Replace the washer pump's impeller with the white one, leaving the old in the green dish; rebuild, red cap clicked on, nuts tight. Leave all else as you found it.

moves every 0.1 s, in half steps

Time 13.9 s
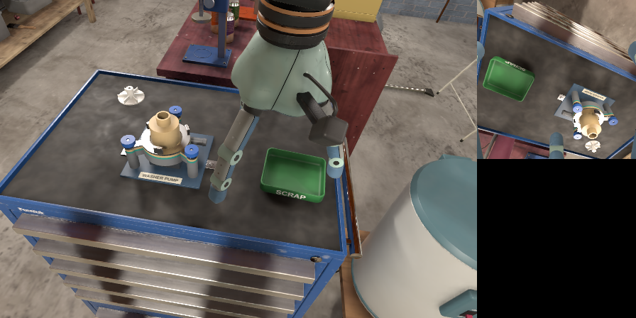C547 R512566315500600499403500524142t500418647i571541647m429541647e478495236

hold
R501492502
R501476502e500478500
R499462503502500499500e500456500
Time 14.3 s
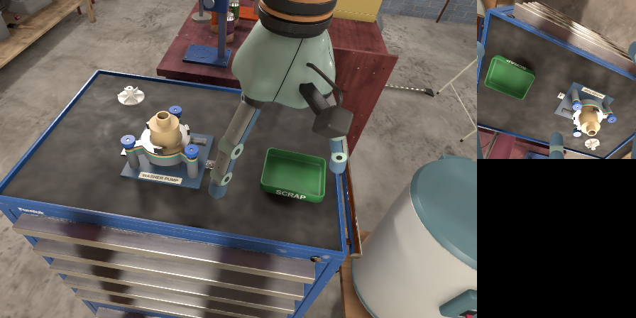C547 R512562314500600500403500524142t500418647i571541647m429541647e478494236

R501462504e499450498
R501484504498500501500e501466502
R499498496
hold
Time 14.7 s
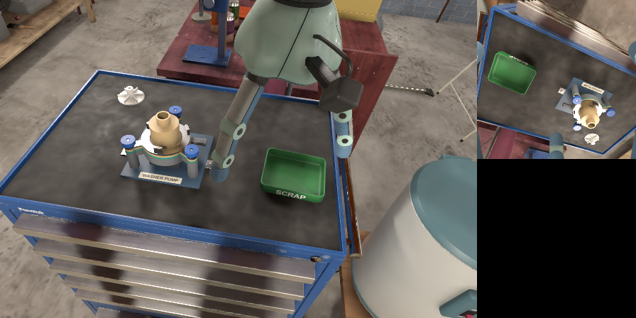C547 R512559315500600499403500524142t500418647i571541647m429541647e478486236

hold
R499496498500500500500
hold
hold
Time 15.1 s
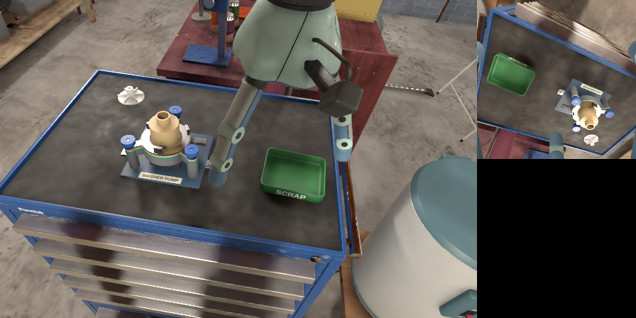C547 R512559315500600499403500524142t500418647i571541647m429541647e478486236

B502504500
B505510500
B509516500
B513522500
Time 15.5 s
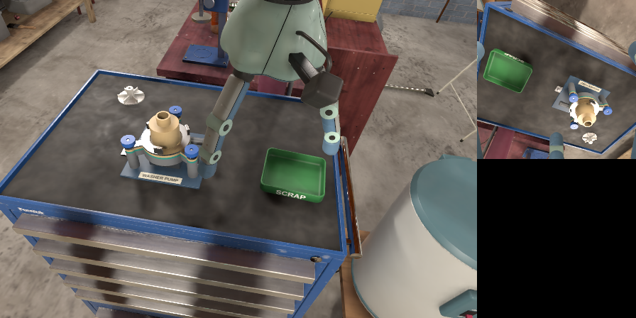C547 R509559317499600499403500524142t500418647i571541647m429541647e475486239

B516527500
B517531500
B518533501
B519535501
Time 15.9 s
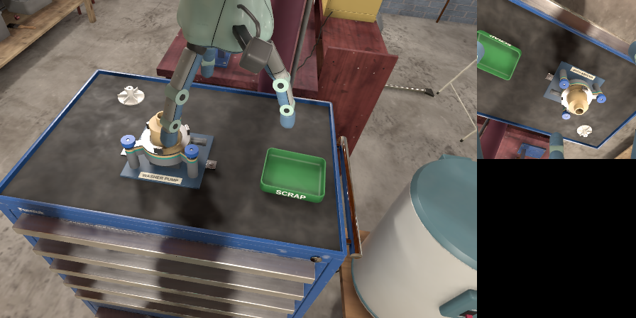C547 R496559329500600499403500524142t500418647i571541647m429541647e464486249

B520535500
B519534500
B518532500
B516528500
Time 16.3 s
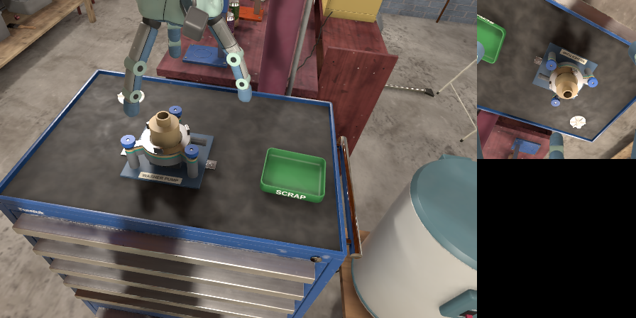C547 R485559339500600499403500524142t500418647i571541647m429541647e451486260

B513524500
B510519501
B507513501
B504506500
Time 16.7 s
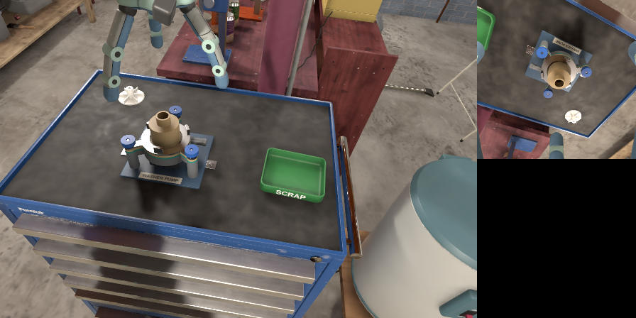C547 R477559346500600499403500524142t500418647i571541647m429541647e444486267

hold
hold
hold
hold
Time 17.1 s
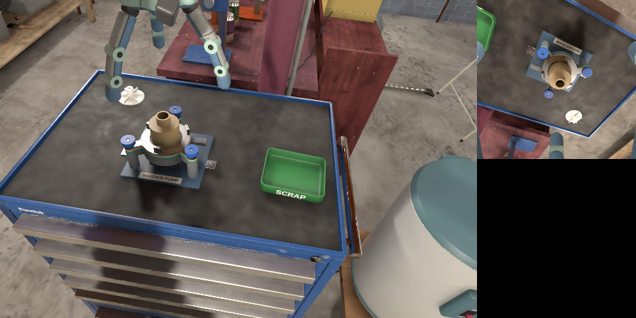C547 R478559346500600499403500524142t500418647i571541647m429541647e444486267

hold
hold
hold
hold
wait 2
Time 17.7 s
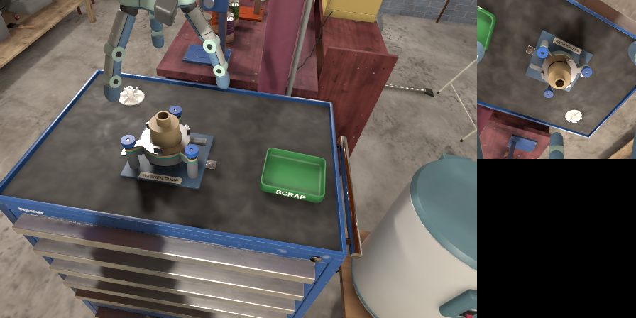C547 R478559346500600499403500524142t500418647i571541647m429541647e444486267

hold
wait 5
R484506491500514500500t500501500i499500500m501500500
R464512479500530500500t500509503i489493504m511493504
R436520464502550499500t500503500i498499500m502499500
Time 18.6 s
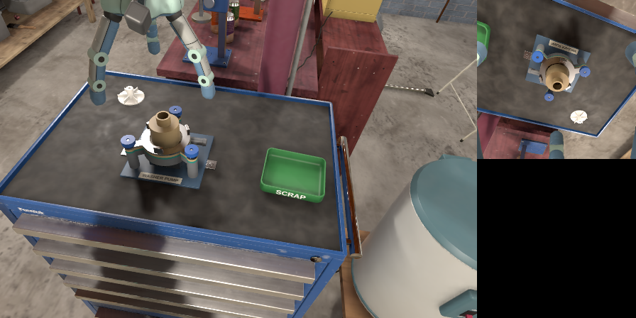C547 R474560344500600499406500534142t500420647i569540647m431540647e442486264

R423526455502564499500t500511503i485492504m515492504
R431524460501558502500t500497498i503502498m497502498
R452516472501540502500i504502498m496502498
R478508489499520503500
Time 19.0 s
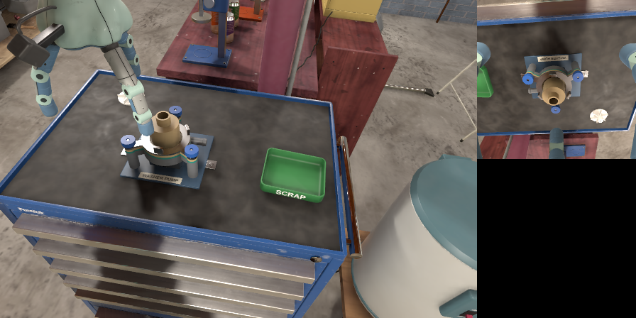C547 R460565336501600500426500568134t500423647i564537648m436537648e438484254

hold
R500502500i502501499m498501499
R500500500500500500500
hold
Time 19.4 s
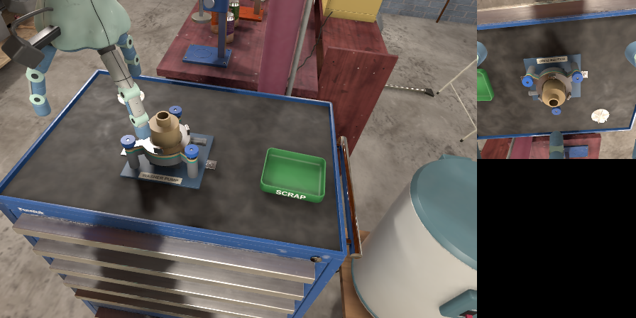C547 R459565336500600500428500570142t500421646i568539647m432539647e438484253

hold
Rt500507500i495497500m505497500
R501498502500502500500t500514500i489494500m511494500
R499496503500504500500
R498498504500506500500t500509500i490494500m510494500
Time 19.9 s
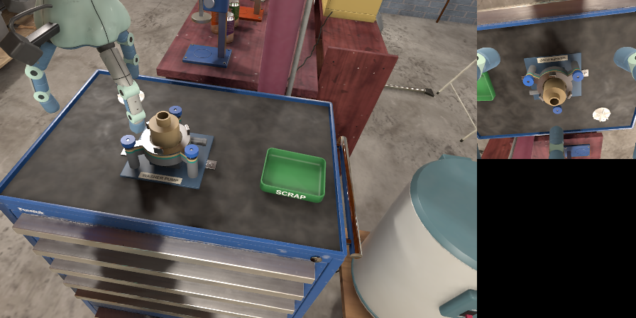C547 R459565336500600500430500571118t500434646i558534647m442534647e438484254

R496500508500510500500t500504500i490494500m510494500
R497502509500512500500t500503500i490494500m510494500
R496502512500514500500t500504500i490494500m510494500
R496502512500516500500t500507500i490494500m510494500
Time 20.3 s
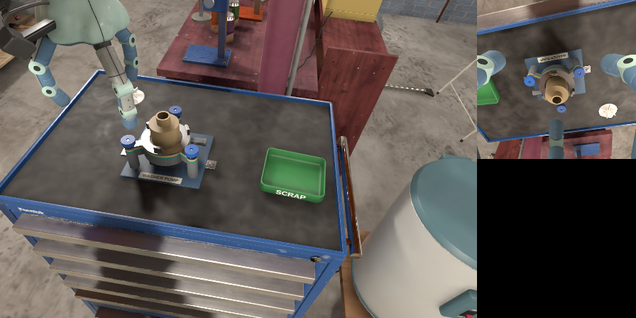C547 R458565339500600500437500578097t500439647i547527647m453527647e439484255

R495504513500518500500t500508500i490494500m510494500
R494506516500520500500t500509500i490494500m510494500
R494506519500524500500t500509500i490494500m510494500
R494506519501526502500t500509500i489494500m511494500
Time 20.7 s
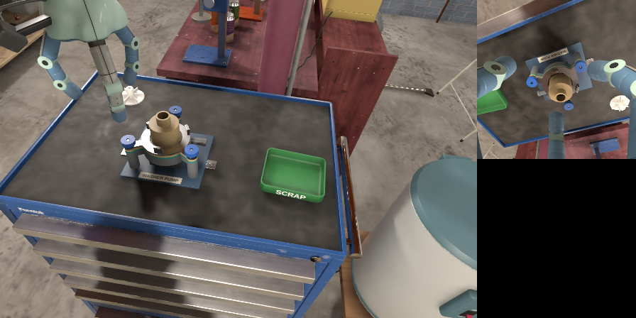C547 R457566341500600500448500586075t500448647i537521647m463521647e439485259

R492508520501526502500t500510500i489494500m511494500
R492508520500526500500t500512500i490495500m510495500
R493510522500528500500t500512500i495497500m505497500
R493510522500526500500t500512500i497498500m503498500
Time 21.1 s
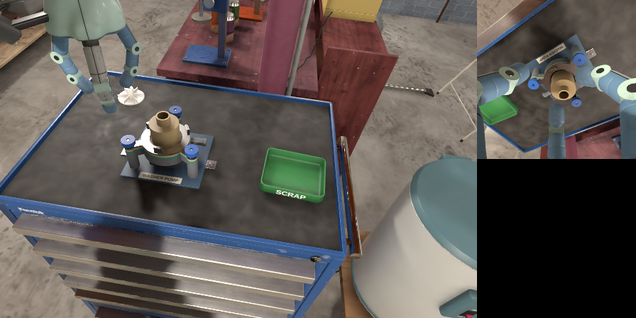C547 R456568346500600500467500594049t500461647i526515647m474515647e440485263

R492510520500526500500t500503500i498499500m502499500
R492510520500528500500t500508497i487492495m513492495
R494510519501528502500t500505500i499500500m501500500
R495510521501526502500t500510498i490494496m510494496
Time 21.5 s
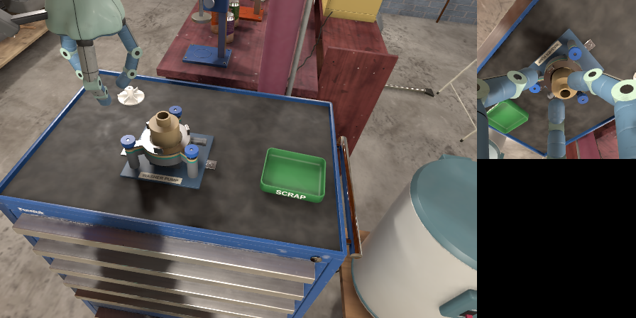C547 R454570350500600500487500599032t500471645i518511645m482511645e441486267

R493510522500526500500t500518493i482489489m519489489
R493512522500528500500t500500501i505503502m495503502
R492512520500526500500
R492512520500524500500t500490505i515509507m484509507
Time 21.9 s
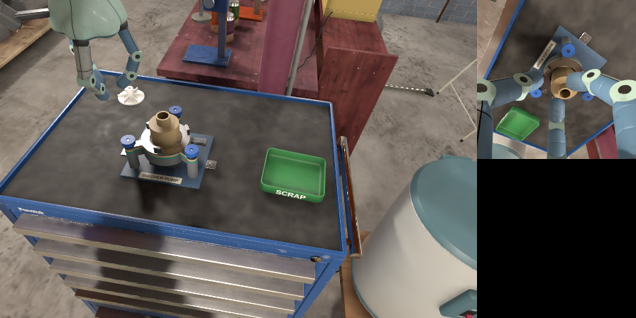C547 R452573356500600499509501600031t500475646i520512646m480511646e441487272

R492510517500524500500
R494510516500522500500
R496510515503520501500
R496510512503516501500
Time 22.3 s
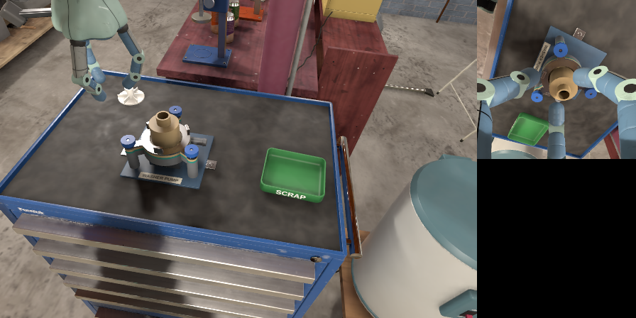C547 R451575359500600500525500597039t500472647i524514647m476514647e441488276

R495508511500514500500
R497508509500512500500
R498508508500510500500
R498506504500508500500
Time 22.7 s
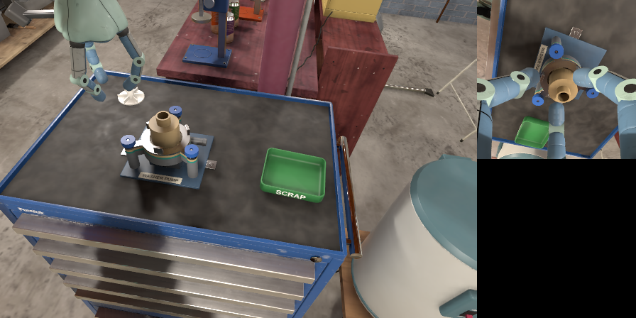C547 R451577361500600500533500594039t500472647i524514647m476514647e441489278

R498504504
R498504501
hold
hold
hold
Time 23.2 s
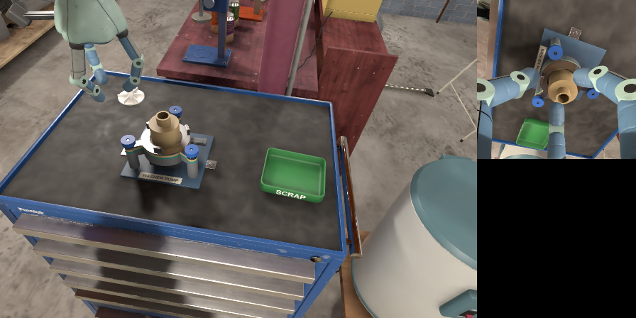C547 R450577361500600500534500594039t500472647i524514647m476514647e441489279

R502502499500516500500t500506500i495497500m505497500
R502504499500536500500
R503510501500564500500t500506500
R503516501501586502500t500506500i495497500m505497500
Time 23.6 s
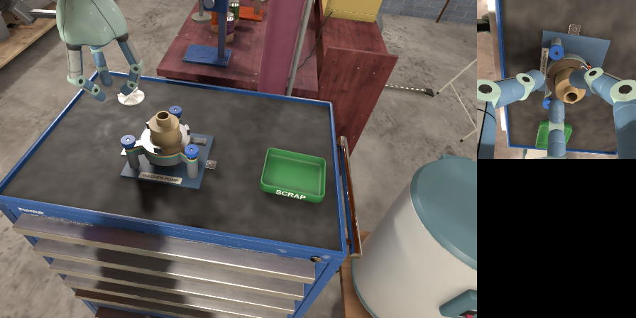C547 R451579361500600500558500582029t500478647i520511647m480511647e441489279

R503520501501600502500t500501499i499499499m501499499
R502520499501608502500t500510496i488493494m512493494
R502522499498608501500t500502500i498499500m503499500
R502522499498606501500t500510497i489494495m512494495
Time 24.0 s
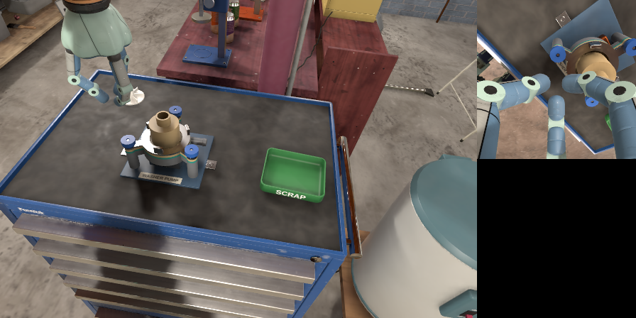C547 R451583361500600500598500517012t500485645i512507644m488507644e441490280

R502522499500606500500t500516491i481489487m520489487
R502522499501608502500t500497501i503502502m497502502
R502524499501610502500m491505505
R503524501500608500500
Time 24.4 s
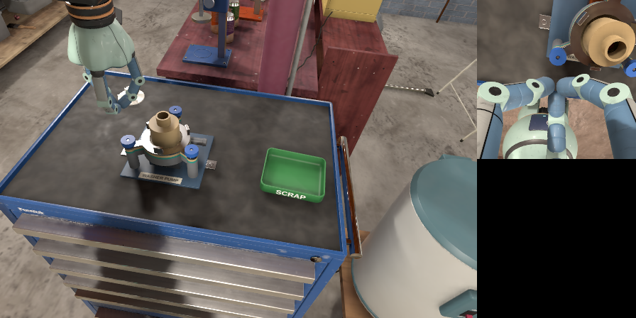C547 R452587361499600500587500451003t500489643i508504642m492504643e442490282

R503524501500606500500
R502522499500596500500
R502518499500574500500
R500512500500548500500
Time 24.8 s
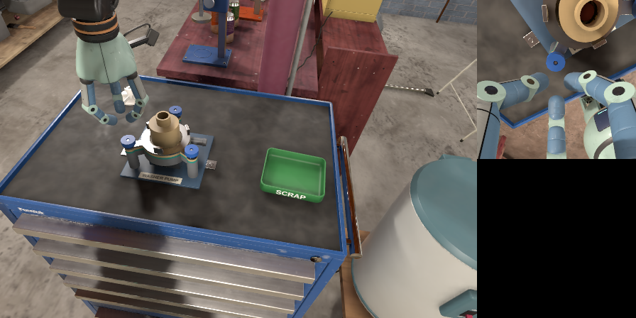C547 R452593361500600500526500403019t500482646i515509646m485509646e442491284

R500506500500524500500
R500502500
hold
hold
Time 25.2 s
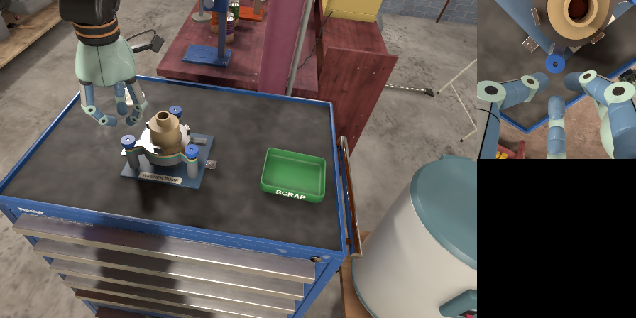C547 R452594361500600500515500401019t500482646i515509646m485509646e442491284

R500514500500504500500
R499528503500510500500
R499540503500510500500
R500544500500508500500
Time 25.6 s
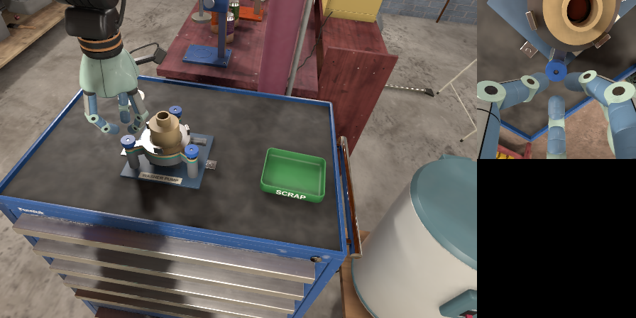C547 R452600361500600500509500400019t500482646i515509646m485509646e442492287

R500540500
R500534500
R500522500
R500512500
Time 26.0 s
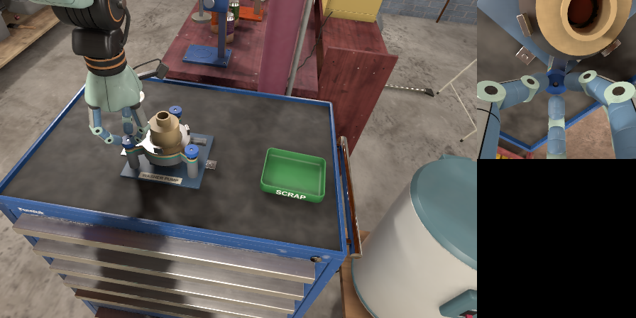C547 R452606361500600500508500400019t500482646i515509646m485509646e443494290

R500506500
R500506500
hold
hold
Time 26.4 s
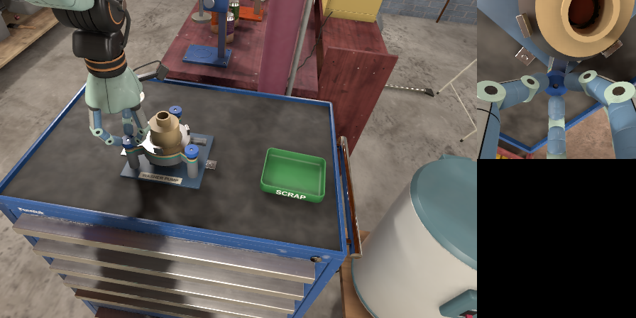C547 R452607361500600500508500400019t500483646i515509646m485509646e443494290

R500504500500492500500t500501500i498499499m501499500
R500504500500456500500t500505498i493496497m506496497
R500506500500416500500
R500506500502398499500
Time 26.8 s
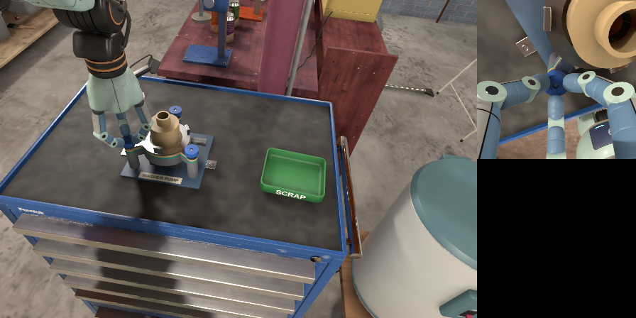C547 R452607361500600500547500412016t500484646i514508646m486508645e443494290

R500506500501394497500
R500508500499390498500
R498508501499390498500t500502499i494496497m506498498
R498508501500390500500
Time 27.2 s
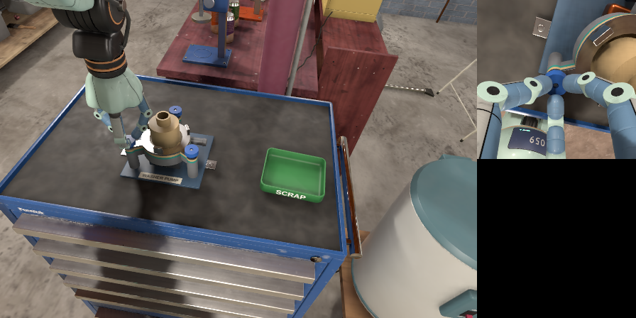C547 R452607361500600500596500473013t500486644i513509646m486507645e443494290

R498508501500392500500t500504499i492494496m508497497
R498506501499392498500t500504498i491494495m509496496
R497508499499392498500t500505498i490493495m510495496
R497508499499392498500t500506498i489492494m511495495
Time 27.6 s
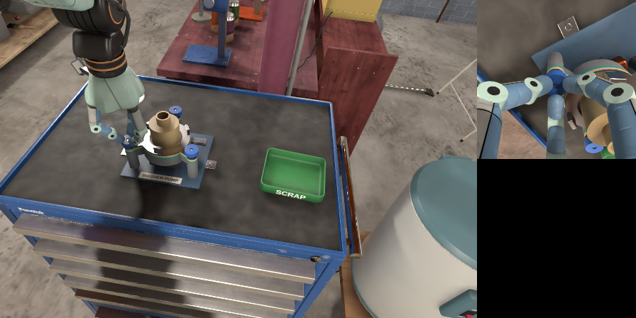C547 R452607361500600501587499549013t500487644i513509646m486507645e443494290

R499508498500392500500
R499508498500390500500
R499508498499392498500
R499508498499392498500
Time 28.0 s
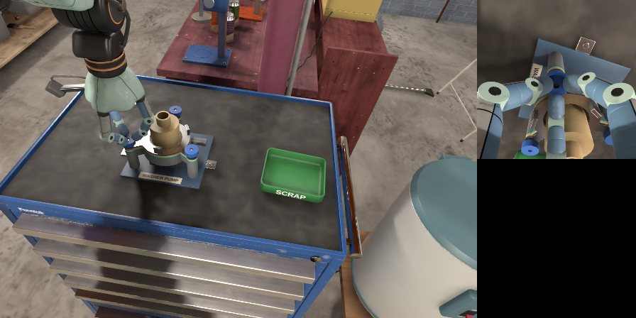C547 R452607361500600501525499597013t500487645i513509646m487507645e443494290

R499508498499390498500
R499508498499390498500
R499508498499390498500
R499508498499392498500
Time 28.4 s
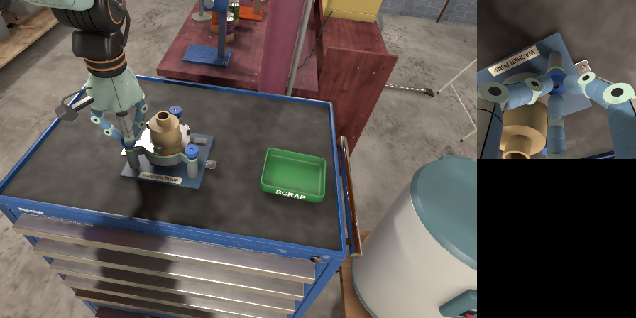C547 R452607361500600501457499590013t500487645i513509646m487507645e443494290

R501508497499392498500
R501506497499392498500
R501508497499392498500
R502508499499390498500
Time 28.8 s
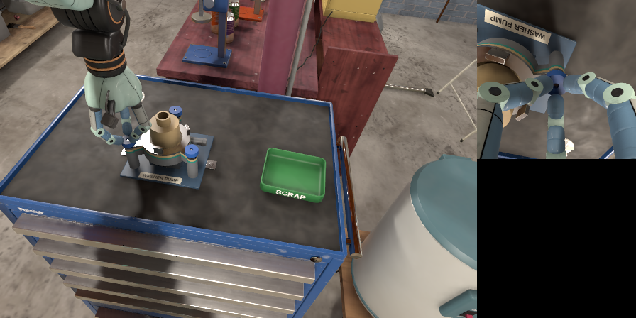C547 R452607361500600501403500523013t500487645i513509646m486507645e443494290

R502508499499392498500
R502508499499392498500
R502508499499392498500
R502508499499392498500
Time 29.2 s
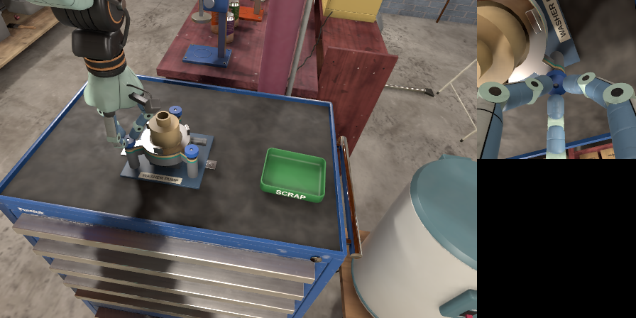C547 R452606361500600500411500454013t500487645i513509646m486507645e443494290

R502508499500392500500
R502506499500392500500
R502506499501420497500
R501506502501462497500
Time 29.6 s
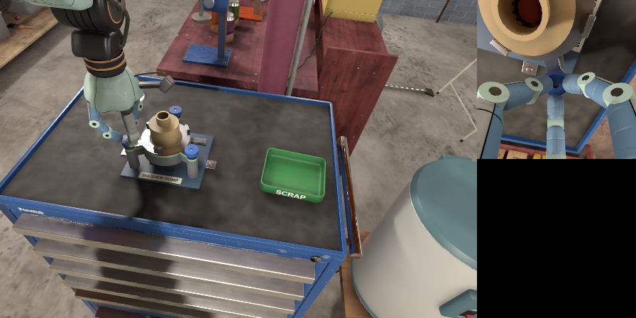C547 R452606361500600500465500406013t500487645i513509646m486507645e443494290

R501506502500490500500
hold
R501500502t500505497i490493494m510495495
R501496502500504500500t500504498i491494495m509496496
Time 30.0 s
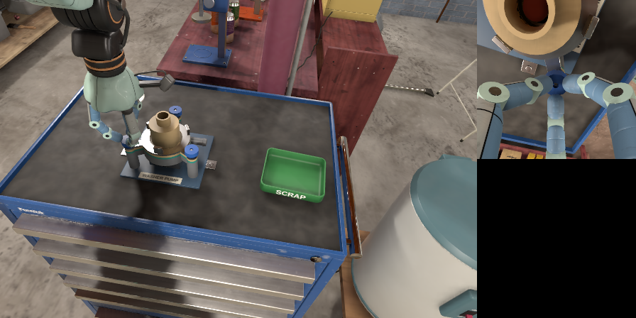C547 R452606361500600500467500406013t500487645i513509646m487507645e443494290

R501488502500512500500t500501499i496496498m504499498
R502486499500542500500t500497501i501499500m500501500
R500492500500584500500t500494502i504501501m496502501
R500500500500612500500
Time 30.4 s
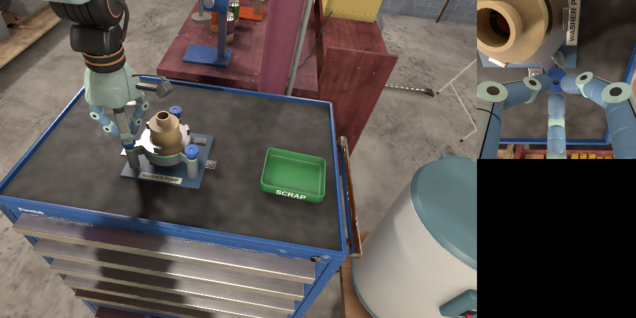C547 R452604361500600500429500429015t500484646i513507645m487507645e443494289

R500500500499616503500m497502502
R500500500499616503500
R500500500500618500500
R500500500500620500500
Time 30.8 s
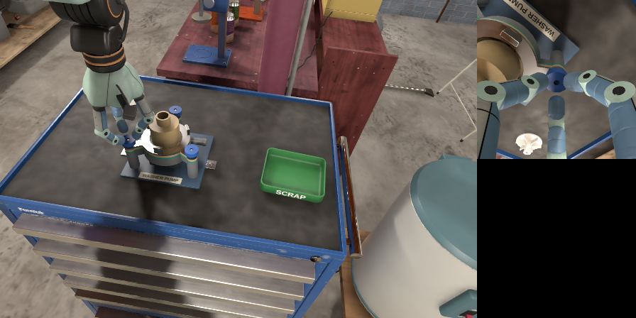C547 R452604361500600500400500510019t500482646i515508646m485509647e443494289

R500500500499618503500
R500500500499616503500
R500502500500620500500
R500502500500620500500
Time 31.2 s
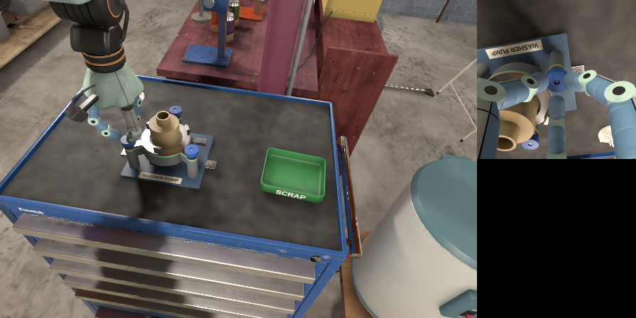C547 R452604361500600500435500576019t500482646i515508646m485509647e443494289

R500500500499620503500
R500500500499618503500
R500500500500618500500
R500500500500618500500
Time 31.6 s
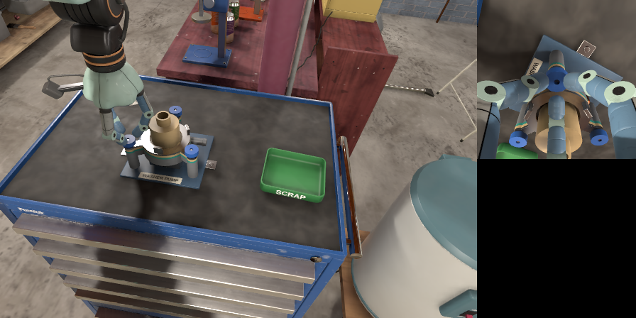C547 R452605361500600500529500596019t500482646i515508646m485509647e443494289

R500500500501618502500
R500500500501618502500
R500500500499618503500
R500500500499618503500
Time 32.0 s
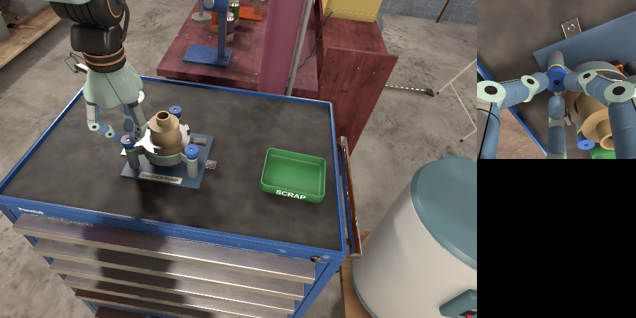C547 R452604361500600500587500549019t500482646i515508646m485509647e443494289

R500500500500618500500
R499500498500618500500
R499500498501620502500
R500500500501620502500
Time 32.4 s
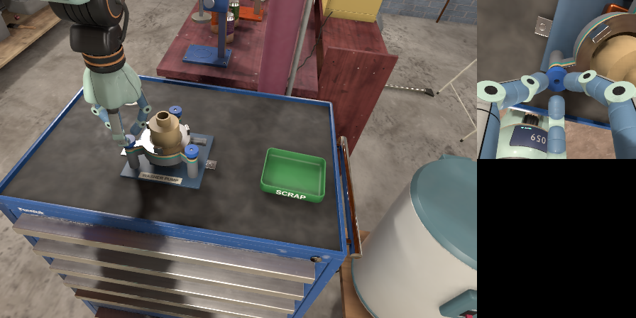C547 R452605361500600500593500463019t500482646i515508646m485509647e443494289

R501500502498618501500
R500500500498618501500
R500500500500616500500
R500506500500590500500
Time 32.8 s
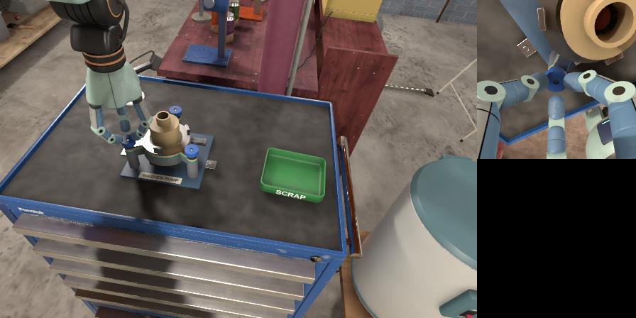C547 R452605361500600500523500403019t500482646i515508646m485509647e443494289

R500516500500550500500
R500516500500520500500
hold
Ri500501501
hold
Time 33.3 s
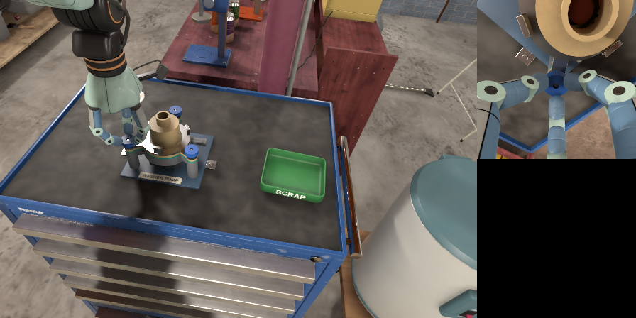C547 R452607361500600500508500400019t500483646i515508646m485509647e443494290

Rt500500501i501501501m500499500
R500504500500472500500t500502499i497498498m504497498
R500506500500428500500t500505498i493496496m508495496
R500506500500400500500
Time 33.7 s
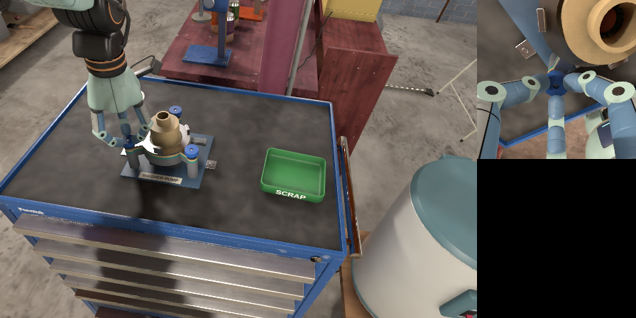C547 R452607361500600500532500405017t500484646i514508646m485508646e443494290

R500506500499394498500m507496497
R500508500499392498500i495497498
R500508500500390500500i495497498
R500508500500390500500t500503499i494496498m508496497
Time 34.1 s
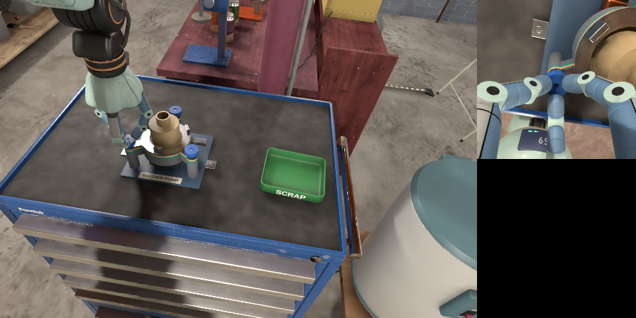C547 R452607361500600500590500455013t500486645i513508645m487507645e443494290

R500506500499390498500i493496497m509496496
R500508500499390498500t500505498i492495496m510495495
R500508500500392500500i490495495m510495494
R499508498500392500500t500506497i489494494m512494494
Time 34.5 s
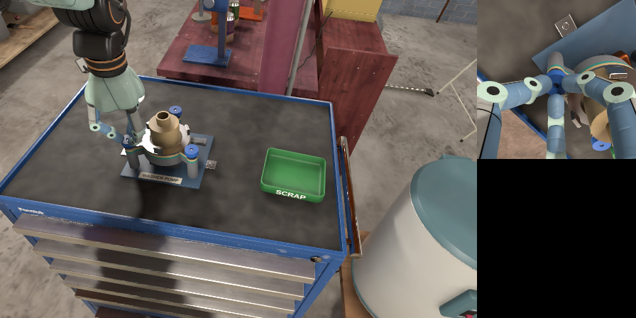C547 R452606361500600501591500542013t500486645i513507645m487507646e443494290

R499506498499390498500
R499506498499390498500
R499508498499390498500
R499508498499390498500
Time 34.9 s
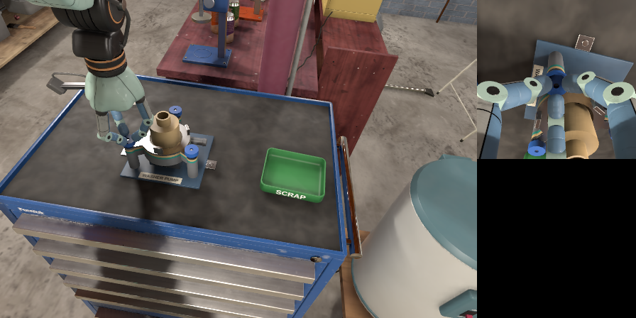C547 R452606361500600501533499594013t500486645i513508645m487507646e443494290

R499508498499390498500
R499508498499390498500
R501508497499390498500
R501508497499390498500
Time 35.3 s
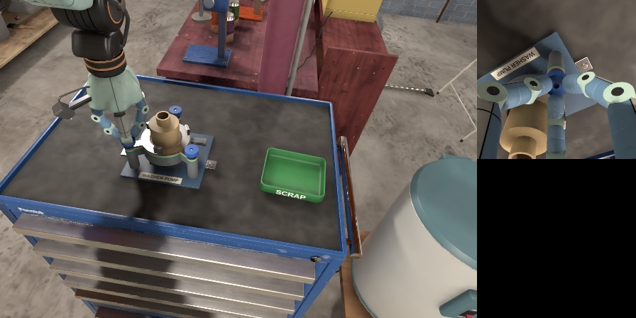C547 R452606361500600501456499590013t500486644i513508645m487507646e443494290

R501508497497390499500
R501508497499390498500
R501508497499390498500
R501508497499390498500
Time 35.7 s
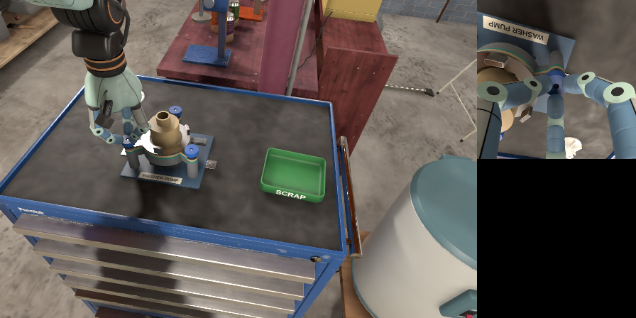C547 R452606361500600501405500531013t500486645i513508645m486507646e443494290

R502508499499392498500
R502508499499390498500
R502508499499392498500
R502508499499390498500
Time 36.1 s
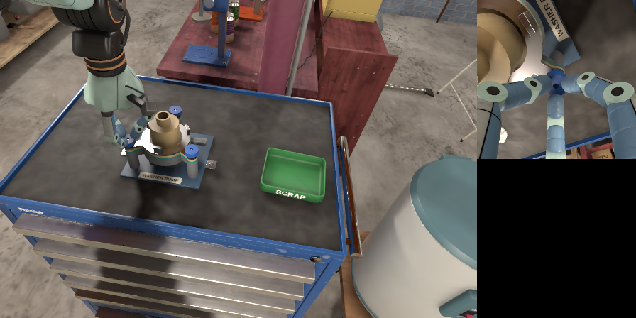C547 R452606361500600500407500463013t500486645i513508645m486507646e443494290

R502508499501390497500
R502508499501390497500
R502508499499404498500
R503508501499442498500
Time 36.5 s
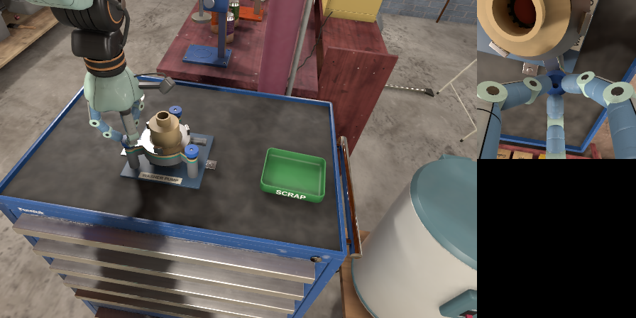C547 R452606361500600500463500407013t500486645i513507645m486506646e443494290

R503508501500480500500
hold
hold
R501492502500508500500
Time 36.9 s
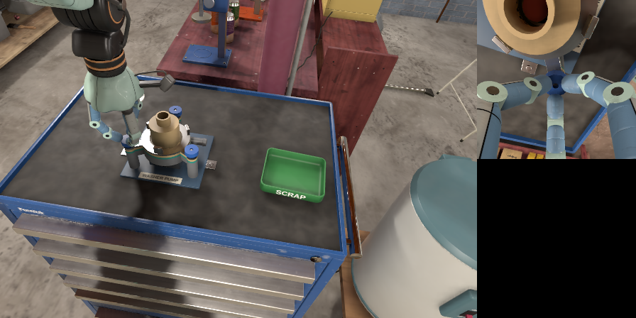C547 R452606361499600500466500406013t500486645i513507645m487506646e443494290

R501486502500522500500t500504499i493496497m508497496
R503486501500558500500t500499501i499500500m501500499
R502494499500596500500t500493503i508504504m493504503
R500500500500614500500t500493503i508505504
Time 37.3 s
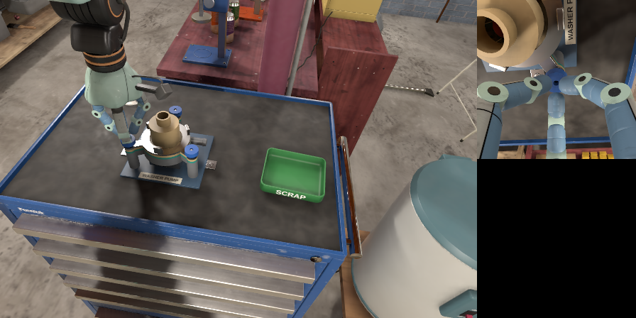C547 R452604361500600500424500435012t500485646i512507645m488507645e443494289

R498502501498618501500
R500500500499620503500
R500500500501618502500
R499500498500620500500
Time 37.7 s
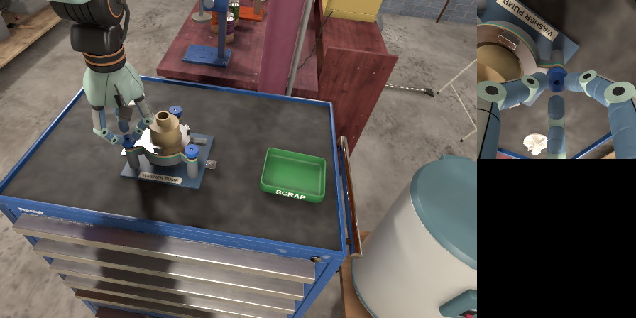C547 R452604361500600501402500518019t500482647i515509646m485509647e443494289

R499500498498620501500
R500500500499618503500
R500500500501620502500
R500500500500620500500
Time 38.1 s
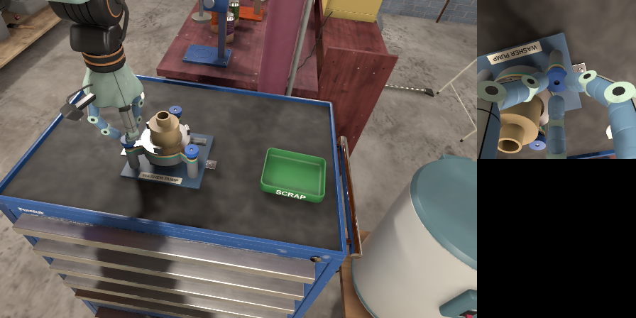C547 R452604361500600501452500588019t500482647i515509646m485509647e443493289

R500500500498620501500
R500502500499618503500
R500502500501620502500
R500500500501620502500
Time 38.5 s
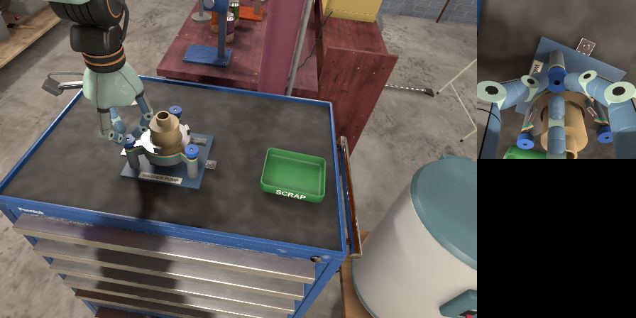C547 R452604361500600500537500593019t500482647i515509646m485509647e443494289

R500500500499618503500
R500500500498618501500
R500500500500618500500
R500500500500620500500
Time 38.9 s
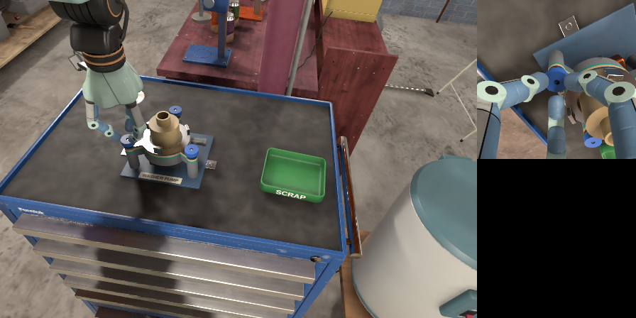C547 R452604361500600500591500541019t500482647i515509646m485509647e443494289

R502500499501620502500
R500500500501618502500
R500500500501620502500
R500500500498616501500
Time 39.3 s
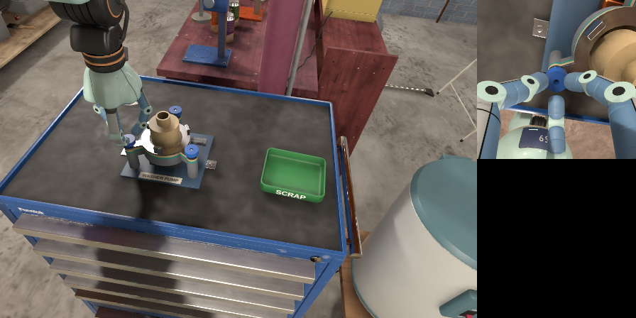C547 R452604361500600500584500445019t500482647i515509646m485509647e443494289

R500500500498620501500
R500500500500618500500
R500502500501610502500
R500510500501574502500
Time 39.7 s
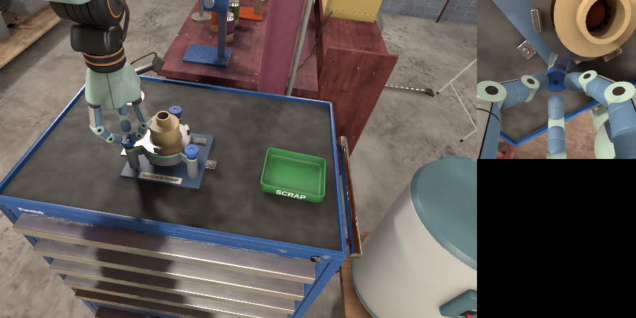C547 R452605361500600500517500401019t500482647i515509646m485509647e443494289

R500516500500536500500
R500512500
hold
R500504500500500500500
hold
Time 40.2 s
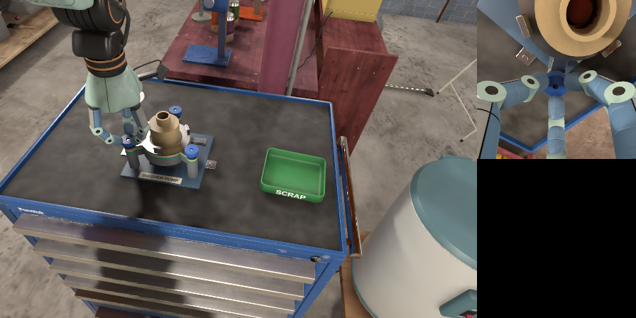C547 R452606361500600501507501400019t500482647i515509646m485509647e443494290

R500504500500492500500t500502499i499499499m502499499
R500504500500454500500t500506498i493496497m507496497
R499506498499414498500
R499506498499396498500t500505498
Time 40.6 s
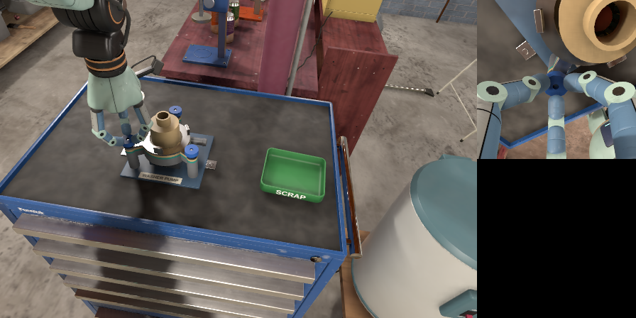C547 R452606361500600501537501407016t500484646i514509646m486508646e443494290

R500508500499390498500
R500508500499390498500m506497497
R499508498499390498500t500504498i494496497m507496497
R499508498500392500500t500504498i493495496m508496496
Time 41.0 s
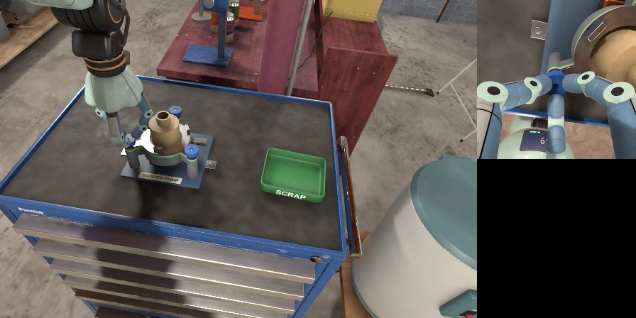C547 R452606361500600501593500462013t500486645i513508645m487507645e443494290

R499508498500392500500t500505498i491495496m509496496
R499508498499390498500t500506497i490494495m510495495
R499508498499392498500
R499508498499390498500t500508497i488493494m512494494
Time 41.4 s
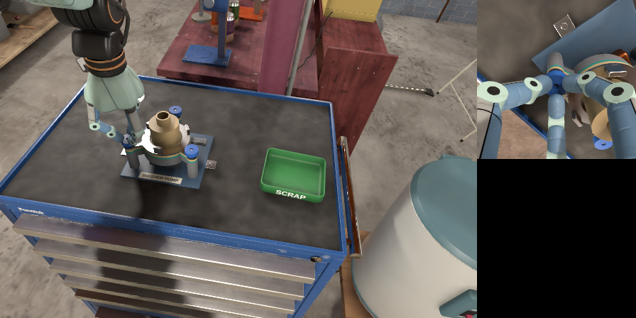C547 R452606361500600501592500539013t500486645i513508645m487507645e443494290

R499506498499388498500
R499508498497392499500
R501508497499390498500
R501508497499390498500
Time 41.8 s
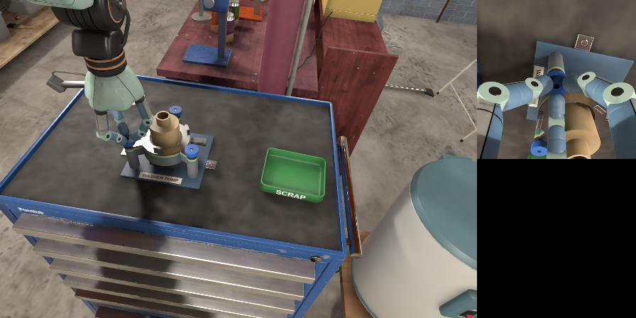C547 R452606361500600501545500589013t500487645i513509646m487508646e443494290

R501510497499390498500
R502510499499392498500
R502508499499390498500
R502508499499390498500t500506497i489493494m511493494
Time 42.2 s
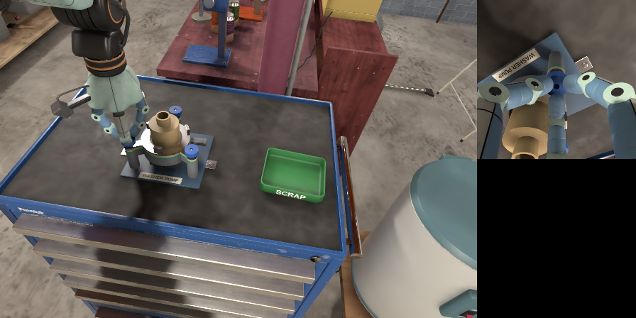C547 R452606361500600501459499591013t500487645i513509646m487508646e443494290

R502508499499390498500
R502508499499390498500i490493494m510494494
R500508500499390498500
R500508500501390497500m511494494
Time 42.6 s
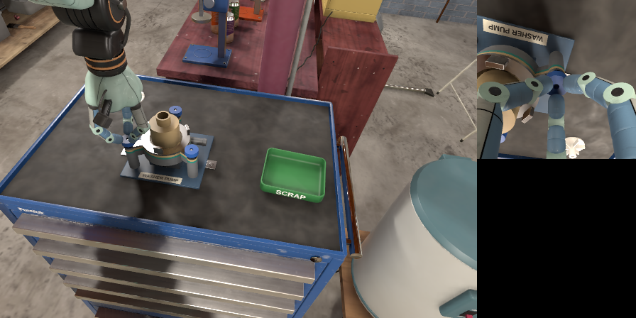C547 R452606361499600500406499533013t500487645i513509645m487507646e443494290

R502508499501390497500i489492494m512493494
R502508499499392498500t500507497
R502508499499392498500
R502508499499392498500
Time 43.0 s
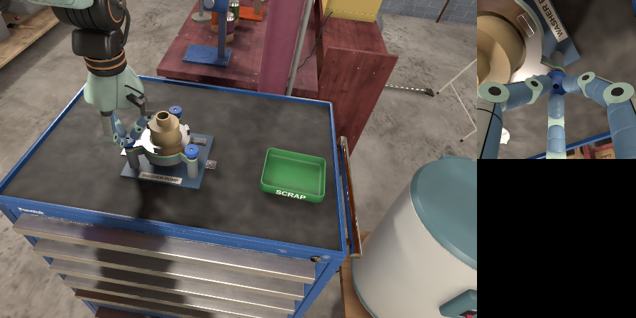C547 R452606361500600500410500456013t500487645i513508645m487507646e443494290

R502510499499390498500
R500510500499390498500
R500508500500416500500
R500508500500462500500
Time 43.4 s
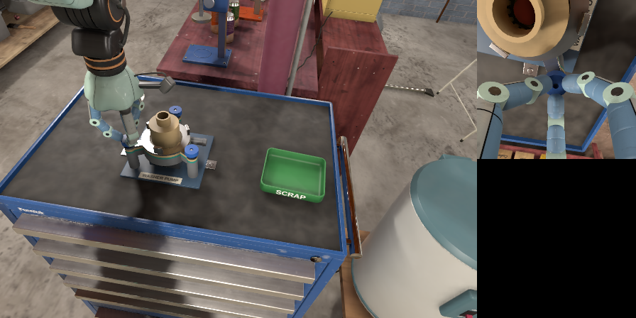C547 R452606361500600500458500409013t500486645i513508645m487507646e443494290

hold
Rt500507497i490494495m511495495
R501500502500500500500t500506497m510495495
Rt500504498i492495496m508496496
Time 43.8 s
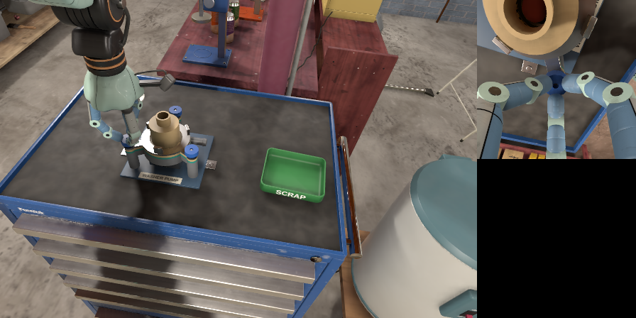C547 R452606361500600500465500406013t500486645i513508646m487507646e443494290

R500502500500498500500t500497499i500499498m500500498
R500500500t500490501i507504500m493505500
R500498500t500488501i510505501m491506501
R500492500500502500500i510506502m491506502
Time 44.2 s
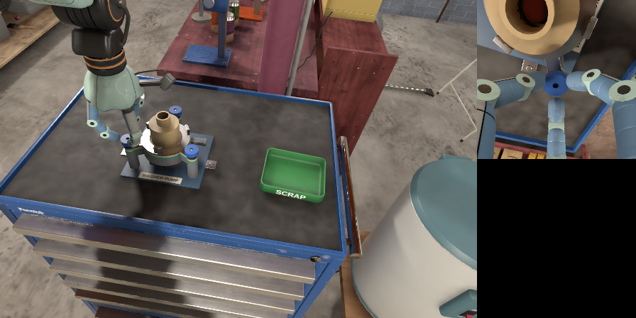C547 R452606361500600500466500406029t500476646i519511646m481511646e443494290

R500484500500506500500i505503501
R500484500500524500500
R500490500500552500500
R500496500500576500500
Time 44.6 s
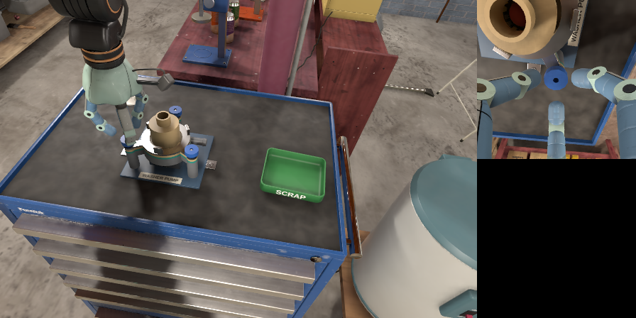C547 R452603361500600500442500419035t500474646i522513646m478513647e443493288

R500498500500592500500
R500498500499600503500
R500500500499604503500
R500500500500604500500
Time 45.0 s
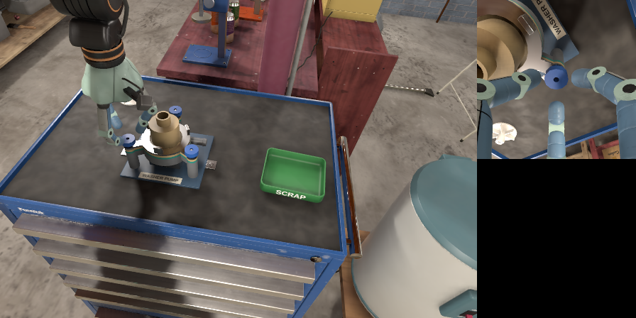C547 R452603361500600500402500480035t500474646i522513646m478513647e443493288

R500500500500602500500
R500500500500604500500
R500502500499604503500
R500502500499602503500
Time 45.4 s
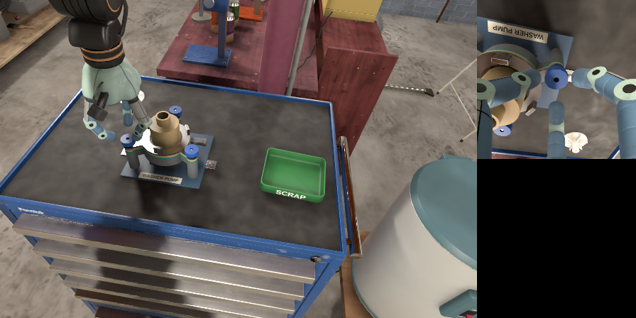C547 R452603361500600500411500546035t500474646i522513646m478513647e443493288

R500504500500598500500
R500506500500582500500
R500510500500560500500
R502514499500532500500
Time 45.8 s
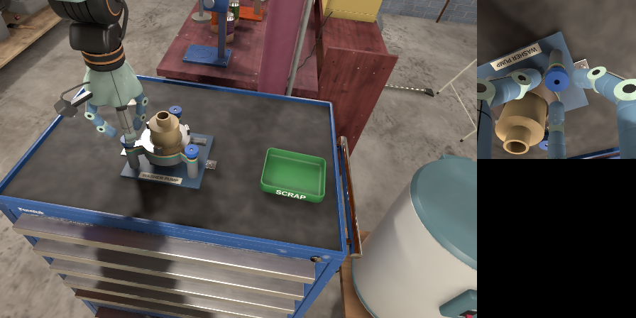C547 R452604361500600500455500589035t500474646i522513646m478513647e443494289

R499520498500512500500
R500520500
R500514500
R500508500
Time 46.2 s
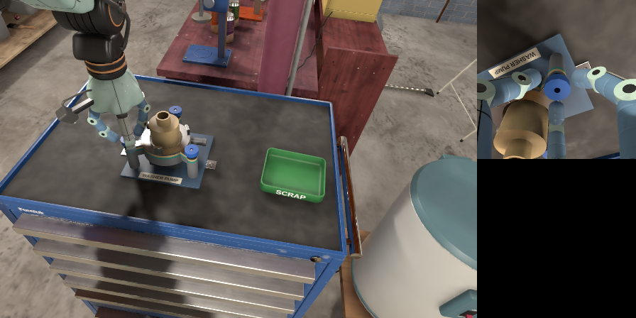C547 R452608361500600500457500590035t500474646i522513646m478513647e443494291

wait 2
Rm501499500
Rt500510500i496498500m504498500
hold
Rt500504500i496498500m504498500
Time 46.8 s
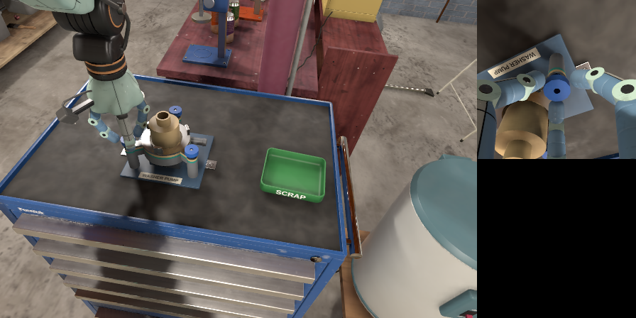C547 R452608361500600500457500590028t500480647i520512646m480511647e443495291

Ri496498500m504497500
Ri496498500m504497500
Ri496498500m501500500
Rt500503499i497498498m504498498
Rt500507498i493496496m509496496
Rt500509496i490494494m511494494
Rt500506497i492496496m509495495
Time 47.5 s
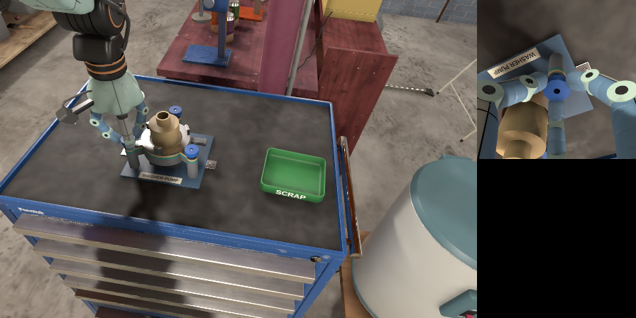C547 R452608361500600500457500590022t500481646i517510646m483510647e443495291

R500500500500480500500m509495496
R500498500500448500500t500505498
R500496500500426500500
R500496500500420500500t500506498
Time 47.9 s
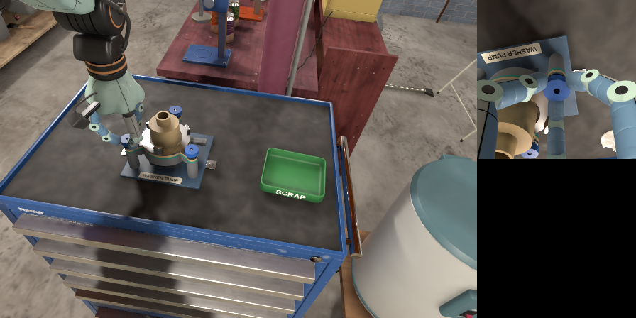C547 R452608361500600500430500572022t500481646i517509646m483509646e443495291

R500496500500420500500t500507497i491495496m511495495
R500496500500420500500t500509497i489494495m512494494
R500496500500438500500t500509496m513494493
R500496500500472500500
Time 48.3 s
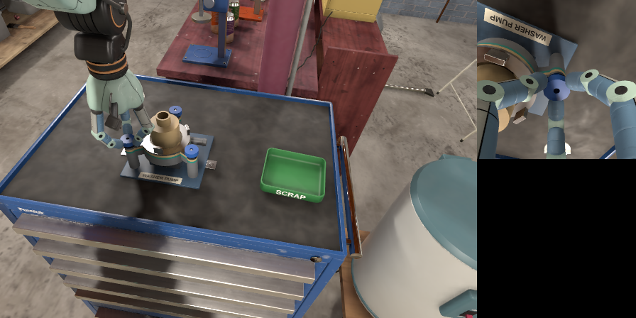C547 R452608361499600500403499525022t500481646i516509646m483509646e443495291

hold
hold
R500500500500500500500
hold
hold
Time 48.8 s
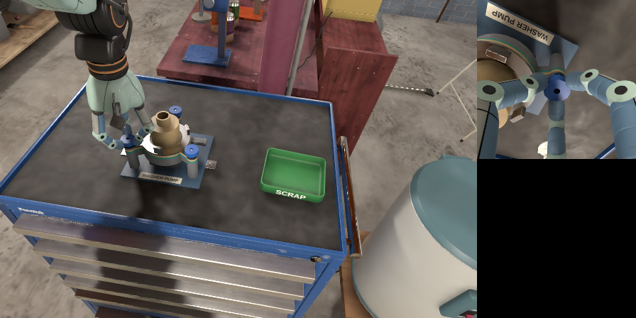C547 R452608361499600500402500522022t500482646i517509646m483510646e443495291

hold
Rt500507497i491496495m510495495
R499498498t500503499i496498498m504498498
R499496498t500499500i501500500m499500500
Rt500497500i503501500m498501500
Rt500495500i504502500m496502500
Rt500492500i506504500m494504500
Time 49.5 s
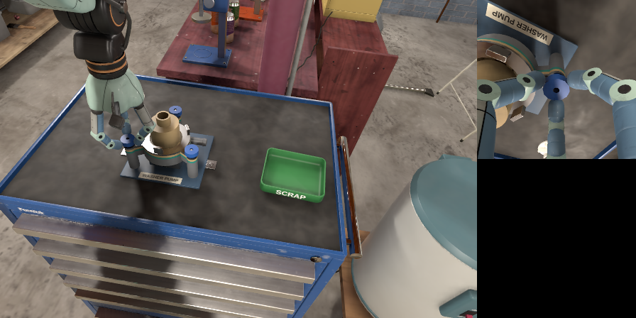C547 R452607361499600500402499522029t500477646i520510646m480511646e443494291

Rt500494500
hold
Rt500499500
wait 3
R500498500502502499500
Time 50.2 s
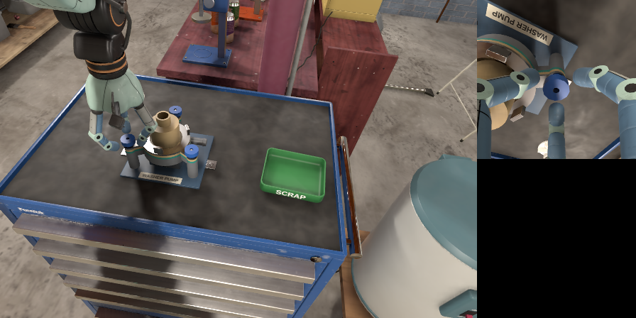C547 R452607361499600500402499522039t500472646i524513646m476514647e443494291

R500498500502512499500
R500498500500528500500
R500502500498552501500
R500504500498574501500
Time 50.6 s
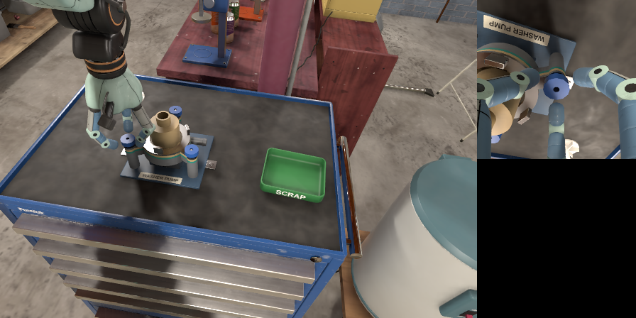C547 R452607361500600500407500537039t500472646i524513646m476514647e443494290

R500504500500586500500
R501502502500586500500
R500502500501568502500
R500502500501546502500
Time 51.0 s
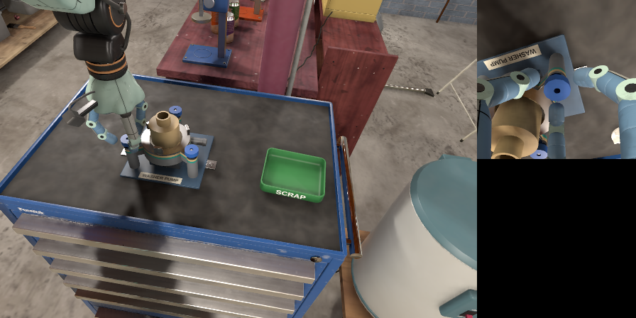C547 R452608361500600500449500586039t500472646i524513646m476514647e443495291

R500500500500522500500
R500500500500508500500
hold
hold
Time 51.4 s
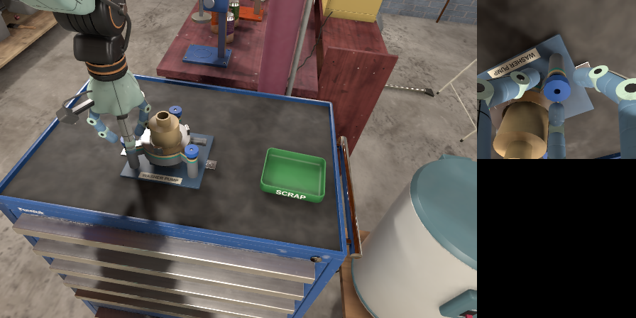C547 R452608361500600500458500591039t500472646i524513646m476514647e443495291

Rt500510500i491495500m509494500
Rt500502499i497499499m504498498
Rt500502500i498499500m503498500
Rt500504500i496498500m505498500
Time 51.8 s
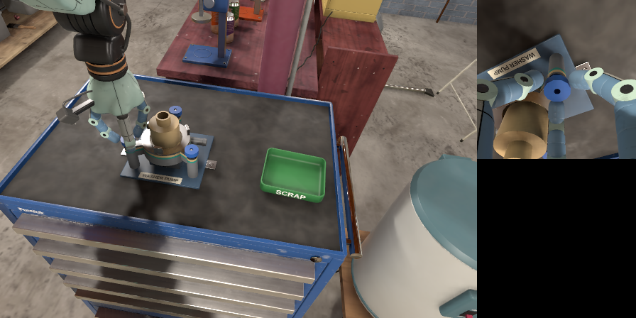C547 R452608361500600500458500591030t500476646i520512646m480511646e443494291

Rt500503501i497498501m503499501
Rt500504500m504498500
Rt500501500m501499499
R500500500t500504498i494497497m506496497
Rt500507497i490494495m511494495
Rt500509496i487493493m513492493
R500498500500484500500
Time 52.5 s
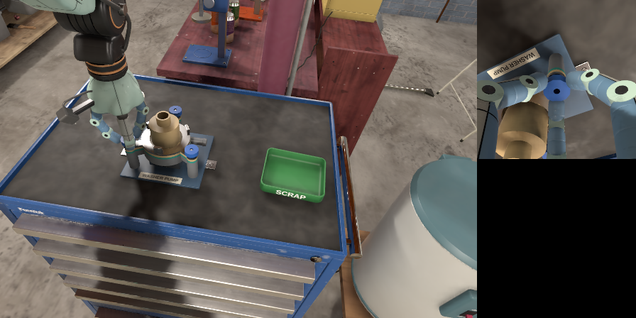C547 R452608361500600500458500591022t500482646i517509646m483510646e443495291

R500498500500454500500i488494494m512493494
R500496500500430500500
R500496500500420500500
R500496500499418498500i489494495
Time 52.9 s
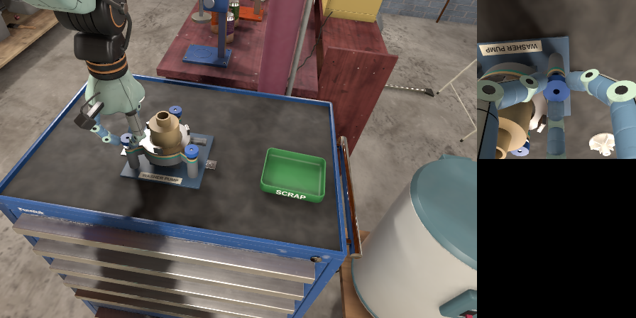C547 R452608361499600500422499563022t500482646i517509646m483509646e443495291

R500498500501420497500
R500498500502436499500
R500498500500466500500
hold
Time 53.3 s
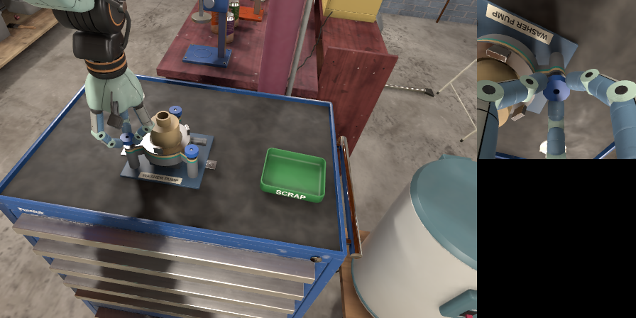C547 R452607361500600500403500523022t500482646i517509646m483509646e443494290

hold
R500484500
R499468498500502500500
R495466496500512500500
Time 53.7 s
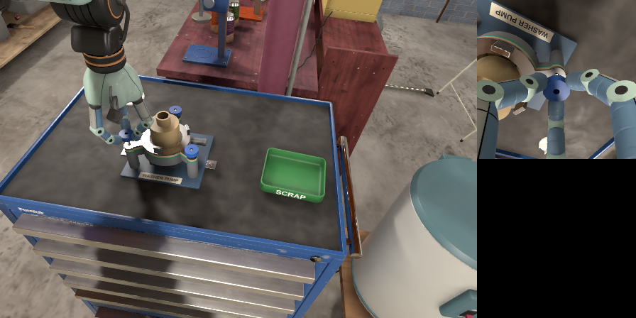C547 R452604361500600500403500523022t500482646i517509646m483509646e443493289

R491476494500528500500
R480488489500556500500
R471500483498582501500
R466508479499596503500
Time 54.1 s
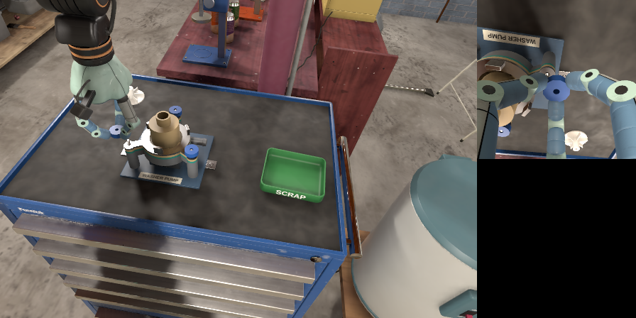C547 R449601359500600500414500551022t500482646i517509646m483509646e441492285

R465514478499604503500
R464520479498608501500
R464526479498608501500
R463530477500608500500i489495495m513494494
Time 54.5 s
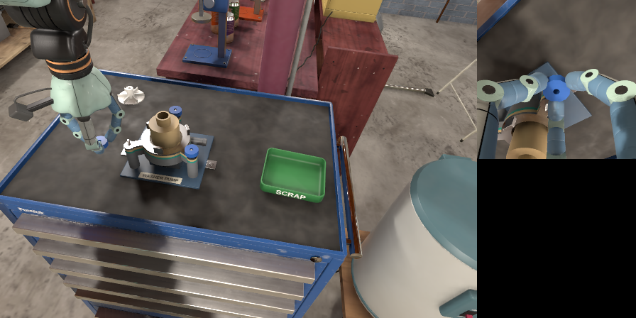C547 R440605354500600500483500599022t500482646i517509646m483509646e439491284

R463534477501610502500
R464542479499608503500
R465550478499604503500
R470556482498588501500
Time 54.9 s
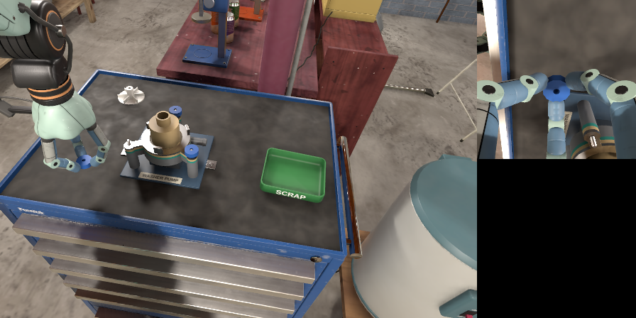C547 R433613350500600500551500586022t500482646i517509646m483509646e437492286

R477556487500568500500
R487548492500540500500
R495534496501516502500
R500520500501504502500
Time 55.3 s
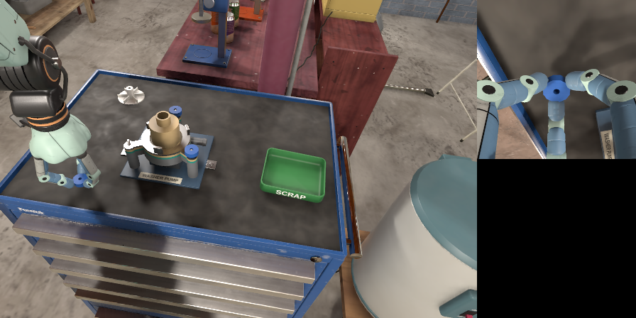C547 R429624347500600500582500557022t500482646i517509646m483509646e435495292

R500510500
R500504500
R500502500
hold
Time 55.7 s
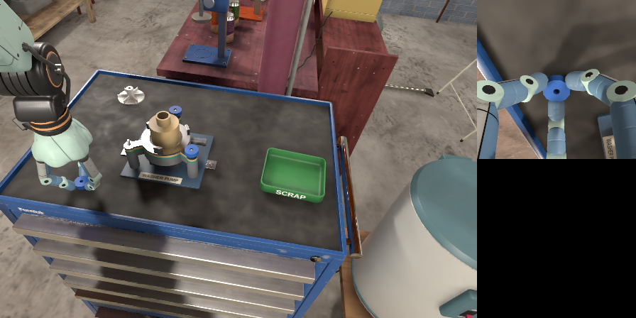C547 R429626347500600500582500557022t500482646i517509646m483509646e435495293

hold
Rt500506497i492496496m510495495
Rt500502499i497499499m503498499
Rt500499500i501501500m499501500
Rt500497500i503502500m497502500
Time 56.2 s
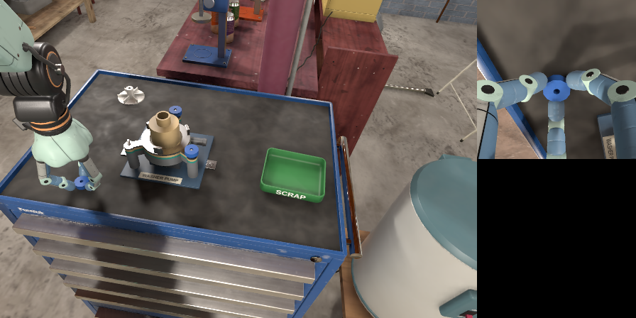C547 R429626347500600500582500557023t500481646i518510646m483510647e435495293

Rt500495500i504502500m496502500
Rt500491500i507504500m492504500
Rm494504500
Rt500495501i504503500
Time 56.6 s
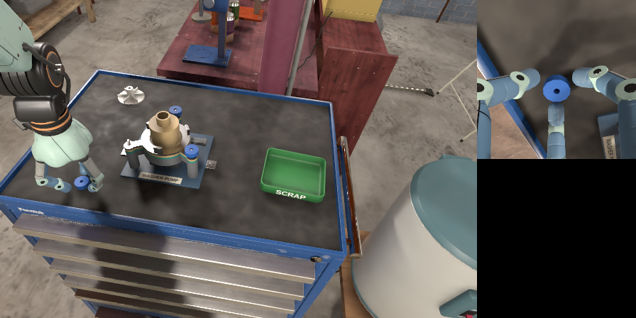C547 R429626347500600500582500557038t500473646i524513646m476513646e435495293

Rm499501500
hold
R500498500
hold
R500494500
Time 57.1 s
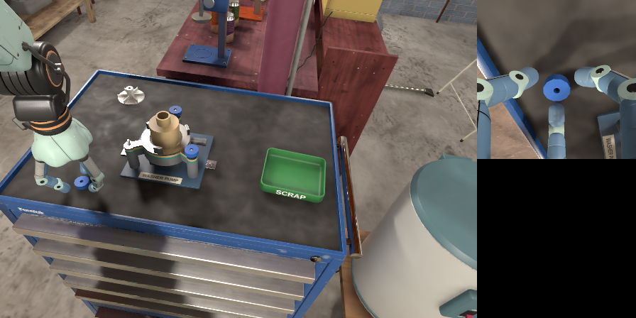C547 R429625347500600500582500557042t500471647i525515646m475514646e435495293

R500478500500502500500
R506458501500508500500
R529432504500534500500
R554414509500564500500
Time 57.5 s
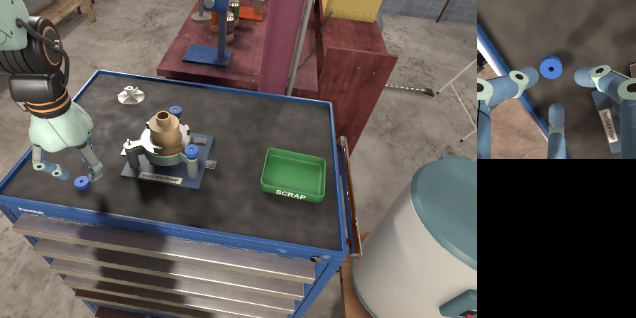C547 R433614348500600500591500542042t500471647i525515646m475514646e436492287

R577412513498590501500
R588422515498606501500
R592436517497614499500
R593446516499616498500
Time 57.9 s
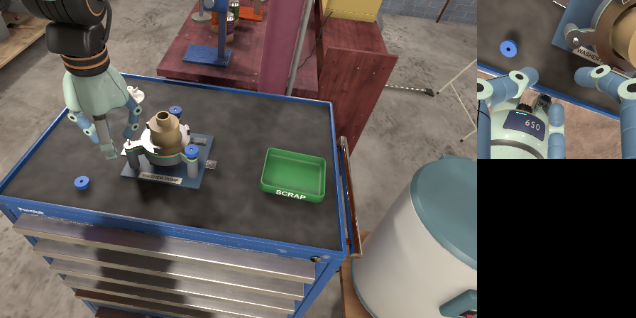C547 R452598351499600500593501464042t500471647i525515646m475514646e441489279

R593458516499614498500
R592466517500612500500
R592480517500612500500
R591494515499610498500
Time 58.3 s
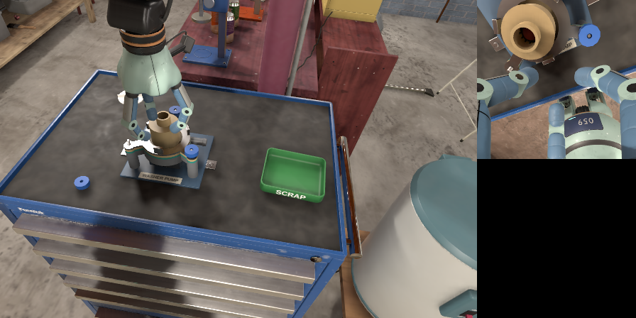C547 R472592354499600500535501406042t500471647i525515646m475514646e446490280

R578516515499594498500
R561534511499576498500
R536544507500548500500
R517542503502522499500
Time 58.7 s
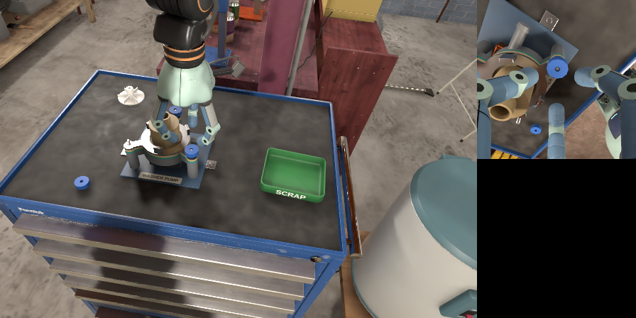C547 R483599356499600500488500401042t500471647i525515646m475514646e452494286

R504526499
hold
R500502500500500500500
hold
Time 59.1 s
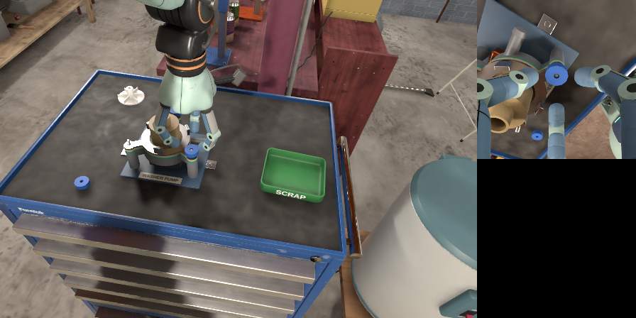C547 R483601356499600500486500401042t500471647i525515646m475514646e453494288

Rt500506500i496497500m505497500
R500500500500502500500t500512500i490494500m510494500
R499502498499504498500t500508500i493496500m507496500
R499506498499506498500t500504498i495497498m505497498
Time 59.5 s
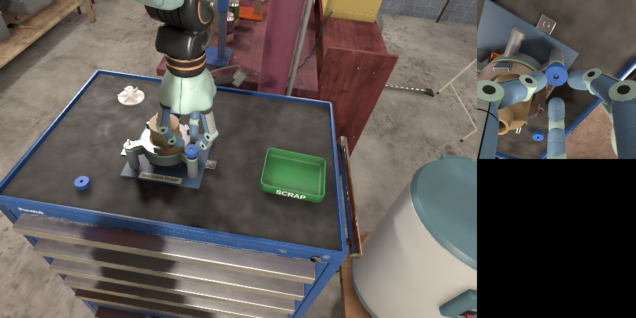C547 R484601356500600500485500401025t500480647i519511647m482510647e453494288

R498510501500508500500t500502500i497498500m503498500
R500512500500508500500t500504499i497498499m504498499
R500514500500506500500t500507498i493496497m508496497
R500512500500504500500t500501501i499500501m500500501
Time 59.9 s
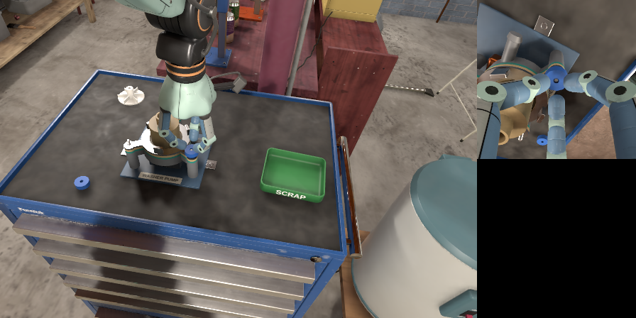C547 R483604356500600500479500402016t500484646i515508645m486508645e453495289

R500510500t500501499i498499499m502499499
R500508500t500497501i504502502m497502502
R500506500i501501501m498501501
R500506500t500498501
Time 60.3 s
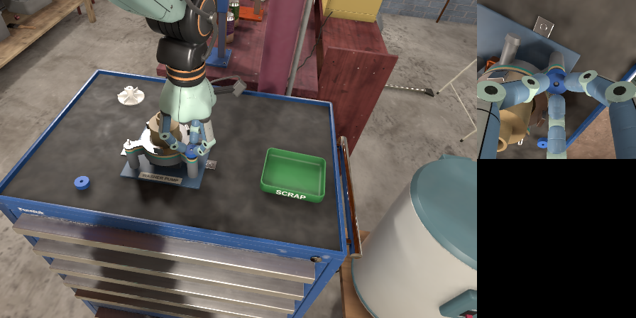C547 R483606356500600500479500402018t500483646i515509646m486508646e454496290

R500506500
R500506500
R500504500
R500504500
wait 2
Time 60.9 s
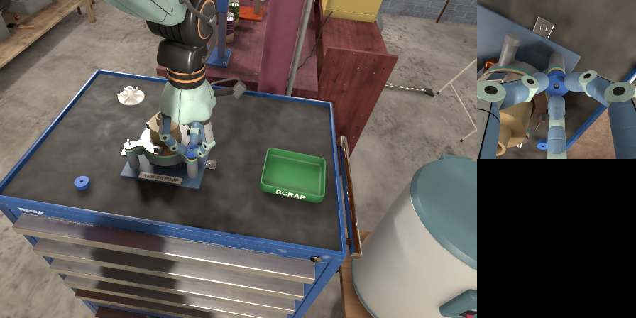C547 R483607356500600500479500402018t500482646i515509646m486509646e454496290

R500504500500492500500t500501500i498499500m501499500
R500504500500456500500t500505498i493496497m506496497
R500506500500416500500
R500506500500396500500
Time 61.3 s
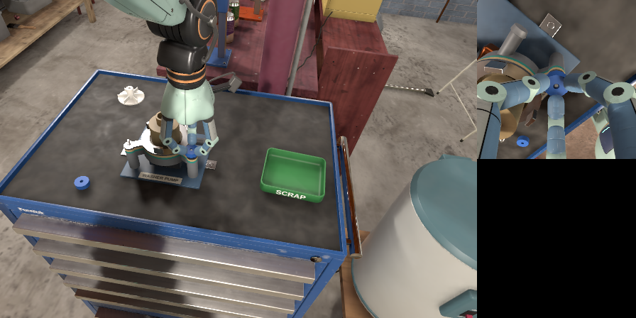C547 R483607356500600500510500401016t500484646i514509646m486508646e454496290

R500506500499392498500m507497497
R500506500499390498500t500504499i493496497m507497497
R498508501500390500500t500504499i493496497m508497497
R500508500500390500500t500504498i492495496m509496496
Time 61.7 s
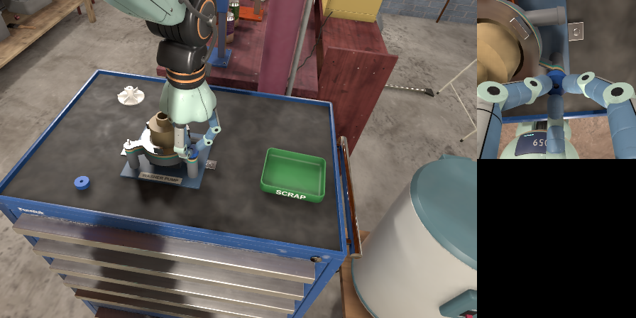C547 R483607356500600500571500430013t500486645i513508645m486507645e454496290

R500508500500390500500t500505498i491494495m510495495
R500508500499390498500i490493495m511495495
R498508501499392498500t500507497i489493494m512494494
R498508501499392498500
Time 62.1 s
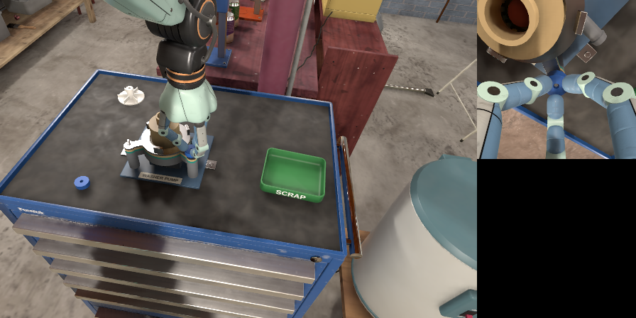C547 R483607356500600500599500513013t500486645i512508646m486507646e454496290

R500508500498392501500
R500508500498392501500
R500508500499390498500
R499506498499394498500
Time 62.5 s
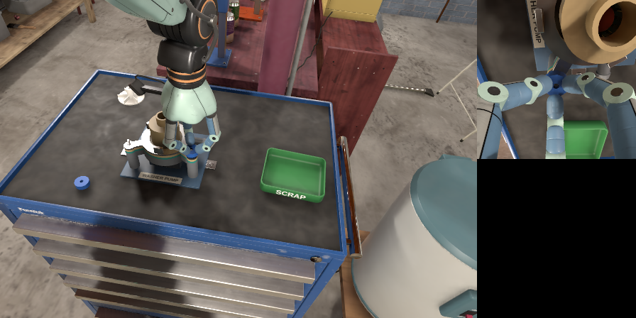C547 R483607356500600500568500573013t500486645i512508645m486506646e454496290

R500506500499392498500
R500508500500392500500
R500508500500390500500
R500508500499390498500
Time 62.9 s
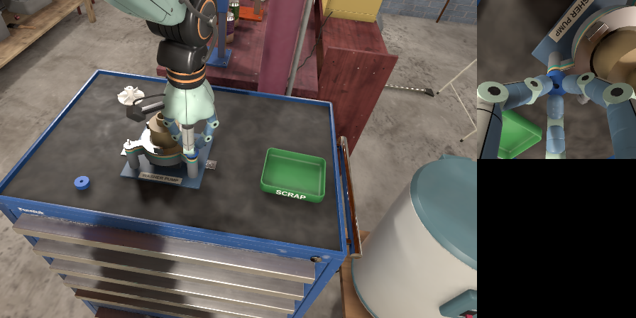C547 R483607356500600500485500599013t500487645i512508645m486507646e454496290

R500508500499392498500
R500508500499392498500
R500508500499392498500
R500508500500392500500
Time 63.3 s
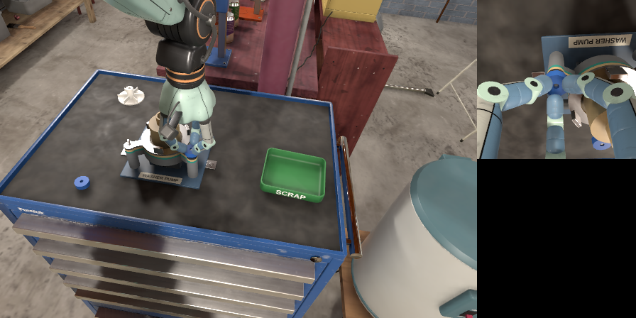C547 R483607356500600500425500566013t500486645i512508645m486506646e454496290

R502508499498390501500
R502508499499392498500
R500508500499392498500
R500508500499392498500
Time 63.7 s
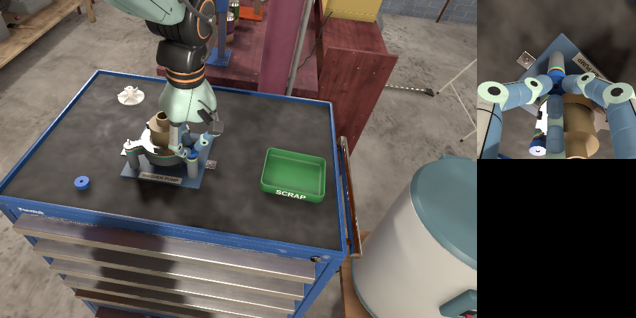C547 R483606356500600500401500483013t500486645i512508645m486506646e454496290

R500508500500392500500
R500508500500394500500
R501508502499418498500
R501508502499462498500
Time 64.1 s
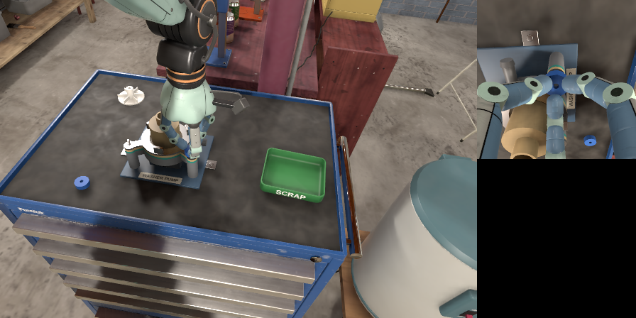C547 R483606356500600500433500426013t500486645i512508645m486506646e454496290

hold
hold
R501492502500508500500m513494494
R500486500500522500500t500504498i493495496m509496496
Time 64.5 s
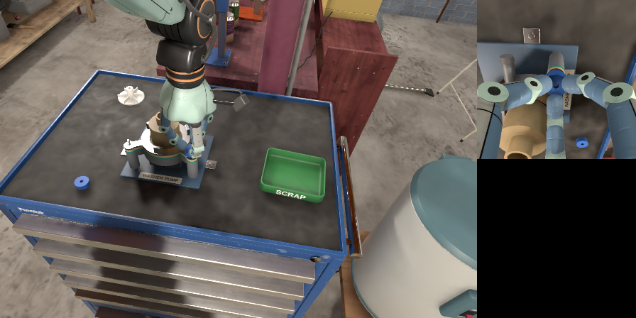C547 R483606356500600500440500420013t500486645i512508645m486506646e454496290

R500486500500558500500t500499500i499499499m503500499
R500494500501596502500t500492503i507504503m494504503
R501500502501616502500i508505504m492505504
R500500500500618500500t500496502
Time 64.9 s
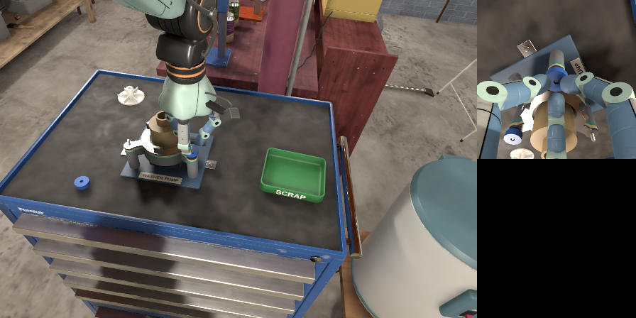C547 R483604356500600500404500470014t500484646i513508645m487507646e454495289

R500500500500620500500
R500500500500618500500m499501500
R500502500501618502500
R500502500501618502500
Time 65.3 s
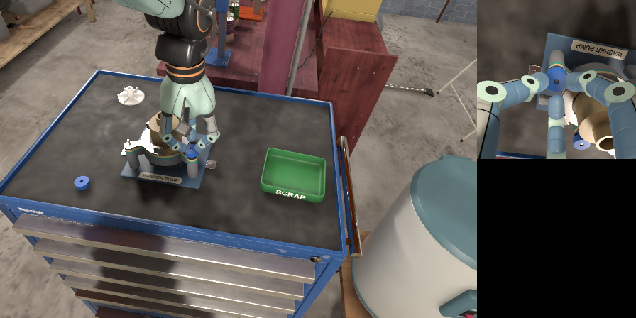C547 R483604356500600500417500556019t500482647i515509646m485509647e453495289

R500500500499618503500
R500500500499618503500
R500500500500620500500
R500500500500618500500
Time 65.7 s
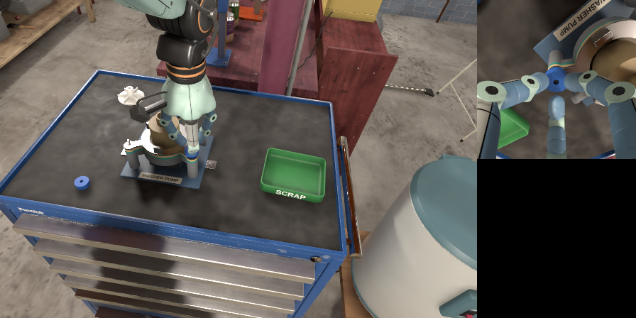C547 R483604356500600500490500599019t500482647i515509646m485509647e453495289

R500500500500618500500
R500500500501618502500
R500500500501620502500
R502500499501618502500
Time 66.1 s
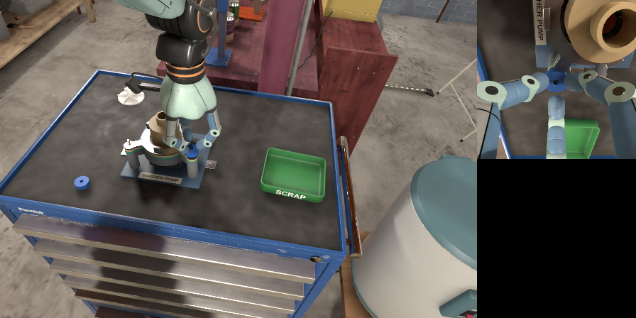C547 R483604356500600500570500571019t500482647i515509646m485509647e453495289

R500500500500620500500
R500500500500618500500
R500502500501616502500
R500500500501618502500
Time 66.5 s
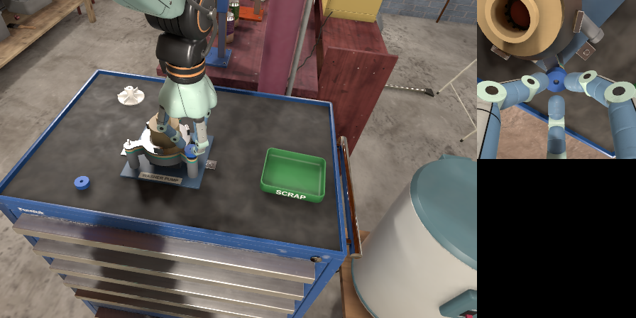C547 R483604356500600500600500490019t500482647i515509646m485509647e454495289

R500500500500618500500
R500500500500616500500
R500500500501618502500
R500500500501620502500
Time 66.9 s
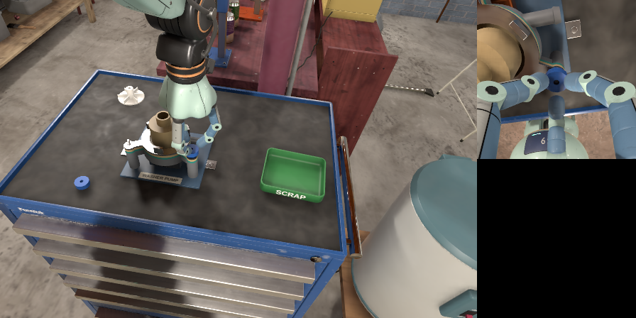C547 R483604356500600500566500425019t500482647i515509646m485509647e454495289

R500500500500620500500
R500502500500610500500
R500510500500576500500
R500516500500536500500
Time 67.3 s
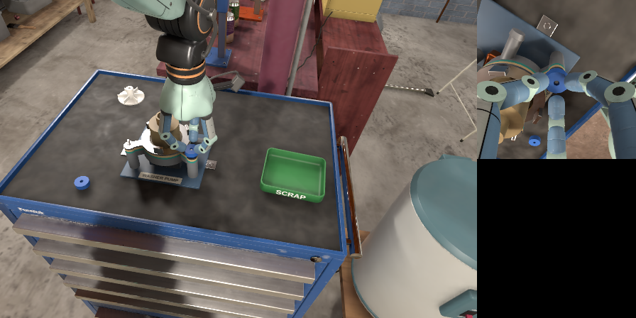C547 R483605356500600500488500401019t500482647i515509646m485509647e454495290

R500512500
hold
hold
R499504498500476500500t500503499i497498499m503498499
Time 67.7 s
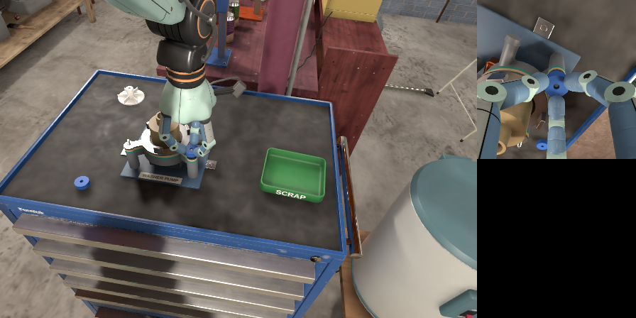C547 R484606356500600500479500402019t500482647i515509646m485509646e454496290

R499506498500434500500t500506498i493496497m507496497
R500506500500402500500
R500506500498392501500
R500508500499390498500t500506498i493496497m508497497
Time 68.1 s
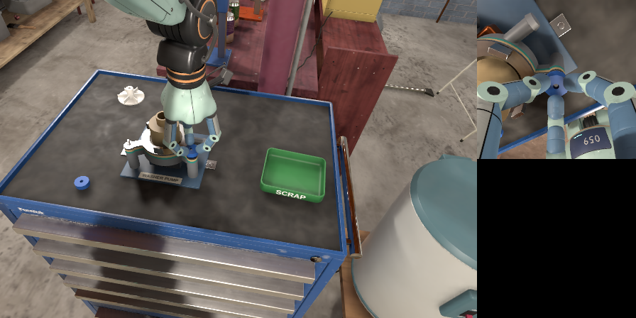C547 R484606356500600500538500407015t500485646i513508645m486507646e454496290

R500508500499388498500t500506497i493495496m508496496
R500508500500390500500t500506497i492495496m509496496
R500508500498390501500t500506497i491494495m510495495
R500508500499390498500t500507497i490494495m511495495
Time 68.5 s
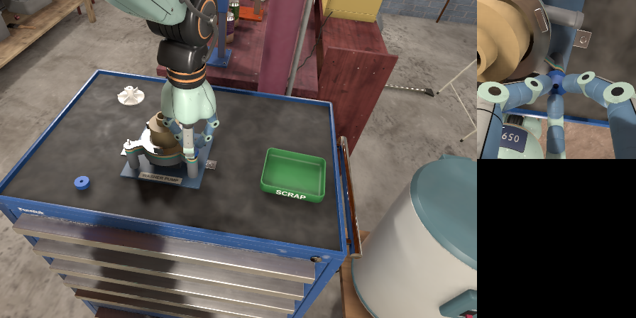C547 R484606356500600500593500463013t500486645i513508645m487506645e454496290

R497508499499390498500t500508496i489493494m512494494
R499506498500390500500
R500506500498390501500
R500508500497390499500
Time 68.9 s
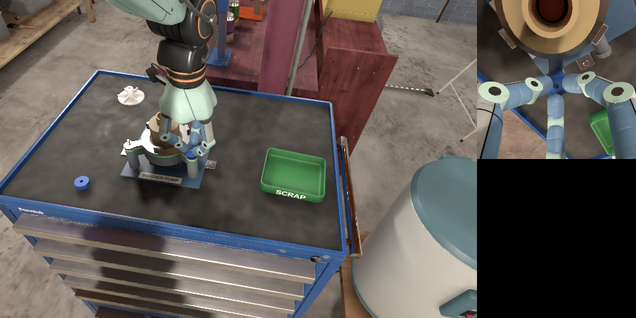C547 R483606356500600500591500541013t500487645i513508645m487507645e454496290

R499508498499392498500
R499508498500390500500
R499508498500392500500
R500508500499390498500
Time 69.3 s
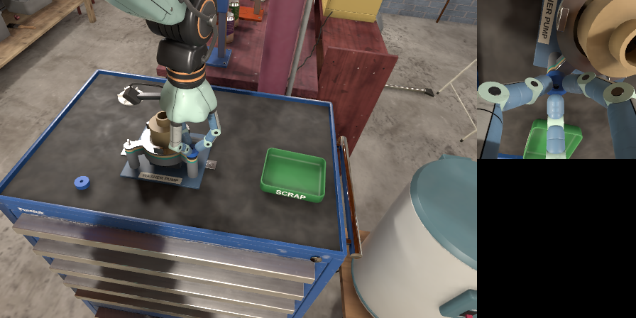C547 R483606356500600501534499594013t500487645i513508645m487507645e454496290

R500508500499390498500
R500508500497388499500
R502506499497392499500
R502508499499392498500
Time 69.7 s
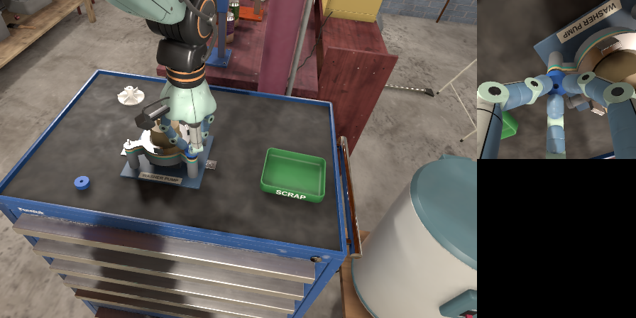C547 R483606356500600500457500590013t500487645i513508645m487506645e454496290

R502508499500390500500
R502508499499390498500
R500508500499392498500
R500508500499390498500
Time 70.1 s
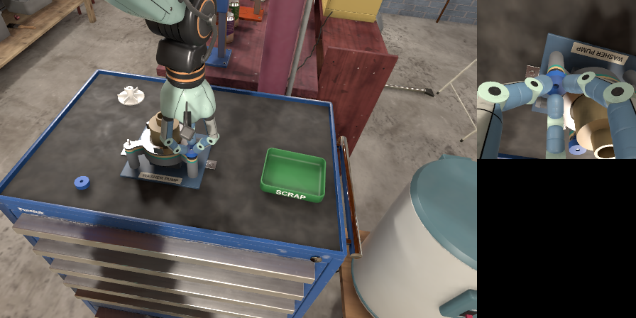C547 R483606356500600500405500532013t500486645i513508645m486506645e454496290

R502506499499390498500
R502508499499390498500
R501508502500390500500
R501508502500390500500
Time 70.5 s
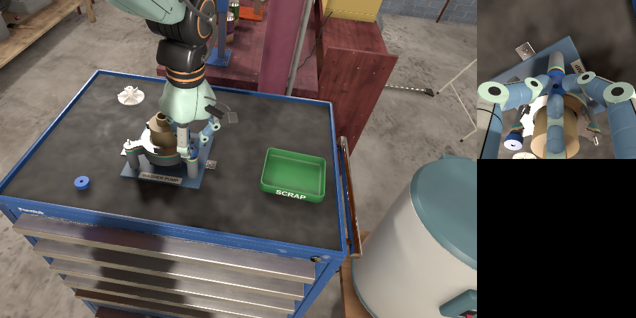C547 R483606356500600500411500454013t500486645i513508645m487506645e454496290

R501508502499402498500
R500508500499440498500
R500508500500478500500
hold
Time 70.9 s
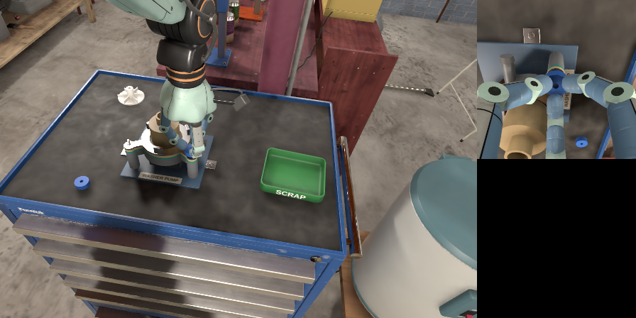C547 R483606356500600500441500420013t500486645i513508645m487506645e454496290

hold
R501492502500508500500
R500484500500522500500t500505498i492495496m509497496
R500486500502558499500t500499500i498499499m502500499
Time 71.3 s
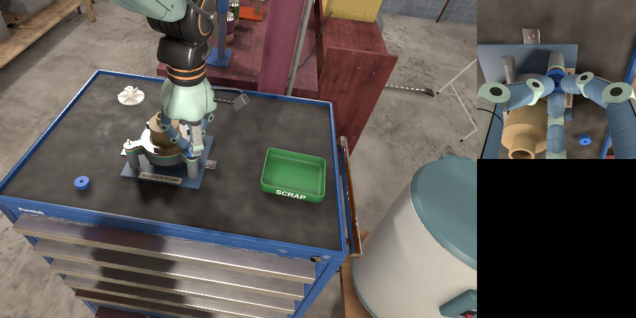C547 R483606356500600499437499422009t500489644i512507645m488506645e454495289

R500494500500596500500t500492504i507504504m493505504
R500500500500614500500t500492503m492505504
R500500500501618502500
R500500500501620502500
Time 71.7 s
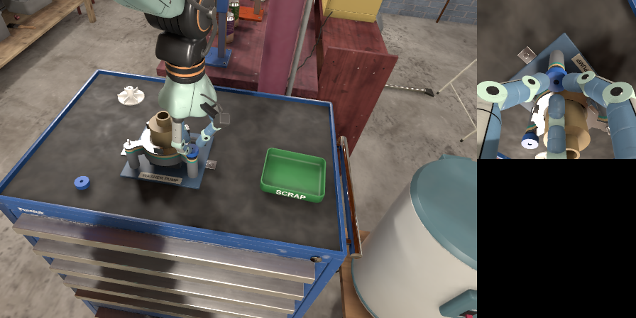C547 R483604356500600500400500492017t500483647i514508646m486508646e453495289

R500500500500618500500
R500500500498618501500
R500500500501616502500
R500502500501620502500
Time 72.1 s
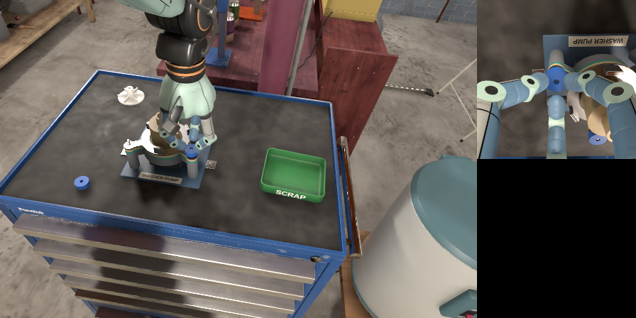C547 R483604356500600500431500572018t500482646i515508647m485509647e453495289

R500500500501620502500
R500500500498620501500
R500500500498618501500
R500500500500620500500
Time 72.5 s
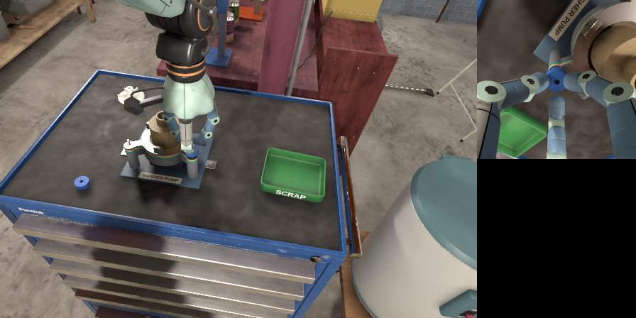C547 R483604356500600499512501599018t500482646i515508647m485509647e453495289

R500500500501620502500
R500500500501620502500
R500500500500616500500
R500500500500618500500
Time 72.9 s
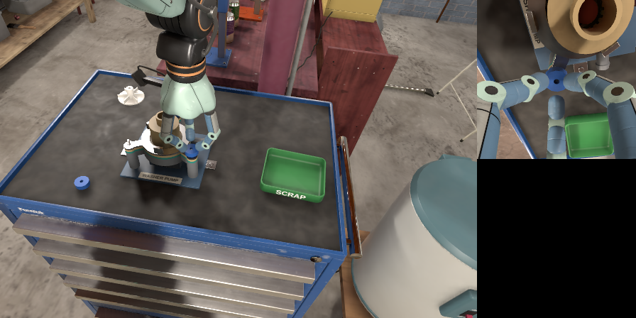C547 R483604356500600500578500563018t500482646i515508647m485509647e453495289

R500500500500620500500
R500502500501618502500
R500502500501618502500
R500500500500620500500
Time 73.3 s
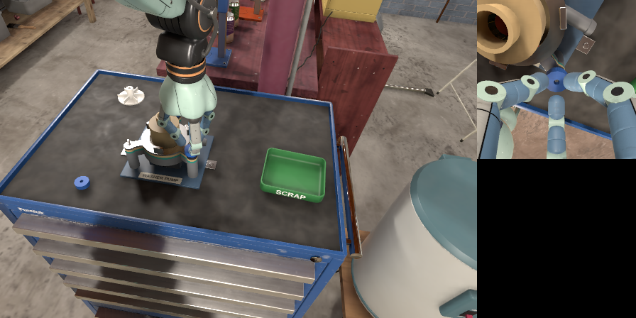C547 R483604356500600500595500469018t500482646i515508647m485509647e454495289

R500500500500618500500
R500500500500620500500
R500500500500618500500
R500500500501616502500
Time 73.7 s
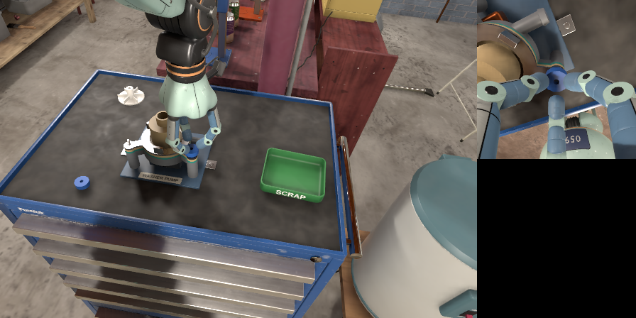C547 R483604356500600500536500407018t500482646i515508647m485509647e453495289

R500502500501610502500
R500508500500578500500
R500516500500536500500
R500512500
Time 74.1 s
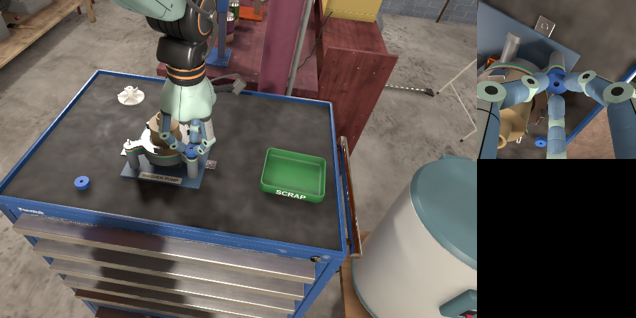C547 R483606356500600500480500402018t500482646i515508647m485509647e454496290

R499506498500502500500
hold
Ri501501500
R500504500500492500500i499500500
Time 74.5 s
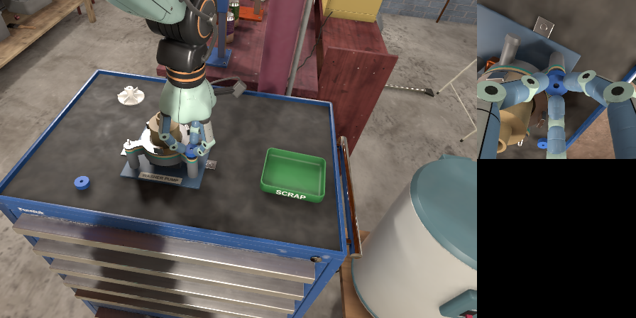C547 R483606356500600500479500402018t500482647i515508646m485508646e454496290

R500504500500456500500t500505498i494497497m506497497
R500506500499416498500t500509497i489494495m511494495
R500506500499396498500t500509496i488493494m512494494
R500508500500390500500t500507497i488493494m512494494
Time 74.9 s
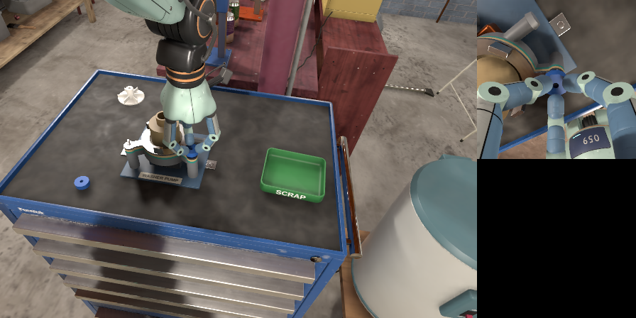C547 R483606356500600500529500404013t500487645i513508646m487507645e454496290

R500508500500392500500t500507496i487492493
R498508501499392498500
R498506501499388498500
R498506501498390501500
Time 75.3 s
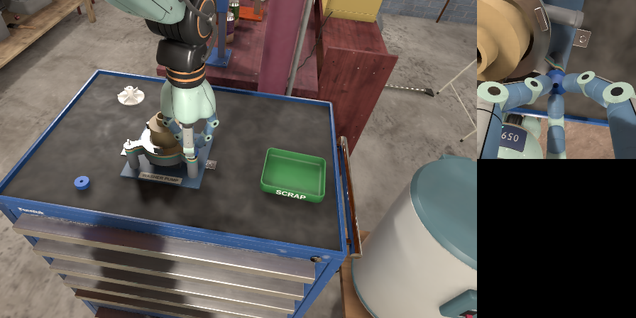C547 R484606356501600500589500454013t500487645i513508646m487507645e454496290

R498508501498392501500
R498508501500392500500
R497506499500392500500
R497506499499390498500
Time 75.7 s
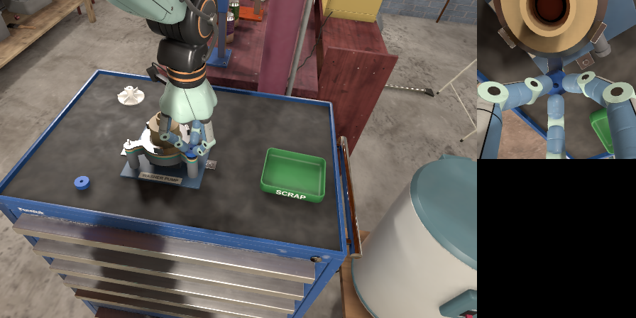C547 R484606356500600500595500531013t500487645i513508646m487507645e454496290

R497508499499390498500
R499508498498390501500
R499506498498392501500
R499508498497392499500
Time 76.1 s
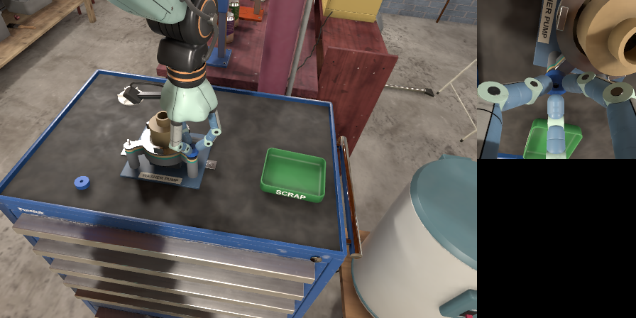C547 R484606356500600501535500594013t500487645i513508646m487507645e454496290

R499508498499392498500
R499508498499390498500
R499508498497390499500
R501508497497390499500
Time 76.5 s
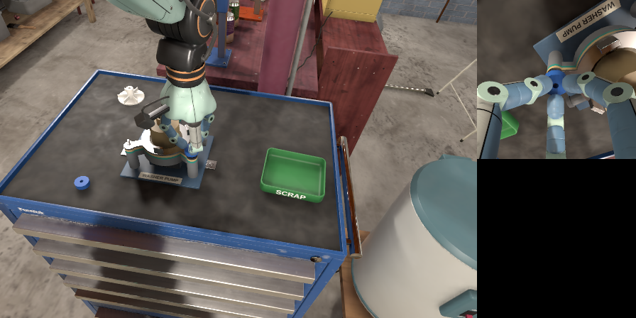C547 R483606356500600500457500590013t500486645i513508646m486507645e454496290

R501508497499390498500
R501508497499392498500
R502508499499392498500
R502508499499390498500
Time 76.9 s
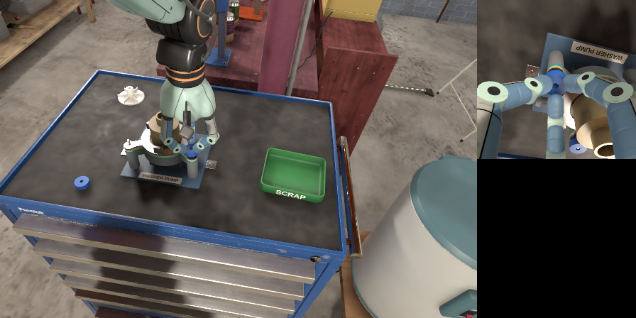C547 R483606356500600500406500533013t500486645i513508646m486507645e454496290

R502508499499390498500
R502508499499390498500
R502510499499390498500
R502508499499390498500
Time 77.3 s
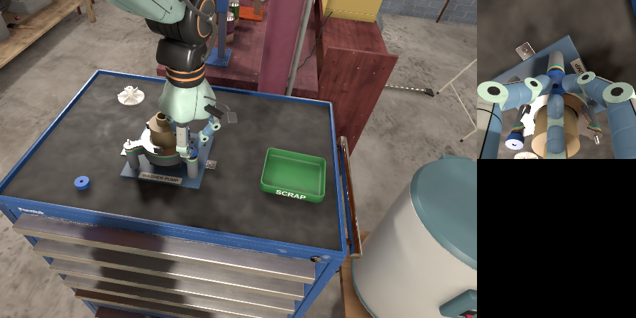C547 R483606356500600500411500455013t500486645i513508646m486506645e454496290

R503508501499390498500
R501508502500420500500
R501508502500460500500
hold
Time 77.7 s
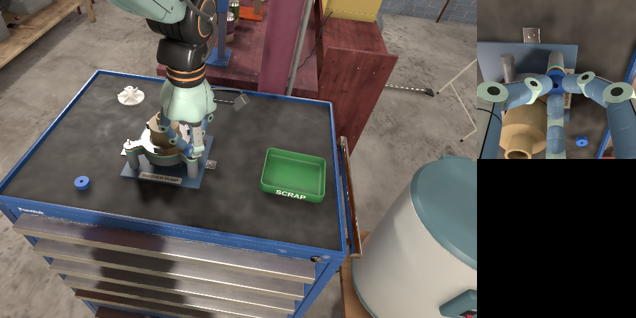C547 R483606356500600500440500420013t500486645i513508646m486507645e454496290

hold
R501500502t500507497i488493494
Rt500502498i494496496m507498496
R501498502t500493501i503502500m497503500
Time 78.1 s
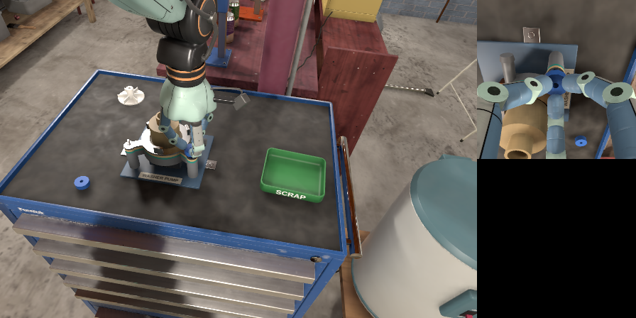C547 R483606356500600499441499420013t500486645i513508646m486507645e454496290

R501496502t500488502i509505501m492506501
R501488502502504499500t500488502i510506501m490506501
R500484500500514500500i508504501m492505501
R499486498500538500500
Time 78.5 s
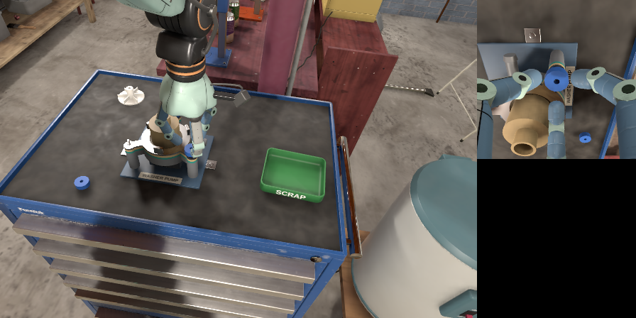C547 R483603356500600500434500425035t500474646i522513646m478513646e453495289

R500492500500566500500i501500500m499501500
R500496500500588500500
R500498500501600502500
R500500500501604502500
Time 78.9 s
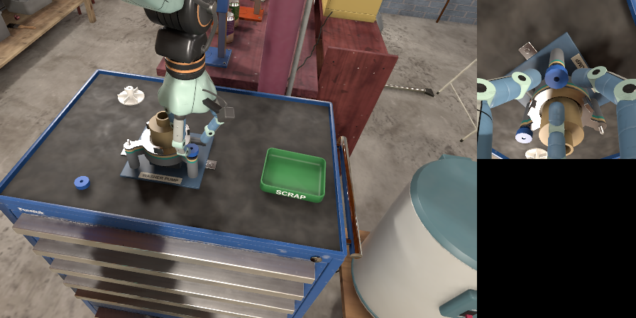C547 R483602356500600500402500482036t500474646i523513646m477513646e453495288

R500500500500604500500
R500500500498604501500
R500500500501606502500
R500502500501604502500
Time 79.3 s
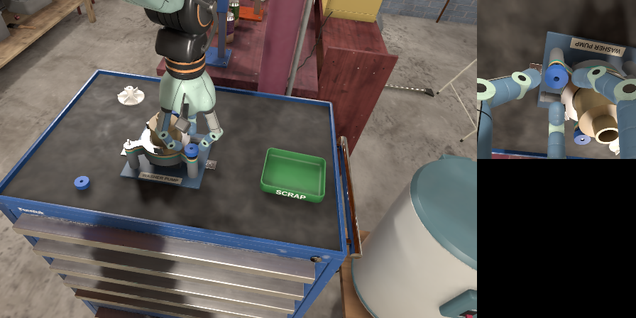C547 R483602356500600500417500556036t500474646i523513646m477513646e453495288

R499504498500600500500
R500508500498580501500
R500512500500554500500
R500518500500528500500
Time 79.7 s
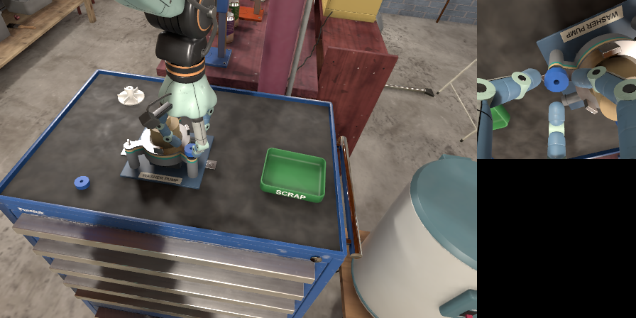C547 R483604356500600500456500590036t500474646i523513646m477513646e453495289

R500522500500510500500
R500518500
R500512500
hold
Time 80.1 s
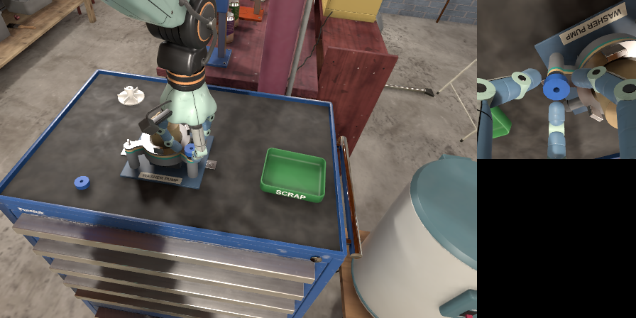C547 R483608356500600500458500591036t500474646i523513646m477513646e454496291

hold
hold
Rt500510500i496498500m509495500
hold
Rt500505500i496498500m504498500
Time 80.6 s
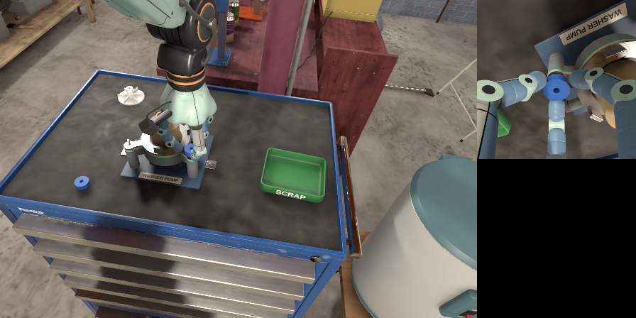C547 R483608356500600500458500591026t500480647i520511647m483510647e454496291

Rt500499500i496498500m501499500
Ri496498500m499500500
Ri496498500
Rt500505498i497498498m504498498
Rt500508497i494497496m508495496
R500500500500482500500t500506498i496497497m507496497
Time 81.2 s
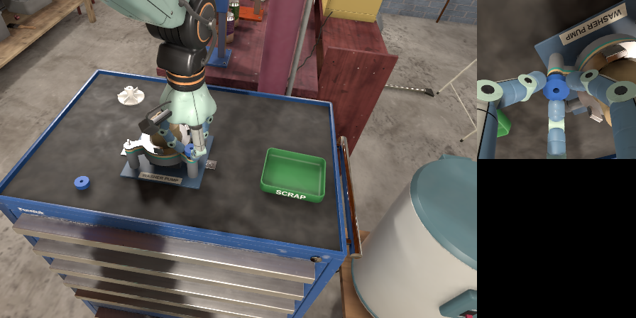C547 R483608356500600500458500591023t500480646i517510646m483510646e454496291

R500498500500450500500t500506498i494497497m507496497
R500496500500426500500t500506498i493496497m508496497
R500496500500420500500t500508497i492495496m509495496
R500496500500420500500t500509496i491494495m511494495
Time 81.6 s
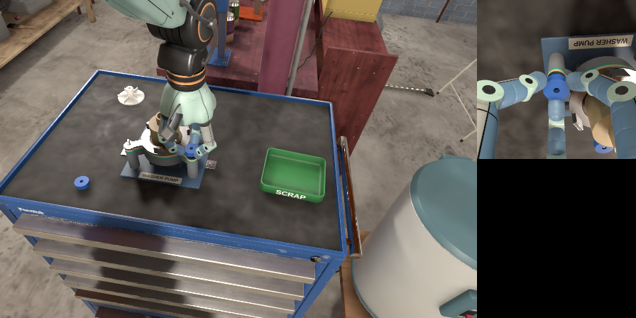C547 R483608356500600500426500567022t500480647i516510646m483510646e454496291

R500496500500420500500i490494495m512494494
R500496500500436500500t500510496i489494495m512493494
R500496500500468500500
hold
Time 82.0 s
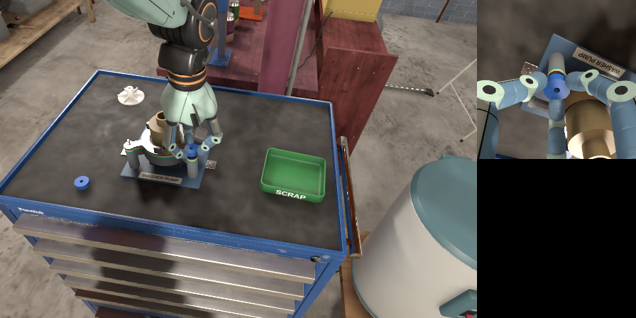C547 R483608356500600500403500523022t500481646i516509646m484510646e454496291

hold
Rt500507497i492495496m509495496
Rt500502499i497498499m503498499
Rt500499500i501501500m499501500
Rt500497500i503502500m497501500
Rt500495500i504503500m496502500
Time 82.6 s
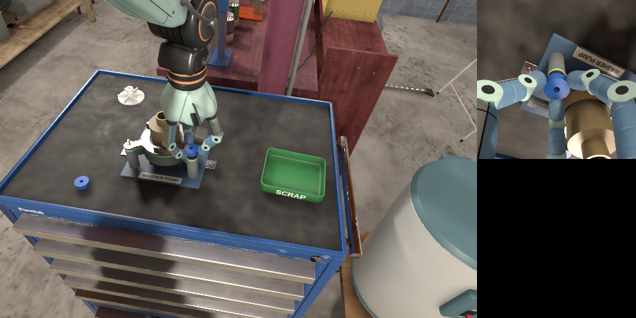C547 R483607356500600500403500522026t500479647i518510647m482511647e454496291

R499498498500502500500t500492500i507504500m493504500
R499498498500514500500t500494500i505503500m495503500
R500500500500530500500
R500502500500554500500
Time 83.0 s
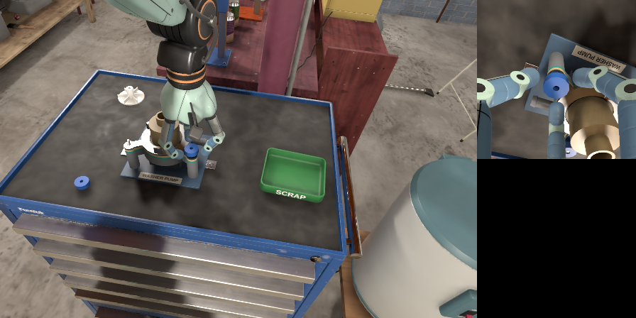C547 R483607356500600500404500530038t500472647i523514646m477514647e454496290

R500504500500576500500
R500504500500586500500
R500504500501584502500
R500502500501566502500
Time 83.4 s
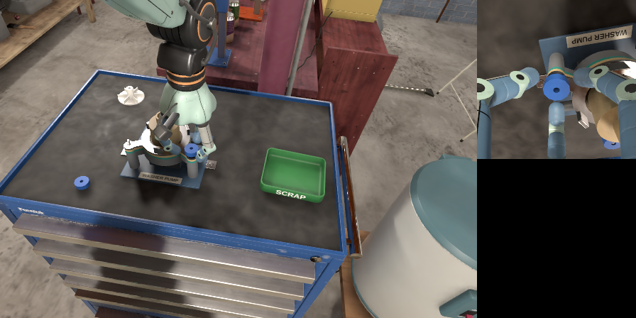C547 R483608356500600500434500575039t500472647i524514646m476514647e454496290

R500502500500544500500
R500500500500520500500
hold
hold
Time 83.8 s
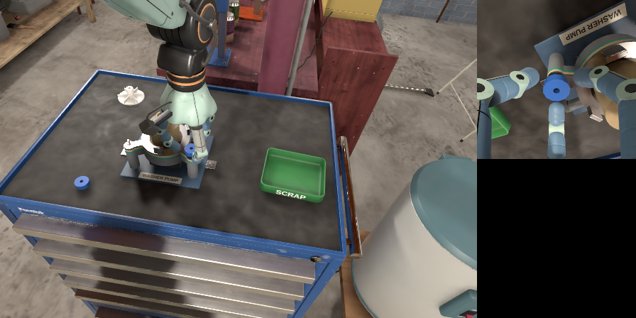C547 R483608356500600500457500591039t500472647i524514646m476514647e454496290

hold
Rt500512500i490494500m510494500
Rt500504499i496498499m504498499
Rt500504500i497498500m503498500
Rt500505500i496497500m505497500
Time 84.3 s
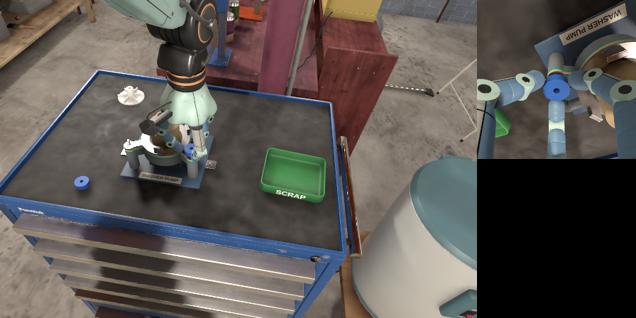C547 R483608356500600500457500590028t500478646i519511646m481511646e454496290

Rt500504500i497498500m503498500
Rt500505500i496498500m504497500
Rt500503498i497499498m503498498
Rt500506497i493496496m508495496
Rt500510495i488493494m513493493
Ri488493494m513492493
R500500500500482500500
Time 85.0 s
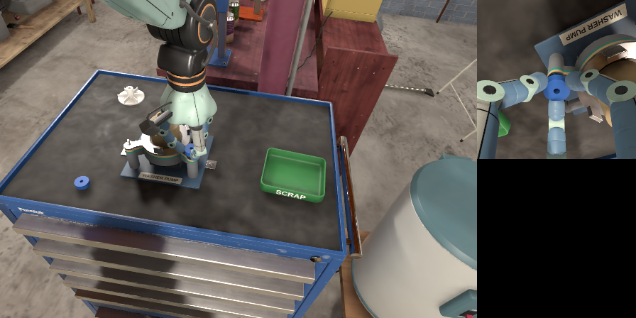C547 R483608356500600500456500590021t500482646i516509646m483510646e454496290

R500498500500450500500
R500496500500428500500i489494495
R500496500499420498500
R500496500501418497500
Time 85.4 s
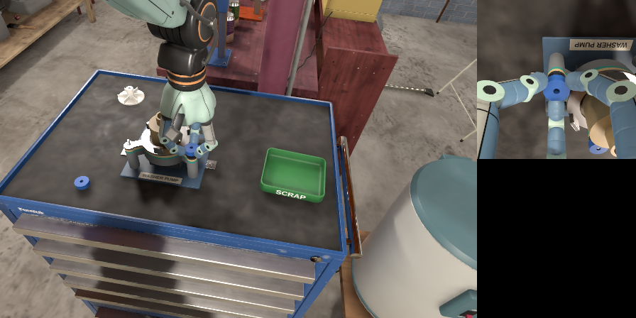C547 R483607356500600500422500562021t500482646i516509646m483509646e454496290

R500498500500418500500
R500498500500436500500
R500500500500470500500
hold
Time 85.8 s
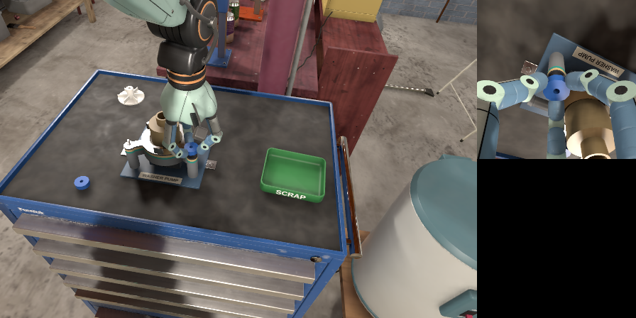C547 R483607356500600500403500522021t500482646i516509646m483509646e454496290

R500500500500500500500
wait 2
R500484500
R502470499500502500500
R504468495500512500500
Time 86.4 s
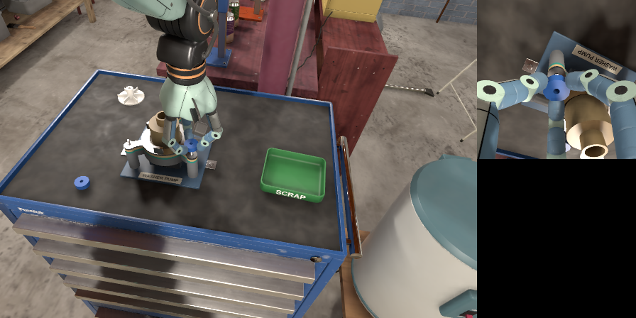C547 R483605356500600500403500522021t500482646i516509646m483509646e453495289

R507476493500526500500
R517488486500554500500
R525500480498580501500
R529508475498594501500
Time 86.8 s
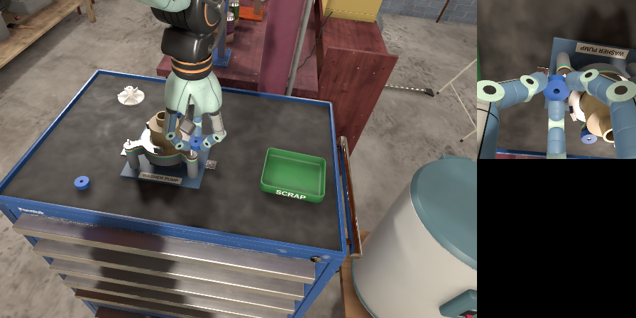C547 R486601354500600500414500550021t500482646i516509646m483509646e454494286

R531516471500600500500
R531522471500604500500
R531524471500606500500
R532530473500604500500
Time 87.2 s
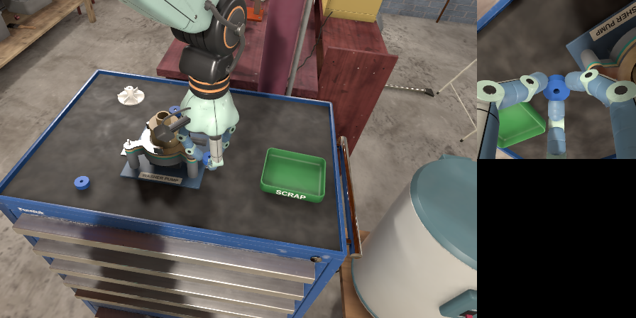C547 R493605347500600500481500598021t500482646i516509646m483509646e456494285

R532534473500604500500
R531542471500604500500
R528550474500600500500i489495495
R524558479500582500500
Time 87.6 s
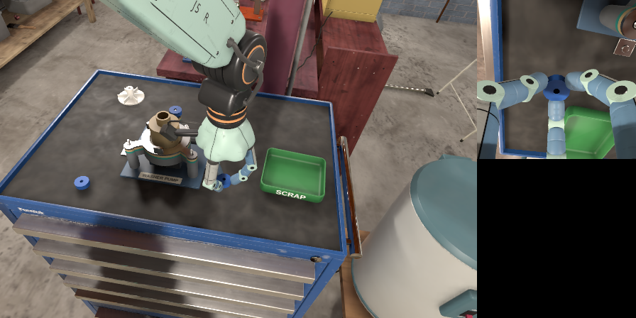C547 R500614341500600500555500584021t500482646i516509646m483509646e461496287

R519558485500560500500
R510544490502536499500
R504530495502516499500
R501518497500504500500
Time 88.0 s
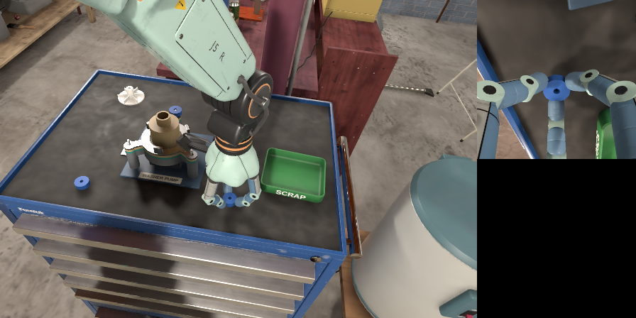C547 R503624339500600500577500564021t500482646i516509646m483509646e465499291

R500512500
hold
hold
hold
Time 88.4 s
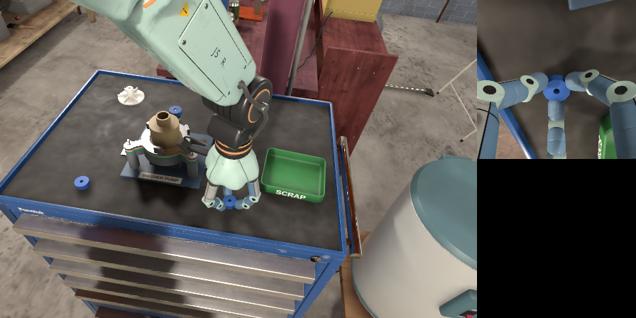C547 R503626338500600500578500563021t500482646i516509646m483509646e466500291

Rt500507497i491496496m510495495
Rt500502499i497499499m503498499
Rt500499500i501501500m499500500
Rt500497500i503502500m497501500
Rt500495500i504502500m496502500
Rt500490500i508505500m492505500
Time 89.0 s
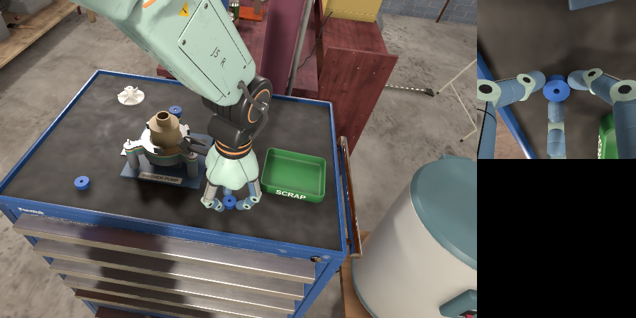C547 R503626338500600500577500563029t500477646i520511646m480511647e466500291

Rt500492500i506504500m494504500
Rt500495500
Rt500499500
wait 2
R500498500
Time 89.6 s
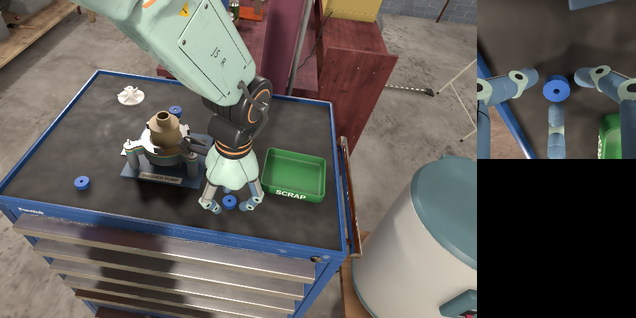C547 R503626338500600500577500563042t500471646i525515646m475514647e466500291

R500494500
R500482500
R499464503500502500500
R494438509500514500500
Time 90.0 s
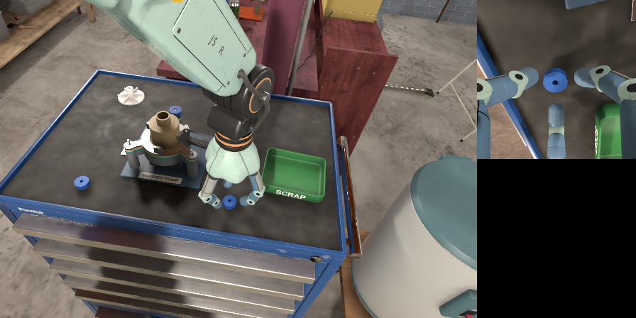C547 R503622339500600500578500563042t500471646i525515646m475514647e464498289

R485416520500528500500
R473410538500552500500
R462416555501574502500
R457428568501590502500
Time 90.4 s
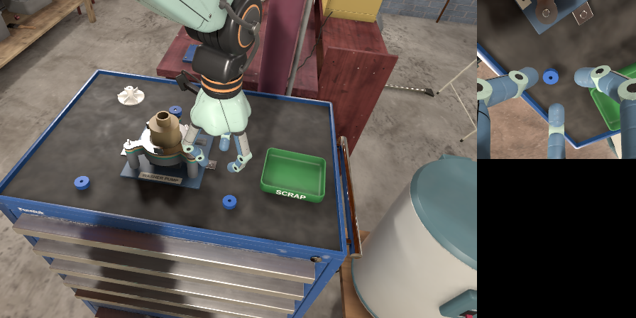C547 R497603347500600500595500530042t500471646i525515646m475515647e457494285

R452444572499598503500
R450460573499600503500
R450470576501602502500
R450478576501604502500
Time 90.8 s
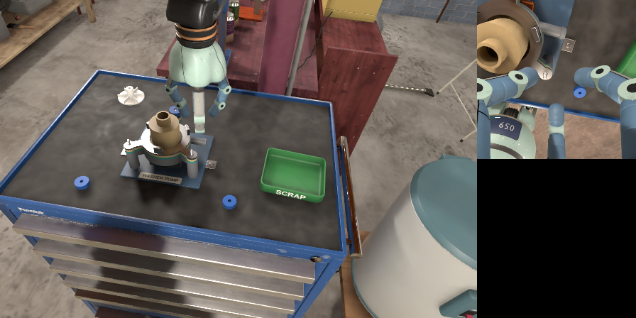C547 R486593364500600500587500450042t500471646i525515646m475515647e454496290

R450488573501604502500
R452500572501602502500
R452510572501600502500
R458524563501586502500
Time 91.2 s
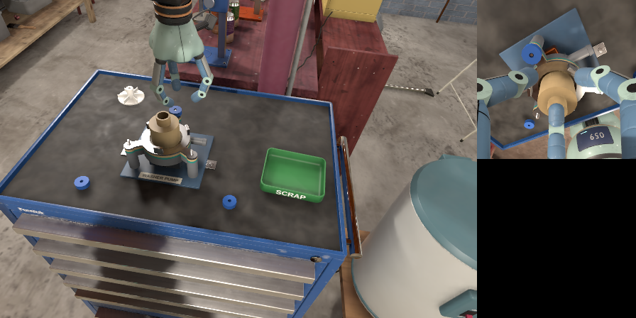C547 R477593378500600500538500407042t500471646i525515646m475515647e452501300

R465536551500570500500
R480540531502544499500
R492536513503520501500
R499522503501506502500
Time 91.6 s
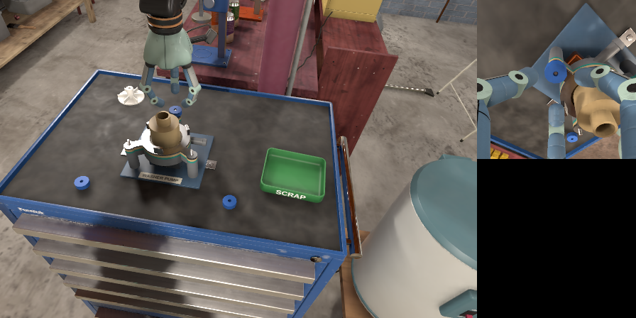C547 R472601386500600500503500400042t500471646i525515646m475515647e452507307

hold
R500500500
hold
Rt500506500i496497500m505497500
R500502500500502500500t500512500i491494500m510494500
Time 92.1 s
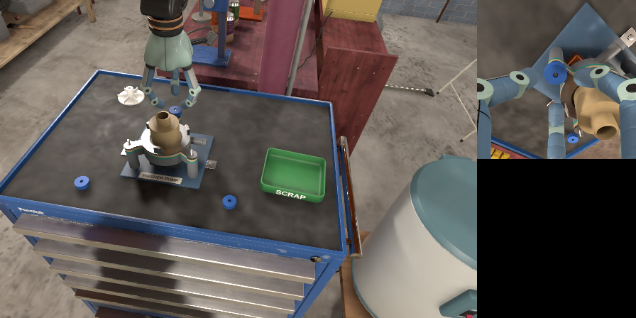C547 R472601386500600500502500400037t500474646i523514646m477513647e452507308

hold
R500504500500504500500t500503499i496498499m505497498
R500506500502506499500t500502500i497499500m503498500
R501510502502506499500t500503499i497499499m503498499
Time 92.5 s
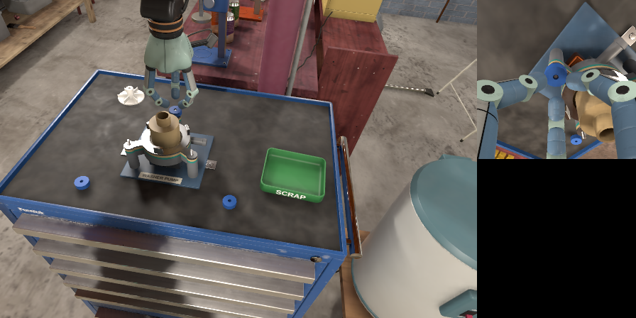C547 R472602386500600501499501400022t500481646i517510646m484509646e452507308

R500510500500506500500t500507498i493496497m508496497
R500512500t500501500i499499500m501500500
R500510500500502500500t500503499i496497498m504498498
R500510500t500497501i503501502m496502502
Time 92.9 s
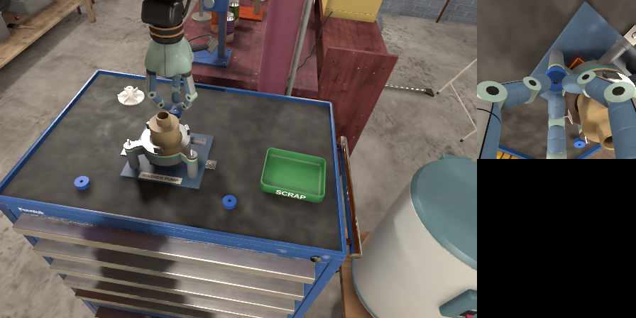C547 R472605386500600500496500400012t500485645i513507644m488507645e452508308

R498508501t500498501i502501502
hold
R500502500
R500504500
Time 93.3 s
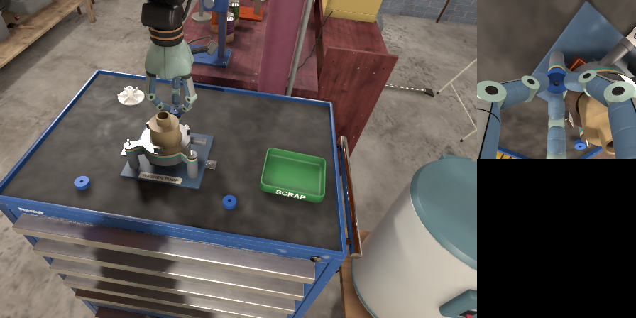C547 R472606386500600500496500400018t500483646i515509647m485509646e452508309

R500506500
R500506500
R500506500
hold
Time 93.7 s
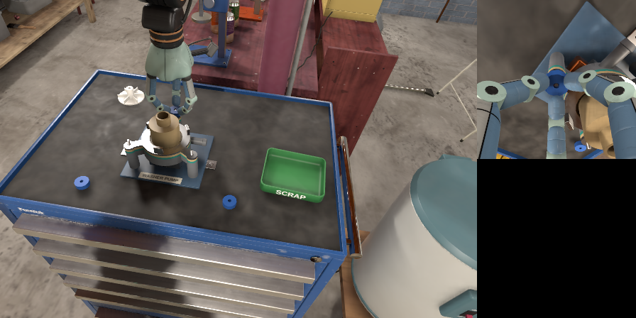C547 R472607386500600501496501400018t500483646i515509647m485509646e452508309

hold
R500504500500494500500i499500500
R500504500500456500500t500504498i494497497m505497497
R500506500499416498500t500505498i493496497m507496497
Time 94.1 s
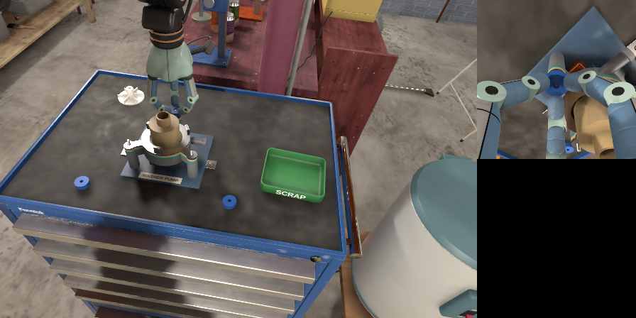C547 R472607386500600501518501402017t500484646i514509646m485508646e452508309

R500508500499396498500
R500508500499392498500
R500508500499392498500
R498508501499392498500
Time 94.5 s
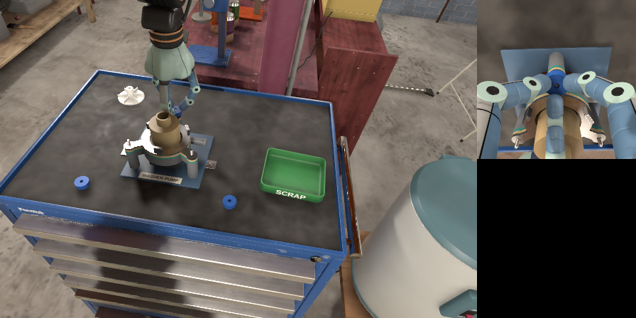C547 R472607386501600500582500443013t500486645i513509646m486505646e452508309

R500510500500392500500i494496497
R500510500500390500500t500502499i493495496m507498497
R498508501499392498500t500503499i492494496m508498497
R498508501497392499500t500504498i491494495m509497495
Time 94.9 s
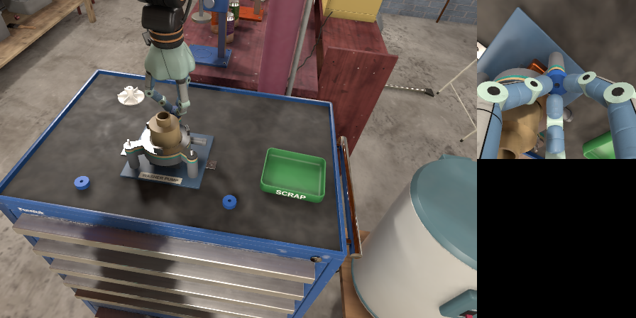C547 R472607386501600501598499519013t500487644i513509646m486506646e452508309

R498508501497392499500t500505498i490493495m510496495
R498508501500390500500t500506498i489492494m511496494
R498508501500392500500t500506497i488492493m512495493
R498508501499390498500
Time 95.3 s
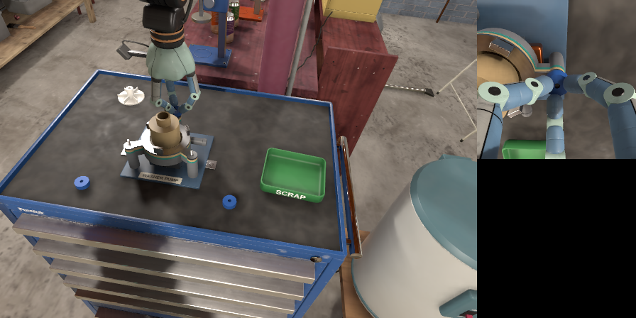C547 R472607386500600501563499578013t500487644i513509646m486506645e452508309

R498510501499392498500
R497508499499392498500
R499508498499392498500
R499510498499392498500
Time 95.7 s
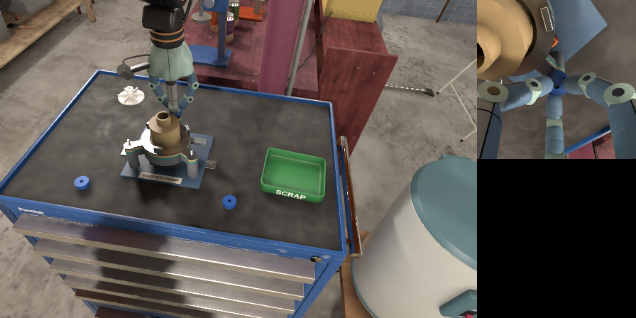C547 R472607386500600501478499598013t500487644i513510645m485505645e452508309

R499510498499392498500
R499508498499392498500
R499508498499392498500
R499508498499390498500
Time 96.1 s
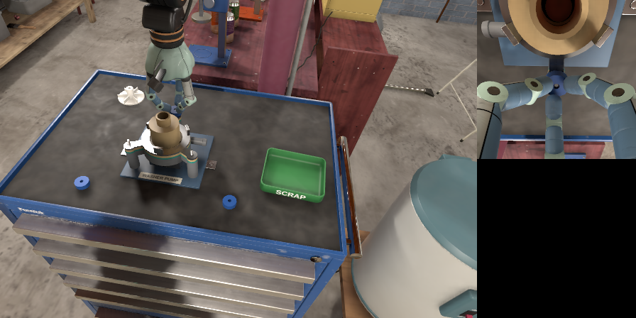C547 R472607386500600501421500561013t500487644i512510645m485505645e452508309

R499510498499390498500
R499510498499392498500
R500508500499392498500
R500508500499392498500
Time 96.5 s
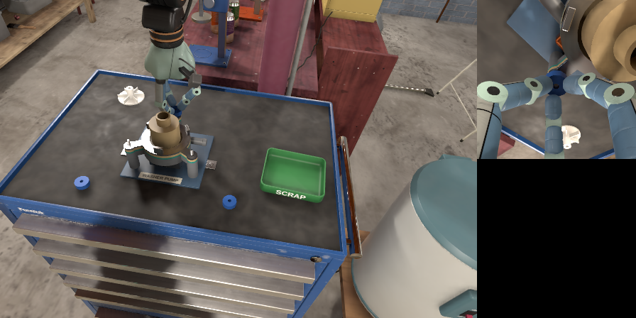C547 R472607386500600501403500476013t500487644i512509645m485505645e452508309

R500510500499390498500
R500508500499392498500
R500508500499392498500
R500508500500418500500
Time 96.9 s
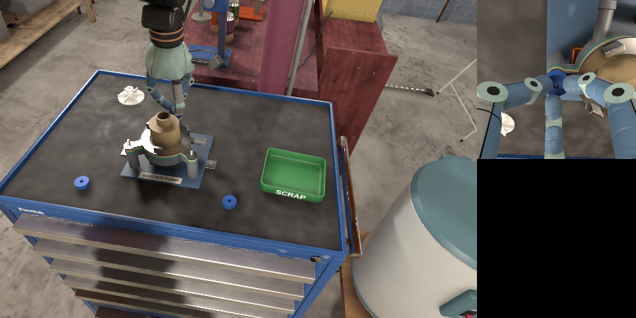C547 R472607386500600500448500415013t500487644i513509645m485505645e452508309

R500508500500462500500
hold
hold
R500494500500508500500i489492494m513496494
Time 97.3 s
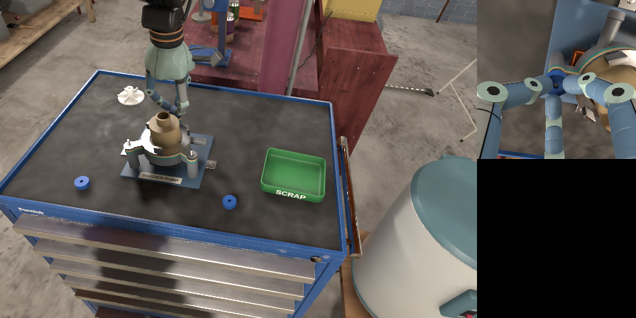C547 R472607386500600501455501411013t500486645i513509645m485505645e452508309

R500486500500522500500t500504499i493494497m509498497
R500486500500558500500t500499501i499498500m503502500
R500492500501596502500t500493503i504502502m496504502
R500502500499614503500i508504503
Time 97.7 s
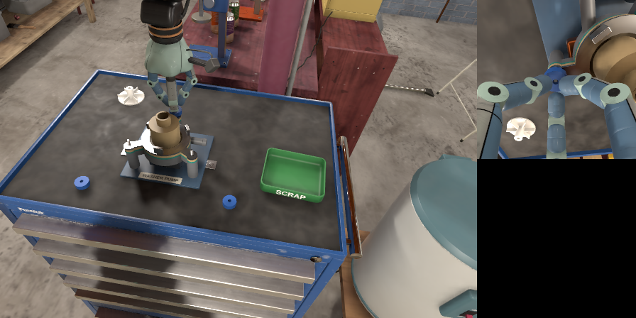C547 R472605386500600501416500446012t500485646i512507645m488507645e452508308

R501502502499618503500
R500502500500618500500
R500500500500618500500
R500500500501618502500
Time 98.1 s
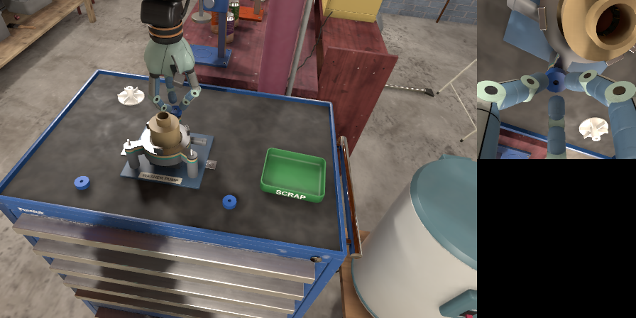C547 R472605386500600500405500530019t500482647i516509646m485509646e452508308

R500500500499618503500
R500500500499618503500
R500502500501620502500m499500501
R500502500500618500500
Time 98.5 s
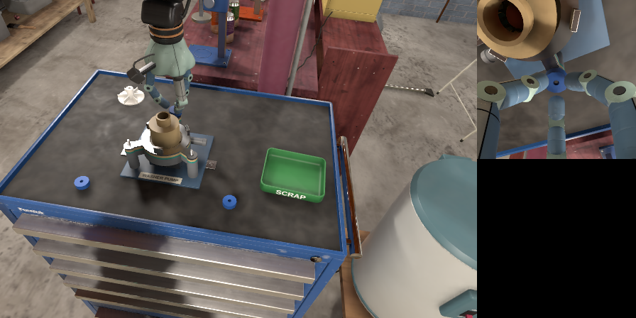C547 R472605386500600501462500593020t500482647i516509646m485509646e452508308

R500500500498620501500
R500500500501620502500
R500500500501618502500
R499500498501618502500
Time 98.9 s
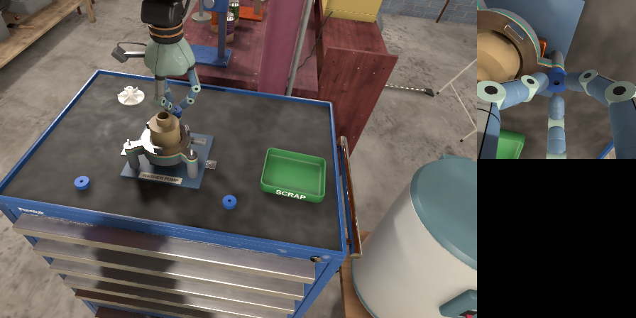C547 R472605386500600500548500588020t500482647i516509646m484509647e452508309

R500500500501618502500
R500500500501618502500
R500500500499618503500
R500500500499620503500
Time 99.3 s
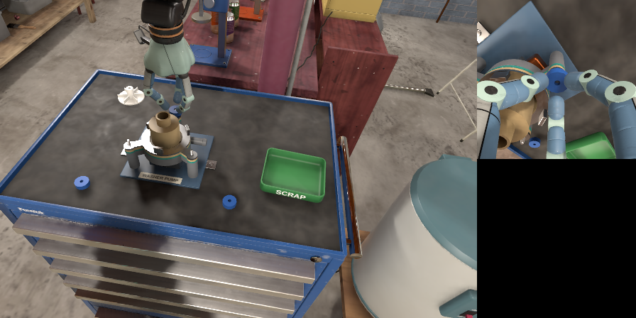C547 R472605386500600500596500529020t500482647i516509646m484509647e452508308

R500500500500618500500
R502500499500616500500
R500500500501616502500
R500500500501620502500
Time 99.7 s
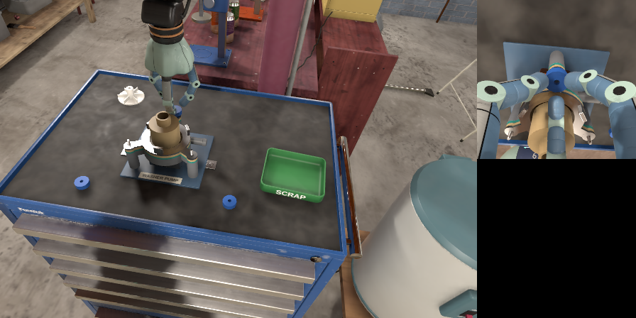C547 R472605386500600500583500445020t500482647i516509646m484509647e452508308

R500500500500618500500
R500500500500618500500
R500502500501612502500
R500510500501574502500
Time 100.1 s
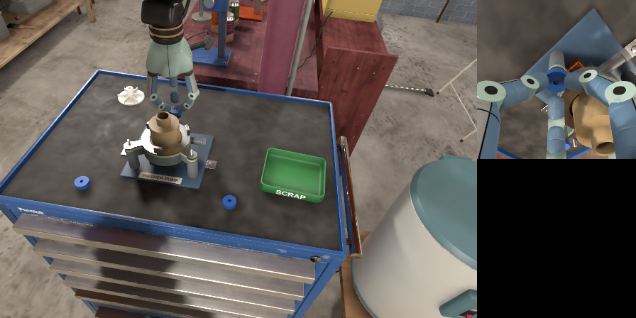C547 R472605386500600501506501400020t500482647i516509646m484509647e452508308

R500518500500536500500
R500514500498512501500
hold
R499504498500500500500
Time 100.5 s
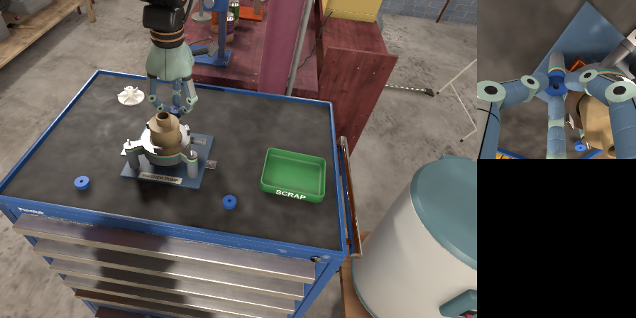C547 R472607386500600500496500400020t500482646i516509646m484509647e452508309

Ri500501500
hold
R500504500500492500500t500501500i498500500m503499499
R500506500499454498500t500505498i493497497m508496496
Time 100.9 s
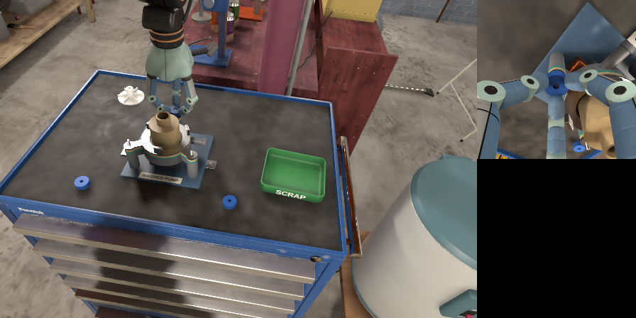C547 R472607386500600501502501400019t500482646i516509646m485509647e452508309

R500506500499414498500i493496497
R500506500499396498500
R500508500499392498500
R500508500499390498500
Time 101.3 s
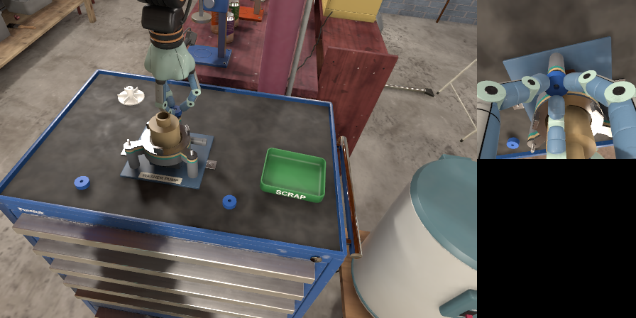C547 R472607386501600501569500428017t500484645i515508646m486508646e452508309

R500508500497390499500
R500508500497390499500
R500508500500390500500t500504499i494497498m507498498
R500508500500390500500t500505498i493496497m508497497
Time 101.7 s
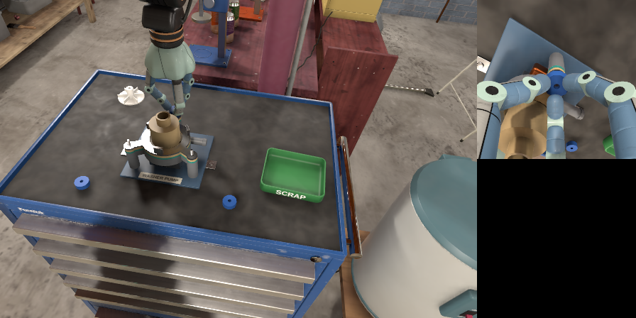C547 R472607386500600501600500499015t500485645i514508645m486506645e452508309

R500508500499390498500i492495496m509496496
R500508500499390498500t500505497i491495495m510496495
R500508500499390498500t500505498i490494495m511495495
R500508500499392498500t500506498i489493495m512495494
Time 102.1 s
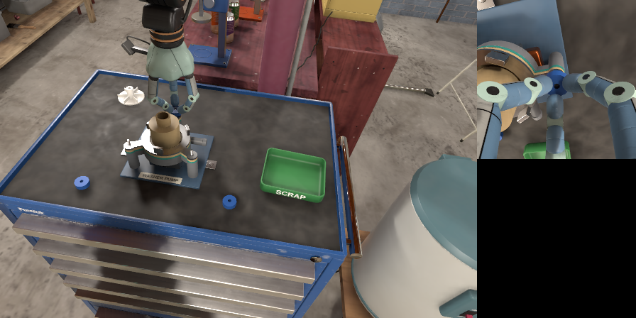C547 R472607386500600501570499571013t500487644i514508645m486506646e452508309

R497508499499390498500
R499508498499390498500
R500508500497390499500
R500508500497392499500
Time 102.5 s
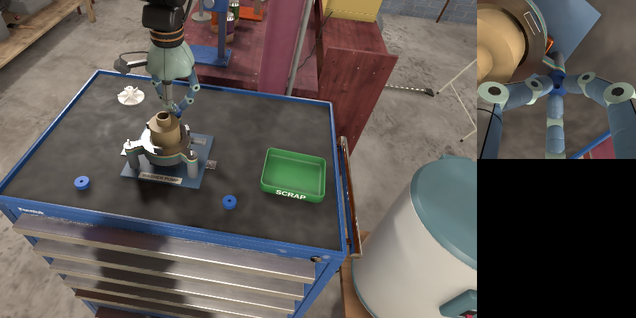C547 R472606386500600500498500600013t500487645i513508645m486506646e452508309

R500508500499392498500
R499508498499390498500
R499508498499388498500
R499508498499390498500
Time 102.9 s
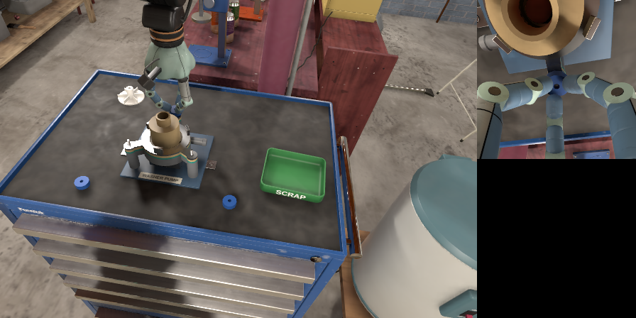C547 R472606386500600501427500568013t500487645i513508645m485506646e452508309

R499508498499392498500
R499508498499392498500
R499510498499390498500
R500508500499390498500
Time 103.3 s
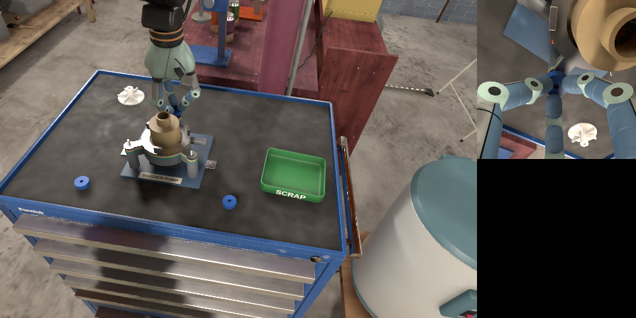C547 R472606386500600501400500495013t500487645i512508645m485505646e452508309

R500508500499390498500
R500510500499392498500
R500510500499390498500
R500508500499392498500
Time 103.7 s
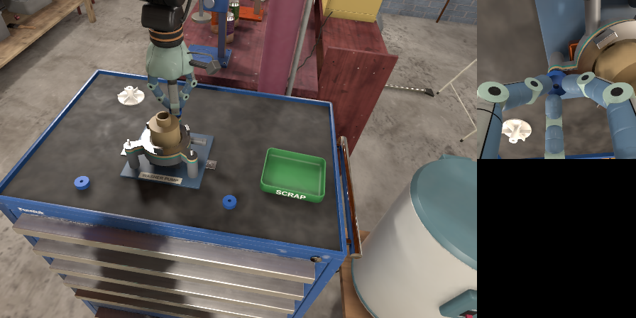C547 R472606386501600501433501426013t500486645i513508645m485505646e452508309

R500508500500416500500
R500508500498460501500
hold
hold
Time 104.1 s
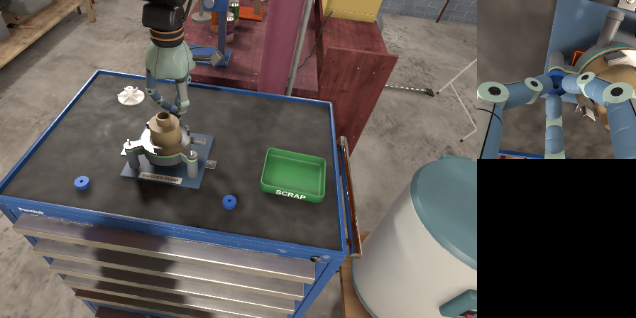C547 R472606386500600500455500411013t500487645i513508645m485505646e452508309

R500494500500506500500i490494494
R500488500500520500500t500503498i493496496m510498496
R500486500500558500500t500499500i498499499m503501499
R500490500501596502500t500495502i502501501m499503501
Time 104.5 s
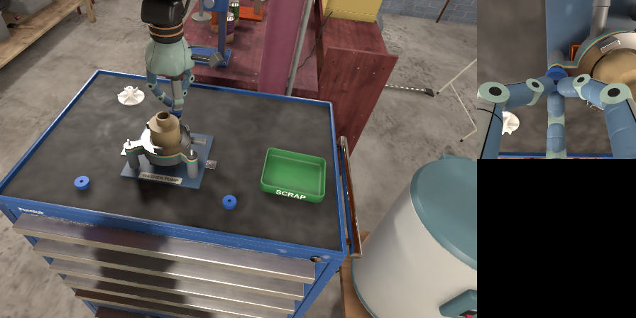C547 R472604386500600500430500428006t500488644i509505643m491505644e452508308

R500500500501614502500i507504504m493504503
R500502500500620500500
R500502500498620501500
R499500498499620503500
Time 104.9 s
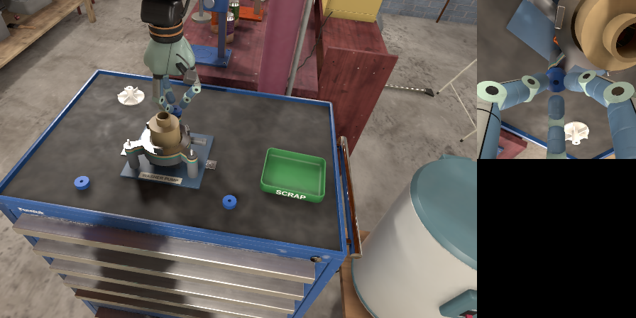C547 R472604386500600500400500508018t500483647i515509647m485508646e452508308

R500500500501618502500
R500500500501618502500
R500502500499618503500
R500502500498618501500
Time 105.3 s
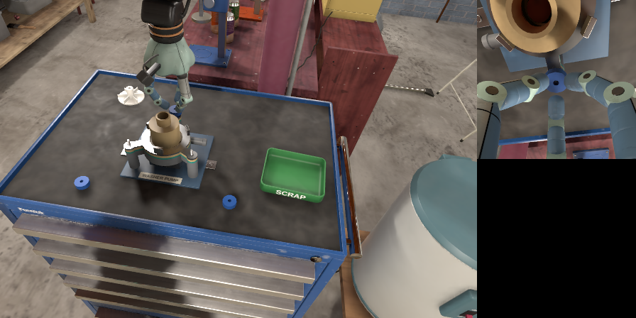C547 R472604386500600500443500582018t500483647i515509647m485508646e452508308

R500500500500620500500
R500500500501620502500
R500500500501618502500
R500500500501618502500
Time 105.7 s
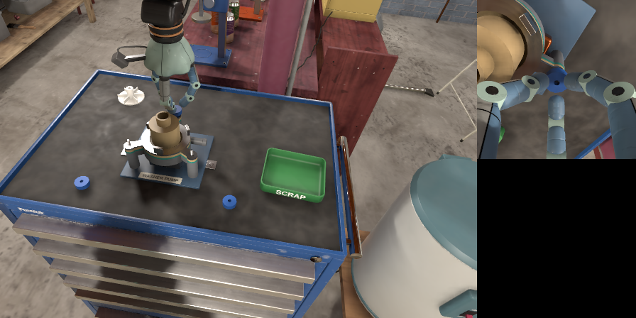C547 R472604386500600500528500596018t500483647i515509647m485508646e452508308

R500500500501618502500
R500500500499618503500
R500502500499618503500
R500502500500618500500
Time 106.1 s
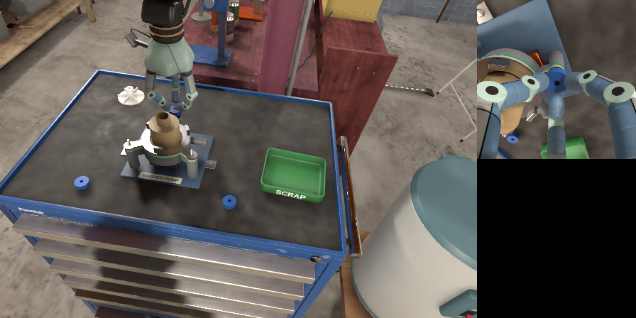C547 R472604386500600500586500550018t500483647i515509647m485508646e452508308

R499500498500620500500
R499498498501620502500
R500500500501618502500
R500500500501618502500
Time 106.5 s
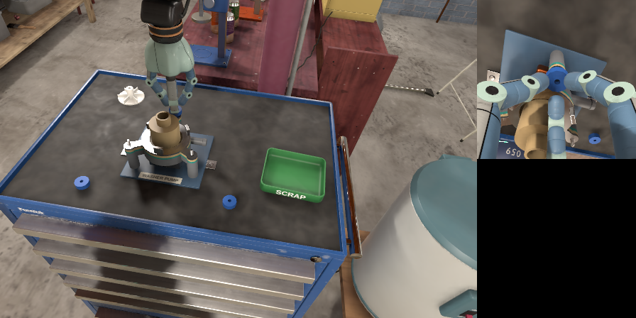C547 R472604386500600500589500455018t500483647i515509647m485508646e452508308

R500500500501620502500
R500500500498620501500
R500502500498620501500
R500502500501612502500
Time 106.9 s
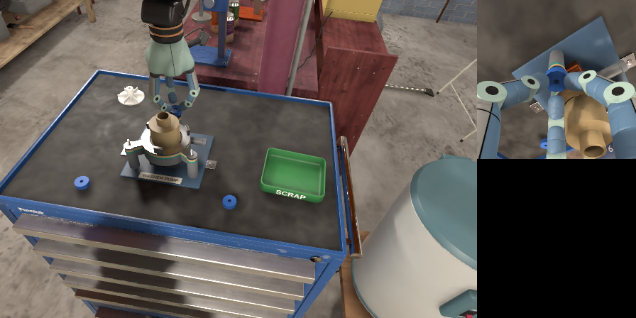C547 R472605386500600500521500402018t500483647i515509647m485508646e452508309

R500508500501576502500
R500516500500534500500
R500514500499512498500
hold
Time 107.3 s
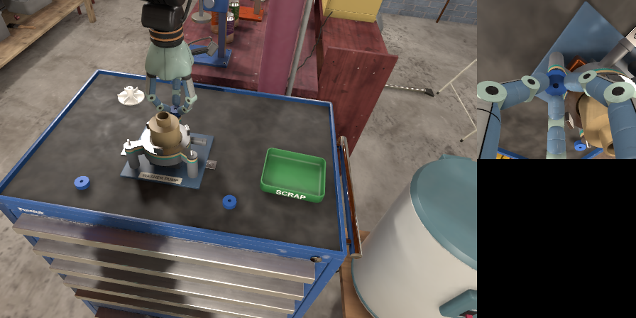C547 R472606386500600500496500400018t500483646i515509647m485508646e452508309

R500504500
hold
R500504500500492500500i499500500
R500506500500454500500t500504498i494497497m506497497
R500506500500414500500t500506498i493496497m507496497
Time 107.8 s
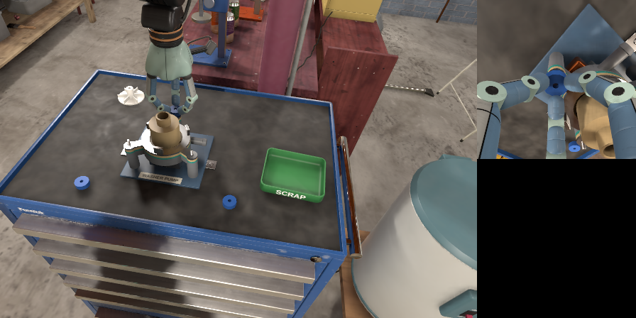C547 R472606386501600500509500400017t500483646i514509646m485508646e452508309

R500508500500396500500t500505498
R498508501499392498500
R498508501499392498500t500504498i493495496m506497497
R498508501497390499500t500504498i493495496m507497497
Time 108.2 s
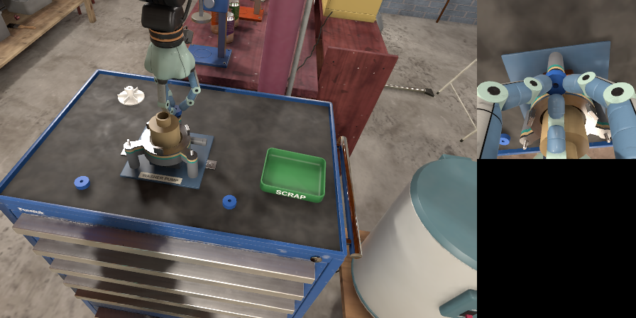C547 R472606386501600501576500435013t500486645i513509646m487507645e452508309

R498508501497390499500t500505498i492494496m508496496
R498508501500392500500t500506497i490493495
R497508499500388500500t500507497i489493494m510494495
R497508499499390498500i488492494m511494494
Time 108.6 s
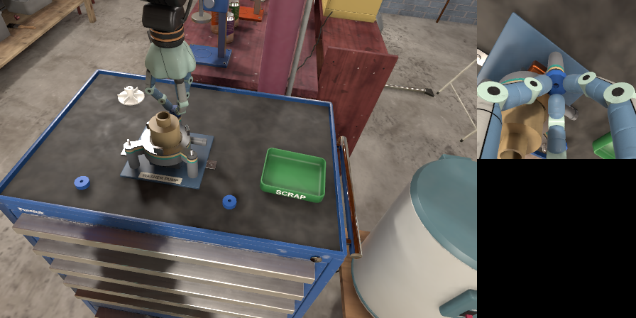C547 R472606386500600501600500499013t500486645i513509646m487507645e452508309

R497508499499392498500
R497508499497392499500
R499508498497388499500
R499508498497390499500
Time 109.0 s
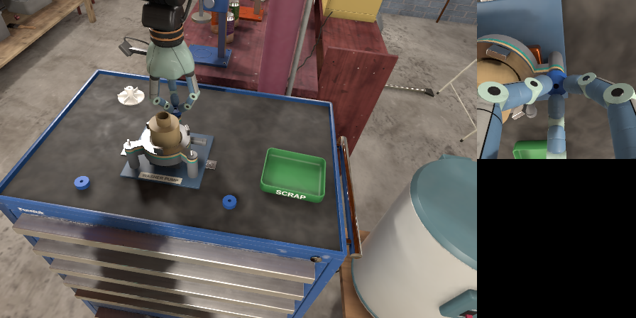C547 R472606386500600501563499578013t500486645i512509646m487507645e452508309

R499508498499390498500
R499508498499390498500
R499508498497392499500
R499510498497390499500
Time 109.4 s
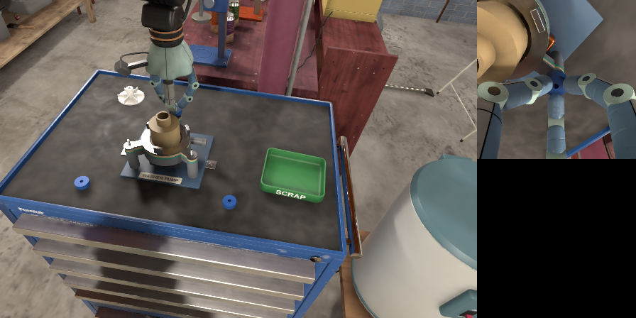C547 R472606386500600501489499599013t500486645i512510646m487507645e452508309

R501510497499390498500
R501510497499392498500
R501508497499392498500
R501508497499392498500
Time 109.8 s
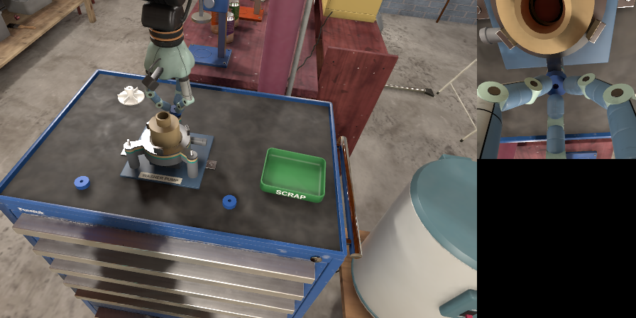C547 R472606386500600501421499561013t500486645i512510645m487507645e452508309

R502508499499392498500
R502508499499390498500
R502510499499390498500
R500508500499390498500
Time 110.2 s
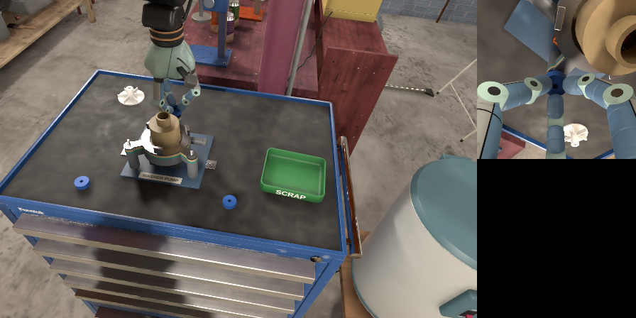C547 R472606386500600500401500486013t500486645i512509645m487506645e452508309

R500508500501390497500
R500510500501388497500
R500510500499390498500
R501510502499418498500
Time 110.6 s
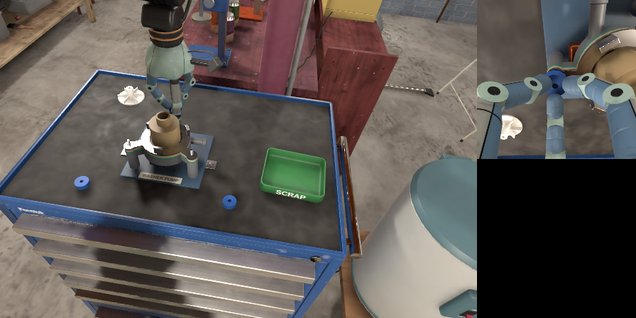C547 R472606386500600500441500419013t500486645i512509645m487506645e452508309

R501510502500460500500
hold
hold
R501500502i490492494
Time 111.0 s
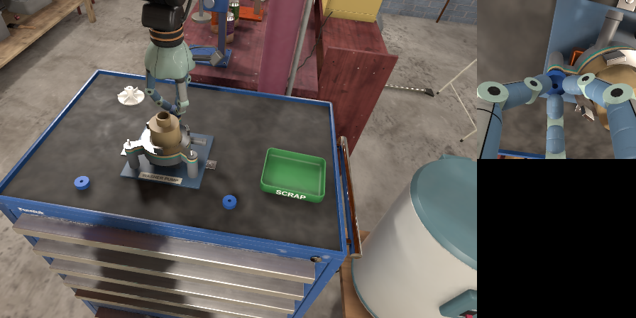C547 R472606386500600500455500411013t500486645i512509645m487506645e452508309

Rt500503498i495495497m506498497
R498500501t500494500i504500500m497503500
R498496501t500489501i510504501m491506501
R501488502500504500500t500488502i511505501m490507502
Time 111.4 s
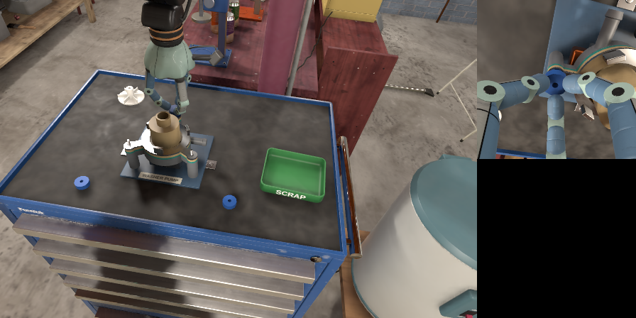C547 R472606386500600500455500411015t500484645i513509645m487507645e452508309

R500484500500516500500t500493501i509504501
R500486500500544500500i504502501
R499492498500572500500i501500500m499501500
R500498500500594500500
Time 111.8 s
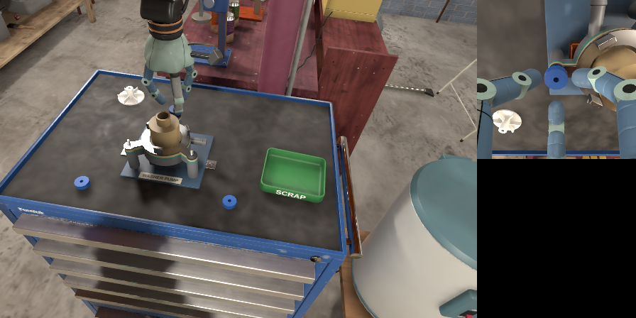C547 R472603386500600500430501429036t500474646i523513647m477513647e452507308

R500500500501604502500
R500500500499608503500
R500500500499610503500
R500500500500612500500
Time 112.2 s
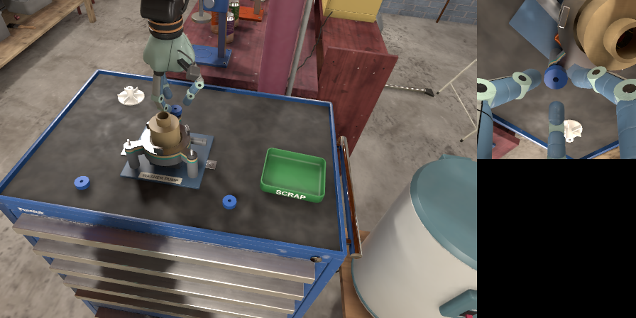C547 R472603386500600500400500501035t500474646i522513646m478513647e452507308

R500500500500610500500
R500502500501610502500
R500504500501606502500
R500506500499588503500
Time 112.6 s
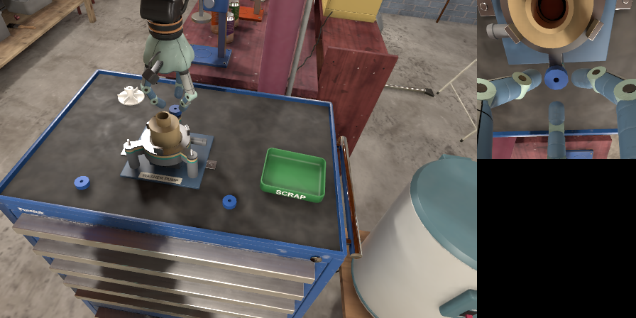C547 R472603386500600501432500573035t500474646i522513646m478513647e452507308

R500510500498566501500
R500518500500536500500
R500522500
R500520500
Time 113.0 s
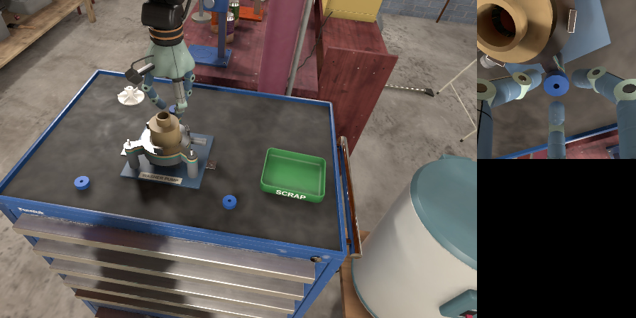C547 R472606386500600500457500590035t500474646i522513646m478513647e452508309

R500512500
R500506500500500500500
hold
hold
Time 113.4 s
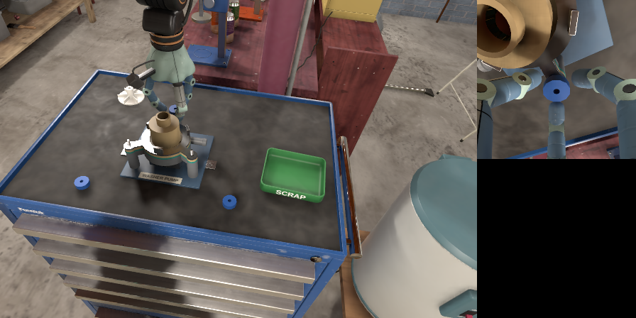C547 R472608386500600500457500590035t500474646i522513646m478513647e452509310

hold
Rt500504500i496498500m504497500
hold
Rt500504500i496498500m504498500
Rt500504500i496498500m505498500
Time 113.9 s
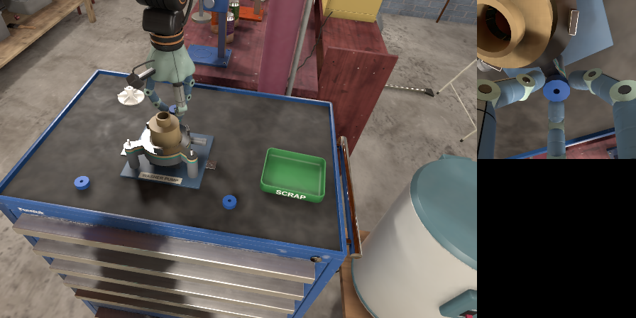C547 R472608386500600500457500590027t500478646i519511646m481511647e452509310

Rt500504500i496498500m504498500
Rt500504500i496498500m504498500
Rt500502499i497498499m503498498
Rt500505497i493496496m508495495
Rt500506497i492495496m509494495
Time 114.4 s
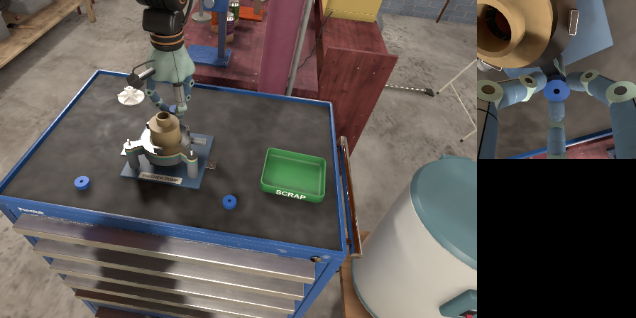C547 R472608386500600500457500590023t500480646i517510647m483510647e452509310

Rm509495496
R500498500500482500500
R500498500500450500500
R500496500500428500500
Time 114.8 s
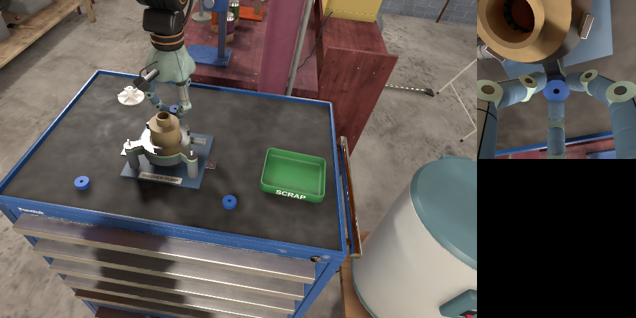C547 R472608386500600500437500578022t500480646i516509646m483509646e452509310

R500496500500420500500
R499496498499418498500t500508497i491495495m511495495
R499494498501420497500t500509496i490495494m512494494
R500494500502436499500i489494494
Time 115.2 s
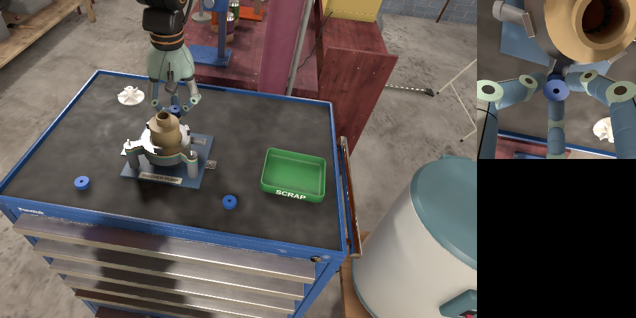C547 R472608386500600500406500535022t500480646i516509646m483509646e452509309

R500494500500468500500
hold
hold
R500500500500500500500
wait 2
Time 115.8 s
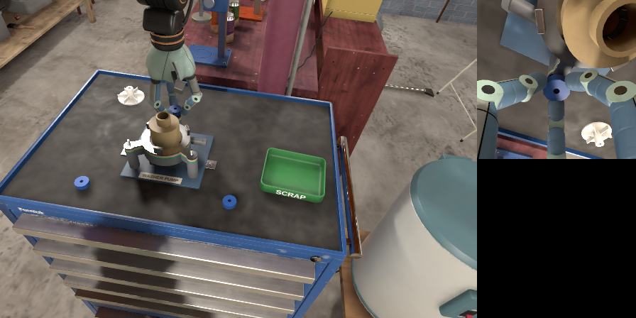C547 R472608386500600500402500521022t500481646i516509646m483509646e452509310

hold
Rt500507497i491495496m510494495
R499498498t500503499i496498498m504498498
R499496498t500499500i501500500m499500500
Rt500497500i503501500m498501500
Rt500495500i504502500m496502500
Rt500493500i506504500m494504500
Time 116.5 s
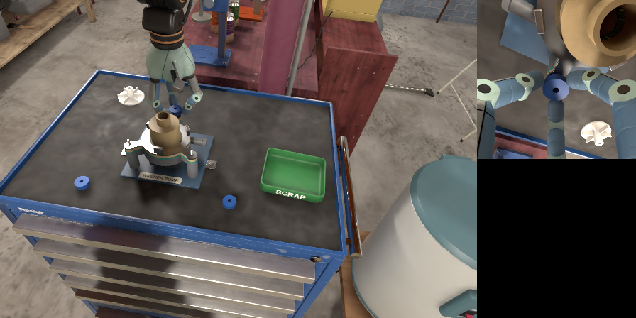C547 R472607386500600500402500521029t500476646i519510646m480511647e452509309

R500500500500502500500t500495500
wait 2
Ri501501500
hold
R500498500
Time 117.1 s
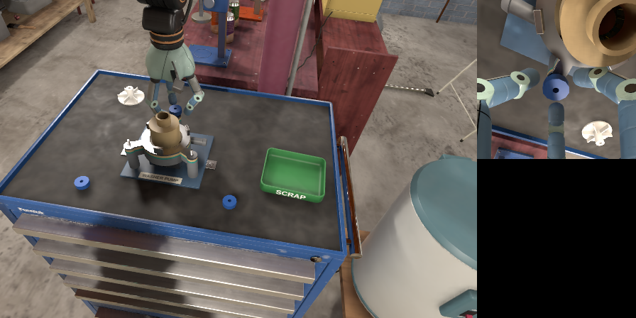C547 R472608386500600500403500522039t500473646i524514646m476514647e452509309

hold
R500498500500510500500
R500500500500526500500
R500500500501550502500
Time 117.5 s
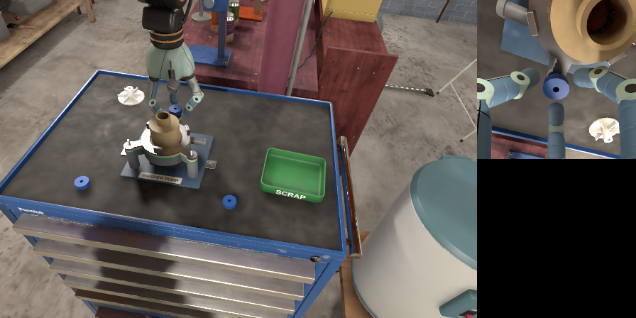C547 R472607386500600500406500535039t500473646i524514646m476514647e452509309

R500502500501572502500
R500502500500584500500
R500504500500588500500
R500502500501570502500
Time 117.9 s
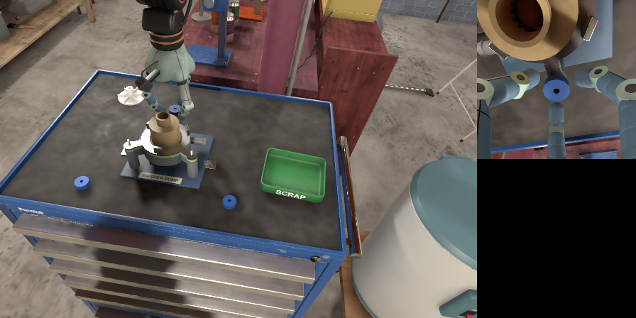C547 R472608386500600500438500579039t500473646i524514646m476514647e452509309

R502502499501546502500
R502500499500526500500
R500500500
hold
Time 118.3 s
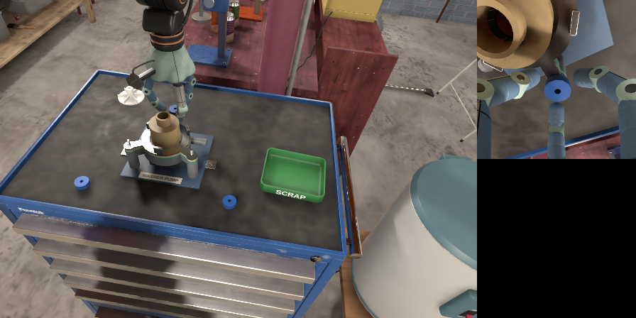C547 R472608386500600500458500591039t500473646i524514646m476514647e452508309

hold
Rt500503500i498498500m504498500
Rt500507500i495497500m506497500
Rt500504499i495497499m506497498
Rt500504500i496498500m505497500
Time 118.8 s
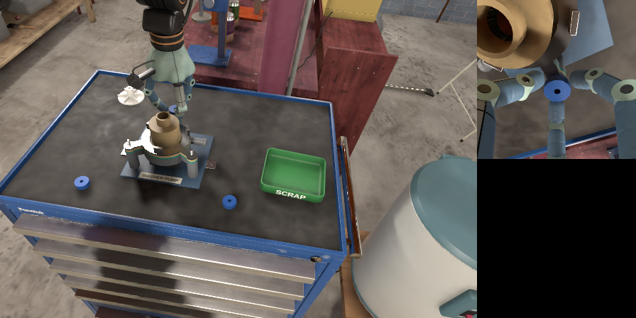C547 R472608386500600500457500590030t500478646i520512646m480511647e452508309

Rt500504500i496498500m504498500
Rt500503501
Rt500504500i496498500m499500500
Rt500501500i499499500m503498499
Rt500504498i494497497m508496497
Rt500506497i492495496m511494495
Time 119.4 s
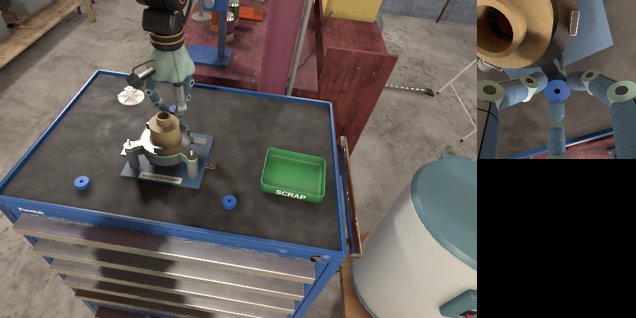C547 R472608386500600500457500590023t500481646i517510646m483510647e452508309

R500502500498498501500
R500500500500472500500
R500498500500442500500m509495496
R500498500500424500500
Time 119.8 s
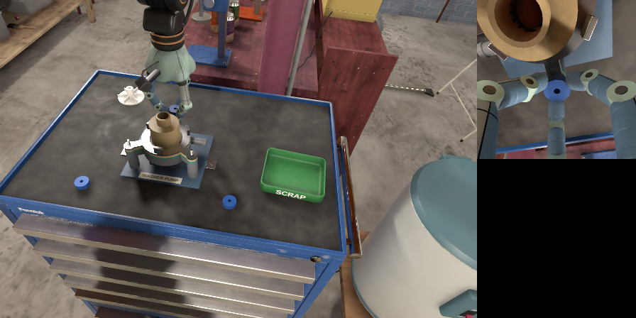C547 R472608386500600500439500579022t500482646i517509646m483510646e452509309

R500496500500420500500t500506497i491496496m510494495
R500496500501420497500t500507497i490495495m511494495
R500498500501420497500t500508496i488495494m512493494
R500498500500446500500
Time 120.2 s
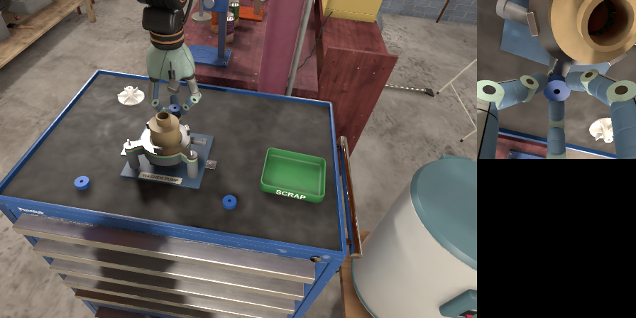C547 R472607386500600500403500526021t500482646i516509646m483510646e452508309

Ri489495495
R500500500t500505498i493497497m509495496
R500500500500500500500
hold
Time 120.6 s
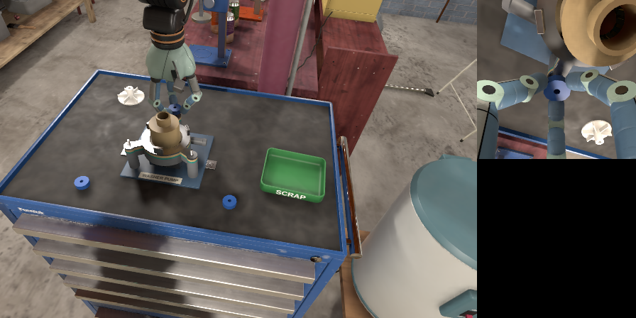C547 R472607386500600500402500522022t500482646i517509646m483509646e452508309

hold
R500486500
R500470500
R503466508500502500500
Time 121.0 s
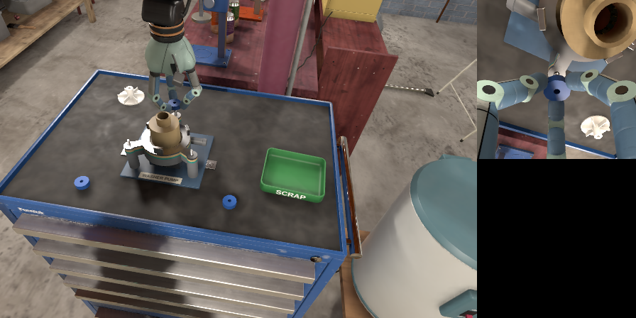C547 R472603386500600501402500522022t500482646i517509646m483509646e452508308

R510474518500506500500
R522498543500512500500
R533524569500518500500
R539554582498522501500
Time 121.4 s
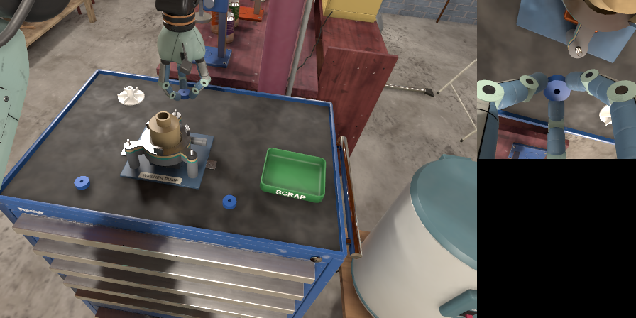C547 R478604397500600500405500532022t500482646i517509646m483509646e455515315

R539572582500522500500t500507497i491496496m511494495
R531580563502518499500t500508497i489495495m512494494
R520576540502512499500m513493494
R510560522
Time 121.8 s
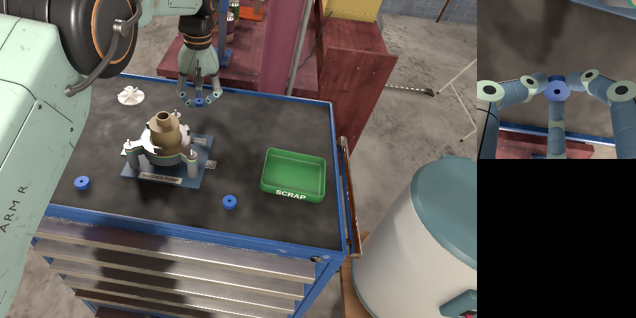C547 R483619408500600499409500542021t500482646i517509646m483510646e459534328

R504542509t500506497i490496496m511494495
R502524503t500505498i492497497m509495496
R500514500
R500506500
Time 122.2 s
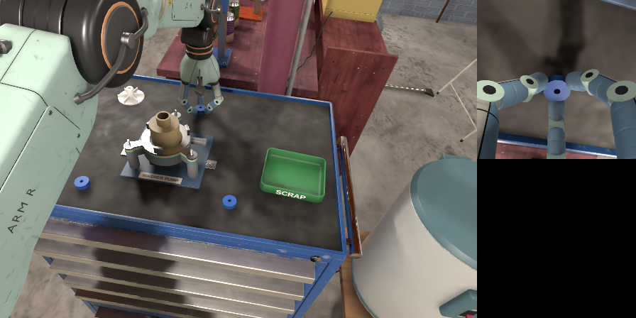C547 R484625410500600500410500543022t500482646i517509646m483510646e460538330

hold
R500500500
hold
Rt500504498i493498497m508496496
Rt500502499i497499499m503498499
Rt500499500i501500500m499500500
Rt500497500i503501500m498501500
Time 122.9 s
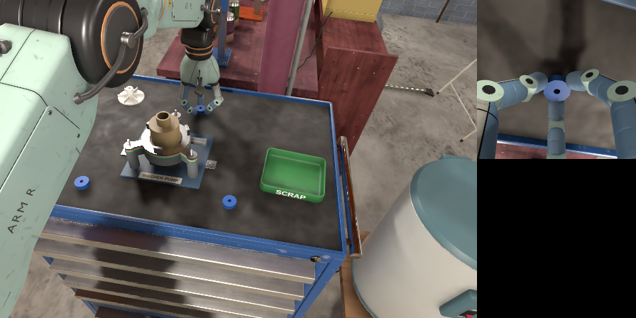C547 R484626410500600500410500543023t500481646i517510646m482510647e460538330

Rt500495500i504502500m496502500
Rt500485500i513508500m488508500
Rt500479501i518511501m482511500
hold
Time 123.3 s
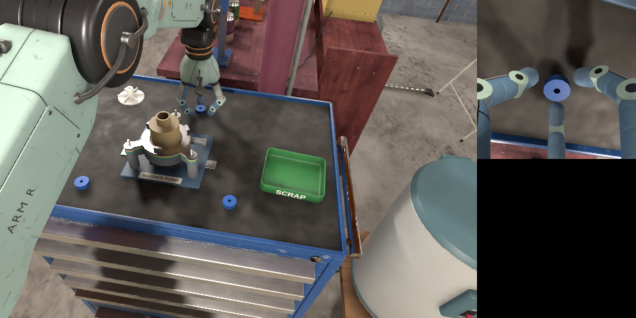C547 R484626410500600500410500543048t500467647i528516647m473516647e460538330

Rt500490500i509506500
hold
hold
hold
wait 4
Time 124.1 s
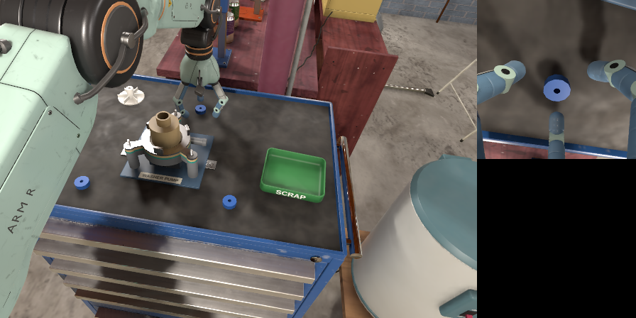C547 R484626410500600500410500543069t500457647i537521647m463522647e460538330

R500496500
R500484500
R500470500
R496444491500502500500
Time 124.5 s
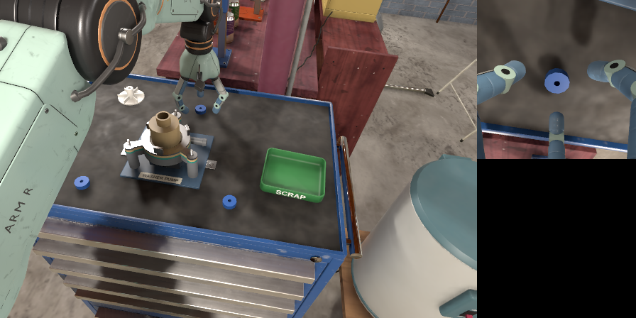C547 R484621409500600500410500543069t500457647i537521647m463522647e460537329

R493420478500504500500
R487408460500506500500
R479412441498510501500
R474422426498512501500
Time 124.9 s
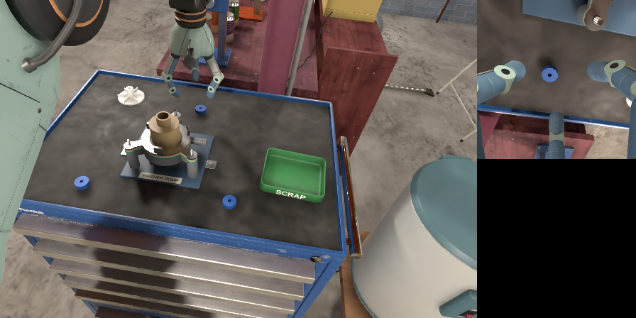C547 R480602400500600500412500548069t500457647i537521647m463522647e457522320

R470432414498512501500
R469444405498514501500
R467456402498516501500
R467472406498514501500
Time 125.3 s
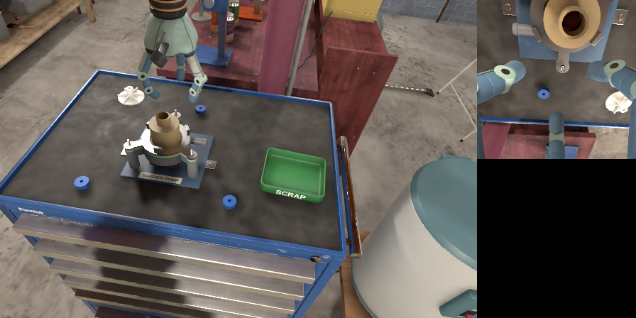C547 R473591380500600501418499557069t500457647i537521647m463522647e452503302

R470486414498512501500
R479502437497510499500
R487514463497506499500
R494514485
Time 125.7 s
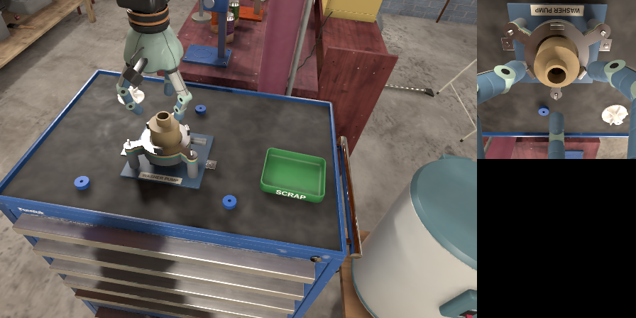C547 R469591368500600500421500562069t500457647i537521647m463522647e448495291

hold
hold
R502516499500502500500
R502532499
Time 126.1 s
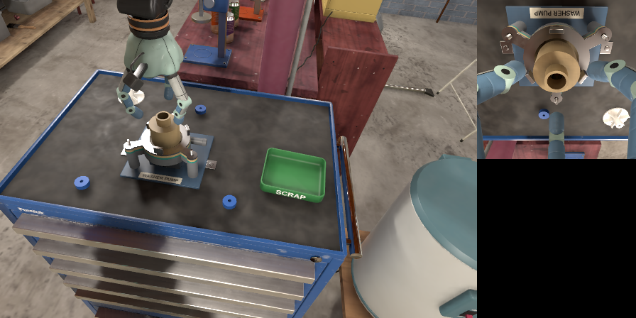C547 R469593367500600500422500562069t500457647i537521647m463522647e448495291

R501544502
R501546502
R500538500
R499526498
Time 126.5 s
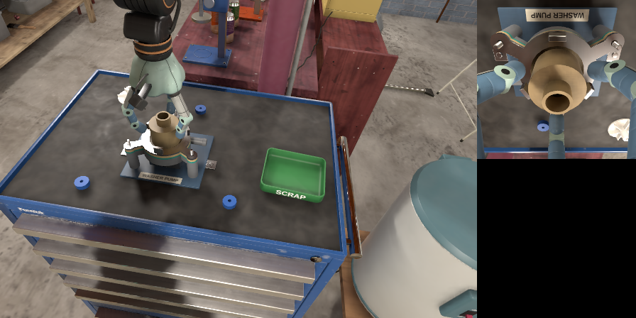C547 R469603368500600500422500563069t500457647i537521647m463522647e449497295

R500514500
R500508500
R500504500
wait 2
Rt500511500i491494500m510494500
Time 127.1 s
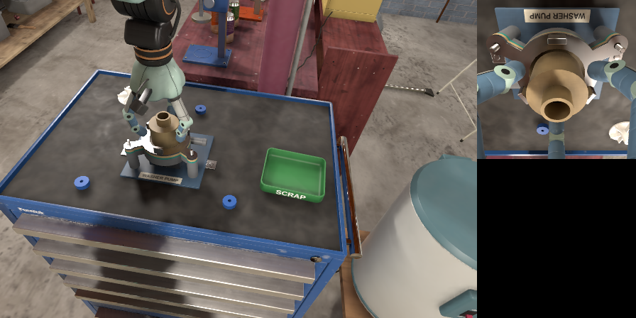C547 R469605367500600500422500563069t500457647i537521647m463522647e449498295

Rt500504499i496497499m505497499
Rt500503500i497498500m503498500
Rt500505500i496498500m500499500
Rt500504500m500500501
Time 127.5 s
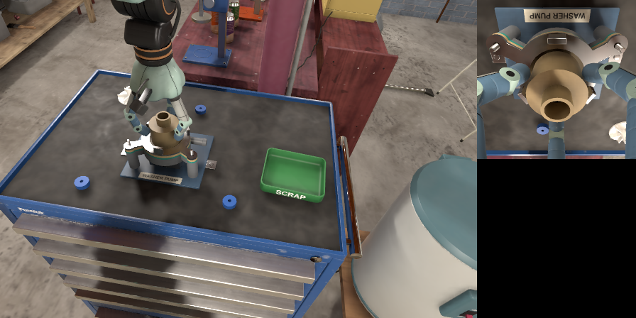C547 R469605368500600500422500563059t500463646i532518646m468519647e449498295

Rt500505500m501500500
Rt500503499i495497498m506497498
Rt500508498i489493496m513492496
Rt500513496i483490494m518489494
hold
R500494500m517491494
R500482500i484491494
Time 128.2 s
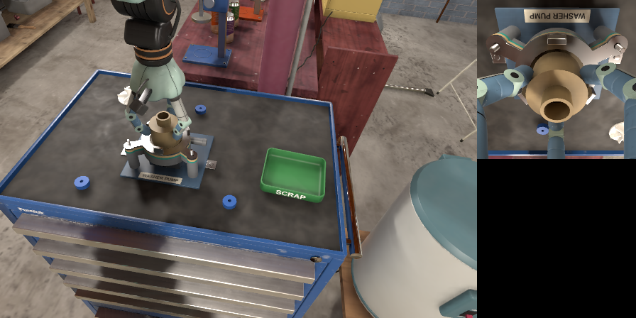C547 R469605368500600500422500563053t500466646i530517646m469517646e449498295

R500468500
R500460500
R500458500
R497462499
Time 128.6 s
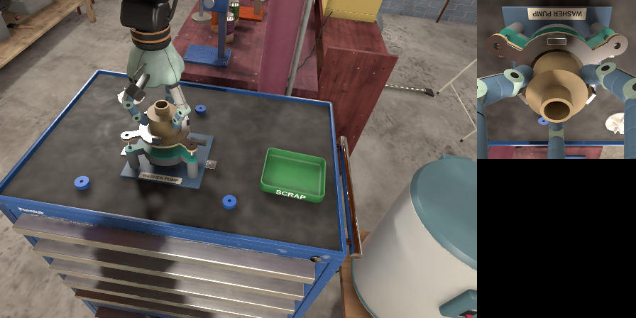C547 R469597368500600500422500563053t500466646i530517646m469517646e449496292

R480462499500496500500
R458466499500494500500
R428470498500490500500
R402474499500484500500
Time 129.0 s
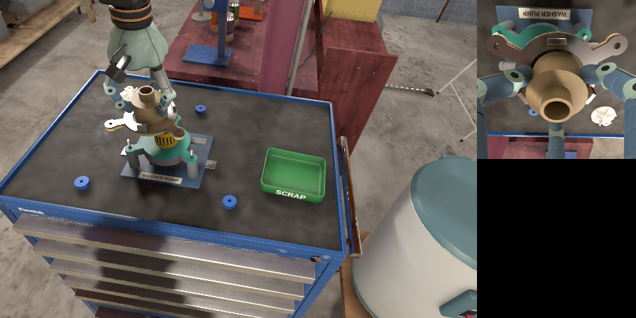C547 R463590368500600500420500560053t500466646i530517646m469517646e445494289

R384486497500482500500
R380502498501482502500
R387524498499482503500
R401546497498484501500
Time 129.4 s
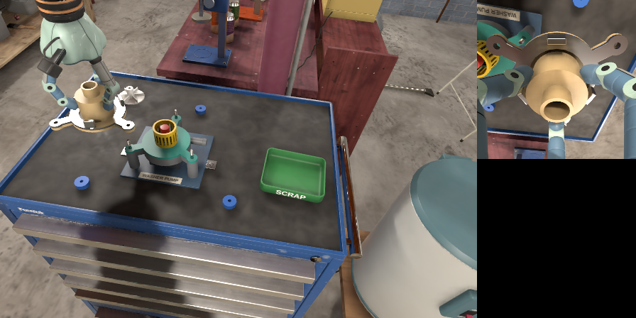C547 R436590367500600500412500548053t500466646i530517646m469517646e438493287

R420568499500488500500
R440586500501490502500
R461590500
R483584500
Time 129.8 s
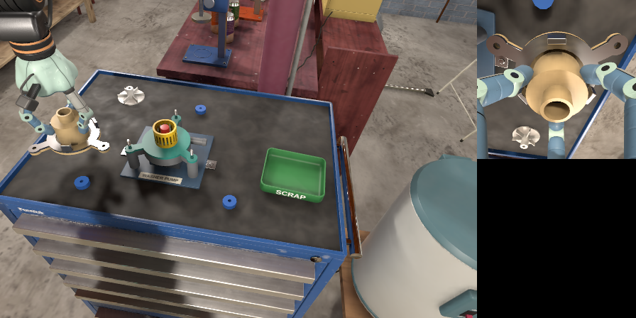C547 R422607367500600500409500541053t500466646i530517646m469517646e432497295

R493568500
R497546499500498500500
R500528500
R502516499
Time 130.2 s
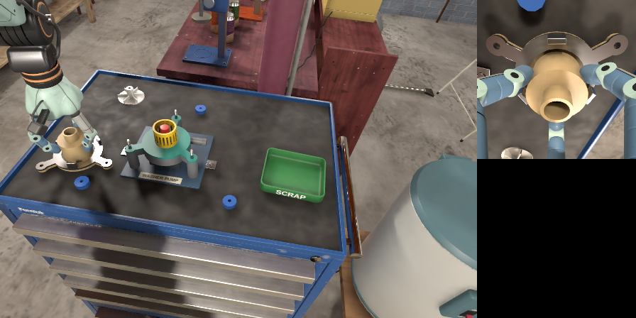C547 R421618367500600500409500540053t500466646i530517646m469517646e431501301

R502508499
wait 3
Rt500506498i492495498m508495498
Rt500501500i499500500m501500500
Rt500498500i502501500m498501500
Rt500496500i503502500m497502500
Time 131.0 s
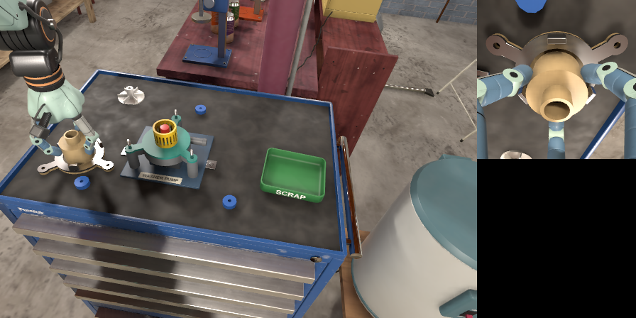C547 R422619367500600500409500540056t500465647i531517647m468518647e431501301

Rt500491500i507504500m493504500
Rt500491500i507504500m493504500
Rt500494500i505503500m496503500
hold
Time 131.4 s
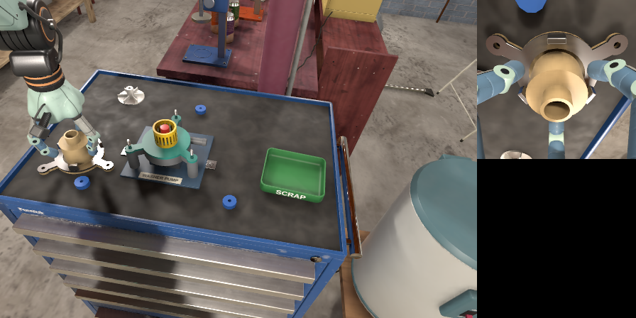C547 R422619367500600500409500540072t500456647i538521646m462522647e431501301

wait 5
R500498500
R500488500
R500474500
R500458500
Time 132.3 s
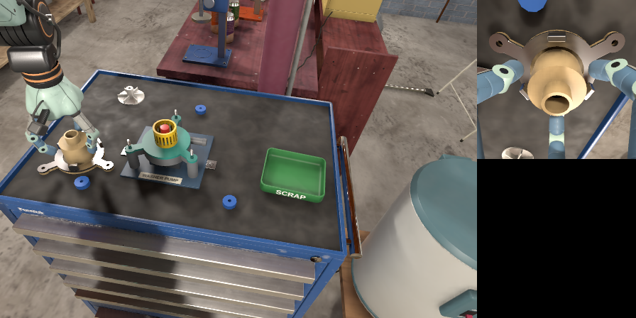C547 R422617367500600500409500540072t500456647i538521646m462522647e432500300

R502446499
R517444500500504500500
R547450502500508500500
R577456503498512501500
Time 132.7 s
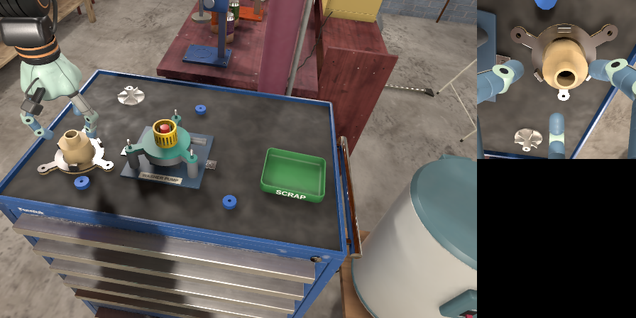C547 R424606367500600501409500542072t500456647i538522646m462522647e434496294

R599464503498514501500
R610472502500516500500
R616478503502518499500
R613486502499518498500
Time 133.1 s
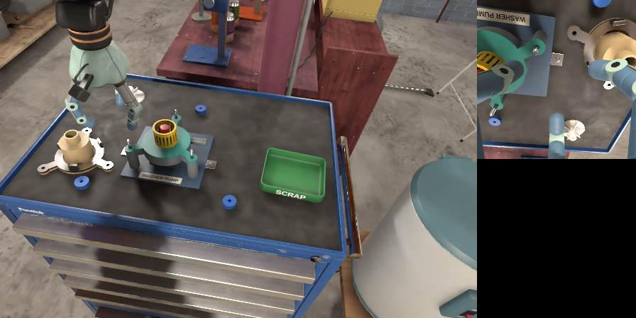C547 R449599368499600501416499554072t500456647i538522646m462522647e442495291

R608494501499518498500
R589502502499514498500
R559510501501510497500
R532512500
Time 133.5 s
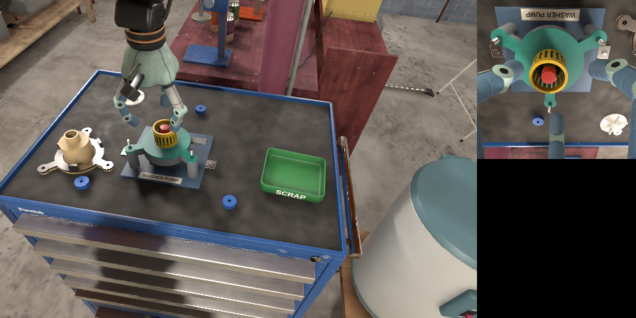C547 R468599368499600500422500562072t500456647i538522646m462522647e448496293

hold
R503502501500500500500
hold
hold
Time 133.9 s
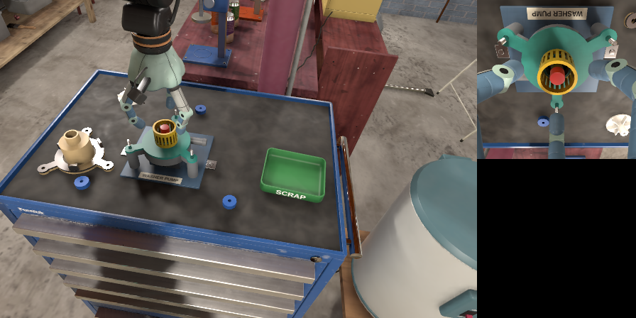C547 R469600368500600500422500563072t500456647i538522646m462522647e449497293

R497512499t500505500i496498500m504497500
R497524499
R498526501t500505500i496498500m504497500
R501522502t500505500i496498500m504497500
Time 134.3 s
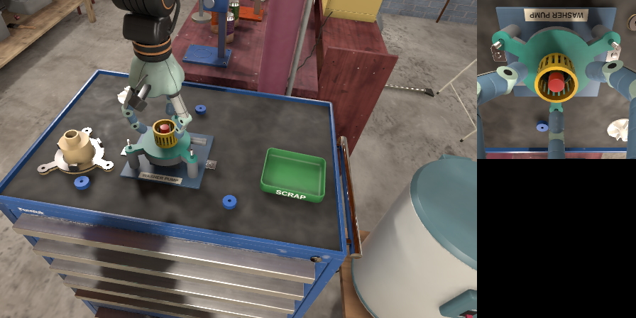C547 R469603368500600500422500563064t500460647i535520647m465520647e449498295

R500516500t500503499i496498499m504498499
R500510500t500507499i491495498m509495498
Rt500502500i497499500m503499500
Rt500507499i492496498m508495498
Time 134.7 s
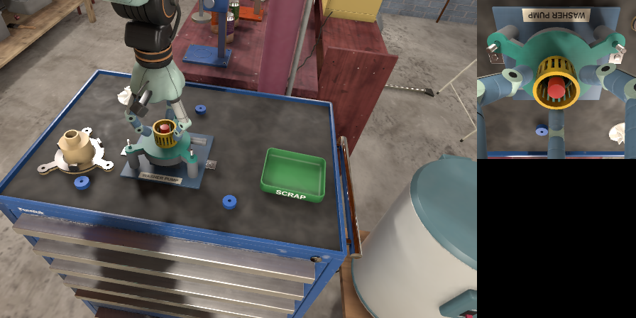C547 R469606368500600500422500563050t500466646i528516645m472516645e449498296

Rt500498501i503502501m497502501
hold
Rt500500501i501500502m499500502
Rt500505500i497498501m503498501
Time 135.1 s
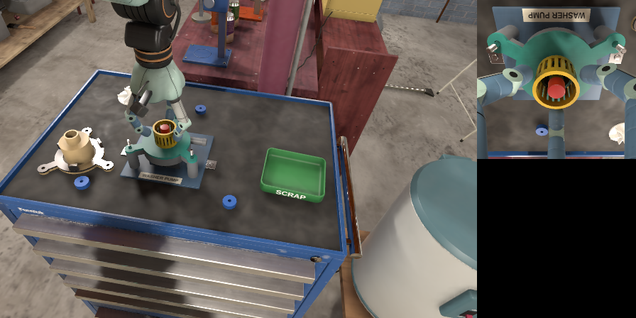C547 R469606368500600500422500563053t500465647i530518646m470517646e449498296

hold
Rt500505500i495497500m505497500
Rt500505500i495497500m505498500
Rt500502499i496498498m504498498
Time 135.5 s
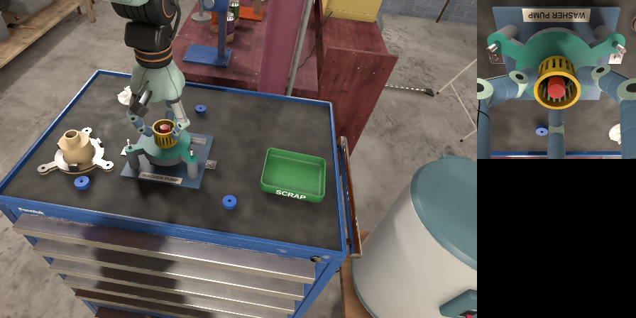C547 R469606368500600500422500563043t500471647i526515647m474515647e449498296

Rt500505498i492495497m508495497
Rt500506497i491495496m509495496
hold
R500490500i492496497
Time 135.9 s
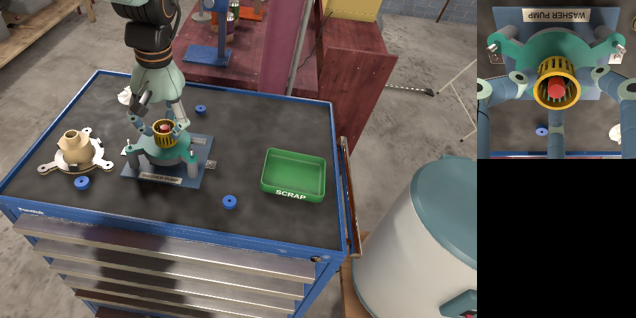C547 R469606368500600500422500563042t500471646i526514646m475514646e449498296

R500478500
R500468500m508496497
R500462500
R498460501
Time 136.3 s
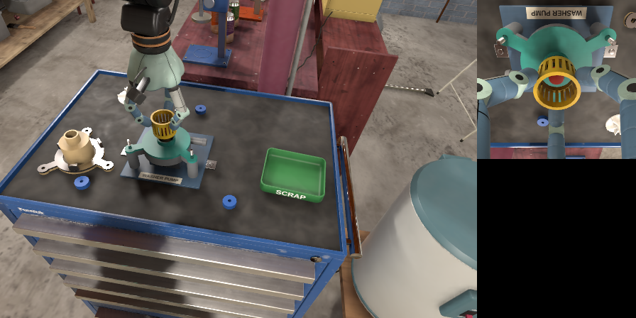C547 R469600368500600500422500563042t500471646i526514646m475514646e449497293

R496462501
R477468516
R453478534
R430496550
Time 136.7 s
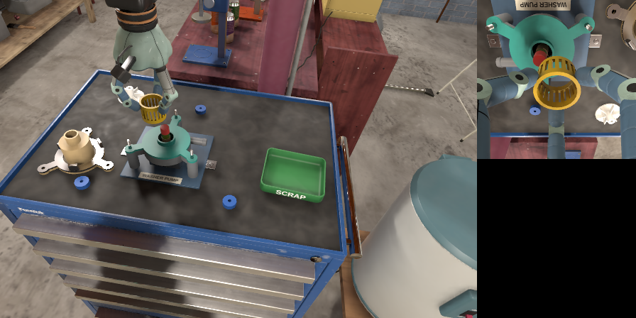C547 R462593373500600500422500563042t500471646i526514646m475514646e447496293

R413512564
R407530566
R409544565
R417558559
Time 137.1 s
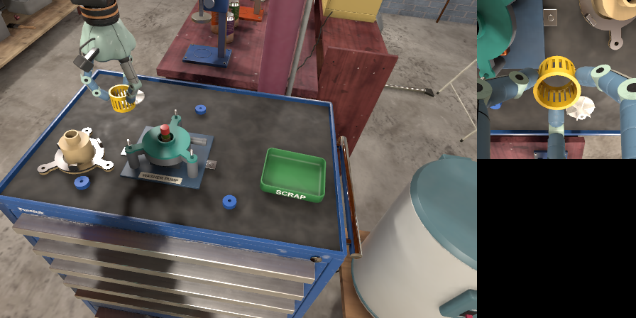C547 R443600387500600499422501563042t500471646i526514646m475514646e441503305

R426572555
R443576541
R465574527
R482560512
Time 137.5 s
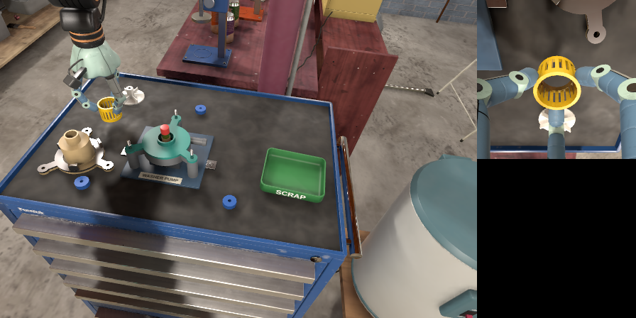C547 R432616395500600499422501563042t500471646i526514646m475514646e435514316

R493540505
R498524501
R500516500
hold
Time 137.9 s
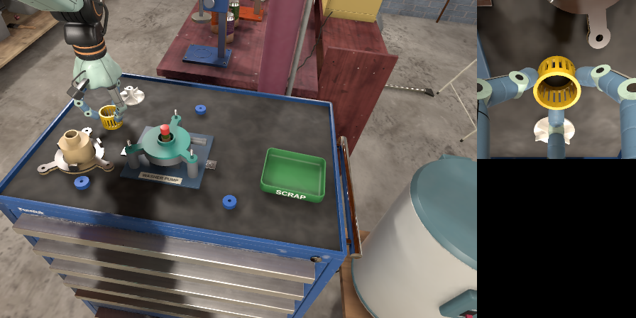C547 R432621395500600500422500563042t500471646i526514646m475514646e435516319

hold
hold
Rt500504499i495497498m505497498
Rt500501500i499499500m501499500
Rt500498500i501501500m499501500
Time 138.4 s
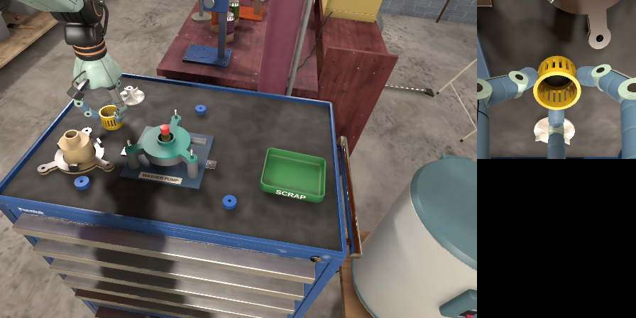C547 R432621395500600500422500563043t500471646i526515646m474514646e435516319

Rt500496500i503502500m497502500
Rt500493500i506503500m494504500
Rt500493500i506504500m493504500
Rm495503500
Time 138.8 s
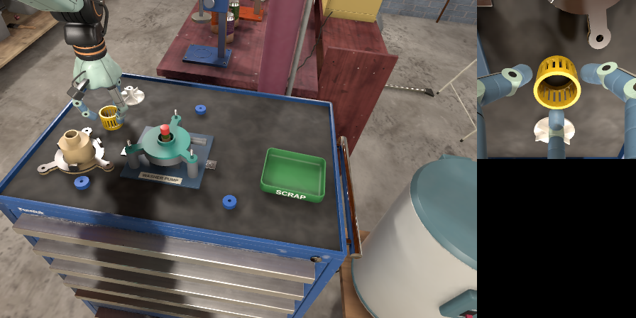C547 R432621395500600500422500563057t500464646i532518647m468518647e435516319

hold
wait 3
R500498500
R500492500
R500476500t500499500
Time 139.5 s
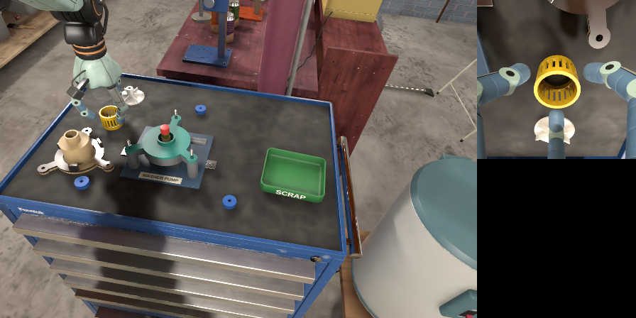C547 R432620395500600500422500563060t500462646i533519647m467519647e435516318

R505458497
R521440485
R541430472
R565434453
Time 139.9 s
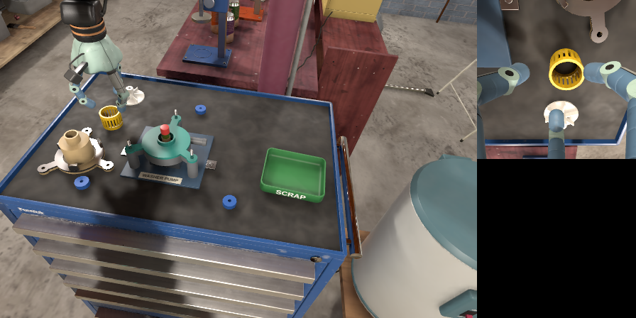C547 R435610393500600500422500562061t500462646i533519647m467519647e437510312

R580448440
R591462435
R596474432
R595488433
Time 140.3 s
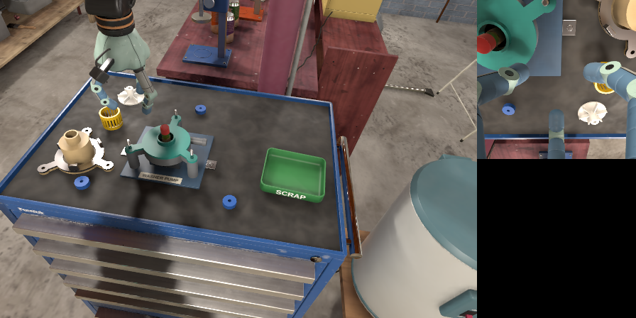C547 R455599378499600501422499562061t500462646i533519647m467519647e444500300

R586502438
R563518454
R537530472
R515536490
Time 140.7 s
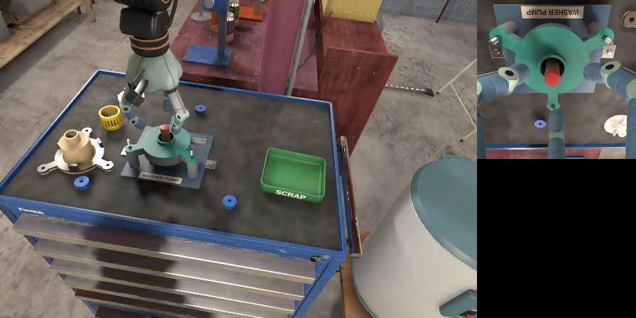C547 R469602368499600501422499563061t500461646i533519647m467519647e449497294

R504534499
R500518500
hold
hold
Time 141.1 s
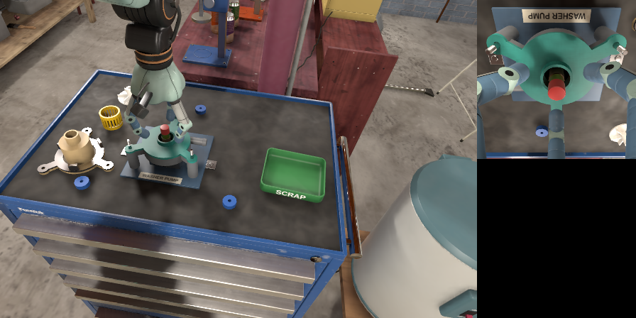C547 R469606368500600500422500563061t500461646i533519647m467519647e450498296

hold
R501512502t500504500i496497500m504498500
R501520502
R500522500t500504500i495497500m504498500
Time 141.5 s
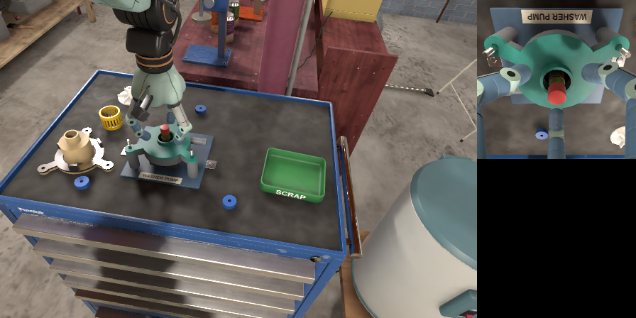C547 R469609368500600500422500563055t500464646i531518647m469518647e450499297

R498518501t500504500i496498500m504498500
R500512500t500502500i496498499m503498499
R500508500t500506499i492496498m508495498
Rt500501500i498499499m502499499
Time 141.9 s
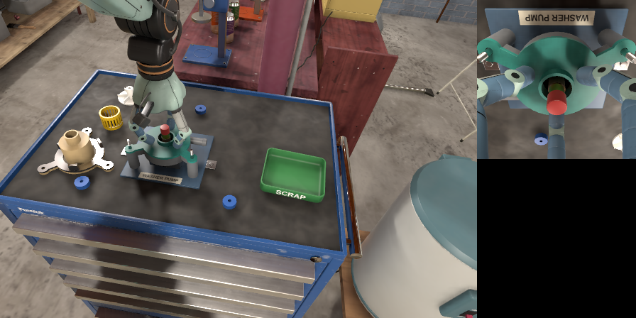C547 R469611368500600500422500563045t500468646i526515646m474515646e450500298

Rt500504499i495497499m505497499
Rt500499501i503502501m497502501
Ri503502501
Rt500503501i498499501m502499501
Ri497498501m503498501
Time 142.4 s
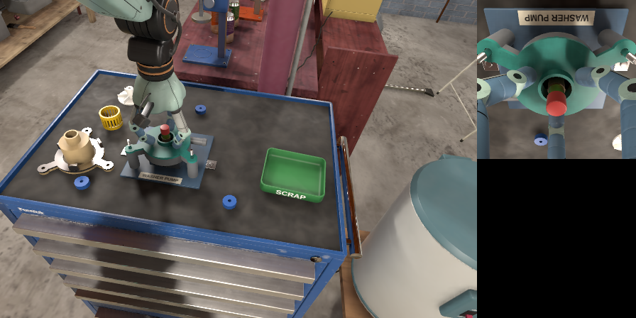C547 R469612368500600500422500563044t500469647i525515646m474515646e450500298

Rt500505500
Rt500505500i496498500m504498500
Rt500505500i496498500m505497500
Rt500502499i496498498m504498498
Rt500505497i492495496m508495496
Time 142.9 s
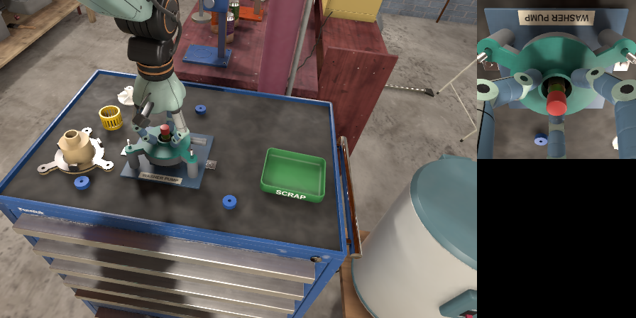C547 R469612368500600500422500563034t500475647i522513647m478513647e450500298

Rt500509496i487492494m512493494
R500498500t500510496
R500488500
R500474500i489494495m512493495
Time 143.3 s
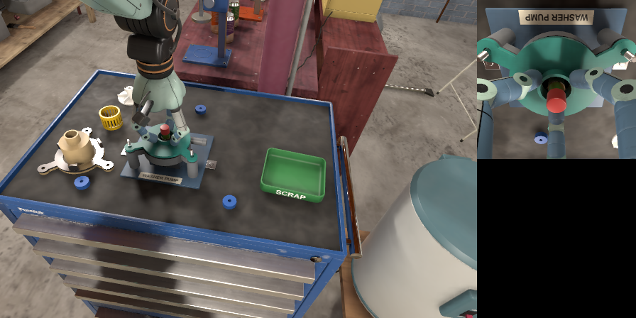C547 R469610368500600500422500563032t500475646i521511646m479512646e450500298

R500464500
R500460500
R500460500
R501458504499498498500
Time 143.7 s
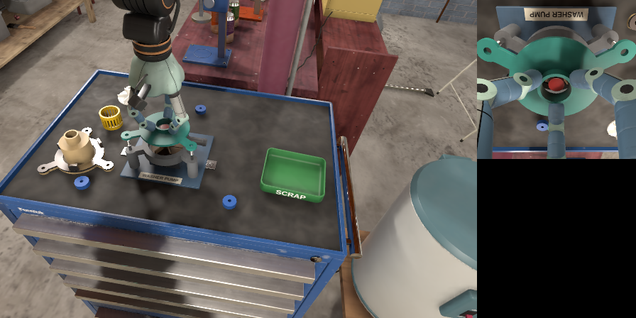C547 R469601368500600500422500562032t500475646i521512646m479512646e449497295

R499454523499486498500
R493456546500472500500
R491470579500454500500
R487484606500438500500
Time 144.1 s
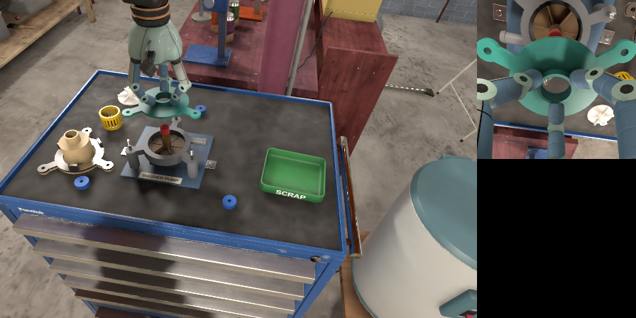C547 R468593381500600500408500540032t500475646i520512646m479512646e449500299

R488504617500432500500
R488522617500432500500
R488542613500432500500
R489558604502436499500
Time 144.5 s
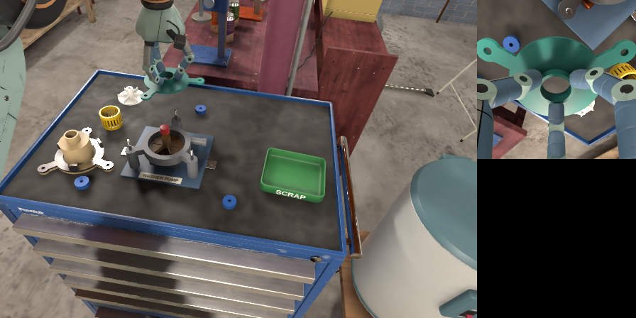C547 R466597402500600499400500496032t500475646i520512646m479512646e450519319

R491578586503448501500
R493592568503460501500
R498592543502476499500
R497580521502488499500
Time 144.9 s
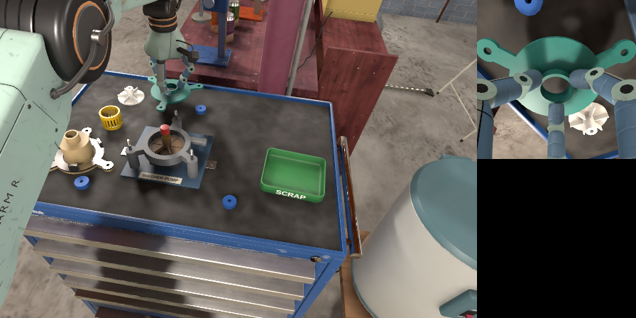C547 R464618418500600499406500465032t500475646i520512646m479512646e450541333

R500558507
R500536500
R500522500
R500512500
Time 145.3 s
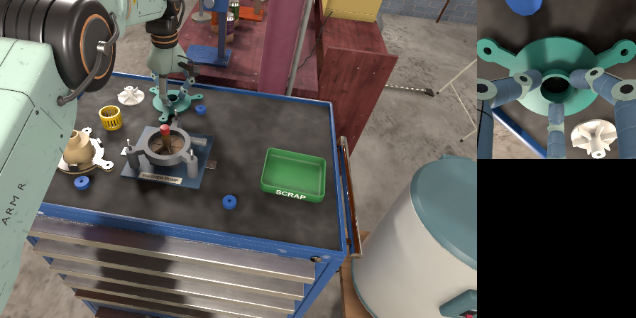C547 R464625418500600499407500464032t500475646i520512646m479512646e450544334

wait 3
Rt500507497i492495496m509494496
Rt500502499i497498499m503498499
Rt500499500i501501500m499501500
Rt500497500i503502500m497502500
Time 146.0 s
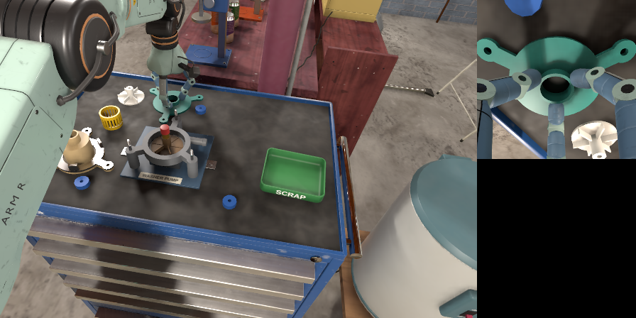C547 R464625418500600500407500464035t500474646i522512646m477513646e450544334

Rt500495500i504503500m496503500
Rt500492500i508505500m493504500
Rt500494500i506504500m495503500
hold
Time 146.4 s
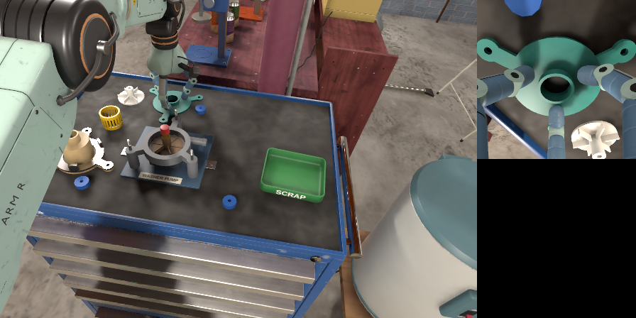C547 R464625418500600500407500464050t500466646i528517646m472516646e450544334

hold
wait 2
R500498500
R500494500
R500482500
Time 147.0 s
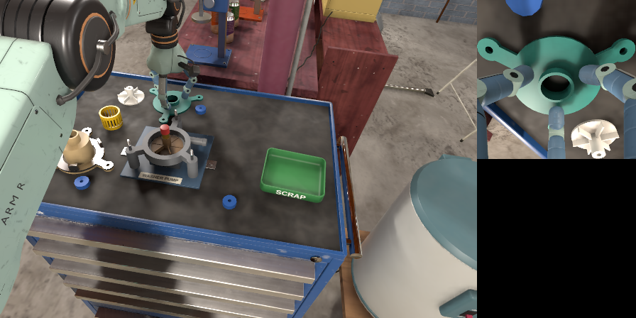C547 R464624418500600500407500464051t500466646i529517646m471517646e450544334

R501468497500502500500
R501444484500510500500
R503426466500520500500
R505422441500534500500
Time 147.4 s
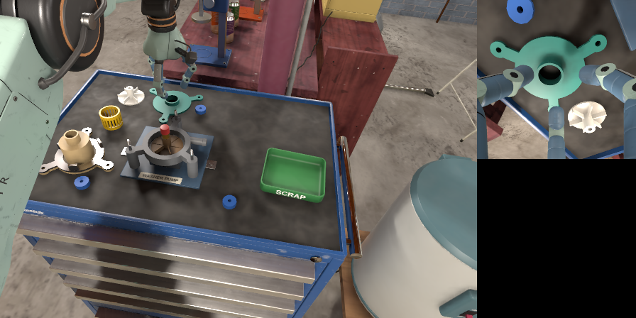C547 R465612413500600500403500474051t500466646i529517646m471517646e450535330

R508430419500546500500
R510444406500556500500
R511458400498560501500
R511470396498562501500
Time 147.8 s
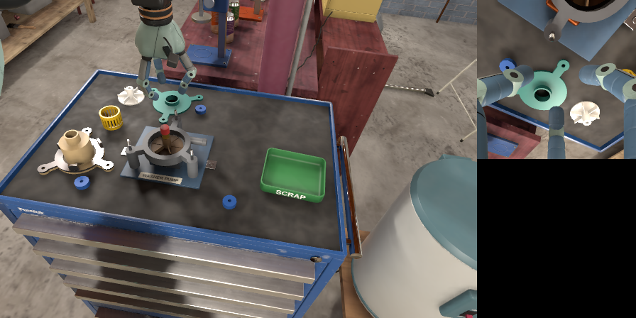C547 R467601393500600501401500516051t500466646i529517646m471517646e450512314

R511478393498564501500
R511488396498564501500
R510498406498558501500
R509508431498542501500
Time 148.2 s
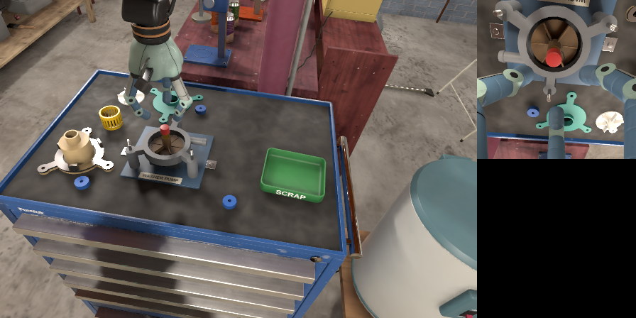C547 R469599371500600501418500557051t500466646i529517646m471517646e449499297

R504512461498524501500
R501510484
hold
R500502500499500498500
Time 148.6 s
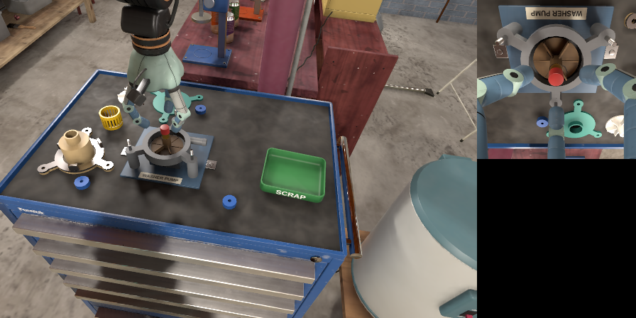C547 R469600368500600500422500562051t500466646i529517646m471517646e449497294

R500500500
hold
R500502500t500505500i495497500m505497500
R502512499t500511500i490494500m510494500
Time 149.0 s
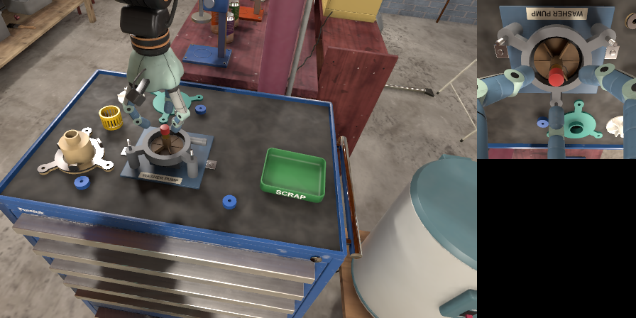C547 R469601368501600500422501562047t500468646i527516646m473516646e449497294

R502520499t500511500
R500522500501502502500t500502499i497498499m503498499
R501520502t500505498i493496497m507496497
R500514500500500500500t500501500i499499500m502499500
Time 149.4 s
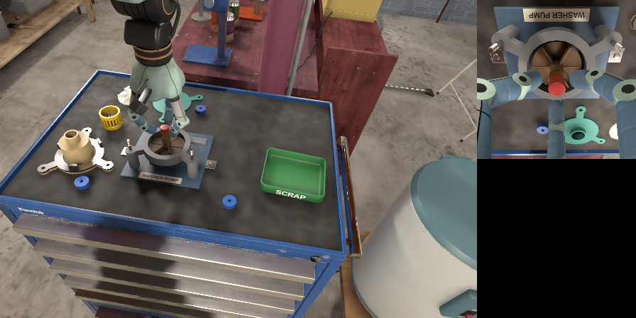C547 R469605368500600500422500563028t500477645i519511645m481511645e449498295

R500510500t500505500i494497499m506497499
Rt500507498i492495497m508496497
Rt500501501i500500501m499501501
Rt500501500i499499500m501499500
Rt500497502i505503503m495503503
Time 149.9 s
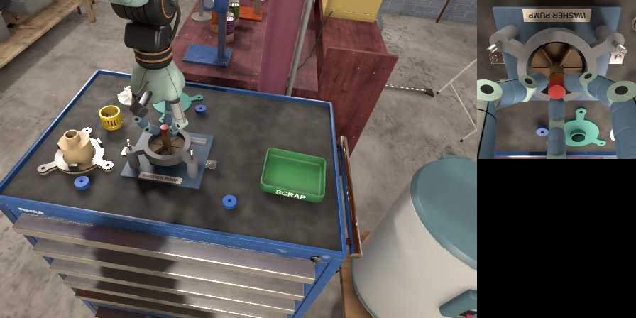C547 R469606368500600500422500563021t500480646i516509645m484509645e449498296

Rt500503501i498499502m502499502
Rt500503500i499499500m501499500
Rt500513494i483490491m517490491
Rt500504500i495497500m505497500
Rt500499501i501501501m500500501
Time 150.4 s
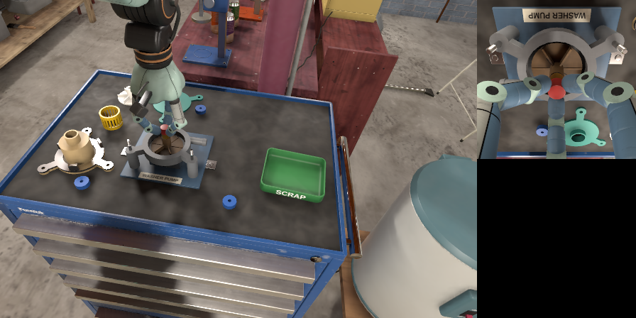C547 R469606368500600500422500563013t500486645i513507645m487507645e449498296

Rt500510495i485492491m515492491
Rt500523485i471483475m530483475
Rt500523485i470483475m530483475
Rt500519488i474485480m526486480
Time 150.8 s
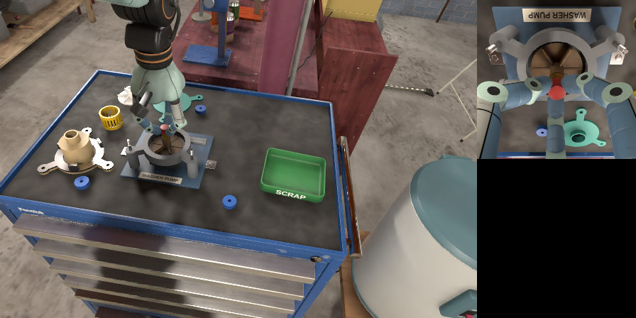C547 R469606368500600500422500563011t500487644i512507645m488506645e449498296

R500494500t500518489m525488482
R500490500i475485481
R500486500m526488482
R500486500
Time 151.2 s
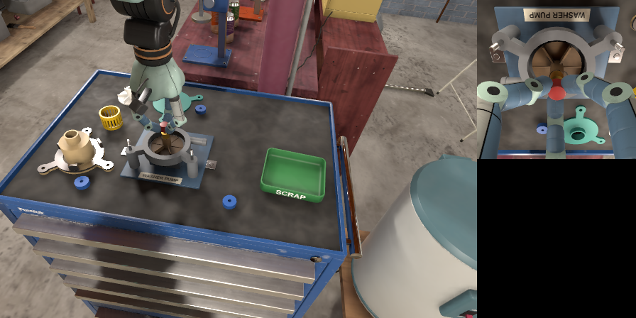C547 R469605368500600500422500563010t500487644i512507645m488505644e449498295

R500486500
R500486500
R500488500t500519489i473484480m527488481
R500490500i473484479m527487480
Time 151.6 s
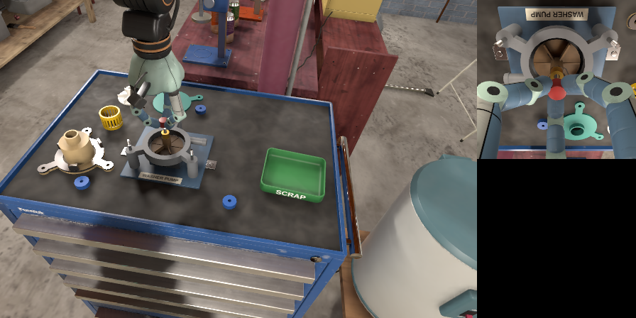C547 R469602368500600500422500563010t500487644i512507645m488506644e449497294

R500494500t500520488i472484478m528487479
Rt500521487i471484476m528486478
R500500500i470483476m529486478
Ri470483475m530486477
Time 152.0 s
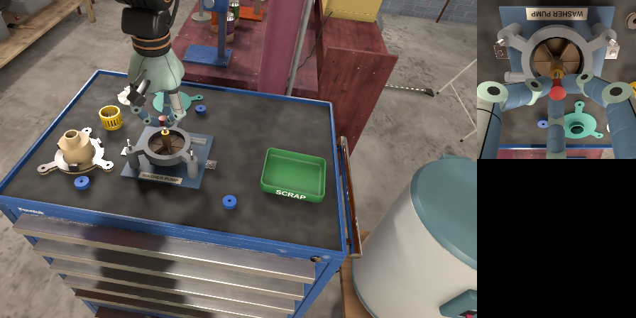C547 R469601368500600500422500563010t500487644i512507645m489506644e449497294

R501498502t500520488i472484478m528487479
R509492506t500516491i476487483m523490484
R523486513t500513493i479489486m520492488
R549486529t500511495i482490489m517493490
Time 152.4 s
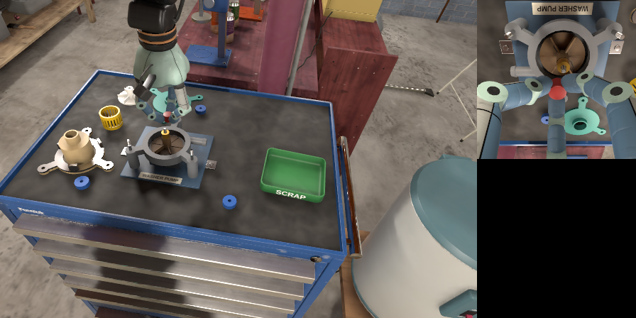C547 R473598370500600500422500563011t500487644i513506645m489507644e450497294

R575492546t500509496i483491490m515494492
R589506555t500509496i484492491m514494492
R592522556i484493491m513495493
R588538554t500508496i485494492m512495494
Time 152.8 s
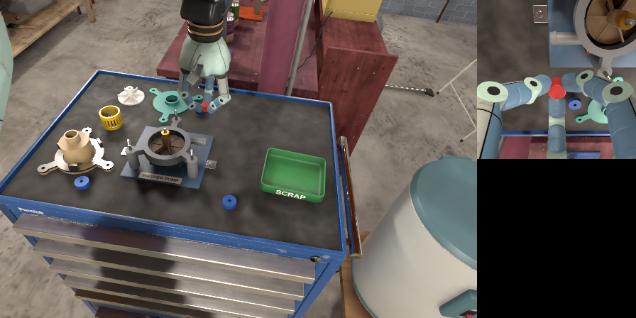C547 R491601381499600500422500563012t500486645i513506645m489507645e459506305

R582554548i486494492m511496494
R570574542i486494493
R554586533t500507497i487494493
R532580522m511495494
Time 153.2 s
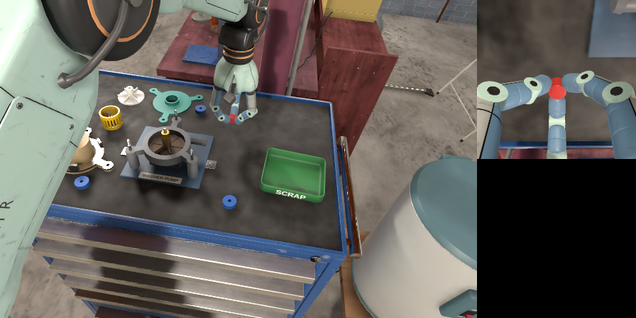C547 R504614389499600499422500563012t500486645i513507645m488507645e468521316

R515564511i487495493
R504544502m510495495
R502530499
R500516500500500500500m510496495
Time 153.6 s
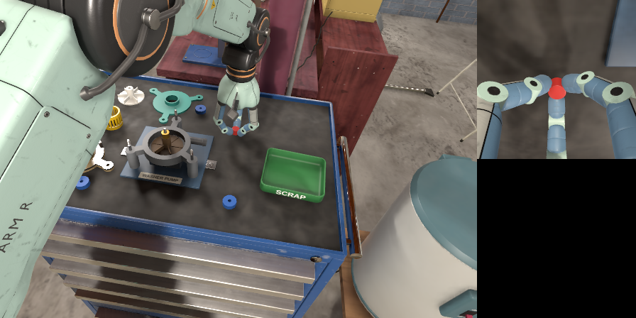C547 R506625390500600500422500563012t500486645i513507645m488507645e471527319

R500512500
hold
hold
hold
Rt500503498i494497497m506498497
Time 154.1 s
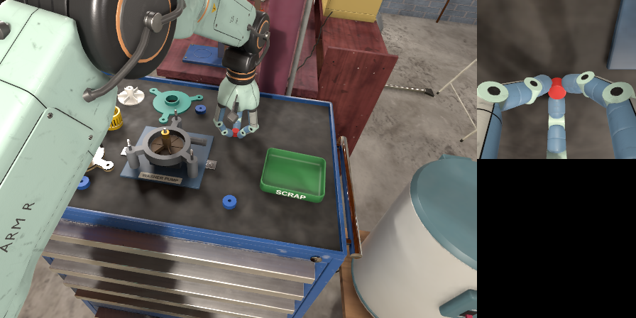C547 R506626390500600500422500563012t500486645i513507645m488507645e471528320

Rt500499500i499500500m501500500
Rt500498500i502501500m498501500
Rt500496500i503502500m496502500
Rt500493500i505503500m494504500
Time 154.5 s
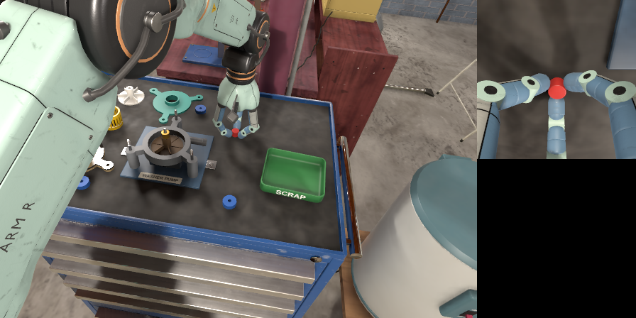C547 R506626390500600500422500563018t500483645i515509645m485509646e471528320

Rt500493501i506504501m494504501
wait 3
Rm499500500
hold
Rt500499500
R500498500
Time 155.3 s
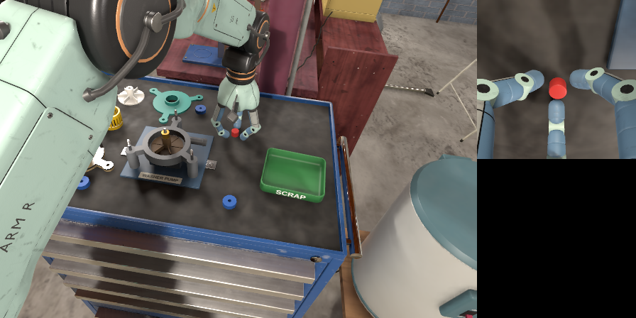C547 R506626390500600500422500563031t500477646i521512646m480512646e471528320

hold
R500486500
R500470500
R492444496
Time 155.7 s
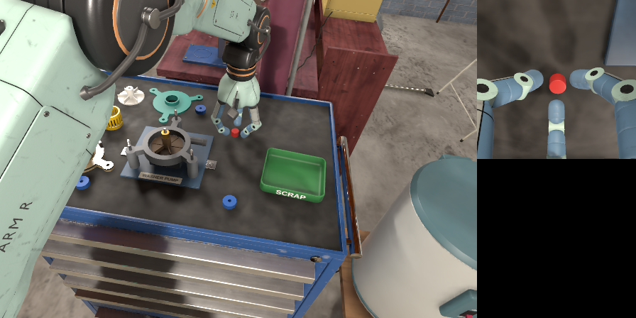C547 R506623390500600500422500563031t500476646i521512646m479512646e470526319

R480414489
R461404476
R437412461
R417432450
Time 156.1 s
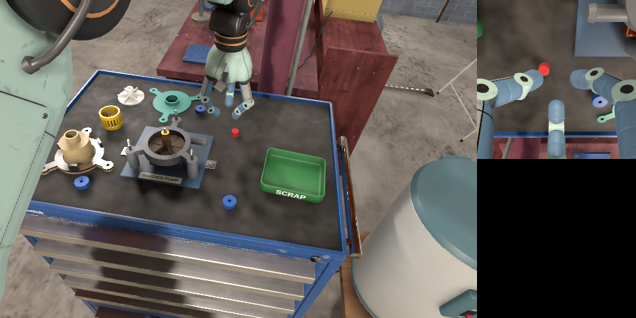C547 R498605385500600500422500563031t500476646i521512646m479512646e464513310

R404458442
R397482438
R399502438
R417514450
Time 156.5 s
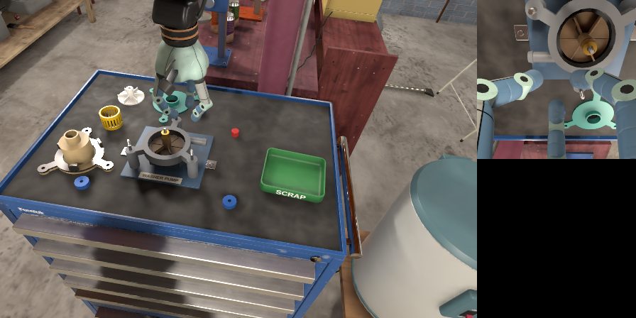C547 R480599374500600500422500563031t500476646i521512646m479512646e452500298

R444522468
R473520485
R491512494
hold
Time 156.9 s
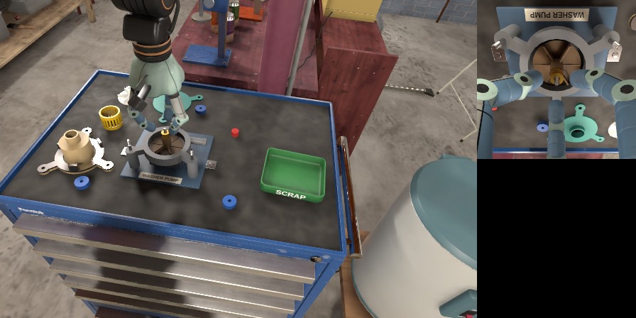C547 R469603368500600500422500563031t500476646i521512646m479512646e449497295

R500500500
hold
R500504500
R501516502
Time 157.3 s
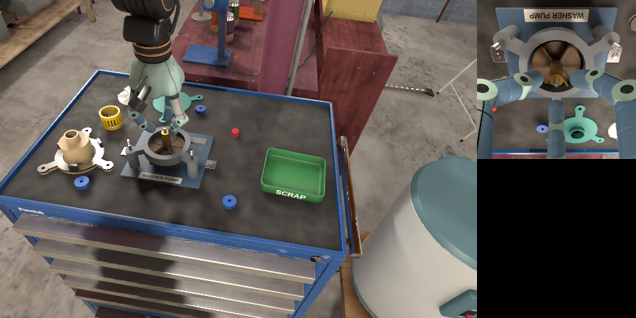C547 R469604368500600500422500563031t500476646i521512646m479512646e449498295

R501522502
R500520500
R500516500
R500512500
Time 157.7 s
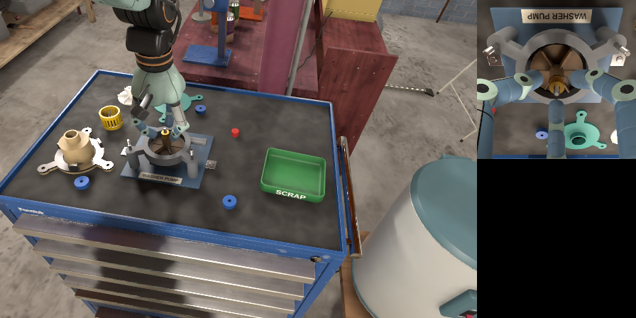C547 R469608368500600500422500563031t500476646i521512646m479512646e450499297

hold
hold
R500500500
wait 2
Rt500511500i490494500m510494500
hold
Rt500511500i490494500m510494500
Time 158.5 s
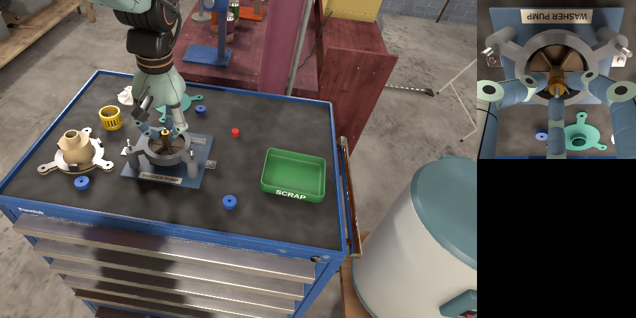C547 R469609368500600500422500563023t500481646i517510647m483510647e450499297

Rt500502499i496497498m504498498
Rt500504498i493496496m507496496
Rt500507496i489494493m511494493
R500492500m510494494
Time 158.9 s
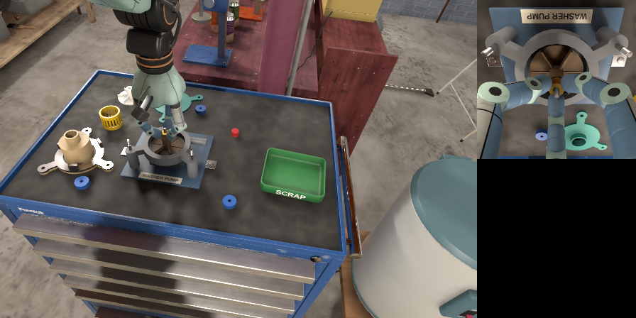C547 R469609368500600500422500563011t500486646i512507646m488506646e450499297

R500480500i490495495
R500468500i491495495m509495495
R501462502
R514464517
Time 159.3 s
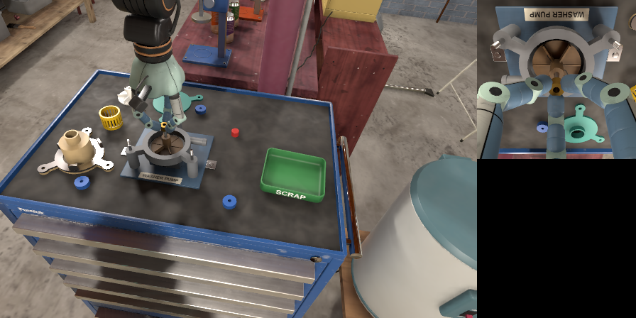C547 R469604368500600500422500563010t500486646i512507646m489506646e449498295

R535474541
R557490565
R570506585
R579522594
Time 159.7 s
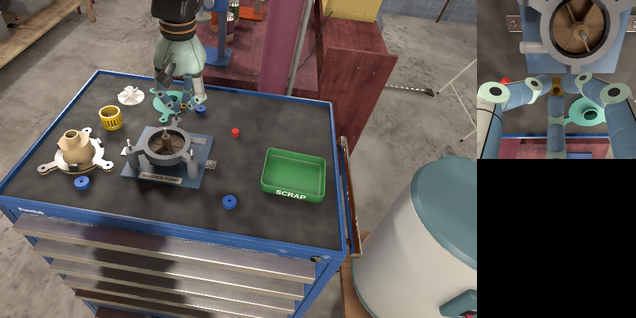C547 R480599381500600499422500563010t500486646i512507646m489506646e455505304

R579536594
R574550587
R571564582
R559574569
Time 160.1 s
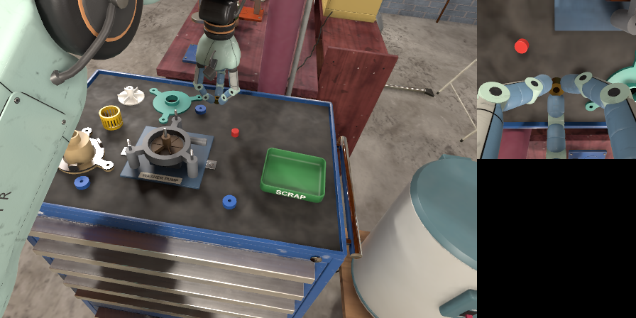C547 R497609399499600499422500563010t500486646i512507646m489506646e465527322

R542578551
R526570531
R510550515
R502532503
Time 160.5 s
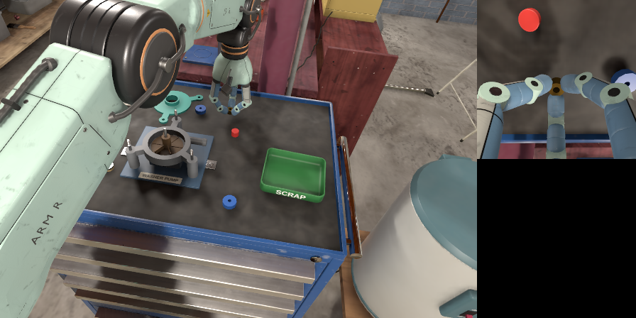C547 R503624407499600499422500563010t500486646i512507646m489506646e470544329

R500518500
R500508500
hold
hold
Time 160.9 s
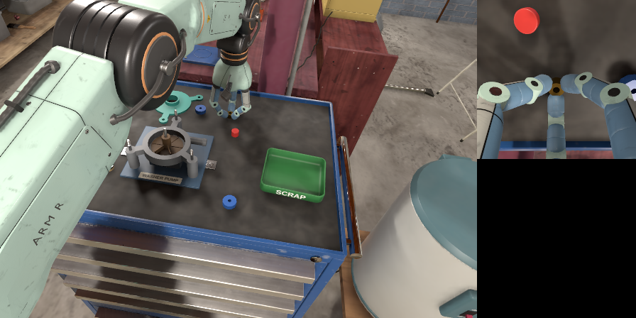C547 R503626407500600500422500563010t500486646i512507646m489506646e470544329

hold
Rt500504498i496497498m504498498
Rt500499500i499500500m501500500
Rt500498500i502501500m498501500
Rt500496500i503502500m496502500
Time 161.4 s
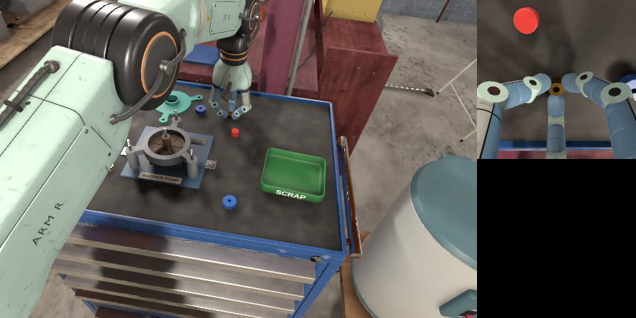C547 R503626407500600500422500563013t500485646i513507646m487507646e470544329

Rt500493500i507504500m493504500
Rt500493500
hold
Rm498502500
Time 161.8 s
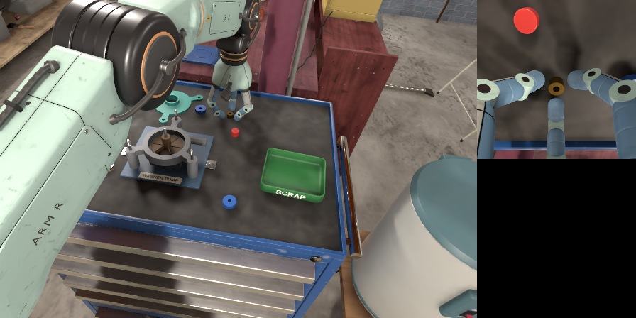C547 R503626407500600500422500563029t500477646i519511646m481511646e470544329

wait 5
R500498500
R500486500
R500470500
R490448490
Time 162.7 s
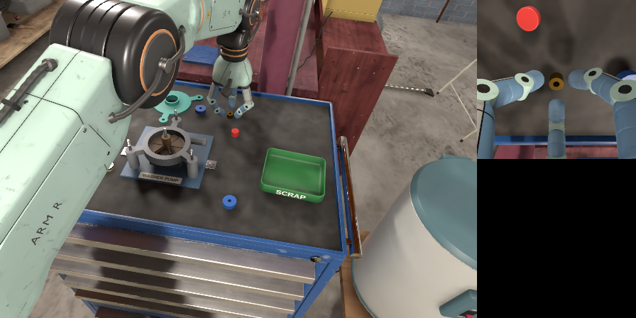C547 R503623407500600500422500563029t500477646i520511647m481511646e470543329

R476424473
R459416451
R443428430
R431446417
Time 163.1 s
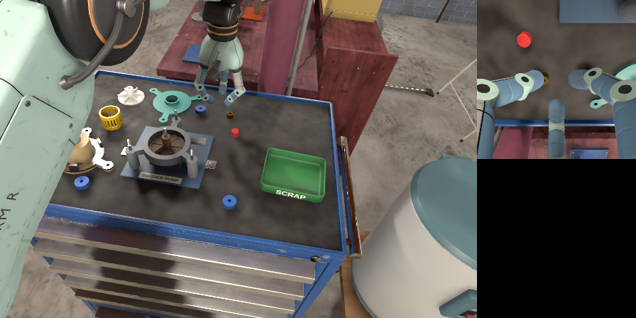C547 R495607397500600500422500563029t500477646i520511647m480511646e464523319

R423460409
R421474406
R422486408
R428498416
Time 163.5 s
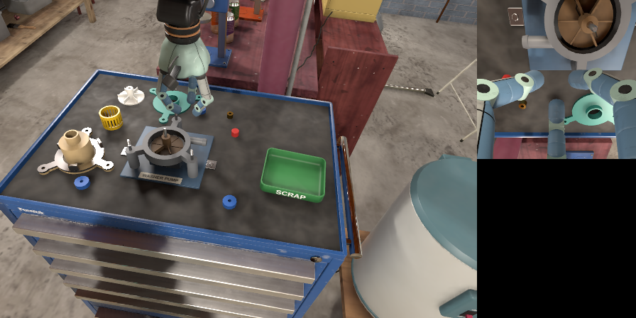C547 R478601378500600501422500563029t500477646i520511647m480511646e453503302

R442510433
R462520456
R483528482
R496526498
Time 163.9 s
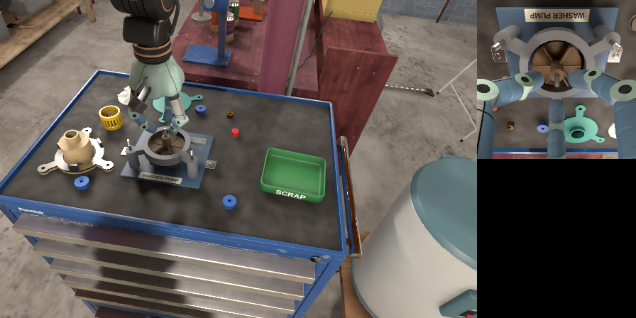C547 R469604367500600500422500563029t500477646i520511647m480511646e449498295

hold
hold
hold
hold
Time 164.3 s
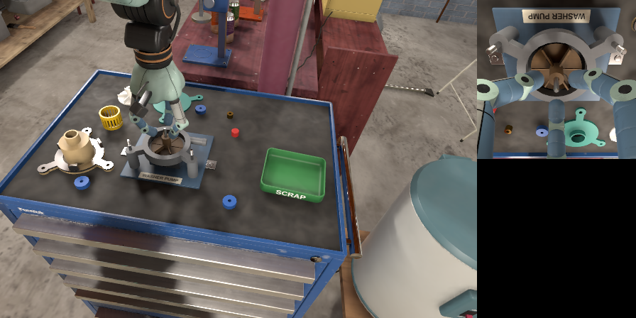C547 R469606368500600500422500563029t500477646i520511647m480511646e449498296

R500514500
R500526500
R500528500
R501522502
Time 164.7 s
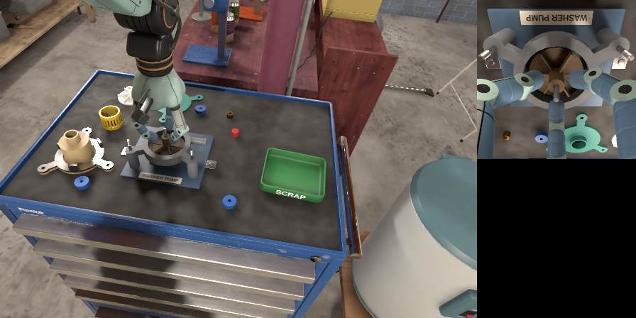C547 R469610368500600500422500563029t500477646i520511647m480511646e450500298

R500516500
R500510500
hold
hold
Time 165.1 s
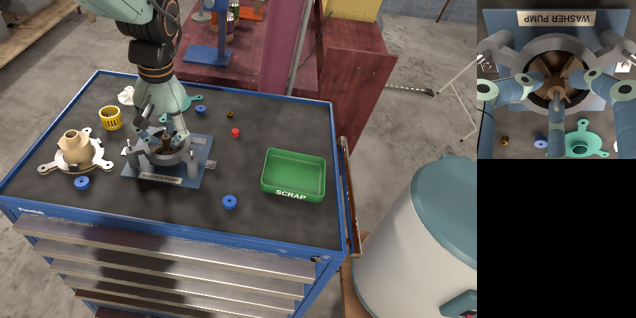C547 R469613368500600500422500563029t500477646i520511647m480511646e450500299

hold
Rt500510500i490494500m509495500
hold
Rt500511501m509494501
Rt500504498i493496496m506496497
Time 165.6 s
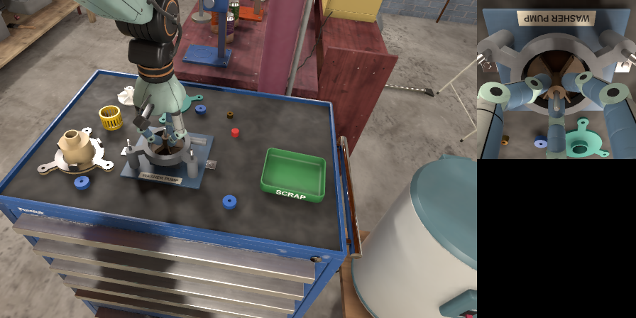C547 R469613368500600500422500563014t500486647i513507648m486508648e450500299

Rt500511493i483491488m516490489
Rt500519487i474485479m526485479
R500496500t500520487i474485479m527485479
R502488499t500519488i475486480m526486480
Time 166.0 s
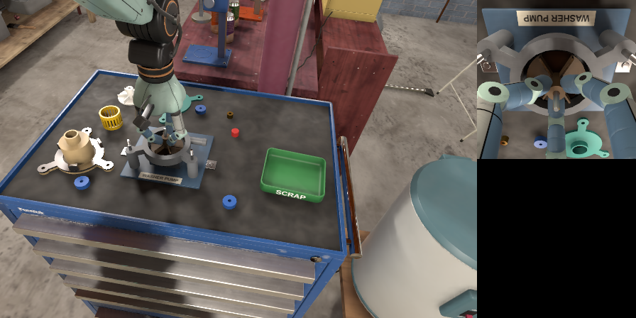C547 R469613368500600500422500563011t500487645i511506646m488507646e450500299

R502480499i475486481m525486481
R500474500i475485481
R500472500t500518489
R501472497
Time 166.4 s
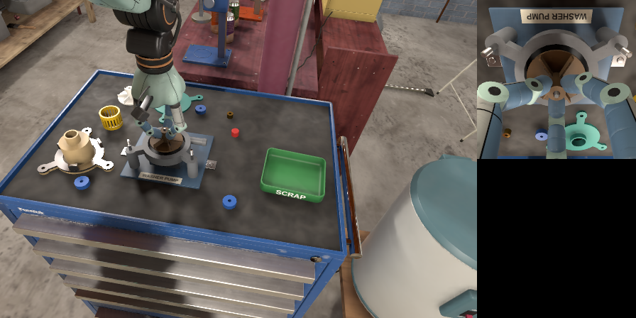C547 R469608368500600500422500563011t500487645i512507646m488507646e450499297

R501472497
R500468500
R500468500
R501470497
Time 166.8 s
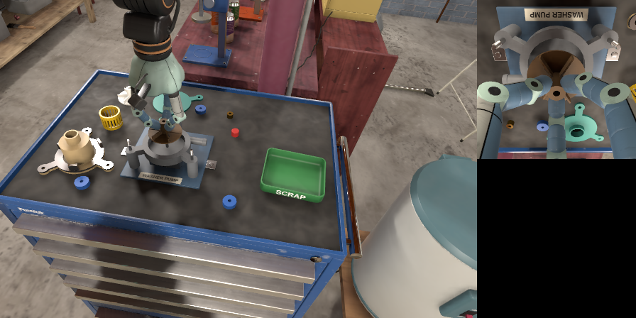C547 R469603368500600500422500563011t500487645i511506646m488507646e449497295

R502472499
R500472500
R500476500
R500482500
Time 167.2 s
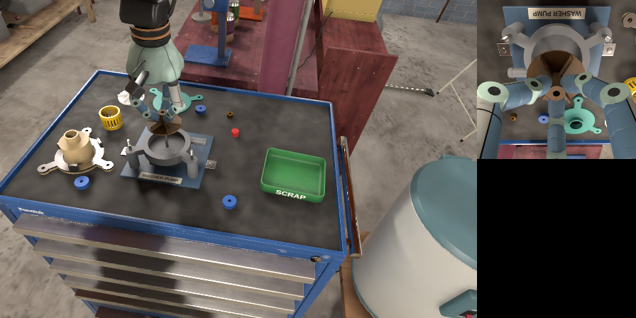C547 R469597368500600500422500563011t500487645i512506646m488507645e449496292

hold
R500498500
hold
hold
R513490498t500516491i479487485m521488485
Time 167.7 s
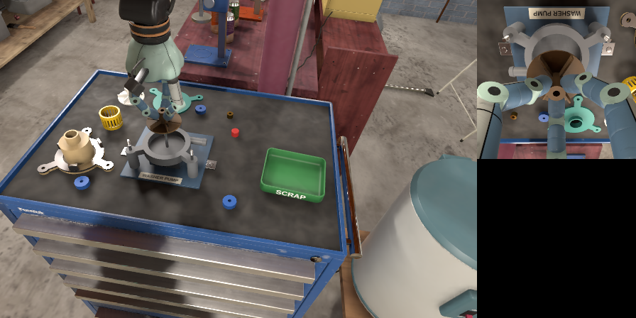C547 R469595368500600500422500563011t500487645i512506646m488507645e448496292

R533484495t500513493i482489488m518489488
R565490489t500511494i484490489m516491489
R597502487t500510495i485491491m515492491
R616512486t500510495i486492492m514493492
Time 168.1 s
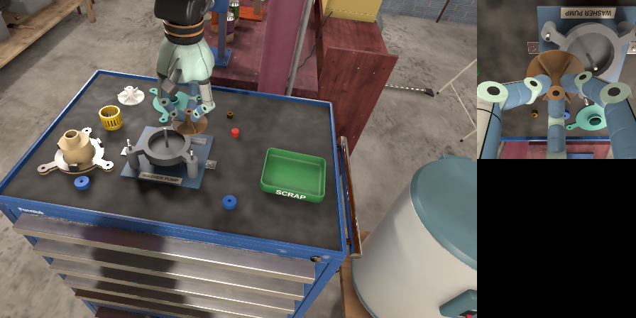C547 R485594365499600500422500563011t500486645i512506646m488507645e453496292

R622520484502498499500t500509495i487493492m513493492
R621526482t500509496i488493493m512493493
R618530482
R620534484
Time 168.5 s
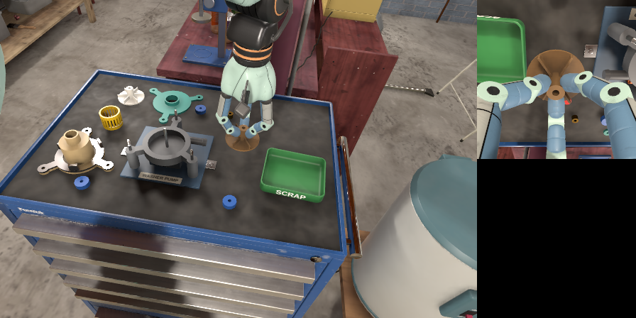C547 R511600361499600501422499562012t500485645i512506646m488507645e465502295

R620540484i488494494m511494494
R612544484
R599546485i489494494
R571544490
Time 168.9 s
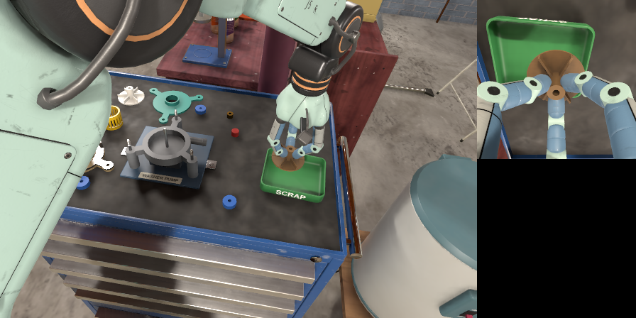C547 R532608358499600501422499562012t500485645i512506646m488507646e479511299

R540536495
R516520499
hold
hold
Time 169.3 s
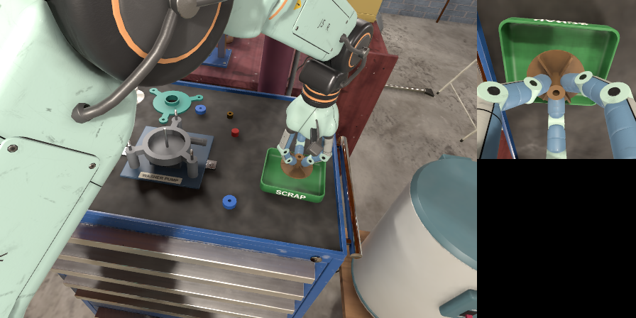C547 R537613357499600501422499562012t500485645i512506646m488507646e482515300

R500500500499500498500
hold
hold
R498518501
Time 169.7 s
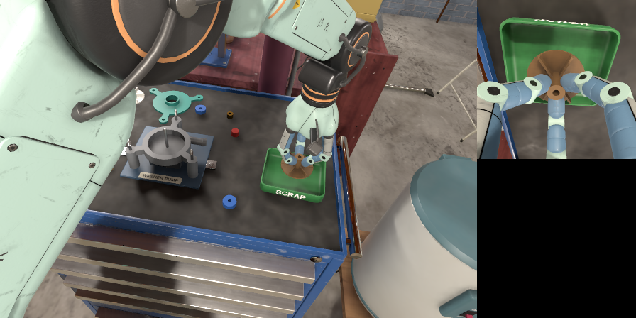C547 R538613357500600500422500562012t500485645i512506646m488507646e482515300

R498534501
R499538503
R499532503
R500524500
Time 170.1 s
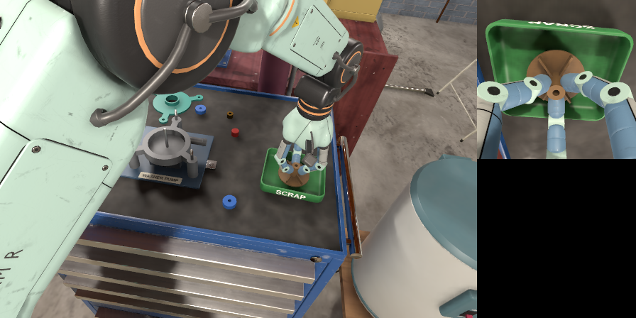C547 R537621358500600500422500562012t500485645i512506646m488507646e484517302

R499514498
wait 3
Rt500504498i494497497m505497497
R501498502t500501500i499500500m501500500
Rt500498500i502501500m498501500
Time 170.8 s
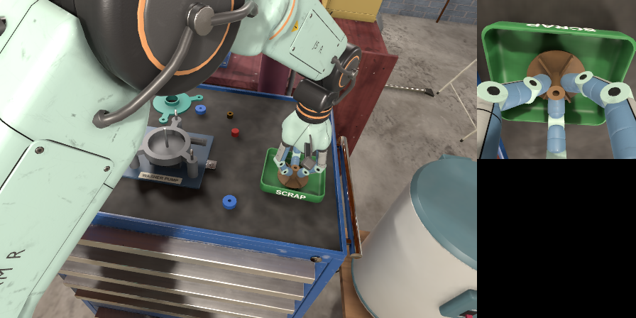C547 R537622358500600500422500562013t500485646i513506646m487507646e484518303

R500500500t500496500i504502500m497502500
Rt500492500i507504500m494504500
Rt500492500i507505500m494504500
R500498500t500495500
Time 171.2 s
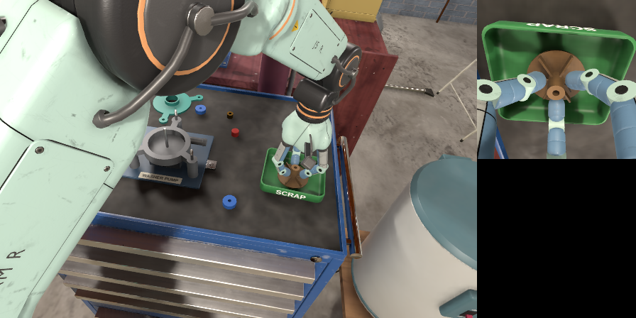C547 R537622358500600500422500562024t500479646i517509646m483510646e484518303

R500494500t500498500i502502500
R500480500t500500501
R498464501
R486444507
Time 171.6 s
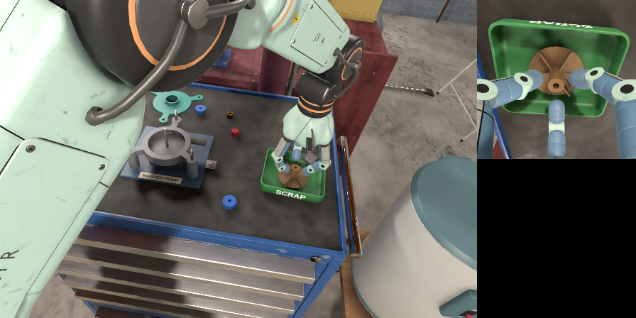C547 R537618358500600500422500562031t500476647i521512646m480512646e483516302

R468434520
R442438535
R420448550
R406464557m500500501
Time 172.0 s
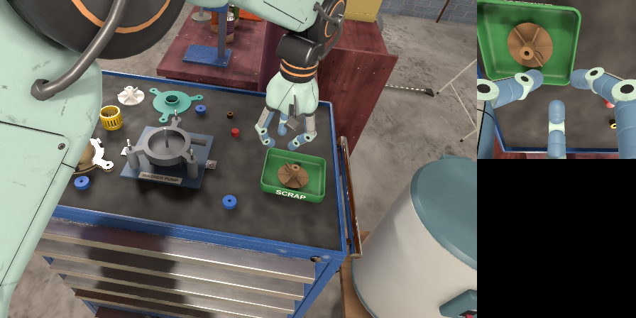C547 R528606363500600500422500562031t500476647i521512646m480512646e475511301

R401478561
R399488562
R401492561
R399498562501500502500
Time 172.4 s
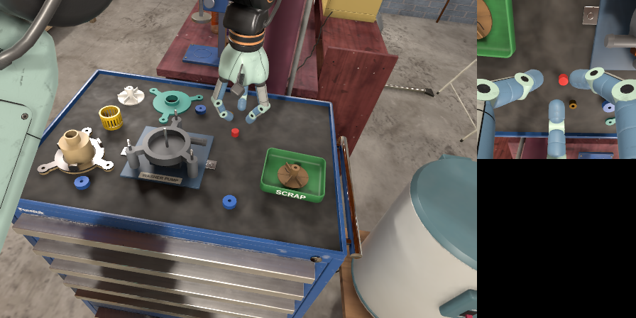C547 R504601378501600500422501562031t500476647i521512646m480512647e465510306

R398504563
R399506562
R398510560
R399512562
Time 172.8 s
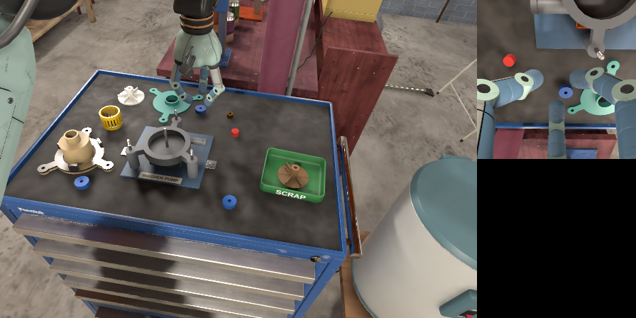C547 R485602390501600500422501562031t500476647i521512646m480512647e457513313

R401514561
R401518561
R401520561501500502500
R403524559
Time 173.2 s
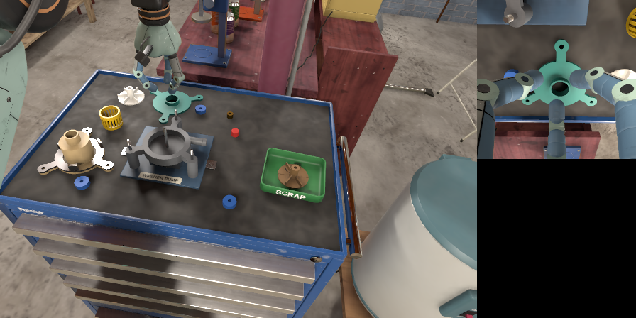C547 R461606405501600500422501562031t500476647i521512646m480512647e448521322

R401526561
R408530556
R416534550
R438532537
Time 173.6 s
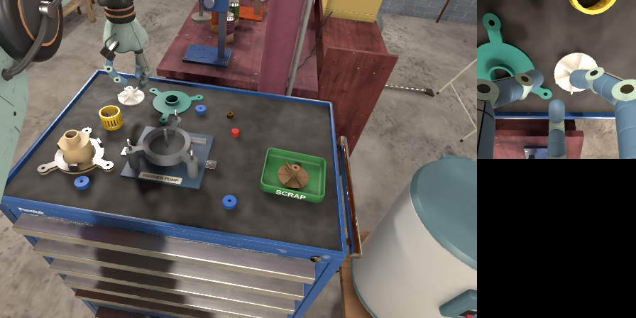C547 R441612417501600500422501562031t500476647i521512646m480512647e439536332

R463528523
R487514509
R497506502
hold
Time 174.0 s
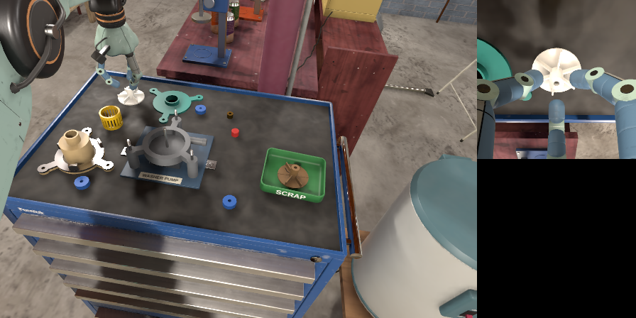C547 R437616420500600500422500562031t500476647i521512646m480512647e436541334

hold
R502510506
R503522512
R502528511
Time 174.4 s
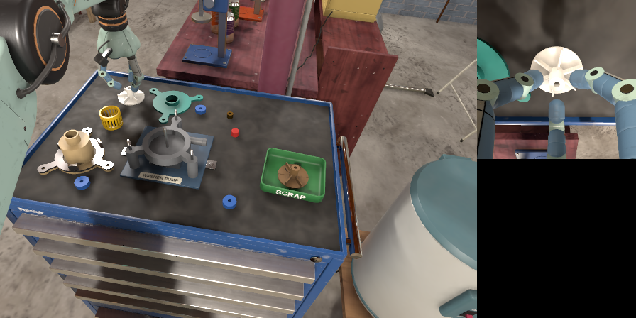C547 R437618422500600500422500562031t500476647i521512646m480512647e437544335

R501526504500502500500
R500518500
R501512497
hold
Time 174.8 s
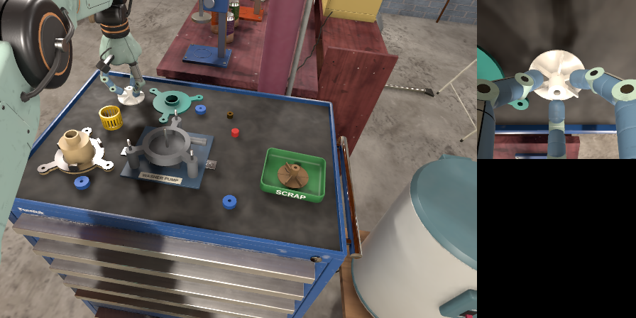C547 R437623422500600500422500563031t500476647i521512646m480512647e437546336

hold
hold
Rt500512500i490494501m511494500
hold
Rt500509500i492496500m505497499
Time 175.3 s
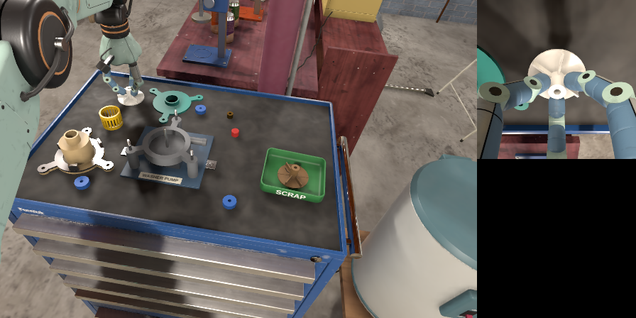C547 R437622422500600500422500563017t500484647i515509648m486509648e437546336

Rt500506497i492495495m509494495
Rt500513493i483490489m518489489
Rt500516491i480488486m522487486
R500490500t500514492i483490489m519489488
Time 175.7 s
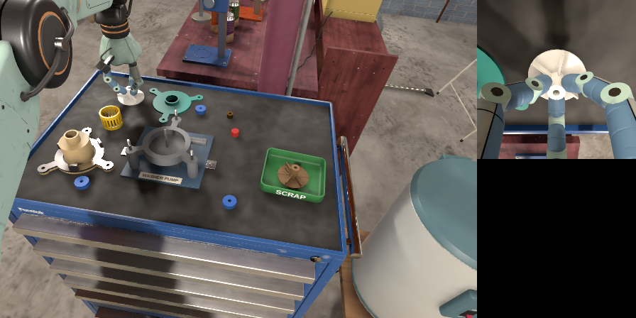C547 R437622422500600500422500563011t500486646i512507646m488507646e437546336

R502474496t500515492
R512452479i482490489
R530434452t500515492m519488488
R545426428t500516491i481488487m520487486
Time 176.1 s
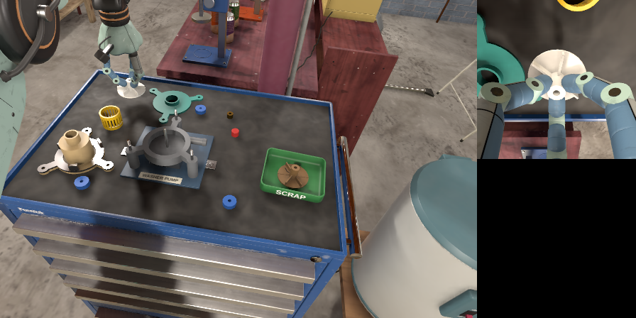C547 R441611415500600501422500563011t500487646i512507646m488507646e438535331

R554434412t500518490i479487486m522487485
R558446404t500520488i477486483m524485482
R560456400i476486483m525485482
R562462399
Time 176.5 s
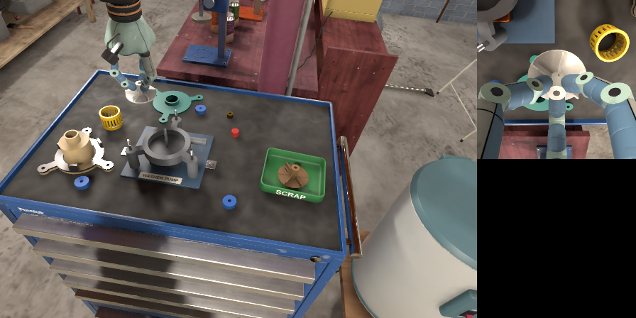C547 R452601397500600501422499563011t500487646i512507646m489507646e444512314

R564468398m524485482
R564478398
R560488403
R549500420
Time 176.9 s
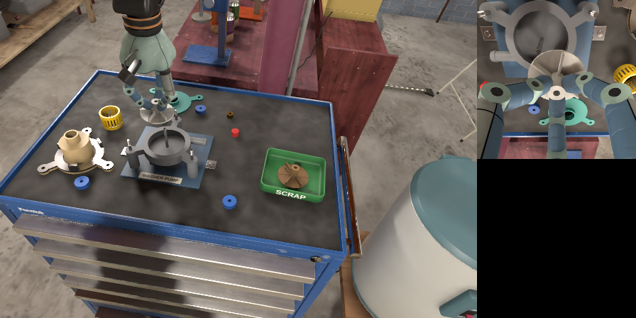C547 R465596375500600501422499563011t500487646i512507646m489507646e448499297

R531512450
R515516475
R506508491
hold
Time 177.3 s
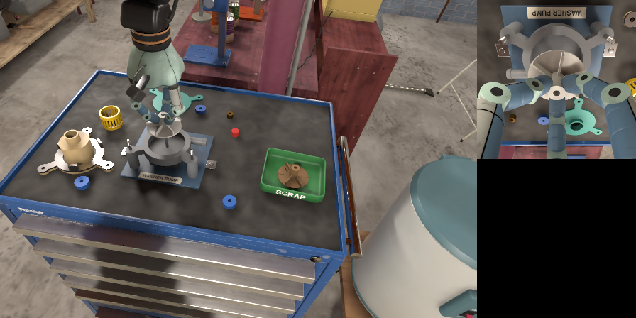C547 R469598368500600500422500563011t500487646i512507646m489507646e449496293

R500500500
Ri477485483m524484482
hold
R498502501501498497500
R498506501502498496500
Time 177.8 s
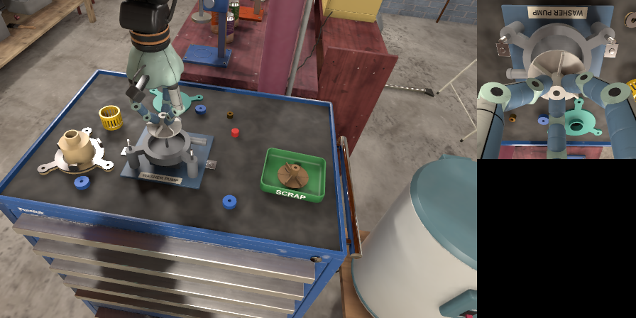C547 R469599368501600501422501562011t500487646i512507646m489507646e449496293

R500508500501500497500
R500510500
R500512500
R500512500
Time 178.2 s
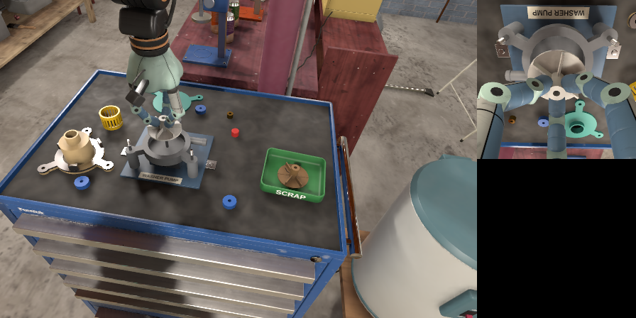C547 R469601368502600501422501562011t500487646i512507646m489507646e448497293

R500512500
R500514500
R500516500
R500516500
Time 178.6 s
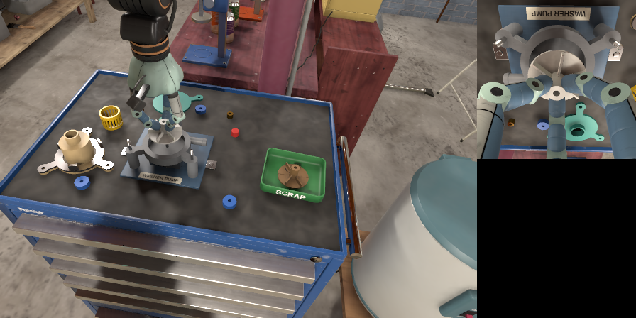C547 R469603368502600501422501562011t500487646i512507646m489507646e449497294

R500514500
R500514500
R500514500t500520488i478485484m523484482
R500516500
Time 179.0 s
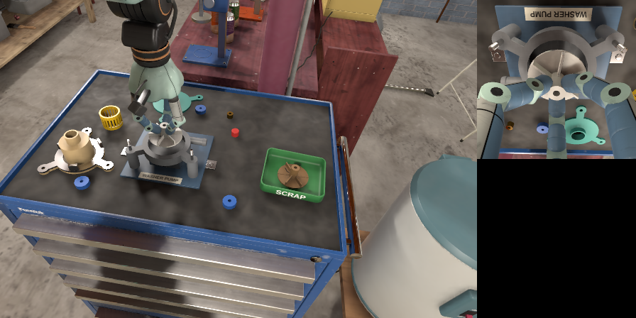C547 R469606368502600501422501562011t500487646i512507646m489507646e449498295

R500516500
R500514500
R500514500
R500514500
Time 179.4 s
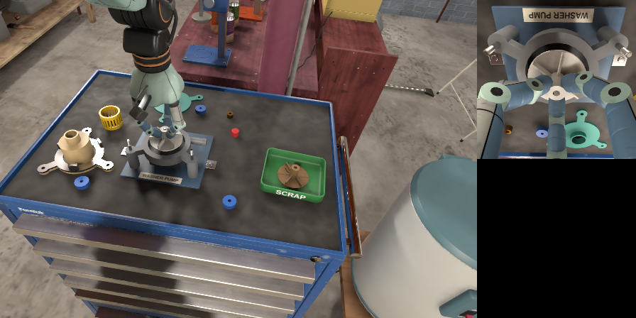C547 R469608368502600501422501562011t500487646i512506646m489507646e449498296

R500516500
R500516500
R500496500
hold
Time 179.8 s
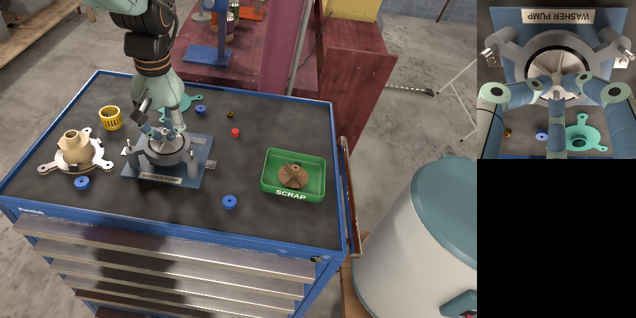C547 R469609368502600500422501562011t500487646i512506646m489507646e449499297

hold
hold
hold
hold
R500504500
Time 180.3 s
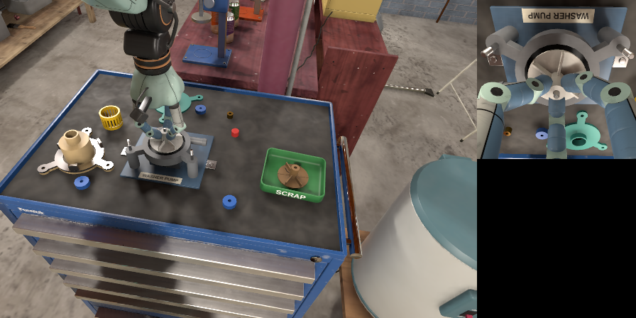C547 R469609368502600501422501562011t500487646i512506646m489507646e449499297

R500512500
R500520500t500521487i478486484m523483483
R500524500
R500524500
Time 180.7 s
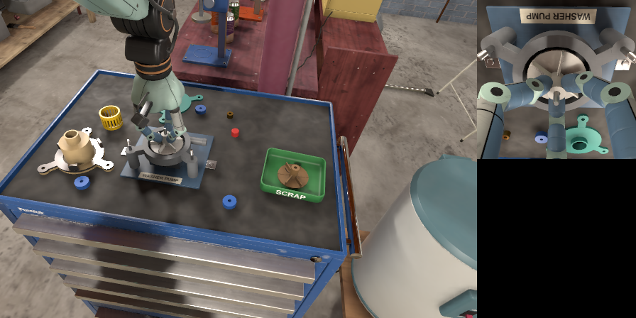C547 R469612368502600501422501562011t500487646i512507646m489507646e450500298

R500524500
R500520500
R500518500
hold
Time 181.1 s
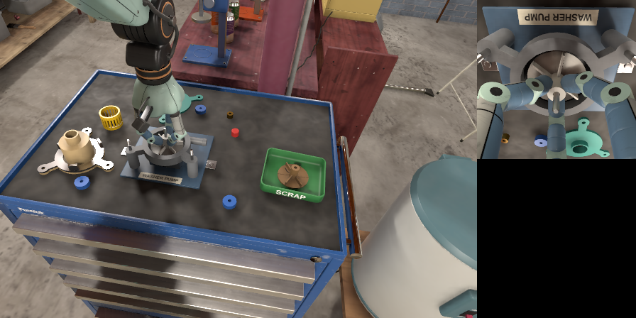C547 R469613368502600501422501562010t500487645i512506645m488507646e450500299

R500518500t500519489i476487483m525485482
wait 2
R500510500
R500502500
R500502500
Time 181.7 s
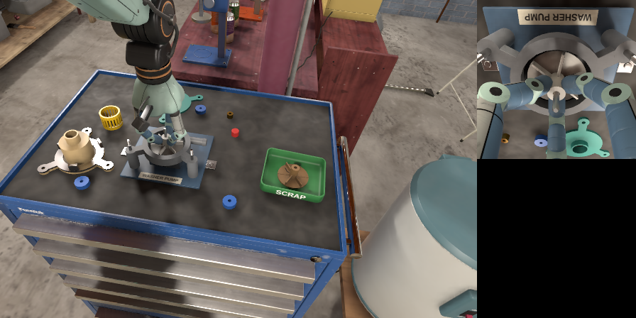C547 R469613368502600501422501562010t500487645i511508645m489507646e450500299

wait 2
R500502500t500510495i487492493m513492492
R500500500t500499500i499500500m501500500
Rt500498500i502501500m498501500
Rt500496500i503502500m497502500
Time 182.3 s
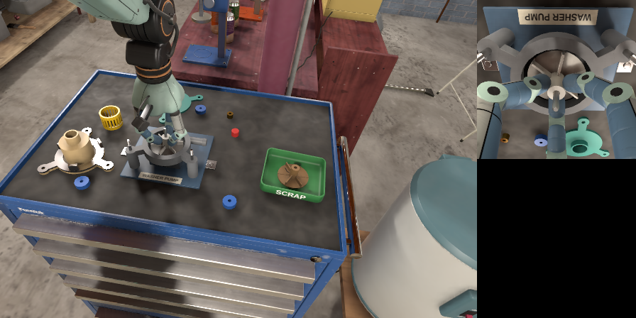C547 R469613368502600501422501562015t500485646i513508646m487508646e450500299

Rt500492500i507504500m493504500
Rt500491500i508504500m492505500
Rt500494500i505503500m494503500
hold
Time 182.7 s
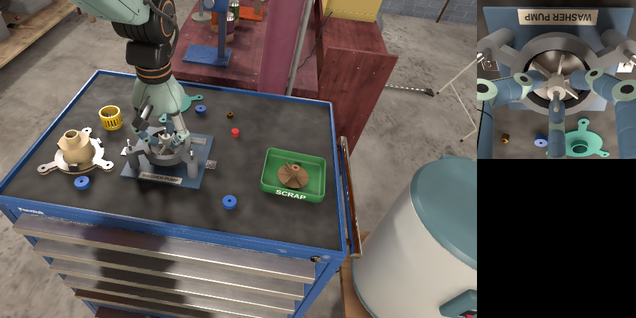C547 R469613368502600501422501562031t500476646i520512646m480512646e450500299

R500498500t500500501i501500501
R500494500
R499482498
R499468498
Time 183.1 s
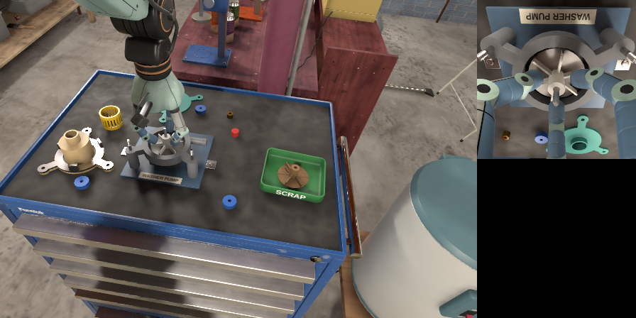C547 R469610368502600501422501562032t500476647i521512647m479512646e450499298

R500454500
R505446504
R519456521
R535474541
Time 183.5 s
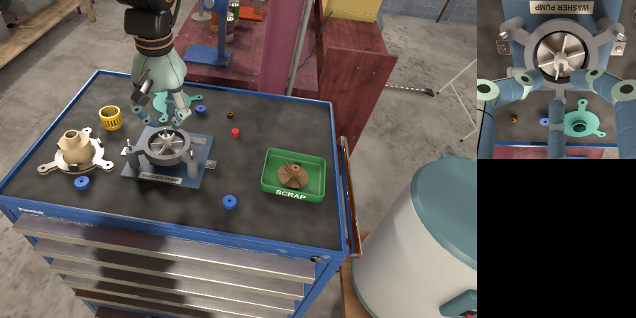C547 R472601371502600501422501562032t500476647i521512647m479512646e449498295

R554492565
R567506580499500503500
R573518586
R574526587
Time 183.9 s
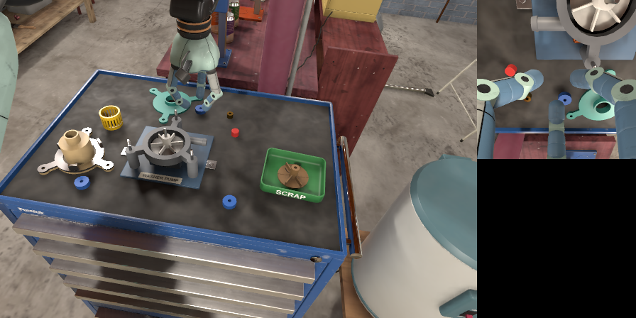C547 R486602387500600500422500562032t500476647i521512647m479512646e457509308

R571536582
R567548580
R559560571
R547566558
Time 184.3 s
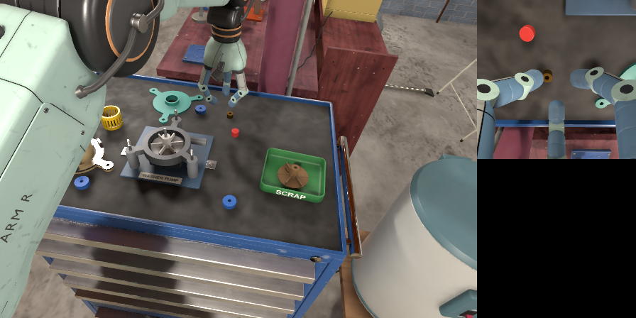C547 R500613403500600500422500562032t500476647i521512647m479512646e466530323

R530558537501500502500
R514544517
R503522505502500499500
hold
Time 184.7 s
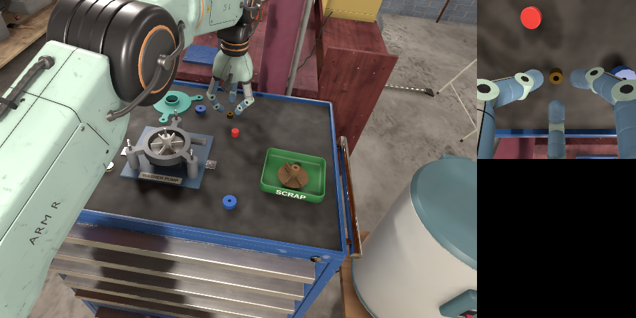C547 R503620407500600500422500562032t500476647i521512647m479512646e470542328

R500500500
hold
hold
hold
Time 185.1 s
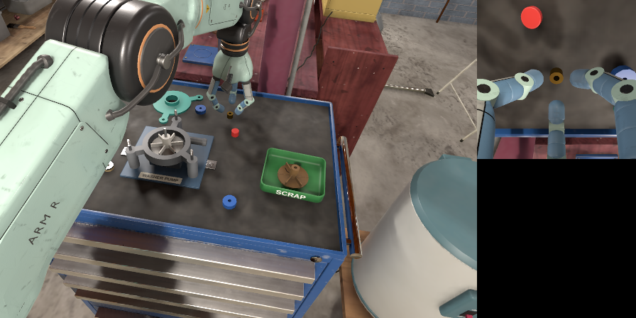C547 R503621407500600500422500562032t500476647i521512647m479512646e469542328

R499510498
R499520498
R500524500
R500520500
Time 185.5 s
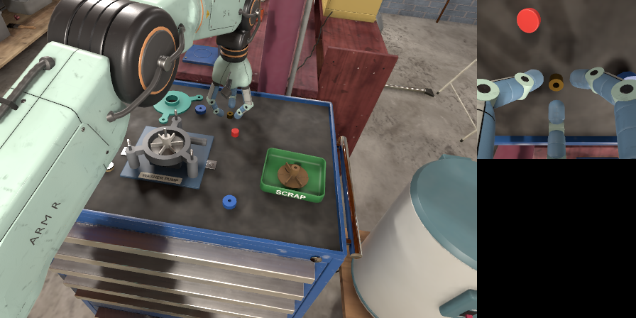C547 R503624407500600500422500562032t500476647i521512647m479512646e470543328

R500514500
R500508500
R500504500
hold
hold
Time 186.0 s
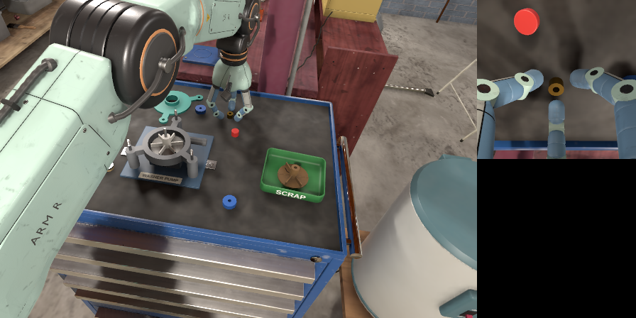C547 R503626407500600500422500562032t500476647i521512647m479512646e470543329

Rt500507500i494497500m504497501
Rt500513500i489494500m510494501
Ri489494500m510494500
Rt500506499i495497499m506497499
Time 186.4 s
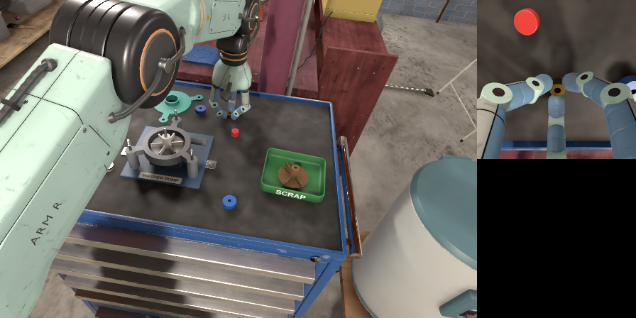C547 R503626407500600500422500562013t500487647i513508648m486508648e470543329

Ri498499499
Rt500504497i494497496m506497496
Rt500508496i490494494m510494494
Rt500509496i488493493m512493494
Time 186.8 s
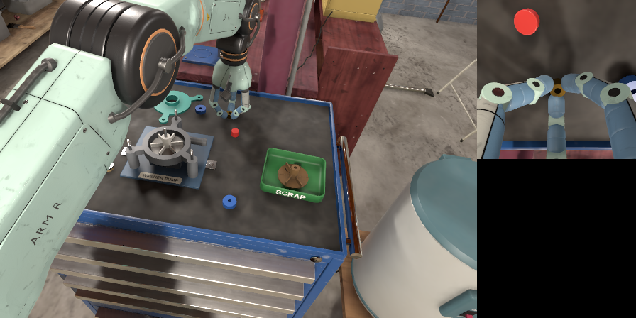C547 R503626407500600500422500562011t500488646i512507646m487507646e470543329

R500498500m511494495
R499486498
R498468497
R487444485
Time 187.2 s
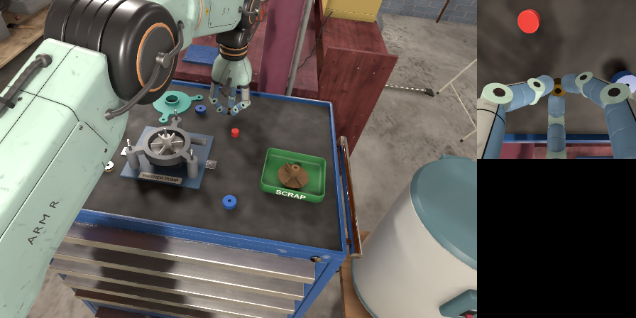C547 R502621406500600500422500562010t500488646i512507646m488507646e469541328

R474426469
R459424451
R447436437
R437446426
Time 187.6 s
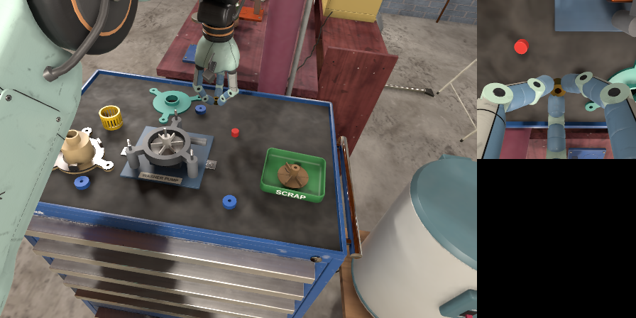C547 R493606395500600501422500562010t500488646i512507646m488507646e463522319

R432456423
R431470421
R430478419
R431488421
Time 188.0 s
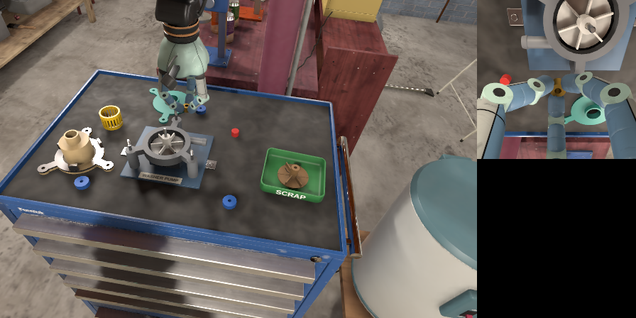C547 R478600378500600501422500562010t500488646i512507646m488507646e454504303

R439496428
R455506448
R474512469
R488510486
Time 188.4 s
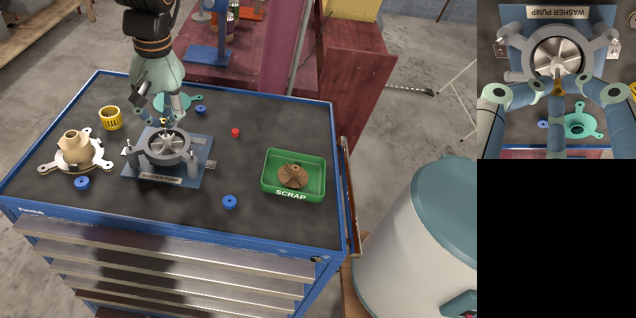C547 R469602368500600500422500562010t500488646i512507646m488507646e449497294

hold
hold
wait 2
R503502501
R504506499500502500500
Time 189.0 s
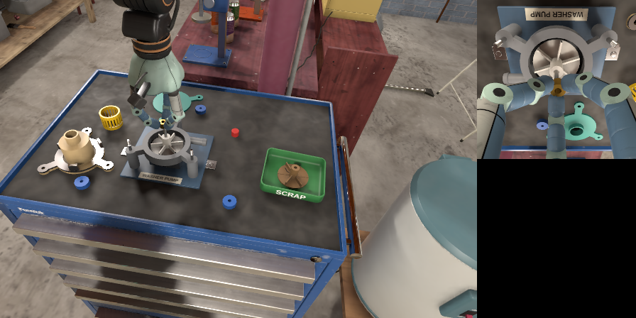C547 R469602368500600500422500562010t500488646i512507646m488507646e449497294

R502510499
R500512500
R500510500
R500510500
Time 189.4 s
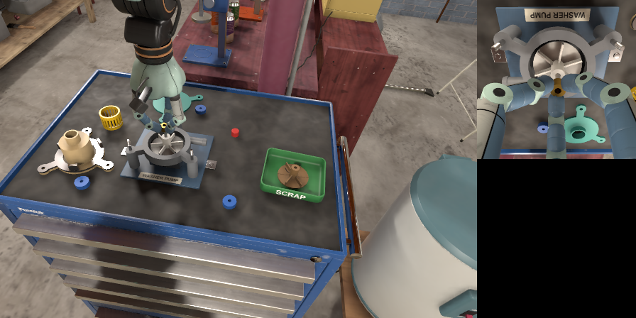C547 R470604368500600500422500563010t500488646i512507646m488507646e449498295

R500512500
R500512500
R500512500
R500512500
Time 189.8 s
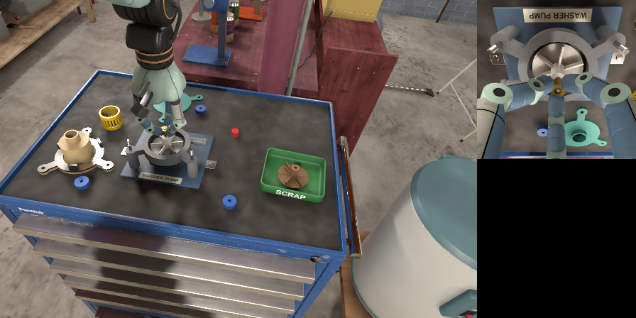C547 R470606368500600500422500563010t500488646i512507646m488507646e450498296

R500512500
R500512500
R500508500
hold
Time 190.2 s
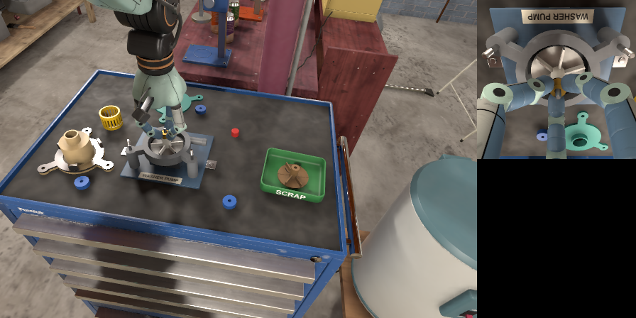C547 R470609368500600500422500563010t500488646i512507646m488507646e450499297

hold
R500500500t500504498i494497497m505497497
R500498500t500499500i499500500m501500500
Rt500498500i502501500m498501500
Rt500496500i504502500m497502500
Rt500491500i508504500m492504500
Rt500491500i507504500m493504500
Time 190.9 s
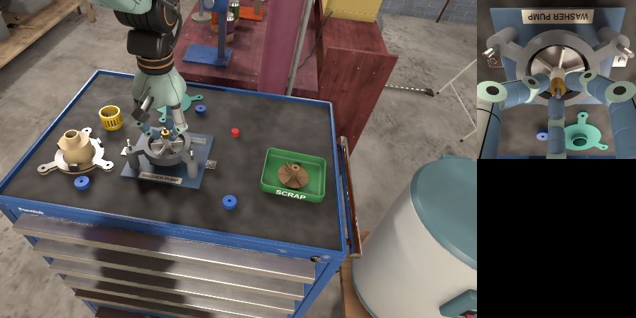C547 R470609368500600500422500563022t500482646i517510647m483509647e450499297

Ri504503500m495503500
Ri501501500
R500498500
R500494500
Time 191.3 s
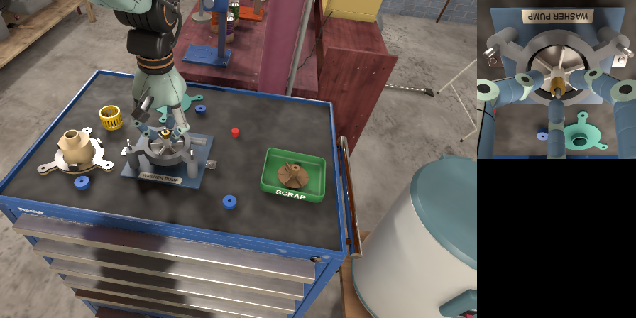C547 R470609368500600500422500563030t500477646i520512647m480511647e450499297

R500482500
R501472502
R508468504
R522470511
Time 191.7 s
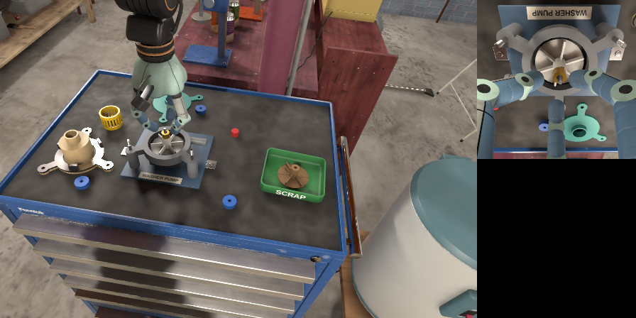C547 R471602368500600500422500563030t500477646i520512647m480512647e450498295

R549478529
R573488547
R589502555
R594514557
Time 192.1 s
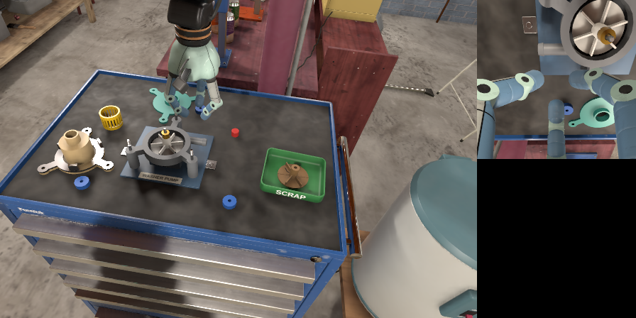C547 R487601378499600500422500563030t500477646i520512647m480512647e456504302

R593532555
R587548552
R568564543
R549572532
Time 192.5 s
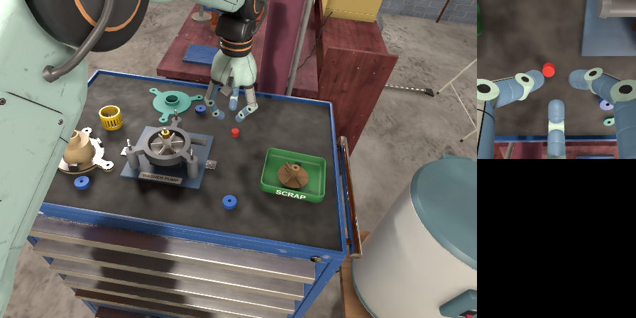C547 R504612388499600499422500563030t500477646i520512647m480512647e467518314

R527562518
R512546507
R501522502
R499508498
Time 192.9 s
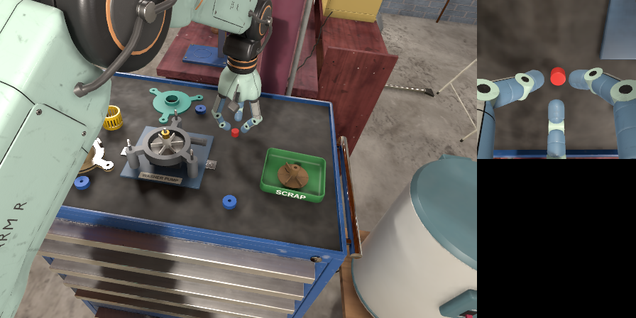C547 R506620390500600500422500563030t500477646i520512647m480512647e470525318

hold
hold
R498512501
R498522501499498498500
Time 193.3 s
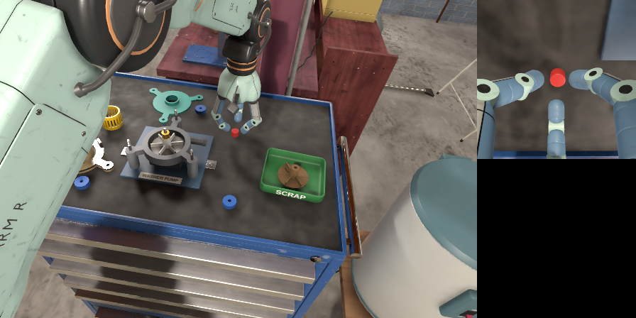C547 R506622390500600500422500563030t500477646i520512647m480512647e470525318

R498526501
R498520501500500500500
R500514500
R502510499
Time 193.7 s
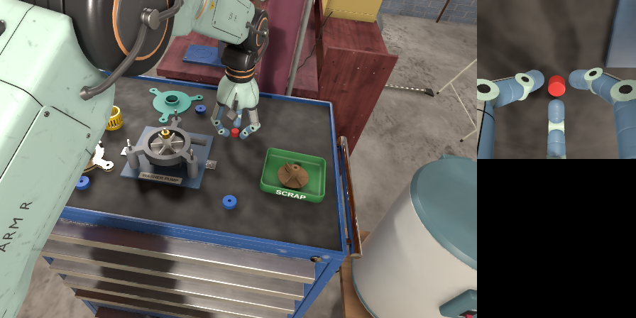C547 R506626390500600500422500563030t500477646i520512647m480512647e470527319

hold
hold
hold
Rt500511500i490494500m511494500
hold
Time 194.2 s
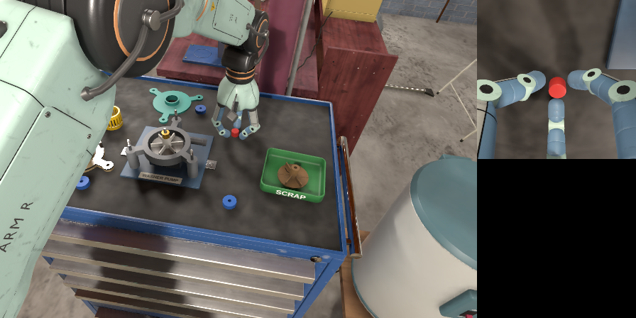C547 R506626390500600500422500563021t500482647i516509647m483509647e471527319

Rt500502500i497498499m504498499
Rt500508496i488493493m512493493
Rt500516491i479488486m520489486
Rt500521488i474486482m526486482
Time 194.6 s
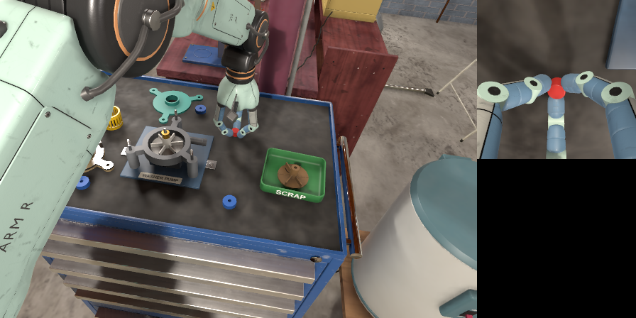C547 R506626390500600500422500563012t500486646i512506645m488507645e471527319

R498490501t500519489m524486483
R497472499
R491446494m524487484
R478418486m524488484
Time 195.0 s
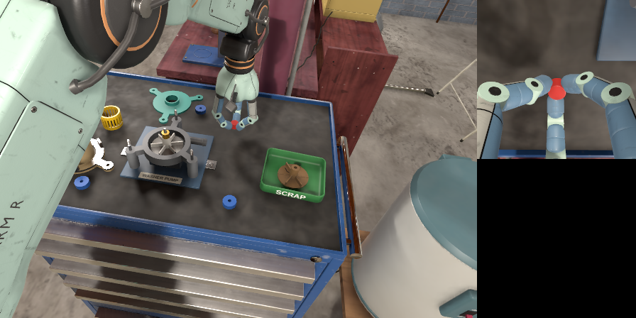C547 R505620390500600500422500563011t500487645i512507645m488506645e469524318

R458406473
R437414461
R418432452
R406452443
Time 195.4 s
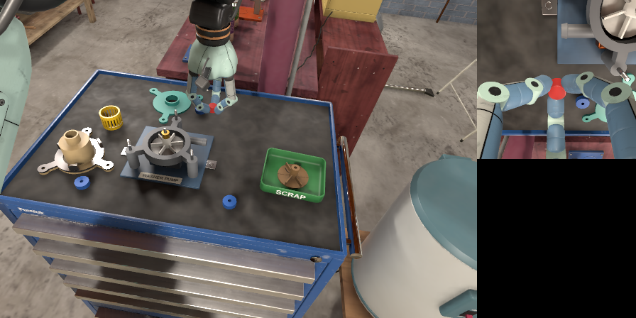C547 R493602382501600500422500563011t500487645i512507645m488506645e460509307

R400474440
R402494441
R418508452
R446518467
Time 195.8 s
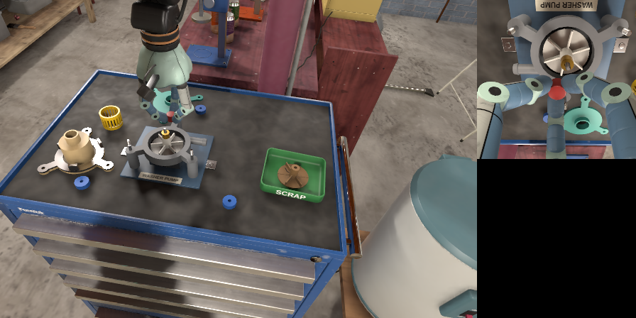C547 R471600369501600500422501563011t500487645i512507645m488506645e450498295

R471518483
Ri476486483m524489484
R499502498
hold
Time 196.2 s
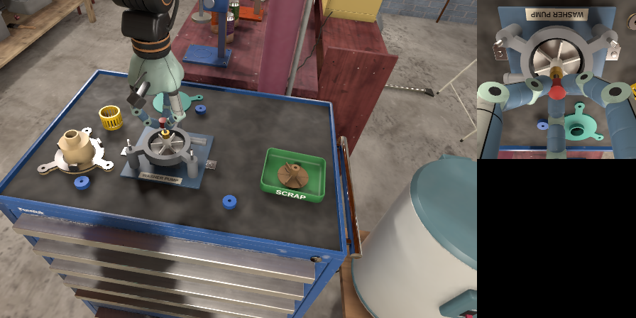C547 R469602368501600500422501563011t500487645i512507645m489506645e449497294

hold
R500502500502500499500
R500502500505500497500
R500504500506500498500
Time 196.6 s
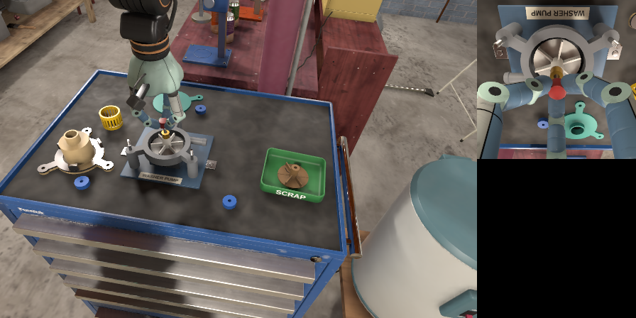C547 R469602368502600502422500563011t500487645i512506645m489507645e449497294

R502508499
R502512499
R500512500
R500512500
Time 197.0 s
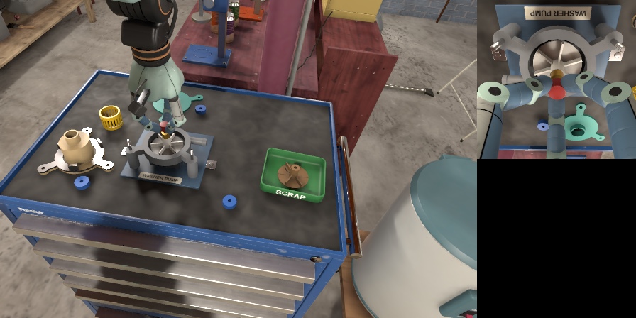C547 R469604368501600503422499563011t500487645i512506645m489507645e449497294

R500512500
R500512500
R500512500
R499512498t500517490i475487482
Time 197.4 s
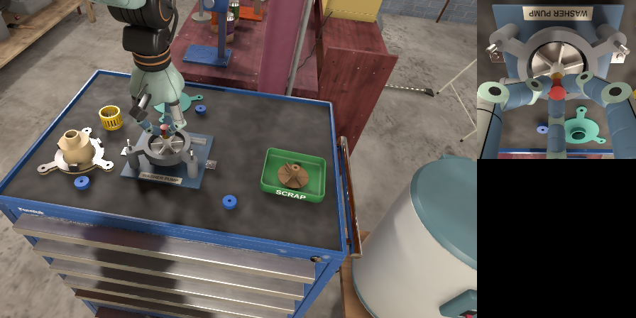C547 R469606368502600503422499563010t500487645i512507645m489507645e449497295

hold
R499508498499500498500
hold
hold
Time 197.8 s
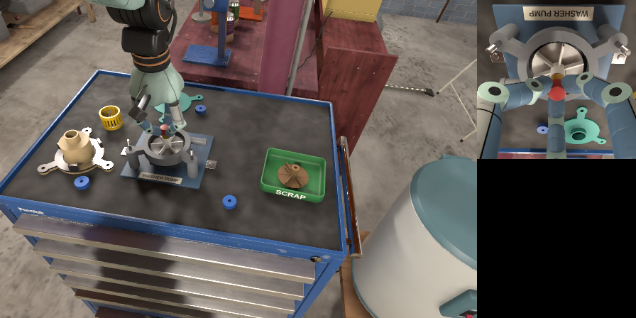C547 R469607368502600503422500563010t500487645i512507645m488506645e449497295

R499502498t500517491i475487483m525489483
R499498498
R500498500
hold
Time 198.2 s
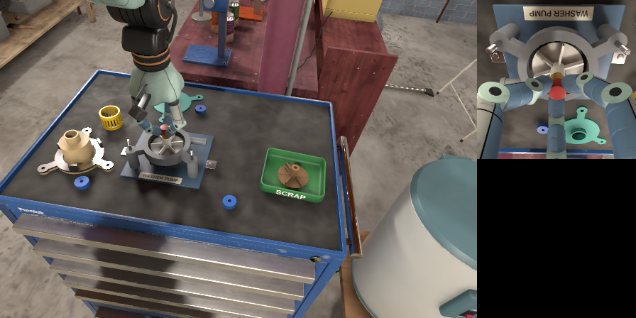C547 R469607368502600503422500563010t500487645i512507645m489507645e449498295

R499498498
hold
Rt500513493i480489488m519492488
Rt500504498i493496497m507497497
Rt500499500i501500500m499500500
Rt500497500i503502500m498501500
Rt500495500i504502500m497502500
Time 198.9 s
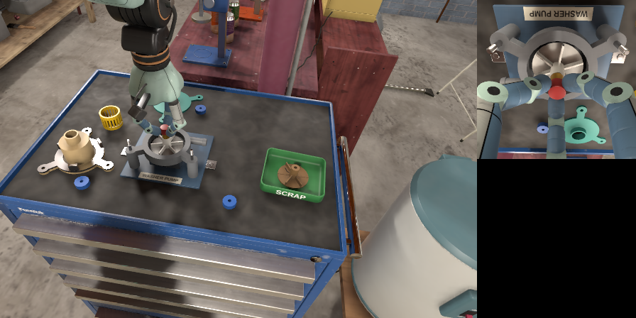C547 R469606368502600503422500563015t500485646i514508646m486508646e449497295

Rt500484500i514508500m487508500
Rt500484501m484510500
Rt500489501i510506501m488507501
Rm495503501
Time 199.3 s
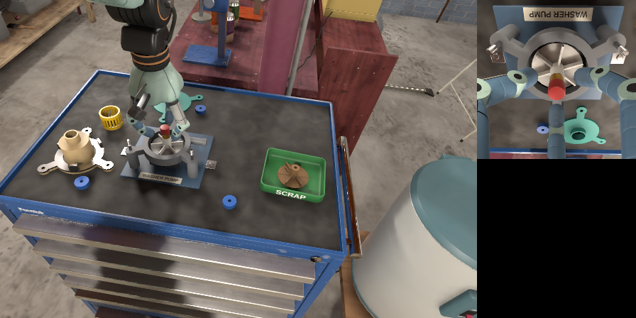C547 R469606368502600503422500563042t500470646i525514646m475515646e449497295

hold
Rm501499500
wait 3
R500498500
hold
R500494500
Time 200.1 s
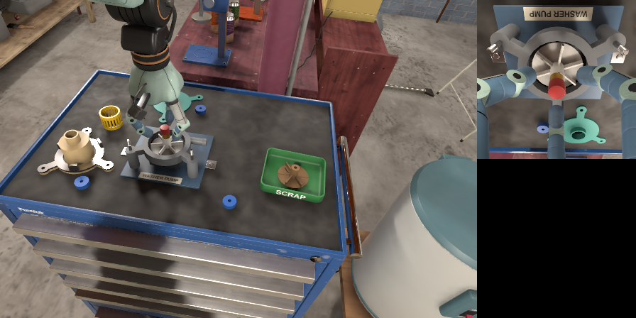C547 R469606368502600503422500563047t500469647i527516647m472516647e449497295

R500484500
R499472503500498500500
R499468520500488500500
R496474544500474500500
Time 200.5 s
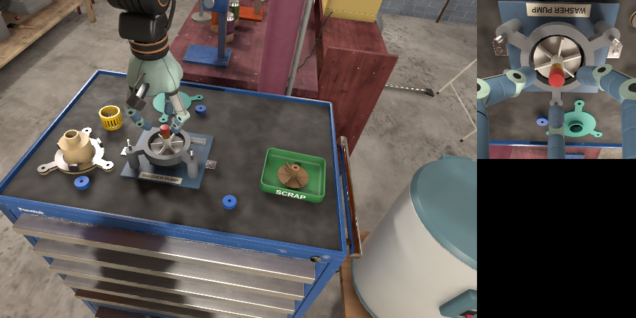C547 R469601369502600503420500560047t500469647i527516647m472516647e448497294

R492488576497456499500
R488500603497442499500
R488516613497436499500
R488526613497434499500
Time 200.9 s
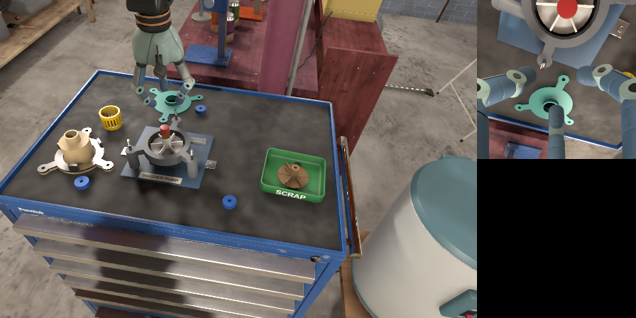C547 R467600389501600501403501524047t500469647i527516647m473516647e449507309

R488536610500434500500
R490546606500438500500
R492560595500444500500
R493568578501454502500
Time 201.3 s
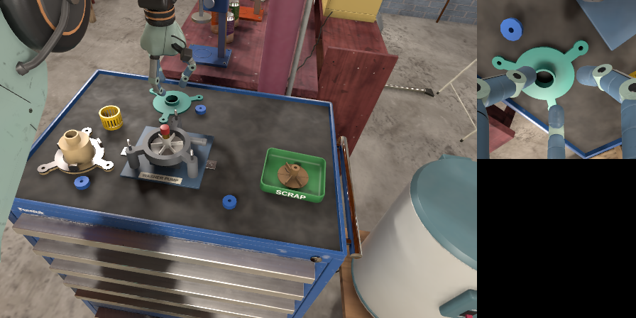C547 R465610411501600499402500479047t500469647i527516647m473516647e450530328

R495560549503470501500
R499546523503488501500
R499522506
hold
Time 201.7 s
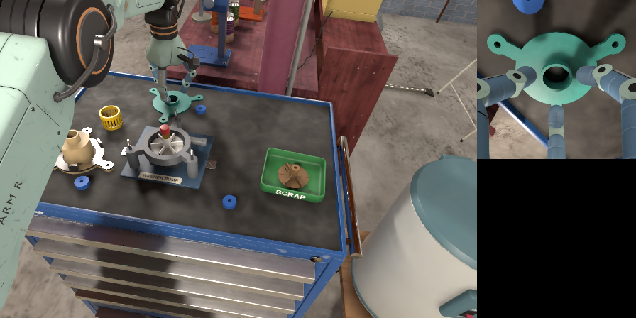C547 R465620418500600500406500465047t500469647i527516647m473516647e450542334

R500500500500500500500
hold
hold
R500510500
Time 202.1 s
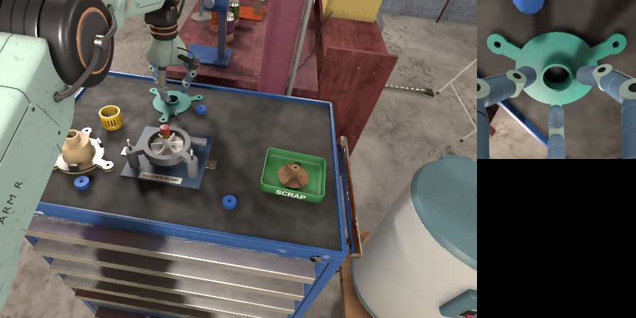C547 R465620418500600500406500465047t500469647i527516647m473516647e450542334

R500520500500498500500
R500524500
R501520502
R500514500
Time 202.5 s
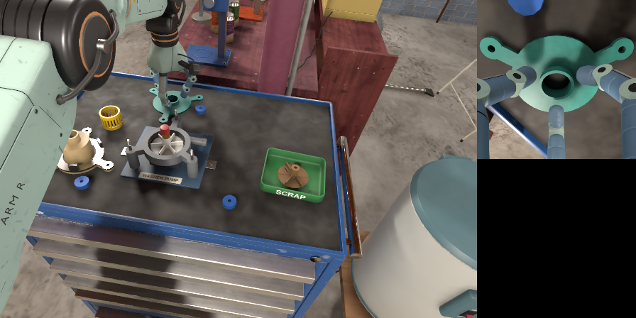C547 R465624418500600500407500464047t500469647i527516647m473516647e451544334

R500508500
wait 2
R500500500
hold
Rt500506500i495497500m505497500
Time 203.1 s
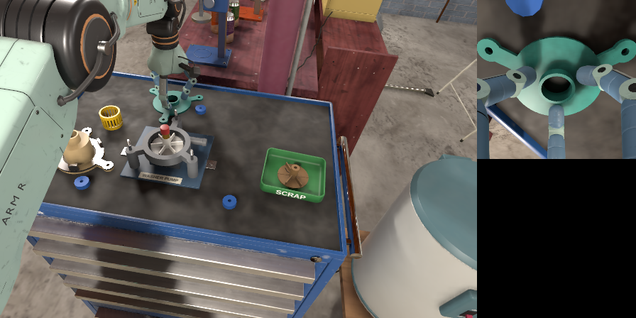C547 R465625418500600500407500464047t500469647i527516647m473516647e451544334

Rt500510500m509495500
Rt500505500m505498500
Rt500502500i495497500m502499500
Rt500502499i498499499m502498499
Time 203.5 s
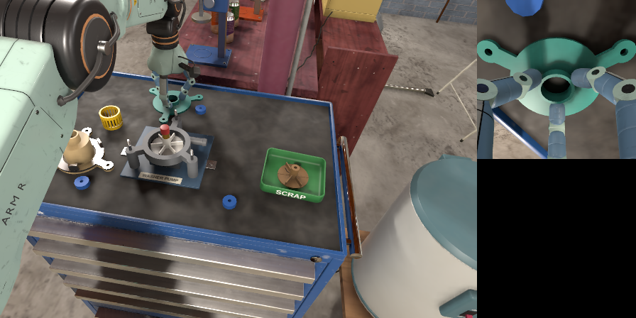C547 R465625418500600500407500464035t500475647i522512647m477514647e451544334

Rt500506498i494497498m507495497
Rt500509497i492496496m511493495
hold
R500498500m510493496
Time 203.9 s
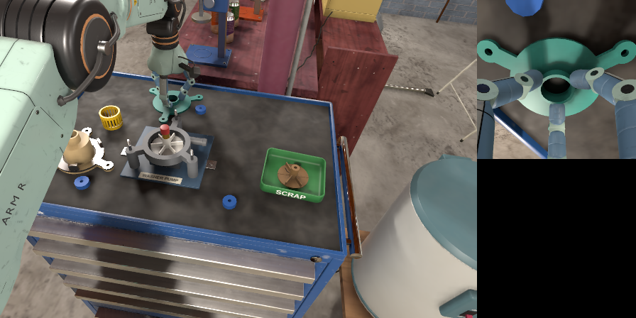C547 R465625418500600500407500464033t500476647i521512646m478513647e451544334

R500484500i493496497
R501464497502502499500m509493496
R502434492500506500500
R501412480500510500500
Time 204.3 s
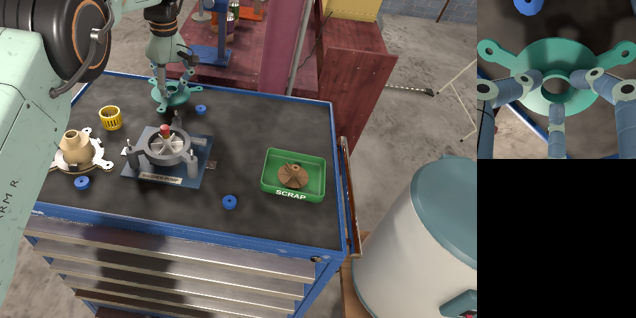C547 R465615417500600500406500467033t500476647i520512646m478513647e450540333

R503406459500524500500
R508410437500538500500
R510426416498548501500
R510442401498558501500t500509496i492495496m511492495
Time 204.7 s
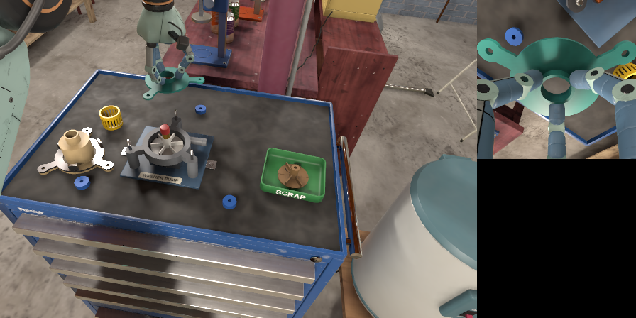C547 R466599405500600501400500491033t500476647i520512646m478513647e450520320

R510460394498564501500t500510496i490494496m512491495
R511476388498566501500t500511496m513491494
R512496387498566501500t500510496
R511512393498564501500
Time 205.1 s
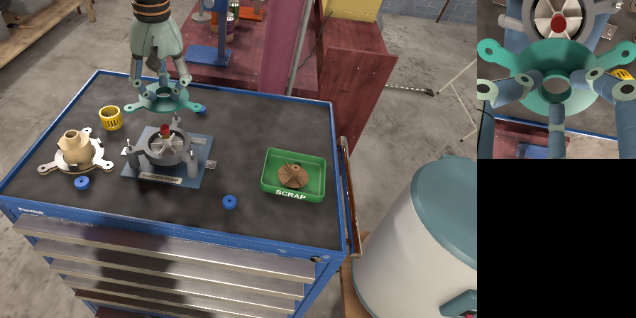C547 R468594378500600501410500544032t500476646i520512646m478513646e449501301

R510528416498550501500
R506540445498532501500
R504544473497518499500t500509497i492495497m511492496
R500536493t500508497i493496497m510492496
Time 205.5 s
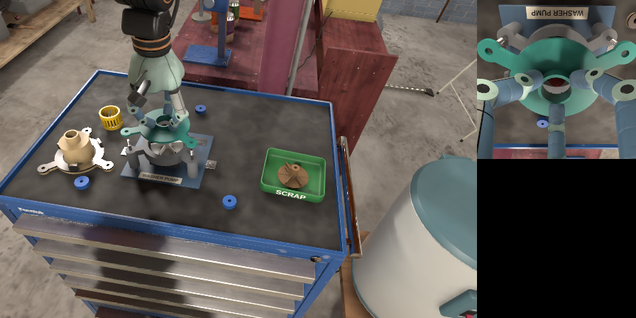C547 R469601368500600501422500562032t500476646i520512646m478513647e449497294

R500522500t500507497i494496497m509493496
hold
R500500500
hold
hold
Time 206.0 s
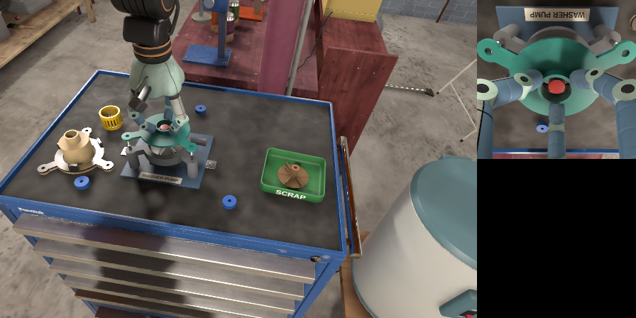C547 R469604368500600500422500562033t500476646i521512646m478513647e449498295

R499502498502500499500
R498504497505500497500
R499506498
R499508498
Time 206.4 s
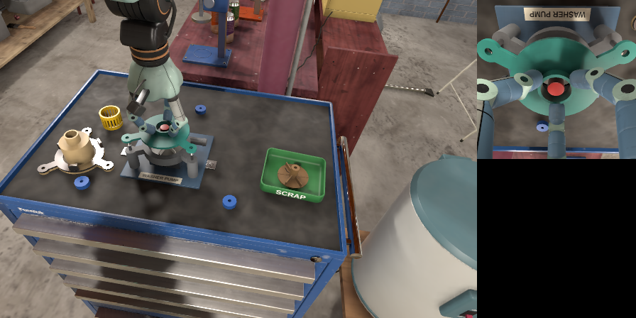C547 R469604367502600502422500562033t500476646i521512646m478513647e449497294

R500512500
R501512502
R500512500
R500510500
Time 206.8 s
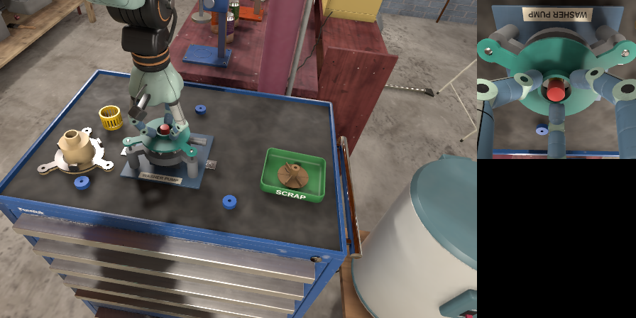C547 R469607368502600502422500562033t500476646i521512646m478513647e449498295

R500510500
R500512500
R500512500
R500512500
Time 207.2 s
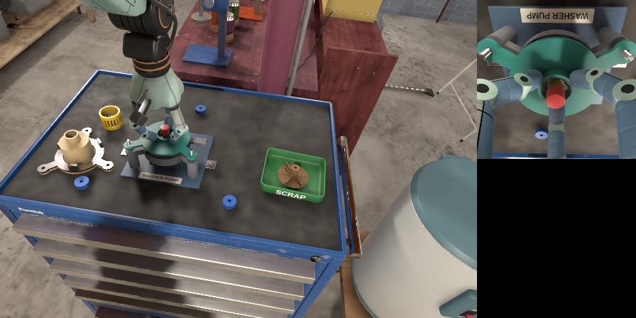C547 R469610368502600502422500562033t500476646i521512646m478513647e449498297

R500512500
R500510500
R500508500
hold
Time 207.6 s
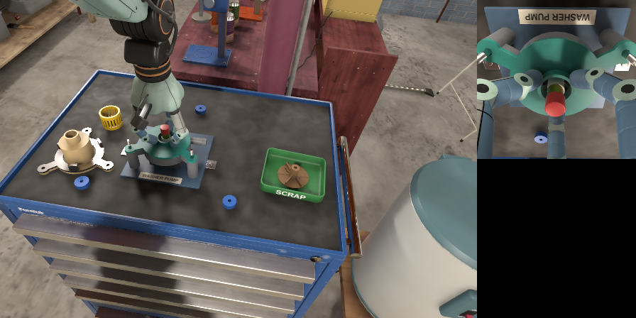C547 R469612368502600502422500562033t500476646i521512646m478513647e449499298

R500502500t500508497i494496498m509492496
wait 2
R500500500t500506498i495497498m507494497
R500498500t500501500i499499500m502499500
Rt500498500i501501500m499501500
Rt500496500i503502500m497502500
Rt500493500i506503500m494503500
Rt500490500i510506500m491505499
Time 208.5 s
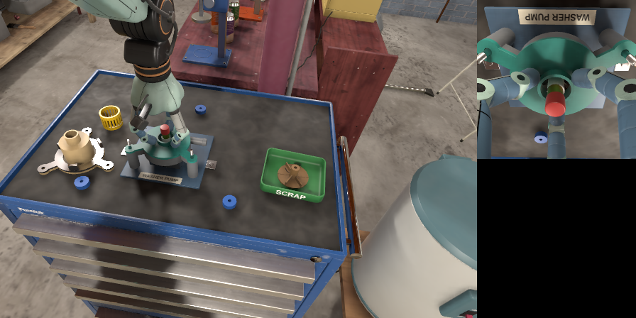C547 R469612368502600502422500562040t500472647i523513646m475515647e449499297

R500498500i508505501
R500494500m496502500
R500480500
R500464500
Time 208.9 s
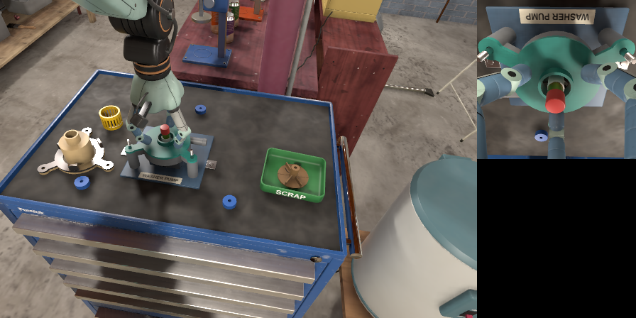C547 R469611368502600502422500562056t500464647i531518647m468518647e449499297

R498452501
R492450506
R469462521
R444478538498500501500
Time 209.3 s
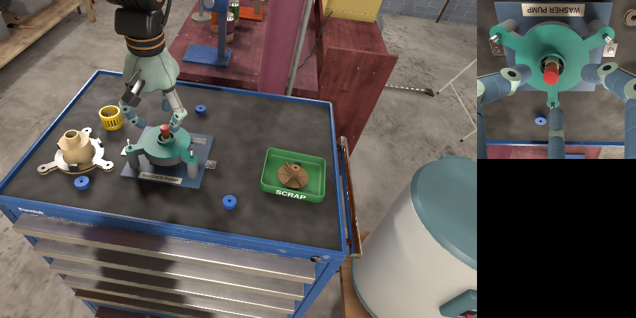C547 R466600370502600502422500562056t500464647i531518647m469518647e447497294

R423494558
R410508567499500503500
R405522570499500503500
R407532566
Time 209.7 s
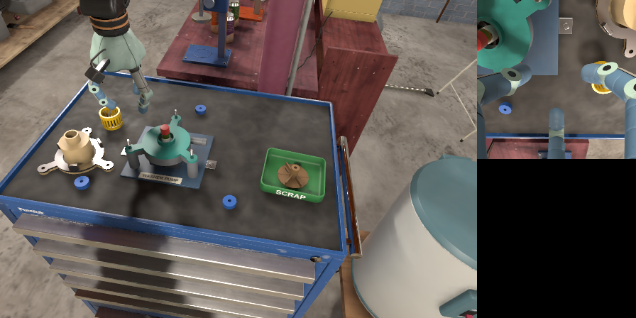C547 R448601383501600501422500562056t500464647i531518647m469518647e441503304

R414546562499500503500
R425554554
R452550536
R476538519
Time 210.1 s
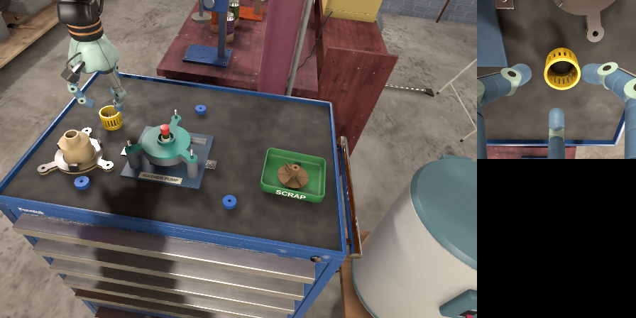C547 R433610394501600500422501562056t500464647i531518647m469518647e435512315

R492522506
hold
hold
hold
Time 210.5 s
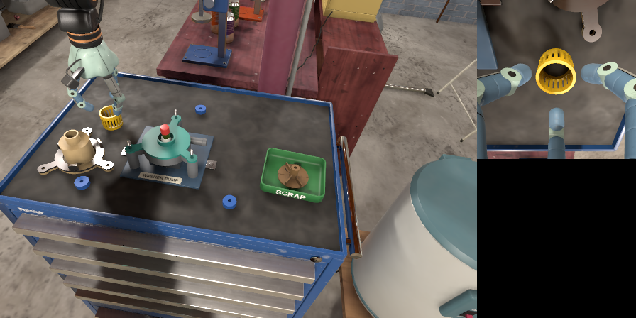C547 R431614395500600500422500562056t500464647i531518647m469518647e435514317

R502512499
R502524499
R502528499
R501522502
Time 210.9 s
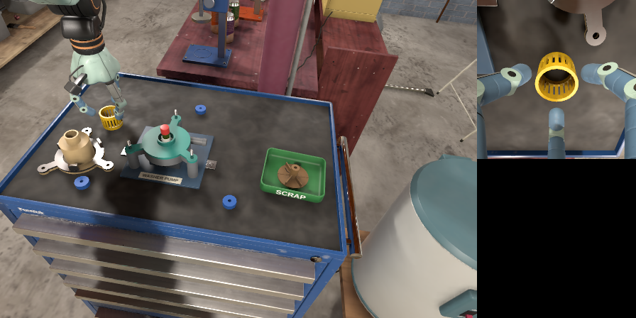C547 R432618395500600501422500562056t500464647i531518647m469518647e435515318

R500516500
R500510500
hold
R500502500
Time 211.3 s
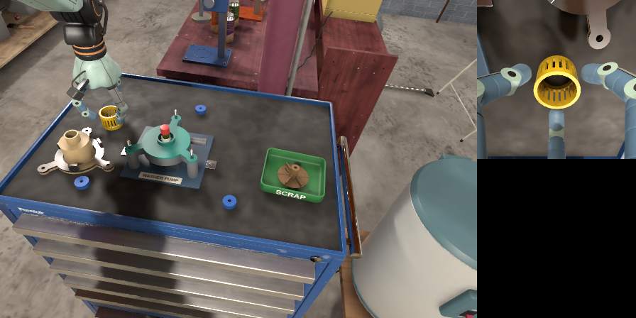C547 R432620395500600501422500562056t500464647i531518647m469518647e435516318

hold
hold
Rt500506500i495497500m505497500
Rt500511500
Rt500507500m505497500
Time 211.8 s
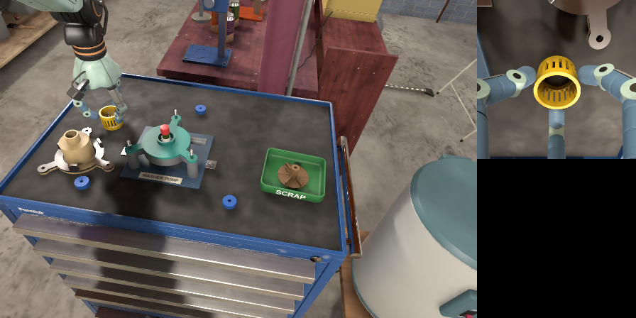C547 R432620395500600501422500562046t500471647i527516647m472516647e435516318

Rt500505500i495497500m505497500
Rt500501500i498499500m502499500
Rt500504499i494497498m505497498
Rt500507497i491495496m509495496
hold
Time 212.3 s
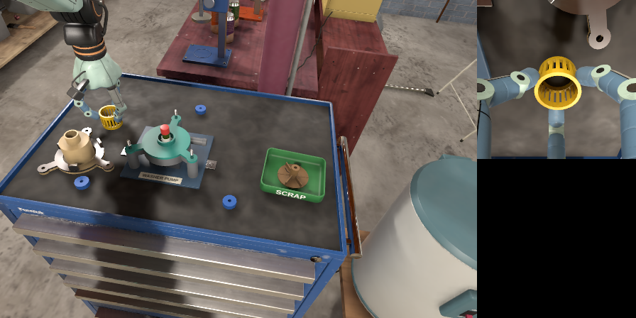C547 R432620395500600501422500562042t500472647i526515647m474515647e435516318

R500496500
R502480499
R507460495
R523432484
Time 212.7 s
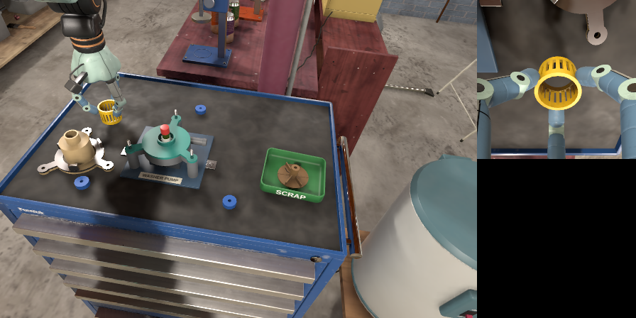C547 R433615394500600501422500562042t500473646i526515646m474515646e435514317

R542412469498500501500
R565412453
R581424442
R590444436
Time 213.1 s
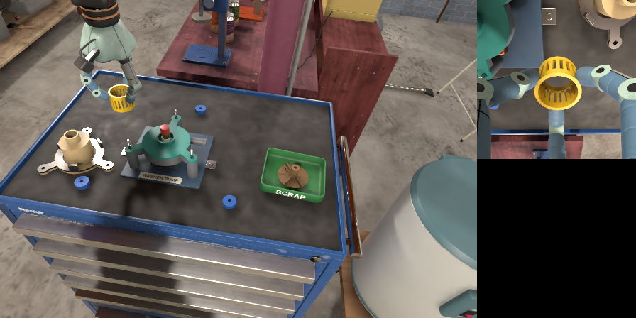C547 R447597384499600501422499562042t500473646i526515646m474515646e441503305

R595458433
R595478433
R589494439
R564516456
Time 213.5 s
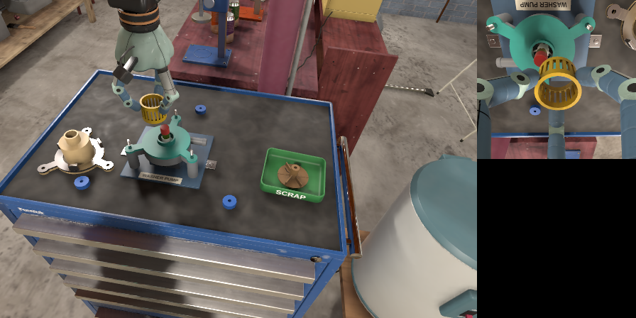C547 R465593371499600501422499562042t500473646i526515646m474515646e447496293

R535532476
R513542491498500497500
R503542498
R500528500
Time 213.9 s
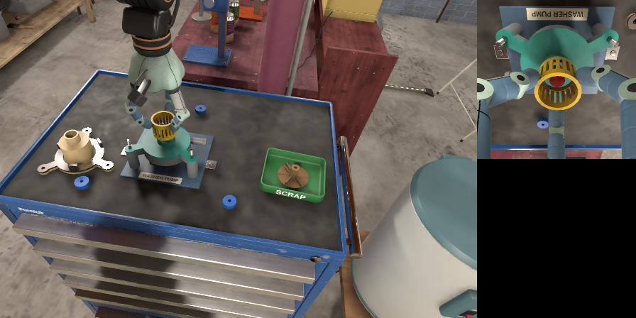C547 R469601368500600500422500562042t500473646i526515646m474515646e449497294

hold
hold
hold
R500500500503500501500
R502502499
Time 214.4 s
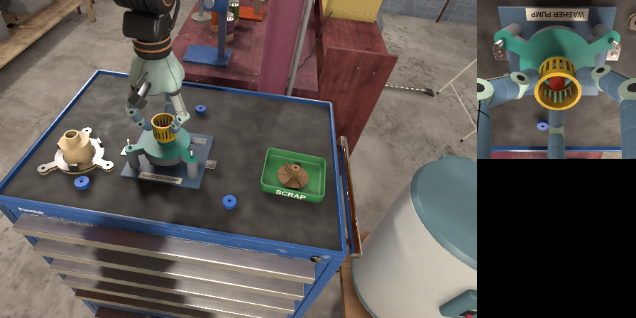C547 R469602368500600500422500562042t500473646i526515646m474515646e449497294

R501504497503500501500
R499508498
R500512500
R500514500
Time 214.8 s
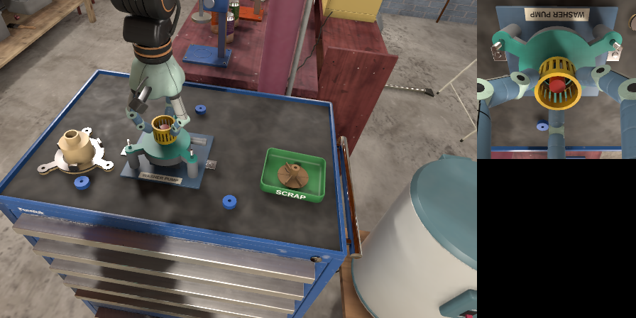C547 R469604367500600502422499562042t500473646i526515646m474515646e449497294

R500512500
R500510500
R500508500
hold
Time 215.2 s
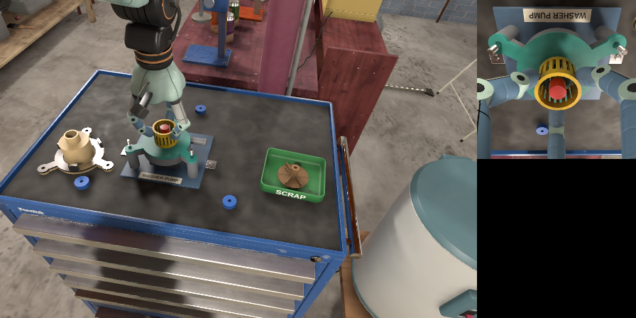C547 R469606367500600501422499562042t500473646i526515646m474515646e449498295

hold
Rt500505499i494496498m507496498
R500500500t500502499i497498499m503498499
Rt500499500i501500500m499500500
Rt500497500i502502500m497501500
R500498500t500495500i504502500m496502500
R500494500t500486500i511507500m489507500
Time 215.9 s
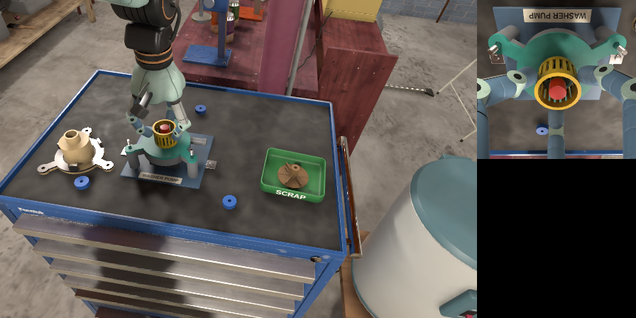C547 R469606367500600501422499562049t500469646i529516646m471516647e449498295

R500482500i509505500m491506500
R496472501
R476472500500496500500
R450478498500492500500
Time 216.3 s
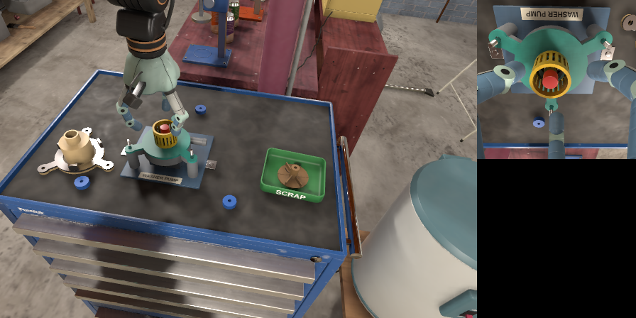C547 R466600367500600502421499561069t500457646i537521646m463521647e448496293

R417484499498488501500
R388492499498482501500
R376502500500480500500
R375510498500480500500
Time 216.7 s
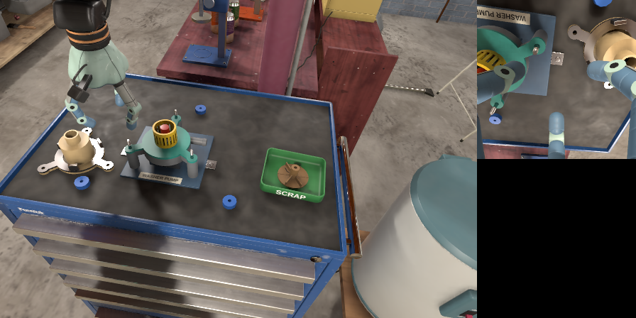C547 R442599367500600501414500550069t500457646i537521646m463522647e441494291

R380518498498480501500
R391526500498482501500
R422532500498488501500
R457532501498494501500
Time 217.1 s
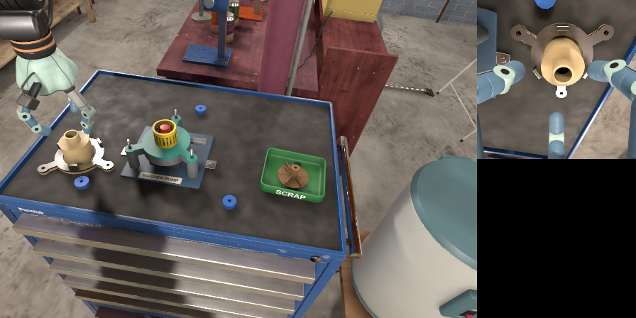C547 R423605367501600500409501540069t500457646i537521646m463522647e433496294

R483520500
R497506499501498502500
hold
hold
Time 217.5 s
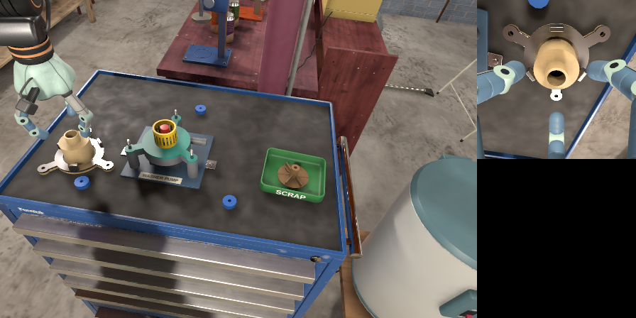C547 R422607367500600500408500539069t500457646i537521646m463522647e432497295

R500516500
R500530500
R502542499
R502546499
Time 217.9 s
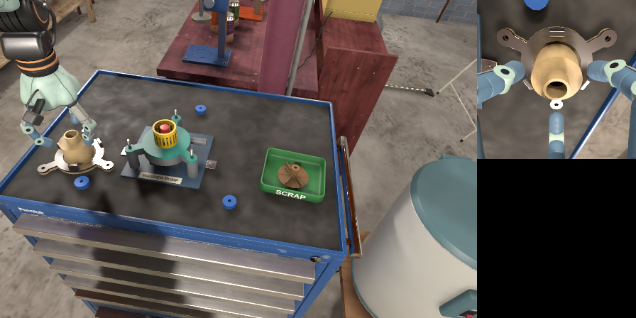C547 R422612367500600500408500539069t500457646i537521646m463522647e432498298

R500540500
R500526500
R499516498
R500510500
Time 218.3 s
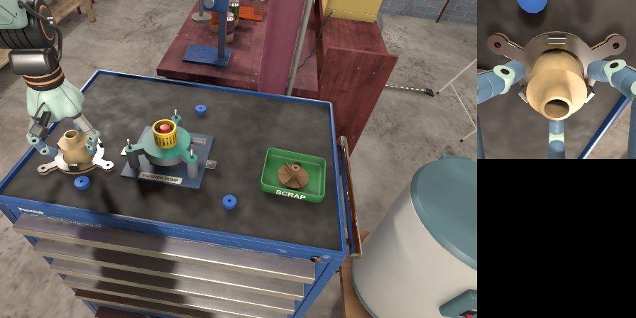C547 R422619367500600500408500539069t500457646i537521646m463522647e431501301

R500504500
hold
hold
Rt500505500i495497500m505497500
Rt500501500i498499500m502499500
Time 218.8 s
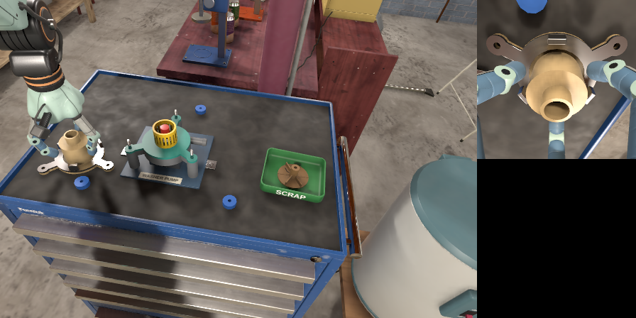C547 R422619367500600500408500539065t500459646i535520646m464521647e431501301

Rt500505500i493496499m507496499
Rt500504500i496498500m504497500
Ri496498500m504497500
Rt500504500i497498500m504498500
Rt500504500i501501500m499501500
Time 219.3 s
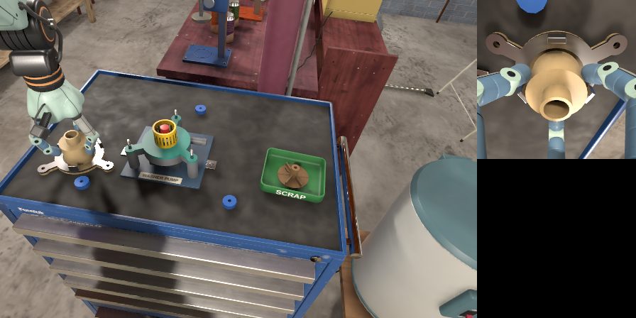C547 R422619367500600500408500539056t500464646i531518646m468518647e431501301

Rt500499500i499500500m501500500
Rt500504499i493496498m508496498
Rt500509498i486492496m515491496
R500498500t500513496i482490494m518489494
R500488500t500513496m517490494
R500474500
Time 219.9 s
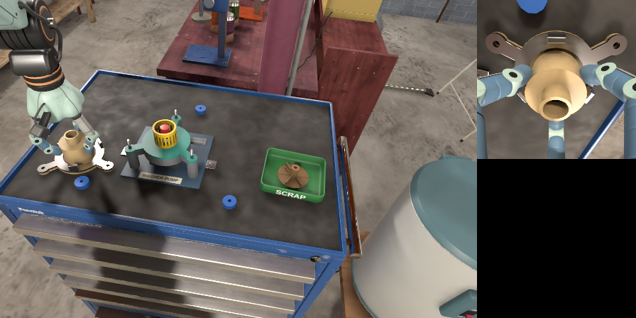C547 R422619367500600500408500539053t500465646i530517646m470517646e432500301

R503450501500502500500i484492494
R507428500
R519410499500504500500
R534404501500506500500
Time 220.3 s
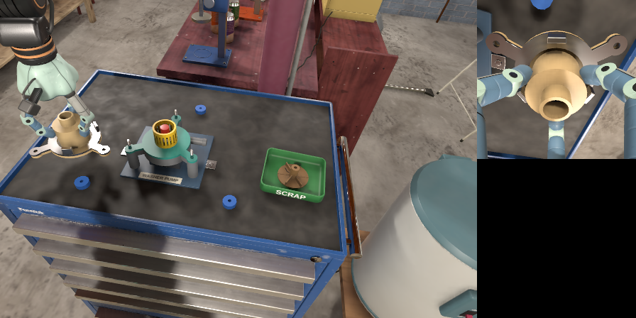C547 R423607367500600500409500540053t500465646i529517646m470517646e433496293

R556416500498508501500
R574430502498510501500
R592454503500514500500
R606470503499518498500
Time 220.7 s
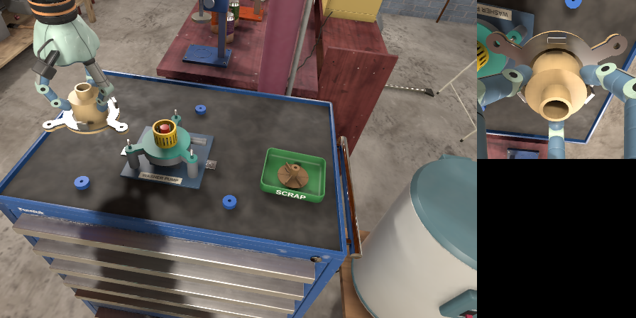C547 R436590367499600500412499547053t500465646i529517646m470517646e439493287

R613490502499518498500
R613506502499518498500
R597520504502516499500
R579526502502514499500
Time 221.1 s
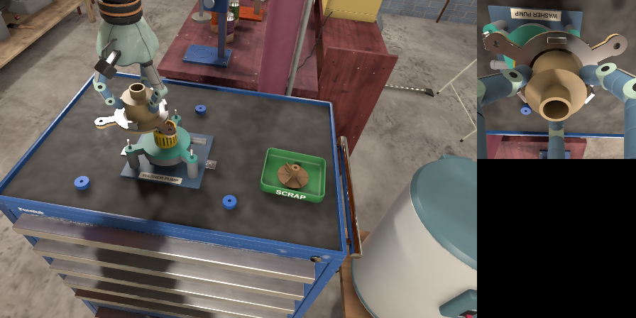C547 R462589368499600500419499559053t500465646i529517646m470517646e445494289

R550526499499508498500i485491495
R529522500499504498500
hold
hold
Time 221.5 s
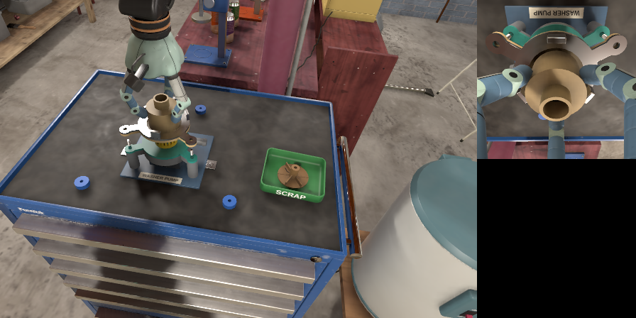C547 R469594368499600500422499563053t500465646i530517646m470517646e448495291

R499500498
hold
hold
R498500501
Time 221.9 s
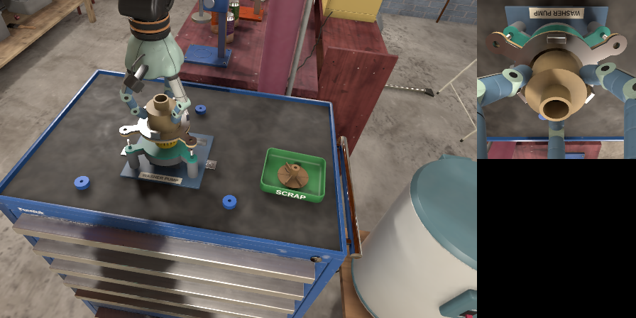C547 R469594368500600500422500563053t500465646i530517646m470517646e448495291

R497502502
R499506503
R501508502
R500510500
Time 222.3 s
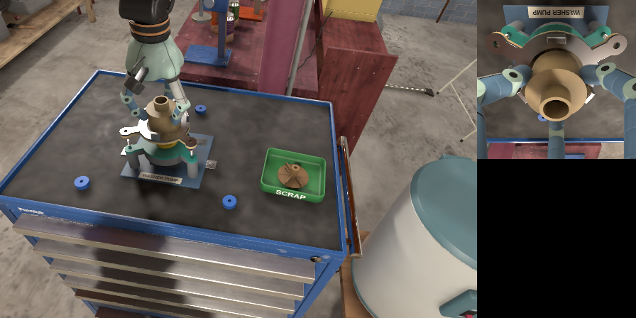C547 R469595368500600500422500563053t500465646i530517646m470517646e448496292

R499510498
R500510500
R500510500
R500510500
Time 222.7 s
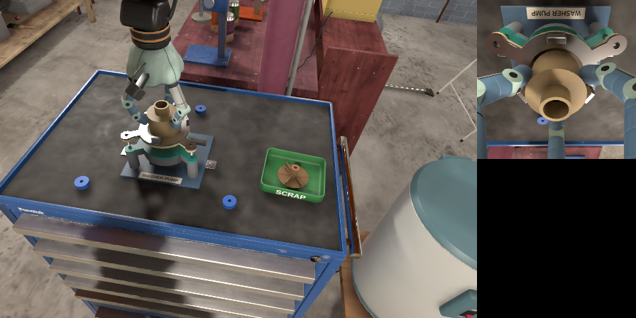C547 R469598368500600500422500563053t500465646i530517646m470517646e449496293

R500510500
R500510500
R500512500
R500512500
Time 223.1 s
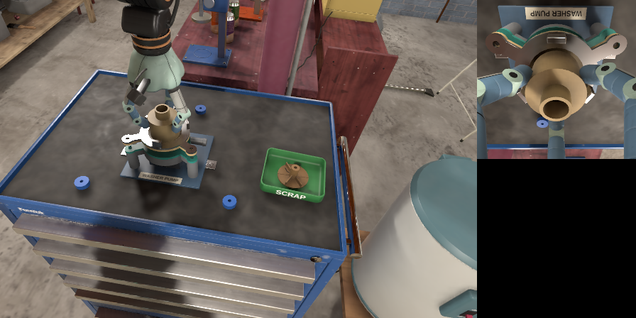C547 R469601368500600500422500563053t500465646i530517646m470517646e449497294

R500510500
R500510500
R500510500
R500510500
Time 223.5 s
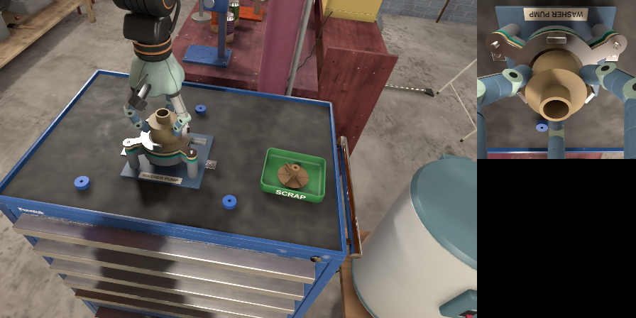C547 R469603368500600500422500562053t500465646i530517646m470517646e449498295

R500510500
R500510500
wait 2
R500500500t500510497i487493496m513492496
Rt500504499i495497499m505497499
Rt500499500i501500500m499500500
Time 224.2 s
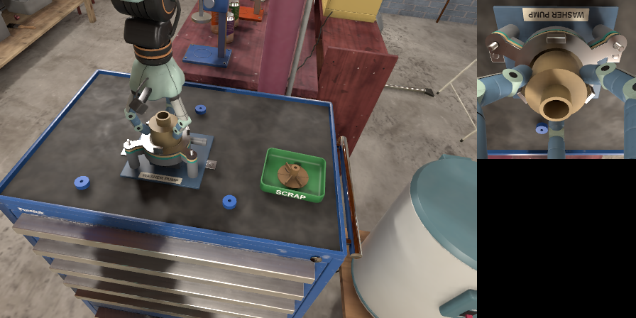C547 R469605368500600500422500562054t500464646i530517646m469518647e449498296

Rt500497500i503501500m498501500
R500500500t500495500i504502500m496502500
Rt500491500i508505500m493504500
Rt500494500i506504500
hold
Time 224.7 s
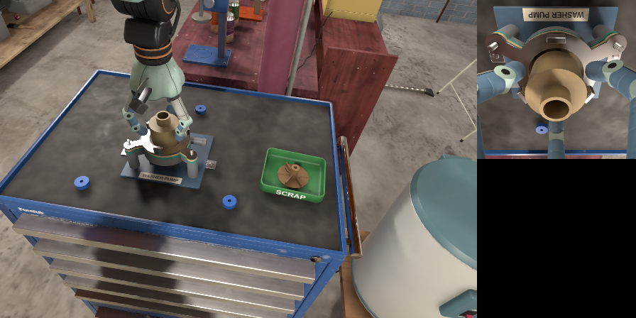C547 R469605368500600500422500563066t500458646i536520646m465520647e449498296

R500498500
R500494500
R500482500
R500466500
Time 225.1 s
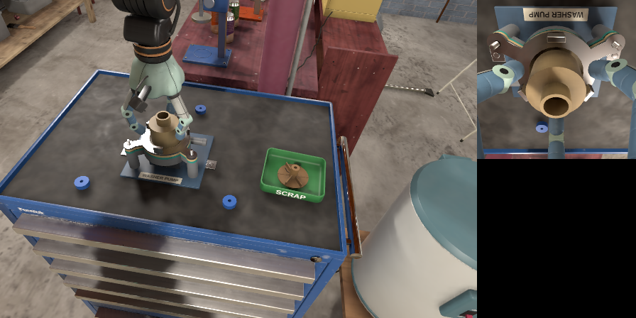C547 R469603368500600500422500563072t500456646i538521646m462522647e449498295

R501446502500498500500
R502436506
R508446526500494500500
R516470545500490500500
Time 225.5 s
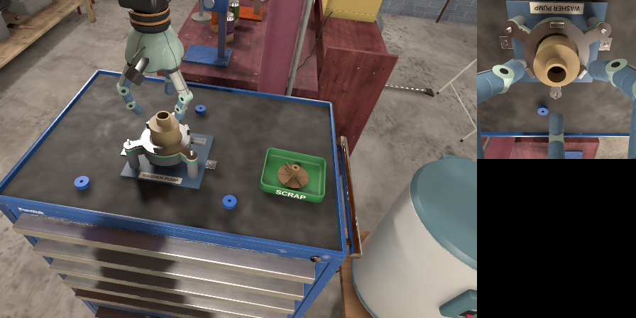C547 R470591370500600500421500561072t500456646i538521646m462522647e449496292

R525500572500486500500
R531524591500484500500
R534544596500482500500
R533556594502480499500
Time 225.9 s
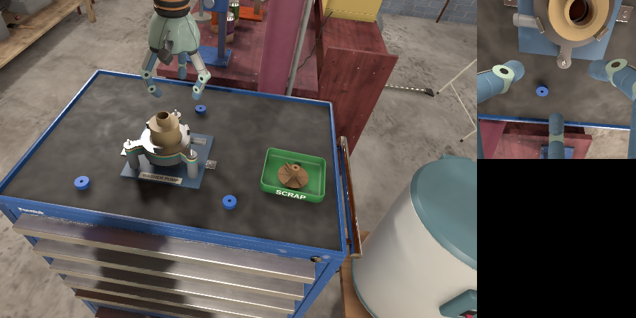C547 R476594388499600499414500551072t500456646i538521646m462522647e453507308

R531566591502482499500
R529572585502484499500
R524580571502486499500
R520582557502488499500
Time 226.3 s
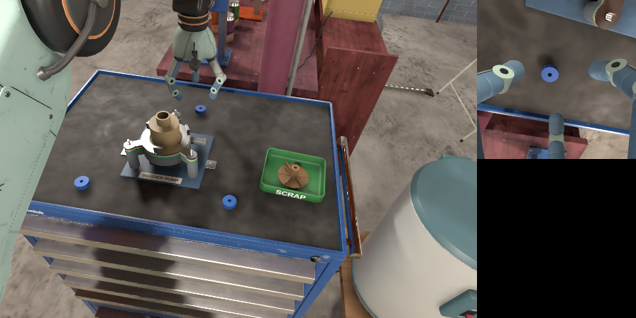C547 R482610405500600499408500540072t500456646i538521646m462522647e458528325

R510564532
R503546512
R501522502503498501500
hold
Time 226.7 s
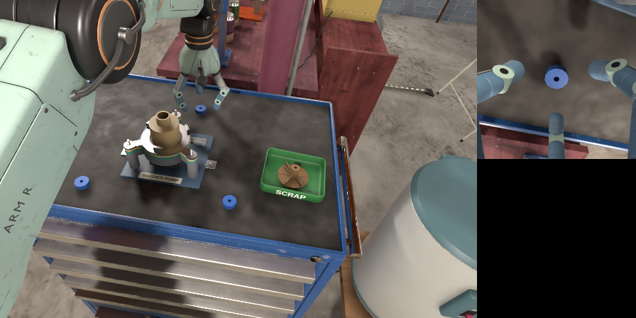C547 R484620410500600500407500537072t500456646i538521646m462522647e460537329

R500500500502500499500
hold
hold
R500510500t500506500i495498500m505497500
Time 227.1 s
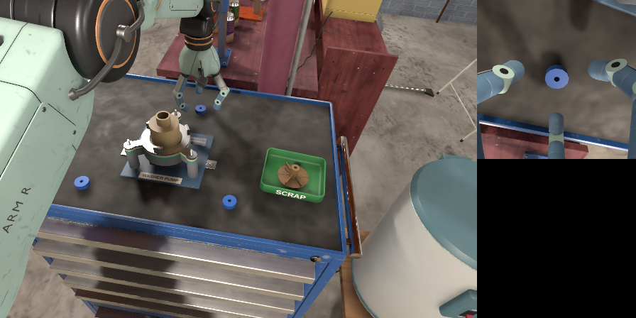C547 R484620410500600500407500537072t500456646i538521646m462522647e460536329

R500522500t500512500i490495500m510494500
R499526498i490494500m510494500
R499520498t500510500i490494500m510494500
R500514500t500503500i495497499m505497499
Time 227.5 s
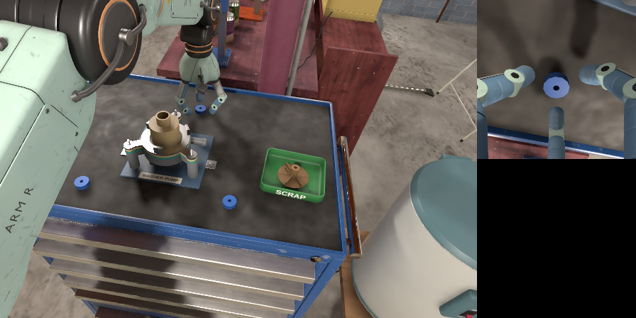C547 R484624409500600500407500537049t500468646i528516646m471516647e460537329

R501510502t500503500i497498500m504498500
Rt500503500i496498499m505497499
Rt500508498i490494497m511494497
Rt500502499i497499499m503498499
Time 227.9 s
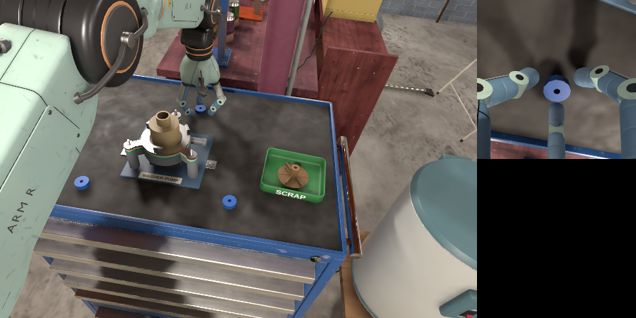C547 R484626410500600500407500537040t500472646i524514646m476514646e460538330

Rt500498501i502501501m497502501
Rt500502501i499500502m501499502
Rt500509502i493496502m507496502
Rt500509500i494496500m506497500
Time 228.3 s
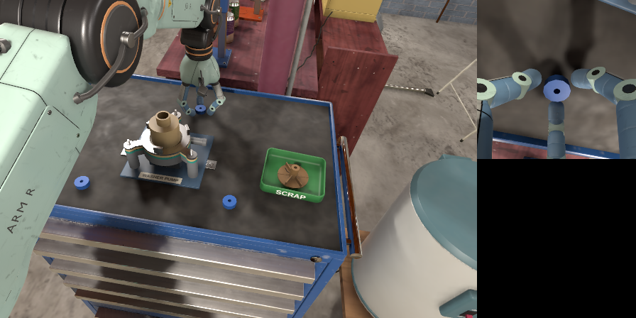C547 R484626410500600500407500537031t500476647i520512647m480511647e460538330

Rt500504499i495497498m505497498
Rt500506497i491495496m509495495
Rt500508496i489493494m512493494
R499498498i489494495m511494495
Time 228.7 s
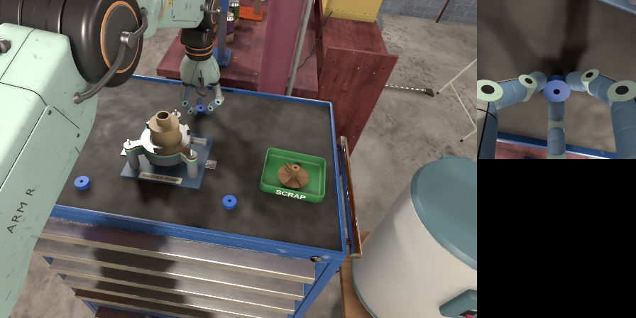C547 R484626410500600500407500537023t500480646i517510646m483509646e460538330

R499484498t500508497
R498464497500498500500
R490438482500494500500
R482418466500488500500
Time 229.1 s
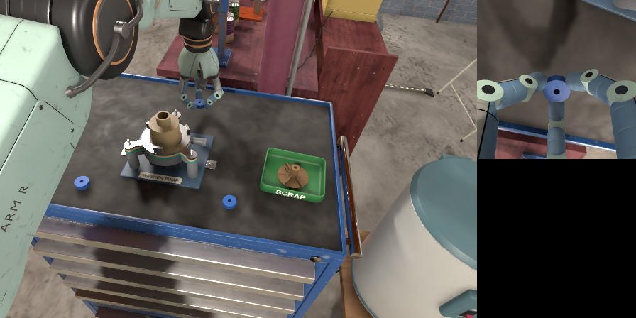C547 R483618408500600500406500535022t500481646i517509646m484509646e459533327

R473412446500480500500
R466420429498476501500
R461436422497474499500
R464456426497474499500
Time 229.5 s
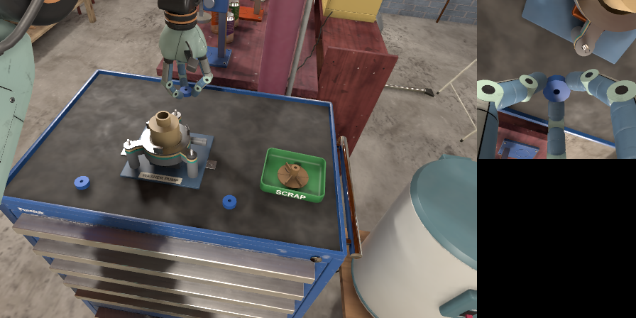C547 R476602394500600501402500519022t500481646i517509646m484509646e454513314

R472482444498478501500
R485508467498488501500
R494526487
R498530497498498501500
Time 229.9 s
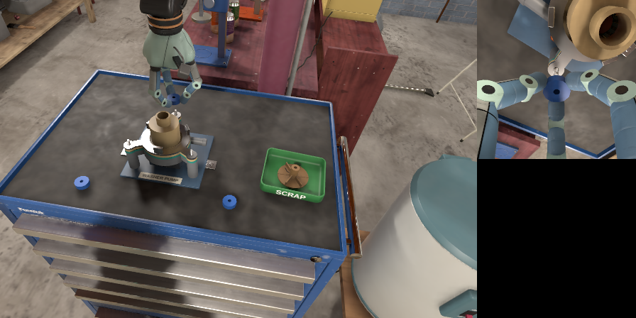C547 R472602386500600500400500509022t500481646i517509646m484509646e452507308

R500520500
hold
hold
R500500500
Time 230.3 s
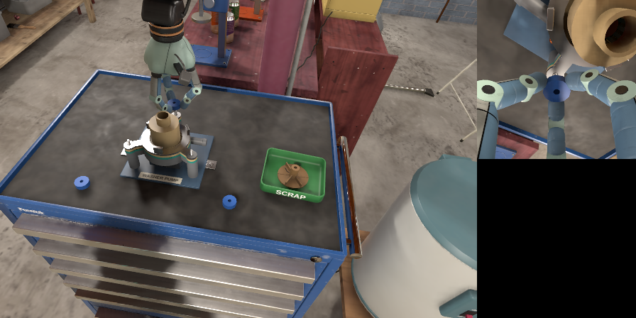C547 R472604386499600500400499508022t500481646i517509646m484509646e452508308

Ri489496496
R501502502
R503504501502500499500
R502506499
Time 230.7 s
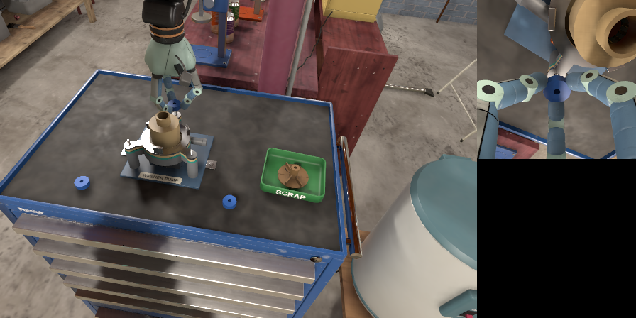C547 R472605386500600500400500508022t500481646i516510646m484509646e452508309

R500508500
R500512500
R500512500
R500510500
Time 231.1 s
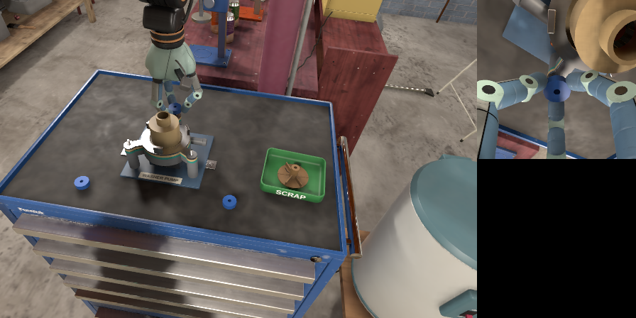C547 R472607386500600500400500508022t500481646i516510646m483509646e452508309

R500510500
R500510500
hold
R500502500
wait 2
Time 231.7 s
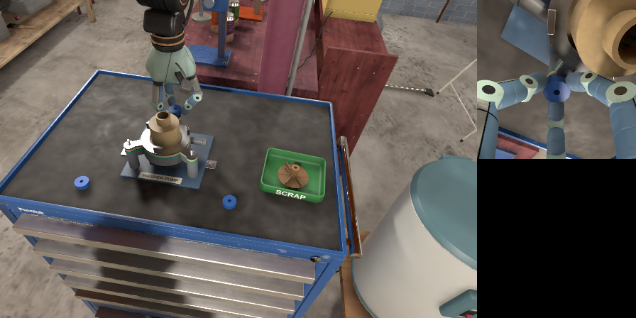C547 R472608386500600500400500508022t500481646i516510646m483509646e452509310

R500502500500518500500
R500502500500556500500
R500502500500588500500
R500504500500600500500
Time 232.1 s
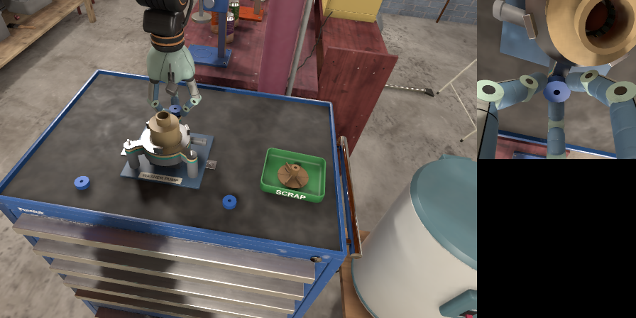C547 R472608386500600500410500543022t500481646i516510646m483509646e452509310

R500504500499600503500
R500502500499600503500
R500502500500580500500
R500502500500542500500
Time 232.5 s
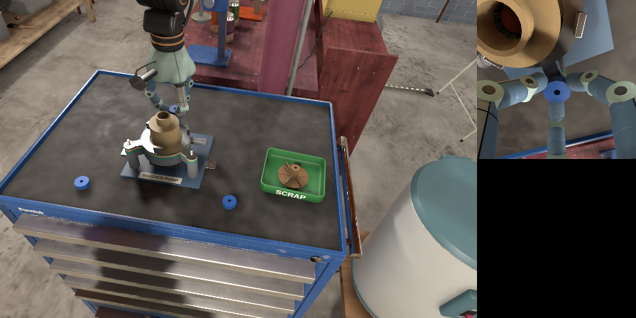C547 R472608386500600500456500590022t500481646i516510646m483509646e452509310

R500502500500514500500
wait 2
R500500500t500504498i494497497m506496497
R500502500t500501500i499500500m501500500
Rt500498500i502501500m498501500
Rt500496500i503502500m497502500
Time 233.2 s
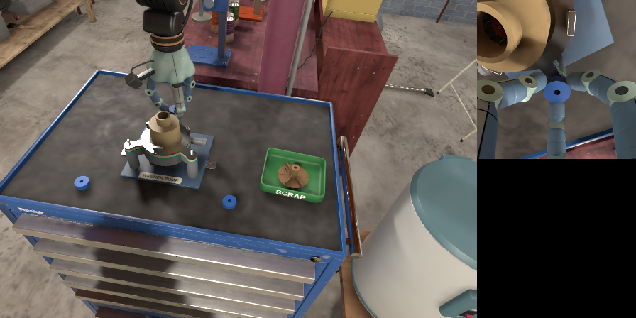C547 R472608386500600500462500592025t500480646i518511646m482510646e452509310

Rt500492500i507504500m494503500
Ri507504500m494504500
Ri505502500m496503500
Ri502501500m498501500
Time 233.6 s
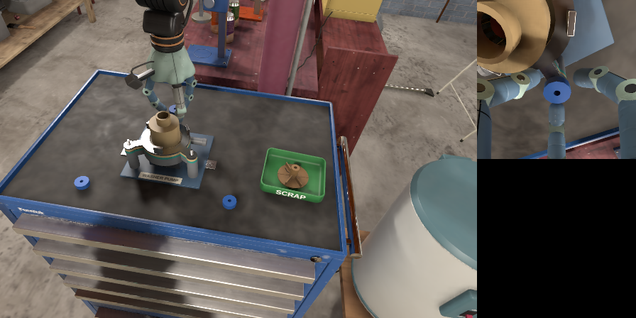C547 R472609386500600500462500592039t500473646i524514646m476514646e452509310

hold
R500498500
hold
R500496500
R500492500
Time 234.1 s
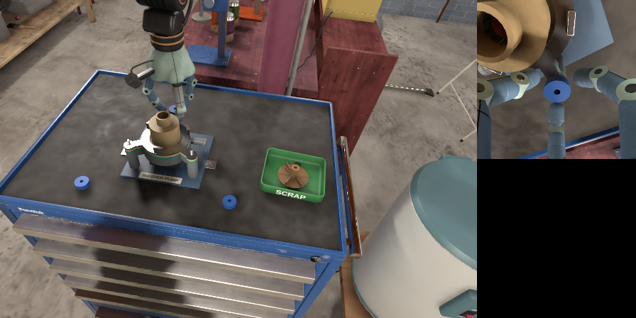C547 R472608386500600500462500592039t500473646i524514646m476514646e452509310

R500484500
R500480500
R500478500
R500484500
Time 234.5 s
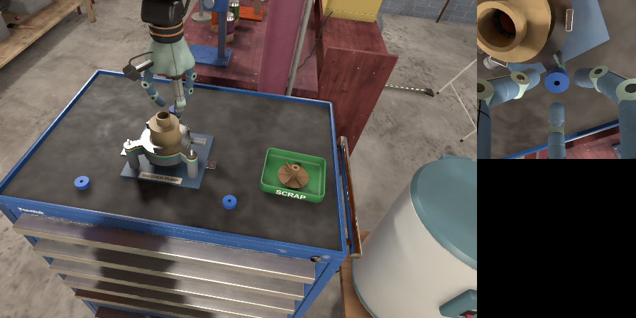C547 R472604386500600500462500592039t500473646i524514646m476514646e452508308

R500492500
hold
hold
R500500500500488500500t500504500i496498500m504498500
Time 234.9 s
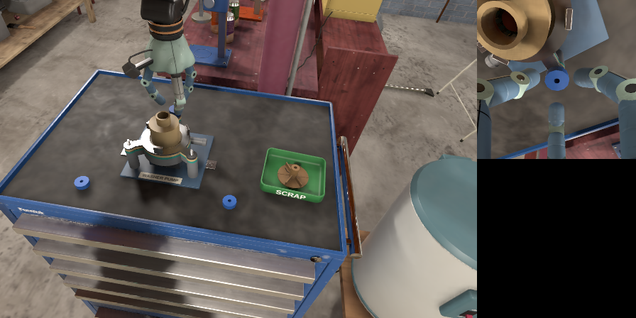C547 R472603386500600500461500592039t500473646i524514646m476514646e452507308

R500500500500474500500t500501500i499499500m501499500
R500500500500454500500t500504499i494497498m506497498
R500500500500434500500t500504500i496498500m504498500
R500500500499418498500
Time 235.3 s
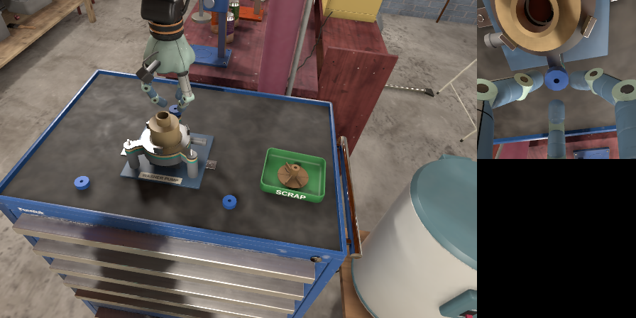C547 R472603386500600500434500575030t500476646i520512646m480511646e452507308

R500500500499410498500t500503501i498499501m502499501
R500500500500410500500t500504501i497498501m503498501
R500500500500408500500t500501500i499499500m501499500
R500500500500408500500t500505498i494496497m506496497
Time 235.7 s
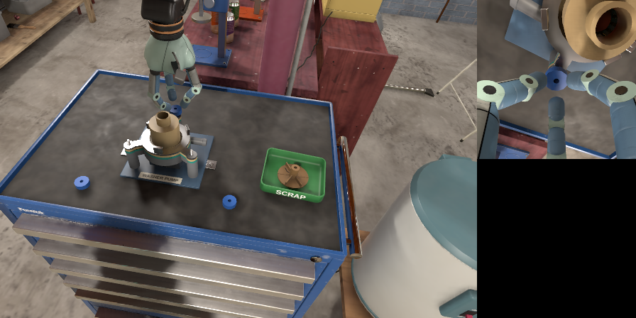C547 R472603386500600500400500509023t500481647i517510647m483510647e452507308

R500500500499408498500t500502499i498498499m503498499
R500500500501408497500t500505499i494497498m506497498
R498500501502408499500t500507498i492496497m508496497
R500502500500410500500t500498501i502501501m498501501
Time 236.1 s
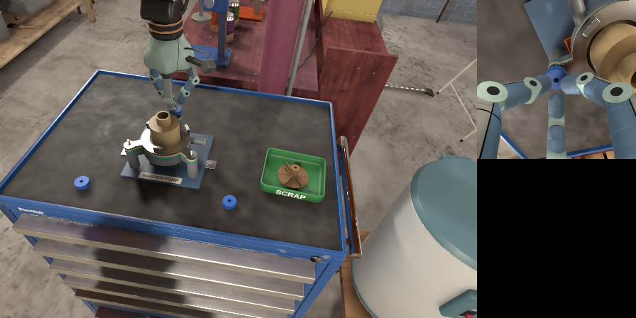C547 R472603386500600500417500444008t500487645i510506644m490506644e452507308

R500504500499414498500t500497501i504502502
R500504500500426500500i505503503
R500506500500444500500
R500512500500466500500
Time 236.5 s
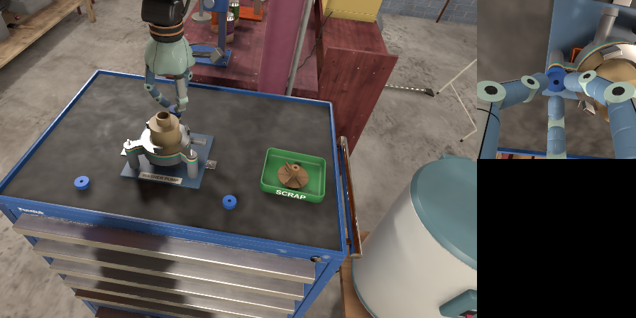C547 R472604386500600500450500413018t500483646i515509647m485508646e452508308

R500518500
R500514500500498500500
hold
Rt500499501
hold
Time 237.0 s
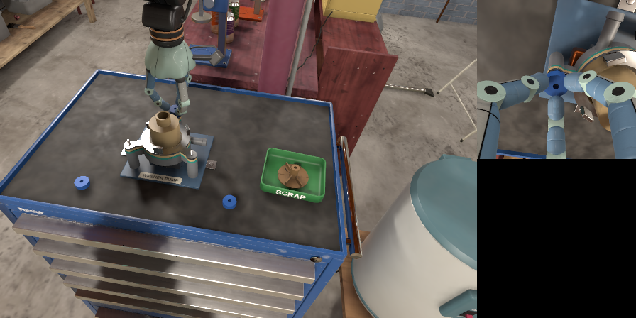C547 R472606386500600500456500410018t500483646i515509646m485508646e452508309

R500504500500508500500
R500506500500544500500t500503499i495497498m505498498
R500506500500584500500t500505498i493496497m507497497
R500506500501604502500
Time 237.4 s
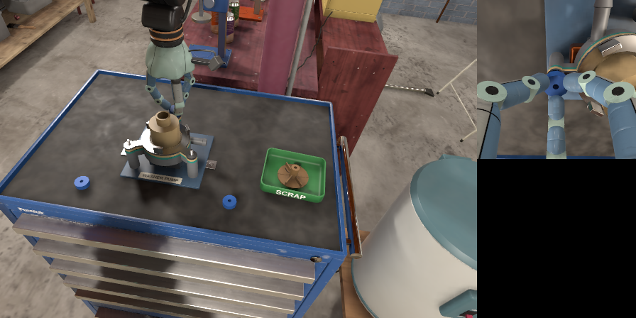C547 R472606386500600500438500422017t500483646i514508646m485508646e452508309

R500508500501608502500
R501508502499610503500t500504498i493496497m506497497
R501508502498610501500t500504498i492496496m507496497
R501508502498608501500
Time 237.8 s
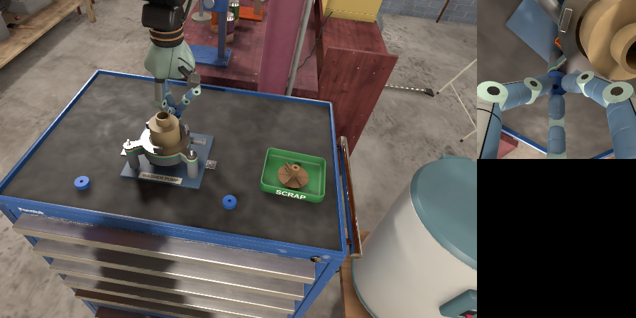C547 R472606386500600500400500499013t500486645i513507645m487508645e452508309

R501508502500608500500t500505498i491495496m509495496
R503508501501612502500i490495495m510494495
R503508501501610502500t500506497i489494494m511494494
R503508501498608501500t500507497i488494494m512493494
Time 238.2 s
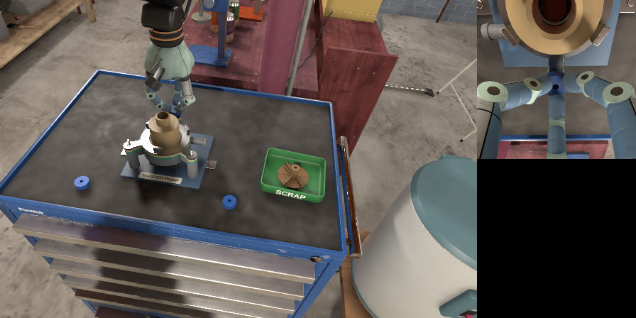C547 R472606386500600501423500564013t500486645i513507645m487508645e452508309

R502508499498610501500
R502508499500610500500
R502508499500610500500
R502508499499610503500
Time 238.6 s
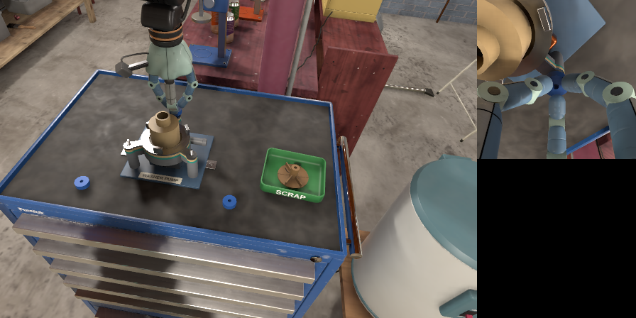C547 R472606386501600500502500600013t500487645i513507646m487508645e452508309

R502508499499610503500
R502508499498610501500
R501508497500608500500
R501508497501608502500
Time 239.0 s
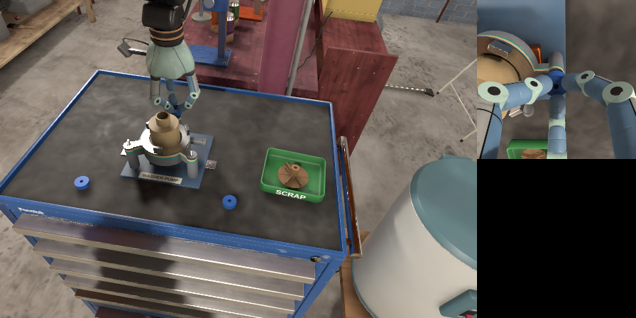C547 R472606386501600500573499568013t500487645i514507646m487508645e452508309

R501508497499608503500
R499508498498608501500
R499508498498610501500
R499508498501610502500
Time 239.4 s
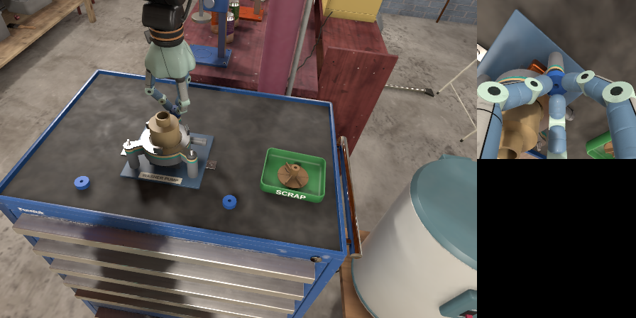C547 R472606386500600500600500496013t500487645i514507646m487508645e452508309

R499508498501610502500
R499508498499608503500
R500508500498610501500
R498508501498610501500
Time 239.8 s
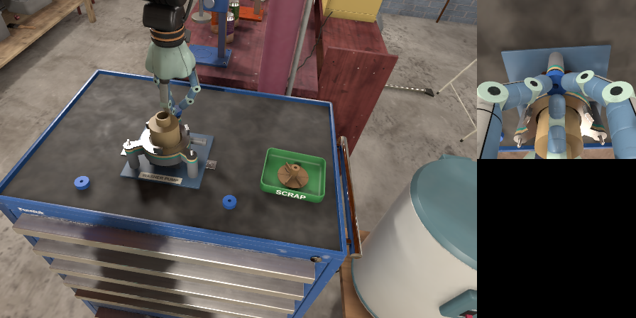C547 R472606386500600500567500426013t500486645i514506646m487508645e452508309

R498508501501610502500
R498508501501610502500
R498508501500582500500
R498508501500538500500
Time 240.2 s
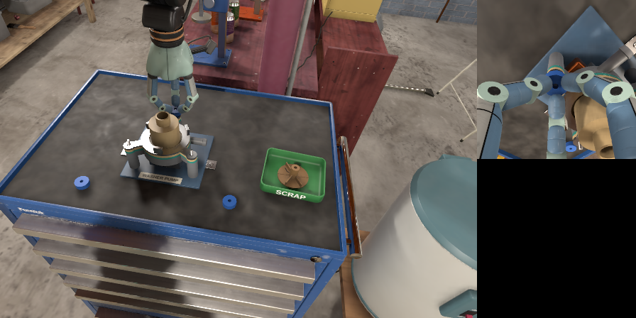C547 R472606386500600500501500400013t500486645i513507646m487508645e452508309

hold
hold
R499494503500494500500m511493494
R498486501498480501500t500504498i491496496m507495496
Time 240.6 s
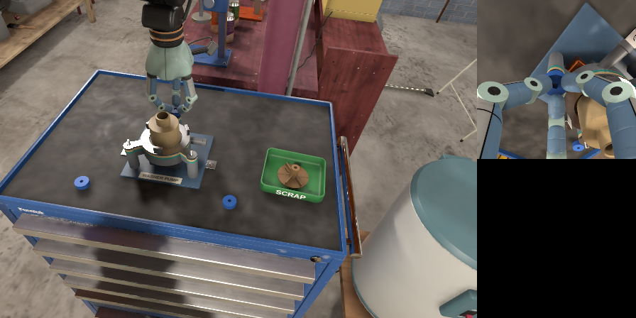C547 R472606386500600500499500400013t500486645i513507646m487507645e452508309

R498486501500442500500t500499500i498500499m502499499
R500492500500404500500t500494502i504502501m495503502
R500500500499386498500t500493503
R500502500499382498500
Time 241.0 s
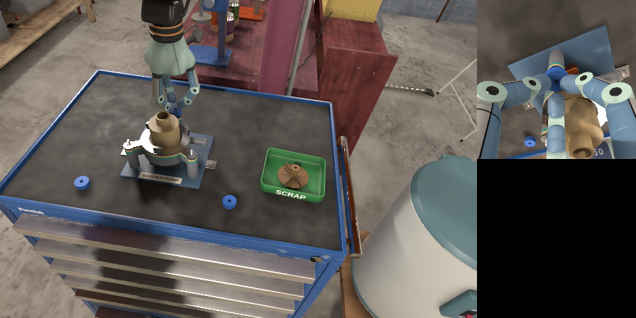C547 R472604386500600500548500412011t500485645i511507645m489506645e452508309

R500500500500382500500
R500500500500382500500i501501501m499501501
R500500500500382500500
R500502500500382500500
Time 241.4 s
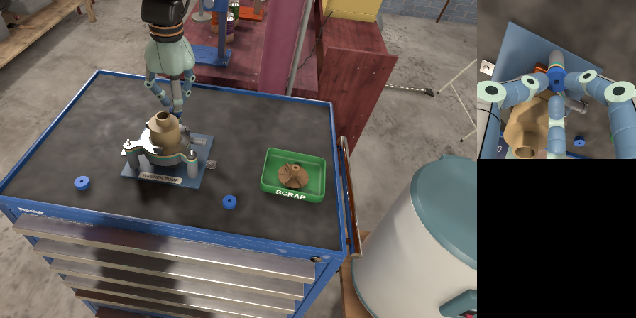C547 R472604386500600500600500491019t500482647i515509646m485509647e452508309

R500500500499380498500
R502500499499382498500
R500500500500382500500
R500502500500382500500
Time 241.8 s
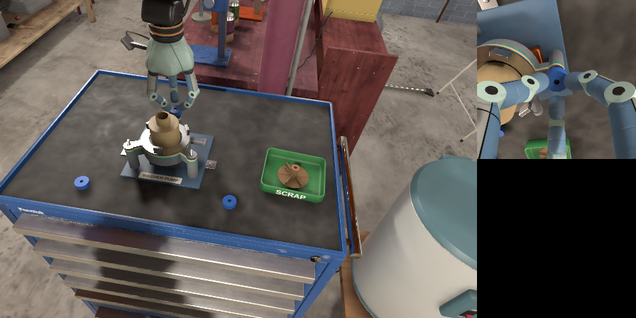C547 R472604386500600500570500571019t500482647i515509647m485509647e452508309

R500500500499380498500
R500500500499380498500
R500500500500380500500
R500500500500382500500
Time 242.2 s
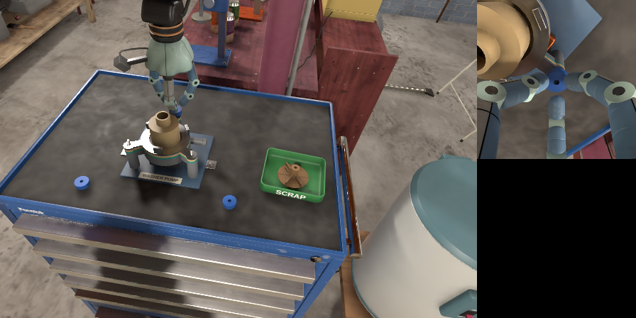C547 R472604386500600500500500600019t500482647i515509647m485509647e452508309

R500500500499382498500
R500500500499382498500
R500502500500380500500
R500500500500382500500
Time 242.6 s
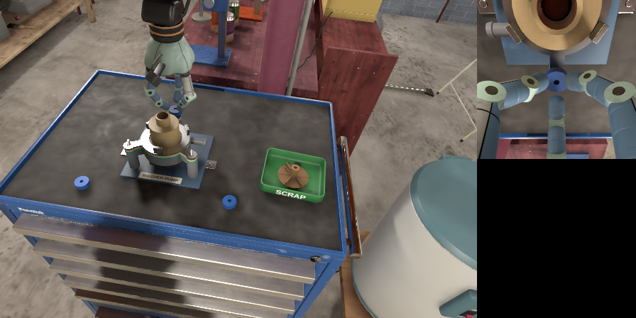C547 R472604386500600500416500554019t500482647i515509647m485509647e452508309

R500500500501382497500
R500500500501380497500
R499500498500382500500
R500500500500380500500
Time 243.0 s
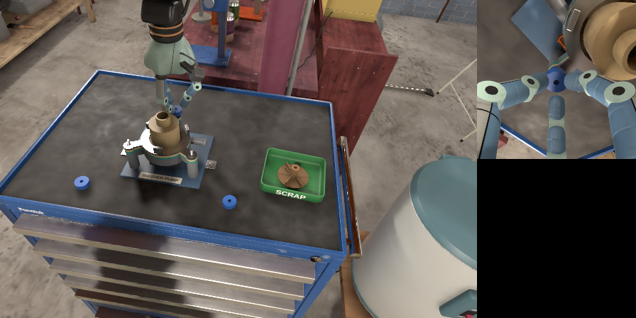C547 R472604386500600500405500470019t500482647i515509647m485509647e452508308

R500500500499382498500
R500502500499390498500
R500510500500424500500
R500516500500464500500
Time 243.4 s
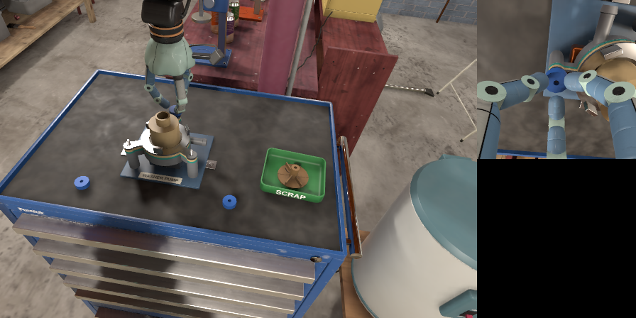C547 R472605386500600500448500415019t500482647i515509647m485509647e452508309

R500512500
hold
R500504500500500500500
hold
hold
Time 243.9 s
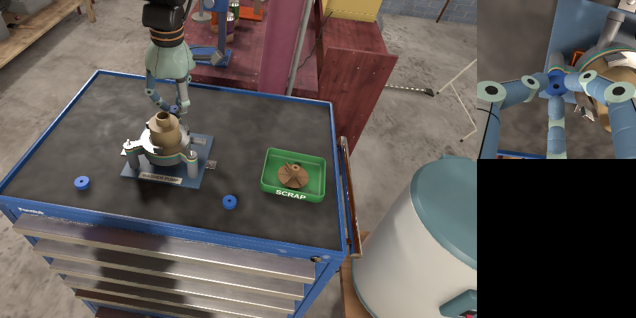C547 R472606386500600500456500410019t500483646i515509647m485509646e452508309

R500504500500508500500t500501499i498499499m502499499
R500506500500546500500t500505498i493496497m507496497
R500506500500586500500
R500506500500604500500i493496497
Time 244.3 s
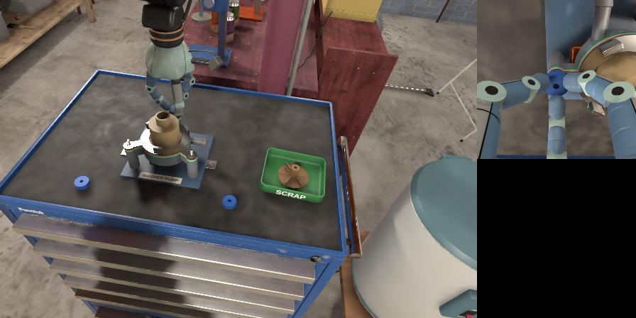C547 R472606386500600500430500428017t500484646i514508646m486509646e452508309

R500508500501608502500
R502508499501610502500
R502508499498610501500
R500508500498610501500
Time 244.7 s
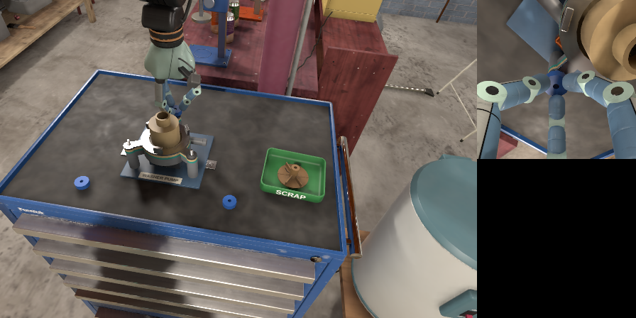C547 R472606386500600500400500499016t500484646i514508646m486508646e452508309

R500508500498610501500
R502508499499610503500
R502510499501610502500t500504498i494497497m506496497
R502508499500610500500t500504499i493497497m507495497
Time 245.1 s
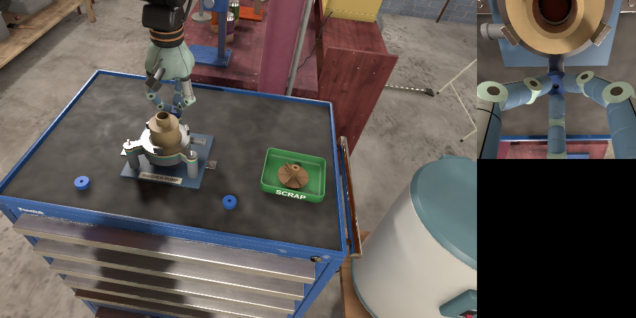C547 R472606386500600501430499571013t500486645i513507645m487508646e452508309

R502508499498610501500t500504498i492496496m508495496
R502508499499610503500t500505498i491495495m509494495
R502508499499608503500t500506497i490494494m510493494
R500508500498608501500t500507497i488494494m511493494
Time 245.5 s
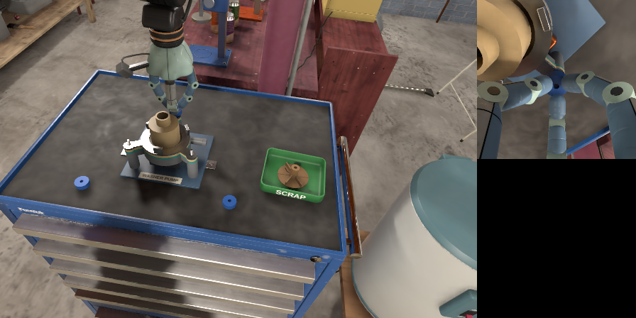C547 R472606386500600501502499600013t500486645i513507645m487508646e452508309

R500508500498608501500
R499508498501610502500
R501508497501610502500
R499508498498610501500
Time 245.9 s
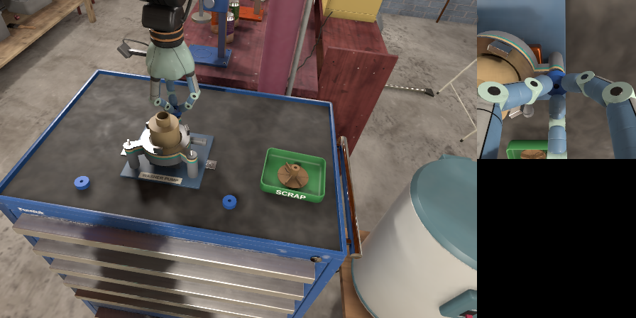C547 R472606386500600501573499568013t500487645i513507646m487509645e452508309

R500508500498608501500
R500508500501608502500
R499510498501610502500
R499508498499610503500
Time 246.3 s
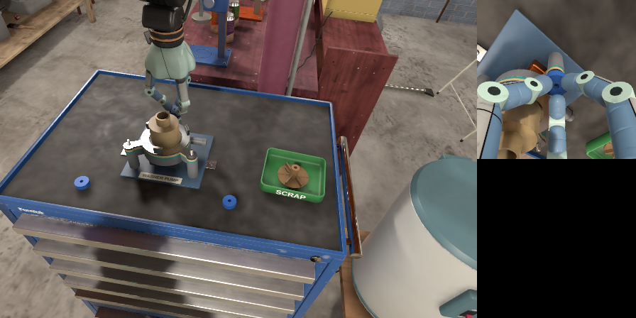C547 R472606386500600501600500497013t500486645i513507646m487508645e452508309

R500508500498612501500
R500508500498610501500
R499508498501608502500
R500508500501608502500
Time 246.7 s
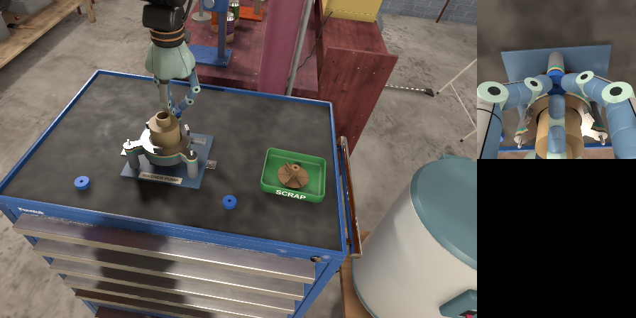C547 R472606386500600500566500425013t500486645i513507646m487508645e452508309

R498508501498608501500
R498508501498608501500
R498508501500582500500
R500508500500540500500
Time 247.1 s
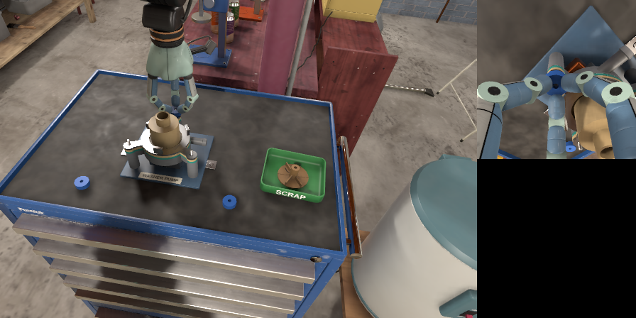C547 R472607386500600500501500400013t500486645i513507646m487508645e452508309

hold
hold
R500492500500492500500m512493494
R500486500500478500500t500504498i492496496m508495496
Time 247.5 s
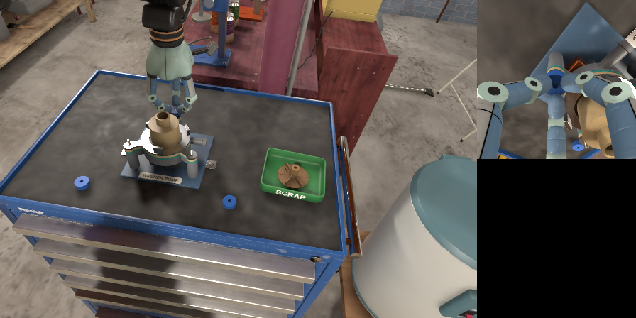C547 R472606386500600500498500400013t500486645i513506646m487507645e452508309

R498486501500442500500t500499500i499500499m502499499
R500494500500406500500t500493503i507504503m495503502
R500502500500386500500
R500502500500382500500
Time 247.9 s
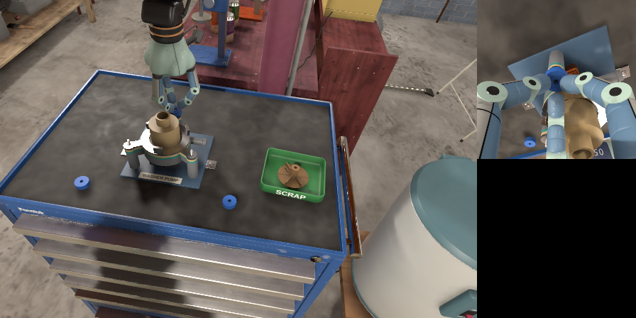C547 R472605386500600500547500412012t500485646i512506645m488506645e452508309

R500500500499382498500
R500500500501380497500m499501501
R500500500500382500500
R500500500500382500500
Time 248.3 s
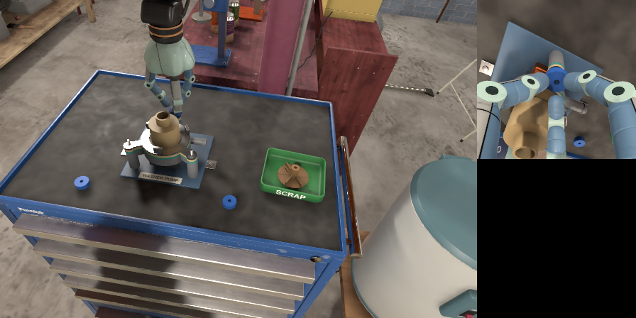C547 R472605386501600500598500480018t500483647i515508646m485508646e452508309

R500500500499380498500
R500500500499380498500
R500500500500382500500
R500502500500384500500
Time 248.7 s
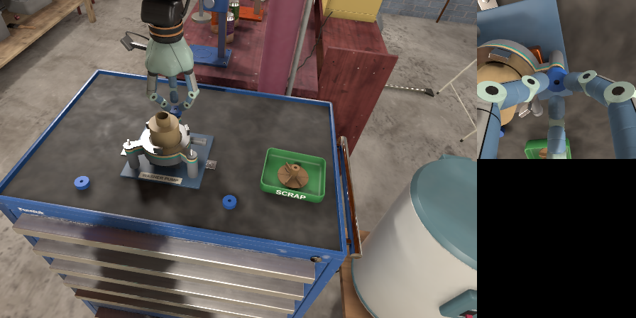C547 R472604386500600500577500563018t500483647i515508646m485509647e452508309

R500500500499380498500
R500500500499380498500
R500500500500382500500
R500502500500382500500
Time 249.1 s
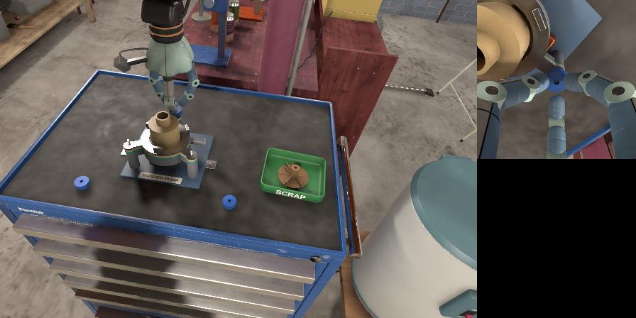C547 R472604386500600500489500599018t500483647i515508646m485509647e452508309

R500500500499382498500
R500500500499382498500
R500500500499382498500
R500500500500382500500
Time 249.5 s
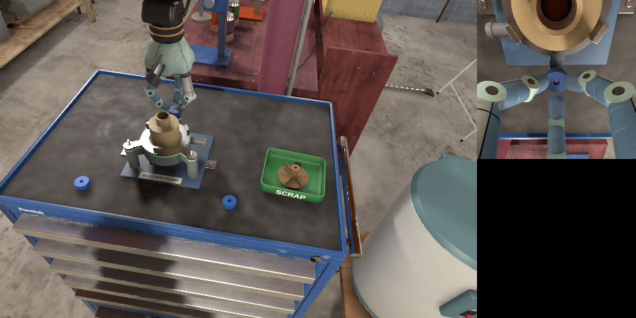C547 R472605386500600500416500554018t500483647i515508646m485509647e452508309

R500500500500382500500
R500500500502380499500
R500500500501382497500
R500500500499380498500
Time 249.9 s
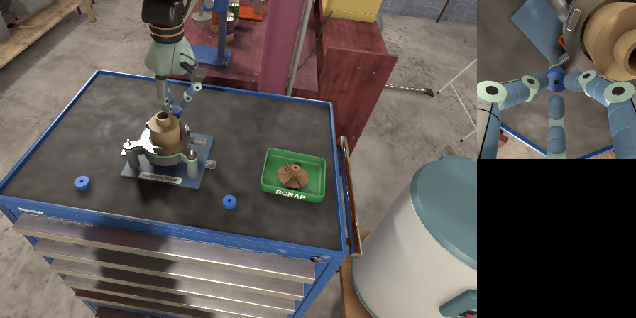C547 R472604386500600500405500469018t500483647i515508646m485509647e452508309

R500500500499384498500
R500502500500388500500
R499510498500424500500
R500516500500466500500
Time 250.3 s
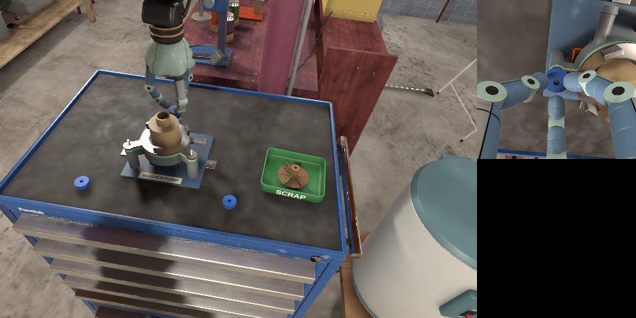C547 R472605386500600500451500413018t500483647i515508646m485509647e452508309

R500512500500488500500
hold
hold
hold
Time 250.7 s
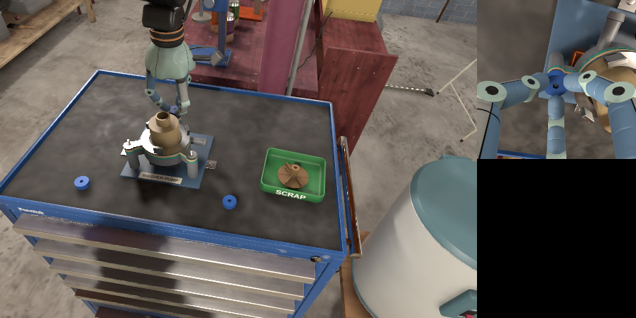C547 R472607386500600500456500410018t500483647i515509646m485509647e452508309

R500506500500526500500t500504498i495497498m506497497
R500508500500568500500t500506497i494496497m508496496
R500508500500596500500t500505498
R500508500501606502500
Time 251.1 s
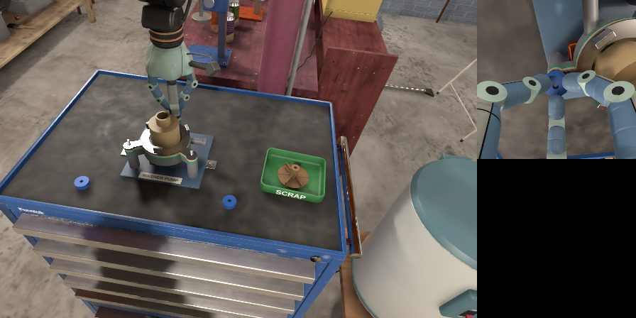C547 R472607386500600500418500443015t500486645i514507645m487508646e452508309

R501508502501608502500t500504499i494497498
R501510502498610501500t500503499i493497497m507495497
R501510502498612501500t500504498i492497496m508494496
R502510499501612502500
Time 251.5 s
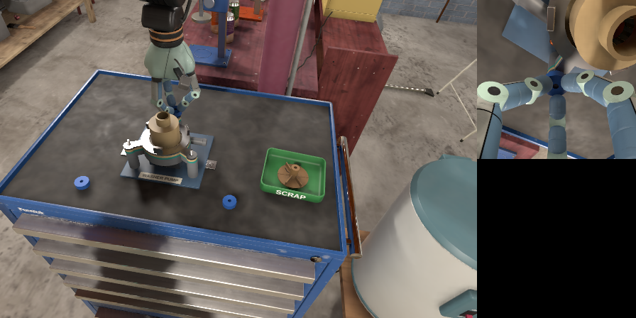C547 R472607386500600500400500508013t500487645i514506645m487509646e452509309

R502510499501612502500t500506498i490496496m510493495
R502510499498610501500t500506497i489495495m511492494
R503510501498610501500t500507497i488494494m513492493
R502512499498610501500
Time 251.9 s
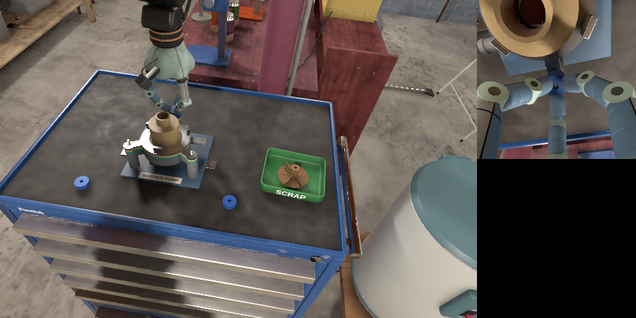C547 R472607386500600500445500584013t500487645i513507645m487509646e452508309

R502510499499608503500t500509496i486493493m515490492
R502510499499608503500
R502510499498612501500
R502510499498610501500
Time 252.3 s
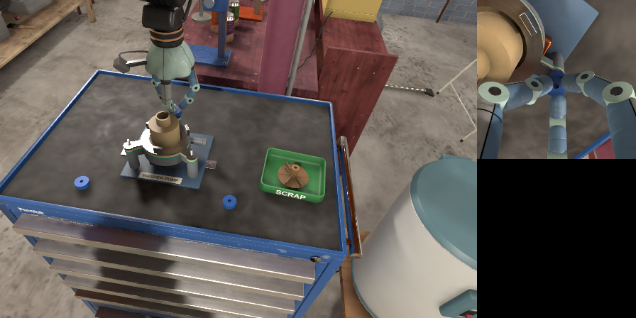C547 R472607386500600500521500598013t500487645i513507646m487509646e452509309

R501512497498608501500
R501510497500610500500t500508496i487493493m514491492
R501510497498608501500i487494493m513491492
R501510497499608503500t500507496
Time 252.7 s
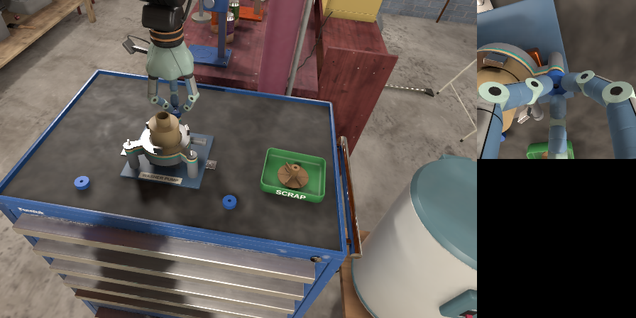C547 R472607386500600500585500553013t500487645i514506646m487509646e452509309

R499510498499610503500
R499510498501610502500
R499510498500610500500t500509496i486493492m514490492
R499510498498610501500i485493492
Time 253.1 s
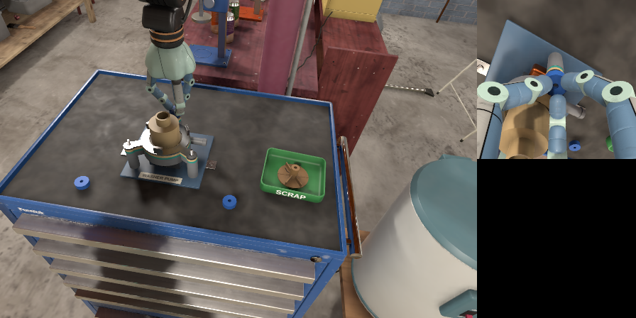C547 R472607386501600501599499485013t500486645i514506646m487509646e452508309

R499510498499608503500
R499510498499610503500
R497510499499608503500
R498512501500610500500
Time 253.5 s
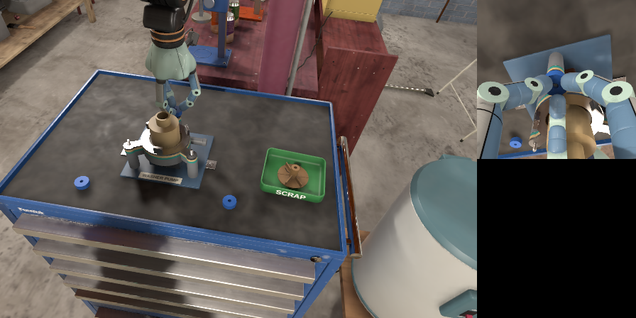C547 R472607386500600500551500414013t500486645i514506645m487509646e452509309

R498512501500610500500
R498510501498600501500i487494492m514491492
R498510501498562501500
R498510501500522500500
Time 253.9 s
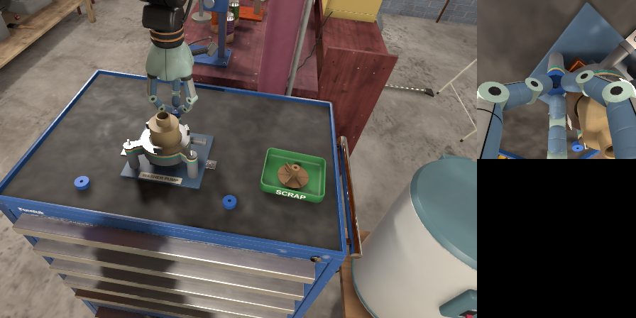C547 R472607386500600500497500400013t500487645i514506645m487509646e452509309

hold
hold
R501502502t500508496i487494493
Rt500503498i492497496m507494496
R498500501t500494500i502503499m497500499
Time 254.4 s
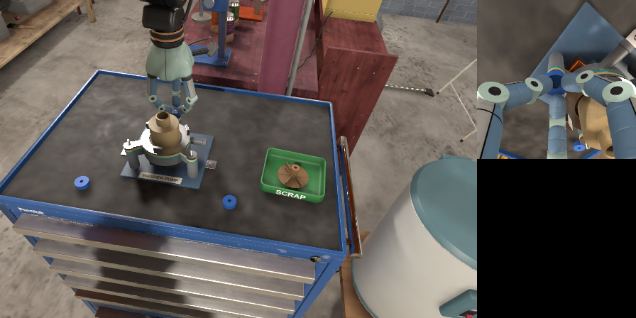C547 R472607386500600500497500400013t500487645i514506645m487509646e452508309

R498496501t500488501i508506501m491504500
R500488500500498500500t500487502i510507502m489505501
R500480500500490500500t500492502i508505502m492505502
R500482500500464500500t500497501m496502501
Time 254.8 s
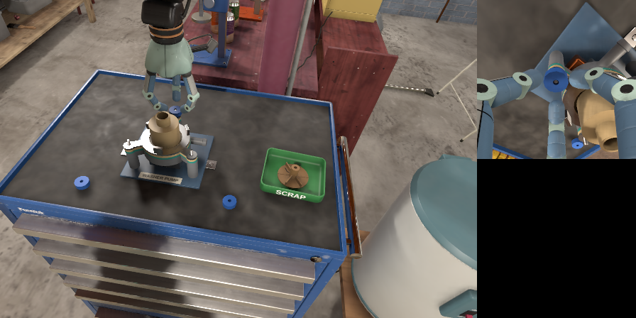C547 R472604386500600500500500400034t500474647i522512647m478513646e452508308

R500492500500436500500i501501500
R500498500500412500500
R500498500499396498500
R500498500499390498500
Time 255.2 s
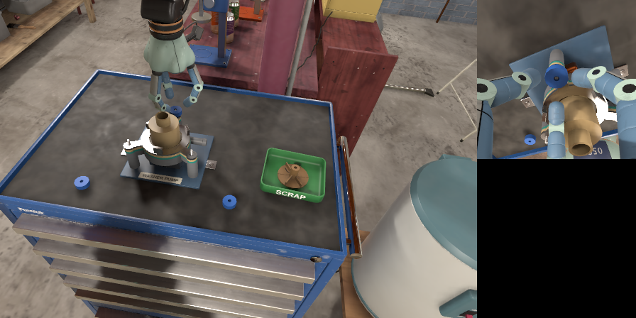C547 R472603386500600500557500418036t500474647i523513647m477513647e452507308

R500500500500388500500
R500500500500390500500
R500500500499390498500
R500502500499390498500
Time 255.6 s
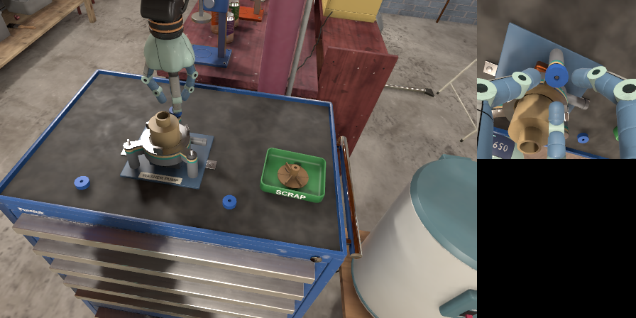C547 R472603386500600500599500486036t500474647i523513647m477513647e452507308

R500502500500388500500
R500502500500392500500
R500504500500398500500
R500510500500420500500
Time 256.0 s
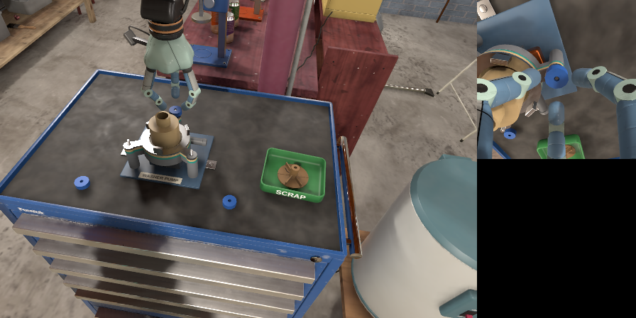C547 R472603386500600500584500554036t500474647i523513647m477513647e452507308

R500514500500446500500
R500520500500472500500
R500524500
R500522500
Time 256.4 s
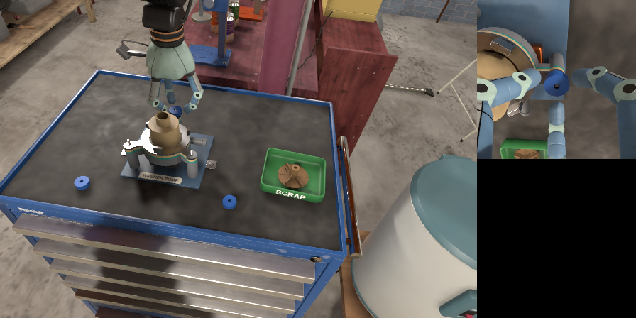C547 R472607386500600500561500579036t500474647i523513647m477513647e452509309

R500514500
hold
hold
hold
Rt500506500i491495500m509495500
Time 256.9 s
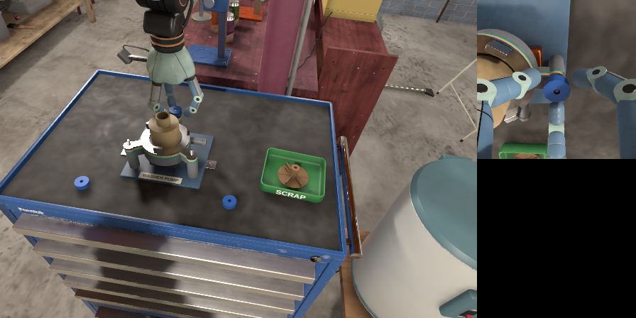C547 R472609386500600500561500579036t500474647i523513647m477513647e452509310

hold
Rt500506500i495497500m505497500
Rt500506500i500500499m501500500
Rt500504498i494497497m506497497
Rt500515492i479488488m521488488
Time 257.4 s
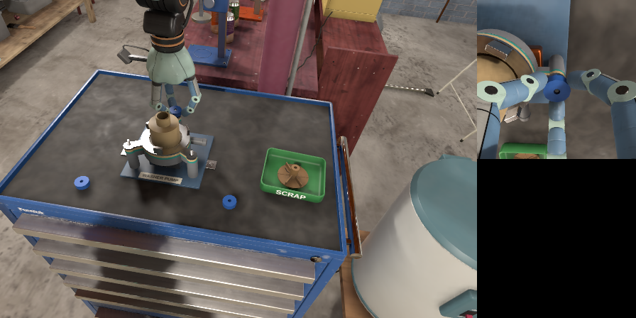C547 R472609386500600500561500579023t500481647i518510647m483510647e452509310

Rt500524485i467481476m533481476
Rt500529482i462478469m537478469
R501498497500516500500t500528482
R499498498500546500500i465478470
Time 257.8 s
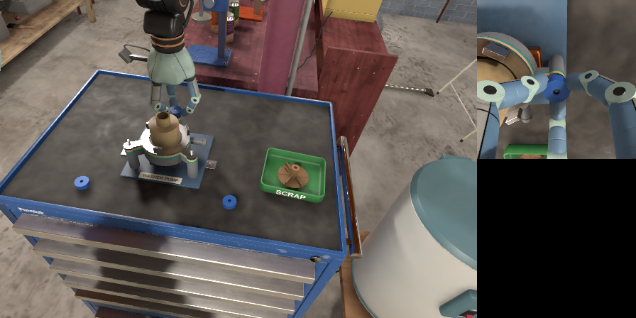C547 R472609386500600500565500576019t500482646i515510646m485510646e452509310

R499498498500568500500t500525484i467480474m532480474
R499498498500574500500t500528482i465479470m535478470
R500498500500572500500i464479470
R500498500500568500500m534477470
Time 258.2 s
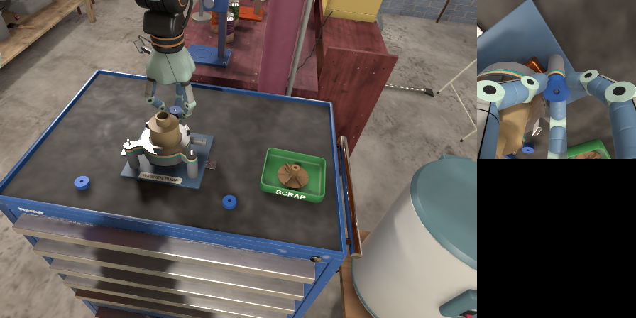C547 R472609386500600500596500527019t500482646i516509646m486510646e452509310

R500498500501564502500
R500498500501560502500
R499498498500554500500
R499498498500550500500
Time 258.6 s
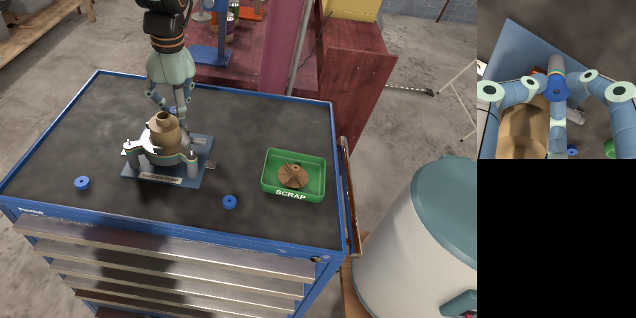C547 R472609386500600500599500485019t500482646i516509646m486510646e452509310

R500498500500538500500
hold
R500498500500504500500
Rm533476470
hold
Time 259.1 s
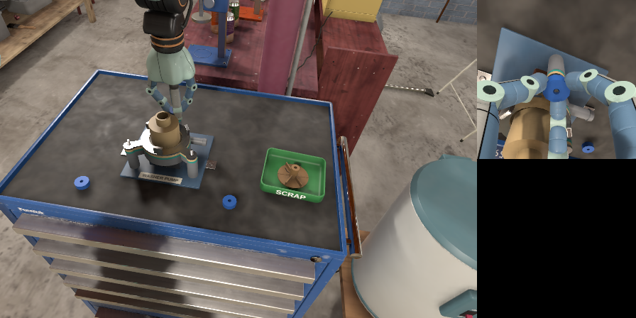C547 R472609386501600500596499473019t500482646i516508646m486510646e452509310

hold
hold
R500496500
Ri463480470m532475470
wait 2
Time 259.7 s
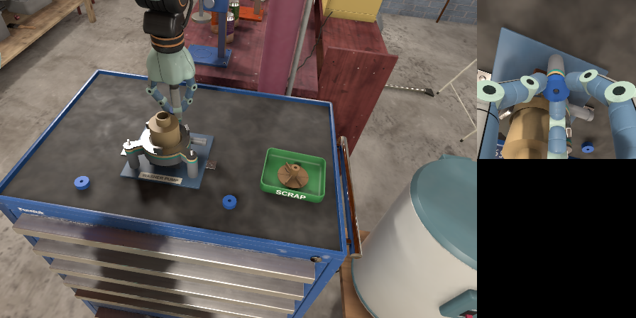C547 R472609386501600500596499473019t500482646i516509646m486510646e452509310

R499496498500488500500t500515493i479489488m519486488
R499496498500476500500t500501500i500499500m501500500
R499496498500474500500t500498500i502500500m499502500
R499496498500478500500t500496500i504501500m498503500
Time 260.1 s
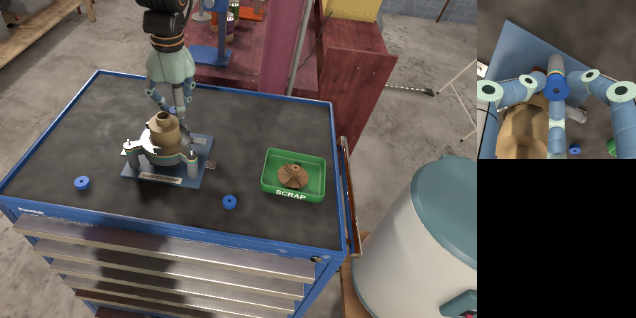C547 R472609386501600500599499486023t500480647i517510647m483510647e452509310

R500496500500482500500t500492499i507503499m493505499
R500496500500484500500t500491500i507503499m492504499
R500500500500478500500t500495500m494502500
R500500500500466500500i502502500
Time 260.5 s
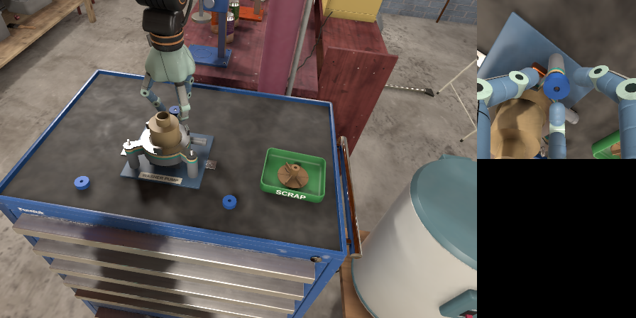C547 R472608386500600500600500504040t500472646i525514646m477514646e452509310

R500502500500442500500
R500502500500420500500
R500502500499412498500
R500500500499412498500
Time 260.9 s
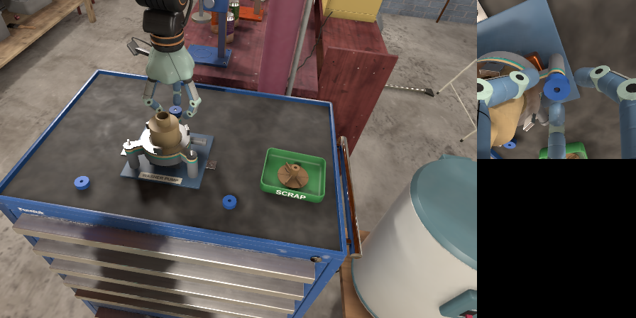C547 R472609386501600500581499559040t500472646i524514646m476514647e452509310

R499500498500430500500
R500500500500456500500
R500500500500480500500
R500500500500494500500
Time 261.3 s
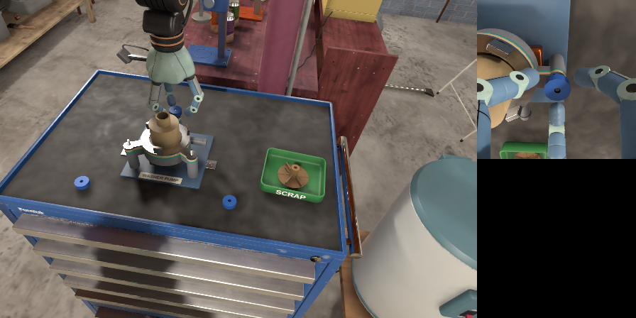C547 R472609386500600500561500579040t500472646i524514646m476514647e452509310

R500500500
hold
hold
hold
R500502500
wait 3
Rt500511500i491494500m510494500
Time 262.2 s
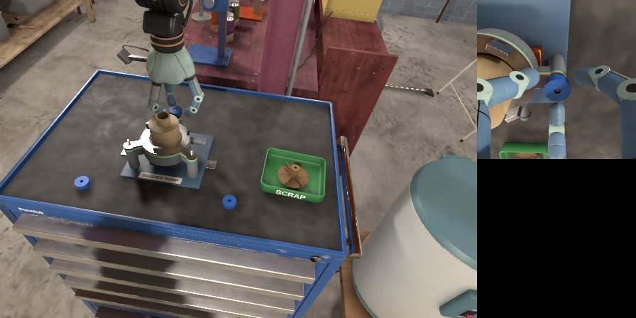C547 R472609386500600500561500579039t500472646i524514646m476514647e452509310

hold
Rt500511500i490494500m509494500
Rt500506497i491495496m509494495
Rt500517491i478488486m522487485
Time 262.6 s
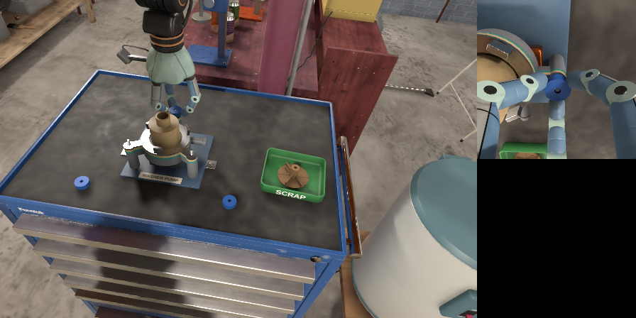C547 R472609386500600500561500579023t500481647i517510647m483510647e452509310

Rt500524484i469483476m531482475
R500500500500516500500t500520489i475486483m526485482
R500498500500546500500m525486483
R500498500500568500500
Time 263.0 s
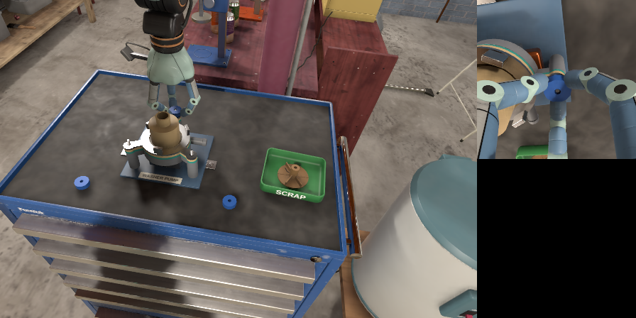C547 R472609386500600500573500569020t500482645i517507646m486510646e452509310

R500498500500574500500i474489484m524483483
R500498500501572502500i473491483m522482483
R500498500501570502500t500520489i470491482m523481482
R500498500500566500500t500523487i467490478m526479478
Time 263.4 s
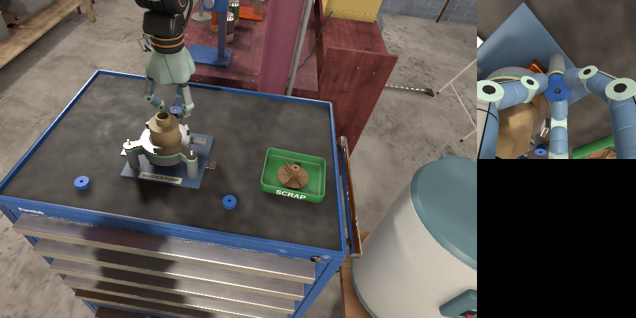C547 R472609386500600500598500522020t500482645i518505645m487511645e452509310

R500498500500560500500t500525484i464489474m529477474
R500498500500556500500t500527483i462488472m530476472
R500498500500550500500i462489473m529475473
R501496502500536500500t500526484i461490472m528474473
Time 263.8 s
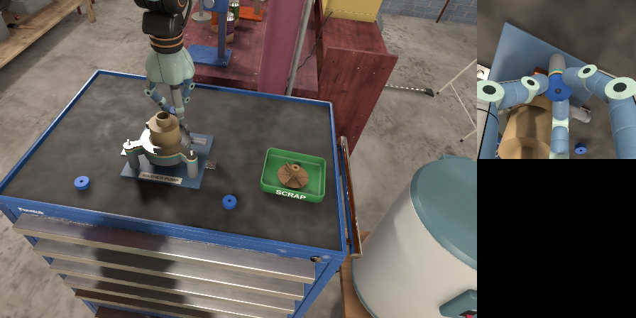C547 R472609386500600500597499478019t500483645i519504645m488512645e452509310

R501496502501518502500
Ri460492472m527472473
R503496501500502500500
hold
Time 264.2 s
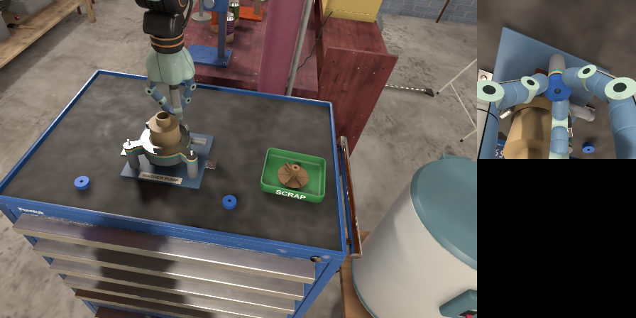C547 R472609386500600500596500473019t500483645i519504645m488512645e452509310

Rt501526484i460494472m527471473
R500496500500494500500t500514493i476495488m517485488
R500496500500482500500t500501500i500499500m501500500
R502496499500476500500t500498500i502500500m499501500
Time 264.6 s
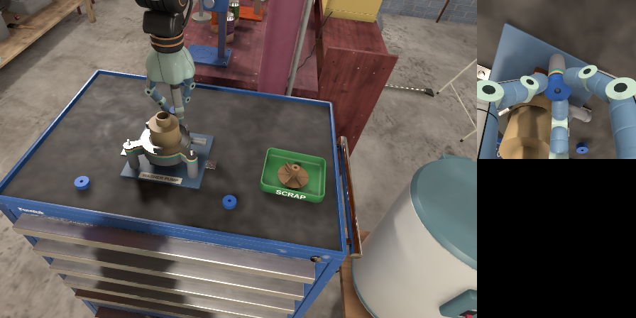C547 R472609386500600500598500482022t500481646i520505646m486512646e452509310

R500498500502476499500t500496500i503501500m497502500
R500498500500480500500t500493500i505504500m493503500
R500496500500484500500t500492500i504507500m490503500
R500488500500488500500t500495501m492501501
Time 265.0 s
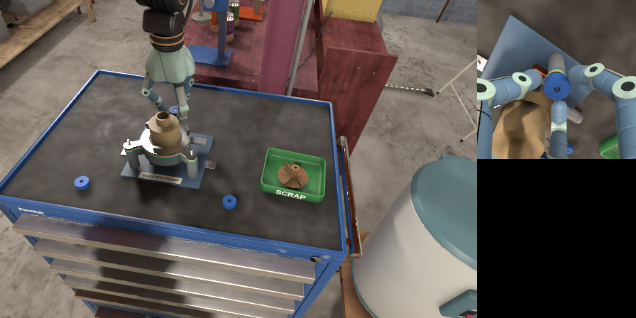C547 R472608386500600500600500496036t500474646i524510646m479515646e452509310

R500472500t500498501i501505501
R502450496500496500500
R508432490500492500500m500499500
R518432473500478500500t500499500i499501500m500499500
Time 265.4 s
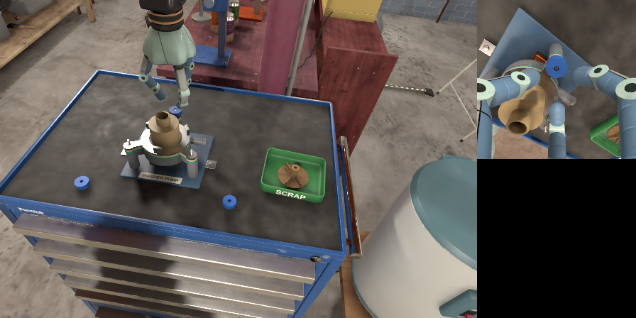C547 R473597384500600501600500502039t500473647i525513647m476514647e452506306

R534448447500456500500
R550476424499436498500
R560502410497424499500
R565522404497416499500
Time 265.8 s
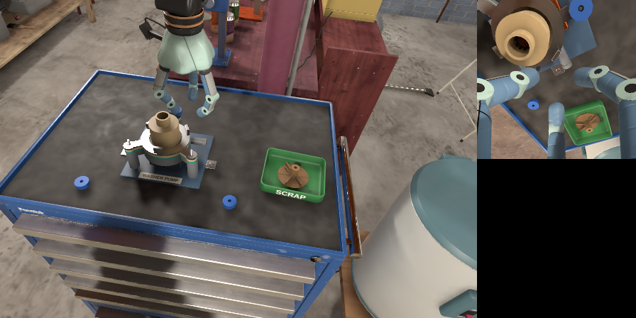C547 R484593368500600500587500549040t500472647i524514647m476514647e453498294

R564538405499416498500
R562552407499418498500
R558560412499422498500
R555570421499428498500
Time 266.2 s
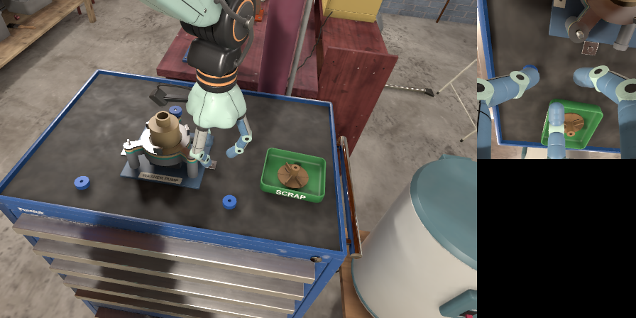C547 R497605348500600501545499589040t500472647i524514647m476514647e457495286

R547578431499438498500
R535576449499454498500
R518558473499476498500
R505536489499490498500
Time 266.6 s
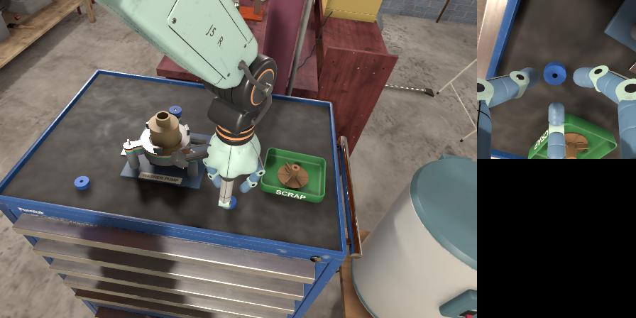C547 R503619339500600500518500598040t500472647i524514647m476514647e463497288

R501514497
hold
hold
R500500500
R500506500
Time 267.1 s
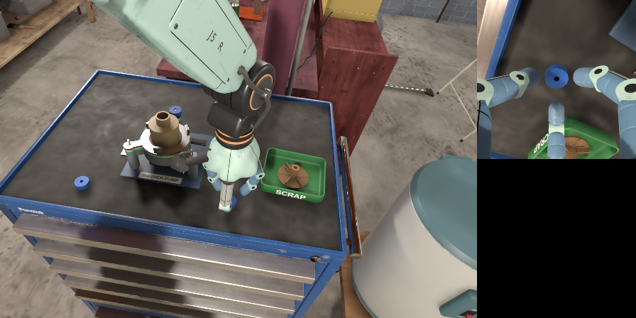C547 R503620338500600500518500598040t500472647i524514647m476514647e464497288

R500518500
R500524500
R500522500
R500516500
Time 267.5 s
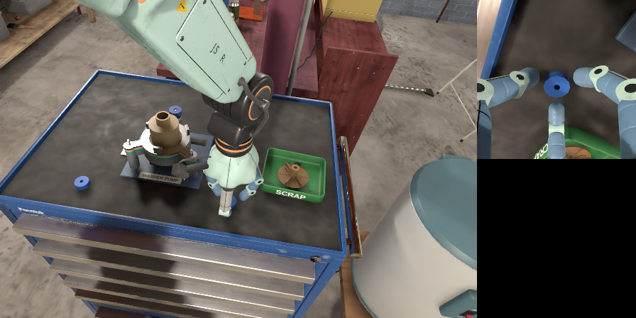C547 R503624338500600500518500598040t500472647i524514647m476514647e465499290

R500512500
hold
hold
hold
Rt500512500i490494500m510494500
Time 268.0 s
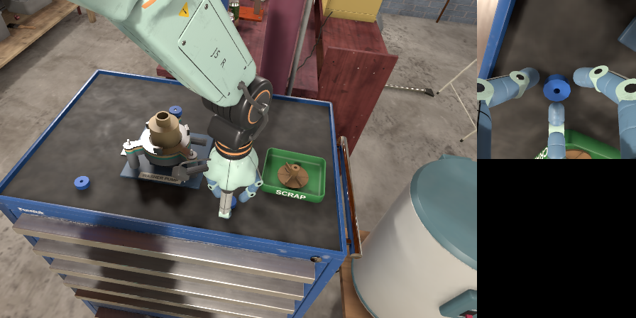C547 R503626338500600500518500598040t500472647i524514647m476514647e466500291

Rt500503499i496498499m504498499
Rt500504500i497498500m504498500
Rt500505500i495497500m505497500
Rt500504499i496498499m504498499
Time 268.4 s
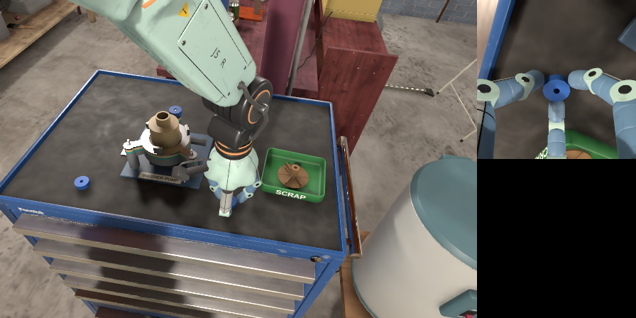C547 R503626338500600500518500598027t500478647i519511647m482511647e466500291

Rt500504500i497498500m504498500
R500502500t500502499i497498498m503498498
Rt500506498i493496497m507496497
Rt500509496i489494494m511493494
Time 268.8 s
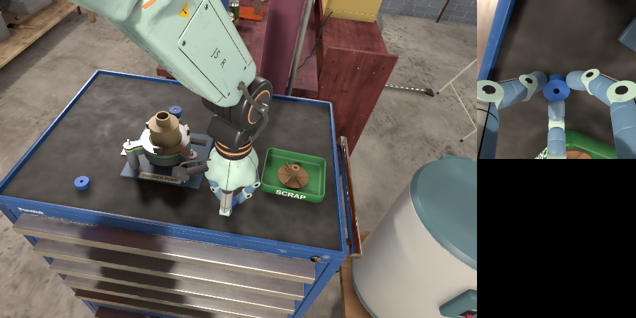C547 R503626338500600500518500598023t500480647i517510647m483510647e466500291

Rm511493494
R500490500500498500500i489494495
R498472501500496500500
R491450508500478500500
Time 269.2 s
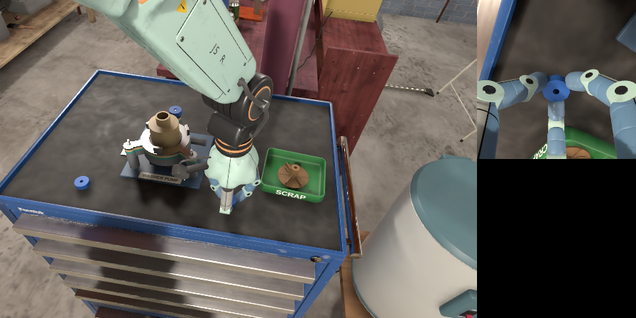C547 R503623338500600500517500599022t500481646i516509646m484509646e465499290

R478426520500446500500
R465420531499418498500
R459430535499402498500
R455442541498394501500
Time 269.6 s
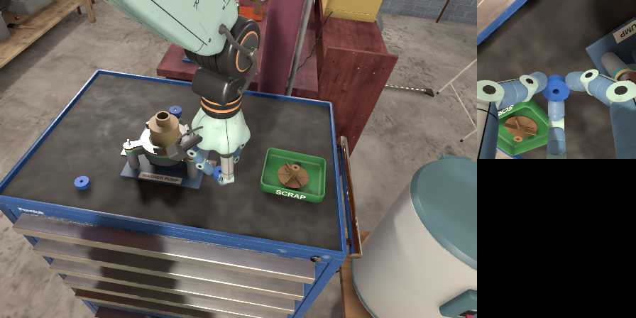C547 R496608344501600500463500593022t500481646i516509646m483509646e458494285

R456452542498390501500
R457464539500392500500
R458474538500396500500
R464488532500414500500
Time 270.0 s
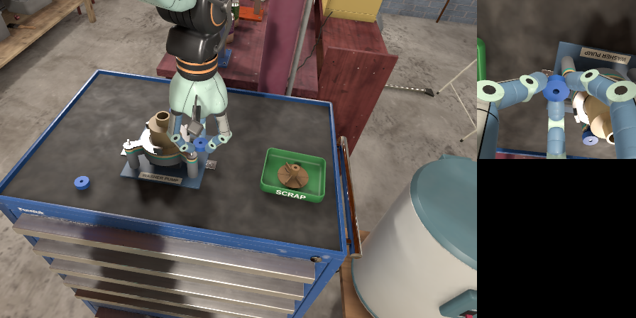C547 R487599353500600500408500539022t500481646i516509646m483509646e453493285

R474504523500436500500
R486518512500464500500
R495530506
R498528501
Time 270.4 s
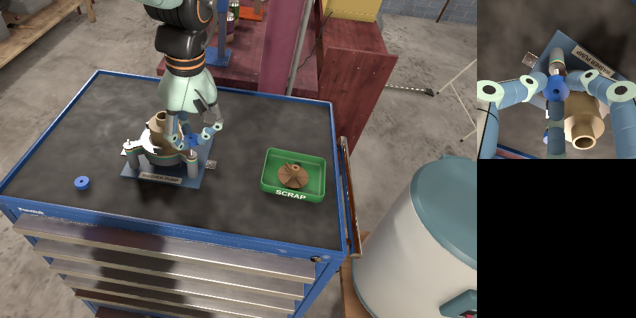C547 R483602356500600500400500508022t500481646i516509646m483509646e453495288

R500516500
hold
hold
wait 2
R502502499
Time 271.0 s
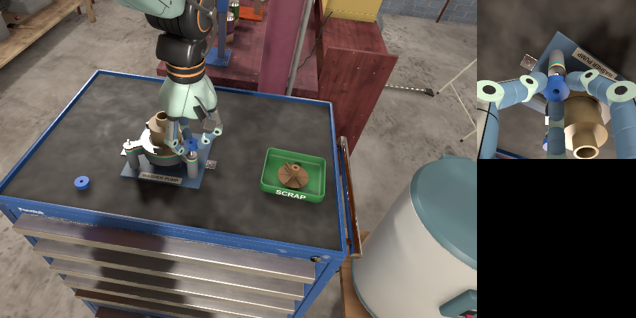C547 R483604356500600500400500509022t500481646i516509646m483509646e453495289

R501506497500498500500
R499510498
R500510500
R500512500
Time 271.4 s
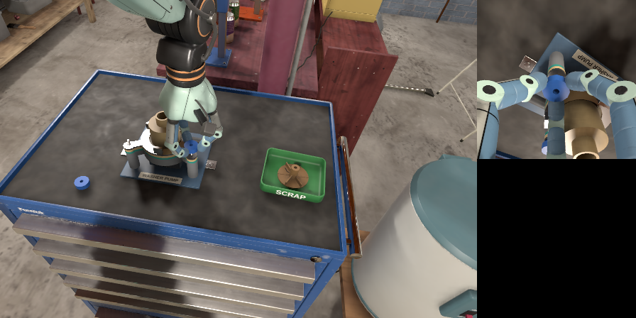C547 R483606356500600500400500508022t500481646i516509646m483509646e454496290

R500512500
R500512500
R500508500
hold
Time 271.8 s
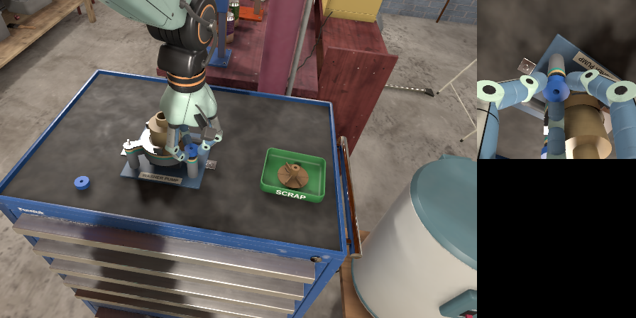C547 R483608356500600500400500508021t500481646i516509646m483509646e454496291

hold
R500502500500522500500
R500502500500562500500
R500502500501590502500
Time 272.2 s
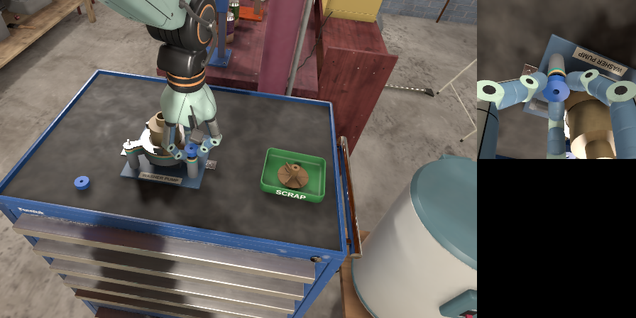C547 R483608356500600500407500536021t500481646i516509646m484509646e454496291

R500502500501598502500
R500502500500600500500
R500502500500600500500
R500502500500578500500
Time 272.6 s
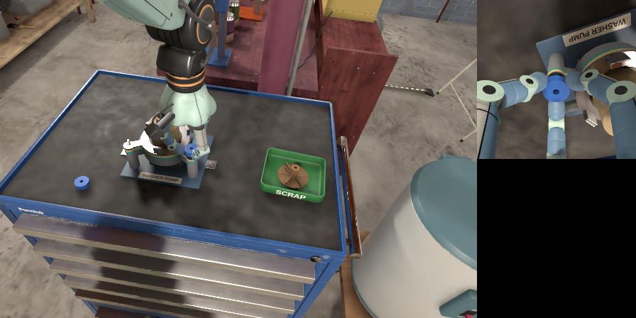C547 R483608356501600500453500588021t500481646i517509646m484509646e454496291

R502502499501540502500
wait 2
R500500500t500506498i492496497m508495497
Rt500502499i497499499m503498499
Rt500499500i501501500m499501500
Rt500497500i503501500m497502500
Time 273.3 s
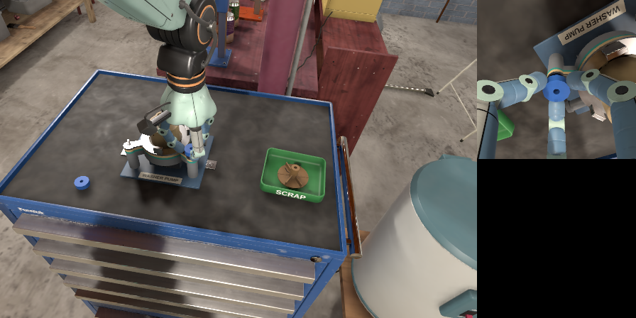C547 R483608356500600501462499593024t500480646i518510647m483511647e454496291

Rt500495500i504502500m496502500
Rt500492500i507504500m493504500
Rt500494500i505503500m495503500
hold
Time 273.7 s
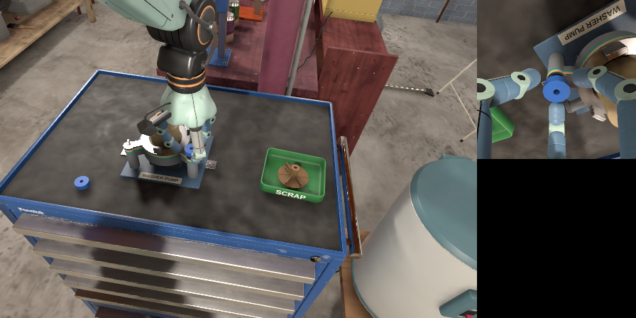C547 R483608356500600501462499593038t500473646i524513646m477514647e454496291

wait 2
R500498500
R500496500
R500494500
R500488500
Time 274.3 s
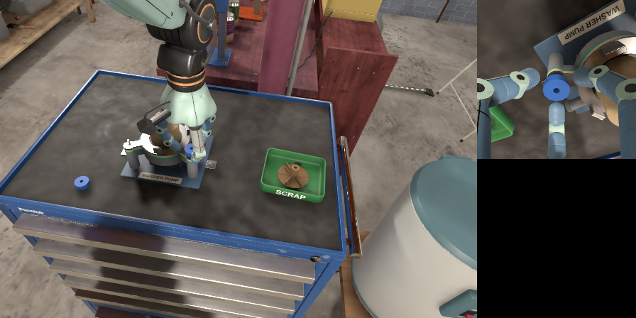C547 R483608356500600501462499593039t500473646i524514646m476514647e454496290

R500482500
R500480500
R500482500
R500488500
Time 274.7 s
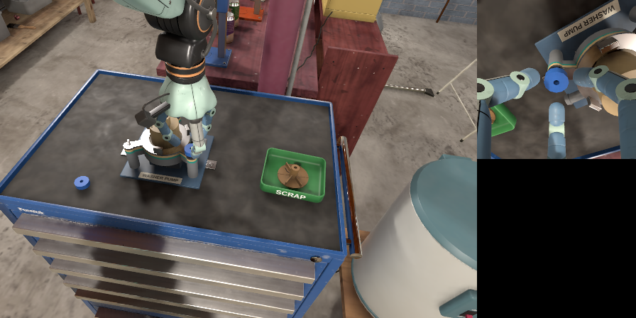C547 R483604356500600501462499593039t500473646i524514646m476514647e453495288

hold
hold
hold
R500500500498490501500t500510500i491495500m509495500
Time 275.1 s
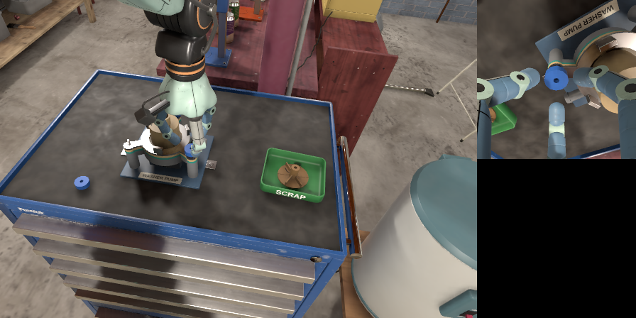C547 R483603356500600501462499593039t500473646i524514646m476514647e453495288

R500500500499476498500t500503500i496498499m504497499
R500500500499456498500t500503500i497498500m503498500
R500498500500438500500t500504500i496498500m504497500
R500498500500426500500t500504499i496498499m504498499
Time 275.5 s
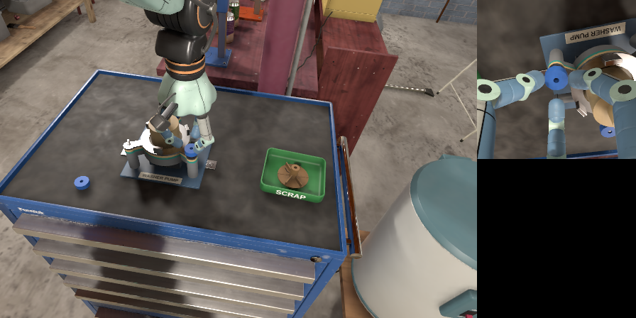C547 R483603356500600500435500576028t500478646i519511646m481511647e453495288

R500500500500420500500t500504500i497498500m503498500
R500500500500414500500t500502500i497498499m503498499
R500500500499414498500t500505498i494497497m506496497
R500500500499414498500t500501500i499500500m501499500
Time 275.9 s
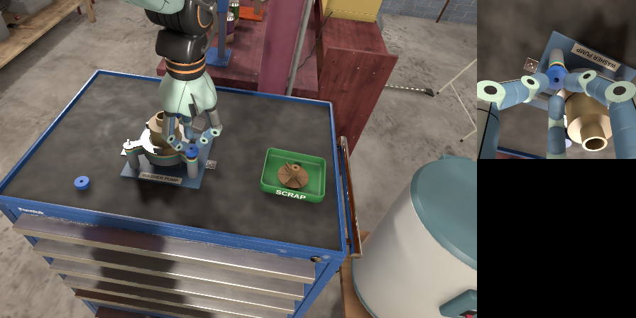C547 R483603356500600500401500517015t500484645i513508645m487507645e453495288

R500500500500412500500t500503499i496498499m504498499
R502500499500414500500t500499501i502501501m499501501
R502502499502414499500t500503499i496498499m504498499
R500502500502416499500t500498502i503501502m497502502
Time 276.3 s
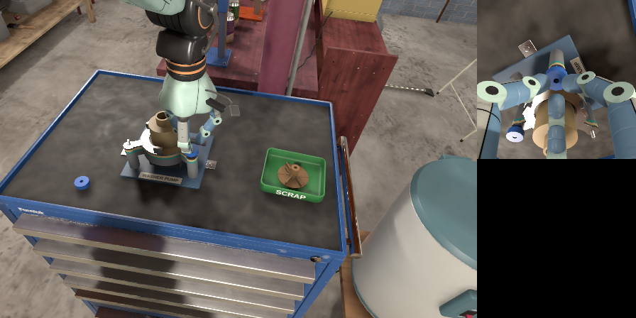C547 R484603356500600500411500454012t500485645i512507645m488507645e453495288

R500502500499418498500t500498501
R500504500499434498500
R500508500500450500500
R500514500500472500500
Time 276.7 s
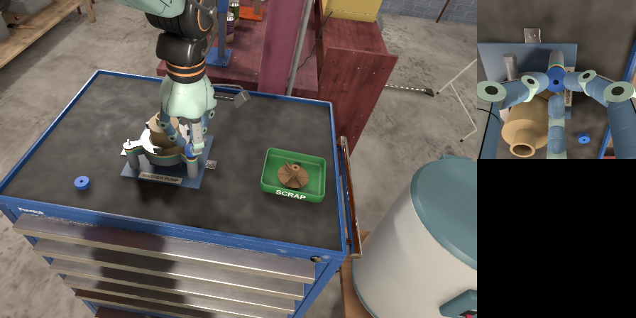C547 R483604356500600500440500420019t500482647i515508647m485509647e453495289

R500518500500490500500
hold
R500504500
Rm499500500
Ri500501500
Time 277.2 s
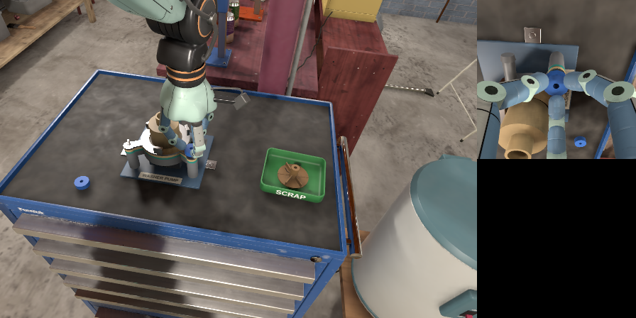C547 R483606356500600500442500419019t500482647i515508647m485509646e454496290

R500504500500508500500t500501500i498500500m500499500
R500504500500546500500t500505498i493497497m506496498
R500506500500586500500i492496496m507496497
R500508500500604500500t500505498
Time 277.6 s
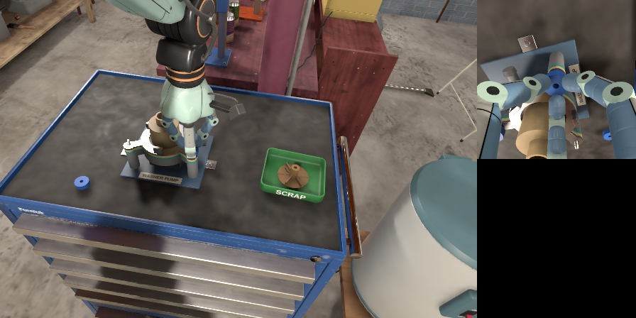C547 R483606356500600500414500449014t500485645i513507646m487509646e454495290

R502508499500608500500t500504498i493496497m507495497
R503508501499610503500t500503499i492496497m507495497
R503508501499610503500t500504498i491496496m508494496
R503508501498610501500t500505498i490495495m509494495
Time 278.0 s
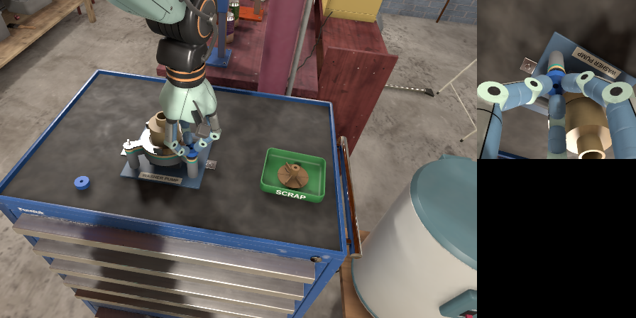C547 R483606356500600500401500517013t500487645i513507646m487509646e454496290

R502508499500608500500t500506497i489494494m511493494
R502508499500610500500
R502508499498610501500t500507496i487493493m512492493
R502508499498610501500
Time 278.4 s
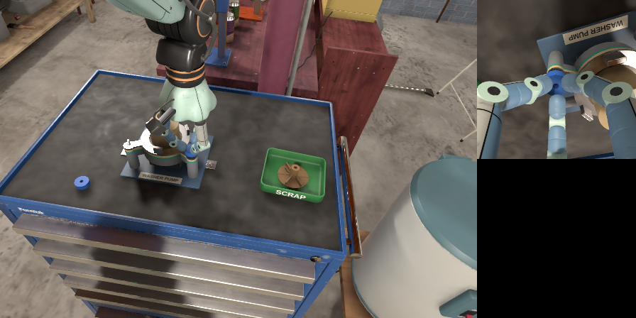C547 R483606356500600500452500588013t500486645i513507646m487509646e454496290

R502508499500608500500
R502506499501608502500
R501508497499610503500
R501508497498610501500
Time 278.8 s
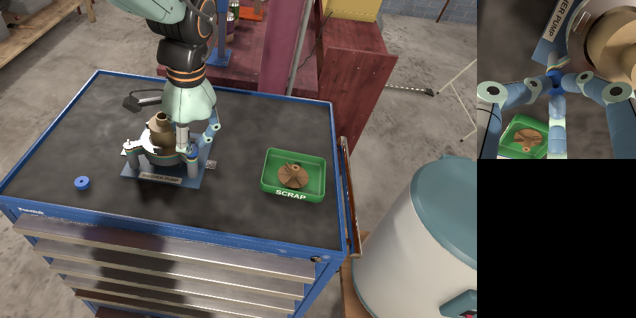C547 R483606356500600500529500596013t500486645i513507646m487509645e454496290

R501508497498610501500
R501508497499608503500
R501506497499610503500
R499508498498610501500
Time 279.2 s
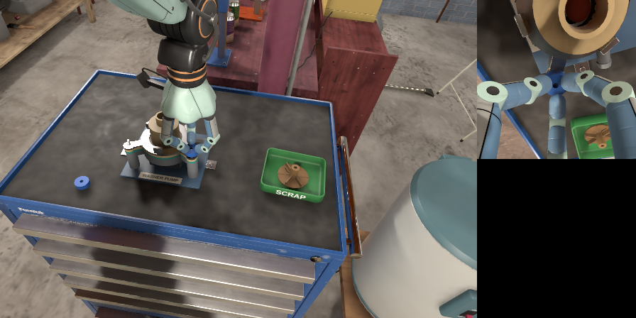C547 R484606356500600500588500547013t500486645i513506646m487509645e454496290

R499508498500610500500
R499508498500610500500
R499508498499610503500
R499508498499610503500
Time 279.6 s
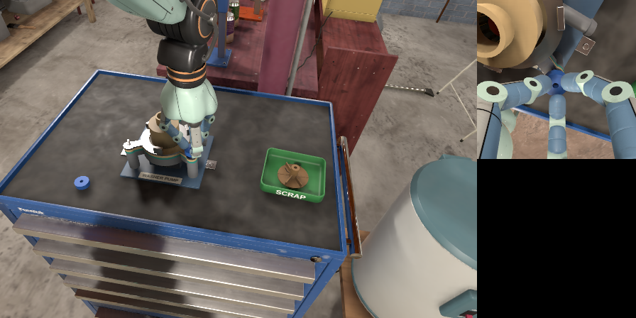C547 R484606356500600500595500469013t500486645i513506646m487508645e454496290

R499508498501610502500
R498508501500608500500
R498508501498610501500
R498508501501608502500
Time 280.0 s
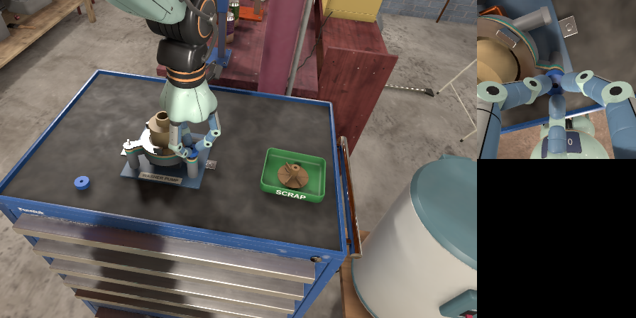C547 R484606356500600500544500410013t500486645i513506646m487508645e454496290

R498508501501608502500
R501508502501610502500
R501508502500582500500
R501508502500540500500
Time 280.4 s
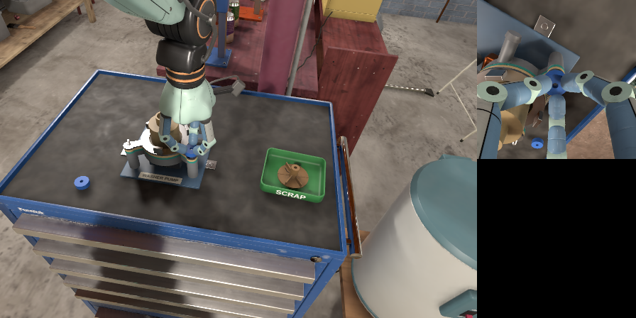C547 R483606356500600500484500401013t500486645i513506645m487508645e454496290

hold
hold
R501492502500492500500t500508497i488494494
R501486502500478500500t500505498i491497496m508495496
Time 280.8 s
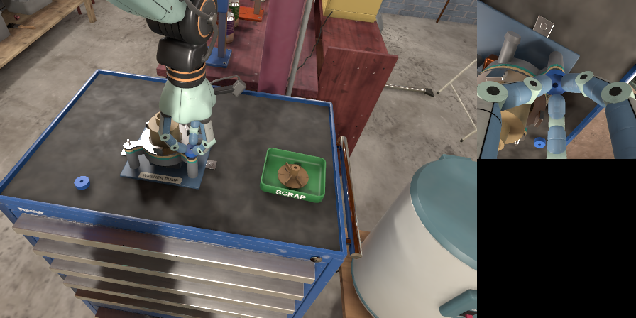C547 R484605356500600500484500401007t500490643i511505645m489506644e454496290

R501486502500442500500t500500501i498500499m502499499
R500496500500404500500t500491504i508505504m492505504
R500500500499386498500m492505504
R500500500499380498500
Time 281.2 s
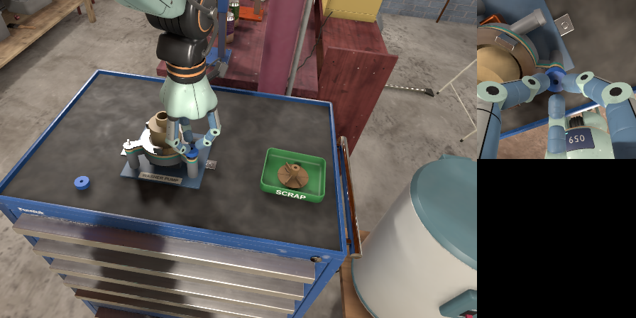C547 R484604356500600499552499415016t500483646i514508646m486508646e453495289

R500500500500382500500i503502501
R500500500500382500500
R500500500500382500500
R500500500500382500500
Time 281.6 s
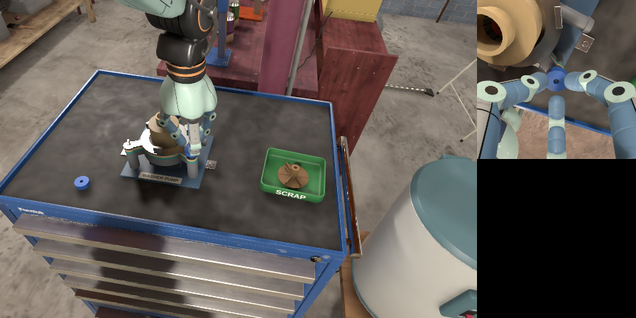C547 R483604356500600500599500486019t500482647i516509647m485509646e453495289

R500500500500382500500
R500500500500382500500
R500500500499380498500
R500502500501382497500
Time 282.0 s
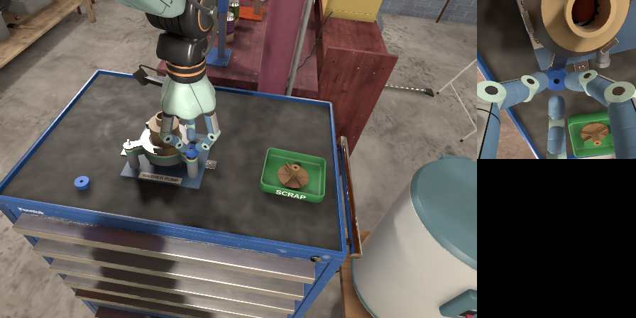C547 R484604356500600500574500567019t500482647i516509647m485509646e453495289

R500502500500382500500
R500500500500380500500
R500500500499382498500
R500500500499382498500
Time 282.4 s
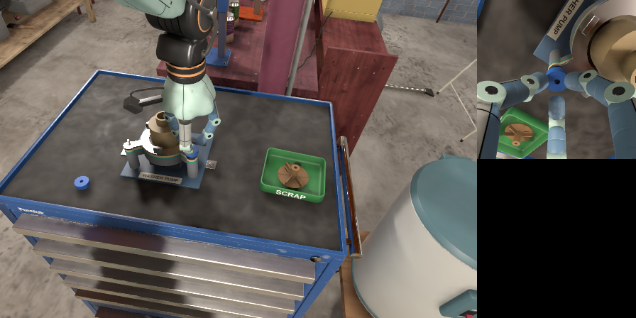C547 R484604356500600500506500600019t500482647i516509647m485509646e453495289

R500500500500380500500
R500500500500380500500
R500500500499382498500
R500500500499380498500
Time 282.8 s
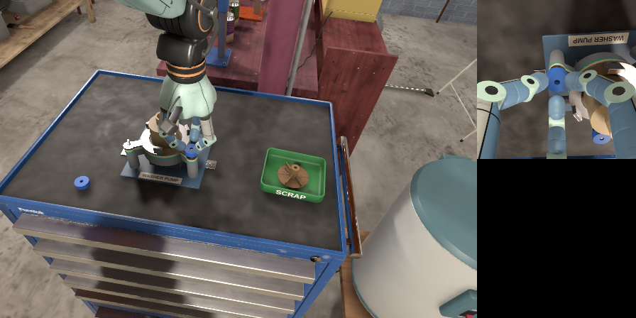C547 R484604356500600500419500559019t500482647i516509647m485509646e453495289

R500500500500382500500
R500500500500382500500
R500500500501382497500
R500500500501382497500
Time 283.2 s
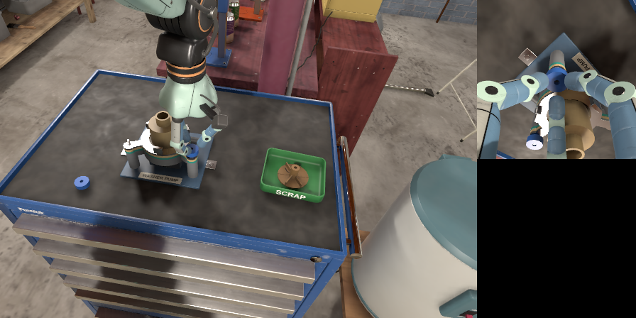C547 R484604356500600500403500475019t500482647i516509647m485509646e453495289

R500500500500380500500
R500502500500388500500
R500510500500426500500
R500516500499466498500
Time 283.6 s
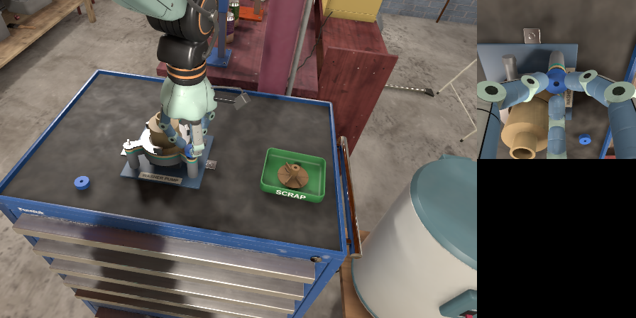C547 R484605356500600500439500421019t500482647i516509647m485509646e454495289

R500514500500488500500
hold
hold
Rm499500501
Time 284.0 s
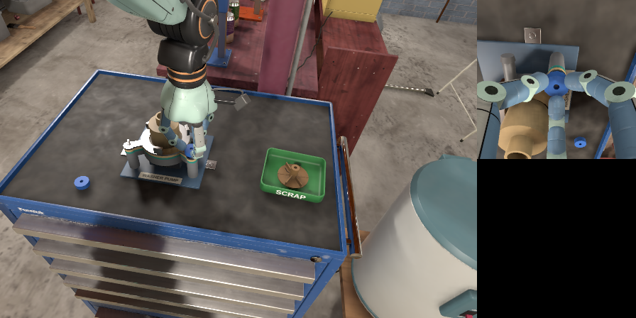C547 R484606356500600500442500419019t500482647i516509647m485509646e454496290

R499502498500508500500t500502499i497499499m501499500
R499504498500546500500t500506497i492496496m506496497
R500506500500586500500
R500506500500604500500t500505498
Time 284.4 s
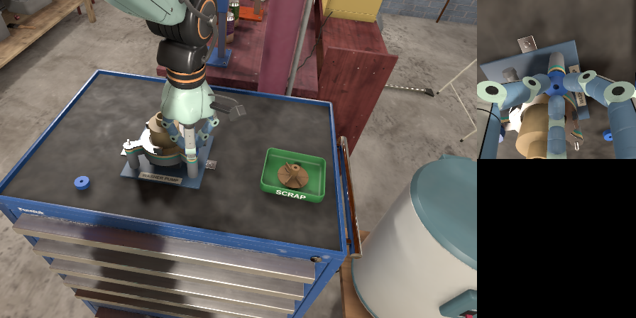C547 R483606356500600500419500441016t500484645i515508646m486508646e454496290

R500506500500608500500
R500508500498610501500t500503499i493497497m506496497
R501508502499608503500t500503499i493496497m507496497
R503508501501610502500t500504498i492496496m508495496
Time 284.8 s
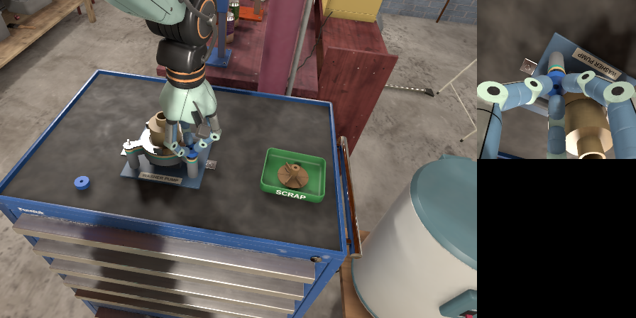C547 R483606356500600500403500525013t500487644i514507645m487508645e454496290

R502508499500608500500i491495496m509494496
R500506500498610501500t500505498i489494495m510494495
R503506501499610503500t500506497i489494494m511493494
R502508499501608502500
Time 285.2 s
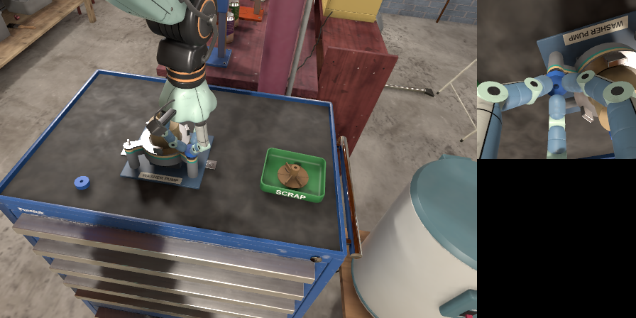C547 R483606356500600500443500582013t500487644i514507645m487508645e454496290

R502508499500608500500t500507497i488494494m511493494
R502508499498610501500
R502508499498610501500
R502508499500610500500
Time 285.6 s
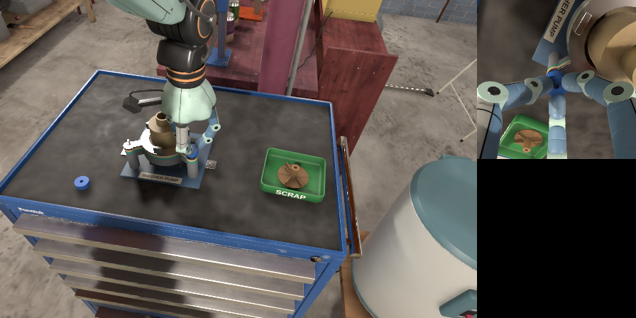C547 R483606356500600500519500598013t500487644i514507645m487509645e454496290

R502508499500608500500
R501508497501610502500
R501508497501612502500
R502506499499610503500
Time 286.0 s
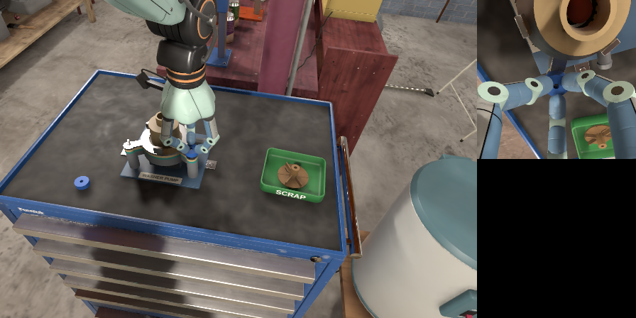C547 R483606356500600500588500547013t500487644i514507646m487509645e454496290

R502508499498610501500
R499508498500610500500
R499508498500608500500
R499508498501610502500
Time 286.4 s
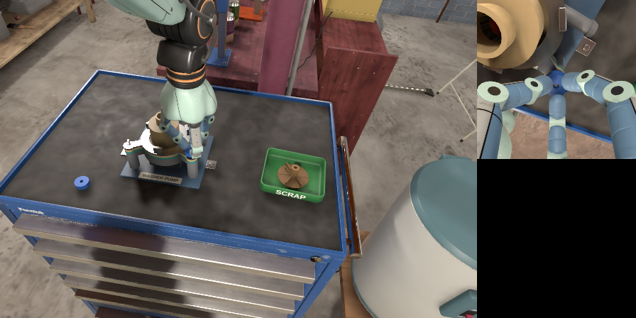C547 R484606356500600500595500470013t500487645i514506646m487509645e454496290

R500508500499612503500
R500508500498610501500
R500508500498610501500
R500508500500610500500
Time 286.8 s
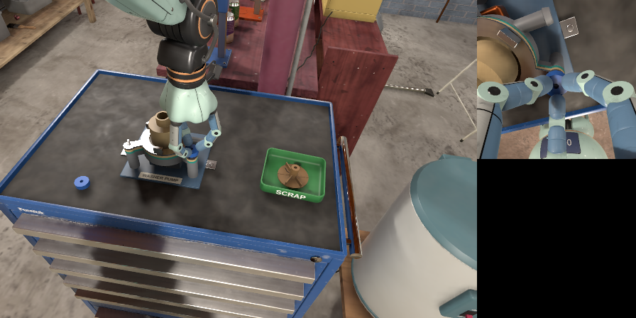C547 R484606356500600500545500411013t500487645i514507645m487508645e454496290

R500508500500610500500
R500508500500608500500
R500508500501580502500
R500508500500540500500
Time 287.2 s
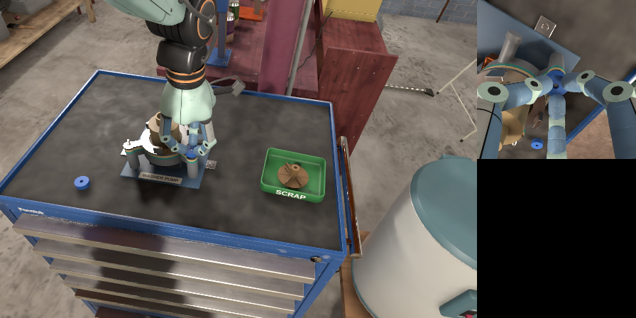C547 R483606356500600500485500401013t500487645i514507645m487508645e454496290

hold
hold
R501500502500498500500
R500492500500492500500t500506498i489495495m510494495
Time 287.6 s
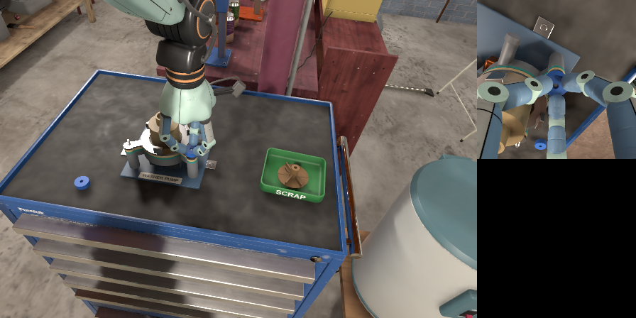C547 R483606356501600500482500402013t500487645i513507646m487508646e454496290

R500486500500480500500t500501500i495498498m505497498
R500486500500444500500t500497501i500501500m499500500
R500494500498404501500t500492503i506504503m494503503
R500500500500384500500t500494502
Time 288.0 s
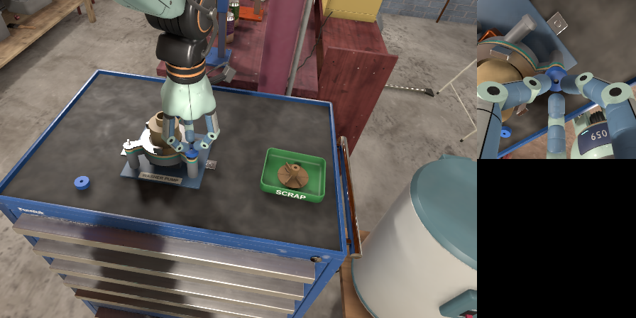C547 R483604356500600500532500405014t500484646i513507646m487507646e453495289

R500500500500380500500
R500500500499380498500
R500500500499382498500
R500500500500382500500
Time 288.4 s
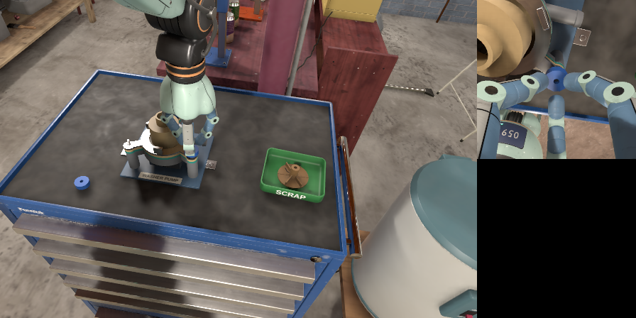C547 R483604356500600500589500455018t500482647i515509647m485508646e453495289

R500500500500382500500
R500500500500382500500
R500500500500382500500
R500502500499382498500
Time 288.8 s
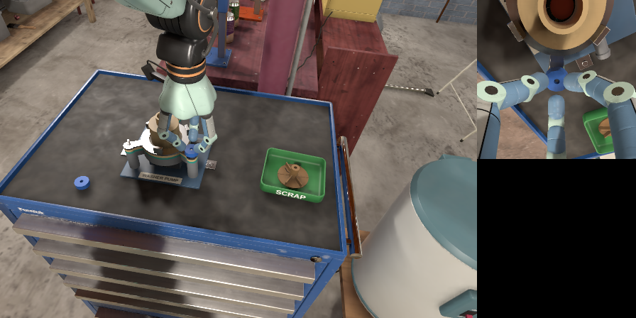C547 R483604356500600500591500541018t500482647i515509647m485508647e454495289

R500502500499382498500
R500500500500380500500
R500500500500380500500
R500500500500382500500
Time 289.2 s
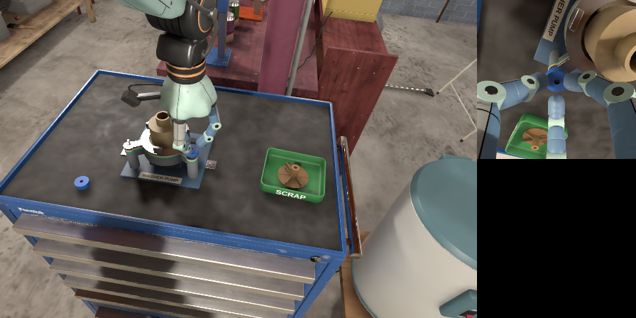C547 R483604356500600500516500599018t500482647i515509647m485508647e453495289

R500500500499382498500
R500500500501382497500
R500500500500380500500
R500500500500382500500
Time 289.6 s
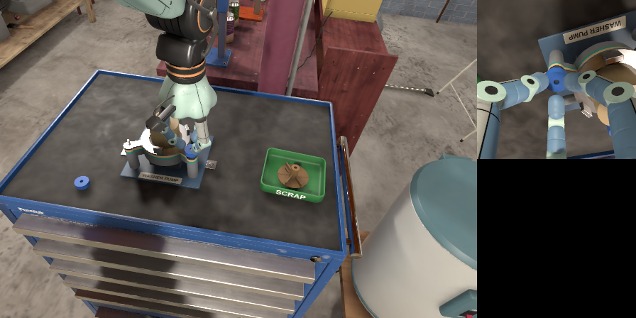C547 R483604356500600500434500575018t500482647i515509647m485508647e453495289

R500500500499382498500
R500500500499380498500
R500500500499380498500
R500500500500382500500
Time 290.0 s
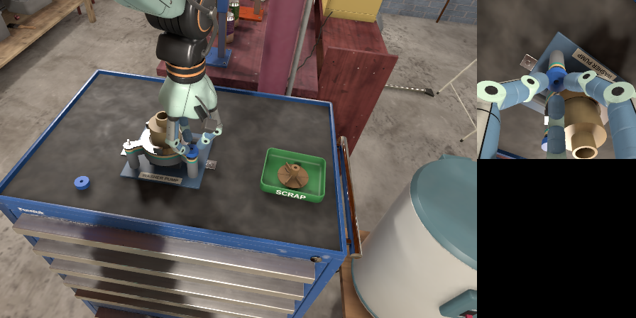C547 R483604356500600500400500507018t500482647i515509647m485508647e453495289

R500500500500384500500
R500500500502382499500
R500502500502388499500
R500510500499424498500
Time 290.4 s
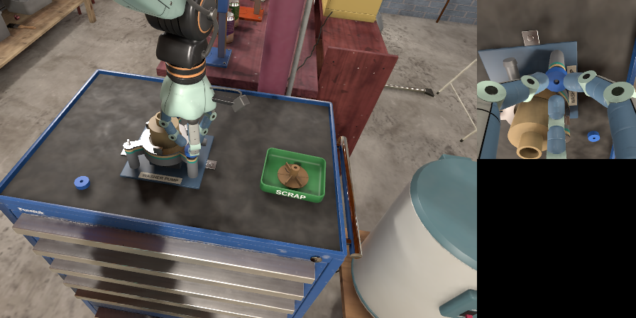C547 R483605356500600500435500424018t500482647i515509647m485508647e453495289

R500516500499466498500
R500512500500488500500
hold
Ri501500500m499501500
hold
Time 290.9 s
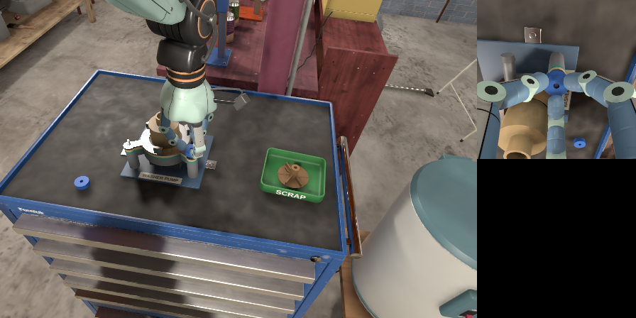C547 R483606356500600500442500418018t500482647i515509646m485508646e454496290

R500504500500508500500t500501500i499500500m500501500
R500506500500544500500t500506498i493496497m507497497
R500506500500584500500
R502508499500604500500
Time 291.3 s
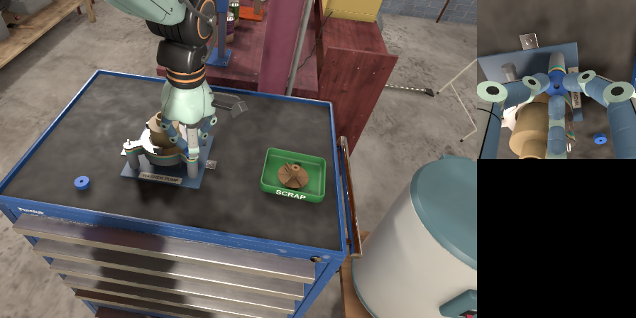C547 R483607356500600500426500433017t500484646i514508646m486508646e454496290

R502508499501608502500i493496497m506496498
R500508500499610503500t500505498i492496496m507495497
R500510500498610501500t500504498i491496496m508495496
R502510499498610501500i490496496m509494496
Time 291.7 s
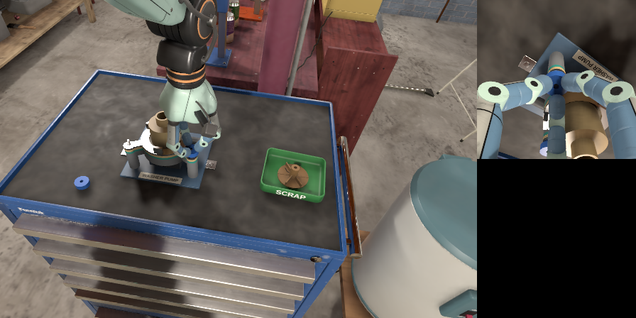C547 R483606356500600500400500506013t500487645i514507646m487508645e454496290

R502510499500608500500t500505497i489495495m510494495
R502508499501610502500t500506497i488494494m511493494
R502508499499610503500t500507496i487494493m512492493
R502508499498608501500t500508497i486493493m513492493
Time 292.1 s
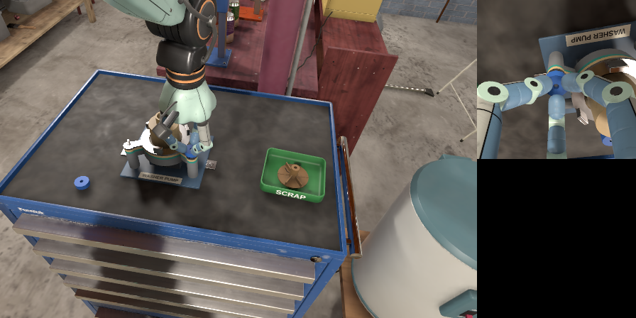C547 R483607356500600501442499581013t500487645i514507646m487508645e454496290

R502510499498610501500t500509496i485493492m514491492
R502510499500608500500
R502508499500610500500
R502508499499610503500
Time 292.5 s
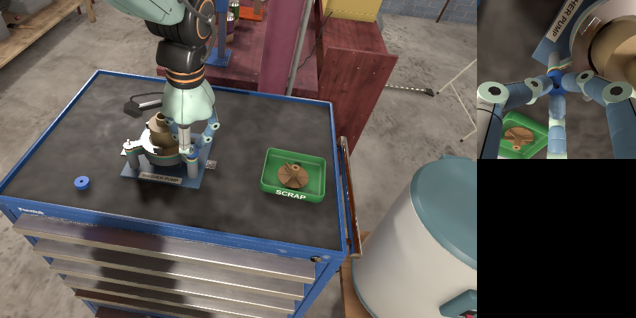C547 R483607356501600500518500598013t500487645i514507646m487508645e454496290

R502510499499608503500
R502510499500610500500
R501510497500610500500
R501510497501610502500
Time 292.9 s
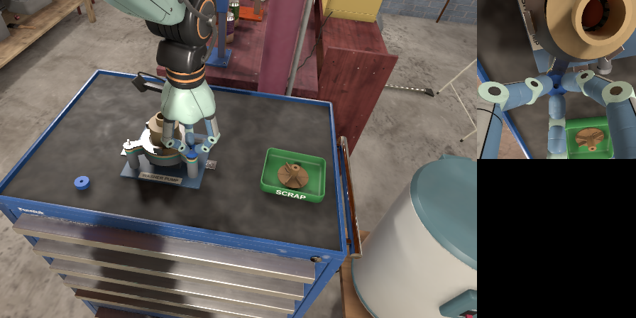C547 R483607356500600500583500556013t500487645i514506646m487508645e454496290

R502510499499610503500
R500508500498610501500
R499510498500610500500
R499510498500608500500
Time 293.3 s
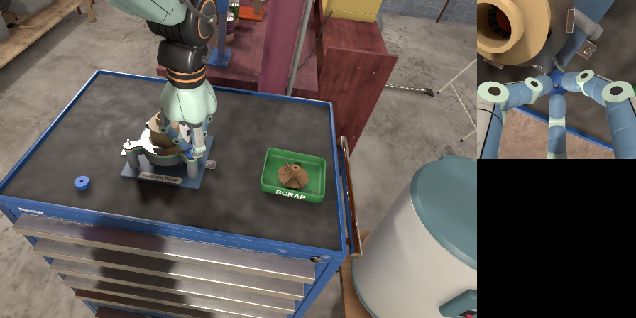C547 R484607356500600500598500480013t500487645i514506646m488508645e454496290

R500508500499610503500
R500510500499608503500
R500510500500608500500
R500508500500610500500
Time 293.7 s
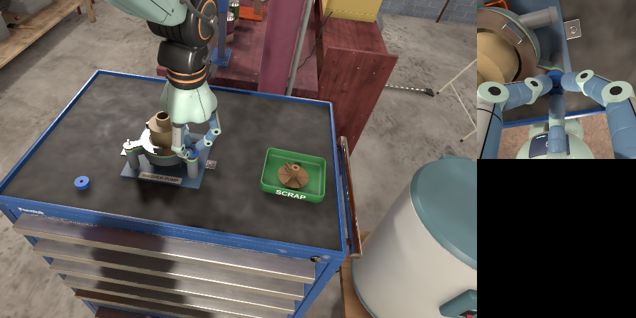C547 R483607356500600500554500416013t500486645i514506646m487508645e454496290

R500508500500610500500
R500510500501610502500
R500510500501582502500
R500510500498540501500
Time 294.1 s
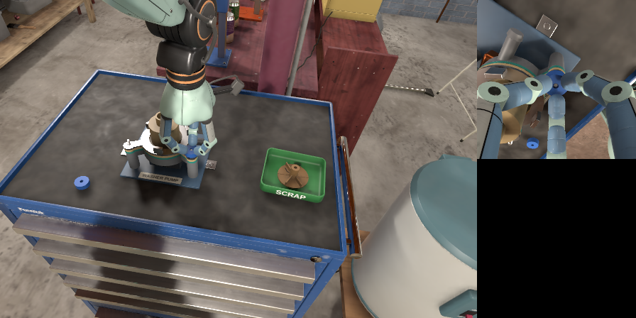C547 R483607356500600501485501401013t500486645i514506646m487508645e454496290

hold
hold
R500500500t500509496i485494492m513492493
R500498500t500504497i490496494m509495495
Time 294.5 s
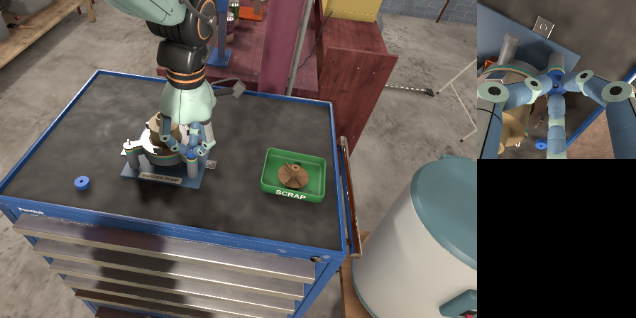C547 R483607356500600500480500402013t500486645i514506646m487508645e454496290

Rt500496500i500502499m499500499
R500494500t500489501i508506501m492505501
R500484500500498500500t500488502i509507501m490506501
R500478500500492500500
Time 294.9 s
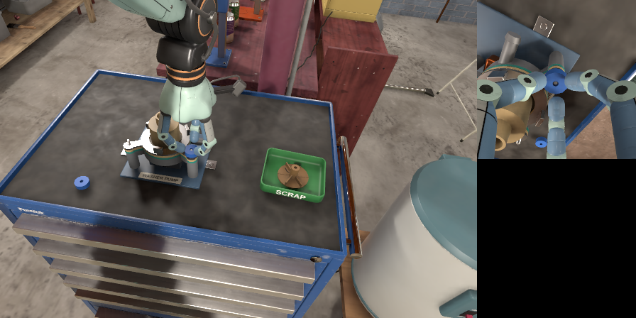C547 R483606356500600500480500402022t500480646i516509646m484509645e454495289

R500484500500470500500
R500492500500444500500t500499500
R501496502500420500500
R501498502500404500500
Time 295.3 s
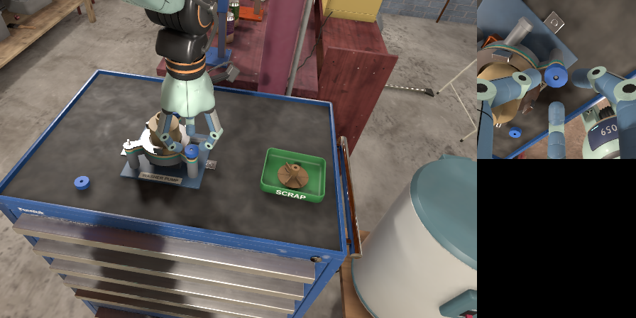C547 R483602356500600500519500402036t500474647i522513646m477513646e453495288

R500498500499398498500
R499498498501396497500
R500500500502394499500
R500500500500394500500
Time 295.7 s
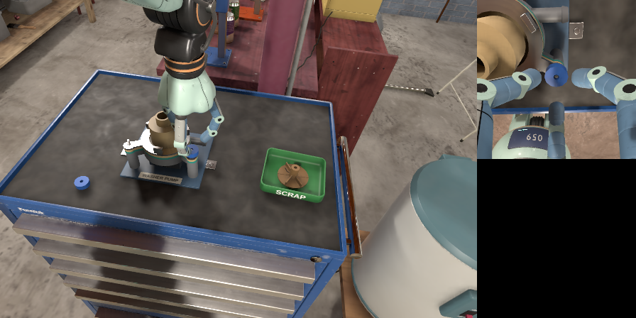C547 R483602356500600500582500443036t500474647i523513646m477513646e453494288

R500500500500394500500
R500502500499394498500
R500502500499396498500
R500502500500394500500
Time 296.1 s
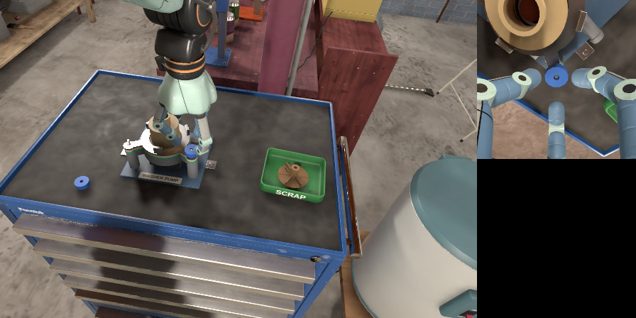C547 R483602356500600500600500508036t500474647i523513646m477513646e453495288

R500502500500400500500
R502504499499408498500
R500510500499434498500
R500516500500458500500
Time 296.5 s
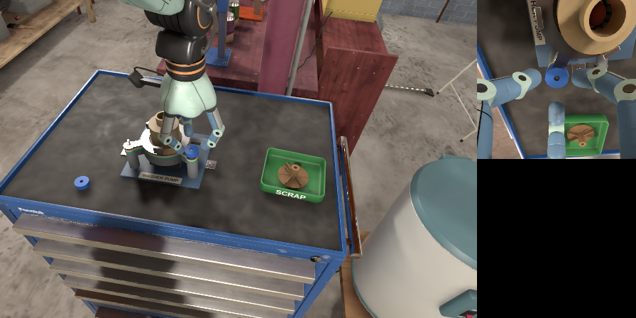C547 R483603356500600500567500574036t500474647i523513646m477513646e453495289

R500522500500482500500
R500524500500494500500
R500518500
R500512500
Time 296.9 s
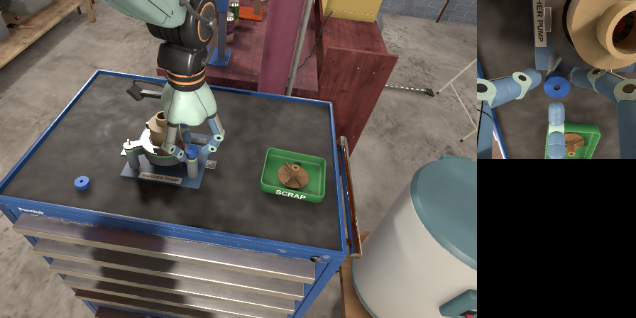C547 R483608356500600500561500580036t500474647i523513646m477513646e454496291

hold
hold
hold
Rt500511500i491495500m510494500
Rt500508498i491495497m509495497
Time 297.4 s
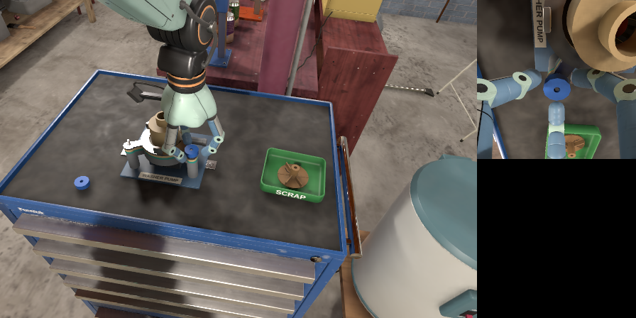C547 R483608356500600500561500579033t500476647i522512647m478513646e454496291

Rt500504500i497498500m503498500
Rt500503499i497498499m502499499
Rt500515494i483490491m517490491
Rt500526486i470483479m530483479
Rt500530481i464479471m535480471
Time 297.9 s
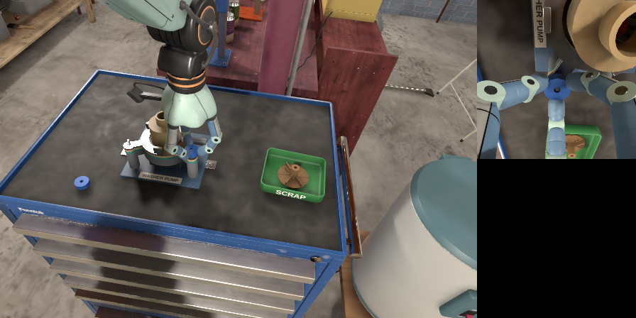C547 R483609356500600500561500579020t500483646i516510646m484509645e454496291

Rm534480472
R500498500500516500500i466479472
R500498500500546500500m534481473
R500498500500568500500m534482473
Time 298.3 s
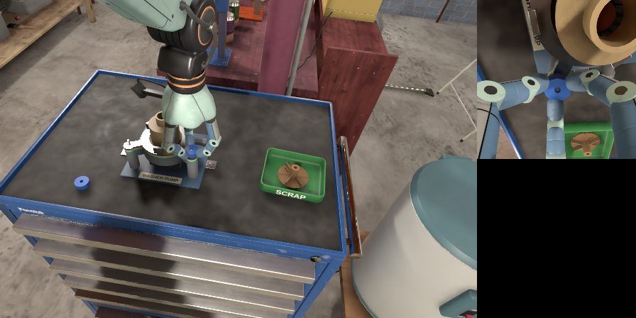C547 R483609356500600500577500564019t500483646i516510646m484508645e454496291

R500498500500574500500
R500498500501574502500
R501498502501568502500
R501498502500564500500
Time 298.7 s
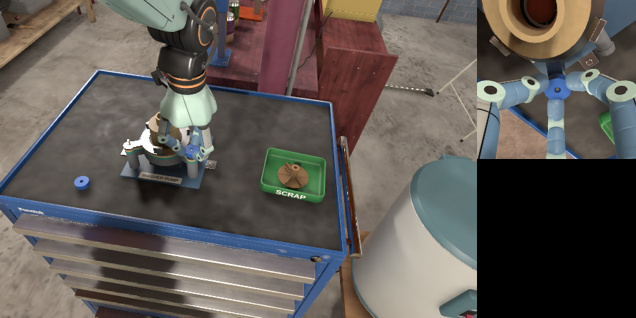C547 R483609356500600500599500516019t500483646i517509646m485508645e454496291

R501498502500558500500
R501498502500554500500
R501498502500550500500
R501498502500536500500i465480471m533483474
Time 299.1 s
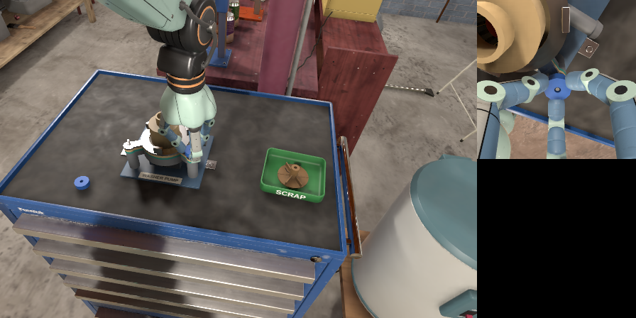C547 R483609356500600500597500477019t500483646i517509646m485509645e454496291

R501498502500518500500
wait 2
Rt500522487i471485480m526485482
Rt500508496i489494495m510494495
Rt500499500i501500500m499500500
Rt500497500i502501500m497501500
R501498502t500496500i504503500m496502500
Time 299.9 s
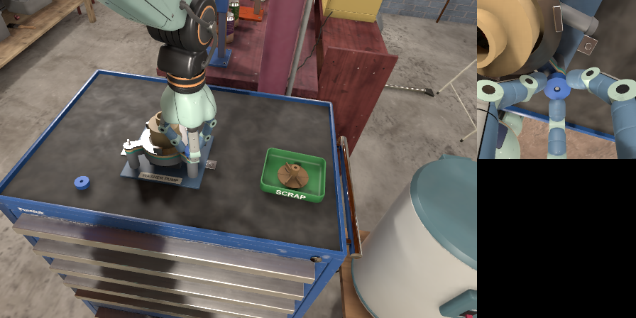C547 R483609356500600500596500473024t500480646i519509646m483510646e454496291

Rt500492500i506505500m493504500
Rt500492500i505504500m493504500
Rt500495501m495502501
Ri501501500
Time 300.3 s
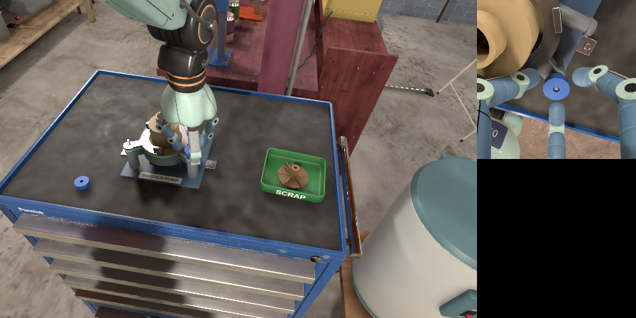C547 R483608356500600500596500473039t500472646i524513646m477514646e454496291

hold
R500498500
R500496500
R500494500
R500488500
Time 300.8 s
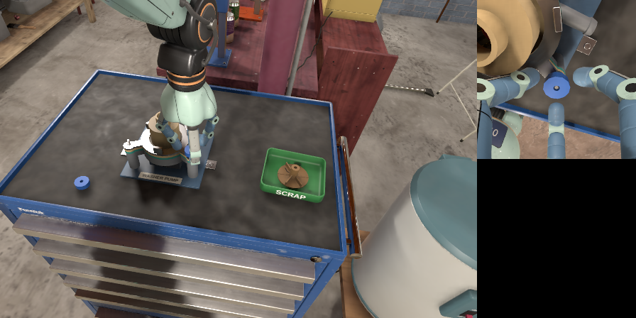C547 R483608356500600500596500473039t500472647i524513646m476514647e454496291

R500482500
R500480500
R500482500
R500488500
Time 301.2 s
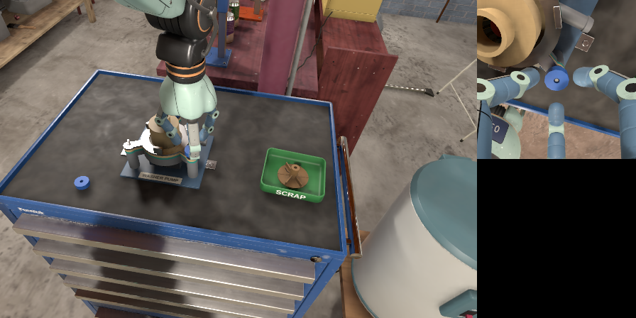C547 R483604356500600500596500473039t500472647i524513646m476514647e453495289

hold
hold
hold
R500500500500484500500t500506499i491495500m509495500
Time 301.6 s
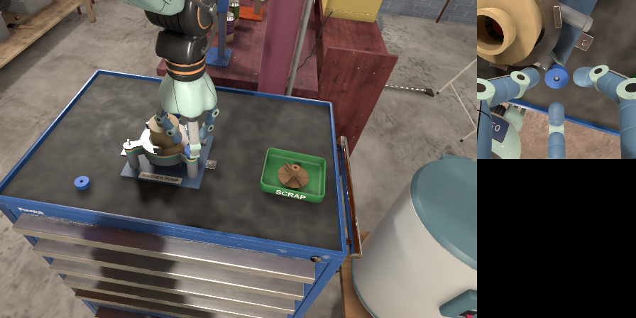C547 R483603356500600500597500474039t500472647i524513646m476514647e453495289

R500500500500466500500
R500500500500440500500t500506500i494497501m505498500
R500500500500416500500t500505500i496498500m504498500
R500500500500404500500t500504500
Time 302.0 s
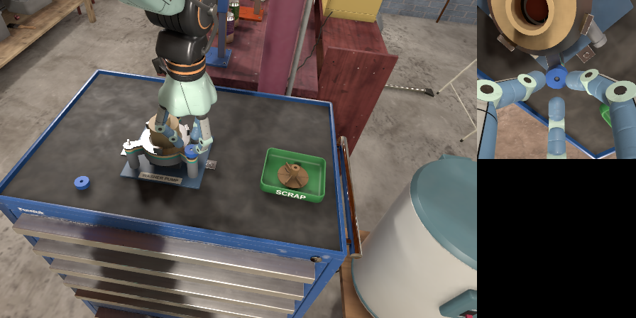C547 R483603356500600500597500525023t500480647i517509647m483510647e453495289

R500500500500398500500t500503499i494497498m505497498
R500500500500394500500t500510495i485492492m515491492
R500500500501394497500t500504499i495497498m505497498
R500500500501394497500t500508497i491495495m509494495
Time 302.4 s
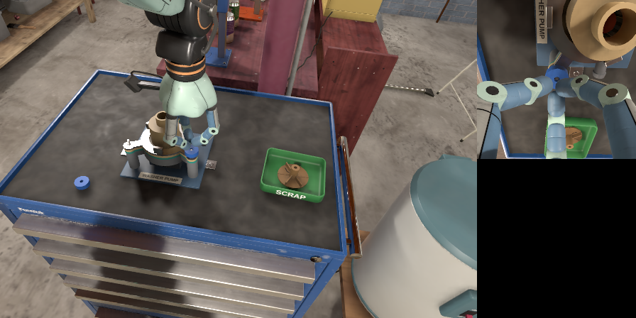C547 R483603356500600500560500580003t500487644i507504642m493504642e453495288

R500500500500394500500t500495503i508505504m492505504
R500500500500394500500
R500500500499396498500
R500500500499394498500t500498501
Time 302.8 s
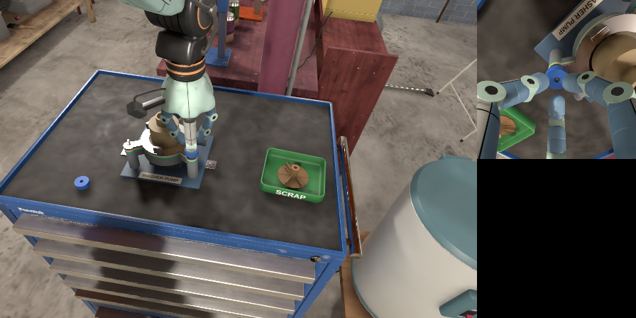C547 R483603356500600500476500597017t500482646i514508646m486508646e453495288

R500502500500394500500
R500502500500394500500
R500500500499394498500
R500500500499394498500
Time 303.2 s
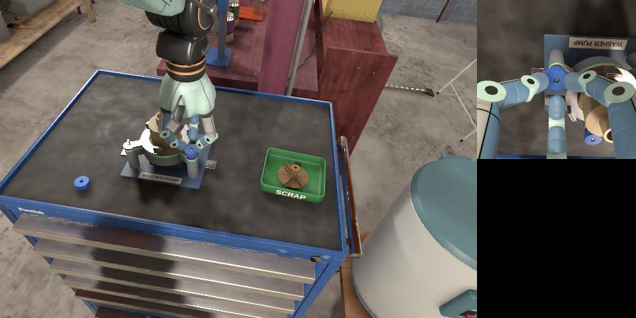C547 R483603356500600500414500550019t500482647i515509646m485509646e453495289

R500502500500394500500
R500502500500396500500
R500502500502394499500
R498502501502394499500
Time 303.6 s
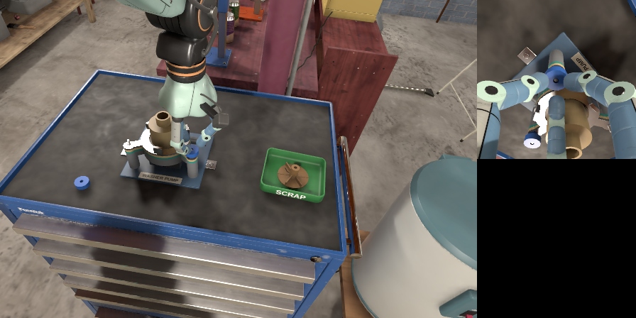C547 R483604356500600500403500475019t500482647i515509646m485509646e453495289

R500502500499396498500
R500504500499406498500
R500506500500422500500
R500512500500452500500
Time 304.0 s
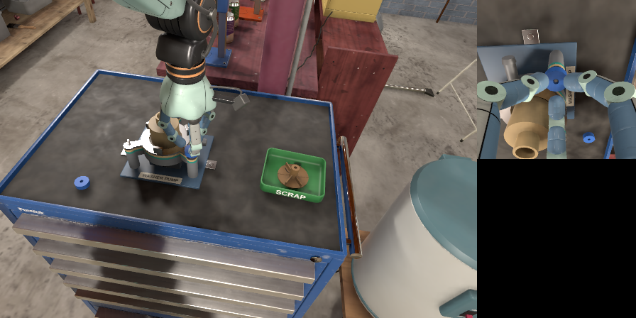C547 R483605356500600500437500422019t500482647i515509646m485509646e454495289

R500518500500478500500
R500514500
hold
Ri501500501
hold
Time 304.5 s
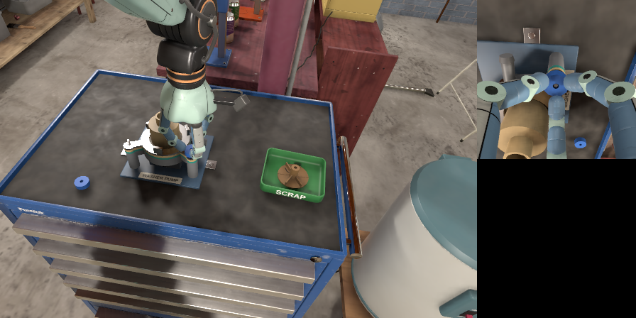C547 R483607356500600500442500419018t500482647i515509646m485509646e454496290

R500504500500508500500
R499506498500544500500t500505498i495497498m506496497
R499506498500584500500t500506498i494496497m507496497
R500508500501604502500i494498498
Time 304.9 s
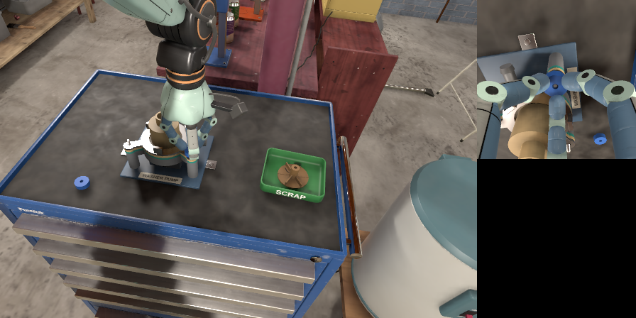C547 R483607356500600500425500433016t500484646i515506646m486509646e454496290

R500508500501608502500i494499497
R500508500499610503500t500503499i493498498m506494497
R500510500498612501500t500504498i492498497m507493496
R500510500498610501500t500505497i491497496m507492495
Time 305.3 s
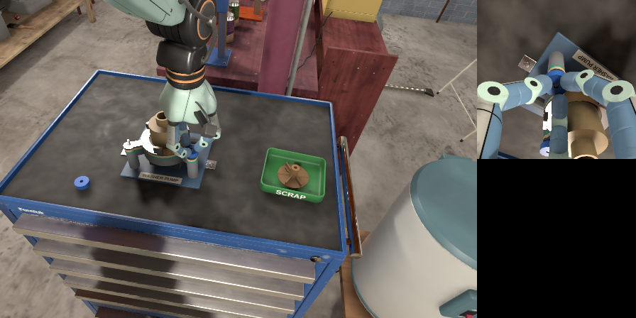C547 R483607356500600500401500516014t500486645i514505645m489511645e454496290

R500510500499610503500t500506497i489497495m508491495
R502508499499612503500t500507497i487498494m508490494
R502508499498610501500i486499494m509488494
R500508500500610500500t500507497i484498493m510487493
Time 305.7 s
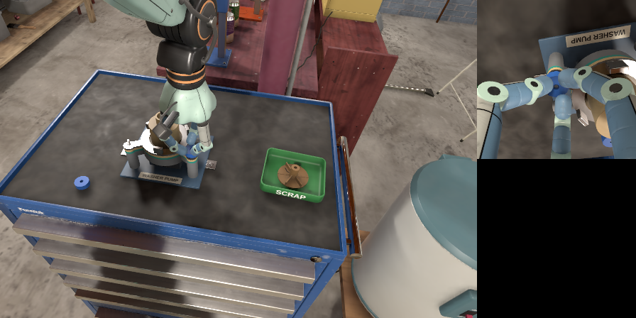C547 R483607356500600500434500575014t500487644i516501645m491514645e454496290

R500508500500612500500t500508496m510485492
R500508500501598502500
R500508500501570502500
R502508499501548502500
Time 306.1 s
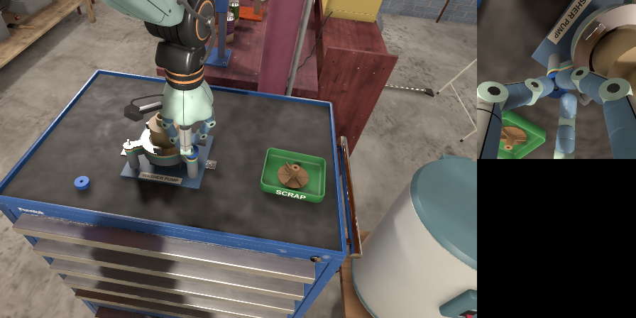C547 R483607356500600500505500600013t500488643i514499644m496518644e454496290

R503508501500540500500
R503508501500540500500
R503508501500540500500
R503510501500540500500
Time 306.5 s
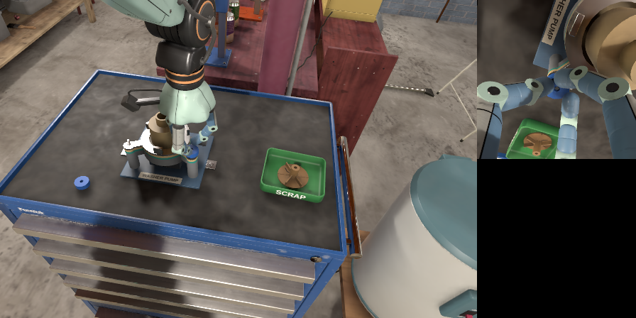C547 R483607356500600500532500595014t500488643i515497644m499518642e454496290

R503508501500538500500
R503508501500538500500
R503508501502540499500
R504508499502540499500
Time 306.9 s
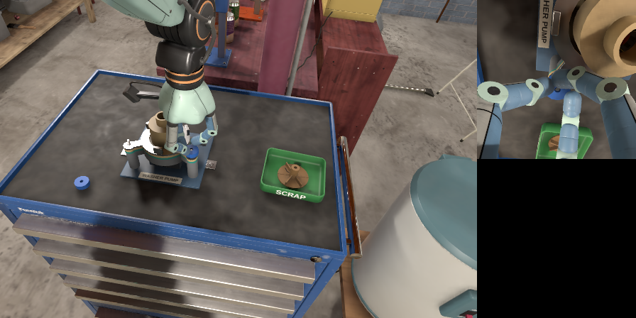C547 R483607356500600499556501583013t500489643i513496643m502519641e454496291

R504508499502540499500
R506508501502544499500
R507508503502566499500t500504499m498495500
R507508503500592500500t500502500i489506497
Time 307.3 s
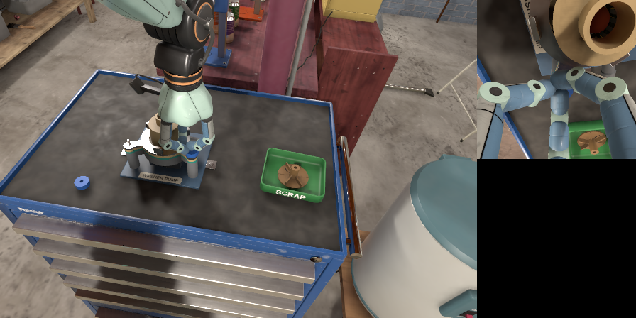C547 R482608356500600500582500558001t500492641i512494642m501504638e454496291

R508508504500608500500t500503500i488506497m498497501
R508508504502610499500t500502501i490507498m497498502
R509508503502610499500t500501501i491509499
R511510502500610500500t500500502i493510501m495499503
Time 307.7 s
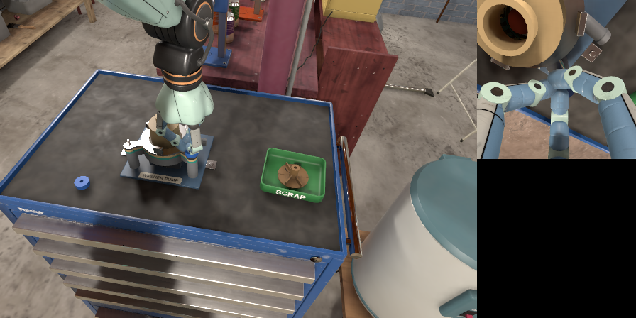C547 R482607356500600500599500484002t500492642i512493642m500504640e454496290

R510510500500612500500t500497502i495511502m493500504
R510510500500610500500t500497502i497513502m492501504
R511510498500610500500t500497503i498514504m492501504
R506510498500610500500
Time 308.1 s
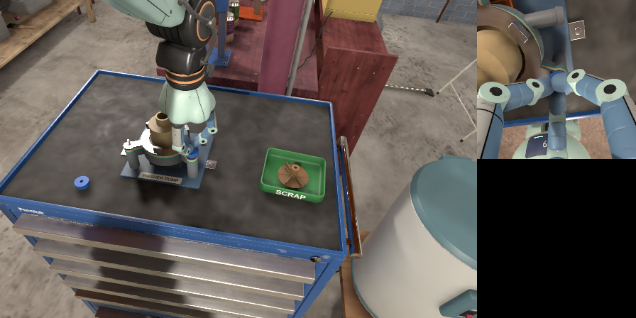C547 R483607356499600501565501424002t500490643i510497642m496504642e454496290

R503510498497610499500t500498502i502507503m494503503
R503510498497610499500
R505512497498590501500t500498501i503505503
R502512496498550501500
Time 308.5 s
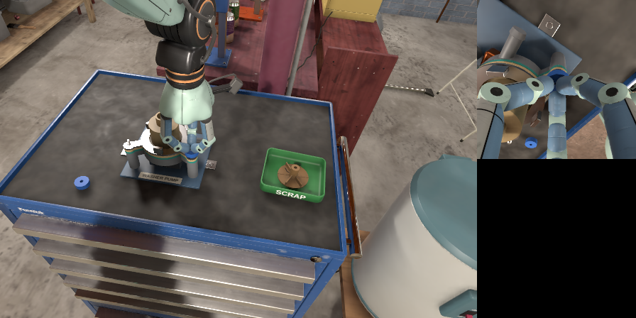C547 R483607356500600501486501401004t500488645i509503643m492505643e454496290

Rm496501503
hold
hold
R500500500t500498501i504504502m495502502
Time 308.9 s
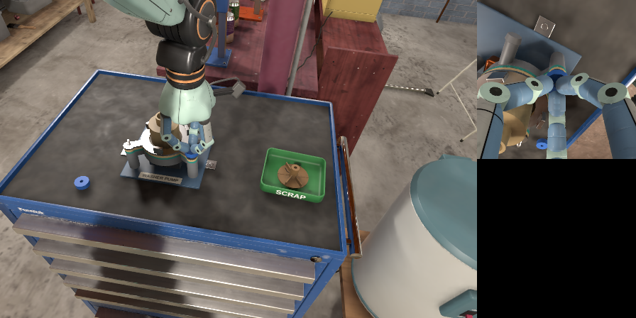C547 R483607356500600500480500402005t500487645i509503644m492505644e454496290

R502498499t500494501i508506503m491504503
Rt500490501i511508502m488507502
R499496498t500489501i511507502m488507502
R499488498500498500500t500492500i509506501m490506501
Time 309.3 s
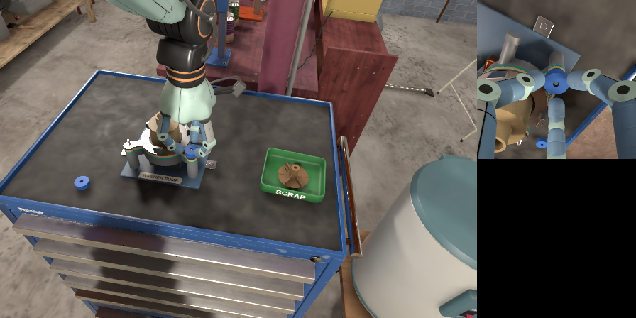C547 R483606356500600500480500402026t500478647i518510646m482510646e454496290

R500480500500492500500i505503500m495503500
R500484500500470500500i502501500m499501500
R500490500500444500500
R500496500500420500500
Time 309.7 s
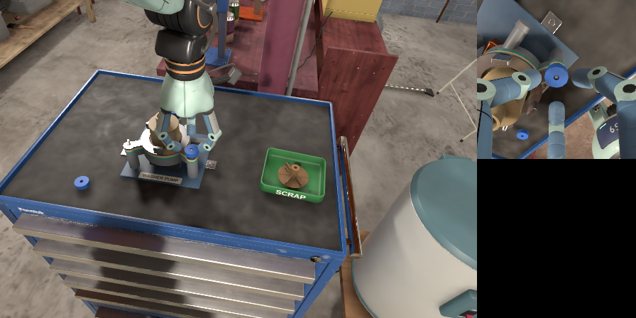C547 R483603356500600500502500400036t500474646i523513647m477513647e453495288

R500498500499404498500
R500498500499398498500
R500498500500394500500
R500500500500394500500
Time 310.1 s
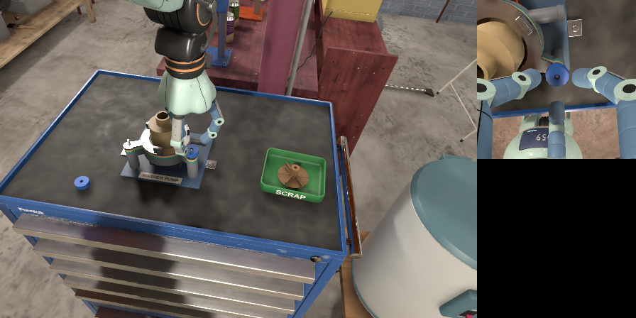C547 R483602356500600500576500435036t500474646i523513647m478513647e453495288

R500500500502396499500
R500500500500396500500
R500500500500394500500
R500502500500396500500
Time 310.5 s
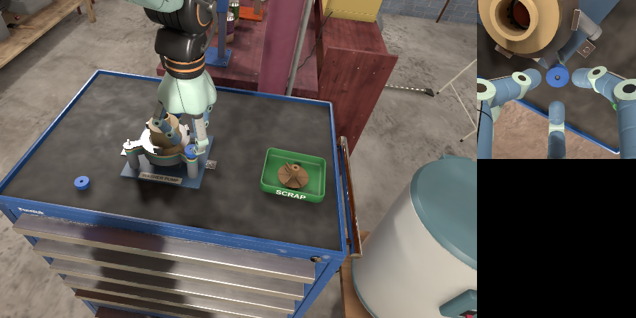C547 R483602356500600500600500508036t500474646i523513647m478513647e453495288

R500502500500396500500
R500504500499400498500
R500506500499408498500
R500510500500432500500
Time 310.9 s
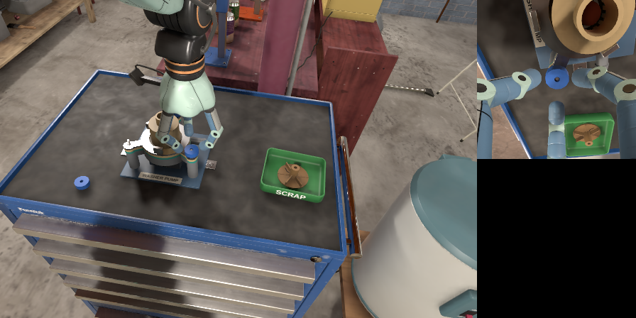C547 R483603356500600500571500571036t500474646i523513647m478513647e453495289

R500516500500460500500
R500520500500480500500
R500522500
R500518500
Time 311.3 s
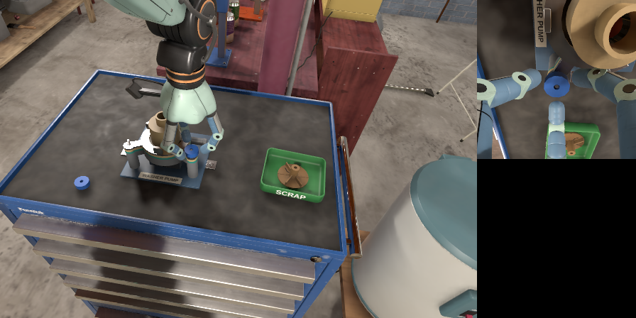C547 R483607356500600500561500579036t500474646i523513647m478513647e454496290

R500512500
R500506500
hold
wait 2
Rt500511500i491495500m509495500
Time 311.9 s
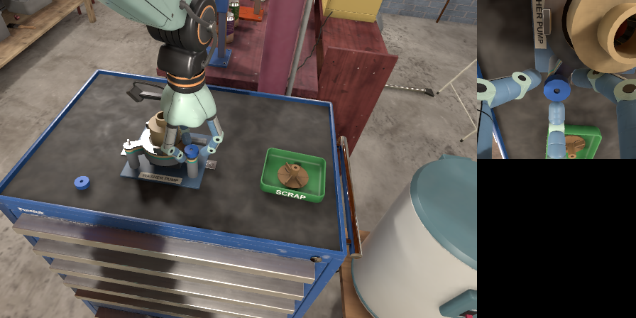C547 R483609356500600500561500579036t500474646i523513647m478513647e454496291

Rt500507498i490494496m509494496
Rt500503500i496498500m503498500
Rt500502500i497498499m503498499
Rt500514494i483491491m518490491
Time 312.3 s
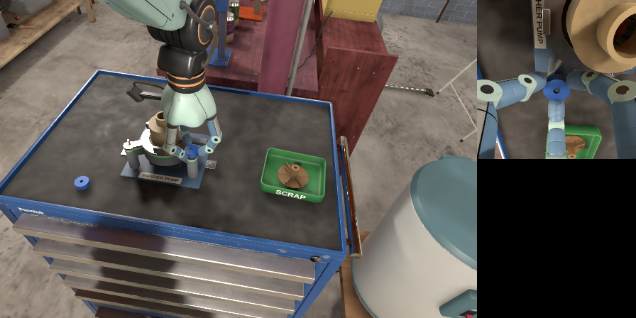C547 R483609356500600500561500579024t500480646i517510646m482510647e454496291

Rt500525486i470483478m531482478
Rt500529481i464480470m536479470
Rt500528482i465481471
R502498499500516500500t500527483i466482473
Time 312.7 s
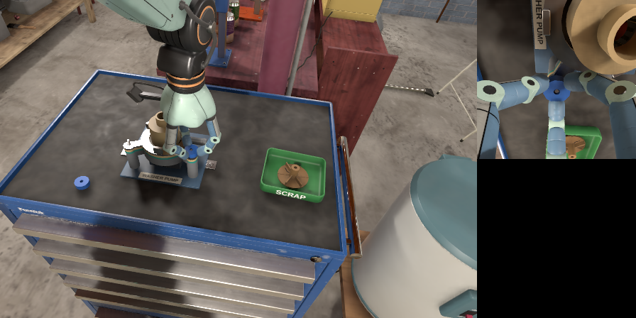C547 R483609356500600500562500578019t500483645i516508645m484510646e454496291

R502498499500546500500
R500498500500568500500
R500498500501574502500t500524486i466487477m530478476
R498498501501572502500t500527483i461489472m530474472
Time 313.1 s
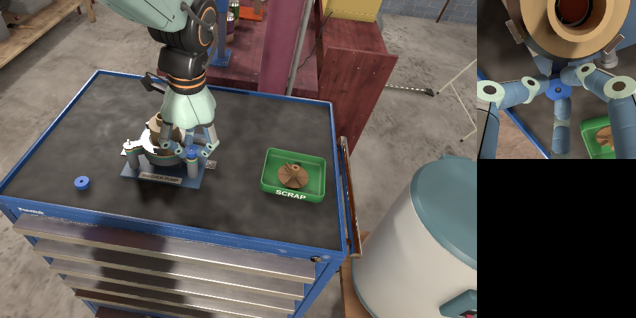C547 R483609356500600500588500547019t500484645i520502645m490514645e454496291

R498496501500572500500i459492472m526472473
R499496503500566500500i458493471m525471473
R499498503500560500500i457494472m524469473
R499496503502556499500i457495472
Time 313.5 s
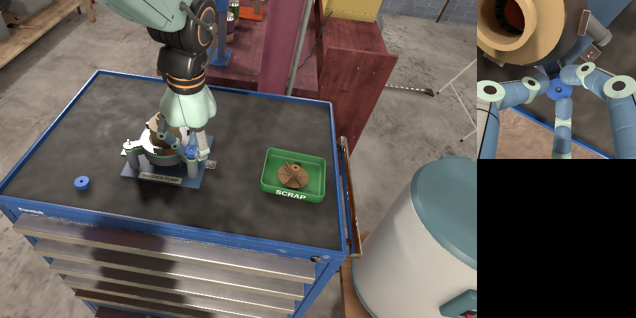C547 R483609356500600499600500495020t500484645i520501645m491515645e454496291

R499496503502552499500t501526483i456496471m524468472
R501498502500540500500t501526484i456497471m524467472
R501496502500520500500t501526484i456498471m523466472
Rt501526484i455499471m523465471
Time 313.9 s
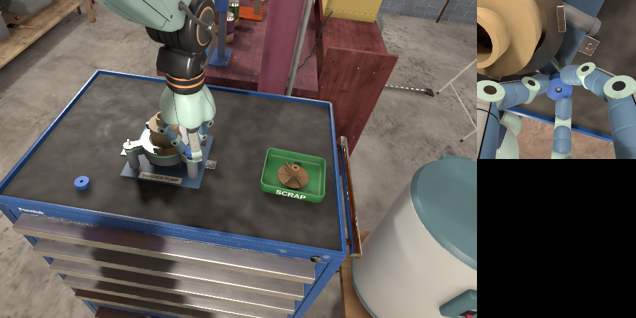C547 R483609356500600500596500474020t500484645i520501645m491515645e454496291

Rt501526484m523464471
Rt502526484i454500471m522464472
R501496502500496500500t501514493i472497486m516480486
R501496502500484500500t500501500i500499500m501500500
R501496502500478500500t500498500i502501500m499501500
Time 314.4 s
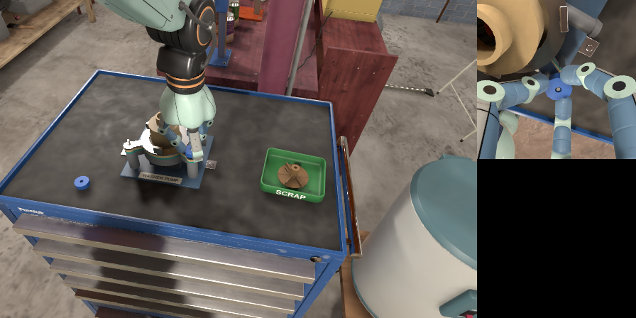C547 R483609356500600500598500480021t500483645i521502645m490515645e454496291

R501498502500478500500t500496500i503502500m497502500
R501498502500480500500t500492500i504506500m491503500
R500498500500484500500t500491500i503509500m489502500
R500488500500488500500t500494501i501508501m490499501
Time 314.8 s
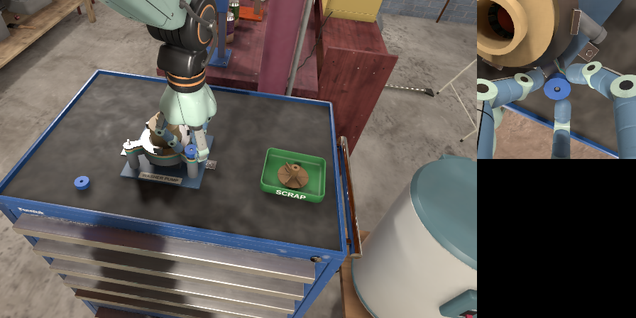C547 R483608356500600500600500493031t500477646i524505646m485517645e454496291

R500472500i500506501m494497501
R496454498500496500500m497497501
R488442496500492500500i500502500
R467442494500476500500
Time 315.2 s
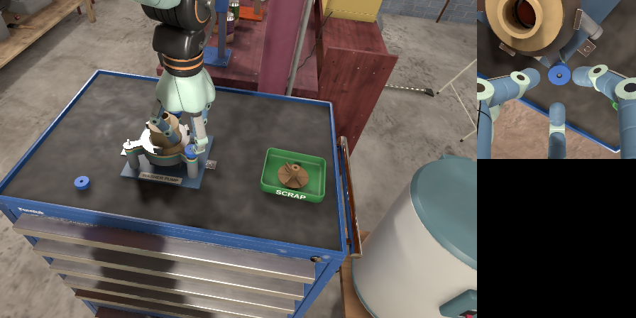C547 R482599356500600500600500500039t500473646i524513647m476515647e452493286

R436456491500452500500i500501500
R409476485500432500500
R390496481499418498500
R387516480500416500500
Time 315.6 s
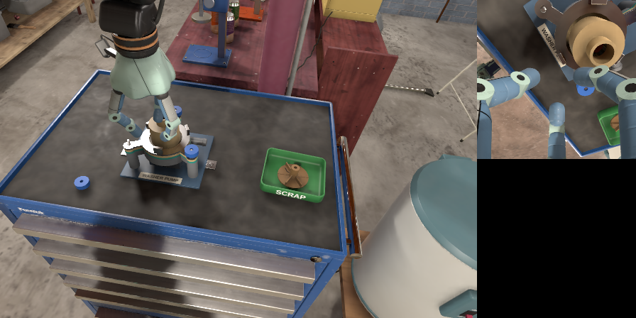C547 R465593353501600500590499545039t500473646i524514646m476514647e445489279

R385532481498414501500
R391546483498418501500
R398558485498422501500
R408570486501430502500
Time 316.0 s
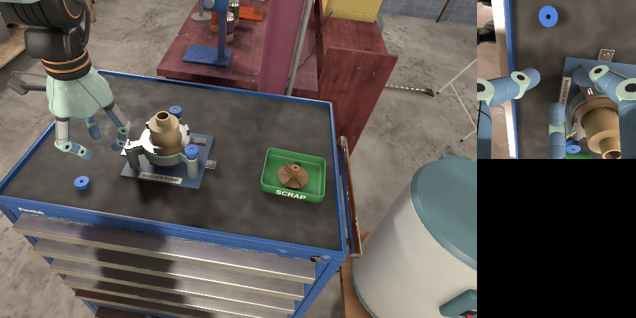C547 R443601350501600500553500585039t500473646i524514646m476514647e439489279

R426582488501446502500
R450578491499462503500
R475560495498482501500
R492536498500494500500
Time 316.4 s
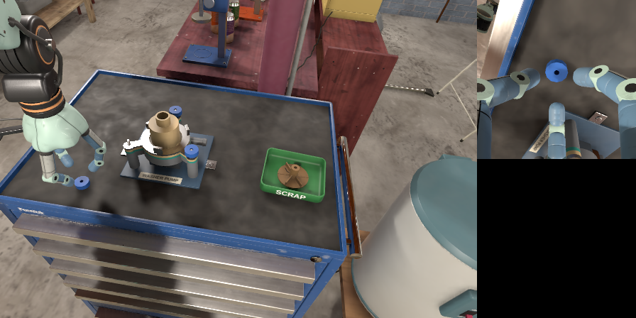C547 R429618347500600500518500598039t500473646i524514646m476514647e435493287

hold
R500502500501500502500
hold
hold
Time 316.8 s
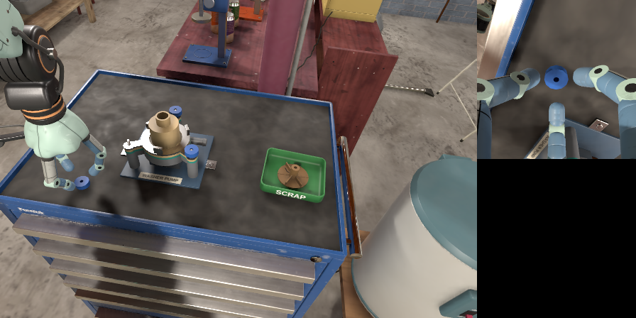C547 R429620347500600500518500598039t500473646i524514646m476514647e435493289

R503512501
R503522501
R500524500
R500520500
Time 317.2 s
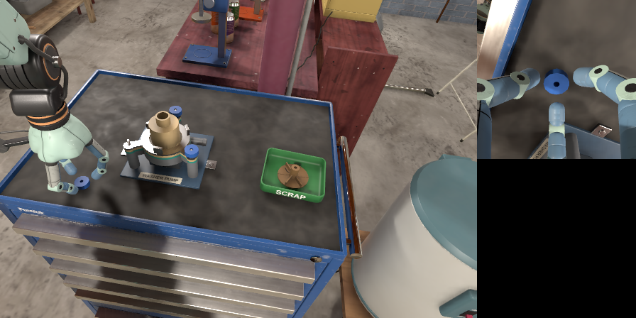C547 R429623347500600500518500598039t500473646i524514646m476514647e435495291

R500516500
R500510500
hold
hold
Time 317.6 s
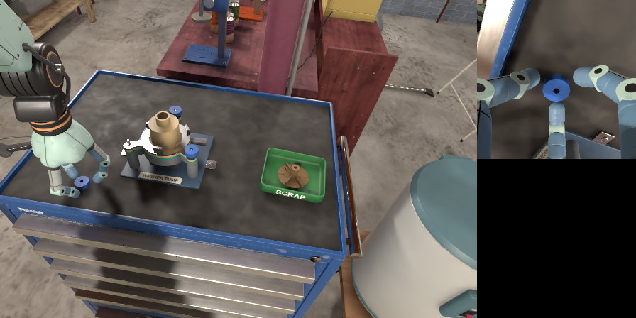C547 R429626347500600500518500598039t500473646i524514646m476514647e435495293

hold
Rt500511500i490495500m510494500
Rt500503500i496498499m504497499
Rt500503500i497498500m503498500
Rt500505500i496498500m505497500
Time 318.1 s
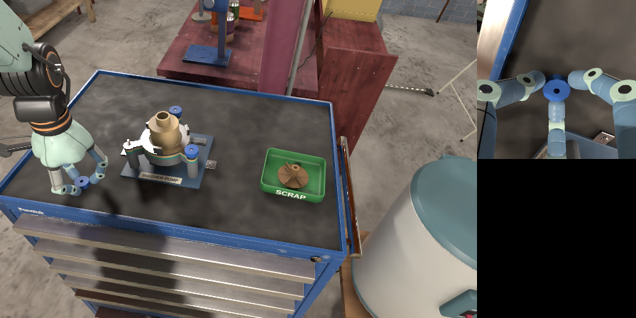C547 R429626347500600500518500598028t500478646i519511646m481511646e435495293

Rt500505500m504498500
Rt500505500m504497500
Rt500502499i498499499m503498499
Rt500505497i494496496m507495496
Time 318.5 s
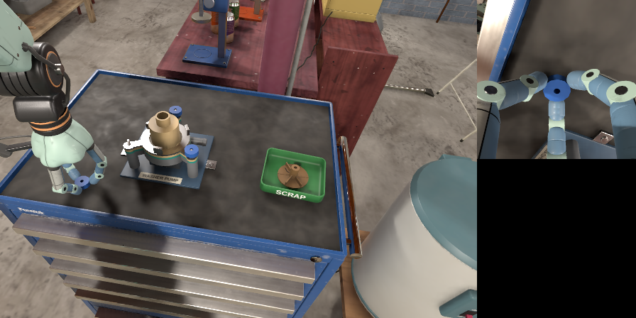C547 R429626347500600500518500598024t500481647i518510647m483510647e435495293

Rt500508496i490494494m511493494
Rt500509496i489493494m512493494
R500490500500498500500
R503474501500496500500
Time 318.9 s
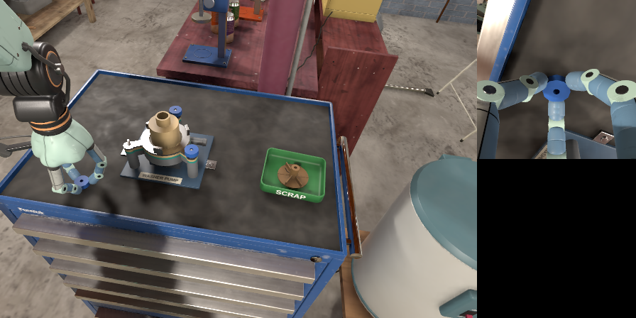C547 R429625347500600500517500598022t500481646i517509646m484509647e435495292

R512450507500478500500i490495495
R525424515500448500500
R537420523500422500500
R548428530499402498500
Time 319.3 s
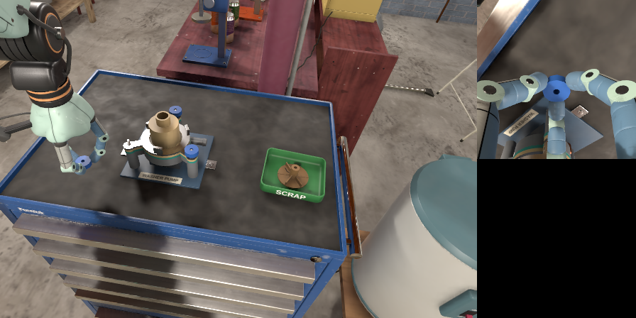C547 R433613349499600500491500600022t500481646i517509646m484510647e437491284

R551444533501392497500
R551454533501390497500
R550464531501392497500
R550474531501394497500
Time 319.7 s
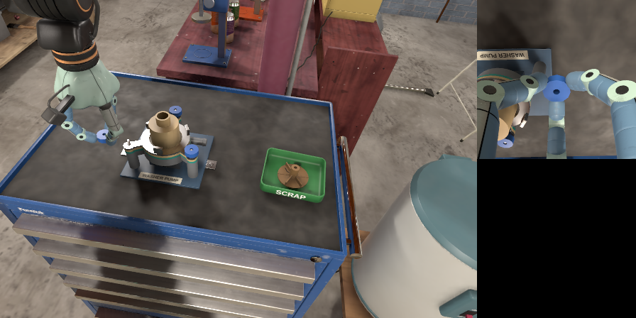C547 R444601356500600500423500564022t500482646i517509646m484510647e440491284

R541488525499410498500
R529506517499436498500
R517520510502464499500
R506530505502486499500
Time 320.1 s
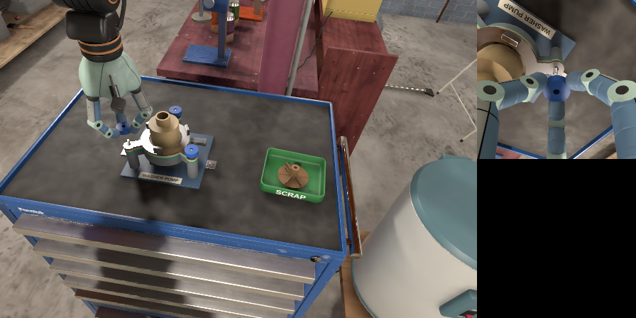C547 R452600361500600500401500512022t500482646i517509646m484510647e443493287

R500528500
R500514500
hold
R500500500
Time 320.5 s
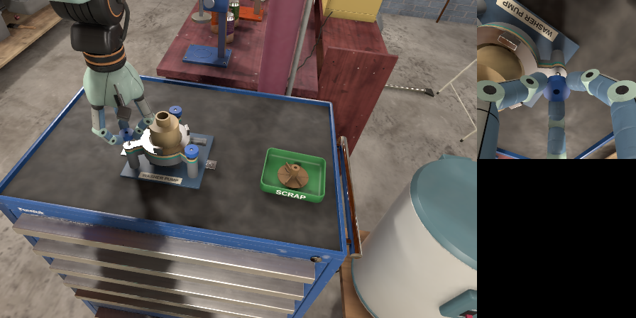C547 R452604361500600500400500508022t500482646i517509646m484510647e443494289

hold
hold
R499502498
R499506498
R499508498
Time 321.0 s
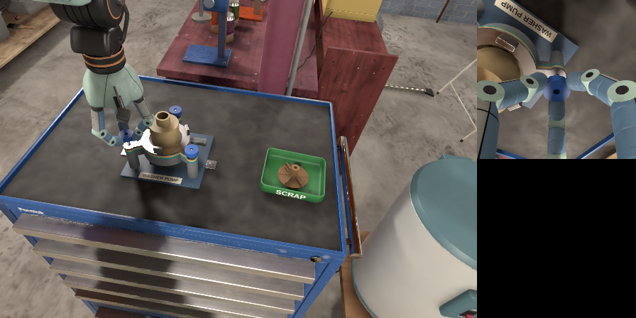C547 R452605361500600500400500509022t500482646i517509646m484510647e443494289

R500510500
R500512500
R500514500i491495496m511493494
R500512500
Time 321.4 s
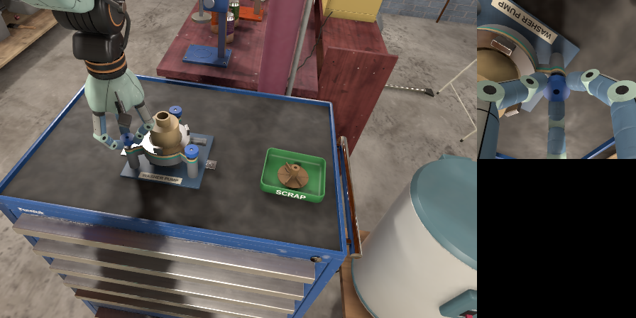C547 R452608361500600500400500509022t500481646i517509646m484509646e443494290

R500508500
R500504500
hold
hold
R499502498500518500500
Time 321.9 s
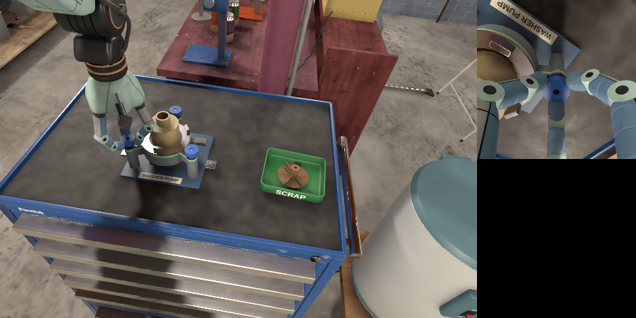C547 R452608361500600500400500509022t500481646i517509646m484509646e443495291

R499502498498556501500
R502502499499586503500
R502502499501598502500
R499502498500600500500
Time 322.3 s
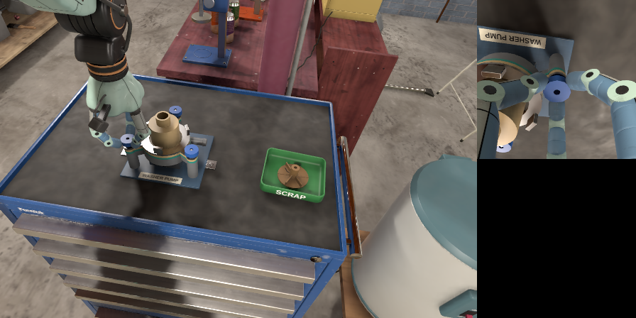C547 R452608361500600500414500551021t500482646i517509646m484510646e443495291

R499502498498600501500
R500502500498580501500
R500502500500542500500
hold
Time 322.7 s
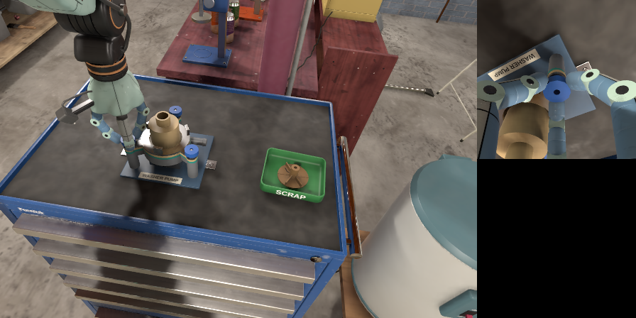C547 R452608361500600500461500592021t500482646i517509646m484510646e443495291

hold
R500500500t500507497i492496497m509494496
Rt500503499i497499499m503498499
Rt500499500i501500500m499500500
R502502499t500497500i503501500m497501500
Rt500495500i504502500m496502500
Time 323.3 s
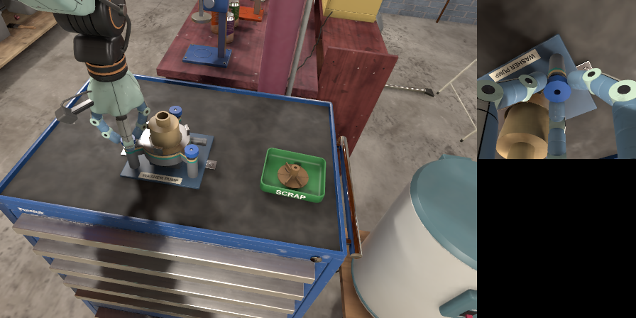C547 R452608361500600500462500592026t500480646i519511646m482511647e443495291

R500502500t500491500i507504500m493504500
Rt500493500i505503500m494503500
Ri503502500m496502500
hold
R500498500
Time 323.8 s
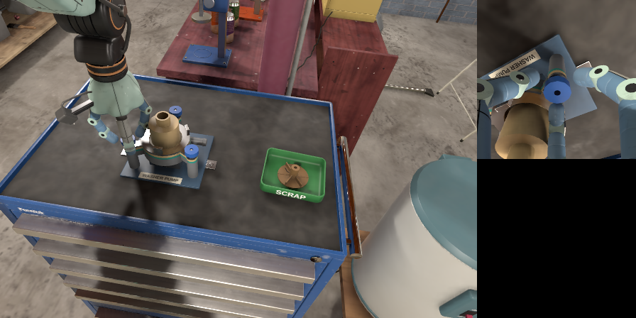C547 R452609361500600500462500592040t500472646i524514646m476514647e443495291

hold
R500496500
R500496500
R500490500
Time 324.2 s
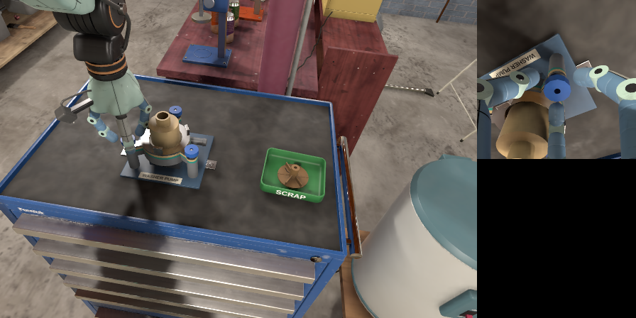C547 R452608361500600500462500592040t500472646i524514646m476514647e443495291

R500482500
R500478500
R500480500
R500486500
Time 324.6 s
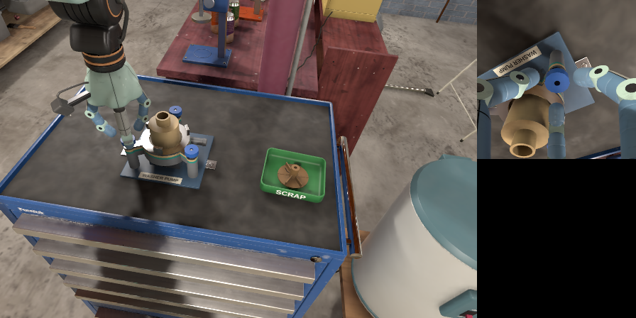C547 R452604361500600500462500592040t500472646i524514646m476514647e443493289

hold
hold
hold
R500500500500488500500t500510500i491495500m509495500
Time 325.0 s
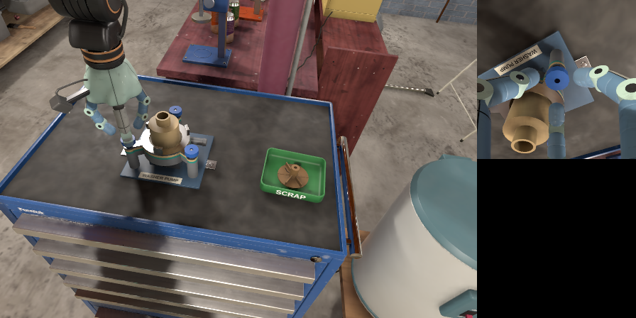C547 R452603361500600500461500592039t500472646i524514646m476514647e443493288

R500500500500472500500t500502500i497499500m504498499
R500500500500450500500t500505498i493496497m508495497
R500500500500430500500t500504500i496498500m505497500
R500500500500414500500t500503501i497498501m503498501
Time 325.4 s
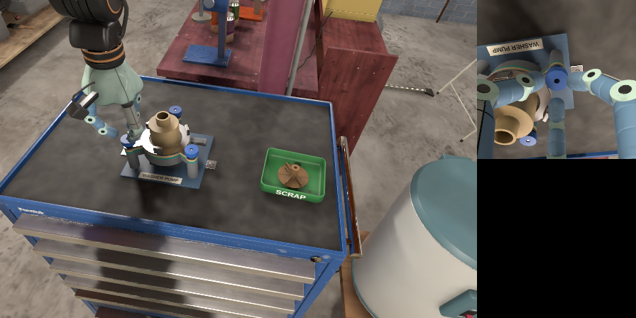C547 R452603361500600500432500573025t500478645i518510645m483510645e443493288

R500500500500408500500t500502501
R500500500502404499500i499500500m501499500
R500500500502404499500t500505498i494497497m506496497
R500498500499406498500t500502499i497498499m503499499
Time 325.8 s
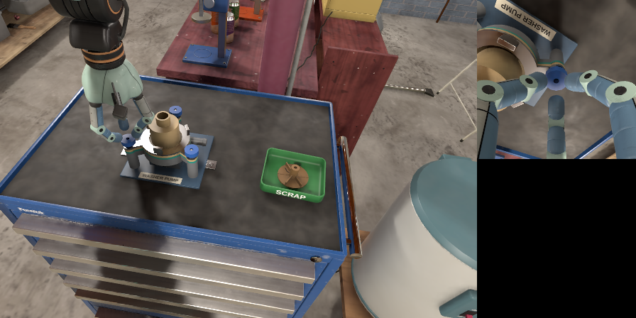C547 R452603361500600501401499513020t500481646i515509646m485508646e443493288

R500500500499404498500t500504498i494496497m506497497
R500502500502404499500t500506498i492495497m507496497
R500502500502404499500t500506498i492495496m508495496
R500500500499404498500t500505498
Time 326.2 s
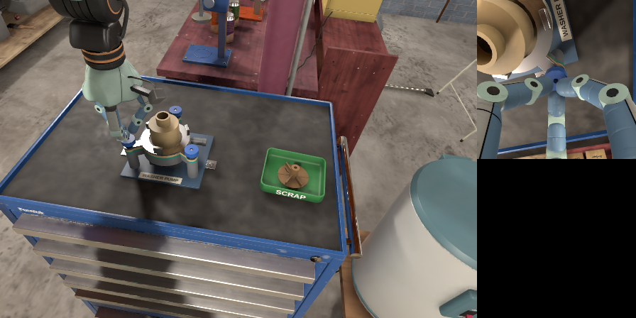C547 R452603361500600500422500437002t500488644i507504642m493504642e443493288

R500502500499408498500t500495503i508505504m492505504
R500504500500422500500
R500506500500440500500m492505504
R500512500500462500500
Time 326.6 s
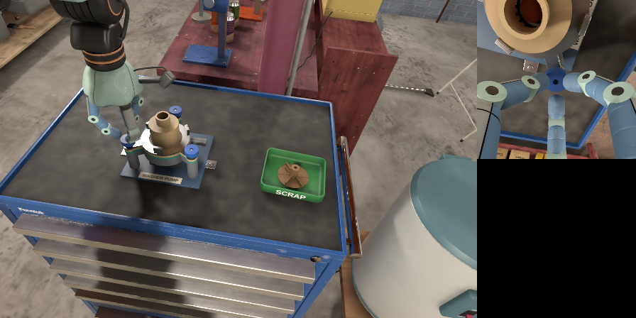C547 R452604361500600500461500408017t500483646i514508646m486508646e443494289

R500518500500484500500
R500514500
hold
hold
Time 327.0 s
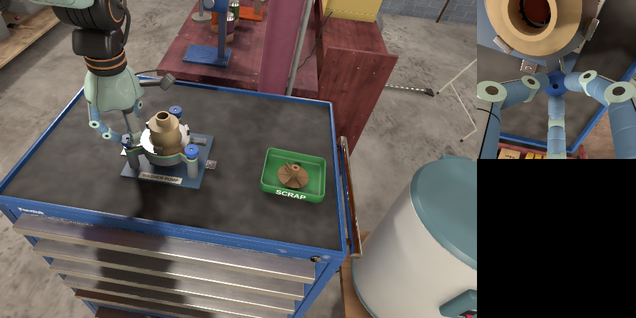C547 R452606361500600500468500405018t500483647i515509647m485509647e443494290

R500504500500524500500t500503499i497498499m503498499
R500506500500566500500t500506498i493496497m507496497
R500506500500596500500
R500506500500606500500
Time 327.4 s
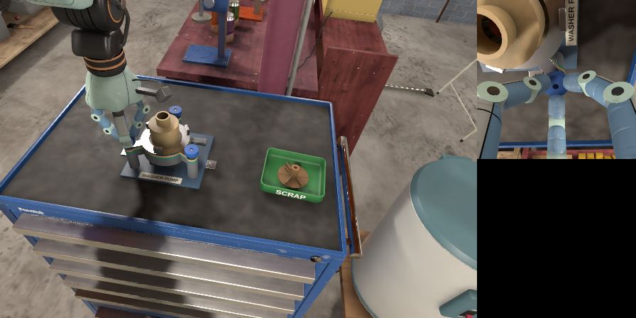C547 R452606361500600500426500432016t500485646i514508646m486508646e443494290

R500506500499610503500
R502506499499612503500
R502508499498610501500
R500508500498608501500t500503499i493496497m507496497
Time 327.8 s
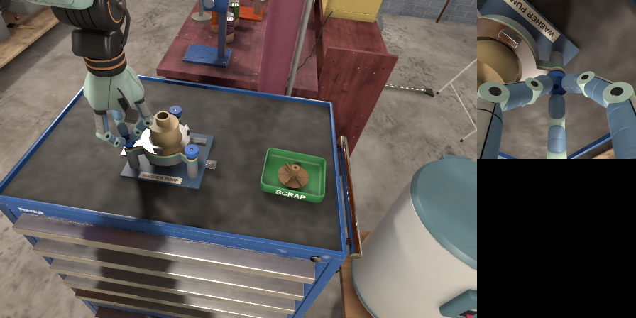C547 R452606361500600500400500507013t500487645i513508646m487508646e443494290

R500508500498610501500t500504498m508495496
R502508499498608501500i492495496m509494496
R502508499498610501500t500505497i490495495m510494494
R502508499498610501500i490494495
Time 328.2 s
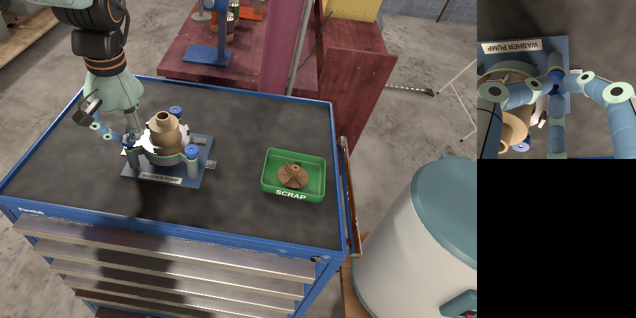C547 R452606361500600500435500576013t500487645i513507646m487508646e443494290

R502508499498610501500t500506497m511493494
R502508499498610501500t500507497i488493494m512492494
R502508499498610501500m513492493
R502508499498610501500
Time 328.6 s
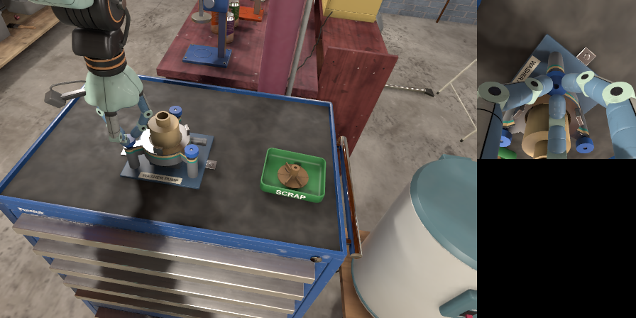C547 R452606361500600500509500600013t500487645i513507646m487508646e443494290

R501506497498608501500i487493493
R501506497498608501500
R501508497500610500500
R501508497500610500500
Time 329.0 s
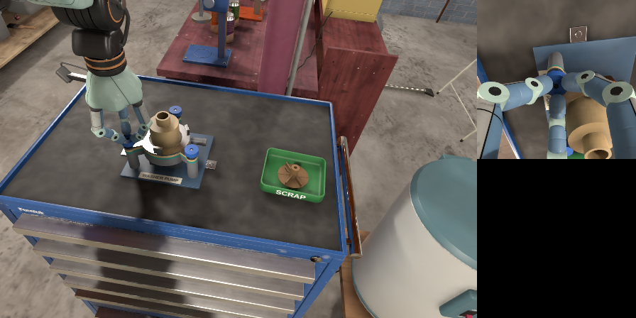C547 R452606361500600501577499563013t500487645i514507646m487508646e443494290

R501508497498610501500i488494494m512492494
R501506497499610503500
R501508497499610503500
R499508498498610501500t500507497i488495494m511493494
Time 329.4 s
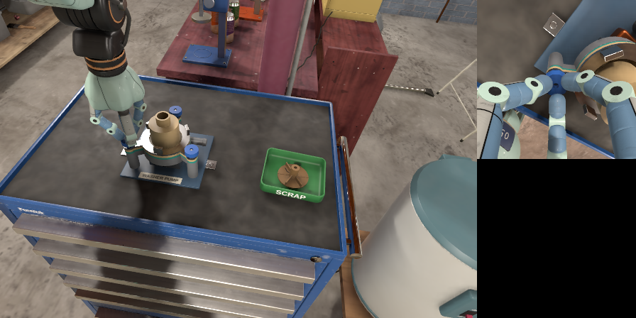C547 R452606361500600501599500489013t500486645i514506646m488508646e443494290

R499508498498608501500t500506497i489495495m510493495
R499508498498610501500i490496495m509494495
R499508498498610501500t500505498m508494496
R499508498498608501500i491497496
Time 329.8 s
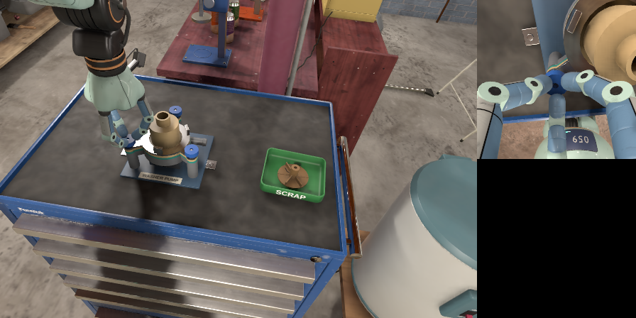C547 R452606361500600500562500421013t500486645i514506646m488508646e443494290

R499508498501610502500
R500508500500600500500
R500506500498562501500
Rt500504498m508495496
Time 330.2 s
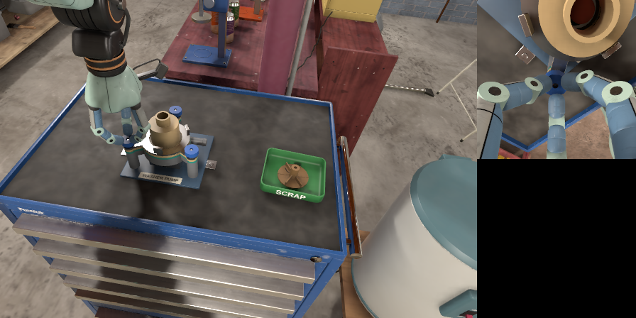C547 R452606361500600500510500400013t500486646i514506646m487508646e443494290

Ri492497496m507496496
Ri493498497m507496497
R500498500500498500500m506496497
R500492500500492500500t500502499i495499498m504498498
R500488500500478500500t500499500i499501500m500500499
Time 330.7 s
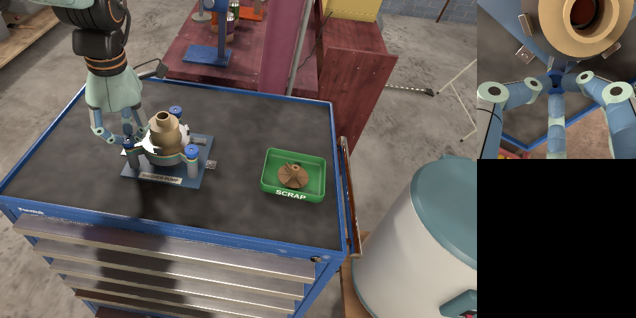C547 R452606361500600500512500401013t500486646i513507646m487507646e443494290

R500490500500438500500t500497501i502502501m498501501
R500496500501402497500m496502502
R500500500501386497500t500497501
R500500500500380500500
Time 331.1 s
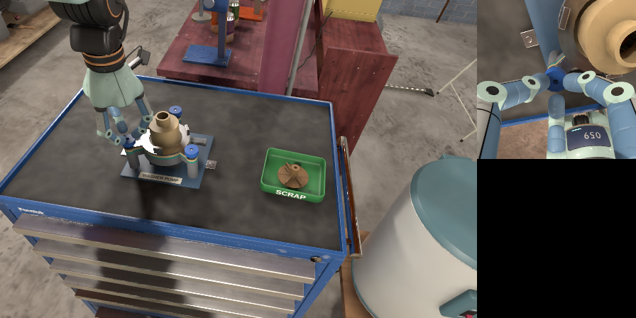C547 R452604361500600500568500427017t500483646i514508646m486508647e443494289

R500500500500380500500
R500500500500382500500
R500500500499380498500
R500502500501380497500
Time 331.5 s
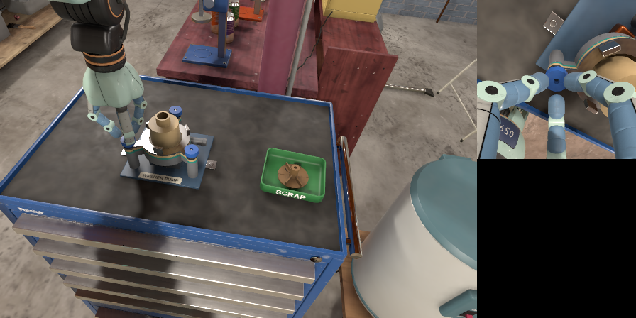C547 R452604361500600500600500506018t500483646i515509646m485508647e443494289

R500502500502380499500
R500500500500382500500
R500500500499382498500
R500500500499384498500
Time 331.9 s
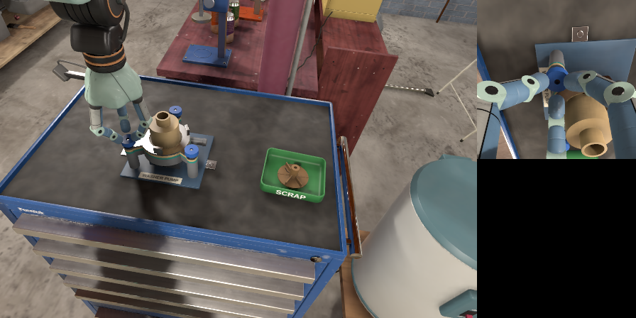C547 R452604361500600500558500581018t500483646i515509647m485508647e443494289

R500500500500382500500
R500500500500382500500
R500500500500384500500
R500500500501382497500
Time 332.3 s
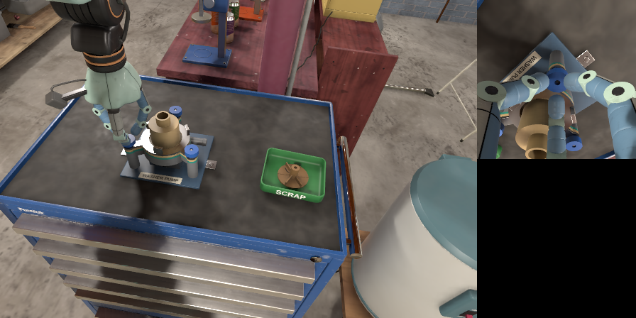C547 R452604361499600500474500597018t500483646i515509647m485508647e443494289

R500500500501382497500
R499500498500382500500
R500500500500382500500
R500500500501382497500
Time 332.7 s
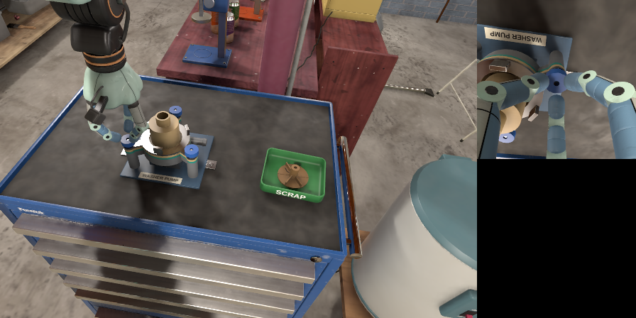C547 R452604361499600500409499541018t500483646i515509647m485508647e443494289

R500500500501384497500
R500500500500382500500
R500500500500382500500
R500502500501380497500
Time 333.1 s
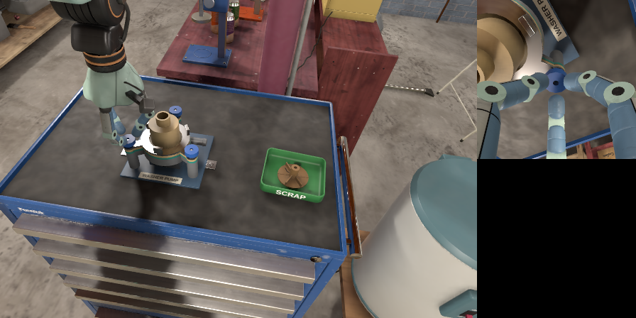C547 R452604361499600500406499467018t500483646i515509647m485508647e443494289

R500500500501380497500
R500502500500392500500
R500510500500430500500
R500516500500468500500
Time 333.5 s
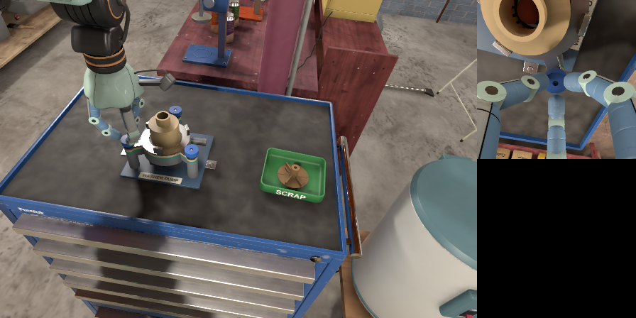C547 R452605361500600500459500409018t500483646i515509647m485508647e443494290

R500512500
hold
Rm499501500
hold
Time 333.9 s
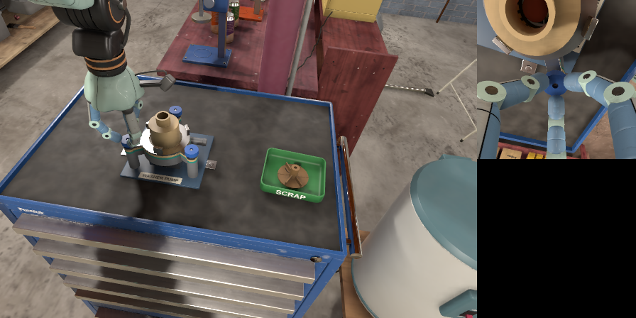C547 R452606361499600500467500406018t500483646i515509647m485508646e443494290

R500506500500510500500i499499500m501500500
R500506500500548500500t500504498i494496497m506497498
R500506500500588500500t500505498i493496497m507496498
R502506499498606501500
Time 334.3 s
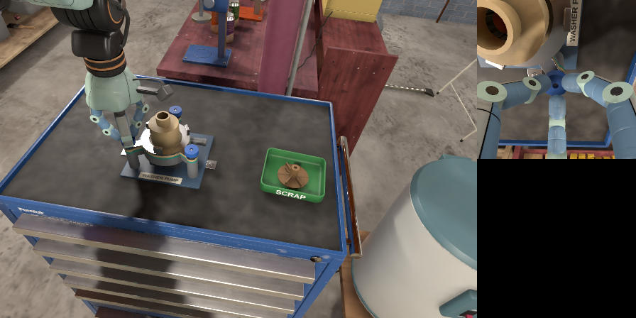C547 R452606361500600501431500428013t500485645i513507645m487508645e443494290

R502508499498610501500i494497497m506496497
R503508501498612501500t500504499i493497497m507496497
R502508499498610501500t500505498i492496496m508495496
R502508499498608501500m509494496
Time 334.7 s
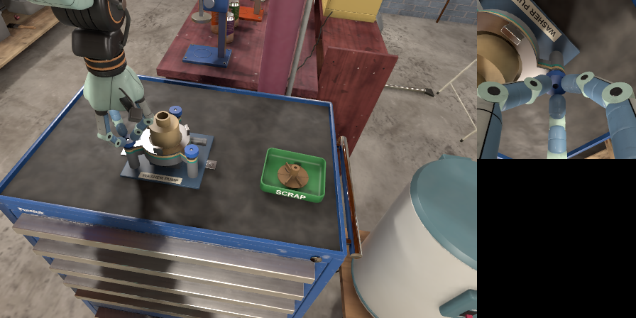C547 R452606361499600501400499499013t500486645i513507646m487509646e443494290

R502508499498610501500t500506497i490494494m510493494
R502508499498610501500
R502508499498610501500t500507496i488493493m512492493
R502508499498610501500
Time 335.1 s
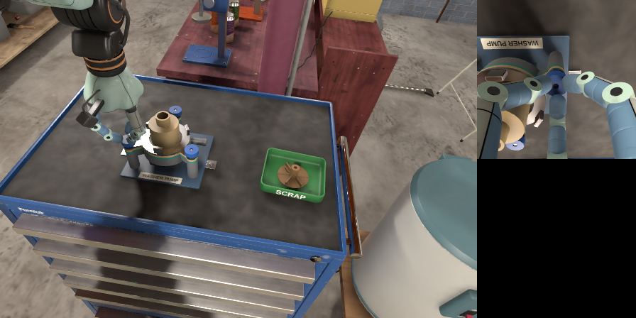C547 R452606361500600501423499564013t500486645i513507646m487509646e443494290

R502508499498610501500
R502508496498610501500
R502508496498610501500
R502508496498610501500
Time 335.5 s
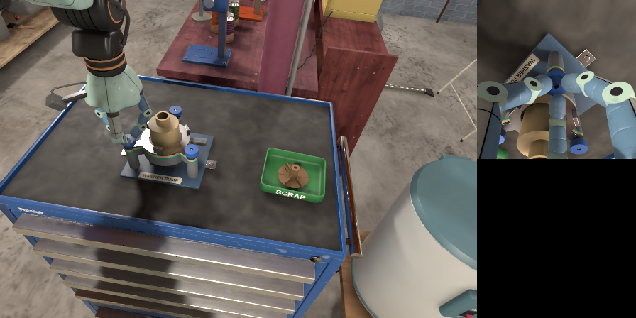C547 R452606361500600501502499600013t500486645i513507646m488509645e443494290

R501508497498610501500
R501508497498608501500
R501508497498610501500
R501508497499608503500
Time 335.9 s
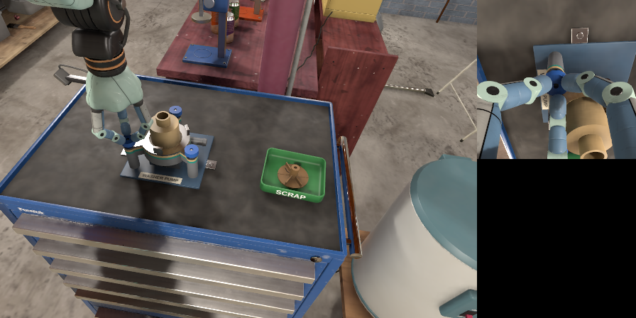C547 R452606361500600501573499568013t500486645i513507646m488509645e443494290

R501508497499610503500
R499508496498610501500
R498506497498610501500
R499508498498610501500
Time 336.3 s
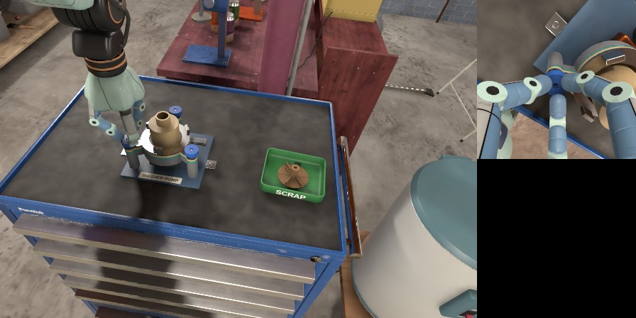C547 R452606361500600501600500495013t500486645i513507646m488509645e443494290

R499508498499608503500
R499508498499608503500
R499508498498608501500
R497506499498608501500
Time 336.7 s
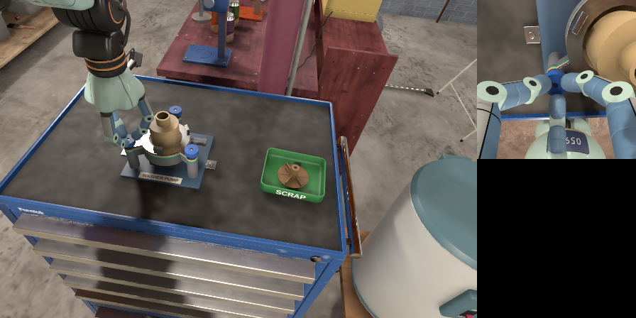C547 R452606361500600500567500426013t500485645i513506645m488508645e443494290

R497508499499612503500
R500508500501608502500
R500508500500576500500
R498508501498536501500
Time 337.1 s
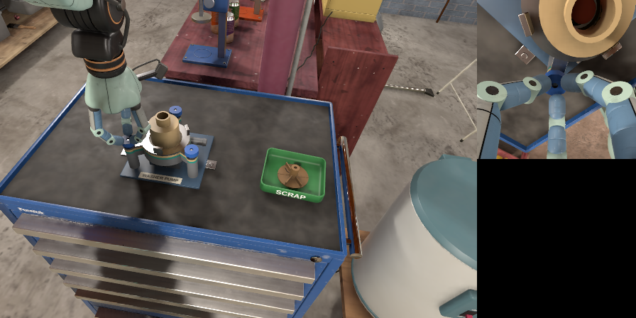C547 R452606361500600500510500400013t500485645i513506645m488508645e443494290

hold
hold
R500492500500492500500t500508497i488495494m511493494
R500486500500480500500t500504499i492497497m507495497
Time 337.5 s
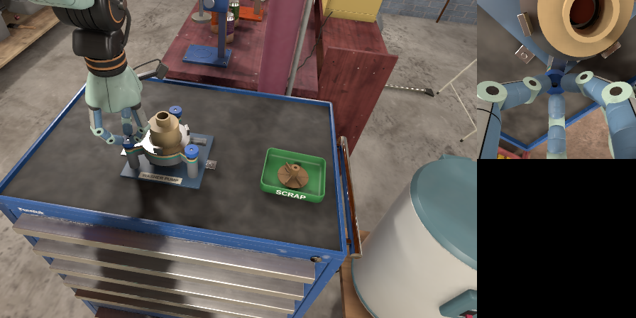C547 R452606361500600500511500401013t500485645i513506645m488508645e443494290

R500486500502442499500t500500501i499501500m500499500
R500494500502404499500t500492503i508505504m491505504
R500500500499386498500i508505504
R500500500499380498500i506503502
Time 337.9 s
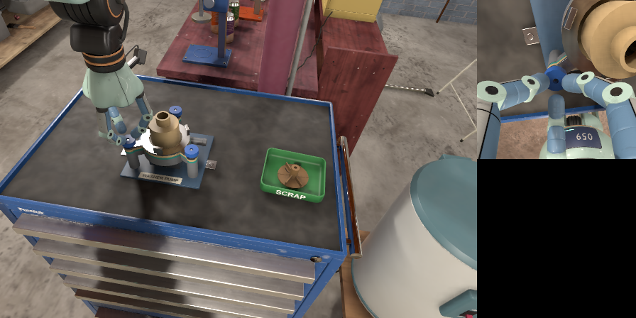C547 R452604361500600500566500425015t500483646i513508646m486508646e443494289

R500500500500380500500
R500500500500382500500
R500500500502382499500
R500500500502382499500
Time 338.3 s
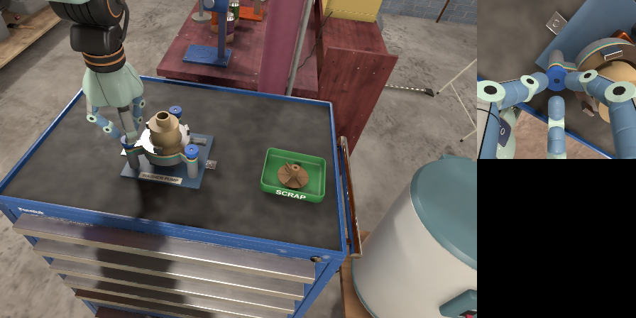C547 R452604361500600500600500503020t500482646i516509647m484509646e443494289

R500500500499382498500
R500500500499380498500
R500502500500380500500
R500502500500380500500
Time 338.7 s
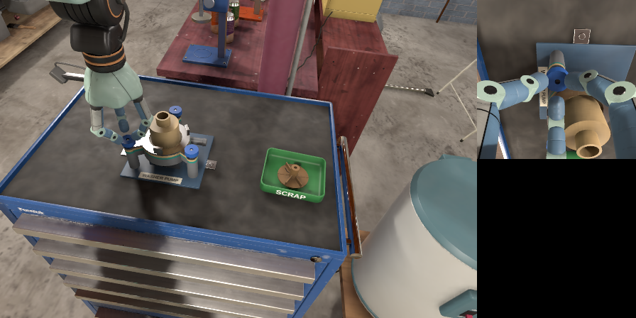C547 R452604361500600500560500580020t500482646i516509647m484509646e443494289

R500500500499382498500
R500500500501382497500
R500500500502380499500
R500500500500380500500
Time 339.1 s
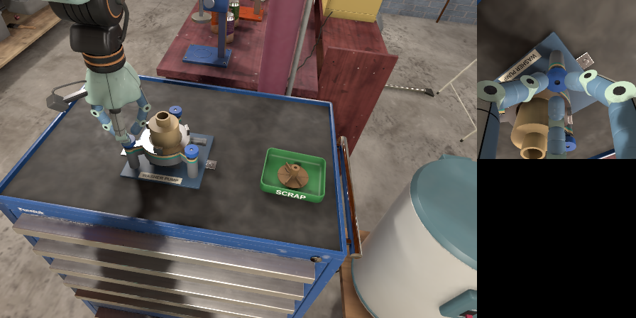C547 R452604361500600500466500594020t500482646i516509647m484509646e443494289

R500500500499382498500
R500500500499382498500
R500500500500380500500
R500500500500380500500
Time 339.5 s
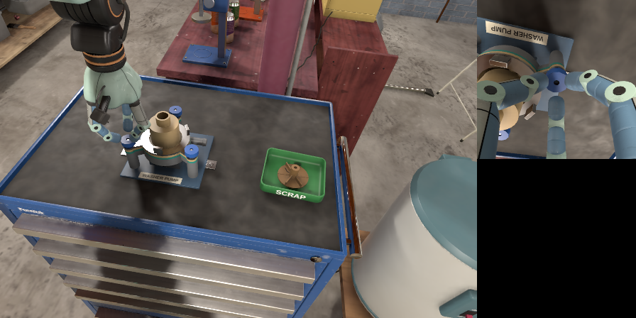C547 R452604361500600500410500544020t500482646i516509647m484509646e443494289

R500500500502380499500
R500500500502382499500
R500500500501382497500
R500500500501380497500
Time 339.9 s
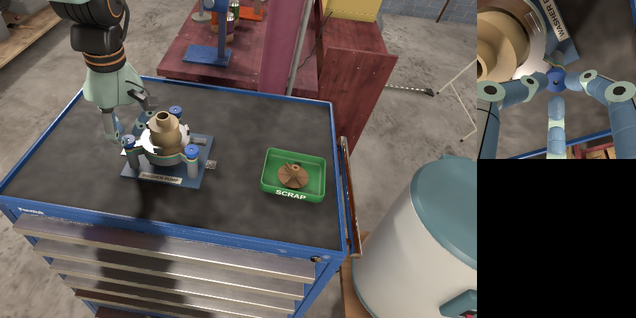C547 R452604361500600500414500449020t500482646i516509647m484509646e443494289

R500500500499380498500
R500502500500388500500
R500510500500426500500
R499518498500464500500
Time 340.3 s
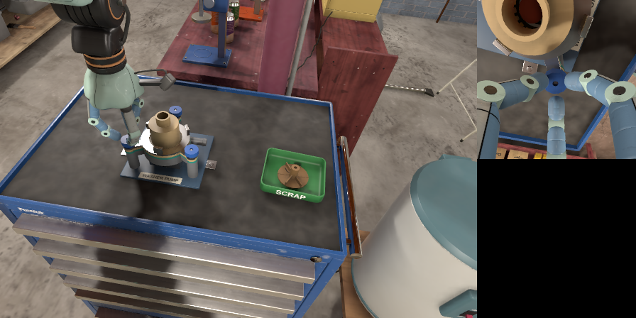C547 R452605361500600500462500408020t500482646i516509647m484509646e443494290

R500514500500488500500
hold
hold
R500502500500508500500i499500499
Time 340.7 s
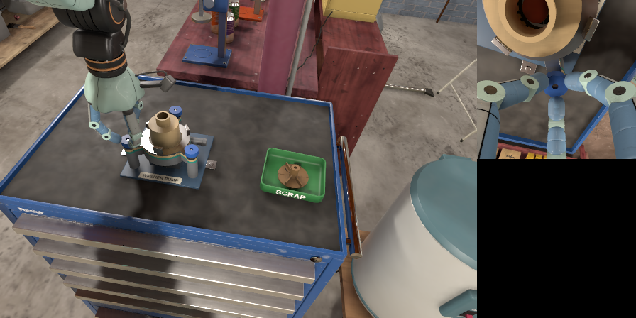C547 R452607361500600500467500406020t500482646i516509647m484509646e443494290

R500504500500546500500t500504498i493496497m506496497
R500506500500586500500t500505498m507496497
R500508500500606500500
R500508500498610501500
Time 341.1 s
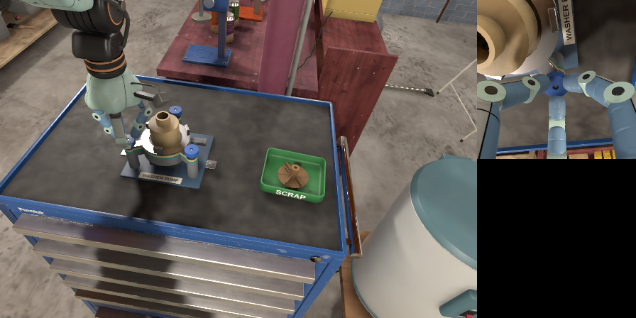C547 R452607361500600500419500442017t500484645i514508646m486509646e443494290

R502508499499608503500
R502508499498608501500
R502508499498608501500
R502508499498610501500
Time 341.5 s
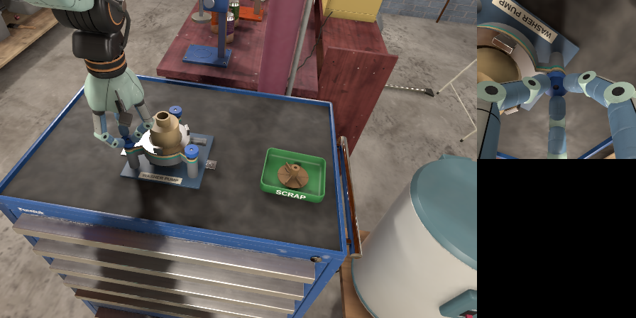C547 R452607361500600500400500507016t500484645i514508646m486509646e443494290

R502510499498610501500
R502510499498608501500
R501508497498610501500
R501508497498610501500
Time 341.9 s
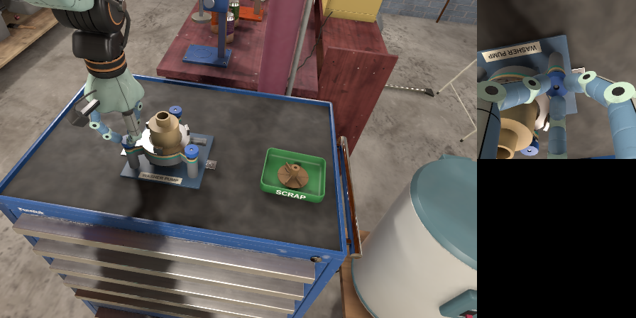C547 R452607361500600500443500582016t500485645i514509646m486510646e443494290

R501508497498610501500
R501510497498610501500
R501510497498610501500
R501508497498610501500
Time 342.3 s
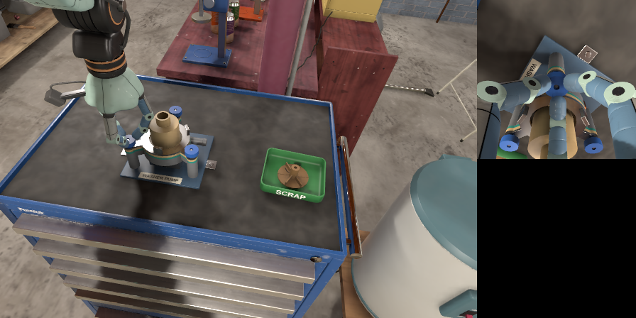C547 R452607361500600500519500598016t500485645i514509646m486510646e443494291

R501508497499610503500
R501510497501610502500
R501510497498610501500
R501508497498610501500
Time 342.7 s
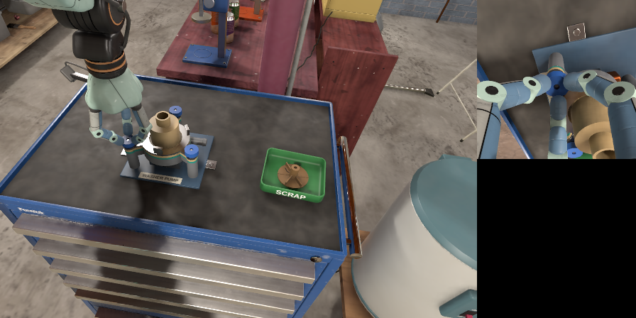C547 R452607361500600500584500555016t500485645i515508646m487510645e443494290

R501508497498610501500
R501510497499610503500
R499510498499610503500
R499508498498608501500
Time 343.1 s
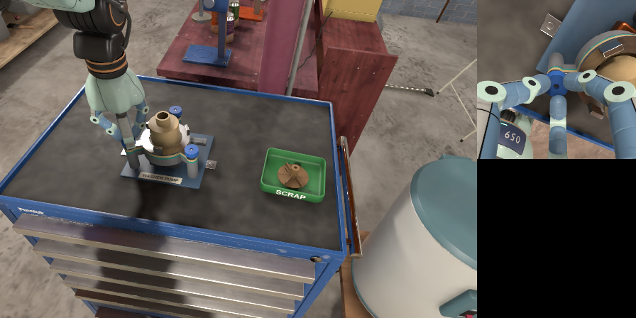C547 R452607361499600501597501478016t500485645i515508646m487510645e443494290

R499508498498608501500
R499508498498608501500
R499510498498610501500
R500510500498610501500
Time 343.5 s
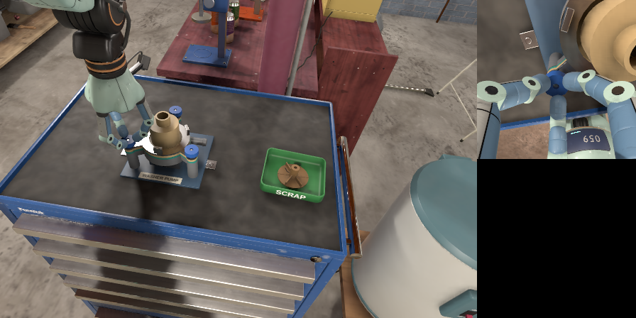C547 R452607361500600500561500421016t500484645i515507646m487510645e443494290

R500508500498610501500
R500508500498582501500
R500508500500538500500
R500508500500512500500
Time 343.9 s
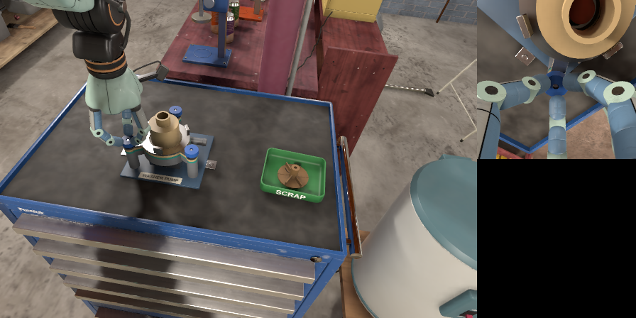C547 R452607361500600501509501400016t500484645i514508646m487509645e443494290

hold
hold
R500500500t500502499i495498498m503497498
Rt500497500i500500499m499499499
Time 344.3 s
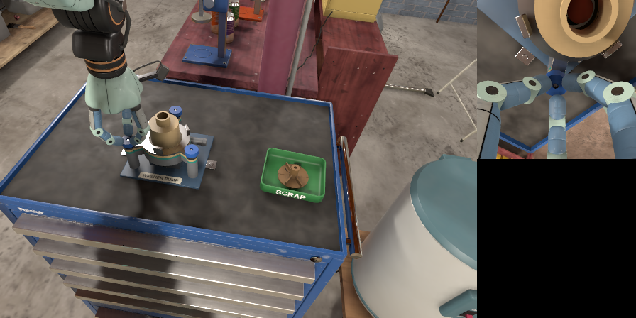C547 R452607361500600500508500400014t500486645i513507645m487508645e443494290

R500500500t500491502i506504501m493503501
R500498500t500489502i509506501m491504501
R500486500500498500500t500491502m492504502
R500478500500492500500i505503501
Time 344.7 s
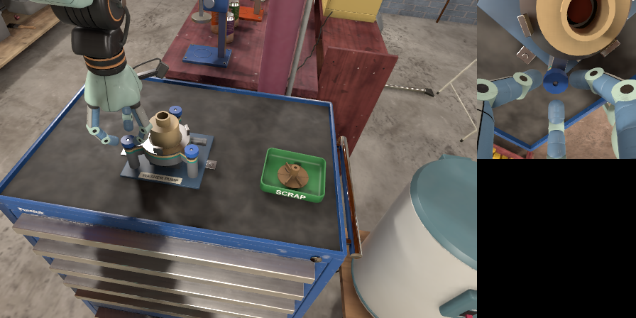C547 R452606361500600500509500400031t500475647i520512646m480512646e443494289

R500480500500470500500t500499500
R500490500500442500500
R500496500499418498500
R500498500499402498500
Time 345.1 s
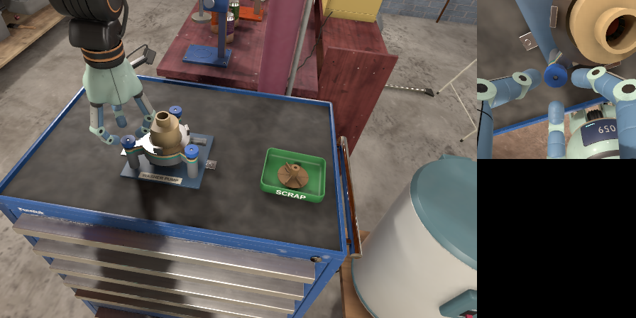C547 R452603361500600500554500416035t500474647i522513647m478512647e443493288

R500498500500394500500
R500500500500390500500
R500500500502390499500
R500500500502392499500
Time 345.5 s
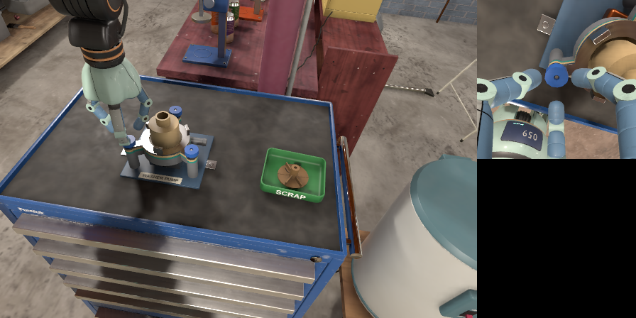C547 R452602361500600500598500482035t500474647i522513647m478512647e443493288

R500500500500392500500
R500502500499394498500
R500504500499396498500
R500506500500402500500
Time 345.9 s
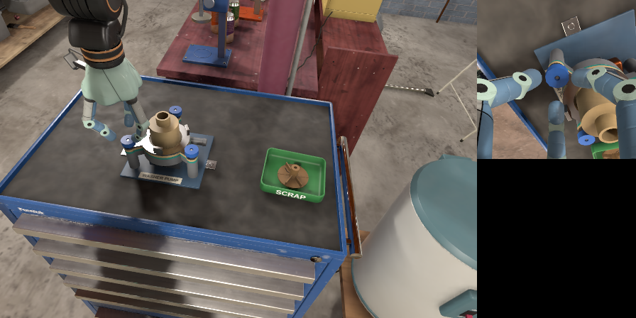C547 R452603361500600500588500548035t500474647i522513647m478512647e443493288

R500510500500424500500
R502514499500452500500
R500520500500476500500
R500524500
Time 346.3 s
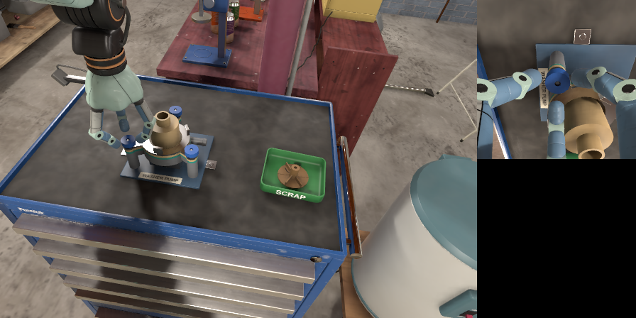C547 R452606361500600500562500579035t500474647i522513647m478512647e443494290

R500520500
R500512500
hold
hold
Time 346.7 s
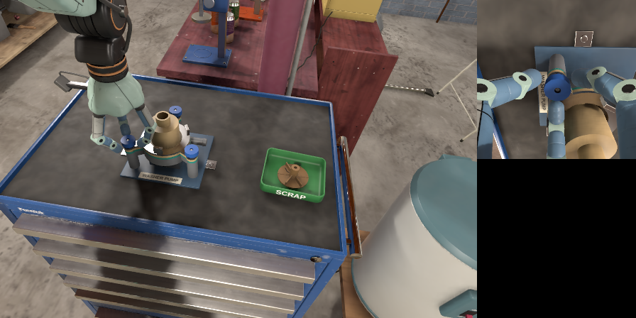C547 R452609361500600500561500579035t500474647i522513647m478512647e443495291

hold
Rt500510500i495497500m505498500
hold
Rt500505500m505497500
Ri495497500m505497500
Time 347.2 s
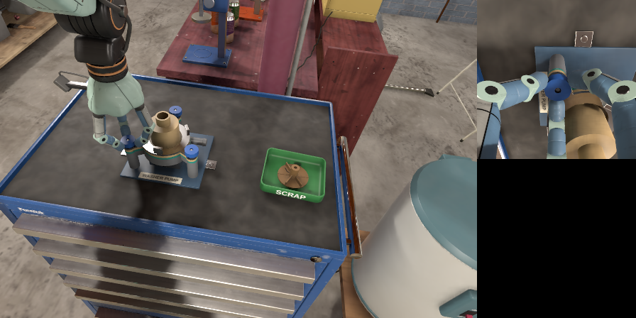C547 R452609361500600500562500579025t500481647i519511647m482510647e443495291

Ri499499500m502498500
Rt500513494i485491492m514492492
Rt500525487i472484481m527484481
Rt500532480i463479469m536480470
R500500500500516500500
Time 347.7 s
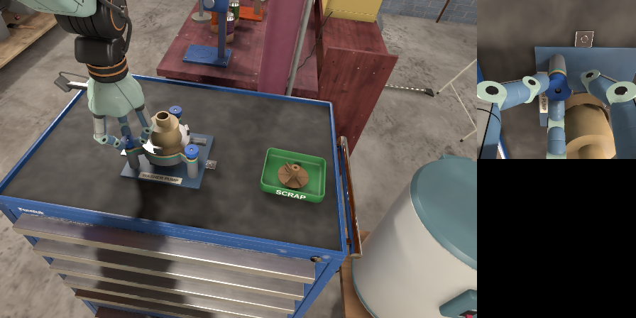C547 R452609361500600500562500579020t500484646i516510646m484509646e443495291

R500500500500546500500i465478470
R500498500500566500500
R501498502500572500500m534482472
R501498502500572500500
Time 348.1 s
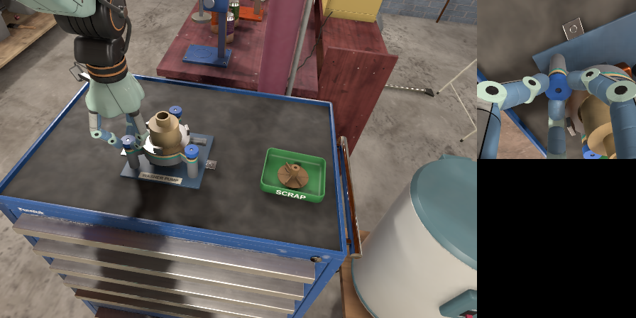C547 R452609361500600500589500546019t500484646i517509646m485509646e443495291

R501498502500570500500
R501498502500566500500
R501498502501560502500
R503498501501554502500
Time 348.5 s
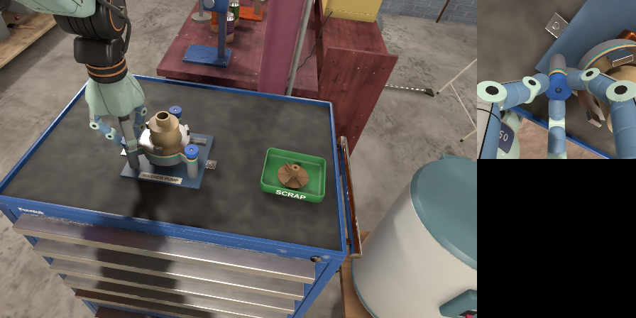C547 R452609361499600500600501494019t500484646i518509646m486509645e443495291

R503498501500550500500
R503498501500536500500
R503498501500518500500t500529481i463481470m532480473
hold
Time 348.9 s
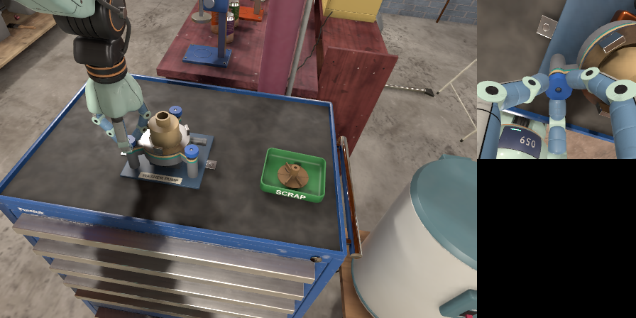C547 R452609361499600500596501472019t500484646i518508646m486509645e443495291

hold
R500500500500500500500
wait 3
Rt500525485i467483476m528483479
R503498501t500511495i484492492m513492493
Rt500499500i501500500m499500500
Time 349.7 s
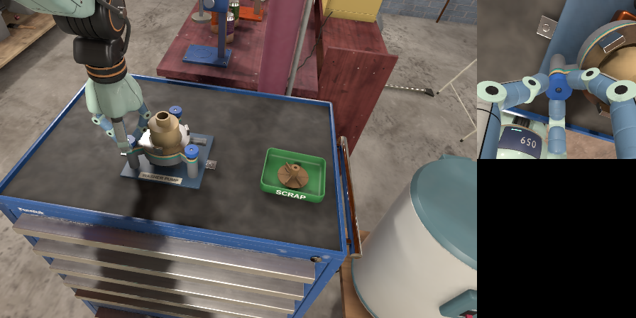C547 R452609361500600500596501472019t500484646i518509646m486509645e443495291

R503498501t500497500i502501500m498501500
R503498501t500496500i503502500m496502500
Rt500492500i506505500m493504500
Rt500491500i507506500m492504501
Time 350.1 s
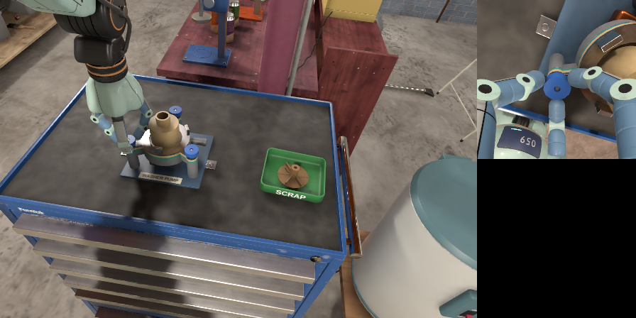C547 R452609361500600500596501472028t500478646i520510646m481511646e443495291

Rt500493500i507507500m495503501
Rt500498500i507507500
Ri506508501m499500500
Ri506508501
R504500502500500500500
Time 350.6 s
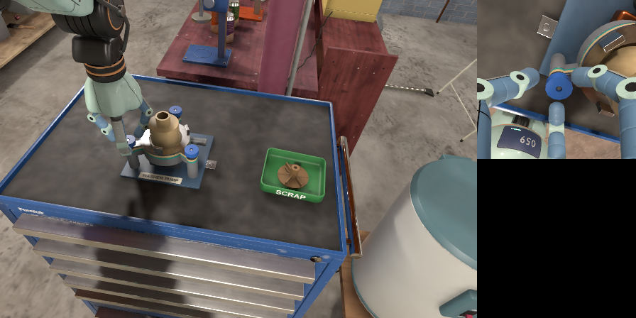C547 R451608361500600500596500473038t500472646i524512645m476514647e443495291

Ri506509502
R506498501
R504496499i504509502
R504490499
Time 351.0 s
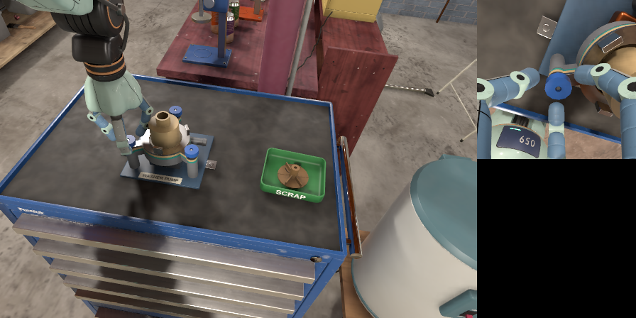C547 R452608361500600500596500473041t500472646i527513646m476514647e443494291

R504482499i502508501
R503478498i500508500
R503478498
R503484498i498507500
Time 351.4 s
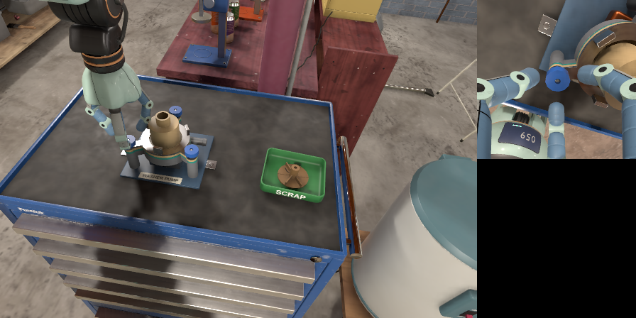C547 R452604361500600500596500473043t500472646i528519647m476514647e443493289

Ri498502500
Ri498499500
Ri498496500
R500500500500498500500t500503500i498494500m503498500
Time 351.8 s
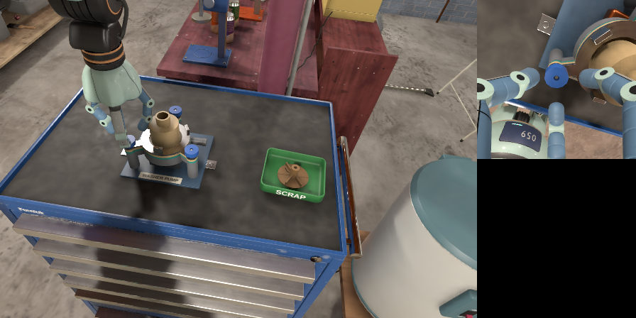C547 R452603361500600500596500473042t500472646i526519647m476514647e443493288

R500500500500486500500t500510500i491490500m504498500
R500500500500468500500i490491500m504498500
R500500500499440498500t500505500i495496499m505498500
R500500500499414498500t500503500i495497499m505497500
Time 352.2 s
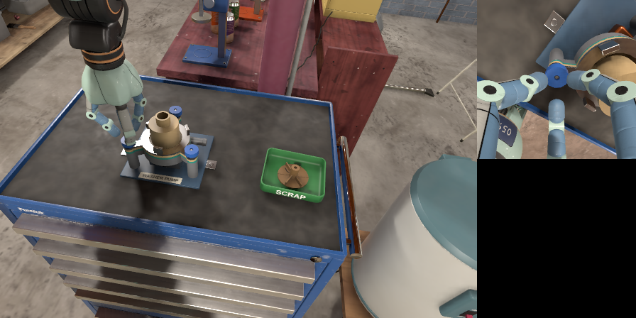C547 R452603361500600500600500506025t500481647i518510647m481511647e443493288

R498500501500398500500t500501500
R499500503500392500500t500505498i493496497m505497497
R501500502502388499500t500501500i499499500m502499500
R500500500501388497500
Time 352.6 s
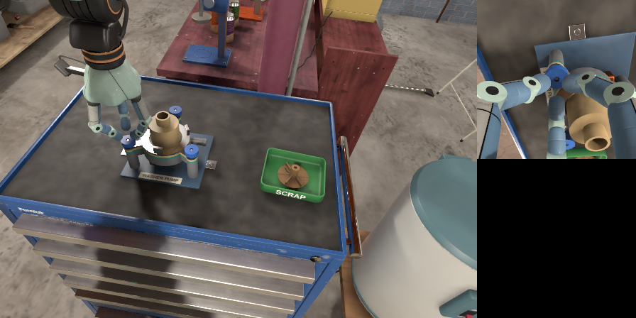C547 R452603361500600501565500576016t500484646i514508645m485509646e443493288

R499500498499388498500t500498501
R500500500499388498500
R501500502500386500500
R500500500500388500500
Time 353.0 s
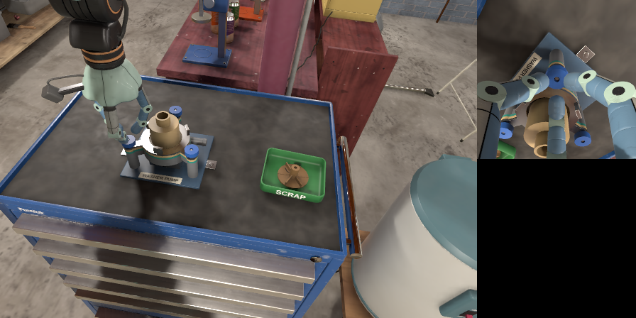C547 R452603361500600500487500599019t500483647i515509646m485509647e443493288

R500502500499388498500
R500502500501388497500
R500500500502388499500
R500500500500386500500
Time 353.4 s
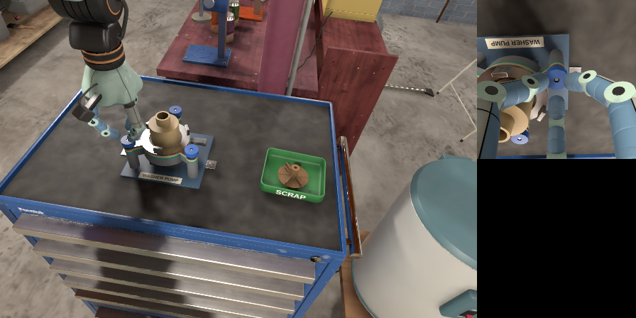C547 R452603361500600501418500558019t500482647i515509646m485509647e443493288

R500500500499388498500
R500502500501388497500
R498502501502388499500
R500502500499386498500
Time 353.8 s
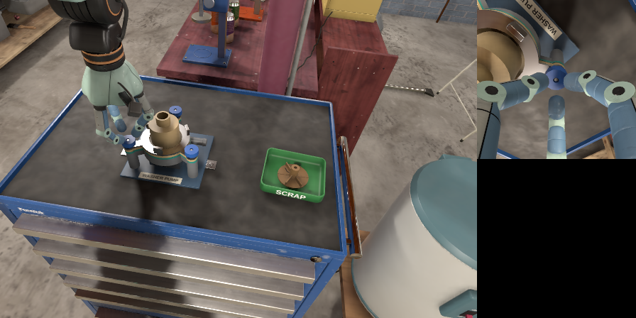C547 R452604361500600501401500488019t500482647i515509646m485509647e443493288

R500502500499388498500
R500502500500388500500
R500504500502396499500
R500504500502410499500
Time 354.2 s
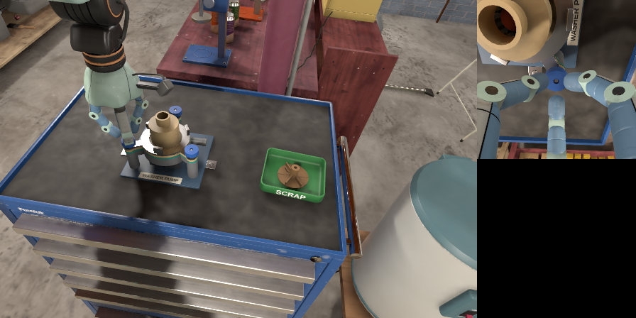C547 R452604361500600500441500419019t500482647i515509646m485509647e443494289

R500510500499438498500
R500518500500468500500
R498516501500490500500
hold
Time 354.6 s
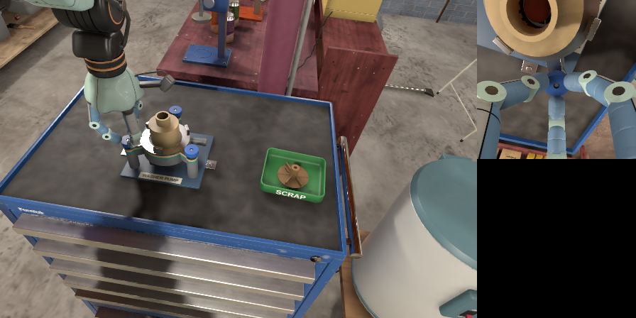C547 R452607361500600500467500406019t500483646i515509646m485509647e443494290

R500502500500500500500
hold
R500504500500504500500t500501500i499500500m501499500
R500504500500536500500t500505498i493496497m507495497
R500506500500578500500
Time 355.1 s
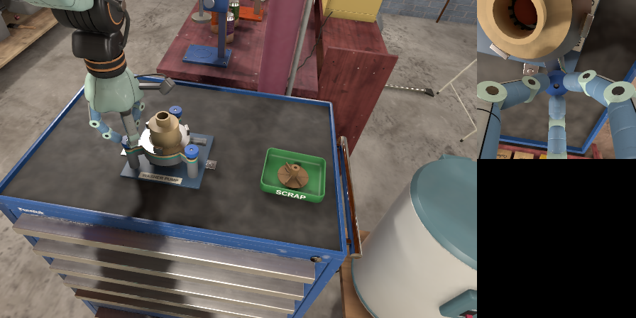C547 R452607361500600500458500409017t500483646i515508646m486509646e443494290

R500508500498604501500
R500508500499608503500
R500508500501610502500t500503499i493499497m505495497
R500508500498610501500t500504499i491498497m506495497
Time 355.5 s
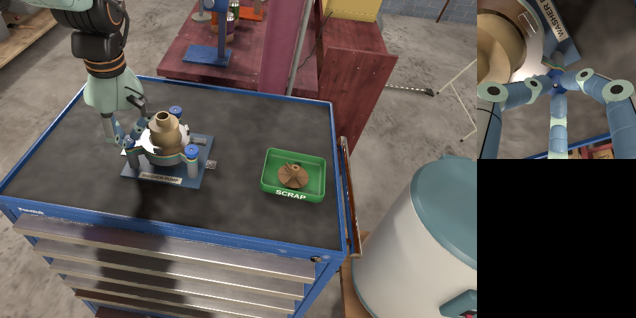C547 R452607361500600501404500473013t500486645i515504645m489510646e443494290

R500510500498610501500t500504498i490498496m507493496
R503510501498610501500
R502510499499610503500t500506497i488498495m508491494
R502508499499612503500t500507497i487498495m509488494
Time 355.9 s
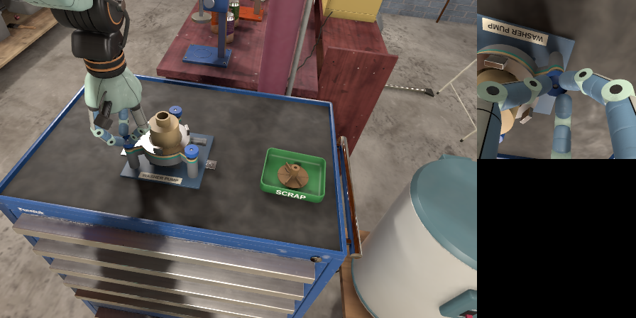C547 R452607361500600501413500550014t500486644i515503645m492515645e443494290

R500508500498612501500t500508497i486497494m508486493
R501508502498610501500t500508497m508484493
R503508501501602502500t500508497i484498493m508482493
R503508501501574502500
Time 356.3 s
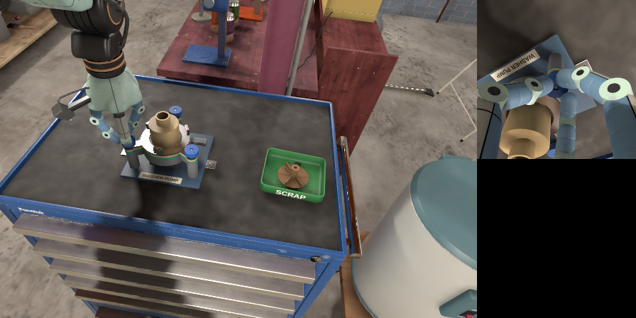C547 R452607361500600500470500595014t500488644i515499645m497518644e443494290

R503510501500550500500i484500493m505482493
R501508502500540500500t500506498i486502495m502482495
R501508502501540502500t500504499i488504496m498483497
R504508502501540502500t500502499i491505497m496484498
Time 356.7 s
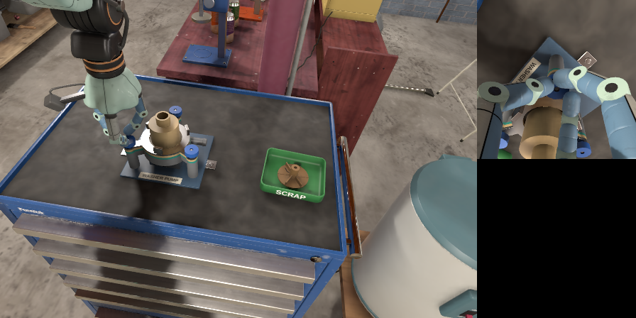C547 R451607361500600500498500600014t500488644i514497644m500519643e443494291

R504508502502538499500t500501500i493507499m494485499
R504508502502540499500t500500501i494508500m492486501
R506508501500540500500t500501501i493508500m493486501
R505508504501538502500t500502500i490506498m498493500
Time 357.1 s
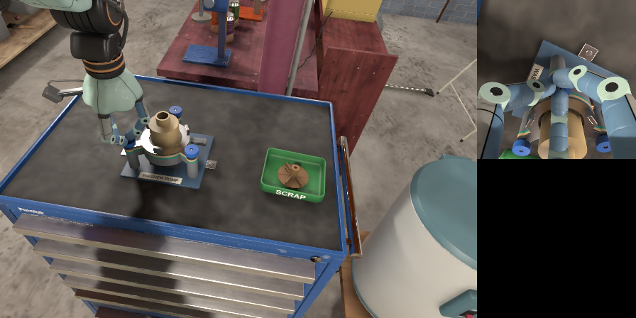C547 R451607360500600500526501597005t500490643i515496643m496506642e443494291

R505508504502538499500t500500501i491507498m499497500
R505508504502538499500t500498501i494509500m496499501
R503510505500540500500t500496502i496511501m494501503
R505508507500562500500t500495502i497511502m493502503
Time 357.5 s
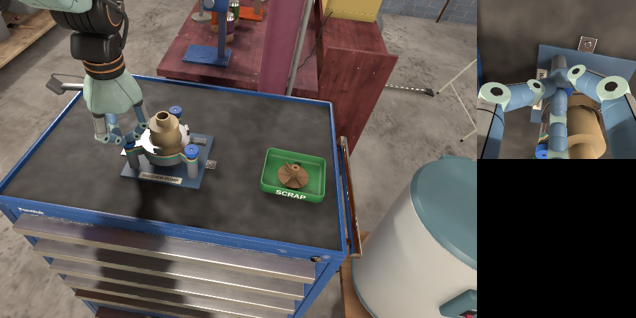C547 R451607360500600500552500585005t500490643i516498644m495504642e443494290

R505508507500590500500t500494503
R502510503500586500500t500498501i493506499m496501502
R504510502502560499500t500502500i488504497m501498500
R503510501500544500500t500506498i485499494m506496497
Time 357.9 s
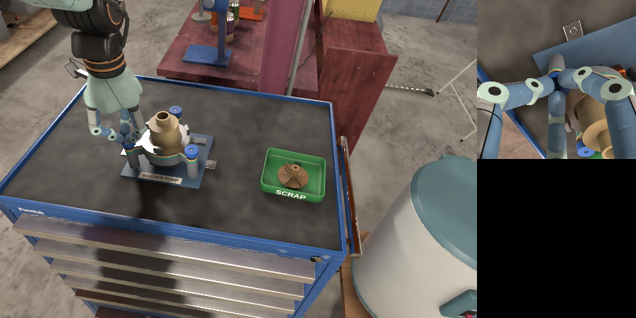C547 R451607361500600500588500548007t500489644i516501645m494504642e443494291

R503510501500540500500t500507497i483498492m508495495
R504508499500538500500t500505498i484499494m505497497
R506508498500538500500t500503499i487500495m501499499
R506508498500554500500t500502500i489502497m499500501
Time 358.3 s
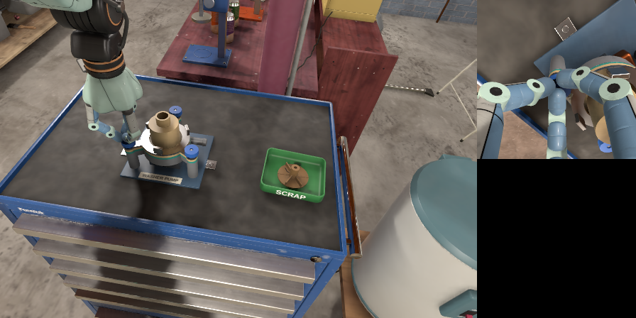C547 R451607361499600501597500526003t500490643i515500645m497502641e443494290

R506510498500582500500t500501500i490503497m498501501
R506510498498602501500t500499501i492505498m497501502
R506508498497610499500t500497502i493508500m496502503
R508508497497612499500i495510501m495502503
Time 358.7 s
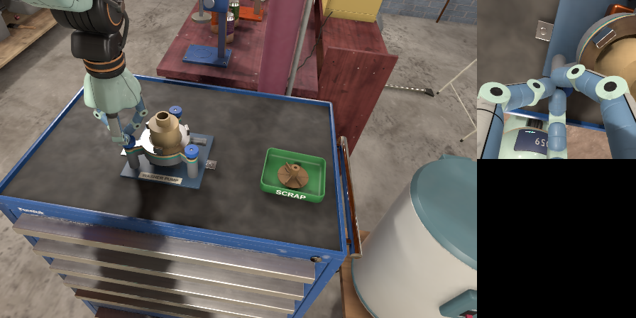C547 R451607362500600501587501451005t500490643i515494643m495504642e443494291

R507510495498610501500t500496503i496512502m494502504
R507510495498610501500i497513503
R504510495497608499500t500496502i496510501m494503503
R501510494497600499500m495503503
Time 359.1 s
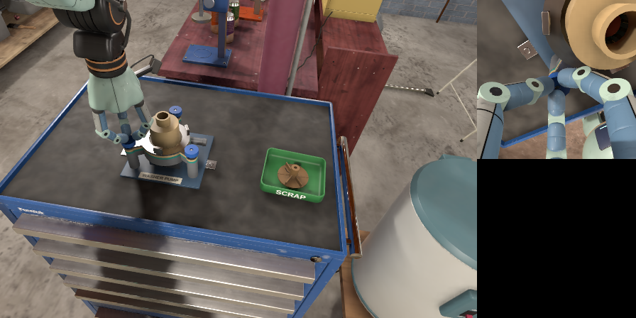C547 R452607362500600501526501404008t500488644i517501646m493504643e443494290

R499510496498562501500t500497502m495503503
hold
Rt500500501i493504499m498501501
R498512497t500501500m499500501
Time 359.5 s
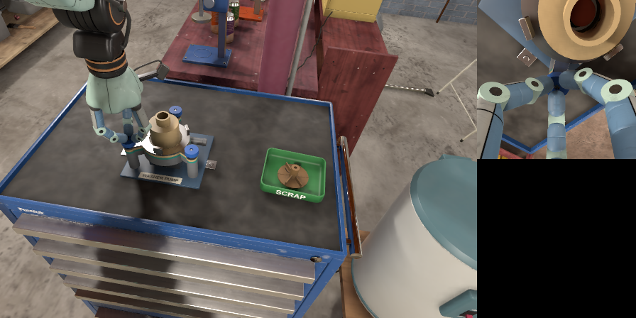C547 R452607361500600501509501400008t500488645i515503645m493504643e443494290

R498500501500500500500t500500501i495501499m498501501
R499500498t500496501i499503500m495503502
R498502497497502499500t500490502i504506501m489506503
R497500495t500487501i508508501m487508503
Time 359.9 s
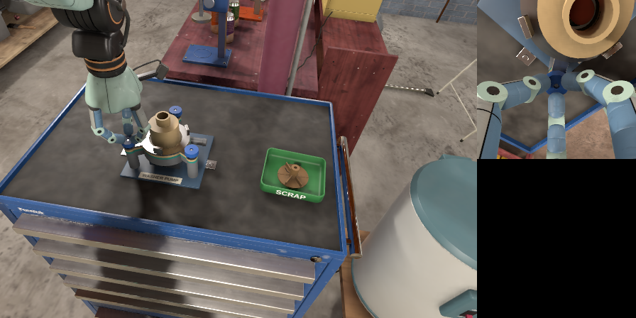C547 R452607361500600500509500400016t500482646i516507646m489507644e443494290

R497496499t500489501i508507501m487508503
R500488500500498500500t500494500m488507502
R500480500500490500500t500498500m495502501
R500482500500464500500m499500500
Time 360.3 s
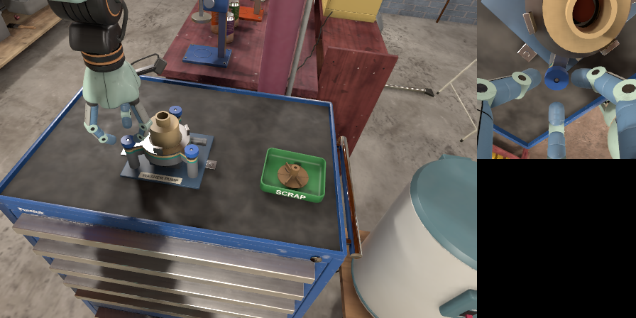C547 R452604361500600500515500401037t500474647i522513647m476514647e443494289

R500490500500438500500
R500496500500414500500
R500498500499400498500
R500500500499394498500
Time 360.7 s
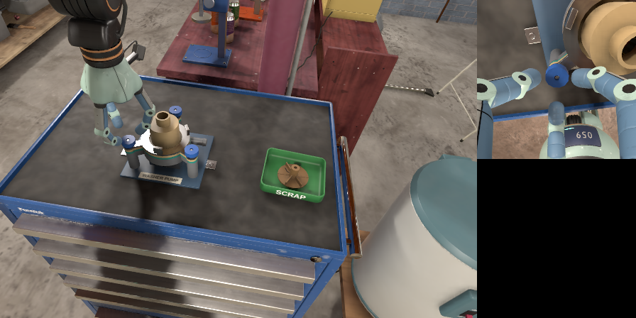C547 R452603361500600500566500425036t500474647i522513647m477513647e442493288

R500500500500394500500
R500500500500392500500
R500500500502392499500
R500502500502394499500
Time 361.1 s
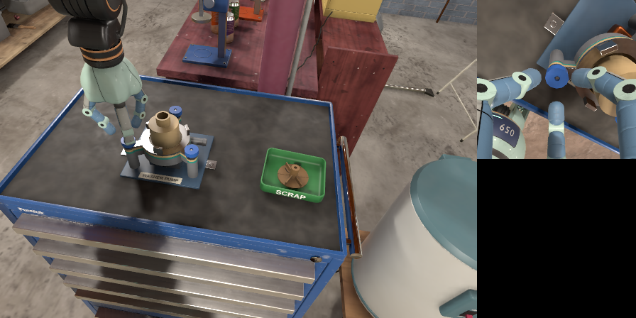C547 R452603361500600501600500504036t500474647i522513647m477513647e442493288

R500502500499394498500
R500502500499394498500
R500504500500404500500
R502510499500428500500
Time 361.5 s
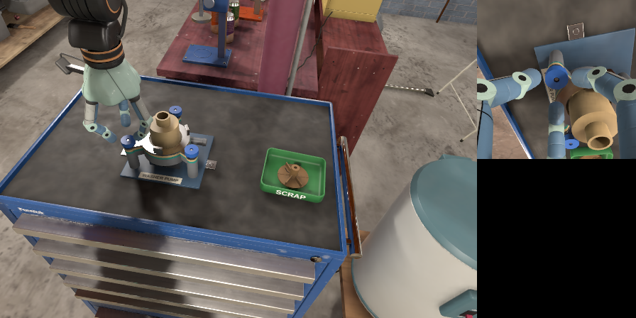C547 R452603361500600500576500565036t500474647i522513647m477513647e443493288

R502516499500454500500
R500522500500480500500
R498524501
R500520500
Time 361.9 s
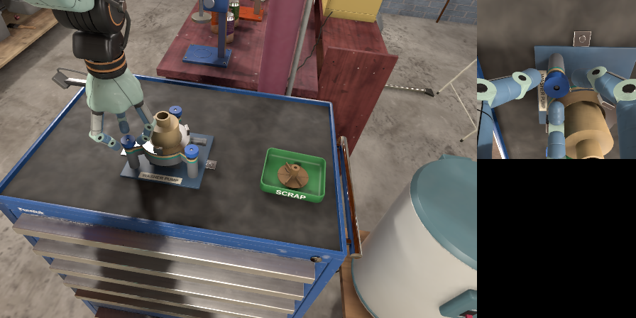C547 R452608361500600500561500579036t500474647i522513647m477513647e443494290

R499512498500500500500
hold
hold
Rt500502500i499499500m502499500
Rt500509500i493496500m508496500
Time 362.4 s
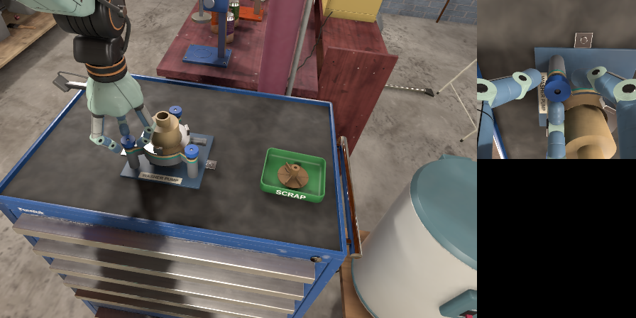C547 R452609361500600500561500579035t500475647i522513647m478513647e443495291

Rt500509496i489494495m511494495
Rt500505500i496498500m505497500
Rt500501500m501499500
Rt500512495i485492493m516491492
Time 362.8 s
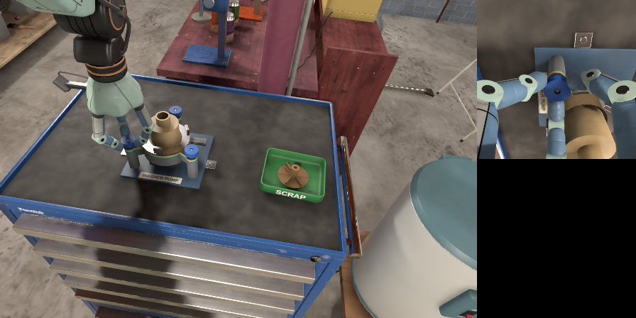C547 R452609361500600500561500579024t500480646i518510646m482510647e443495291

Rt500524487i471484480m530483479
Rt500529482i465480471m536479470
hold
R501500502500520500500t500525485i469483477m533482475
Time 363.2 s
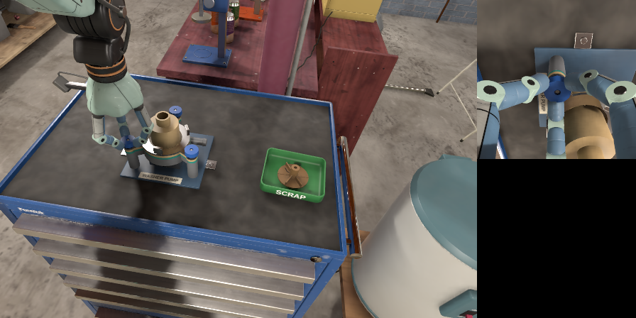C547 R452609361500600500562500578019t500483645i515508645m483509646e443495291

R503498501500550500500t500520488i474486482m528485480
R502498499500568500500t500523487i471485479m531482477
R500498500500572500500t500519490i473491484m524483483
R498498501501572502500t500520489i470493482m523480482
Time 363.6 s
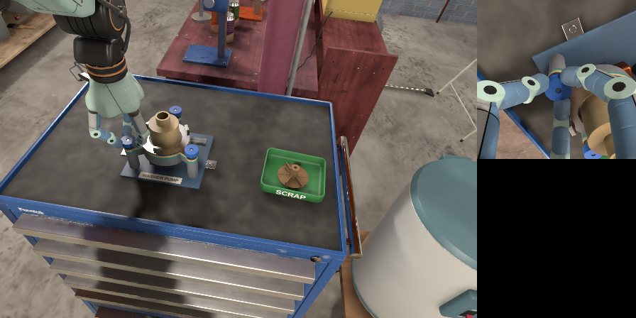C547 R452609361500600500592500539019t500484645i519502645m489514645e443495291

R499498503501568502500t500523487i465494478m523476479
R499498503500564500500t500525484i461494474m525471475
R501498502500560500500t500526483i459495472m525469473
R502498503500548500500m524468473
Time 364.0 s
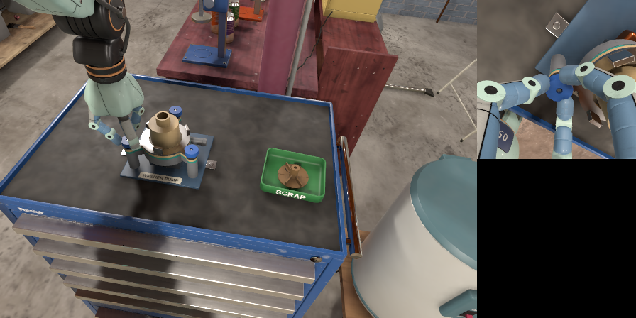C547 R451609361500600500600500495019t500485645i520500644m491516644e443495291

R502498503500532500500t501525484i458497473m523467473
R502498503500522500500t501525484i458499473m523466472
R502496503502518499500t501525484i457500473m522465472
R502496503502516499500t501525484i457501473m522464472
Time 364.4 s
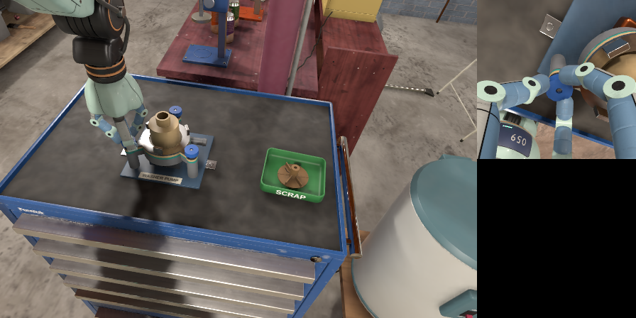C547 R451609361500600500598500482019t500484645i520500644m491516644e443495291

R504498502500516500500t501525484m521463472
R504498502500514500500t502525484i456502473m521462472
Rt502526484i456503473m520462472
Rt502526483i455504472m520461471
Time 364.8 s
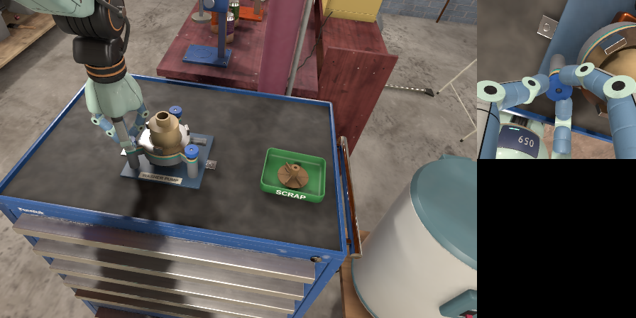C547 R451609361500600500597500474019t500484645i519500644m490515645e443495291

Rt502526484i455505473
R500500500500500500500t502526483i455506472m519460470
Rt502526483m519459470
Rt502525483
Rt503526483
Rt503526483
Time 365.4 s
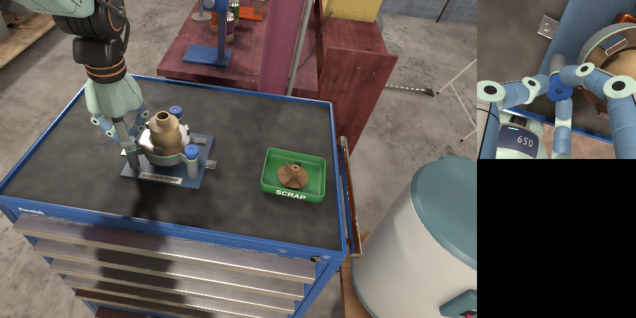C547 R451609361500600500597500475019t500484644i520501644m490515644e443495291

R503498501500498500500t501515492i468499483m518474482
R503498501500488500500t500501499i497500499m501497499
R503496501500480500500t500498500i502501500m499501500
R501496502500478500500t500497500i503502500m497502500
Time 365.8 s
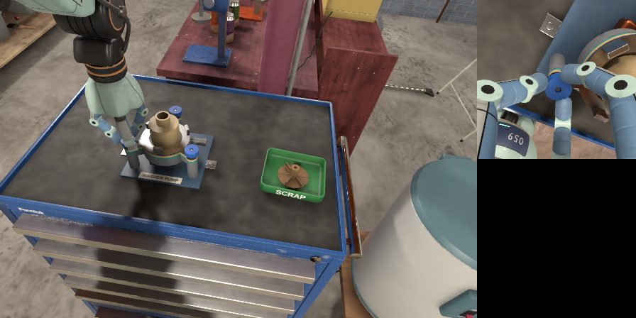C547 R452609361500600500599500484023t500482645i521501645m489515645e443495291

R501498502502480499500t500491500i506507500m490504500
R501498502500484500500t500476501i517517501m476509501
R500490500500490500500t500466501i525522502m467512501
R500476500500494500500t500472501i522519501m472510501
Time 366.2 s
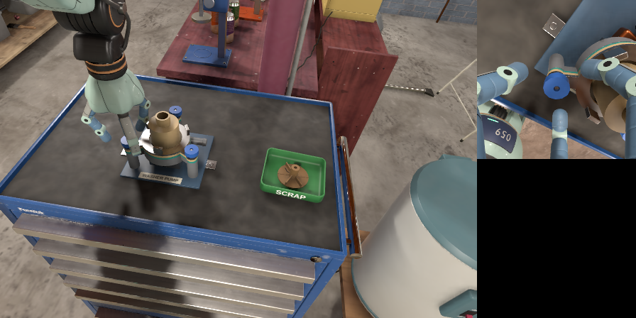C547 R452607361500600500600500497072t500454647i539518647m464525647e443495291

R501452497500496500500i513512500m483506500
R501424494500492500500i505506500
R503406491500476500500i502503500m497500500
R506404481500448500500
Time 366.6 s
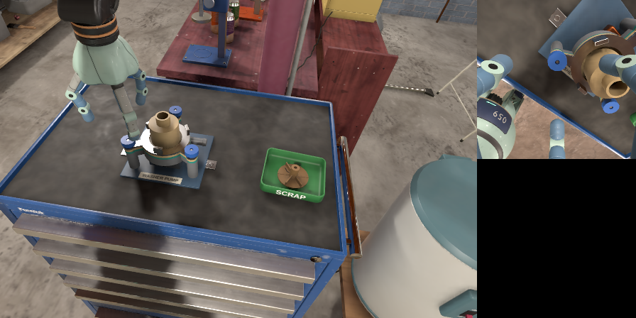C547 R452590360500600501599500511094t500445647i548527647m453528647e442491283

R510418472499422498500
R513436467499408498500
R514450464499398498500
R513460462499396498500
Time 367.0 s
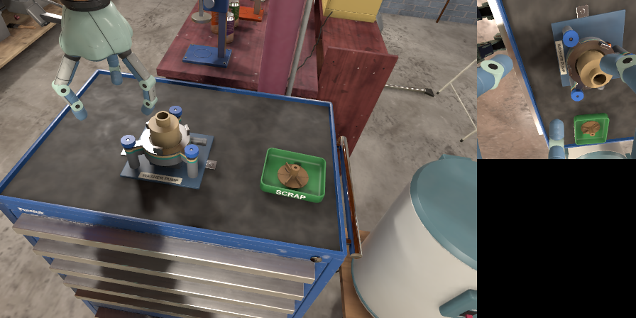C547 R455578353500600501575499566094t500445647i548527647m452528647e441487271

R514470464499398498500
R514476464499396498500
R514480464499394498500
R513484462499396498500
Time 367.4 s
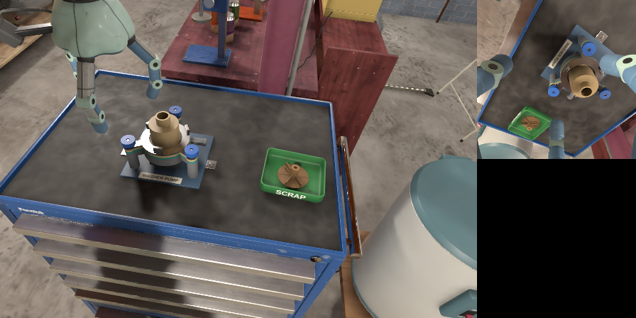C547 R458572344500600501499499600094t500445647i548527647m452528647e440485263

R514488464499398498500
R513490467499402498500
R511492470499416498500
R507494478499440498500
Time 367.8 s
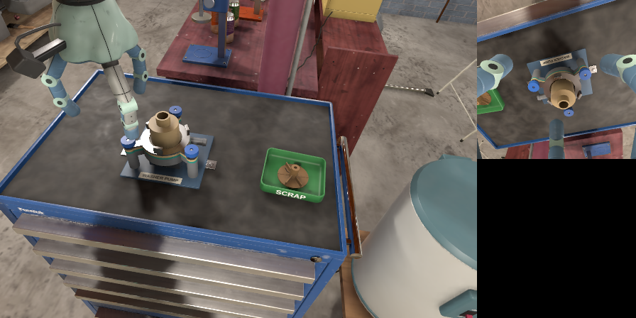C547 R460570337500600501437499578094t500445647i548527647m452528647e439484256

R504498488499464498500
R502500496
hold
hold
R500500500500500500500
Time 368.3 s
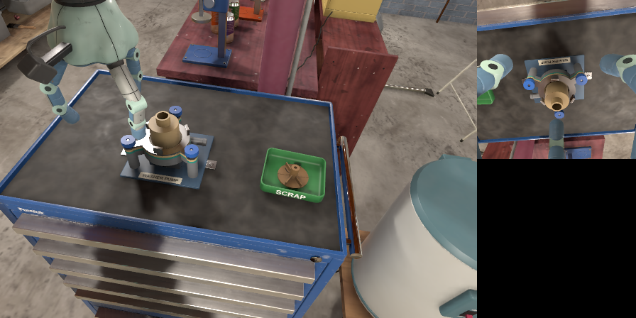C547 R461570336500600500429500571094t500445647i548527647m452528647e439484255

hold
hold
R503498515500512500500t500511500i491495500m509495500
R507500534500530500500t500513500i489494500m510494500
R515516565500554500500m510494500
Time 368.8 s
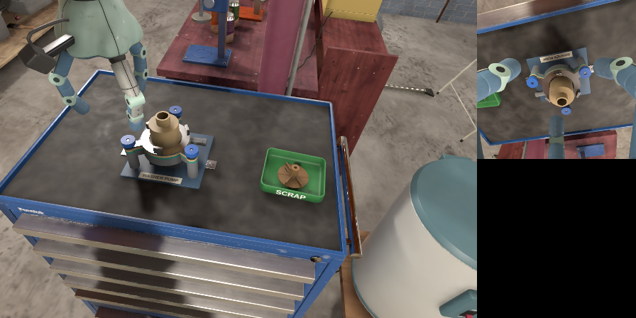C547 R462570341500600500441500581076t500455647i540523647m460523647e440485258

R521530590500574500500t500512500i489494500m510494500
R524544605501586502500t500512500i489494500m510494500
R523550608501588502500t500512500i489494500m510494500
R524556610501590502500t500503499i496498499m504498499
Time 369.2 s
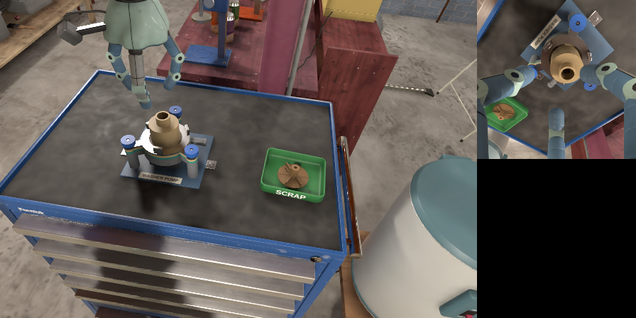C547 R467579363500600499501501600050t500468647i529517647m470517647e445490280

R523558608503588501500t500513496i483490494m517490494
R523560601502584499500t500504499i495497499m505497499
R519560589502574499500t500515495i483490493m517490493
R513556561503550501500t500496502i504502503m496502503
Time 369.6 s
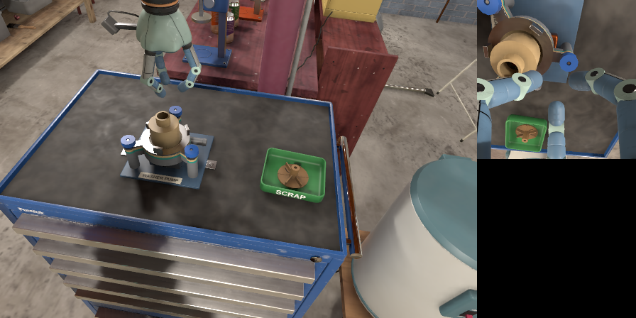C547 R472592383500600499555501583025t500478643i517510643m483510643e450502302

R505550533503526501500i506503503
R502556511
R499564503502502499500t500497501
R500552500
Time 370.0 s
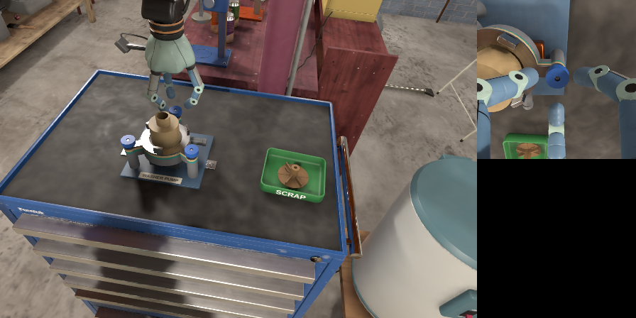C547 R472605386500600499561501579041t500471646i525514647m476514647e452508308

R500536500502500499500
R500520500
R500512500
hold
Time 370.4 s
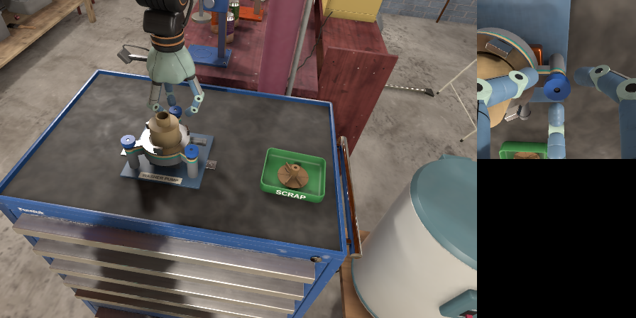C547 R472609386500600500561500579041t500471646i525514647m475514647e452509310

hold
hold
Rt500511500i489494500m510494500
hold
Rt500511500i489494500m510494500
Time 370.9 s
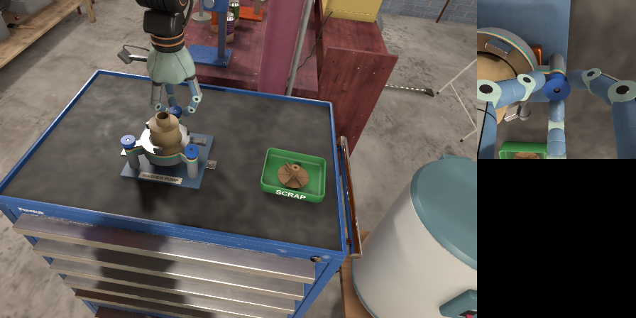C547 R472609386500600500561500579025t500479647i518510647m483510647e452509310

Rt500504498i494497497m506497497
Rt500512494i484491490m515492491
Rt500519489i475485482m524486483
R500500500500518500500t500520489i474485482m525486483
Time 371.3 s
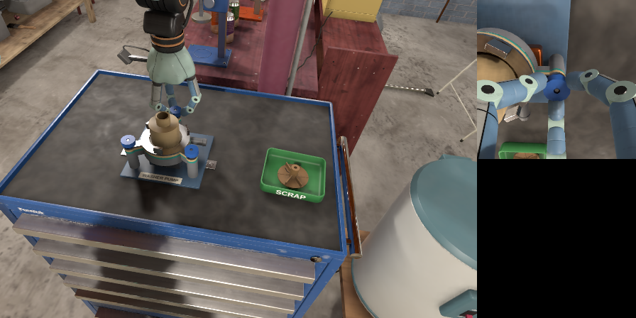C547 R472609386500600500561500579021t500481646i516509646m485508646e452509310

R500498500501546502500t500520489
R500498500501566502500
R500498500500576500500i473488483m523484484
R500498500500574500500t500521488i467489479m524480481
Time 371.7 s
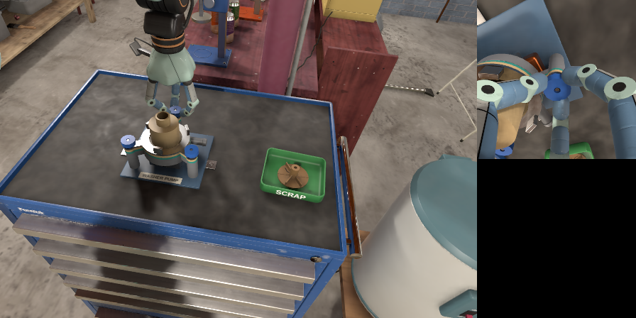C547 R472609386500600500592500540020t500482645i520503646m489513645e452509310

R498498501500570500500t500524486i462491475m524477478
R499496503501566502500t500526484i459491471m525474475
R499496503501562502500i458492471m525473475
R501496502500550500500i458493471m524471474
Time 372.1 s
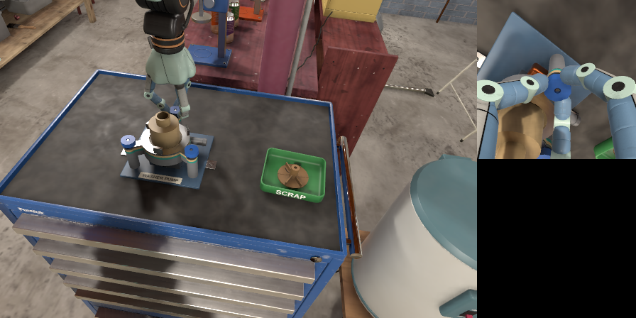C547 R472609386500600500600500495020t500483645i520501645m490514645e452509310

R501496502500532500500i458494471
R501496502500522500500t501526484i458495471m523469474
R501496502500518500500t501526484i457496471m523468473
R501496502502516499500
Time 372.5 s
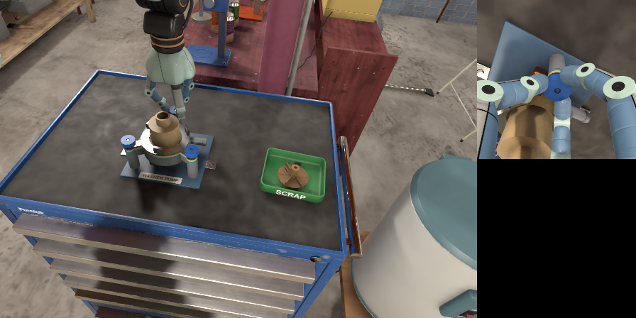C547 R472609386500600500598500482019t500483645i520501645m490514645e452509310

R501496502502518499500t501526484i457497471m523467473
R501496502500514500500t501526484i456498471m522466472
R501496502500508500500t501526484i456499471
Rt501526484i456500471m522465472
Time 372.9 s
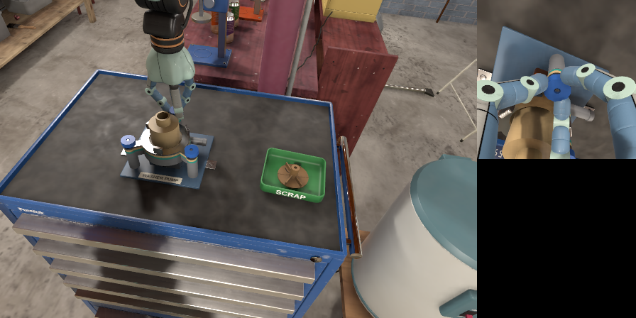C547 R472609386500600500597500474019t500483645i519502645m490513645e452509310

Rt502526484i456500471m522465472
Rt502526484i455500471m521464472
R503496501500496500500t501514493i472497486m516480487
R503496501500484500500t500501500i500499500m501500500
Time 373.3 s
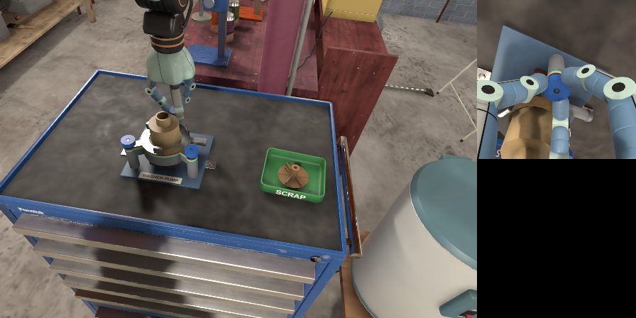C547 R472609386500600500597500478020t500482645i519503646m488512645e452509310

R500496500500478500500t500498500i502500500m499502500
R500498500500478500500t500497500i504502500m497503500
R501498502500480500500t500490500i509508500m489505500
R500498500500484500500t500474500i519517500m475510500
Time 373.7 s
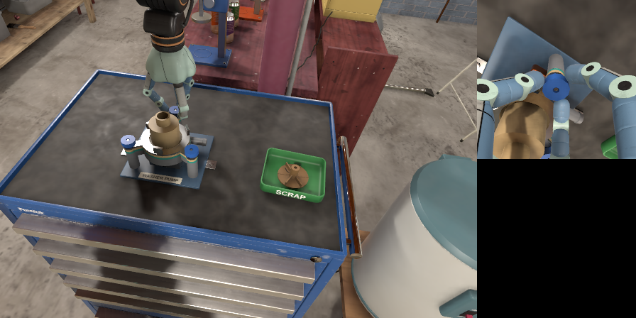C547 R472609386500600500600500493034t500475646i525507646m482516646e452509310

R500490500500488500500t500465501i526521501m468513501
R500474500t500475500i520517500
R501448497500496500500t500487500m485506500
R498420494500494500500t500497500
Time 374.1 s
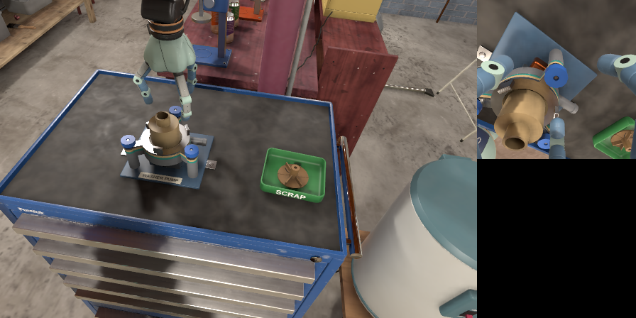C547 R472603386500600500600500498091t500445646i547525647m455527647e452507308

R495406479500474500500i502502500
R491404458500444500500
R487416439499418498500i500501500m499500500
R485434428499404498500
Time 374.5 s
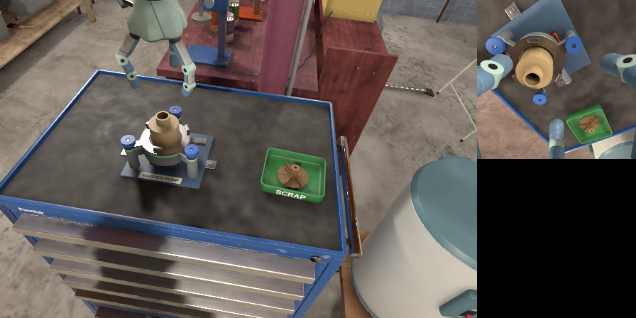C547 R470583378500600501594499535094t500445646i548527647m453528646e449498296

R482452425497398499500
R482464425497398499500
R484470426499396498500
R484476424499396498500
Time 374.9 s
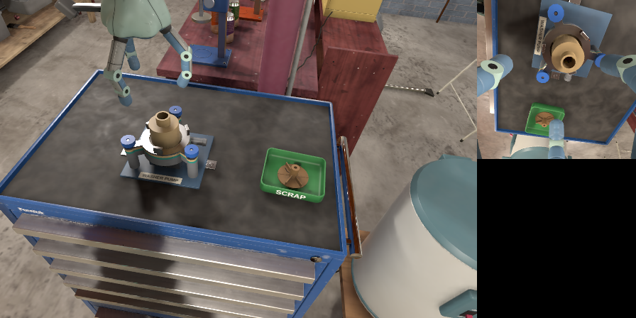C547 R466574360500600501535499594094t500445646i548527647m452528647e445490280

R484480424497396499500
R484484424497396499500
R484488426497398499500
R484490431499404498500
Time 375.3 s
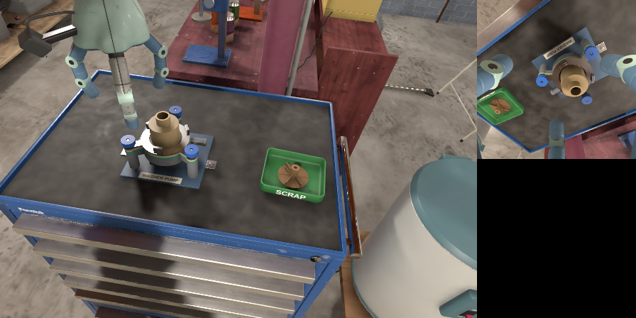C547 R462571344500600501460499592094t500445646i548528647m452528647e441485264

R488492443499420498500
R492496460497442499500
R495498479498466501500
R497500492
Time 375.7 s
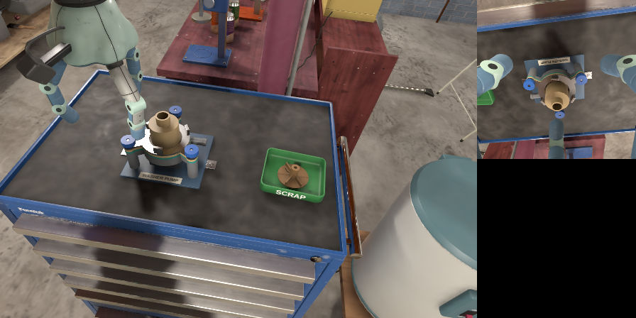C547 R460570336500600501430499571094t500445646i548528647m452528647e439484255

hold
R500500500499500498500
hold
hold
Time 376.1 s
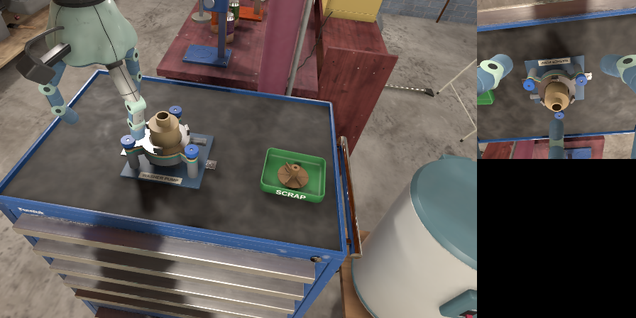C547 R460570336500600500429500571094t500445646i548528647m452528647e439484255

hold
hold
hold
hold
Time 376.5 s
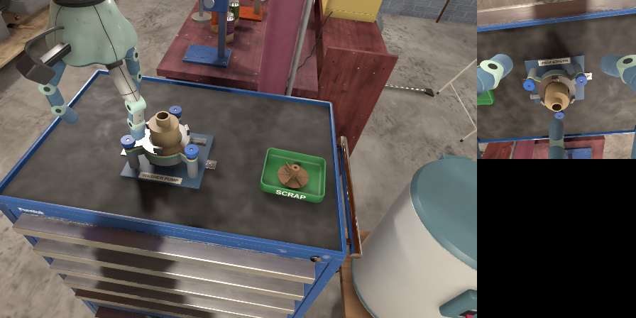C547 R460570336500600500429500571094t500445646i548528647m452528647e439484255

hold
hold
hold
hold
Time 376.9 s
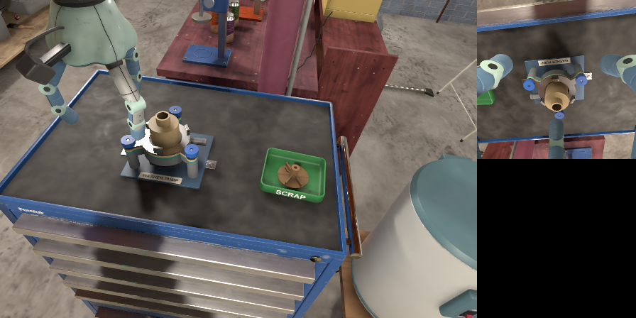C547 R460570336500600500430500571094t500445646i548528647m452528647e439484255

done
